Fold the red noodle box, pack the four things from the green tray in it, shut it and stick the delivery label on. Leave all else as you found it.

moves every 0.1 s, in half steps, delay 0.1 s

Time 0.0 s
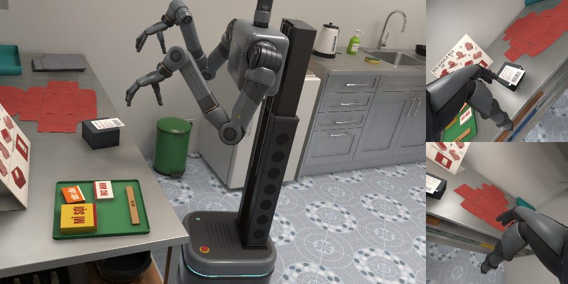C526 R448632731501600500401501485096t517487622i529606624m506607625r482607621e515656765 L455653629499600500599501515096t517513622i529394623m506393625r482393621e542667614

hold
R500494500 L500494500
R500480500e497482500 L500480500e498482501
R500466500e500464500 L500466500e500464500
R500460500e503458500 L500460500e504458499
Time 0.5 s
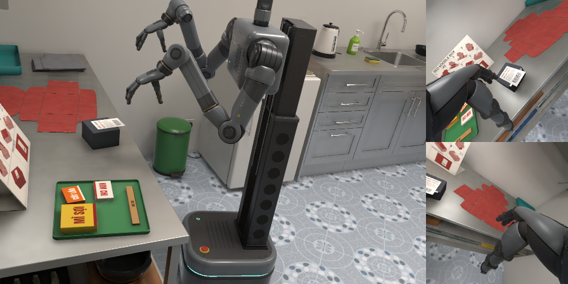C526 R448629731501600500401501485096t517487622i529606624m506607625r482607621e514654765 L455650629499600500599501515096t517513622i529394623m506393625r482393621e541665614

R502466499e506464501 L503468500e504464499
R502482499e504480499 L502482499e504478499
hold
hold
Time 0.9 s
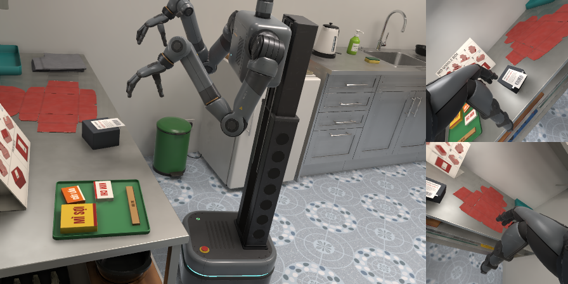C526 R448623731501600500401501485096t517487622i529606623m506607625r482607621e515647765 L455644629499600500599501515096t517513622i529394623m506393625r482393621e542658614

hold
R500498500
L501498502
L501500502500502500500
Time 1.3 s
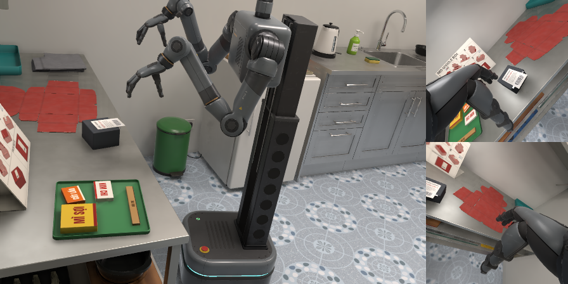C526 R448623731501600500401501485096t517487622i529606623m506607625r482607621e515647764 L455644629499600500599501515096t517513622i529394623m506393625r482393621e542658614

L498504501499508498500
L494510499496516498500e499496478
L492516499493526498500e499494461
L492520499494538495500e500490453
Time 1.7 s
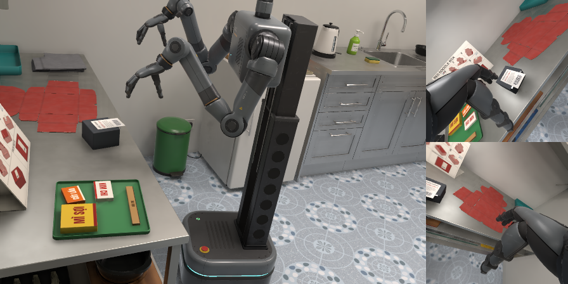C526 R448623731501600500401501485096t517487622i529606623m506607625r482607621e515647764 L454646629500600498600500507096t517513622i529394623m506393625r482393621e542657612

L492524499492546493500e500486446
L495526496492550493500e502480434
L498526494494556495500e503474426
L501526492496558495500e503468423
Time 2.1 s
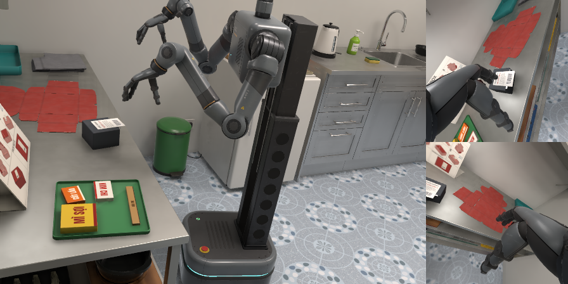C526 R448623731501600500401501485096t517487622i529606623m506607625r482607621e515647764 L453651629503600491596494471096t517513622i529394623m506393625r482393621e541654599

L506524488498558494500e505462422
L511518485501558494500e506454424
L515510484505556494500e507448425
L517502483509550496500e508446430
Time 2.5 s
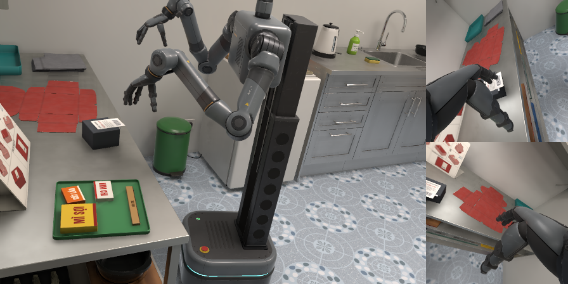C526 R448623731501600500401501485096t517487622i529606623m506607625r482607621e515647764 L454656626503599487574490433096t517513622i529394623m506393625r482393621e542646583

L520496483510544497500e511446437
L520490483512538499500e510446446
L517486485510532500500e509448454
L515486489510526500500e507454462
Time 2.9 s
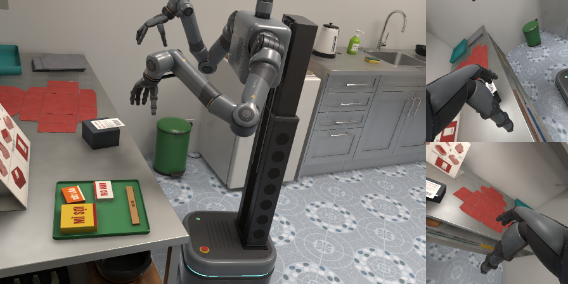C526 R448623731501600500401501485096t517487622i529606623m506607625r482607621e515647764 L458655622501600494549494413096t517513622i529394623m506393625r482393621e544634569

L511486492510520500500e508462470
L510488493508514501500e507472480
L505492496506508501500e505484489
hold
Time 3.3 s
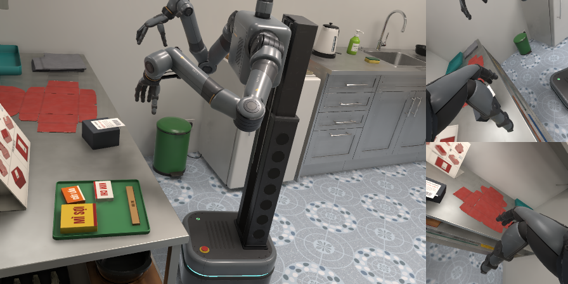C526 R448623731501600500401501485096t517487622i529606623m506607625r482607621e515647764 L460653621500600499536500407096t517513622i529394623m506393625r482393621e545626562

hold
R499512491500484500500e505512484 L500498500
R499522481500470500500e513516481
R501526477500466500500e521508505
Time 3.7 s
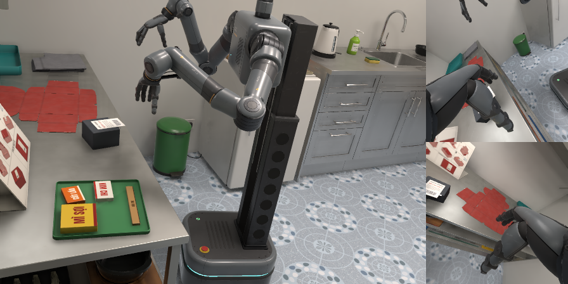C526 R448625729501600500404501473096t517487622i529606623m506607625r482607621e516649762 L461652621500600500536500407096t517513622i529394623m506393625r482393621e545625562

R501526477500464500500e523496528
R501526477500464500500e521490536
R499528478498466501500e518488534
R500528476498466501500e515494521
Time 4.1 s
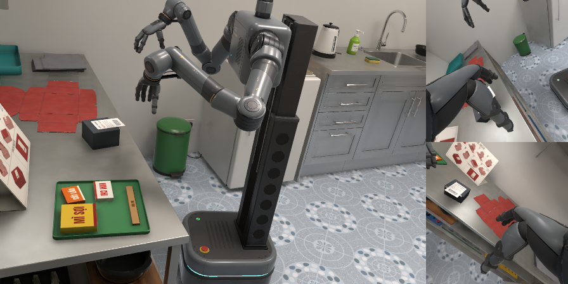C526 R448631724501600500414501449096t517487622i529606623m506607625r482607621e520647769 L461652621500600500536500407096t517513622i529394623m506393625r482393621e545625562

R500526476500464500500e509500506
R500526476500464500500
R500528476498464501500
R501528477498466501500
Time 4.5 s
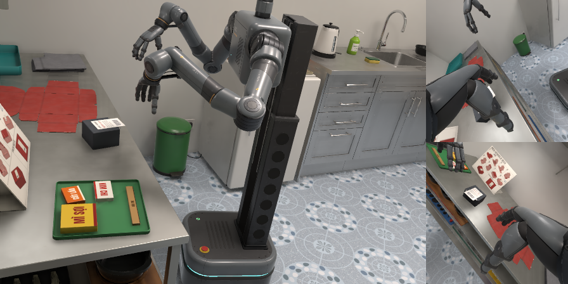C526 R448636719501600500429501430096t517487622i529606623m506607625r482607621e521647769 L461652621500600500536500407096t517513622i529394623m506393625r482393621e545625562

R501526477500466500500
R499526478500464500500
R498526477500464500500
R500526476500466500500
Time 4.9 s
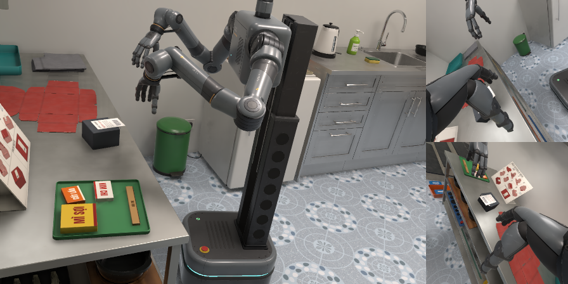C526 R448642714501600500451500413096t517487622i529606623m506607625r482607621e520646769 L461652621500600500536500407096t517513622i529394623m506393625r482393621e545625562

R500526476500466500500
R501526477500464500500
R501526477498464501500
R500528476500466500500
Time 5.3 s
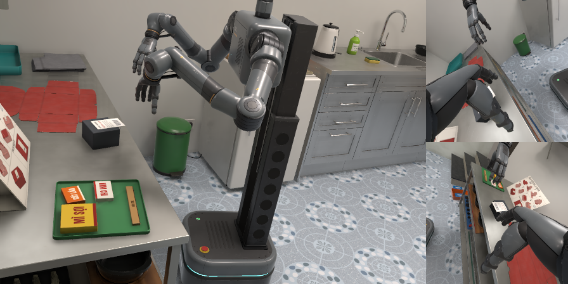C526 R448649708500600500479500402096t517487622i529606623m506607625r482607621e516645768 L461652621500600500536500407096t517513622i529394623m506393625r482393621e545625562

R499524478500468500500e481500487
R499514486500480500500
hold
hold
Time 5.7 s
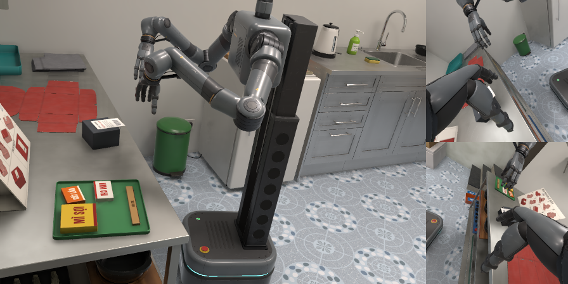C526 R447652705500600500495500400096t517487622i529606623m506607625r482607621e513645766 L460652621500600500536500407096t517513622i529394623m506393625r482393621e545625562

hold
hold
hold
B500500497
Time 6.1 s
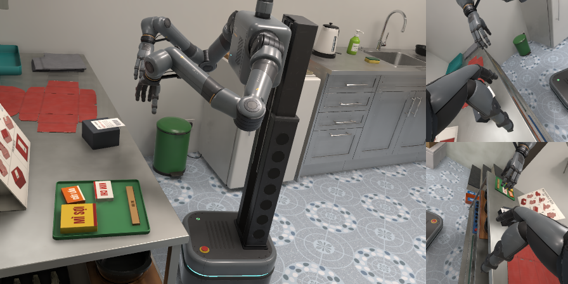C526 R448652705500600500494500400096t517487622i529606623m506607625r482607621e514645767 L461652621500600500536500407096t517513622i529394623m506393625r482393621e545625562

B500500491
B500500483
L501500502 B500500476
R501500504 L500500503 B500500469
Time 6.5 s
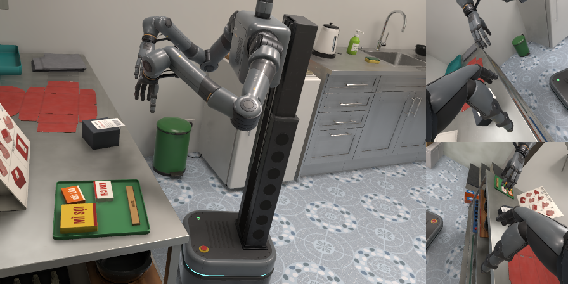C526 R449652710500600500490500401096t517487622i529606623m506607625r482607621e517645769 L458652625500600500532500405096t517513622i529394623m506393625r482393621e540625563

B500500464
B500500458
B500500453
B500500447
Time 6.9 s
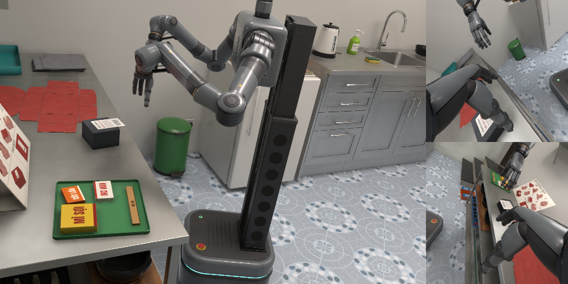C526 R453652723500600500480500402096t517487622i529606623m506607625r482607621e525645773 L453652638500600500521500402096t517513622i529394623m506393625r482393621e530625566

L500500503 B500500442
B500500438
R501500502 B500500433
B500500429
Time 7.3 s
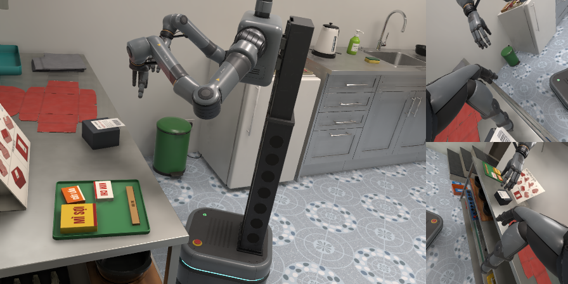C526 R464652746500600500460500408096t517487622i529606623m506607625r482607621e547645781 L447653663500600500501500400096t517513622i529394623m506393625r482393621e506625578

B500500425
B500500423
B500500420
B500500418
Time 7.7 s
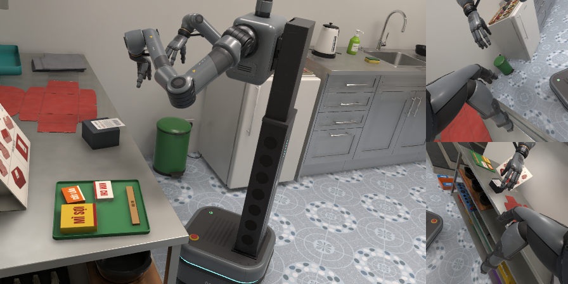C526 R479652766500600500442500418096t517487622i529606623m506607625r482607621e565645783 L446653688500600500481500402096t517513622i529394623m506393625r482393621e489625591

B500500416
B500500415
B500500414
B500500414
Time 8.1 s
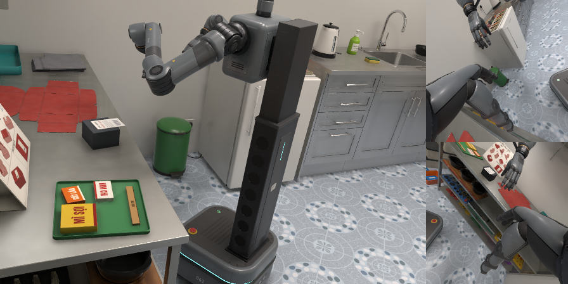C526 R507652789500600500422500438096t517487622i529606623m506607625r482607621e597645780 L453653723500600500454500411096t517513622i529394623m506393625r482393621e465625620

B500500415
B500500417
B500500418
B500500420
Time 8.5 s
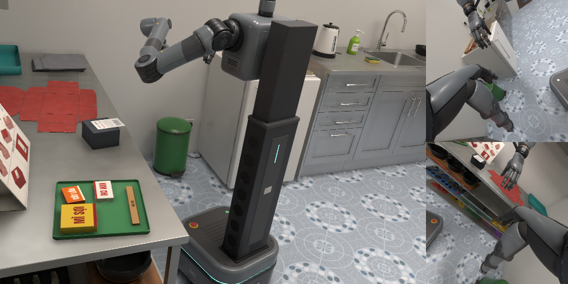C526 R536652801500600500409500460096t517487622i529606623m506607625r482607621e621645770 L467653751500600500433500426096t517513622i529394623m506393625r482393621e453625649

B500500423
B500500427
B500500430
B500500434
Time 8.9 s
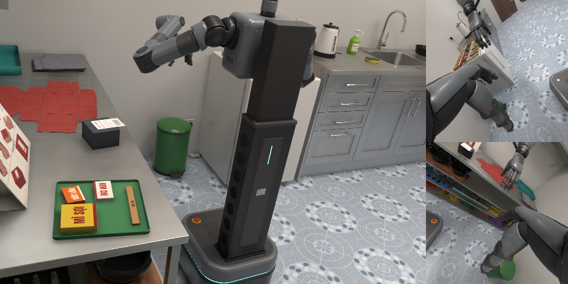C526 R561652805500600500402500479096t517487622i529606623m506607625r482607621e636645760 L483653770500600500420500440096t517513622i529394623m506393625r482393621e449625669

B500500439
B500500444
B500500450
B500500455
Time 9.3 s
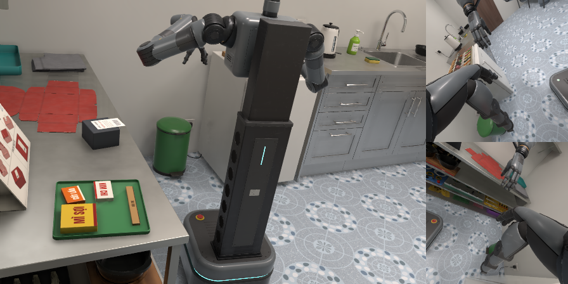C526 R586652805500600500400500499096t517487622i529606623m506607625r482607621e652645743 L503653786500600500409500458096t517513622i529394623m506393625r482393621e450625697

L499500498 B500500461
B500500467
R498500501 B500500473
B500500480
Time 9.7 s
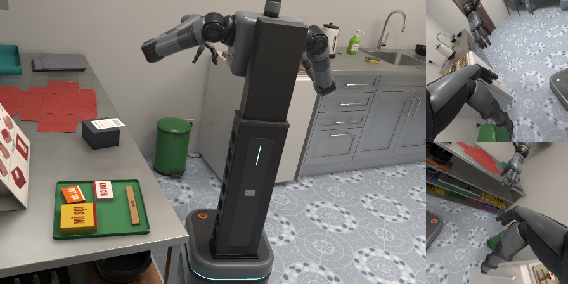C526 R599652802500600500400500509096t517487622i529606623m506607625r482607621e658645734 L514652792500600500405500467096t517513622i529394623m506393625r482393621e452625709

R497500500 L497500500 B500500486
B500500493
B501500499
L499500498 B503500507
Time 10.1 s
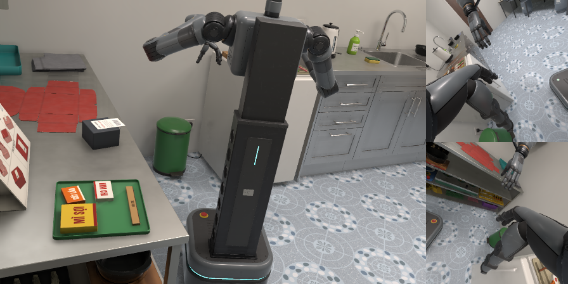C526 R602652802500600500401500512096t517487622i529606623m506607625r482607621e660645732 L517652794500600500405500470096t517513622i529394623m506393625r482393621e453625713

B506500514
B510500522
R497500502 B514500529
B517501535
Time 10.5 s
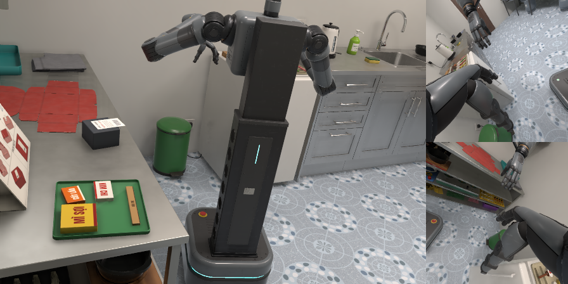C526 R594652807500600500400500506096t517487622i529606623m506607625r482607621e656645741 L510652794500600500406500465096t517513622i529394623m506393625r482393621e451625710

B520501541
L497500500 B522501546
B525501551
R498500501 B528502557
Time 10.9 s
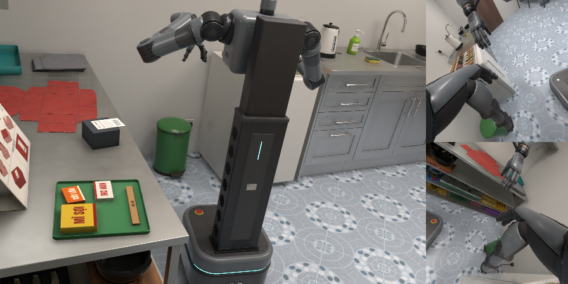C526 R575652819500600500400500492096t517487622i529606623m506607625r482607621e645645762 L493652794500600500412500452096t517513622i529394623m506393625r482393621e447625702

R497500502500498500500 B531502562
B533502566
L497500500 B535502569
R499500498 L499500498 B537503574
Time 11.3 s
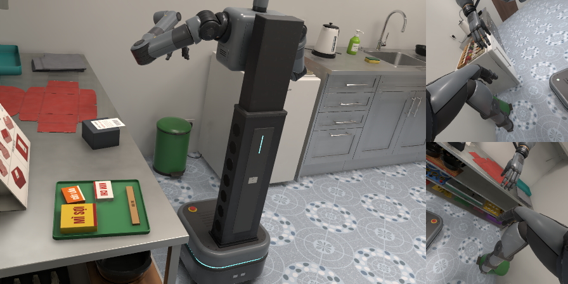C526 R544652831500600500404500471096t517487622i529606623m506607625r482607621e624645790 L469652791500600500424500435096t517513622i529394623m506393625r482393621e442625691

B538503577
B539503579
R499500498 B540503580
L499500498 B541503582
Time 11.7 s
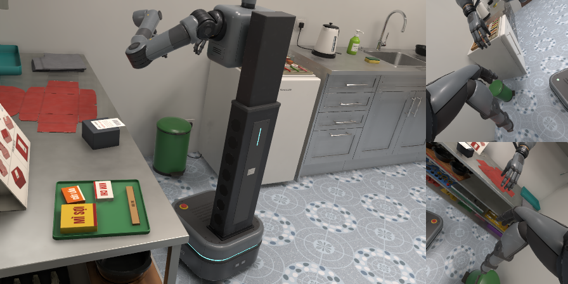C526 R510652837500600500412500452096t517487622i529606623m506607625r482607621e601645810 L445652782500600500439500421096t517513622i529394623m506393625r482393621e440625680

B541503583
B541504583
B541504583
B541504581
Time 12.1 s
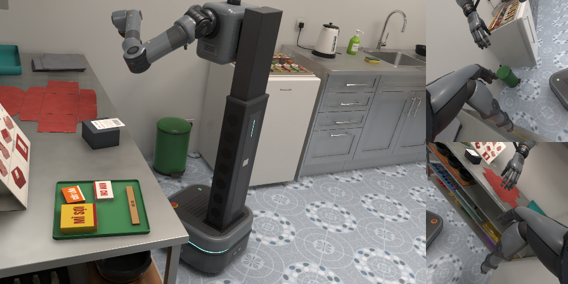C526 R463652833500600500430500429096t517487622i529606623m506607625r482607621e553645835 L417652761500600500464500407096t517513622i529394623m506393625r482393621e441625661

B540503578
B539503576
B537503574
B535503572
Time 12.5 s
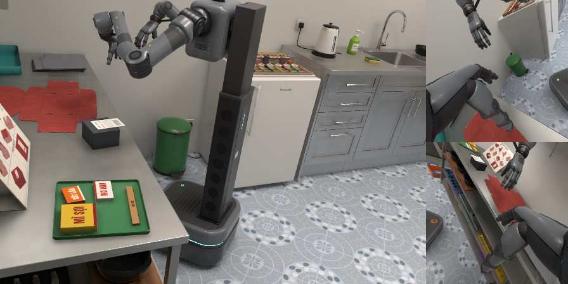C526 R426652820500600500449500414096t517487622i529606623m506607625r482607621e513645844 L398653739500600500488500401096t517513622i529394623m506393625r482393621e446625647

B534503568
B532503563
B529502558
B527502552
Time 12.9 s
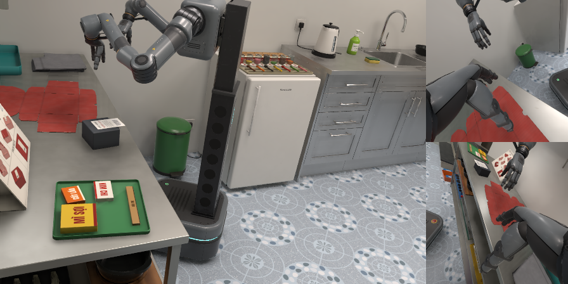C526 R398652802500600500467500406096t517487622i529606623m506607625r482607621e479645843 L387653717500600500508500400096t517513622i529394623m506393625r482393621e452625637

B524502547
L501498502 B521502543
R503498500 B518502536
B515501530
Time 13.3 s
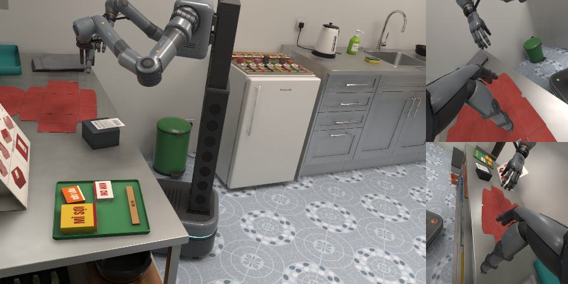C526 R383652788500600500479500402096t517487622i529606623m506607625r482607621e461645840 L382652704500600500520500402096t517513622i529394623m506393625r482393621e456625632

R502500503 L501500502 B512501523
B508501517
L502498503 B505501511
hold
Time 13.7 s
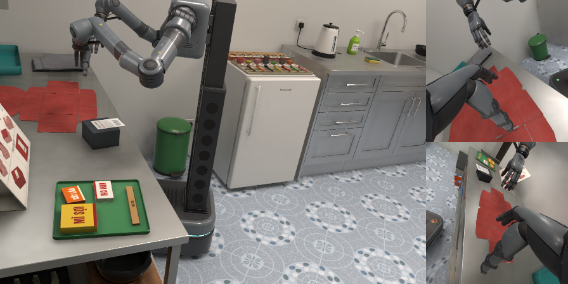C526 R376652781500600500485500401096t517487622i529606623m506607625r482607621e449645836 L380653696500600500526500403096t517513622i529394623m506393625r482393621e459625629

hold
R496502498 L498502497501498502500m500501500r500501500 B500500500
R464516482495506504500t500506502i499494501m500494500r501494500 L475516476504486505500t500495502i499506501m500506500r501506500
R429532463491514509500t500511502i499489501m500488500r501488500 L449532453505474511500t500489502i499511501m500512500r501512500
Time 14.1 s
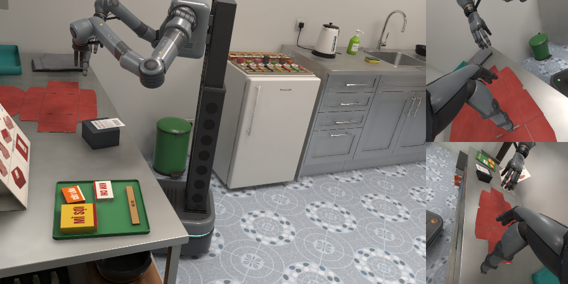C526 R373654780499600498483498401096t517488622i529605624m506606625r482606621e446645835 L378654695498600501530502405096t517512622i529395624m506395625r482395621e460626629

R414538454491516511500t500511501i499489501m500488500r501488500 L436540443507470512500i499511501m500512500r501512500
R413538452489516513500t500512500i499488500m500488500r501489500 L436540440508470514500t500489500i499512500m500512500r501512500
R414538454489516513500t500510500i499489500m500488500r501489500 L438538442506470515500t500490500i499511500m500512500r501511500
R415538455489516513500t500502500i500499500m500499500r501494500 L439538443506468515500t500490500i500505500m500505500r500505500
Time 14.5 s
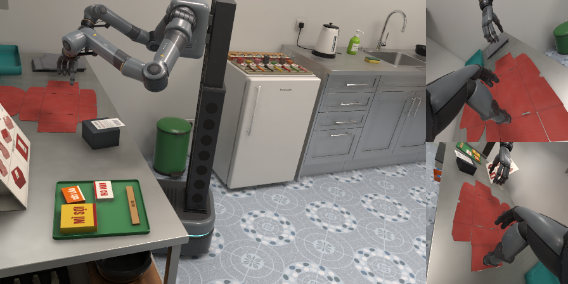C526 R353662769492599491472489405070t517503624i527589625m506590625r484590621e439646827 L364662682488599505550511414071t517498624i527411625m506410625r484410621e463629631

R415540455489516513500t500512500i500493500m500496500r500495500 L438540446506468515500t500495500i500504500m500505500r500505500
R415540455489516513500t500504500i500498500m500497500 L437540444506468515500t500499500i500501500m500501500
R414540454489516513500t500510500i499493500r500498500 L436540443506468515500t500492500i500506500m500504500
R414538454489516513500t500499500i500500499m500499500 L438540442506468515500t499500500i500501500m500501500
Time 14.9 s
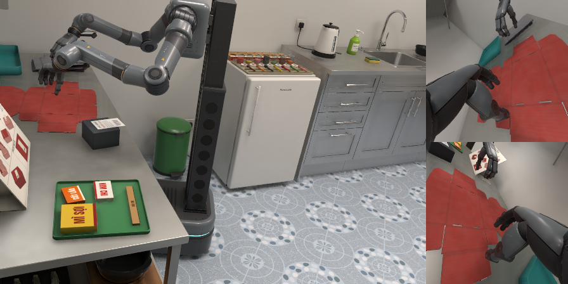C526 R334671760483597485462479410058t517510624i527584625m506586625r484586621e431645817 L350671670477597507568521429061t517492624i527415625m506414625r484415621e463634635

R414538454489516513500i500501500m500499500 L439540443506468515500t500492500i500505500m500503500
R418540456489516513500i500502500 L440540448505470514500t500502500i500498500m500499500
R426548460491514511500 L447548454504474512500
R439556468493512510500e465472459 L456558463504478509500m500499500
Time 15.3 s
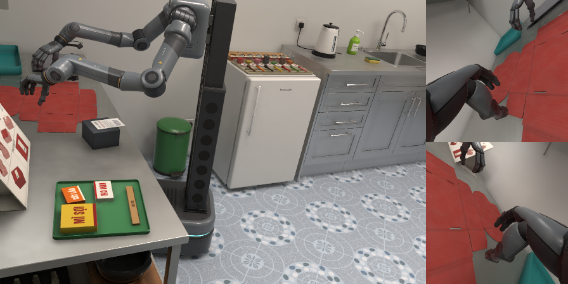C526 R316680750474594480454470417059t517509624i527585625m506585625r484585621e422640805 L336680659467594505579531447058t517489624i527416625m506415625r484415621e459639640

R463566480e471474474 L472566478503488508500
R484568495498504504500e478478486 L487564492
R496550501e487486492 L497546500498498501500
R500528503 L501526502
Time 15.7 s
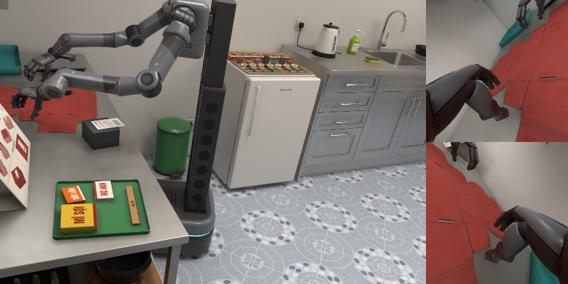C526 R310693747471593479452467419060t517509624i527585625m506585625r484585621e417635801 L332693656464593505581534452060t517491624i527415625m506415625r484415621e456641645

R502518499 L501518502
R500514500 L500516500
R500510500
hold
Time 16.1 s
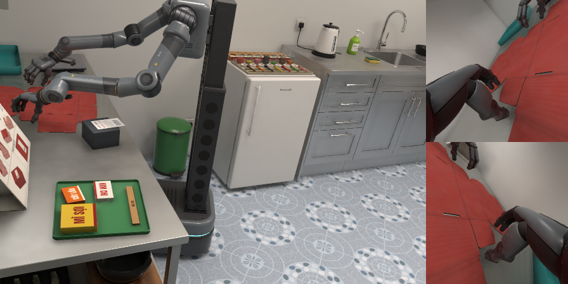C526 R311696747470593479452466419059t517509624i527585625m506585625r484585621e416634799 L332696656464593504581534452059t517491624i527415625m506415625r484415621e455642646

hold
hold
R518504494t500499500 L512504516500502500500t500502499
R535502490 L521504529
R536502498500502500500t501498500 L521502529500502500500
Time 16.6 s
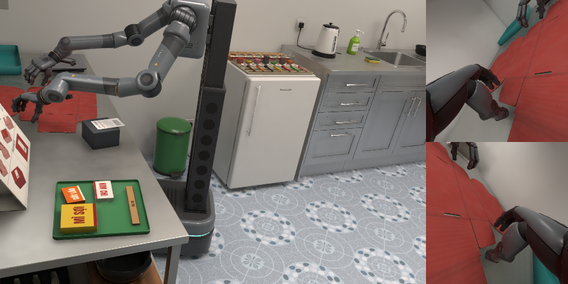C526 R312696747470593479452466419059t516509624i527585625m506585625r484585621e418636801 L333696657464593504581533451059t516490624i527415625m506415625r484415621e456642646

R529502513498504501500 L518502524501504502500
R537502527498506501500 L520502527501506502500
R548502539499506498500t501498499 L529502536500506500500
R561502550499508498500 L537502545502508499500t502502501
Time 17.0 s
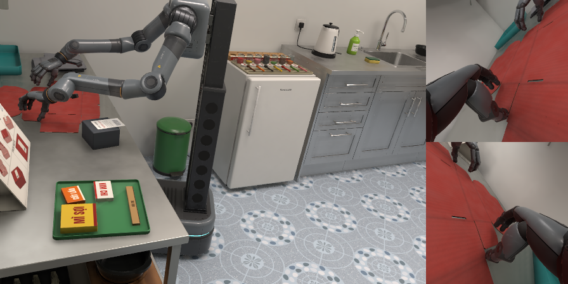C526 R319696749469593480450466420059t516509624i527585625m506585625r484585621e427644807 L337696663463593505579534449060t516491623i527415625m506415625r484415621e461644646

R564502554500508500500 L541502549502508499500
R562502551500508500500 L537502547500508500500t503502501
R555502544499506498500 L533504542500506500500
R541502532499504498500t500499501 L525504531502506499500
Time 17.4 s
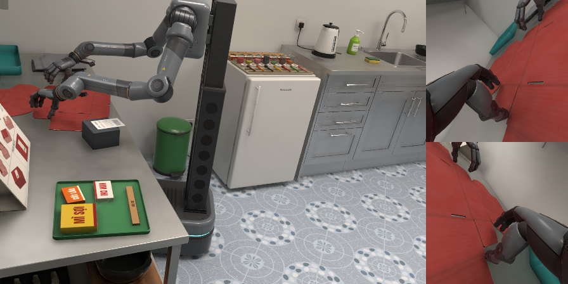C526 R333696760468593482445466424060t517508623i527585625m506585625r484585621e442652816 L345696672464593507576534445061t516492624i527415625m506415625r484415621e468646646

R524498522500504500500 L517502520
R508482514 L505486506
R499462508 L499462498t502500500
R506438498 L505434504t500499500
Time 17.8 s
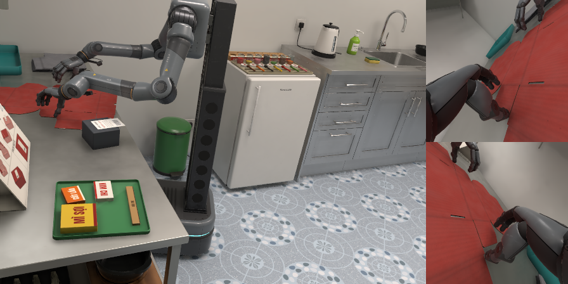C526 R339695765468593483443466425061t517508624i527585625m506585625r484585621e450654820 L349695677465593508575534443061t518493624i527415625m506415625r484415621e471647646

R517424490t500501500 L517424513t499499500
R517448493 L514448512t498499500
R506480498
hold
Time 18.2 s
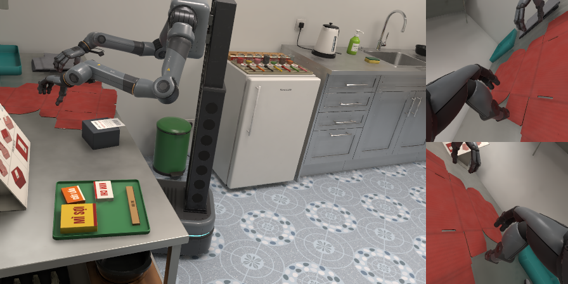C526 R341682765468593483443466425061t517508624i527585625m506585625r484585621e451653822 L351681678464593508575534443061t518492624i527415625m506415625r484415621e473646644

R497502500
hold
hold
L503496500
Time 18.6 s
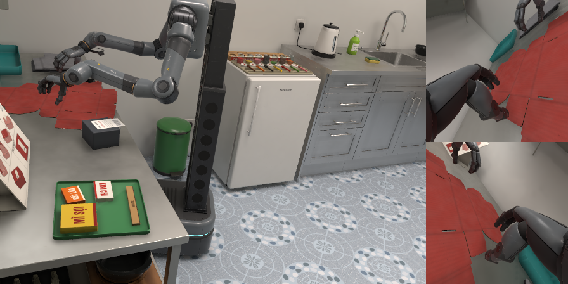C526 R341682764468593483443467425060t517508624i527585625m506585625r484585621e451653822 L351682678465593509575534443060t517492624i527415625m506415625r484415621e473646644

R502498499 L502498499
hold
hold
hold
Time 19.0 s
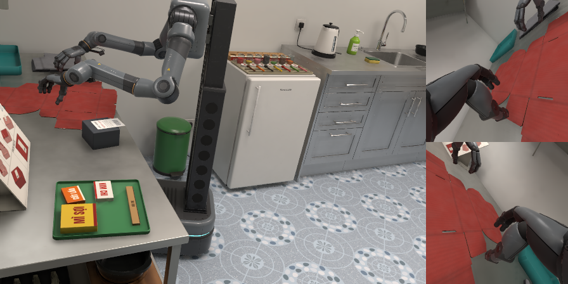C526 R341681764468593483443467425060t517508624i527585625m506585625r484585621e451653822 L351681678464593509575534443060t517492624i527415625m506415625r484415621e473646644

R540502483500492497500 L506492518495514494500t500503500i500497500m500496500r500496500e485492493
R581506466502482493500 L512486536492526486500t500509500i501491500m500491500r499491500
R598508461504478492500 L513482542491530484500t500514500i501489500m500486500r499486500
R598506458504478492500 L515484541491530484500t500512500i501490500
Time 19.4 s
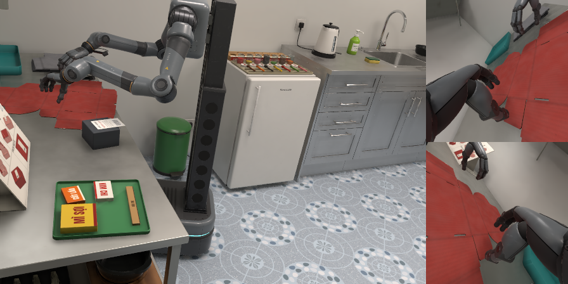C526 R352682759472594482449469420060t517508624i527585625m506585625r484585621e458654825 L353680683472596509569527433071t517497624i528410625m506409625r483409621e468642641

R597506457504478492500e542506507 L514484539491530484500i501493500m500493500r499493500
R595508458504478492500 L512486541491528484500
R595506458503478490500 L512486541493528483500
R598506458503478490500 L512488541493530483500
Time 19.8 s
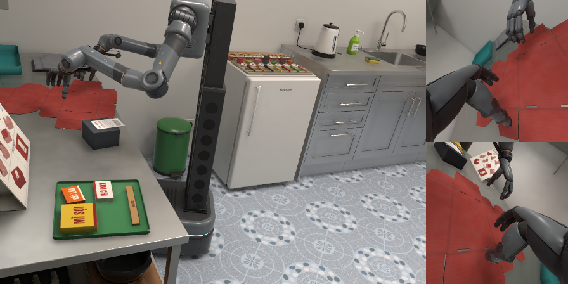C526 R374683750480596481461474412060t517508624i527585625m506585625r484585621e466655827 L357677692484599506555514417090t516506624i528400625m506400625r483400621e458638640

R598506458504478492500 L513498542491530484500
R597508459504480492500 L514512539491528484500
R592514463500486497500e549504499 L511536532493522488500
R585520468494492505500e570502498 L508560524496516491500
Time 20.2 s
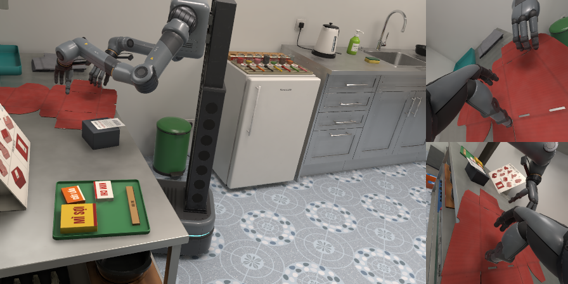C526 R395685741488597481473478406060t517508624i527585625m506585625r484585621e475655828 L360678700497600501536502407090t516506624i528400625m506400625r483400621e449636642

R577526476488502514500e594494501 L505574514499510496500
R567532483484510522500e610482499 L502576503
R552540490480514524500e604476496 L502560499498500501500
R536544496478516524500 L500540500
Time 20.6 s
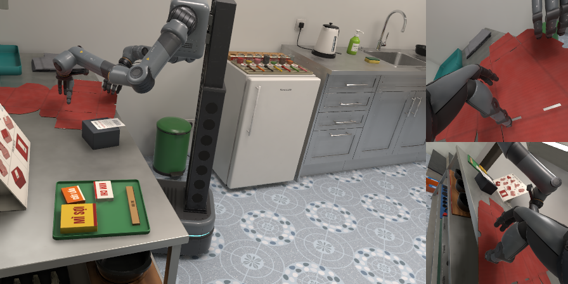C526 R409690736478594474474468409060t517508624i527585625m506585625r484585621e491654827 L361692703500600500531500405090t516506624i528400625m506400625r483400621e448638646

R520546500479516523500 L500532500497498500500
R507544502483516517500 L500528500
R501526502490510510500 L500516500
R498510501 L500514497
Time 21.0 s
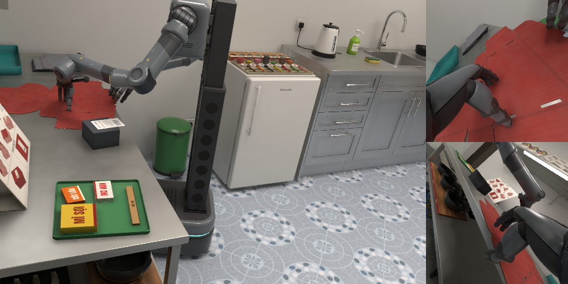C526 R413699735460584464470451418060t517508624i527585625m506585625r484585621e504649827 L361698703500600499531499405089t516506624i528400625m506401624r483400621e448640648

hold
hold
R497500500 Lm500498501
L502512499495500496500
R496500501
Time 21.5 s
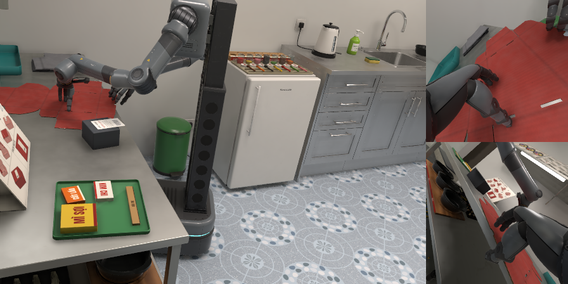C526 R413700736458583464470449419060t517508624i527585625m506585625r484585621e504649828 L361699703499600500531501405089t516506624i528400625m506401624r483400621e448640648

R493502500
Lm500498502
R497500500
Lm500497502
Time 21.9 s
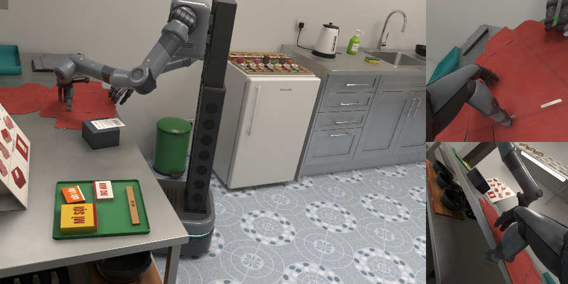C526 R412700736458583464470449419060t517508624i527585625m506585625r484585621e503649828 L361699703499600500531500405089t516506624i528400625m506401624r483400621e448640648

hold
R494502499 L499516498
R483502497 L500522500
R472500496 L502526499m500496501
R468500496 L500526497
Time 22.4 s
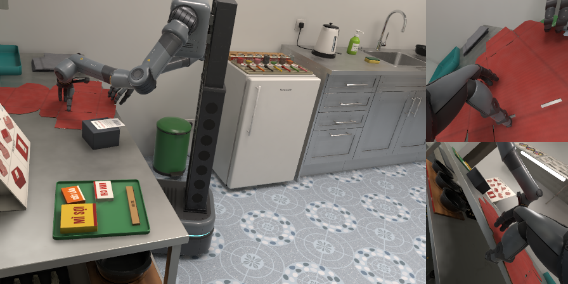C526 R411700735458583464470449419060t517508624i527585625m506585625r484585621e502650827 L361699703498600500531501405089t516506624i528400625m506401625r483400621e448640648

R472496496 L500526497m500495501
R480484497
R484470499 Lm500495501
R479460498500500497500 Lm500494501
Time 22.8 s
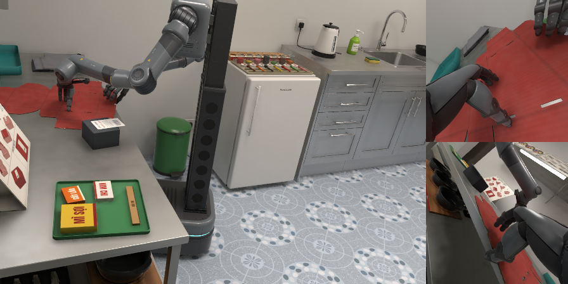C526 R407698735458583464470449419061t518507624i527585625m506585625r484585621e499652826 L361699703498600501531502405089t516506624i528400625m506401624r483400621e448640648

R468452496501498494500t498502500
R456446495501496492500t497504500e469516488
R447446492503496490500t496507500 Lm500494501
R436452490506494491500t496509500 Lt499500499
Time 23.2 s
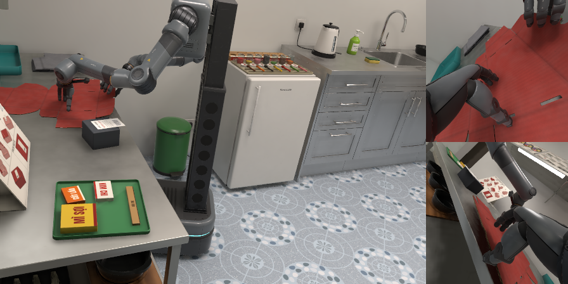C526 R401688734463586464468452418066t519502623i527585625m506585625r484585621e494655823 L360698703498600500532501405090t518506624i528400625m506401624r483400621e448640648

R428464493510494490500t495510500
R423480499512494489500t495510500 Lt499501499
R423492507510492490500
R427506511510492493500 Lt499501500
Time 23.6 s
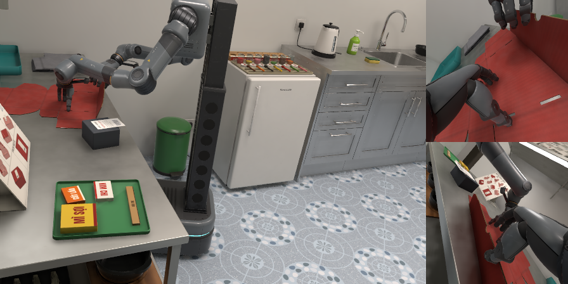C526 R388682733471591469468460414059t518510624i527585625m506585625r484585621e475657822 L360699703498600501532502405091t517506623i528400625m506398624r483400621e448640648

R432516515510496493500 Lt499501500
R442520512510496493500t496501500e442494495 Lm500500502
R467516516t495499500 Lm500501502
R510498527498500504500t495498500 Lm500502502
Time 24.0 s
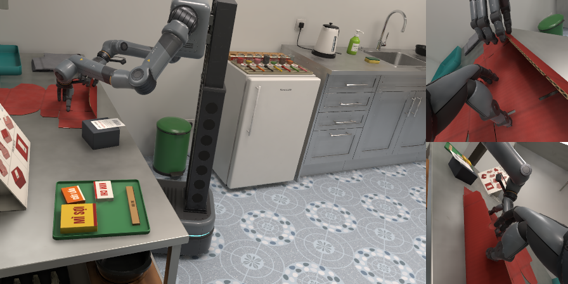C526 R377684736477594473469467411055t517514624i527585625m506585625r484585621e464657822 L360699703497600501532502405092t517506623i528400625m506395624r483400621e448640648

R544486540490504510500t496497500 Lm500503502
R557490548488506511500t498496500 Lm500504502
R553504556490506510500t499496499 Lm500505502
R540524565490504507500t500497499e575470552 Lm500505502
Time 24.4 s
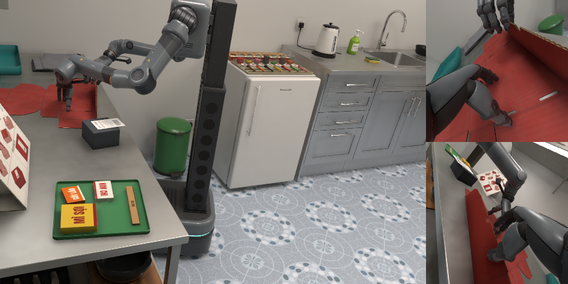C526 R384682743472591469469461413057t514511624i527585625m506585625r484585621e476655829 L360699703497600501532502405092t517507623i528400625m506396624r483400621e448640648

R525530561494502505500t501498500 Lm500506502
R510520535497502502500t503499500 Lm500506502
Lm500507502
Lt499499501m500507502
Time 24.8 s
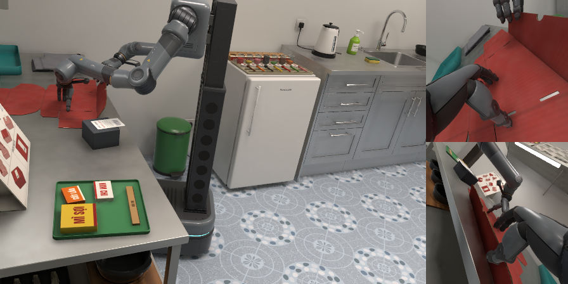C526 R391686754466588466469455416060t515508623i527585625m506585625r484585621e487649837 L360699703497600501532502405093t517507623i528400625m506397624r483400621e448640648

hold
Lm500508502
hold
R499502498 Lm500509502
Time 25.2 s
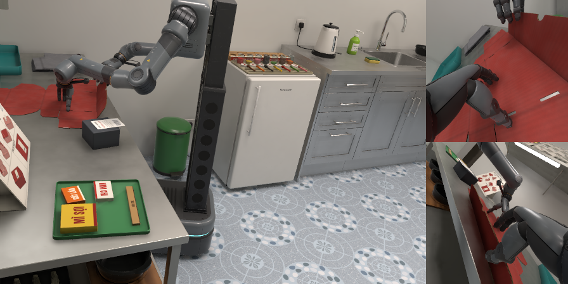C526 R391686754467588466468455416060t516508623i527585625m506585625r484585621e487649837 L360699703497600501532502405092t517507624i528400625m506397624r483400621e448640648

R499504498
Lt500498501m500510503
hold
hold
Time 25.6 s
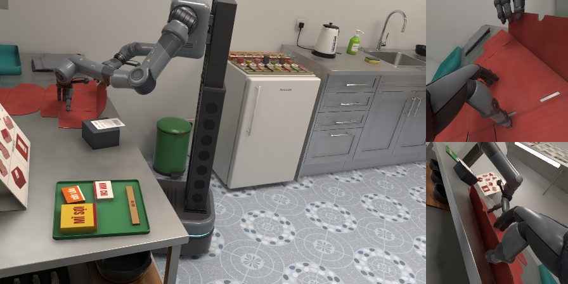C526 R391687754467588466468455416060t516508623i527585625m506585625r484585621e487649837 L360699703497600501532502405092t517507624i528400625m506398624r483400621e448640648

R480514517505502489500 Li500501500m500504501
R466526535509504479500 Lt500492502i500505501m500504500
R459532542511506475500 Lt500485503i499508502m500506500
R458530541510506476500 Lt500482503i499509502m500507501
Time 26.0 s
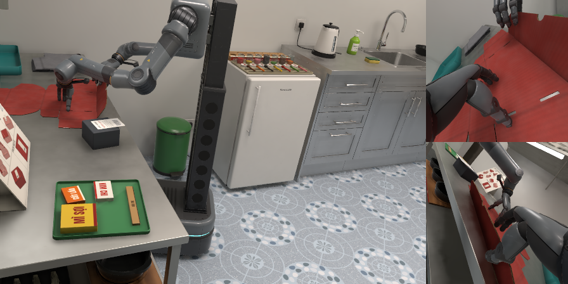C526 R387690759475592470463462415060t516508623i527585625m506585625r484585621e481649838 L360699703497600501532502405090t517506624i528402625m506397624r483400621e448640648

R452520530507506480500 Lt500485502
R447508516507504485500 Li500507501
R443494497506502491500
R443484480504498495500 Lt501493501i500505500
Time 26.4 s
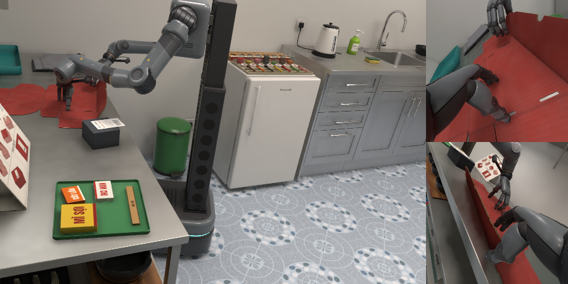C526 R377694765487596476455472415060t517508623i527585625m506585625r484585621e469650838 L360699703498600500532500405082t516499625i528404626m506398624r483400621e448640648

R451480464502494493500t500501501 Lt501495501i500504500m500505501
R460482452503488490500 Lt501498500i500502500
R473486443505484489500 Lt501500500i500501500m500504501
R486490436505482489500t500503500 Lt501501500i500499500
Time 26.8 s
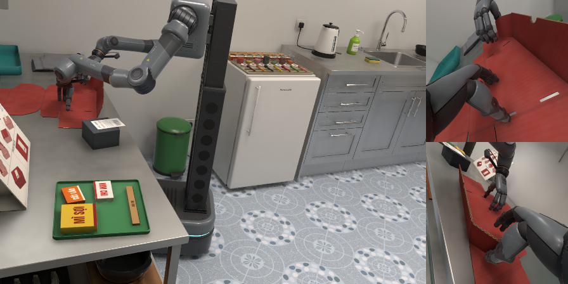C526 R368690757494597477460477412062t517506624i527585625m506585625r484585621e453649833 L360699703498600500532500405083t516500625i528404625m506398624r483400621e448640648

R500496436505480486500 Lt501502500m500503501
R514500438504480485500t500504500 Lt501503499i500498500
R526506444502482486500e471502467 Lt501503499
R535510450502482486500e483504470
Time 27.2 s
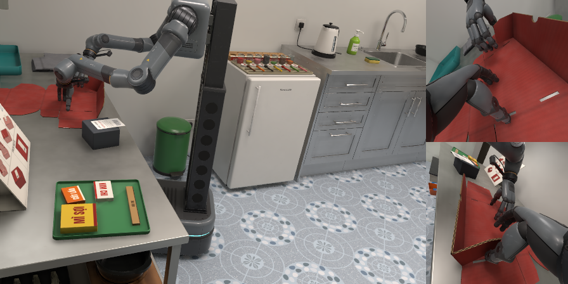C526 R370689744507598480471483406061t517508624i527585625m506585625r484585621e443649826 L360699703498600500532501405084t516501625i528403625m506398624r483400621e448640648

R541516461502482486500
R542518469501484487500 Lt501503500
R539518482500488490500 Li500498500m500502501
R530516490500492493500t501502499
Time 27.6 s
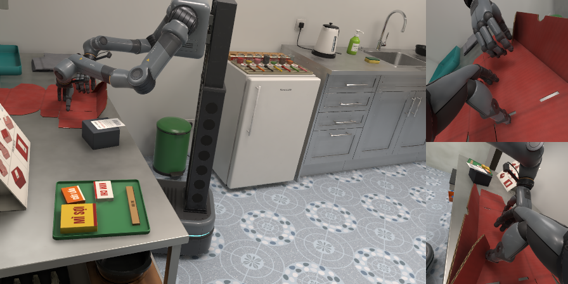C526 R380692736519597483482486403059t516509624i527585625m506585625r484585621e442649822 L360699703498600500532501405086t516503625i528403626m506398624r483400621e448640648

R516510495500496497500 Lm500503501
R503502500t501500500 Lt500498500i500501500m500504501
R484480509500506503500 Lt500496500i500502500m500505501
R470458517499512508500
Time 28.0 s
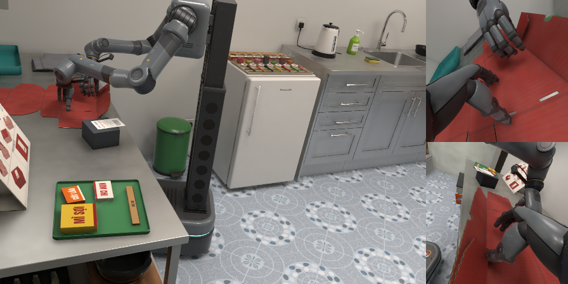C526 R383693735521596484485487402058t516510623i527585625m506585625r484585621e442650822 L360699703498600500532501405087t516503625i528403626m506398623r483400621e448640648

R470446527498516511500t501499500
R472444533498516511500 Lt501498501i500501500m500504501
R463446534499510513500t500499500 Lt501499501
R453450534502504516500 Lt501500500i500499500
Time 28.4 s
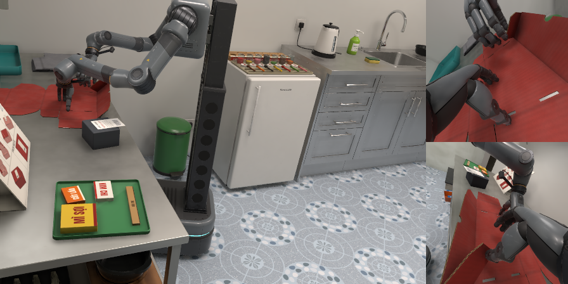C526 R377682741512598481476485404059t517509624i527585625m506585625r484585621e444648827 L360699703498600500532501405087t516503624i528402625m506397623r483400621e448640648

R435454530506496518500 Lt501501500
R429460525507490517500
R452476515504492509500
R481492504
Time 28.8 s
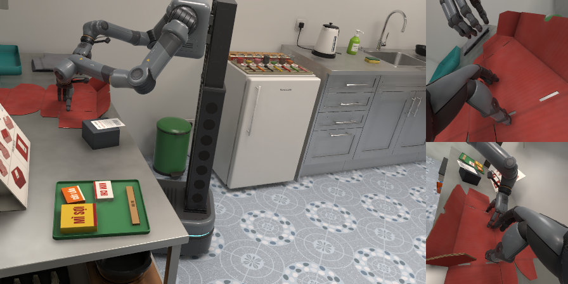C526 R363671748499599485480485403060t517509624i527585625m506585625r484585621e436643830 L360699703498600500532501405087t517503625i528402626m506398623r483400621e448640648

Lt500498500i500501500
hold
Lt500497500
R500502503 L507524500t500498500 B500500501
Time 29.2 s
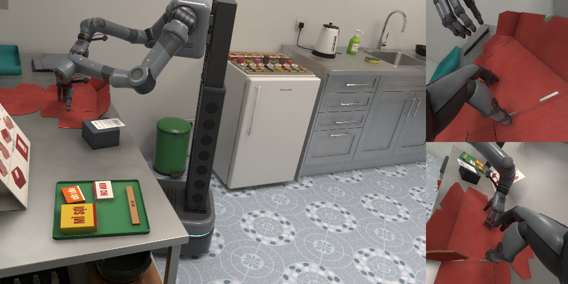C526 R363671748498599485481485403060t517509624i527585625m506585625r484585621e436642830 L360699703498600500532501405087t516503624i528402625m506397623r483400621e448640648

R500502507500502500500 L508524504495502496500t500499500i500501500 B501500505
R501502509 L510524507495504496500t501500500i500499500 B503500510
R504504509500502500500 L511524509m500503501 B504500515
R507504512500504500500 L511524509496504495500t501502500 B505500518
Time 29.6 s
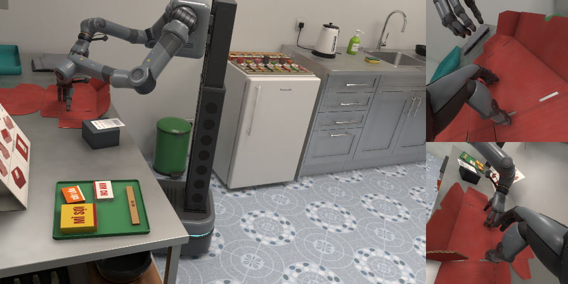C526 R363670748498599485481485403060t517509624i527585625m506585625r484585621e435643830 L360699703498600500532501405088t516503624i528402625m506397623r483400621e448640648

R509502516500504500500 L513524508496506495500 B505500520
R507500520502504499500 L511524512496506495500 B505500521
R506500522502506499500 L506524515498506497500t501499500i500503500m500508502 B505500519
R506502525500506500500 L503524518496506495500t501495501i500505501m500510502 B504500516
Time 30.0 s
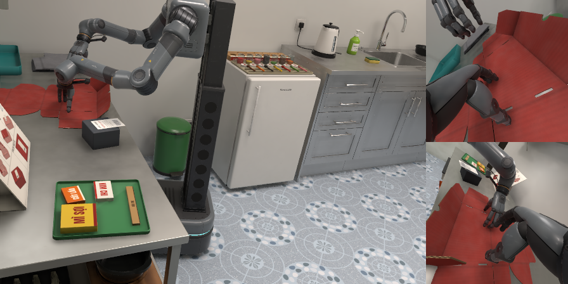C526 R362670744498599485484485402060t517509624i527585625m506585625r484585621e431643830 L362699700499600500534500406091t516504624i529399625m506393623r483400621e451641647

R503504528500506500500 L502524516496506495500t501494501i500505501 B503500511
R500502524500506500500 L501524514498504497500t501495501 B502500507
R499502518 L499524513496504495500t500497501i500504501
R497504517502504499500 L498524514i500502501m500507502
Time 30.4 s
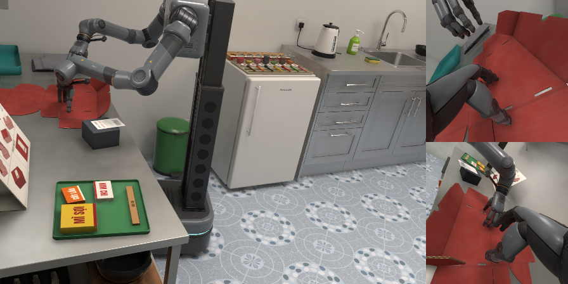C526 R363670745498599485483485403060t517509624i527585625m506585625r484585621e432643832 L361699700499600500533501406089t516504624i528402625m506395623r483400621e450641648

R496502515 L498524514495502496500t500498500
R495502511499502498500e507504500 L498524511495502496500i500498499
R495504506 L500526507
L502526506t501500500m500499500
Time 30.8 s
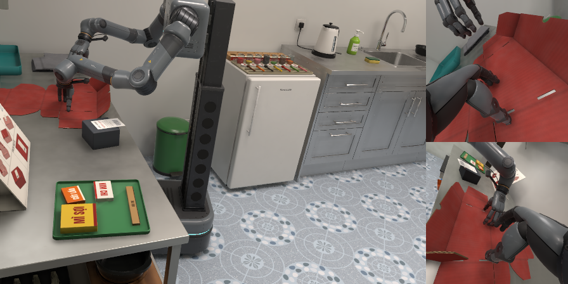C526 R363670748498599485481485403060t517509624i527585625m506585625r484585621e434644832 L360699702499600501531502405081t516503624i528409626m506402625r483400621e448641649

Lt500501500i501493499
hold
R494502499 L502526503t500501500
Lm500497500
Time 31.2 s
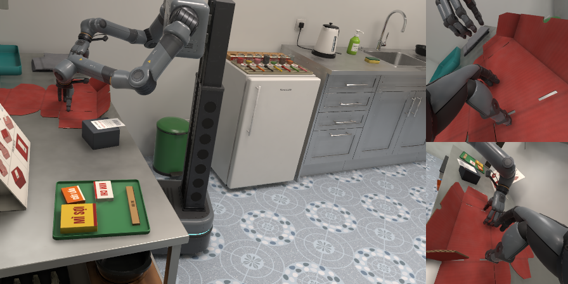C526 R363671748498599485481485403060t517509624i527585625m506585625r484585621e434644832 L360699702499600502531502405082t517504624i528409626m506403624r483400621e448641649

R497504502 L497508502499500498500t500501500i501492499
L497520502496500498500
L497528502490500497500
R498500497 L502528496
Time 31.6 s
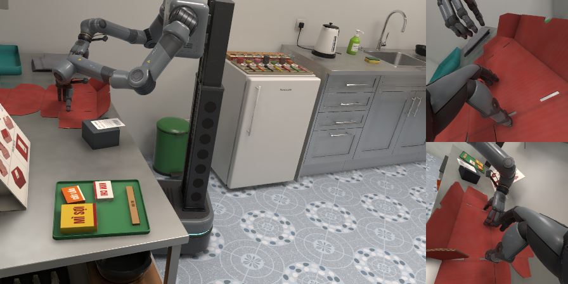C526 R363671749498599485480485403060t517509624i527585625m506585625r484585621e434644833 L360699704499600502531502405090t518508623i528401625m506403623r483400621e447641650

hold
hold
hold
Rt500499500
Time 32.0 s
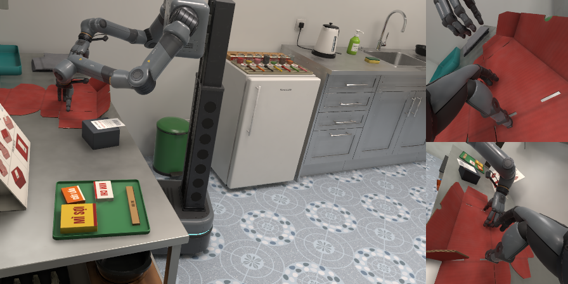C526 R363671748498599485481485403060t517509624i527585625m506585625r484585621e434644832 L360699704498600501531502405090t517508624i528401625m506402623r483400621e448641650

Rt500496501i500505501m500491497r500496499
Rt500489500i501511501m500471484r502481492
Rt500483499i501514500m500463466r503460473
Rt500483498i501512499m500471460r503461456 L502528496
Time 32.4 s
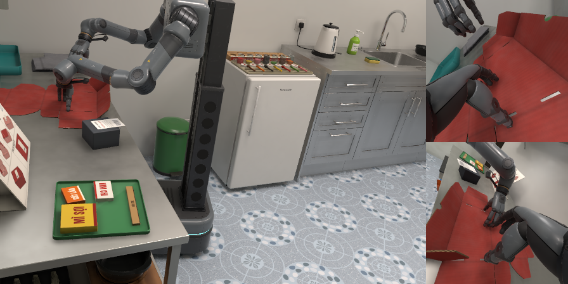C526 R363671748498599485481485403061t517499624i528596626m506558609r486565612e434644832 L360699703498600501531501405090t517507624i528400625m506402623r483400621e448641650

Rt500488498i501510498m500485469r501476455
Rm500495485r500492471
R494504502m500498493r500499488 L502528496
Rm500500495
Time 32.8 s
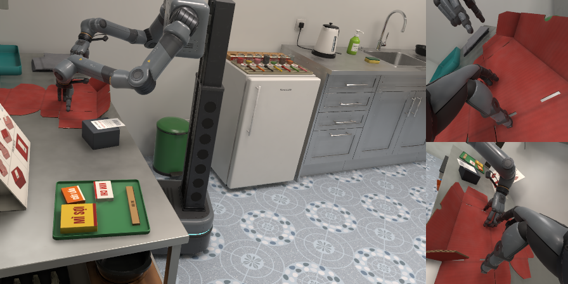C526 R363671748498599485481485403070t517488622i529605624m506544579r487540569e434644832 L360699703498600501531501405090t517507624i528400625m506402623r483400621e448641650

R488506504502498499500t500504501i499496501r500500499
R471514514502492499500t500509501i499490501
R458522523503488498500t500510501i499489501
R451524528504488499500t500511500i499488498 Lt500498500
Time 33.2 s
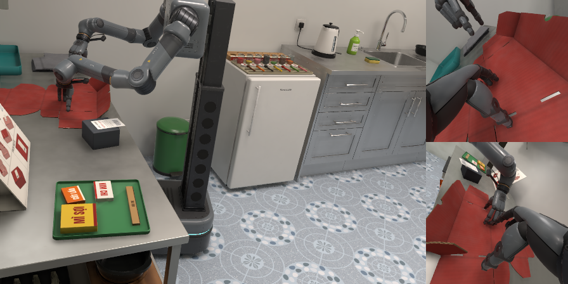C526 R359673752499599486486486402058t517495623i528596625m506544575r487540567e430642832 L360699703498600501531501405090t517507624i528401625m506402623r483400621e448641650

R451526528506488498500t500511496i499488492
R452526525506486498500t500513488i499487487
R453526524504486499500t500513485i499489486
R453528524504486499500t500509492i500498499
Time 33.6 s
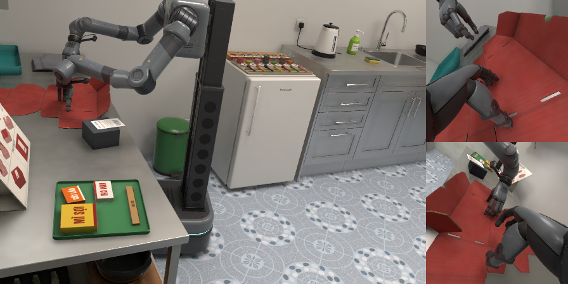C526 R349678758501599489496489401034t517511614i527579613m506544575r487540567e423638829 L360699703498600501531502405091t517508623i528401625m506402623r483400621e448641650

R452532523504486499500t501506500i500494499m500500498r500500498
R453534517504486499500t500501498i500498498m500499500r500500499
R455536513506486501500t501503499i500496497m500500499
R454540509506486501500t501510496i500492497m500500498r500500498
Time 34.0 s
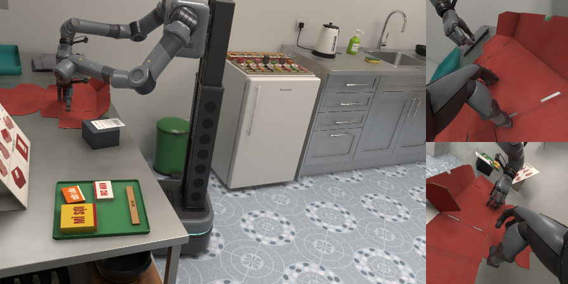C526 R340684762502600492507492401027t517516610i527575611m506543574r487540566e414634823 L360699703498600501531502405091t517508623i528401625m506402623r483400621e448641650

R459544505506486501500t500498499i500503499m500500501r500500501
R467548502504490502500t499498498i500503498
R476552500504492502500m500500502
R487556499
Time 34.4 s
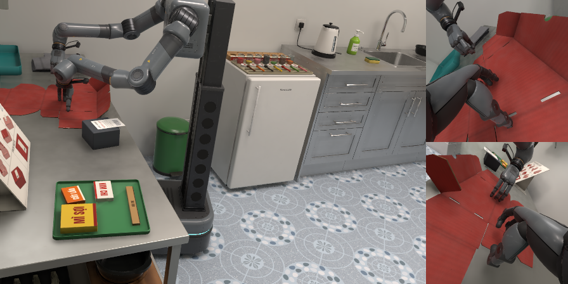C526 R334694763502600495515495401027t517517608i527577609m506543575r487540567e407631814 L360699703498600501531501405091t517508623i528401625m506402623r483400621e448641650

R494552499
R496538498
R496526498
R498522497
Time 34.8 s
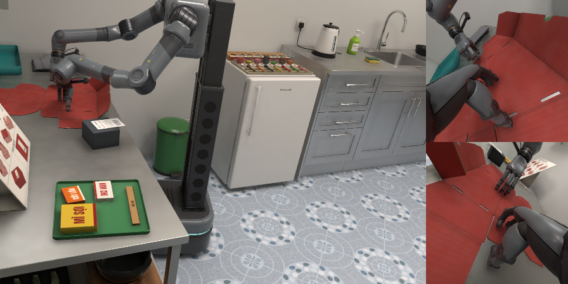C526 R333702762501600495516495401027t517516608i527577609m506544575r487540567e406631809 L360699703498600501531502405091t517508623i528401625m506402623r483400621e448641650

R496520498
Ri500500501
hold
R494514499 L502528496
Rt501499500i500501502
hold
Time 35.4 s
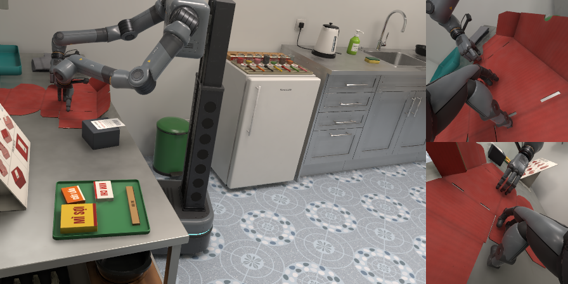C526 R333703762501600495516495401027t517516608i527576608m506544575r487540567e406631808 L360699703498600501531501405091t517508623i528400625m506402623r483400621e448641650

R499512498i500502503
R510512490500506500500
R518512484500508500500
R515512484i501505503
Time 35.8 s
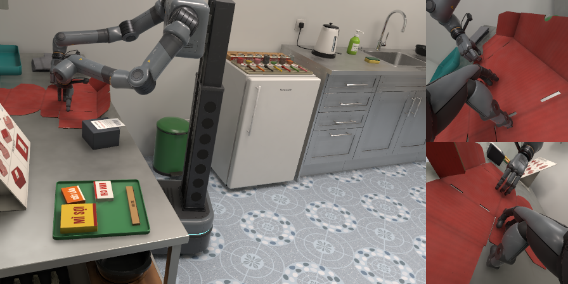C526 R335703760501600494513494401026t518516608i526573608m506544575r487540567e407633810 L360699703498600501531501405091t517508623i528400625m506402623r483400621e448641650

R507512485502502499500
Rt499500500i500506503
Rt500501500i501507504
R500514493t500502500i501508504
hold
R499512491i501509503
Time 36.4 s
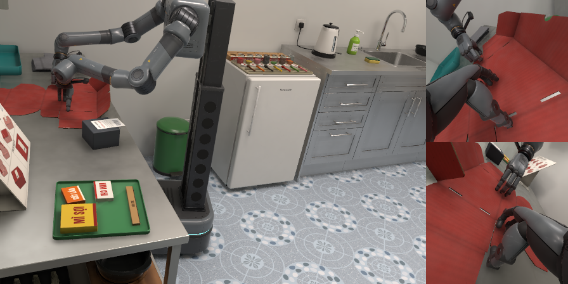C526 R336703759501600495512495401027t517515608i526574608m506544575r487540567e409635811 L360699703498600501531501405091t517508623i528401625m506402623r483400621e448641650

R499508491i501509503
R500504490t500502499i501509503
R500500490504500499500i501508503
R499496488508500501500t500501500i500500501
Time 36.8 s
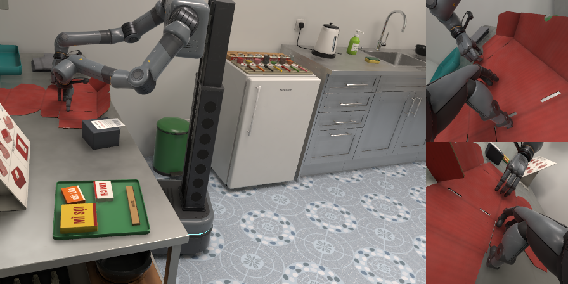C526 R336702759501600496512496401030t517515609i527579610m506544575r487540567e410635812 L360699704498600501531502405091t517508623i528401625m506402623r483400621e448641650

R499490486515500504500t500504500i499493498m500500498r500500498
R500486483524500505500t501509498i499487495m500500497r500500497
R499482481531500505500t501515497i499485494
R499482478532500506500t500503498i500503501m500500502r500500501
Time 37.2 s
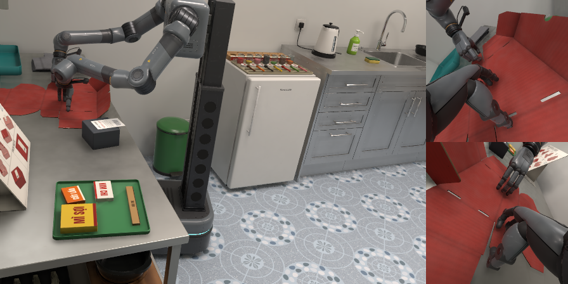C526 R337700758498600509512510401027t517514609i526571607m506544573r487540565e410635813 L360699704498600501531502405091t517508623i528401625m506402623r483400621e448641650

R500486476526500506500
R500490476521500505500t501502498
R499494478520498503500t500504497i500504500r500500501
R500494476521498502500
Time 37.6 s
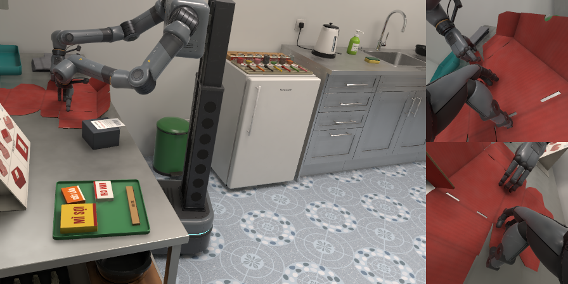C526 R337696757494595531511531406030t518513609i527576609m506544575r487540566e407633810 L360699704498600501531502405091t517508623i528401625m506402623r483400621e448641650

R502492469528500504500t500505497
R503492463531500505500t499505497
R505494462522500504500t499506496
R500494476506500501500
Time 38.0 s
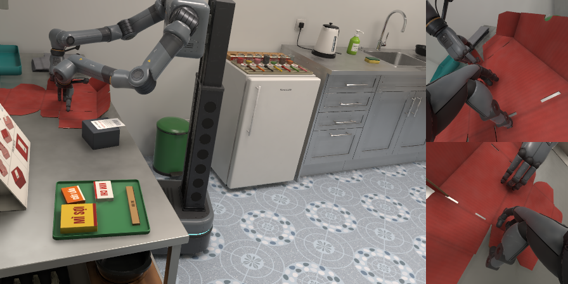C526 R338692753491587549509550414030t518514609i527577609m506544575r487540566e404630804 L360699704498600501531502405090t517508623i528401625m506402623r483400621e448641650

R493494508485498496500
R484496536471500491500t498505496
R479504545467502492500t498502498
R479510543465502493500t500497501
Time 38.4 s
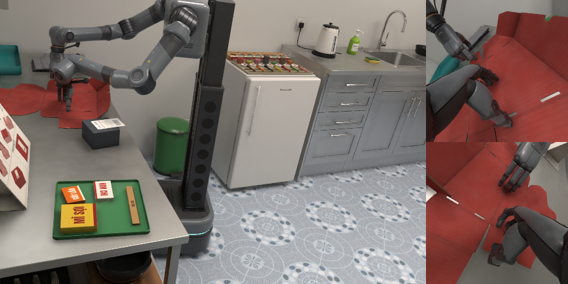C526 R336691756493593537510537408023t517521605i527577609m506544575r487540566e405631809 L360699703498600501531501405090t517508623i528400625m506402623r483400621e448641650

R483520535465504493500t500495502
R483528527468504494500
R484532519468504494500
R487536509468506494500
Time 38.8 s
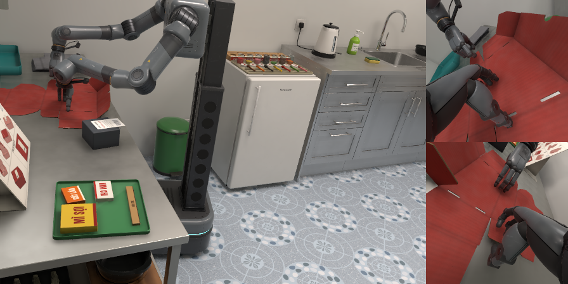C526 R333696763498600509508509401027t517517607i527577609m506544575r487540566e408633814 L360699703498600501531501405090t517508623i528400625m506402623r483400621e448641650

R491538501467506492500
R496532491470506492500 L502528496
R498512474475506493500
R501494464481508494500
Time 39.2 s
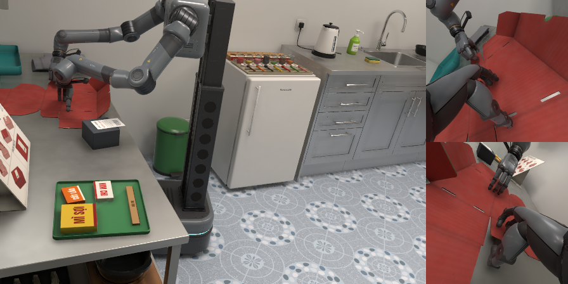C526 R333700760503599486503486401027t517516607i527577609m506544575r487540566e409634811 L360699703498600501531501405090t517508623i528401625m506402623r483400621e448641650

R502486459484510495500
R501480457488512494500
R500470453495514496500
R500468456499514498500
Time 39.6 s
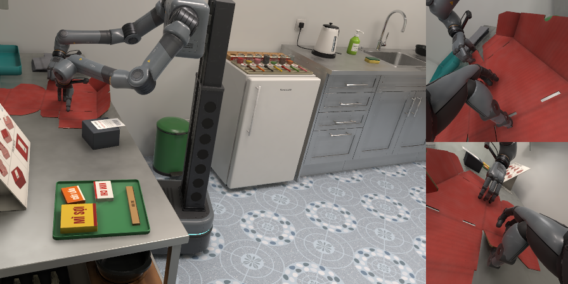C526 R334695750504597477494478403027t517516607i527577609m506544575r487540566e411637811 L360699704498600501531502405091t517508623i528401625m506402623r483400621e448641650

R500484476t501500500
hold
R496504498 L502528496
R496504498
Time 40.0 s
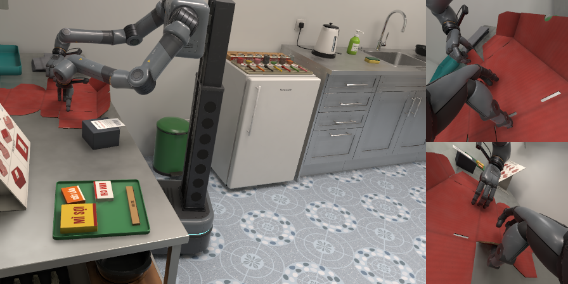C526 R334692747504597477491478403027t517516607i527577609m506544575r487540566e412638812 L360699704498600501531502405091t517508623i528401625m506402623r483400621e448641650

R496502488500502497500
R498494464502510496500t500500501e502502499
R503492443503516498500e506508495
R505502435503518498500
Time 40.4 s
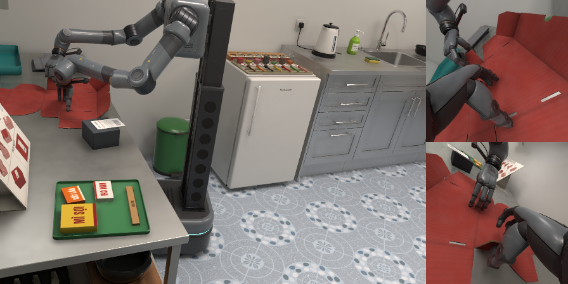C526 R335690741504598479484479403030t517513609i527577609m506544575r487541567e413638811 L360699704498600501531502405091t517508623i528401625m506402623r483400621e448641650

R503522433501518494500
R500538443501518494500t501503498
R501548454500514497500m500499499
R500548470500508500500 L504528495
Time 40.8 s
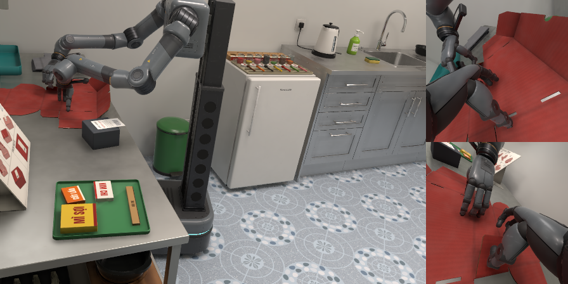C526 R336695730505598479473481406028t517516608i527577609m506544575r487540567e414640806 L360699704498600501531502405091t517508623i528401625m506402623r483400621e448641650

R498540484500504500500
R496522495 L502528496
R497504502500500500500
R495476516500496500500
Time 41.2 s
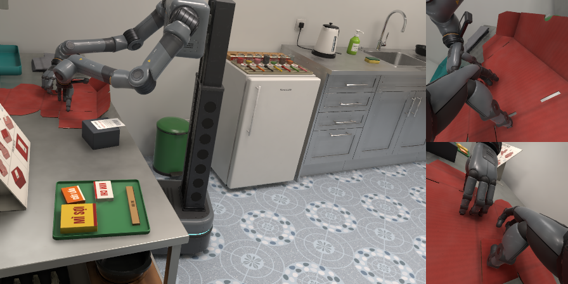C526 R337700727504598480470482406026t518517607i527577609m506543575r487540567e414641802 L360699703498600501531501405091t517508623i528400625m506402623r483400621e448641650

R491446531498490501500
R492430543501488502500
R498430551507486502500t500499500
R509440563510486503500
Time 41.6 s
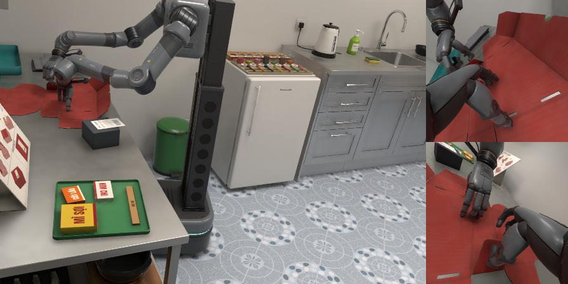C526 R337688734503598481477482404026t518517607i527577609m506543575r487540567e414640809 L360699703498600501531501405091t517508623i528401625m506402623r483400621e448641650

R520456575511486502500
R526476587508484501500
R531492594506482501500
R532500595506482501500
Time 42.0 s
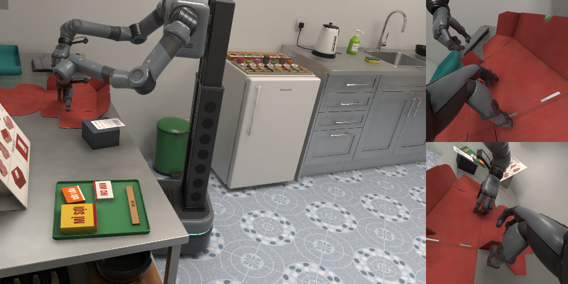C526 R343679754502599488491489401027t518516607i527577609m506543575r487540567e419638825 L360699703498600501531501405091t517508623i528401625m506402623r483400621e448641650

R532502595504482499500
R531508596504482499500
R528520596504484499500
R524536591504486499500
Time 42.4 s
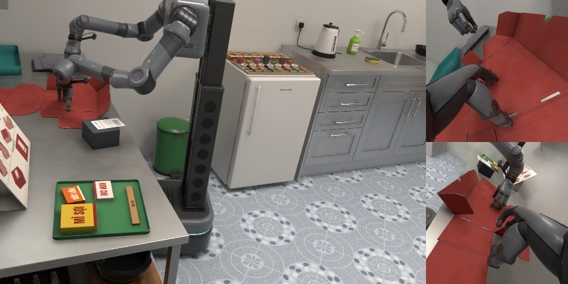C526 R351680775501600492504492400027t518516607i527577609m506543575r487540567e427636837 L360699703498600501531501405091t517508623i528401625m506402623r483400621e448641650

R520550582504488499500
R516562573504490499500
R511568556504492499500
R505574531
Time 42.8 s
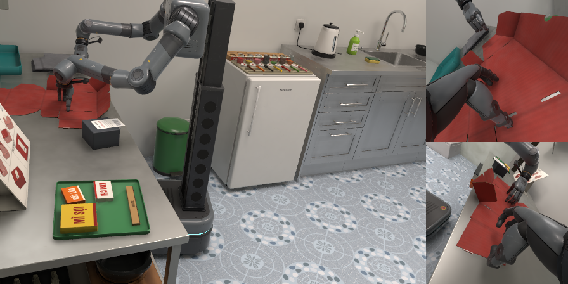C526 R356692791501600494511494401027t518516607i527577609m506543575r487540567e432636841 L360699703498600501531501405091t517508623i528401625m506402623r483400621e448641650

R500568510
R497546500
R498528497
R496522498
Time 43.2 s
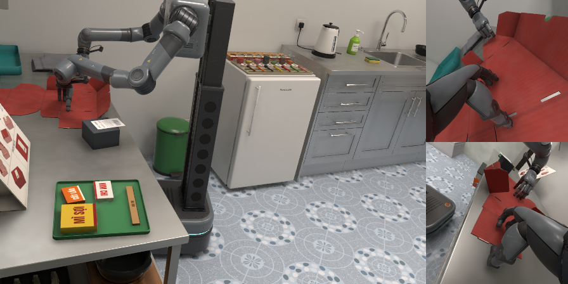C526 R357702792501600494512494401027t518516607i527577609m506543575r487540567e432638839 L360699703498600501531502405091t517508623i528401625m506402623r483400621e448641650

R496518498
R496512498i500500501
hold
Rt500499501 L502528496
R494512499i500501502
hold
Rt499499501
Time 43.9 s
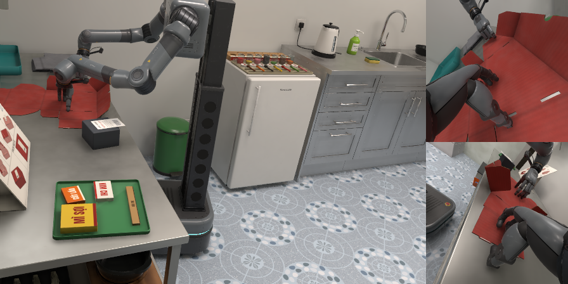C526 R357703792501600494512494401027t518516607i527576608m506543575r487540567e432638838 L360699703498600501531501405091t517508623i528400625m506402623r483400621e447641650

R489512495502498499500i500502503
R475512489502494499500
R468514484500492500500
R477514482i500503503 L502528496
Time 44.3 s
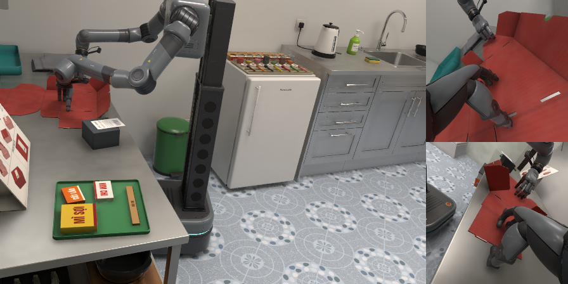C526 R354703790501600494516494401027t517516608i527575608m506543575r487540567e428638835 L360699703498600501531501405091t517508623i528400625m506402623r483400621e447641650

R492514486t499500500
R497514490i500505503
R498514494502500499500
Ri501507503
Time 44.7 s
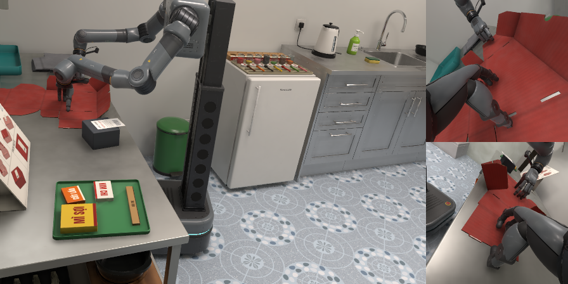C526 R353703789501600495516494401026t517515608i526573608m506543575r487540567e427638835 L360699703498600501531501405091t517508623i528400625m506402623r483400621e448641650

Ri501508503
R497514492i501509503
R499514488t500501500
R499514486i501509503
R499514486i501509504
hold
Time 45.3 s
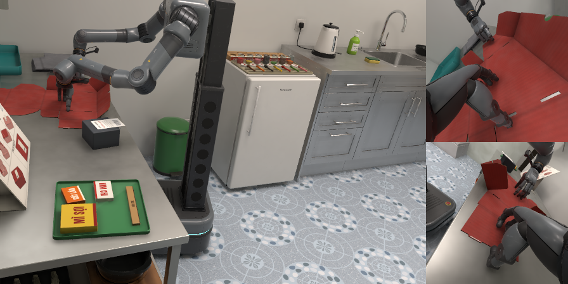C526 R353703788501600495516495401028t517515608i527576608m506543575r487540567e427638834 L360699703498600501531501405090t517508623i528401625m506402623r483400621e448641650

Rt500503499
R501516487t499503499
R501514487i501508503
R501508487
R499504488t499504499
R499500488503500500500
R499494486507500502500t500505497
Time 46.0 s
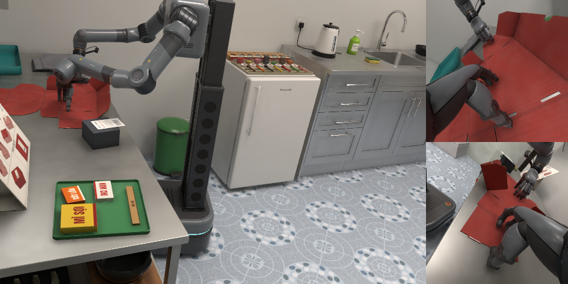C526 R353702788502600495516495401031t517514609i527579610m506543575r487540567e427638835 L360699704498600501531502405091t517508623i528401625m506402623r483400621e448641650

R501490484512498503500i500503501
R499486481518498504500i500501500
R501482477526500506500t500505497i500496499 L502528496
R502478472530500508500t500505497i500494498
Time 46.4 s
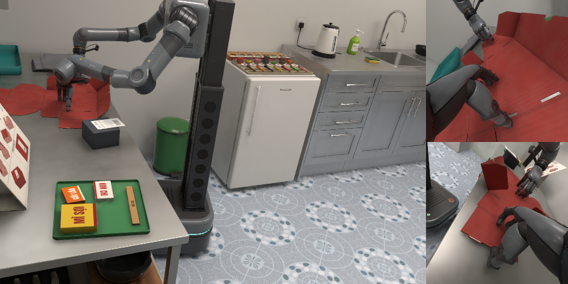C526 R353700788499600504516504401032t517515609i527583611m506543575r487540567e427637836 L360699704498600501531502405090t517508623i528401625m506402623r483400621e448641650

R504478468533500508500t500506496
R505482462535500507500i500496498
R505484459535498507500i500498499
R507488455532498506500 L504528495
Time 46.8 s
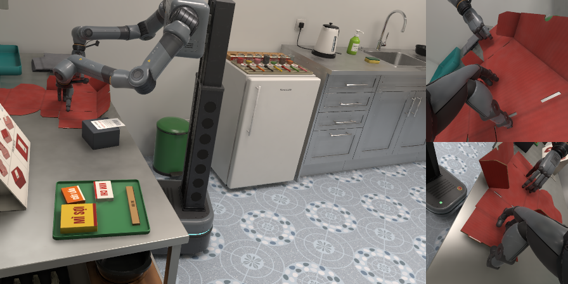C526 R354695786493595530514530406029t517515609i527577609m506543575r487540567e425635837 L360699704498600501531502405090t517508623i528401625m506402623r483400621e448641650

R507492455524498505500
R502496469t499506495
R495496504489500495500t499507495 Lt500498501
R490498530474500492500
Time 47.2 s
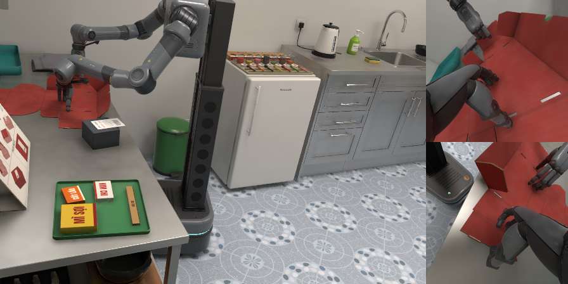C526 R354690782489588546513547413028t518516608i527576609m506543575r487540567e422634834 L360699704498600501531502405090t517508623i528401625m506402623r483400621e448641650

R485506538467500489500
R485512538466502490500t500496502 L502528496
R488520531467504492500t500494503
R489526523468504494500t500494503
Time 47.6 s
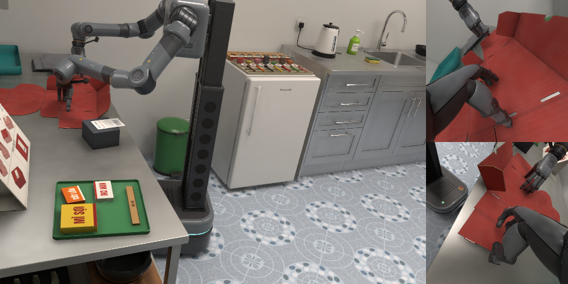C526 R353691788494597525515526405021t517522605i527576609m506543575r487540567e426633839 L360699703498600501531501405090t517507624i528400625m506402623r483400621e448641650

R491530519469504491500 L502528496
R492536516469502491500
R495546506469500491500
R499544491472500493500 L504528495
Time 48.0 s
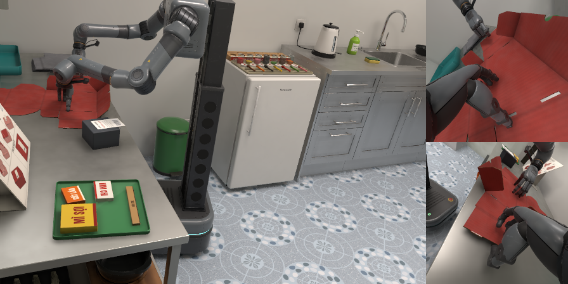C526 R352697792500600501513501401027t517516608i527576609m506543575r487540567e428635838 L360699703498600501531501405090t517507624i528401625m506402623r483400621e448641650

R501522474485500496500
R504498465493500498500
R505476462
R504458465497500500500 L502528496
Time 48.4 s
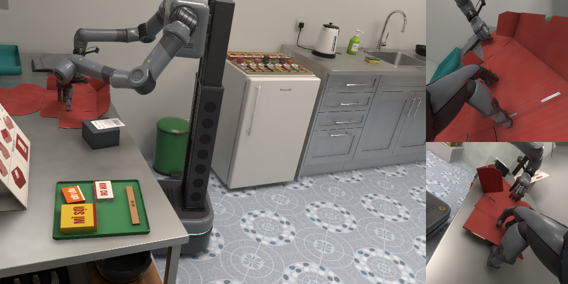C526 R353700786503599486513486402027t517516608i527576609m506543575r487540567e428638835 L360699703498600501531502405090t517508624i528401625m506402623r483400621e448641650

R504444468496500498500
R504438465495500496500
R503438460494500499500 L504528495
R504442455494500499500
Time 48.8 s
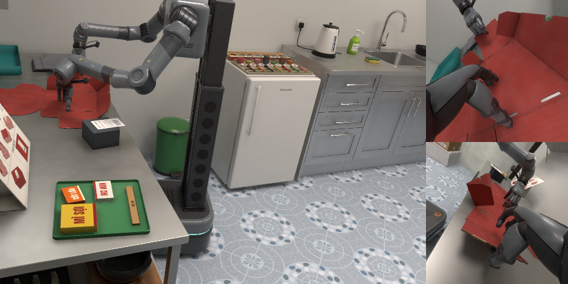C526 R355687778504599484513483402027t517516608i527576609m506543575r487540567e429637837 L360699704498600501531502405090t517508623i528401625m506402623r483400621e448641650

R507448448493500498500e494494502
R509454441493500498500
R510460439
R511466433496500498500
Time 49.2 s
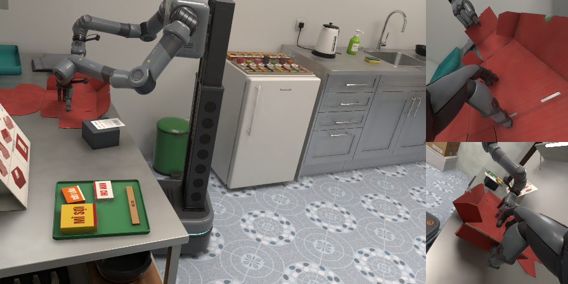C526 R358675767504598480512479403027t517516608i527576609m506543575r487540567e428637836 L360699703498600501531502405090t517508624i528401625m506402623r483400621e448641650

R511476430495500496500
R513486429496500498500
R513496429496500498500
R512502432
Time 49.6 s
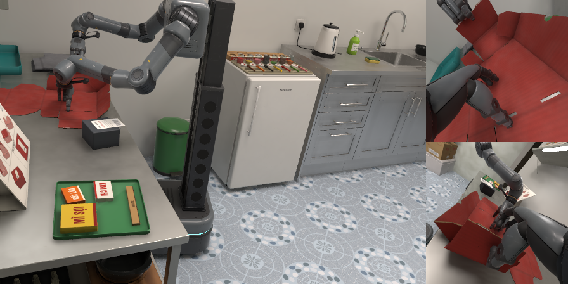C526 R361670754505597478512477403029t517515608i527576609m506543575r487541567e426638833 L360699703498600501531501405090t517508624i528401625m506402623r483400621e448641650

R510506436t501502499
R505504456501500502500
R492492506507502502500
R483474547514504502500 L502528496
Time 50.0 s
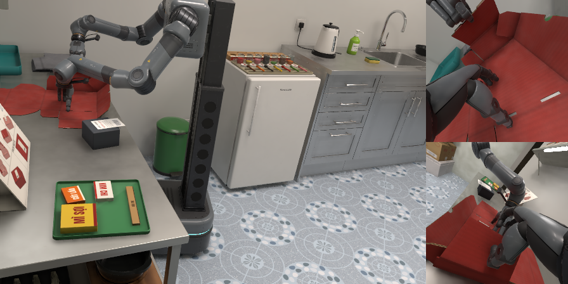C526 R364669742505598478513478403026t518517607i527576609m506543575r487540567e423639829 L360699703498600501531502405090t517507624i528400625m506402623r483400621e448641650

R480452557522506504500
R483446542522506504500
R489468518t499499500
R492494503504500499500
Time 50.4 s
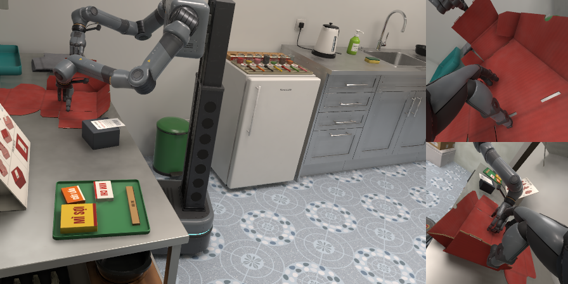C526 R361659752501600492509492401026t518517607i527576609m506543575r487540567e421633834 L360699703498600501531502405090t517508624i528401625m506402623r483400621e448641650

hold
hold
R494504499500500500500
hold
Rt500499503i500503504m500500503
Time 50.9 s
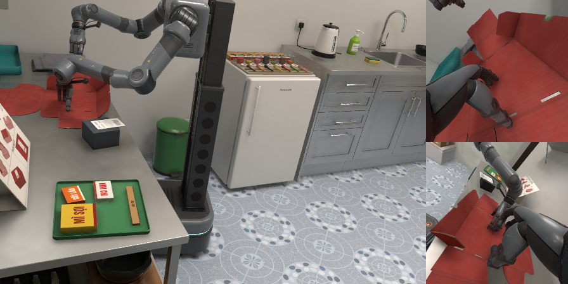C526 R361659753501600493509493401027t517516607i527576609m506543575r487540567e421633834 L360699703498600501531502405090t517508624i528401625m506402623r483400621e448641650

Rt500493510i501510512m500503517r500499510
Rt500483515i502521515m500523540r500505532
Rt500476512i502522511m500545544r498537552
Rt500479505i502518503m500555533r495563544
Rm500542512r495561523
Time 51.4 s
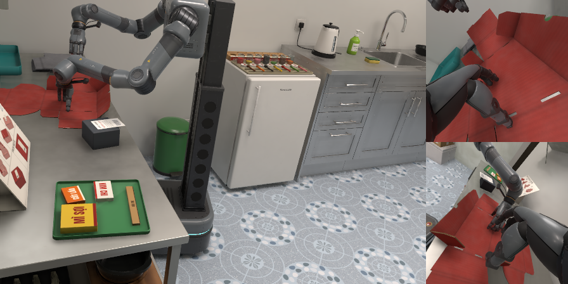C526 R361659753501600493509493401073t517496623i529600625m506572619r486555610e421633834 L360699703498600501531502405090t517508624i528401625m506402623r483400621e448641650

R494502499m500524501r497532503
Rt500497500m500511499r499513498
Ri500501500r500505499
hold
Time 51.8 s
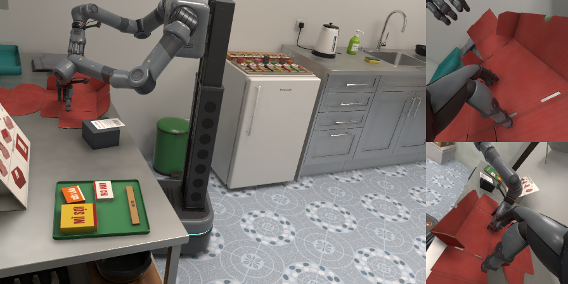C526 R361659753501600493509493401096t517488622i529605624m506605625r482602622e421633834 L360699703498600501531502405090t517508624i528401625m506402623r483400621e448641650

hold
Rt500507502i500497501m500496500r500496500 L502492496495494494500
Rt500513502i499492501m500491500r501490500 L504456492496488495500
Rt500514502i499488501m500488500r501489500 L512426486500482500500
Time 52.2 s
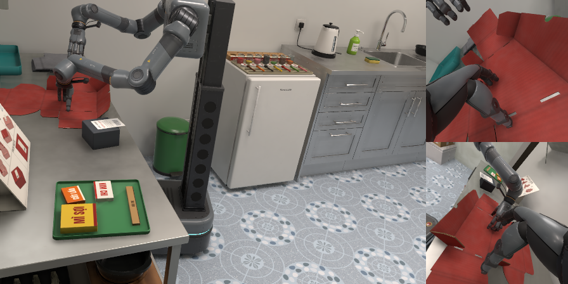C526 R360660753502600493509493401096t517490623i529603624m506605625r482604621e421633834 L360697703500600500533500406090t517507624i528401625m506400624r483400621e449641648

R500498493i499490500m500488500r501489500 L532416476504478505500
R491500464507504502500i499494498m500495500r500496500 L554424466506474508500
R479508434512508503500t500502500i500501499m500495500r500496500 L565434457509472509500
R475534429510508503500t500490499m500499500r500497500 L569442452509472509500
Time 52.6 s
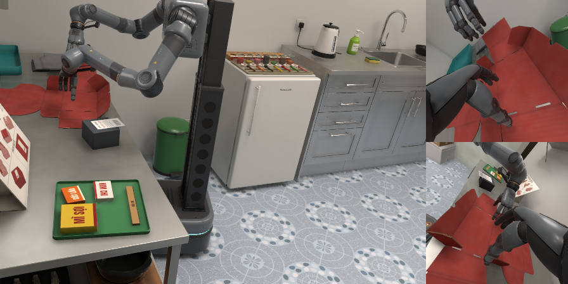C526 R359660748501600496507496400072t517503626i528591625m506593625r483593621e416633828 L368680697495600503549505413090t517506624i528401625m506400624r483400621e465640638

R481562440504504502500t500497500i500496501m500496500 L568448451508472507500
R489578458t500497499i500498500m500498500r500499500 L565464457507478502500
R494580475t500506499i500497500 L562480462506486498500
R497582485501500502500t500504500i500502500 L556500469505490494500e565488495
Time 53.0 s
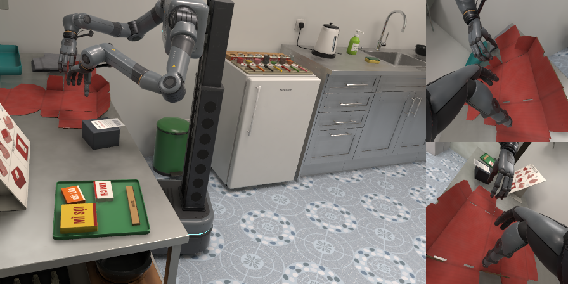C526 R355673736501600500505500400074t517499625i527590625m506590625r484590621e414636820 L382671687490599508564513424090t517506624i528401625m506400624r483400621e486637632

R499582491t500508501i500494500m500496500 L552516477503494490500e554492500
R499580496t500498500i500500499m500501500 L549524486501496492500
R500576500t500499499m500501500 L548524497504496495500
R501558502t500496499i500503500 L548526505502496496500
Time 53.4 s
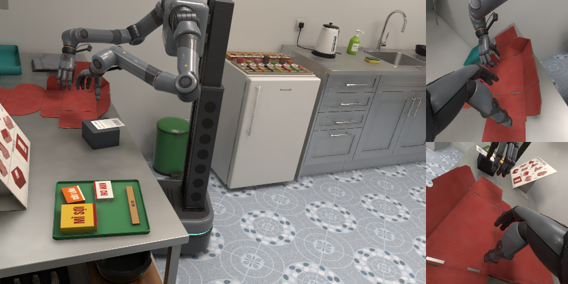C526 R354688734501600500504500400066t517505625i527587625m506588625r484590621e415639817 L392673683494599510568511427090t517506624i528401625m506400624r483400621e495635633

R501540502501500502500t500499499i500501500 L546528509502496496500
R502530499t500502499 L546528509503496498500
R502528499501500502500t500508500i500494500m500497499 L544528510503496498500
R500518500t500500499i500501500m500501500 L544528510503496498500
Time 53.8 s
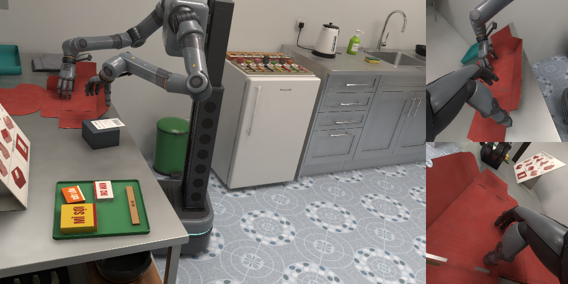C526 R354698734501600501504501400071t517502624i527590625m506590624r484590621e417641814 L402679684496599512571512430090t517506624i528401625m506400624r483400621e506634635

Rt500499500i500501500 L540526511
R499518506504500499500 L522516506502498499500
Rt500499500i500502500
Ri500502501
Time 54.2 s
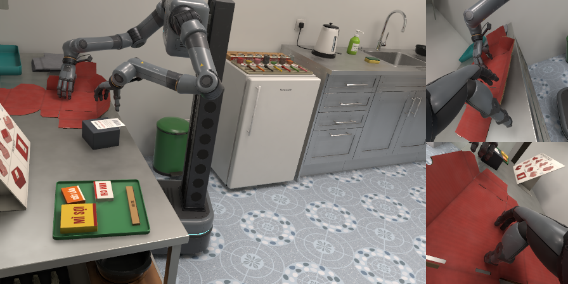C526 R354699734500600499505499400069t517503623i527589624m506589624r484590621e417641814 L411684686496599514572512432090t517506624i528401625m506400624r483400621e514632638

L496502498
Rm500502501
hold
L494502499
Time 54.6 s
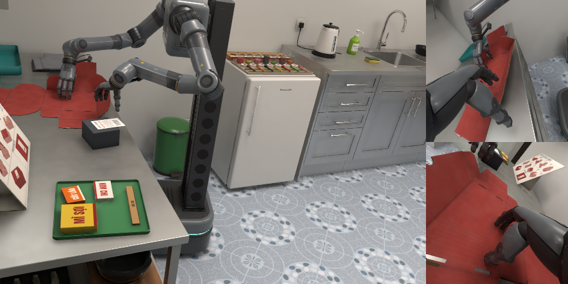C526 R354699734500600499505499400070t517503623i527589625m506590624r484590621e417641814 L411684686496599514572512432090t517506624i528401625m506400624r483400621e514632637

L493504498
L493504498
hold
Ri500503499
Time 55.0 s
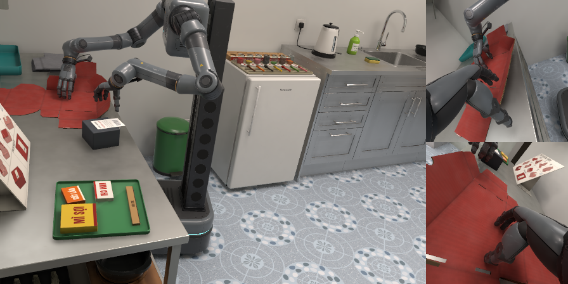C526 R354699734500600499505499400070t517503623i527589625m506590625r484590621e417641814 L410684686496599514572512432090t517506624i528401625m506400624r483400621e513633637

hold
L496506498t500498500i500502500m500503500r500502500
R500524503m500501501 L485524496502494506500t500493500i499507500m500509500r501508500
R500530503t500501500 L472544493504488512500t500489499i499510499m500512500r501511500
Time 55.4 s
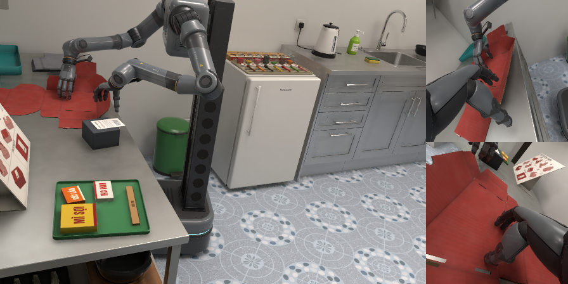C526 R354699734499600499505499400070t517503623i527589624m506590624r484590621e417641814 L409686686494599514573514434084t517504624i528404625m506403624r483402621e513634639

R500532503 L468554496503486515500t500490499i499510499m500512500r501511500
R499532506 L464552502503488515500t500492499i500503499m500505500r500504500
Ri500504501 L460542517502490513500i500504500m500503500r500504500e496540545
L458526531503490510500t500494500i500504500r500503500
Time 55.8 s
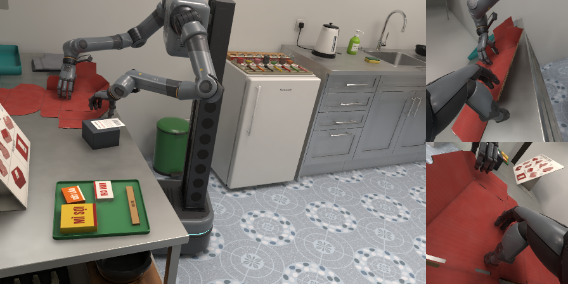C526 R354699734499600499505499400070t517502623i527589624m506590624r484590621e417641814 L403696686484597516577523440064t517493623i527412624m506413624r484412621e514638644

Rt500502501 L454498526500494507500t500499500i500503500r500502500
Rm500502501 L453480514500498503500m500501500r500502500
R500532503 L445472506
L441470504500502497500
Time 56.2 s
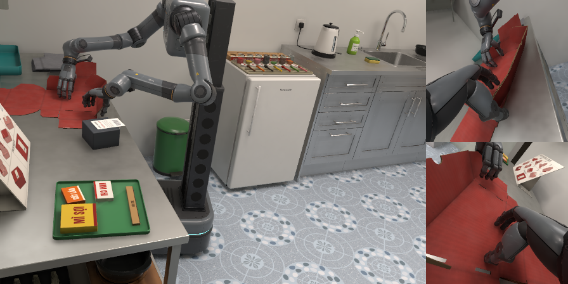C526 R354699734499600499505499400070t517503624i527589625m506590625r484590621e417641814 L394694691479596516578527443061t517492623i527415624m506414624r484414621e509646650

Rt500503500i500502500m500499500 L443470514502508493500t499499501
Rt500507500i500499500m500498500 L450472527502512489500
R500532503t500511500i500496500m500497500 L457478539501516487500
Rt500512500i500495500m500497500 L464486549502518486500
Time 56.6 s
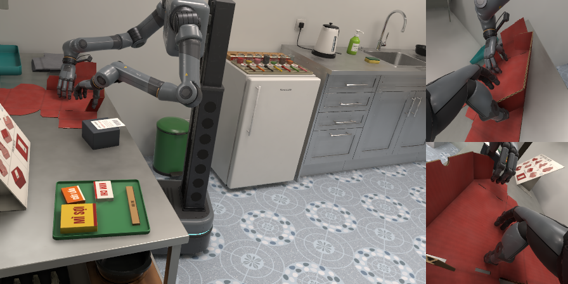C526 R354699734500600499505499400069t517503624i527589625m506589624r484590621e417641814 L383687697487597518574522437062t516494624i527415624m506415624r484415621e491649647

Rt500511500i500496500 L474496556504520485500t500497500
Rt501507500i500497500m500499500 L484502559504520485500t501496500
R500532507t501504500i500499500 L494510559505518486500e455508516
Rt501503500m500501500 L502518558505518486500e464510519
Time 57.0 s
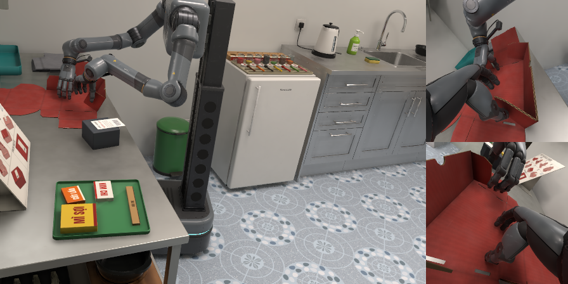C526 R354699733500600499505499400066t516505624i527588624m506588624r484590621e417641814 L381687710500598521566516427061t516492624i527415624m506415624r484415621e478650649

Rt501502500i500500501 L512526551503518488500t501497500
Rt501501500 L515530541505516489500
Rt501500500 L517528530506512491500t502498500
Ri500501500 L514524519502508493500
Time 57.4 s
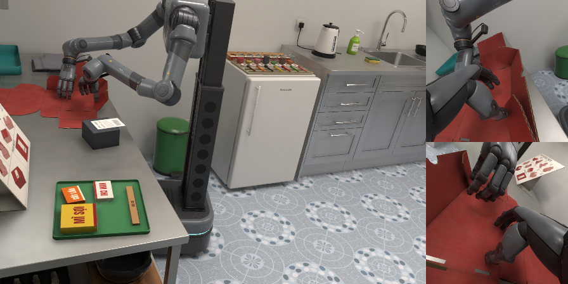C526 R354699734500600499505499400066t516506623i527588625m506589624r484590621e417641814 L385691719510597523559513420059t516490624i527415624m506415624r484415621e474651651

Rt501499500 L507516510502504496500
L500504500502500499500
L495478486499492506500
L493450470497484510500
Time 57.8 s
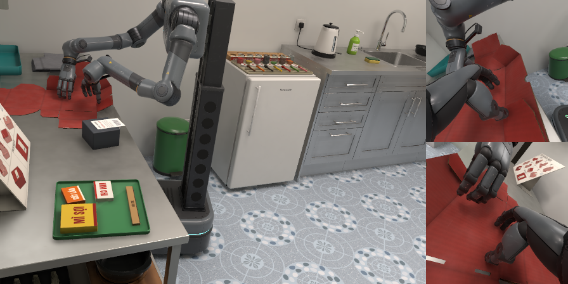C526 R354699733500600499505499400067t516505623i527588624m506589624r484590621e417641814 L387692720512597523557513419059t517490624i527415624m506415624r484415621e473651651

L503438460495482511500t501500499
L505440456494484512500t500501499
L480448448492492513500t500502500
R499532506 L446456443491500511500t499502500
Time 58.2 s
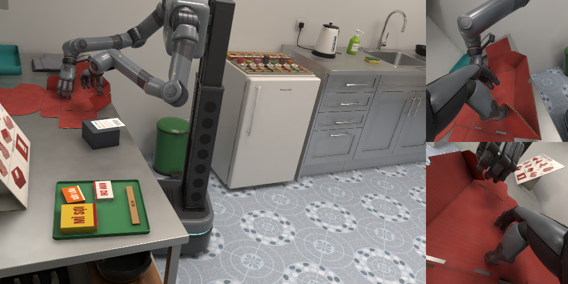C526 R354699733499600499505499400067t516505623i527588624m506589624r484590621e417641814 L386678710498598520565516426059t518490623i527415624m506415624r484415621e481648646

R499532506 L423462442488506511500e443482480
L420470447487510509500e437482484
L446484467
L479496485
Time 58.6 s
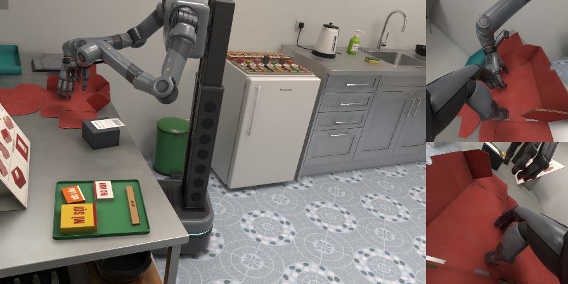C526 R354699733500600499505499400067t516505623i527588624m506589624r484590621e417641814 L372671699492599513560515421060t517491623i527415624m506415624r484415621e470645642

hold
hold
hold
L493504500500500500500
Lt500501501i500499501m500501500
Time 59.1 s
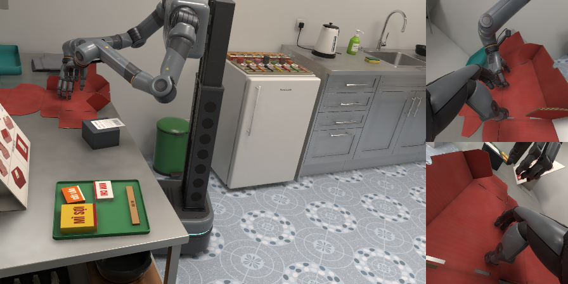C526 R354699733500600499505499400067t516505623i527588624m506589624r484590621e417641814 L372670699492599513560515421060t517491623i527415624m506415624r484415621e470645642

Lt500505501i501494501m500511498r501506498
Lt500512500i501487501m500532480r502527488
Lt500518499i502483499m500538462r503539470
Lt500517498i501489499m500528456r502537456
Li501492498m500512470r501520458
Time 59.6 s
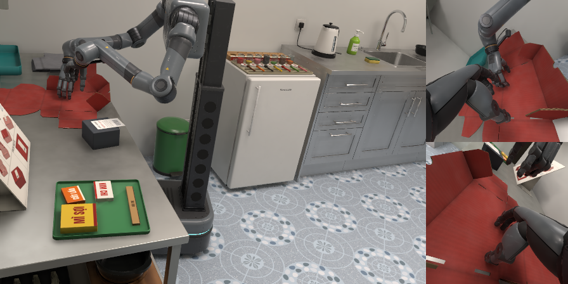C526 R354699733500600499505499400067t516505623i527588624m506589624r484590621e417641814 L372670699492599512560515421063t517502624i528402625m506445606r486440609e470645642

hold
Lm500501495
Lr500500497
Lt500493502i500505502
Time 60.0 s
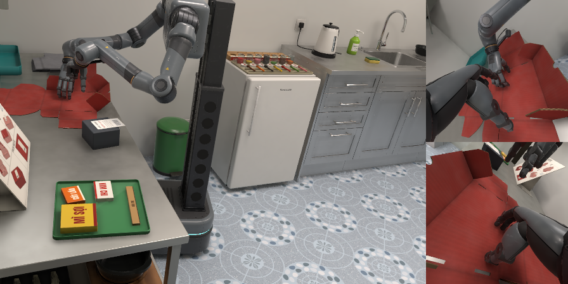C526 R354699733500600499505499400067t516505623i527588624m506589624r484590621e417641814 L372670699492599513560515421071t517513622i529395623m506456576r487460568e470645642

L487512485499504498500t500487502i499512502
L477520465498510497500t500484499i498516500
L470524455498514497500t500487496
L469524454498514497500t500490491i499509493
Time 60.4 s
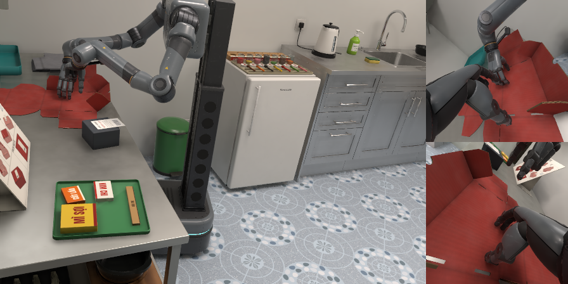C526 R354699733500600499505499400067t516505623i527588624m506589624r484590621e417641814 L370672696493599512557514419054t517501624i528406626m506456575r487460567e468643641

L471524454498514497500t500488486i499510487
L473524456496514498500t500490488i499511486
L471526457496512498500t500496500i500503500r500499499
L469528458496512498500t500501499i500499499
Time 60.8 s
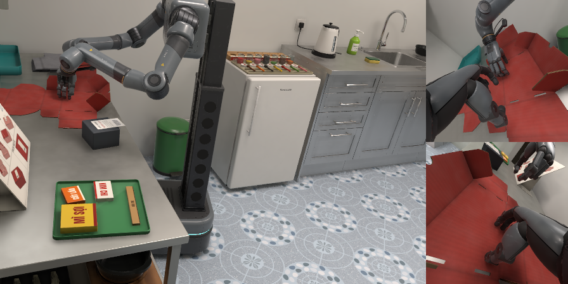C526 R354699733500600499505499400067t516505623i527588624m506589624r484590621e417641814 L365677686496599510548511413031t517486611i527421613m506456575r487460567e462640639

L466532463496514498500t500501500i500499500
L465534469496516498500t501492496i500509494m500500498r500500499
L464538472496514498500t501485496i499515494m500500497r500500497
L465542476497512500500t500499498i500501497m500500501r500500501
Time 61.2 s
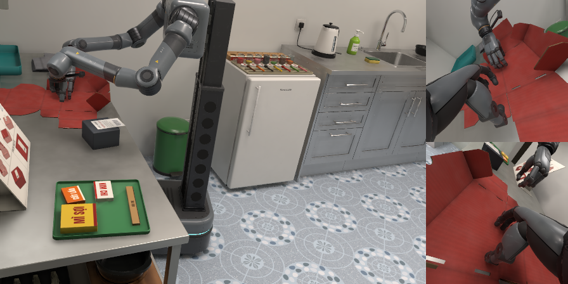C526 R354699733500600499505499400067t516505623i527588624m506589624r484590621e417641814 L358684677498600507537507408026t518483610i526425611m506456574r487459566e451637641

L470546480497512500500t499502499i500498499m500500502
L475550486497510500500t500508500i501492501
L482554493t500504500i500497500
L489556498i500498500
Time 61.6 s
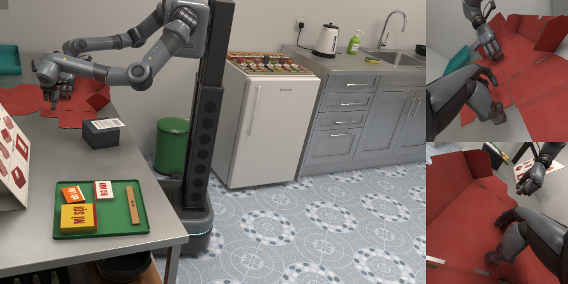C526 R354699733500600499505499400067t516505623i527588624m506589624r484590621e417641814 L353694674499600506530506405025t517482608i527425609m506456575r487459567e444636646

L494546499
L496530501
L494524502
L494522502
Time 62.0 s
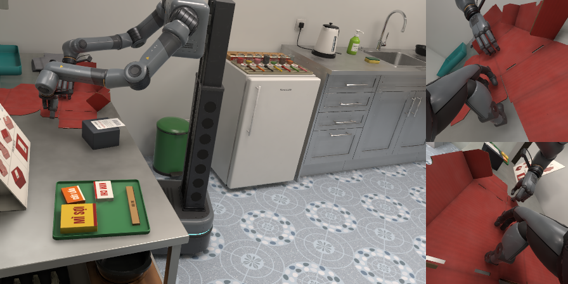C526 R354699733500600499505499400067t516505623i527588624m506589624r484590621e417641814 L353702674499600505530505405027t517484608i527424609m506456575r487459567e443637648

L496516501
hold
hold
L491512509499502498500
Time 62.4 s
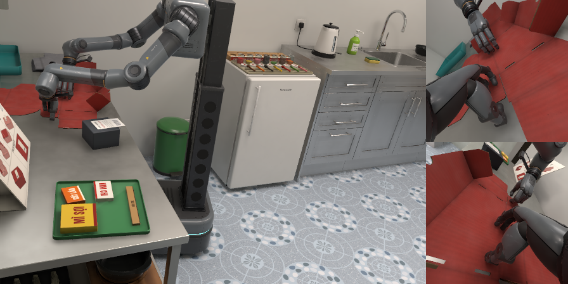C526 R354699733499600499505499400067t516505623i527588624m506589624r484590621e417641814 L352703674498600505530506405027t517484608i527424609m506456575r487459567e442637649

L489514518i500499501
L490514520
L493514518
L493514515i500496502
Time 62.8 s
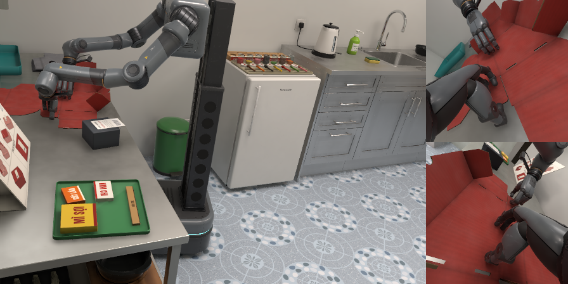C526 R354699733499600499505499400067t516505623i527588624m506589624r484590621e416641814 L351703676499600504529505404027t518484608i527426608m506456575r487459567e441637650

hold
Lt499499500i500495502
Lt499498500
hold
L494510509i500495502
L494506509t499497499
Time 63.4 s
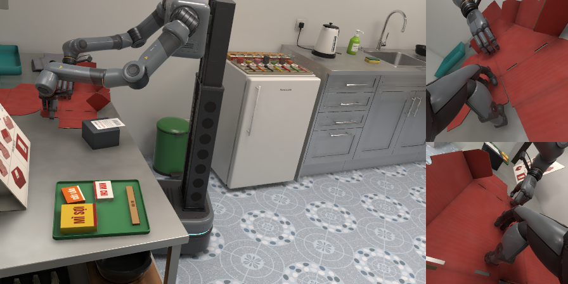C526 R354699733499600499505499400067t516504623i527587624m506588624r484590621e417641814 L351703677499600504529504405029t517486608i527424609m506456575r487459567e441637650

L494502509499500498500
L494498512494500499500t500498500i500499501
L493492515488500497500t500497499i500503499m500500499r500500499
L492488516481500494500t500493499i499507498m500500497r500500497
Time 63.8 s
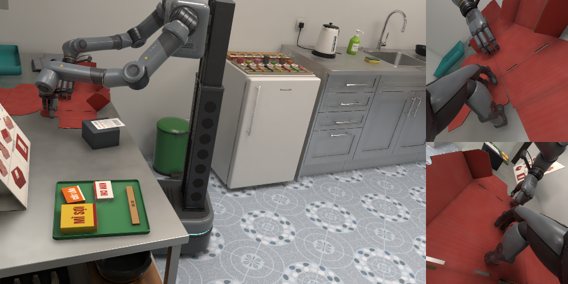C526 R354699733500600499505499400067t516504623i527587624m506588624r484590621e417641814 L351702677499600501530501405031t517486609i527422610m506456575r487459567e441637650

L491484519472502493500t501489498i499511497
L491482521469502491500t501488497i499508497m500500497r500500497
L489484523472500493500t501497498i501495501m500500502r500500502
L489490523478500494500t501496497
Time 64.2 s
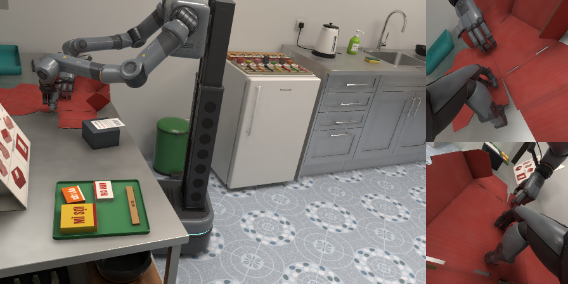C526 R354699733500600499505499400067t516504623i527587624m506588624r484590621e417641814 L351698678505598480529480406026t517486609i526432606m506456572r487459564e439635650

L492492523481500494500
L490494524481502494500t500495497
L490494530474502492500
L489494535469500491500t500494496
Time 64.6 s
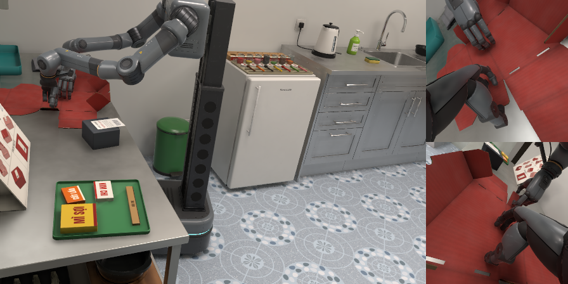C526 R354699733499600499505499400067t516504623i527587624m506588624r484590621e417641814 L350695680508593464528464411031t517487609i527423609m506456575r487459567e435633652

L488496538475500493500
L489498533t500493496
L495496504510502500500t500493495
L502496472525502504500t500493495
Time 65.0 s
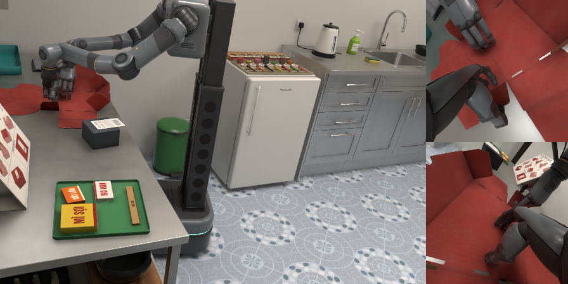C526 R354699733499600499505499400067t516505623i527588624m506589624r484590621e417641814 L350691684510587452527451417030t518486608i527423609m506456575r487459567e430631656

L501504454534498505500
L499508454535496507500t499501499
R500532507 L498516460534496510500t499505502
R500532507 L497524465534496510500
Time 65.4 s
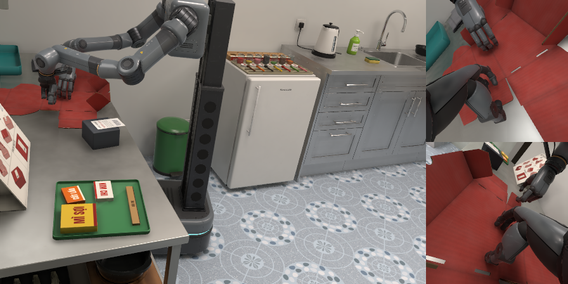C526 R354699733500600499505499400067t516505623i527588624m506589624r484590621e417641814 L350692675505597477530477408023t517480606i527423609m506456575r487459567e438633648

L494530472533494508500t500504502
L491534481532494506500t500502501
L492538493532494506500
L491536504530494508500
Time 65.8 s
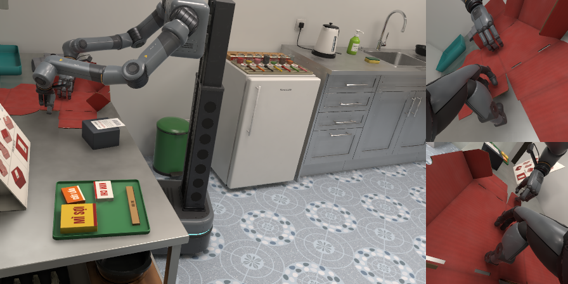C526 R354699733500600499505499400067t516505623i527588624m506589624r484590621e417641814 L349699672500600502535502406028t517484607i527423609m506456575r487459567e441636648

L487520519526494506500
L485500531522492504500
L483486537518492501500
L484480539516490501500
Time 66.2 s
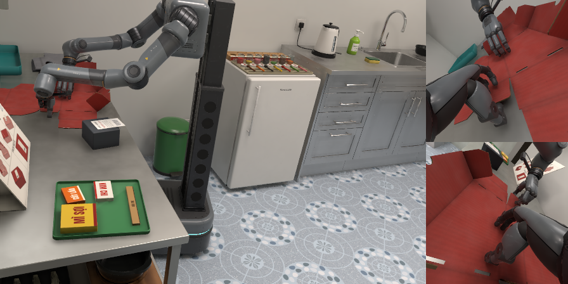C526 R354699733500600499505499400067t516505623i527588624m506589624r484590621e417641814 L348700677496598518539518410028t517484608i527423609m506456575r487459567e441637651

L480472544507486500500
L480468544502486496500
R500532507 L485480531500492497500
hold
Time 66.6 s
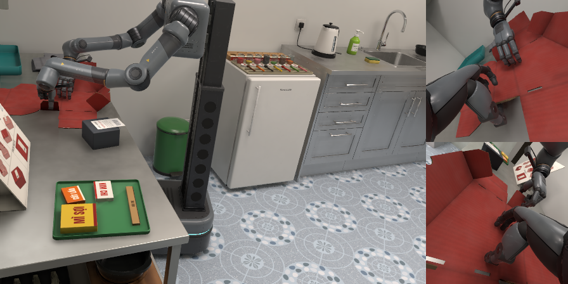C526 R354699733500600499505499400067t516505623i527588624m506589624r484590621e417641814 L345693687495597522547522415028t517484608i527423609m506456575r487459567e443639652

hold
hold
hold
hold
L493506498t501500500
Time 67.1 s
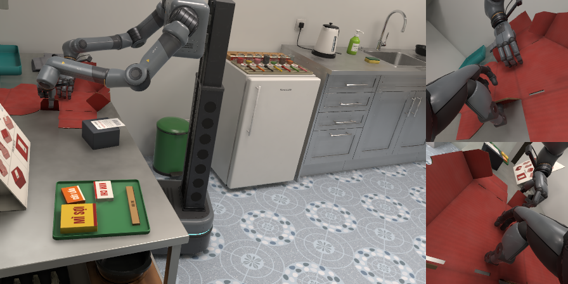C526 R354699733500600499505499400067t516505623i527588624m506589624r484590621e417641814 L345693687495597522547522415028t517484608i527423609m506456575r487459567e443640652

hold
hold
hold
L486496525500492497500
L478490551499484496500
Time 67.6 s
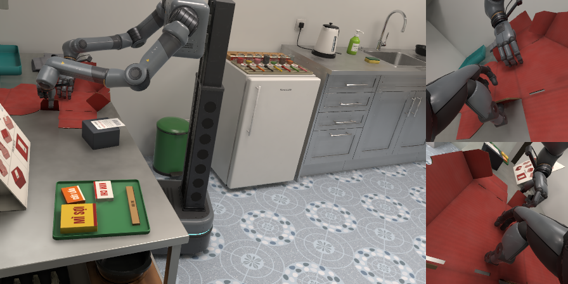C526 R354699733500600499505499400067t516505623i527588624m506589624r484590621e417641814 L344693687495597522548522415028t518484608i527423609m506456575r487459567e443640653

L476500562498482494500t499499500
L476516562499482496500
L477534556499482496500
L478550548501482494500m500502499
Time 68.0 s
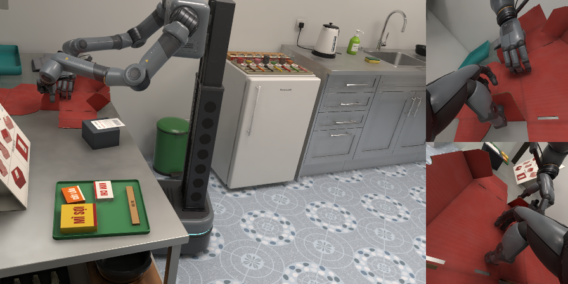C526 R354699733499600499505499400067t516505623i527588624m506589624r484590621e417641814 L340692700495598520559519422030t516486609i527423609m506455576r487459567e441642658

L484550532500488497500t501498499m500501500
L490544520
L494528509
L498516501
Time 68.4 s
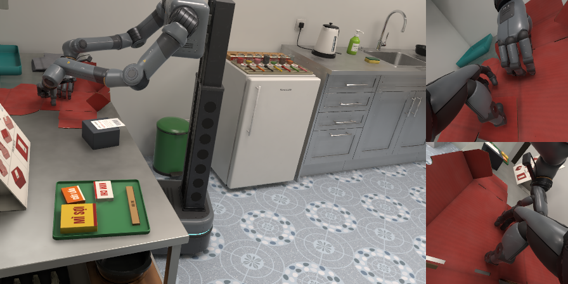C526 R354699733499600499505499400067t516505623i527588624m506589624r484590621e417641814 L338700706495598520565518426027t517483607i527423609m506456575r487459567e439643663

L502490489503504500500t501500500e509496481
L506460474501508502500e513492463
L509434461498512501500t501501500
L517428455496514501500t500501501
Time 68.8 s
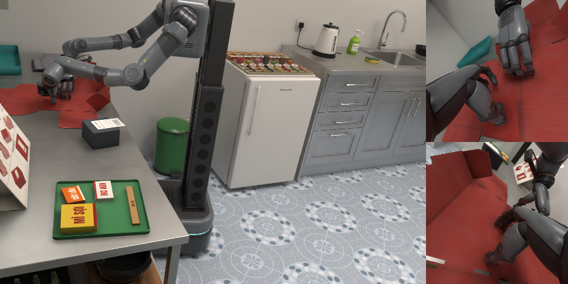C526 R354699733500600499505499400067t516505623i527588624m506589624r484590621e417641814 L340694703495598519562518423026t518483607i527423609m506457575r487459567e441641657

L531436448492514499500
L546452441488512497500
L559472435490514497500
L565488430494518499500
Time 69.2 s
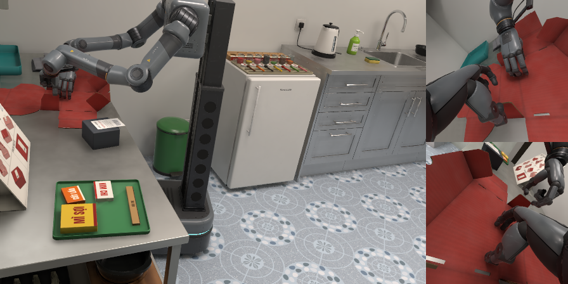C526 R354699733500600499505499400067t516505623i527588624m506589624r484590621e417641814 L347681693496599514555513418027t518483608i527423609m506457575r487459567e446639648

L569496428496520501500
L569500428496520498500
L569506428496518498500
L566514427496518498500
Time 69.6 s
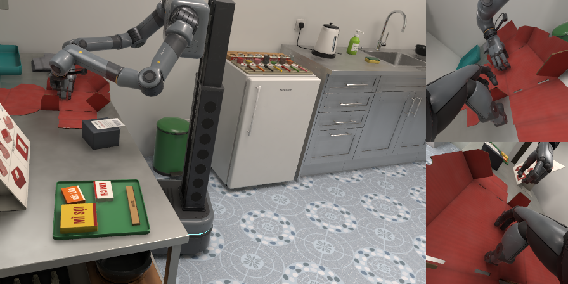C526 R354699733500600499505499400067t516505623i527588624m506589624r484590621e417641814 L362679678497599510543510410027t518484608i527423609m506457575r487459567e459637638

L561530428496516498500
L557544432496512498500
R500532507 L548558440496510498500
L536566451496508498500
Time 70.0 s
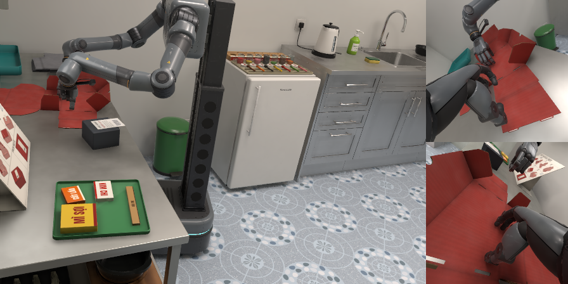C526 R354699733500600499505499400067t516505623i527588624m506589624r484590621e417641814 L377684662497600507533507406027t518484608i527423609m506457575r487459567e470635632

L520572470498506497500
L508572487
L499554498
L496532501
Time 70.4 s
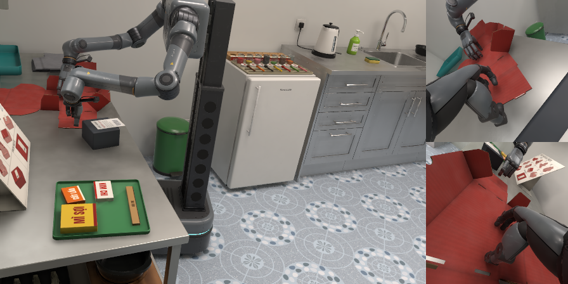C526 R354699733500600499505499400067t516505623i527588624m506589624r484590621e417641814 L383700655499600506529506404027t518484608i527423609m506457575r487459567e473637634

L494522502
L496520501
L496514501
Lt499501500
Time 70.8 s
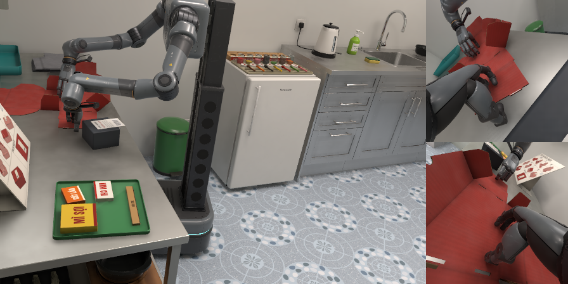C526 R354699733499600499505499400067t516505623i527588624m506589624r484590621e417641814 L383703655498600505529505404027t518483607i527423608m506457575r487459567e472638634

Li500500501
hold
L496514501i500500502
L493514508i500499502
L490516517500502500500
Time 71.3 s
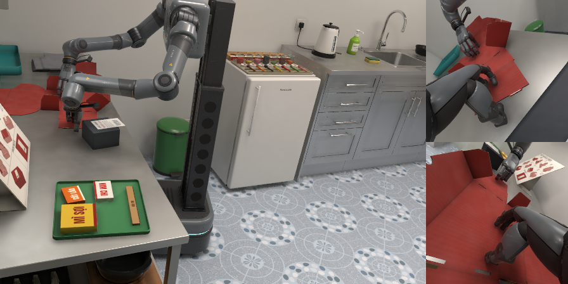C526 R354699733499600499505499400067t516505623i527588624m506589624r484590621e417641814 L383703656499600505529505404027t518484607i527425608m506457575r487459567e472638635

L489516523
L491516521i500496503
L493516515i500495503
Lt499499500i500494502
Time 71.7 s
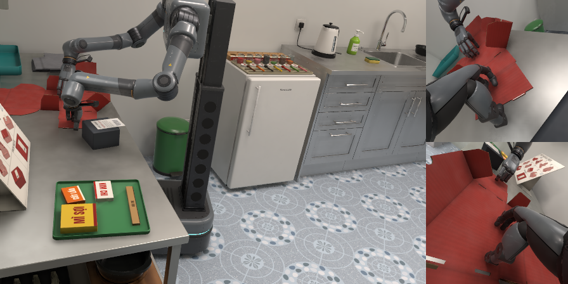C526 R354699733499600499505499400067t516505623i527588624m506589624r484590621e417641814 L382703658498600504528504404028t517486608i526427608m506457575r487459567e472639635

Lt499498500i500493503
hold
Li500493503
L494512512t499497500
L495508514i501492503
L495504514500500497500
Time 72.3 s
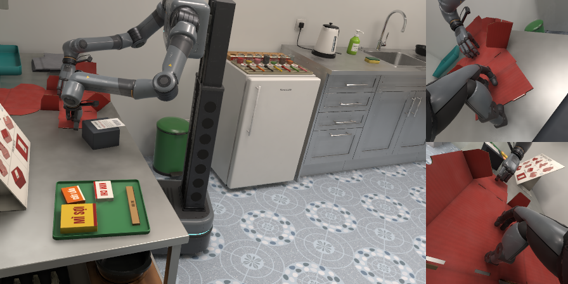C526 R354699733499600499505499400067t516505623i527588624m506589624r484590621e417641814 L382703658498600504529505404030t517486609i527423609m506457575r487459567e472639635

L493498515498500497500t499496499
L492494516490500497500t500495498
L491488519482500496500
L491482521476502495500t500493497i500499500
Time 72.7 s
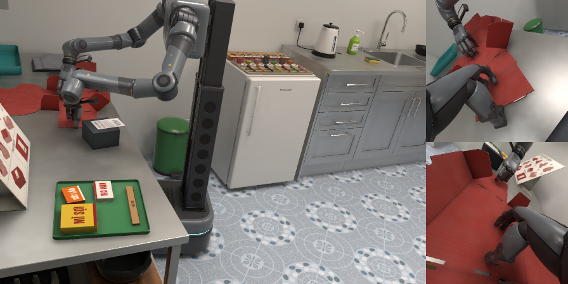C526 R354699733500600499505499400067t516504623i527588624m506589624r484590621e417641814 L382702659500600499529499404033t516487610i527419611m506457575r487459567e472638635

L489478525471502494500t501493496i500501499
R500532507 L490478530467500492500t501492496i500504498
L489480535466500490500t501492495i500504498
L487484539466502490500t501492495i500504499
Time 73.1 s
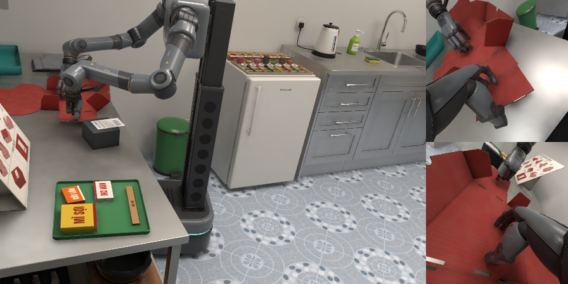C526 R354699733499600499505499400067t516504623i527587624m506588624r484590621e417641814 L381696661506596472528472408031t517487609i527421609m506457575r487459567e468635633

L486486542469502491500t501491495
L487486527470500492500t500501500
L493488515481500494500t499505502
R501532504 L500486483503500500500
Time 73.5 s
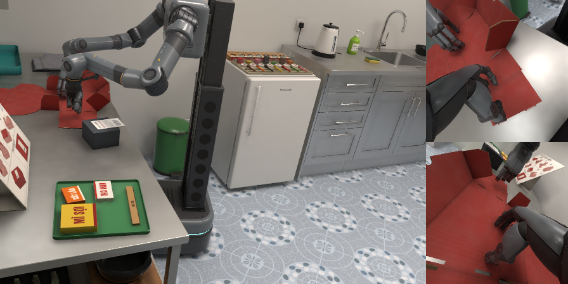C526 R354699734500600499505499400067t516505623i527588624m506590624r484590621e417641814 L380693667510588454526453415023t518479606i527424609m506457575r487459567e461635635

L505486456524498505500
L506498454532498506500
L503510460533498508500
L500518470533498508500
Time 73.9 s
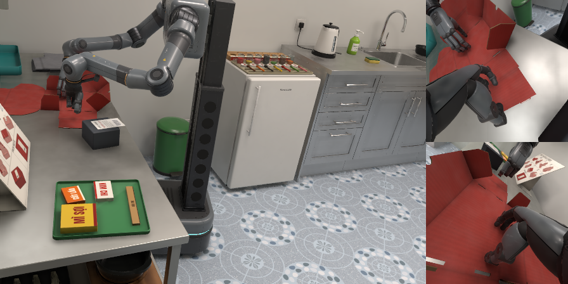C526 R354699733500600499505499400067t516504623i527587624m506589624r484590621e417641814 L382691659506596472529472408027t517484607i527424609m506457575r487459567e468633631

L500524476533496508500
L499530478533496508500
L499534481533498508500
L496542491532498506500
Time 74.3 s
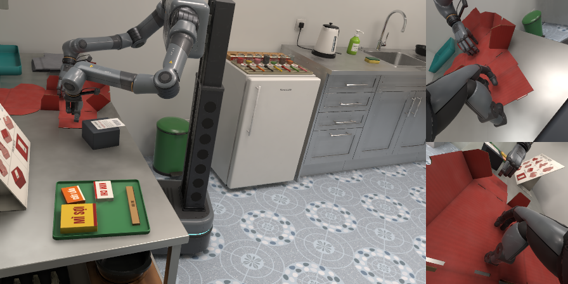C526 R354699733500600499505499400067t516504623i527587624m506589624r484590621e417641814 L382697656500600497531497405027t517484607i527424609m506457575r487459567e474635632

R500532507 L493546500531498505500
L490528517521500505500
L488504534
L488480538503500500500
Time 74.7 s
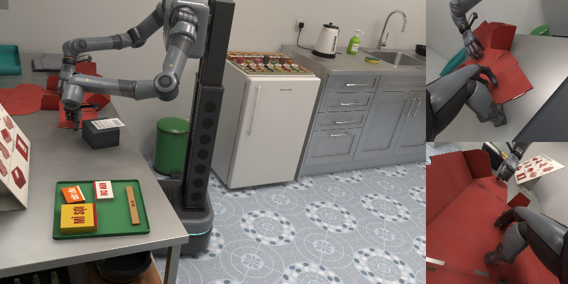C526 R354699733500600499505499400067t516504623i527587624m506589624r484590621e417641814 L382702658497599513532513406027t517484607i527424609m506457575r487459567e473639635

L486464535504500499500
L488450531504500499500
L488440531504500499500
L486438535506500501500
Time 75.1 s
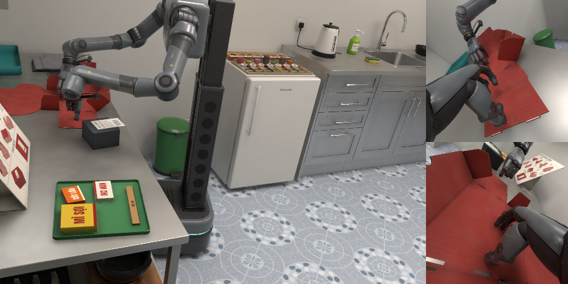C526 R354699733500600499505499400067t516504623i527587624m506589624r484590621e417641814 L380691667496599515532516406027t517484607i527424609m506457575r487459567e473638634

L484440539506500501500
L484446546504500499500
L482452553506500501500
L481460559506500501500
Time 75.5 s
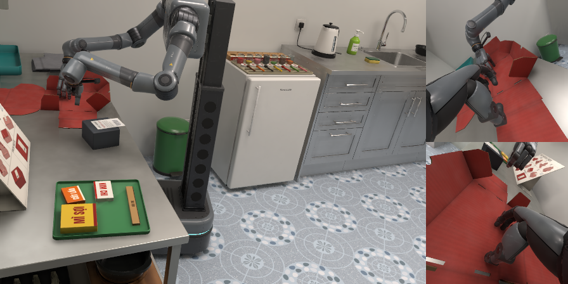C526 R354699733500600499505499400067t516504623i527587624m506589624r484590621e417641814 L378679676495598518532519407027t517484607i527424609m506457575r487459567e472638634

L480466561506500501500
L478474565506500501500
L478482568504500499500
L478490565
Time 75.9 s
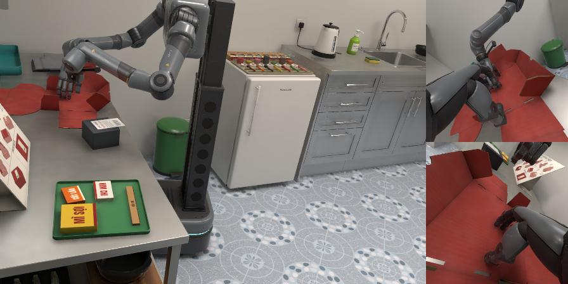C526 R354699733500600499505499400067t516504623i527587624m506589624r484590621e417641814 L375672690495597522531523408027t517484607i527424609m506457575r487459567e468639636

L480498564503500500500
L480504561
L482504550500500500500
L494494505493500498500
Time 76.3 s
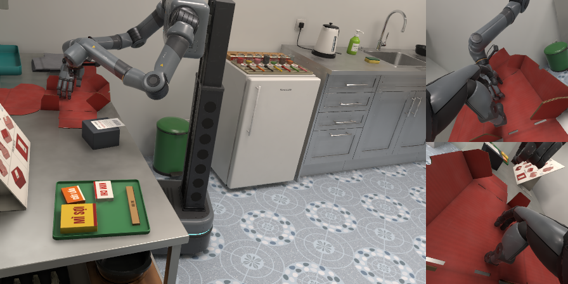C526 R354699733500600499505499400067t516504623i527587624m506589624r484590621e417641814 L371670706495597523531523408027t517484607i527424609m506457575r487459567e461641642

L503480460488500497500
L506458444481496494500
L505444449477494492500
L500460470484496495500
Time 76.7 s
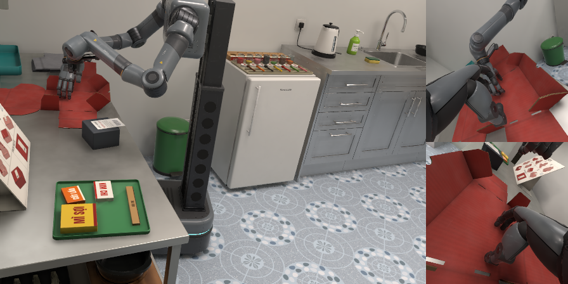C526 R354699733500600499505499400067t516504623i527587624m506589624r484590621e417641814 L373662696497600510534510407027t517484607i527424609m506457575r487459567e460636636

L496488491493498498500
hold
hold
L501524464499504498500
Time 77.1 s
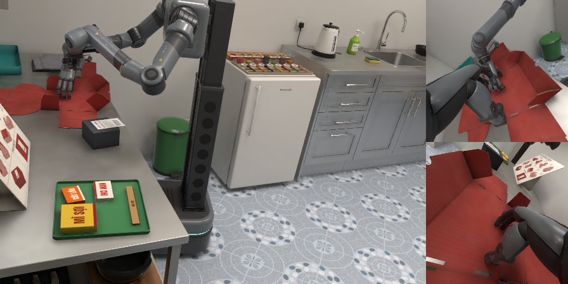C526 R354699733500600499505499400067t516504623i527587624m506589624r484590621e417641814 L374660695498600506535507407027t517484607i527424609m506457575r487459567e460634635

L511544430496506498500
L518554413494506499500
L516552414494506499500
L516554417495504496500
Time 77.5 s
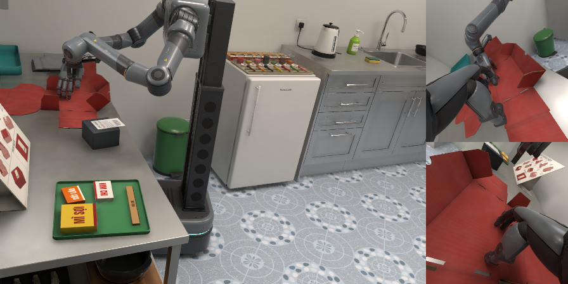C526 R354699733500600499505499400067t516504623i527587624m506589624r484590621e417641814 L378670678498600503531503405027t517484607i527424609m506457575r487459567e467633631

L514558421496504498500
L512564425500504500500
L511570430
L509576444504500499500
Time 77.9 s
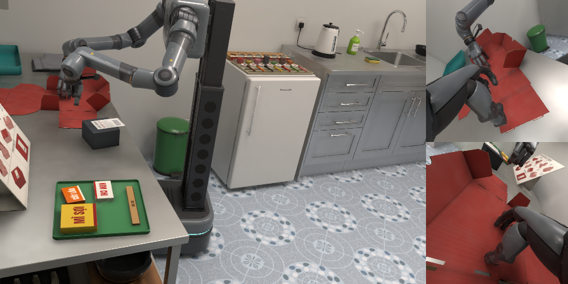C526 R354699733500600499505499400067t516504623i527587624m506589624r484590621e417641814 L381681663499600502529502404027t517484607i527424609m506457575r487459567e472632629

L505578456504500499500
L501578474503500500500
L497574490
L496554498
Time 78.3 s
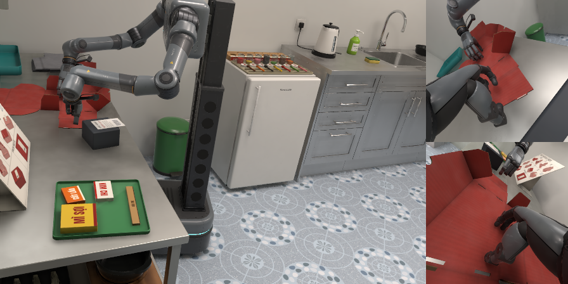C526 R354699733500600499505499400067t516504623i527587624m506589624r484590621e417641814 L383697655499600505528505404027t517484607i527424609m506457575r487459567e473635632

L494532502
L495522504
L495520504
L496514501
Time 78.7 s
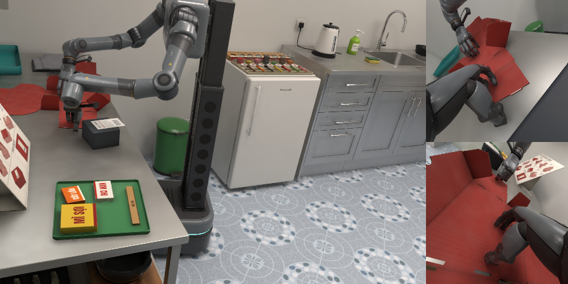C526 R354699734499600499505499400067t516505623i527587624m506589624r484590621e417641814 L382703656498600505528505404027t517484607i527425608m506457575r487459567e472637634

hold
Li500498502
Lt501501501
L496514501
L494516509
L493516518i500497503
L492518523
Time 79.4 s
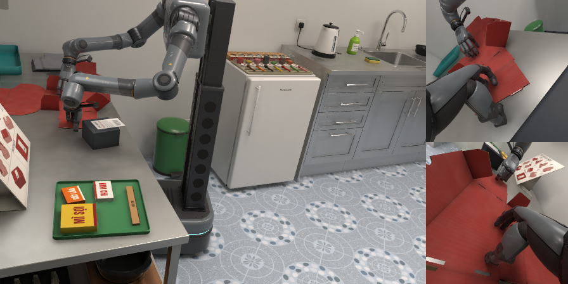C526 R354699734499600499505499400067t516505623i527587624m506589624r484590621e417641814 L382703656498600504528505404027t517484607i527426608m506457575r487459567e472638634

L494518522i500495503
Li501493503
L497518512
Lt500498500i501492503
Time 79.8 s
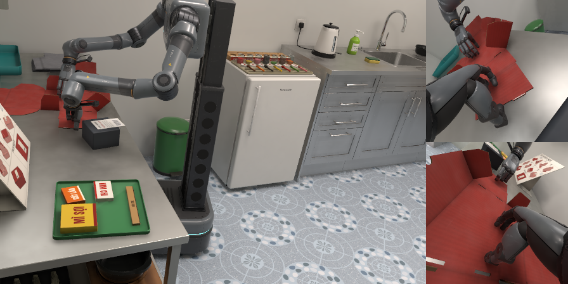C526 R354699733499600499505499400067t516504623i527587624m506589624r484590621e417641814 L382703659498600504529504404028t518486608i526426608m506457575r487459567e472638635

hold
Li501492503
L495514514t500497500
L495508516
L495504516i501493503
L495500516499500498500t500495499
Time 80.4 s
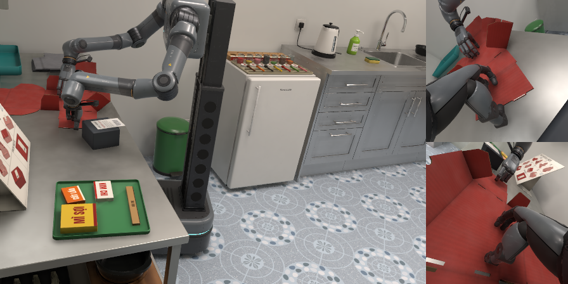C526 R354699733499600499505499400067t516504623i527587624m506589624r484590621e417641814 L382703659498600504529504404031t517487609i527421610m506457575r487459567e472638634

L493496518490500497500
L493490518482500496500t500493497i500498501
L492484523475500493500i500499500
L490480527470500492500t500492496i500501500
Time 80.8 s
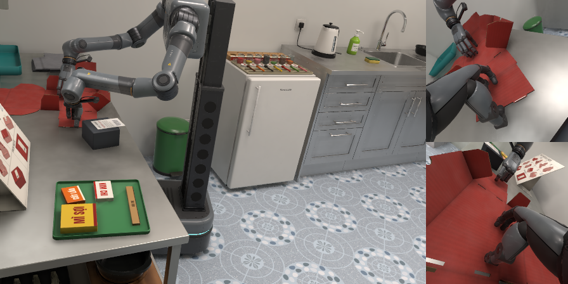C526 R354699733500600499505499400067t516504623i527587624m506589624r484590621e417641814 L382701660501600494529494404034t517488610i527419611m506457575r487459567e471637633

L488478531469502491500t501491495i500503498
L487480537466502490500i500504499
L487484539466500490500t501491494i500504498
L489484525464500492500t500502500
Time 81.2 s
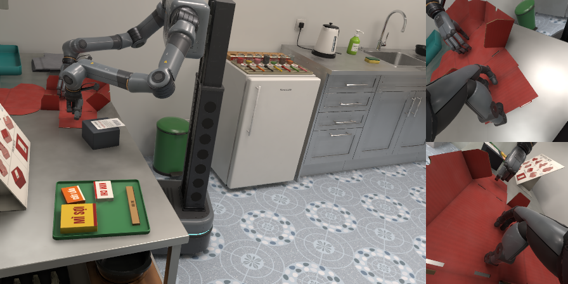C526 R354699733500600498505498400067t516504623i527586624m506589624r484590621e417641814 L381697664506596473527473408025t517480606i527421610m506457575r487459567e467635633

R501532504 L491488519471500494500t500505502
L494490512482500496500
R501532504 L499486486503500500500
L505484459524498505500
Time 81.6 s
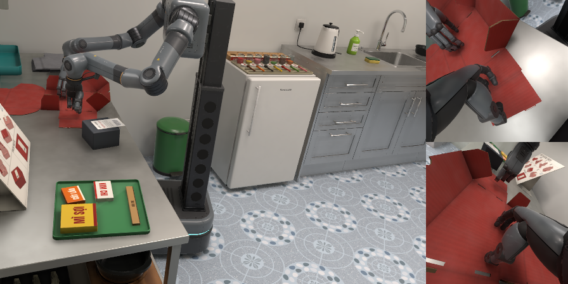C526 R354699734500600499505499400067t516504623i527587624m506589624r484590621e417641814 L380692668510588454526453416027t518483607i527423609m506457575r487459567e461634634

L506494451532498506500
L504510458535498507500
L500520470535498507500
L500524476532498506500
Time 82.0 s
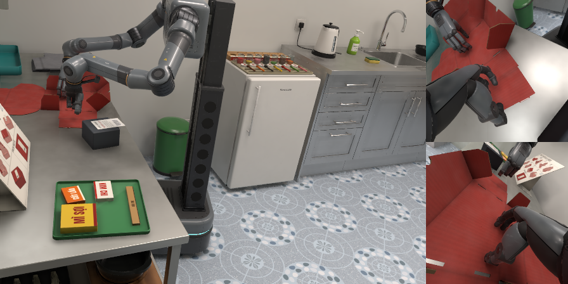C526 R354699733500600499505499400067t516503623i527586624m506589624r484590621e417641814 L382691660506596473529472408027t518483607i527424609m506457575r487459567e468633630

R502532506 L499528478532496506500
L499534481533496508500
L496542491533498508500
R502532506 L494546502530500508500
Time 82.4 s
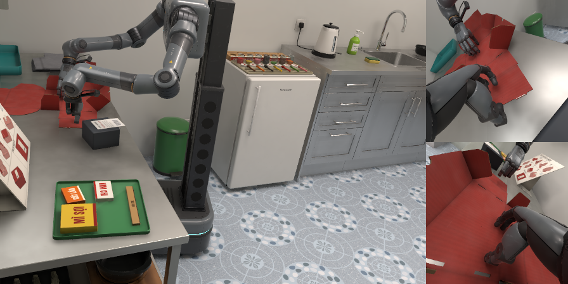C526 R354699733500600499505499400067t516504623i527586624m506589624r484590621e417641814 L383698656500600501532501405027t518483607i527424609m506457575r487459567e474636632

L490528520520500503500
L488504531508500501500
L487480537503500500500
L486462542506500501500
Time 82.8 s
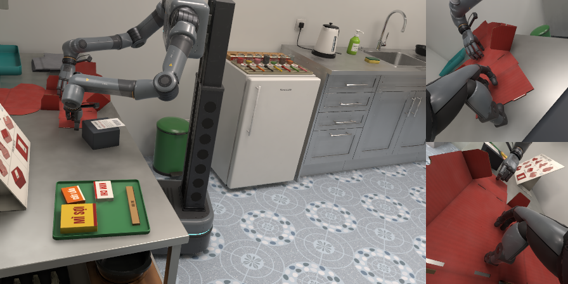C526 R354699733500600499505499400067t516503623i527586624m506589624r484590621e417641814 L382702659497599512532513406031t517487609i527424609m506457575r487459567e473638635

R502532506 L484446546
L485436551506502501500t499493497
R503532508 L485436541504500499500t499499499
R504532505 L485442538506500501500
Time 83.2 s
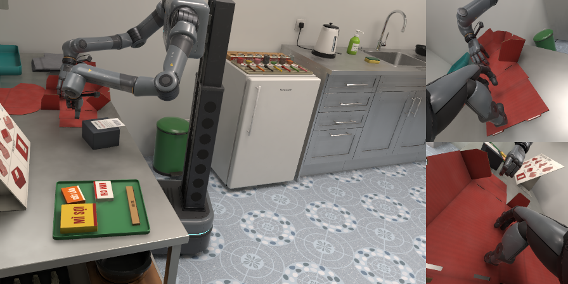C526 R354699734500600499505499400065t517505623i527583624m506590624r484590621e417641814 L379689669496599516531516406027t517483607i527424609m506457575r487459567e473637634

L485448543506500501500t500501501
R502532503 L485452551506500501500
L482458557506500501500
L480464561504500499500
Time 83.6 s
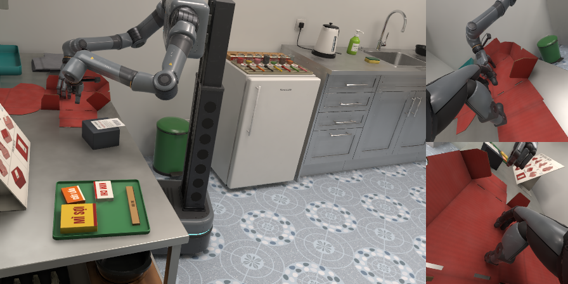C526 R354699734500600499505499400065t517505623i527583624m506590624r484590621e417641814 L378678678495598519531520407027t517484608i527424609m506457575r487459567e472637634

L479474563504500499500
L478482565506500501500
L479490567
L480498564
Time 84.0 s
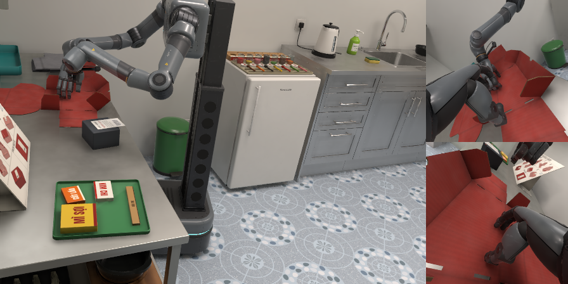C526 R354699734500600499505499400065t517505623i527583624m506590624r484590621e417641814 L374671692495597522531523408027t517484608i527424609m506457575r487459567e466639636

L480504561502500499500
L482504553
L492494506494500499500
L504480458486498498500
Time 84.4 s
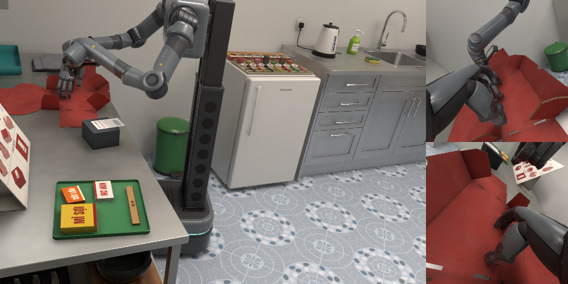C526 R354699734500600499505499400065t517505623i527583624m506590624r484590621e417641814 L371670707495597523531523408027t517484608i527424609m506457575r487459567e460640640

L508458442480496493500
L505444449477494492500
R502532506 L499460471484496495500
hold
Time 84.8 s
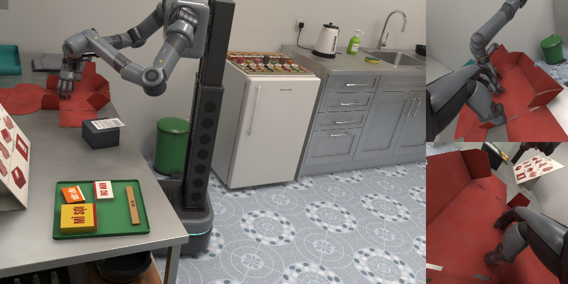C526 R354699733500600499505499400065t517504623i527583624m506589624r484590621e417641814 L373660695497600508535508407027t517484608i527424609m506457575r487459567e460634634

hold
hold
L503524463497502500500
L513544429494504499500
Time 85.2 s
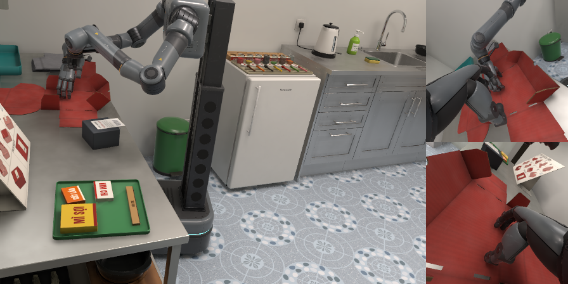C526 R354699734500600499505499400065t517505623i527583624m506590624r484590621e417641814 L374660694498600506535507406027t517484608i527424609m506457575r487459567e461633633

R504532505 L516552414496506498500
L516552414496506498500
L516554417496506498500
L516556419496504498500
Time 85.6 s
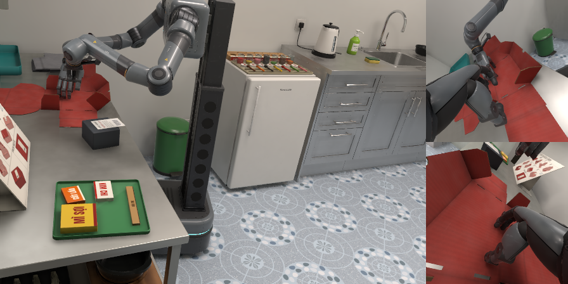C526 R354699734499600499505499400065t517505623i527583624m506590624r484590621e417641814 L378671676499600503531503405027t517484608i527424609m506457575r487459567e469632629

L515564425499504498500
L512572432
L508576442503500500500
L505578456506500501500
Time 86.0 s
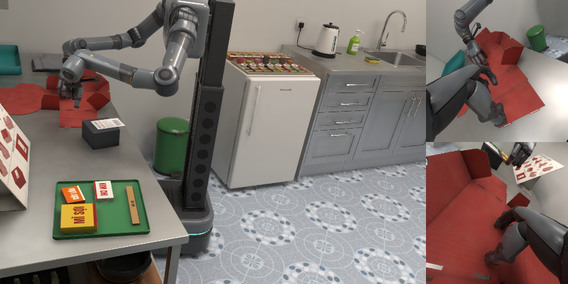C526 R354699734499600499505499400065t517505623i527583624m506590624r484590621e417641814 L382685660499600503529503404027t517484608i527424609m506457575r487459567e473632629

L502578476
L500574490
L496552498
L496530501
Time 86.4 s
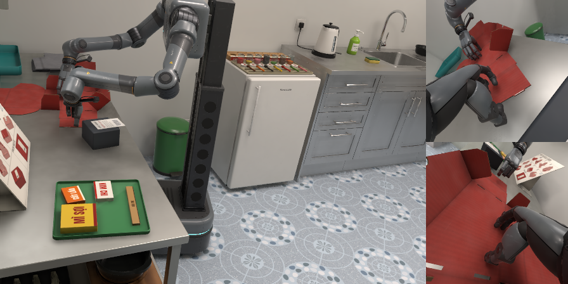C526 R354699734499600499505499400065t517505623i527583624m506590624r484590621e417641814 L383699656499600505528505404027t517484608i527424609m506457575r487459567e473636632

L496520501
L496520501
R502532503 L496516501i500500501
R502532503
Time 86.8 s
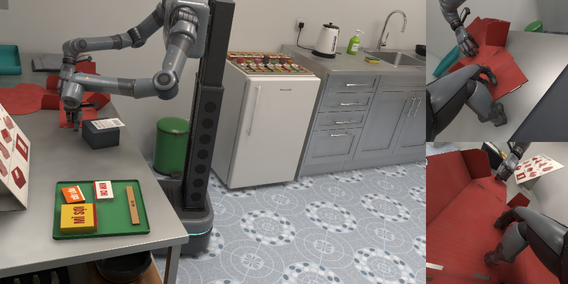C526 R354699734499600499504499400065t517505623i527583624m506590624r484590621e417641814 L383704656498600505528505404027t517484607i527424608m506457575r487459567e472637633

hold
Li500499502
L496516501
L495516514502498499500t500501501
L493518528i500498503
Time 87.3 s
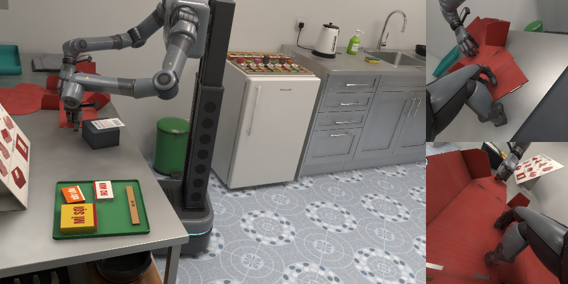C526 R354699734499600499505499400065t517505623i527583624m506590624r484590621e417641814 L383704656499600505528505404027t517484607i527424608m506457575r487459567e472637633

L492518530
L495518524i500495503
L496518515
Li501493503
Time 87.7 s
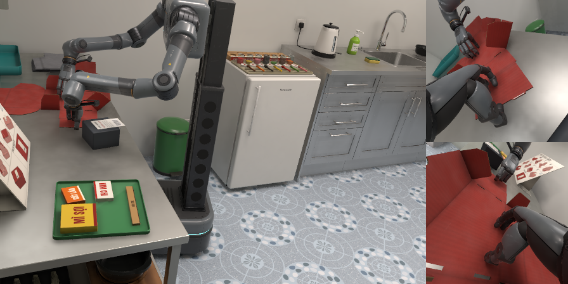C526 R354699734499600499505499400065t517505623i527583624m506590624r484590621e417641814 L382703660498600504529505405027t517485608i526427608m506457575r487459567e472638634

Li501493503
Lt500499500i501492503
Lt500498500i501492503
L497514510i501492503
L498508511i501492503
L497504512499500498500t501497500i501492503
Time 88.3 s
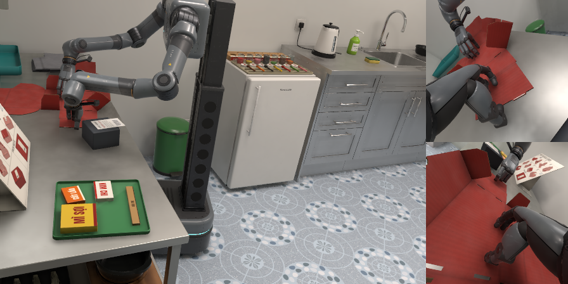C526 R354699734499600499505499400065t517504623i527583624m506589624r484590621e417641814 L382703660499600505529505405029t517486608i527424609m506457575r487459567e472638634

L497500512496500498500
L495494514490500497500i500495502
L493490515484500495500t501495498i500497501
L493484518475500493500t501494497i500499500
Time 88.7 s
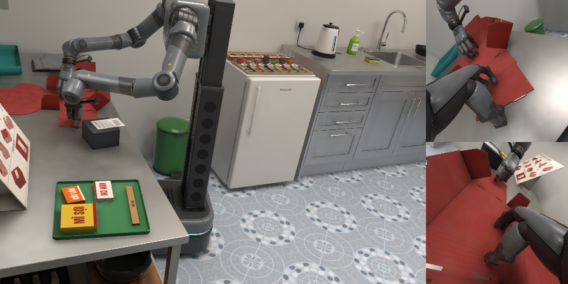C526 R354699734500600499505499400065t517504623i527583624m506589624r484590621e417641814 L382702661500600499529499404033t517487610i527418611m506457575r487459567e472637633

L492480523470500492500i500501499
L491478529467500492500t501493496i499504498
L489480533466500490500i500505498
L490482537466500490500t502492496
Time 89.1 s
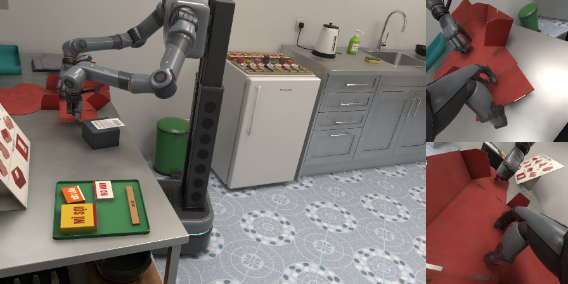C526 R354699733499600499505499400065t517504623i527582624m506589624r484590621e417641814 L382698662504598479529479407033t517487610i527419610m506457575r487459567e469635632

L489486543469502491500t502492495
L487490544474502492500i500501500
L490494537484500495500t501491494
L497494510504500499500
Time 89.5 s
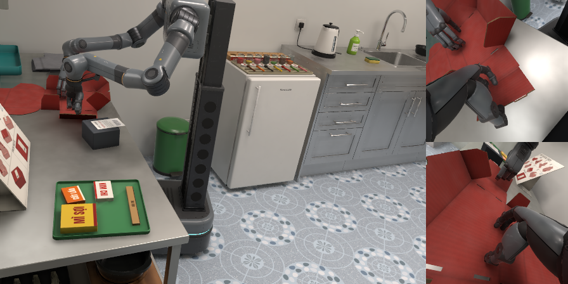C526 R354699733499600499505499400065t517504623i527582624m506589624r484590621e417641814 L380692665510589455528455415031t518487610i527423609m506457575r487459567e461634634

L506496481525500504500t501491493
L508506467534500505500
L505514466535498507500
L502518469533496508500t499505502
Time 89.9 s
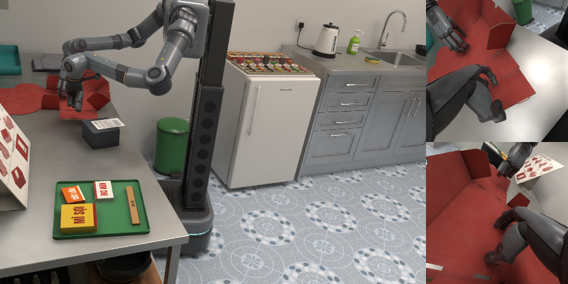C526 R354699734499600499505499400065t517505623i527583624m506590624r484590621e417641814 L382691663507595469529469409020t519476604i527423609m506457575r487459567e468632630

R504532505 L503522470533496508500t499507504
L501528474533496508500t499508504
R502532503 L500532480533498508500
L497542490533498508500
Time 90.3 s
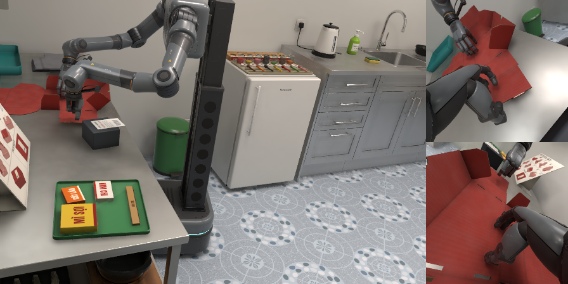C526 R354699734499600499504499400065t517505623i527583624m506590624r484590621e417641814 L383696658501600494532494406027t518483607i527423609m506457575r487459567e474634631

L494546502530498508500
L490528517518500504500
R504532505 L486504532508500501500
L485482538
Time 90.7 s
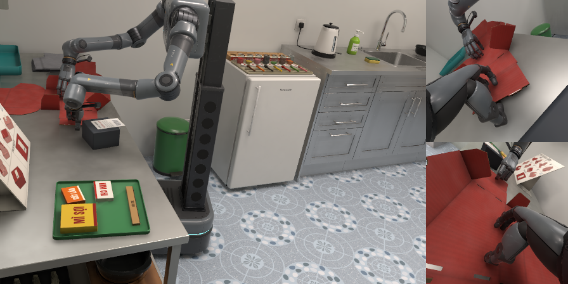C526 R354699733500600499505499400065t517504623i527582624m506589624r484590621e417641814 L382702659497599512533512406028t518484608i527423609m506457575r487459567e474638634

L488464534503500500500
L488448531504500499500
R504532505 L488440531504500499500
R502532506 L484438536506500501500
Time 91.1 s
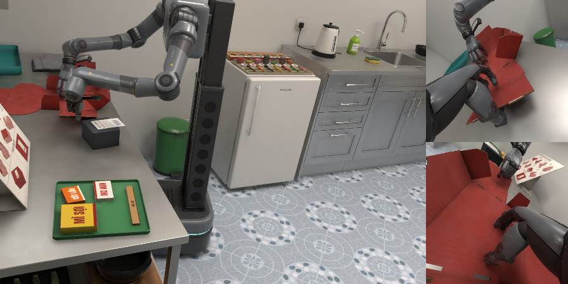C526 R354699733499600499505499400065t517504623i527582624m506589624r484590621e417641814 L380693668496599515533515407028t518484608i527423609m506457575r487459567e474637633

L483440542506500501500
L483446547506500501500t499499500
L482452553506500501500
L481460559506502501500
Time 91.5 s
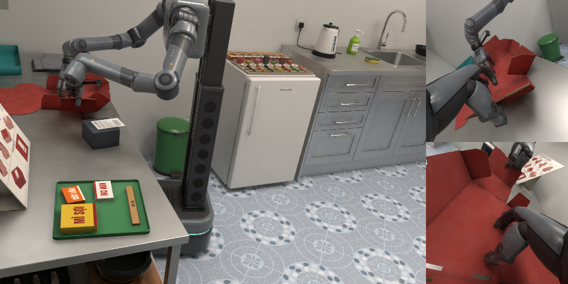C526 R354699734500600499505499400065t517504623i527583624m506589624r484590621e417641814 L378680678495598519533519408028t517484608i527423609m506457575r487459567e472637633

L479466563506502501500
L478474565504500499500
L478482568504500499500
L478494568t500498499r500501499
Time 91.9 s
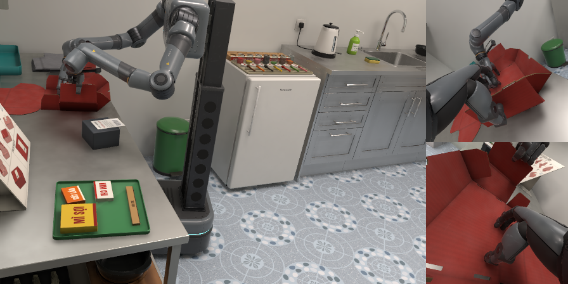C526 R354699734499600499505499400065t517504623i527583624m506589624r484590621e417641814 L375671692494598521532522408029t517486608i527423609m506457575r487458568e466638636

L478504568504498499500t501497499r500502499
L478514568t501496499r500503497
L481518556t501495498r500503497
L493500508496500498500m500500499r500501499
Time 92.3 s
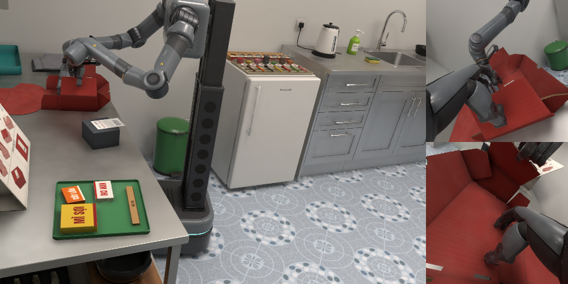C526 R354699734500600499505499400065t517504623i527583624m506589624r484590621e417641814 L371670706495597522532523408028t517484608i527423609m506456575r487460567e460640641

L505482459488498497500
R502532503 L506458441481494494500t500501500r500499501
L504444448477494492500t500502501
L499460471484496495500
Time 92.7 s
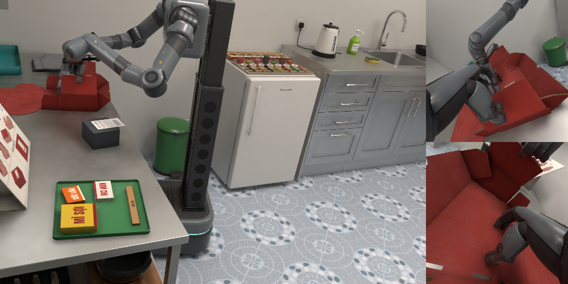C526 R354699734499600499505499400065t517504623i527583624m506589624r484590621e417641814 L373664699497599511535512407026t517482607i527423609m506456574r487460567e459634635

Lt500502501
L495502496t500501500
L495504496
hold
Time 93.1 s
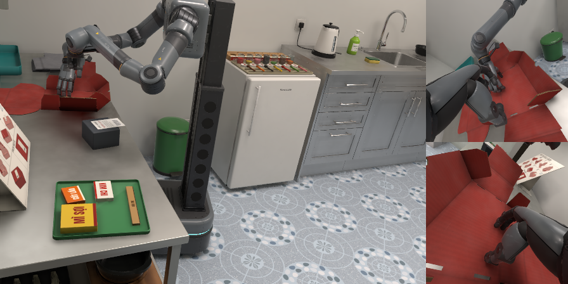C526 R354699734500600499505499400065t517504623i527583624m506589624r484590621e417641814 L373660697498600506536507407028t517484608i527423609m506456575r487460567e459633634

hold
Lt500500501i500499502m500500501
Lt500504508i500493510m500499512r500501504
Lt499514514i501482515m500489532r500499524
R504532505 Lt500524513i502477512m500460546r499473549
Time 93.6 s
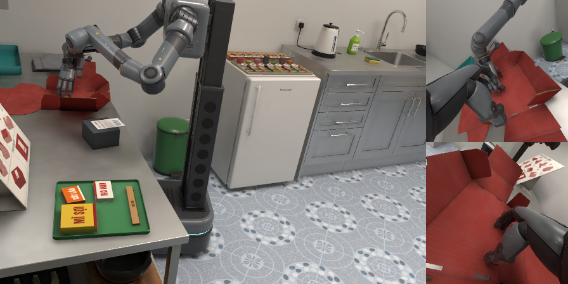C526 R354699734500600499505499400065t517504623i527583624m506589624r484590621e417641814 L373660696498600506536507407037t517488615i527415619m506456588r487461574e459633634

Lt500524507i502482505m500440537r496446550
Lm500447518r495436530
Li500497500m500475503r496455507
L494502499i500497499m500490499r498481498
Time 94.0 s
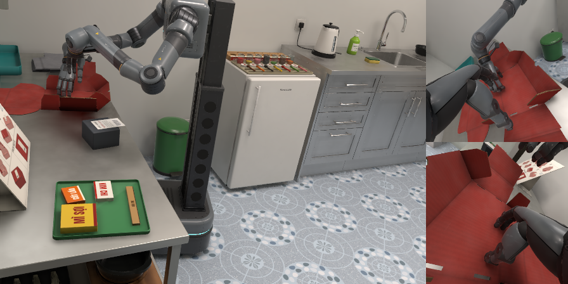C526 R354699734499600499505499400065t517504623i527583624m506589624r484590621e417641814 L373660696498600506536507407096t517512622i529397624m506399625r483406624e459633634

Lt500501500m500496500r499493498
R503524508 L477502489496502498500t500496501i499509501m500505500r500504499
R501510512 L448498473489504495500t500490501i499510500m500512500r501510499
R502498513 L426500467485504493500t500486502i499511500r501511500
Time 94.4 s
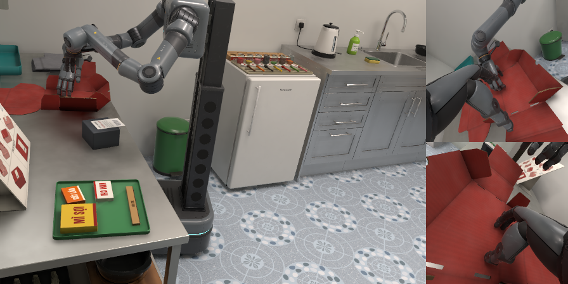C526 R354699734500600499504499400066t517505623i527585624m506590624r484590621e417641814 L370660695499600504535504407096t517511622i528401625m506397625r482397621e457633634

R506486508504498499500t500499500r500499500 L424506471484504492500t500488501i499509499m500512500r501512500
R516480501i500502500 L431516481486504491500i499511500m500512500r501512500
R530486490m500501500 L440526492490502490500i499512500m500512500r501512500
R538498485 L447536502495500489500t500497498i499512500m500512500r501512500
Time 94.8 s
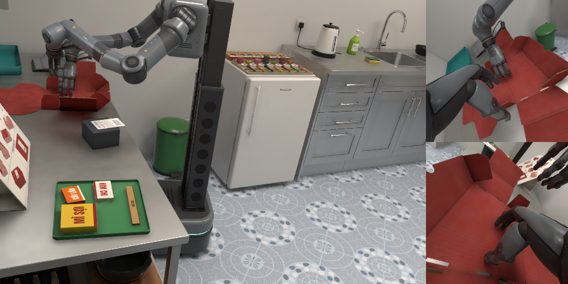C526 R357696735500600501505501400069t517504623i527590625m506590624r484590621e418641817 L353663689507599493532491406065t517497624i527417625m506415625r484415621e438626641

R537500483 L452544505496500488500t500492499i499512500m500512500r501512500
R533506484 L459548505497500490500t500490500i499507500m500512500r501512500
R525512490 L471548504497500492500t500489500i500505500m500505500r500505500
R514516495 L484548502498500497500t500488500i500503500m500504500r500504500
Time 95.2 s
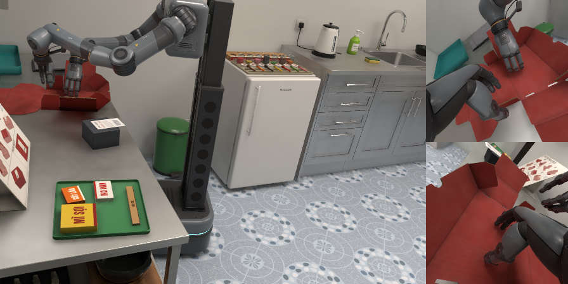C526 R364697732500600502505502400069t517504623i528590625m506590624r484590621e421643818 L344673690516598490531486406043t517488624i526428625m506428625r485428621e428624651

R506520498 L496546498499500498500t500489500r500502500
R502522499 L502544496t500495499i500505499m500504499
R500526500 L506544495t500499500i500501500m500501500
R501530502 L505546494t500499500i500501500
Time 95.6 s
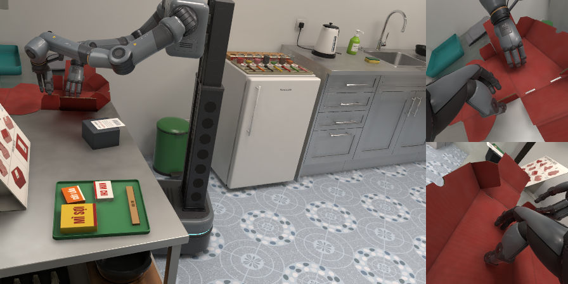C526 R365699731500600499505499400068t517504623i527588624m506589624r484590621e422644817 L345682690517598490530485406031t517479623i525432624m506431624r485430621e427626654

R501530502m500501501 L504546492t500490498i500504499m500502499
L501536494t500498500i500499500m500499500
Ri500503501 L498518497
Rm500502501 Lt500503501
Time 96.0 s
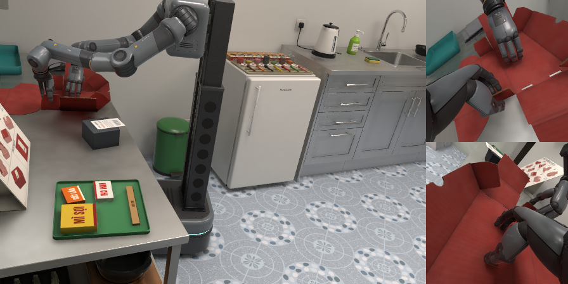C526 R365699731500600499505499400068t517503623i527587624m506589624r484590621e422644817 L346689689517598490530485406026t517474623i525432624m506431624r485430621e428627655

Ri500504501
R500530503507500500500t500501501i500505500m500503501 L496504498
Lt500495500i500504500m500505500r500505500
Ri501506500
Lt500495500i500505500r500505500
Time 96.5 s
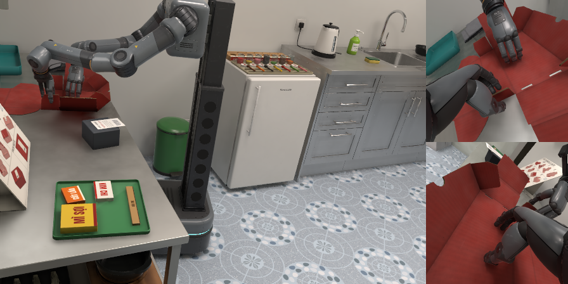C526 R365699731500600499506499400068t517504624i527588625m506589625r484590621e422644817 L346689689517598490531485406029t517476623i526431625m506431624r485431621e428628655

Rm500503501 Lt500496500i500505500m500505500r500505500
Rt499500500i501507499m500504500 Lt500497500i500505500m500505500r500505500
Lt500497500i500505500r500505500
Ri501508499 Lt500496500i500505500m500505500r500505500
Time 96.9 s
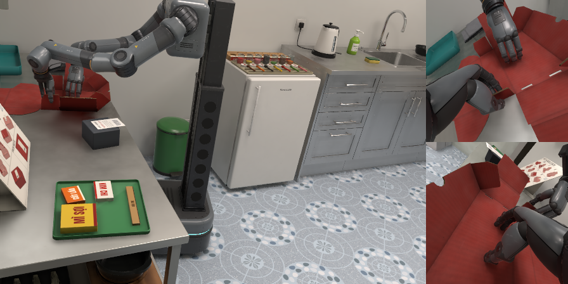C526 R365699731500600499506499400068t517504624i527588625m506589625r484590621e422644817 L346689689517598490531485406016t517470623i525437625m506437624r486437621e428628655

Lt500496500i500505500m500505500r500505500
Rm500504501 Lt500496500i500505500m500505500r500505500
Ri501508500 Lt500496500i500505500m500505500r500505500
R501530502t499499499i501509499 Lt500496500i499505500m500505500r500505500
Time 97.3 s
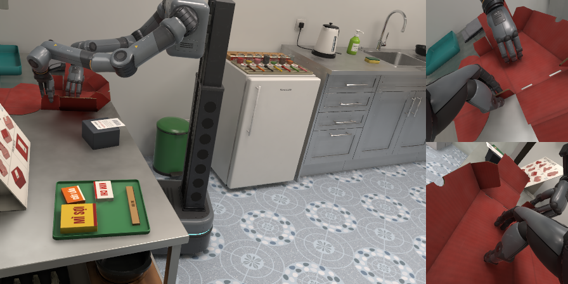C526 R365699731500600499505499400068t517504624i527588625m506590624r484590621e422644817 L346689689517598490531485406006t517466624i524443625m506443625r487443621e428628655

Lt500499500i500502500m500501500r500501500
Ri501509499 Lt501492497i500504498m500501499r500503499
L496504498t502484494i499507497m500503498r500504498
R499528506t499500500i500496501m500505502 L496504501t502479492i499509496m500505497
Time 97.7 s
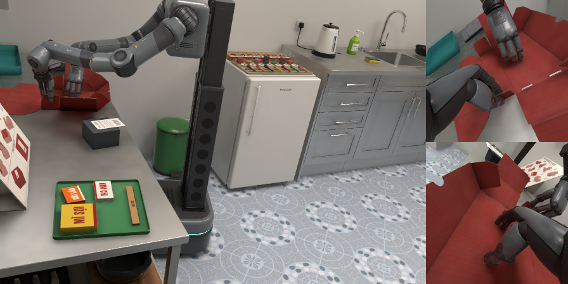C526 R365699730499600499505500400074t517502623i528597624m506589623r484590621e422644817 L346689689517598490530485406001t517464623i524448624m506445625r487445622e428628655

R500528507i499493501 Lt502481493r500505498
Lt502481493i499509496m500506497
Rt499501501i499492501m500507503
Rt499502501i499491501
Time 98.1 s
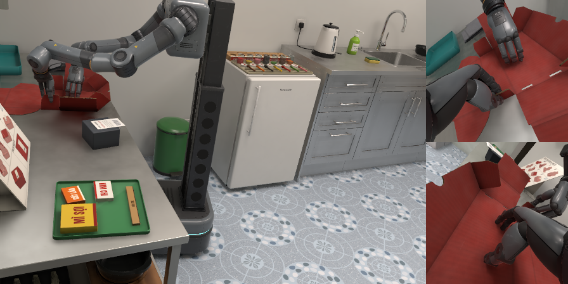C526 R365699730499600499505499400073t517502623i528595624m506588624r484590621e422644817 L346689689517598490530485406000t517463623i524448624m506446624r487445622e428628655

Ri499491501
Ri499492500m500508502
Rt499502500i499493500 L499502498498500504500
Rm500509502 L504498499497500512500
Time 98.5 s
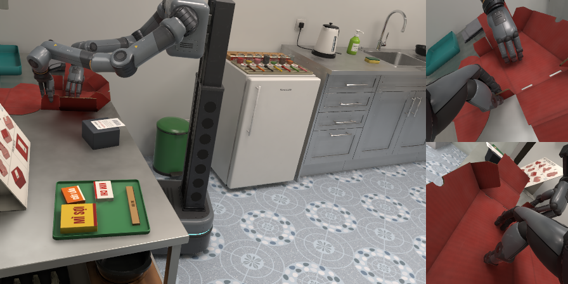C526 R365699731499600499505499400069t517503624i527589625m506588624r484590621e422644817 L346689689515598489530485406000t517462623i524448624m506446624r487445622e429628654

L511496502495502521500
L514494502493504528500
R501530504t499502500 L518494501492504530500
Rm500510501 L522496504492504533500
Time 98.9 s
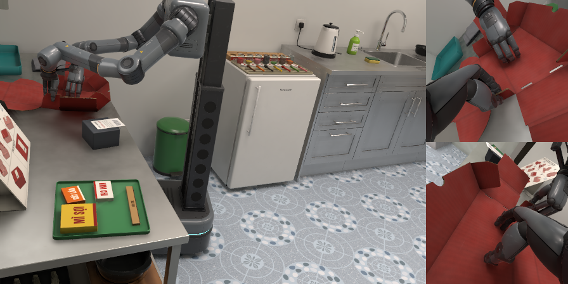C526 R365699731499600499505499400069t517503624i527589625m506589625r484590621e422644817 L348688689498599485531487406000t517462623i524448624m506446624r487445622e436632648

L524498505490504534500
L525500507490504534500
Rt499503500i500497500 L525504507492506533500
Rm500511501 L526506506492506533500
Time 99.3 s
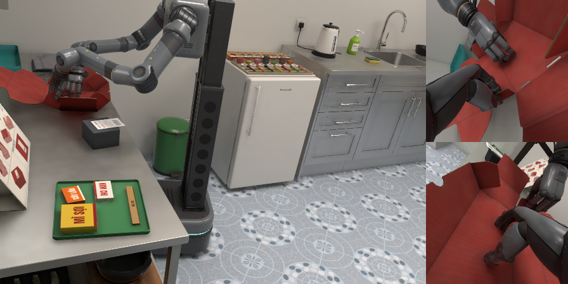C526 R365699731499600499505499400069t517503624i527589624m506589624r484590621e422644817 L353686691469593480531489405000t516462623i524448624m506446624r487446621e453637640

L528510507490506534500
Ri500497501 L528512507490506534500
L528516507493504525500
L528520507497502512500t504482493i499510496
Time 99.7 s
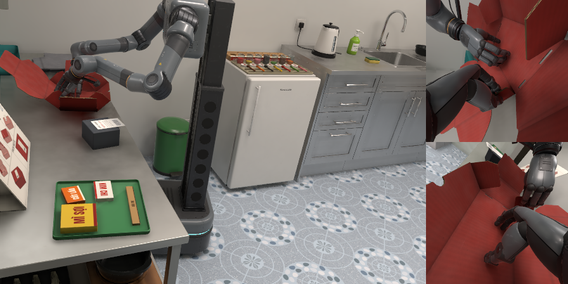C526 R365699731499600499505499400069t517503623i527589625m506590624r484590621e422644817 L357686692448582476530491405000t516462623i524448624m506447624r487447621e464640639

Rm500510501 L528526507
R500530503 L529530506
Ri500498500 L529532506502498489500
L525534504504496478500
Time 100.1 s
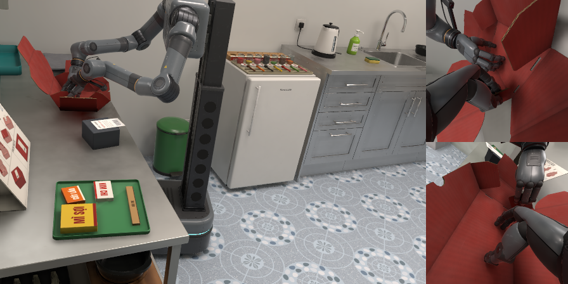C526 R365699731499600499505499400070t517504623i527589625m506591625r484590621e422644817 L364689694445580476530492405000t515462623i524448624m506447623r487447620e472643639

Rm500508501 L520532503506496471500t506481493m500503499
L514530502508496470500
L510528500505496476500
L509526499504498485500
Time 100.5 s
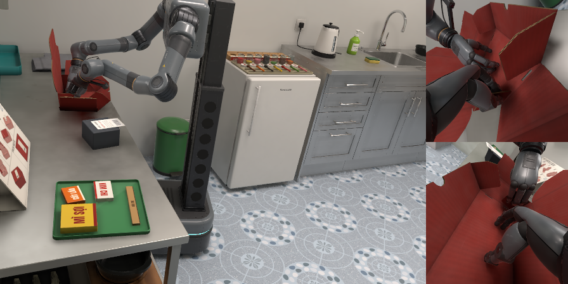C526 R365699731499600499505499400070t517504623i527589625m506591625r484590621e422644817 L368693695460589478530490405000t516462623i524448624m506447623r487447621e469642639

Rm500507502 L505528496
Rt499502501 L502528496501498494500
Ri500498501 L501524494
L501524494
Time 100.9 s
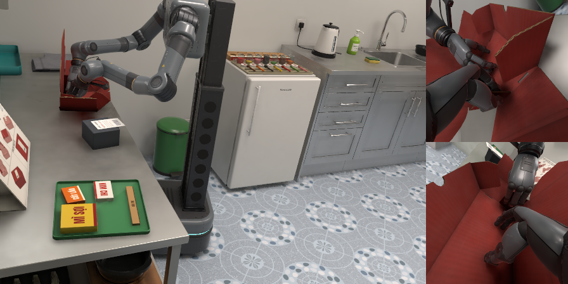C526 R365699731499600499505499400069t517504624i527589625m506591625r484590621e422644817 L369694695461590479530490405000t516462623i524448624m506447623r487447621e469642639

Rm500507501
Ri500499500 Lt506481492i499510495
Rt500501500m500506501
R500510503t500492500i501508500m500515500r499508500 Lt507475489i499513494m500504499
R500474503t500487499i501513500m500523499r499511500 Lt507474489m500505499r500503499
R499438498t500483497i501515499m500527497r499513500 L501522494i499514494
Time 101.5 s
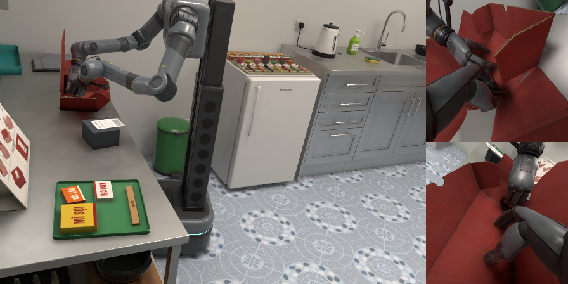C526 R365698731500600500505500400079t516501624i528593625m506599626r483593622e422644818 L368695695462590479530490405000t516462623i524449624m506447623r487447621e469642639

R496412498m500508498 Lt504474488i499513494m500506497
R495412511502506499500t500494498i500505498m500496500r499507500
R491416529500514500500i500502499m500491501
R487424549499524498500
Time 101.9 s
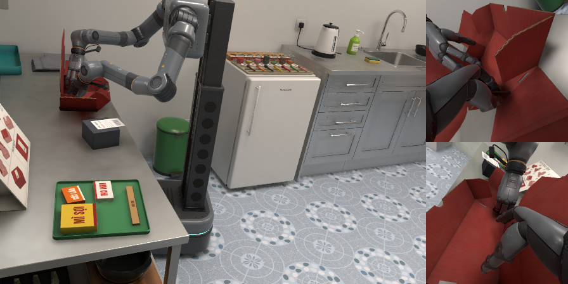C526 R365682732500600501504501400096t516487622i529604624m506613624r482604621e420641821 L369695695462590479530490405000t515462623i524449624m506448623r487447621e469642639

R485434568499532498500
R484444576499534498500
R483448579499536498500
R483456579497536500500t501500500
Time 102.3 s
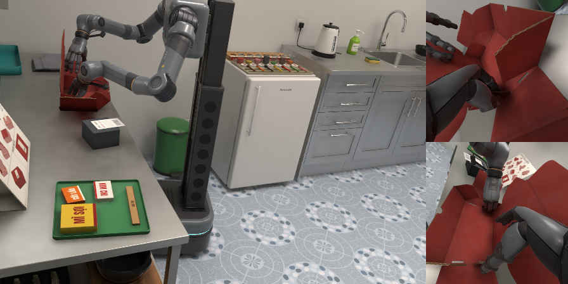C526 R362665748500600500479500402096t516487621i529602625m506608624r482607621e426637835 L369695695462590479530490405000t515462623i524449624m506448623r487447621e469642639

R485468575498536501500
R486484572498536501500
R487496571497536502500e556506529
R487504571498536504500
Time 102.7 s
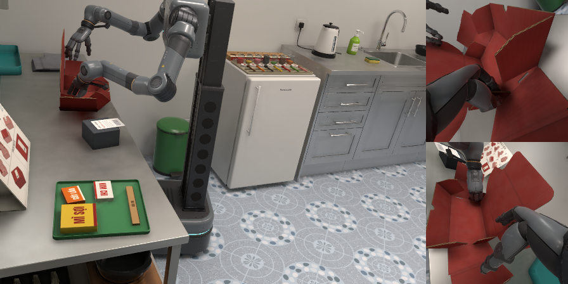C526 R360659763499600499455498411096t517487622i529602625m506608624r482607621e433636842 L368695695462590479530490405000t515462623i524449624m506448623r487447621e469642639

R489508570498536507500
R491512569498536507500
R489512567498536504500
R493516562496536505500
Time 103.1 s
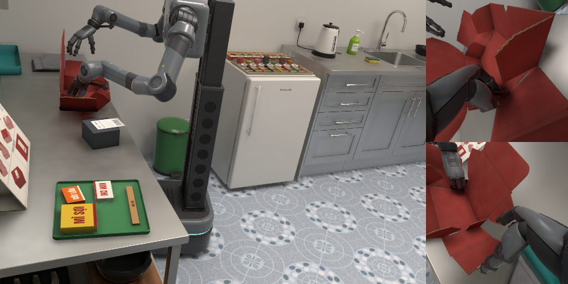C526 R358660781493600497430493429096t517487622i529602625m506608624r482607621e450638847 L369695695462590479530490405000t515462623i524449624m506448623r487447621e469642639

R498524556494534509500 Lt506474489m500505498
R506534545492532513500
R513542535491530514500
R520548525490530517500
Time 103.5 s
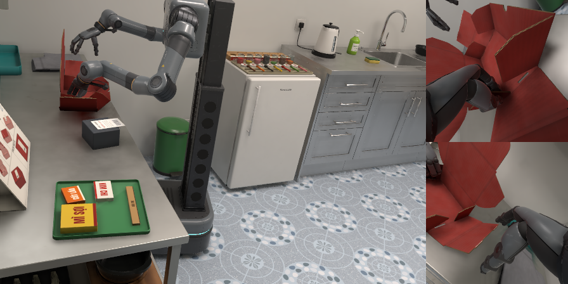C526 R359665792484599494415484450096t517487622i529602625m506608624r482607621e466643845 L368695695462590479530490405000t516462623i524449624m506448623r487447621e469642639

R525556517490528520500
R527560513488526521500
R525560511485526521500
R527560510485526521500
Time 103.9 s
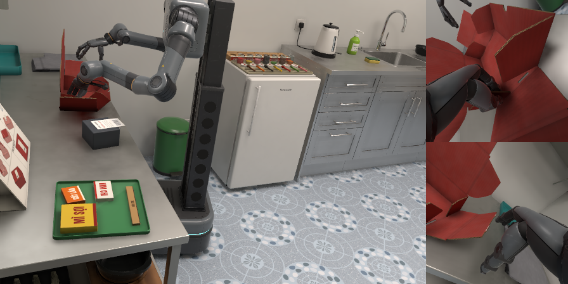C526 R364677797468594490410467472096t517487622i529602625m506608624r482607621e487649830 L368695695462590479530490405000t516462623i524449624m506448623r487447621e469642639

R526560508488526521500
R519546506492520516500
R508524501
hold
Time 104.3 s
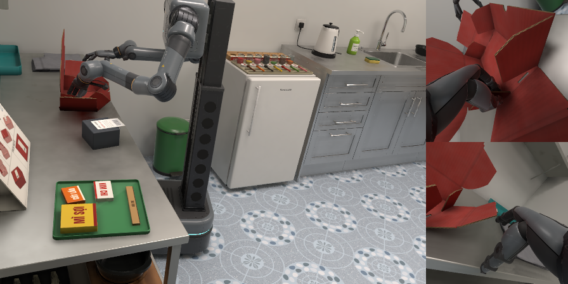C526 R368686799455588489412454489096t517487622i529602625m506608624r482607621e498651815 L369695695462590479530490405000t516462623i524449624m506448623r487447621e469642639

hold
hold
R496500498 Lt507474488
R496500498500502500500
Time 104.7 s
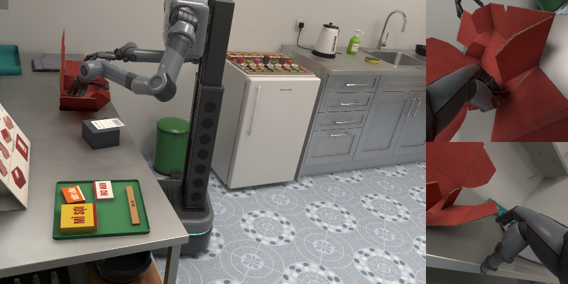C526 R368687799454588489412453490096t517487622i529602625m506608624r482607621e499651814 L368695695462590479530490405000t516462623i524449624m506448623r487447621e469642639

hold
R496500498
hold
hold
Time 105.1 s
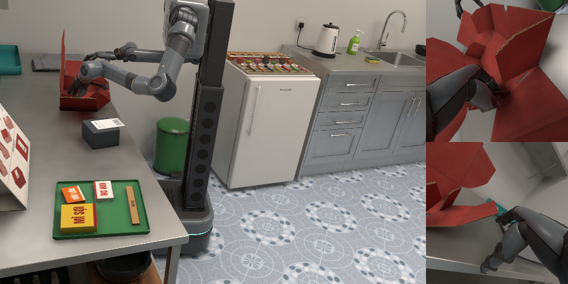C526 R368687799454588489412453491096t517487622i529602625m506608624r482607621e499651813 L368695695462590479530490405000t516462623i524449624m506448623r487447621e469642639

R497502500
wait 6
Re497494530
Re492486558
Re490482561
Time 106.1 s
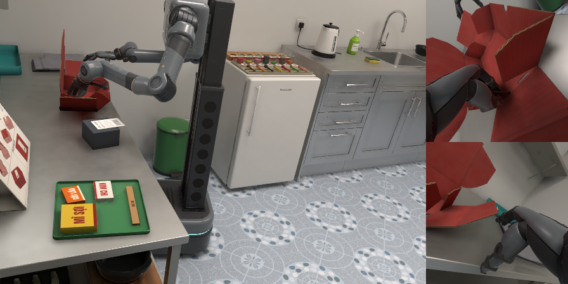C526 R368687799454588490412453491096t517487622i529603625m506608624r482607621e498650819 L368695695462590479530490405000t516462623i524449624m506448623r487447621e469642639

R499502498499498498500e488482558
Re486480555
Re483478555
Re482476553
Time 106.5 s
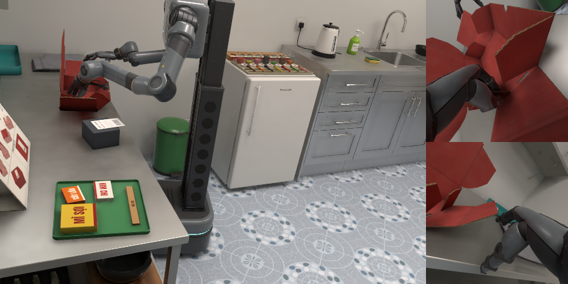C526 R368687799454588489412453490096t517487622i529603625m506608624r482607621e495645831 L368695695462590479530490405000t516462623i524449624m506448623r487447621e469642639

R499504498e479474553 Lt504474489
Re476472552
R499504496e475474548
R501502474497502502500e487496512
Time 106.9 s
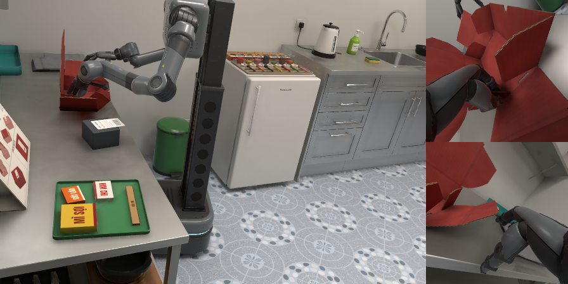C526 R368687799454588489412453491096t517487622i529603624m506608624r482607621e490640842 L369695695462590479530490405000t515462623i524449624m506448623r487447621e469642639

R505502449495504504500e506522471
R514500438495506504500
R522496442494506502500
R529494452494508502500
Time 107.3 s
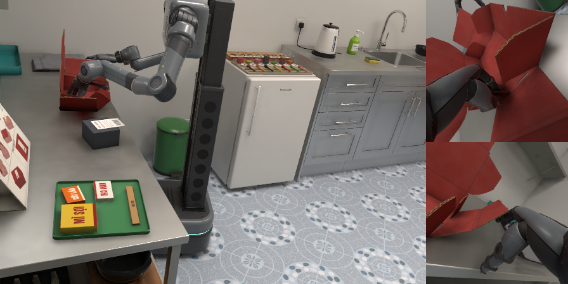C526 R372687787451587488413451496096t517487622i529603624m506608624r482607621e494645834 L369695695462590479530490405000t515462623i524449624m506448623r487447621e469642639

R534488458496508501500
R536486461494508499500i500504498
R535486462493508500500e539498459
R531488458493510500500i501505498e537498453
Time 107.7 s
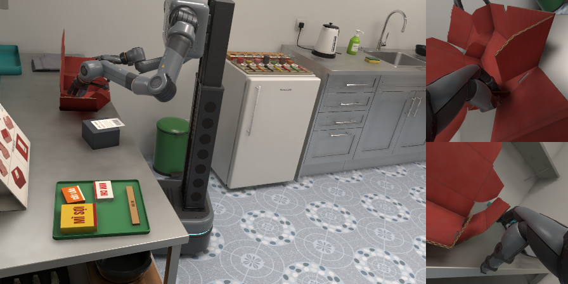C526 R379684780450586487413450503096t517487622i529603624m506608624r482607621e501646826 L368695695462590479530490405000t515462623i524449624m506448623r487447621e469642639

R526488454493512500500e531500448
R522492449494514502500i501506498e520504456
R518498447497514502500e511506460 Lt506474488
R514504448502512503500e498510470
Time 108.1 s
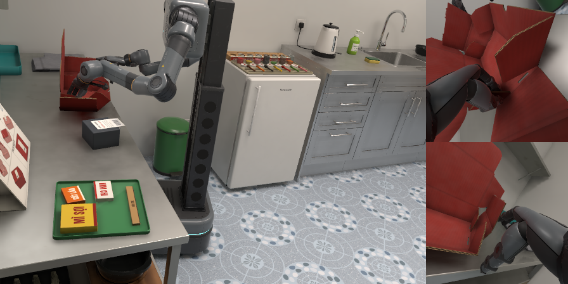C526 R385681769447584489415449516096t517487622i529608623m506608624r482607621e508646813 L369695695462590479530490405000t515462623i524449624m506448623r487447621e469642639

R510508449505510504500e485514483
R493502460504504502500e476518490
R475492476504498499500i500499500e466520500
R468490486504496499500e458520511
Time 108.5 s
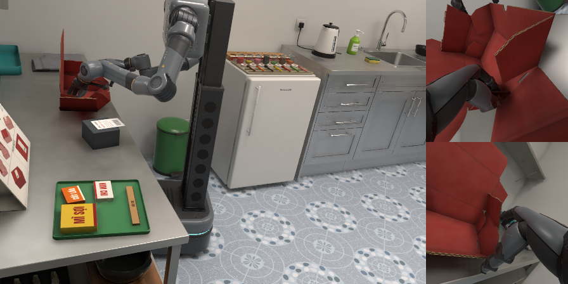C526 R385681761445584494417447518096t517487621i529610622m506608624r482607621e505649811 L368695695462590479530490405000t516462623i524449624m506448623r487447621e469642639

R465490489504496499500i500498501e460518507
R465488489506496498500t500501501e466518495
R465488486506496498500e469518488
R470492480509494499500t500502501e460518499
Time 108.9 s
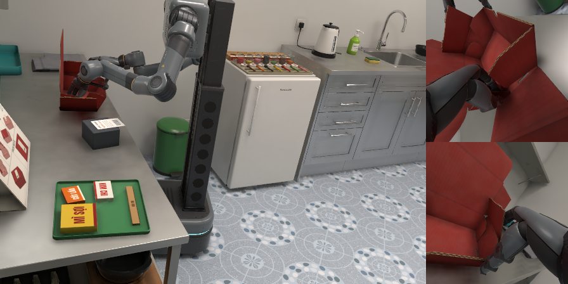C526 R377678759446584496416447513096t517485621i529607623m506608624r482607621e495654810 L368695695462590479530490405000t516462623i524449624m506448623r487447621e469642639

R474496474512490496500t500503501e447516512
R478500469515486494500i500499500e449514508
R484504467517486490500e459512495
R486508473517488483500e461514484
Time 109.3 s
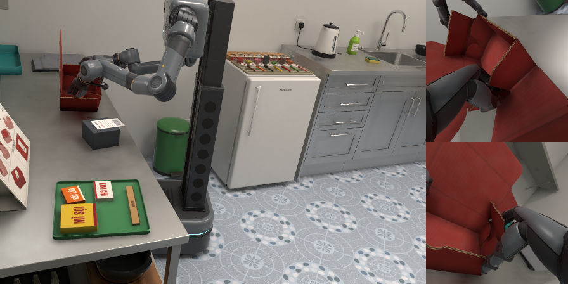C526 R373678753450587500413450501096t516487622i529607623m506608624r482607621e485657811 L368695695462590479530490405000t516462623i524448624m506448623r487448620e469642639

R483512483516492474500e450514489
R482518499515498469500i500499501e440512499
R479524513515502469500t501502500i500498501e446508494
R483532517511504475500e465506489
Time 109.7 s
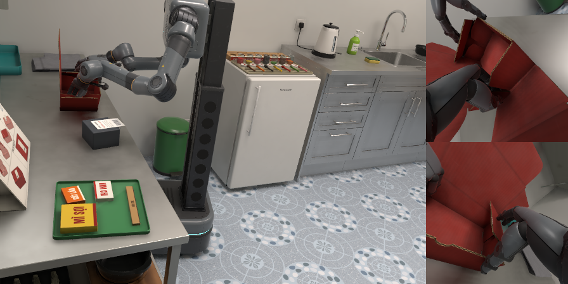C526 R371681753468594508405468494096t517487622i529610622m506608624r482607621e474659810 L368695695462590479530490405000t516462622i524448624m506448623r487448620e469642639

R486536515507504480500i499495502
R492528513505502486500i499495502
R496524508t501502501m500497502
Ri500496502m500495503
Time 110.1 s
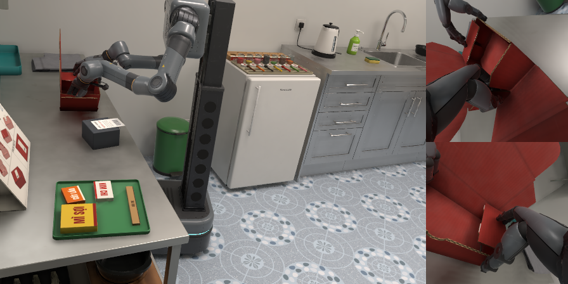C526 R370683754474596511404474493096t517488622i529607623m506611623r482607621e472660809 L368695695462590479530491405000t516462622i524448624m506447623r487447621e469642639

Rt501502501m500494503
Rt500503501m500493503
R495522504500502490500t500504501
Rm500492502
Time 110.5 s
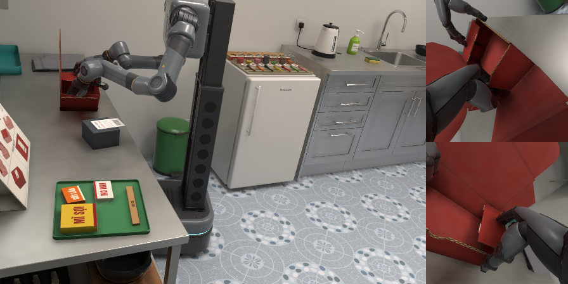C526 R370683754473596512404474493096t518489622i529606623m506611624r482607621e472660809 L368695695462590479530491405000t516462622i524448624m506447623r487447621e469642639

Ri500497501m500491502
hold
R496522505t500502500m500490503
Rm500489503 Lt507474488m500506497
Rt500501500
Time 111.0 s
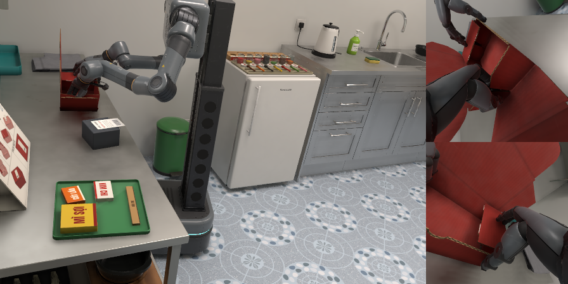C526 R370683755473596512404474494096t518491622i529605624m506610624r482607621e471660809 L368695695462590479530491405000t516462622i524448624m506448623r487447621e469642639

Rt500505502i499494502m500489503
Rt502519501
Rt502520501
R498524504t502515500
Rt501504499
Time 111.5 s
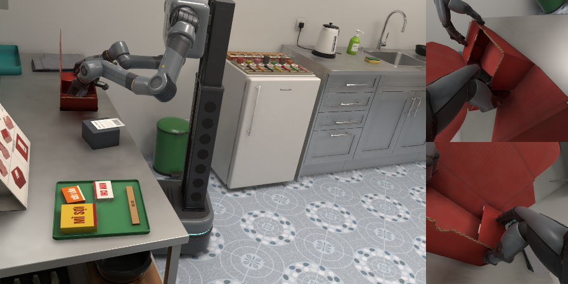C526 R370683755473596512404473494087t519503623i529604624m506610624r482607621e472660809 L368695695462590479530490405000t516462622i524448624m506448623r487447621e469642639

Rt501502500i500496501
Ri500497501m500490502
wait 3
R497522502
hold
hold
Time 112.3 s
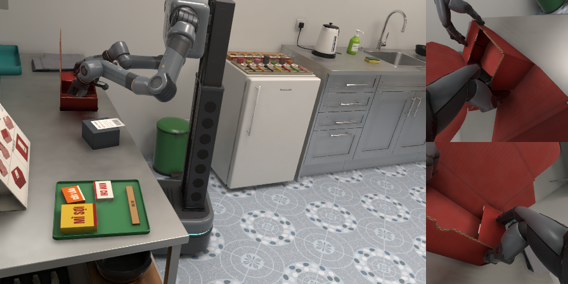C526 R370683755473596512404474494088t519503624i529604624m506610624r482607621e471660809 L368695695462590479530490405000t516462622i524448624m506448623r487447621e469642639

L502518496t505482493i499510496m500504498r500502499
L502514496t501495499i500503499m500501500r500501500
L502512496t500501500i500499500m500499500r500499500
L500508497t500501500i500499500m500499500r500499500
L500504497t500502500i500498500m500498500r500498500
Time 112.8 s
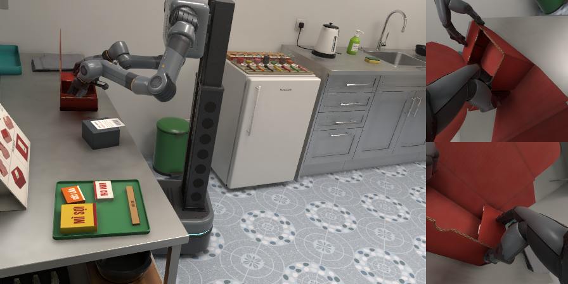C526 R370683755473596512404474494087t520503624i529604624m506610624r482607621e472660809 L369695695463590479530490405000t516463623i524447624m506446624r487446621e469642639

L499496498t501502500i500498500m500498500r500497500
L505480504t501506500i501490500m500492500r499492500
L511464509t501512500i501486500m500488500r499490500
L515454511t500516501i502482501m500482501r499486500
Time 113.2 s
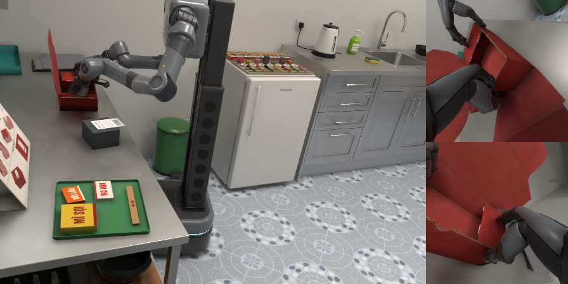C526 R370683755474596512404474494087t520503624i529604624m506610624r482607621e472660809 L371690696463591479530490405014t516469623i525438624m506439623r486439621e470641638

L517446513t500515501i501484501r499484500
L519436516t500509500i501490500m500489501r499487500
L521426515502500499500e503490490
L521422502508502494500e503482483
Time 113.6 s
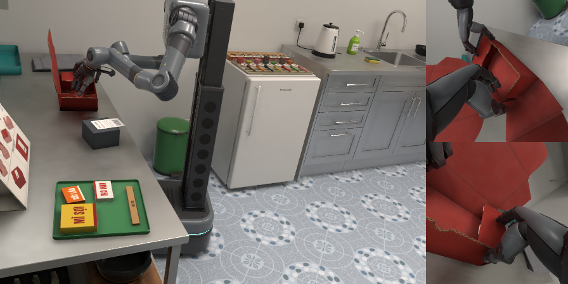C526 R370683755474596512404474494087t520503624i529604624m506610624r482607621e471660809 L376675699463591479530490405043t516483623i526423625m506424625r485423621e471638635

L518424484513502488500
L508446460520502483500
L497468445526502481500
L491482437529502479500
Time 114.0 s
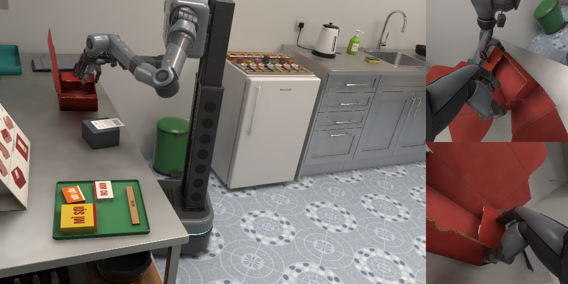C526 R370683755474596512404474494087t520503624i529604624m506610624r482607621e471660809 L380663692473596493528501404044t516483623i526423624m506423625r485423621e473632629

L489488434529502479500
L489488434529502479500
L488488437526502478500
L490490435527502480500
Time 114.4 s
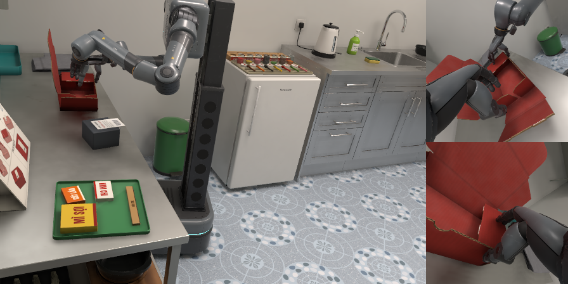C526 R370683755474596512404474494087t520503624i529604624m506610624r482607621e471660809 L379660680486598511528515405044t516483623i526423624m506423625r485423621e473629627

L491492440526502481500
L493494463516502488500
L493500488
L494504499500500497500
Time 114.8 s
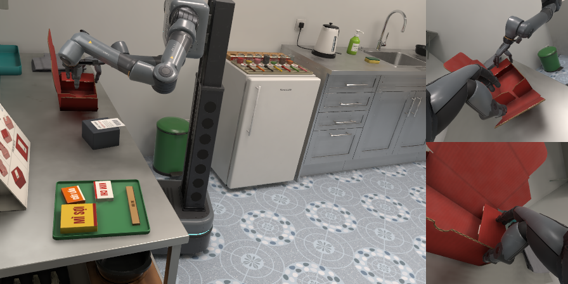C526 R370683755474596512404474494088t520503624i529604624m506610624r482607621e472660809 L378658671497596526528526408044t516483623i526423624m506423625r485423621e471628627

hold
L496502501
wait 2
L496502501
L496500501
hold
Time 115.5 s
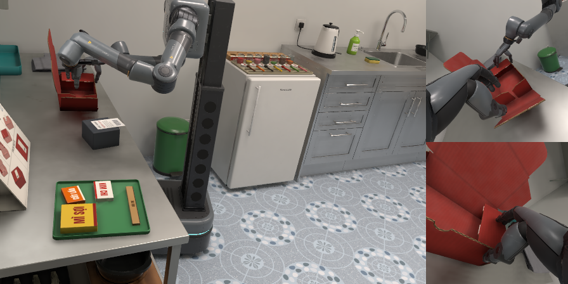C526 R370683755474596512404474494088t520503624i529604624m506610624r482607621e471660809 L378658671497597526528526408044t516483623i526423624m506423625r485423621e470628627

L496502501
hold
hold
L504532468515502504500
L512564435529504506500
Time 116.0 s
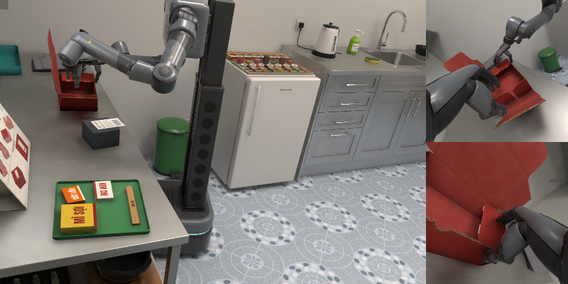C526 R370683755474596512404474494088t520503624i529604624m506610624r482607621e472660809 L379660669496595530527530408044t516483623i526423624m506423625r485422621e471629627

L515580425536506506500
L512580432538506507500
L506584454535504507500
L499586478532504506500
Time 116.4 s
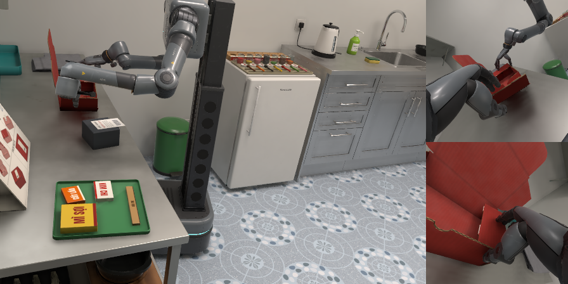C526 R370683755474596512404474494088t519503624i529604624m506610624r482607621e471660809 L382677656493583555521555419044t516483623i526423624m506423625r485422621e470636633

L491562509529504506500
L486530535525504504500
L481496549517502503500
L478472555511500502500
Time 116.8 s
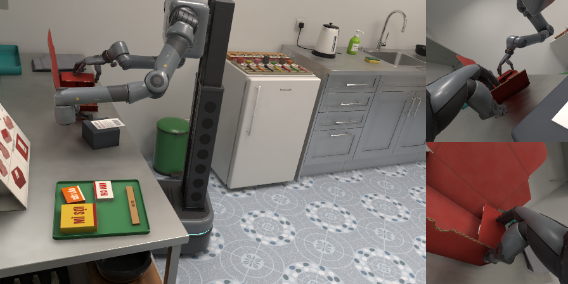C526 R370683755473596512404474494088t519503624i529604624m506610624r482607621e472660809 L380683662492570570517571431044t516483623i526423624m506423625r485422621e462640640

L478464558507498500500
L478466561507496500500
L477474564507492500500
L478484565507488500500
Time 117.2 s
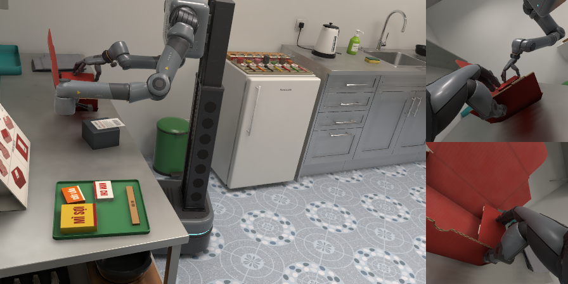C526 R370683755474596512404474494088t520503624i529604624m506610624r482607621e471660809 L376676676489567574519574436045t516484623i526423624m506423625r485422621e465644643

L480494564506486501500e522518516
L482504563504486502500
L482514560498486501500
L482520553492484503500t501500501
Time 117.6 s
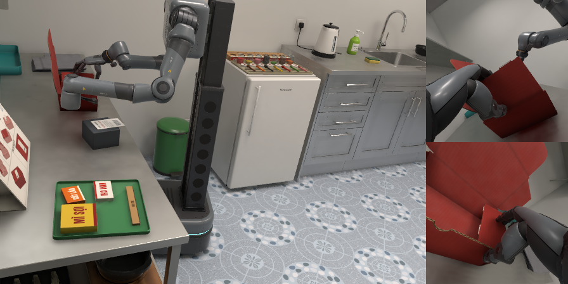C526 R370683755474596512404474494088t519503624i529604624m506610624r482607621e471660809 L372675689481565574524576439045t517484623i526423624m506423625r485422621e470648647

L485528541481484504500
L488536528474486504500
L489528518469488505500
L493532515465490503500r500501500
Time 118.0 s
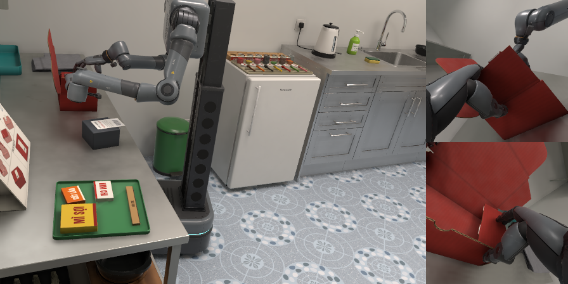C526 R370683755474596512404474494088t520503624i529604624m506611624r482607621e471659809 L370677695471574561527567431046t517485624i526423624m506423625r485422621e474649647

L495532514464492504500
R497522502 L496538515464492504500t499500499
L498546514463492507500r500501500
L499554513461492508500
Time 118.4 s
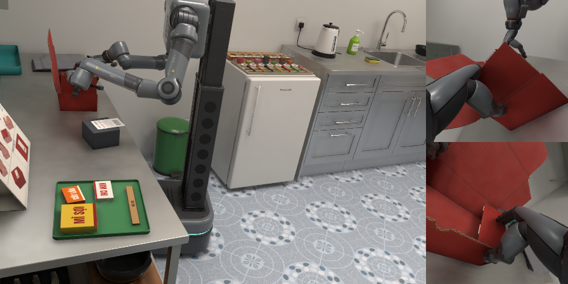C526 R370683755474596512404474494088t520503624i529604624m506611624r482607621e471659809 L367677696465587535531546417045t517484624i526423624m506423625r485422621e475645642

L500562510461494511500
L501568509461496514500
L498558514465498516500t503486500i500502500m500501499r500504500
L497544517469500515500t503473499i499508499m500504499r500502500
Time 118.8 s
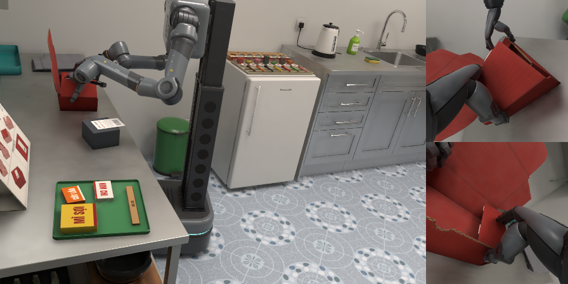C526 R370683755474596512404474494087t519503624i529604624m506611624r482607621e471660809 L367683695460591506534522408061t515500623i526422624m506423625r485423621e476646643

L500540517481504511500t503463496i499513498m500507498r500503500
L501538514494506509500t503458494i499515497m500507498r500504499
Lm500505499
hold
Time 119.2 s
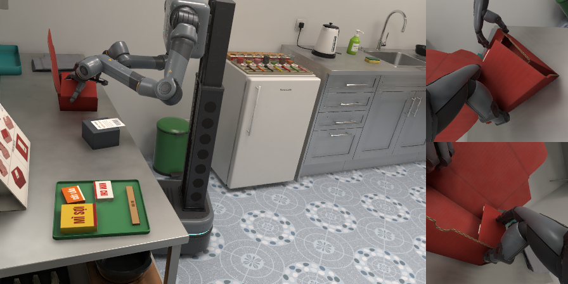C526 R370683755474596512404474494088t519503624i529604624m506611624r482607621e471659809 L366684696458591496536513408050t516498623i525433623m506430623r485427620e475647644

L502536513i500504500r500503500
Lt502478499i500501500r500501500
Lt500498500i500499500m500499500r500499500
Lt500501500i500499500m500498500r500498500
Lt500501500i500499500m500497500r500497500
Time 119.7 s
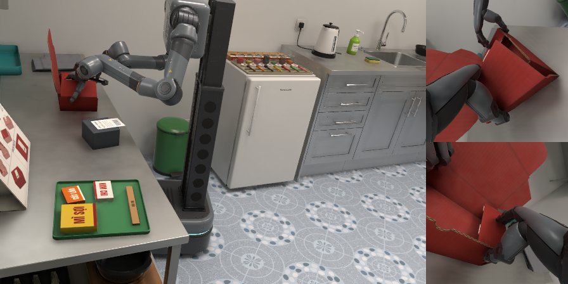C526 R370683755474596512404474494087t519503624i529604624m506611624r482607621e471660809 L366684696458591496536513408053t515501623i525433622m506431623r485428620e475647645

Lt501499500i500499500m500497500r500497500
Lt502498500i500498500m500497500r500497500
R497522502 L502530506t503501501i501486501m500488501r499488501
Lt505500502i502476502m500482502r499485501
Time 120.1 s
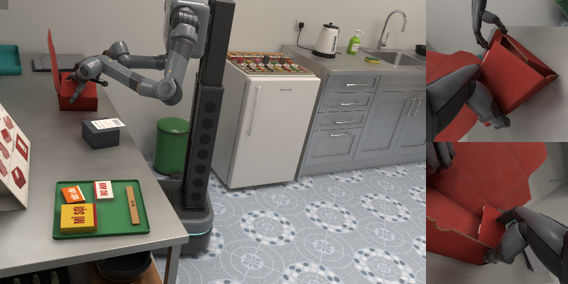C526 R370683755474596512404474494088t520503624i529604624m506611624r482607621e471660809 L366685697457590497534513407062t513506622i526430623m506427623r485424620e476647645

Li502474501m500483502r499486500
Lt507495503i502480499r499492500
Lt507489504i501494499m500501500r500498500
Lt505481506i499510501m500506500r500505500
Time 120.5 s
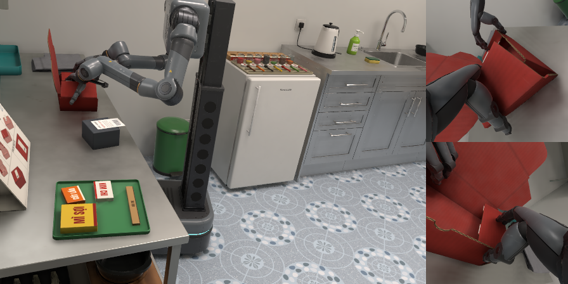C526 R370683755474596512404474494087t520503624i529604624m506611624r482607621e471660809 L366685697456590498533514407094t512517620i528403624m506409625r483409621e476647644

Lt504469506i498520501m500509499r501509500
Lt505459506i498523501m500509499
L502522506t505458505i499518500m500507499
L506514505t505468504i500508500m500502500
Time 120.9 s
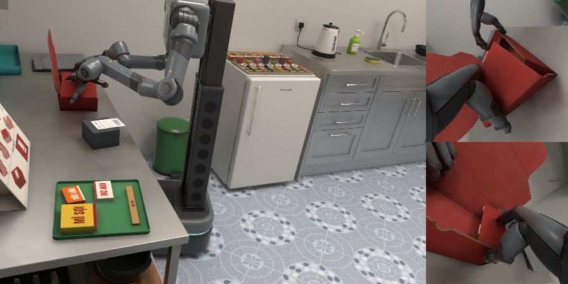C526 R370683755474596512404474494088t520503624i529604624m506611624r482607621e471660809 L366685696455589498533514407078t512511621i527417625m506418624r484416621e476647644

L510508507t505478504i500499500m500498500
L511502509t504486503i501494500m500496500
L513502508t504491502i501493500m500495500
L507504502t501493502i501495501
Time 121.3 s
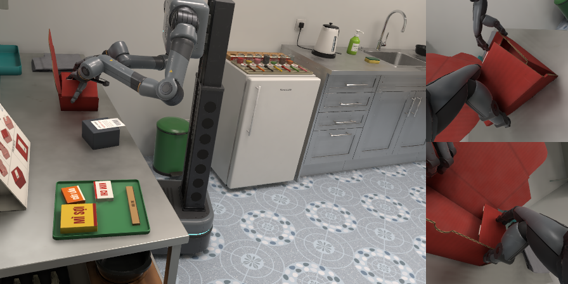C526 R370683755474596512404474494088t518503624i529604624m506610624r482607621e472660809 L368683697457590498533515407072t515506623i527418625m506418624r484417621e478647644

Lt500495501i501496500m500497500
R498522501 Lt499497501m500498501
Lt499495502
L504500499t499493501i500501500
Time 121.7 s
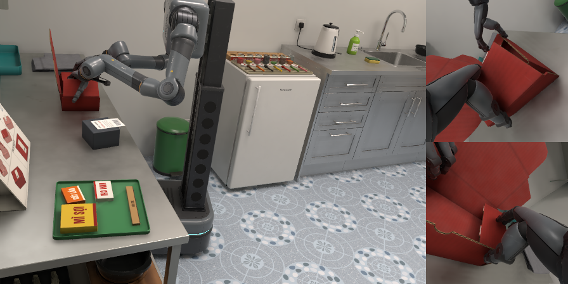C526 R370683755473596512404474494088t517503624i529604624m506610624r482607621e472659809 L369683698456590499533516407079t516508623i527413625m506414624r484417621e478647644

L512478499t499490502m500501500
L516462498t500488502i500506500m500502499
L515454497t502492501i500503500
L514450492500500497500t503497499i501494500m500493500r499491500
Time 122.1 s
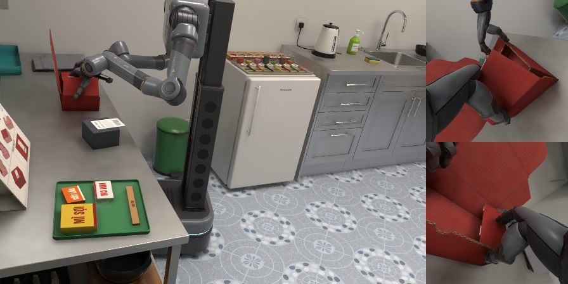C526 R370683755473596512404474494088t518503624i529604624m506610624r482607621e471660809 L372676697455589499532516406068t515500625i527416625m506415624r484417621e481645641

L514446478506498491500
L509450459513498483500t502501498e498476474
L503466453515498479500t500501499m500498500e494480478
L497488472r500499500
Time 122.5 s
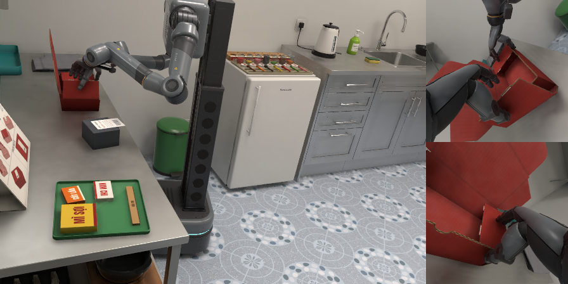C526 R370683755473596512404474494088t518503624i529604624m506610624r482607621e471660809 L375665692462592504534518408073t518498623i528409625m506408625r483409621e481640636

R500522503 L495500494
hold
R496502501500500500500 Lt500500501
hold
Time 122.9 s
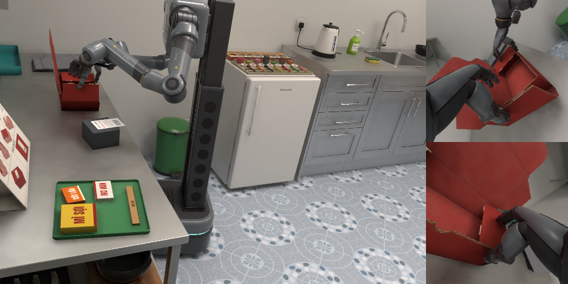C526 R370683755473596512404474494088t518503624i529604624m506610624r482607621e472660809 L376664690465594506535519408074t517499623i528408625m506408625r483408621e480640636

Rm500495501
R501508502i500497501m500499500 Lt500499500
Rt500503500 L500500500
Ri500496501m500499500
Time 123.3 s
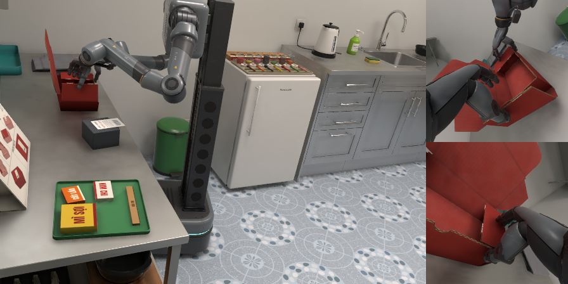C526 R369682754472595512404472493085t519503624i529604624m506605625r482607621e472660809 L375664690465594506535519408075t517499624i528408625m506408625r483408621e480640636

R504518505500502490500t500502500m500500501 L501496487504500495500
R508530507501502484500i500495502 L504490472507498490500
R510534507501502484500 L505480452514498482500
L503476436518498474500
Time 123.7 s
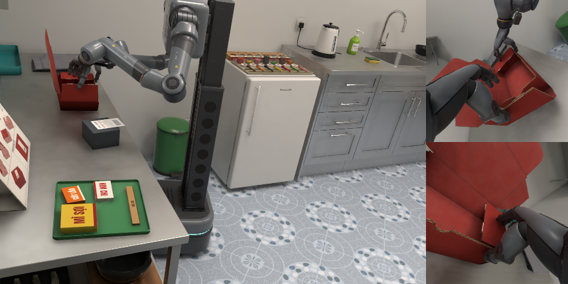C526 R370683755474596512403475494088t519504623i529608623m506610624r482607621e472660809 L377662686470595510537521409074t517498624i528408625m506408625r483408621e480638633

Ri499491503 L500472428520496470500
L498470430521496467500
L499478451515498477500
L497492480
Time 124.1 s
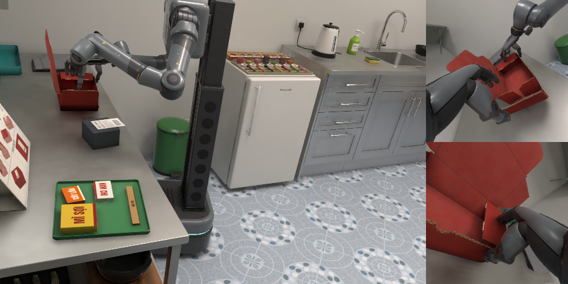C526 R371683755474596511404474494089t519504623i529608623m506612624r482607621e472660809 L378657673488597522543525413074t517498624i528408625m506408625r483408621e477634630

L495500496
hold
hold
hold
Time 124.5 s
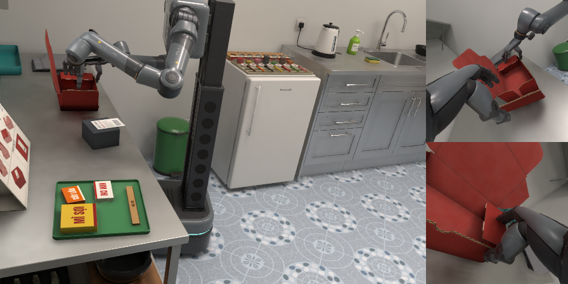C526 R371683755474596511404474494088t519504623i529608623m506612624r482607621e472660809 L379655670492597525544526414074t517498624i528408625m506408625r483408621e476633629

Lt500496500i500504500m500504500r500504500
Lt500490500i499510500m500510500r501509500
Lt500488500i499512500m500512500r501512500
Lt500493500i499506500m500507500r501507500
Lt500492500i500504500m500502500r501506500
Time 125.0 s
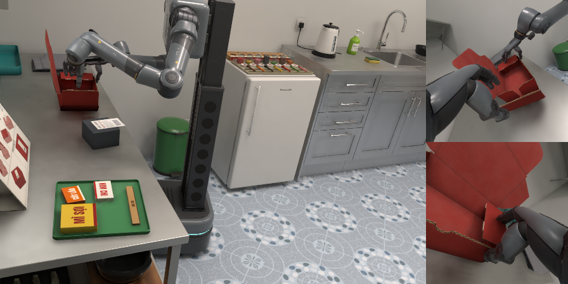C526 R371683755474596511404474494088t519504623i529608623m506612624r482607621e472660809 L379655670492597525544526414058t517491624i527417625m506416625r484416621e476633629

Lt500499500i500503500m500503500r500502500
Lt500497500r500503500
Lt500494499i500505499
Lt500501500i500501500r500501500
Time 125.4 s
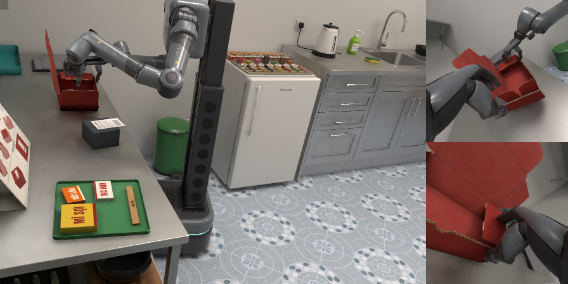C526 R371683755474596511404474494088t519504623i529607623m506612624r482607621e472660809 L379655670492597525544526414047t517485624i526422625m506421625r485421621e476633629

Lt499500500
Lt500502500m500501500
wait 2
L499504518490500510500t500496500i500504500m500504500r500504500
L503508535480498520500t500495500i500505500m500505500r500505500
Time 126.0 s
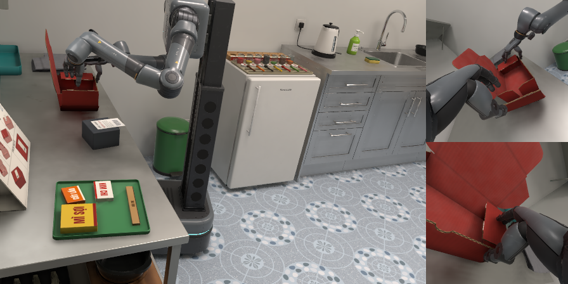C526 R371683755474596511404474494088t519504623i529607623m506612624r482607621e472660809 L379655670492597525544526414045t517484623i526422625m506422625r485422621e476633629

L506508542473498524500i500505500m500505500r500505500
L506506542474500526500t500496500i500505500m500505500r500505500
L506506542474500526500t500497500m500503500
L505508541474498526500i500502500m500501500
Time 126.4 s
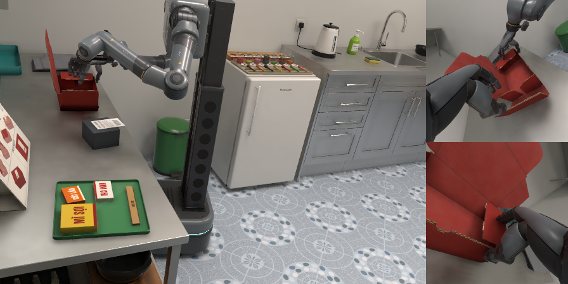C526 R371683755474596511404474494088t519504623i529607623m506612624r482607621e472660809 L380656678472596505541517410034t517479623i526429625m506429625r485428621e484634630

L505510541474498526500t501490498i500506499m500503499
L505512544473500524500t499500500i500501500m500501500
L503518545473500524500t500494499i500504499m500502499
L499526546474500522500t499503501i500497500m500499500
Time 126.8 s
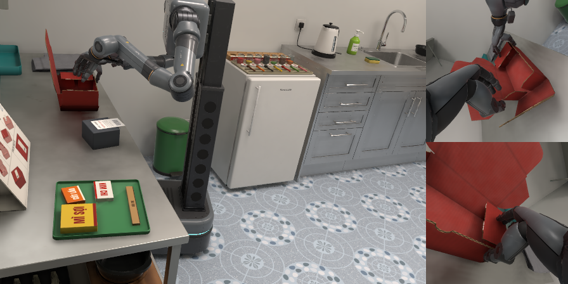C526 R371683755474596511404474494088t519504623i529607623m506612624r482607621e472660809 L382658687454588487539507408026t517474623i525433624m506431624r485430621e488637633

L493542542477500512500t500502501e495538538
L484554536482500503500i500497501
L479560525489500495500
L476558515495500489500
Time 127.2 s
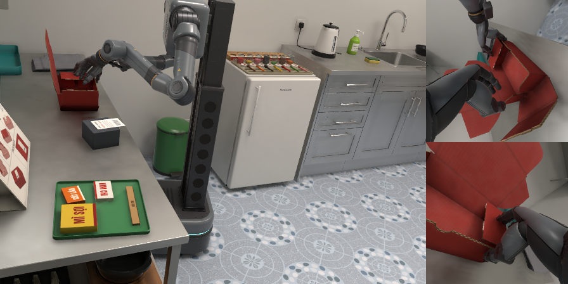C526 R371683755474596511404474494088t519505623i529607623m506612624r482607621e472660809 L380667695448581474539496408030t517476624i526430625m506430624r485430621e485644640

L478556506497500490500
L476552500499500491500
L476546495
L477542492500500497500
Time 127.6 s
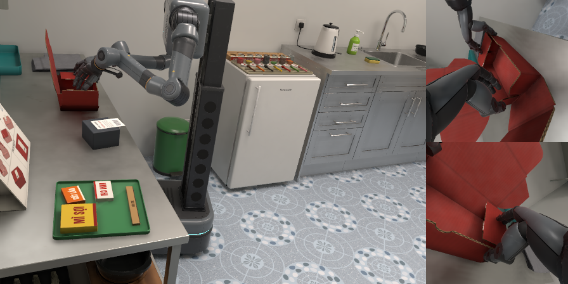C526 R371683755474596511404474494088t519505623i529607623m506612624r482607621e472660809 L377677696453584472539491408030t517476624i526430625m506430624r485430621e481646642

L477540489
L476538488
L476538488
L477536489
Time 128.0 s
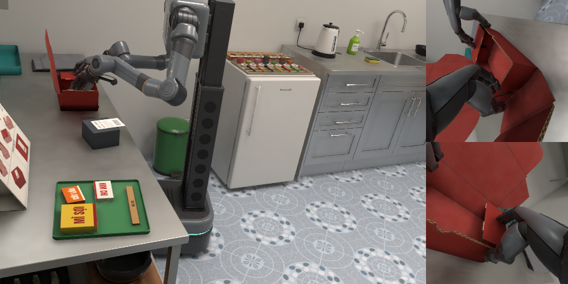C526 R371683755474596511404474494088t519505623i529607623m506612624r482607621e472660809 L372686694454584472539491408030t517476624i526430625m506430624r485430621e479646643

L485524493
hold
hold
hold
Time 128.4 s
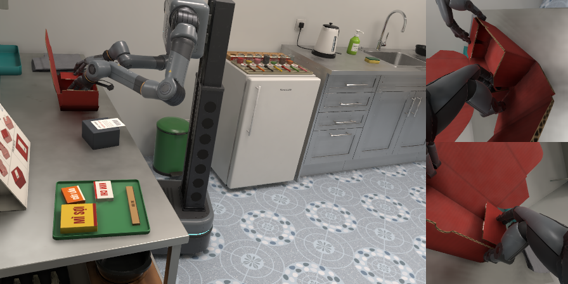C526 R371683755474596511404474494088t519505623i529607623m506612624r482607621e472660809 L370691693454584472539491408030t517476624i526430625m506430624r485430621e478647643

Lt500494500i499506500m500504501r500505500
hold
Lt500494500i499506500m500504501r500506500
Lt500495500i499506500m500506500r501506500
Lt500495500i499506500m500506500r500506500
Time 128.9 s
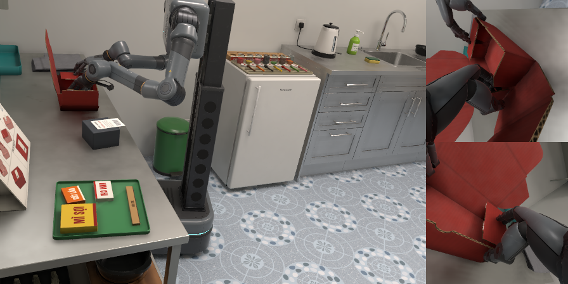C526 R371683755474596511404474494088t519505623i529607623m506612624r482607621e472660809 L370691692454584472539491408020t517471624i525436625m506434625r486434621e478647643

Lt500495500i499506500m500506500r501506500
Lt500495500i499507500m500506500r501506500
Lt500495500i499507500m500506500r501506500
Lt500495499i499506499m500506499r500501499
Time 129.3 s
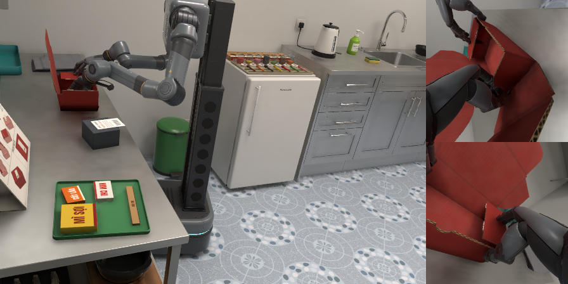C526 R371683755474596511404474494088t519505623i529607623m506612624r482607621e472660809 L370691692454584472539491408008t517466624i524443625m506441625r486441621e478647643

Lt500498499i500503499r500502499
Lt501491497i500505498m500502498r500504499
Lt502484494i499508496m500504497r500503499
Lt503478492i499511495m500505497r500504498
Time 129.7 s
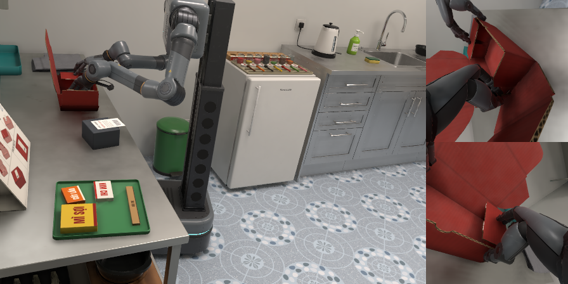C526 R371683755474596511404474494088t519505623i529607623m506612624r482607621e472660809 L370691693454584472539491408000t517463623i524448624m506444624r487442622e478647643

Lm500506497r500505498
hold
Lt503481493r500504498
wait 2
L493508500502498496500
L492514503501498492500
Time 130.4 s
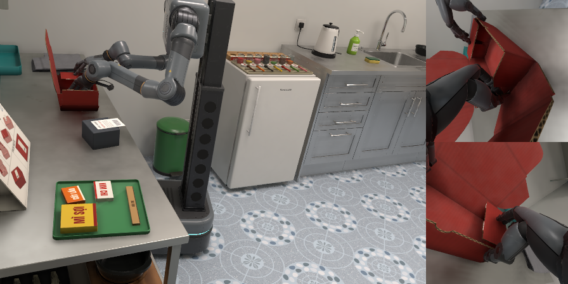C526 R371683755474596511404474494088t519505623i529607623m506612624r482607621e472660809 L370691693454585472539491408000t517462623i524448624m506445624r486442621e477647643

L496518505504498485500
L502524503506496481500m500505498r500502499
L506528501505496484500
L504528499503498490500
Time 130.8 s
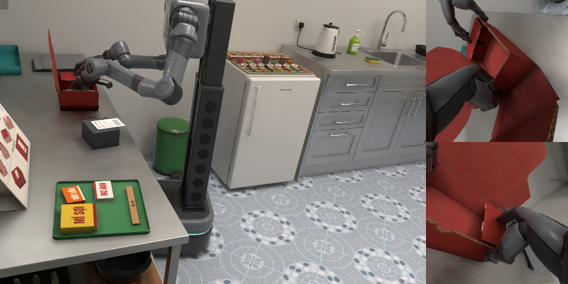C526 R371684755474596512403475494087t519505624i529604624m506613624r482607621e472660809 L370692694463589474539490409000t516462623i524449624m506446623r487444620e474646644

R498526504 L502526499
L500528497m500504499r500501500
hold
L499524498
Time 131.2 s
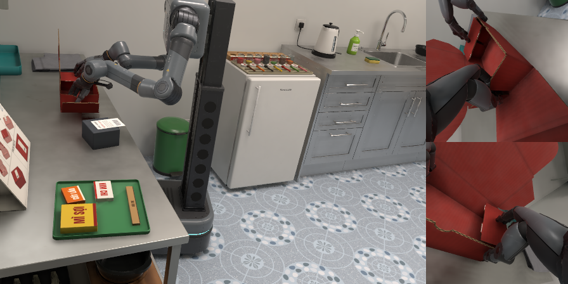C526 R371684755475596512403475494087t519505623i529604624m506613624r482607621e472660809 L371694694463590475539490409000t515462623i524449624m506446623r487443620e474646644

hold
Lt505480492
hold
hold
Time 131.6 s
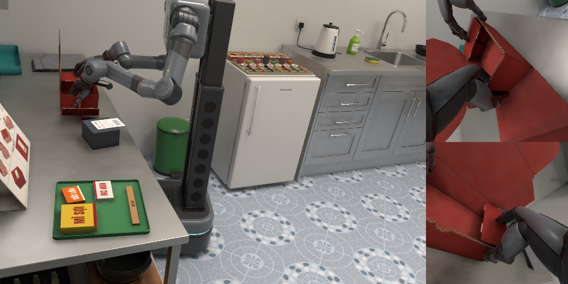C526 R371684755475596512403475494087t519505623i529604624m506613624r482607621e472660809 L371694694464590475539490409000t515462623i524449624m506446624r487443620e474647644

hold
R498530504
R498536504
Lt506480492r500501500
hold
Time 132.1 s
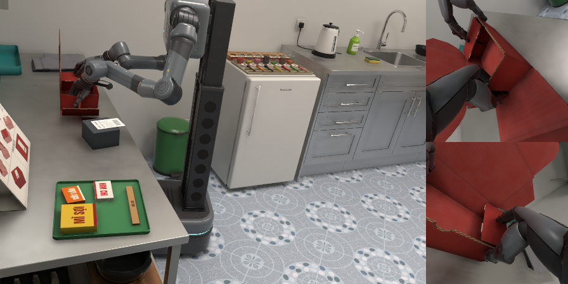C526 R371684755474596512404474494087t519505623i529604624m506613623r482607621e472660809 L371694694464590475539490409000t515462623i524449624m506446624r487443620e474647644

hold
L498518497t503490497i500505498m500502499r500501500
L498514497t499500500i500501500m500501500r500500499
L499510498t500501500i500499500m500499500r500499500
L498508497t500501500i500498500m500498500r500498500
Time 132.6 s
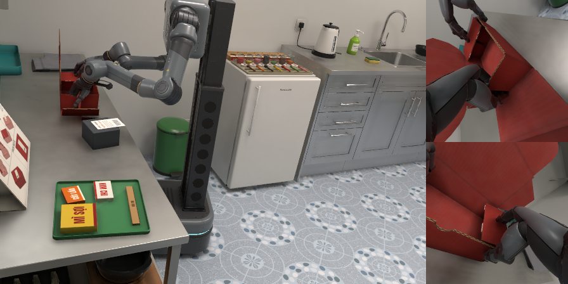C526 R371684755473596512404474494087t519505623i529604624m506613623r482607621e473660809 L371694694464590475539490409001t514464623i524448624m506445624r486442620e474647644

L496502498t501502500i500498500m500497500r500497500
L497494500t501502500i500497500m500497500r500497500
L502478506t501508500i501490500m500491500r499491500
L511460512t501513500i502481500m500487500r499490501e507500500
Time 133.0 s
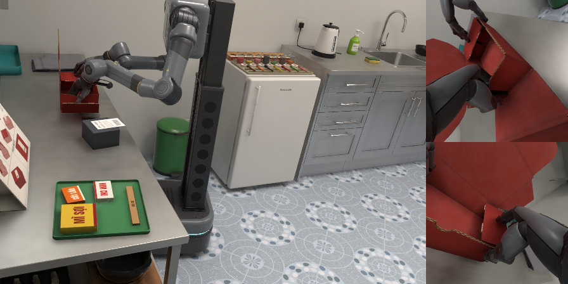C526 R371684755473596512404474494087t519505623i529604624m506613623r482607621e473660809 L372692694465590475540490409008t515467623i524444624m506441624r486438620e474646643

L516446515t501518500i501484500m500487500r499486501
L519438519t501513500i501485500m500487501r499489501
L520426517500500497500r499492500
L523420508505500494500
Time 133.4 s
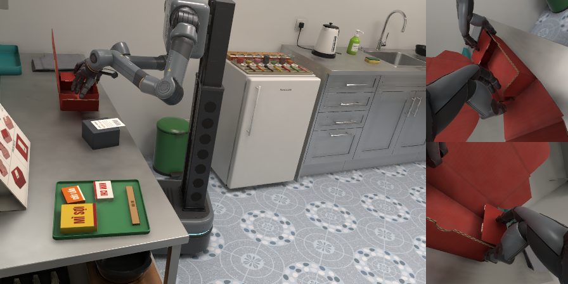C526 R371684755473596512404474494087t519505623i529604624m506613623r482607621e473660809 L377680697465590475540490409040t516482623i526426624m506426624r485425621e476646642

L521438467515500487500m500498500
L516464427522500479500e525468462
L509484404527498476500e528470467
L506496396528498474500e522472472
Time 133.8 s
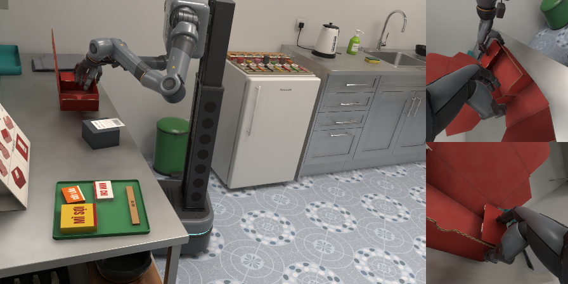C526 R371684755473596512404474494087t519505623i529604624m506613623r482607621e473660809 L383668685477597488539498408045t517484623i526423624m506423625r485422621e480639634

L503506396528498474500e514476478
L501514400530498476500
L501536420526500481500
L500560446519500489500
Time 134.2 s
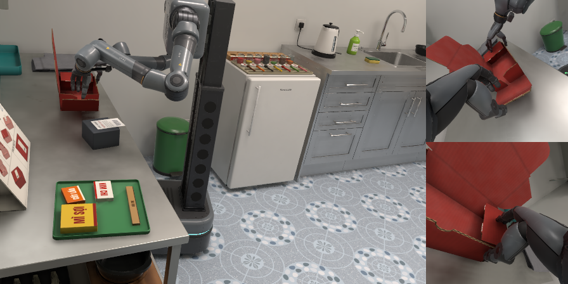C526 R371684755473596512404474494087t519505623i529604624m506613623r482607621e473660809 L385670667492599507540509409045t517484623i526423624m506423625r485422621e482636631

L497574472514498495500
L495574494510500500500
L489556515508500501500
L484530532510500503500
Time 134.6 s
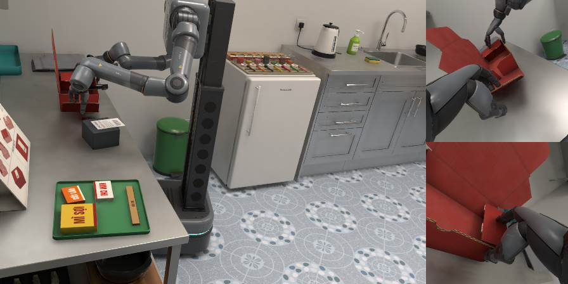C526 R371684755473596512404474494087t519505623i529604624m506613623r482607621e473660809 L385685664495598518540519410045t517484623i526423624m506423625r485422621e482640635

L481504539508500504500
L481486541507500502500
L481464541
L479450543
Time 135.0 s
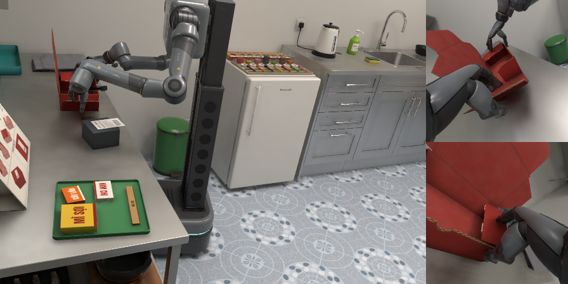C526 R371684755473596512404474494087t519505623i529604624m506613623r482607621e473660809 L383683672492597523540524411045t517484623i526423624m506423625r485422621e481641637

L479448545
L478452551
L477462556
L475470558
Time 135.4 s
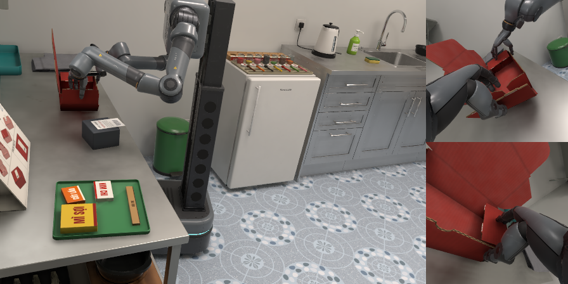C526 R371684755473596512404474494087t519505623i529604624m506613623r482607621e473660809 L379672682492597523540524411045t517484623i526423624m506423625r485422621e477641637

L474476559
L474474553
L485458523496498498500
L496444488490498497500
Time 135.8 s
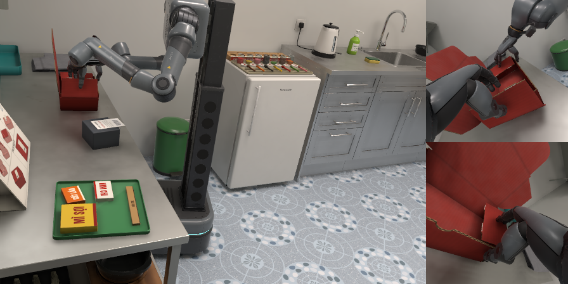C526 R371684755473596512404474495087t519505623i529604624m506613623r482607621e473660809 L375663694493597522540523411045t517484623i526423624m506423625r485422621e469641638

L506452451495496496500
L511472423503494498500
L512488405510492500500
L511498406510492500500e540498493
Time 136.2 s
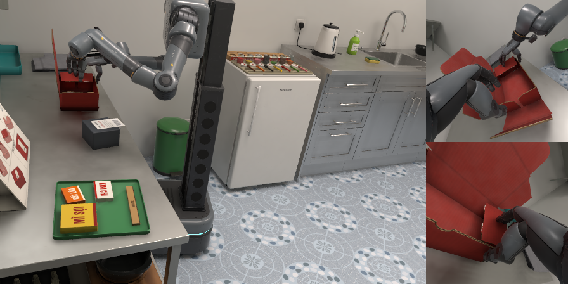C526 R371684755473596512404474494087t519505623i529604624m506613623r482607621e473660809 L378655679492597522544523413045t517484623i526423624m506423625r485422621e474637633

L505502442507496500500e522500499
L497504482
hold
hold
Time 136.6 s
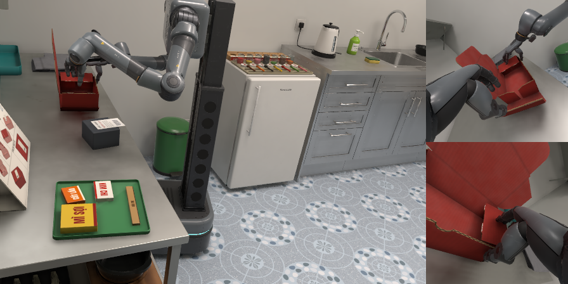C526 R371684755473596512404474494087t519505623i529604624m506613623r482607621e473659809 L380655671491596525546526415045t517484623i526423624m506423625r485422621e477637633

hold
hold
L493504500
hold
L493504500
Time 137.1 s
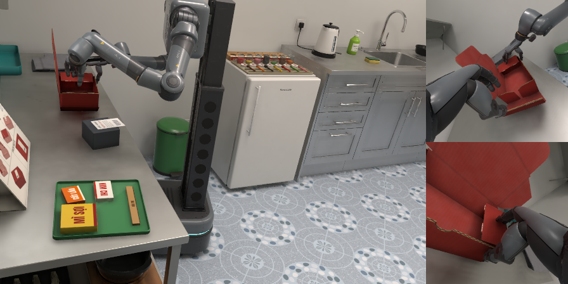C526 R371684755473596512404474494087t519505623i529604624m506613623r482607621e473659809 L380655671492596525546526415045t517484623i526423624m506423625r485422621e477637633

L493504500
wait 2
L506528468508502504500
L520554436518504507500
L526566427521504509500
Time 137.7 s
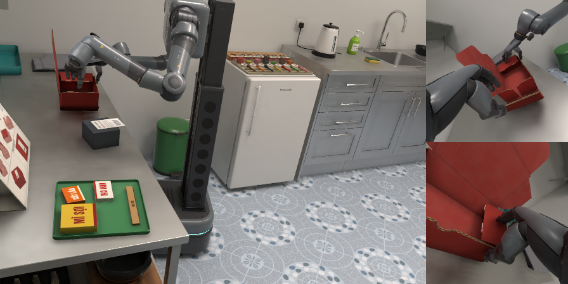C526 R371684755473596512404474494087t519505623i529604624m506613623r482607621e473659809 L382661665489594531544533416045t517484623i526423624m506423625r485422621e481639634

L523568436521506509500
L512572462518506507500
L499574488515504507500
L492574503511504505500
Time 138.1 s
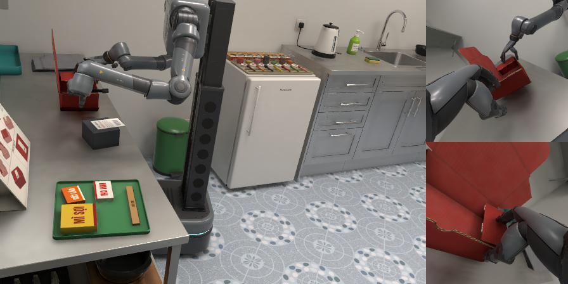C526 R371684755473596512404474494087t519505623i529604624m506613623r482607621e473659809 L386675656484588545538547420045t517484623i526423624m506423625r485422621e483643638

L491570509508502504500
L494544505506502501500
L494516502
hold
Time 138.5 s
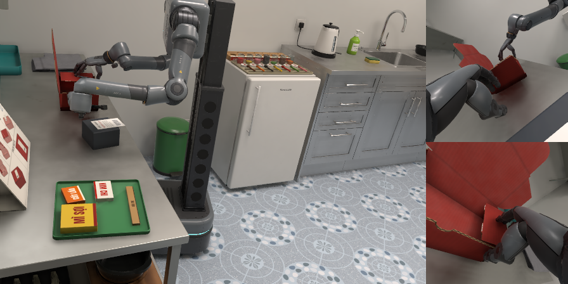C526 R371684755473596512404474494087t519505623i529604624m506613623r482607621e473659809 L385685658484585549535552422045t517484623i526423624m506423625r485422621e480645641

hold
hold
hold
L486494522510500503500
L479486545520500507500
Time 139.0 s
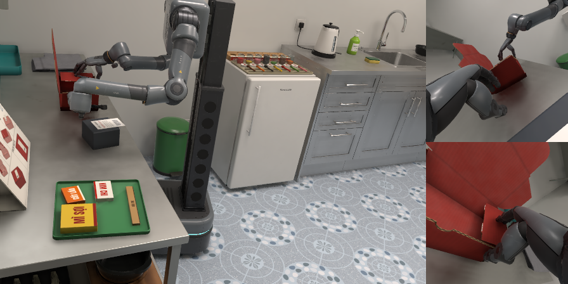C526 R371684755473596512404474494087t519505623i529604624m506613623r482607621e473659809 L385684658483585550535552422045t517484623i526423624m506423625r485422621e480646642

L476480555524500510500
L476480555525498507500
L474482553523498508500
L476484555520500507500
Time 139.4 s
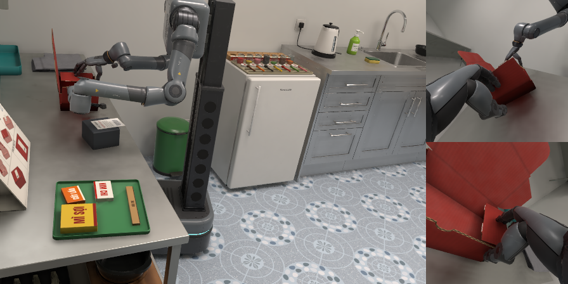C526 R371684755473596512404474494087t519505623i529604624m506613623r482607621e473659809 L381680669479575562532566432045t517484623i526423624m506423625r485422621e479649647

L474488556516500505500
L474492559512500503500
L474498559508500501500
L475506558i500499501
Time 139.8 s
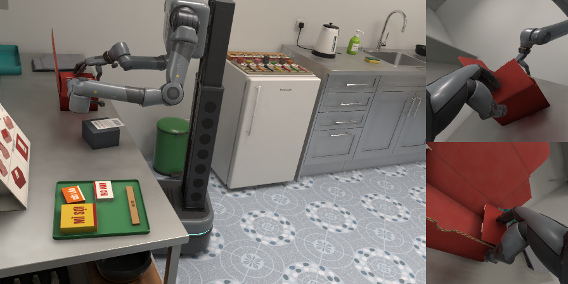C526 R371684755473596512404474494087t519505623i529604624m506613623r482607621e473659809 L377676683475565572529576441045t517484623i526423624m506423625r485422621e476653654

L476512552496498501500
L477518546490496503500
L480520534481492504500
L484520522471490504500
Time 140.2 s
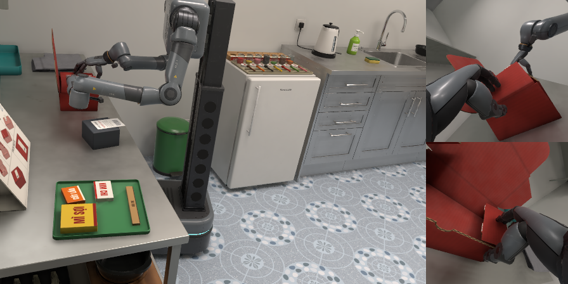C526 R371684755473596512404474494087t519505623i529604624m506613623r482607621e473659809 L373678694473568569529574439045t517484623i526422625m506423624r485422621e476654658

L488518514466490505500
L488516511465490503500
L488516511464490504500
L488516511464492504500i500501499
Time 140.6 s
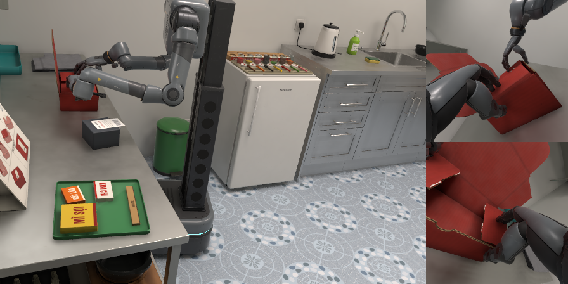C526 R371684755473596512404474494087t519505623i529604624m506613623r482607621e473659809 L371681696466579551531560426045t517484623i526422625m506423624r485422621e479654656

L489518508464494504500
L489518508464494504500
L489520508465494506500
L489522508465494506500
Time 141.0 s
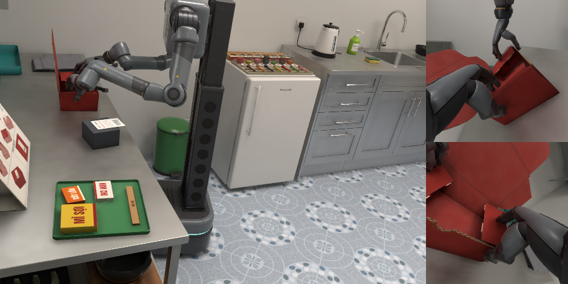C526 R371684755473596512404474494087t519505623i529604624m506613623r482607621e473659809 L369684697461588526533540414045t517484623i526422624m506423624r485422621e481654655

L489524505465496506500
L489522505466498508500
L492514503478498504500i500501501
hold
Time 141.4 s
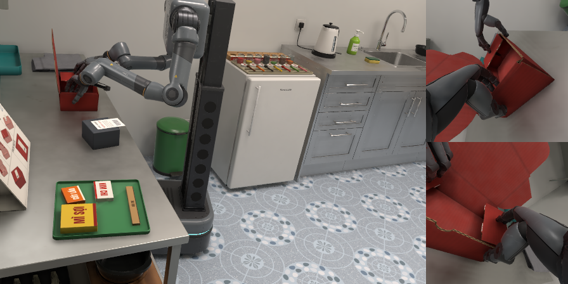C526 R371684755473596512404474494087t519505623i529604624m506613623r482607621e473659809 L368688698454589499534517408045t517484623i526422624m506423624r485422621e481654656

L494506499
L494506499500500500500
hold
L494504499498500501500t500497500m500503500r500503500
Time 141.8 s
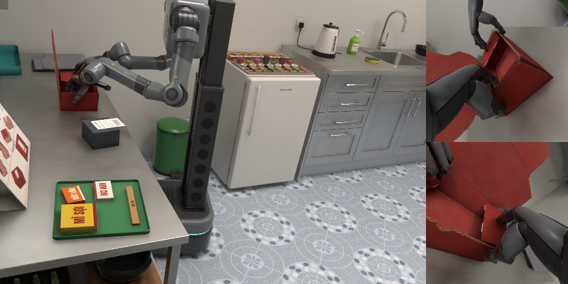C526 R371684755473596512404474494087t519505623i529604624m506613623r482607621e473659809 L368688698454589498535516408045t517484623i526422625m506423624r485422621e482654657

L494506499492500506500t500495500m500505500r500505500
L495510496487500512500
L496512495485498516500t500501500m500505500r500505500
L498510494483498517500m500505500r500505500
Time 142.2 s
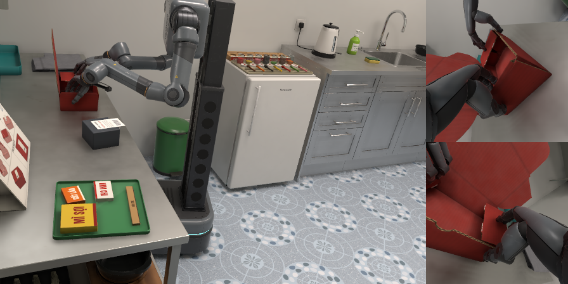C526 R371684755473596512404474494087t519505623i529604624m506613623r482607621e473659809 L368689697448585492534512407040t517480623i526422625m506427624r485427621e485655658

L499510496483498517500m500505500r500505500
L498512494485498516500t501493499i500505499m500501499r500502500
L496512495485498516500m500501499
L496512495485498516500t500492499
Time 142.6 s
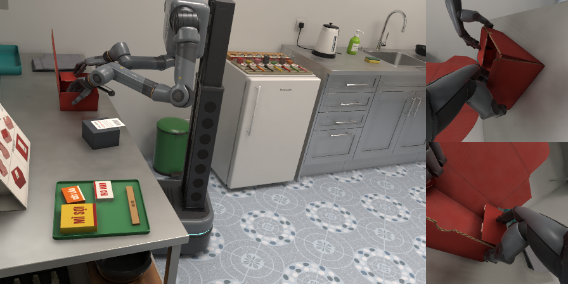C526 R371684755473596512404474494087t519505623i529604624m506613623r482607621e473659809 L368690696438576482534506406038t517480623i526423625m506429625r485431621e490656661

L498510494490500510500i500504500m500501500r500501500
L497508492t500497500i500504500m500502500
L496510491t500496500i500505500
L496512491t500495499i499507499m500504499r500501500
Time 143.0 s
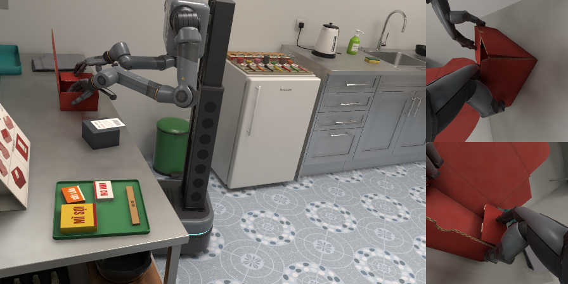C526 R371684755473596512404474494087t519505623i529604624m506613623r482607621e473659809 L369690695433570478534503406031t517474622i526423625m506429625r486432621e492656661

L496510491t500495499i499508499r500502500
L496510491t501495499m500505499
Lt501496499i499508499r500501500
Lt501496499i499508499
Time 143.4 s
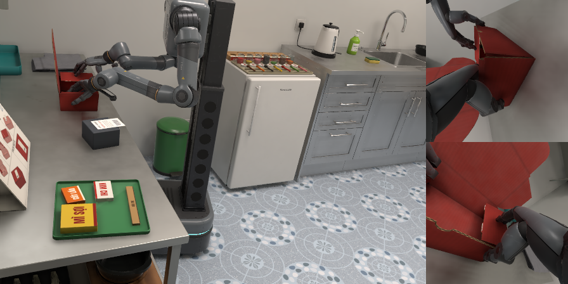C526 R371684755473596512404474494087t519505623i529604624m506613623r482607621e473659809 L369691695432570478534503406025t517469622i526425625m506430624r486433621e492655661

L494508492t500496499i499509499m500505499
Lt500496499
Lt500494499i499511498m500507499r500502500
Lt501493498i499511498m500507498
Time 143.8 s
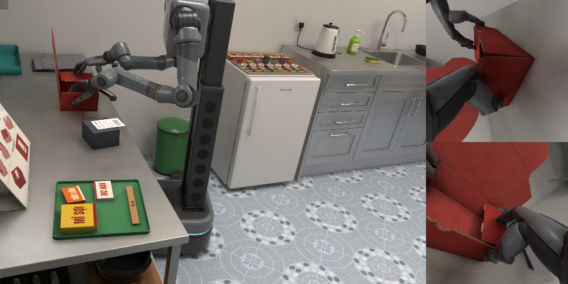C526 R371684755473596512404474494087t519505623i529604624m506613623r482607621e473659809 L369691695432570478534503406021t518466621i526426625m506431624r486434621e492655661

Lt501492498i499512498m500508498r500502500
Lt501490498i499513498m500509498r500502500
Lt501490497i499513497
L495510494t502488496i499513497m500509498r500502500
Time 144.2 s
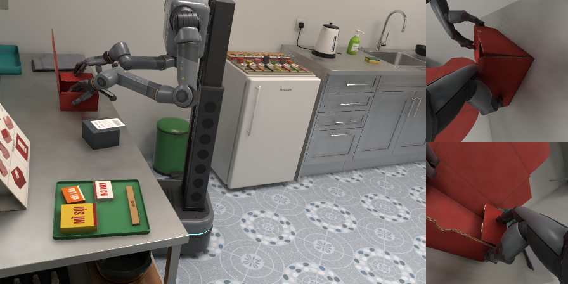C526 R371684755473596512404474494087t519505623i529604624m506613623r482607621e473659809 L369691695433571478534503406018t517464621i526429625m506432625r486436621e492655661

L495518494t502487496i499513497m500509497r500504499
L495524494t503486495i499514497m500510497
L494530495t503485495m500510497r500505499
L494534495500498497500t504486495r500504499
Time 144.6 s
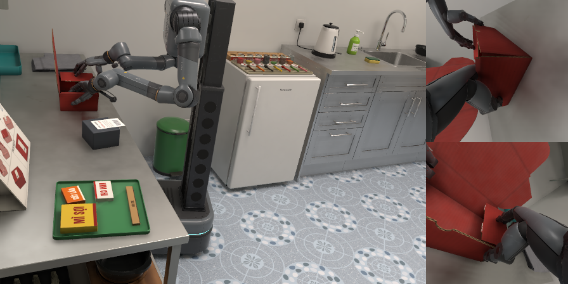C526 R371684755473596512404474494087t519505623i529604624m506614623r482607621e473659809 L369692694432570478534503406013t516463621i525433624m506435624r486437621e493655661

L496540495t503486495i499511497m500508498
L495546494
L495550494i499507497
L495552494i500505498
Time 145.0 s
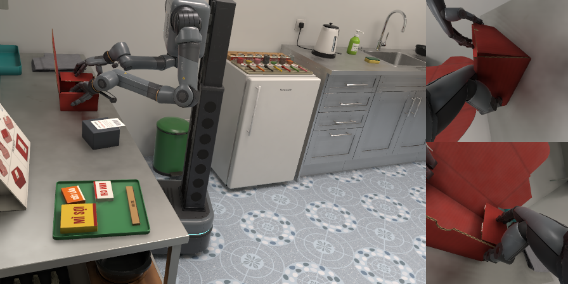C526 R371684755473596511404474494088t519505623i529605624m506614623r482607621e473659809 L369693694433571477536503407007t515463621i525440623m506440623r486439620e492656662

Lr500502500
hold
hold
L495534494r500502499
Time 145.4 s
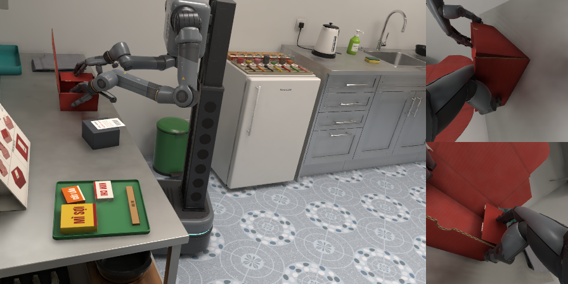C526 R371684755473596511404474494088t519505623i529605624m506615623r482607621e472659809 L369694694435572476537502407005t514463621i525442622m506441623r486440621e492656663

L495526494t506482493i500504498r500503499
L495518494i500505498m500504498
L494510495t506479492i499508498m500507498
L495510496
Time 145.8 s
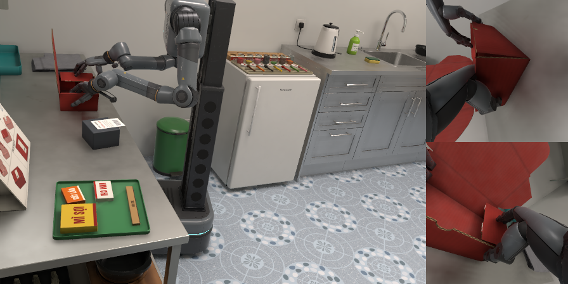C526 R371684755473596512404474494088t519505623i529605624m506614623r482607621e473660809 L369694694435572476536502407005t514463621i525442622m506441623r486440621e492656662

L495508496t505479492
Lt505478491i499509496m500508497e504498495
hold
hold
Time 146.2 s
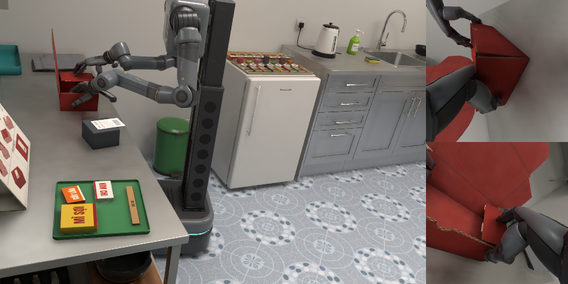C526 R371684755473596512404474494087t519505623i529605624m506614623r482607621e473660809 L369694694434571476536501407004t515462621i525442623m506441624r486440621e492656663

Li499509497
L495510496t504480492i499508497
L495514496t504483494i500506498m500507498
L495520496t504485495i500505498m500506498r500502499
L494526495t504486496
L494534495t504487496i500504499m500505498
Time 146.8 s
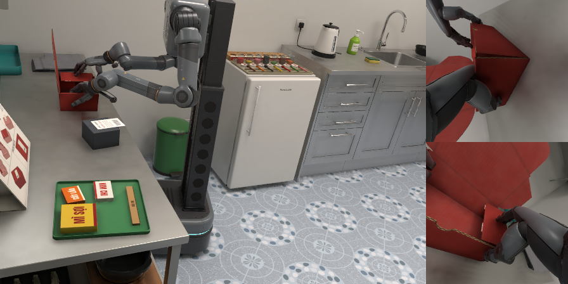C526 R371684755473596512404474494088t519505623i529605624m506614623r482607621e473660809 L369694694434571476536502407005t514463622i525442623m506442624r486440621e492656663

L495540494t504487496i500503499
L495544494t504488496r500501500
L495546494i500502499m500504498
hold
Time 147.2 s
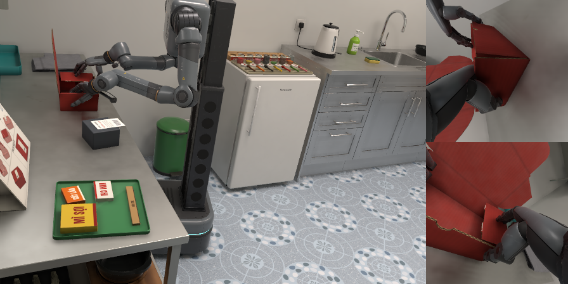C526 R371684755473596511404474494088t519505623i529605624m506614623r482607621e472659809 L369694695434572476536503407005t514464622i524443622m506442624r486440620e492656663

hold
hold
L496534491t504490497i500500501m500503499
L496524491t504493498i500498501m500502500
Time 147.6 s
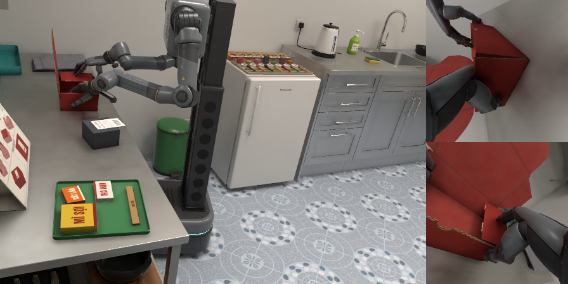C526 R371684755473596511404474494088t519505623i529605624m506614623r482607621e473660809 L369694695435572476536502407005t514464622i524443622m506442624r486440621e492656663

L495516494t503496499i500498501m500501500
L495508494t503498500i500497501
L494502495t502499500m500501500
L494498495t502500500i500498501r500501500
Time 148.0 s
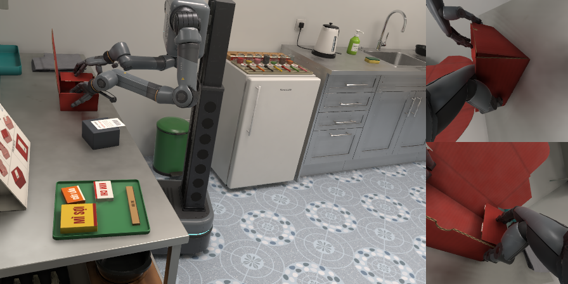C526 R371684755473596512404474494087t519505623i529605624m506614623r482607621e473660809 L369694694435572476536502407007t515464622i525440624m506441624r486440621e492656662

L495498496t501499500m500502500r500500501
Lt500499500r500501500
Lt499500500
Lr500502499
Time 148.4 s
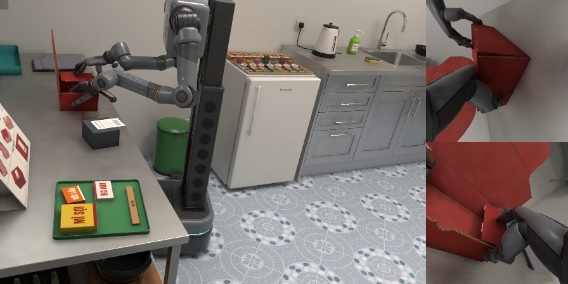C526 R371684755473596512404474494087t519505623i529604624m506613623r482607621e473660809 L369693694433571477535502406009t517465623i525438625m506440625r486439622e493656661

L495506496m500502499
L495512496m500501500r500501500
L495520496t501500500i500499500m500499500r500499500
L495528496t501501500i500498500m500498500r500498500
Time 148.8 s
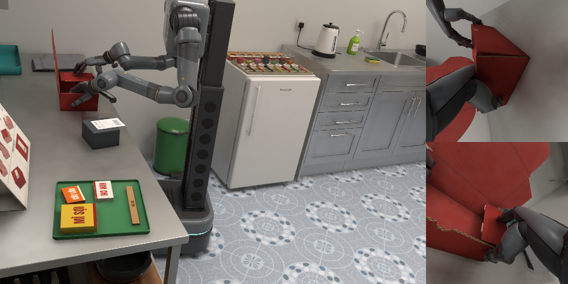C526 R371684755473596512404474494087t519505623i529604624m506614623r482607621e473660809 L369693694433570477535502406010t516465623i525438625m506440625r486440621e493656661

L496536495t501502500i500497500m500497500r500497500
L496542495t500503500i500497500m500497500r500497500e504502505
L496546495t500506500i501494500m500493500r499493500e505502506
L497544492t500512500i501490500m500488499r499491500e508502504
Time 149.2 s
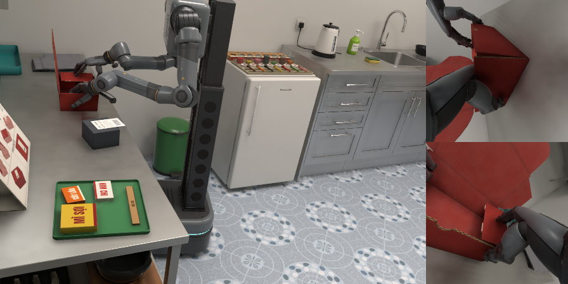C526 R371684755473596511404474494088t519505623i529605624m506614623r482607621e473659809 L369695695434572478535503406015t517468623i525435625m506437625r486436621e492656662

Lt500517501i501485500m500488499r499485500
L496530491t500515500m500487499r499487500
L496518491t500509500m500492500
L494504492t500504500i500498500r500497499
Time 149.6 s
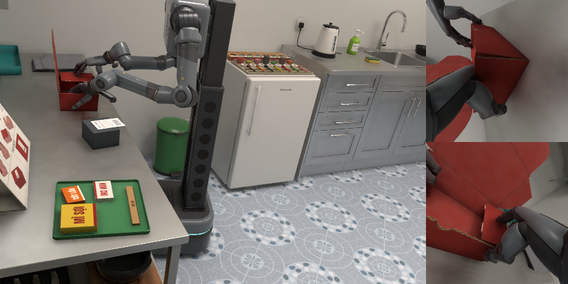C526 R371684755473596511404474494088t519505623i529605624m506614623r482607621e473660809 L369695695436573478536502407048t517485623i527420625m506421624r484420621e491656662

L495492494
L494482495
L494476499501502502500
L502468506506502488500
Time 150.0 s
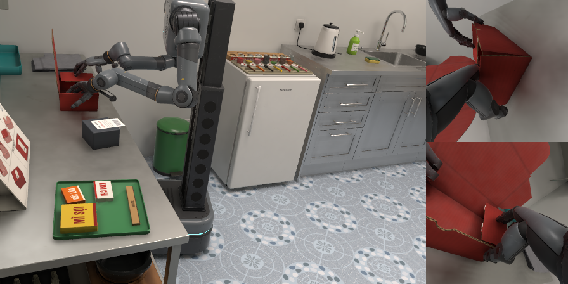C526 R371684755473596512404474494087t519505623i529604624m506614623r482607621e473660809 L369691694434572477535502406050t516486623i527420625m506420625r484420621e492656661

L507460510510502476500e478496486
L510456510512500469500
L511458512512500466500
L511458512511500467500
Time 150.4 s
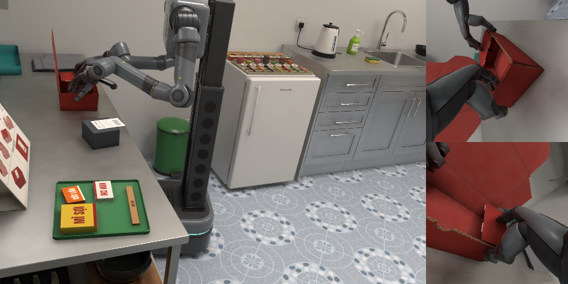C526 R371684755473596512404474494087t519505623i529604624m506614623r482607621e473660809 L373682696450585484535502406050t516486624i527420625m506420625r484420621e486655657

L510458510512500466500
L510460510511500465500
L508462511511500467500
L503476508507500480500
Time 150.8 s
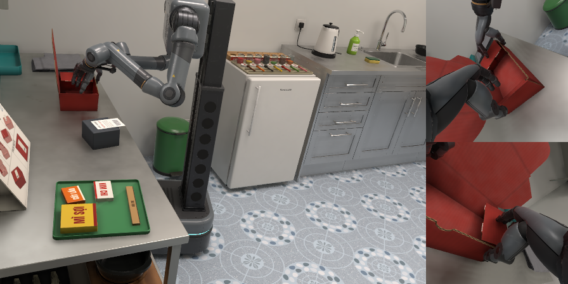C526 R371684755473596512404474494087t519505623i529604624m506614623r482607621e473660809 L377674698469595490535501406050t516486624i527420625m506420625r484420621e479654655

hold
hold
hold
L482506526505494486500
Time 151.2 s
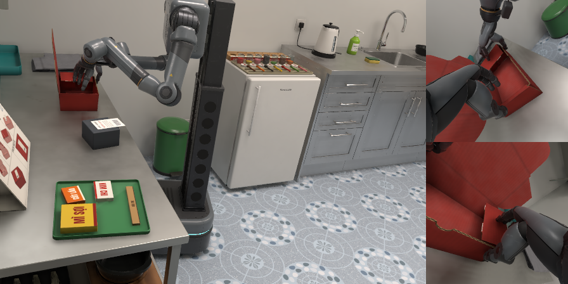C526 R371684755473596512404474494087t519505623i529604624m506614623r482607621e473660809 L378672699475596492535501406050t516486624i527420625m506420625r484420621e475653655

L470510551511488475500
L466520559512484472500e443506544
L470534554510486473500e453506544
L479556540507490480500
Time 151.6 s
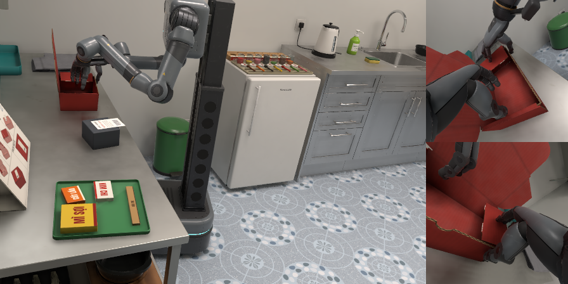C526 R371684755473596512404474494087t519505623i529604624m506613623r482607621e473659809 L374675709492600497544501410050t516486624i527420625m506420625r484420621e466654661

L485576521505494489500
L490586507
L496582501
L497564500500500500500
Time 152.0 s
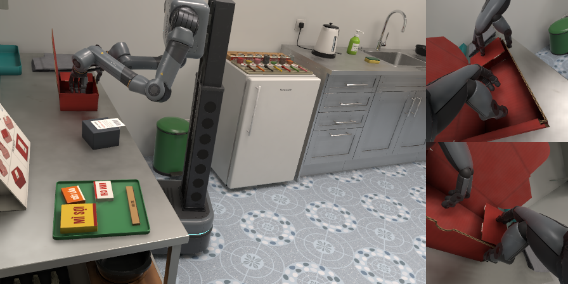C526 R371684755473596512404474494087t519505623i529604624m506614623r482607621e473660809 L372690713500600500547500412050t516486624i527420625m506420625r484420621e463655666

L497544500
L496534501497500500500
L496530501
L496522498
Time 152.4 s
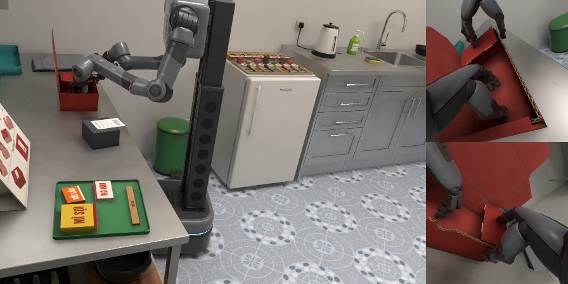C526 R371684755473596512404474494088t519505623i529604624m506614623r482607621e473659809 L372698714500600499547500412049t516486624i526421624m506421624r484420621e465656666

hold
hold
R502510506t498511500i499495501m500487501r500494500 L496524495m500498501
R503486508i499489501m500482501r501489500 L496526495i500498501
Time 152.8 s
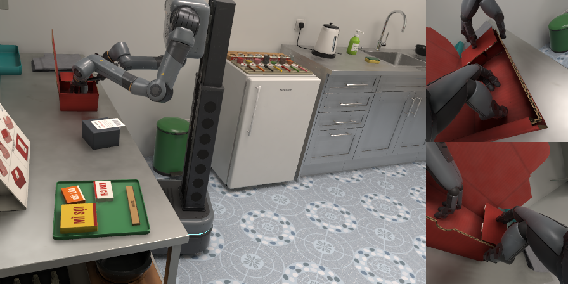C526 R371684755474596512404474494088t519505623i529605624m506614623r482607621e473659809 L372698714499600500547500412049t517487623i526421624m506421624r484420621e465656667

R501462509502496489500i499489501m500482501r501489499
R498444511500488493500i499490499m500488500r501490499 Lt500499500i500497501m500497501
R491448514499476496500i499492499m500489500r501489500 Li500496501m500496501
R485460516500468497500i499490499m500488500r501488500 Lm500496501
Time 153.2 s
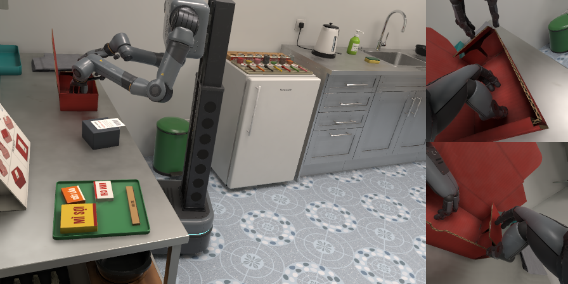C526 R372673757477597509404479484059t517516623i528590625m506592624r483592621e471659811 L372698714499600500546501411049t517487623i526422625m506421624r484420621e465656666

R482468516500464497500i499488500m500488500r501488500 Lm500496501
R480470517500464497500t500501500i500499500m500500501r500495500e468484555 Li500496501m500496501
R479472518500464500500t500512499i500497501m500501500 Li500495501
R479474518500464500500t501523496i499492500m500498500r500499500 Lm500496501
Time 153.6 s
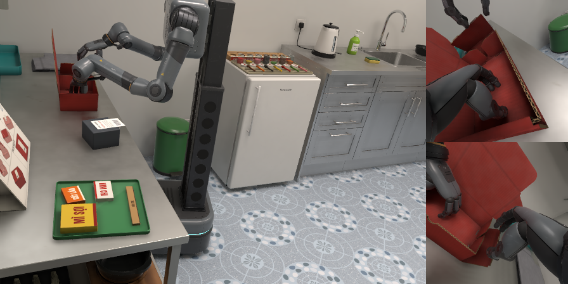C526 R370666760476597504410480461051t517516623i527583625m506585625r484582621e467657819 L372698714499600501546501411050t517487623i526422625m506421624r484420621e465656666

R477474516500464497500t502528493i499485499m500493499r500499500 Lm500496501
R476476515499464496500t500491501i500498500m500496500r500496500 L498526497t500499501i501494500m500496501
R475480516498464497500t499482503i500502500
R475482516498464497500t499478504m500497500 Lt500498501m500496501
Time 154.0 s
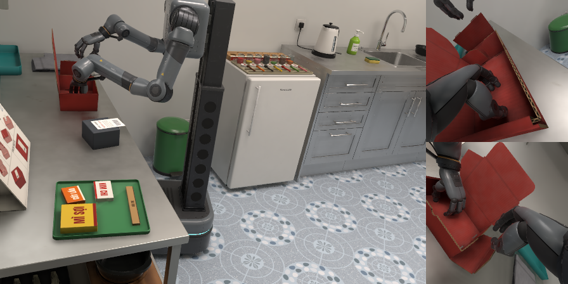C526 R366660764477597497427480435036t518526623i526576625m506581624r485579621e457650834 L372698714499600500546500411050t517487624i526421625m506420624r484420621e465656666

R472484516498464494500t499490501m500497500 Li501494500
R471488514498464494500e457470529
R468490514498466494500e455474520 Lt499498500
R468494514499466491500e452472515
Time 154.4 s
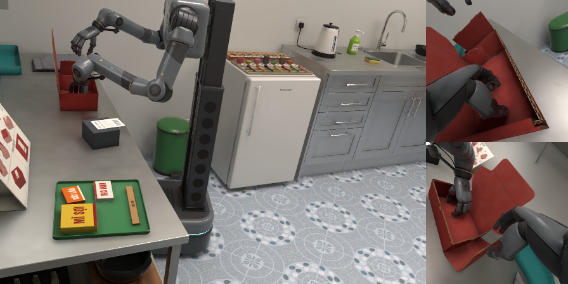C526 R361656767482598490447481417045t517516624i526577625m506578624r485578621e448643841 L371698714499600499547500412051t518487624i527420624m506420624r484420621e464656666

R467496512499464491500 Lt499498499
R465496513497464490500 Lt498498499
R465498513497464490500
R464500512499466491500
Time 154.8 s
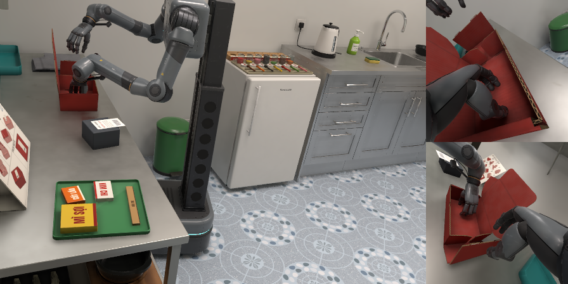C526 R355654770491598485471483406045t517516624i526577625m506578624r485578621e436637842 L371698714499600500547500412051t517487623i527420624m506420624r484420621e465656666

R465502510499466491500 Li500496501
R465502510499464488500
R464500512499464488500
R467500512499468491500
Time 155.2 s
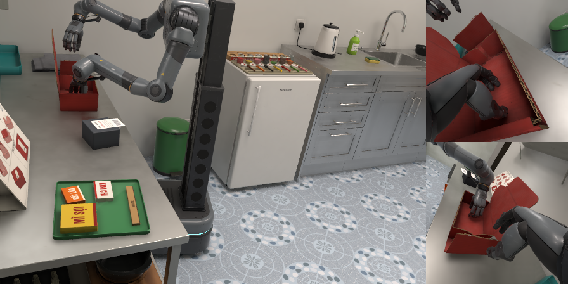C526 R350654772501598482493483402045t517516624i526577625m506578624r485578621e427633840 L371698714499600500547501412051t517487623i527420625m506420624r484420621e465656666

R478502506499480496500
hold
Lt498497500
hold
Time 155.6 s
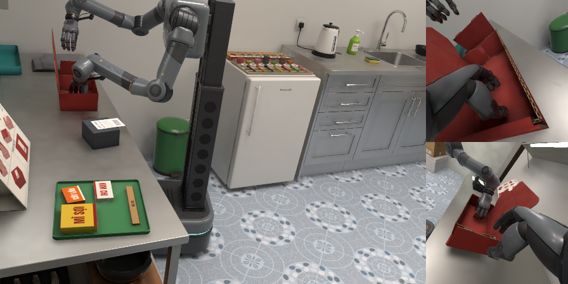C526 R347653773506598482505482402045t517516624i526577625m506578624r485578621e419630836 L371698714499600500547501412051t517487623i527420625m506420624r484420621e465656666

hold
Lm500497501
R493504500
R491506501
Lm500498501
hold
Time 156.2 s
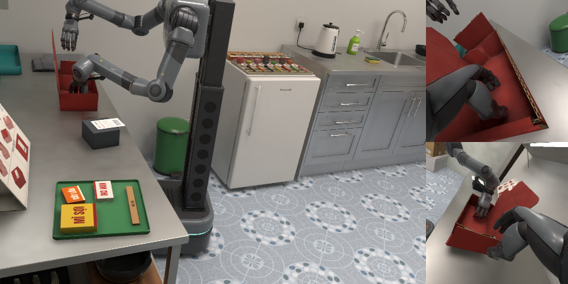C526 R347654773506598482504482402045t517516624i526577625m506578624r485578621e419630836 L371698714499600500547501412051t517487623i527420625m506419624r484420621e465656666

Lt497497500i500496500
hold
R494510505496498498500
R493524518484492495500
R493536528472488493500 Li500497501m500498502
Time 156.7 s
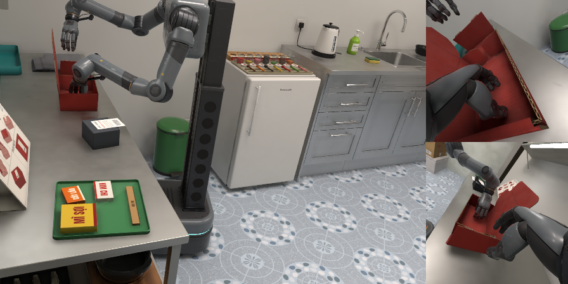C526 R346655774507598480506479402045t517516624i526577625m506578624r485578621e419630836 L371698714499600500547500412051t517487624i527420625m506420624r484420621e465656667

R492540530468488494500
R493546528466488495500
R492554523468488494500
R493564518467490492500 Lt500498500
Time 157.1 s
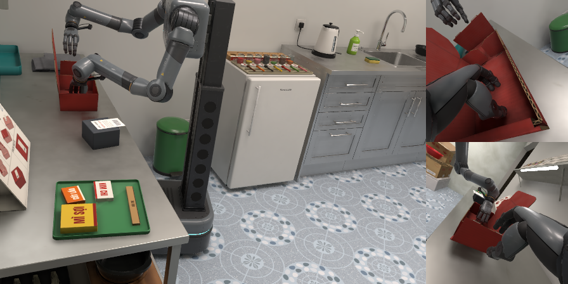C526 R346663780513589457513455412045t517516624i526577625m506578624r485578621e419632833 L371698714499600500547501412049t515486624i526421625m506421625r484420621e465656667

R494576509469492491500 Lm500497501
R501578492472494493500
R508556464478496494500 Li500495500
R514532445482498493500 Lt501498500m500496501
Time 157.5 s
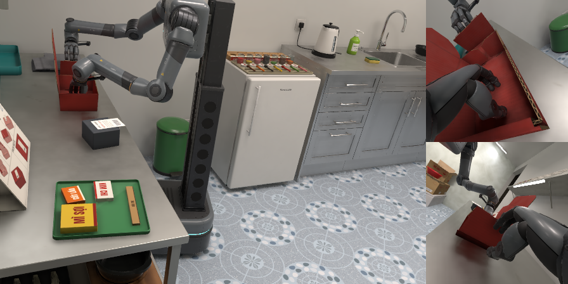C526 R347678778521574436515433427045t517516624i526577625m506578624r485578621e413634822 L371698714499600500547501411049t515486624i526421625m506421625r484420621e465656666

R517512435486500495500
R518504433489500495500
R518502433491500494500 Lt501499500
R516504437493502498500i500501500 Lt502499500
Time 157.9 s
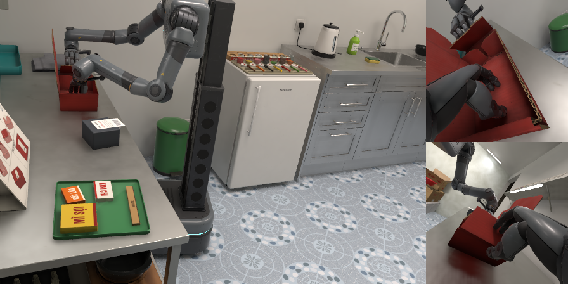C526 R352678763524567430513426434045t517516624i526577625m506577624r485578621e416640817 L371698714499600500546501411049t516486623i527420625m506420625r484420621e465656666

R513512443501504504500
R509516454508506511500
R505514469516508518500 Lt502500501
R499512481521510522500
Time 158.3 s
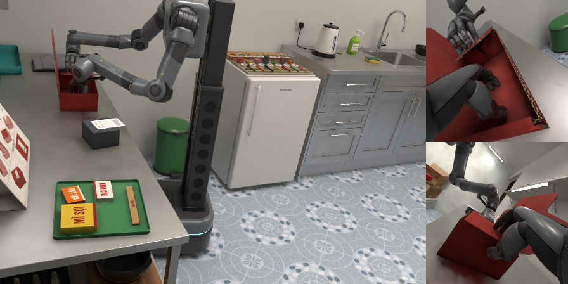C526 R355680754517571432515430431046t517516624i526578625m506578624r485578621e421644816 L371698714499600500546501411049t516486623i527420625m506420625r484420621e465656666

R496510488523510525500
R496512488523510525500e530508528 Lt503500500
R496512488523508525500i500499500 Lt503501500m500496501
R495514489523506525500 L499526496498498497500
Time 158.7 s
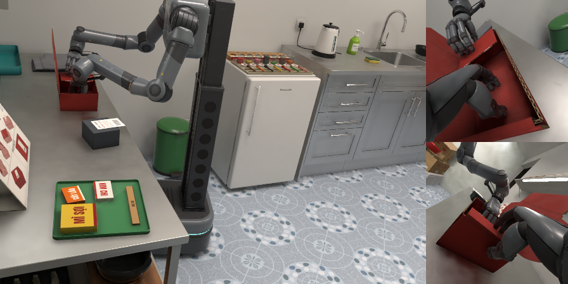C526 R355682751498584445521447418046t517516624i526578625m506578624r485578621e429647821 L371698714499600500546500411049t516486624i527420625m506420625r484420621e464656666

R495516489523506525500
R496518491524506527500 Lt503501500
R496520491524506527500
R494520492523504528500i500499500 Li500496500
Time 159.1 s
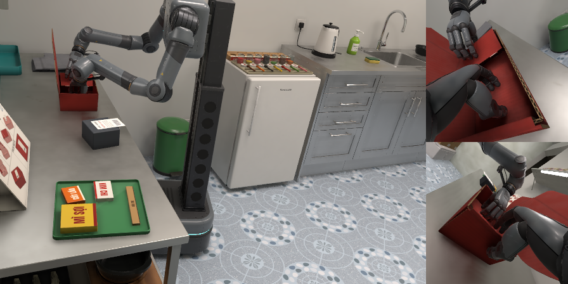C526 R354686749476590464526470408045t517516624i526578625m506578624r485578621e435648825 L371698714499600500546500411050t517486624i527420625m506420625r484420621e464656666

R494520492522504526500 Lt503501500
R494518492518502521500
R496512495511502512500
hold
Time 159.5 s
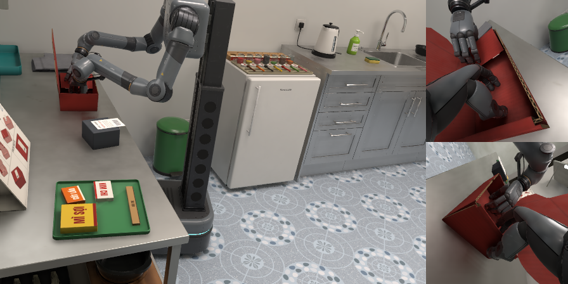C526 R353689749462589476527486405045t517516624i526578625m506578624r485578621e437649826 L371698714499600500546500411050t517486623i527420624m506420624r484420621e464656666

Ri500499500
hold
R494506499500500503500t500505500m500496500r500495500
R494508502501500512500i500499500m500495500 Lt501501501
R495510504503500520500t500505500i500500501m500495500r500495500
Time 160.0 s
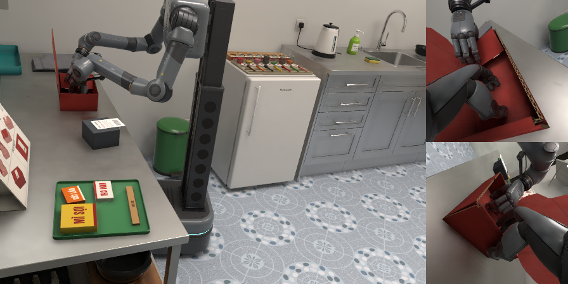C526 R353689749461589476527487405044t517516624i526578625m506577624r485577621e438649826 L371698714499600500546500411050t518486623i527420624m506420624r484420621e465656666

R496510505502500523500t500499500i500500501m500495500r500495500
R496510505502502523500i500499500m500495500r500495500 L502526496
R495512506502502523500i500499499m500495500r500495500
R494510505502502523500t501508499i500494499m500499499r500498500
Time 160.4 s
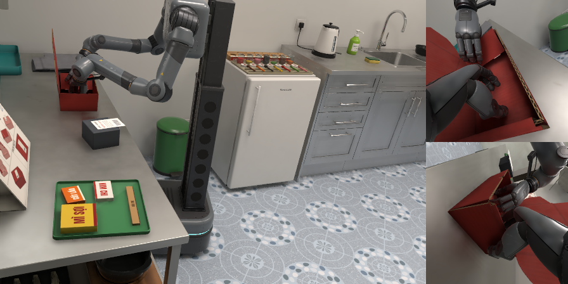C526 R353690750445581478528493404040t517518624i526578625m506571625r485570621e445651828 L371698714499600499546500411050t518486624i527420624m506420624r484420621e464656666

R494510505502502523500
R495510506503500520500 Lt500502500i500497501
R495510506501500512500t500504500i500495500m500498500r500499500
R492508506t500503499i500494499
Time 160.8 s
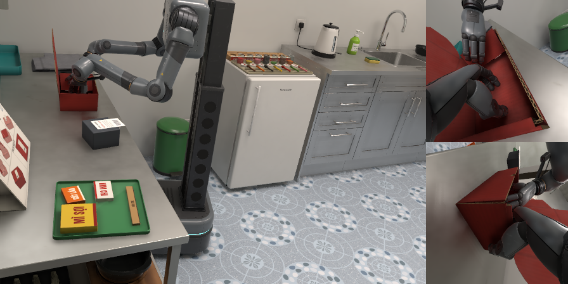C526 R352691751433571480528499404031t518525623i526576625m506571624r486568621e450652829 L371698714499600500547500411050t518486624i527419625m506420624r484420621e465656666

R490510507t500504499i499493499m500497500r500498500 Li500498501
R490510507t500505499i499492499m500497500r500498500 Lt500503500
R490510507t500505499m500496499 Li500498500
R490510507t500505499i499492499
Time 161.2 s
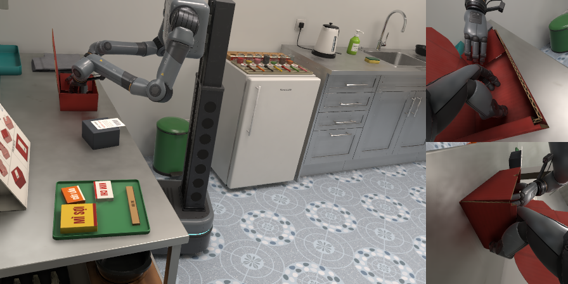C526 R352692751432570479528498404025t518530622i526575625m506569624r486566621e450651829 L371698714499600500547501412050t517486624i527419625m506419625r484420621e465656666

R490508507t500504499
Rt500504499i499492499m500496499
Rt501505499i499491499 Lt499503500
Rt501505499 Li500499500m500498501
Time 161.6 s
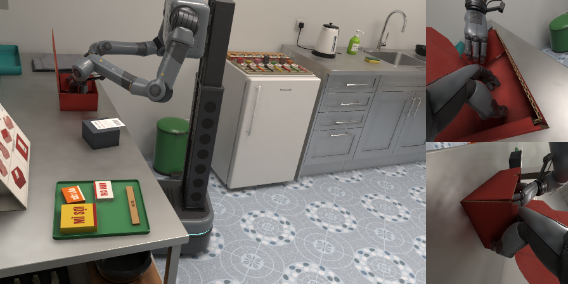C526 R352692751432570479528498404022t517532622i526574625m506569624r486566621e450651829 L371698714499600500547501412050t517486624i527419625m506419625r484420621e465656667

Rt501508498i499489498m500493499r500498500
Rt501509498i499488498 Lt499503500
Rt501510497i499487497m500492498r500498500 Lt499503500
R492506506t502511497i499487497m500492498r500498500
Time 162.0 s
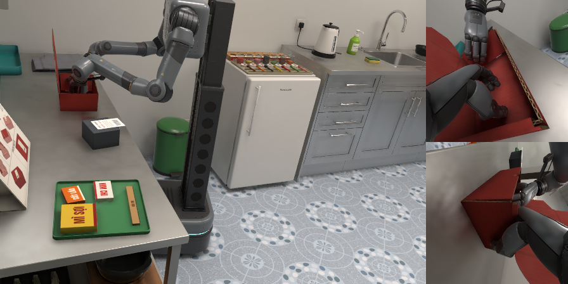C526 R352692752432570479528498404020t517534621i526572625m506568625r486565621e450651829 L371698714499600500547500412051t517487623i527420625m506420624r484420621e465656667

Rt502512496i499486497m500491497
R492512506t502512496
R492520506t502514495i499486496m500491497r500498500 Lm500498502
R492526503t503514495m500491497r500496499
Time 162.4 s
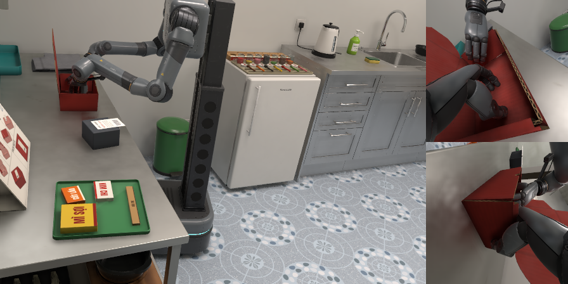C526 R352692752432570479528499404016t516535621i526570624m506566624r486563621e450651829 L371698714499600500547501412051t517487623i527420624m506420624r484420621e465656667

R492532503t504514496i499488497r500495498
R495538504i499490498 Li500499501
R494544505t503515495i499490498m500494499r500497499 Lt499503501
R494548505i499491498m500494499r500499500
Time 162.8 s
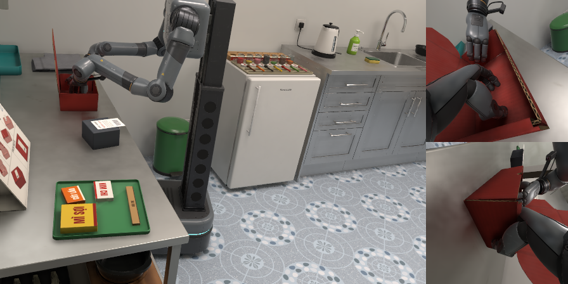C526 R352694752432571481527499404009t515536621i525563623m506562623r486561620e449651829 L371698714498600500547501412051t517487623i527420625m506420625r484420621e465656667

R494552505t504516495r500499500
R494552505i499493498m500495499e506506495
Rt505517494m500496499r500499500
Rm500495499
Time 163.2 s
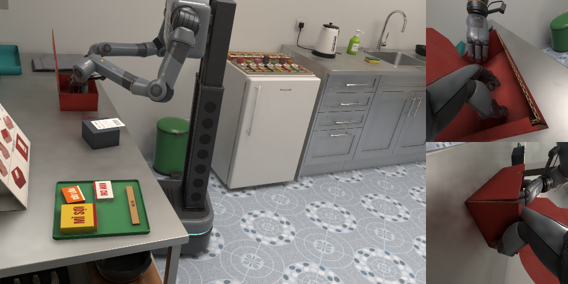C526 R352695752433572483524500403005t514537621i525558622m506559623r486560620e449652827 L371698714498600500547501412051t517487624i527419625m506419625r484420621e465656667

Rr500499500 Li500500499m500499500
hold
Lt499503499
Rt505519493i500494498r500498500 Lm500500501
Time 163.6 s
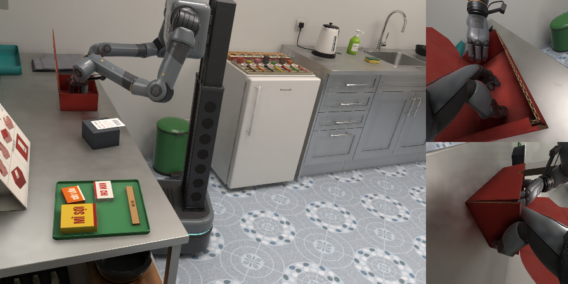C526 R352695752433572484524500403004t514537621i524557622m506558623r486560620e450653827 L372698714498600499547500412051t516486624i527419624m506419625r484420621e465656667

R494538505t506521492i499493497m500495498 Lt500503499i500501500
R494528505t506523491i499491497m500493498 Lt500502500
R492520503r500497499 Lm500501501
R494512502 L499526496
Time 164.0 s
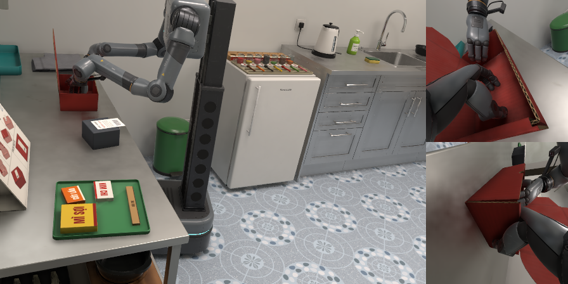C526 R352695752433573483525501403004t514537621i524557622m506558624r486559621e450652827 L371698714498600500547501412052t516488623i527420624m506419624r484420621e465656667

R494510502m500493497
Lt500500501i500500501
R494510502
hold
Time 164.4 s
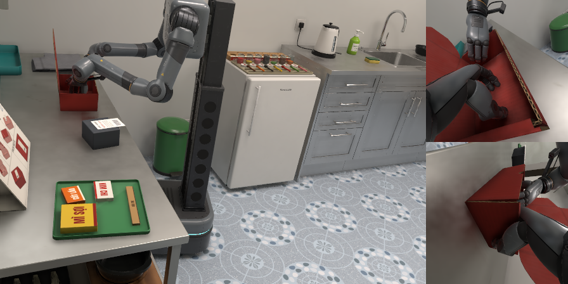C526 R352695752433572483525501403004t515537622i524557623m506558624r486559621e450652828 L371698714499600500547501412051t517488624i527421625m506420625r484420621e465656667

Lt500499500
Lm500499501
Rt505522491i499492497
R494514502t504519493i500494497m500495497
R494520502t504517494i500495498m500495498r500498500 Lt500498500
R494526502t503515495i500496498m500496498
R495534504i500497499r500499500
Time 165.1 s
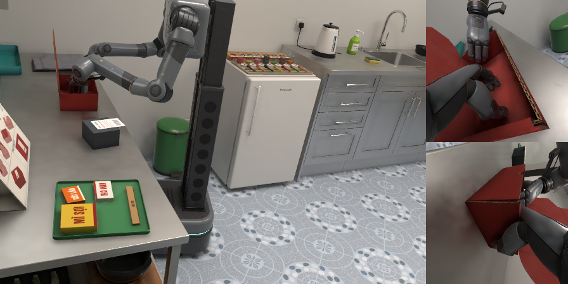C526 R352695752432572483525500403005t514536622i524557623m506558624r486559621e450652828 L371698714499600500547501412051t517487624i527420625m506420625r484420621e465656667

R494540505t504514496r500498499
R494544505t504513496 Lt501498500
R494546505m500497499
hold
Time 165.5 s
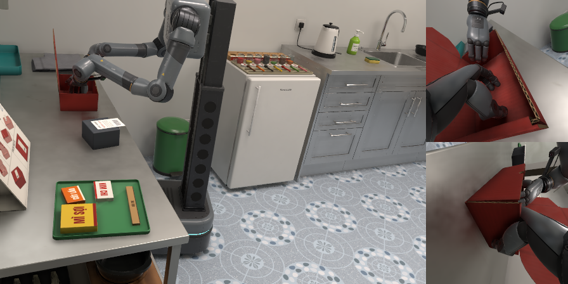C526 R352695752433572483525500403005t514536622i524557623m506558623r486558620e449652827 L372698714498600500547501412051t517487624i527419625m506419625r484420621e465656667

Rt504513496i500498499r500499500 Lm500501500
hold
Li500501500
Ri500498500
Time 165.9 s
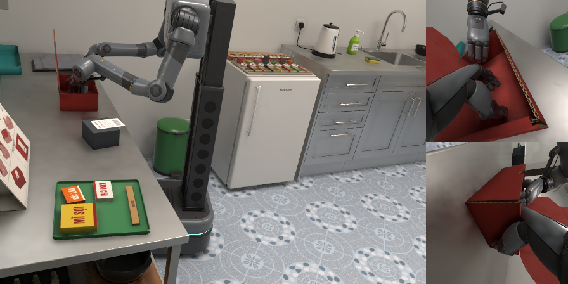C526 R352695752433572483525500403005t514536622i524557622m506558624r486558621e449652827 L372698714498600500547501412051t517487624i527419625m506419625r484420621e465656667

R494544505t504512496 Lm500502500
R494540505t504509498i500500501m500498500
R494532505t504506499i500501501m500499500
R494522505t503504499i500502500r500499500
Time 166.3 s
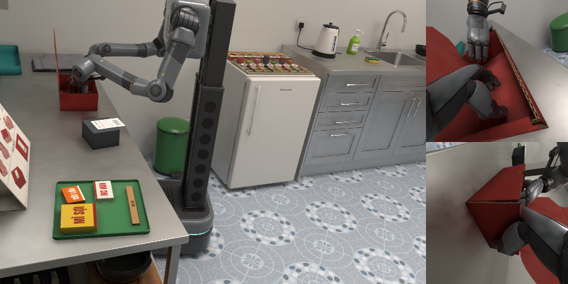C526 R352695752433573483525500403006t514535622i524558623m506558624r486558621e449652828 L372698714498600500547501412051t517487624i527419625m506419625r484420621e465656667

R494512505t503503500i500503501m500499500 Lm500502500
R492506503t502502500i500503500m500499500 Lm500502500
R492500503t502501500m500500499 Li500501499
R492498503m500500499 Lt501497500
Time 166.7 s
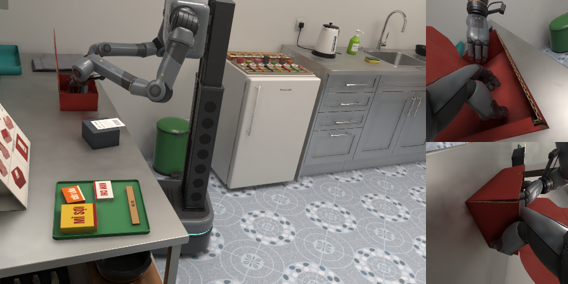C526 R352695752433572482526500403008t516534623i525561624m506558625r486558621e450652828 L371698714499600500547501412051t517488624i527420625m506420624r484420621e465656667

Rt500502500m500498500 Li500501500
hold
Rt499501500i500500501 Lt501496500
Lt501495500m500501501
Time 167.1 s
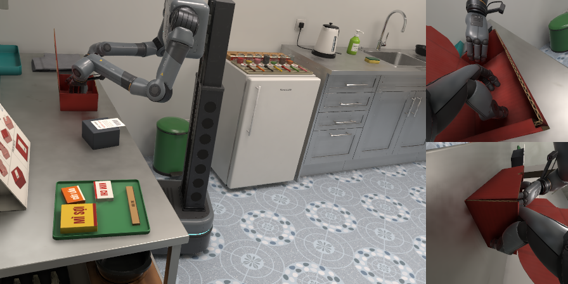C526 R351694752432571481527500404009t517535624i525561624m506559625r486559621e450652829 L371698714499600500547500411051t517488623i527420624m506420624r484420621e465656667

R495506504m500499499r500499500
R494514505t500501500i500500499m500500499r500499500
R494524505t500499500i500501499m500501500r500501500 Lm500501501
R495532506t501498500i500502499m500502500r500502500 Lt501494500i500501501
R495540506t501497500i500503500m500503500r500503500e504504495 Li500501501
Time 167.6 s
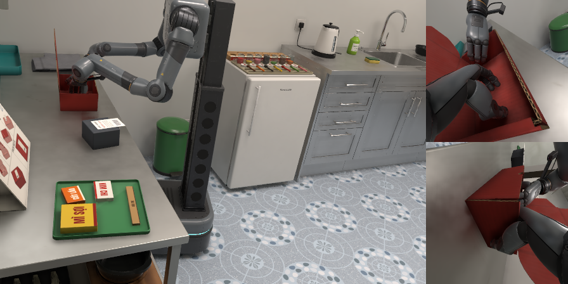C526 R351694752432571481527499404009t516534624i525561624m506559625r486559622e450652829 L371698714499600500547500412051t517487623i527420624m506420624r484420621e465656667

R495546506t500497500i500503500m500503500r500503500 Lm500502501
R493548508t500492500i501508501m500509500r499508500
R493546508t500487500i501514501m500513500r499512500
R493540508t500483500i502518501m500516500r499515500
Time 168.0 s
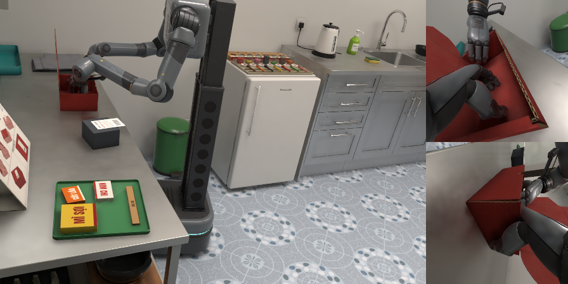C526 R352695752434573482526499403017t517530624i525565624m506563625r486563621e449652828 L372698714498600500547501412051t517486624i527419625m506419625r484420621e465656667

R492528506t500482500i502518500m500517500r498517500 Li500502500m500503500
R492516506i501511500r499511500
R492502506i500504500r499508499 Lm500503500
R491490504i500499500 Lt501496500
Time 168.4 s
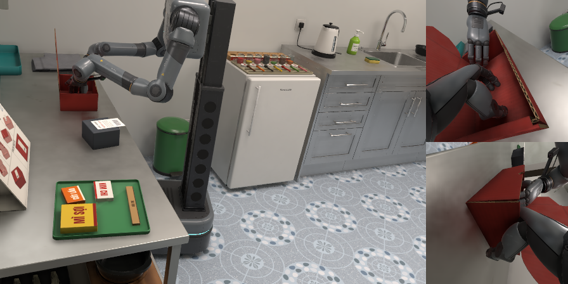C526 R352695752434573482526500403059t517510624i527587625m506584625r484583622e449652828 L371698714499600500547501412051t517487624i527420625m506420625r484420621e465656667

R493482500
R502472499497498500500 L501514494
R514456502503498483500 L504486492t500495500
R525446507508500470500 L504454492t500499500e502498499
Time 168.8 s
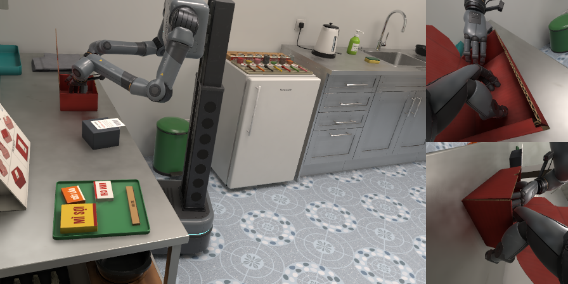C526 R352690753435574481527499404060t517508624i527585625m506585625r484585621e449651831 L371698714500600500547500412047t518484624i526421625m506421625r484420621e465656666

R529440509510500466500 L504428495500498500500t499502500m500499500
R534442512511502465500e469484508 L506424495500500500500t499503500i500499500
R536448516511506465500e474488504 L512424489500502500500m500498500
R537456520508508464500 L520428476500506500500t500502500
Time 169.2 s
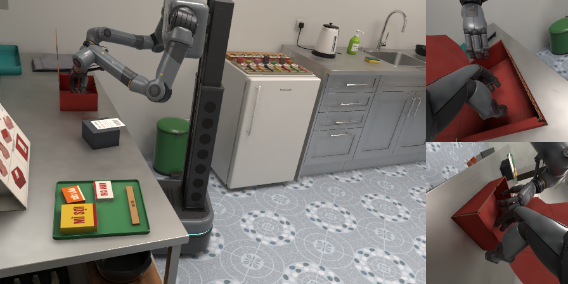C526 R360678756455588488526500403060t517508624i527585625m506585625r484585621e443647833 L373683712500600499547499412048t517485624i526421625m506421625r484420621e464655664

R541462522507512465500 L534438458502512499500
R545468524507514465500 L544448441502516499500
R544470527508516464500 L554456431502520499500
R544472527507516465500 L557462426500522500500
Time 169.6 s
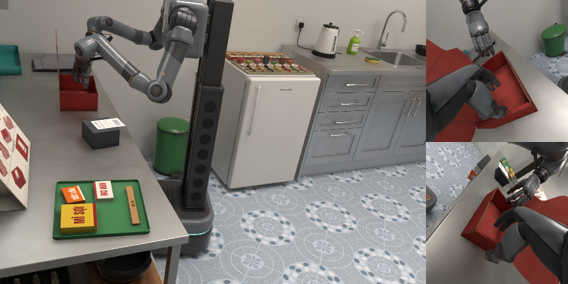C526 R370670761478597496518500402060t517508624i527585625m506585625r484585621e442645836 L380670702500600500539500408050t517486624i527420625m506420625r484420621e468653657

R544472527508516467500 L558466423499522498500e537488466
R538478525506514471500 L549472435500518497500
R521488515503508483500 L527484466
hold
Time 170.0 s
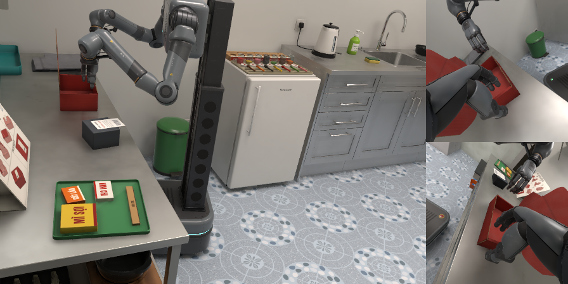C526 R379664766499600501507502400060t517508624i527585625m506585625r484585621e442643838 L392663687499600500526500403050t517486624i527420625m506420625r484420621e475651651

R500500500502500499500
L498502501500502500500
hold
L502502499500500500500
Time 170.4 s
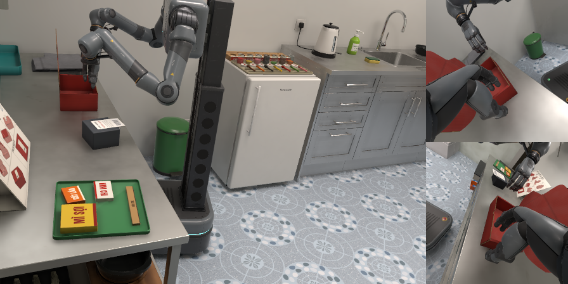C526 R379664767500600502507502400060t517508624i527585625m506585625r484585621e442643838 L392663687500600500525500403050t517486624i527420625m506420625r484420621e474651651

R500502500
hold
L503500500
R500500500 L506498501
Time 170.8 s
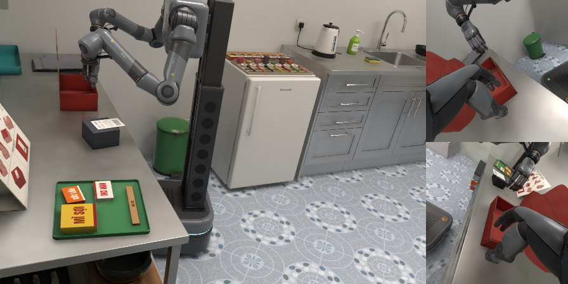C526 R379664767500600502507502400060t517508624i527585625m506585625r484585621e442643838 L392663687500600500525500403050t517486624i527420625m506420625r484420621e474651651

hold
hold
hold
B500500499
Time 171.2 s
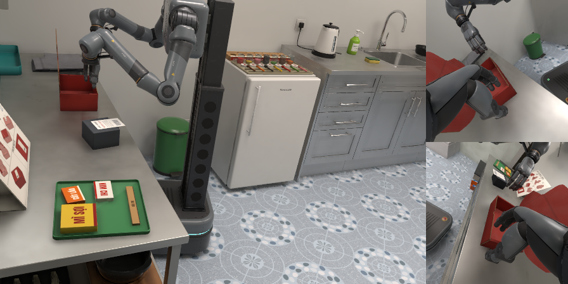C526 R379664767500600502507502400060t517508624i527585625m506585625r484585621e442643838 L392663687500600500525500403050t517486624i527420625m506420625r484420621e475651651

B500500494
B500500485
B500500474
B500500464
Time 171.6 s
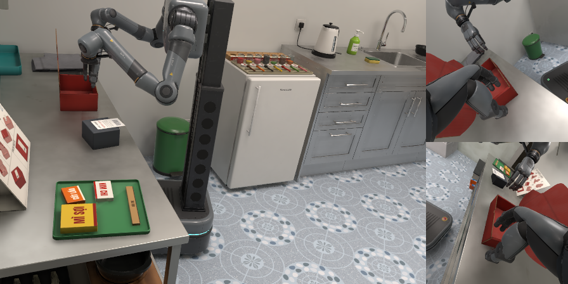C526 R380664769500600502504502400060t517508624i527585625m506585625r484585621e444643839 L391663690500600500522500402050t517486624i527420625m506420625r484420621e473651651

R501500504 L500500503 B500500455
B500500447
B500500440
B500500434
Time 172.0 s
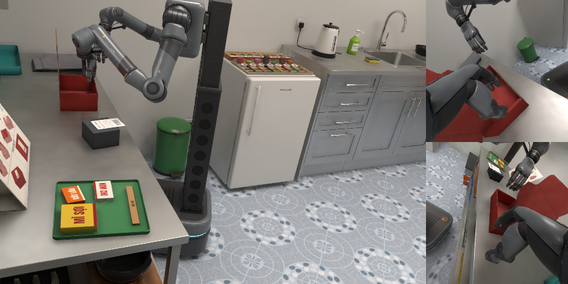C526 R386664788500600502488502401060t517508624i527585625m506585625r484585621e461643846 L383663708500600500506500400050t517486624i527420625m506420625r484420621e457651656

B500500428
L500500503 B500500424
R501500502 B500500421
B500500419
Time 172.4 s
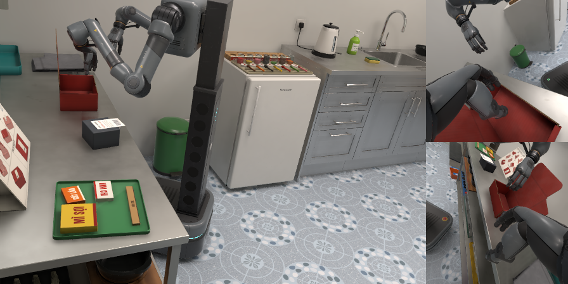C526 R398664811501600502466502406060t517508624i527585625m506585625r484585621e485643850 L378663733500600500483500401050t517486624i527420625m506420625r484420621e438651666

B500500418
B500500420
B500500423
B500500426
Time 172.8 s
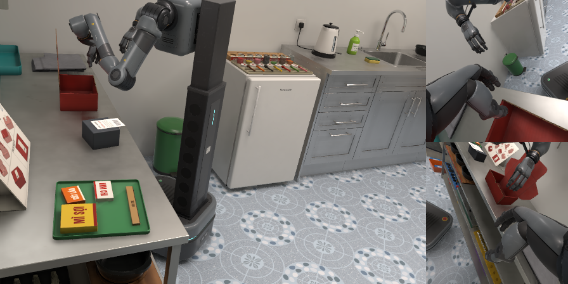C526 R417664831501600502444502417060t517508624i527585625m506585625r484585621e511643849 L378663761500600500460500408050t517486624i527420625m506420625r484420621e421651681

B500500430
B500500437
B500500444
R499500498 L500500497 B500500452
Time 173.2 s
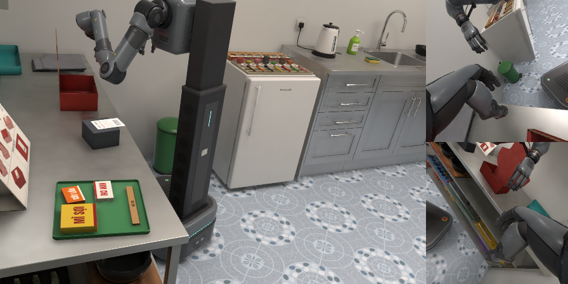C526 R433664843501600502430502428060t517508624i527585625m506585625r484585621e527643844 L383663780500600500444500417050t517486624i527420625m506420625r484420621e412651693

B500500461
B500500471
L499500498 B500500480
R499500498 B500500490
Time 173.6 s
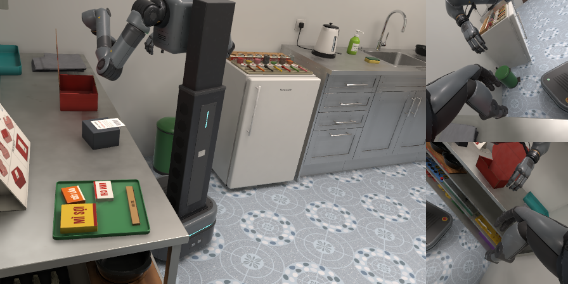C526 R445664849502600501423502436060t517508624i527585625m506585625r484585621e539643839 L388663792500600500436500424050t517486624i527420625m506420625r484420621e406651703

R496500498 L498500497 B496500498
B486500501
B473500501
R508496494 B461500500
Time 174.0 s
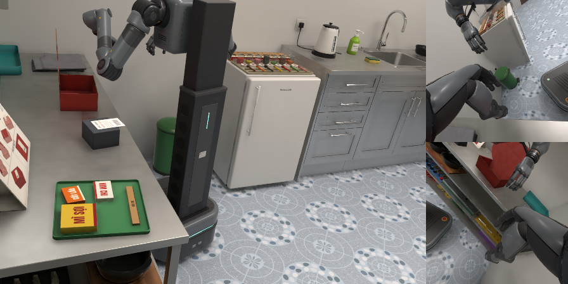C526 R447665847502600501422502437060t517508624i527585625m506585625r484585621e542643837 L390664790501600500435500424050t517486624i527420625m506420625r484420621e407651702

B451500499
B443500499
B439500499
B438500499
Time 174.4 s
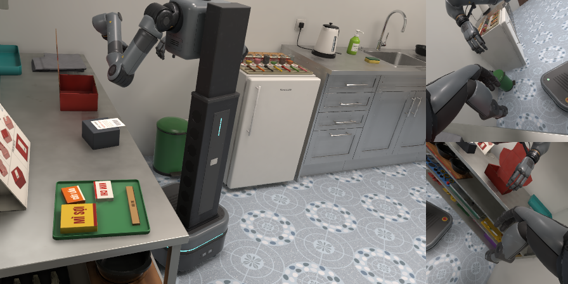C526 R464665830502600501422502437060t517508624i527585625m506585625r484585621e556643822 L406663774500600500435500424050t517486624i527420625m506420625r484420621e421651688

B440500499
B446500500
B454500500
B464500500
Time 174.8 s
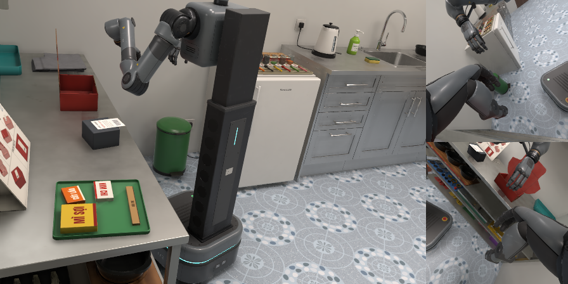C526 R483664810501600502422502437060t517508624i527585625m506585625r484585621e578643800 L426663754500600501435500424050t517486624i527420625m506420625r484420621e442651666

B476500500
B490500500
B499500504
B503500513
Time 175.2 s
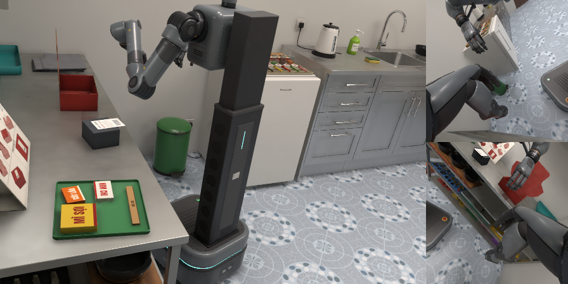C526 R487664806501600502422502437060t517508624i527585625m506585625r484585621e582643795 L430663749500600500435500424050t517486624i527420625m506420625r484420621e447651661

B505500525
R498498497 B506500535
B507500544
B509500552
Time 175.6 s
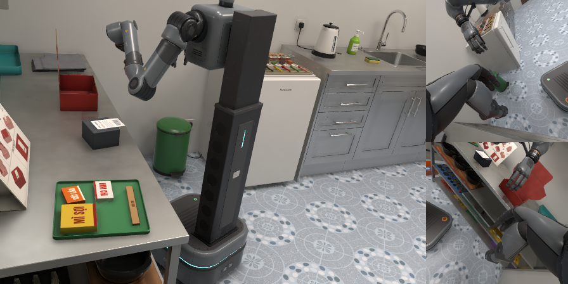C526 R477664804501600502427502431060t517508624i527585625m506585625r484585621e575643799 L425663743500600500441500419050t517486624i527420625m506420625r484420621e448651657

L499500498 B511501559
B511501565
R499500498 B512501571
R500500497500498500500 L500500497 B513501575
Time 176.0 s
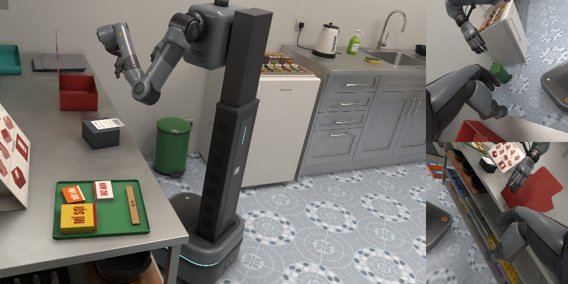C526 R453665793501600502443502418060t517508624i527585625m506585625r484585621e547643810 L414663723500600500459500409050t517486624i527420625m506420625r484420621e456651642

B514501579
R499500498 B514501580
B514501581
B514501580
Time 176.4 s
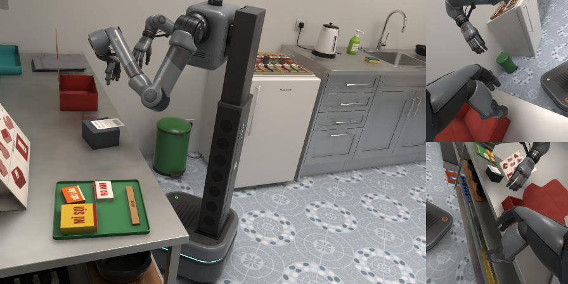C526 R431665778501600502463502407060t517508624i527585625m506585625r484585621e523643814 L408663701500600500479500402050t517486624i527420625m506420625r484420621e465651633

B514501578
B513501574
B512501569
B511501563
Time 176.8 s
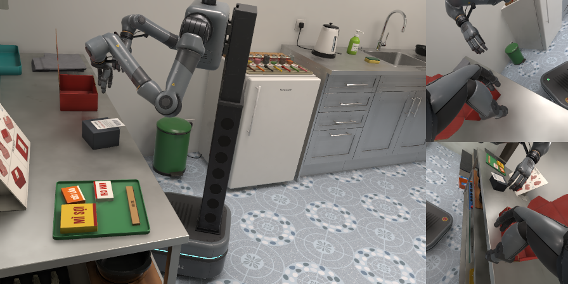C526 R412665756500600502485502401060t517508624i527585625m506585625r484585621e492643812 L407663675500600500502500400050t517486624i527420625m506420625r484420621e478651622

R501500502 B510501555
B508501547
B507501539
B505501530
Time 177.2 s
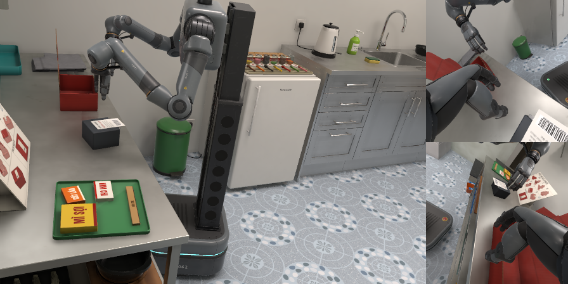C526 R401665738500600502501502400060t517508624i527585625m506585625r484585621e471643806 L410663658500600500518500402050t517486624i527420625m506420625r484420621e489651617

R501498502 L500500503 B503500520
R502498503500502500500 B502500509
L500498503
R500500503
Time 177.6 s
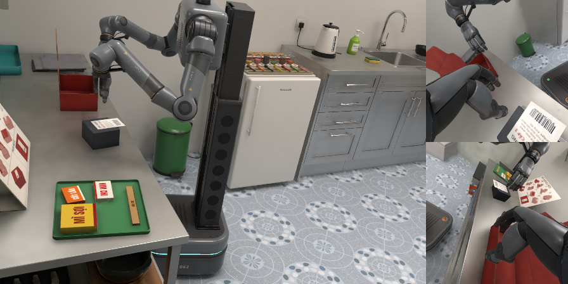C526 R399664732500600502506502400060t517508624i527585625m506585625r484585621e463643803 L411663653500600500524500403050t517486624i527420625m506420625r484420621e494651615

hold
R500500500
hold
hold
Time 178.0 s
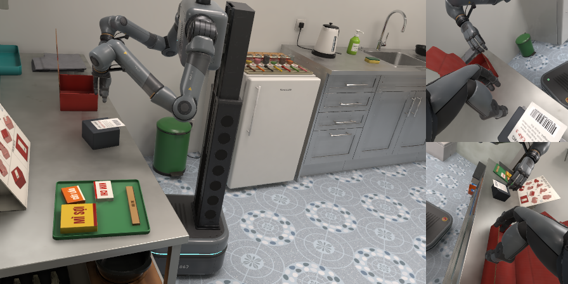C526 R399664733500600502506502400060t517508624i527585625m506585625r484585621e463643804 L411663653500600500523500403050t517486624i527420625m506420625r484420621e493651615

Li500499500
Lt500507501i501490499m500496500r500499500
Lt499525499i503473495m500482498r499489500
Lt500538492i504461488m500469494r498475497
Lt500539485i504463485m500460487r496463491
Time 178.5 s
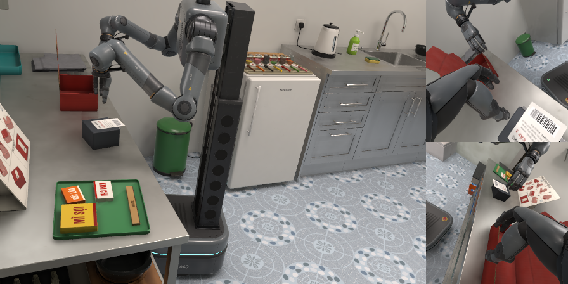C526 R399664733500600502506502400060t517508624i527585625m506585625r484585621e463643804 L411663653500600500523500403091t516507623i529396621m506404623r483409621e493651615

Lt501528485m500466485r497465487
Lt500515489i502487491r498477489
Lt500509492m500490493r499489493
Lt500504495m500496497r499492494
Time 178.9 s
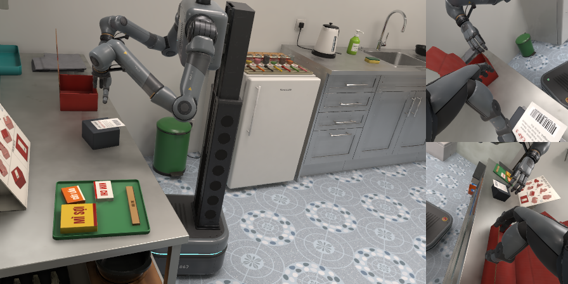C526 R399664733500600502506502400060t517508624i527585625m506585625r484585621e463643804 L411663653500600500523500403096t517534609i532372608m506372609r480376609e493651615

Lt500502498
L510500480500492500500t500495503i499505504m500505504r500503504
L526498447500476500500m500505505r500504504
L537498421500466500500t500495504i499505504r501505504
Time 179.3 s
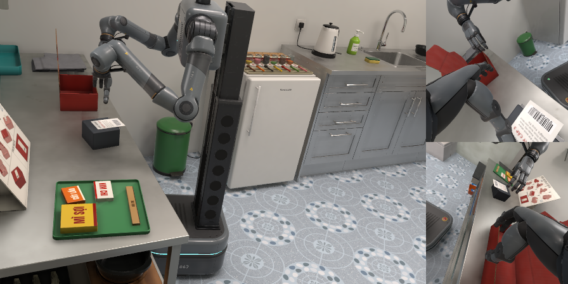C526 R399665733500600502506502400060t517508624i527585625m506585625r484585621e463643804 L413663648500600500531500405096t517533609i531374610m506373611r480374608e498651615

L541498413500462500500t500496505i500504503m500505504r501505504
L542498415500462500500t500496505i500504503m500505504e569500509
L540498416499462498500i500503503e562500514
L539498415499462498500i500499500m500501500e555496514
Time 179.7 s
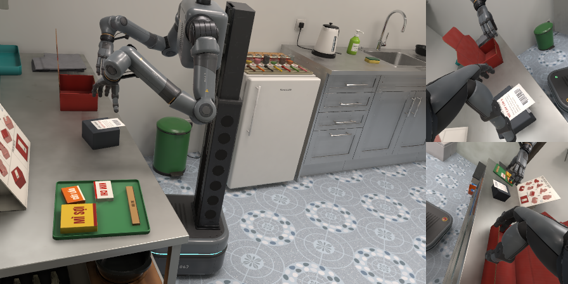C526 R399664733500600502506502400060t517508624i527585625m506585625r484585621e463643804 L422662629500600501557501418096t517528614i531379613m506378615r480378612e514651616

L539498415499464498500t499493504i500503501m500502500r500501500e551496515
L540500416499464498500t500499500i500501500m500501500
L540500416497462500500t500497501i500504502m500502501
L539498415497462500500t500494502i500505503m500503502
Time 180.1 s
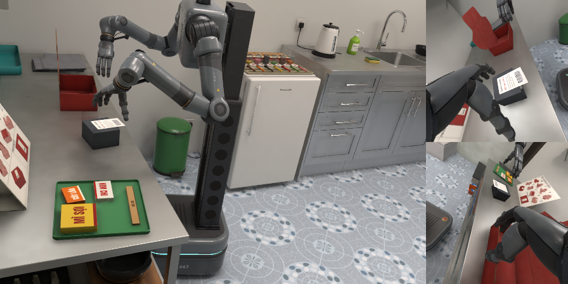C526 R399664733500600502506502400060t517508624i527585625m506585625r484585621e463643804 L430662612500600501576501435096t517525616i531380614m506379615r481379612e522650619

L539498415500464500500t500504498i500499500m500499500
L539498415500464500500t500505498i500498500
L539498417499462498500
L540498416499462498500e511500509
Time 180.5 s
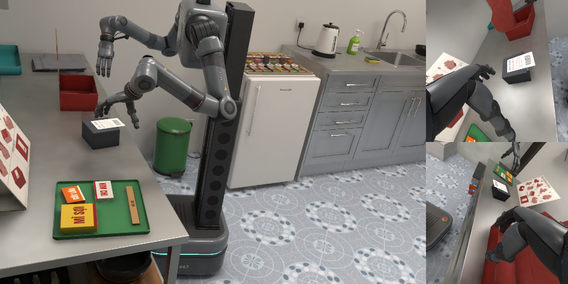C526 R399664733500600502506502400060t517508624i527585625m506585625r484585621e463643804 L439662591500600501593500462096t517527615i531380615m506379616r481379612e530649622

L539498415497462500500
L539498415497462500500
L540498416500464500500
L540498416500464500500
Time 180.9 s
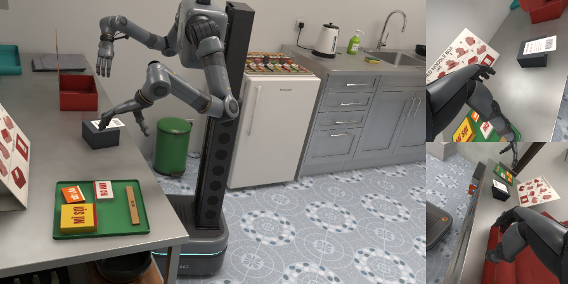C526 R399664733500600502506502400060t517508624i527585625m506585625r484585621e463643804 L448661572500600501599500490096t517528615i531380615m506379615r481379612e531648622

L539498415499462498500
L539498415497462500500
L538498416497462500500
L538498416499462498500
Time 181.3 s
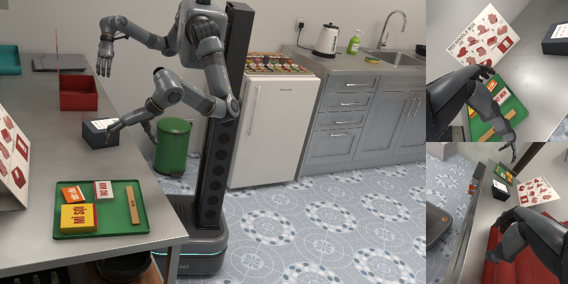C526 R399664733500600502506502400060t517508624i527585625m506585625r484585621e463643804 L456661553500600500598500519096t517528615i531380615m506379615r481379612e531647619

L539498415500464500500
L539498415498464501500e486496481
L539498415497462500500e483494480
L538496416497462500500e484490475
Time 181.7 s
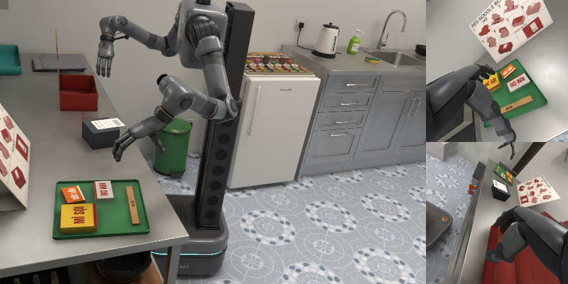C526 R399664733500600502506502400060t517508624i527585625m506585625r484585621e463643804 L465661534500600501589500546096t517528615i531380615m506379615r481379612e528645615

L538496416497462500500
L532498435499470498500
L515498469
hold
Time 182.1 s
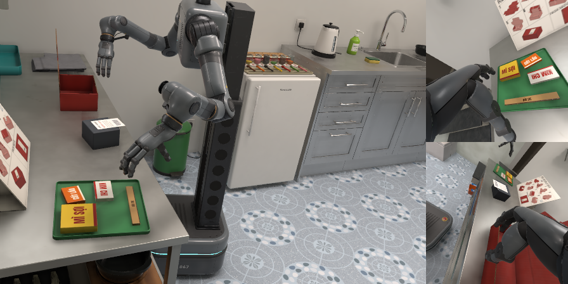C526 R399664733500600502506502400060t517508624i527585625m506585625r484585621e463643804 L471661521500600501578499563096t517528615i531380615m506379615r481379612e526643610

hold
hold
hold
hold
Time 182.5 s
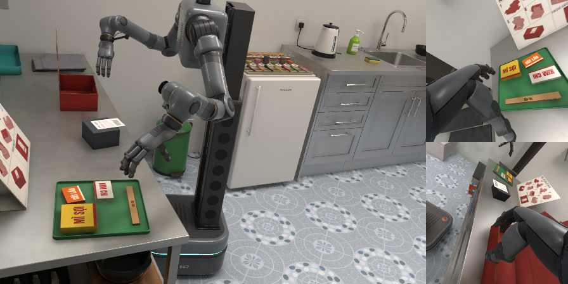C526 R399664733500600502506502400060t517508624i527585625m506585625r484585621e463643804 L471660521500600500578500563096t517528615i531380615m506379615r481379612e526643610

L497500500
hold
hold
hold
R500504500 L500504500
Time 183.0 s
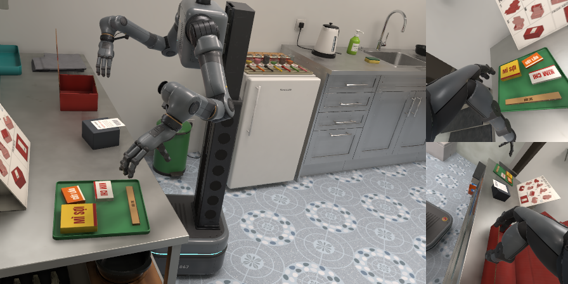C526 R399664733500600502506502400060t517508624i527585625m506585625r484585621e463643804 L471660521500600500578500563096t517528615i531380615m506379615r481379612e526643610

R500518500e500518500 L500516500e498520501
R500534500e500536500 L500534500e498538501
R500546500e500544500 L500546500e501546502
R500546500e502544499 L500548500e502544503
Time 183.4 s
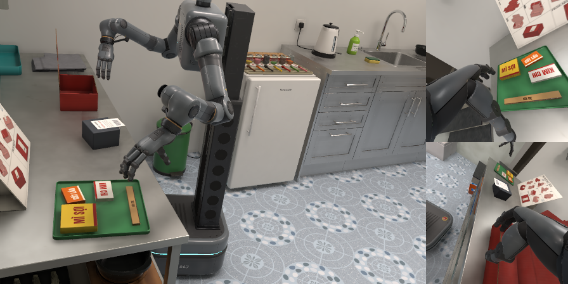C526 R399669733500600502506502400060t517508624i527585625m506585625r484585621e463647804 L471664521500600500578500563096t517528615i531380615m506379615r481379612e525647610

R500544500e500542500 L500544500e501542502
R500532500e497538500 L500530500e500538497
Re497522500 L500514500e499522498
hold
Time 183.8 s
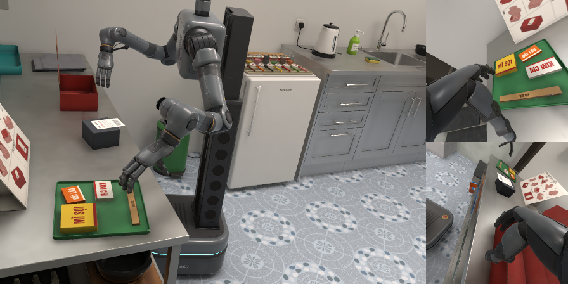C526 R399678733500600502506502400060t517508624i527585625m506585625r484585621e463656804 L471674521500600500578500563096t517528615i531380615m506379615r481379612e525656610

R500500500
hold
hold
R501488542500512500500 L467504485500508500500t500499500i500503502m500502501r500501501
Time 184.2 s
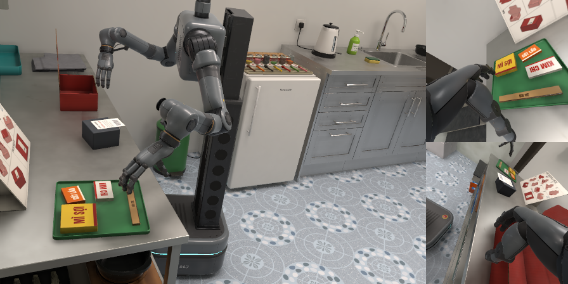C526 R399678733500600502506502400060t517508624i527585625m506585625r484585621e463657803 L471674521500600500578500563096t517528615i531380615m506379615r481379612e525657610

R500476584498524501500 L430508469500518500500t500496501i499505503m500504503r500504503
R499472600497528500500 L417508464498520501500m500504503
R499472600499528498500 L420510464498520501500t500497501m500504503r500504503
R500472599500528500500e551492520 L420510464500520500500t500500501
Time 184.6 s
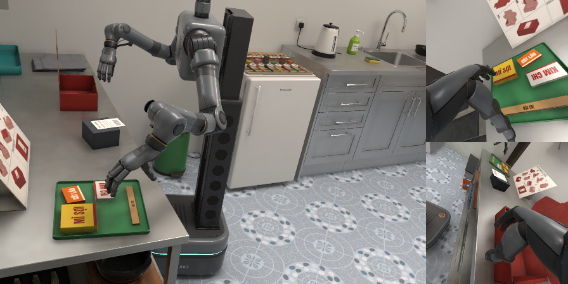C526 R399674747500600501491501400060t517508624i527585625m506585625r484585621e472655809 L459675516500600500584500554096t517525616i530384617m506382618r481382614e518653603

R502472598500528500500e548496515 L419510463500520500500t500501500m500501501
R500472599499528498500 L417510461498522501500t500502499
R500474592499526498500 L419510463498522501500t500496502i500506503m500503501
R500484557500516500500 L417508464498520501500t500499500i500500501m500501500
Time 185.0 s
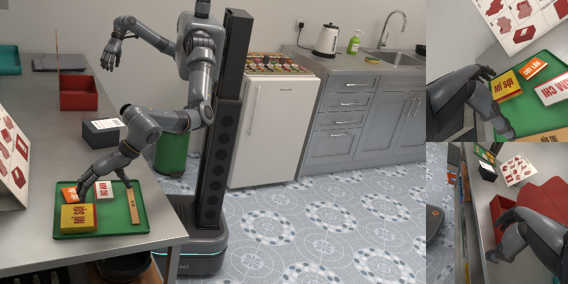C526 R399668769500600500470500404060t517508624i527585625m506585625r484585621e482653813 L441678508500600501592499540096t517525617i530385618m506384619r481384616e504645592

L424508467498518501500t500496502i500502501m500502501
L454504477498512501500t500489504i500504501m500503501
Lt500499500i500499499m500498500
Lt500499500i500501500m500500499
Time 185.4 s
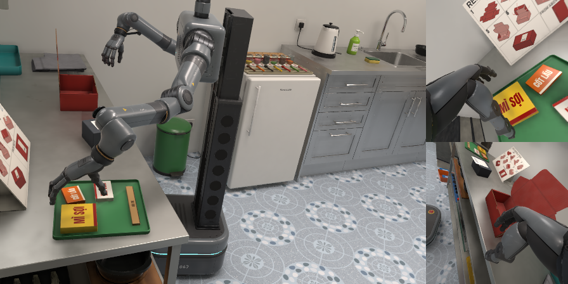C526 R399666776500600500464500407060t517508624i527585625m506585625r484585621e485653814 L426680502500600501596499527096t517518620i530389620m506387620r481384616e485631586

Lt500505497i500496498m500497499
L500500500i500497499
hold
R500500500
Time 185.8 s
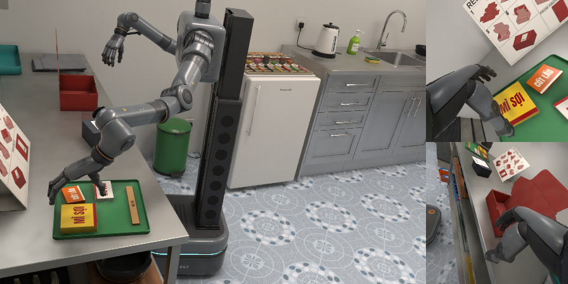C526 R400665776500600500464500407060t517508624i527585625m506585625r484585621e485652814 L426679502500600500596500527096t517521618i530386619m506385620r481384616e486631586

R503496500
hold
hold
hold
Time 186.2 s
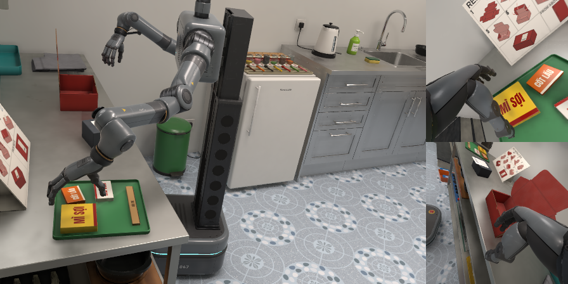C526 R400665776500600500464500407060t517508624i527585625m506585625r484585621e485652814 L426679502500600500596500528096t517521617i530385618m506384620r481384616e486631586

L500524500
L501546502
L502554503
L501552502
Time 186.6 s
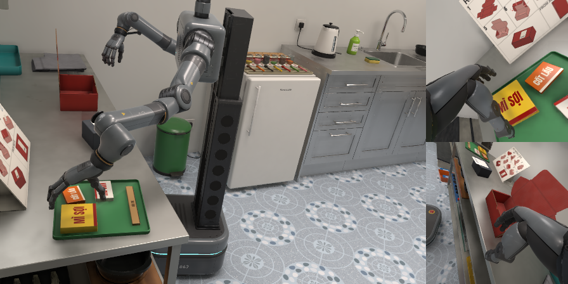C526 R400665776500600500464500407060t517508624i527585625m506585625r484585621e485652814 L426686502500600500596500527096t517521617i530385618m506384620r481384616e484632587

L500548503
L500542500
L506526501
L512508503
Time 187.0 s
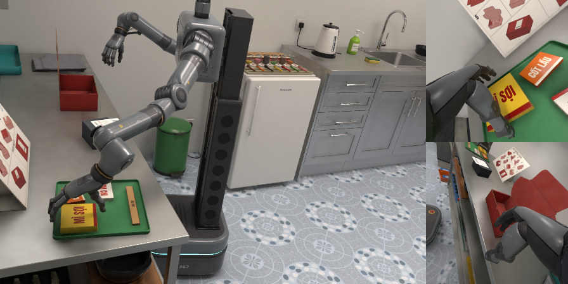C526 R400665776500600500464500407060t517508624i527585625m506585625r484585621e485652814 L426695502500600501596500527096t517521617i530385618m506384620r481384616e480630587

L516502505
L518498504
L515500504
L514502505
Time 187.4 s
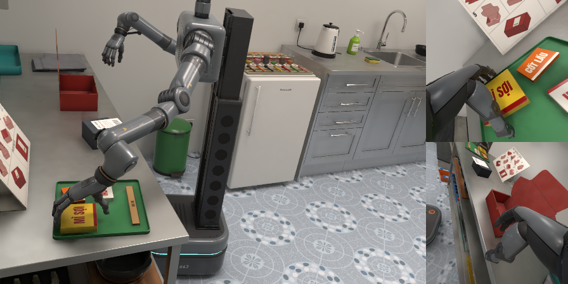C526 R400665776500600500464500407060t517508624i527585625m506585625r484585621e485652814 L430696503500600500596500527096t517521617i530385618m506384619r481384616e486635588

L507502502
L500504500
L497512500i500501500
L497518500
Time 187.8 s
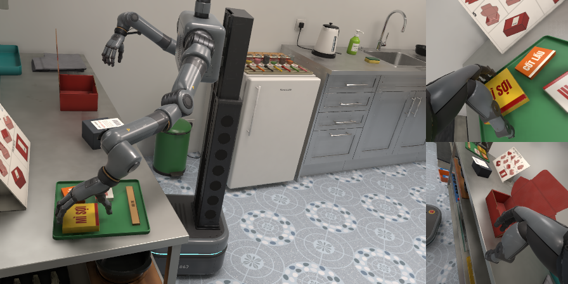C526 R400665776500600500464500407060t517508624i527585625m506585625r484585621e485652814 L431697503500600500596500527096t517521617i530384618m506384619r481384616e486636588

L500512500
hold
hold
hold
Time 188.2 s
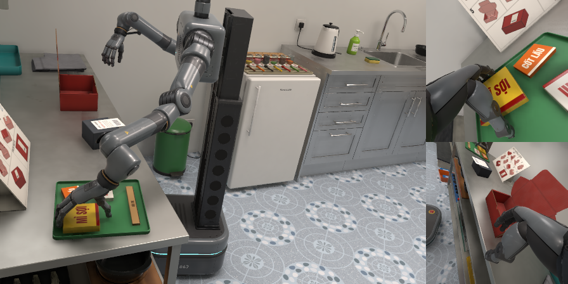C526 R400665776500600500464500407060t517508624i527585625m506585625r484585621e485652814 L430699503500600500596500527096t517521617i530385618m506384619r481384616e485635588

hold
Lt500495503i500504503m500505503r501505503
hold
L500500500i500501500m500505503r501505503
Lt500501500i500498499m500505503r500505503
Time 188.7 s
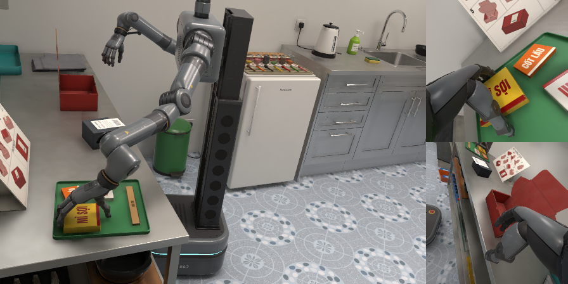C526 R400665776500600500464500407060t517508624i527585625m506585625r484585621e485652814 L430699503500600500596500527096t517519619i530387620m506387622r481388618e485635588

Lt500502498m500505502r500505502
Lt500498501i500498499m500506502r501505502
Lt500495503m500506501r500505501
Lt500496502r500505500
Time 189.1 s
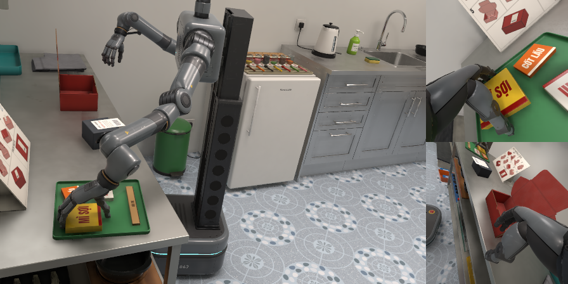C526 R400665776500600500464500407060t517508624i527585625m506585625r484585621e485652814 L430699503500600500596500527096t517518619i530385619m506392624r482393621e485635588

Lt500495502m500505500r500505500
Lt500494502m500505500r500505500
Lt500514493m500501500r500499500
Lt499511495i500504501m500501500r500499500
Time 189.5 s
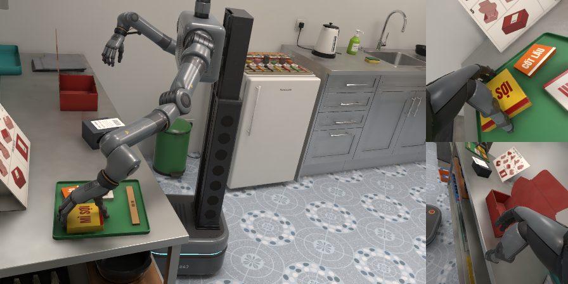C526 R400665776500600500464500407060t517508624i527585625m506585625r484585621e485652814 L430699503500600500596500527096t517514621i530385618m506397624r482398621e485635588

Lt499503499i500507503m500503501
Lt500482505i499516507m500512500r500503501
hold
Lt500485503i499511505m500511500
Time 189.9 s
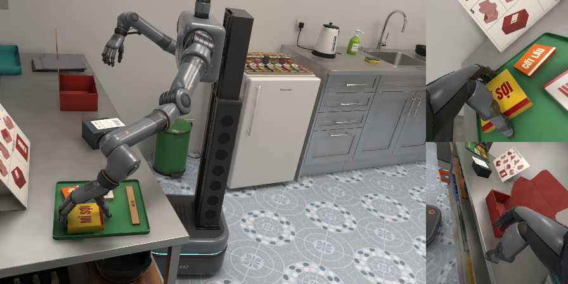C526 R400665776500600500464500407060t517508624i527585625m506585625r484585621e485652814 L430699503500600500596500527096t516518620i529392621m506399625r482397621e485635588

Lt500487503i499509503m500514500
Lt499490502i499511503
hold
L500502500499500498500t500488503m500512500
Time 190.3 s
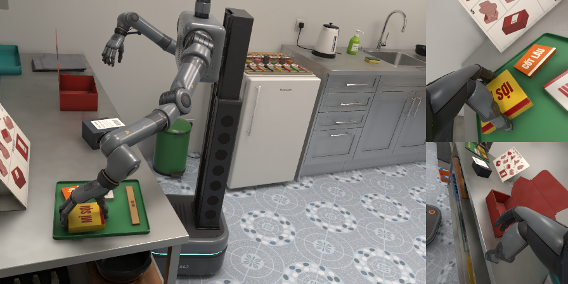C526 R400665776500600500464500407060t517508624i527585625m506585625r484585621e485652814 L430699503499600500596501527096t517513621i529397625m506402625r483400622e485635588

hold
hold
L500474500t500487503i500508502
L500442500500502500500
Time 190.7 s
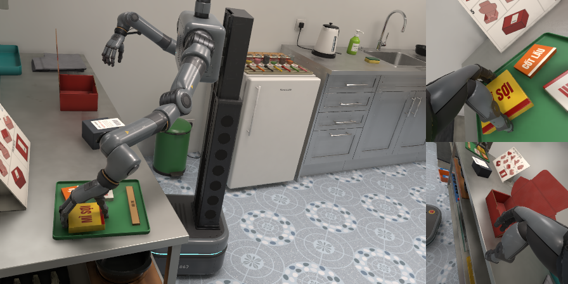C526 R400665776500600500464500407060t517508624i527585625m506585625r484585621e485652814 L430699503499600500596501528096t517514621i529398625m506403625r483400622e486636588

L500412500500510500500
L499398506500516500500
L493400525500520500500e527486490
L488416548502524499500
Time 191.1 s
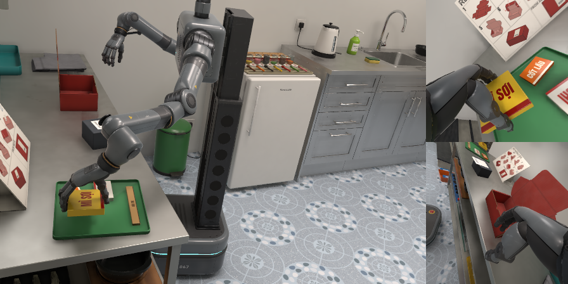C526 R400665776500600500464500407060t517508624i527585625m506585625r484585621e485652814 L430682504500600499598501521096t517513621i529398625m506402625r483400622e490634587

L481444576502522499500
L478470595501520502500
L475488605503518500500
L473494606503516500500
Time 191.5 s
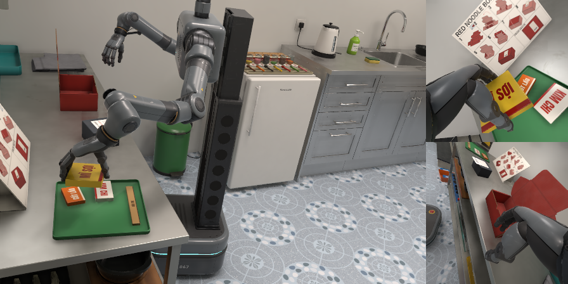C526 R400665776500600500464500407060t517508624i527585625m506585625r484585621e485652814 L426669521500600499600500504096t517513622i529398625m506401625r483400622e501643591

L473498606502516499500t499488502i500507502
L475498608502516499500
L475498608503516500500
L473498606503516500500t498489502i500510503m500514500
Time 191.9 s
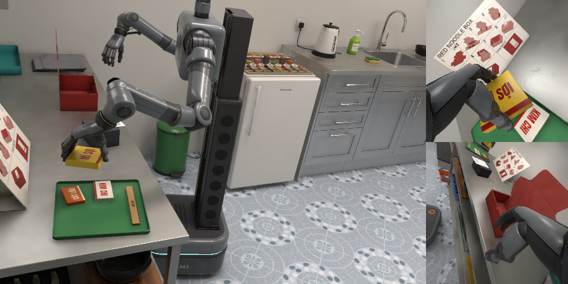C526 R400665776500600500464500407060t517508624i527585625m506585625r484585621e485652814 L422668542500600499600500494096t517512622i529396624m506401625r483400622e505649596

L473498606503516500500
L475498608503516500500
L475498608503518500500
L473496606500516500500
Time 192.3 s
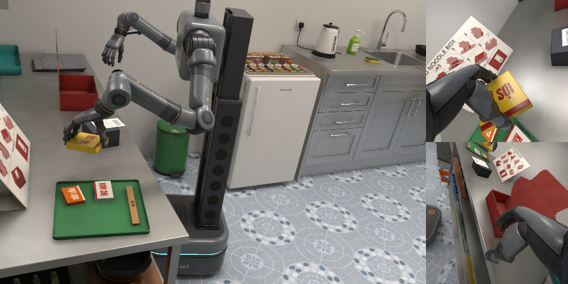C526 R400665776500600500464500407060t517508624i527585625m506585625r484585621e485652814 L417668565500600499598500482096t516512622i529397624m506401625r483399622e508655602

L473498606500516500500
L475498605503516500500
L475498605503516500500e487516519
L475496605502516499500
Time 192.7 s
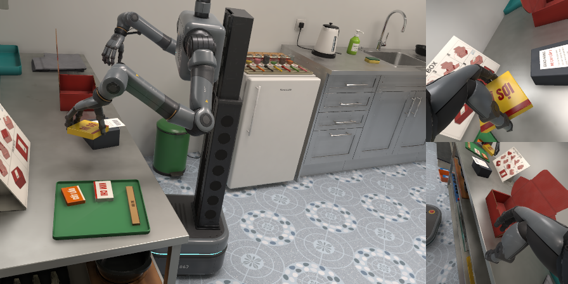C526 R400665776500600500464500407060t517508624i527585625m506585625r484585621e485652814 L411667588500600499595500470096t516512622i529397624m506401625r483399622e508658606

L475496605502516499500t500489502i500509502
L474496603501516502500
L475496605501516502500
L475496605500516500500
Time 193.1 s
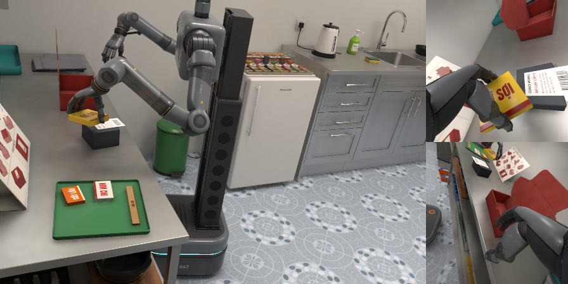C526 R400665776500600500464500407060t517508624i527585625m506585625r484585621e485652814 L405666614500600500591500457096t516512622i529397624m506401625r483399622e503661609

L475496605500516500500e463510514
L475498605503514500500e459512518
L474498603503516500500e455508516
L474498603500516500500e450504517
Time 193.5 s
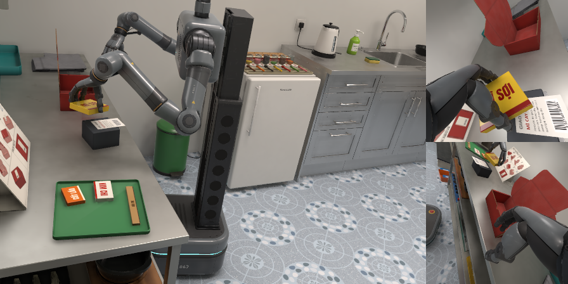C526 R400665776500600500464500407060t517508624i527585625m506585625r484585621e485652814 L400666637500600500585500447096t516512622i529397624m506401625r483399622e494663612

L471498603500516500500
L468498602501518502500
L464500600501518502500
L463502599501520502500t501489502i500509502
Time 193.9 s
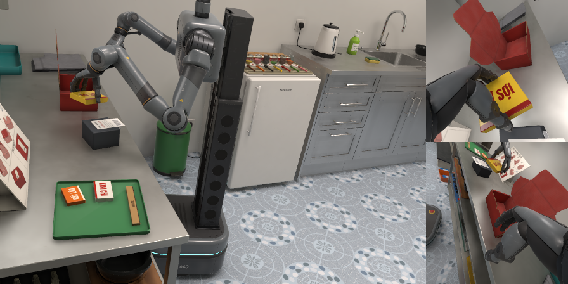C526 R400665776500600500464500407060t517508624i527585625m506585625r484585621e485652814 L393665660500600499577500437096t516512622i529397624m506401625r483399622e481662617

L460504598503520500500
L456504596503520500500
L453506596501522502500e433488547
L453506596501522502500e433486551
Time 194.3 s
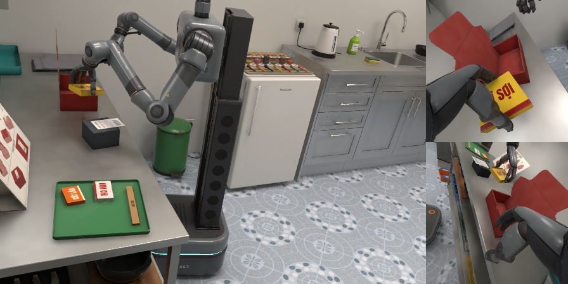C526 R400665776500600500464500407060t517508624i527585625m506585625r484585621e485652814 L386666679500600500568500427096t517513622i529397624m506401625r483400622e469661622

L455506597501520502500
L455504597501520502500
L453504596501522502500
L453506596501522502500e433452541
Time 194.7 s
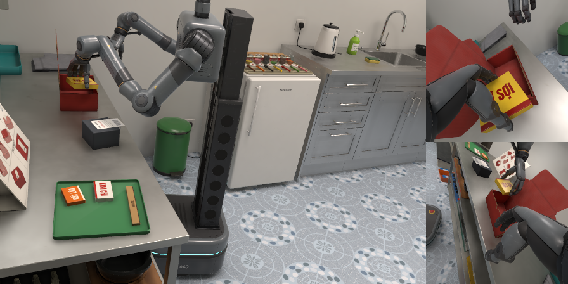C526 R400665776500600500464500407060t517508624i527585625m506585625r484585621e485652814 L375668703500600500553500415096t517513622i529397624m506401625r483400622e451654637

L455510595503522500500e434440531
L456518586503518500500e438434528
R502500499 L469540560501512502500e458450513
L482564530501506502500e481474501
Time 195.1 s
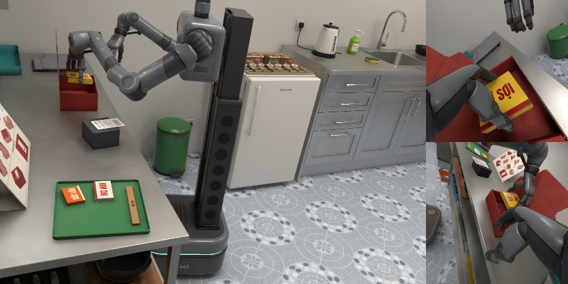C526 R400665776500600500464500407060t517508624i527585625m506585625r484585621e485652814 L366672723500600499540499408096t517513622i529397624m506401625r483400622e438641643

L494576509
L499578498
L500580497503500500500t499490502i500508503
L500574500
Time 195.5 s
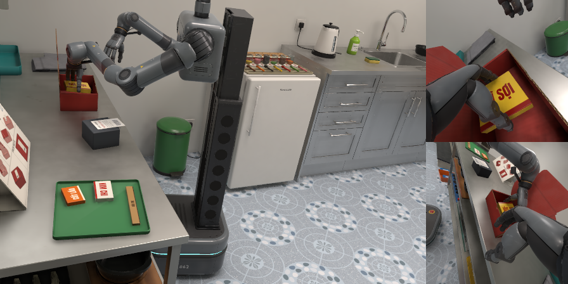C526 R400665775500600500464500407060t517508624i527585625m506585625r484585621e485652814 L364688725500600499538499408096t517513622i529397624m506401625r483400622e440643645

L500556500
L502534499
L502514499
L502508499
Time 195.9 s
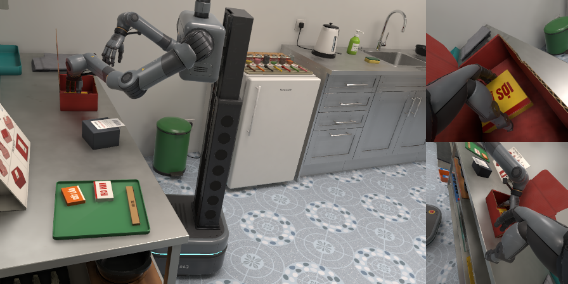C526 R400665776500600500464500407060t517508624i527585625m506585625r484585621e485652814 L364698725500600500538500408096t517513622i529398625m506401625r483400622e441645646

hold
hold
L502508499t499495501i500504501m500507500
Lt500499500i500499500m500500501
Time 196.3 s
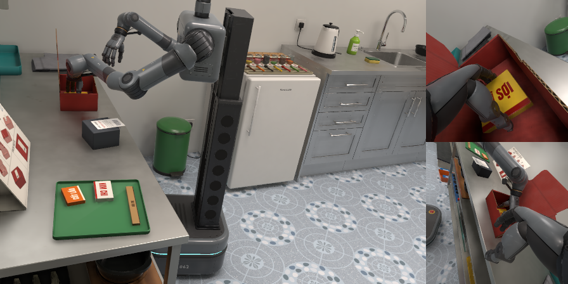C526 R400665775500600500464500407060t517508624i527585625m506585625r484585621e485652814 L364698725500600501538501408096t517513622i529398625m506401625r483400622e441645646

Lt500501500m500499500r500499500
Lt500502500i500499500m500499500r500498500
Li500501500m500498500r500497500
Lt501500500i500499500m500497500r500496500
Lt501503498i501493496m500490498r499491497
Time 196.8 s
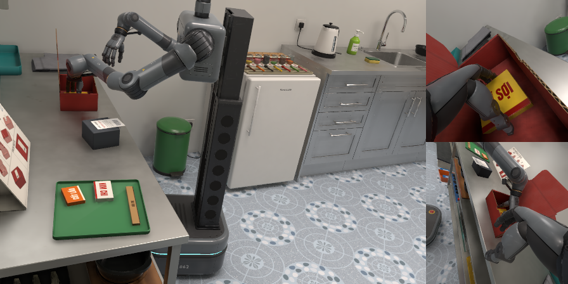C526 R400665776500600500464500407060t517508624i527585625m506585625r484585621e485652814 L364698726499600501538501408096t516517620i529394623m506400625r482398622e441646646

Lt501503498i501491495m500487496
Li501491495m500487496
Lt500504498i500506502m500506501r500503501
Li500506502m500503501r500499500
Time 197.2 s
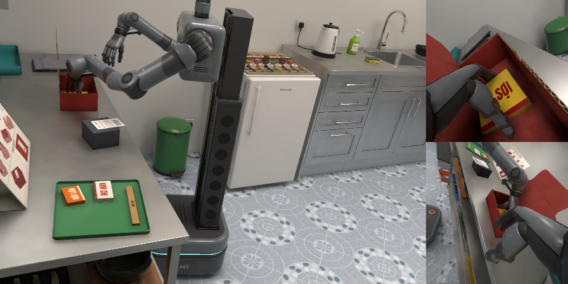C526 R400665776500600500464500407060t517508624i527585625m506585625r484585621e485652814 L364699725500600500538500408096t517522618i530389621m506386622r482389619e441646647

Li499507503m500511503r501511502
Lt500499500i500501500m500507502r501509501
Lt500499500i500501500
Lt500497502i501497498m500499499r499491498
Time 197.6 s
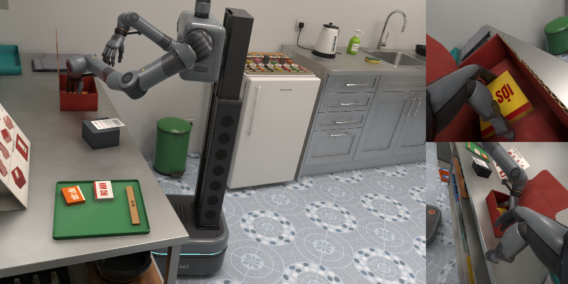C526 R400665776500600500464500407060t517508624i527585625m506585625r484585621e485652814 L364699726500600501538501408096t517523617i529398625m506393624r483399621e441646647

L500478497t500494503i500505502m500509501r500504500
L499434498t500493503
L498398501t500490503i499509503m500513501r501511501e481470477
L502390499t500490502i499510501m500509500
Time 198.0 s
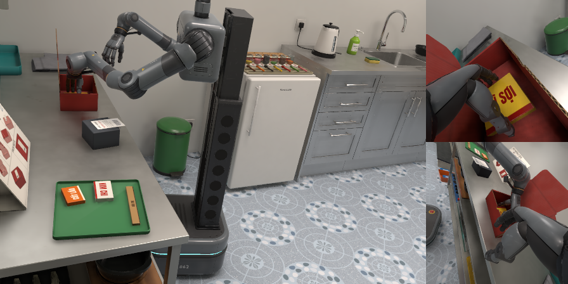C526 R400665776500600500464500407060t517508624i527585625m506585625r484585621e485652814 L364689725500600500538500408096t517517620i528401626m506401625r483402621e439642643

L509402481500494500500t500496502i500499499m500503500r500503500
L520422453500484500500t500494503i500497498
L534450428499474498500t500495502i500497498m500499500
L543476409499468498500t500493501i500501499
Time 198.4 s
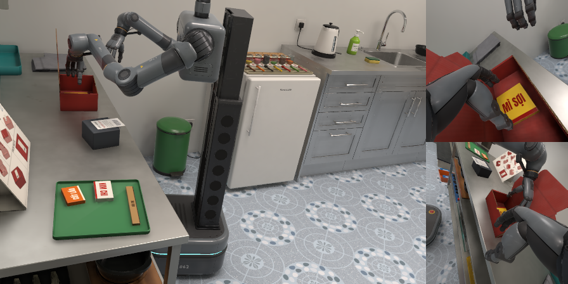C526 R400665776500600500464500407060t517508624i527585625m506585625r484585621e485652814 L367670719499600500546501411089t517510623i528404625m506406625r483406621e441641633

L547490401500466500500t500494501i500502500
L547496401499464498500t500495500
L548496403500464497500t500492502i500505501m500503500
L548496403499466498500t500482502i499510501m500505500
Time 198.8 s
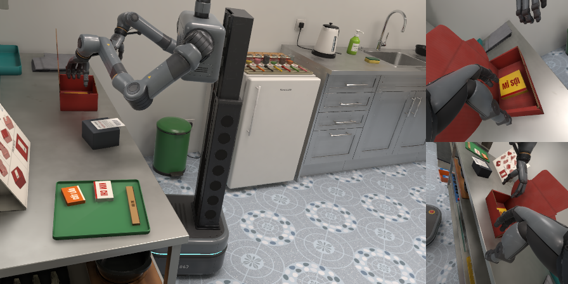C526 R400665775500600500464500407060t517508624i527585625m506585625r484585621e485652814 L376667700499600500565501424081t517503624i528406625m506406625r483406621e451646620

L547496401499466498500t500501500i500499500m500500499
L547496401499464498500t500496500i500501500m500501500
L547498401499466498500t500510498i501494499m500496500
L546498400499468498500t500504499i500498499m500499500
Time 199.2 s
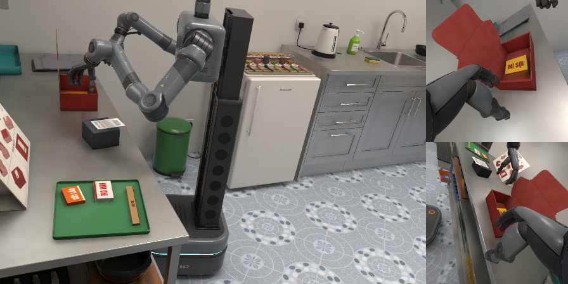C526 R400665776500600500464500407060t517508624i527585625m506585625r484585621e485652814 L386666679499600501583501444071t517496625i528409626m506408624r483406621e468649606

L543500399499470498500t500497500i500502500m500501500
L543504399499472498500t500502499i500499499m500499500
R500500500 L540508399499476498500i500499500
L539510397499478498500
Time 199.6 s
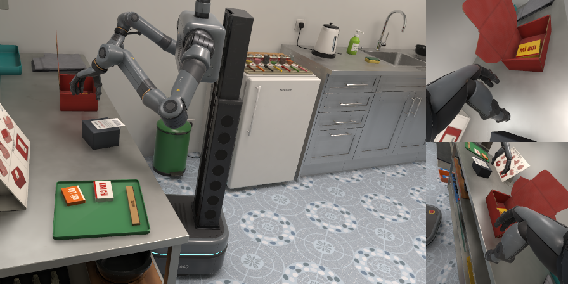C526 R400665776500600500464500407060t517508624i527585625m506585625r484585621e485652814 L395666657499600501593501464072t517496625i528409625m506408624r483406621e487648597

L539512397499480498500e588486485
L537512399499482498500
L535512398499484498500
L535512398497484500500
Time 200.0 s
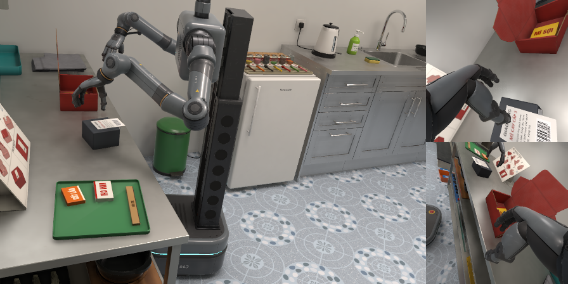C526 R400665776500600500464500407060t517508624i527585625m506585625r484585621e485652814 L404668632500600501598500480078t517501623i528407625m506406624r483406621e511644592

L536514400498484501500
L536514400500482500500
L536512400499482498500
L536512400499484498500
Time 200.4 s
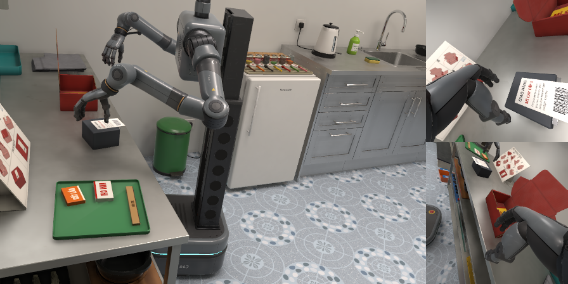C526 R400665776500600500464500407060t517508624i527585625m506585625r484585621e485652814 L412671609499600501600501493078t517501623i528407625m506406624r483406621e525641594

L535512398499484498500
L535512398500484500500
L536512400500484500500
L536512400497482500500
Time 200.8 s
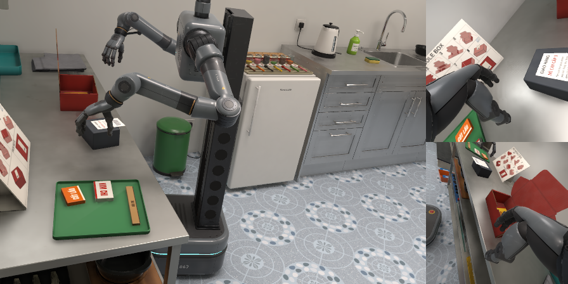C526 R400665776500600500464500407060t517508624i527585625m506585625r484585621e485652814 L419674587499600501600500505078t517501623i528407625m506406624r483406621e533640597

L536512400497482500500
L536514400499484498500
L533512399500484500500
L535512398500482500500
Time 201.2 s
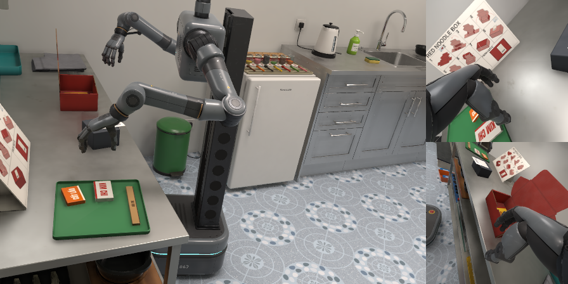C526 R400665776500600500464500407060t517508624i527585625m506585625r484585621e485652814 L426676568500600500599500516078t517501623i528407625m506406624r483406621e535639598

L536512400500482500500
L536510400497484500500
L527508421497488500500
L513504463
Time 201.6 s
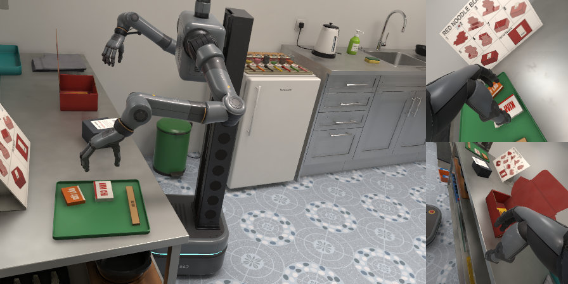C526 R400665776500600500464500407060t517508624i527585625m506585625r484585621e485652814 L434679543500600500596500530078t517501623i528407625m506406624r483406621e533638596

hold
hold
hold
hold
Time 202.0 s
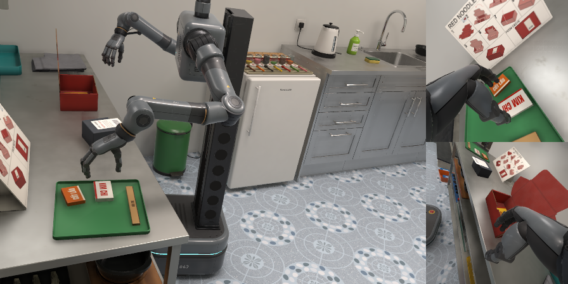C526 R400665776500600500464500407060t517508624i527585625m506585625r484585621e485652814 L435679540500600500595500531078t517501623i528407625m506406624r483406621e533638596

L500522500
L501542502
L502550503500502500500
L502550503
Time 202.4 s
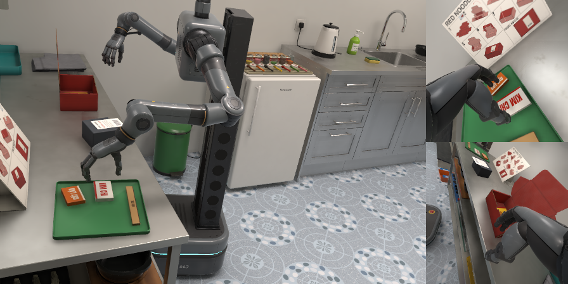C526 R400665776500600500464500407060t517508624i527585625m506585625r484585621e485652814 L435685541500600500595500531078t517501623i528407625m506406624r483406621e532640597

L501552502
L500548500
L500540500
L500528500
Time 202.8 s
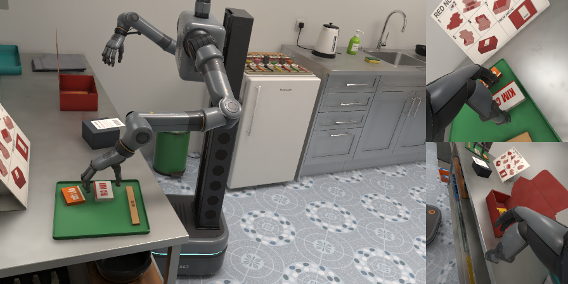C526 R400665776500600500464500407060t517508624i527585625m506585625r484585621e485652814 L435695541500600500595500530078t517501623i528407625m506406624r483406621e531643598

L500514500
hold
hold
hold
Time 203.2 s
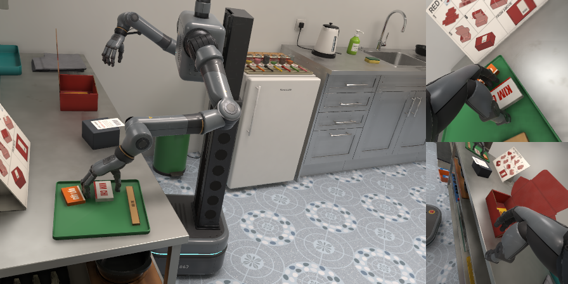C526 R400665776500600500464500407060t517508624i527585625m506585625r484585621e485652814 L435699541500600500595500530078t517501623i528407625m506406624r483406621e531644599

hold
L500504500
L500506500
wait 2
Lt500494500i500504500m500506501r500505500
hold
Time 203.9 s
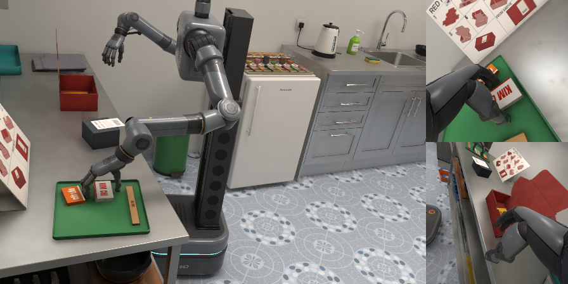C526 R400665776500600500464500407060t517508624i527585625m506585625r484585621e485652814 L435699541499600499595501530077t517500623i528407625m506406624r483407621e531644599

Lt500494500i500504500r500505500
Lt500494500i500504500m500505500r500505500
L503506500t500495500i500504500m500505500r500505500
Lt500495500i500504500m500505500r500505500
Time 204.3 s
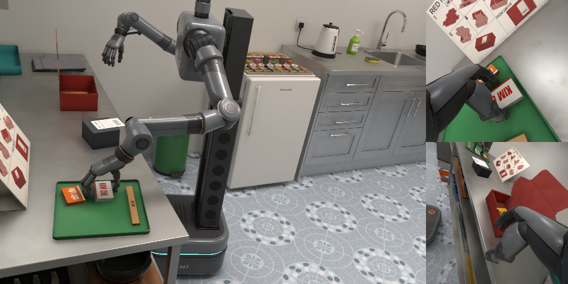C526 R400665776500600500464500407060t517508624i527585625m506585625r484585621e485652814 L435699541499600499595501530065t517493623i527413625m506410624r484414621e531644599

Lt500495500i500504500m500505500r500505500
Lt500495500i500504500m500505500r500505500
Lt500495500i500505500m500505500r500505500
Lt500495500m500505500r500505500
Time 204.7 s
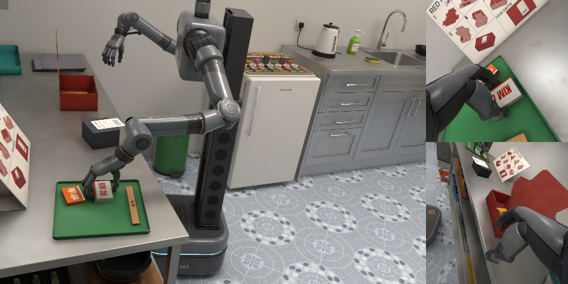C526 R400665776500600500464500407060t517508624i527585625m506585625r484585621e485652814 L435699541499600499595501530058t517490623i527415625m506415624r484419621e531644599

Lt500501500i500505500m500505500r500499500
Lt500501500i500505500m500505500r500499500
Lm500505500
Li500505500m500499500
Lm500499500
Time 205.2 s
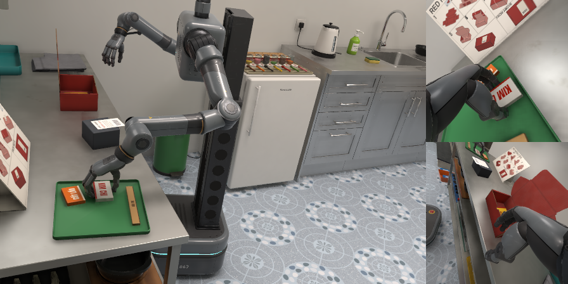C526 R400665776500600500464500407060t517508624i527585625m506585625r484585621e485652814 L435699541499600499595501530055t517490623i527419625m506420625r484419621e531644599

Li500505500
Li500501500
Lt500493500i500503500m500502500r500501500
Lt500487499i500506499m500504499
Lt501482498i499509499m500505499r500502500
Li499510499r500502500
Li499511499m500506499
Lr500502500
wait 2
L502478499
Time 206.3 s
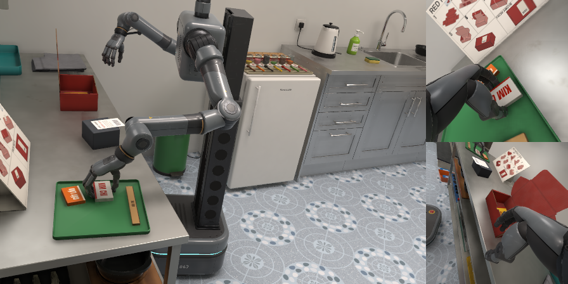C526 R400665776500600500464500407060t517508624i527585625m506585625r484585621e485652814 L435699541499600500595501530051t517488623i527420625m506420624r484420621e531644599

L502448499502502499500
L500418500500508500500
L498404504500514500500
L491402519500520500500
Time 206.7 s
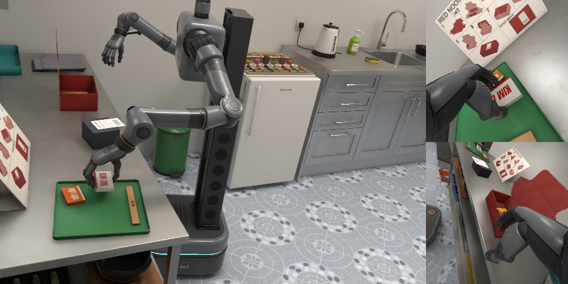C526 R400665775500600500464500407060t517508624i527585625m506585625r484585621e485652814 L436686541500600500597500526051t517488623i527420625m506420624r484420621e532640597

L485412538500524500500
L479438563500524500500
L470462584502524499500
L465482595502522499500
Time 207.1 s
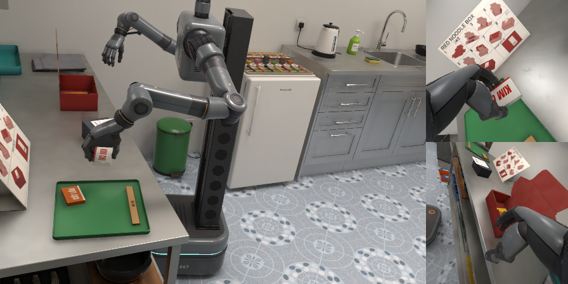C526 R400665775500600500464500407060t517508624i527585625m506585625r484585621e485652814 L431669554500600500600500507051t517488623i527420625m506420624r484420621e534635594

L464492600500520500500e499496498
L464496600500520500500
L466496599502520499500
L466496599503520500500
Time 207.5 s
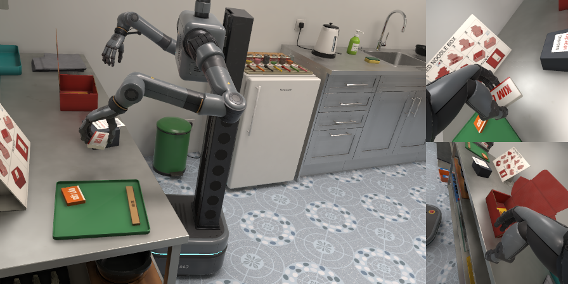C526 R400665776500600500464500407060t517508624i527585625m506585625r484585621e485652814 L424668573500600499600500493051t517488623i527420625m506420624r484420621e534634594

L465496598501520502500
L465496598500520500500
L465496598500520500500
L466496599501520502500
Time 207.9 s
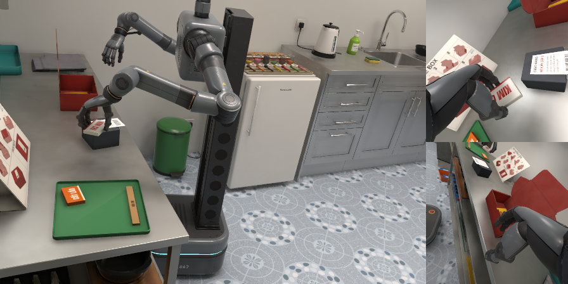C526 R400665776500600500464500407060t517508624i527585625m506585625r484585621e485652814 L417667595500600499598500478051t517488623i527420625m506420624r484420621e529634592

L466496599503520500500
L465496598502520499500
L465496598500520500500
L465496598501518502500
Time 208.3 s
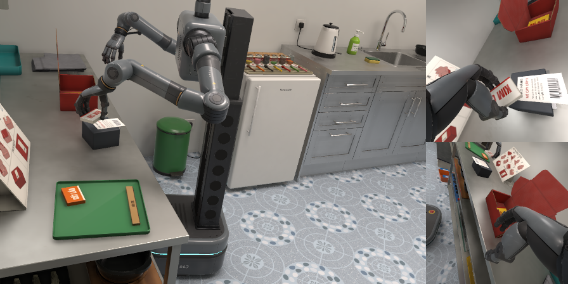C526 R400665776500600500464500407060t517508624i527585625m506585625r484585621e485652814 L408666620501600499592499462051t517488623i527420625m506420624r484420621e516634588

L466496599501518502500
L466496599501520502500
L463496599501520502500
L462496597503520500500
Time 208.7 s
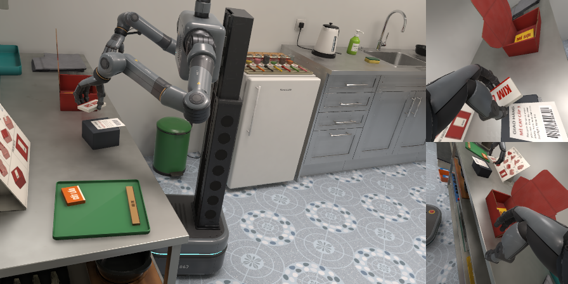C526 R400665776500600500464500407060t517508624i527585625m506585625r484585621e485652814 L402666639500600499587500450051t517488623i527420625m506420624r484420621e504636587

L462498597503520500500
L460498598501520502500
L460500598501520502500
L459502597501520502500
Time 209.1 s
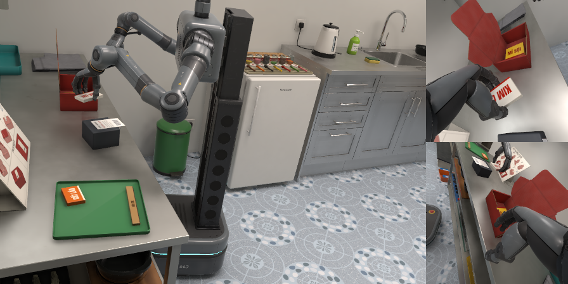C526 R400665776500600500464500407060t517508624i527585625m506585625r484585621e485652814 L393666663500600500577500436051t517488623i527420625m506420624r484420621e479641594

L458504595501522502500
L455504595503522500500
L455504595503522500500
L455504595501520502500
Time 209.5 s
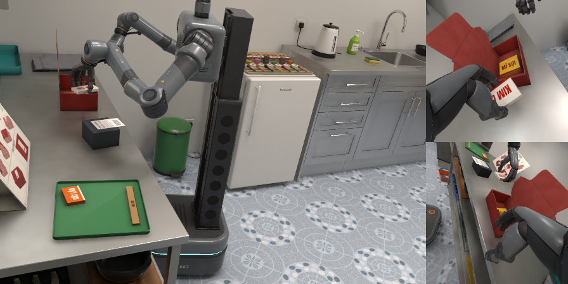C526 R400665776500600500464500407060t517508624i527585625m506585625r484585621e485652814 L385667682500600500567500426051t517488623i527420625m506420624r484420621e465643602

L455504595501520502500t502483498r500502500
L455506595501522502500
L452506594501522502500
L452504594503520500500
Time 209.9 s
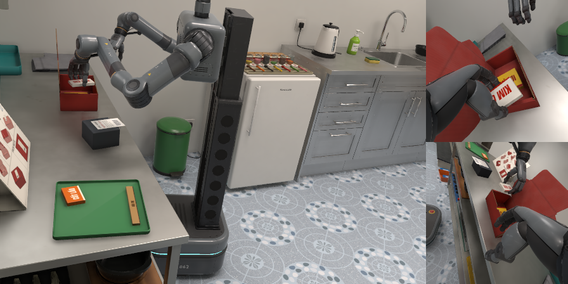C526 R400665776500600500464500407060t517508624i527585625m506585625r484585621e485652814 L375668702500600499554499416051t517488623i527420625m506420624r484420621e449642617

L456506592503520500500
L461522583501518502500
L466538569501516502500
L481556541
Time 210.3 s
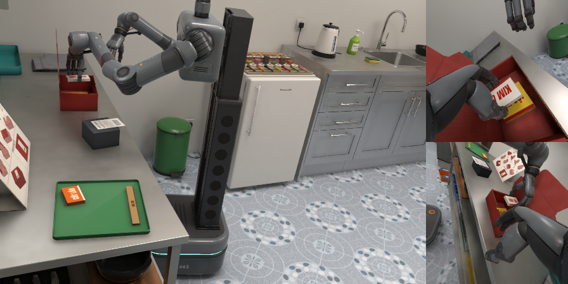C526 R400665776500600500464500407060t517508624i527585625m506585625r484585621e485652814 L366672722500600499541499409051t517488623i527420625m506420624r484420621e437637635

L492568516504502502500
L498578501
L500574497
L500556497500500500500
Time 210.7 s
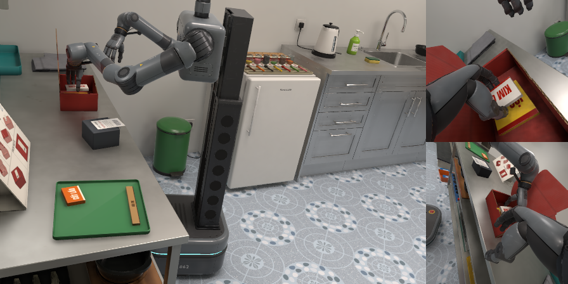C526 R400665775500600500464500407060t517508624i527585625m506585625r484585621e485652814 L364689725500600500538500408051t517488623i527420625m506420624r484420621e438641643

L500534500
L502516499
L502504499
hold
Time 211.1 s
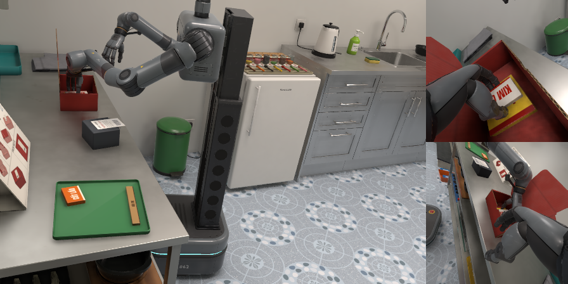C526 R400665776500600500464500407060t517508624i527585625m506585625r484585621e485652814 L364693726500600500538500408051t517488623i527420625m506420624r484420621e439642644

hold
Lt501487499i500508499m500504500
Lt500496500i500503500m500501500r500501500
Lt500501500i500499500m500499500r500499500
Lt500501500i500498500m500498500r500498500
Lt500501500i500498500m500498500r500497500
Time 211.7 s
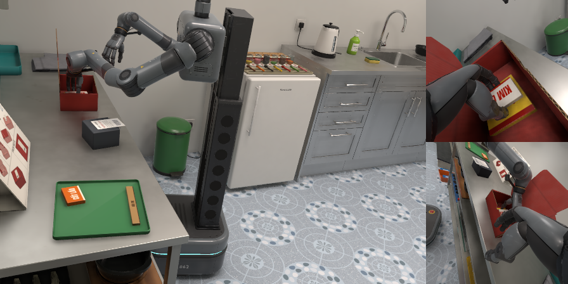C526 R400665776500600500464500407060t517508624i527585625m506585625r484585621e485652814 L364693725500600500538500408054t517490623i527420625m506420624r484420621e439642643

Lt500502500i500497500m500497500r500497500
Lt500505500i501493500m500493500r499494500
Lt500506500i501491500m500490500r499493500
Lt500504500i501491500m500490500
Li501493500
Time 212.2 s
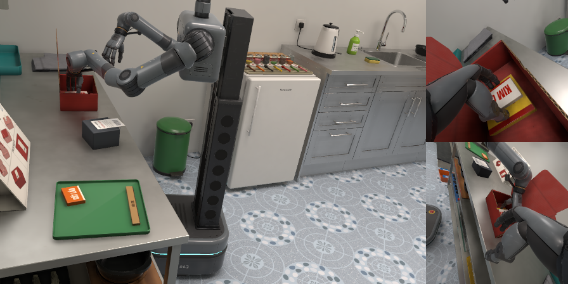C526 R400665776500600500464500407060t517508624i527585625m506585625r484585621e485652814 L365693725500600500538500408066t517495624i527412625m506413624r484413621e439642643

L500502500i500499500m500495501
Li500502500m500498501
Lm500502500
Lt500498500i500501500m500500499
Lt500494500i500502500m500501499
L500494500t500488500i500505500m500502500r500501500
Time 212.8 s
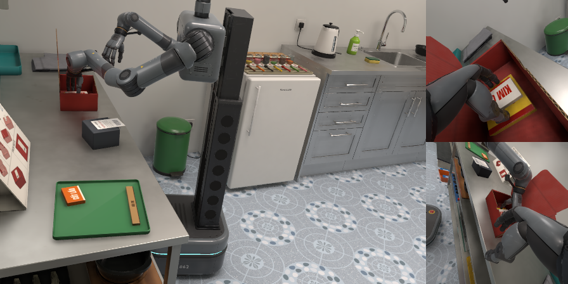C526 R400665776500600500464500407060t517508624i527585625m506585625r484585621e485652814 L365693725500600500538500408070t517496623i528410625m506408624r484411621e439642644

L498456501t501485500i500507500m500504500
L499414498t500503500i500501500m500504501
L505398489500496500500i500498500
L512404479500490500500
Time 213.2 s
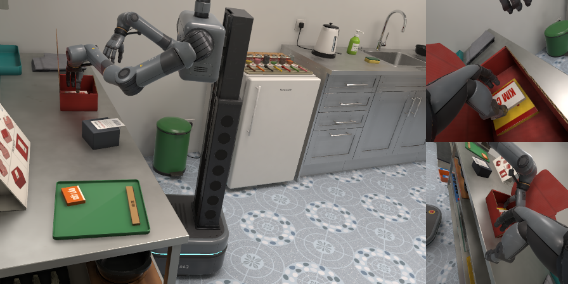C526 R400665776500600500464500407060t517508624i527585625m506585625r484585621e485652814 L364684725500600500538500408055t517484624i527415625m506411624r484412621e437640642

L509444479
L505484489
hold
L498500501500500500500
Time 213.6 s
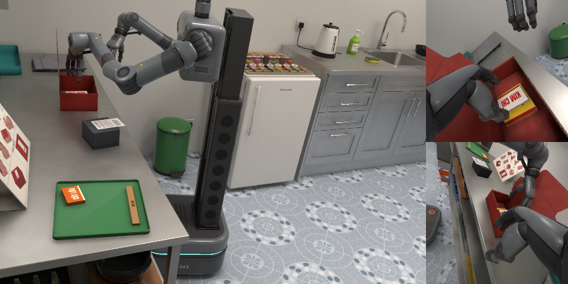C526 R400665775500600500464500407060t517508624i527585625m506585625r484585621e485652814 L366671722500600500542500409065t517494623i527413625m506412625r484412621e437638637

R498502501 L510494480500492500500
R497502500 L526484447500478500500
L535484422499468498500
R499500498 L541488413499464498500
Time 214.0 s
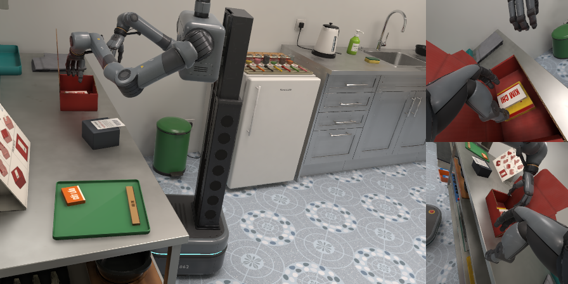C526 R399666776500600500464500407060t517508624i527585625m506585625r484585621e485652814 L368669717500600500549500413065t517494623i527413625m506412625r484412621e440640631

L544492411500464500500
L544494411500464500500
L542496412499464498500
L542496412499464498500
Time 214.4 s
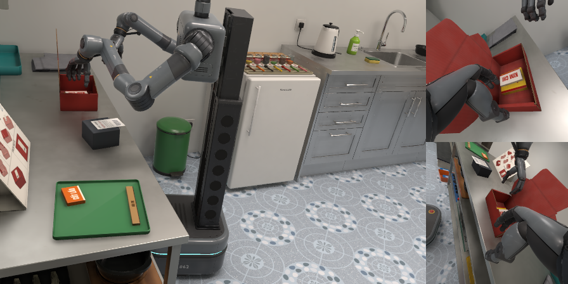C526 R399666776500600500464500407060t517508624i527585625m506585625r484585621e484652814 L377667697499600501571501430065t517494623i527413625m506412625r484412621e453645616

L543494409499464498500
L543494409499462498500
L542496408499464498500
L541498403499466498500
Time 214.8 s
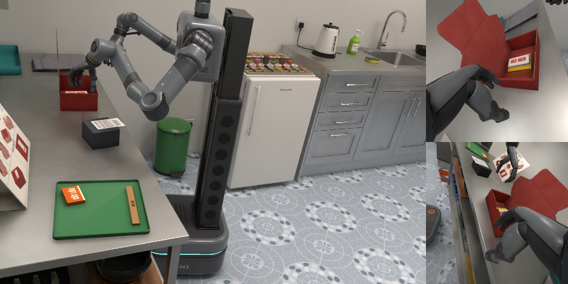C526 R399666776500600500464500407060t517508624i527585625m506585625r484585621e484652814 L388666675499600501589501455065t517494623i527413625m506412625r484412621e472648602

L537500401499468498500
L533502399499470498500
L529504397497472500500
L523508396497476500500
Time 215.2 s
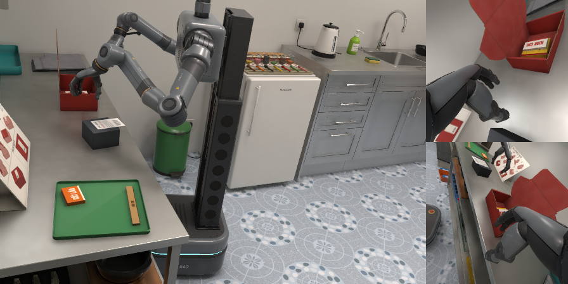C526 R399666776500600500464500407060t517508624i527585625m506585625r484585621e484652814 L395666653500600501597501477065t517494623i527413625m506412625r484412621e490645594

L521510396499480498500
L519512397499482498500
L517512398499482498500
L516510397500482500500
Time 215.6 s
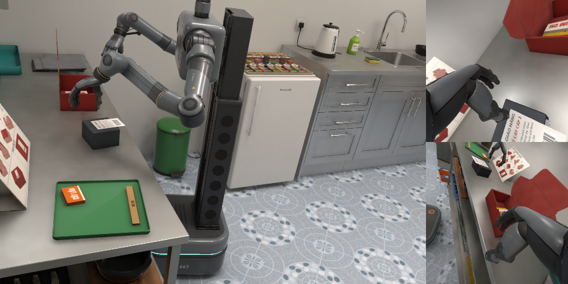C526 R399666776500600500464500407060t517508624i527585625m506585625r484585621e484652814 L399668631500600500600500492065t517494623i527413625m506412625r484412621e505641590

L516510397500482500500
L519512397497484500500
L519512397497484500500
L516512397500482500500
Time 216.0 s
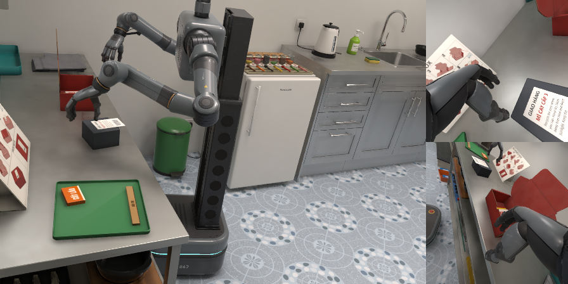C526 R399666776500600500464500407060t517508624i527585625m506585625r484585621e484652814 L402670611500600500600500504065t517494623i527413625m506412625r484412621e513638589

L516512397500482500500
L516510397497482500500
L517510398497482500500
L517510398500482500500
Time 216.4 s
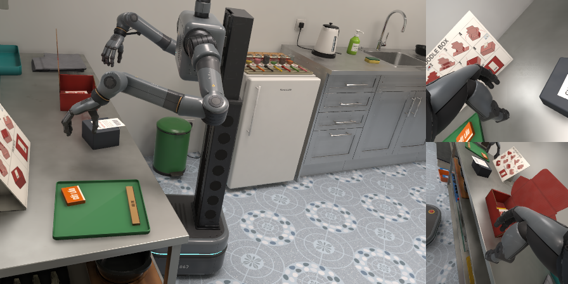C526 R399666776500600500464500407060t517508624i527585625m506585625r484585621e484652814 L406673585500600500598500519065t517494623i527413625m506412625r484412621e520636590

L517512398500482500500
L517512398500482500500
L516510397497484500500
L516510397497484500500
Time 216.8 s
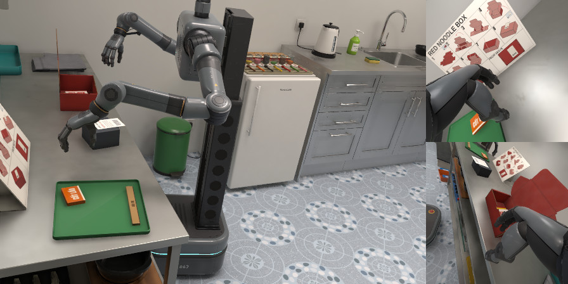C526 R399666776500600500464500407060t517508624i527585625m506585625r484585621e484652814 L409675565500600501595500530065t517494623i527413625m506412625r484412621e521636590

L516510397498482501500
L517510398500482500500
L517510398500482500500
L517510398498482501500
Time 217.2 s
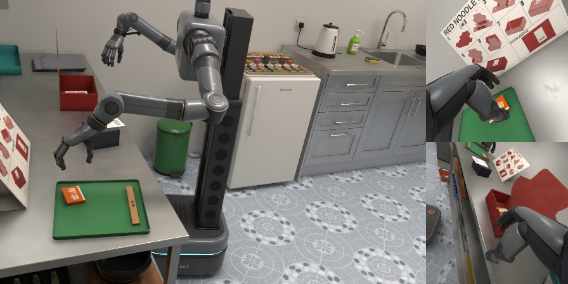C526 R399666776500600500464500407060t517508624i527585625m506585625r484585621e484652814 L413678540500600501590499544065t517494623i527413625m506412625r484412621e515634588

L513508423497486500500
L505502466
hold
hold
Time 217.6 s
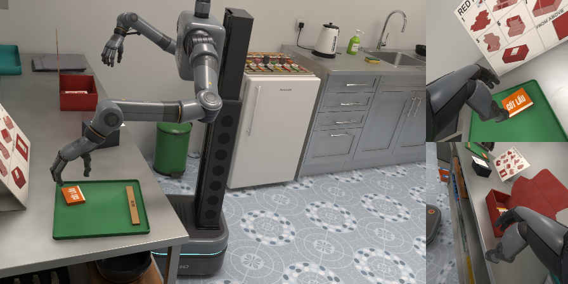C526 R399666776500600500464500407060t517508624i527585625m506585625r484585621e484652814 L415679527500600501586499551065t517494623i527413625m506412625r484412621e512634587

hold
hold
R502498499
hold
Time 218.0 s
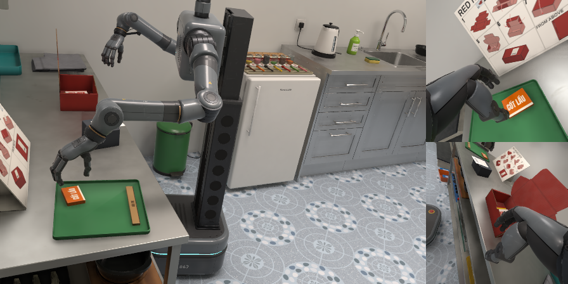C526 R399666776500600500464500407060t517508624i527585625m506585625r484585621e484652814 L415679527500600500586500551065t517494623i527413625m506412625r484412621e512634587

hold
L501504502
L504522512t500506500i501494500m500494500r500495500
L508542521
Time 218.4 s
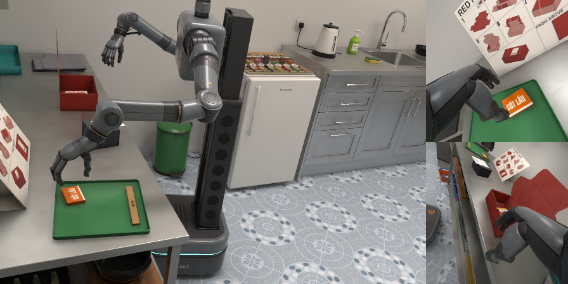C526 R399665776500600500464500407060t517508624i527585625m506585625r484585621e485652814 L415680527500600500586500551065t517494623i527413625m506412625r484412621e512634587

L509550523500502500500
L507552520r500498500
L503552510
L502548503
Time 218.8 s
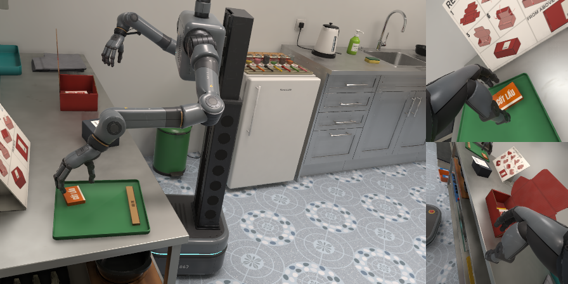C526 R399665776500600500464500407060t517508624i527585625m506585625r484585621e485652814 L417690531501600500587500550077t517500624i528407625m506407625r483407621e515638590

L504528502
L506512505
L500502500
L491502494
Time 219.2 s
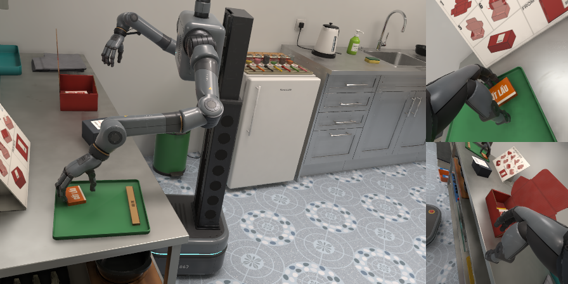C526 R399665776500600500464500407060t517508624i527585625m506585625r484585621e485652814 L418697532501600500587499550077t517500623i528406625m506406625r483407621e514641591

L491508494
L496516498
hold
hold
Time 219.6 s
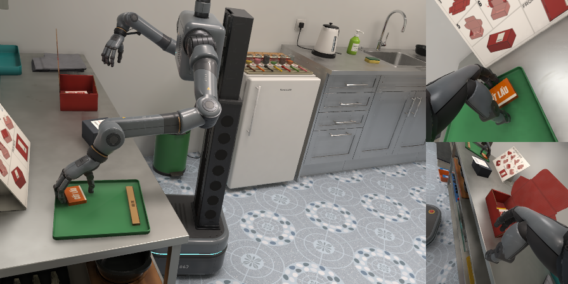C526 R399666776500600500464500407060t517508624i527585625m506585625r484585621e485652814 L416699531500600500587500550077t517500623i528406625m506406625r483407621e513641591

hold
L500504500
Lt500497500i500503500m500503500r500502500
Lt500494500i500505500m500505500r500504500
Li500505500r500504500
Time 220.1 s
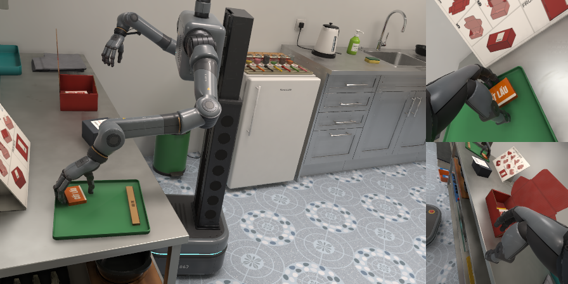C526 R399666776500600500464500407060t517508624i527585625m506585625r484585621e485652814 L416699532500600500587500550075t517499623i528408625m506406625r483407621e513641591

Lt500495500i500505500m500505500r500504500
Lt500495500i500505500m500505500r500505500
Lt500495500i500505500m500505500
Lt500495500i500505500m500505500r500505500
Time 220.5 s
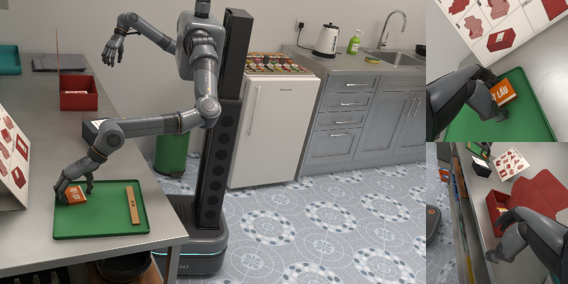C526 R399666776500600500464500407060t517508624i527585625m506585625r484585621e485652814 L416699532500600500587500550062t517491623i527415625m506412624r484414621e513641591

Lt500495500i500505500m500505500r500505500
Lt500496500i500505500m500505500r500505500
Lt500496500i500505500m500505500r500505500
Lt500501500i500499500m500505500r500505500
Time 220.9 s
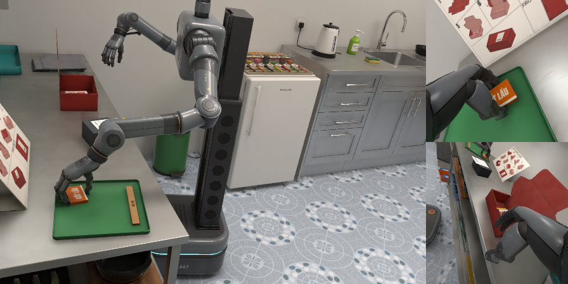C526 R399666776500600500464500407060t517508624i527585625m506585625r484585621e485652814 L416699532500600500587500550054t517488624i527419625m506416624r484419621e513641591

Lm500505500r500499500
Li500499500m500505500r500499500
Lm500505500
L502502499500500500500t500494500i500503500m500501500r500501500
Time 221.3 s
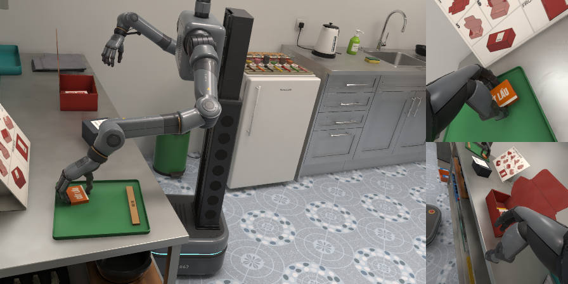C526 R399665776500600500464500407060t517508624i527585625m506585625r484585621e485652814 L416699532500600500587500550054t517490624i527418625m506421624r484419621e513641591

Lt501487499i499507500m500501500
Lt501482498i499510499m500502499r500502499
Lm500504499r500503499
Lt501484498i499510499m500507499
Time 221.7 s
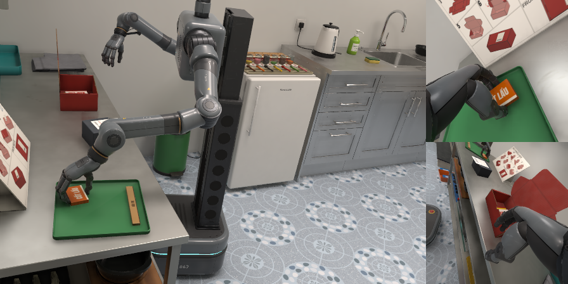C526 R399665776500600500464500407060t517508624i527585625m506585625r484585621e485652814 L416699532500600500587500550051t517487623i527420625m506419624r484419621e513641591

hold
Li499510499r500502500
L500498500
L500474500
L499444498500502500500
L497416500500508500500
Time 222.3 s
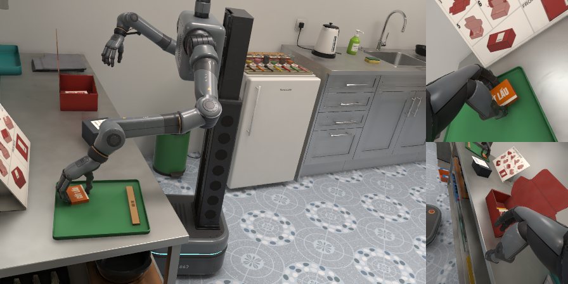C526 R399666776500600500464500407060t517508624i527585625m506585625r484585621e485652814 L416695531500600500587500550050t517487623i527420625m506420624r484420621e514639590

L499404506500516500500
L495404521500524500500e515454479
L491414541502528499500
L486438569502528499500
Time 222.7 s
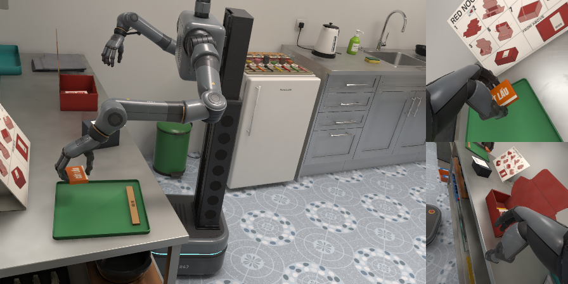C526 R399665776500600500464500407060t517508624i527585625m506585625r484585621e485652814 L416676534500600499593500537050t517487623i527420625m506420625r484420621e517631586

L484464591502528499500
L481484600500526500500
L481492603500522500500
L482496605503522500500
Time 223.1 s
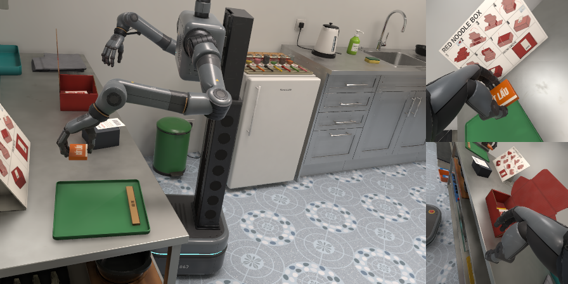C526 R399665776500600500464500407060t517508624i527585625m506585625r484585621e485652814 L413669551500600499598500520050t517487623i527420625m506420625r484420621e520630587

L481496603503522500500
L481498603502522499500
L481496603502522499500
L481496603500522500500e492496496
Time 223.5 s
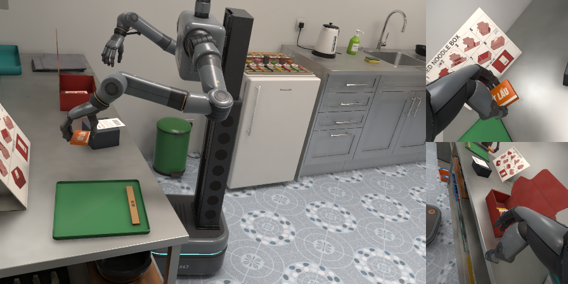C526 R399665776500600500464500407060t517508624i527585625m506585625r484585621e485652814 L409668574500600499600500504050t517487623i527420625m506420625r484420621e521632588

L481496603501522502500
L483496602503522500500
L481496603502522499500
L481496603500522500500
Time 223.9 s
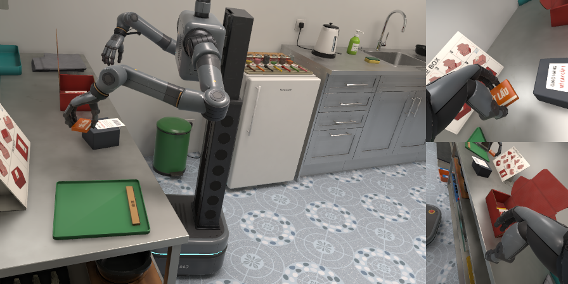C526 R399665776500600500464500407060t517508624i527585625m506585625r484585621e485652814 L405667599500600500599500485050t517487623i527420625m506420625r484420621e516631587

L483496602501520502500
L483496602503522500500
L483496602500522500500
L481496603500522500500
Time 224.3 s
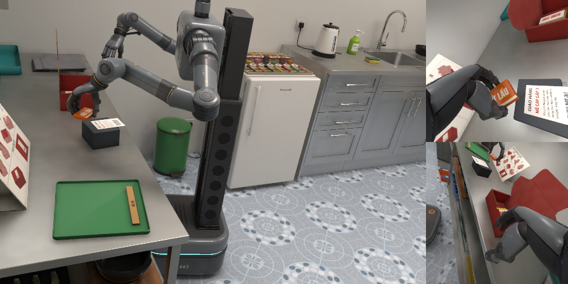C526 R399665776500600500464500407060t517508624i527585625m506585625r484585621e485652814 L402666619500600500596500471050t517487623i527420625m506420625r484420621e510632586

L481496603503522500500
L480496601503522500500
L479496600501522502500
L474498600500522500500
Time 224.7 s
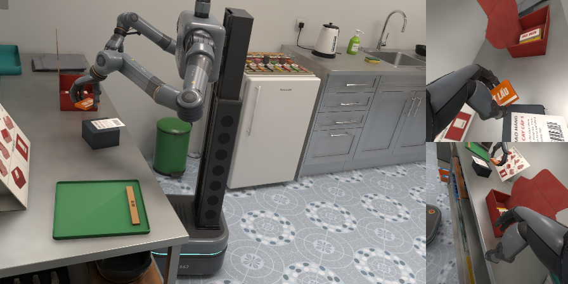C526 R399665776500600500464500407060t517508624i527585625m506585625r484585621e485652814 L397665645500600500589500454050t517487623i527420625m506420625r484420621e492637588

L471500600500522500500
L469502600503524500500
L465502598503524500500
L461502595501524502500
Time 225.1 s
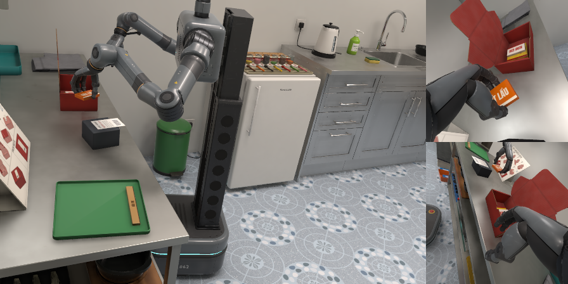C526 R399666776500600500464500407060t517508624i527585625m506585625r484585621e485652814 L392666664501600499580499441050t517487623i527420625m506420625r484420621e478641594

L458504595501524502500
L455506595501524502500
L454506593501524502500
L454504593503524500500
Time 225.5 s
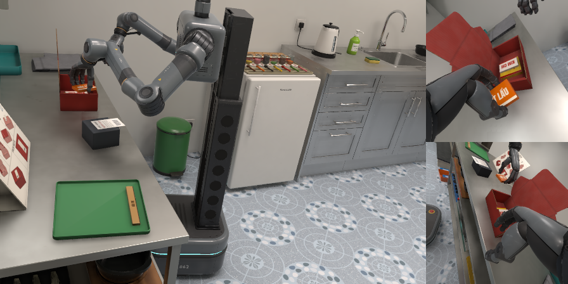C526 R399665776500600500464500407060t517508624i527585625m506585625r484585621e485652814 L382667688500600499566499425050t517487623i527420625m506420625r484420621e456642609

L454504593503524500500
L454504593501524502500
L454506593501524502500
L456510592503522500500
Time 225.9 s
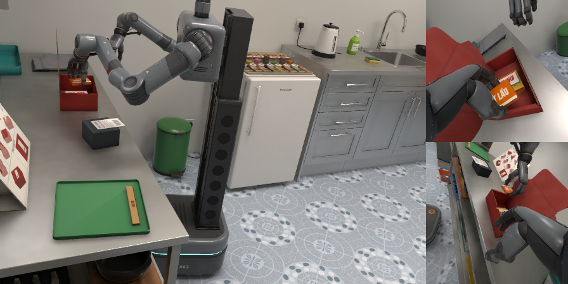C526 R399665776500600500464500407060t517508624i527585625m506585625r484585621e485652814 L373668706500600499553499415050t517487623i527420625m506420625r484420621e444640622

L460518584503520500500
L472540560503516500500
L484560532501508502500
L493574510502502503500
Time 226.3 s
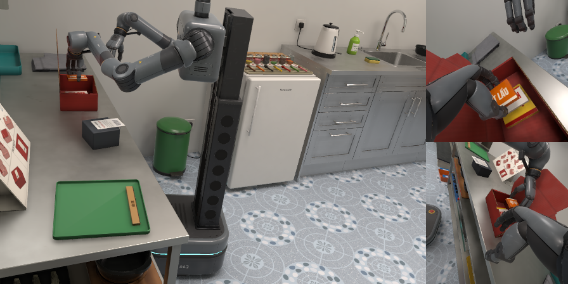C526 R399666776500600500464500407060t517508624i527585625m506585625r484585621e485652814 L365673724501600499539499408050t517487623i527420625m506420625r484420621e435635639

L497572500
L500556497
L500534500
L500518500500500500500
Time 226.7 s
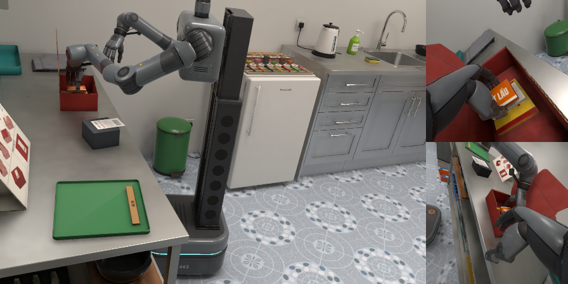C526 R399665776500600500464500407060t517508624i527585625m506585625r484585621e485652814 L364688725500600500538500408050t517487623i527420625m506420625r484420621e438640643

L502506499
hold
hold
Lt500488499i500507499m500505499r500501500
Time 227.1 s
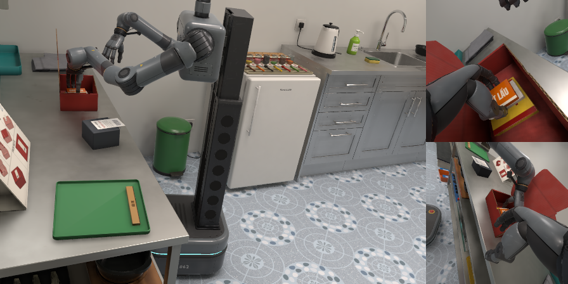C526 R399665776500600500464500407060t517508624i527585625m506585625r484585621e485652814 L364689726500600500538500407050t517487623i527420625m506420624r484420621e438640643

Lt500496500i500502500m500502500
Lt500501500i500499500m500499500r500499500
Lt500501500m500498500r500498500
Lt500502500i500498500m500498500r500497500
Lt500502500i500498500m500498500r500497500
Lt500506500i501494500m500495500r500495500
Lt500506500i501493500m500494500r499494500
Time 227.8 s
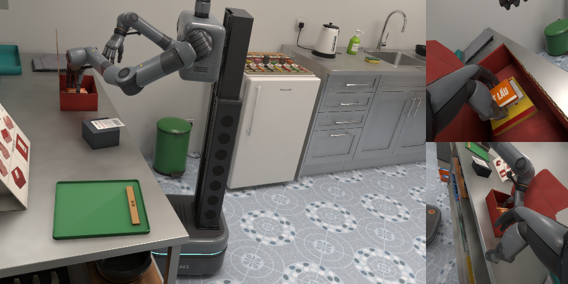C526 R399666776500600500464500407060t517508624i527585625m506585625r484585621e485652814 L364690725500600500538500407055t517490624i527418625m506418625r484417621e438641643

Li500495500
Lm500497500
hold
hold
hold
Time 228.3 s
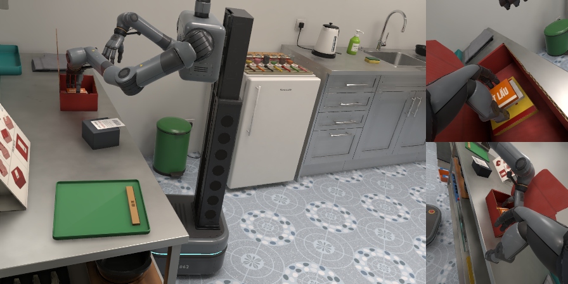C526 R399666776500600500464500407060t517508624i527585625m506585625r484585621e485652814 L364690725500600500538500407067t517495624i527412625m506412625r484411621e438641643

hold
L500454500t500497500i500503500m500503500r500503500
L500408497500498500500t500491500i499508500m500508500r501509500
L511400477500492500500t500488500i499512500m500512500r501512500
L522420452500484500500t500488500i499512500m500512500r501512500
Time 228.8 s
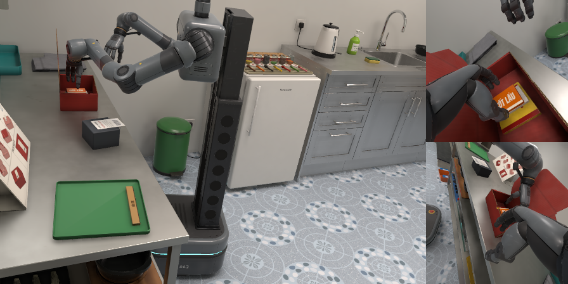C526 R399666776500600500464500407060t517508624i527585625m506585625r484585621e485652814 L365677725500600500539500408058t517491624i527417625m506416625r484417621e437638641

L533450426500476500500t500499500i500501500m500501500r500505500
L543478409499470498500t501494499i500504499m500502499r500505500
L549494400500466497500t500501500i500503500m500503500r500502500
L549496400500464497500t500496500r500503500
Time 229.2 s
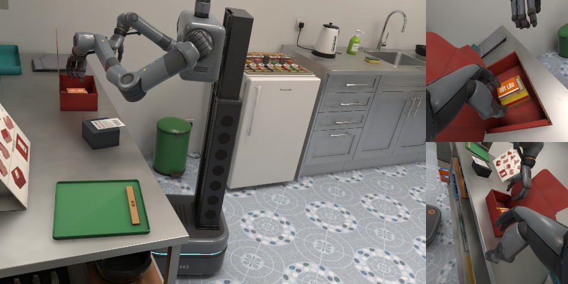C526 R399666776500600500464500407060t517508624i527585625m506585625r484585621e485652814 L373668705499600500559501419041t517482623i526425624m506424624r485426621e446642621

L547496401499466498500t500499500i500500501m500500501r500501500
L547494401499466498500t501486498i500506499m500502499
L549496400499466498500t500499500i500501500m500501500
L549496400499466498500t500496499i500504499m500503499
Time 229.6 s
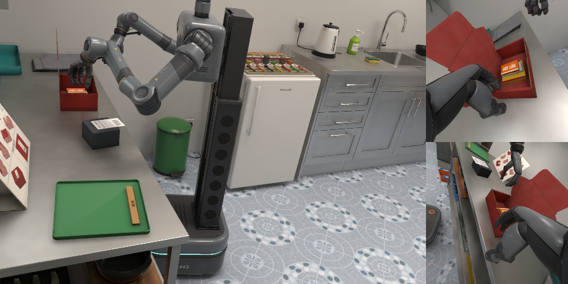C526 R399666776500600500464500407060t517508624i527585625m506585625r484585621e485652814 L382666687500600501576501435032t517476623i526429624m506426624r485427621e458644609

L549496400499468498500t499504501i500498500m500501500
L547498401499468498500
L548500403499472498500
L550502402499474498500t500501500
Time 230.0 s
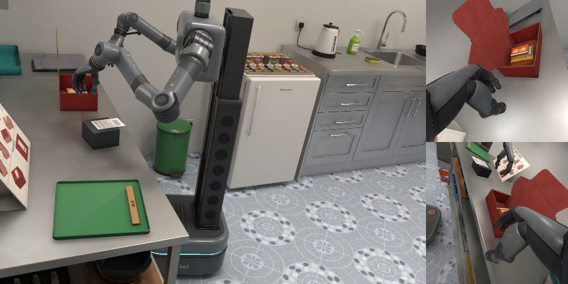C526 R399665776500600500464500407060t517508624i527585625m506585625r484585621e485652814 L392665665500600501589501455034t517478623i526428624m506428624r485427621e476644597

L550506402499478498500
L550508402499480498500
L550510402497484500500
L549510405497486500500
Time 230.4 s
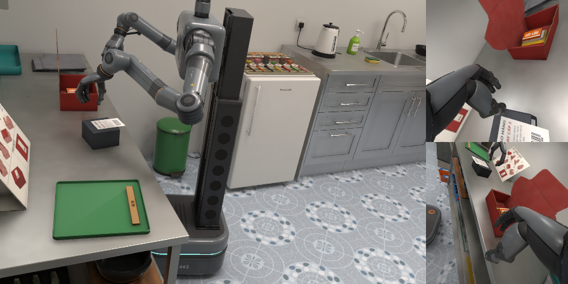C526 R399665776500600500464500407060t517508624i527585625m506585625r484585621e485652814 L403666643500600501595500470035t517479623i526428624m506428624r485427621e498639589

L549512405499486498500
L549512405499486498500
L549510405499486498500
L549510405500486500500
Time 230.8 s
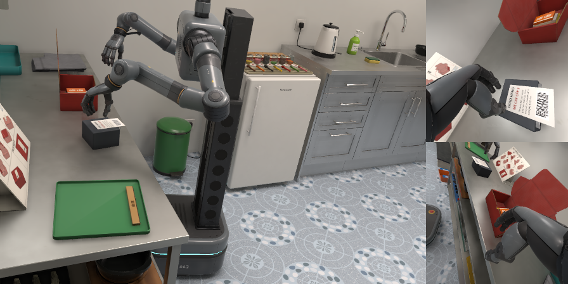C526 R399665776500600500464500407060t517508624i527585625m506585625r484585621e485652814 L413669622500600500598500480035t517479623i526428624m506428624r485427621e520632588

L549512405500486500500
L549512405499486498500
L549510405499486498500
L549510405499486498500
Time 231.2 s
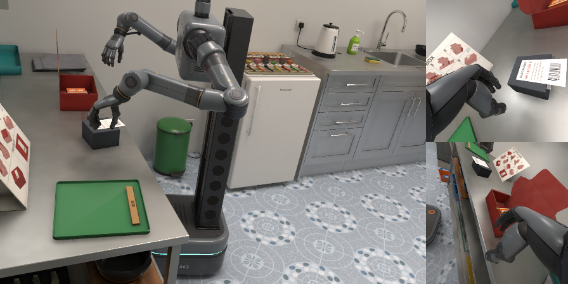C526 R399665776500600500464500407060t517508624i527585625m506585625r484585621e485652814 L425671598500600501600500492035t517479623i526428624m506428624r485427621e539629595

L548512403499486498500
L549510405499486498500
L549510405499486498500
L549510405500486500500
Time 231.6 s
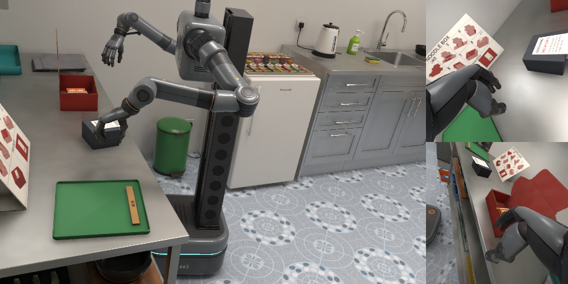C526 R399665776500600500464500407060t517508624i527585625m506585625r484585621e485652814 L436674577500600500600500503035t517479623i526428624m506428624r485427621e546629600

L548510403498486501500
L548510403497486500500
L549510405499486498500
L549510405500486500500
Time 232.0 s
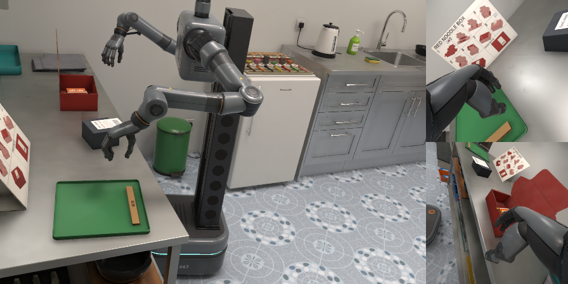C526 R399665776500600500464500407060t517508624i527585625m506585625r484585621e485652814 L445676558500600500599500512035t517479623i526428624m506428624r485427621e548629601

L549510405500486500500
L549510405499486498500
L548510403499486498500
L545508413500486500500
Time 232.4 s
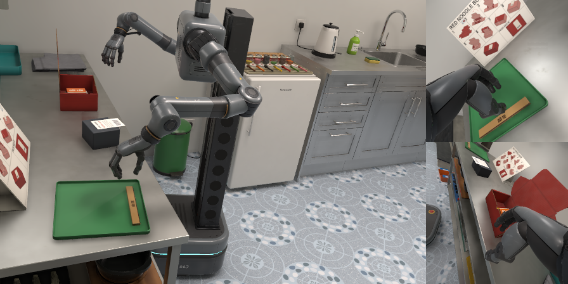C526 R399665776500600500464500407060t517508624i527585625m506585625r484585621e485652814 L456678537500600500597500522035t517479623i526428624m506428624r485427621e547629600

L527504446e489494488
hold
L500500500
hold
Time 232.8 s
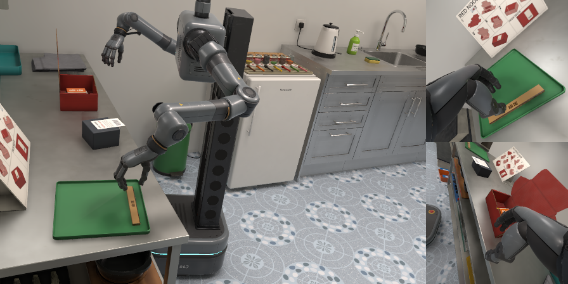C526 R399665776500600500464500407060t517508624i527585625m506585625r484585621e485652814 L461679527500600501596500527035t517479623i526428624m506428624r485427621e544629598

L500504500t500503500i500496500m500496500r500497500
L493526498t500506500i501494500m500494500r500495500
L485548496
L483556497r500497500
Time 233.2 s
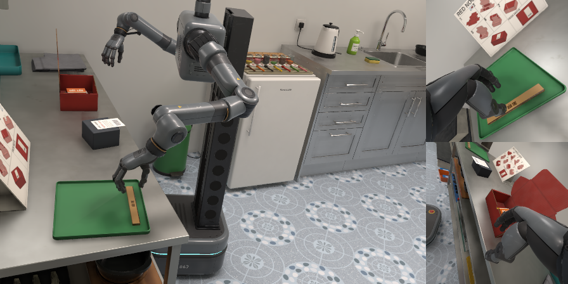C526 R399665776500600500464500407060t517508624i527585625m506585625r484585621e485652814 L460683527500600501596500527043t517482623i526424624m506423624r485424621e543629598

R500500500 L489556498
L494554499
L498548501
L496530498
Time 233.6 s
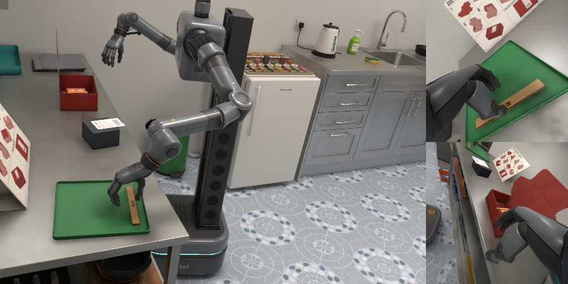C526 R399665776500600500464500407060t517508624i527585625m506585625r484585621e485652814 L458695527500600501596500527047t516485623i526422624m506422624r485422621e539634597

L493512498
L501504502t500499500
L510506503
L511508502
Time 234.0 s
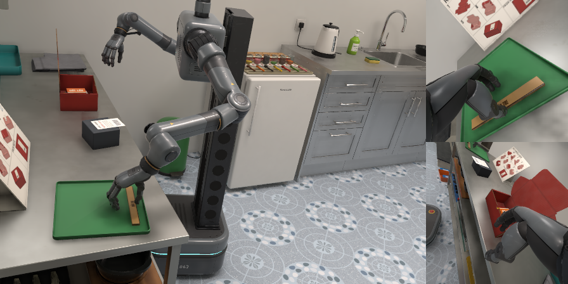C526 R399666776500600500464500407060t517508624i527585625m506585625r484585621e485652814 L457698527500600500596500527047t516485623i526422624m506422624r485422621e538635597

L506510501
L503510500
L500508500t501498501
hold
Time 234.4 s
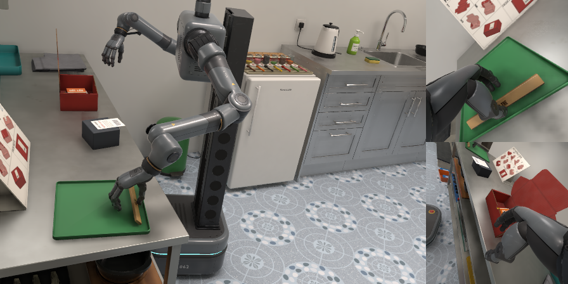C526 R399665776500600500464500407060t517508624i527585625m506585625r484585621e485652814 L459698527500600500596500527049t516487623i526422624m506422624r485422621e539636598

hold
hold
hold
Lt500494499i500504500m500504500r500505500
hold
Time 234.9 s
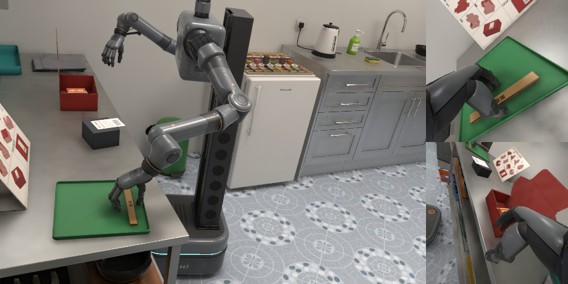C526 R399665776500600500464500407060t517508624i527585625m506585625r484585621e485652814 L458699527500600500596500527047t517485624i526422624m506422624r485422621e539636598

Li500504500m500504500
Lt500496500i500504500m500504500r500505500
Lt500497500m500504500r500505500
Lt500497500i500504500m500504500r500505500
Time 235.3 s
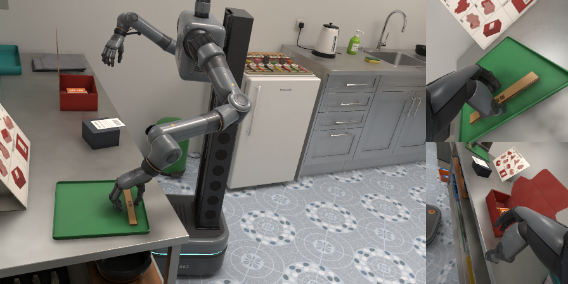C526 R399665776500600500464500407060t517508624i527585625m506585625r484585621e485652814 L458699527500600500596500527036t517480623i526427624m506428624r485430621e539636598

Lt500496500i500504500m500504500r500505500
Lt500496500m500504500r500505500
Lt500496500i500504500m500504500r500505500
Lt500495500i500503500m500504500r500505500
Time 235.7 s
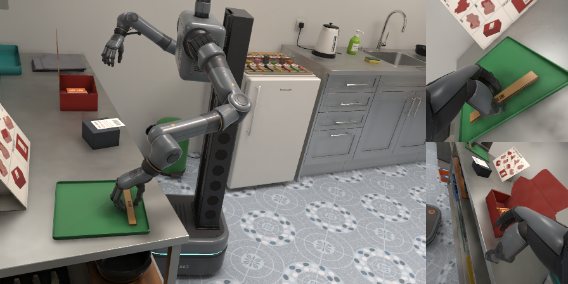C526 R399665776500600500464500407060t517508624i527585625m506585625r484585621e485652814 L458699527500600500596500527029t517477624i526431624m506433624r486435621e539636598

Lt500495500i500503500m500504500r500505500
Lt500495500i500503501m500504501r500505500
Lt500497500i500503501m500504501r500500499
Lt500499500i500504500m500505500r500499500
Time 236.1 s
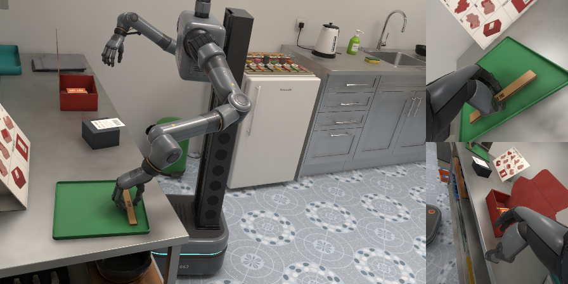C526 R399665776500600500464500407060t517508624i527585625m506585625r484585621e485652814 L458699527500600500596500527023t517475624i525434625m506437625r486439621e539636598

Li499506500m500501500
Li499507499m500500499
Lt500495499i500502499m500502499
Lt501488497i500504498m500504498r500502499
Lt501481495i500506497m500506498
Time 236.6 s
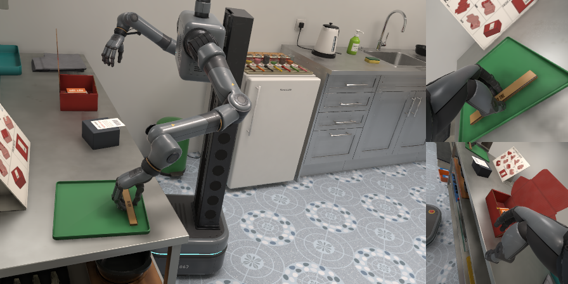C526 R399665776500600500464500407060t517508624i527585625m506585625r484585621e485652814 L458699527500600500596500527021t517475624i525438625m506438625r486438621e539636598

Lt501481495i499509497r500502499
hold
Lm500506498
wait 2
R500494500 L500498500
R500482500e500482500 L500484500e502478499
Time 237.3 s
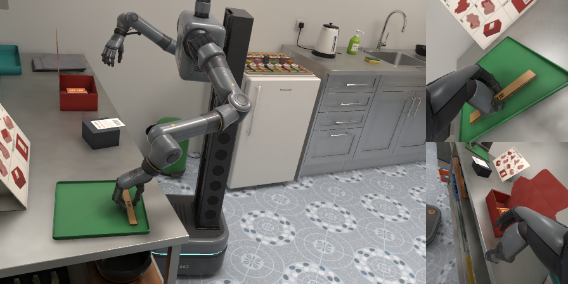C526 R399665776500600500464500407060t517508624i527585625m506585625r484585621e485652814 L458699527500600500596500527019t517473624i525438624m506438625r486439620e539636598

R500466500e500464500 L499466498e502460499
R500454500e498456501 L500454500e502454499
R500454500e497458500 L501452502e503458500
R500458500e500460500 L500456500e501458502
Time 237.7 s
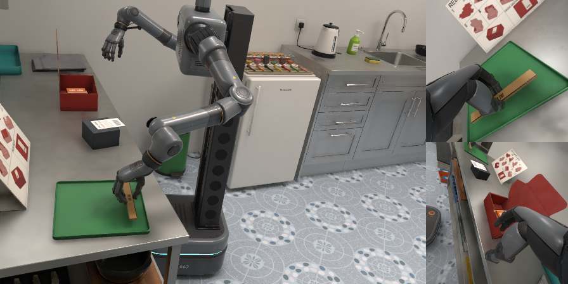C526 R399657776500600500464500407060t517508624i527585625m506585625r484585621e484646814 L458691527500600500596500527019t516473624i525438624m506438625r486440620e539629598

R500472500e503464498 L499472498e498466501
hold
Lt503483496
hold
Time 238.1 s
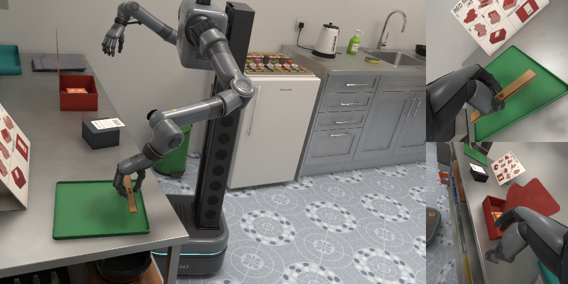C526 R399653776500600500464500407060t517508624i527585625m506585625r484585621e485639814 L458687527500600500596500527019t516473624i525438624m506438625r486440620e539622598

hold
hold
L498454504
L494414512
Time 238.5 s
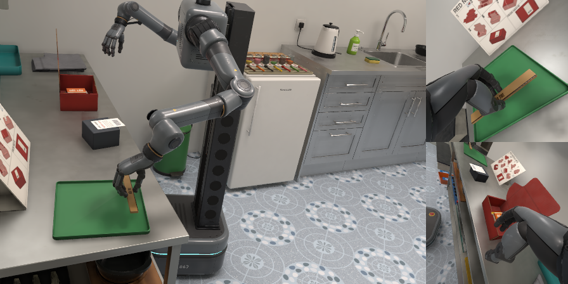C526 R399652776500600500464500407060t517508624i527585625m506585625r484585621e485639814 L458685527500600501596500527019t517473624i525438625m506438625r486440620e539622598

L478422541
R501500502 L461452573500502500500
L453476589
L451494593
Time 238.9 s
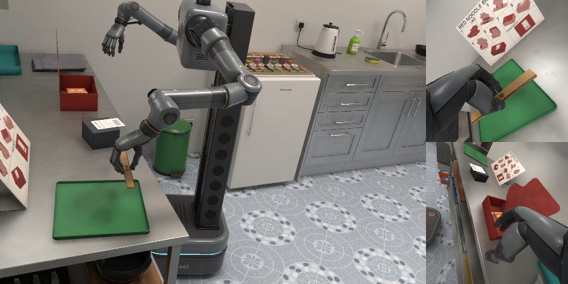C526 R399652776500600500464500407060t517508624i527585625m506585625r484585621e485639814 L453671538500600500597500526019t517473624i525438625m506438625r486440620e544618599

L448500592500502500500m500507497
L447500593
L449500594
L449500594501502502500
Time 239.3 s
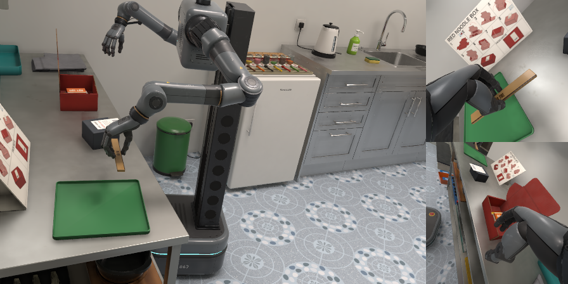C526 R399652776500600500464500407060t517508624i527585625m506585625r484585621e485639814 L440670561500600499597500525019t517473624i525438625m506438625r486440620e546621602

L449500594
L449500594502504499500
L449500594
L448500592
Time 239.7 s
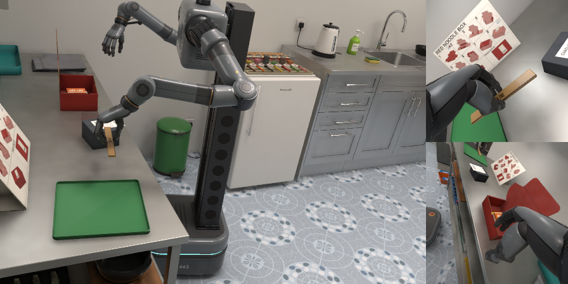C526 R399652776500600500464500407060t517508624i527585625m506585625r484585621e485639814 L431670579500600500597500524019t517473624i525438625m506438625r486440620e543624602

L448500592
L449498594500502500500
L451498593
L451500593501504502500
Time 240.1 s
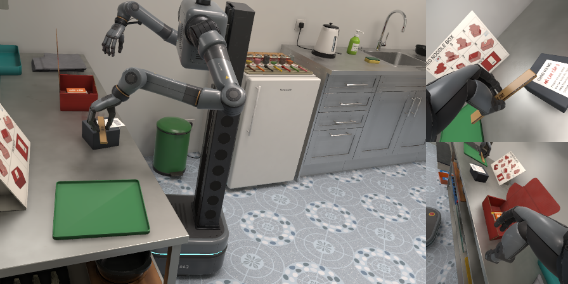C526 R399652776500600500464500407060t517508624i527585625m506585625r484585621e485639814 L418670603501600500597500523019t517473624i525438625m506438625r486440620e532632601

L449500594
L448500592
L448500592500502500500
L449500594
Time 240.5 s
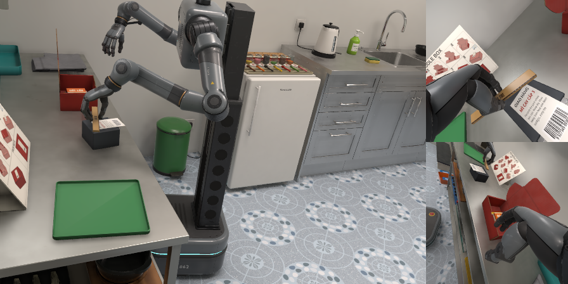C526 R399652776500600500464500407060t517508624i527585625m506585625r484585621e485639814 L409670621500600500598500521019t517473624i525438625m506438625r486440620e521638602

L449498594
L449498594501502502500
L451500593
L452500594500502500500
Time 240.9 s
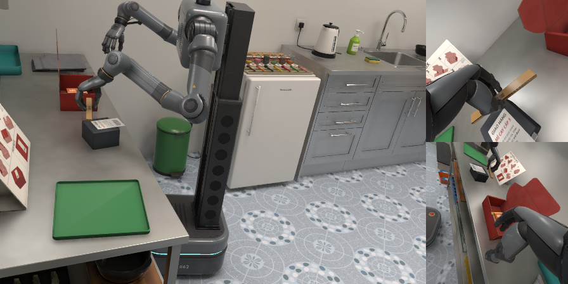C526 R399652776500600500464500407060t517508624i527585625m506585625r484585621e485639814 L398670641500600500598500520019t517473624i525438625m506438625r486440620e503646606

L452500594
L455500595500502500500e420512543
L457500598
L459500597501504502500
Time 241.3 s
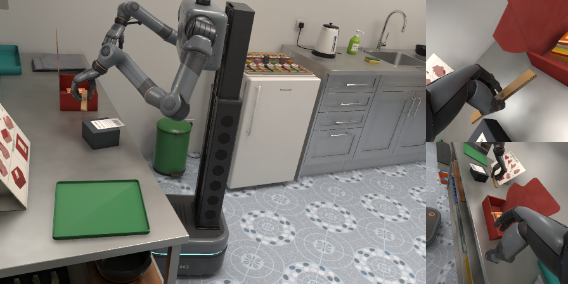C526 R399652776500600500464500407060t517508624i527585625m506585625r484585621e485639814 L387670665500600499598500519019t517473624i525438625m506438625r486440620e480651619

L460500598
L463502599
L463502599500502500500
L463502599e440486564
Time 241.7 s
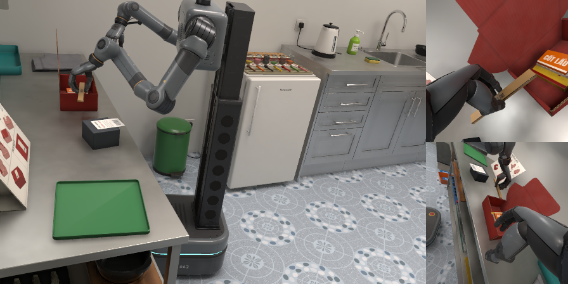C526 R399652776500600500464500407060t517508624i527585625m506585625r484585621e485639814 L379670687500600499599500517019t517473624i525438625m506438625r486440620e467651633

L461500600501502502500e434474553
L463500599e424456538
L463500599503502500500e419442532
L462504594e429444545
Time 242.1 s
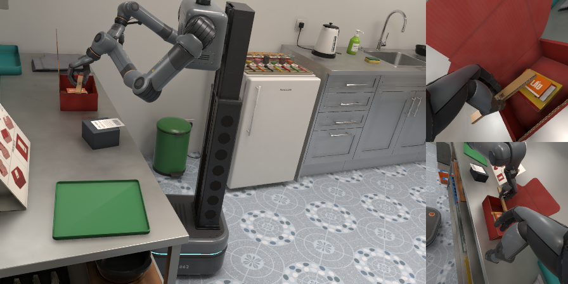C526 R399652776500600500464500407060t517508624i527585625m506585625r484585621e485639814 L372670707500600499599500516019t517473624i525438625m506438625r486440620e455645641

L465516588501502502500e453462561
L471530576e476476565
L484550546
L495564516
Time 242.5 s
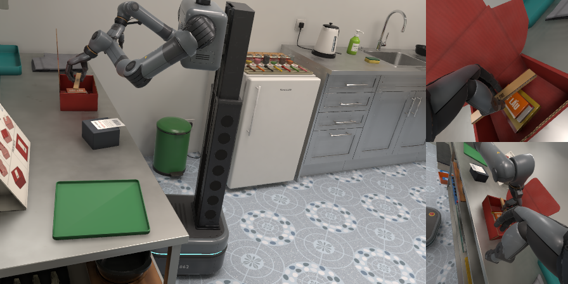C526 R399652776500600500464500407060t517508624i527585625m506585625r484585621e485639814 L365675725500600499599500515019t517473624i525438625m506438625r486440620e444636654

L500556500
L502538496
L502518499
hold
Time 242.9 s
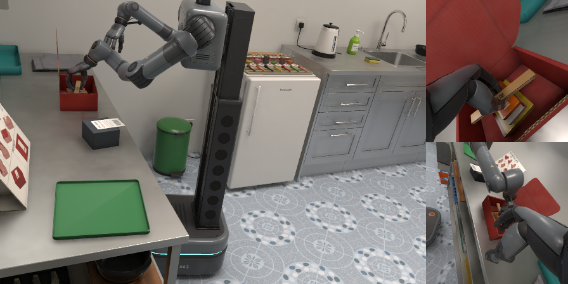C526 R399652776500600500464500407060t517508624i527585625m506585625r484585621e485639814 L364686725500600499599500515019t517473624i525438625m506438625r486440620e445637657

L500502500
hold
L500502497t502487497i500506499m500506498
Lt501496499i500502499m500502499
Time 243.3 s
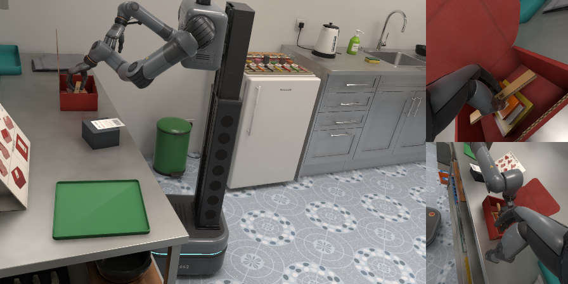C526 R399652776500600500464500407060t517508624i527585625m506585625r484585621e485639814 L364686725499600500599501515019t517473624i525437625m506438625r486440620e446637657

Lt500501500i500499500m500499500r500499500
Lt500501500m500499500r500498500
Lt500502500i500498500m500498500r500497500
Lt500502500i500498500m500498500r500497500
Lt500506500i501494500m500493500r499493500
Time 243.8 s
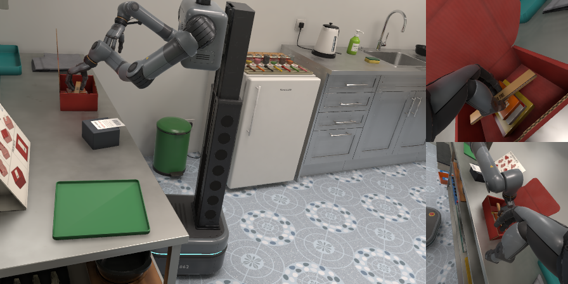C526 R399652776500600500464500407060t517508624i527585625m506585625r484585621e485639814 L365686725500600500599501515023t517475624i525435625m506436625r486438620e446637657

Lt500508500i501490500m500491500r499490501
Lt499508500i501490500
Lt499506500i501492500
Lr500498500
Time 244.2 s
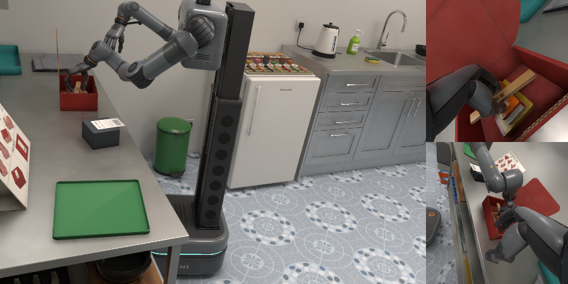C526 R399652776500600500464500407060t517508624i527585625m506585625r484585621e485639814 L365686725500600500599501515037t517481624i526427625m506428625r485429621e446637657

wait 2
Lt500498500
Lt501493499i500502499m500501499
Lt501488498i500505499m500503499
Lt501484497i499508499m500504499
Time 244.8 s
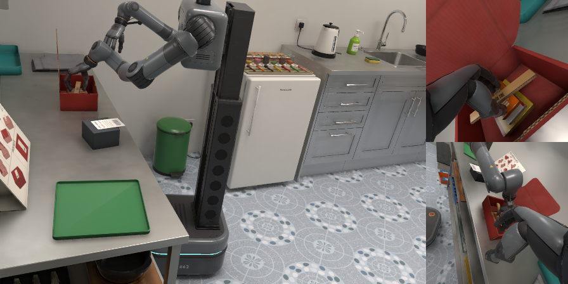C526 R399652776500600500464500407060t517508624i527585625m506585625r484585621e485639814 L365686725500600500599501515038t517481623i526424624m506428624r485427621e446637657

hold
L500480500t499506501i500499501m500498501
L500438500t499511502
L506412491500506500500m500497501
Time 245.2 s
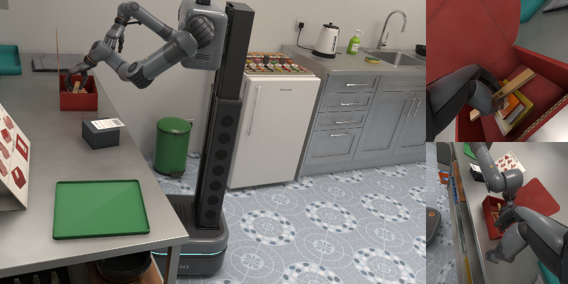C526 R399652776500600500464500407060t517508624i527585625m506585625r484585621e485639814 L365684725500600500599500515023t517469621i526430624m506430624r485427621e446637657

L519414471499518498500e490492445
L530434453499526498500t500501500e496492419
L535458442500532500500e510498409
L540476439502536499500
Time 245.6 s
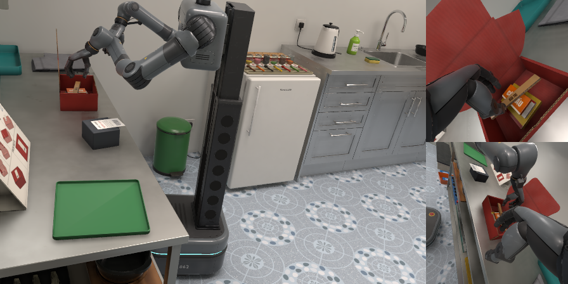C526 R399652776500600500464500407060t517508624i527585625m506585625r484585621e485639814 L368667720499600499600501503036t516480623i526427625m506427625r485427621e444636646

L542482439500538497500
R500500483500494500500 L541484441499536498500
R498498450500484500500 L540486439499536498500
R497494421500476500500 L538484437500536497500
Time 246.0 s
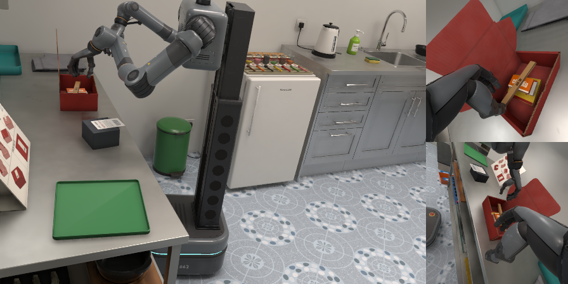C526 R399652774500600500465500406060t517508624i527585625m506585625r484585621e484639814 L377662707499600499597501476036t516479623i526427625m506427625r485427621e450636627

R496494409500472500500 L538484437500536497500
R496494409500470500500 L540484439502536499500
R498494412500470500500 L541484441502536499500
R499494414500472500500 L541484441499536498500
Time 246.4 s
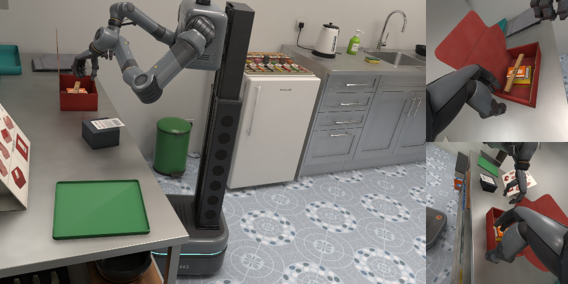C526 R398651756500600500485500401060t517508624i527585625m506585625r484585621e472639813 L385659693499600500587501451036t516479623i526427625m506427625r485427621e459633611

R496494414498472501500 L540484439499536498500e543456434
R497496428498478501500 L538484437502536499500
R498498464 L538484437502536499500
R501500492498498501500 L540482439500536497500
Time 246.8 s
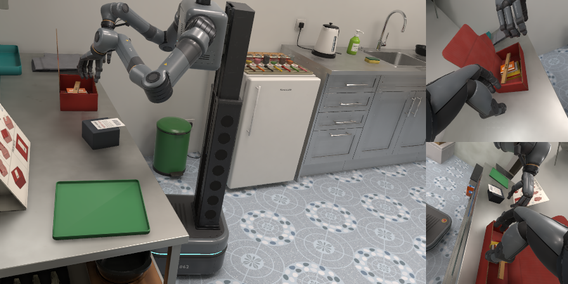C526 R397650738500600501505501400060t517508624i527585625m506585625r484585621e459638808 L393655680499600500571501429036t516479623i526427625m506427625r485427621e469625596

L541482441499536498500
L539482442499536498500
L538484440500536497500
L538484437500536497500
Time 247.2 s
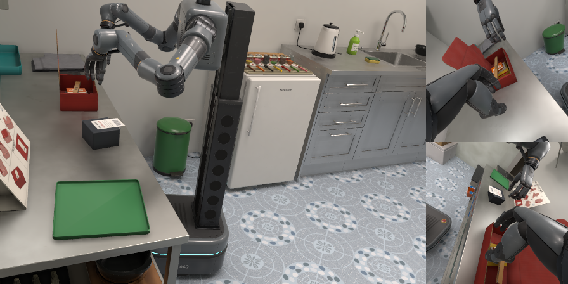C526 R398650738500600500506500400060t517508624i527585625m506585625r484585621e459638807 L402651667499600499549500413036t516479623i526427625m506427625r485427621e480615586

L538484437502536499500
L531486450502530499500
L517492475
hold
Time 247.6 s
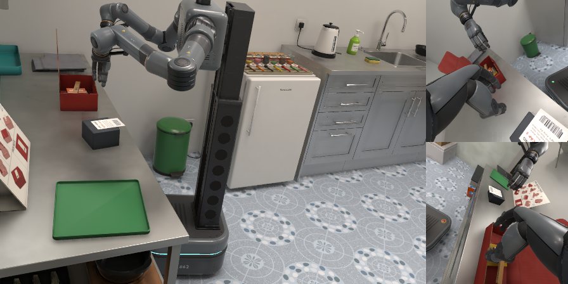C526 R398650737500600500506500400060t517508624i527585625m506585625r484585621e459638807 L410647654498600500524501403036t516479623i526427625m506427625r485427621e489606581

hold
hold
Lt500501501i500499501m500499500
Lt500507502i501491502m500495501r500498501
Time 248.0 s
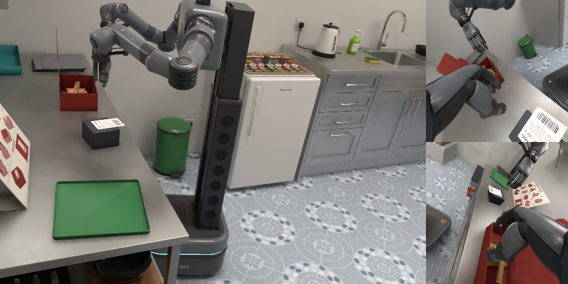C526 R397650737500600500506500400060t517508624i527585625m506585625r484585621e459638807 L410648653499600500524500403036t516480623i526427625m506427625r485427621e489606581

Lt500518502i502482502m500484502r499490502
Lt501526499i503472498m500476501r498482502
Lt501526497i502479498m500473499r498473500
Li501486497m500480498r498480499
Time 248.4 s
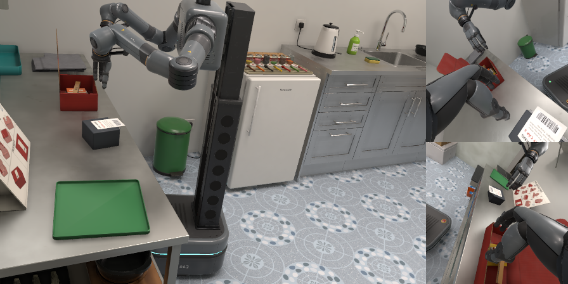C526 R398650737500600500506500400060t517508624i527585625m506585625r484585621e459638807 L410648653499600500524500403085t517504624i528400625m506404626r484410623e489606581

Lt500509498i501494498r499485498
Lt500503499r499492498
hold
B500500498
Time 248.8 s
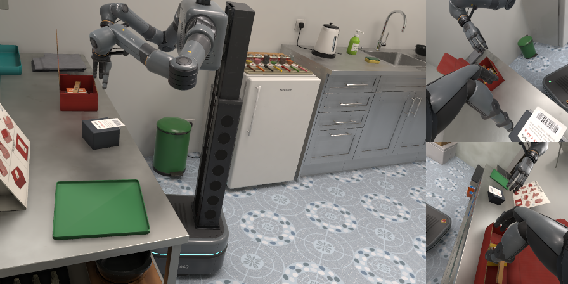C526 R398650737500600500506500400060t517508624i527585625m506585625r484585621e459638807 L410648653499600500524500403096t517512622i529398625m506394625r482395621e489606581

Lr500499500 B499500493
B498500484
B496500474
R502498503 L500498503 B495500465
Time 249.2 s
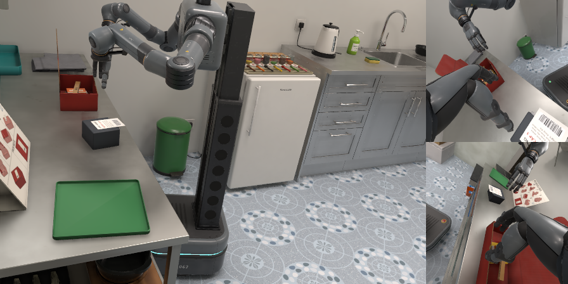C526 R400650742500600500502500400060t517508624i527585625m506585625r484585621e464638810 L409648658499600500520500402096t517513622i529398625m506394625r482393621e484606583

B494500457
B494500450
L501500502500502500500 B493500444
R500500503 B491501438
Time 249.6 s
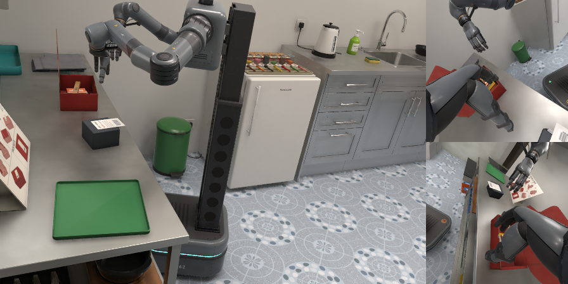C526 R409650758500600500487500401060t517508624i527585625m506585625r484585621e482638816 L405648674499600500505500400096t517513622i529398625m506394625r482393621e468606588

B490501432
L501498502 B490501428
B490501424
B489501421
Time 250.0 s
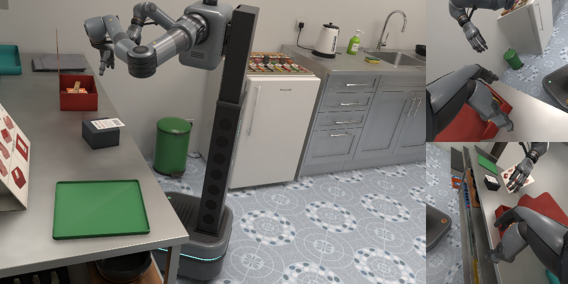C526 R424650777500600500469500405060t517508624i527585625m506585625r484585621e503638819 L405647694499600500486500401096t517513622i529398625m506394625r482393621e453606597

B489501419
R502500499 B489501419
B489501419
B489501420
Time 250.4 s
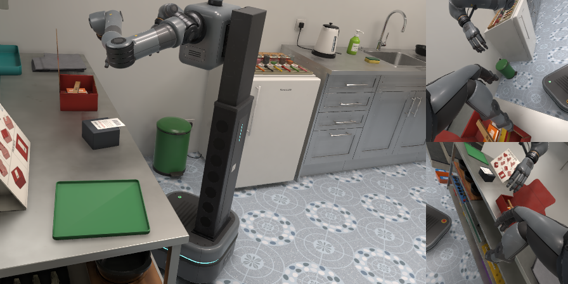C526 R448650797500600500447500415060t517508624i527585625m506585625r484585621e535638818 L409647721500600501462500408096t517513622i529398625m506394625r482393621e432606614

B489501421
B490501425
B490501429
B491501434
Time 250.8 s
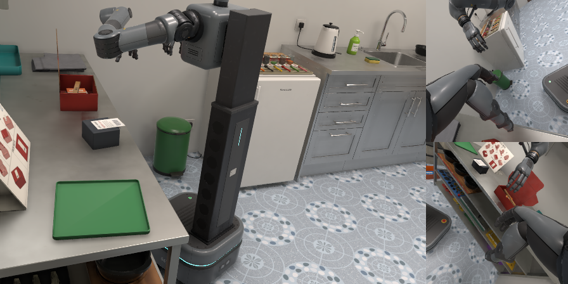C526 R478650810500600500426500432060t517508624i527585625m506585625r484585621e571638806 L421647747500600501439500421096t517513622i529398625m506393625r482393621e414606641

B492501440
B493501446
B494501453
R497500500 L499500498 B495501461
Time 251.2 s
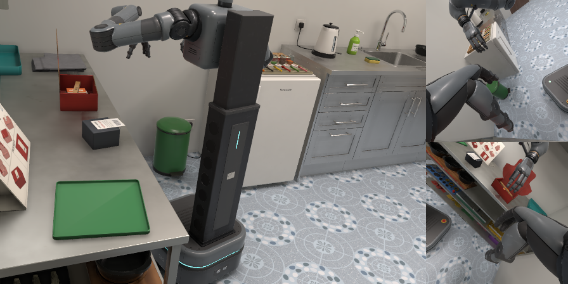C526 R497650814500600500417500444060t517508624i527585625m506585625r484585621e586638798 L431647761500600501428500431096t517513622i529398625m506393625r482393621e408606655

B495501469
B497501477
L499500498 B498501486
R497500500 B500500495
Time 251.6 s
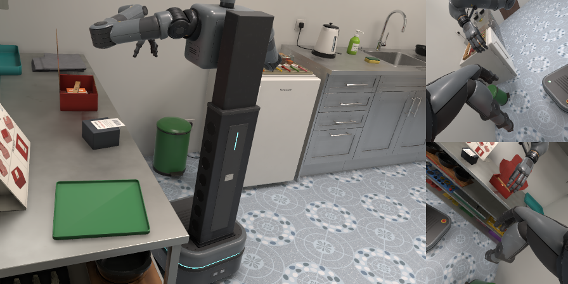C526 R508650815500600500412500452060t517508624i527585625m506585625r484585621e598638789 L438647768500600501422500438096t517513622i529398625m506393625r482393621e405606667

L497502500 B506500499
B517501500
L497502502 B529500499
B539500495
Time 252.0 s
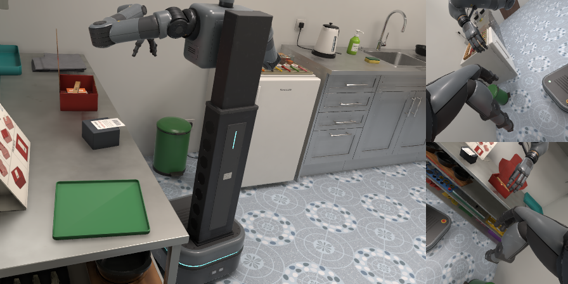C526 R504650819500600501413500451060t517508624i527585625m506585625r484585621e593638796 L434647771500600501422500437096t517513622i529398625m506393625r482393621e402606671

R496504508 B548500494
B556500496
B561500496
B564500497
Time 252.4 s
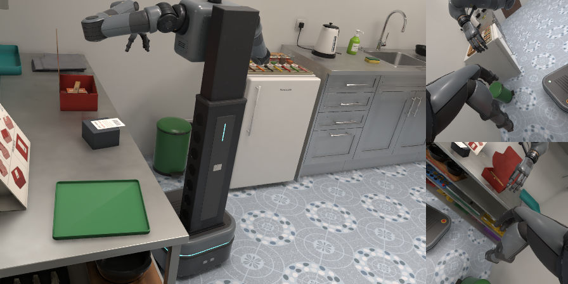C526 R491650840500600500412500452060t517508624i527585625m506585625r484585621e580638815 L421647792500600501422500437096t517513622i529398625m506393625r482393621e389606691

B565499497
B564499497
B560499499
B554500501
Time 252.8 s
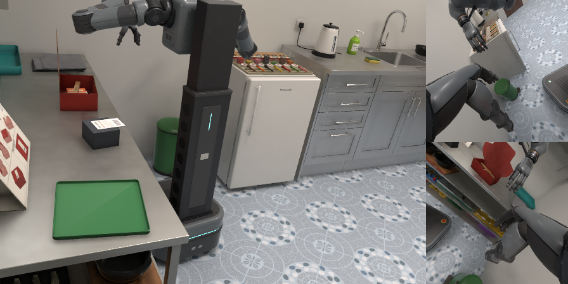C526 R478650861500600500412500452060t517508624i527585625m506585625r484585621e569638832 L407648814500600501422500438096t517513622i529398625m506393625r482393621e377606710

B545500500
B536500500
B525499499
B514499500
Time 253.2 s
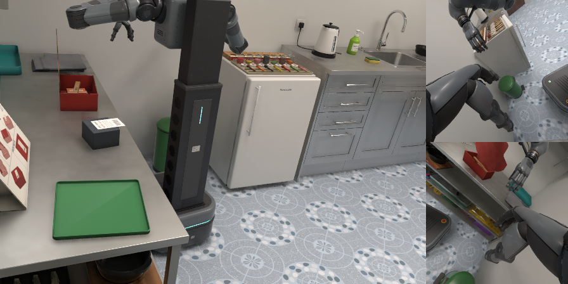C526 R467651877500600500412500452060t517508624i527585625m506585625r484585621e558638849 L396648829500600500422500438096t517513622i529398625m506393625r482393621e366606727

B504499503
R504496495500500500500 B500499509
B499499517
R499500498 L499500498500498500500 B499499525
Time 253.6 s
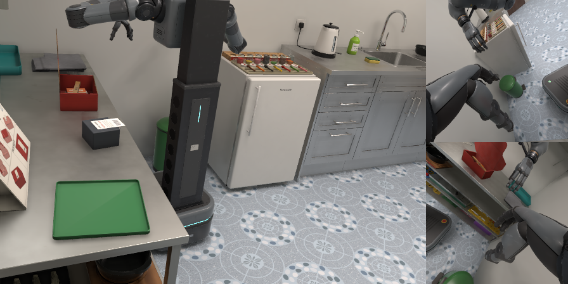C526 R465650877500600500413500451060t517508624i527585625m506585625r484585621e554638853 L395647829500600501423500437096t517513622i529398625m506393625r482393621e364606728

R496502501 L496502501 B500500532
R497500500500498500500 B500500538
B500500544
B500500550
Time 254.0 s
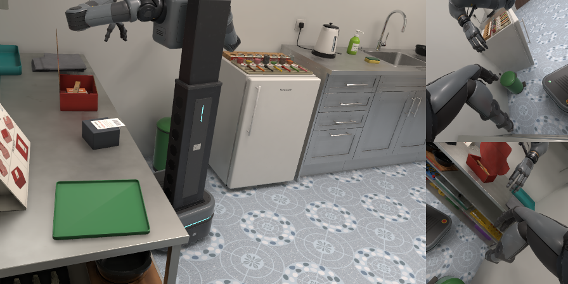C526 R452650874500600500419500441060t517508624i527585625m506585625r484585621e544638860 L388648818500600500431500428096t517513622i529398625m506393625r482393621e369606714

R499500498 B500500556
L499500498 B500500561
B500500566
B500500570
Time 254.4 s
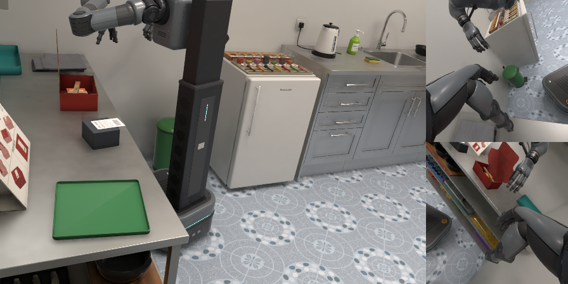C526 R435650867500600500430500429060t517508624i527585625m506585625r484585621e530638867 L380648802500600500443500418096t517513622i529398625m506393625r482393621e377606698

B500500575
B500500578
B500500581
B500500582
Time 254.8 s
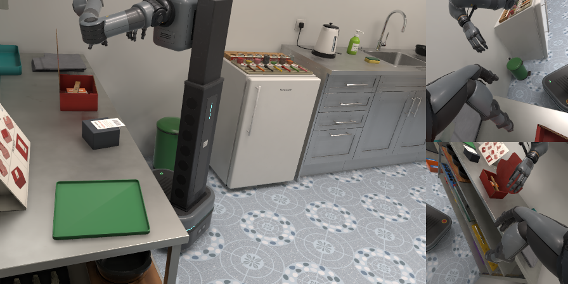C526 R410650850500600500450500413060t517508624i527585625m506585625r484585621e500638874 L374648773500600500466500406096t517513622i529398625m506393625r482393621e399606669

L502500499 B500500584
B500500584
B500500584
B500500583
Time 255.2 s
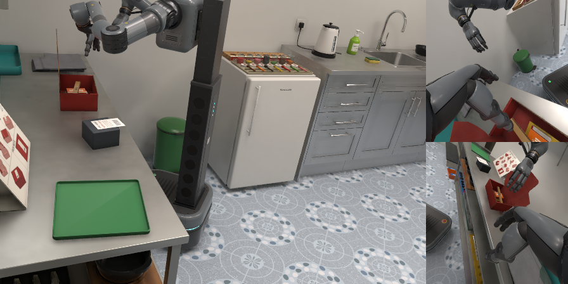C526 R393650830500600500471500404060t517508624i527585625m506585625r484585621e478638874 L375648747500600500487500401096t517513622i529398625m506393625r482393621e419606654

B500500582
B500500579
B500500576
B500500572
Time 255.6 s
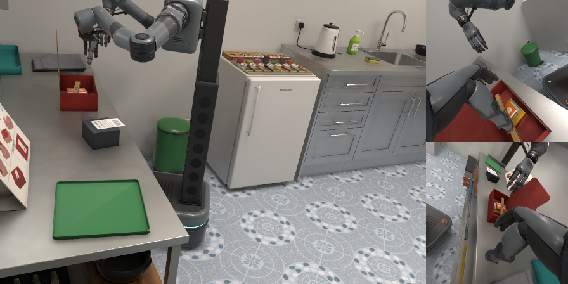C526 R380650805500600500495500400060t517508624i527585625m506585625r484585621e452638868 L382648720500600500512500401096t517513622i529398625m506393625r482393621e448606640

B500500568
B500500563
B500500558
B500500552
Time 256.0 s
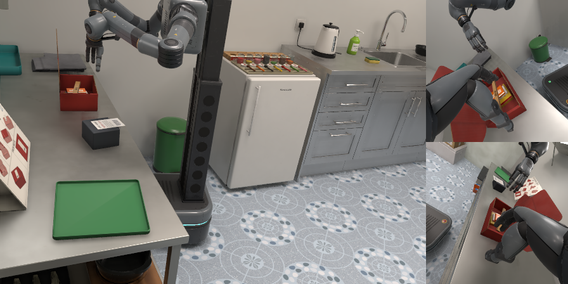C526 R373650780500600500517500401060t517508624i527585625m506585625r484585621e426638856 L395648697499600500534500406096t517513622i529398625m506393625r482393621e480606634

B500500545
L498498501 B500500538
B500500532
R500500503 L500500503 B500500525
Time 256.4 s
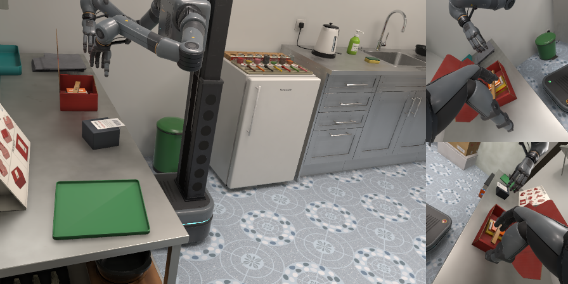C526 R372650767500600500528500404060t517508624i527585625m506585625r484585621e418638849 L402647687499600500544500410096t517513622i529398625m506393625r482393621e493606634

B500500517
R500500503 L498500501 B500500509
L498500501
hold
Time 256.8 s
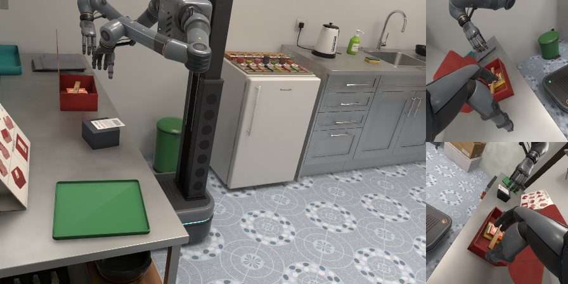C526 R372650762500600500532500405060t517508624i527585625m506585625r484585621e413638845 L406648684499600500548500412096t517513622i529398625m506393625r482393621e500606634

hold
hold
hold
hold
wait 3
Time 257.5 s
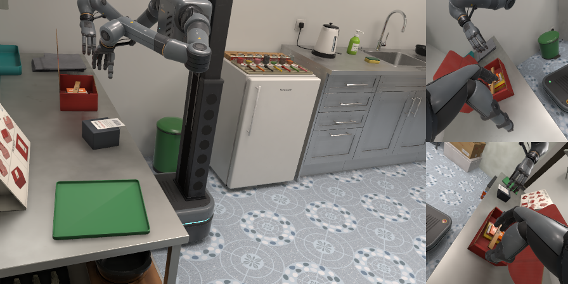C526 R372650762500600500532500405060t517508624i527585625m506585625r484585621e413638845 L406648684499600500548500412096t517513622i529398625m506393625r482393621e500606634

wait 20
R498500504500500503500t500501500i500499500m500499500r500499500 L497500500498502501500t500497501i500499500r500501500
R484500522496494515500t500503500r500497500 L487502492494510509500t500488502i500504500m500506500r501507500
R471498541493488528500t500508500i500496500m500498500 L475504486490518520500t500483502i499510500m500511500r501512500
R463498551492488533500t500503500i500498500m500499500 L468504484486522525500t500485501i499511500m500511500r501512500
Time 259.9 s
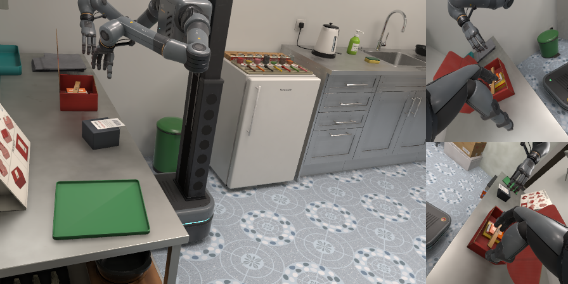C526 R369650765492600498535501406058t517510624i527584625m506584625r484584621e416638848 L404648682494600497543500410091t517506623i528401625m506396625r482397621e498607634

R460500551492488533500t500508500i500495500m500497500 L467504485486522525500t500489500i499509500m500511500r501512500
R461500545492484533500t500498500i500501500m500499500 L468506484488524524500t500491500i499510500m500512500r501512500
R462498535492480530500t500497500i500501500 L467506482488524524500m500512500r501510500
R460496524492476526500 L467504482489524525500i500502500m500505500r500505500
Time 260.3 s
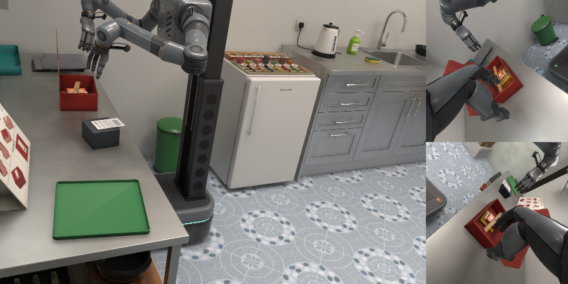C526 R360650775469594489545504411050t517515624i527581625m506582625r484583621e422637854 L396649679475596490527497404062t517491624i527414625m506411625r484413621e496610635

R461496514492474523500 L467500482490526524500t500501500r500503500
R462496505491472521500e490504490 L467498482493528520500t500496499i500502499m500500499
R461496501491470519500 L465498483494530519500t500501500i500501500m500503500
R462494495492468516500 L467498485497530520500t500499500i500499500m500502500
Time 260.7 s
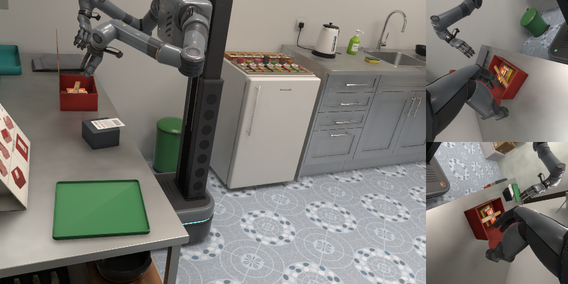C526 R352649777458588477559507420055t517511624i527583625m506582625r484583621e421637853 L389649675459591491510495401058t517489624i527415625m506415625r484417621e493612635

R462494493491466514500 L467496485497530520500t500502500i500501500m500502500
R464494492491466514500 L467496485496532518500
R464494492492468513500 L465494486497532517500i500502500
R464494492492468513500 L465494486499532516500
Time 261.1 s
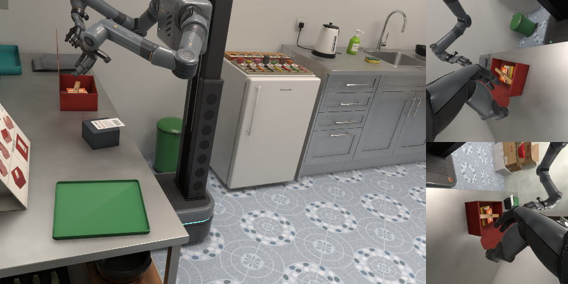C526 R343647775456579457578510439055t517511624i527583625m506582625r484583621e412635848 L380648672444583502484491402055t517489624i527418625m506417624r484417621e486615637

R463494490492468513500 L465494486499532516500
R463494490492468516500 L465494486499532516500
R466494490493470515500 L467494485497532517500
R481496494496480508500 L467492485497532517500
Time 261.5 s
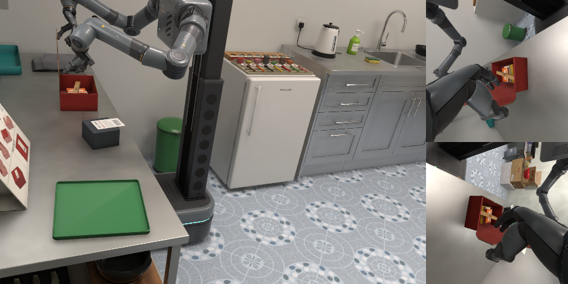C526 R336646773460572444589515456055t517511624i527583625m506582625r484583621e406633844 L372646670437576514465488407056t517489624i527418625m506417624r484417621e478617639

L468494486499528516500
L481496494500518510500
hold
hold
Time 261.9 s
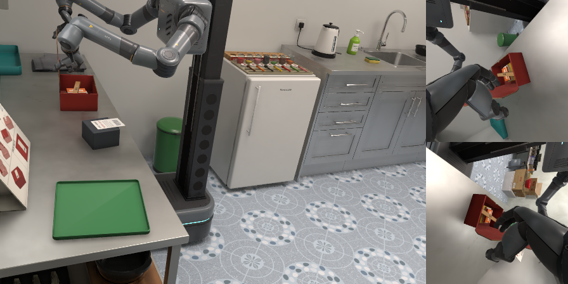C526 R333645772463570439592517464055t517511624i527583625m506582625r484583621e403632842 L366645668433569527448483416056t517489624i527418625m506417624r484417621e470617641

L502500499
R499500498 L500500497
hold
hold
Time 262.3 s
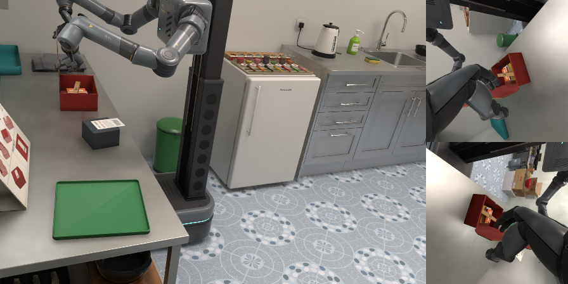C526 R333645772463570439592517464055t517511624i527583625m506582625r484583621e403632842 L366645668433570527448483416056t517489624i527418625m506417624r484417621e470617641

L502498499
hold
hold
hold
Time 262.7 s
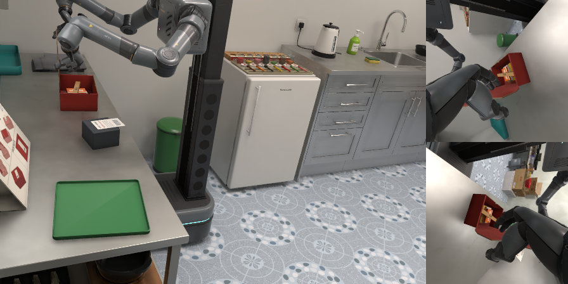C526 R333645772463570439592517464055t517511624i527583625m506582625r484583621e403632842 L366645668433570527448483416056t517489624i527418625m506417624r484417621e470617641

R509514481 L493516520
R516530461 L487530539
R519536454 L487536547
R517534453 L486532545e491510509
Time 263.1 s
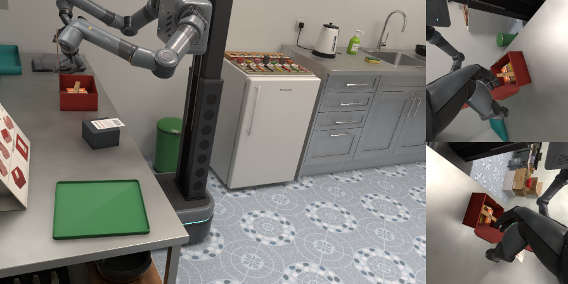C526 R336650765463570439592517464055t517511624i527583625m506582625r484583621e404634840 L364650674433570527448483416056t517489624i527418625m506417624r484417621e468620643

R519532454 L489532545e490512510
R518530457498502501500 L489530543500498500500e492516513
R513518471498512501500 L494520529500486500500
R509506486500524500500 L497506517500474500500
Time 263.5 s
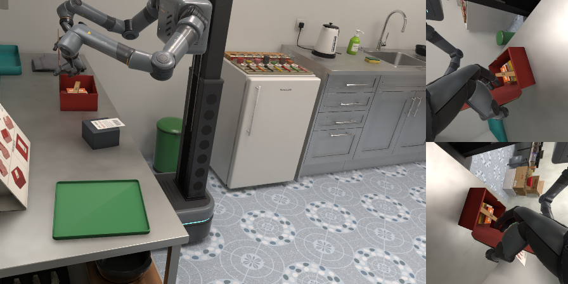C526 R339656756460570440590517460055t517510624i527583625m506582625r484583621e406638838 L362656683433570524452483414056t517489624i527418625m506417624r484417621e468622645

R509500491500530500500 L501500509500470500500
R507498490498530501500 L503498508500470500500
R506498491498530501500t500501500 L501500509500470500500
R505500494500530500500 L500500510498470501500
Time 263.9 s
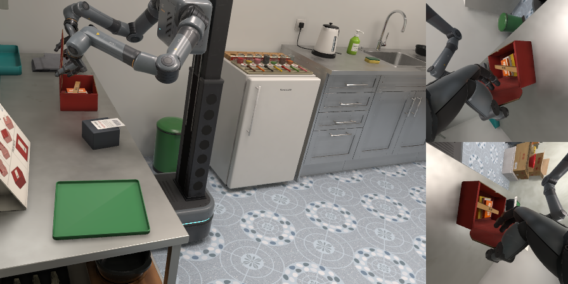C526 R340656755448570451579517441056t517510624i527583625m506582625r484583621e412641839 L362656684429570508473483405056t517490624i527418625m506417624r484417621e473624644

R508500494500528500500 L503500510498472501500t499499500
R512498496498526501500t501502500 L505500511500474500500
R513498498498526501500 L508500511500474500500t499497500
R513500498500526500500r500500501 L508500511500474500500
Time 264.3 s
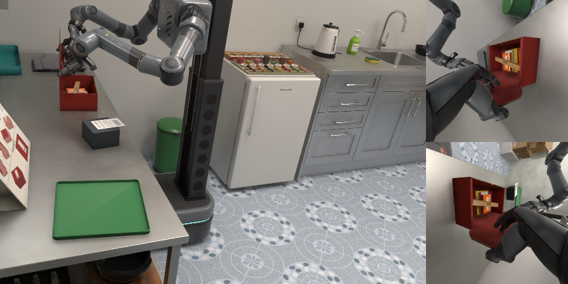C526 R342656754439570463565517426056t516510624i527583625m506582625r484583621e418644841 L363656686429570493493483402057t516491624i527418625m506417624r484417621e478626644

R515500497500526500500 L507500512500474500500
R514500495500526500500t501502500 L507500512500474500500t500497500
R512500493500528500500e526520488 L508500514498472501500t501496500
R512500493500528500500t501502500 L506502515498472501500
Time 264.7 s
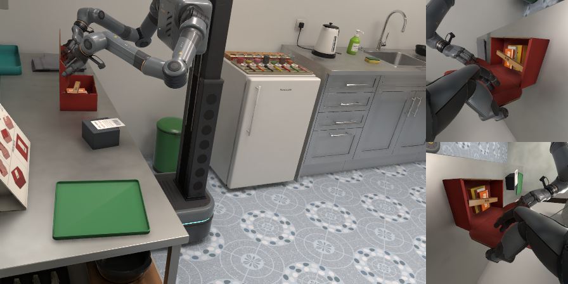C526 R344656754433570476549517414055t517511623i527583625m506582625r484582621e423647840 L364656688432570479512483402056t516490623i527418625m506417624r484417621e481629645

R514500492500528500500t501502500 L506502515500472500500
R513500491498528501500r500501500 L505500516500474500500
R512500489498526501500 L503500515498474501500
R513500488501526502500 L503502518498474501500
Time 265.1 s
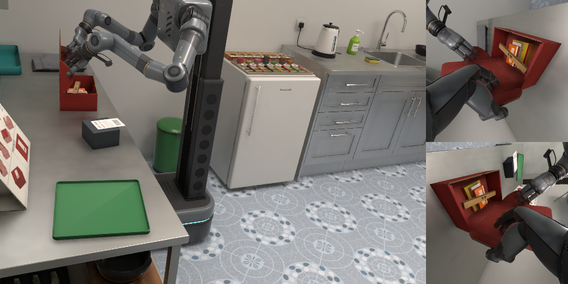C526 R347656752429570490530517406055t517511623i527583625m506582625r484582621e427651836 L366656690437570466532483407055t517489623i527418625m506417624r484417621e481635650

R521500485501522502500 L508502524499476498500
R529500482500516500500r500502500 L511500532499482498500
R531500478500510500500 L509500536
R531500475r500500499 L507500540
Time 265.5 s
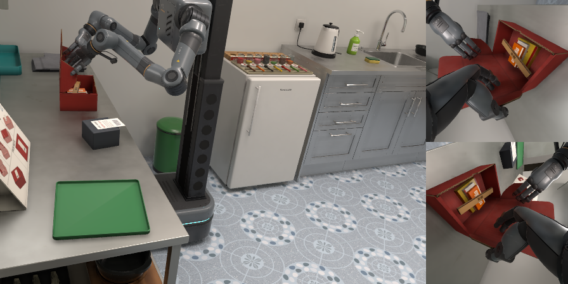C526 R352656749428570499518517403055t517511623i527583625m506582625r484583621e431654832 L368656696442570458543483411055t517489623i527418625m506417624r484418621e480640655

R526500471 L503500538
R520500473r500499500 L499500536
R514500475 L496500528500498500500
R510500480 L495500521
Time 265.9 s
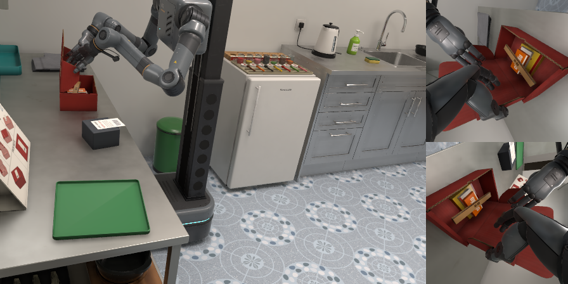C526 R356656744428570500517518403055t517511624i527583625m506582625r484583621e431655830 L368656703442570458543483412055t517488623i527418625m506417624r484418621e477641657

R506500488
Lt500499500
hold
Rt500503500
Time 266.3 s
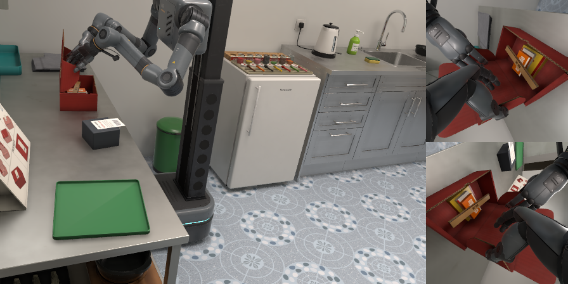C526 R357656742428570500517518403056t517510624i527583625m506582625r484582621e431655828 L367656705442570458544483412055t517489624i527418625m506417624r484418621e476642659

hold
hold
L501500502
hold
Rt500504500
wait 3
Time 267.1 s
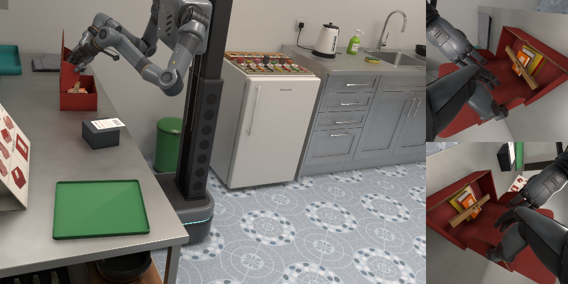C526 R357656742428570500518517403055t517511624i527583625m506582625r484582621e431655828 L367656705442570458544483412055t517489624i527418625m506417624r484418621e476642659

R515482524495506486500e513504501 L527482493511494492500
R527468550488512474500e521506505 L550466483524488485500
R525466558488516469500e518504504 L552464477530486483500
R516472555488516467500 L543470471529484482500
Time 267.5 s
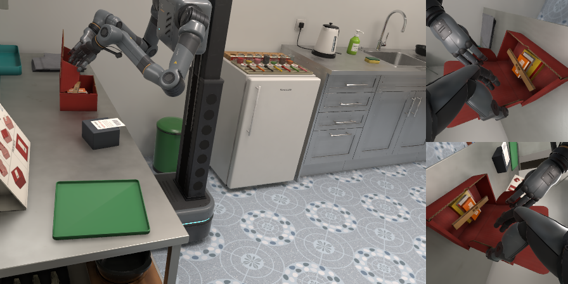C526 R361653748437578499514510401053t517513624i527583625m506582625r484582621e434656829 L374652702450578463548490413055t517489624i527418625m506417624r484417621e481642657

R502480550488516467500t500499500 L528480464529484482500t500500501
R491488546488516467500t500497500 L518488460530486480500t500501500
R485492543488516467500 L514492458529486479500
R483494542488516467500 L511494457527484480500
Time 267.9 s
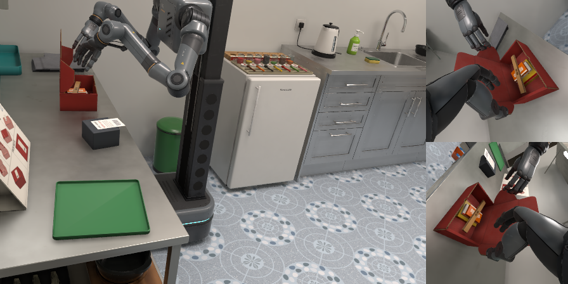C526 R362649759458591497504498400053t517512624i527583625m506582625r484582621e434656827 L381648695465591478556501417055t517488624i527418625m506417624r484417621e485641655

R482496540488516467500 L508496457529484482500
R481496539488516467500e482500479 L508496457529484482500e504504502
R478498538489514468500 L505496456529486482500
R478500534489514468500e477492502 L502498459529486482500
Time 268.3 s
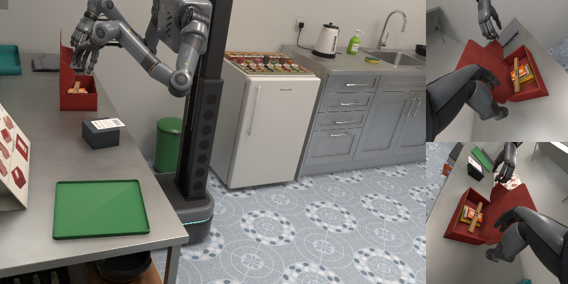C526 R359648768481598492490490401055t517511624i527583625m506582625r484582621e430657823 L383648686480598495566509426055t517489624i527418625m506417624r484417621e486641655

R477502529488516467500e474484529 L497500462529484482500
R474500526486516468500e472480540 L494500468529484482500
R471500521488516469500e473484520 L488500469529486482500
R471502514489516468500e473488500 L483502473529486482500
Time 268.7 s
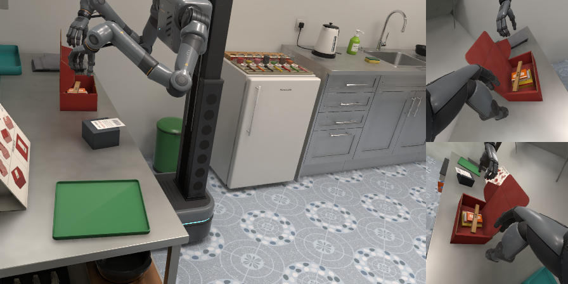C526 R355648773501599484478485404055t517511624i527583625m506582625r484582621e426654828 L383648680492599513575514435055t517489624i527418625m506417624r484417621e484641655

R468504504489514468500e471484508 L477504475529484482500
R467506499488514469500e471482511 L474504477529484482500
R465506496488516469500e472488496 L470506482527486483500
R462506493486516468500 L463506487527486483500
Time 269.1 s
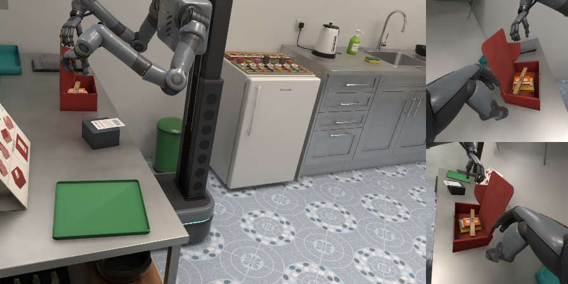C526 R349649774522594474464484408055t517511624i527583625m506582625r484582621e419650830 L379648675504594534583516447055t517489624i527418625m506417624r484417621e478640655

R462508488486516468500 L462506488527484483500
R462508485488516469500 L462506488529484482500
R462508485488516469500 L463508487529486482500
R462508485488514469500 L463508487528486484500
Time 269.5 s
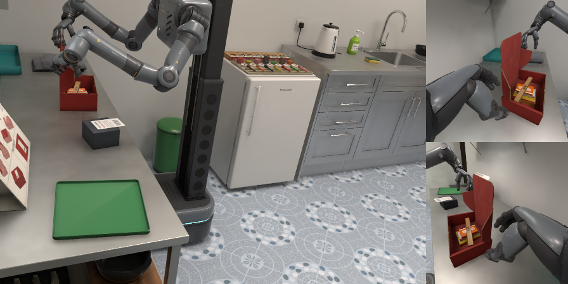C526 R340650771542581460448486416055t517511624i527583625m506582625r484582621e411647824 L370649673513581557591513461055t517489624i527418625m506417624r484417621e467638657

R463508487488514469500 L462508488528484484500
R465510486489516468500 L463508490529484482500
R468512484489516468500 L462510493529484482500
R473514480489516471500 L464514502527486483500
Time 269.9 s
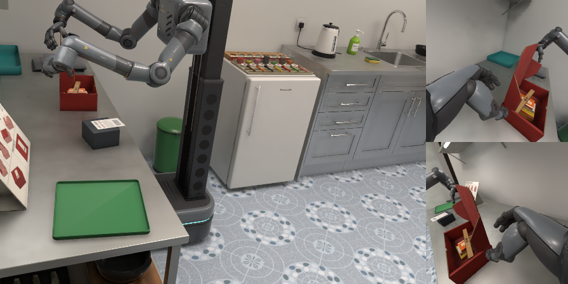C526 R333651767555565448436493423055t517511624i527583625m506582625r484582621e405645819 L362651671516565575596507474055t517489624i527418625m506417624r484417621e459635660

R489522471490514475500 L473524517522488486500
R506530461493510480500 L484532536517490490500
R527534458496506488500 L497534550510492493500
R536530461 L505528551
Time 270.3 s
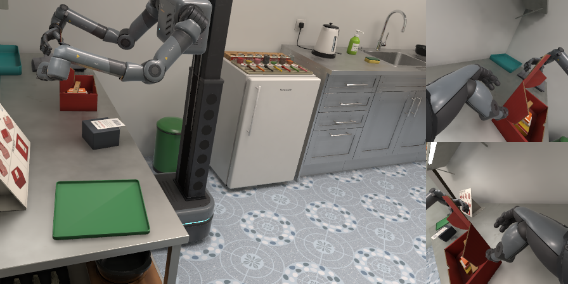C526 R331656760561550439429500430055t517511624i527583625m506582625r484582621e407647815 L356656677515550585598500483055t517489624i527418625m506417624r484417621e457637664

R525518477 L506518532
R509506491 L504506512
hold
hold
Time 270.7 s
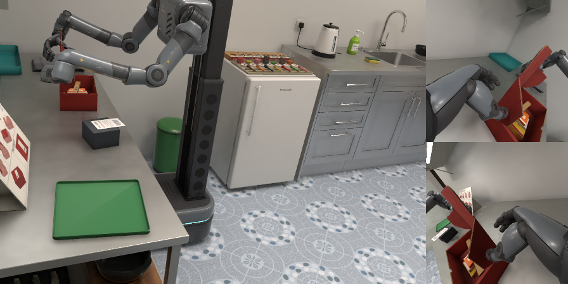C526 R335659756561550438429500430055t517511624i527583625m506582625r484582621e410649814 L357659683514550585599500484055t517489624i527418625m506417624r484417621e459640666

hold
R501498502
hold
R501498502 L502500499
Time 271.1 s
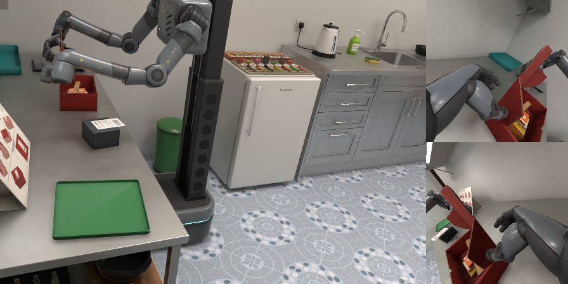C526 R335659756561550438429500430055t517511624i527583625m506582625r484582621e410649814 L357659683514550585599500484055t517489624i527418625m506417624r484417621e459640666

hold
hold
hold
R516500491 L509498516
R531500482 L515498534
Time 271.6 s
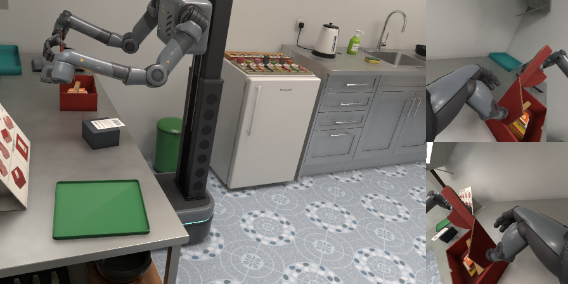C526 R337659755561550438429500430055t517511624i527583625m506582625r484582621e411650814 L358659684514550585599500484055t517489624i527418625m506417624r484417621e460641666

R534498478 L514500537
R528498477 L510500535
R523500474 L503500535
R517500473 L498500534
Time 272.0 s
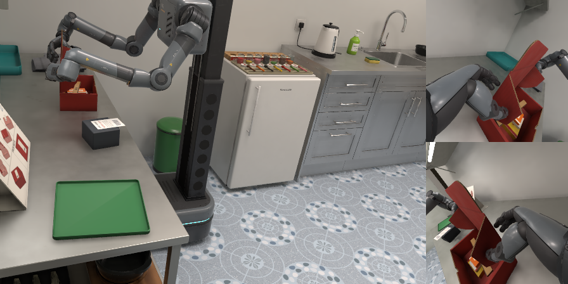C526 R343659750561550438429500430055t516511623i527583625m506582625r484582621e416653813 L360659692514550585599500484055t516489623i527418625m506417624r484417621e464645669

R514500475 L494500529
R511500477 L495498524
R507500482 L496500518
R505500486498500501500 L496500515
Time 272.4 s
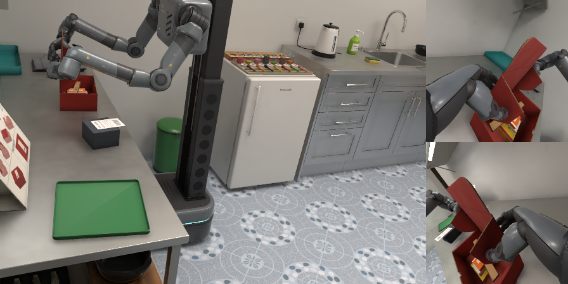C526 R345659746561550438429500430055t516511623i527583625m506582625r484582621e418653811 L359659696514550585599500484056t516490623i527418625m506417624r484417621e463645670

R508500494498500507500t501500500 L503500510498500507500
R514500502496500515500e522510514 L512500506495500516500t502499500
R522502506492502523500e533512528 L522502506492500523500
R528504507491502529500e542514524 L527504510491500529500t502498500
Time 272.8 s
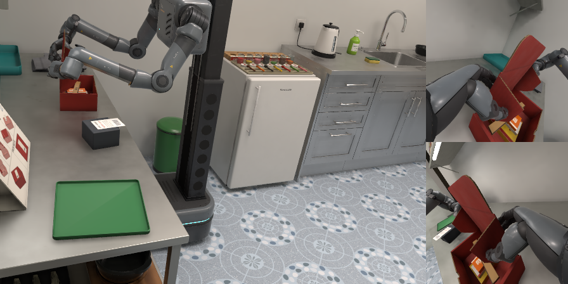C526 R347660745557553437429493430055t516510623i527583625m506582625r484582621e420655812 L360659698510553584598507483056t517490623i527418625m506417624r484417621e465647671

R529506509489500533500e549516516 L528506512491500531500
R529508509488500534500i500499500e548514522 L530508510490500534500
R529512509488500534500t501501501e548510532 L530512510489500535500i500500499
R531514509490498534500 L528514512489500535500t499499500i500501499
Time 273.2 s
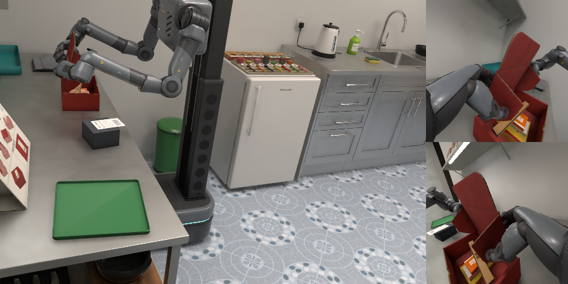C526 R352661747542560432433470432056t517510623i527584625m506582625r484582621e430658817 L366661700496560580594530482056t518489623i527417625m506417624r484417621e475652674

R530516510490500534500t501502500 L528516512490500534500
R528520507488500534500i500498500e548504515 L527518510490500534500t499499501
R526522506489498533500t500502500m500499500r500496500e540500525 L525520507489500533500i500502500
R524522505491498531500t499506500i500496500m500498500r500495500e536500518 L523520508490500530500
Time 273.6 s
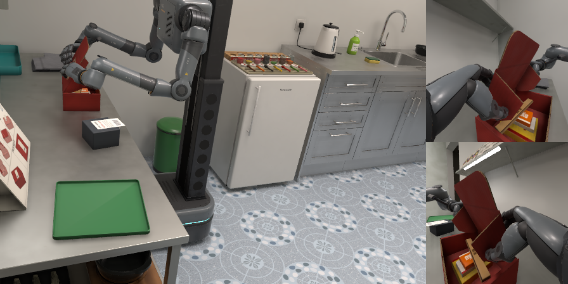C526 R358665748526564427444448435056t518510624i527584625m506582625r484582621e441659821 L371665701479564574583552479056t517489624i527416624m506417624r484417621e485656680

R521522505491500529500e530500518 L520520507491502529500
R518520504492500523500i500495500m500498500r500497500e523496521 L516520505493502525500r500501500
R510514503495500514500t501505500i500495500m500498500r500498500e511496515 L510512503496500515500t501496499i500504500m500501500r500505500
R503506500t502503500r500498500 Lt501494499m500502500
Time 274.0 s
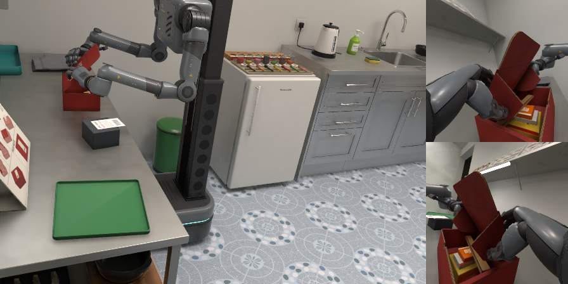C526 R361669749512563423456434439052t516513624i527583625m506580625r485577621e448659826 L375669702466563570570566475056t516489624i527417624m506417624r484419621e492658686

Rt502501500i500496500
Rt501500500i500497500 Lt501494500i500505500m500503500r500503500
Rm500501500 Li499506500r500503500
Rt501500500
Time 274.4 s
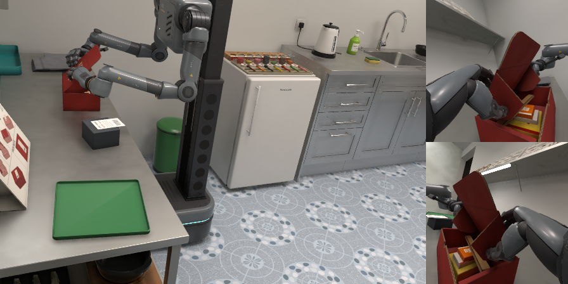C526 R361669749512562423456434439052t517512624i527583625m506579625r485576621e448659826 L375669702466562570570567475051t517486624i527418624m506420624r485423621e492658686

Rt501500500i500498500 L498502501t500498500i500505500r500502500
Lt500499500i500504500
Rt501500500 L500502503i500503500
Lt500500499
Li500502500
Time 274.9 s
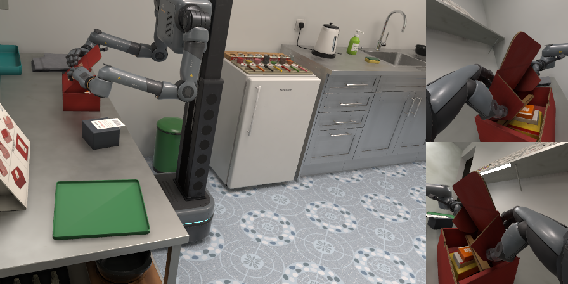C526 R361669749512563423456434439054t517511624i527583625m506580625r485576621e448659826 L375669703466562571570567475050t517486624i527419624m506421624r485425621e491658686

R500500500
Lt500499500
L499500498t500499500i500501500
L500492483499500498500t500499500
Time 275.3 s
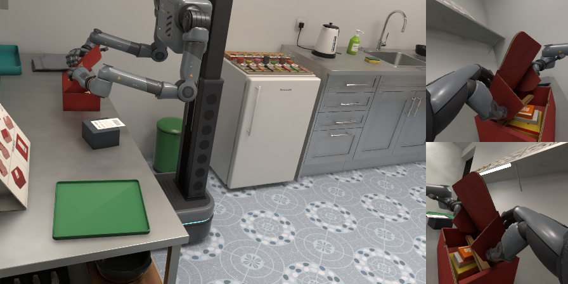C526 R361669749513563423456434439054t517511624i527583625m506580625r485576621e448659826 L375669703466562571570567475051t516488623i527419624m506421624r485425621e492658686

L500480463499500496500t501500500i500499500
L489472458498496487500t500501500m500498500r500498500
L479470464497490475500t500502500i500497500m500497500r500497500
L472474476498488470500t500507500i501492500m500491500r499487500
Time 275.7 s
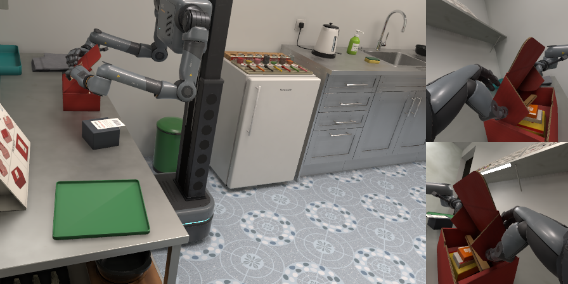C526 R361669749512563423456434439054t517511624i527584625m506580625r485576621e448659826 L373665696470566569576561475053t517488623i527418625m506420624r485425621e489656679

L469476485496488468500t500512500i501487500m500486500r498482500
L469478485495486466500t500515501i501484500m500483500r498482500
L471478487495486466500t501515500i501486500m500482500r498481500
L470480490495488469500t500514499i501491500m500486500r499488500
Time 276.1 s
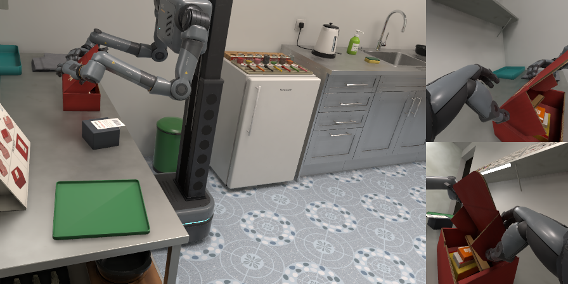C526 R361669750512563423456434439054t517511624i527584625m506580625r485576621e448659826 L367660692481574565590539482082t516502624i528403625m506404625r483406621e482653673

L470480492495488469500i501495499
L469482495495486466500i500497499r500495500
L469484498495486466500
L469488505496488468500
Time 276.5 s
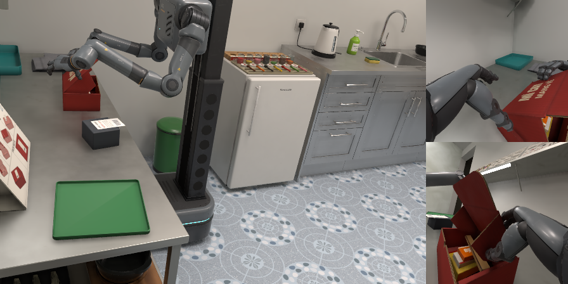C526 R361669750512563423456434439054t517511624i527584625m506580625r485576621e448659826 L361656690494579561598514490096t517512622i529397624m506393625r482394621e471647668

L471490514495488469500
L472496523495488469500
L472502533496488468500
L471506546495488466500
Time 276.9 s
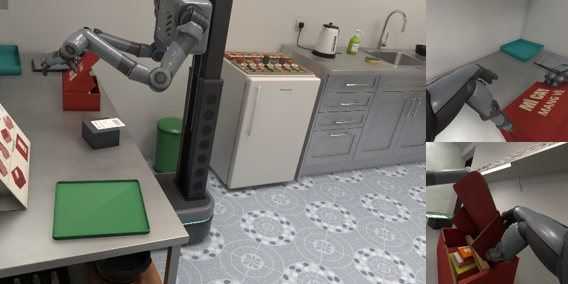C526 R361669749512563423456434439054t517511624i527584625m506580625r485576621e448659826 L355655694509581558599490499096t516513622i529395624m506393625r482393621e460642668

L471510556495488466500
L474512559495488469500
L474514559495488469500
L474514556496486468500
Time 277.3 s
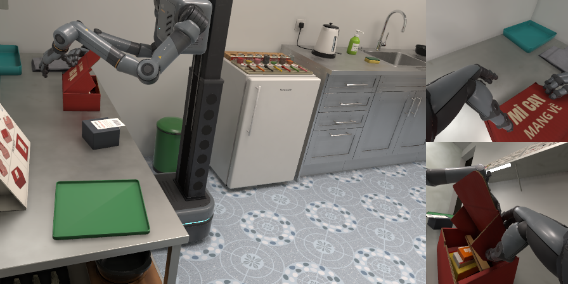C526 R361669750512563423456434439054t517511624i527584625m506580625r485576621e448659826 L350657704522579557594468508096t516513622i529395624m506393625r482393621e450638672

L474514559496488468500
L476516559495488469500e443452524
L481518559495488469500e446444514
L496524545497490475500e467462509
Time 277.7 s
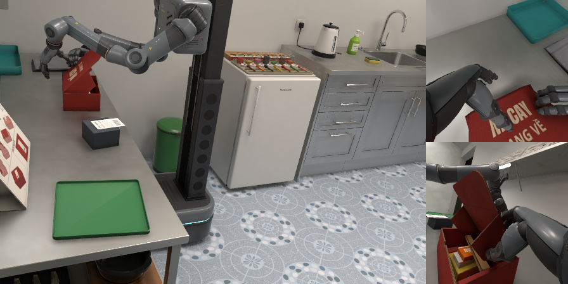C526 R361669750512563423456434439054t517511624i527584625m506580625r485576621e448659826 L345661719537573557581444519096t516513622i529395624m506393625r482393621e434626680

L512528536498494484500e491486501
L525530524500496493500e510510493
L531528515e522524489
L533528511
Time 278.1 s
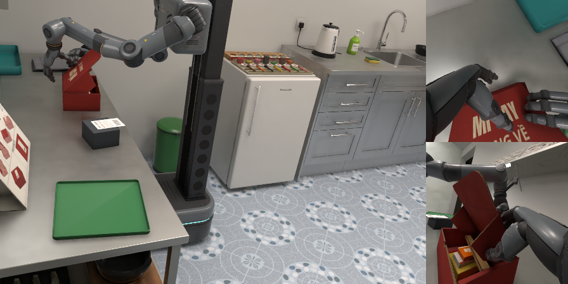C526 R361669750513563423456434439054t517511624i527584625m506580625r485576621e448659826 L348667726543569558573436523096t516513622i529395624m506393625r482393621e435627680

L531526509500500500500
L519516506
Rt500501500 L507506502
hold
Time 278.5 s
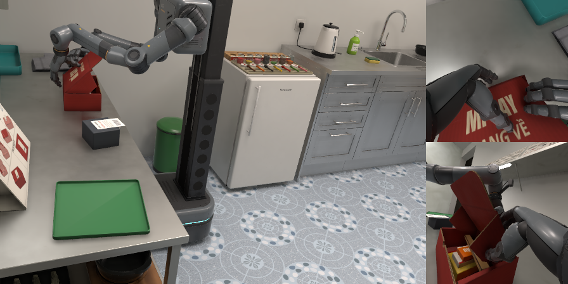C526 R361669749513563423456434439054t517510624i527582625m506580625r485576621e448659826 L353671728542569558573436523096t517514621i529395624m506393625r482393621e439630678

hold
hold
Lt501498501
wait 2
R488488521
R475474543t500508500i500496500m500499500 Lt500498501
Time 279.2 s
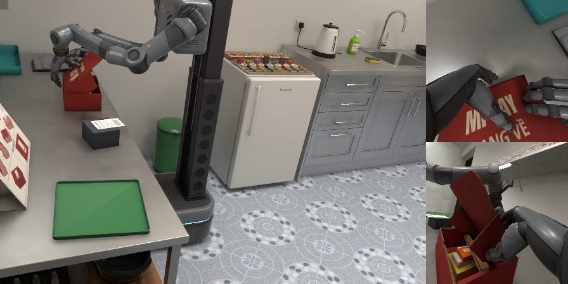C526 R361669750513563423456434439054t517510624i527582625m506580625r485576621e447658827 L353671728543569558573435523096t517513622i529395624m506393625r482393621e438630678

R474464556500498497500
R485460558502494496500t500508499i500495500m500497499r500499500
R516450555505488489500t500508499i500495500m500495499r500497500
R547440550507480482500t500503500m500495500r500495500
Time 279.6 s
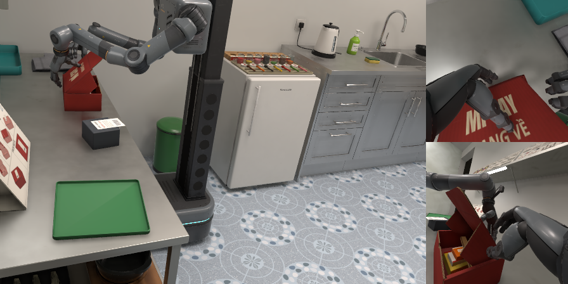C526 R357662760515563424457435438045t517517624i526578625m506579625r485576621e444657832 L353671728543569558573435523096t517514622i529395624m506393625r482393621e438630678

R564436547507476480500t500507500i499492500m500491500r500495500 L501500502
R569436547506476478500t500501500i500497500m500498500 Lt500497501
R569438544508476477500t501513497i499492498m500497499r500497500
R568440539508476477500t499500500i500498500m500499500
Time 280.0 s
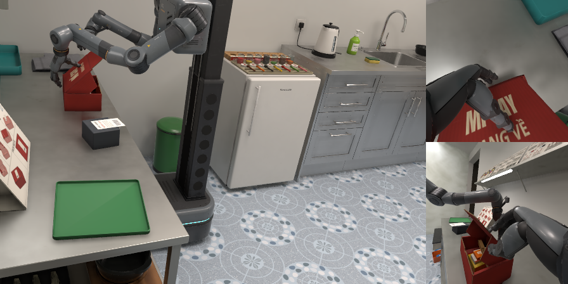C526 R370649771535564432459445427031t517524623i526571625m506571624r485570621e445652842 L353671728543569558573435523096t517513622i529395624m506393625r482393621e438630679

R568446515508474477500t499502501i500496501m500496501r500495500
R570456484508474474500t499499502i500498501
R560474444508474477500i500497500m500496500r500497500 L502502499
R552490415507476480500t501507498i500495498 Lt500498500
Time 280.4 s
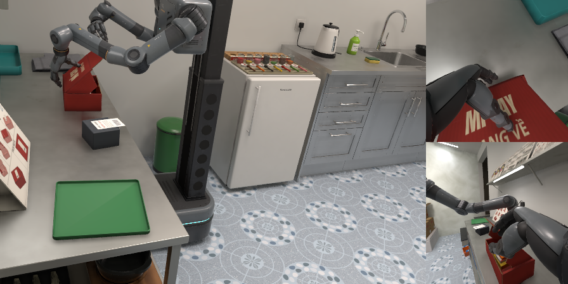C526 R388636773560559446466458416024t517527624i525567625m506568625r486565621e443648848 L353671728543569558573435523096t517512622i529395624m506393625r482393621e438630679

R547498401507478480500t502517495i499490497m500494498
R546500400507480482500t500501500i500500501m500498500
R547500401505482484500t499495501i500503501
R549498400507482482500
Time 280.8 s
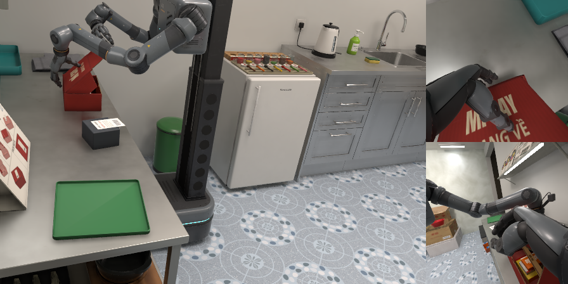C526 R399636753576552462476468408010t518536622i525561624m506564624r486565621e433650842 L353671728543569558573435523096t517513622i529395624m506393625r482393621e438630678

R547498399507482482500i500502500
R543500407507484485500 Lt499498500
R528502443503490490500 Lt499497500
R510500480
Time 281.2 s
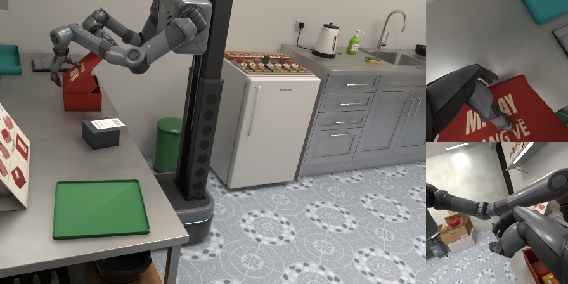C526 R409635734586544476485475404020t516528623i525565624m506565624r486565621e424651832 L353671728543569558573435523096t518512622i529395624m506393625r482393621e438630678

L501500504t499497500
hold
hold
L500502500
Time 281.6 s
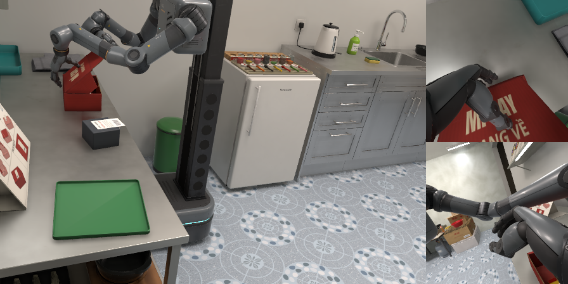C526 R409635733587543475485475404020t516528623i525565624m506565624r486565621e424651832 L353671728543569558573435523096t517509622i529395624m506393625r482393621e438630679

R498502497
R496502498
Lt500499501
R500500500 L502502499
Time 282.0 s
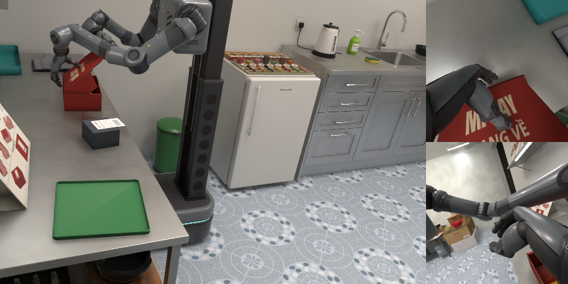C526 R408635732587543475485475404020t516528623i525565624m506565624r486565621e424651832 L353671728543569558573435523096t517509622i529395624m506393625r482393621e438630679

R502500499
hold
hold
hold
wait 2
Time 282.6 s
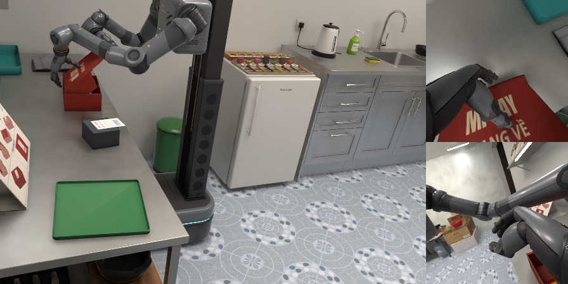C526 R409635732587543475485475404020t516528623i525565624m506565624r486565621e424651832 L353671728543569558573435523096t518509622i529395624m506393625r482393621e438630678

Lt499499500
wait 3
R494510499 L504502502498498501500
R492520499500498500500 L506502501
R492524499 L506502501t499499500
R493526500501498502500 L503502500
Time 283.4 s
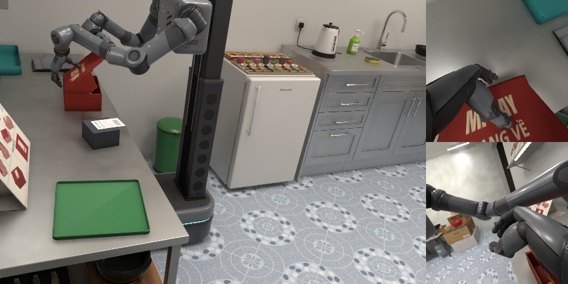C526 R408638732587543476486475404020t516528623i525565624m506565624r486565621e423652831 L354671728542569558573436524096t518509622i529395624m506393625r482393621e439631678

R500530503499500508500
R509534506496500518500
R516538508494500522500r500501500 Lr500501500
R516538508494502522500 Lt500503500r500503500
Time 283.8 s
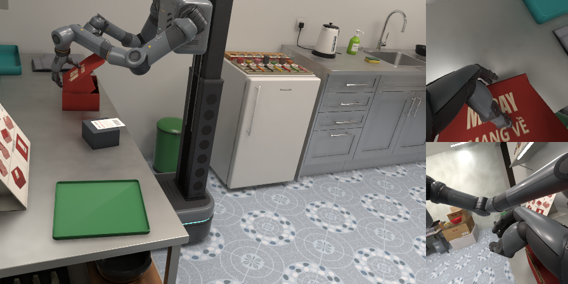C526 R409643733584549476489472405020t516528623i525565624m506565624r486565621e425652832 L354671728542570558573436524096t517508622i529395624m506393625r482391621e439631678

R512536506494502522500 Lt500504500
R508534507493502525500 Lt500504500
R506534505493502525500 Lt500502500r500503501
R504534505493502525500e524504510 Lt500501500
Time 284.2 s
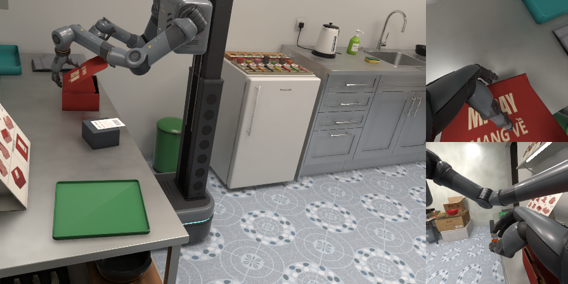C526 R412652734572563471495463407020t516528623i525565624m506565624r486566621e432652836 L354671728542570558573436524096t517512622i529395624m506393625r482391620e439631678

R496528501495502524500e518504504 Lr500504501
R489522498494502522500
R483520497495502521500r500499499 Lr501506502
R480520497497502520500
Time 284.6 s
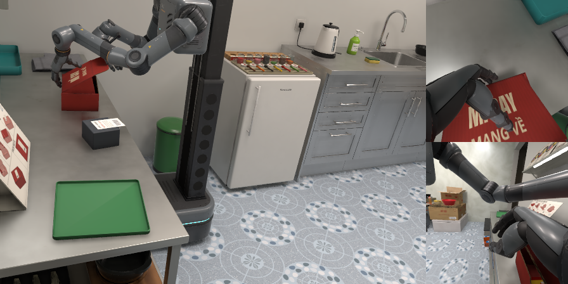C526 R412657734560573467503457410020t516528623i525565624m506565624r486566621e435653837 L354671728541570558574437524096t517512622i529395624m506393625r482389619e439631678

R483520497498502514500 L502502499500498497500r501509503
R487520499499504506500
R487516499r500498500 Lr501512504
Lm500503501r501513504
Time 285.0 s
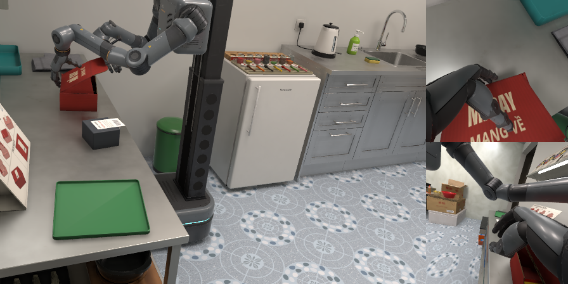C526 R411660733553577465508454412020t516528623i525565624m506565624r486566620e435653837 L354671728541570558574437524096t516513622i529395624m506391624r481387619e439631678

R486508501 Lr501515504
Lr502516504
Rr500498500 Lm500504500r502517505
R484512502503504498500 Lr502517505
R480520500502504503500r500497500 Lr502518505
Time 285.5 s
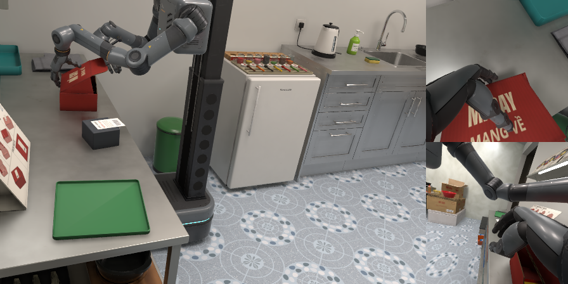C526 R411660733552578465509454412020t516528623i525565624m506565624r486566621e435653837 L353671728541570558574437524096t516513622i529395624m506392625r482388619e439631678

R476528498500506507500 Lr502519505
R472536496502506506500 Lm500504501r502521505
R475538496501506504500
R478534496498506504500 L506504505r502520504
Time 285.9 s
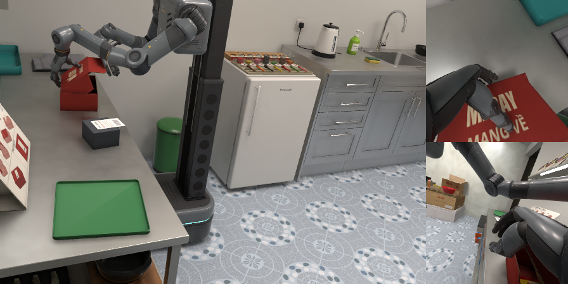C526 R408666732547581464512454412020t516528623i525565624m506565624r486563621e436653837 L353671727541570558574437524096t518514621i529395624m506395625r482391621e439631678

R479530498499504506500 Lm500499500
R476522495499504506500r500501500 Lt499495502m500498500
R472516493499504506500r500502500 Lt498494502r501513502
R471516494499504506500 Lt498492503m500498500r501510501
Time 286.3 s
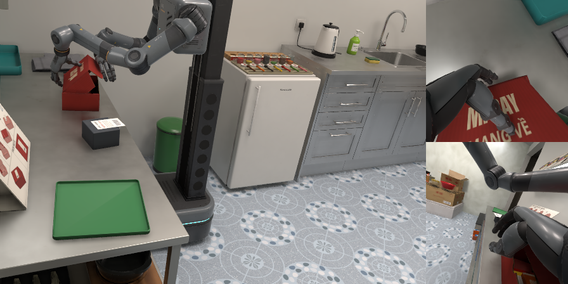C526 R404672731542582462513453413020t516528623i525565624m506565624r486563621e434654836 L354671728542569559573436524096t518518620i529395624m506394625r483401623e439631678

R470516492499502506500r500502500 L503504500t498492503r501506500
R469518491498500504500 Lr500504500
R473514490r500502501 Lt497493502r500502500
R485508493r500501500 Lr500502500
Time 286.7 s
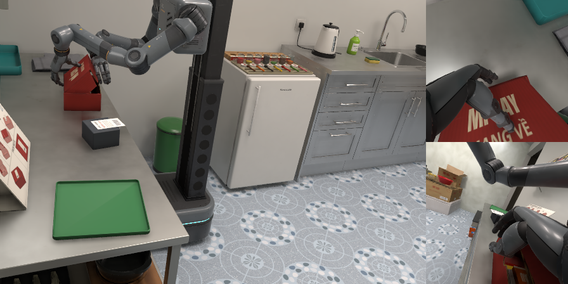C526 R399675730538584460514452413020t516528623i525565624m506565624r486565621e433654834 L353671728542569558573436524096t518513622i529395624m506393625r483401623e439631678

Lr500501500
Lr500501500
L504506502t497496501r500500501
R494506499498494504500 L505508504500500503500r500499500
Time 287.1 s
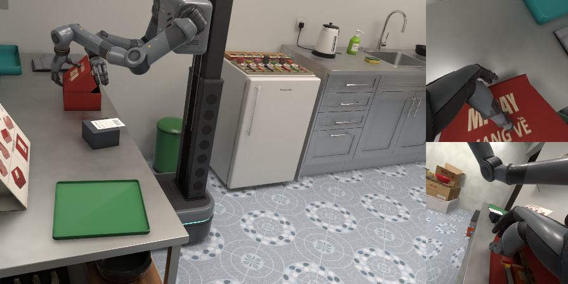C526 R397676729537584459513452413020t516528623i525565624m506565624r486566621e433654834 L354671728542569558572436525096t517512622i529395624m506393625r483399622e439631678

R493514500495494514500 L508512507497500510500r500498500
R492516503493494520500 L509512509497500512500r500497500
R494510502492496523500r500499500 L509512509497500512500t498497501r500497500
R493506500494496519500 L508514507495500514500r500497500
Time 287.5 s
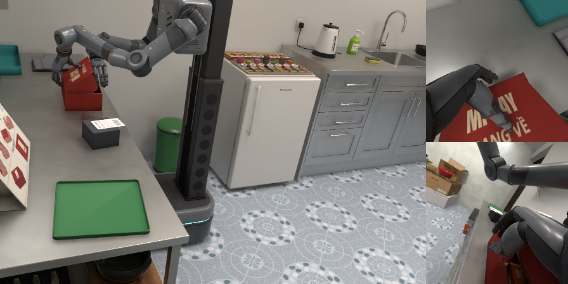C526 R396679729525586455522450416020t516528623i525565624m506565624r486565621e435654835 L355672728537573557576441526096t516512622i529395624m506393625r482395622e442633677

R493504500 L508514507495500516500r500498499
R493502500 L510516507493500518500
R494500499 L512520506494500519500t499497501
R500496500r500502501 L514524509493500520500
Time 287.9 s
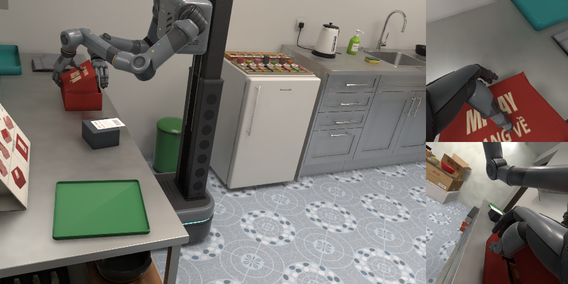C526 R396680729521586454524450417020t516528623i525565624m506565624r486564621e437654835 L355673729529579555582451528096t517513622i529395624m506393625r482393621e446636675

R504492502 L517528510491500521500
R502494503 L513520508494500519500
hold
L502508503498500504500
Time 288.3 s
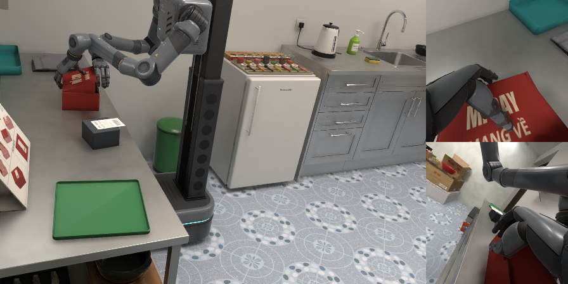C526 R397679730522586454524450417020t516528623i525565624m506565624r486565621e437654836 L357676730520583552587461529096t517512622i529395624m506393625r482392620e452640674

Rr500501500 Lr500502501
hold
R499490516503504500500e513498508 L502508503498502504500r500502501
R499472543507508502500 L499510506498504507500r500503501
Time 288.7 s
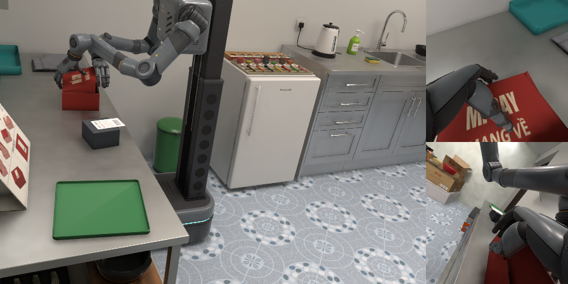C526 R397679731521587455524451416020t516528623i525565624m506565624r486566621e438654837 L357677730520584551588462529096t517513622i529395624m506393625r482392621e452640674

R487462567510512503500r500501499 L500512507495504511500
R465466578512510503500r500500499 L502512506496502515500
R449470579512508503500r500499500 L504516505496500518500t500496501
R443472578512508503500 L504518502493500518500r500501500
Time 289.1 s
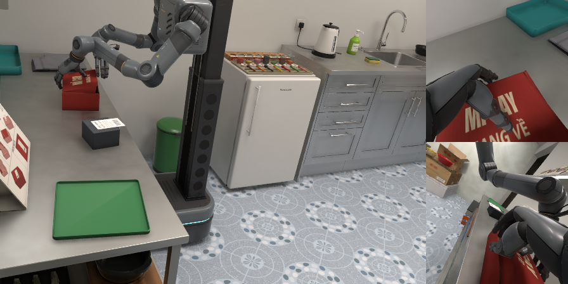C526 R391671747515591461519459411020t516528623i525565624m506565624r486566621e439649846 L357679731513587548591471528096t515513621i529395624m506393625r482394622e455642673

R443474578515508504500 L506518501493500518500
R442472577515508504500e484478526 L507516502496498518500t501496502r500499500
R442470577515508504500e484480522 L507514502496498518500
R443472578515508504500 L504514502496500515500
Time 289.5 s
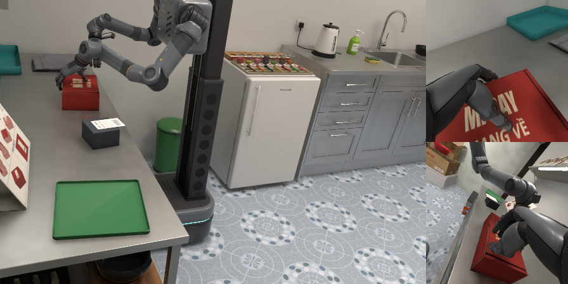C526 R378665765510595471514469406020t516528623i525565624m506565624r486565621e436644853 L358682731501589545594484530096t516512622i529395624m506393625r482393621e460645673

R458480561512506503500 L502512503495500511500t501498501
R480490530506504501500
L502512503500500503500
hold
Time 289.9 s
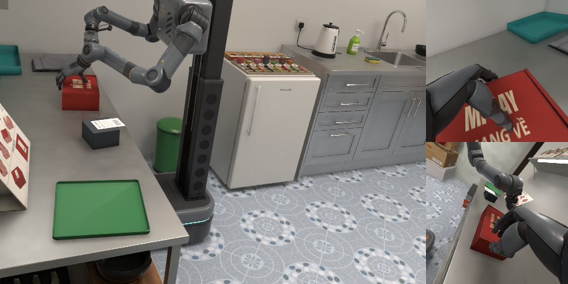C526 R373662773508597475511475404020t516528623i525565624m506565624r486565621e435641855 L358682731498590544595487529096t518513622i529395624m506393625r482393622e462646672

hold
R501492477508492504500 L498484504499500498500
R503482456516486508500 L496456501499500496500e480484490
R504476448521484509500 L497436490499508498500t499500500
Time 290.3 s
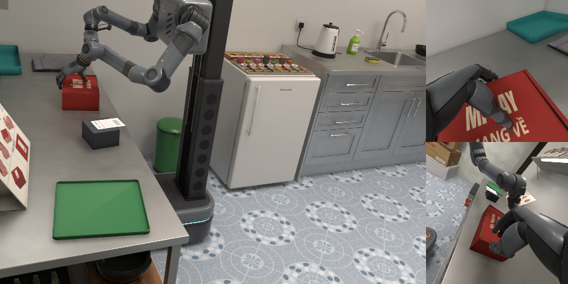C526 R373661770507598480516479404020t516528623i525565624m506565624r486565621e432640855 L358679731500590544595486529096t517510623i529395624m506393625r482393622e461645672

R506476446521484509500 L510436476497518500500t500502499
R507476445521482509500 L527452466494526502500t500503499
R508478450519484509500 L537470463494532505500
R503486470512490506500 L541482461493534508500
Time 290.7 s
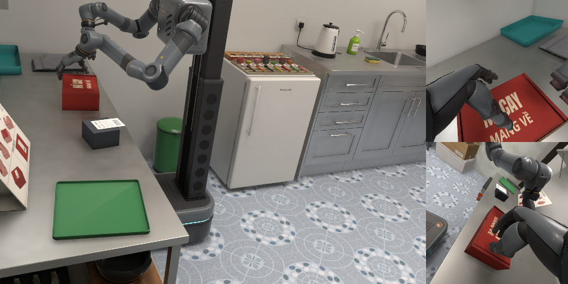C526 R374656758501600499530498405020t516528623i525565624m506565624r486565621e413636848 L363667724507591540598488512096t517512622i529394624m506393625r482393622e461639663

L542486462491534509500
L543486464491534509500
L544488465491536509500
R501500502 L543488464490536507500
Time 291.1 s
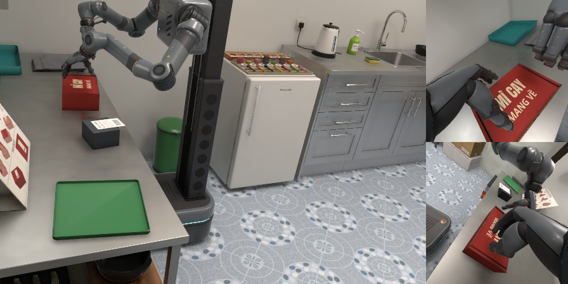C526 R374656757500600500532500405020t516528623i525565624m506565624r486565621e411635847 L372665716509595531599495486096t517513622i529394624m506393625r482393622e470634653

L543486461490534507500
L543488461491534509500
L543488461493534508500
L543488461492534506500
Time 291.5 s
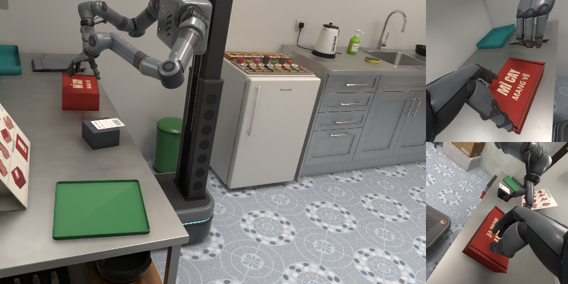C526 R374656757500600500532500405020t516528623i525565624m506565624r486565621e412635847 L380662708510597523593499464096t517513622i529394624m506393625r482393622e476629646

L543488461490534507500
L543488464491534509500
L545488463491534509500
L543486461490534507500
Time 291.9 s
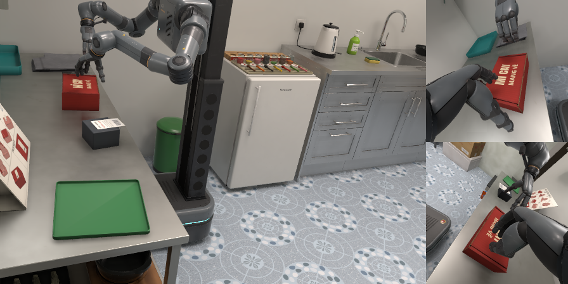C526 R374656757500600500532500405020t516528623i525565624m506565624r486565621e412635847 L391659698507599513579502439096t517513622i529394624m506393625r482393622e487619639

L543486461492534506500
L543488464492536506500
L545490463490536507500
L543488461491534509500
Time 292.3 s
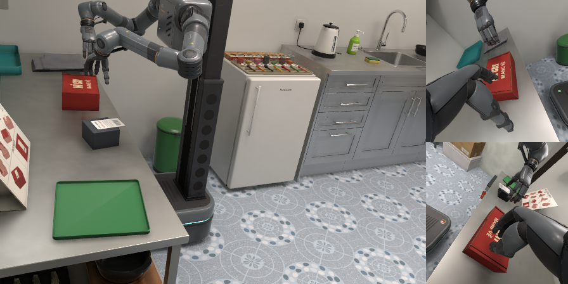C526 R374656757500600500532500405020t516528623i525565624m506565624r486565621e412636847 L399657690504600505563502422096t517513622i529394624m506393625r482393622e493613636

L540488463493532508500
L526492478495520504500
hold
L499502498
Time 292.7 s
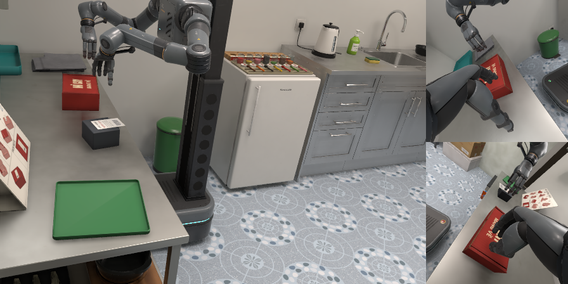C526 R374655757500600500532500405020t516528623i525565624m506565624r486565621e412636847 L406655684499600500547501412096t517513622i529394624m506393625r482393622e500607634

hold
L500500500
hold
hold
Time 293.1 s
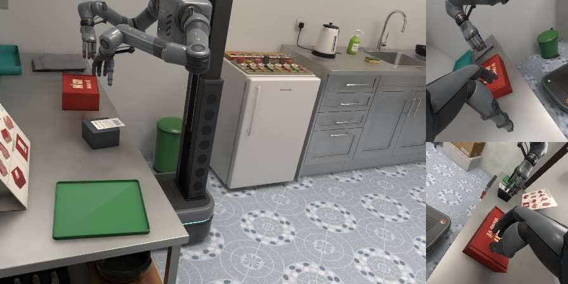C526 R374656757500600500532500405020t516528623i525565624m506565624r486565621e412636847 L406655684500600500547500412096t517513622i529394624m506393625r482393622e500607634

hold
hold
hold
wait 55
B499500502
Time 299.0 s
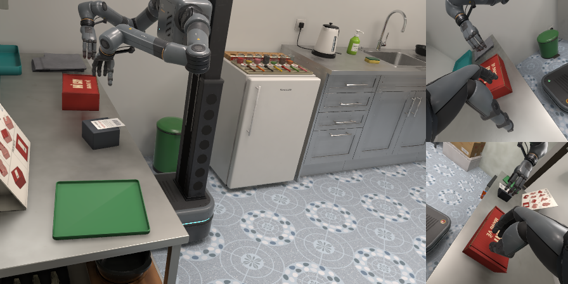C526 R374656757500600500532500405020t516528623i525565624m506565624r486565621e412635847 L406655684500600500547500412096t517513622i529394624m506393625r482393622e500607634

B495500509
B487500523
R504498499 L504498499 B478499539
B469498554
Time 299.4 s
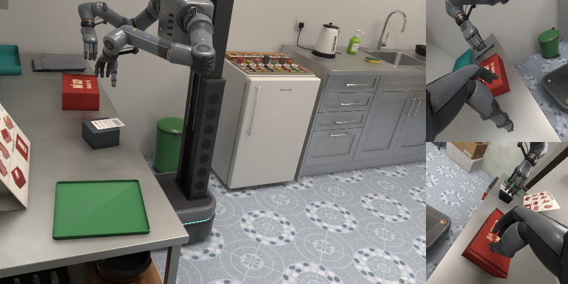C526 R378656752501600500537500407020t516528623i525565624m506565624r486565621e411636845 L415656681500600500553500415096t517513622i529394624m506393625r482393622e512607638

R509494499 B463498563
L507498500 B460498567
B459497569
B460497568
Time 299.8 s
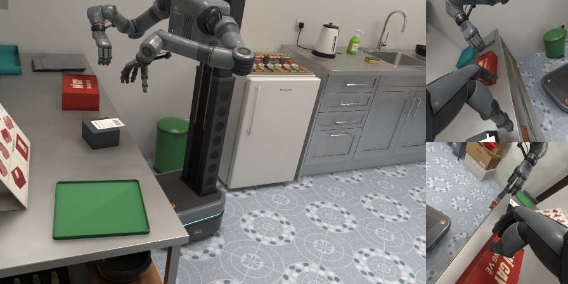C526 R399655738500600500555500417020t516528623i525565624m506565624r486565621e411636835 L449655676500600500569500427096t517513622i529394624m506393625r482393622e552607653

B463498560
L498500501 B469498549
B477499537
B486499522
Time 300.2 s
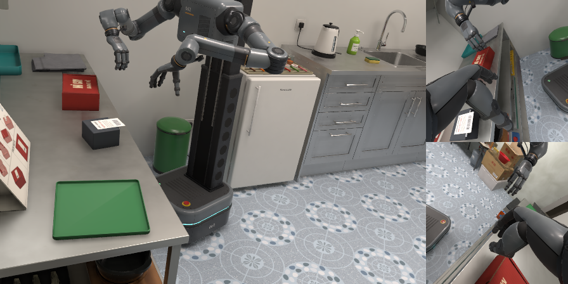C526 R416655731500600500567500426020t516528623i525565624m506565624r486565621e413635829 L474655677499600500579501439096t517513622i529394624m506393625r482393622e577607668

R493504498 L493502498
R492504499 L492502499
hold
hold
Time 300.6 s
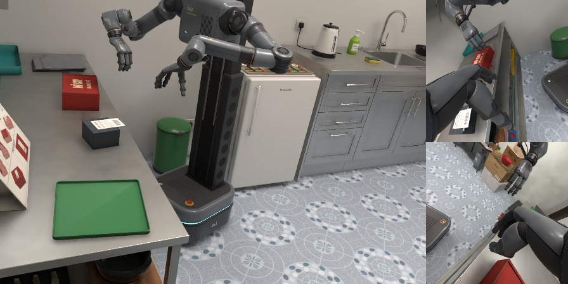C526 R417656731500600500569500427020t516528623i525565624m506565624r486565621e414635828 L477655678500600500580500440096t517513622i529394624m506393625r482393622e583607673

R504498502
hold
hold
hold
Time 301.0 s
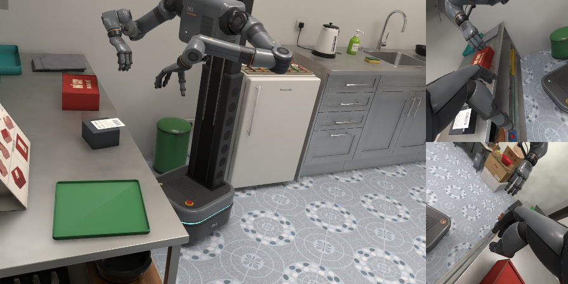C526 R417655731500600500569500427020t516528623i525565624m506565624r486565621e414635828 L477655678500600500580500440096t517513622i529394624m506393625r482393622e583607673

B500500500
hold
Lr501511501
Lr504544493
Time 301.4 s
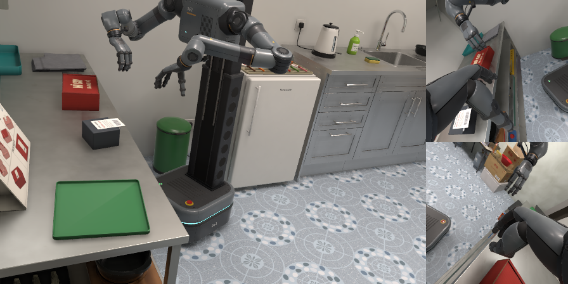C526 R417655731500600500569500427020t516528623i525565624m506565624r486565621e414635828 L477655678500600500580500440096t517513622i529394624m506393625r482395622e583607673

Lr505564465
Li500499500r504552447
Lr501524453
hold
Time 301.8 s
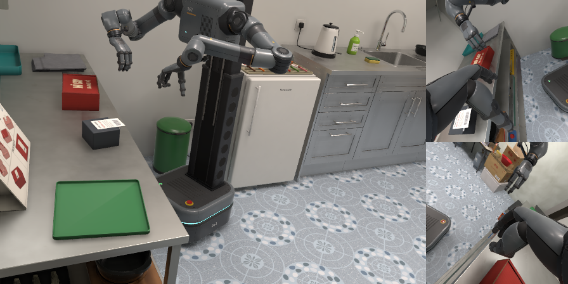C526 R417656731500600500569500427020t516528623i525565624m506565624r486565621e413635828 L477655678500600500580500440096t517513622i529394623m506393625r487460574e583607673

hold
Lr500500498
Ri500501500
Rt500494502i501508502m500504501r500498499
Rt500481503i502519503m500516503r501486490
Rt500469501i503532501m500531502r502475471
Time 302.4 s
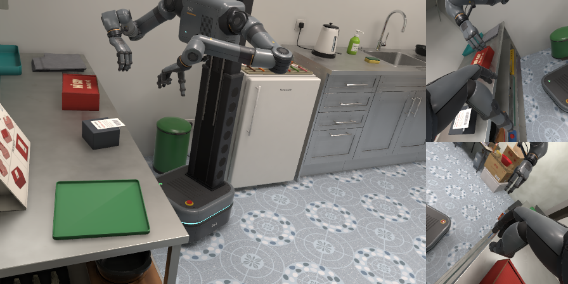C526 R417656731500600500569500427022t516527624i525567625m506565625r486565621e414635828 L477655678500600500580500440096t517513622i529394623m506393625r487460567e583607673

Rt501467497i503532497m500534500r501479457
Rt501475496i502520497r500488460
Ri501510497m500515498r500498476
Rm500507498
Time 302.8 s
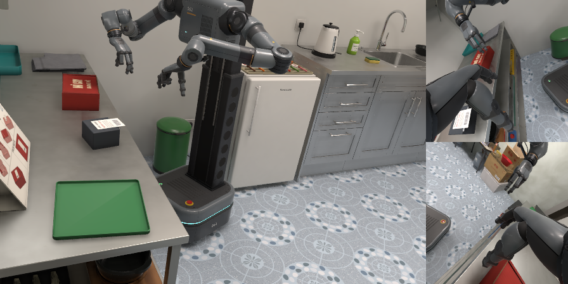C526 R417656731500600500569500427095t517490623i529602625m506602626r487539575e414635828 L477655678500600500580500440096t517513622i529394623m506393625r487460567e583607673

Rr500500495
Rr500501496
L494498502502500503500
L483494507504500509500e497504500
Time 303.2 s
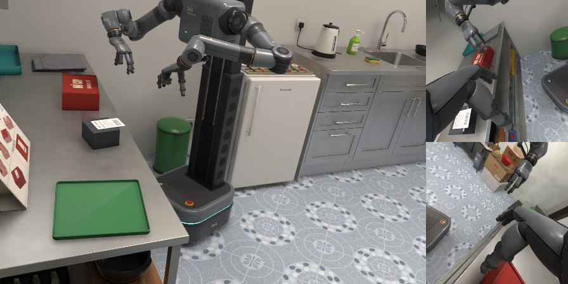C526 R417656731500600500569500427096t517487622i529606624m506607624r487540568e414635828 L477655678500600500580500440096t517513622i529394623m506393625r487460567e583607673

L471486511507502520500e497502500
L456478515508502529500e497504500
L445470516512498536500e497504500
L435460515515496544500e494506499
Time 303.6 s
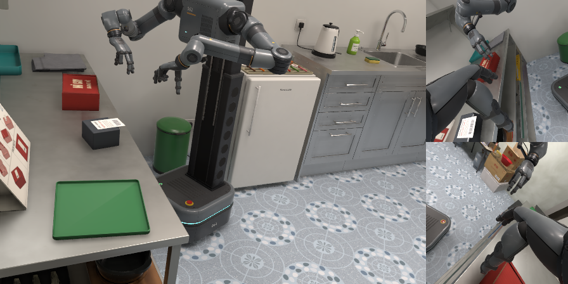C526 R417655731500600500569500427096t517487622i529606624m506607624r487540567e414635828 L470652681486599505579514440096t517513622i529394623m506393625r487460567e582608673

L427448511515492551500e494508499
L424436504514486557500e496510501
L424426491516480560500e493512500
L428420473515472561500e493514500
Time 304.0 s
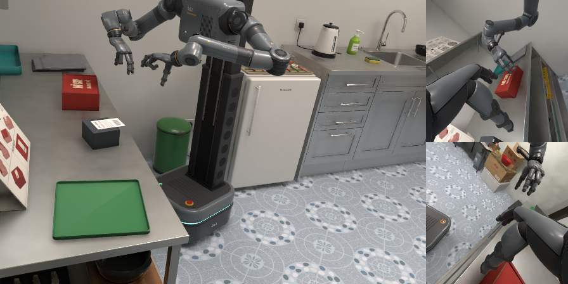C526 R417656731500600500569500427096t517487622i529606624m506607624r487540567e414635828 L454641683452586514570548448096t517513622i529394623m506393625r487460567e581609672

L435418456512462558500e491516501
L446422440513456555500e490514500
L460430425513448548500
L474444410514442539500e490520503
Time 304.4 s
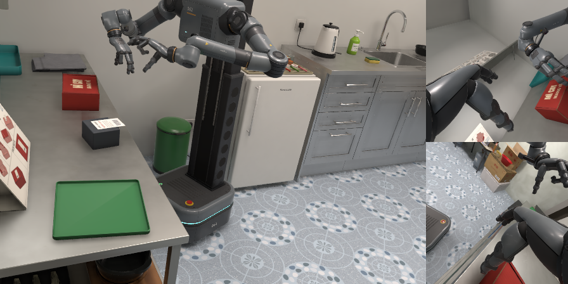C526 R417655731500600500569500427096t517487622i529606624m506607624r487540567e414635828 L439622674418557504553580471096t517513622i529394623m506393625r487460567e579612672

L491458405512440531500e490520503
L504478403513438521500e490518503
L515494405514440512500e488514501
L524508414514444505500e490510500
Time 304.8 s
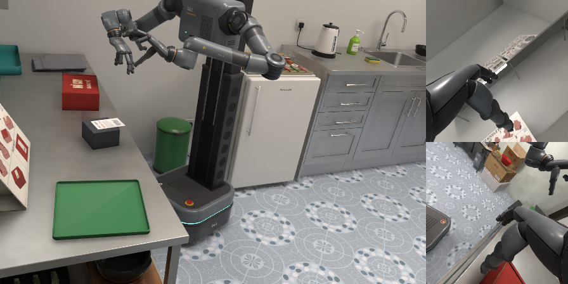C526 R417656731500600500569500427096t517487622i529606624m506607624r487540567e413636828 L435612653412538471539592501096t517513622i529394623m506393625r487460567e577615672

L529520427514448499500e490508500
L530526439514454495500e490508500
L529528452513462491500e493508500
L527526466511470492500
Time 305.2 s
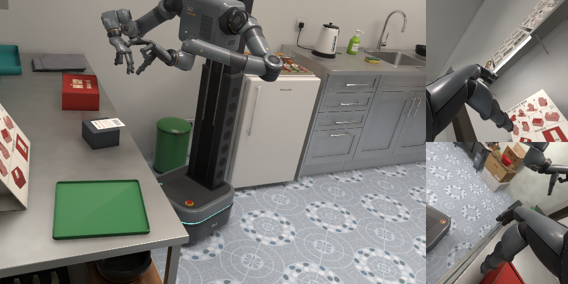C526 R417655731500600500569500427096t517487622i529606624m506607624r487540567e414635828 L442617634431544442534590527096t517513622i529394623m506393625r487460567e574617672

L521520477508478494500
L513514488505486494500
hold
L502500499
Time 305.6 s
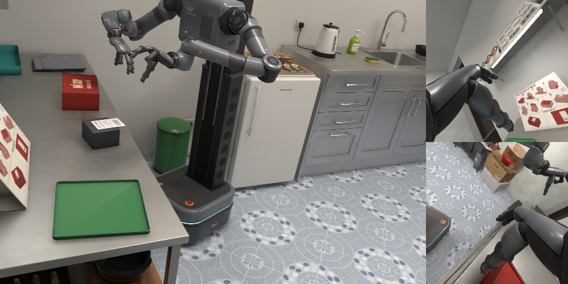C526 R417656731500600500569500427096t517487622i529606624m506607624r487540567e414635828 L446621629441550436533587537096t517513622i529394623m506393625r487460567e574617672

hold
hold
L500500500
Rt500510502i500497501m500496500 L499506506t500497501i499508502m500504500
Rt500515502i499492501m500491500 L498530524500506500500t500492502i499513502m500509500
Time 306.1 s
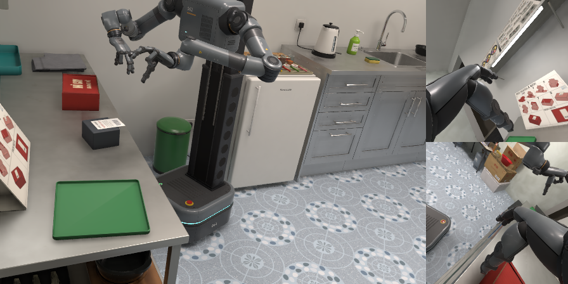C526 R417656731500600500569500427096t517489622i529605624m506606624r487540567e414635828 L446621629442550436534587537096t517512622i529395624m506393625r487460567e574618672

Rt500517501i499489501m500487500 L495554544500512500500t500489502i499515501m500512500
Rt500512500i499488500m500488500 L495564551500514500500t500488501i499511500m500511500
Rt500511500i499489500m500488500 L495566551500516500500t500488500i499509499m500511500
Rt499512500i499489500m500488500 L495564551500516500500t500490500i499510500m500512500
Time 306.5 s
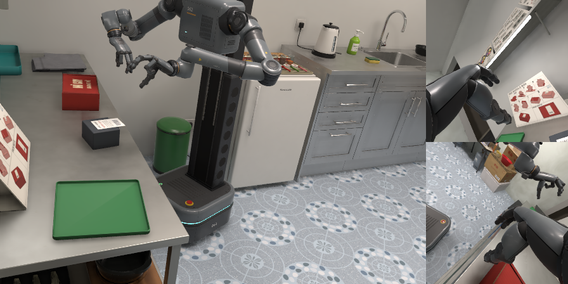C526 R417655731500600500569500427068t517507624i528591625m506592624r487540567e414635828 L445634640436550442537586533073t517499624i527412625m506407625r487460567e576624677

Rt499516500i499488500m500488500 L493564552501514502500t500490500i499511500m500512500
Rt500515500i499489500m500488500 L493566552501514502500t500489500i499512500m500512500
Ri499488500m500488500 L494558546500514500500t500490500i499511500m500512500
Rt500508500i499488500m500488500 L498534528t500491500i499505500m500511500
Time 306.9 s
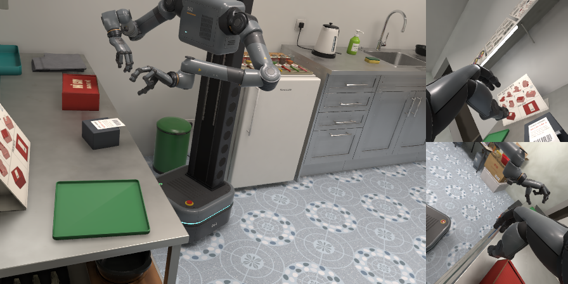C526 R417656731500600500569500427040t517522624i526579625m506579624r487540567e414635828 L444647650430550449540587530050t517488624i526424625m506420625r487460567e577630681

Rt500502500i499488500m500488500 Lt500491500i500503500m500506500
Rt500503500i499494500m500495500 L500502500t500499499i500503499m500502499
Rt500499500i500498500 Lt500489498i499507499m500506498r500500498
Rt501507498i500497499m500498499r500500499 Lt499498500i500501500m500501500r500500499
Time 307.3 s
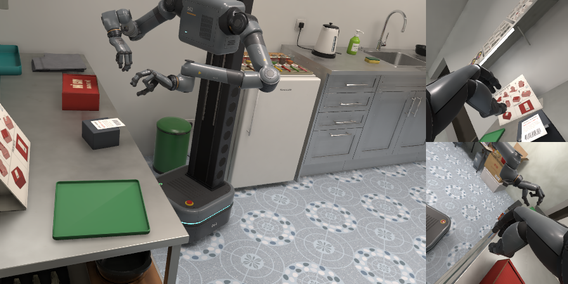C526 R417656731500600500569500427024t517527624i525567625m506567624r487540567e414635828 L444649652429550450541587529034t517480623i526431624m506429624r487460567e577632683

Rt500502500i500498500m500498500r500500501 Lt500492499i500502500m500504500r500500499
R501500502t500505499i500496499m500497499r500500499 Lt500502501i500497501m500498501r500500501
R500500503t500509498i500494499m500495499r500500497 Li500498500
Rt500499500i500501500m500500501r500499500
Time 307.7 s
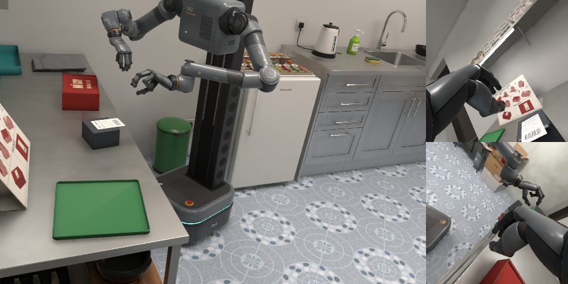C526 R417656731500600500569500427017t517530623i525564624m506565624r487540566e414635828 L444649652429550450541587529028t517475623i526431625m506431624r487460566e577632683

Rm500501501r500500501
Li500499500m500499500
hold
L499524498
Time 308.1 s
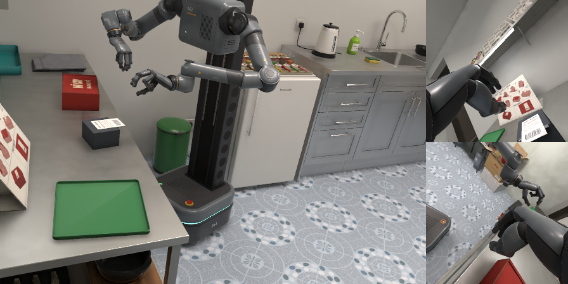C526 R417656731500600500569500427019t517529623i525565625m506565625r487540567e414635829 L443649652429550450541587529032t517477624i526429624m506429625r487460567e577632683

L495560496
L492582496
L492586496
L494588495
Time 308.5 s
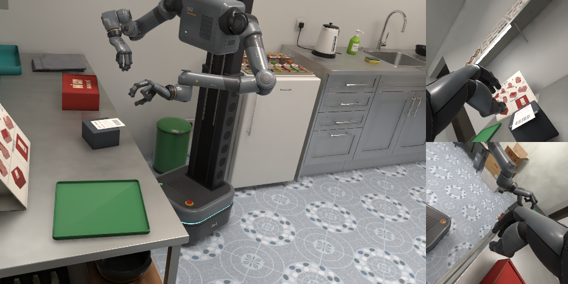C526 R417656731500600500569500427019t517529623i525565625m506565625r487540567e414635829 L442665651429550450541587529032t517477624i526429625m506429625r487460567e574640689

L494588495
L486574491
L475558483
R500500500 L468536476
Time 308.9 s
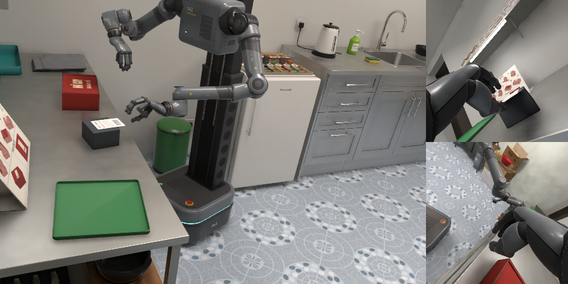C526 R417655731500600500569500427019t517529623i525565625m506565625r487540567e414635829 L438681649429550450541587529032t517477624i526429625m506429625r487460567e566646694

L466516473500500500500
L466504473
L465500476
L474498482
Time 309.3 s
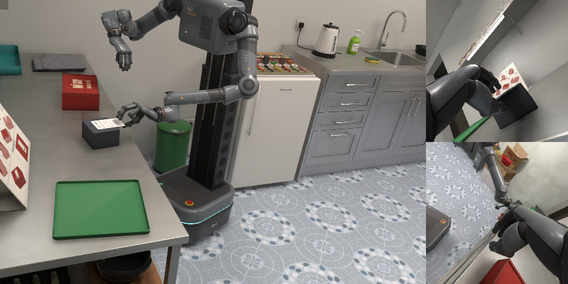C526 R417656731500600500569500427019t517529623i525565625m506565625r487540567e414635829 L431683644429550450541587529032t517477624i526429625m506429625r487460567e559647692

L489498491
hold
hold
Lt500498500m500501500
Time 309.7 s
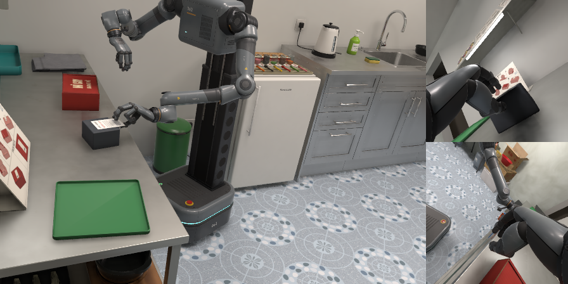C526 R417656731500600500569500427019t517529623i525565625m506565625r487540567e414635829 L429683642429550450541587529032t517477624i526429625m506429625r487460567e555647691

Lt500494500i500504500m500505500
hold
Lt500495500i500505500m500505500
Lt500495500i500505500m500505500
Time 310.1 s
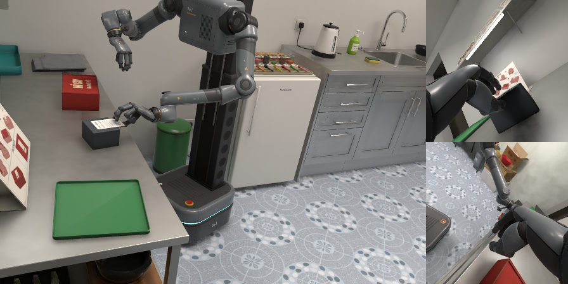C526 R417656731500600500569500427019t517529623i525565625m506565625r487540567e414635829 L429683642429550450541587529024t517472624i525432625m506433625r487460567e555647691

Lt500495500i500505500m500505500
Lt500495500i500505500m500505500
Lt500495500i500505500m500505500
Lt500495500i500505500m500505500
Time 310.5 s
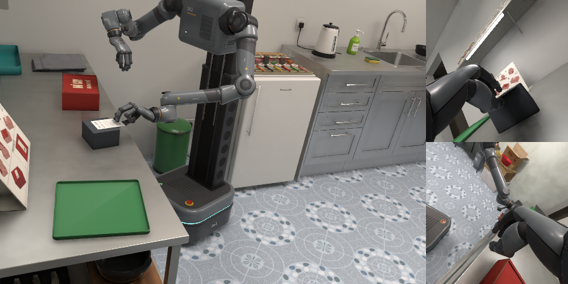C526 R417656731500600500569500427019t517529623i525565625m506565625r487540567e414635829 L429683642429550450541587529011t517466624i525439625m506439625r487460567e555647691

Lt500495500i500505500m500505500
Lt500495500i500505500m500505500
Lt500495500i500505500m500505500
Lt500497500i499505500m500501500
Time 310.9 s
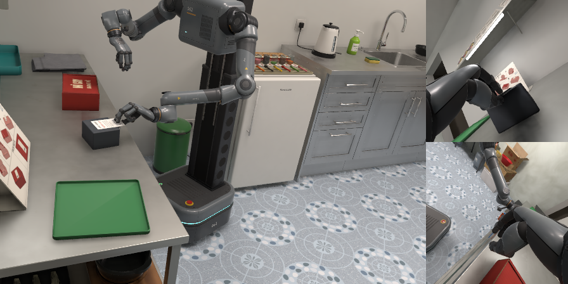C526 R417655731500600500569500427019t517529623i525565625m506565625r487540567e414635829 L429683642429550450541587529002t517462624i524444625m506444625r487460567e555647691

Lt500493498i500503499m500504498
Lt502482493i499508496m500509495r500500497
Lt503473487i499513494m500514492
Lt504474487i499514493m500514492r500500497
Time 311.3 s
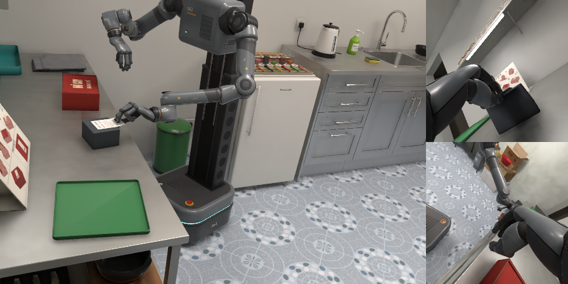C526 R417655731500600500569500427019t517529623i525565625m506565625r487540567e414635829 L429683642429549450540587528000t517458623i524445625m506444625r487460565e555647691

Lt504476488m500515492r500500497
Li499514494r500500497
Lr500500497
Lr500500497
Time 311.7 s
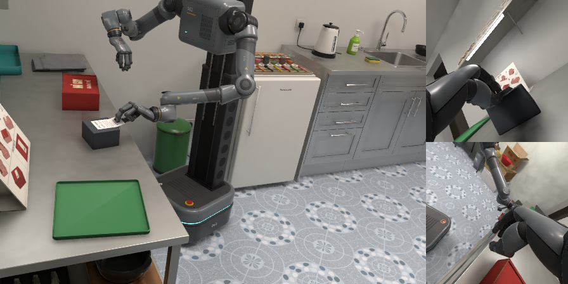C526 R417656731500600500569500427019t517529623i525565625m506565625r487540567e414635829 L429682642429549450540587528000t517457623i524445624m506445625r487460562e555647691

hold
L504498502t504477489r500499497
L505486504
L510466507
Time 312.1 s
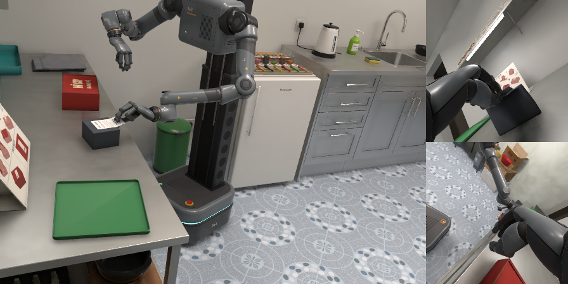C526 R417656731500600500569500427019t517529623i525565625m506565625r487540567e414635829 L429681642429550450541587529000t517457622i524445624m506446624r487459558e556647691

L515444511i499514494r500499499
L513430511
L510426507
L510426507
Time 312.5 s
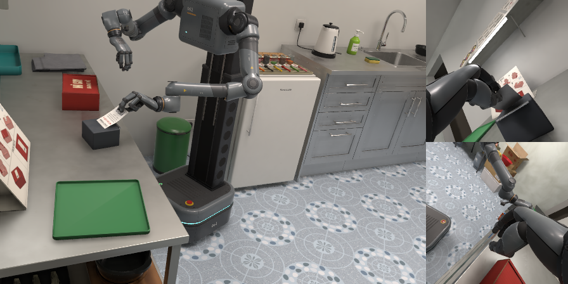C526 R417655731500600500569500427019t517529623i525565625m506565625r487540567e414635829 L432669644429550450541587529000t517456622i524445624m506446624r487458557e562645690

L511422509
L517416513
L525410517
L520432517
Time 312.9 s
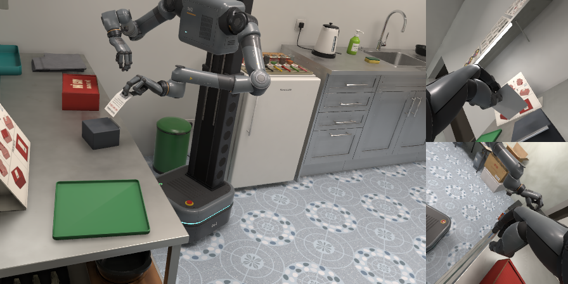C526 R417656731500600500569500427019t517529623i525565625m506565625r487540567e414635829 L436649647429550450541587529000t517456622i524445624m506446624r487458557e570635682

L509470509
hold
hold
hold
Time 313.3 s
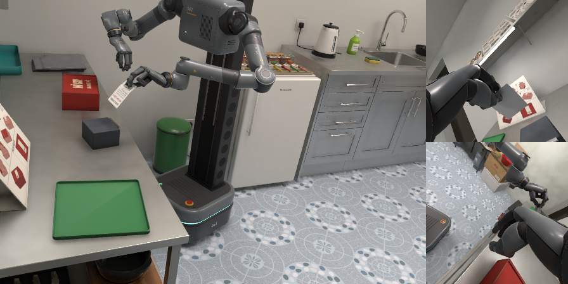C526 R417656731500600500569500427019t517529623i525565625m506565625r487540567e414635829 L437646648429550450541587529000t517456622i524445624m506446624r487458557e572632681

hold
B500500498
B498500488
B496500471
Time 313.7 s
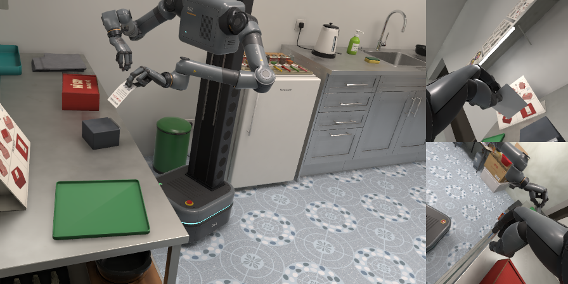C526 R417656732500600500568500427019t517529623i525565625m506565625r487540567e414635830 L436646649429550451541587529000t517456622i524445624m506446624r487458557e571632681

L498500504t504479490i499515493m500512493r500499499 B494500452
R499498506 B492500441
L496498505 B491500440
B492500446
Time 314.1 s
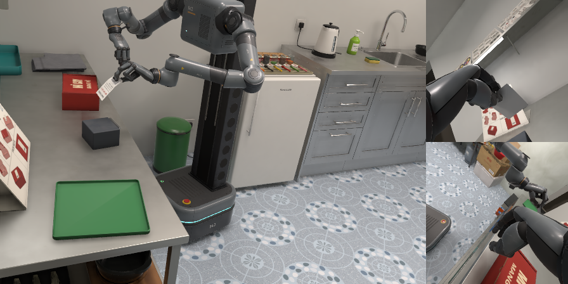C526 R412655752500600500556500417019t517529623i525565625m506565625r487540567e425635848 L417646666422550463545587522000t517457622i524445624m506446624r486457556e556633676

R502500499 B494500459
B497500477
L502502496
R499500496 L504502495
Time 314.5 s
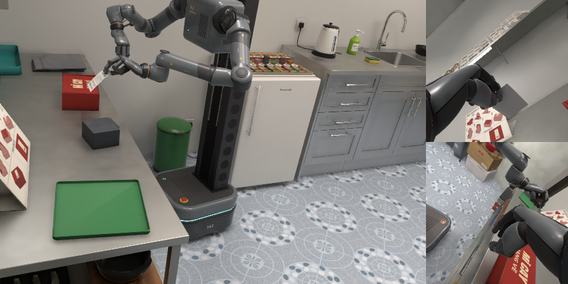C526 R411655762500600500548500412019t517529623i525565625m506565625r487540567e432635857 L409646677419550469547587518000t517457622i524445624m506446624r486457556e548633674

L502500496
hold
hold
hold
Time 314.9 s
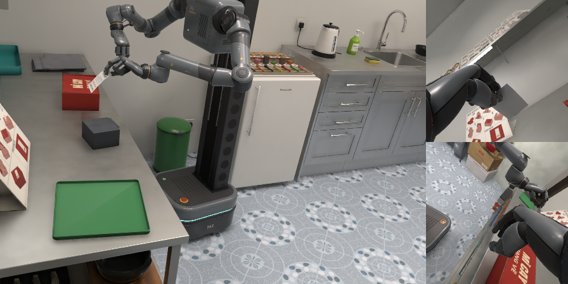C526 R411655761500600500549500413019t517529623i525565625m506565625r487540567e431635857 L410646675419550469547587518000t517457622i524445624m506446624r486457556e548633674

hold
hold
R461498504500508500500 L473502537500502500500
R420498506500514500500 L445506574
R404500508500516500500 L432508589500502500500
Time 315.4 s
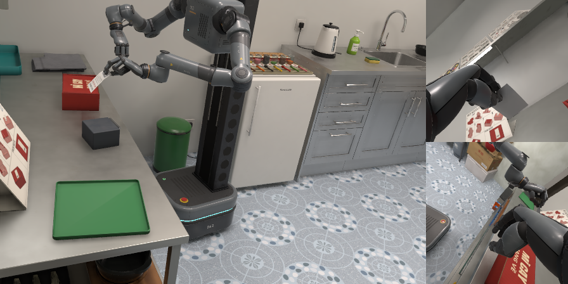C526 R406655762500600500545500411019t517529623i525565625m506565625r487540567e429634855 L406646681419550470546587518000t517457622i524445624m506446624r486457556e542636676

R404500508500518500500 L430508588500504500500
R406498507500518500500 L435506587500504500500
R410496506500516503500 L439506586500504500500
R410496506500516503500 L439506586500504500500
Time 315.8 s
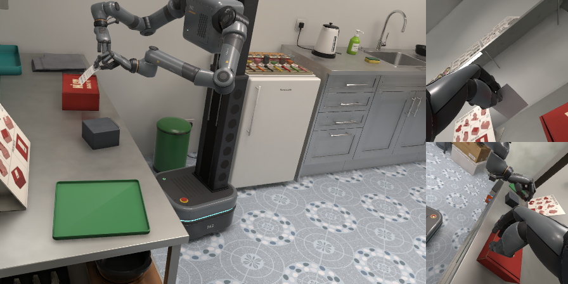C526 R387655763501600500535500406019t517529623i525565625m506565625r487540567e425632852 L393647698418550471547587517000t517457622i524445624m506446624r486457556e529641682

R407498508500518500500 L436506586500504500500
R407500508500518500500 L433508588
R408498506500518503500 L435508587500504500500
R409496504500518503500 L436506586500504500500
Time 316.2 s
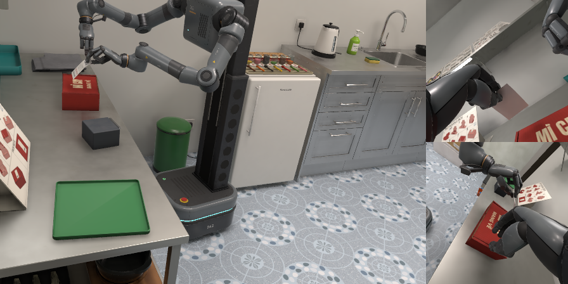C526 R364655765501600500521500402019t517529623i525565625m506565625r487540567e418627845 L377649720417550473547587515000t517457622i524445624m506446624r486457556e508645696

R416496507501516502500 L442504580500504500500
R449498505501510502500 L465502550
R484500502
hold
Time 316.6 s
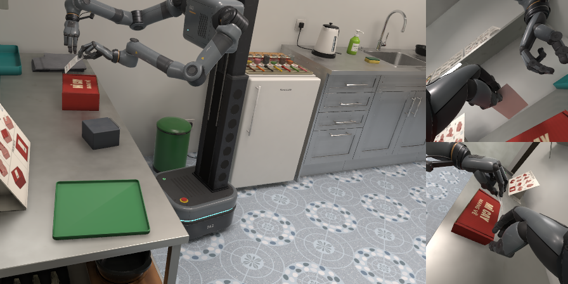C526 R350654766501600500512500401019t517529623i525565625m506565625r487540567e414623839 L367650734417550475548587514000t517457622i524445624m506446624r486457556e499644704

hold
hold
hold
R497502500 L497502500
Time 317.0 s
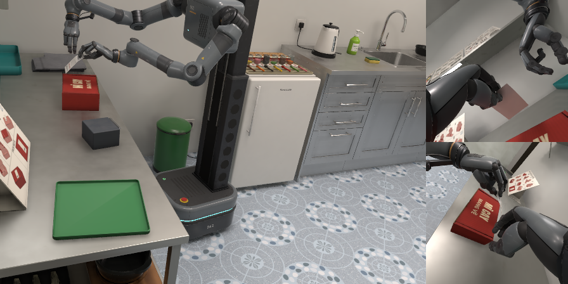C526 R350654766500600500511500401019t517529623i525565625m506565625r487540567e414624840 L368650733417550475547587514000t517457622i524445624m506446624r486457556e499644704

L498502497i499516493
hold
hold
R500500500
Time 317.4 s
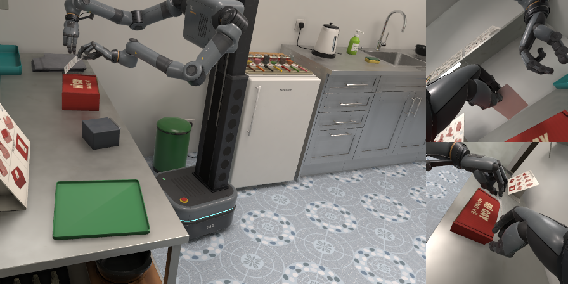C526 R350654766500600500511500401019t517529623i525565625m506565625r487540567e414623839 L367650733417550475548587514000t517457622i524445624m506446624r486457556e499644704

hold
L500508500t502489496i499508497m500507497
L498526501t500499500i500501500m500501500
R503506480 L498536501500502500500t500501500i500499500m500499500
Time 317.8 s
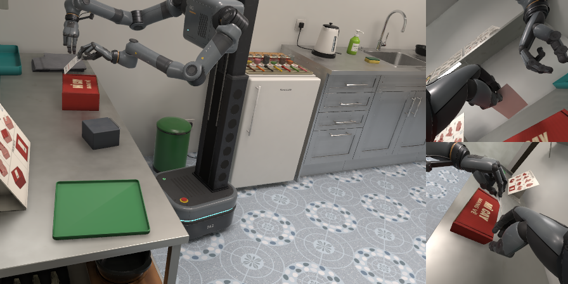C526 R350654766500600500511500401019t517529623i525565625m506565625r487540567e414623839 L367653733417550475548587514000t517457623i524445625m506446625r486457556e499644705

R507520445500500497500 L500536500t500502500i500498500m500498500
R512530417502500496500 L502534499t500502499i500498499m500498499
R513530409502500496500 L504534499t500503500i500497500m500497500
R514530413502500496500 L508530501t500511500i501492500m500492500r500502504
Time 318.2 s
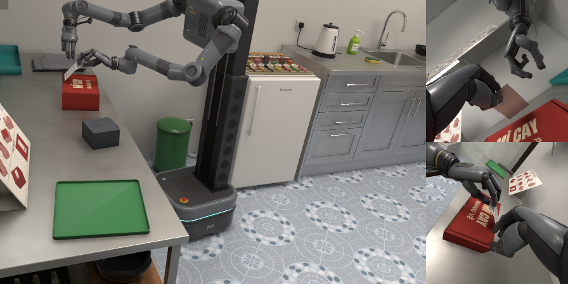C526 R352660751503600501512501401019t517529623i525565625m506565625r487540567e412624828 L367661733417550476548587514000t517460622i524442624m506444624r486457556e500646707

R514530418500500497500 L514528505t500514501m500492501r500503506
R516532424500502497500 L512520506t500515500m500493500r500502507
R519536434500502497500 L507510502t500511500r500501506
R521540450 Lt500507500r500500505
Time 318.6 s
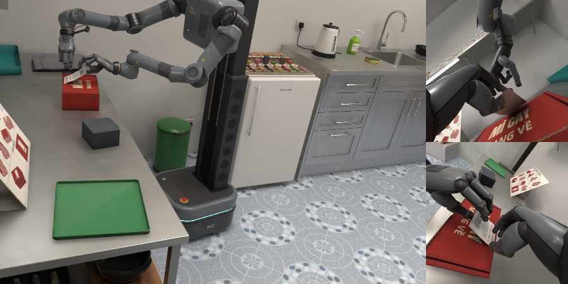C526 R355667734507600502511501401019t517529623i525565625m506565625r487540567e412624815 L369665734417550476548587514023t517475623i525435624m506435624r487460563e502647708

R521544465
R517542480 Lt500500501
R512532493 Lt500498501
R506526501 Lt500497501
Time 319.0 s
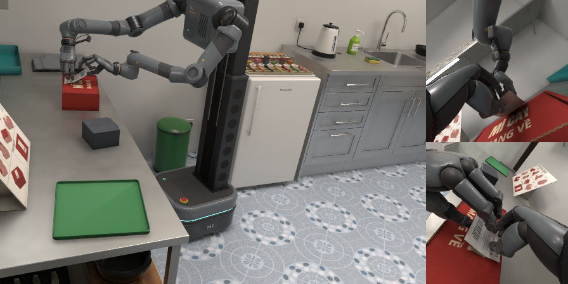C526 R358675729507600502511501401019t517529623i525565625m506565625r487540567e414626811 L369665734417550476548587514027t517478623i525435624m506435624r487460566e502647708

R504526502 Lt500496500
R503520500 Lt500496500
Lt500495499
Lt500494499
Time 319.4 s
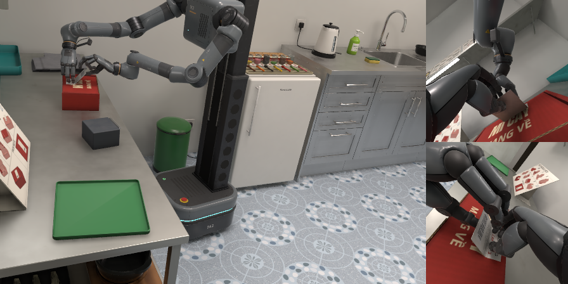C526 R359678729506600501510501401019t517529623i525565625m506564624r487540567e415627811 L369665734417550476548587514025t517476624i525435624m506435624r487460566e502647708

Rm500502501 Lt500494499
Lt500493499
Rt499500501m500503502
L500498500t497509499
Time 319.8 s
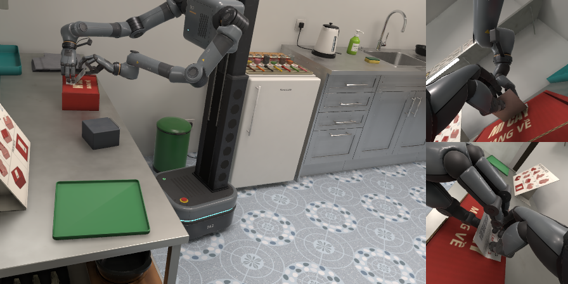C526 R359678729506600501511501401019t517528623i525565624m506564624r487540567e415627811 L369665734417549476548587514022t517473624i525435624m506435624r487460566e502647708

Lt495523499
Lt495525500
Rm500504502 Lt496523499
Lt496519498
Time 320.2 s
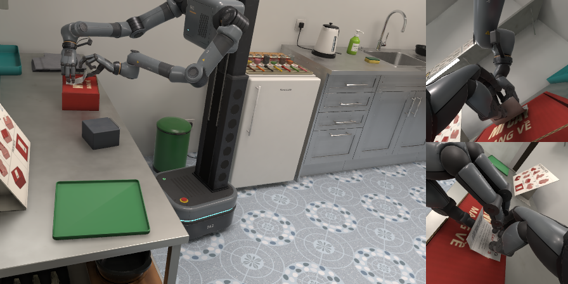C526 R359678729506600501510501401019t517529624i525565625m506564624r487540567e415627811 L370665734416549476547587514045t513497624i525435624m506435624r487460566e502647708

R501514504t500499500 Lt496518496
Lt496515496
Rm500505502 Lt496515494
Rt499498500m500505503 Lt496514493
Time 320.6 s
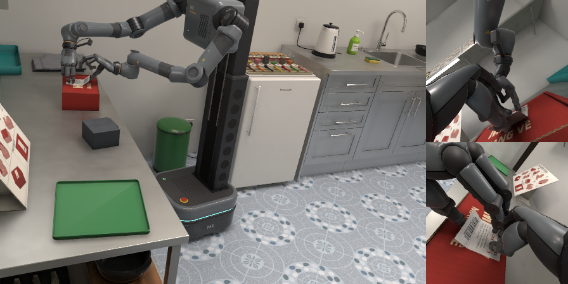C526 R359678729506600501510500401018t517529624i525565625m506564624r487540567e415628812 L370665734417550476548587514065t511516620i525435624m506435624r487460566e502647708

Lt497514492
Lt497510494
Rt499498500m500506503
Lt499507495
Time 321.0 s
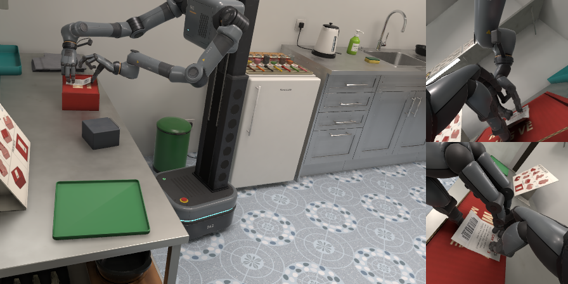C526 R359678729505600501510500401020t516528624i525565625m506564624r487540567e415628812 L370664734416549476547587514074t508525615i525435624m506435624r487460566e502647708

hold
Rm500507503 L504504502t499504497
Rt500500499 L510502503t500502499
L512500503t500502499
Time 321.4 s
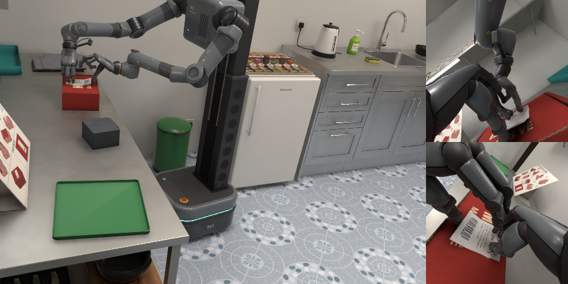C526 R359678729505600501510500401021t516527624i525565625m506564624r487540567e415628812 L371664734417550476548587514076t507528613i525435624m506435624r487460566e503647707

Rt501500500 L512500503t500502499
Rt501501500m500508503 L514498505
Rm500508504 L516496505
Rt500501500 L516496505
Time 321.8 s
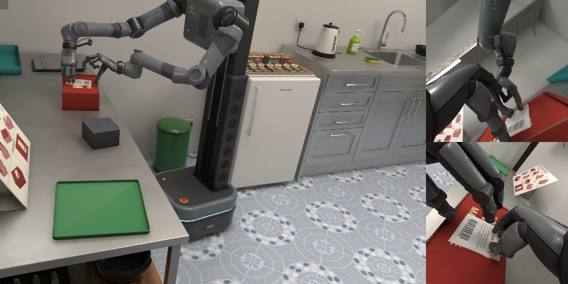C526 R359678729505600501510500401020t517528623i525565625m506564624r487540567e415628812 L374663735417549476548587514077t507529613i525435624m506435624r487460566e505648706

Rm500508504 L514498502
L506498501
L500500500
Rm500508504
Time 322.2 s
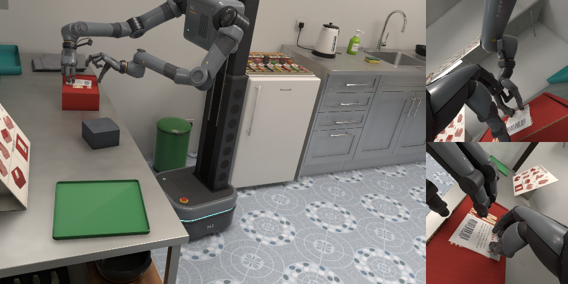C526 R359678729505600501510500401020t517528623i525565625m506564624r487540567e415628812 L377663736417549476548587514078t507530612i525435624m506435624r487460566e507649706

hold
Rm500509504
hold
hold
L496502498
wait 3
L521492505
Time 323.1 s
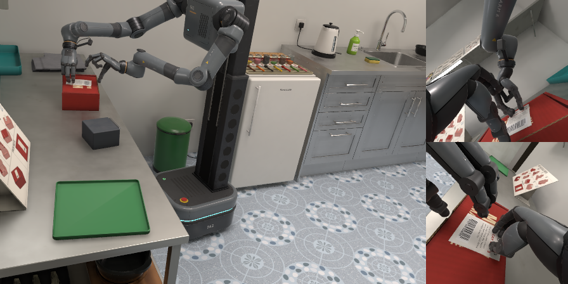C526 R359678729505600501510500401020t517528623i525565625m506564624r487540567e415628812 L376663736417549476548587514078t507530612i525435624m506435624r487460566e507649706

Rm500510503 L542482504
L547482476502504499500
R501514502 L539484442502508499500
R504498499m500509504 L532486418500512500500
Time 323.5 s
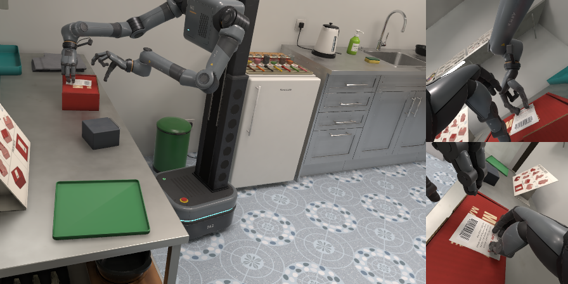C526 R359678729505600501510500401020t517528623i525565625m506566624r487540567e415628812 L385659733416550478548587513078t507530612i525435624m506435624r487460566e514650701

R511484502502498499500 L527488408500512500500
R528484507501498504500m500506502 L523488406500512500500
R542492514499500508500m500496498 L524486408500512500500
R542504514496500508500m500492497 L526486410500512500500
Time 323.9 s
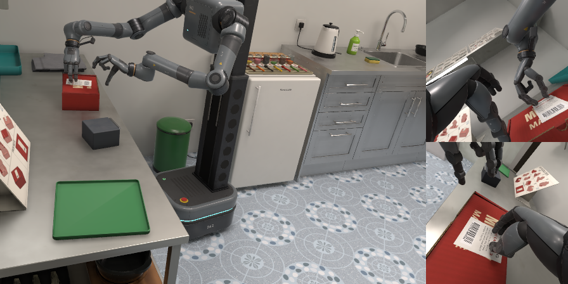C526 R363676730503600501511501401025t517528623i525565625m506574628r487540567e416630816 L390657713415550485550586509078t507530612i525435624m506435624r487460566e525644686

R529514509496500505500m500492497 L525488415500510500500
R512522503 L514494445500506500500
R503522500 L503500480
R501498502
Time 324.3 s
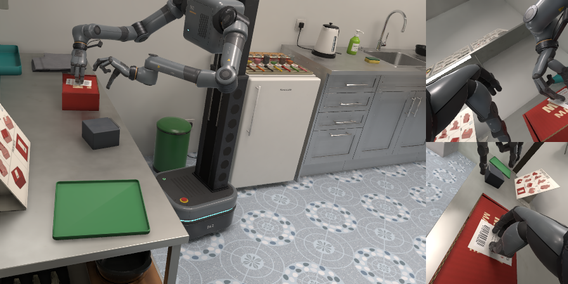C526 R368678731500600499511499401020t517528623i525565624m506565624r487540567e420635822 L395654699414550491550586506078t507530612i525435624m506435624r487460566e533637677

R508482507t500502500i500499500m500499500
R524480510t501506499i500497499m500497499r500500498
R543490511t501508498i500496499m500496498r500500497
R539504509t500499500i500501500m500501500r500500501
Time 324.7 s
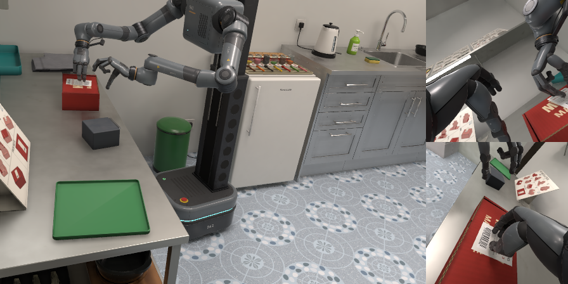C526 R372676733500600500511500401016t517531623i525563624m506564624r487540566e420636825 L394655699414550491550586506078t507530612i525435624m506435624r487460566e533637677

R523516508m500502501r500500502
R510522503
R502522499
R500514500
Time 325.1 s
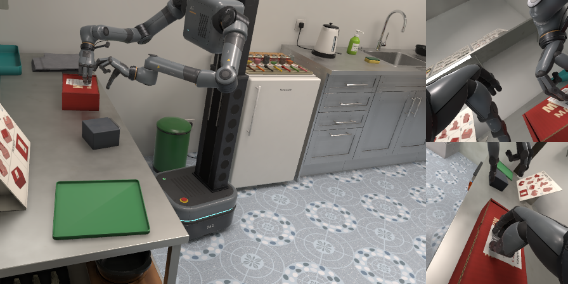C526 R376679734500600500511500401019t517529623i525565624m506565624r487540567e423638828 L394655699414550490550586506078t507530612i525435624m506435624r487460566e533637677

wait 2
Rt500499501
Ri500501501
Rm500501501
L499500498
hold
Rt499498501m500501500 L500500500
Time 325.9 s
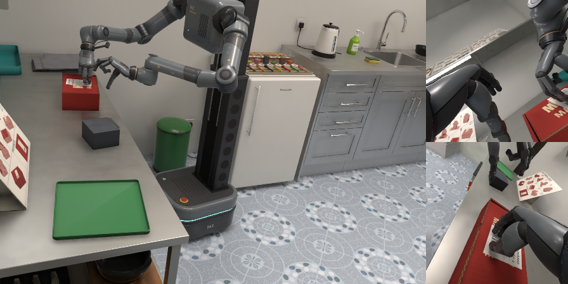C526 R376679734500600499511500401019t517529624i525564625m506565625r487540567e423639828 L395654699414550490550586506078t507530612i525435624m506435624r487460566e533637677

hold
hold
Rt500497500
R498498501t500493500i501505500m500504500 Lt509478511i502480500m500480500
R498474501t500486500i501513500m500509500 Lt509473511
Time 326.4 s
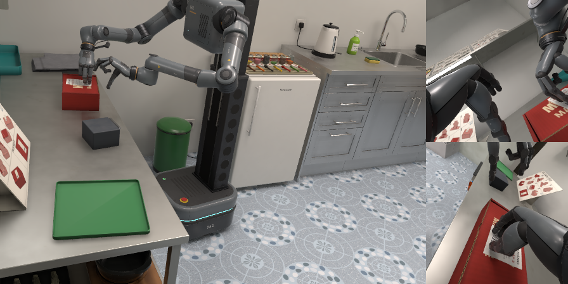C526 R377679734500600500511500401019t517529624i525565625m506566625r487540567e423638828 L395654699414550490550587506078t507530612i525435624m506435624r487460566e533637677

R502446506t500483499i502518499m500514500 Lt508475509
R513434518500496500500t500484500i502516500m500516500 L500498500t503486503
R525440538500494500500t500490500i501509500 Lt501489501
R538454559500490500500t500496500 Lt501496500
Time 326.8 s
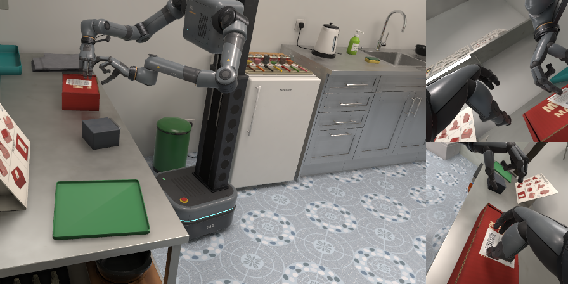C526 R378668737500600500513500401055t517511624i527583625m506581625r487540567e422636833 L394654699414550490550586506070t516502624i527415624m506415624r487460566e533637677

R546466573499488498500 Lt501493501i500504500m500504500r500500499
R551470580500486497500 Lt500500499i500500501m500500501r500500501
R552472581502486499500 Lt500496500i500499500m500499500
R551472580502486499500 Li500498500m500498500r500500501
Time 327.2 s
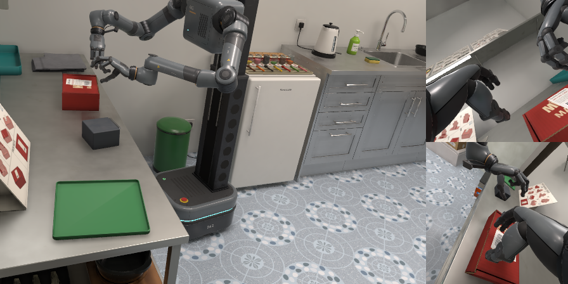C526 R387661750499600499520500402059t517509624i527585625m506585625r487540567e426637845 L394654699414550491550586506062t517496624i527417625m506417625r487460566e533637677

R551472580500486497500 Li500501499m500501499
R551472580500486497500 Lt500488500i500506500m500506499r500500498
R539478563502490499500 Lt500499500i500499500m500499500r500500499
R520490530 Lt500500499i500498500m500498500
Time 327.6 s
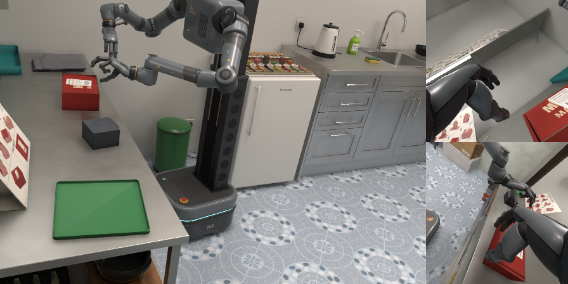C526 R400654769499600499531500405059t517509624i527585625m506585625r487540567e435634863 L394654699414550491550586506055t517489624i527418624m506418624r487460566e533637677

Lt500504500r500500501
Lm500499500
hold
hold
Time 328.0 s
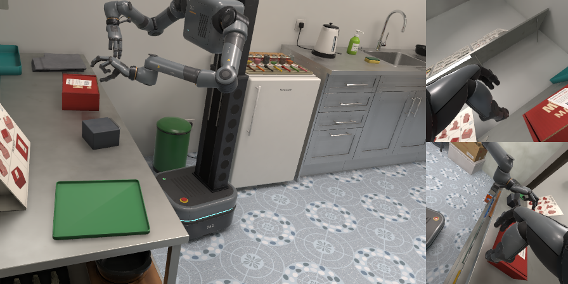C526 R401653771499600500532500405059t517509624i527585625m506585625r487540567e436634863 L394655699414550491550586506060t517492624i527415624m506415624r487460567e533637677

hold
R501498502 L502498503
hold
hold
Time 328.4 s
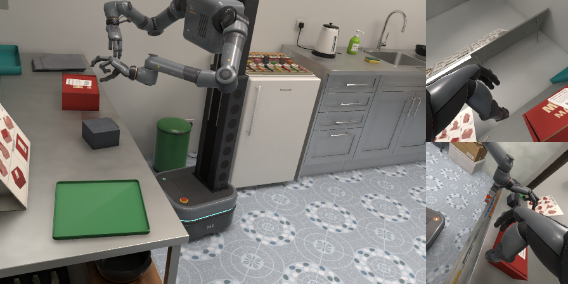C526 R401653771500600500532500405059t517509624i527585625m506585625r487540567e436634863 L395654700414550490550586506061t517492624i527415624m506415624r487460567e533637677

hold
R501500502 L526470488
L548440475
L559428469
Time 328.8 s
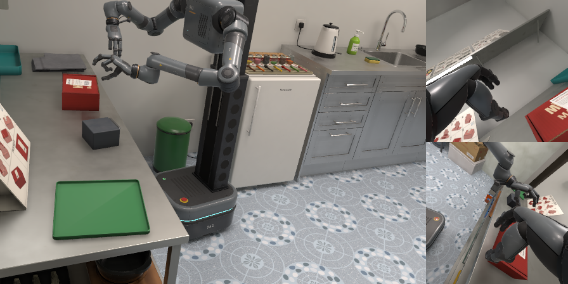C526 R401653772500600500532500405059t517509624i527585625m506585625r487540567e436634864 L400648697414550490550586506060t517492624i527415624m506415624r487460567e538632673

L555434470
L533460484
hold
hold
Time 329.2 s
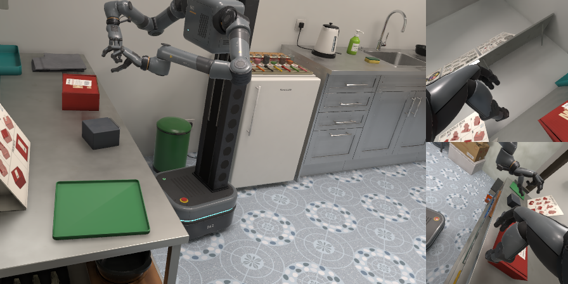C526 R401653772500600500532500405059t517509624i527585625m506585625r487540567e436634864 L408639693414550491550586506060t517492624i527415624m506415624r487460567e545623668

hold
hold
hold
L502500499
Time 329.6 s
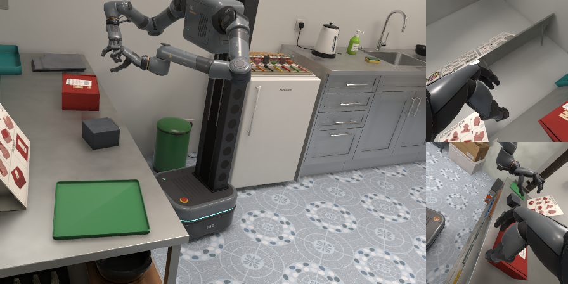C526 R401653772500600500532500405059t517509624i527585625m506585625r487540567e436634864 L407639693414550490550586506060t517492624i527415624m506415624r487460567e545623668

L500500497
hold
hold
hold
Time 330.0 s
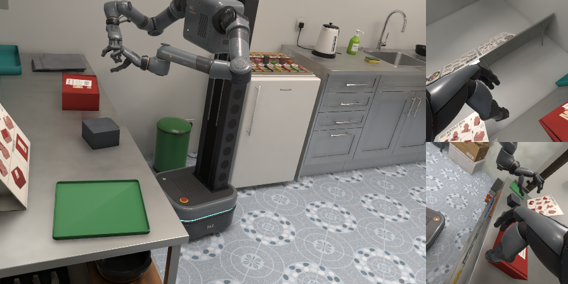C526 R401653772500600500532500405059t517509624i527585625m506585625r487540567e436634864 L407639693414550490550586506060t517492624i527415624m506415624r487460567e545623668

hold
hold
hold
hold
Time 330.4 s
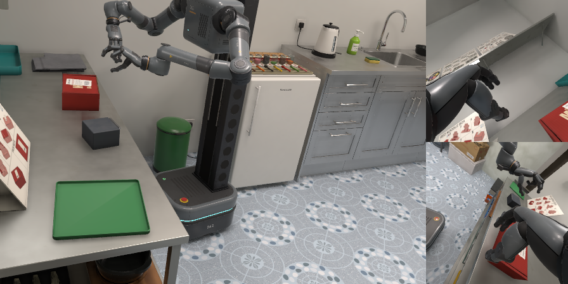C526 R401653772500600500532500405059t517509624i527585625m506585625r487540567e436634864 L407639693414550490550586506060t517492624i527415624m506415624r487460567e545623668

hold
hold
hold
hold
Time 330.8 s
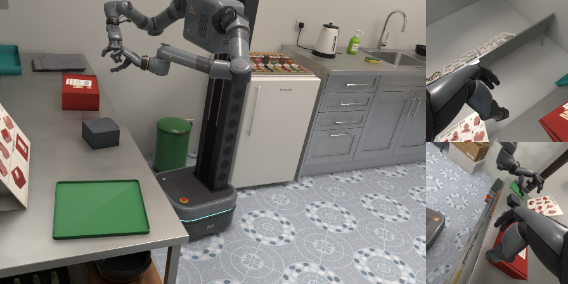C526 R401653772500600500532500405059t517509624i527585625m506585625r487540567e436634864 L407639693414550490550586506060t517492624i527415624m506415624r487460567e545623668

done
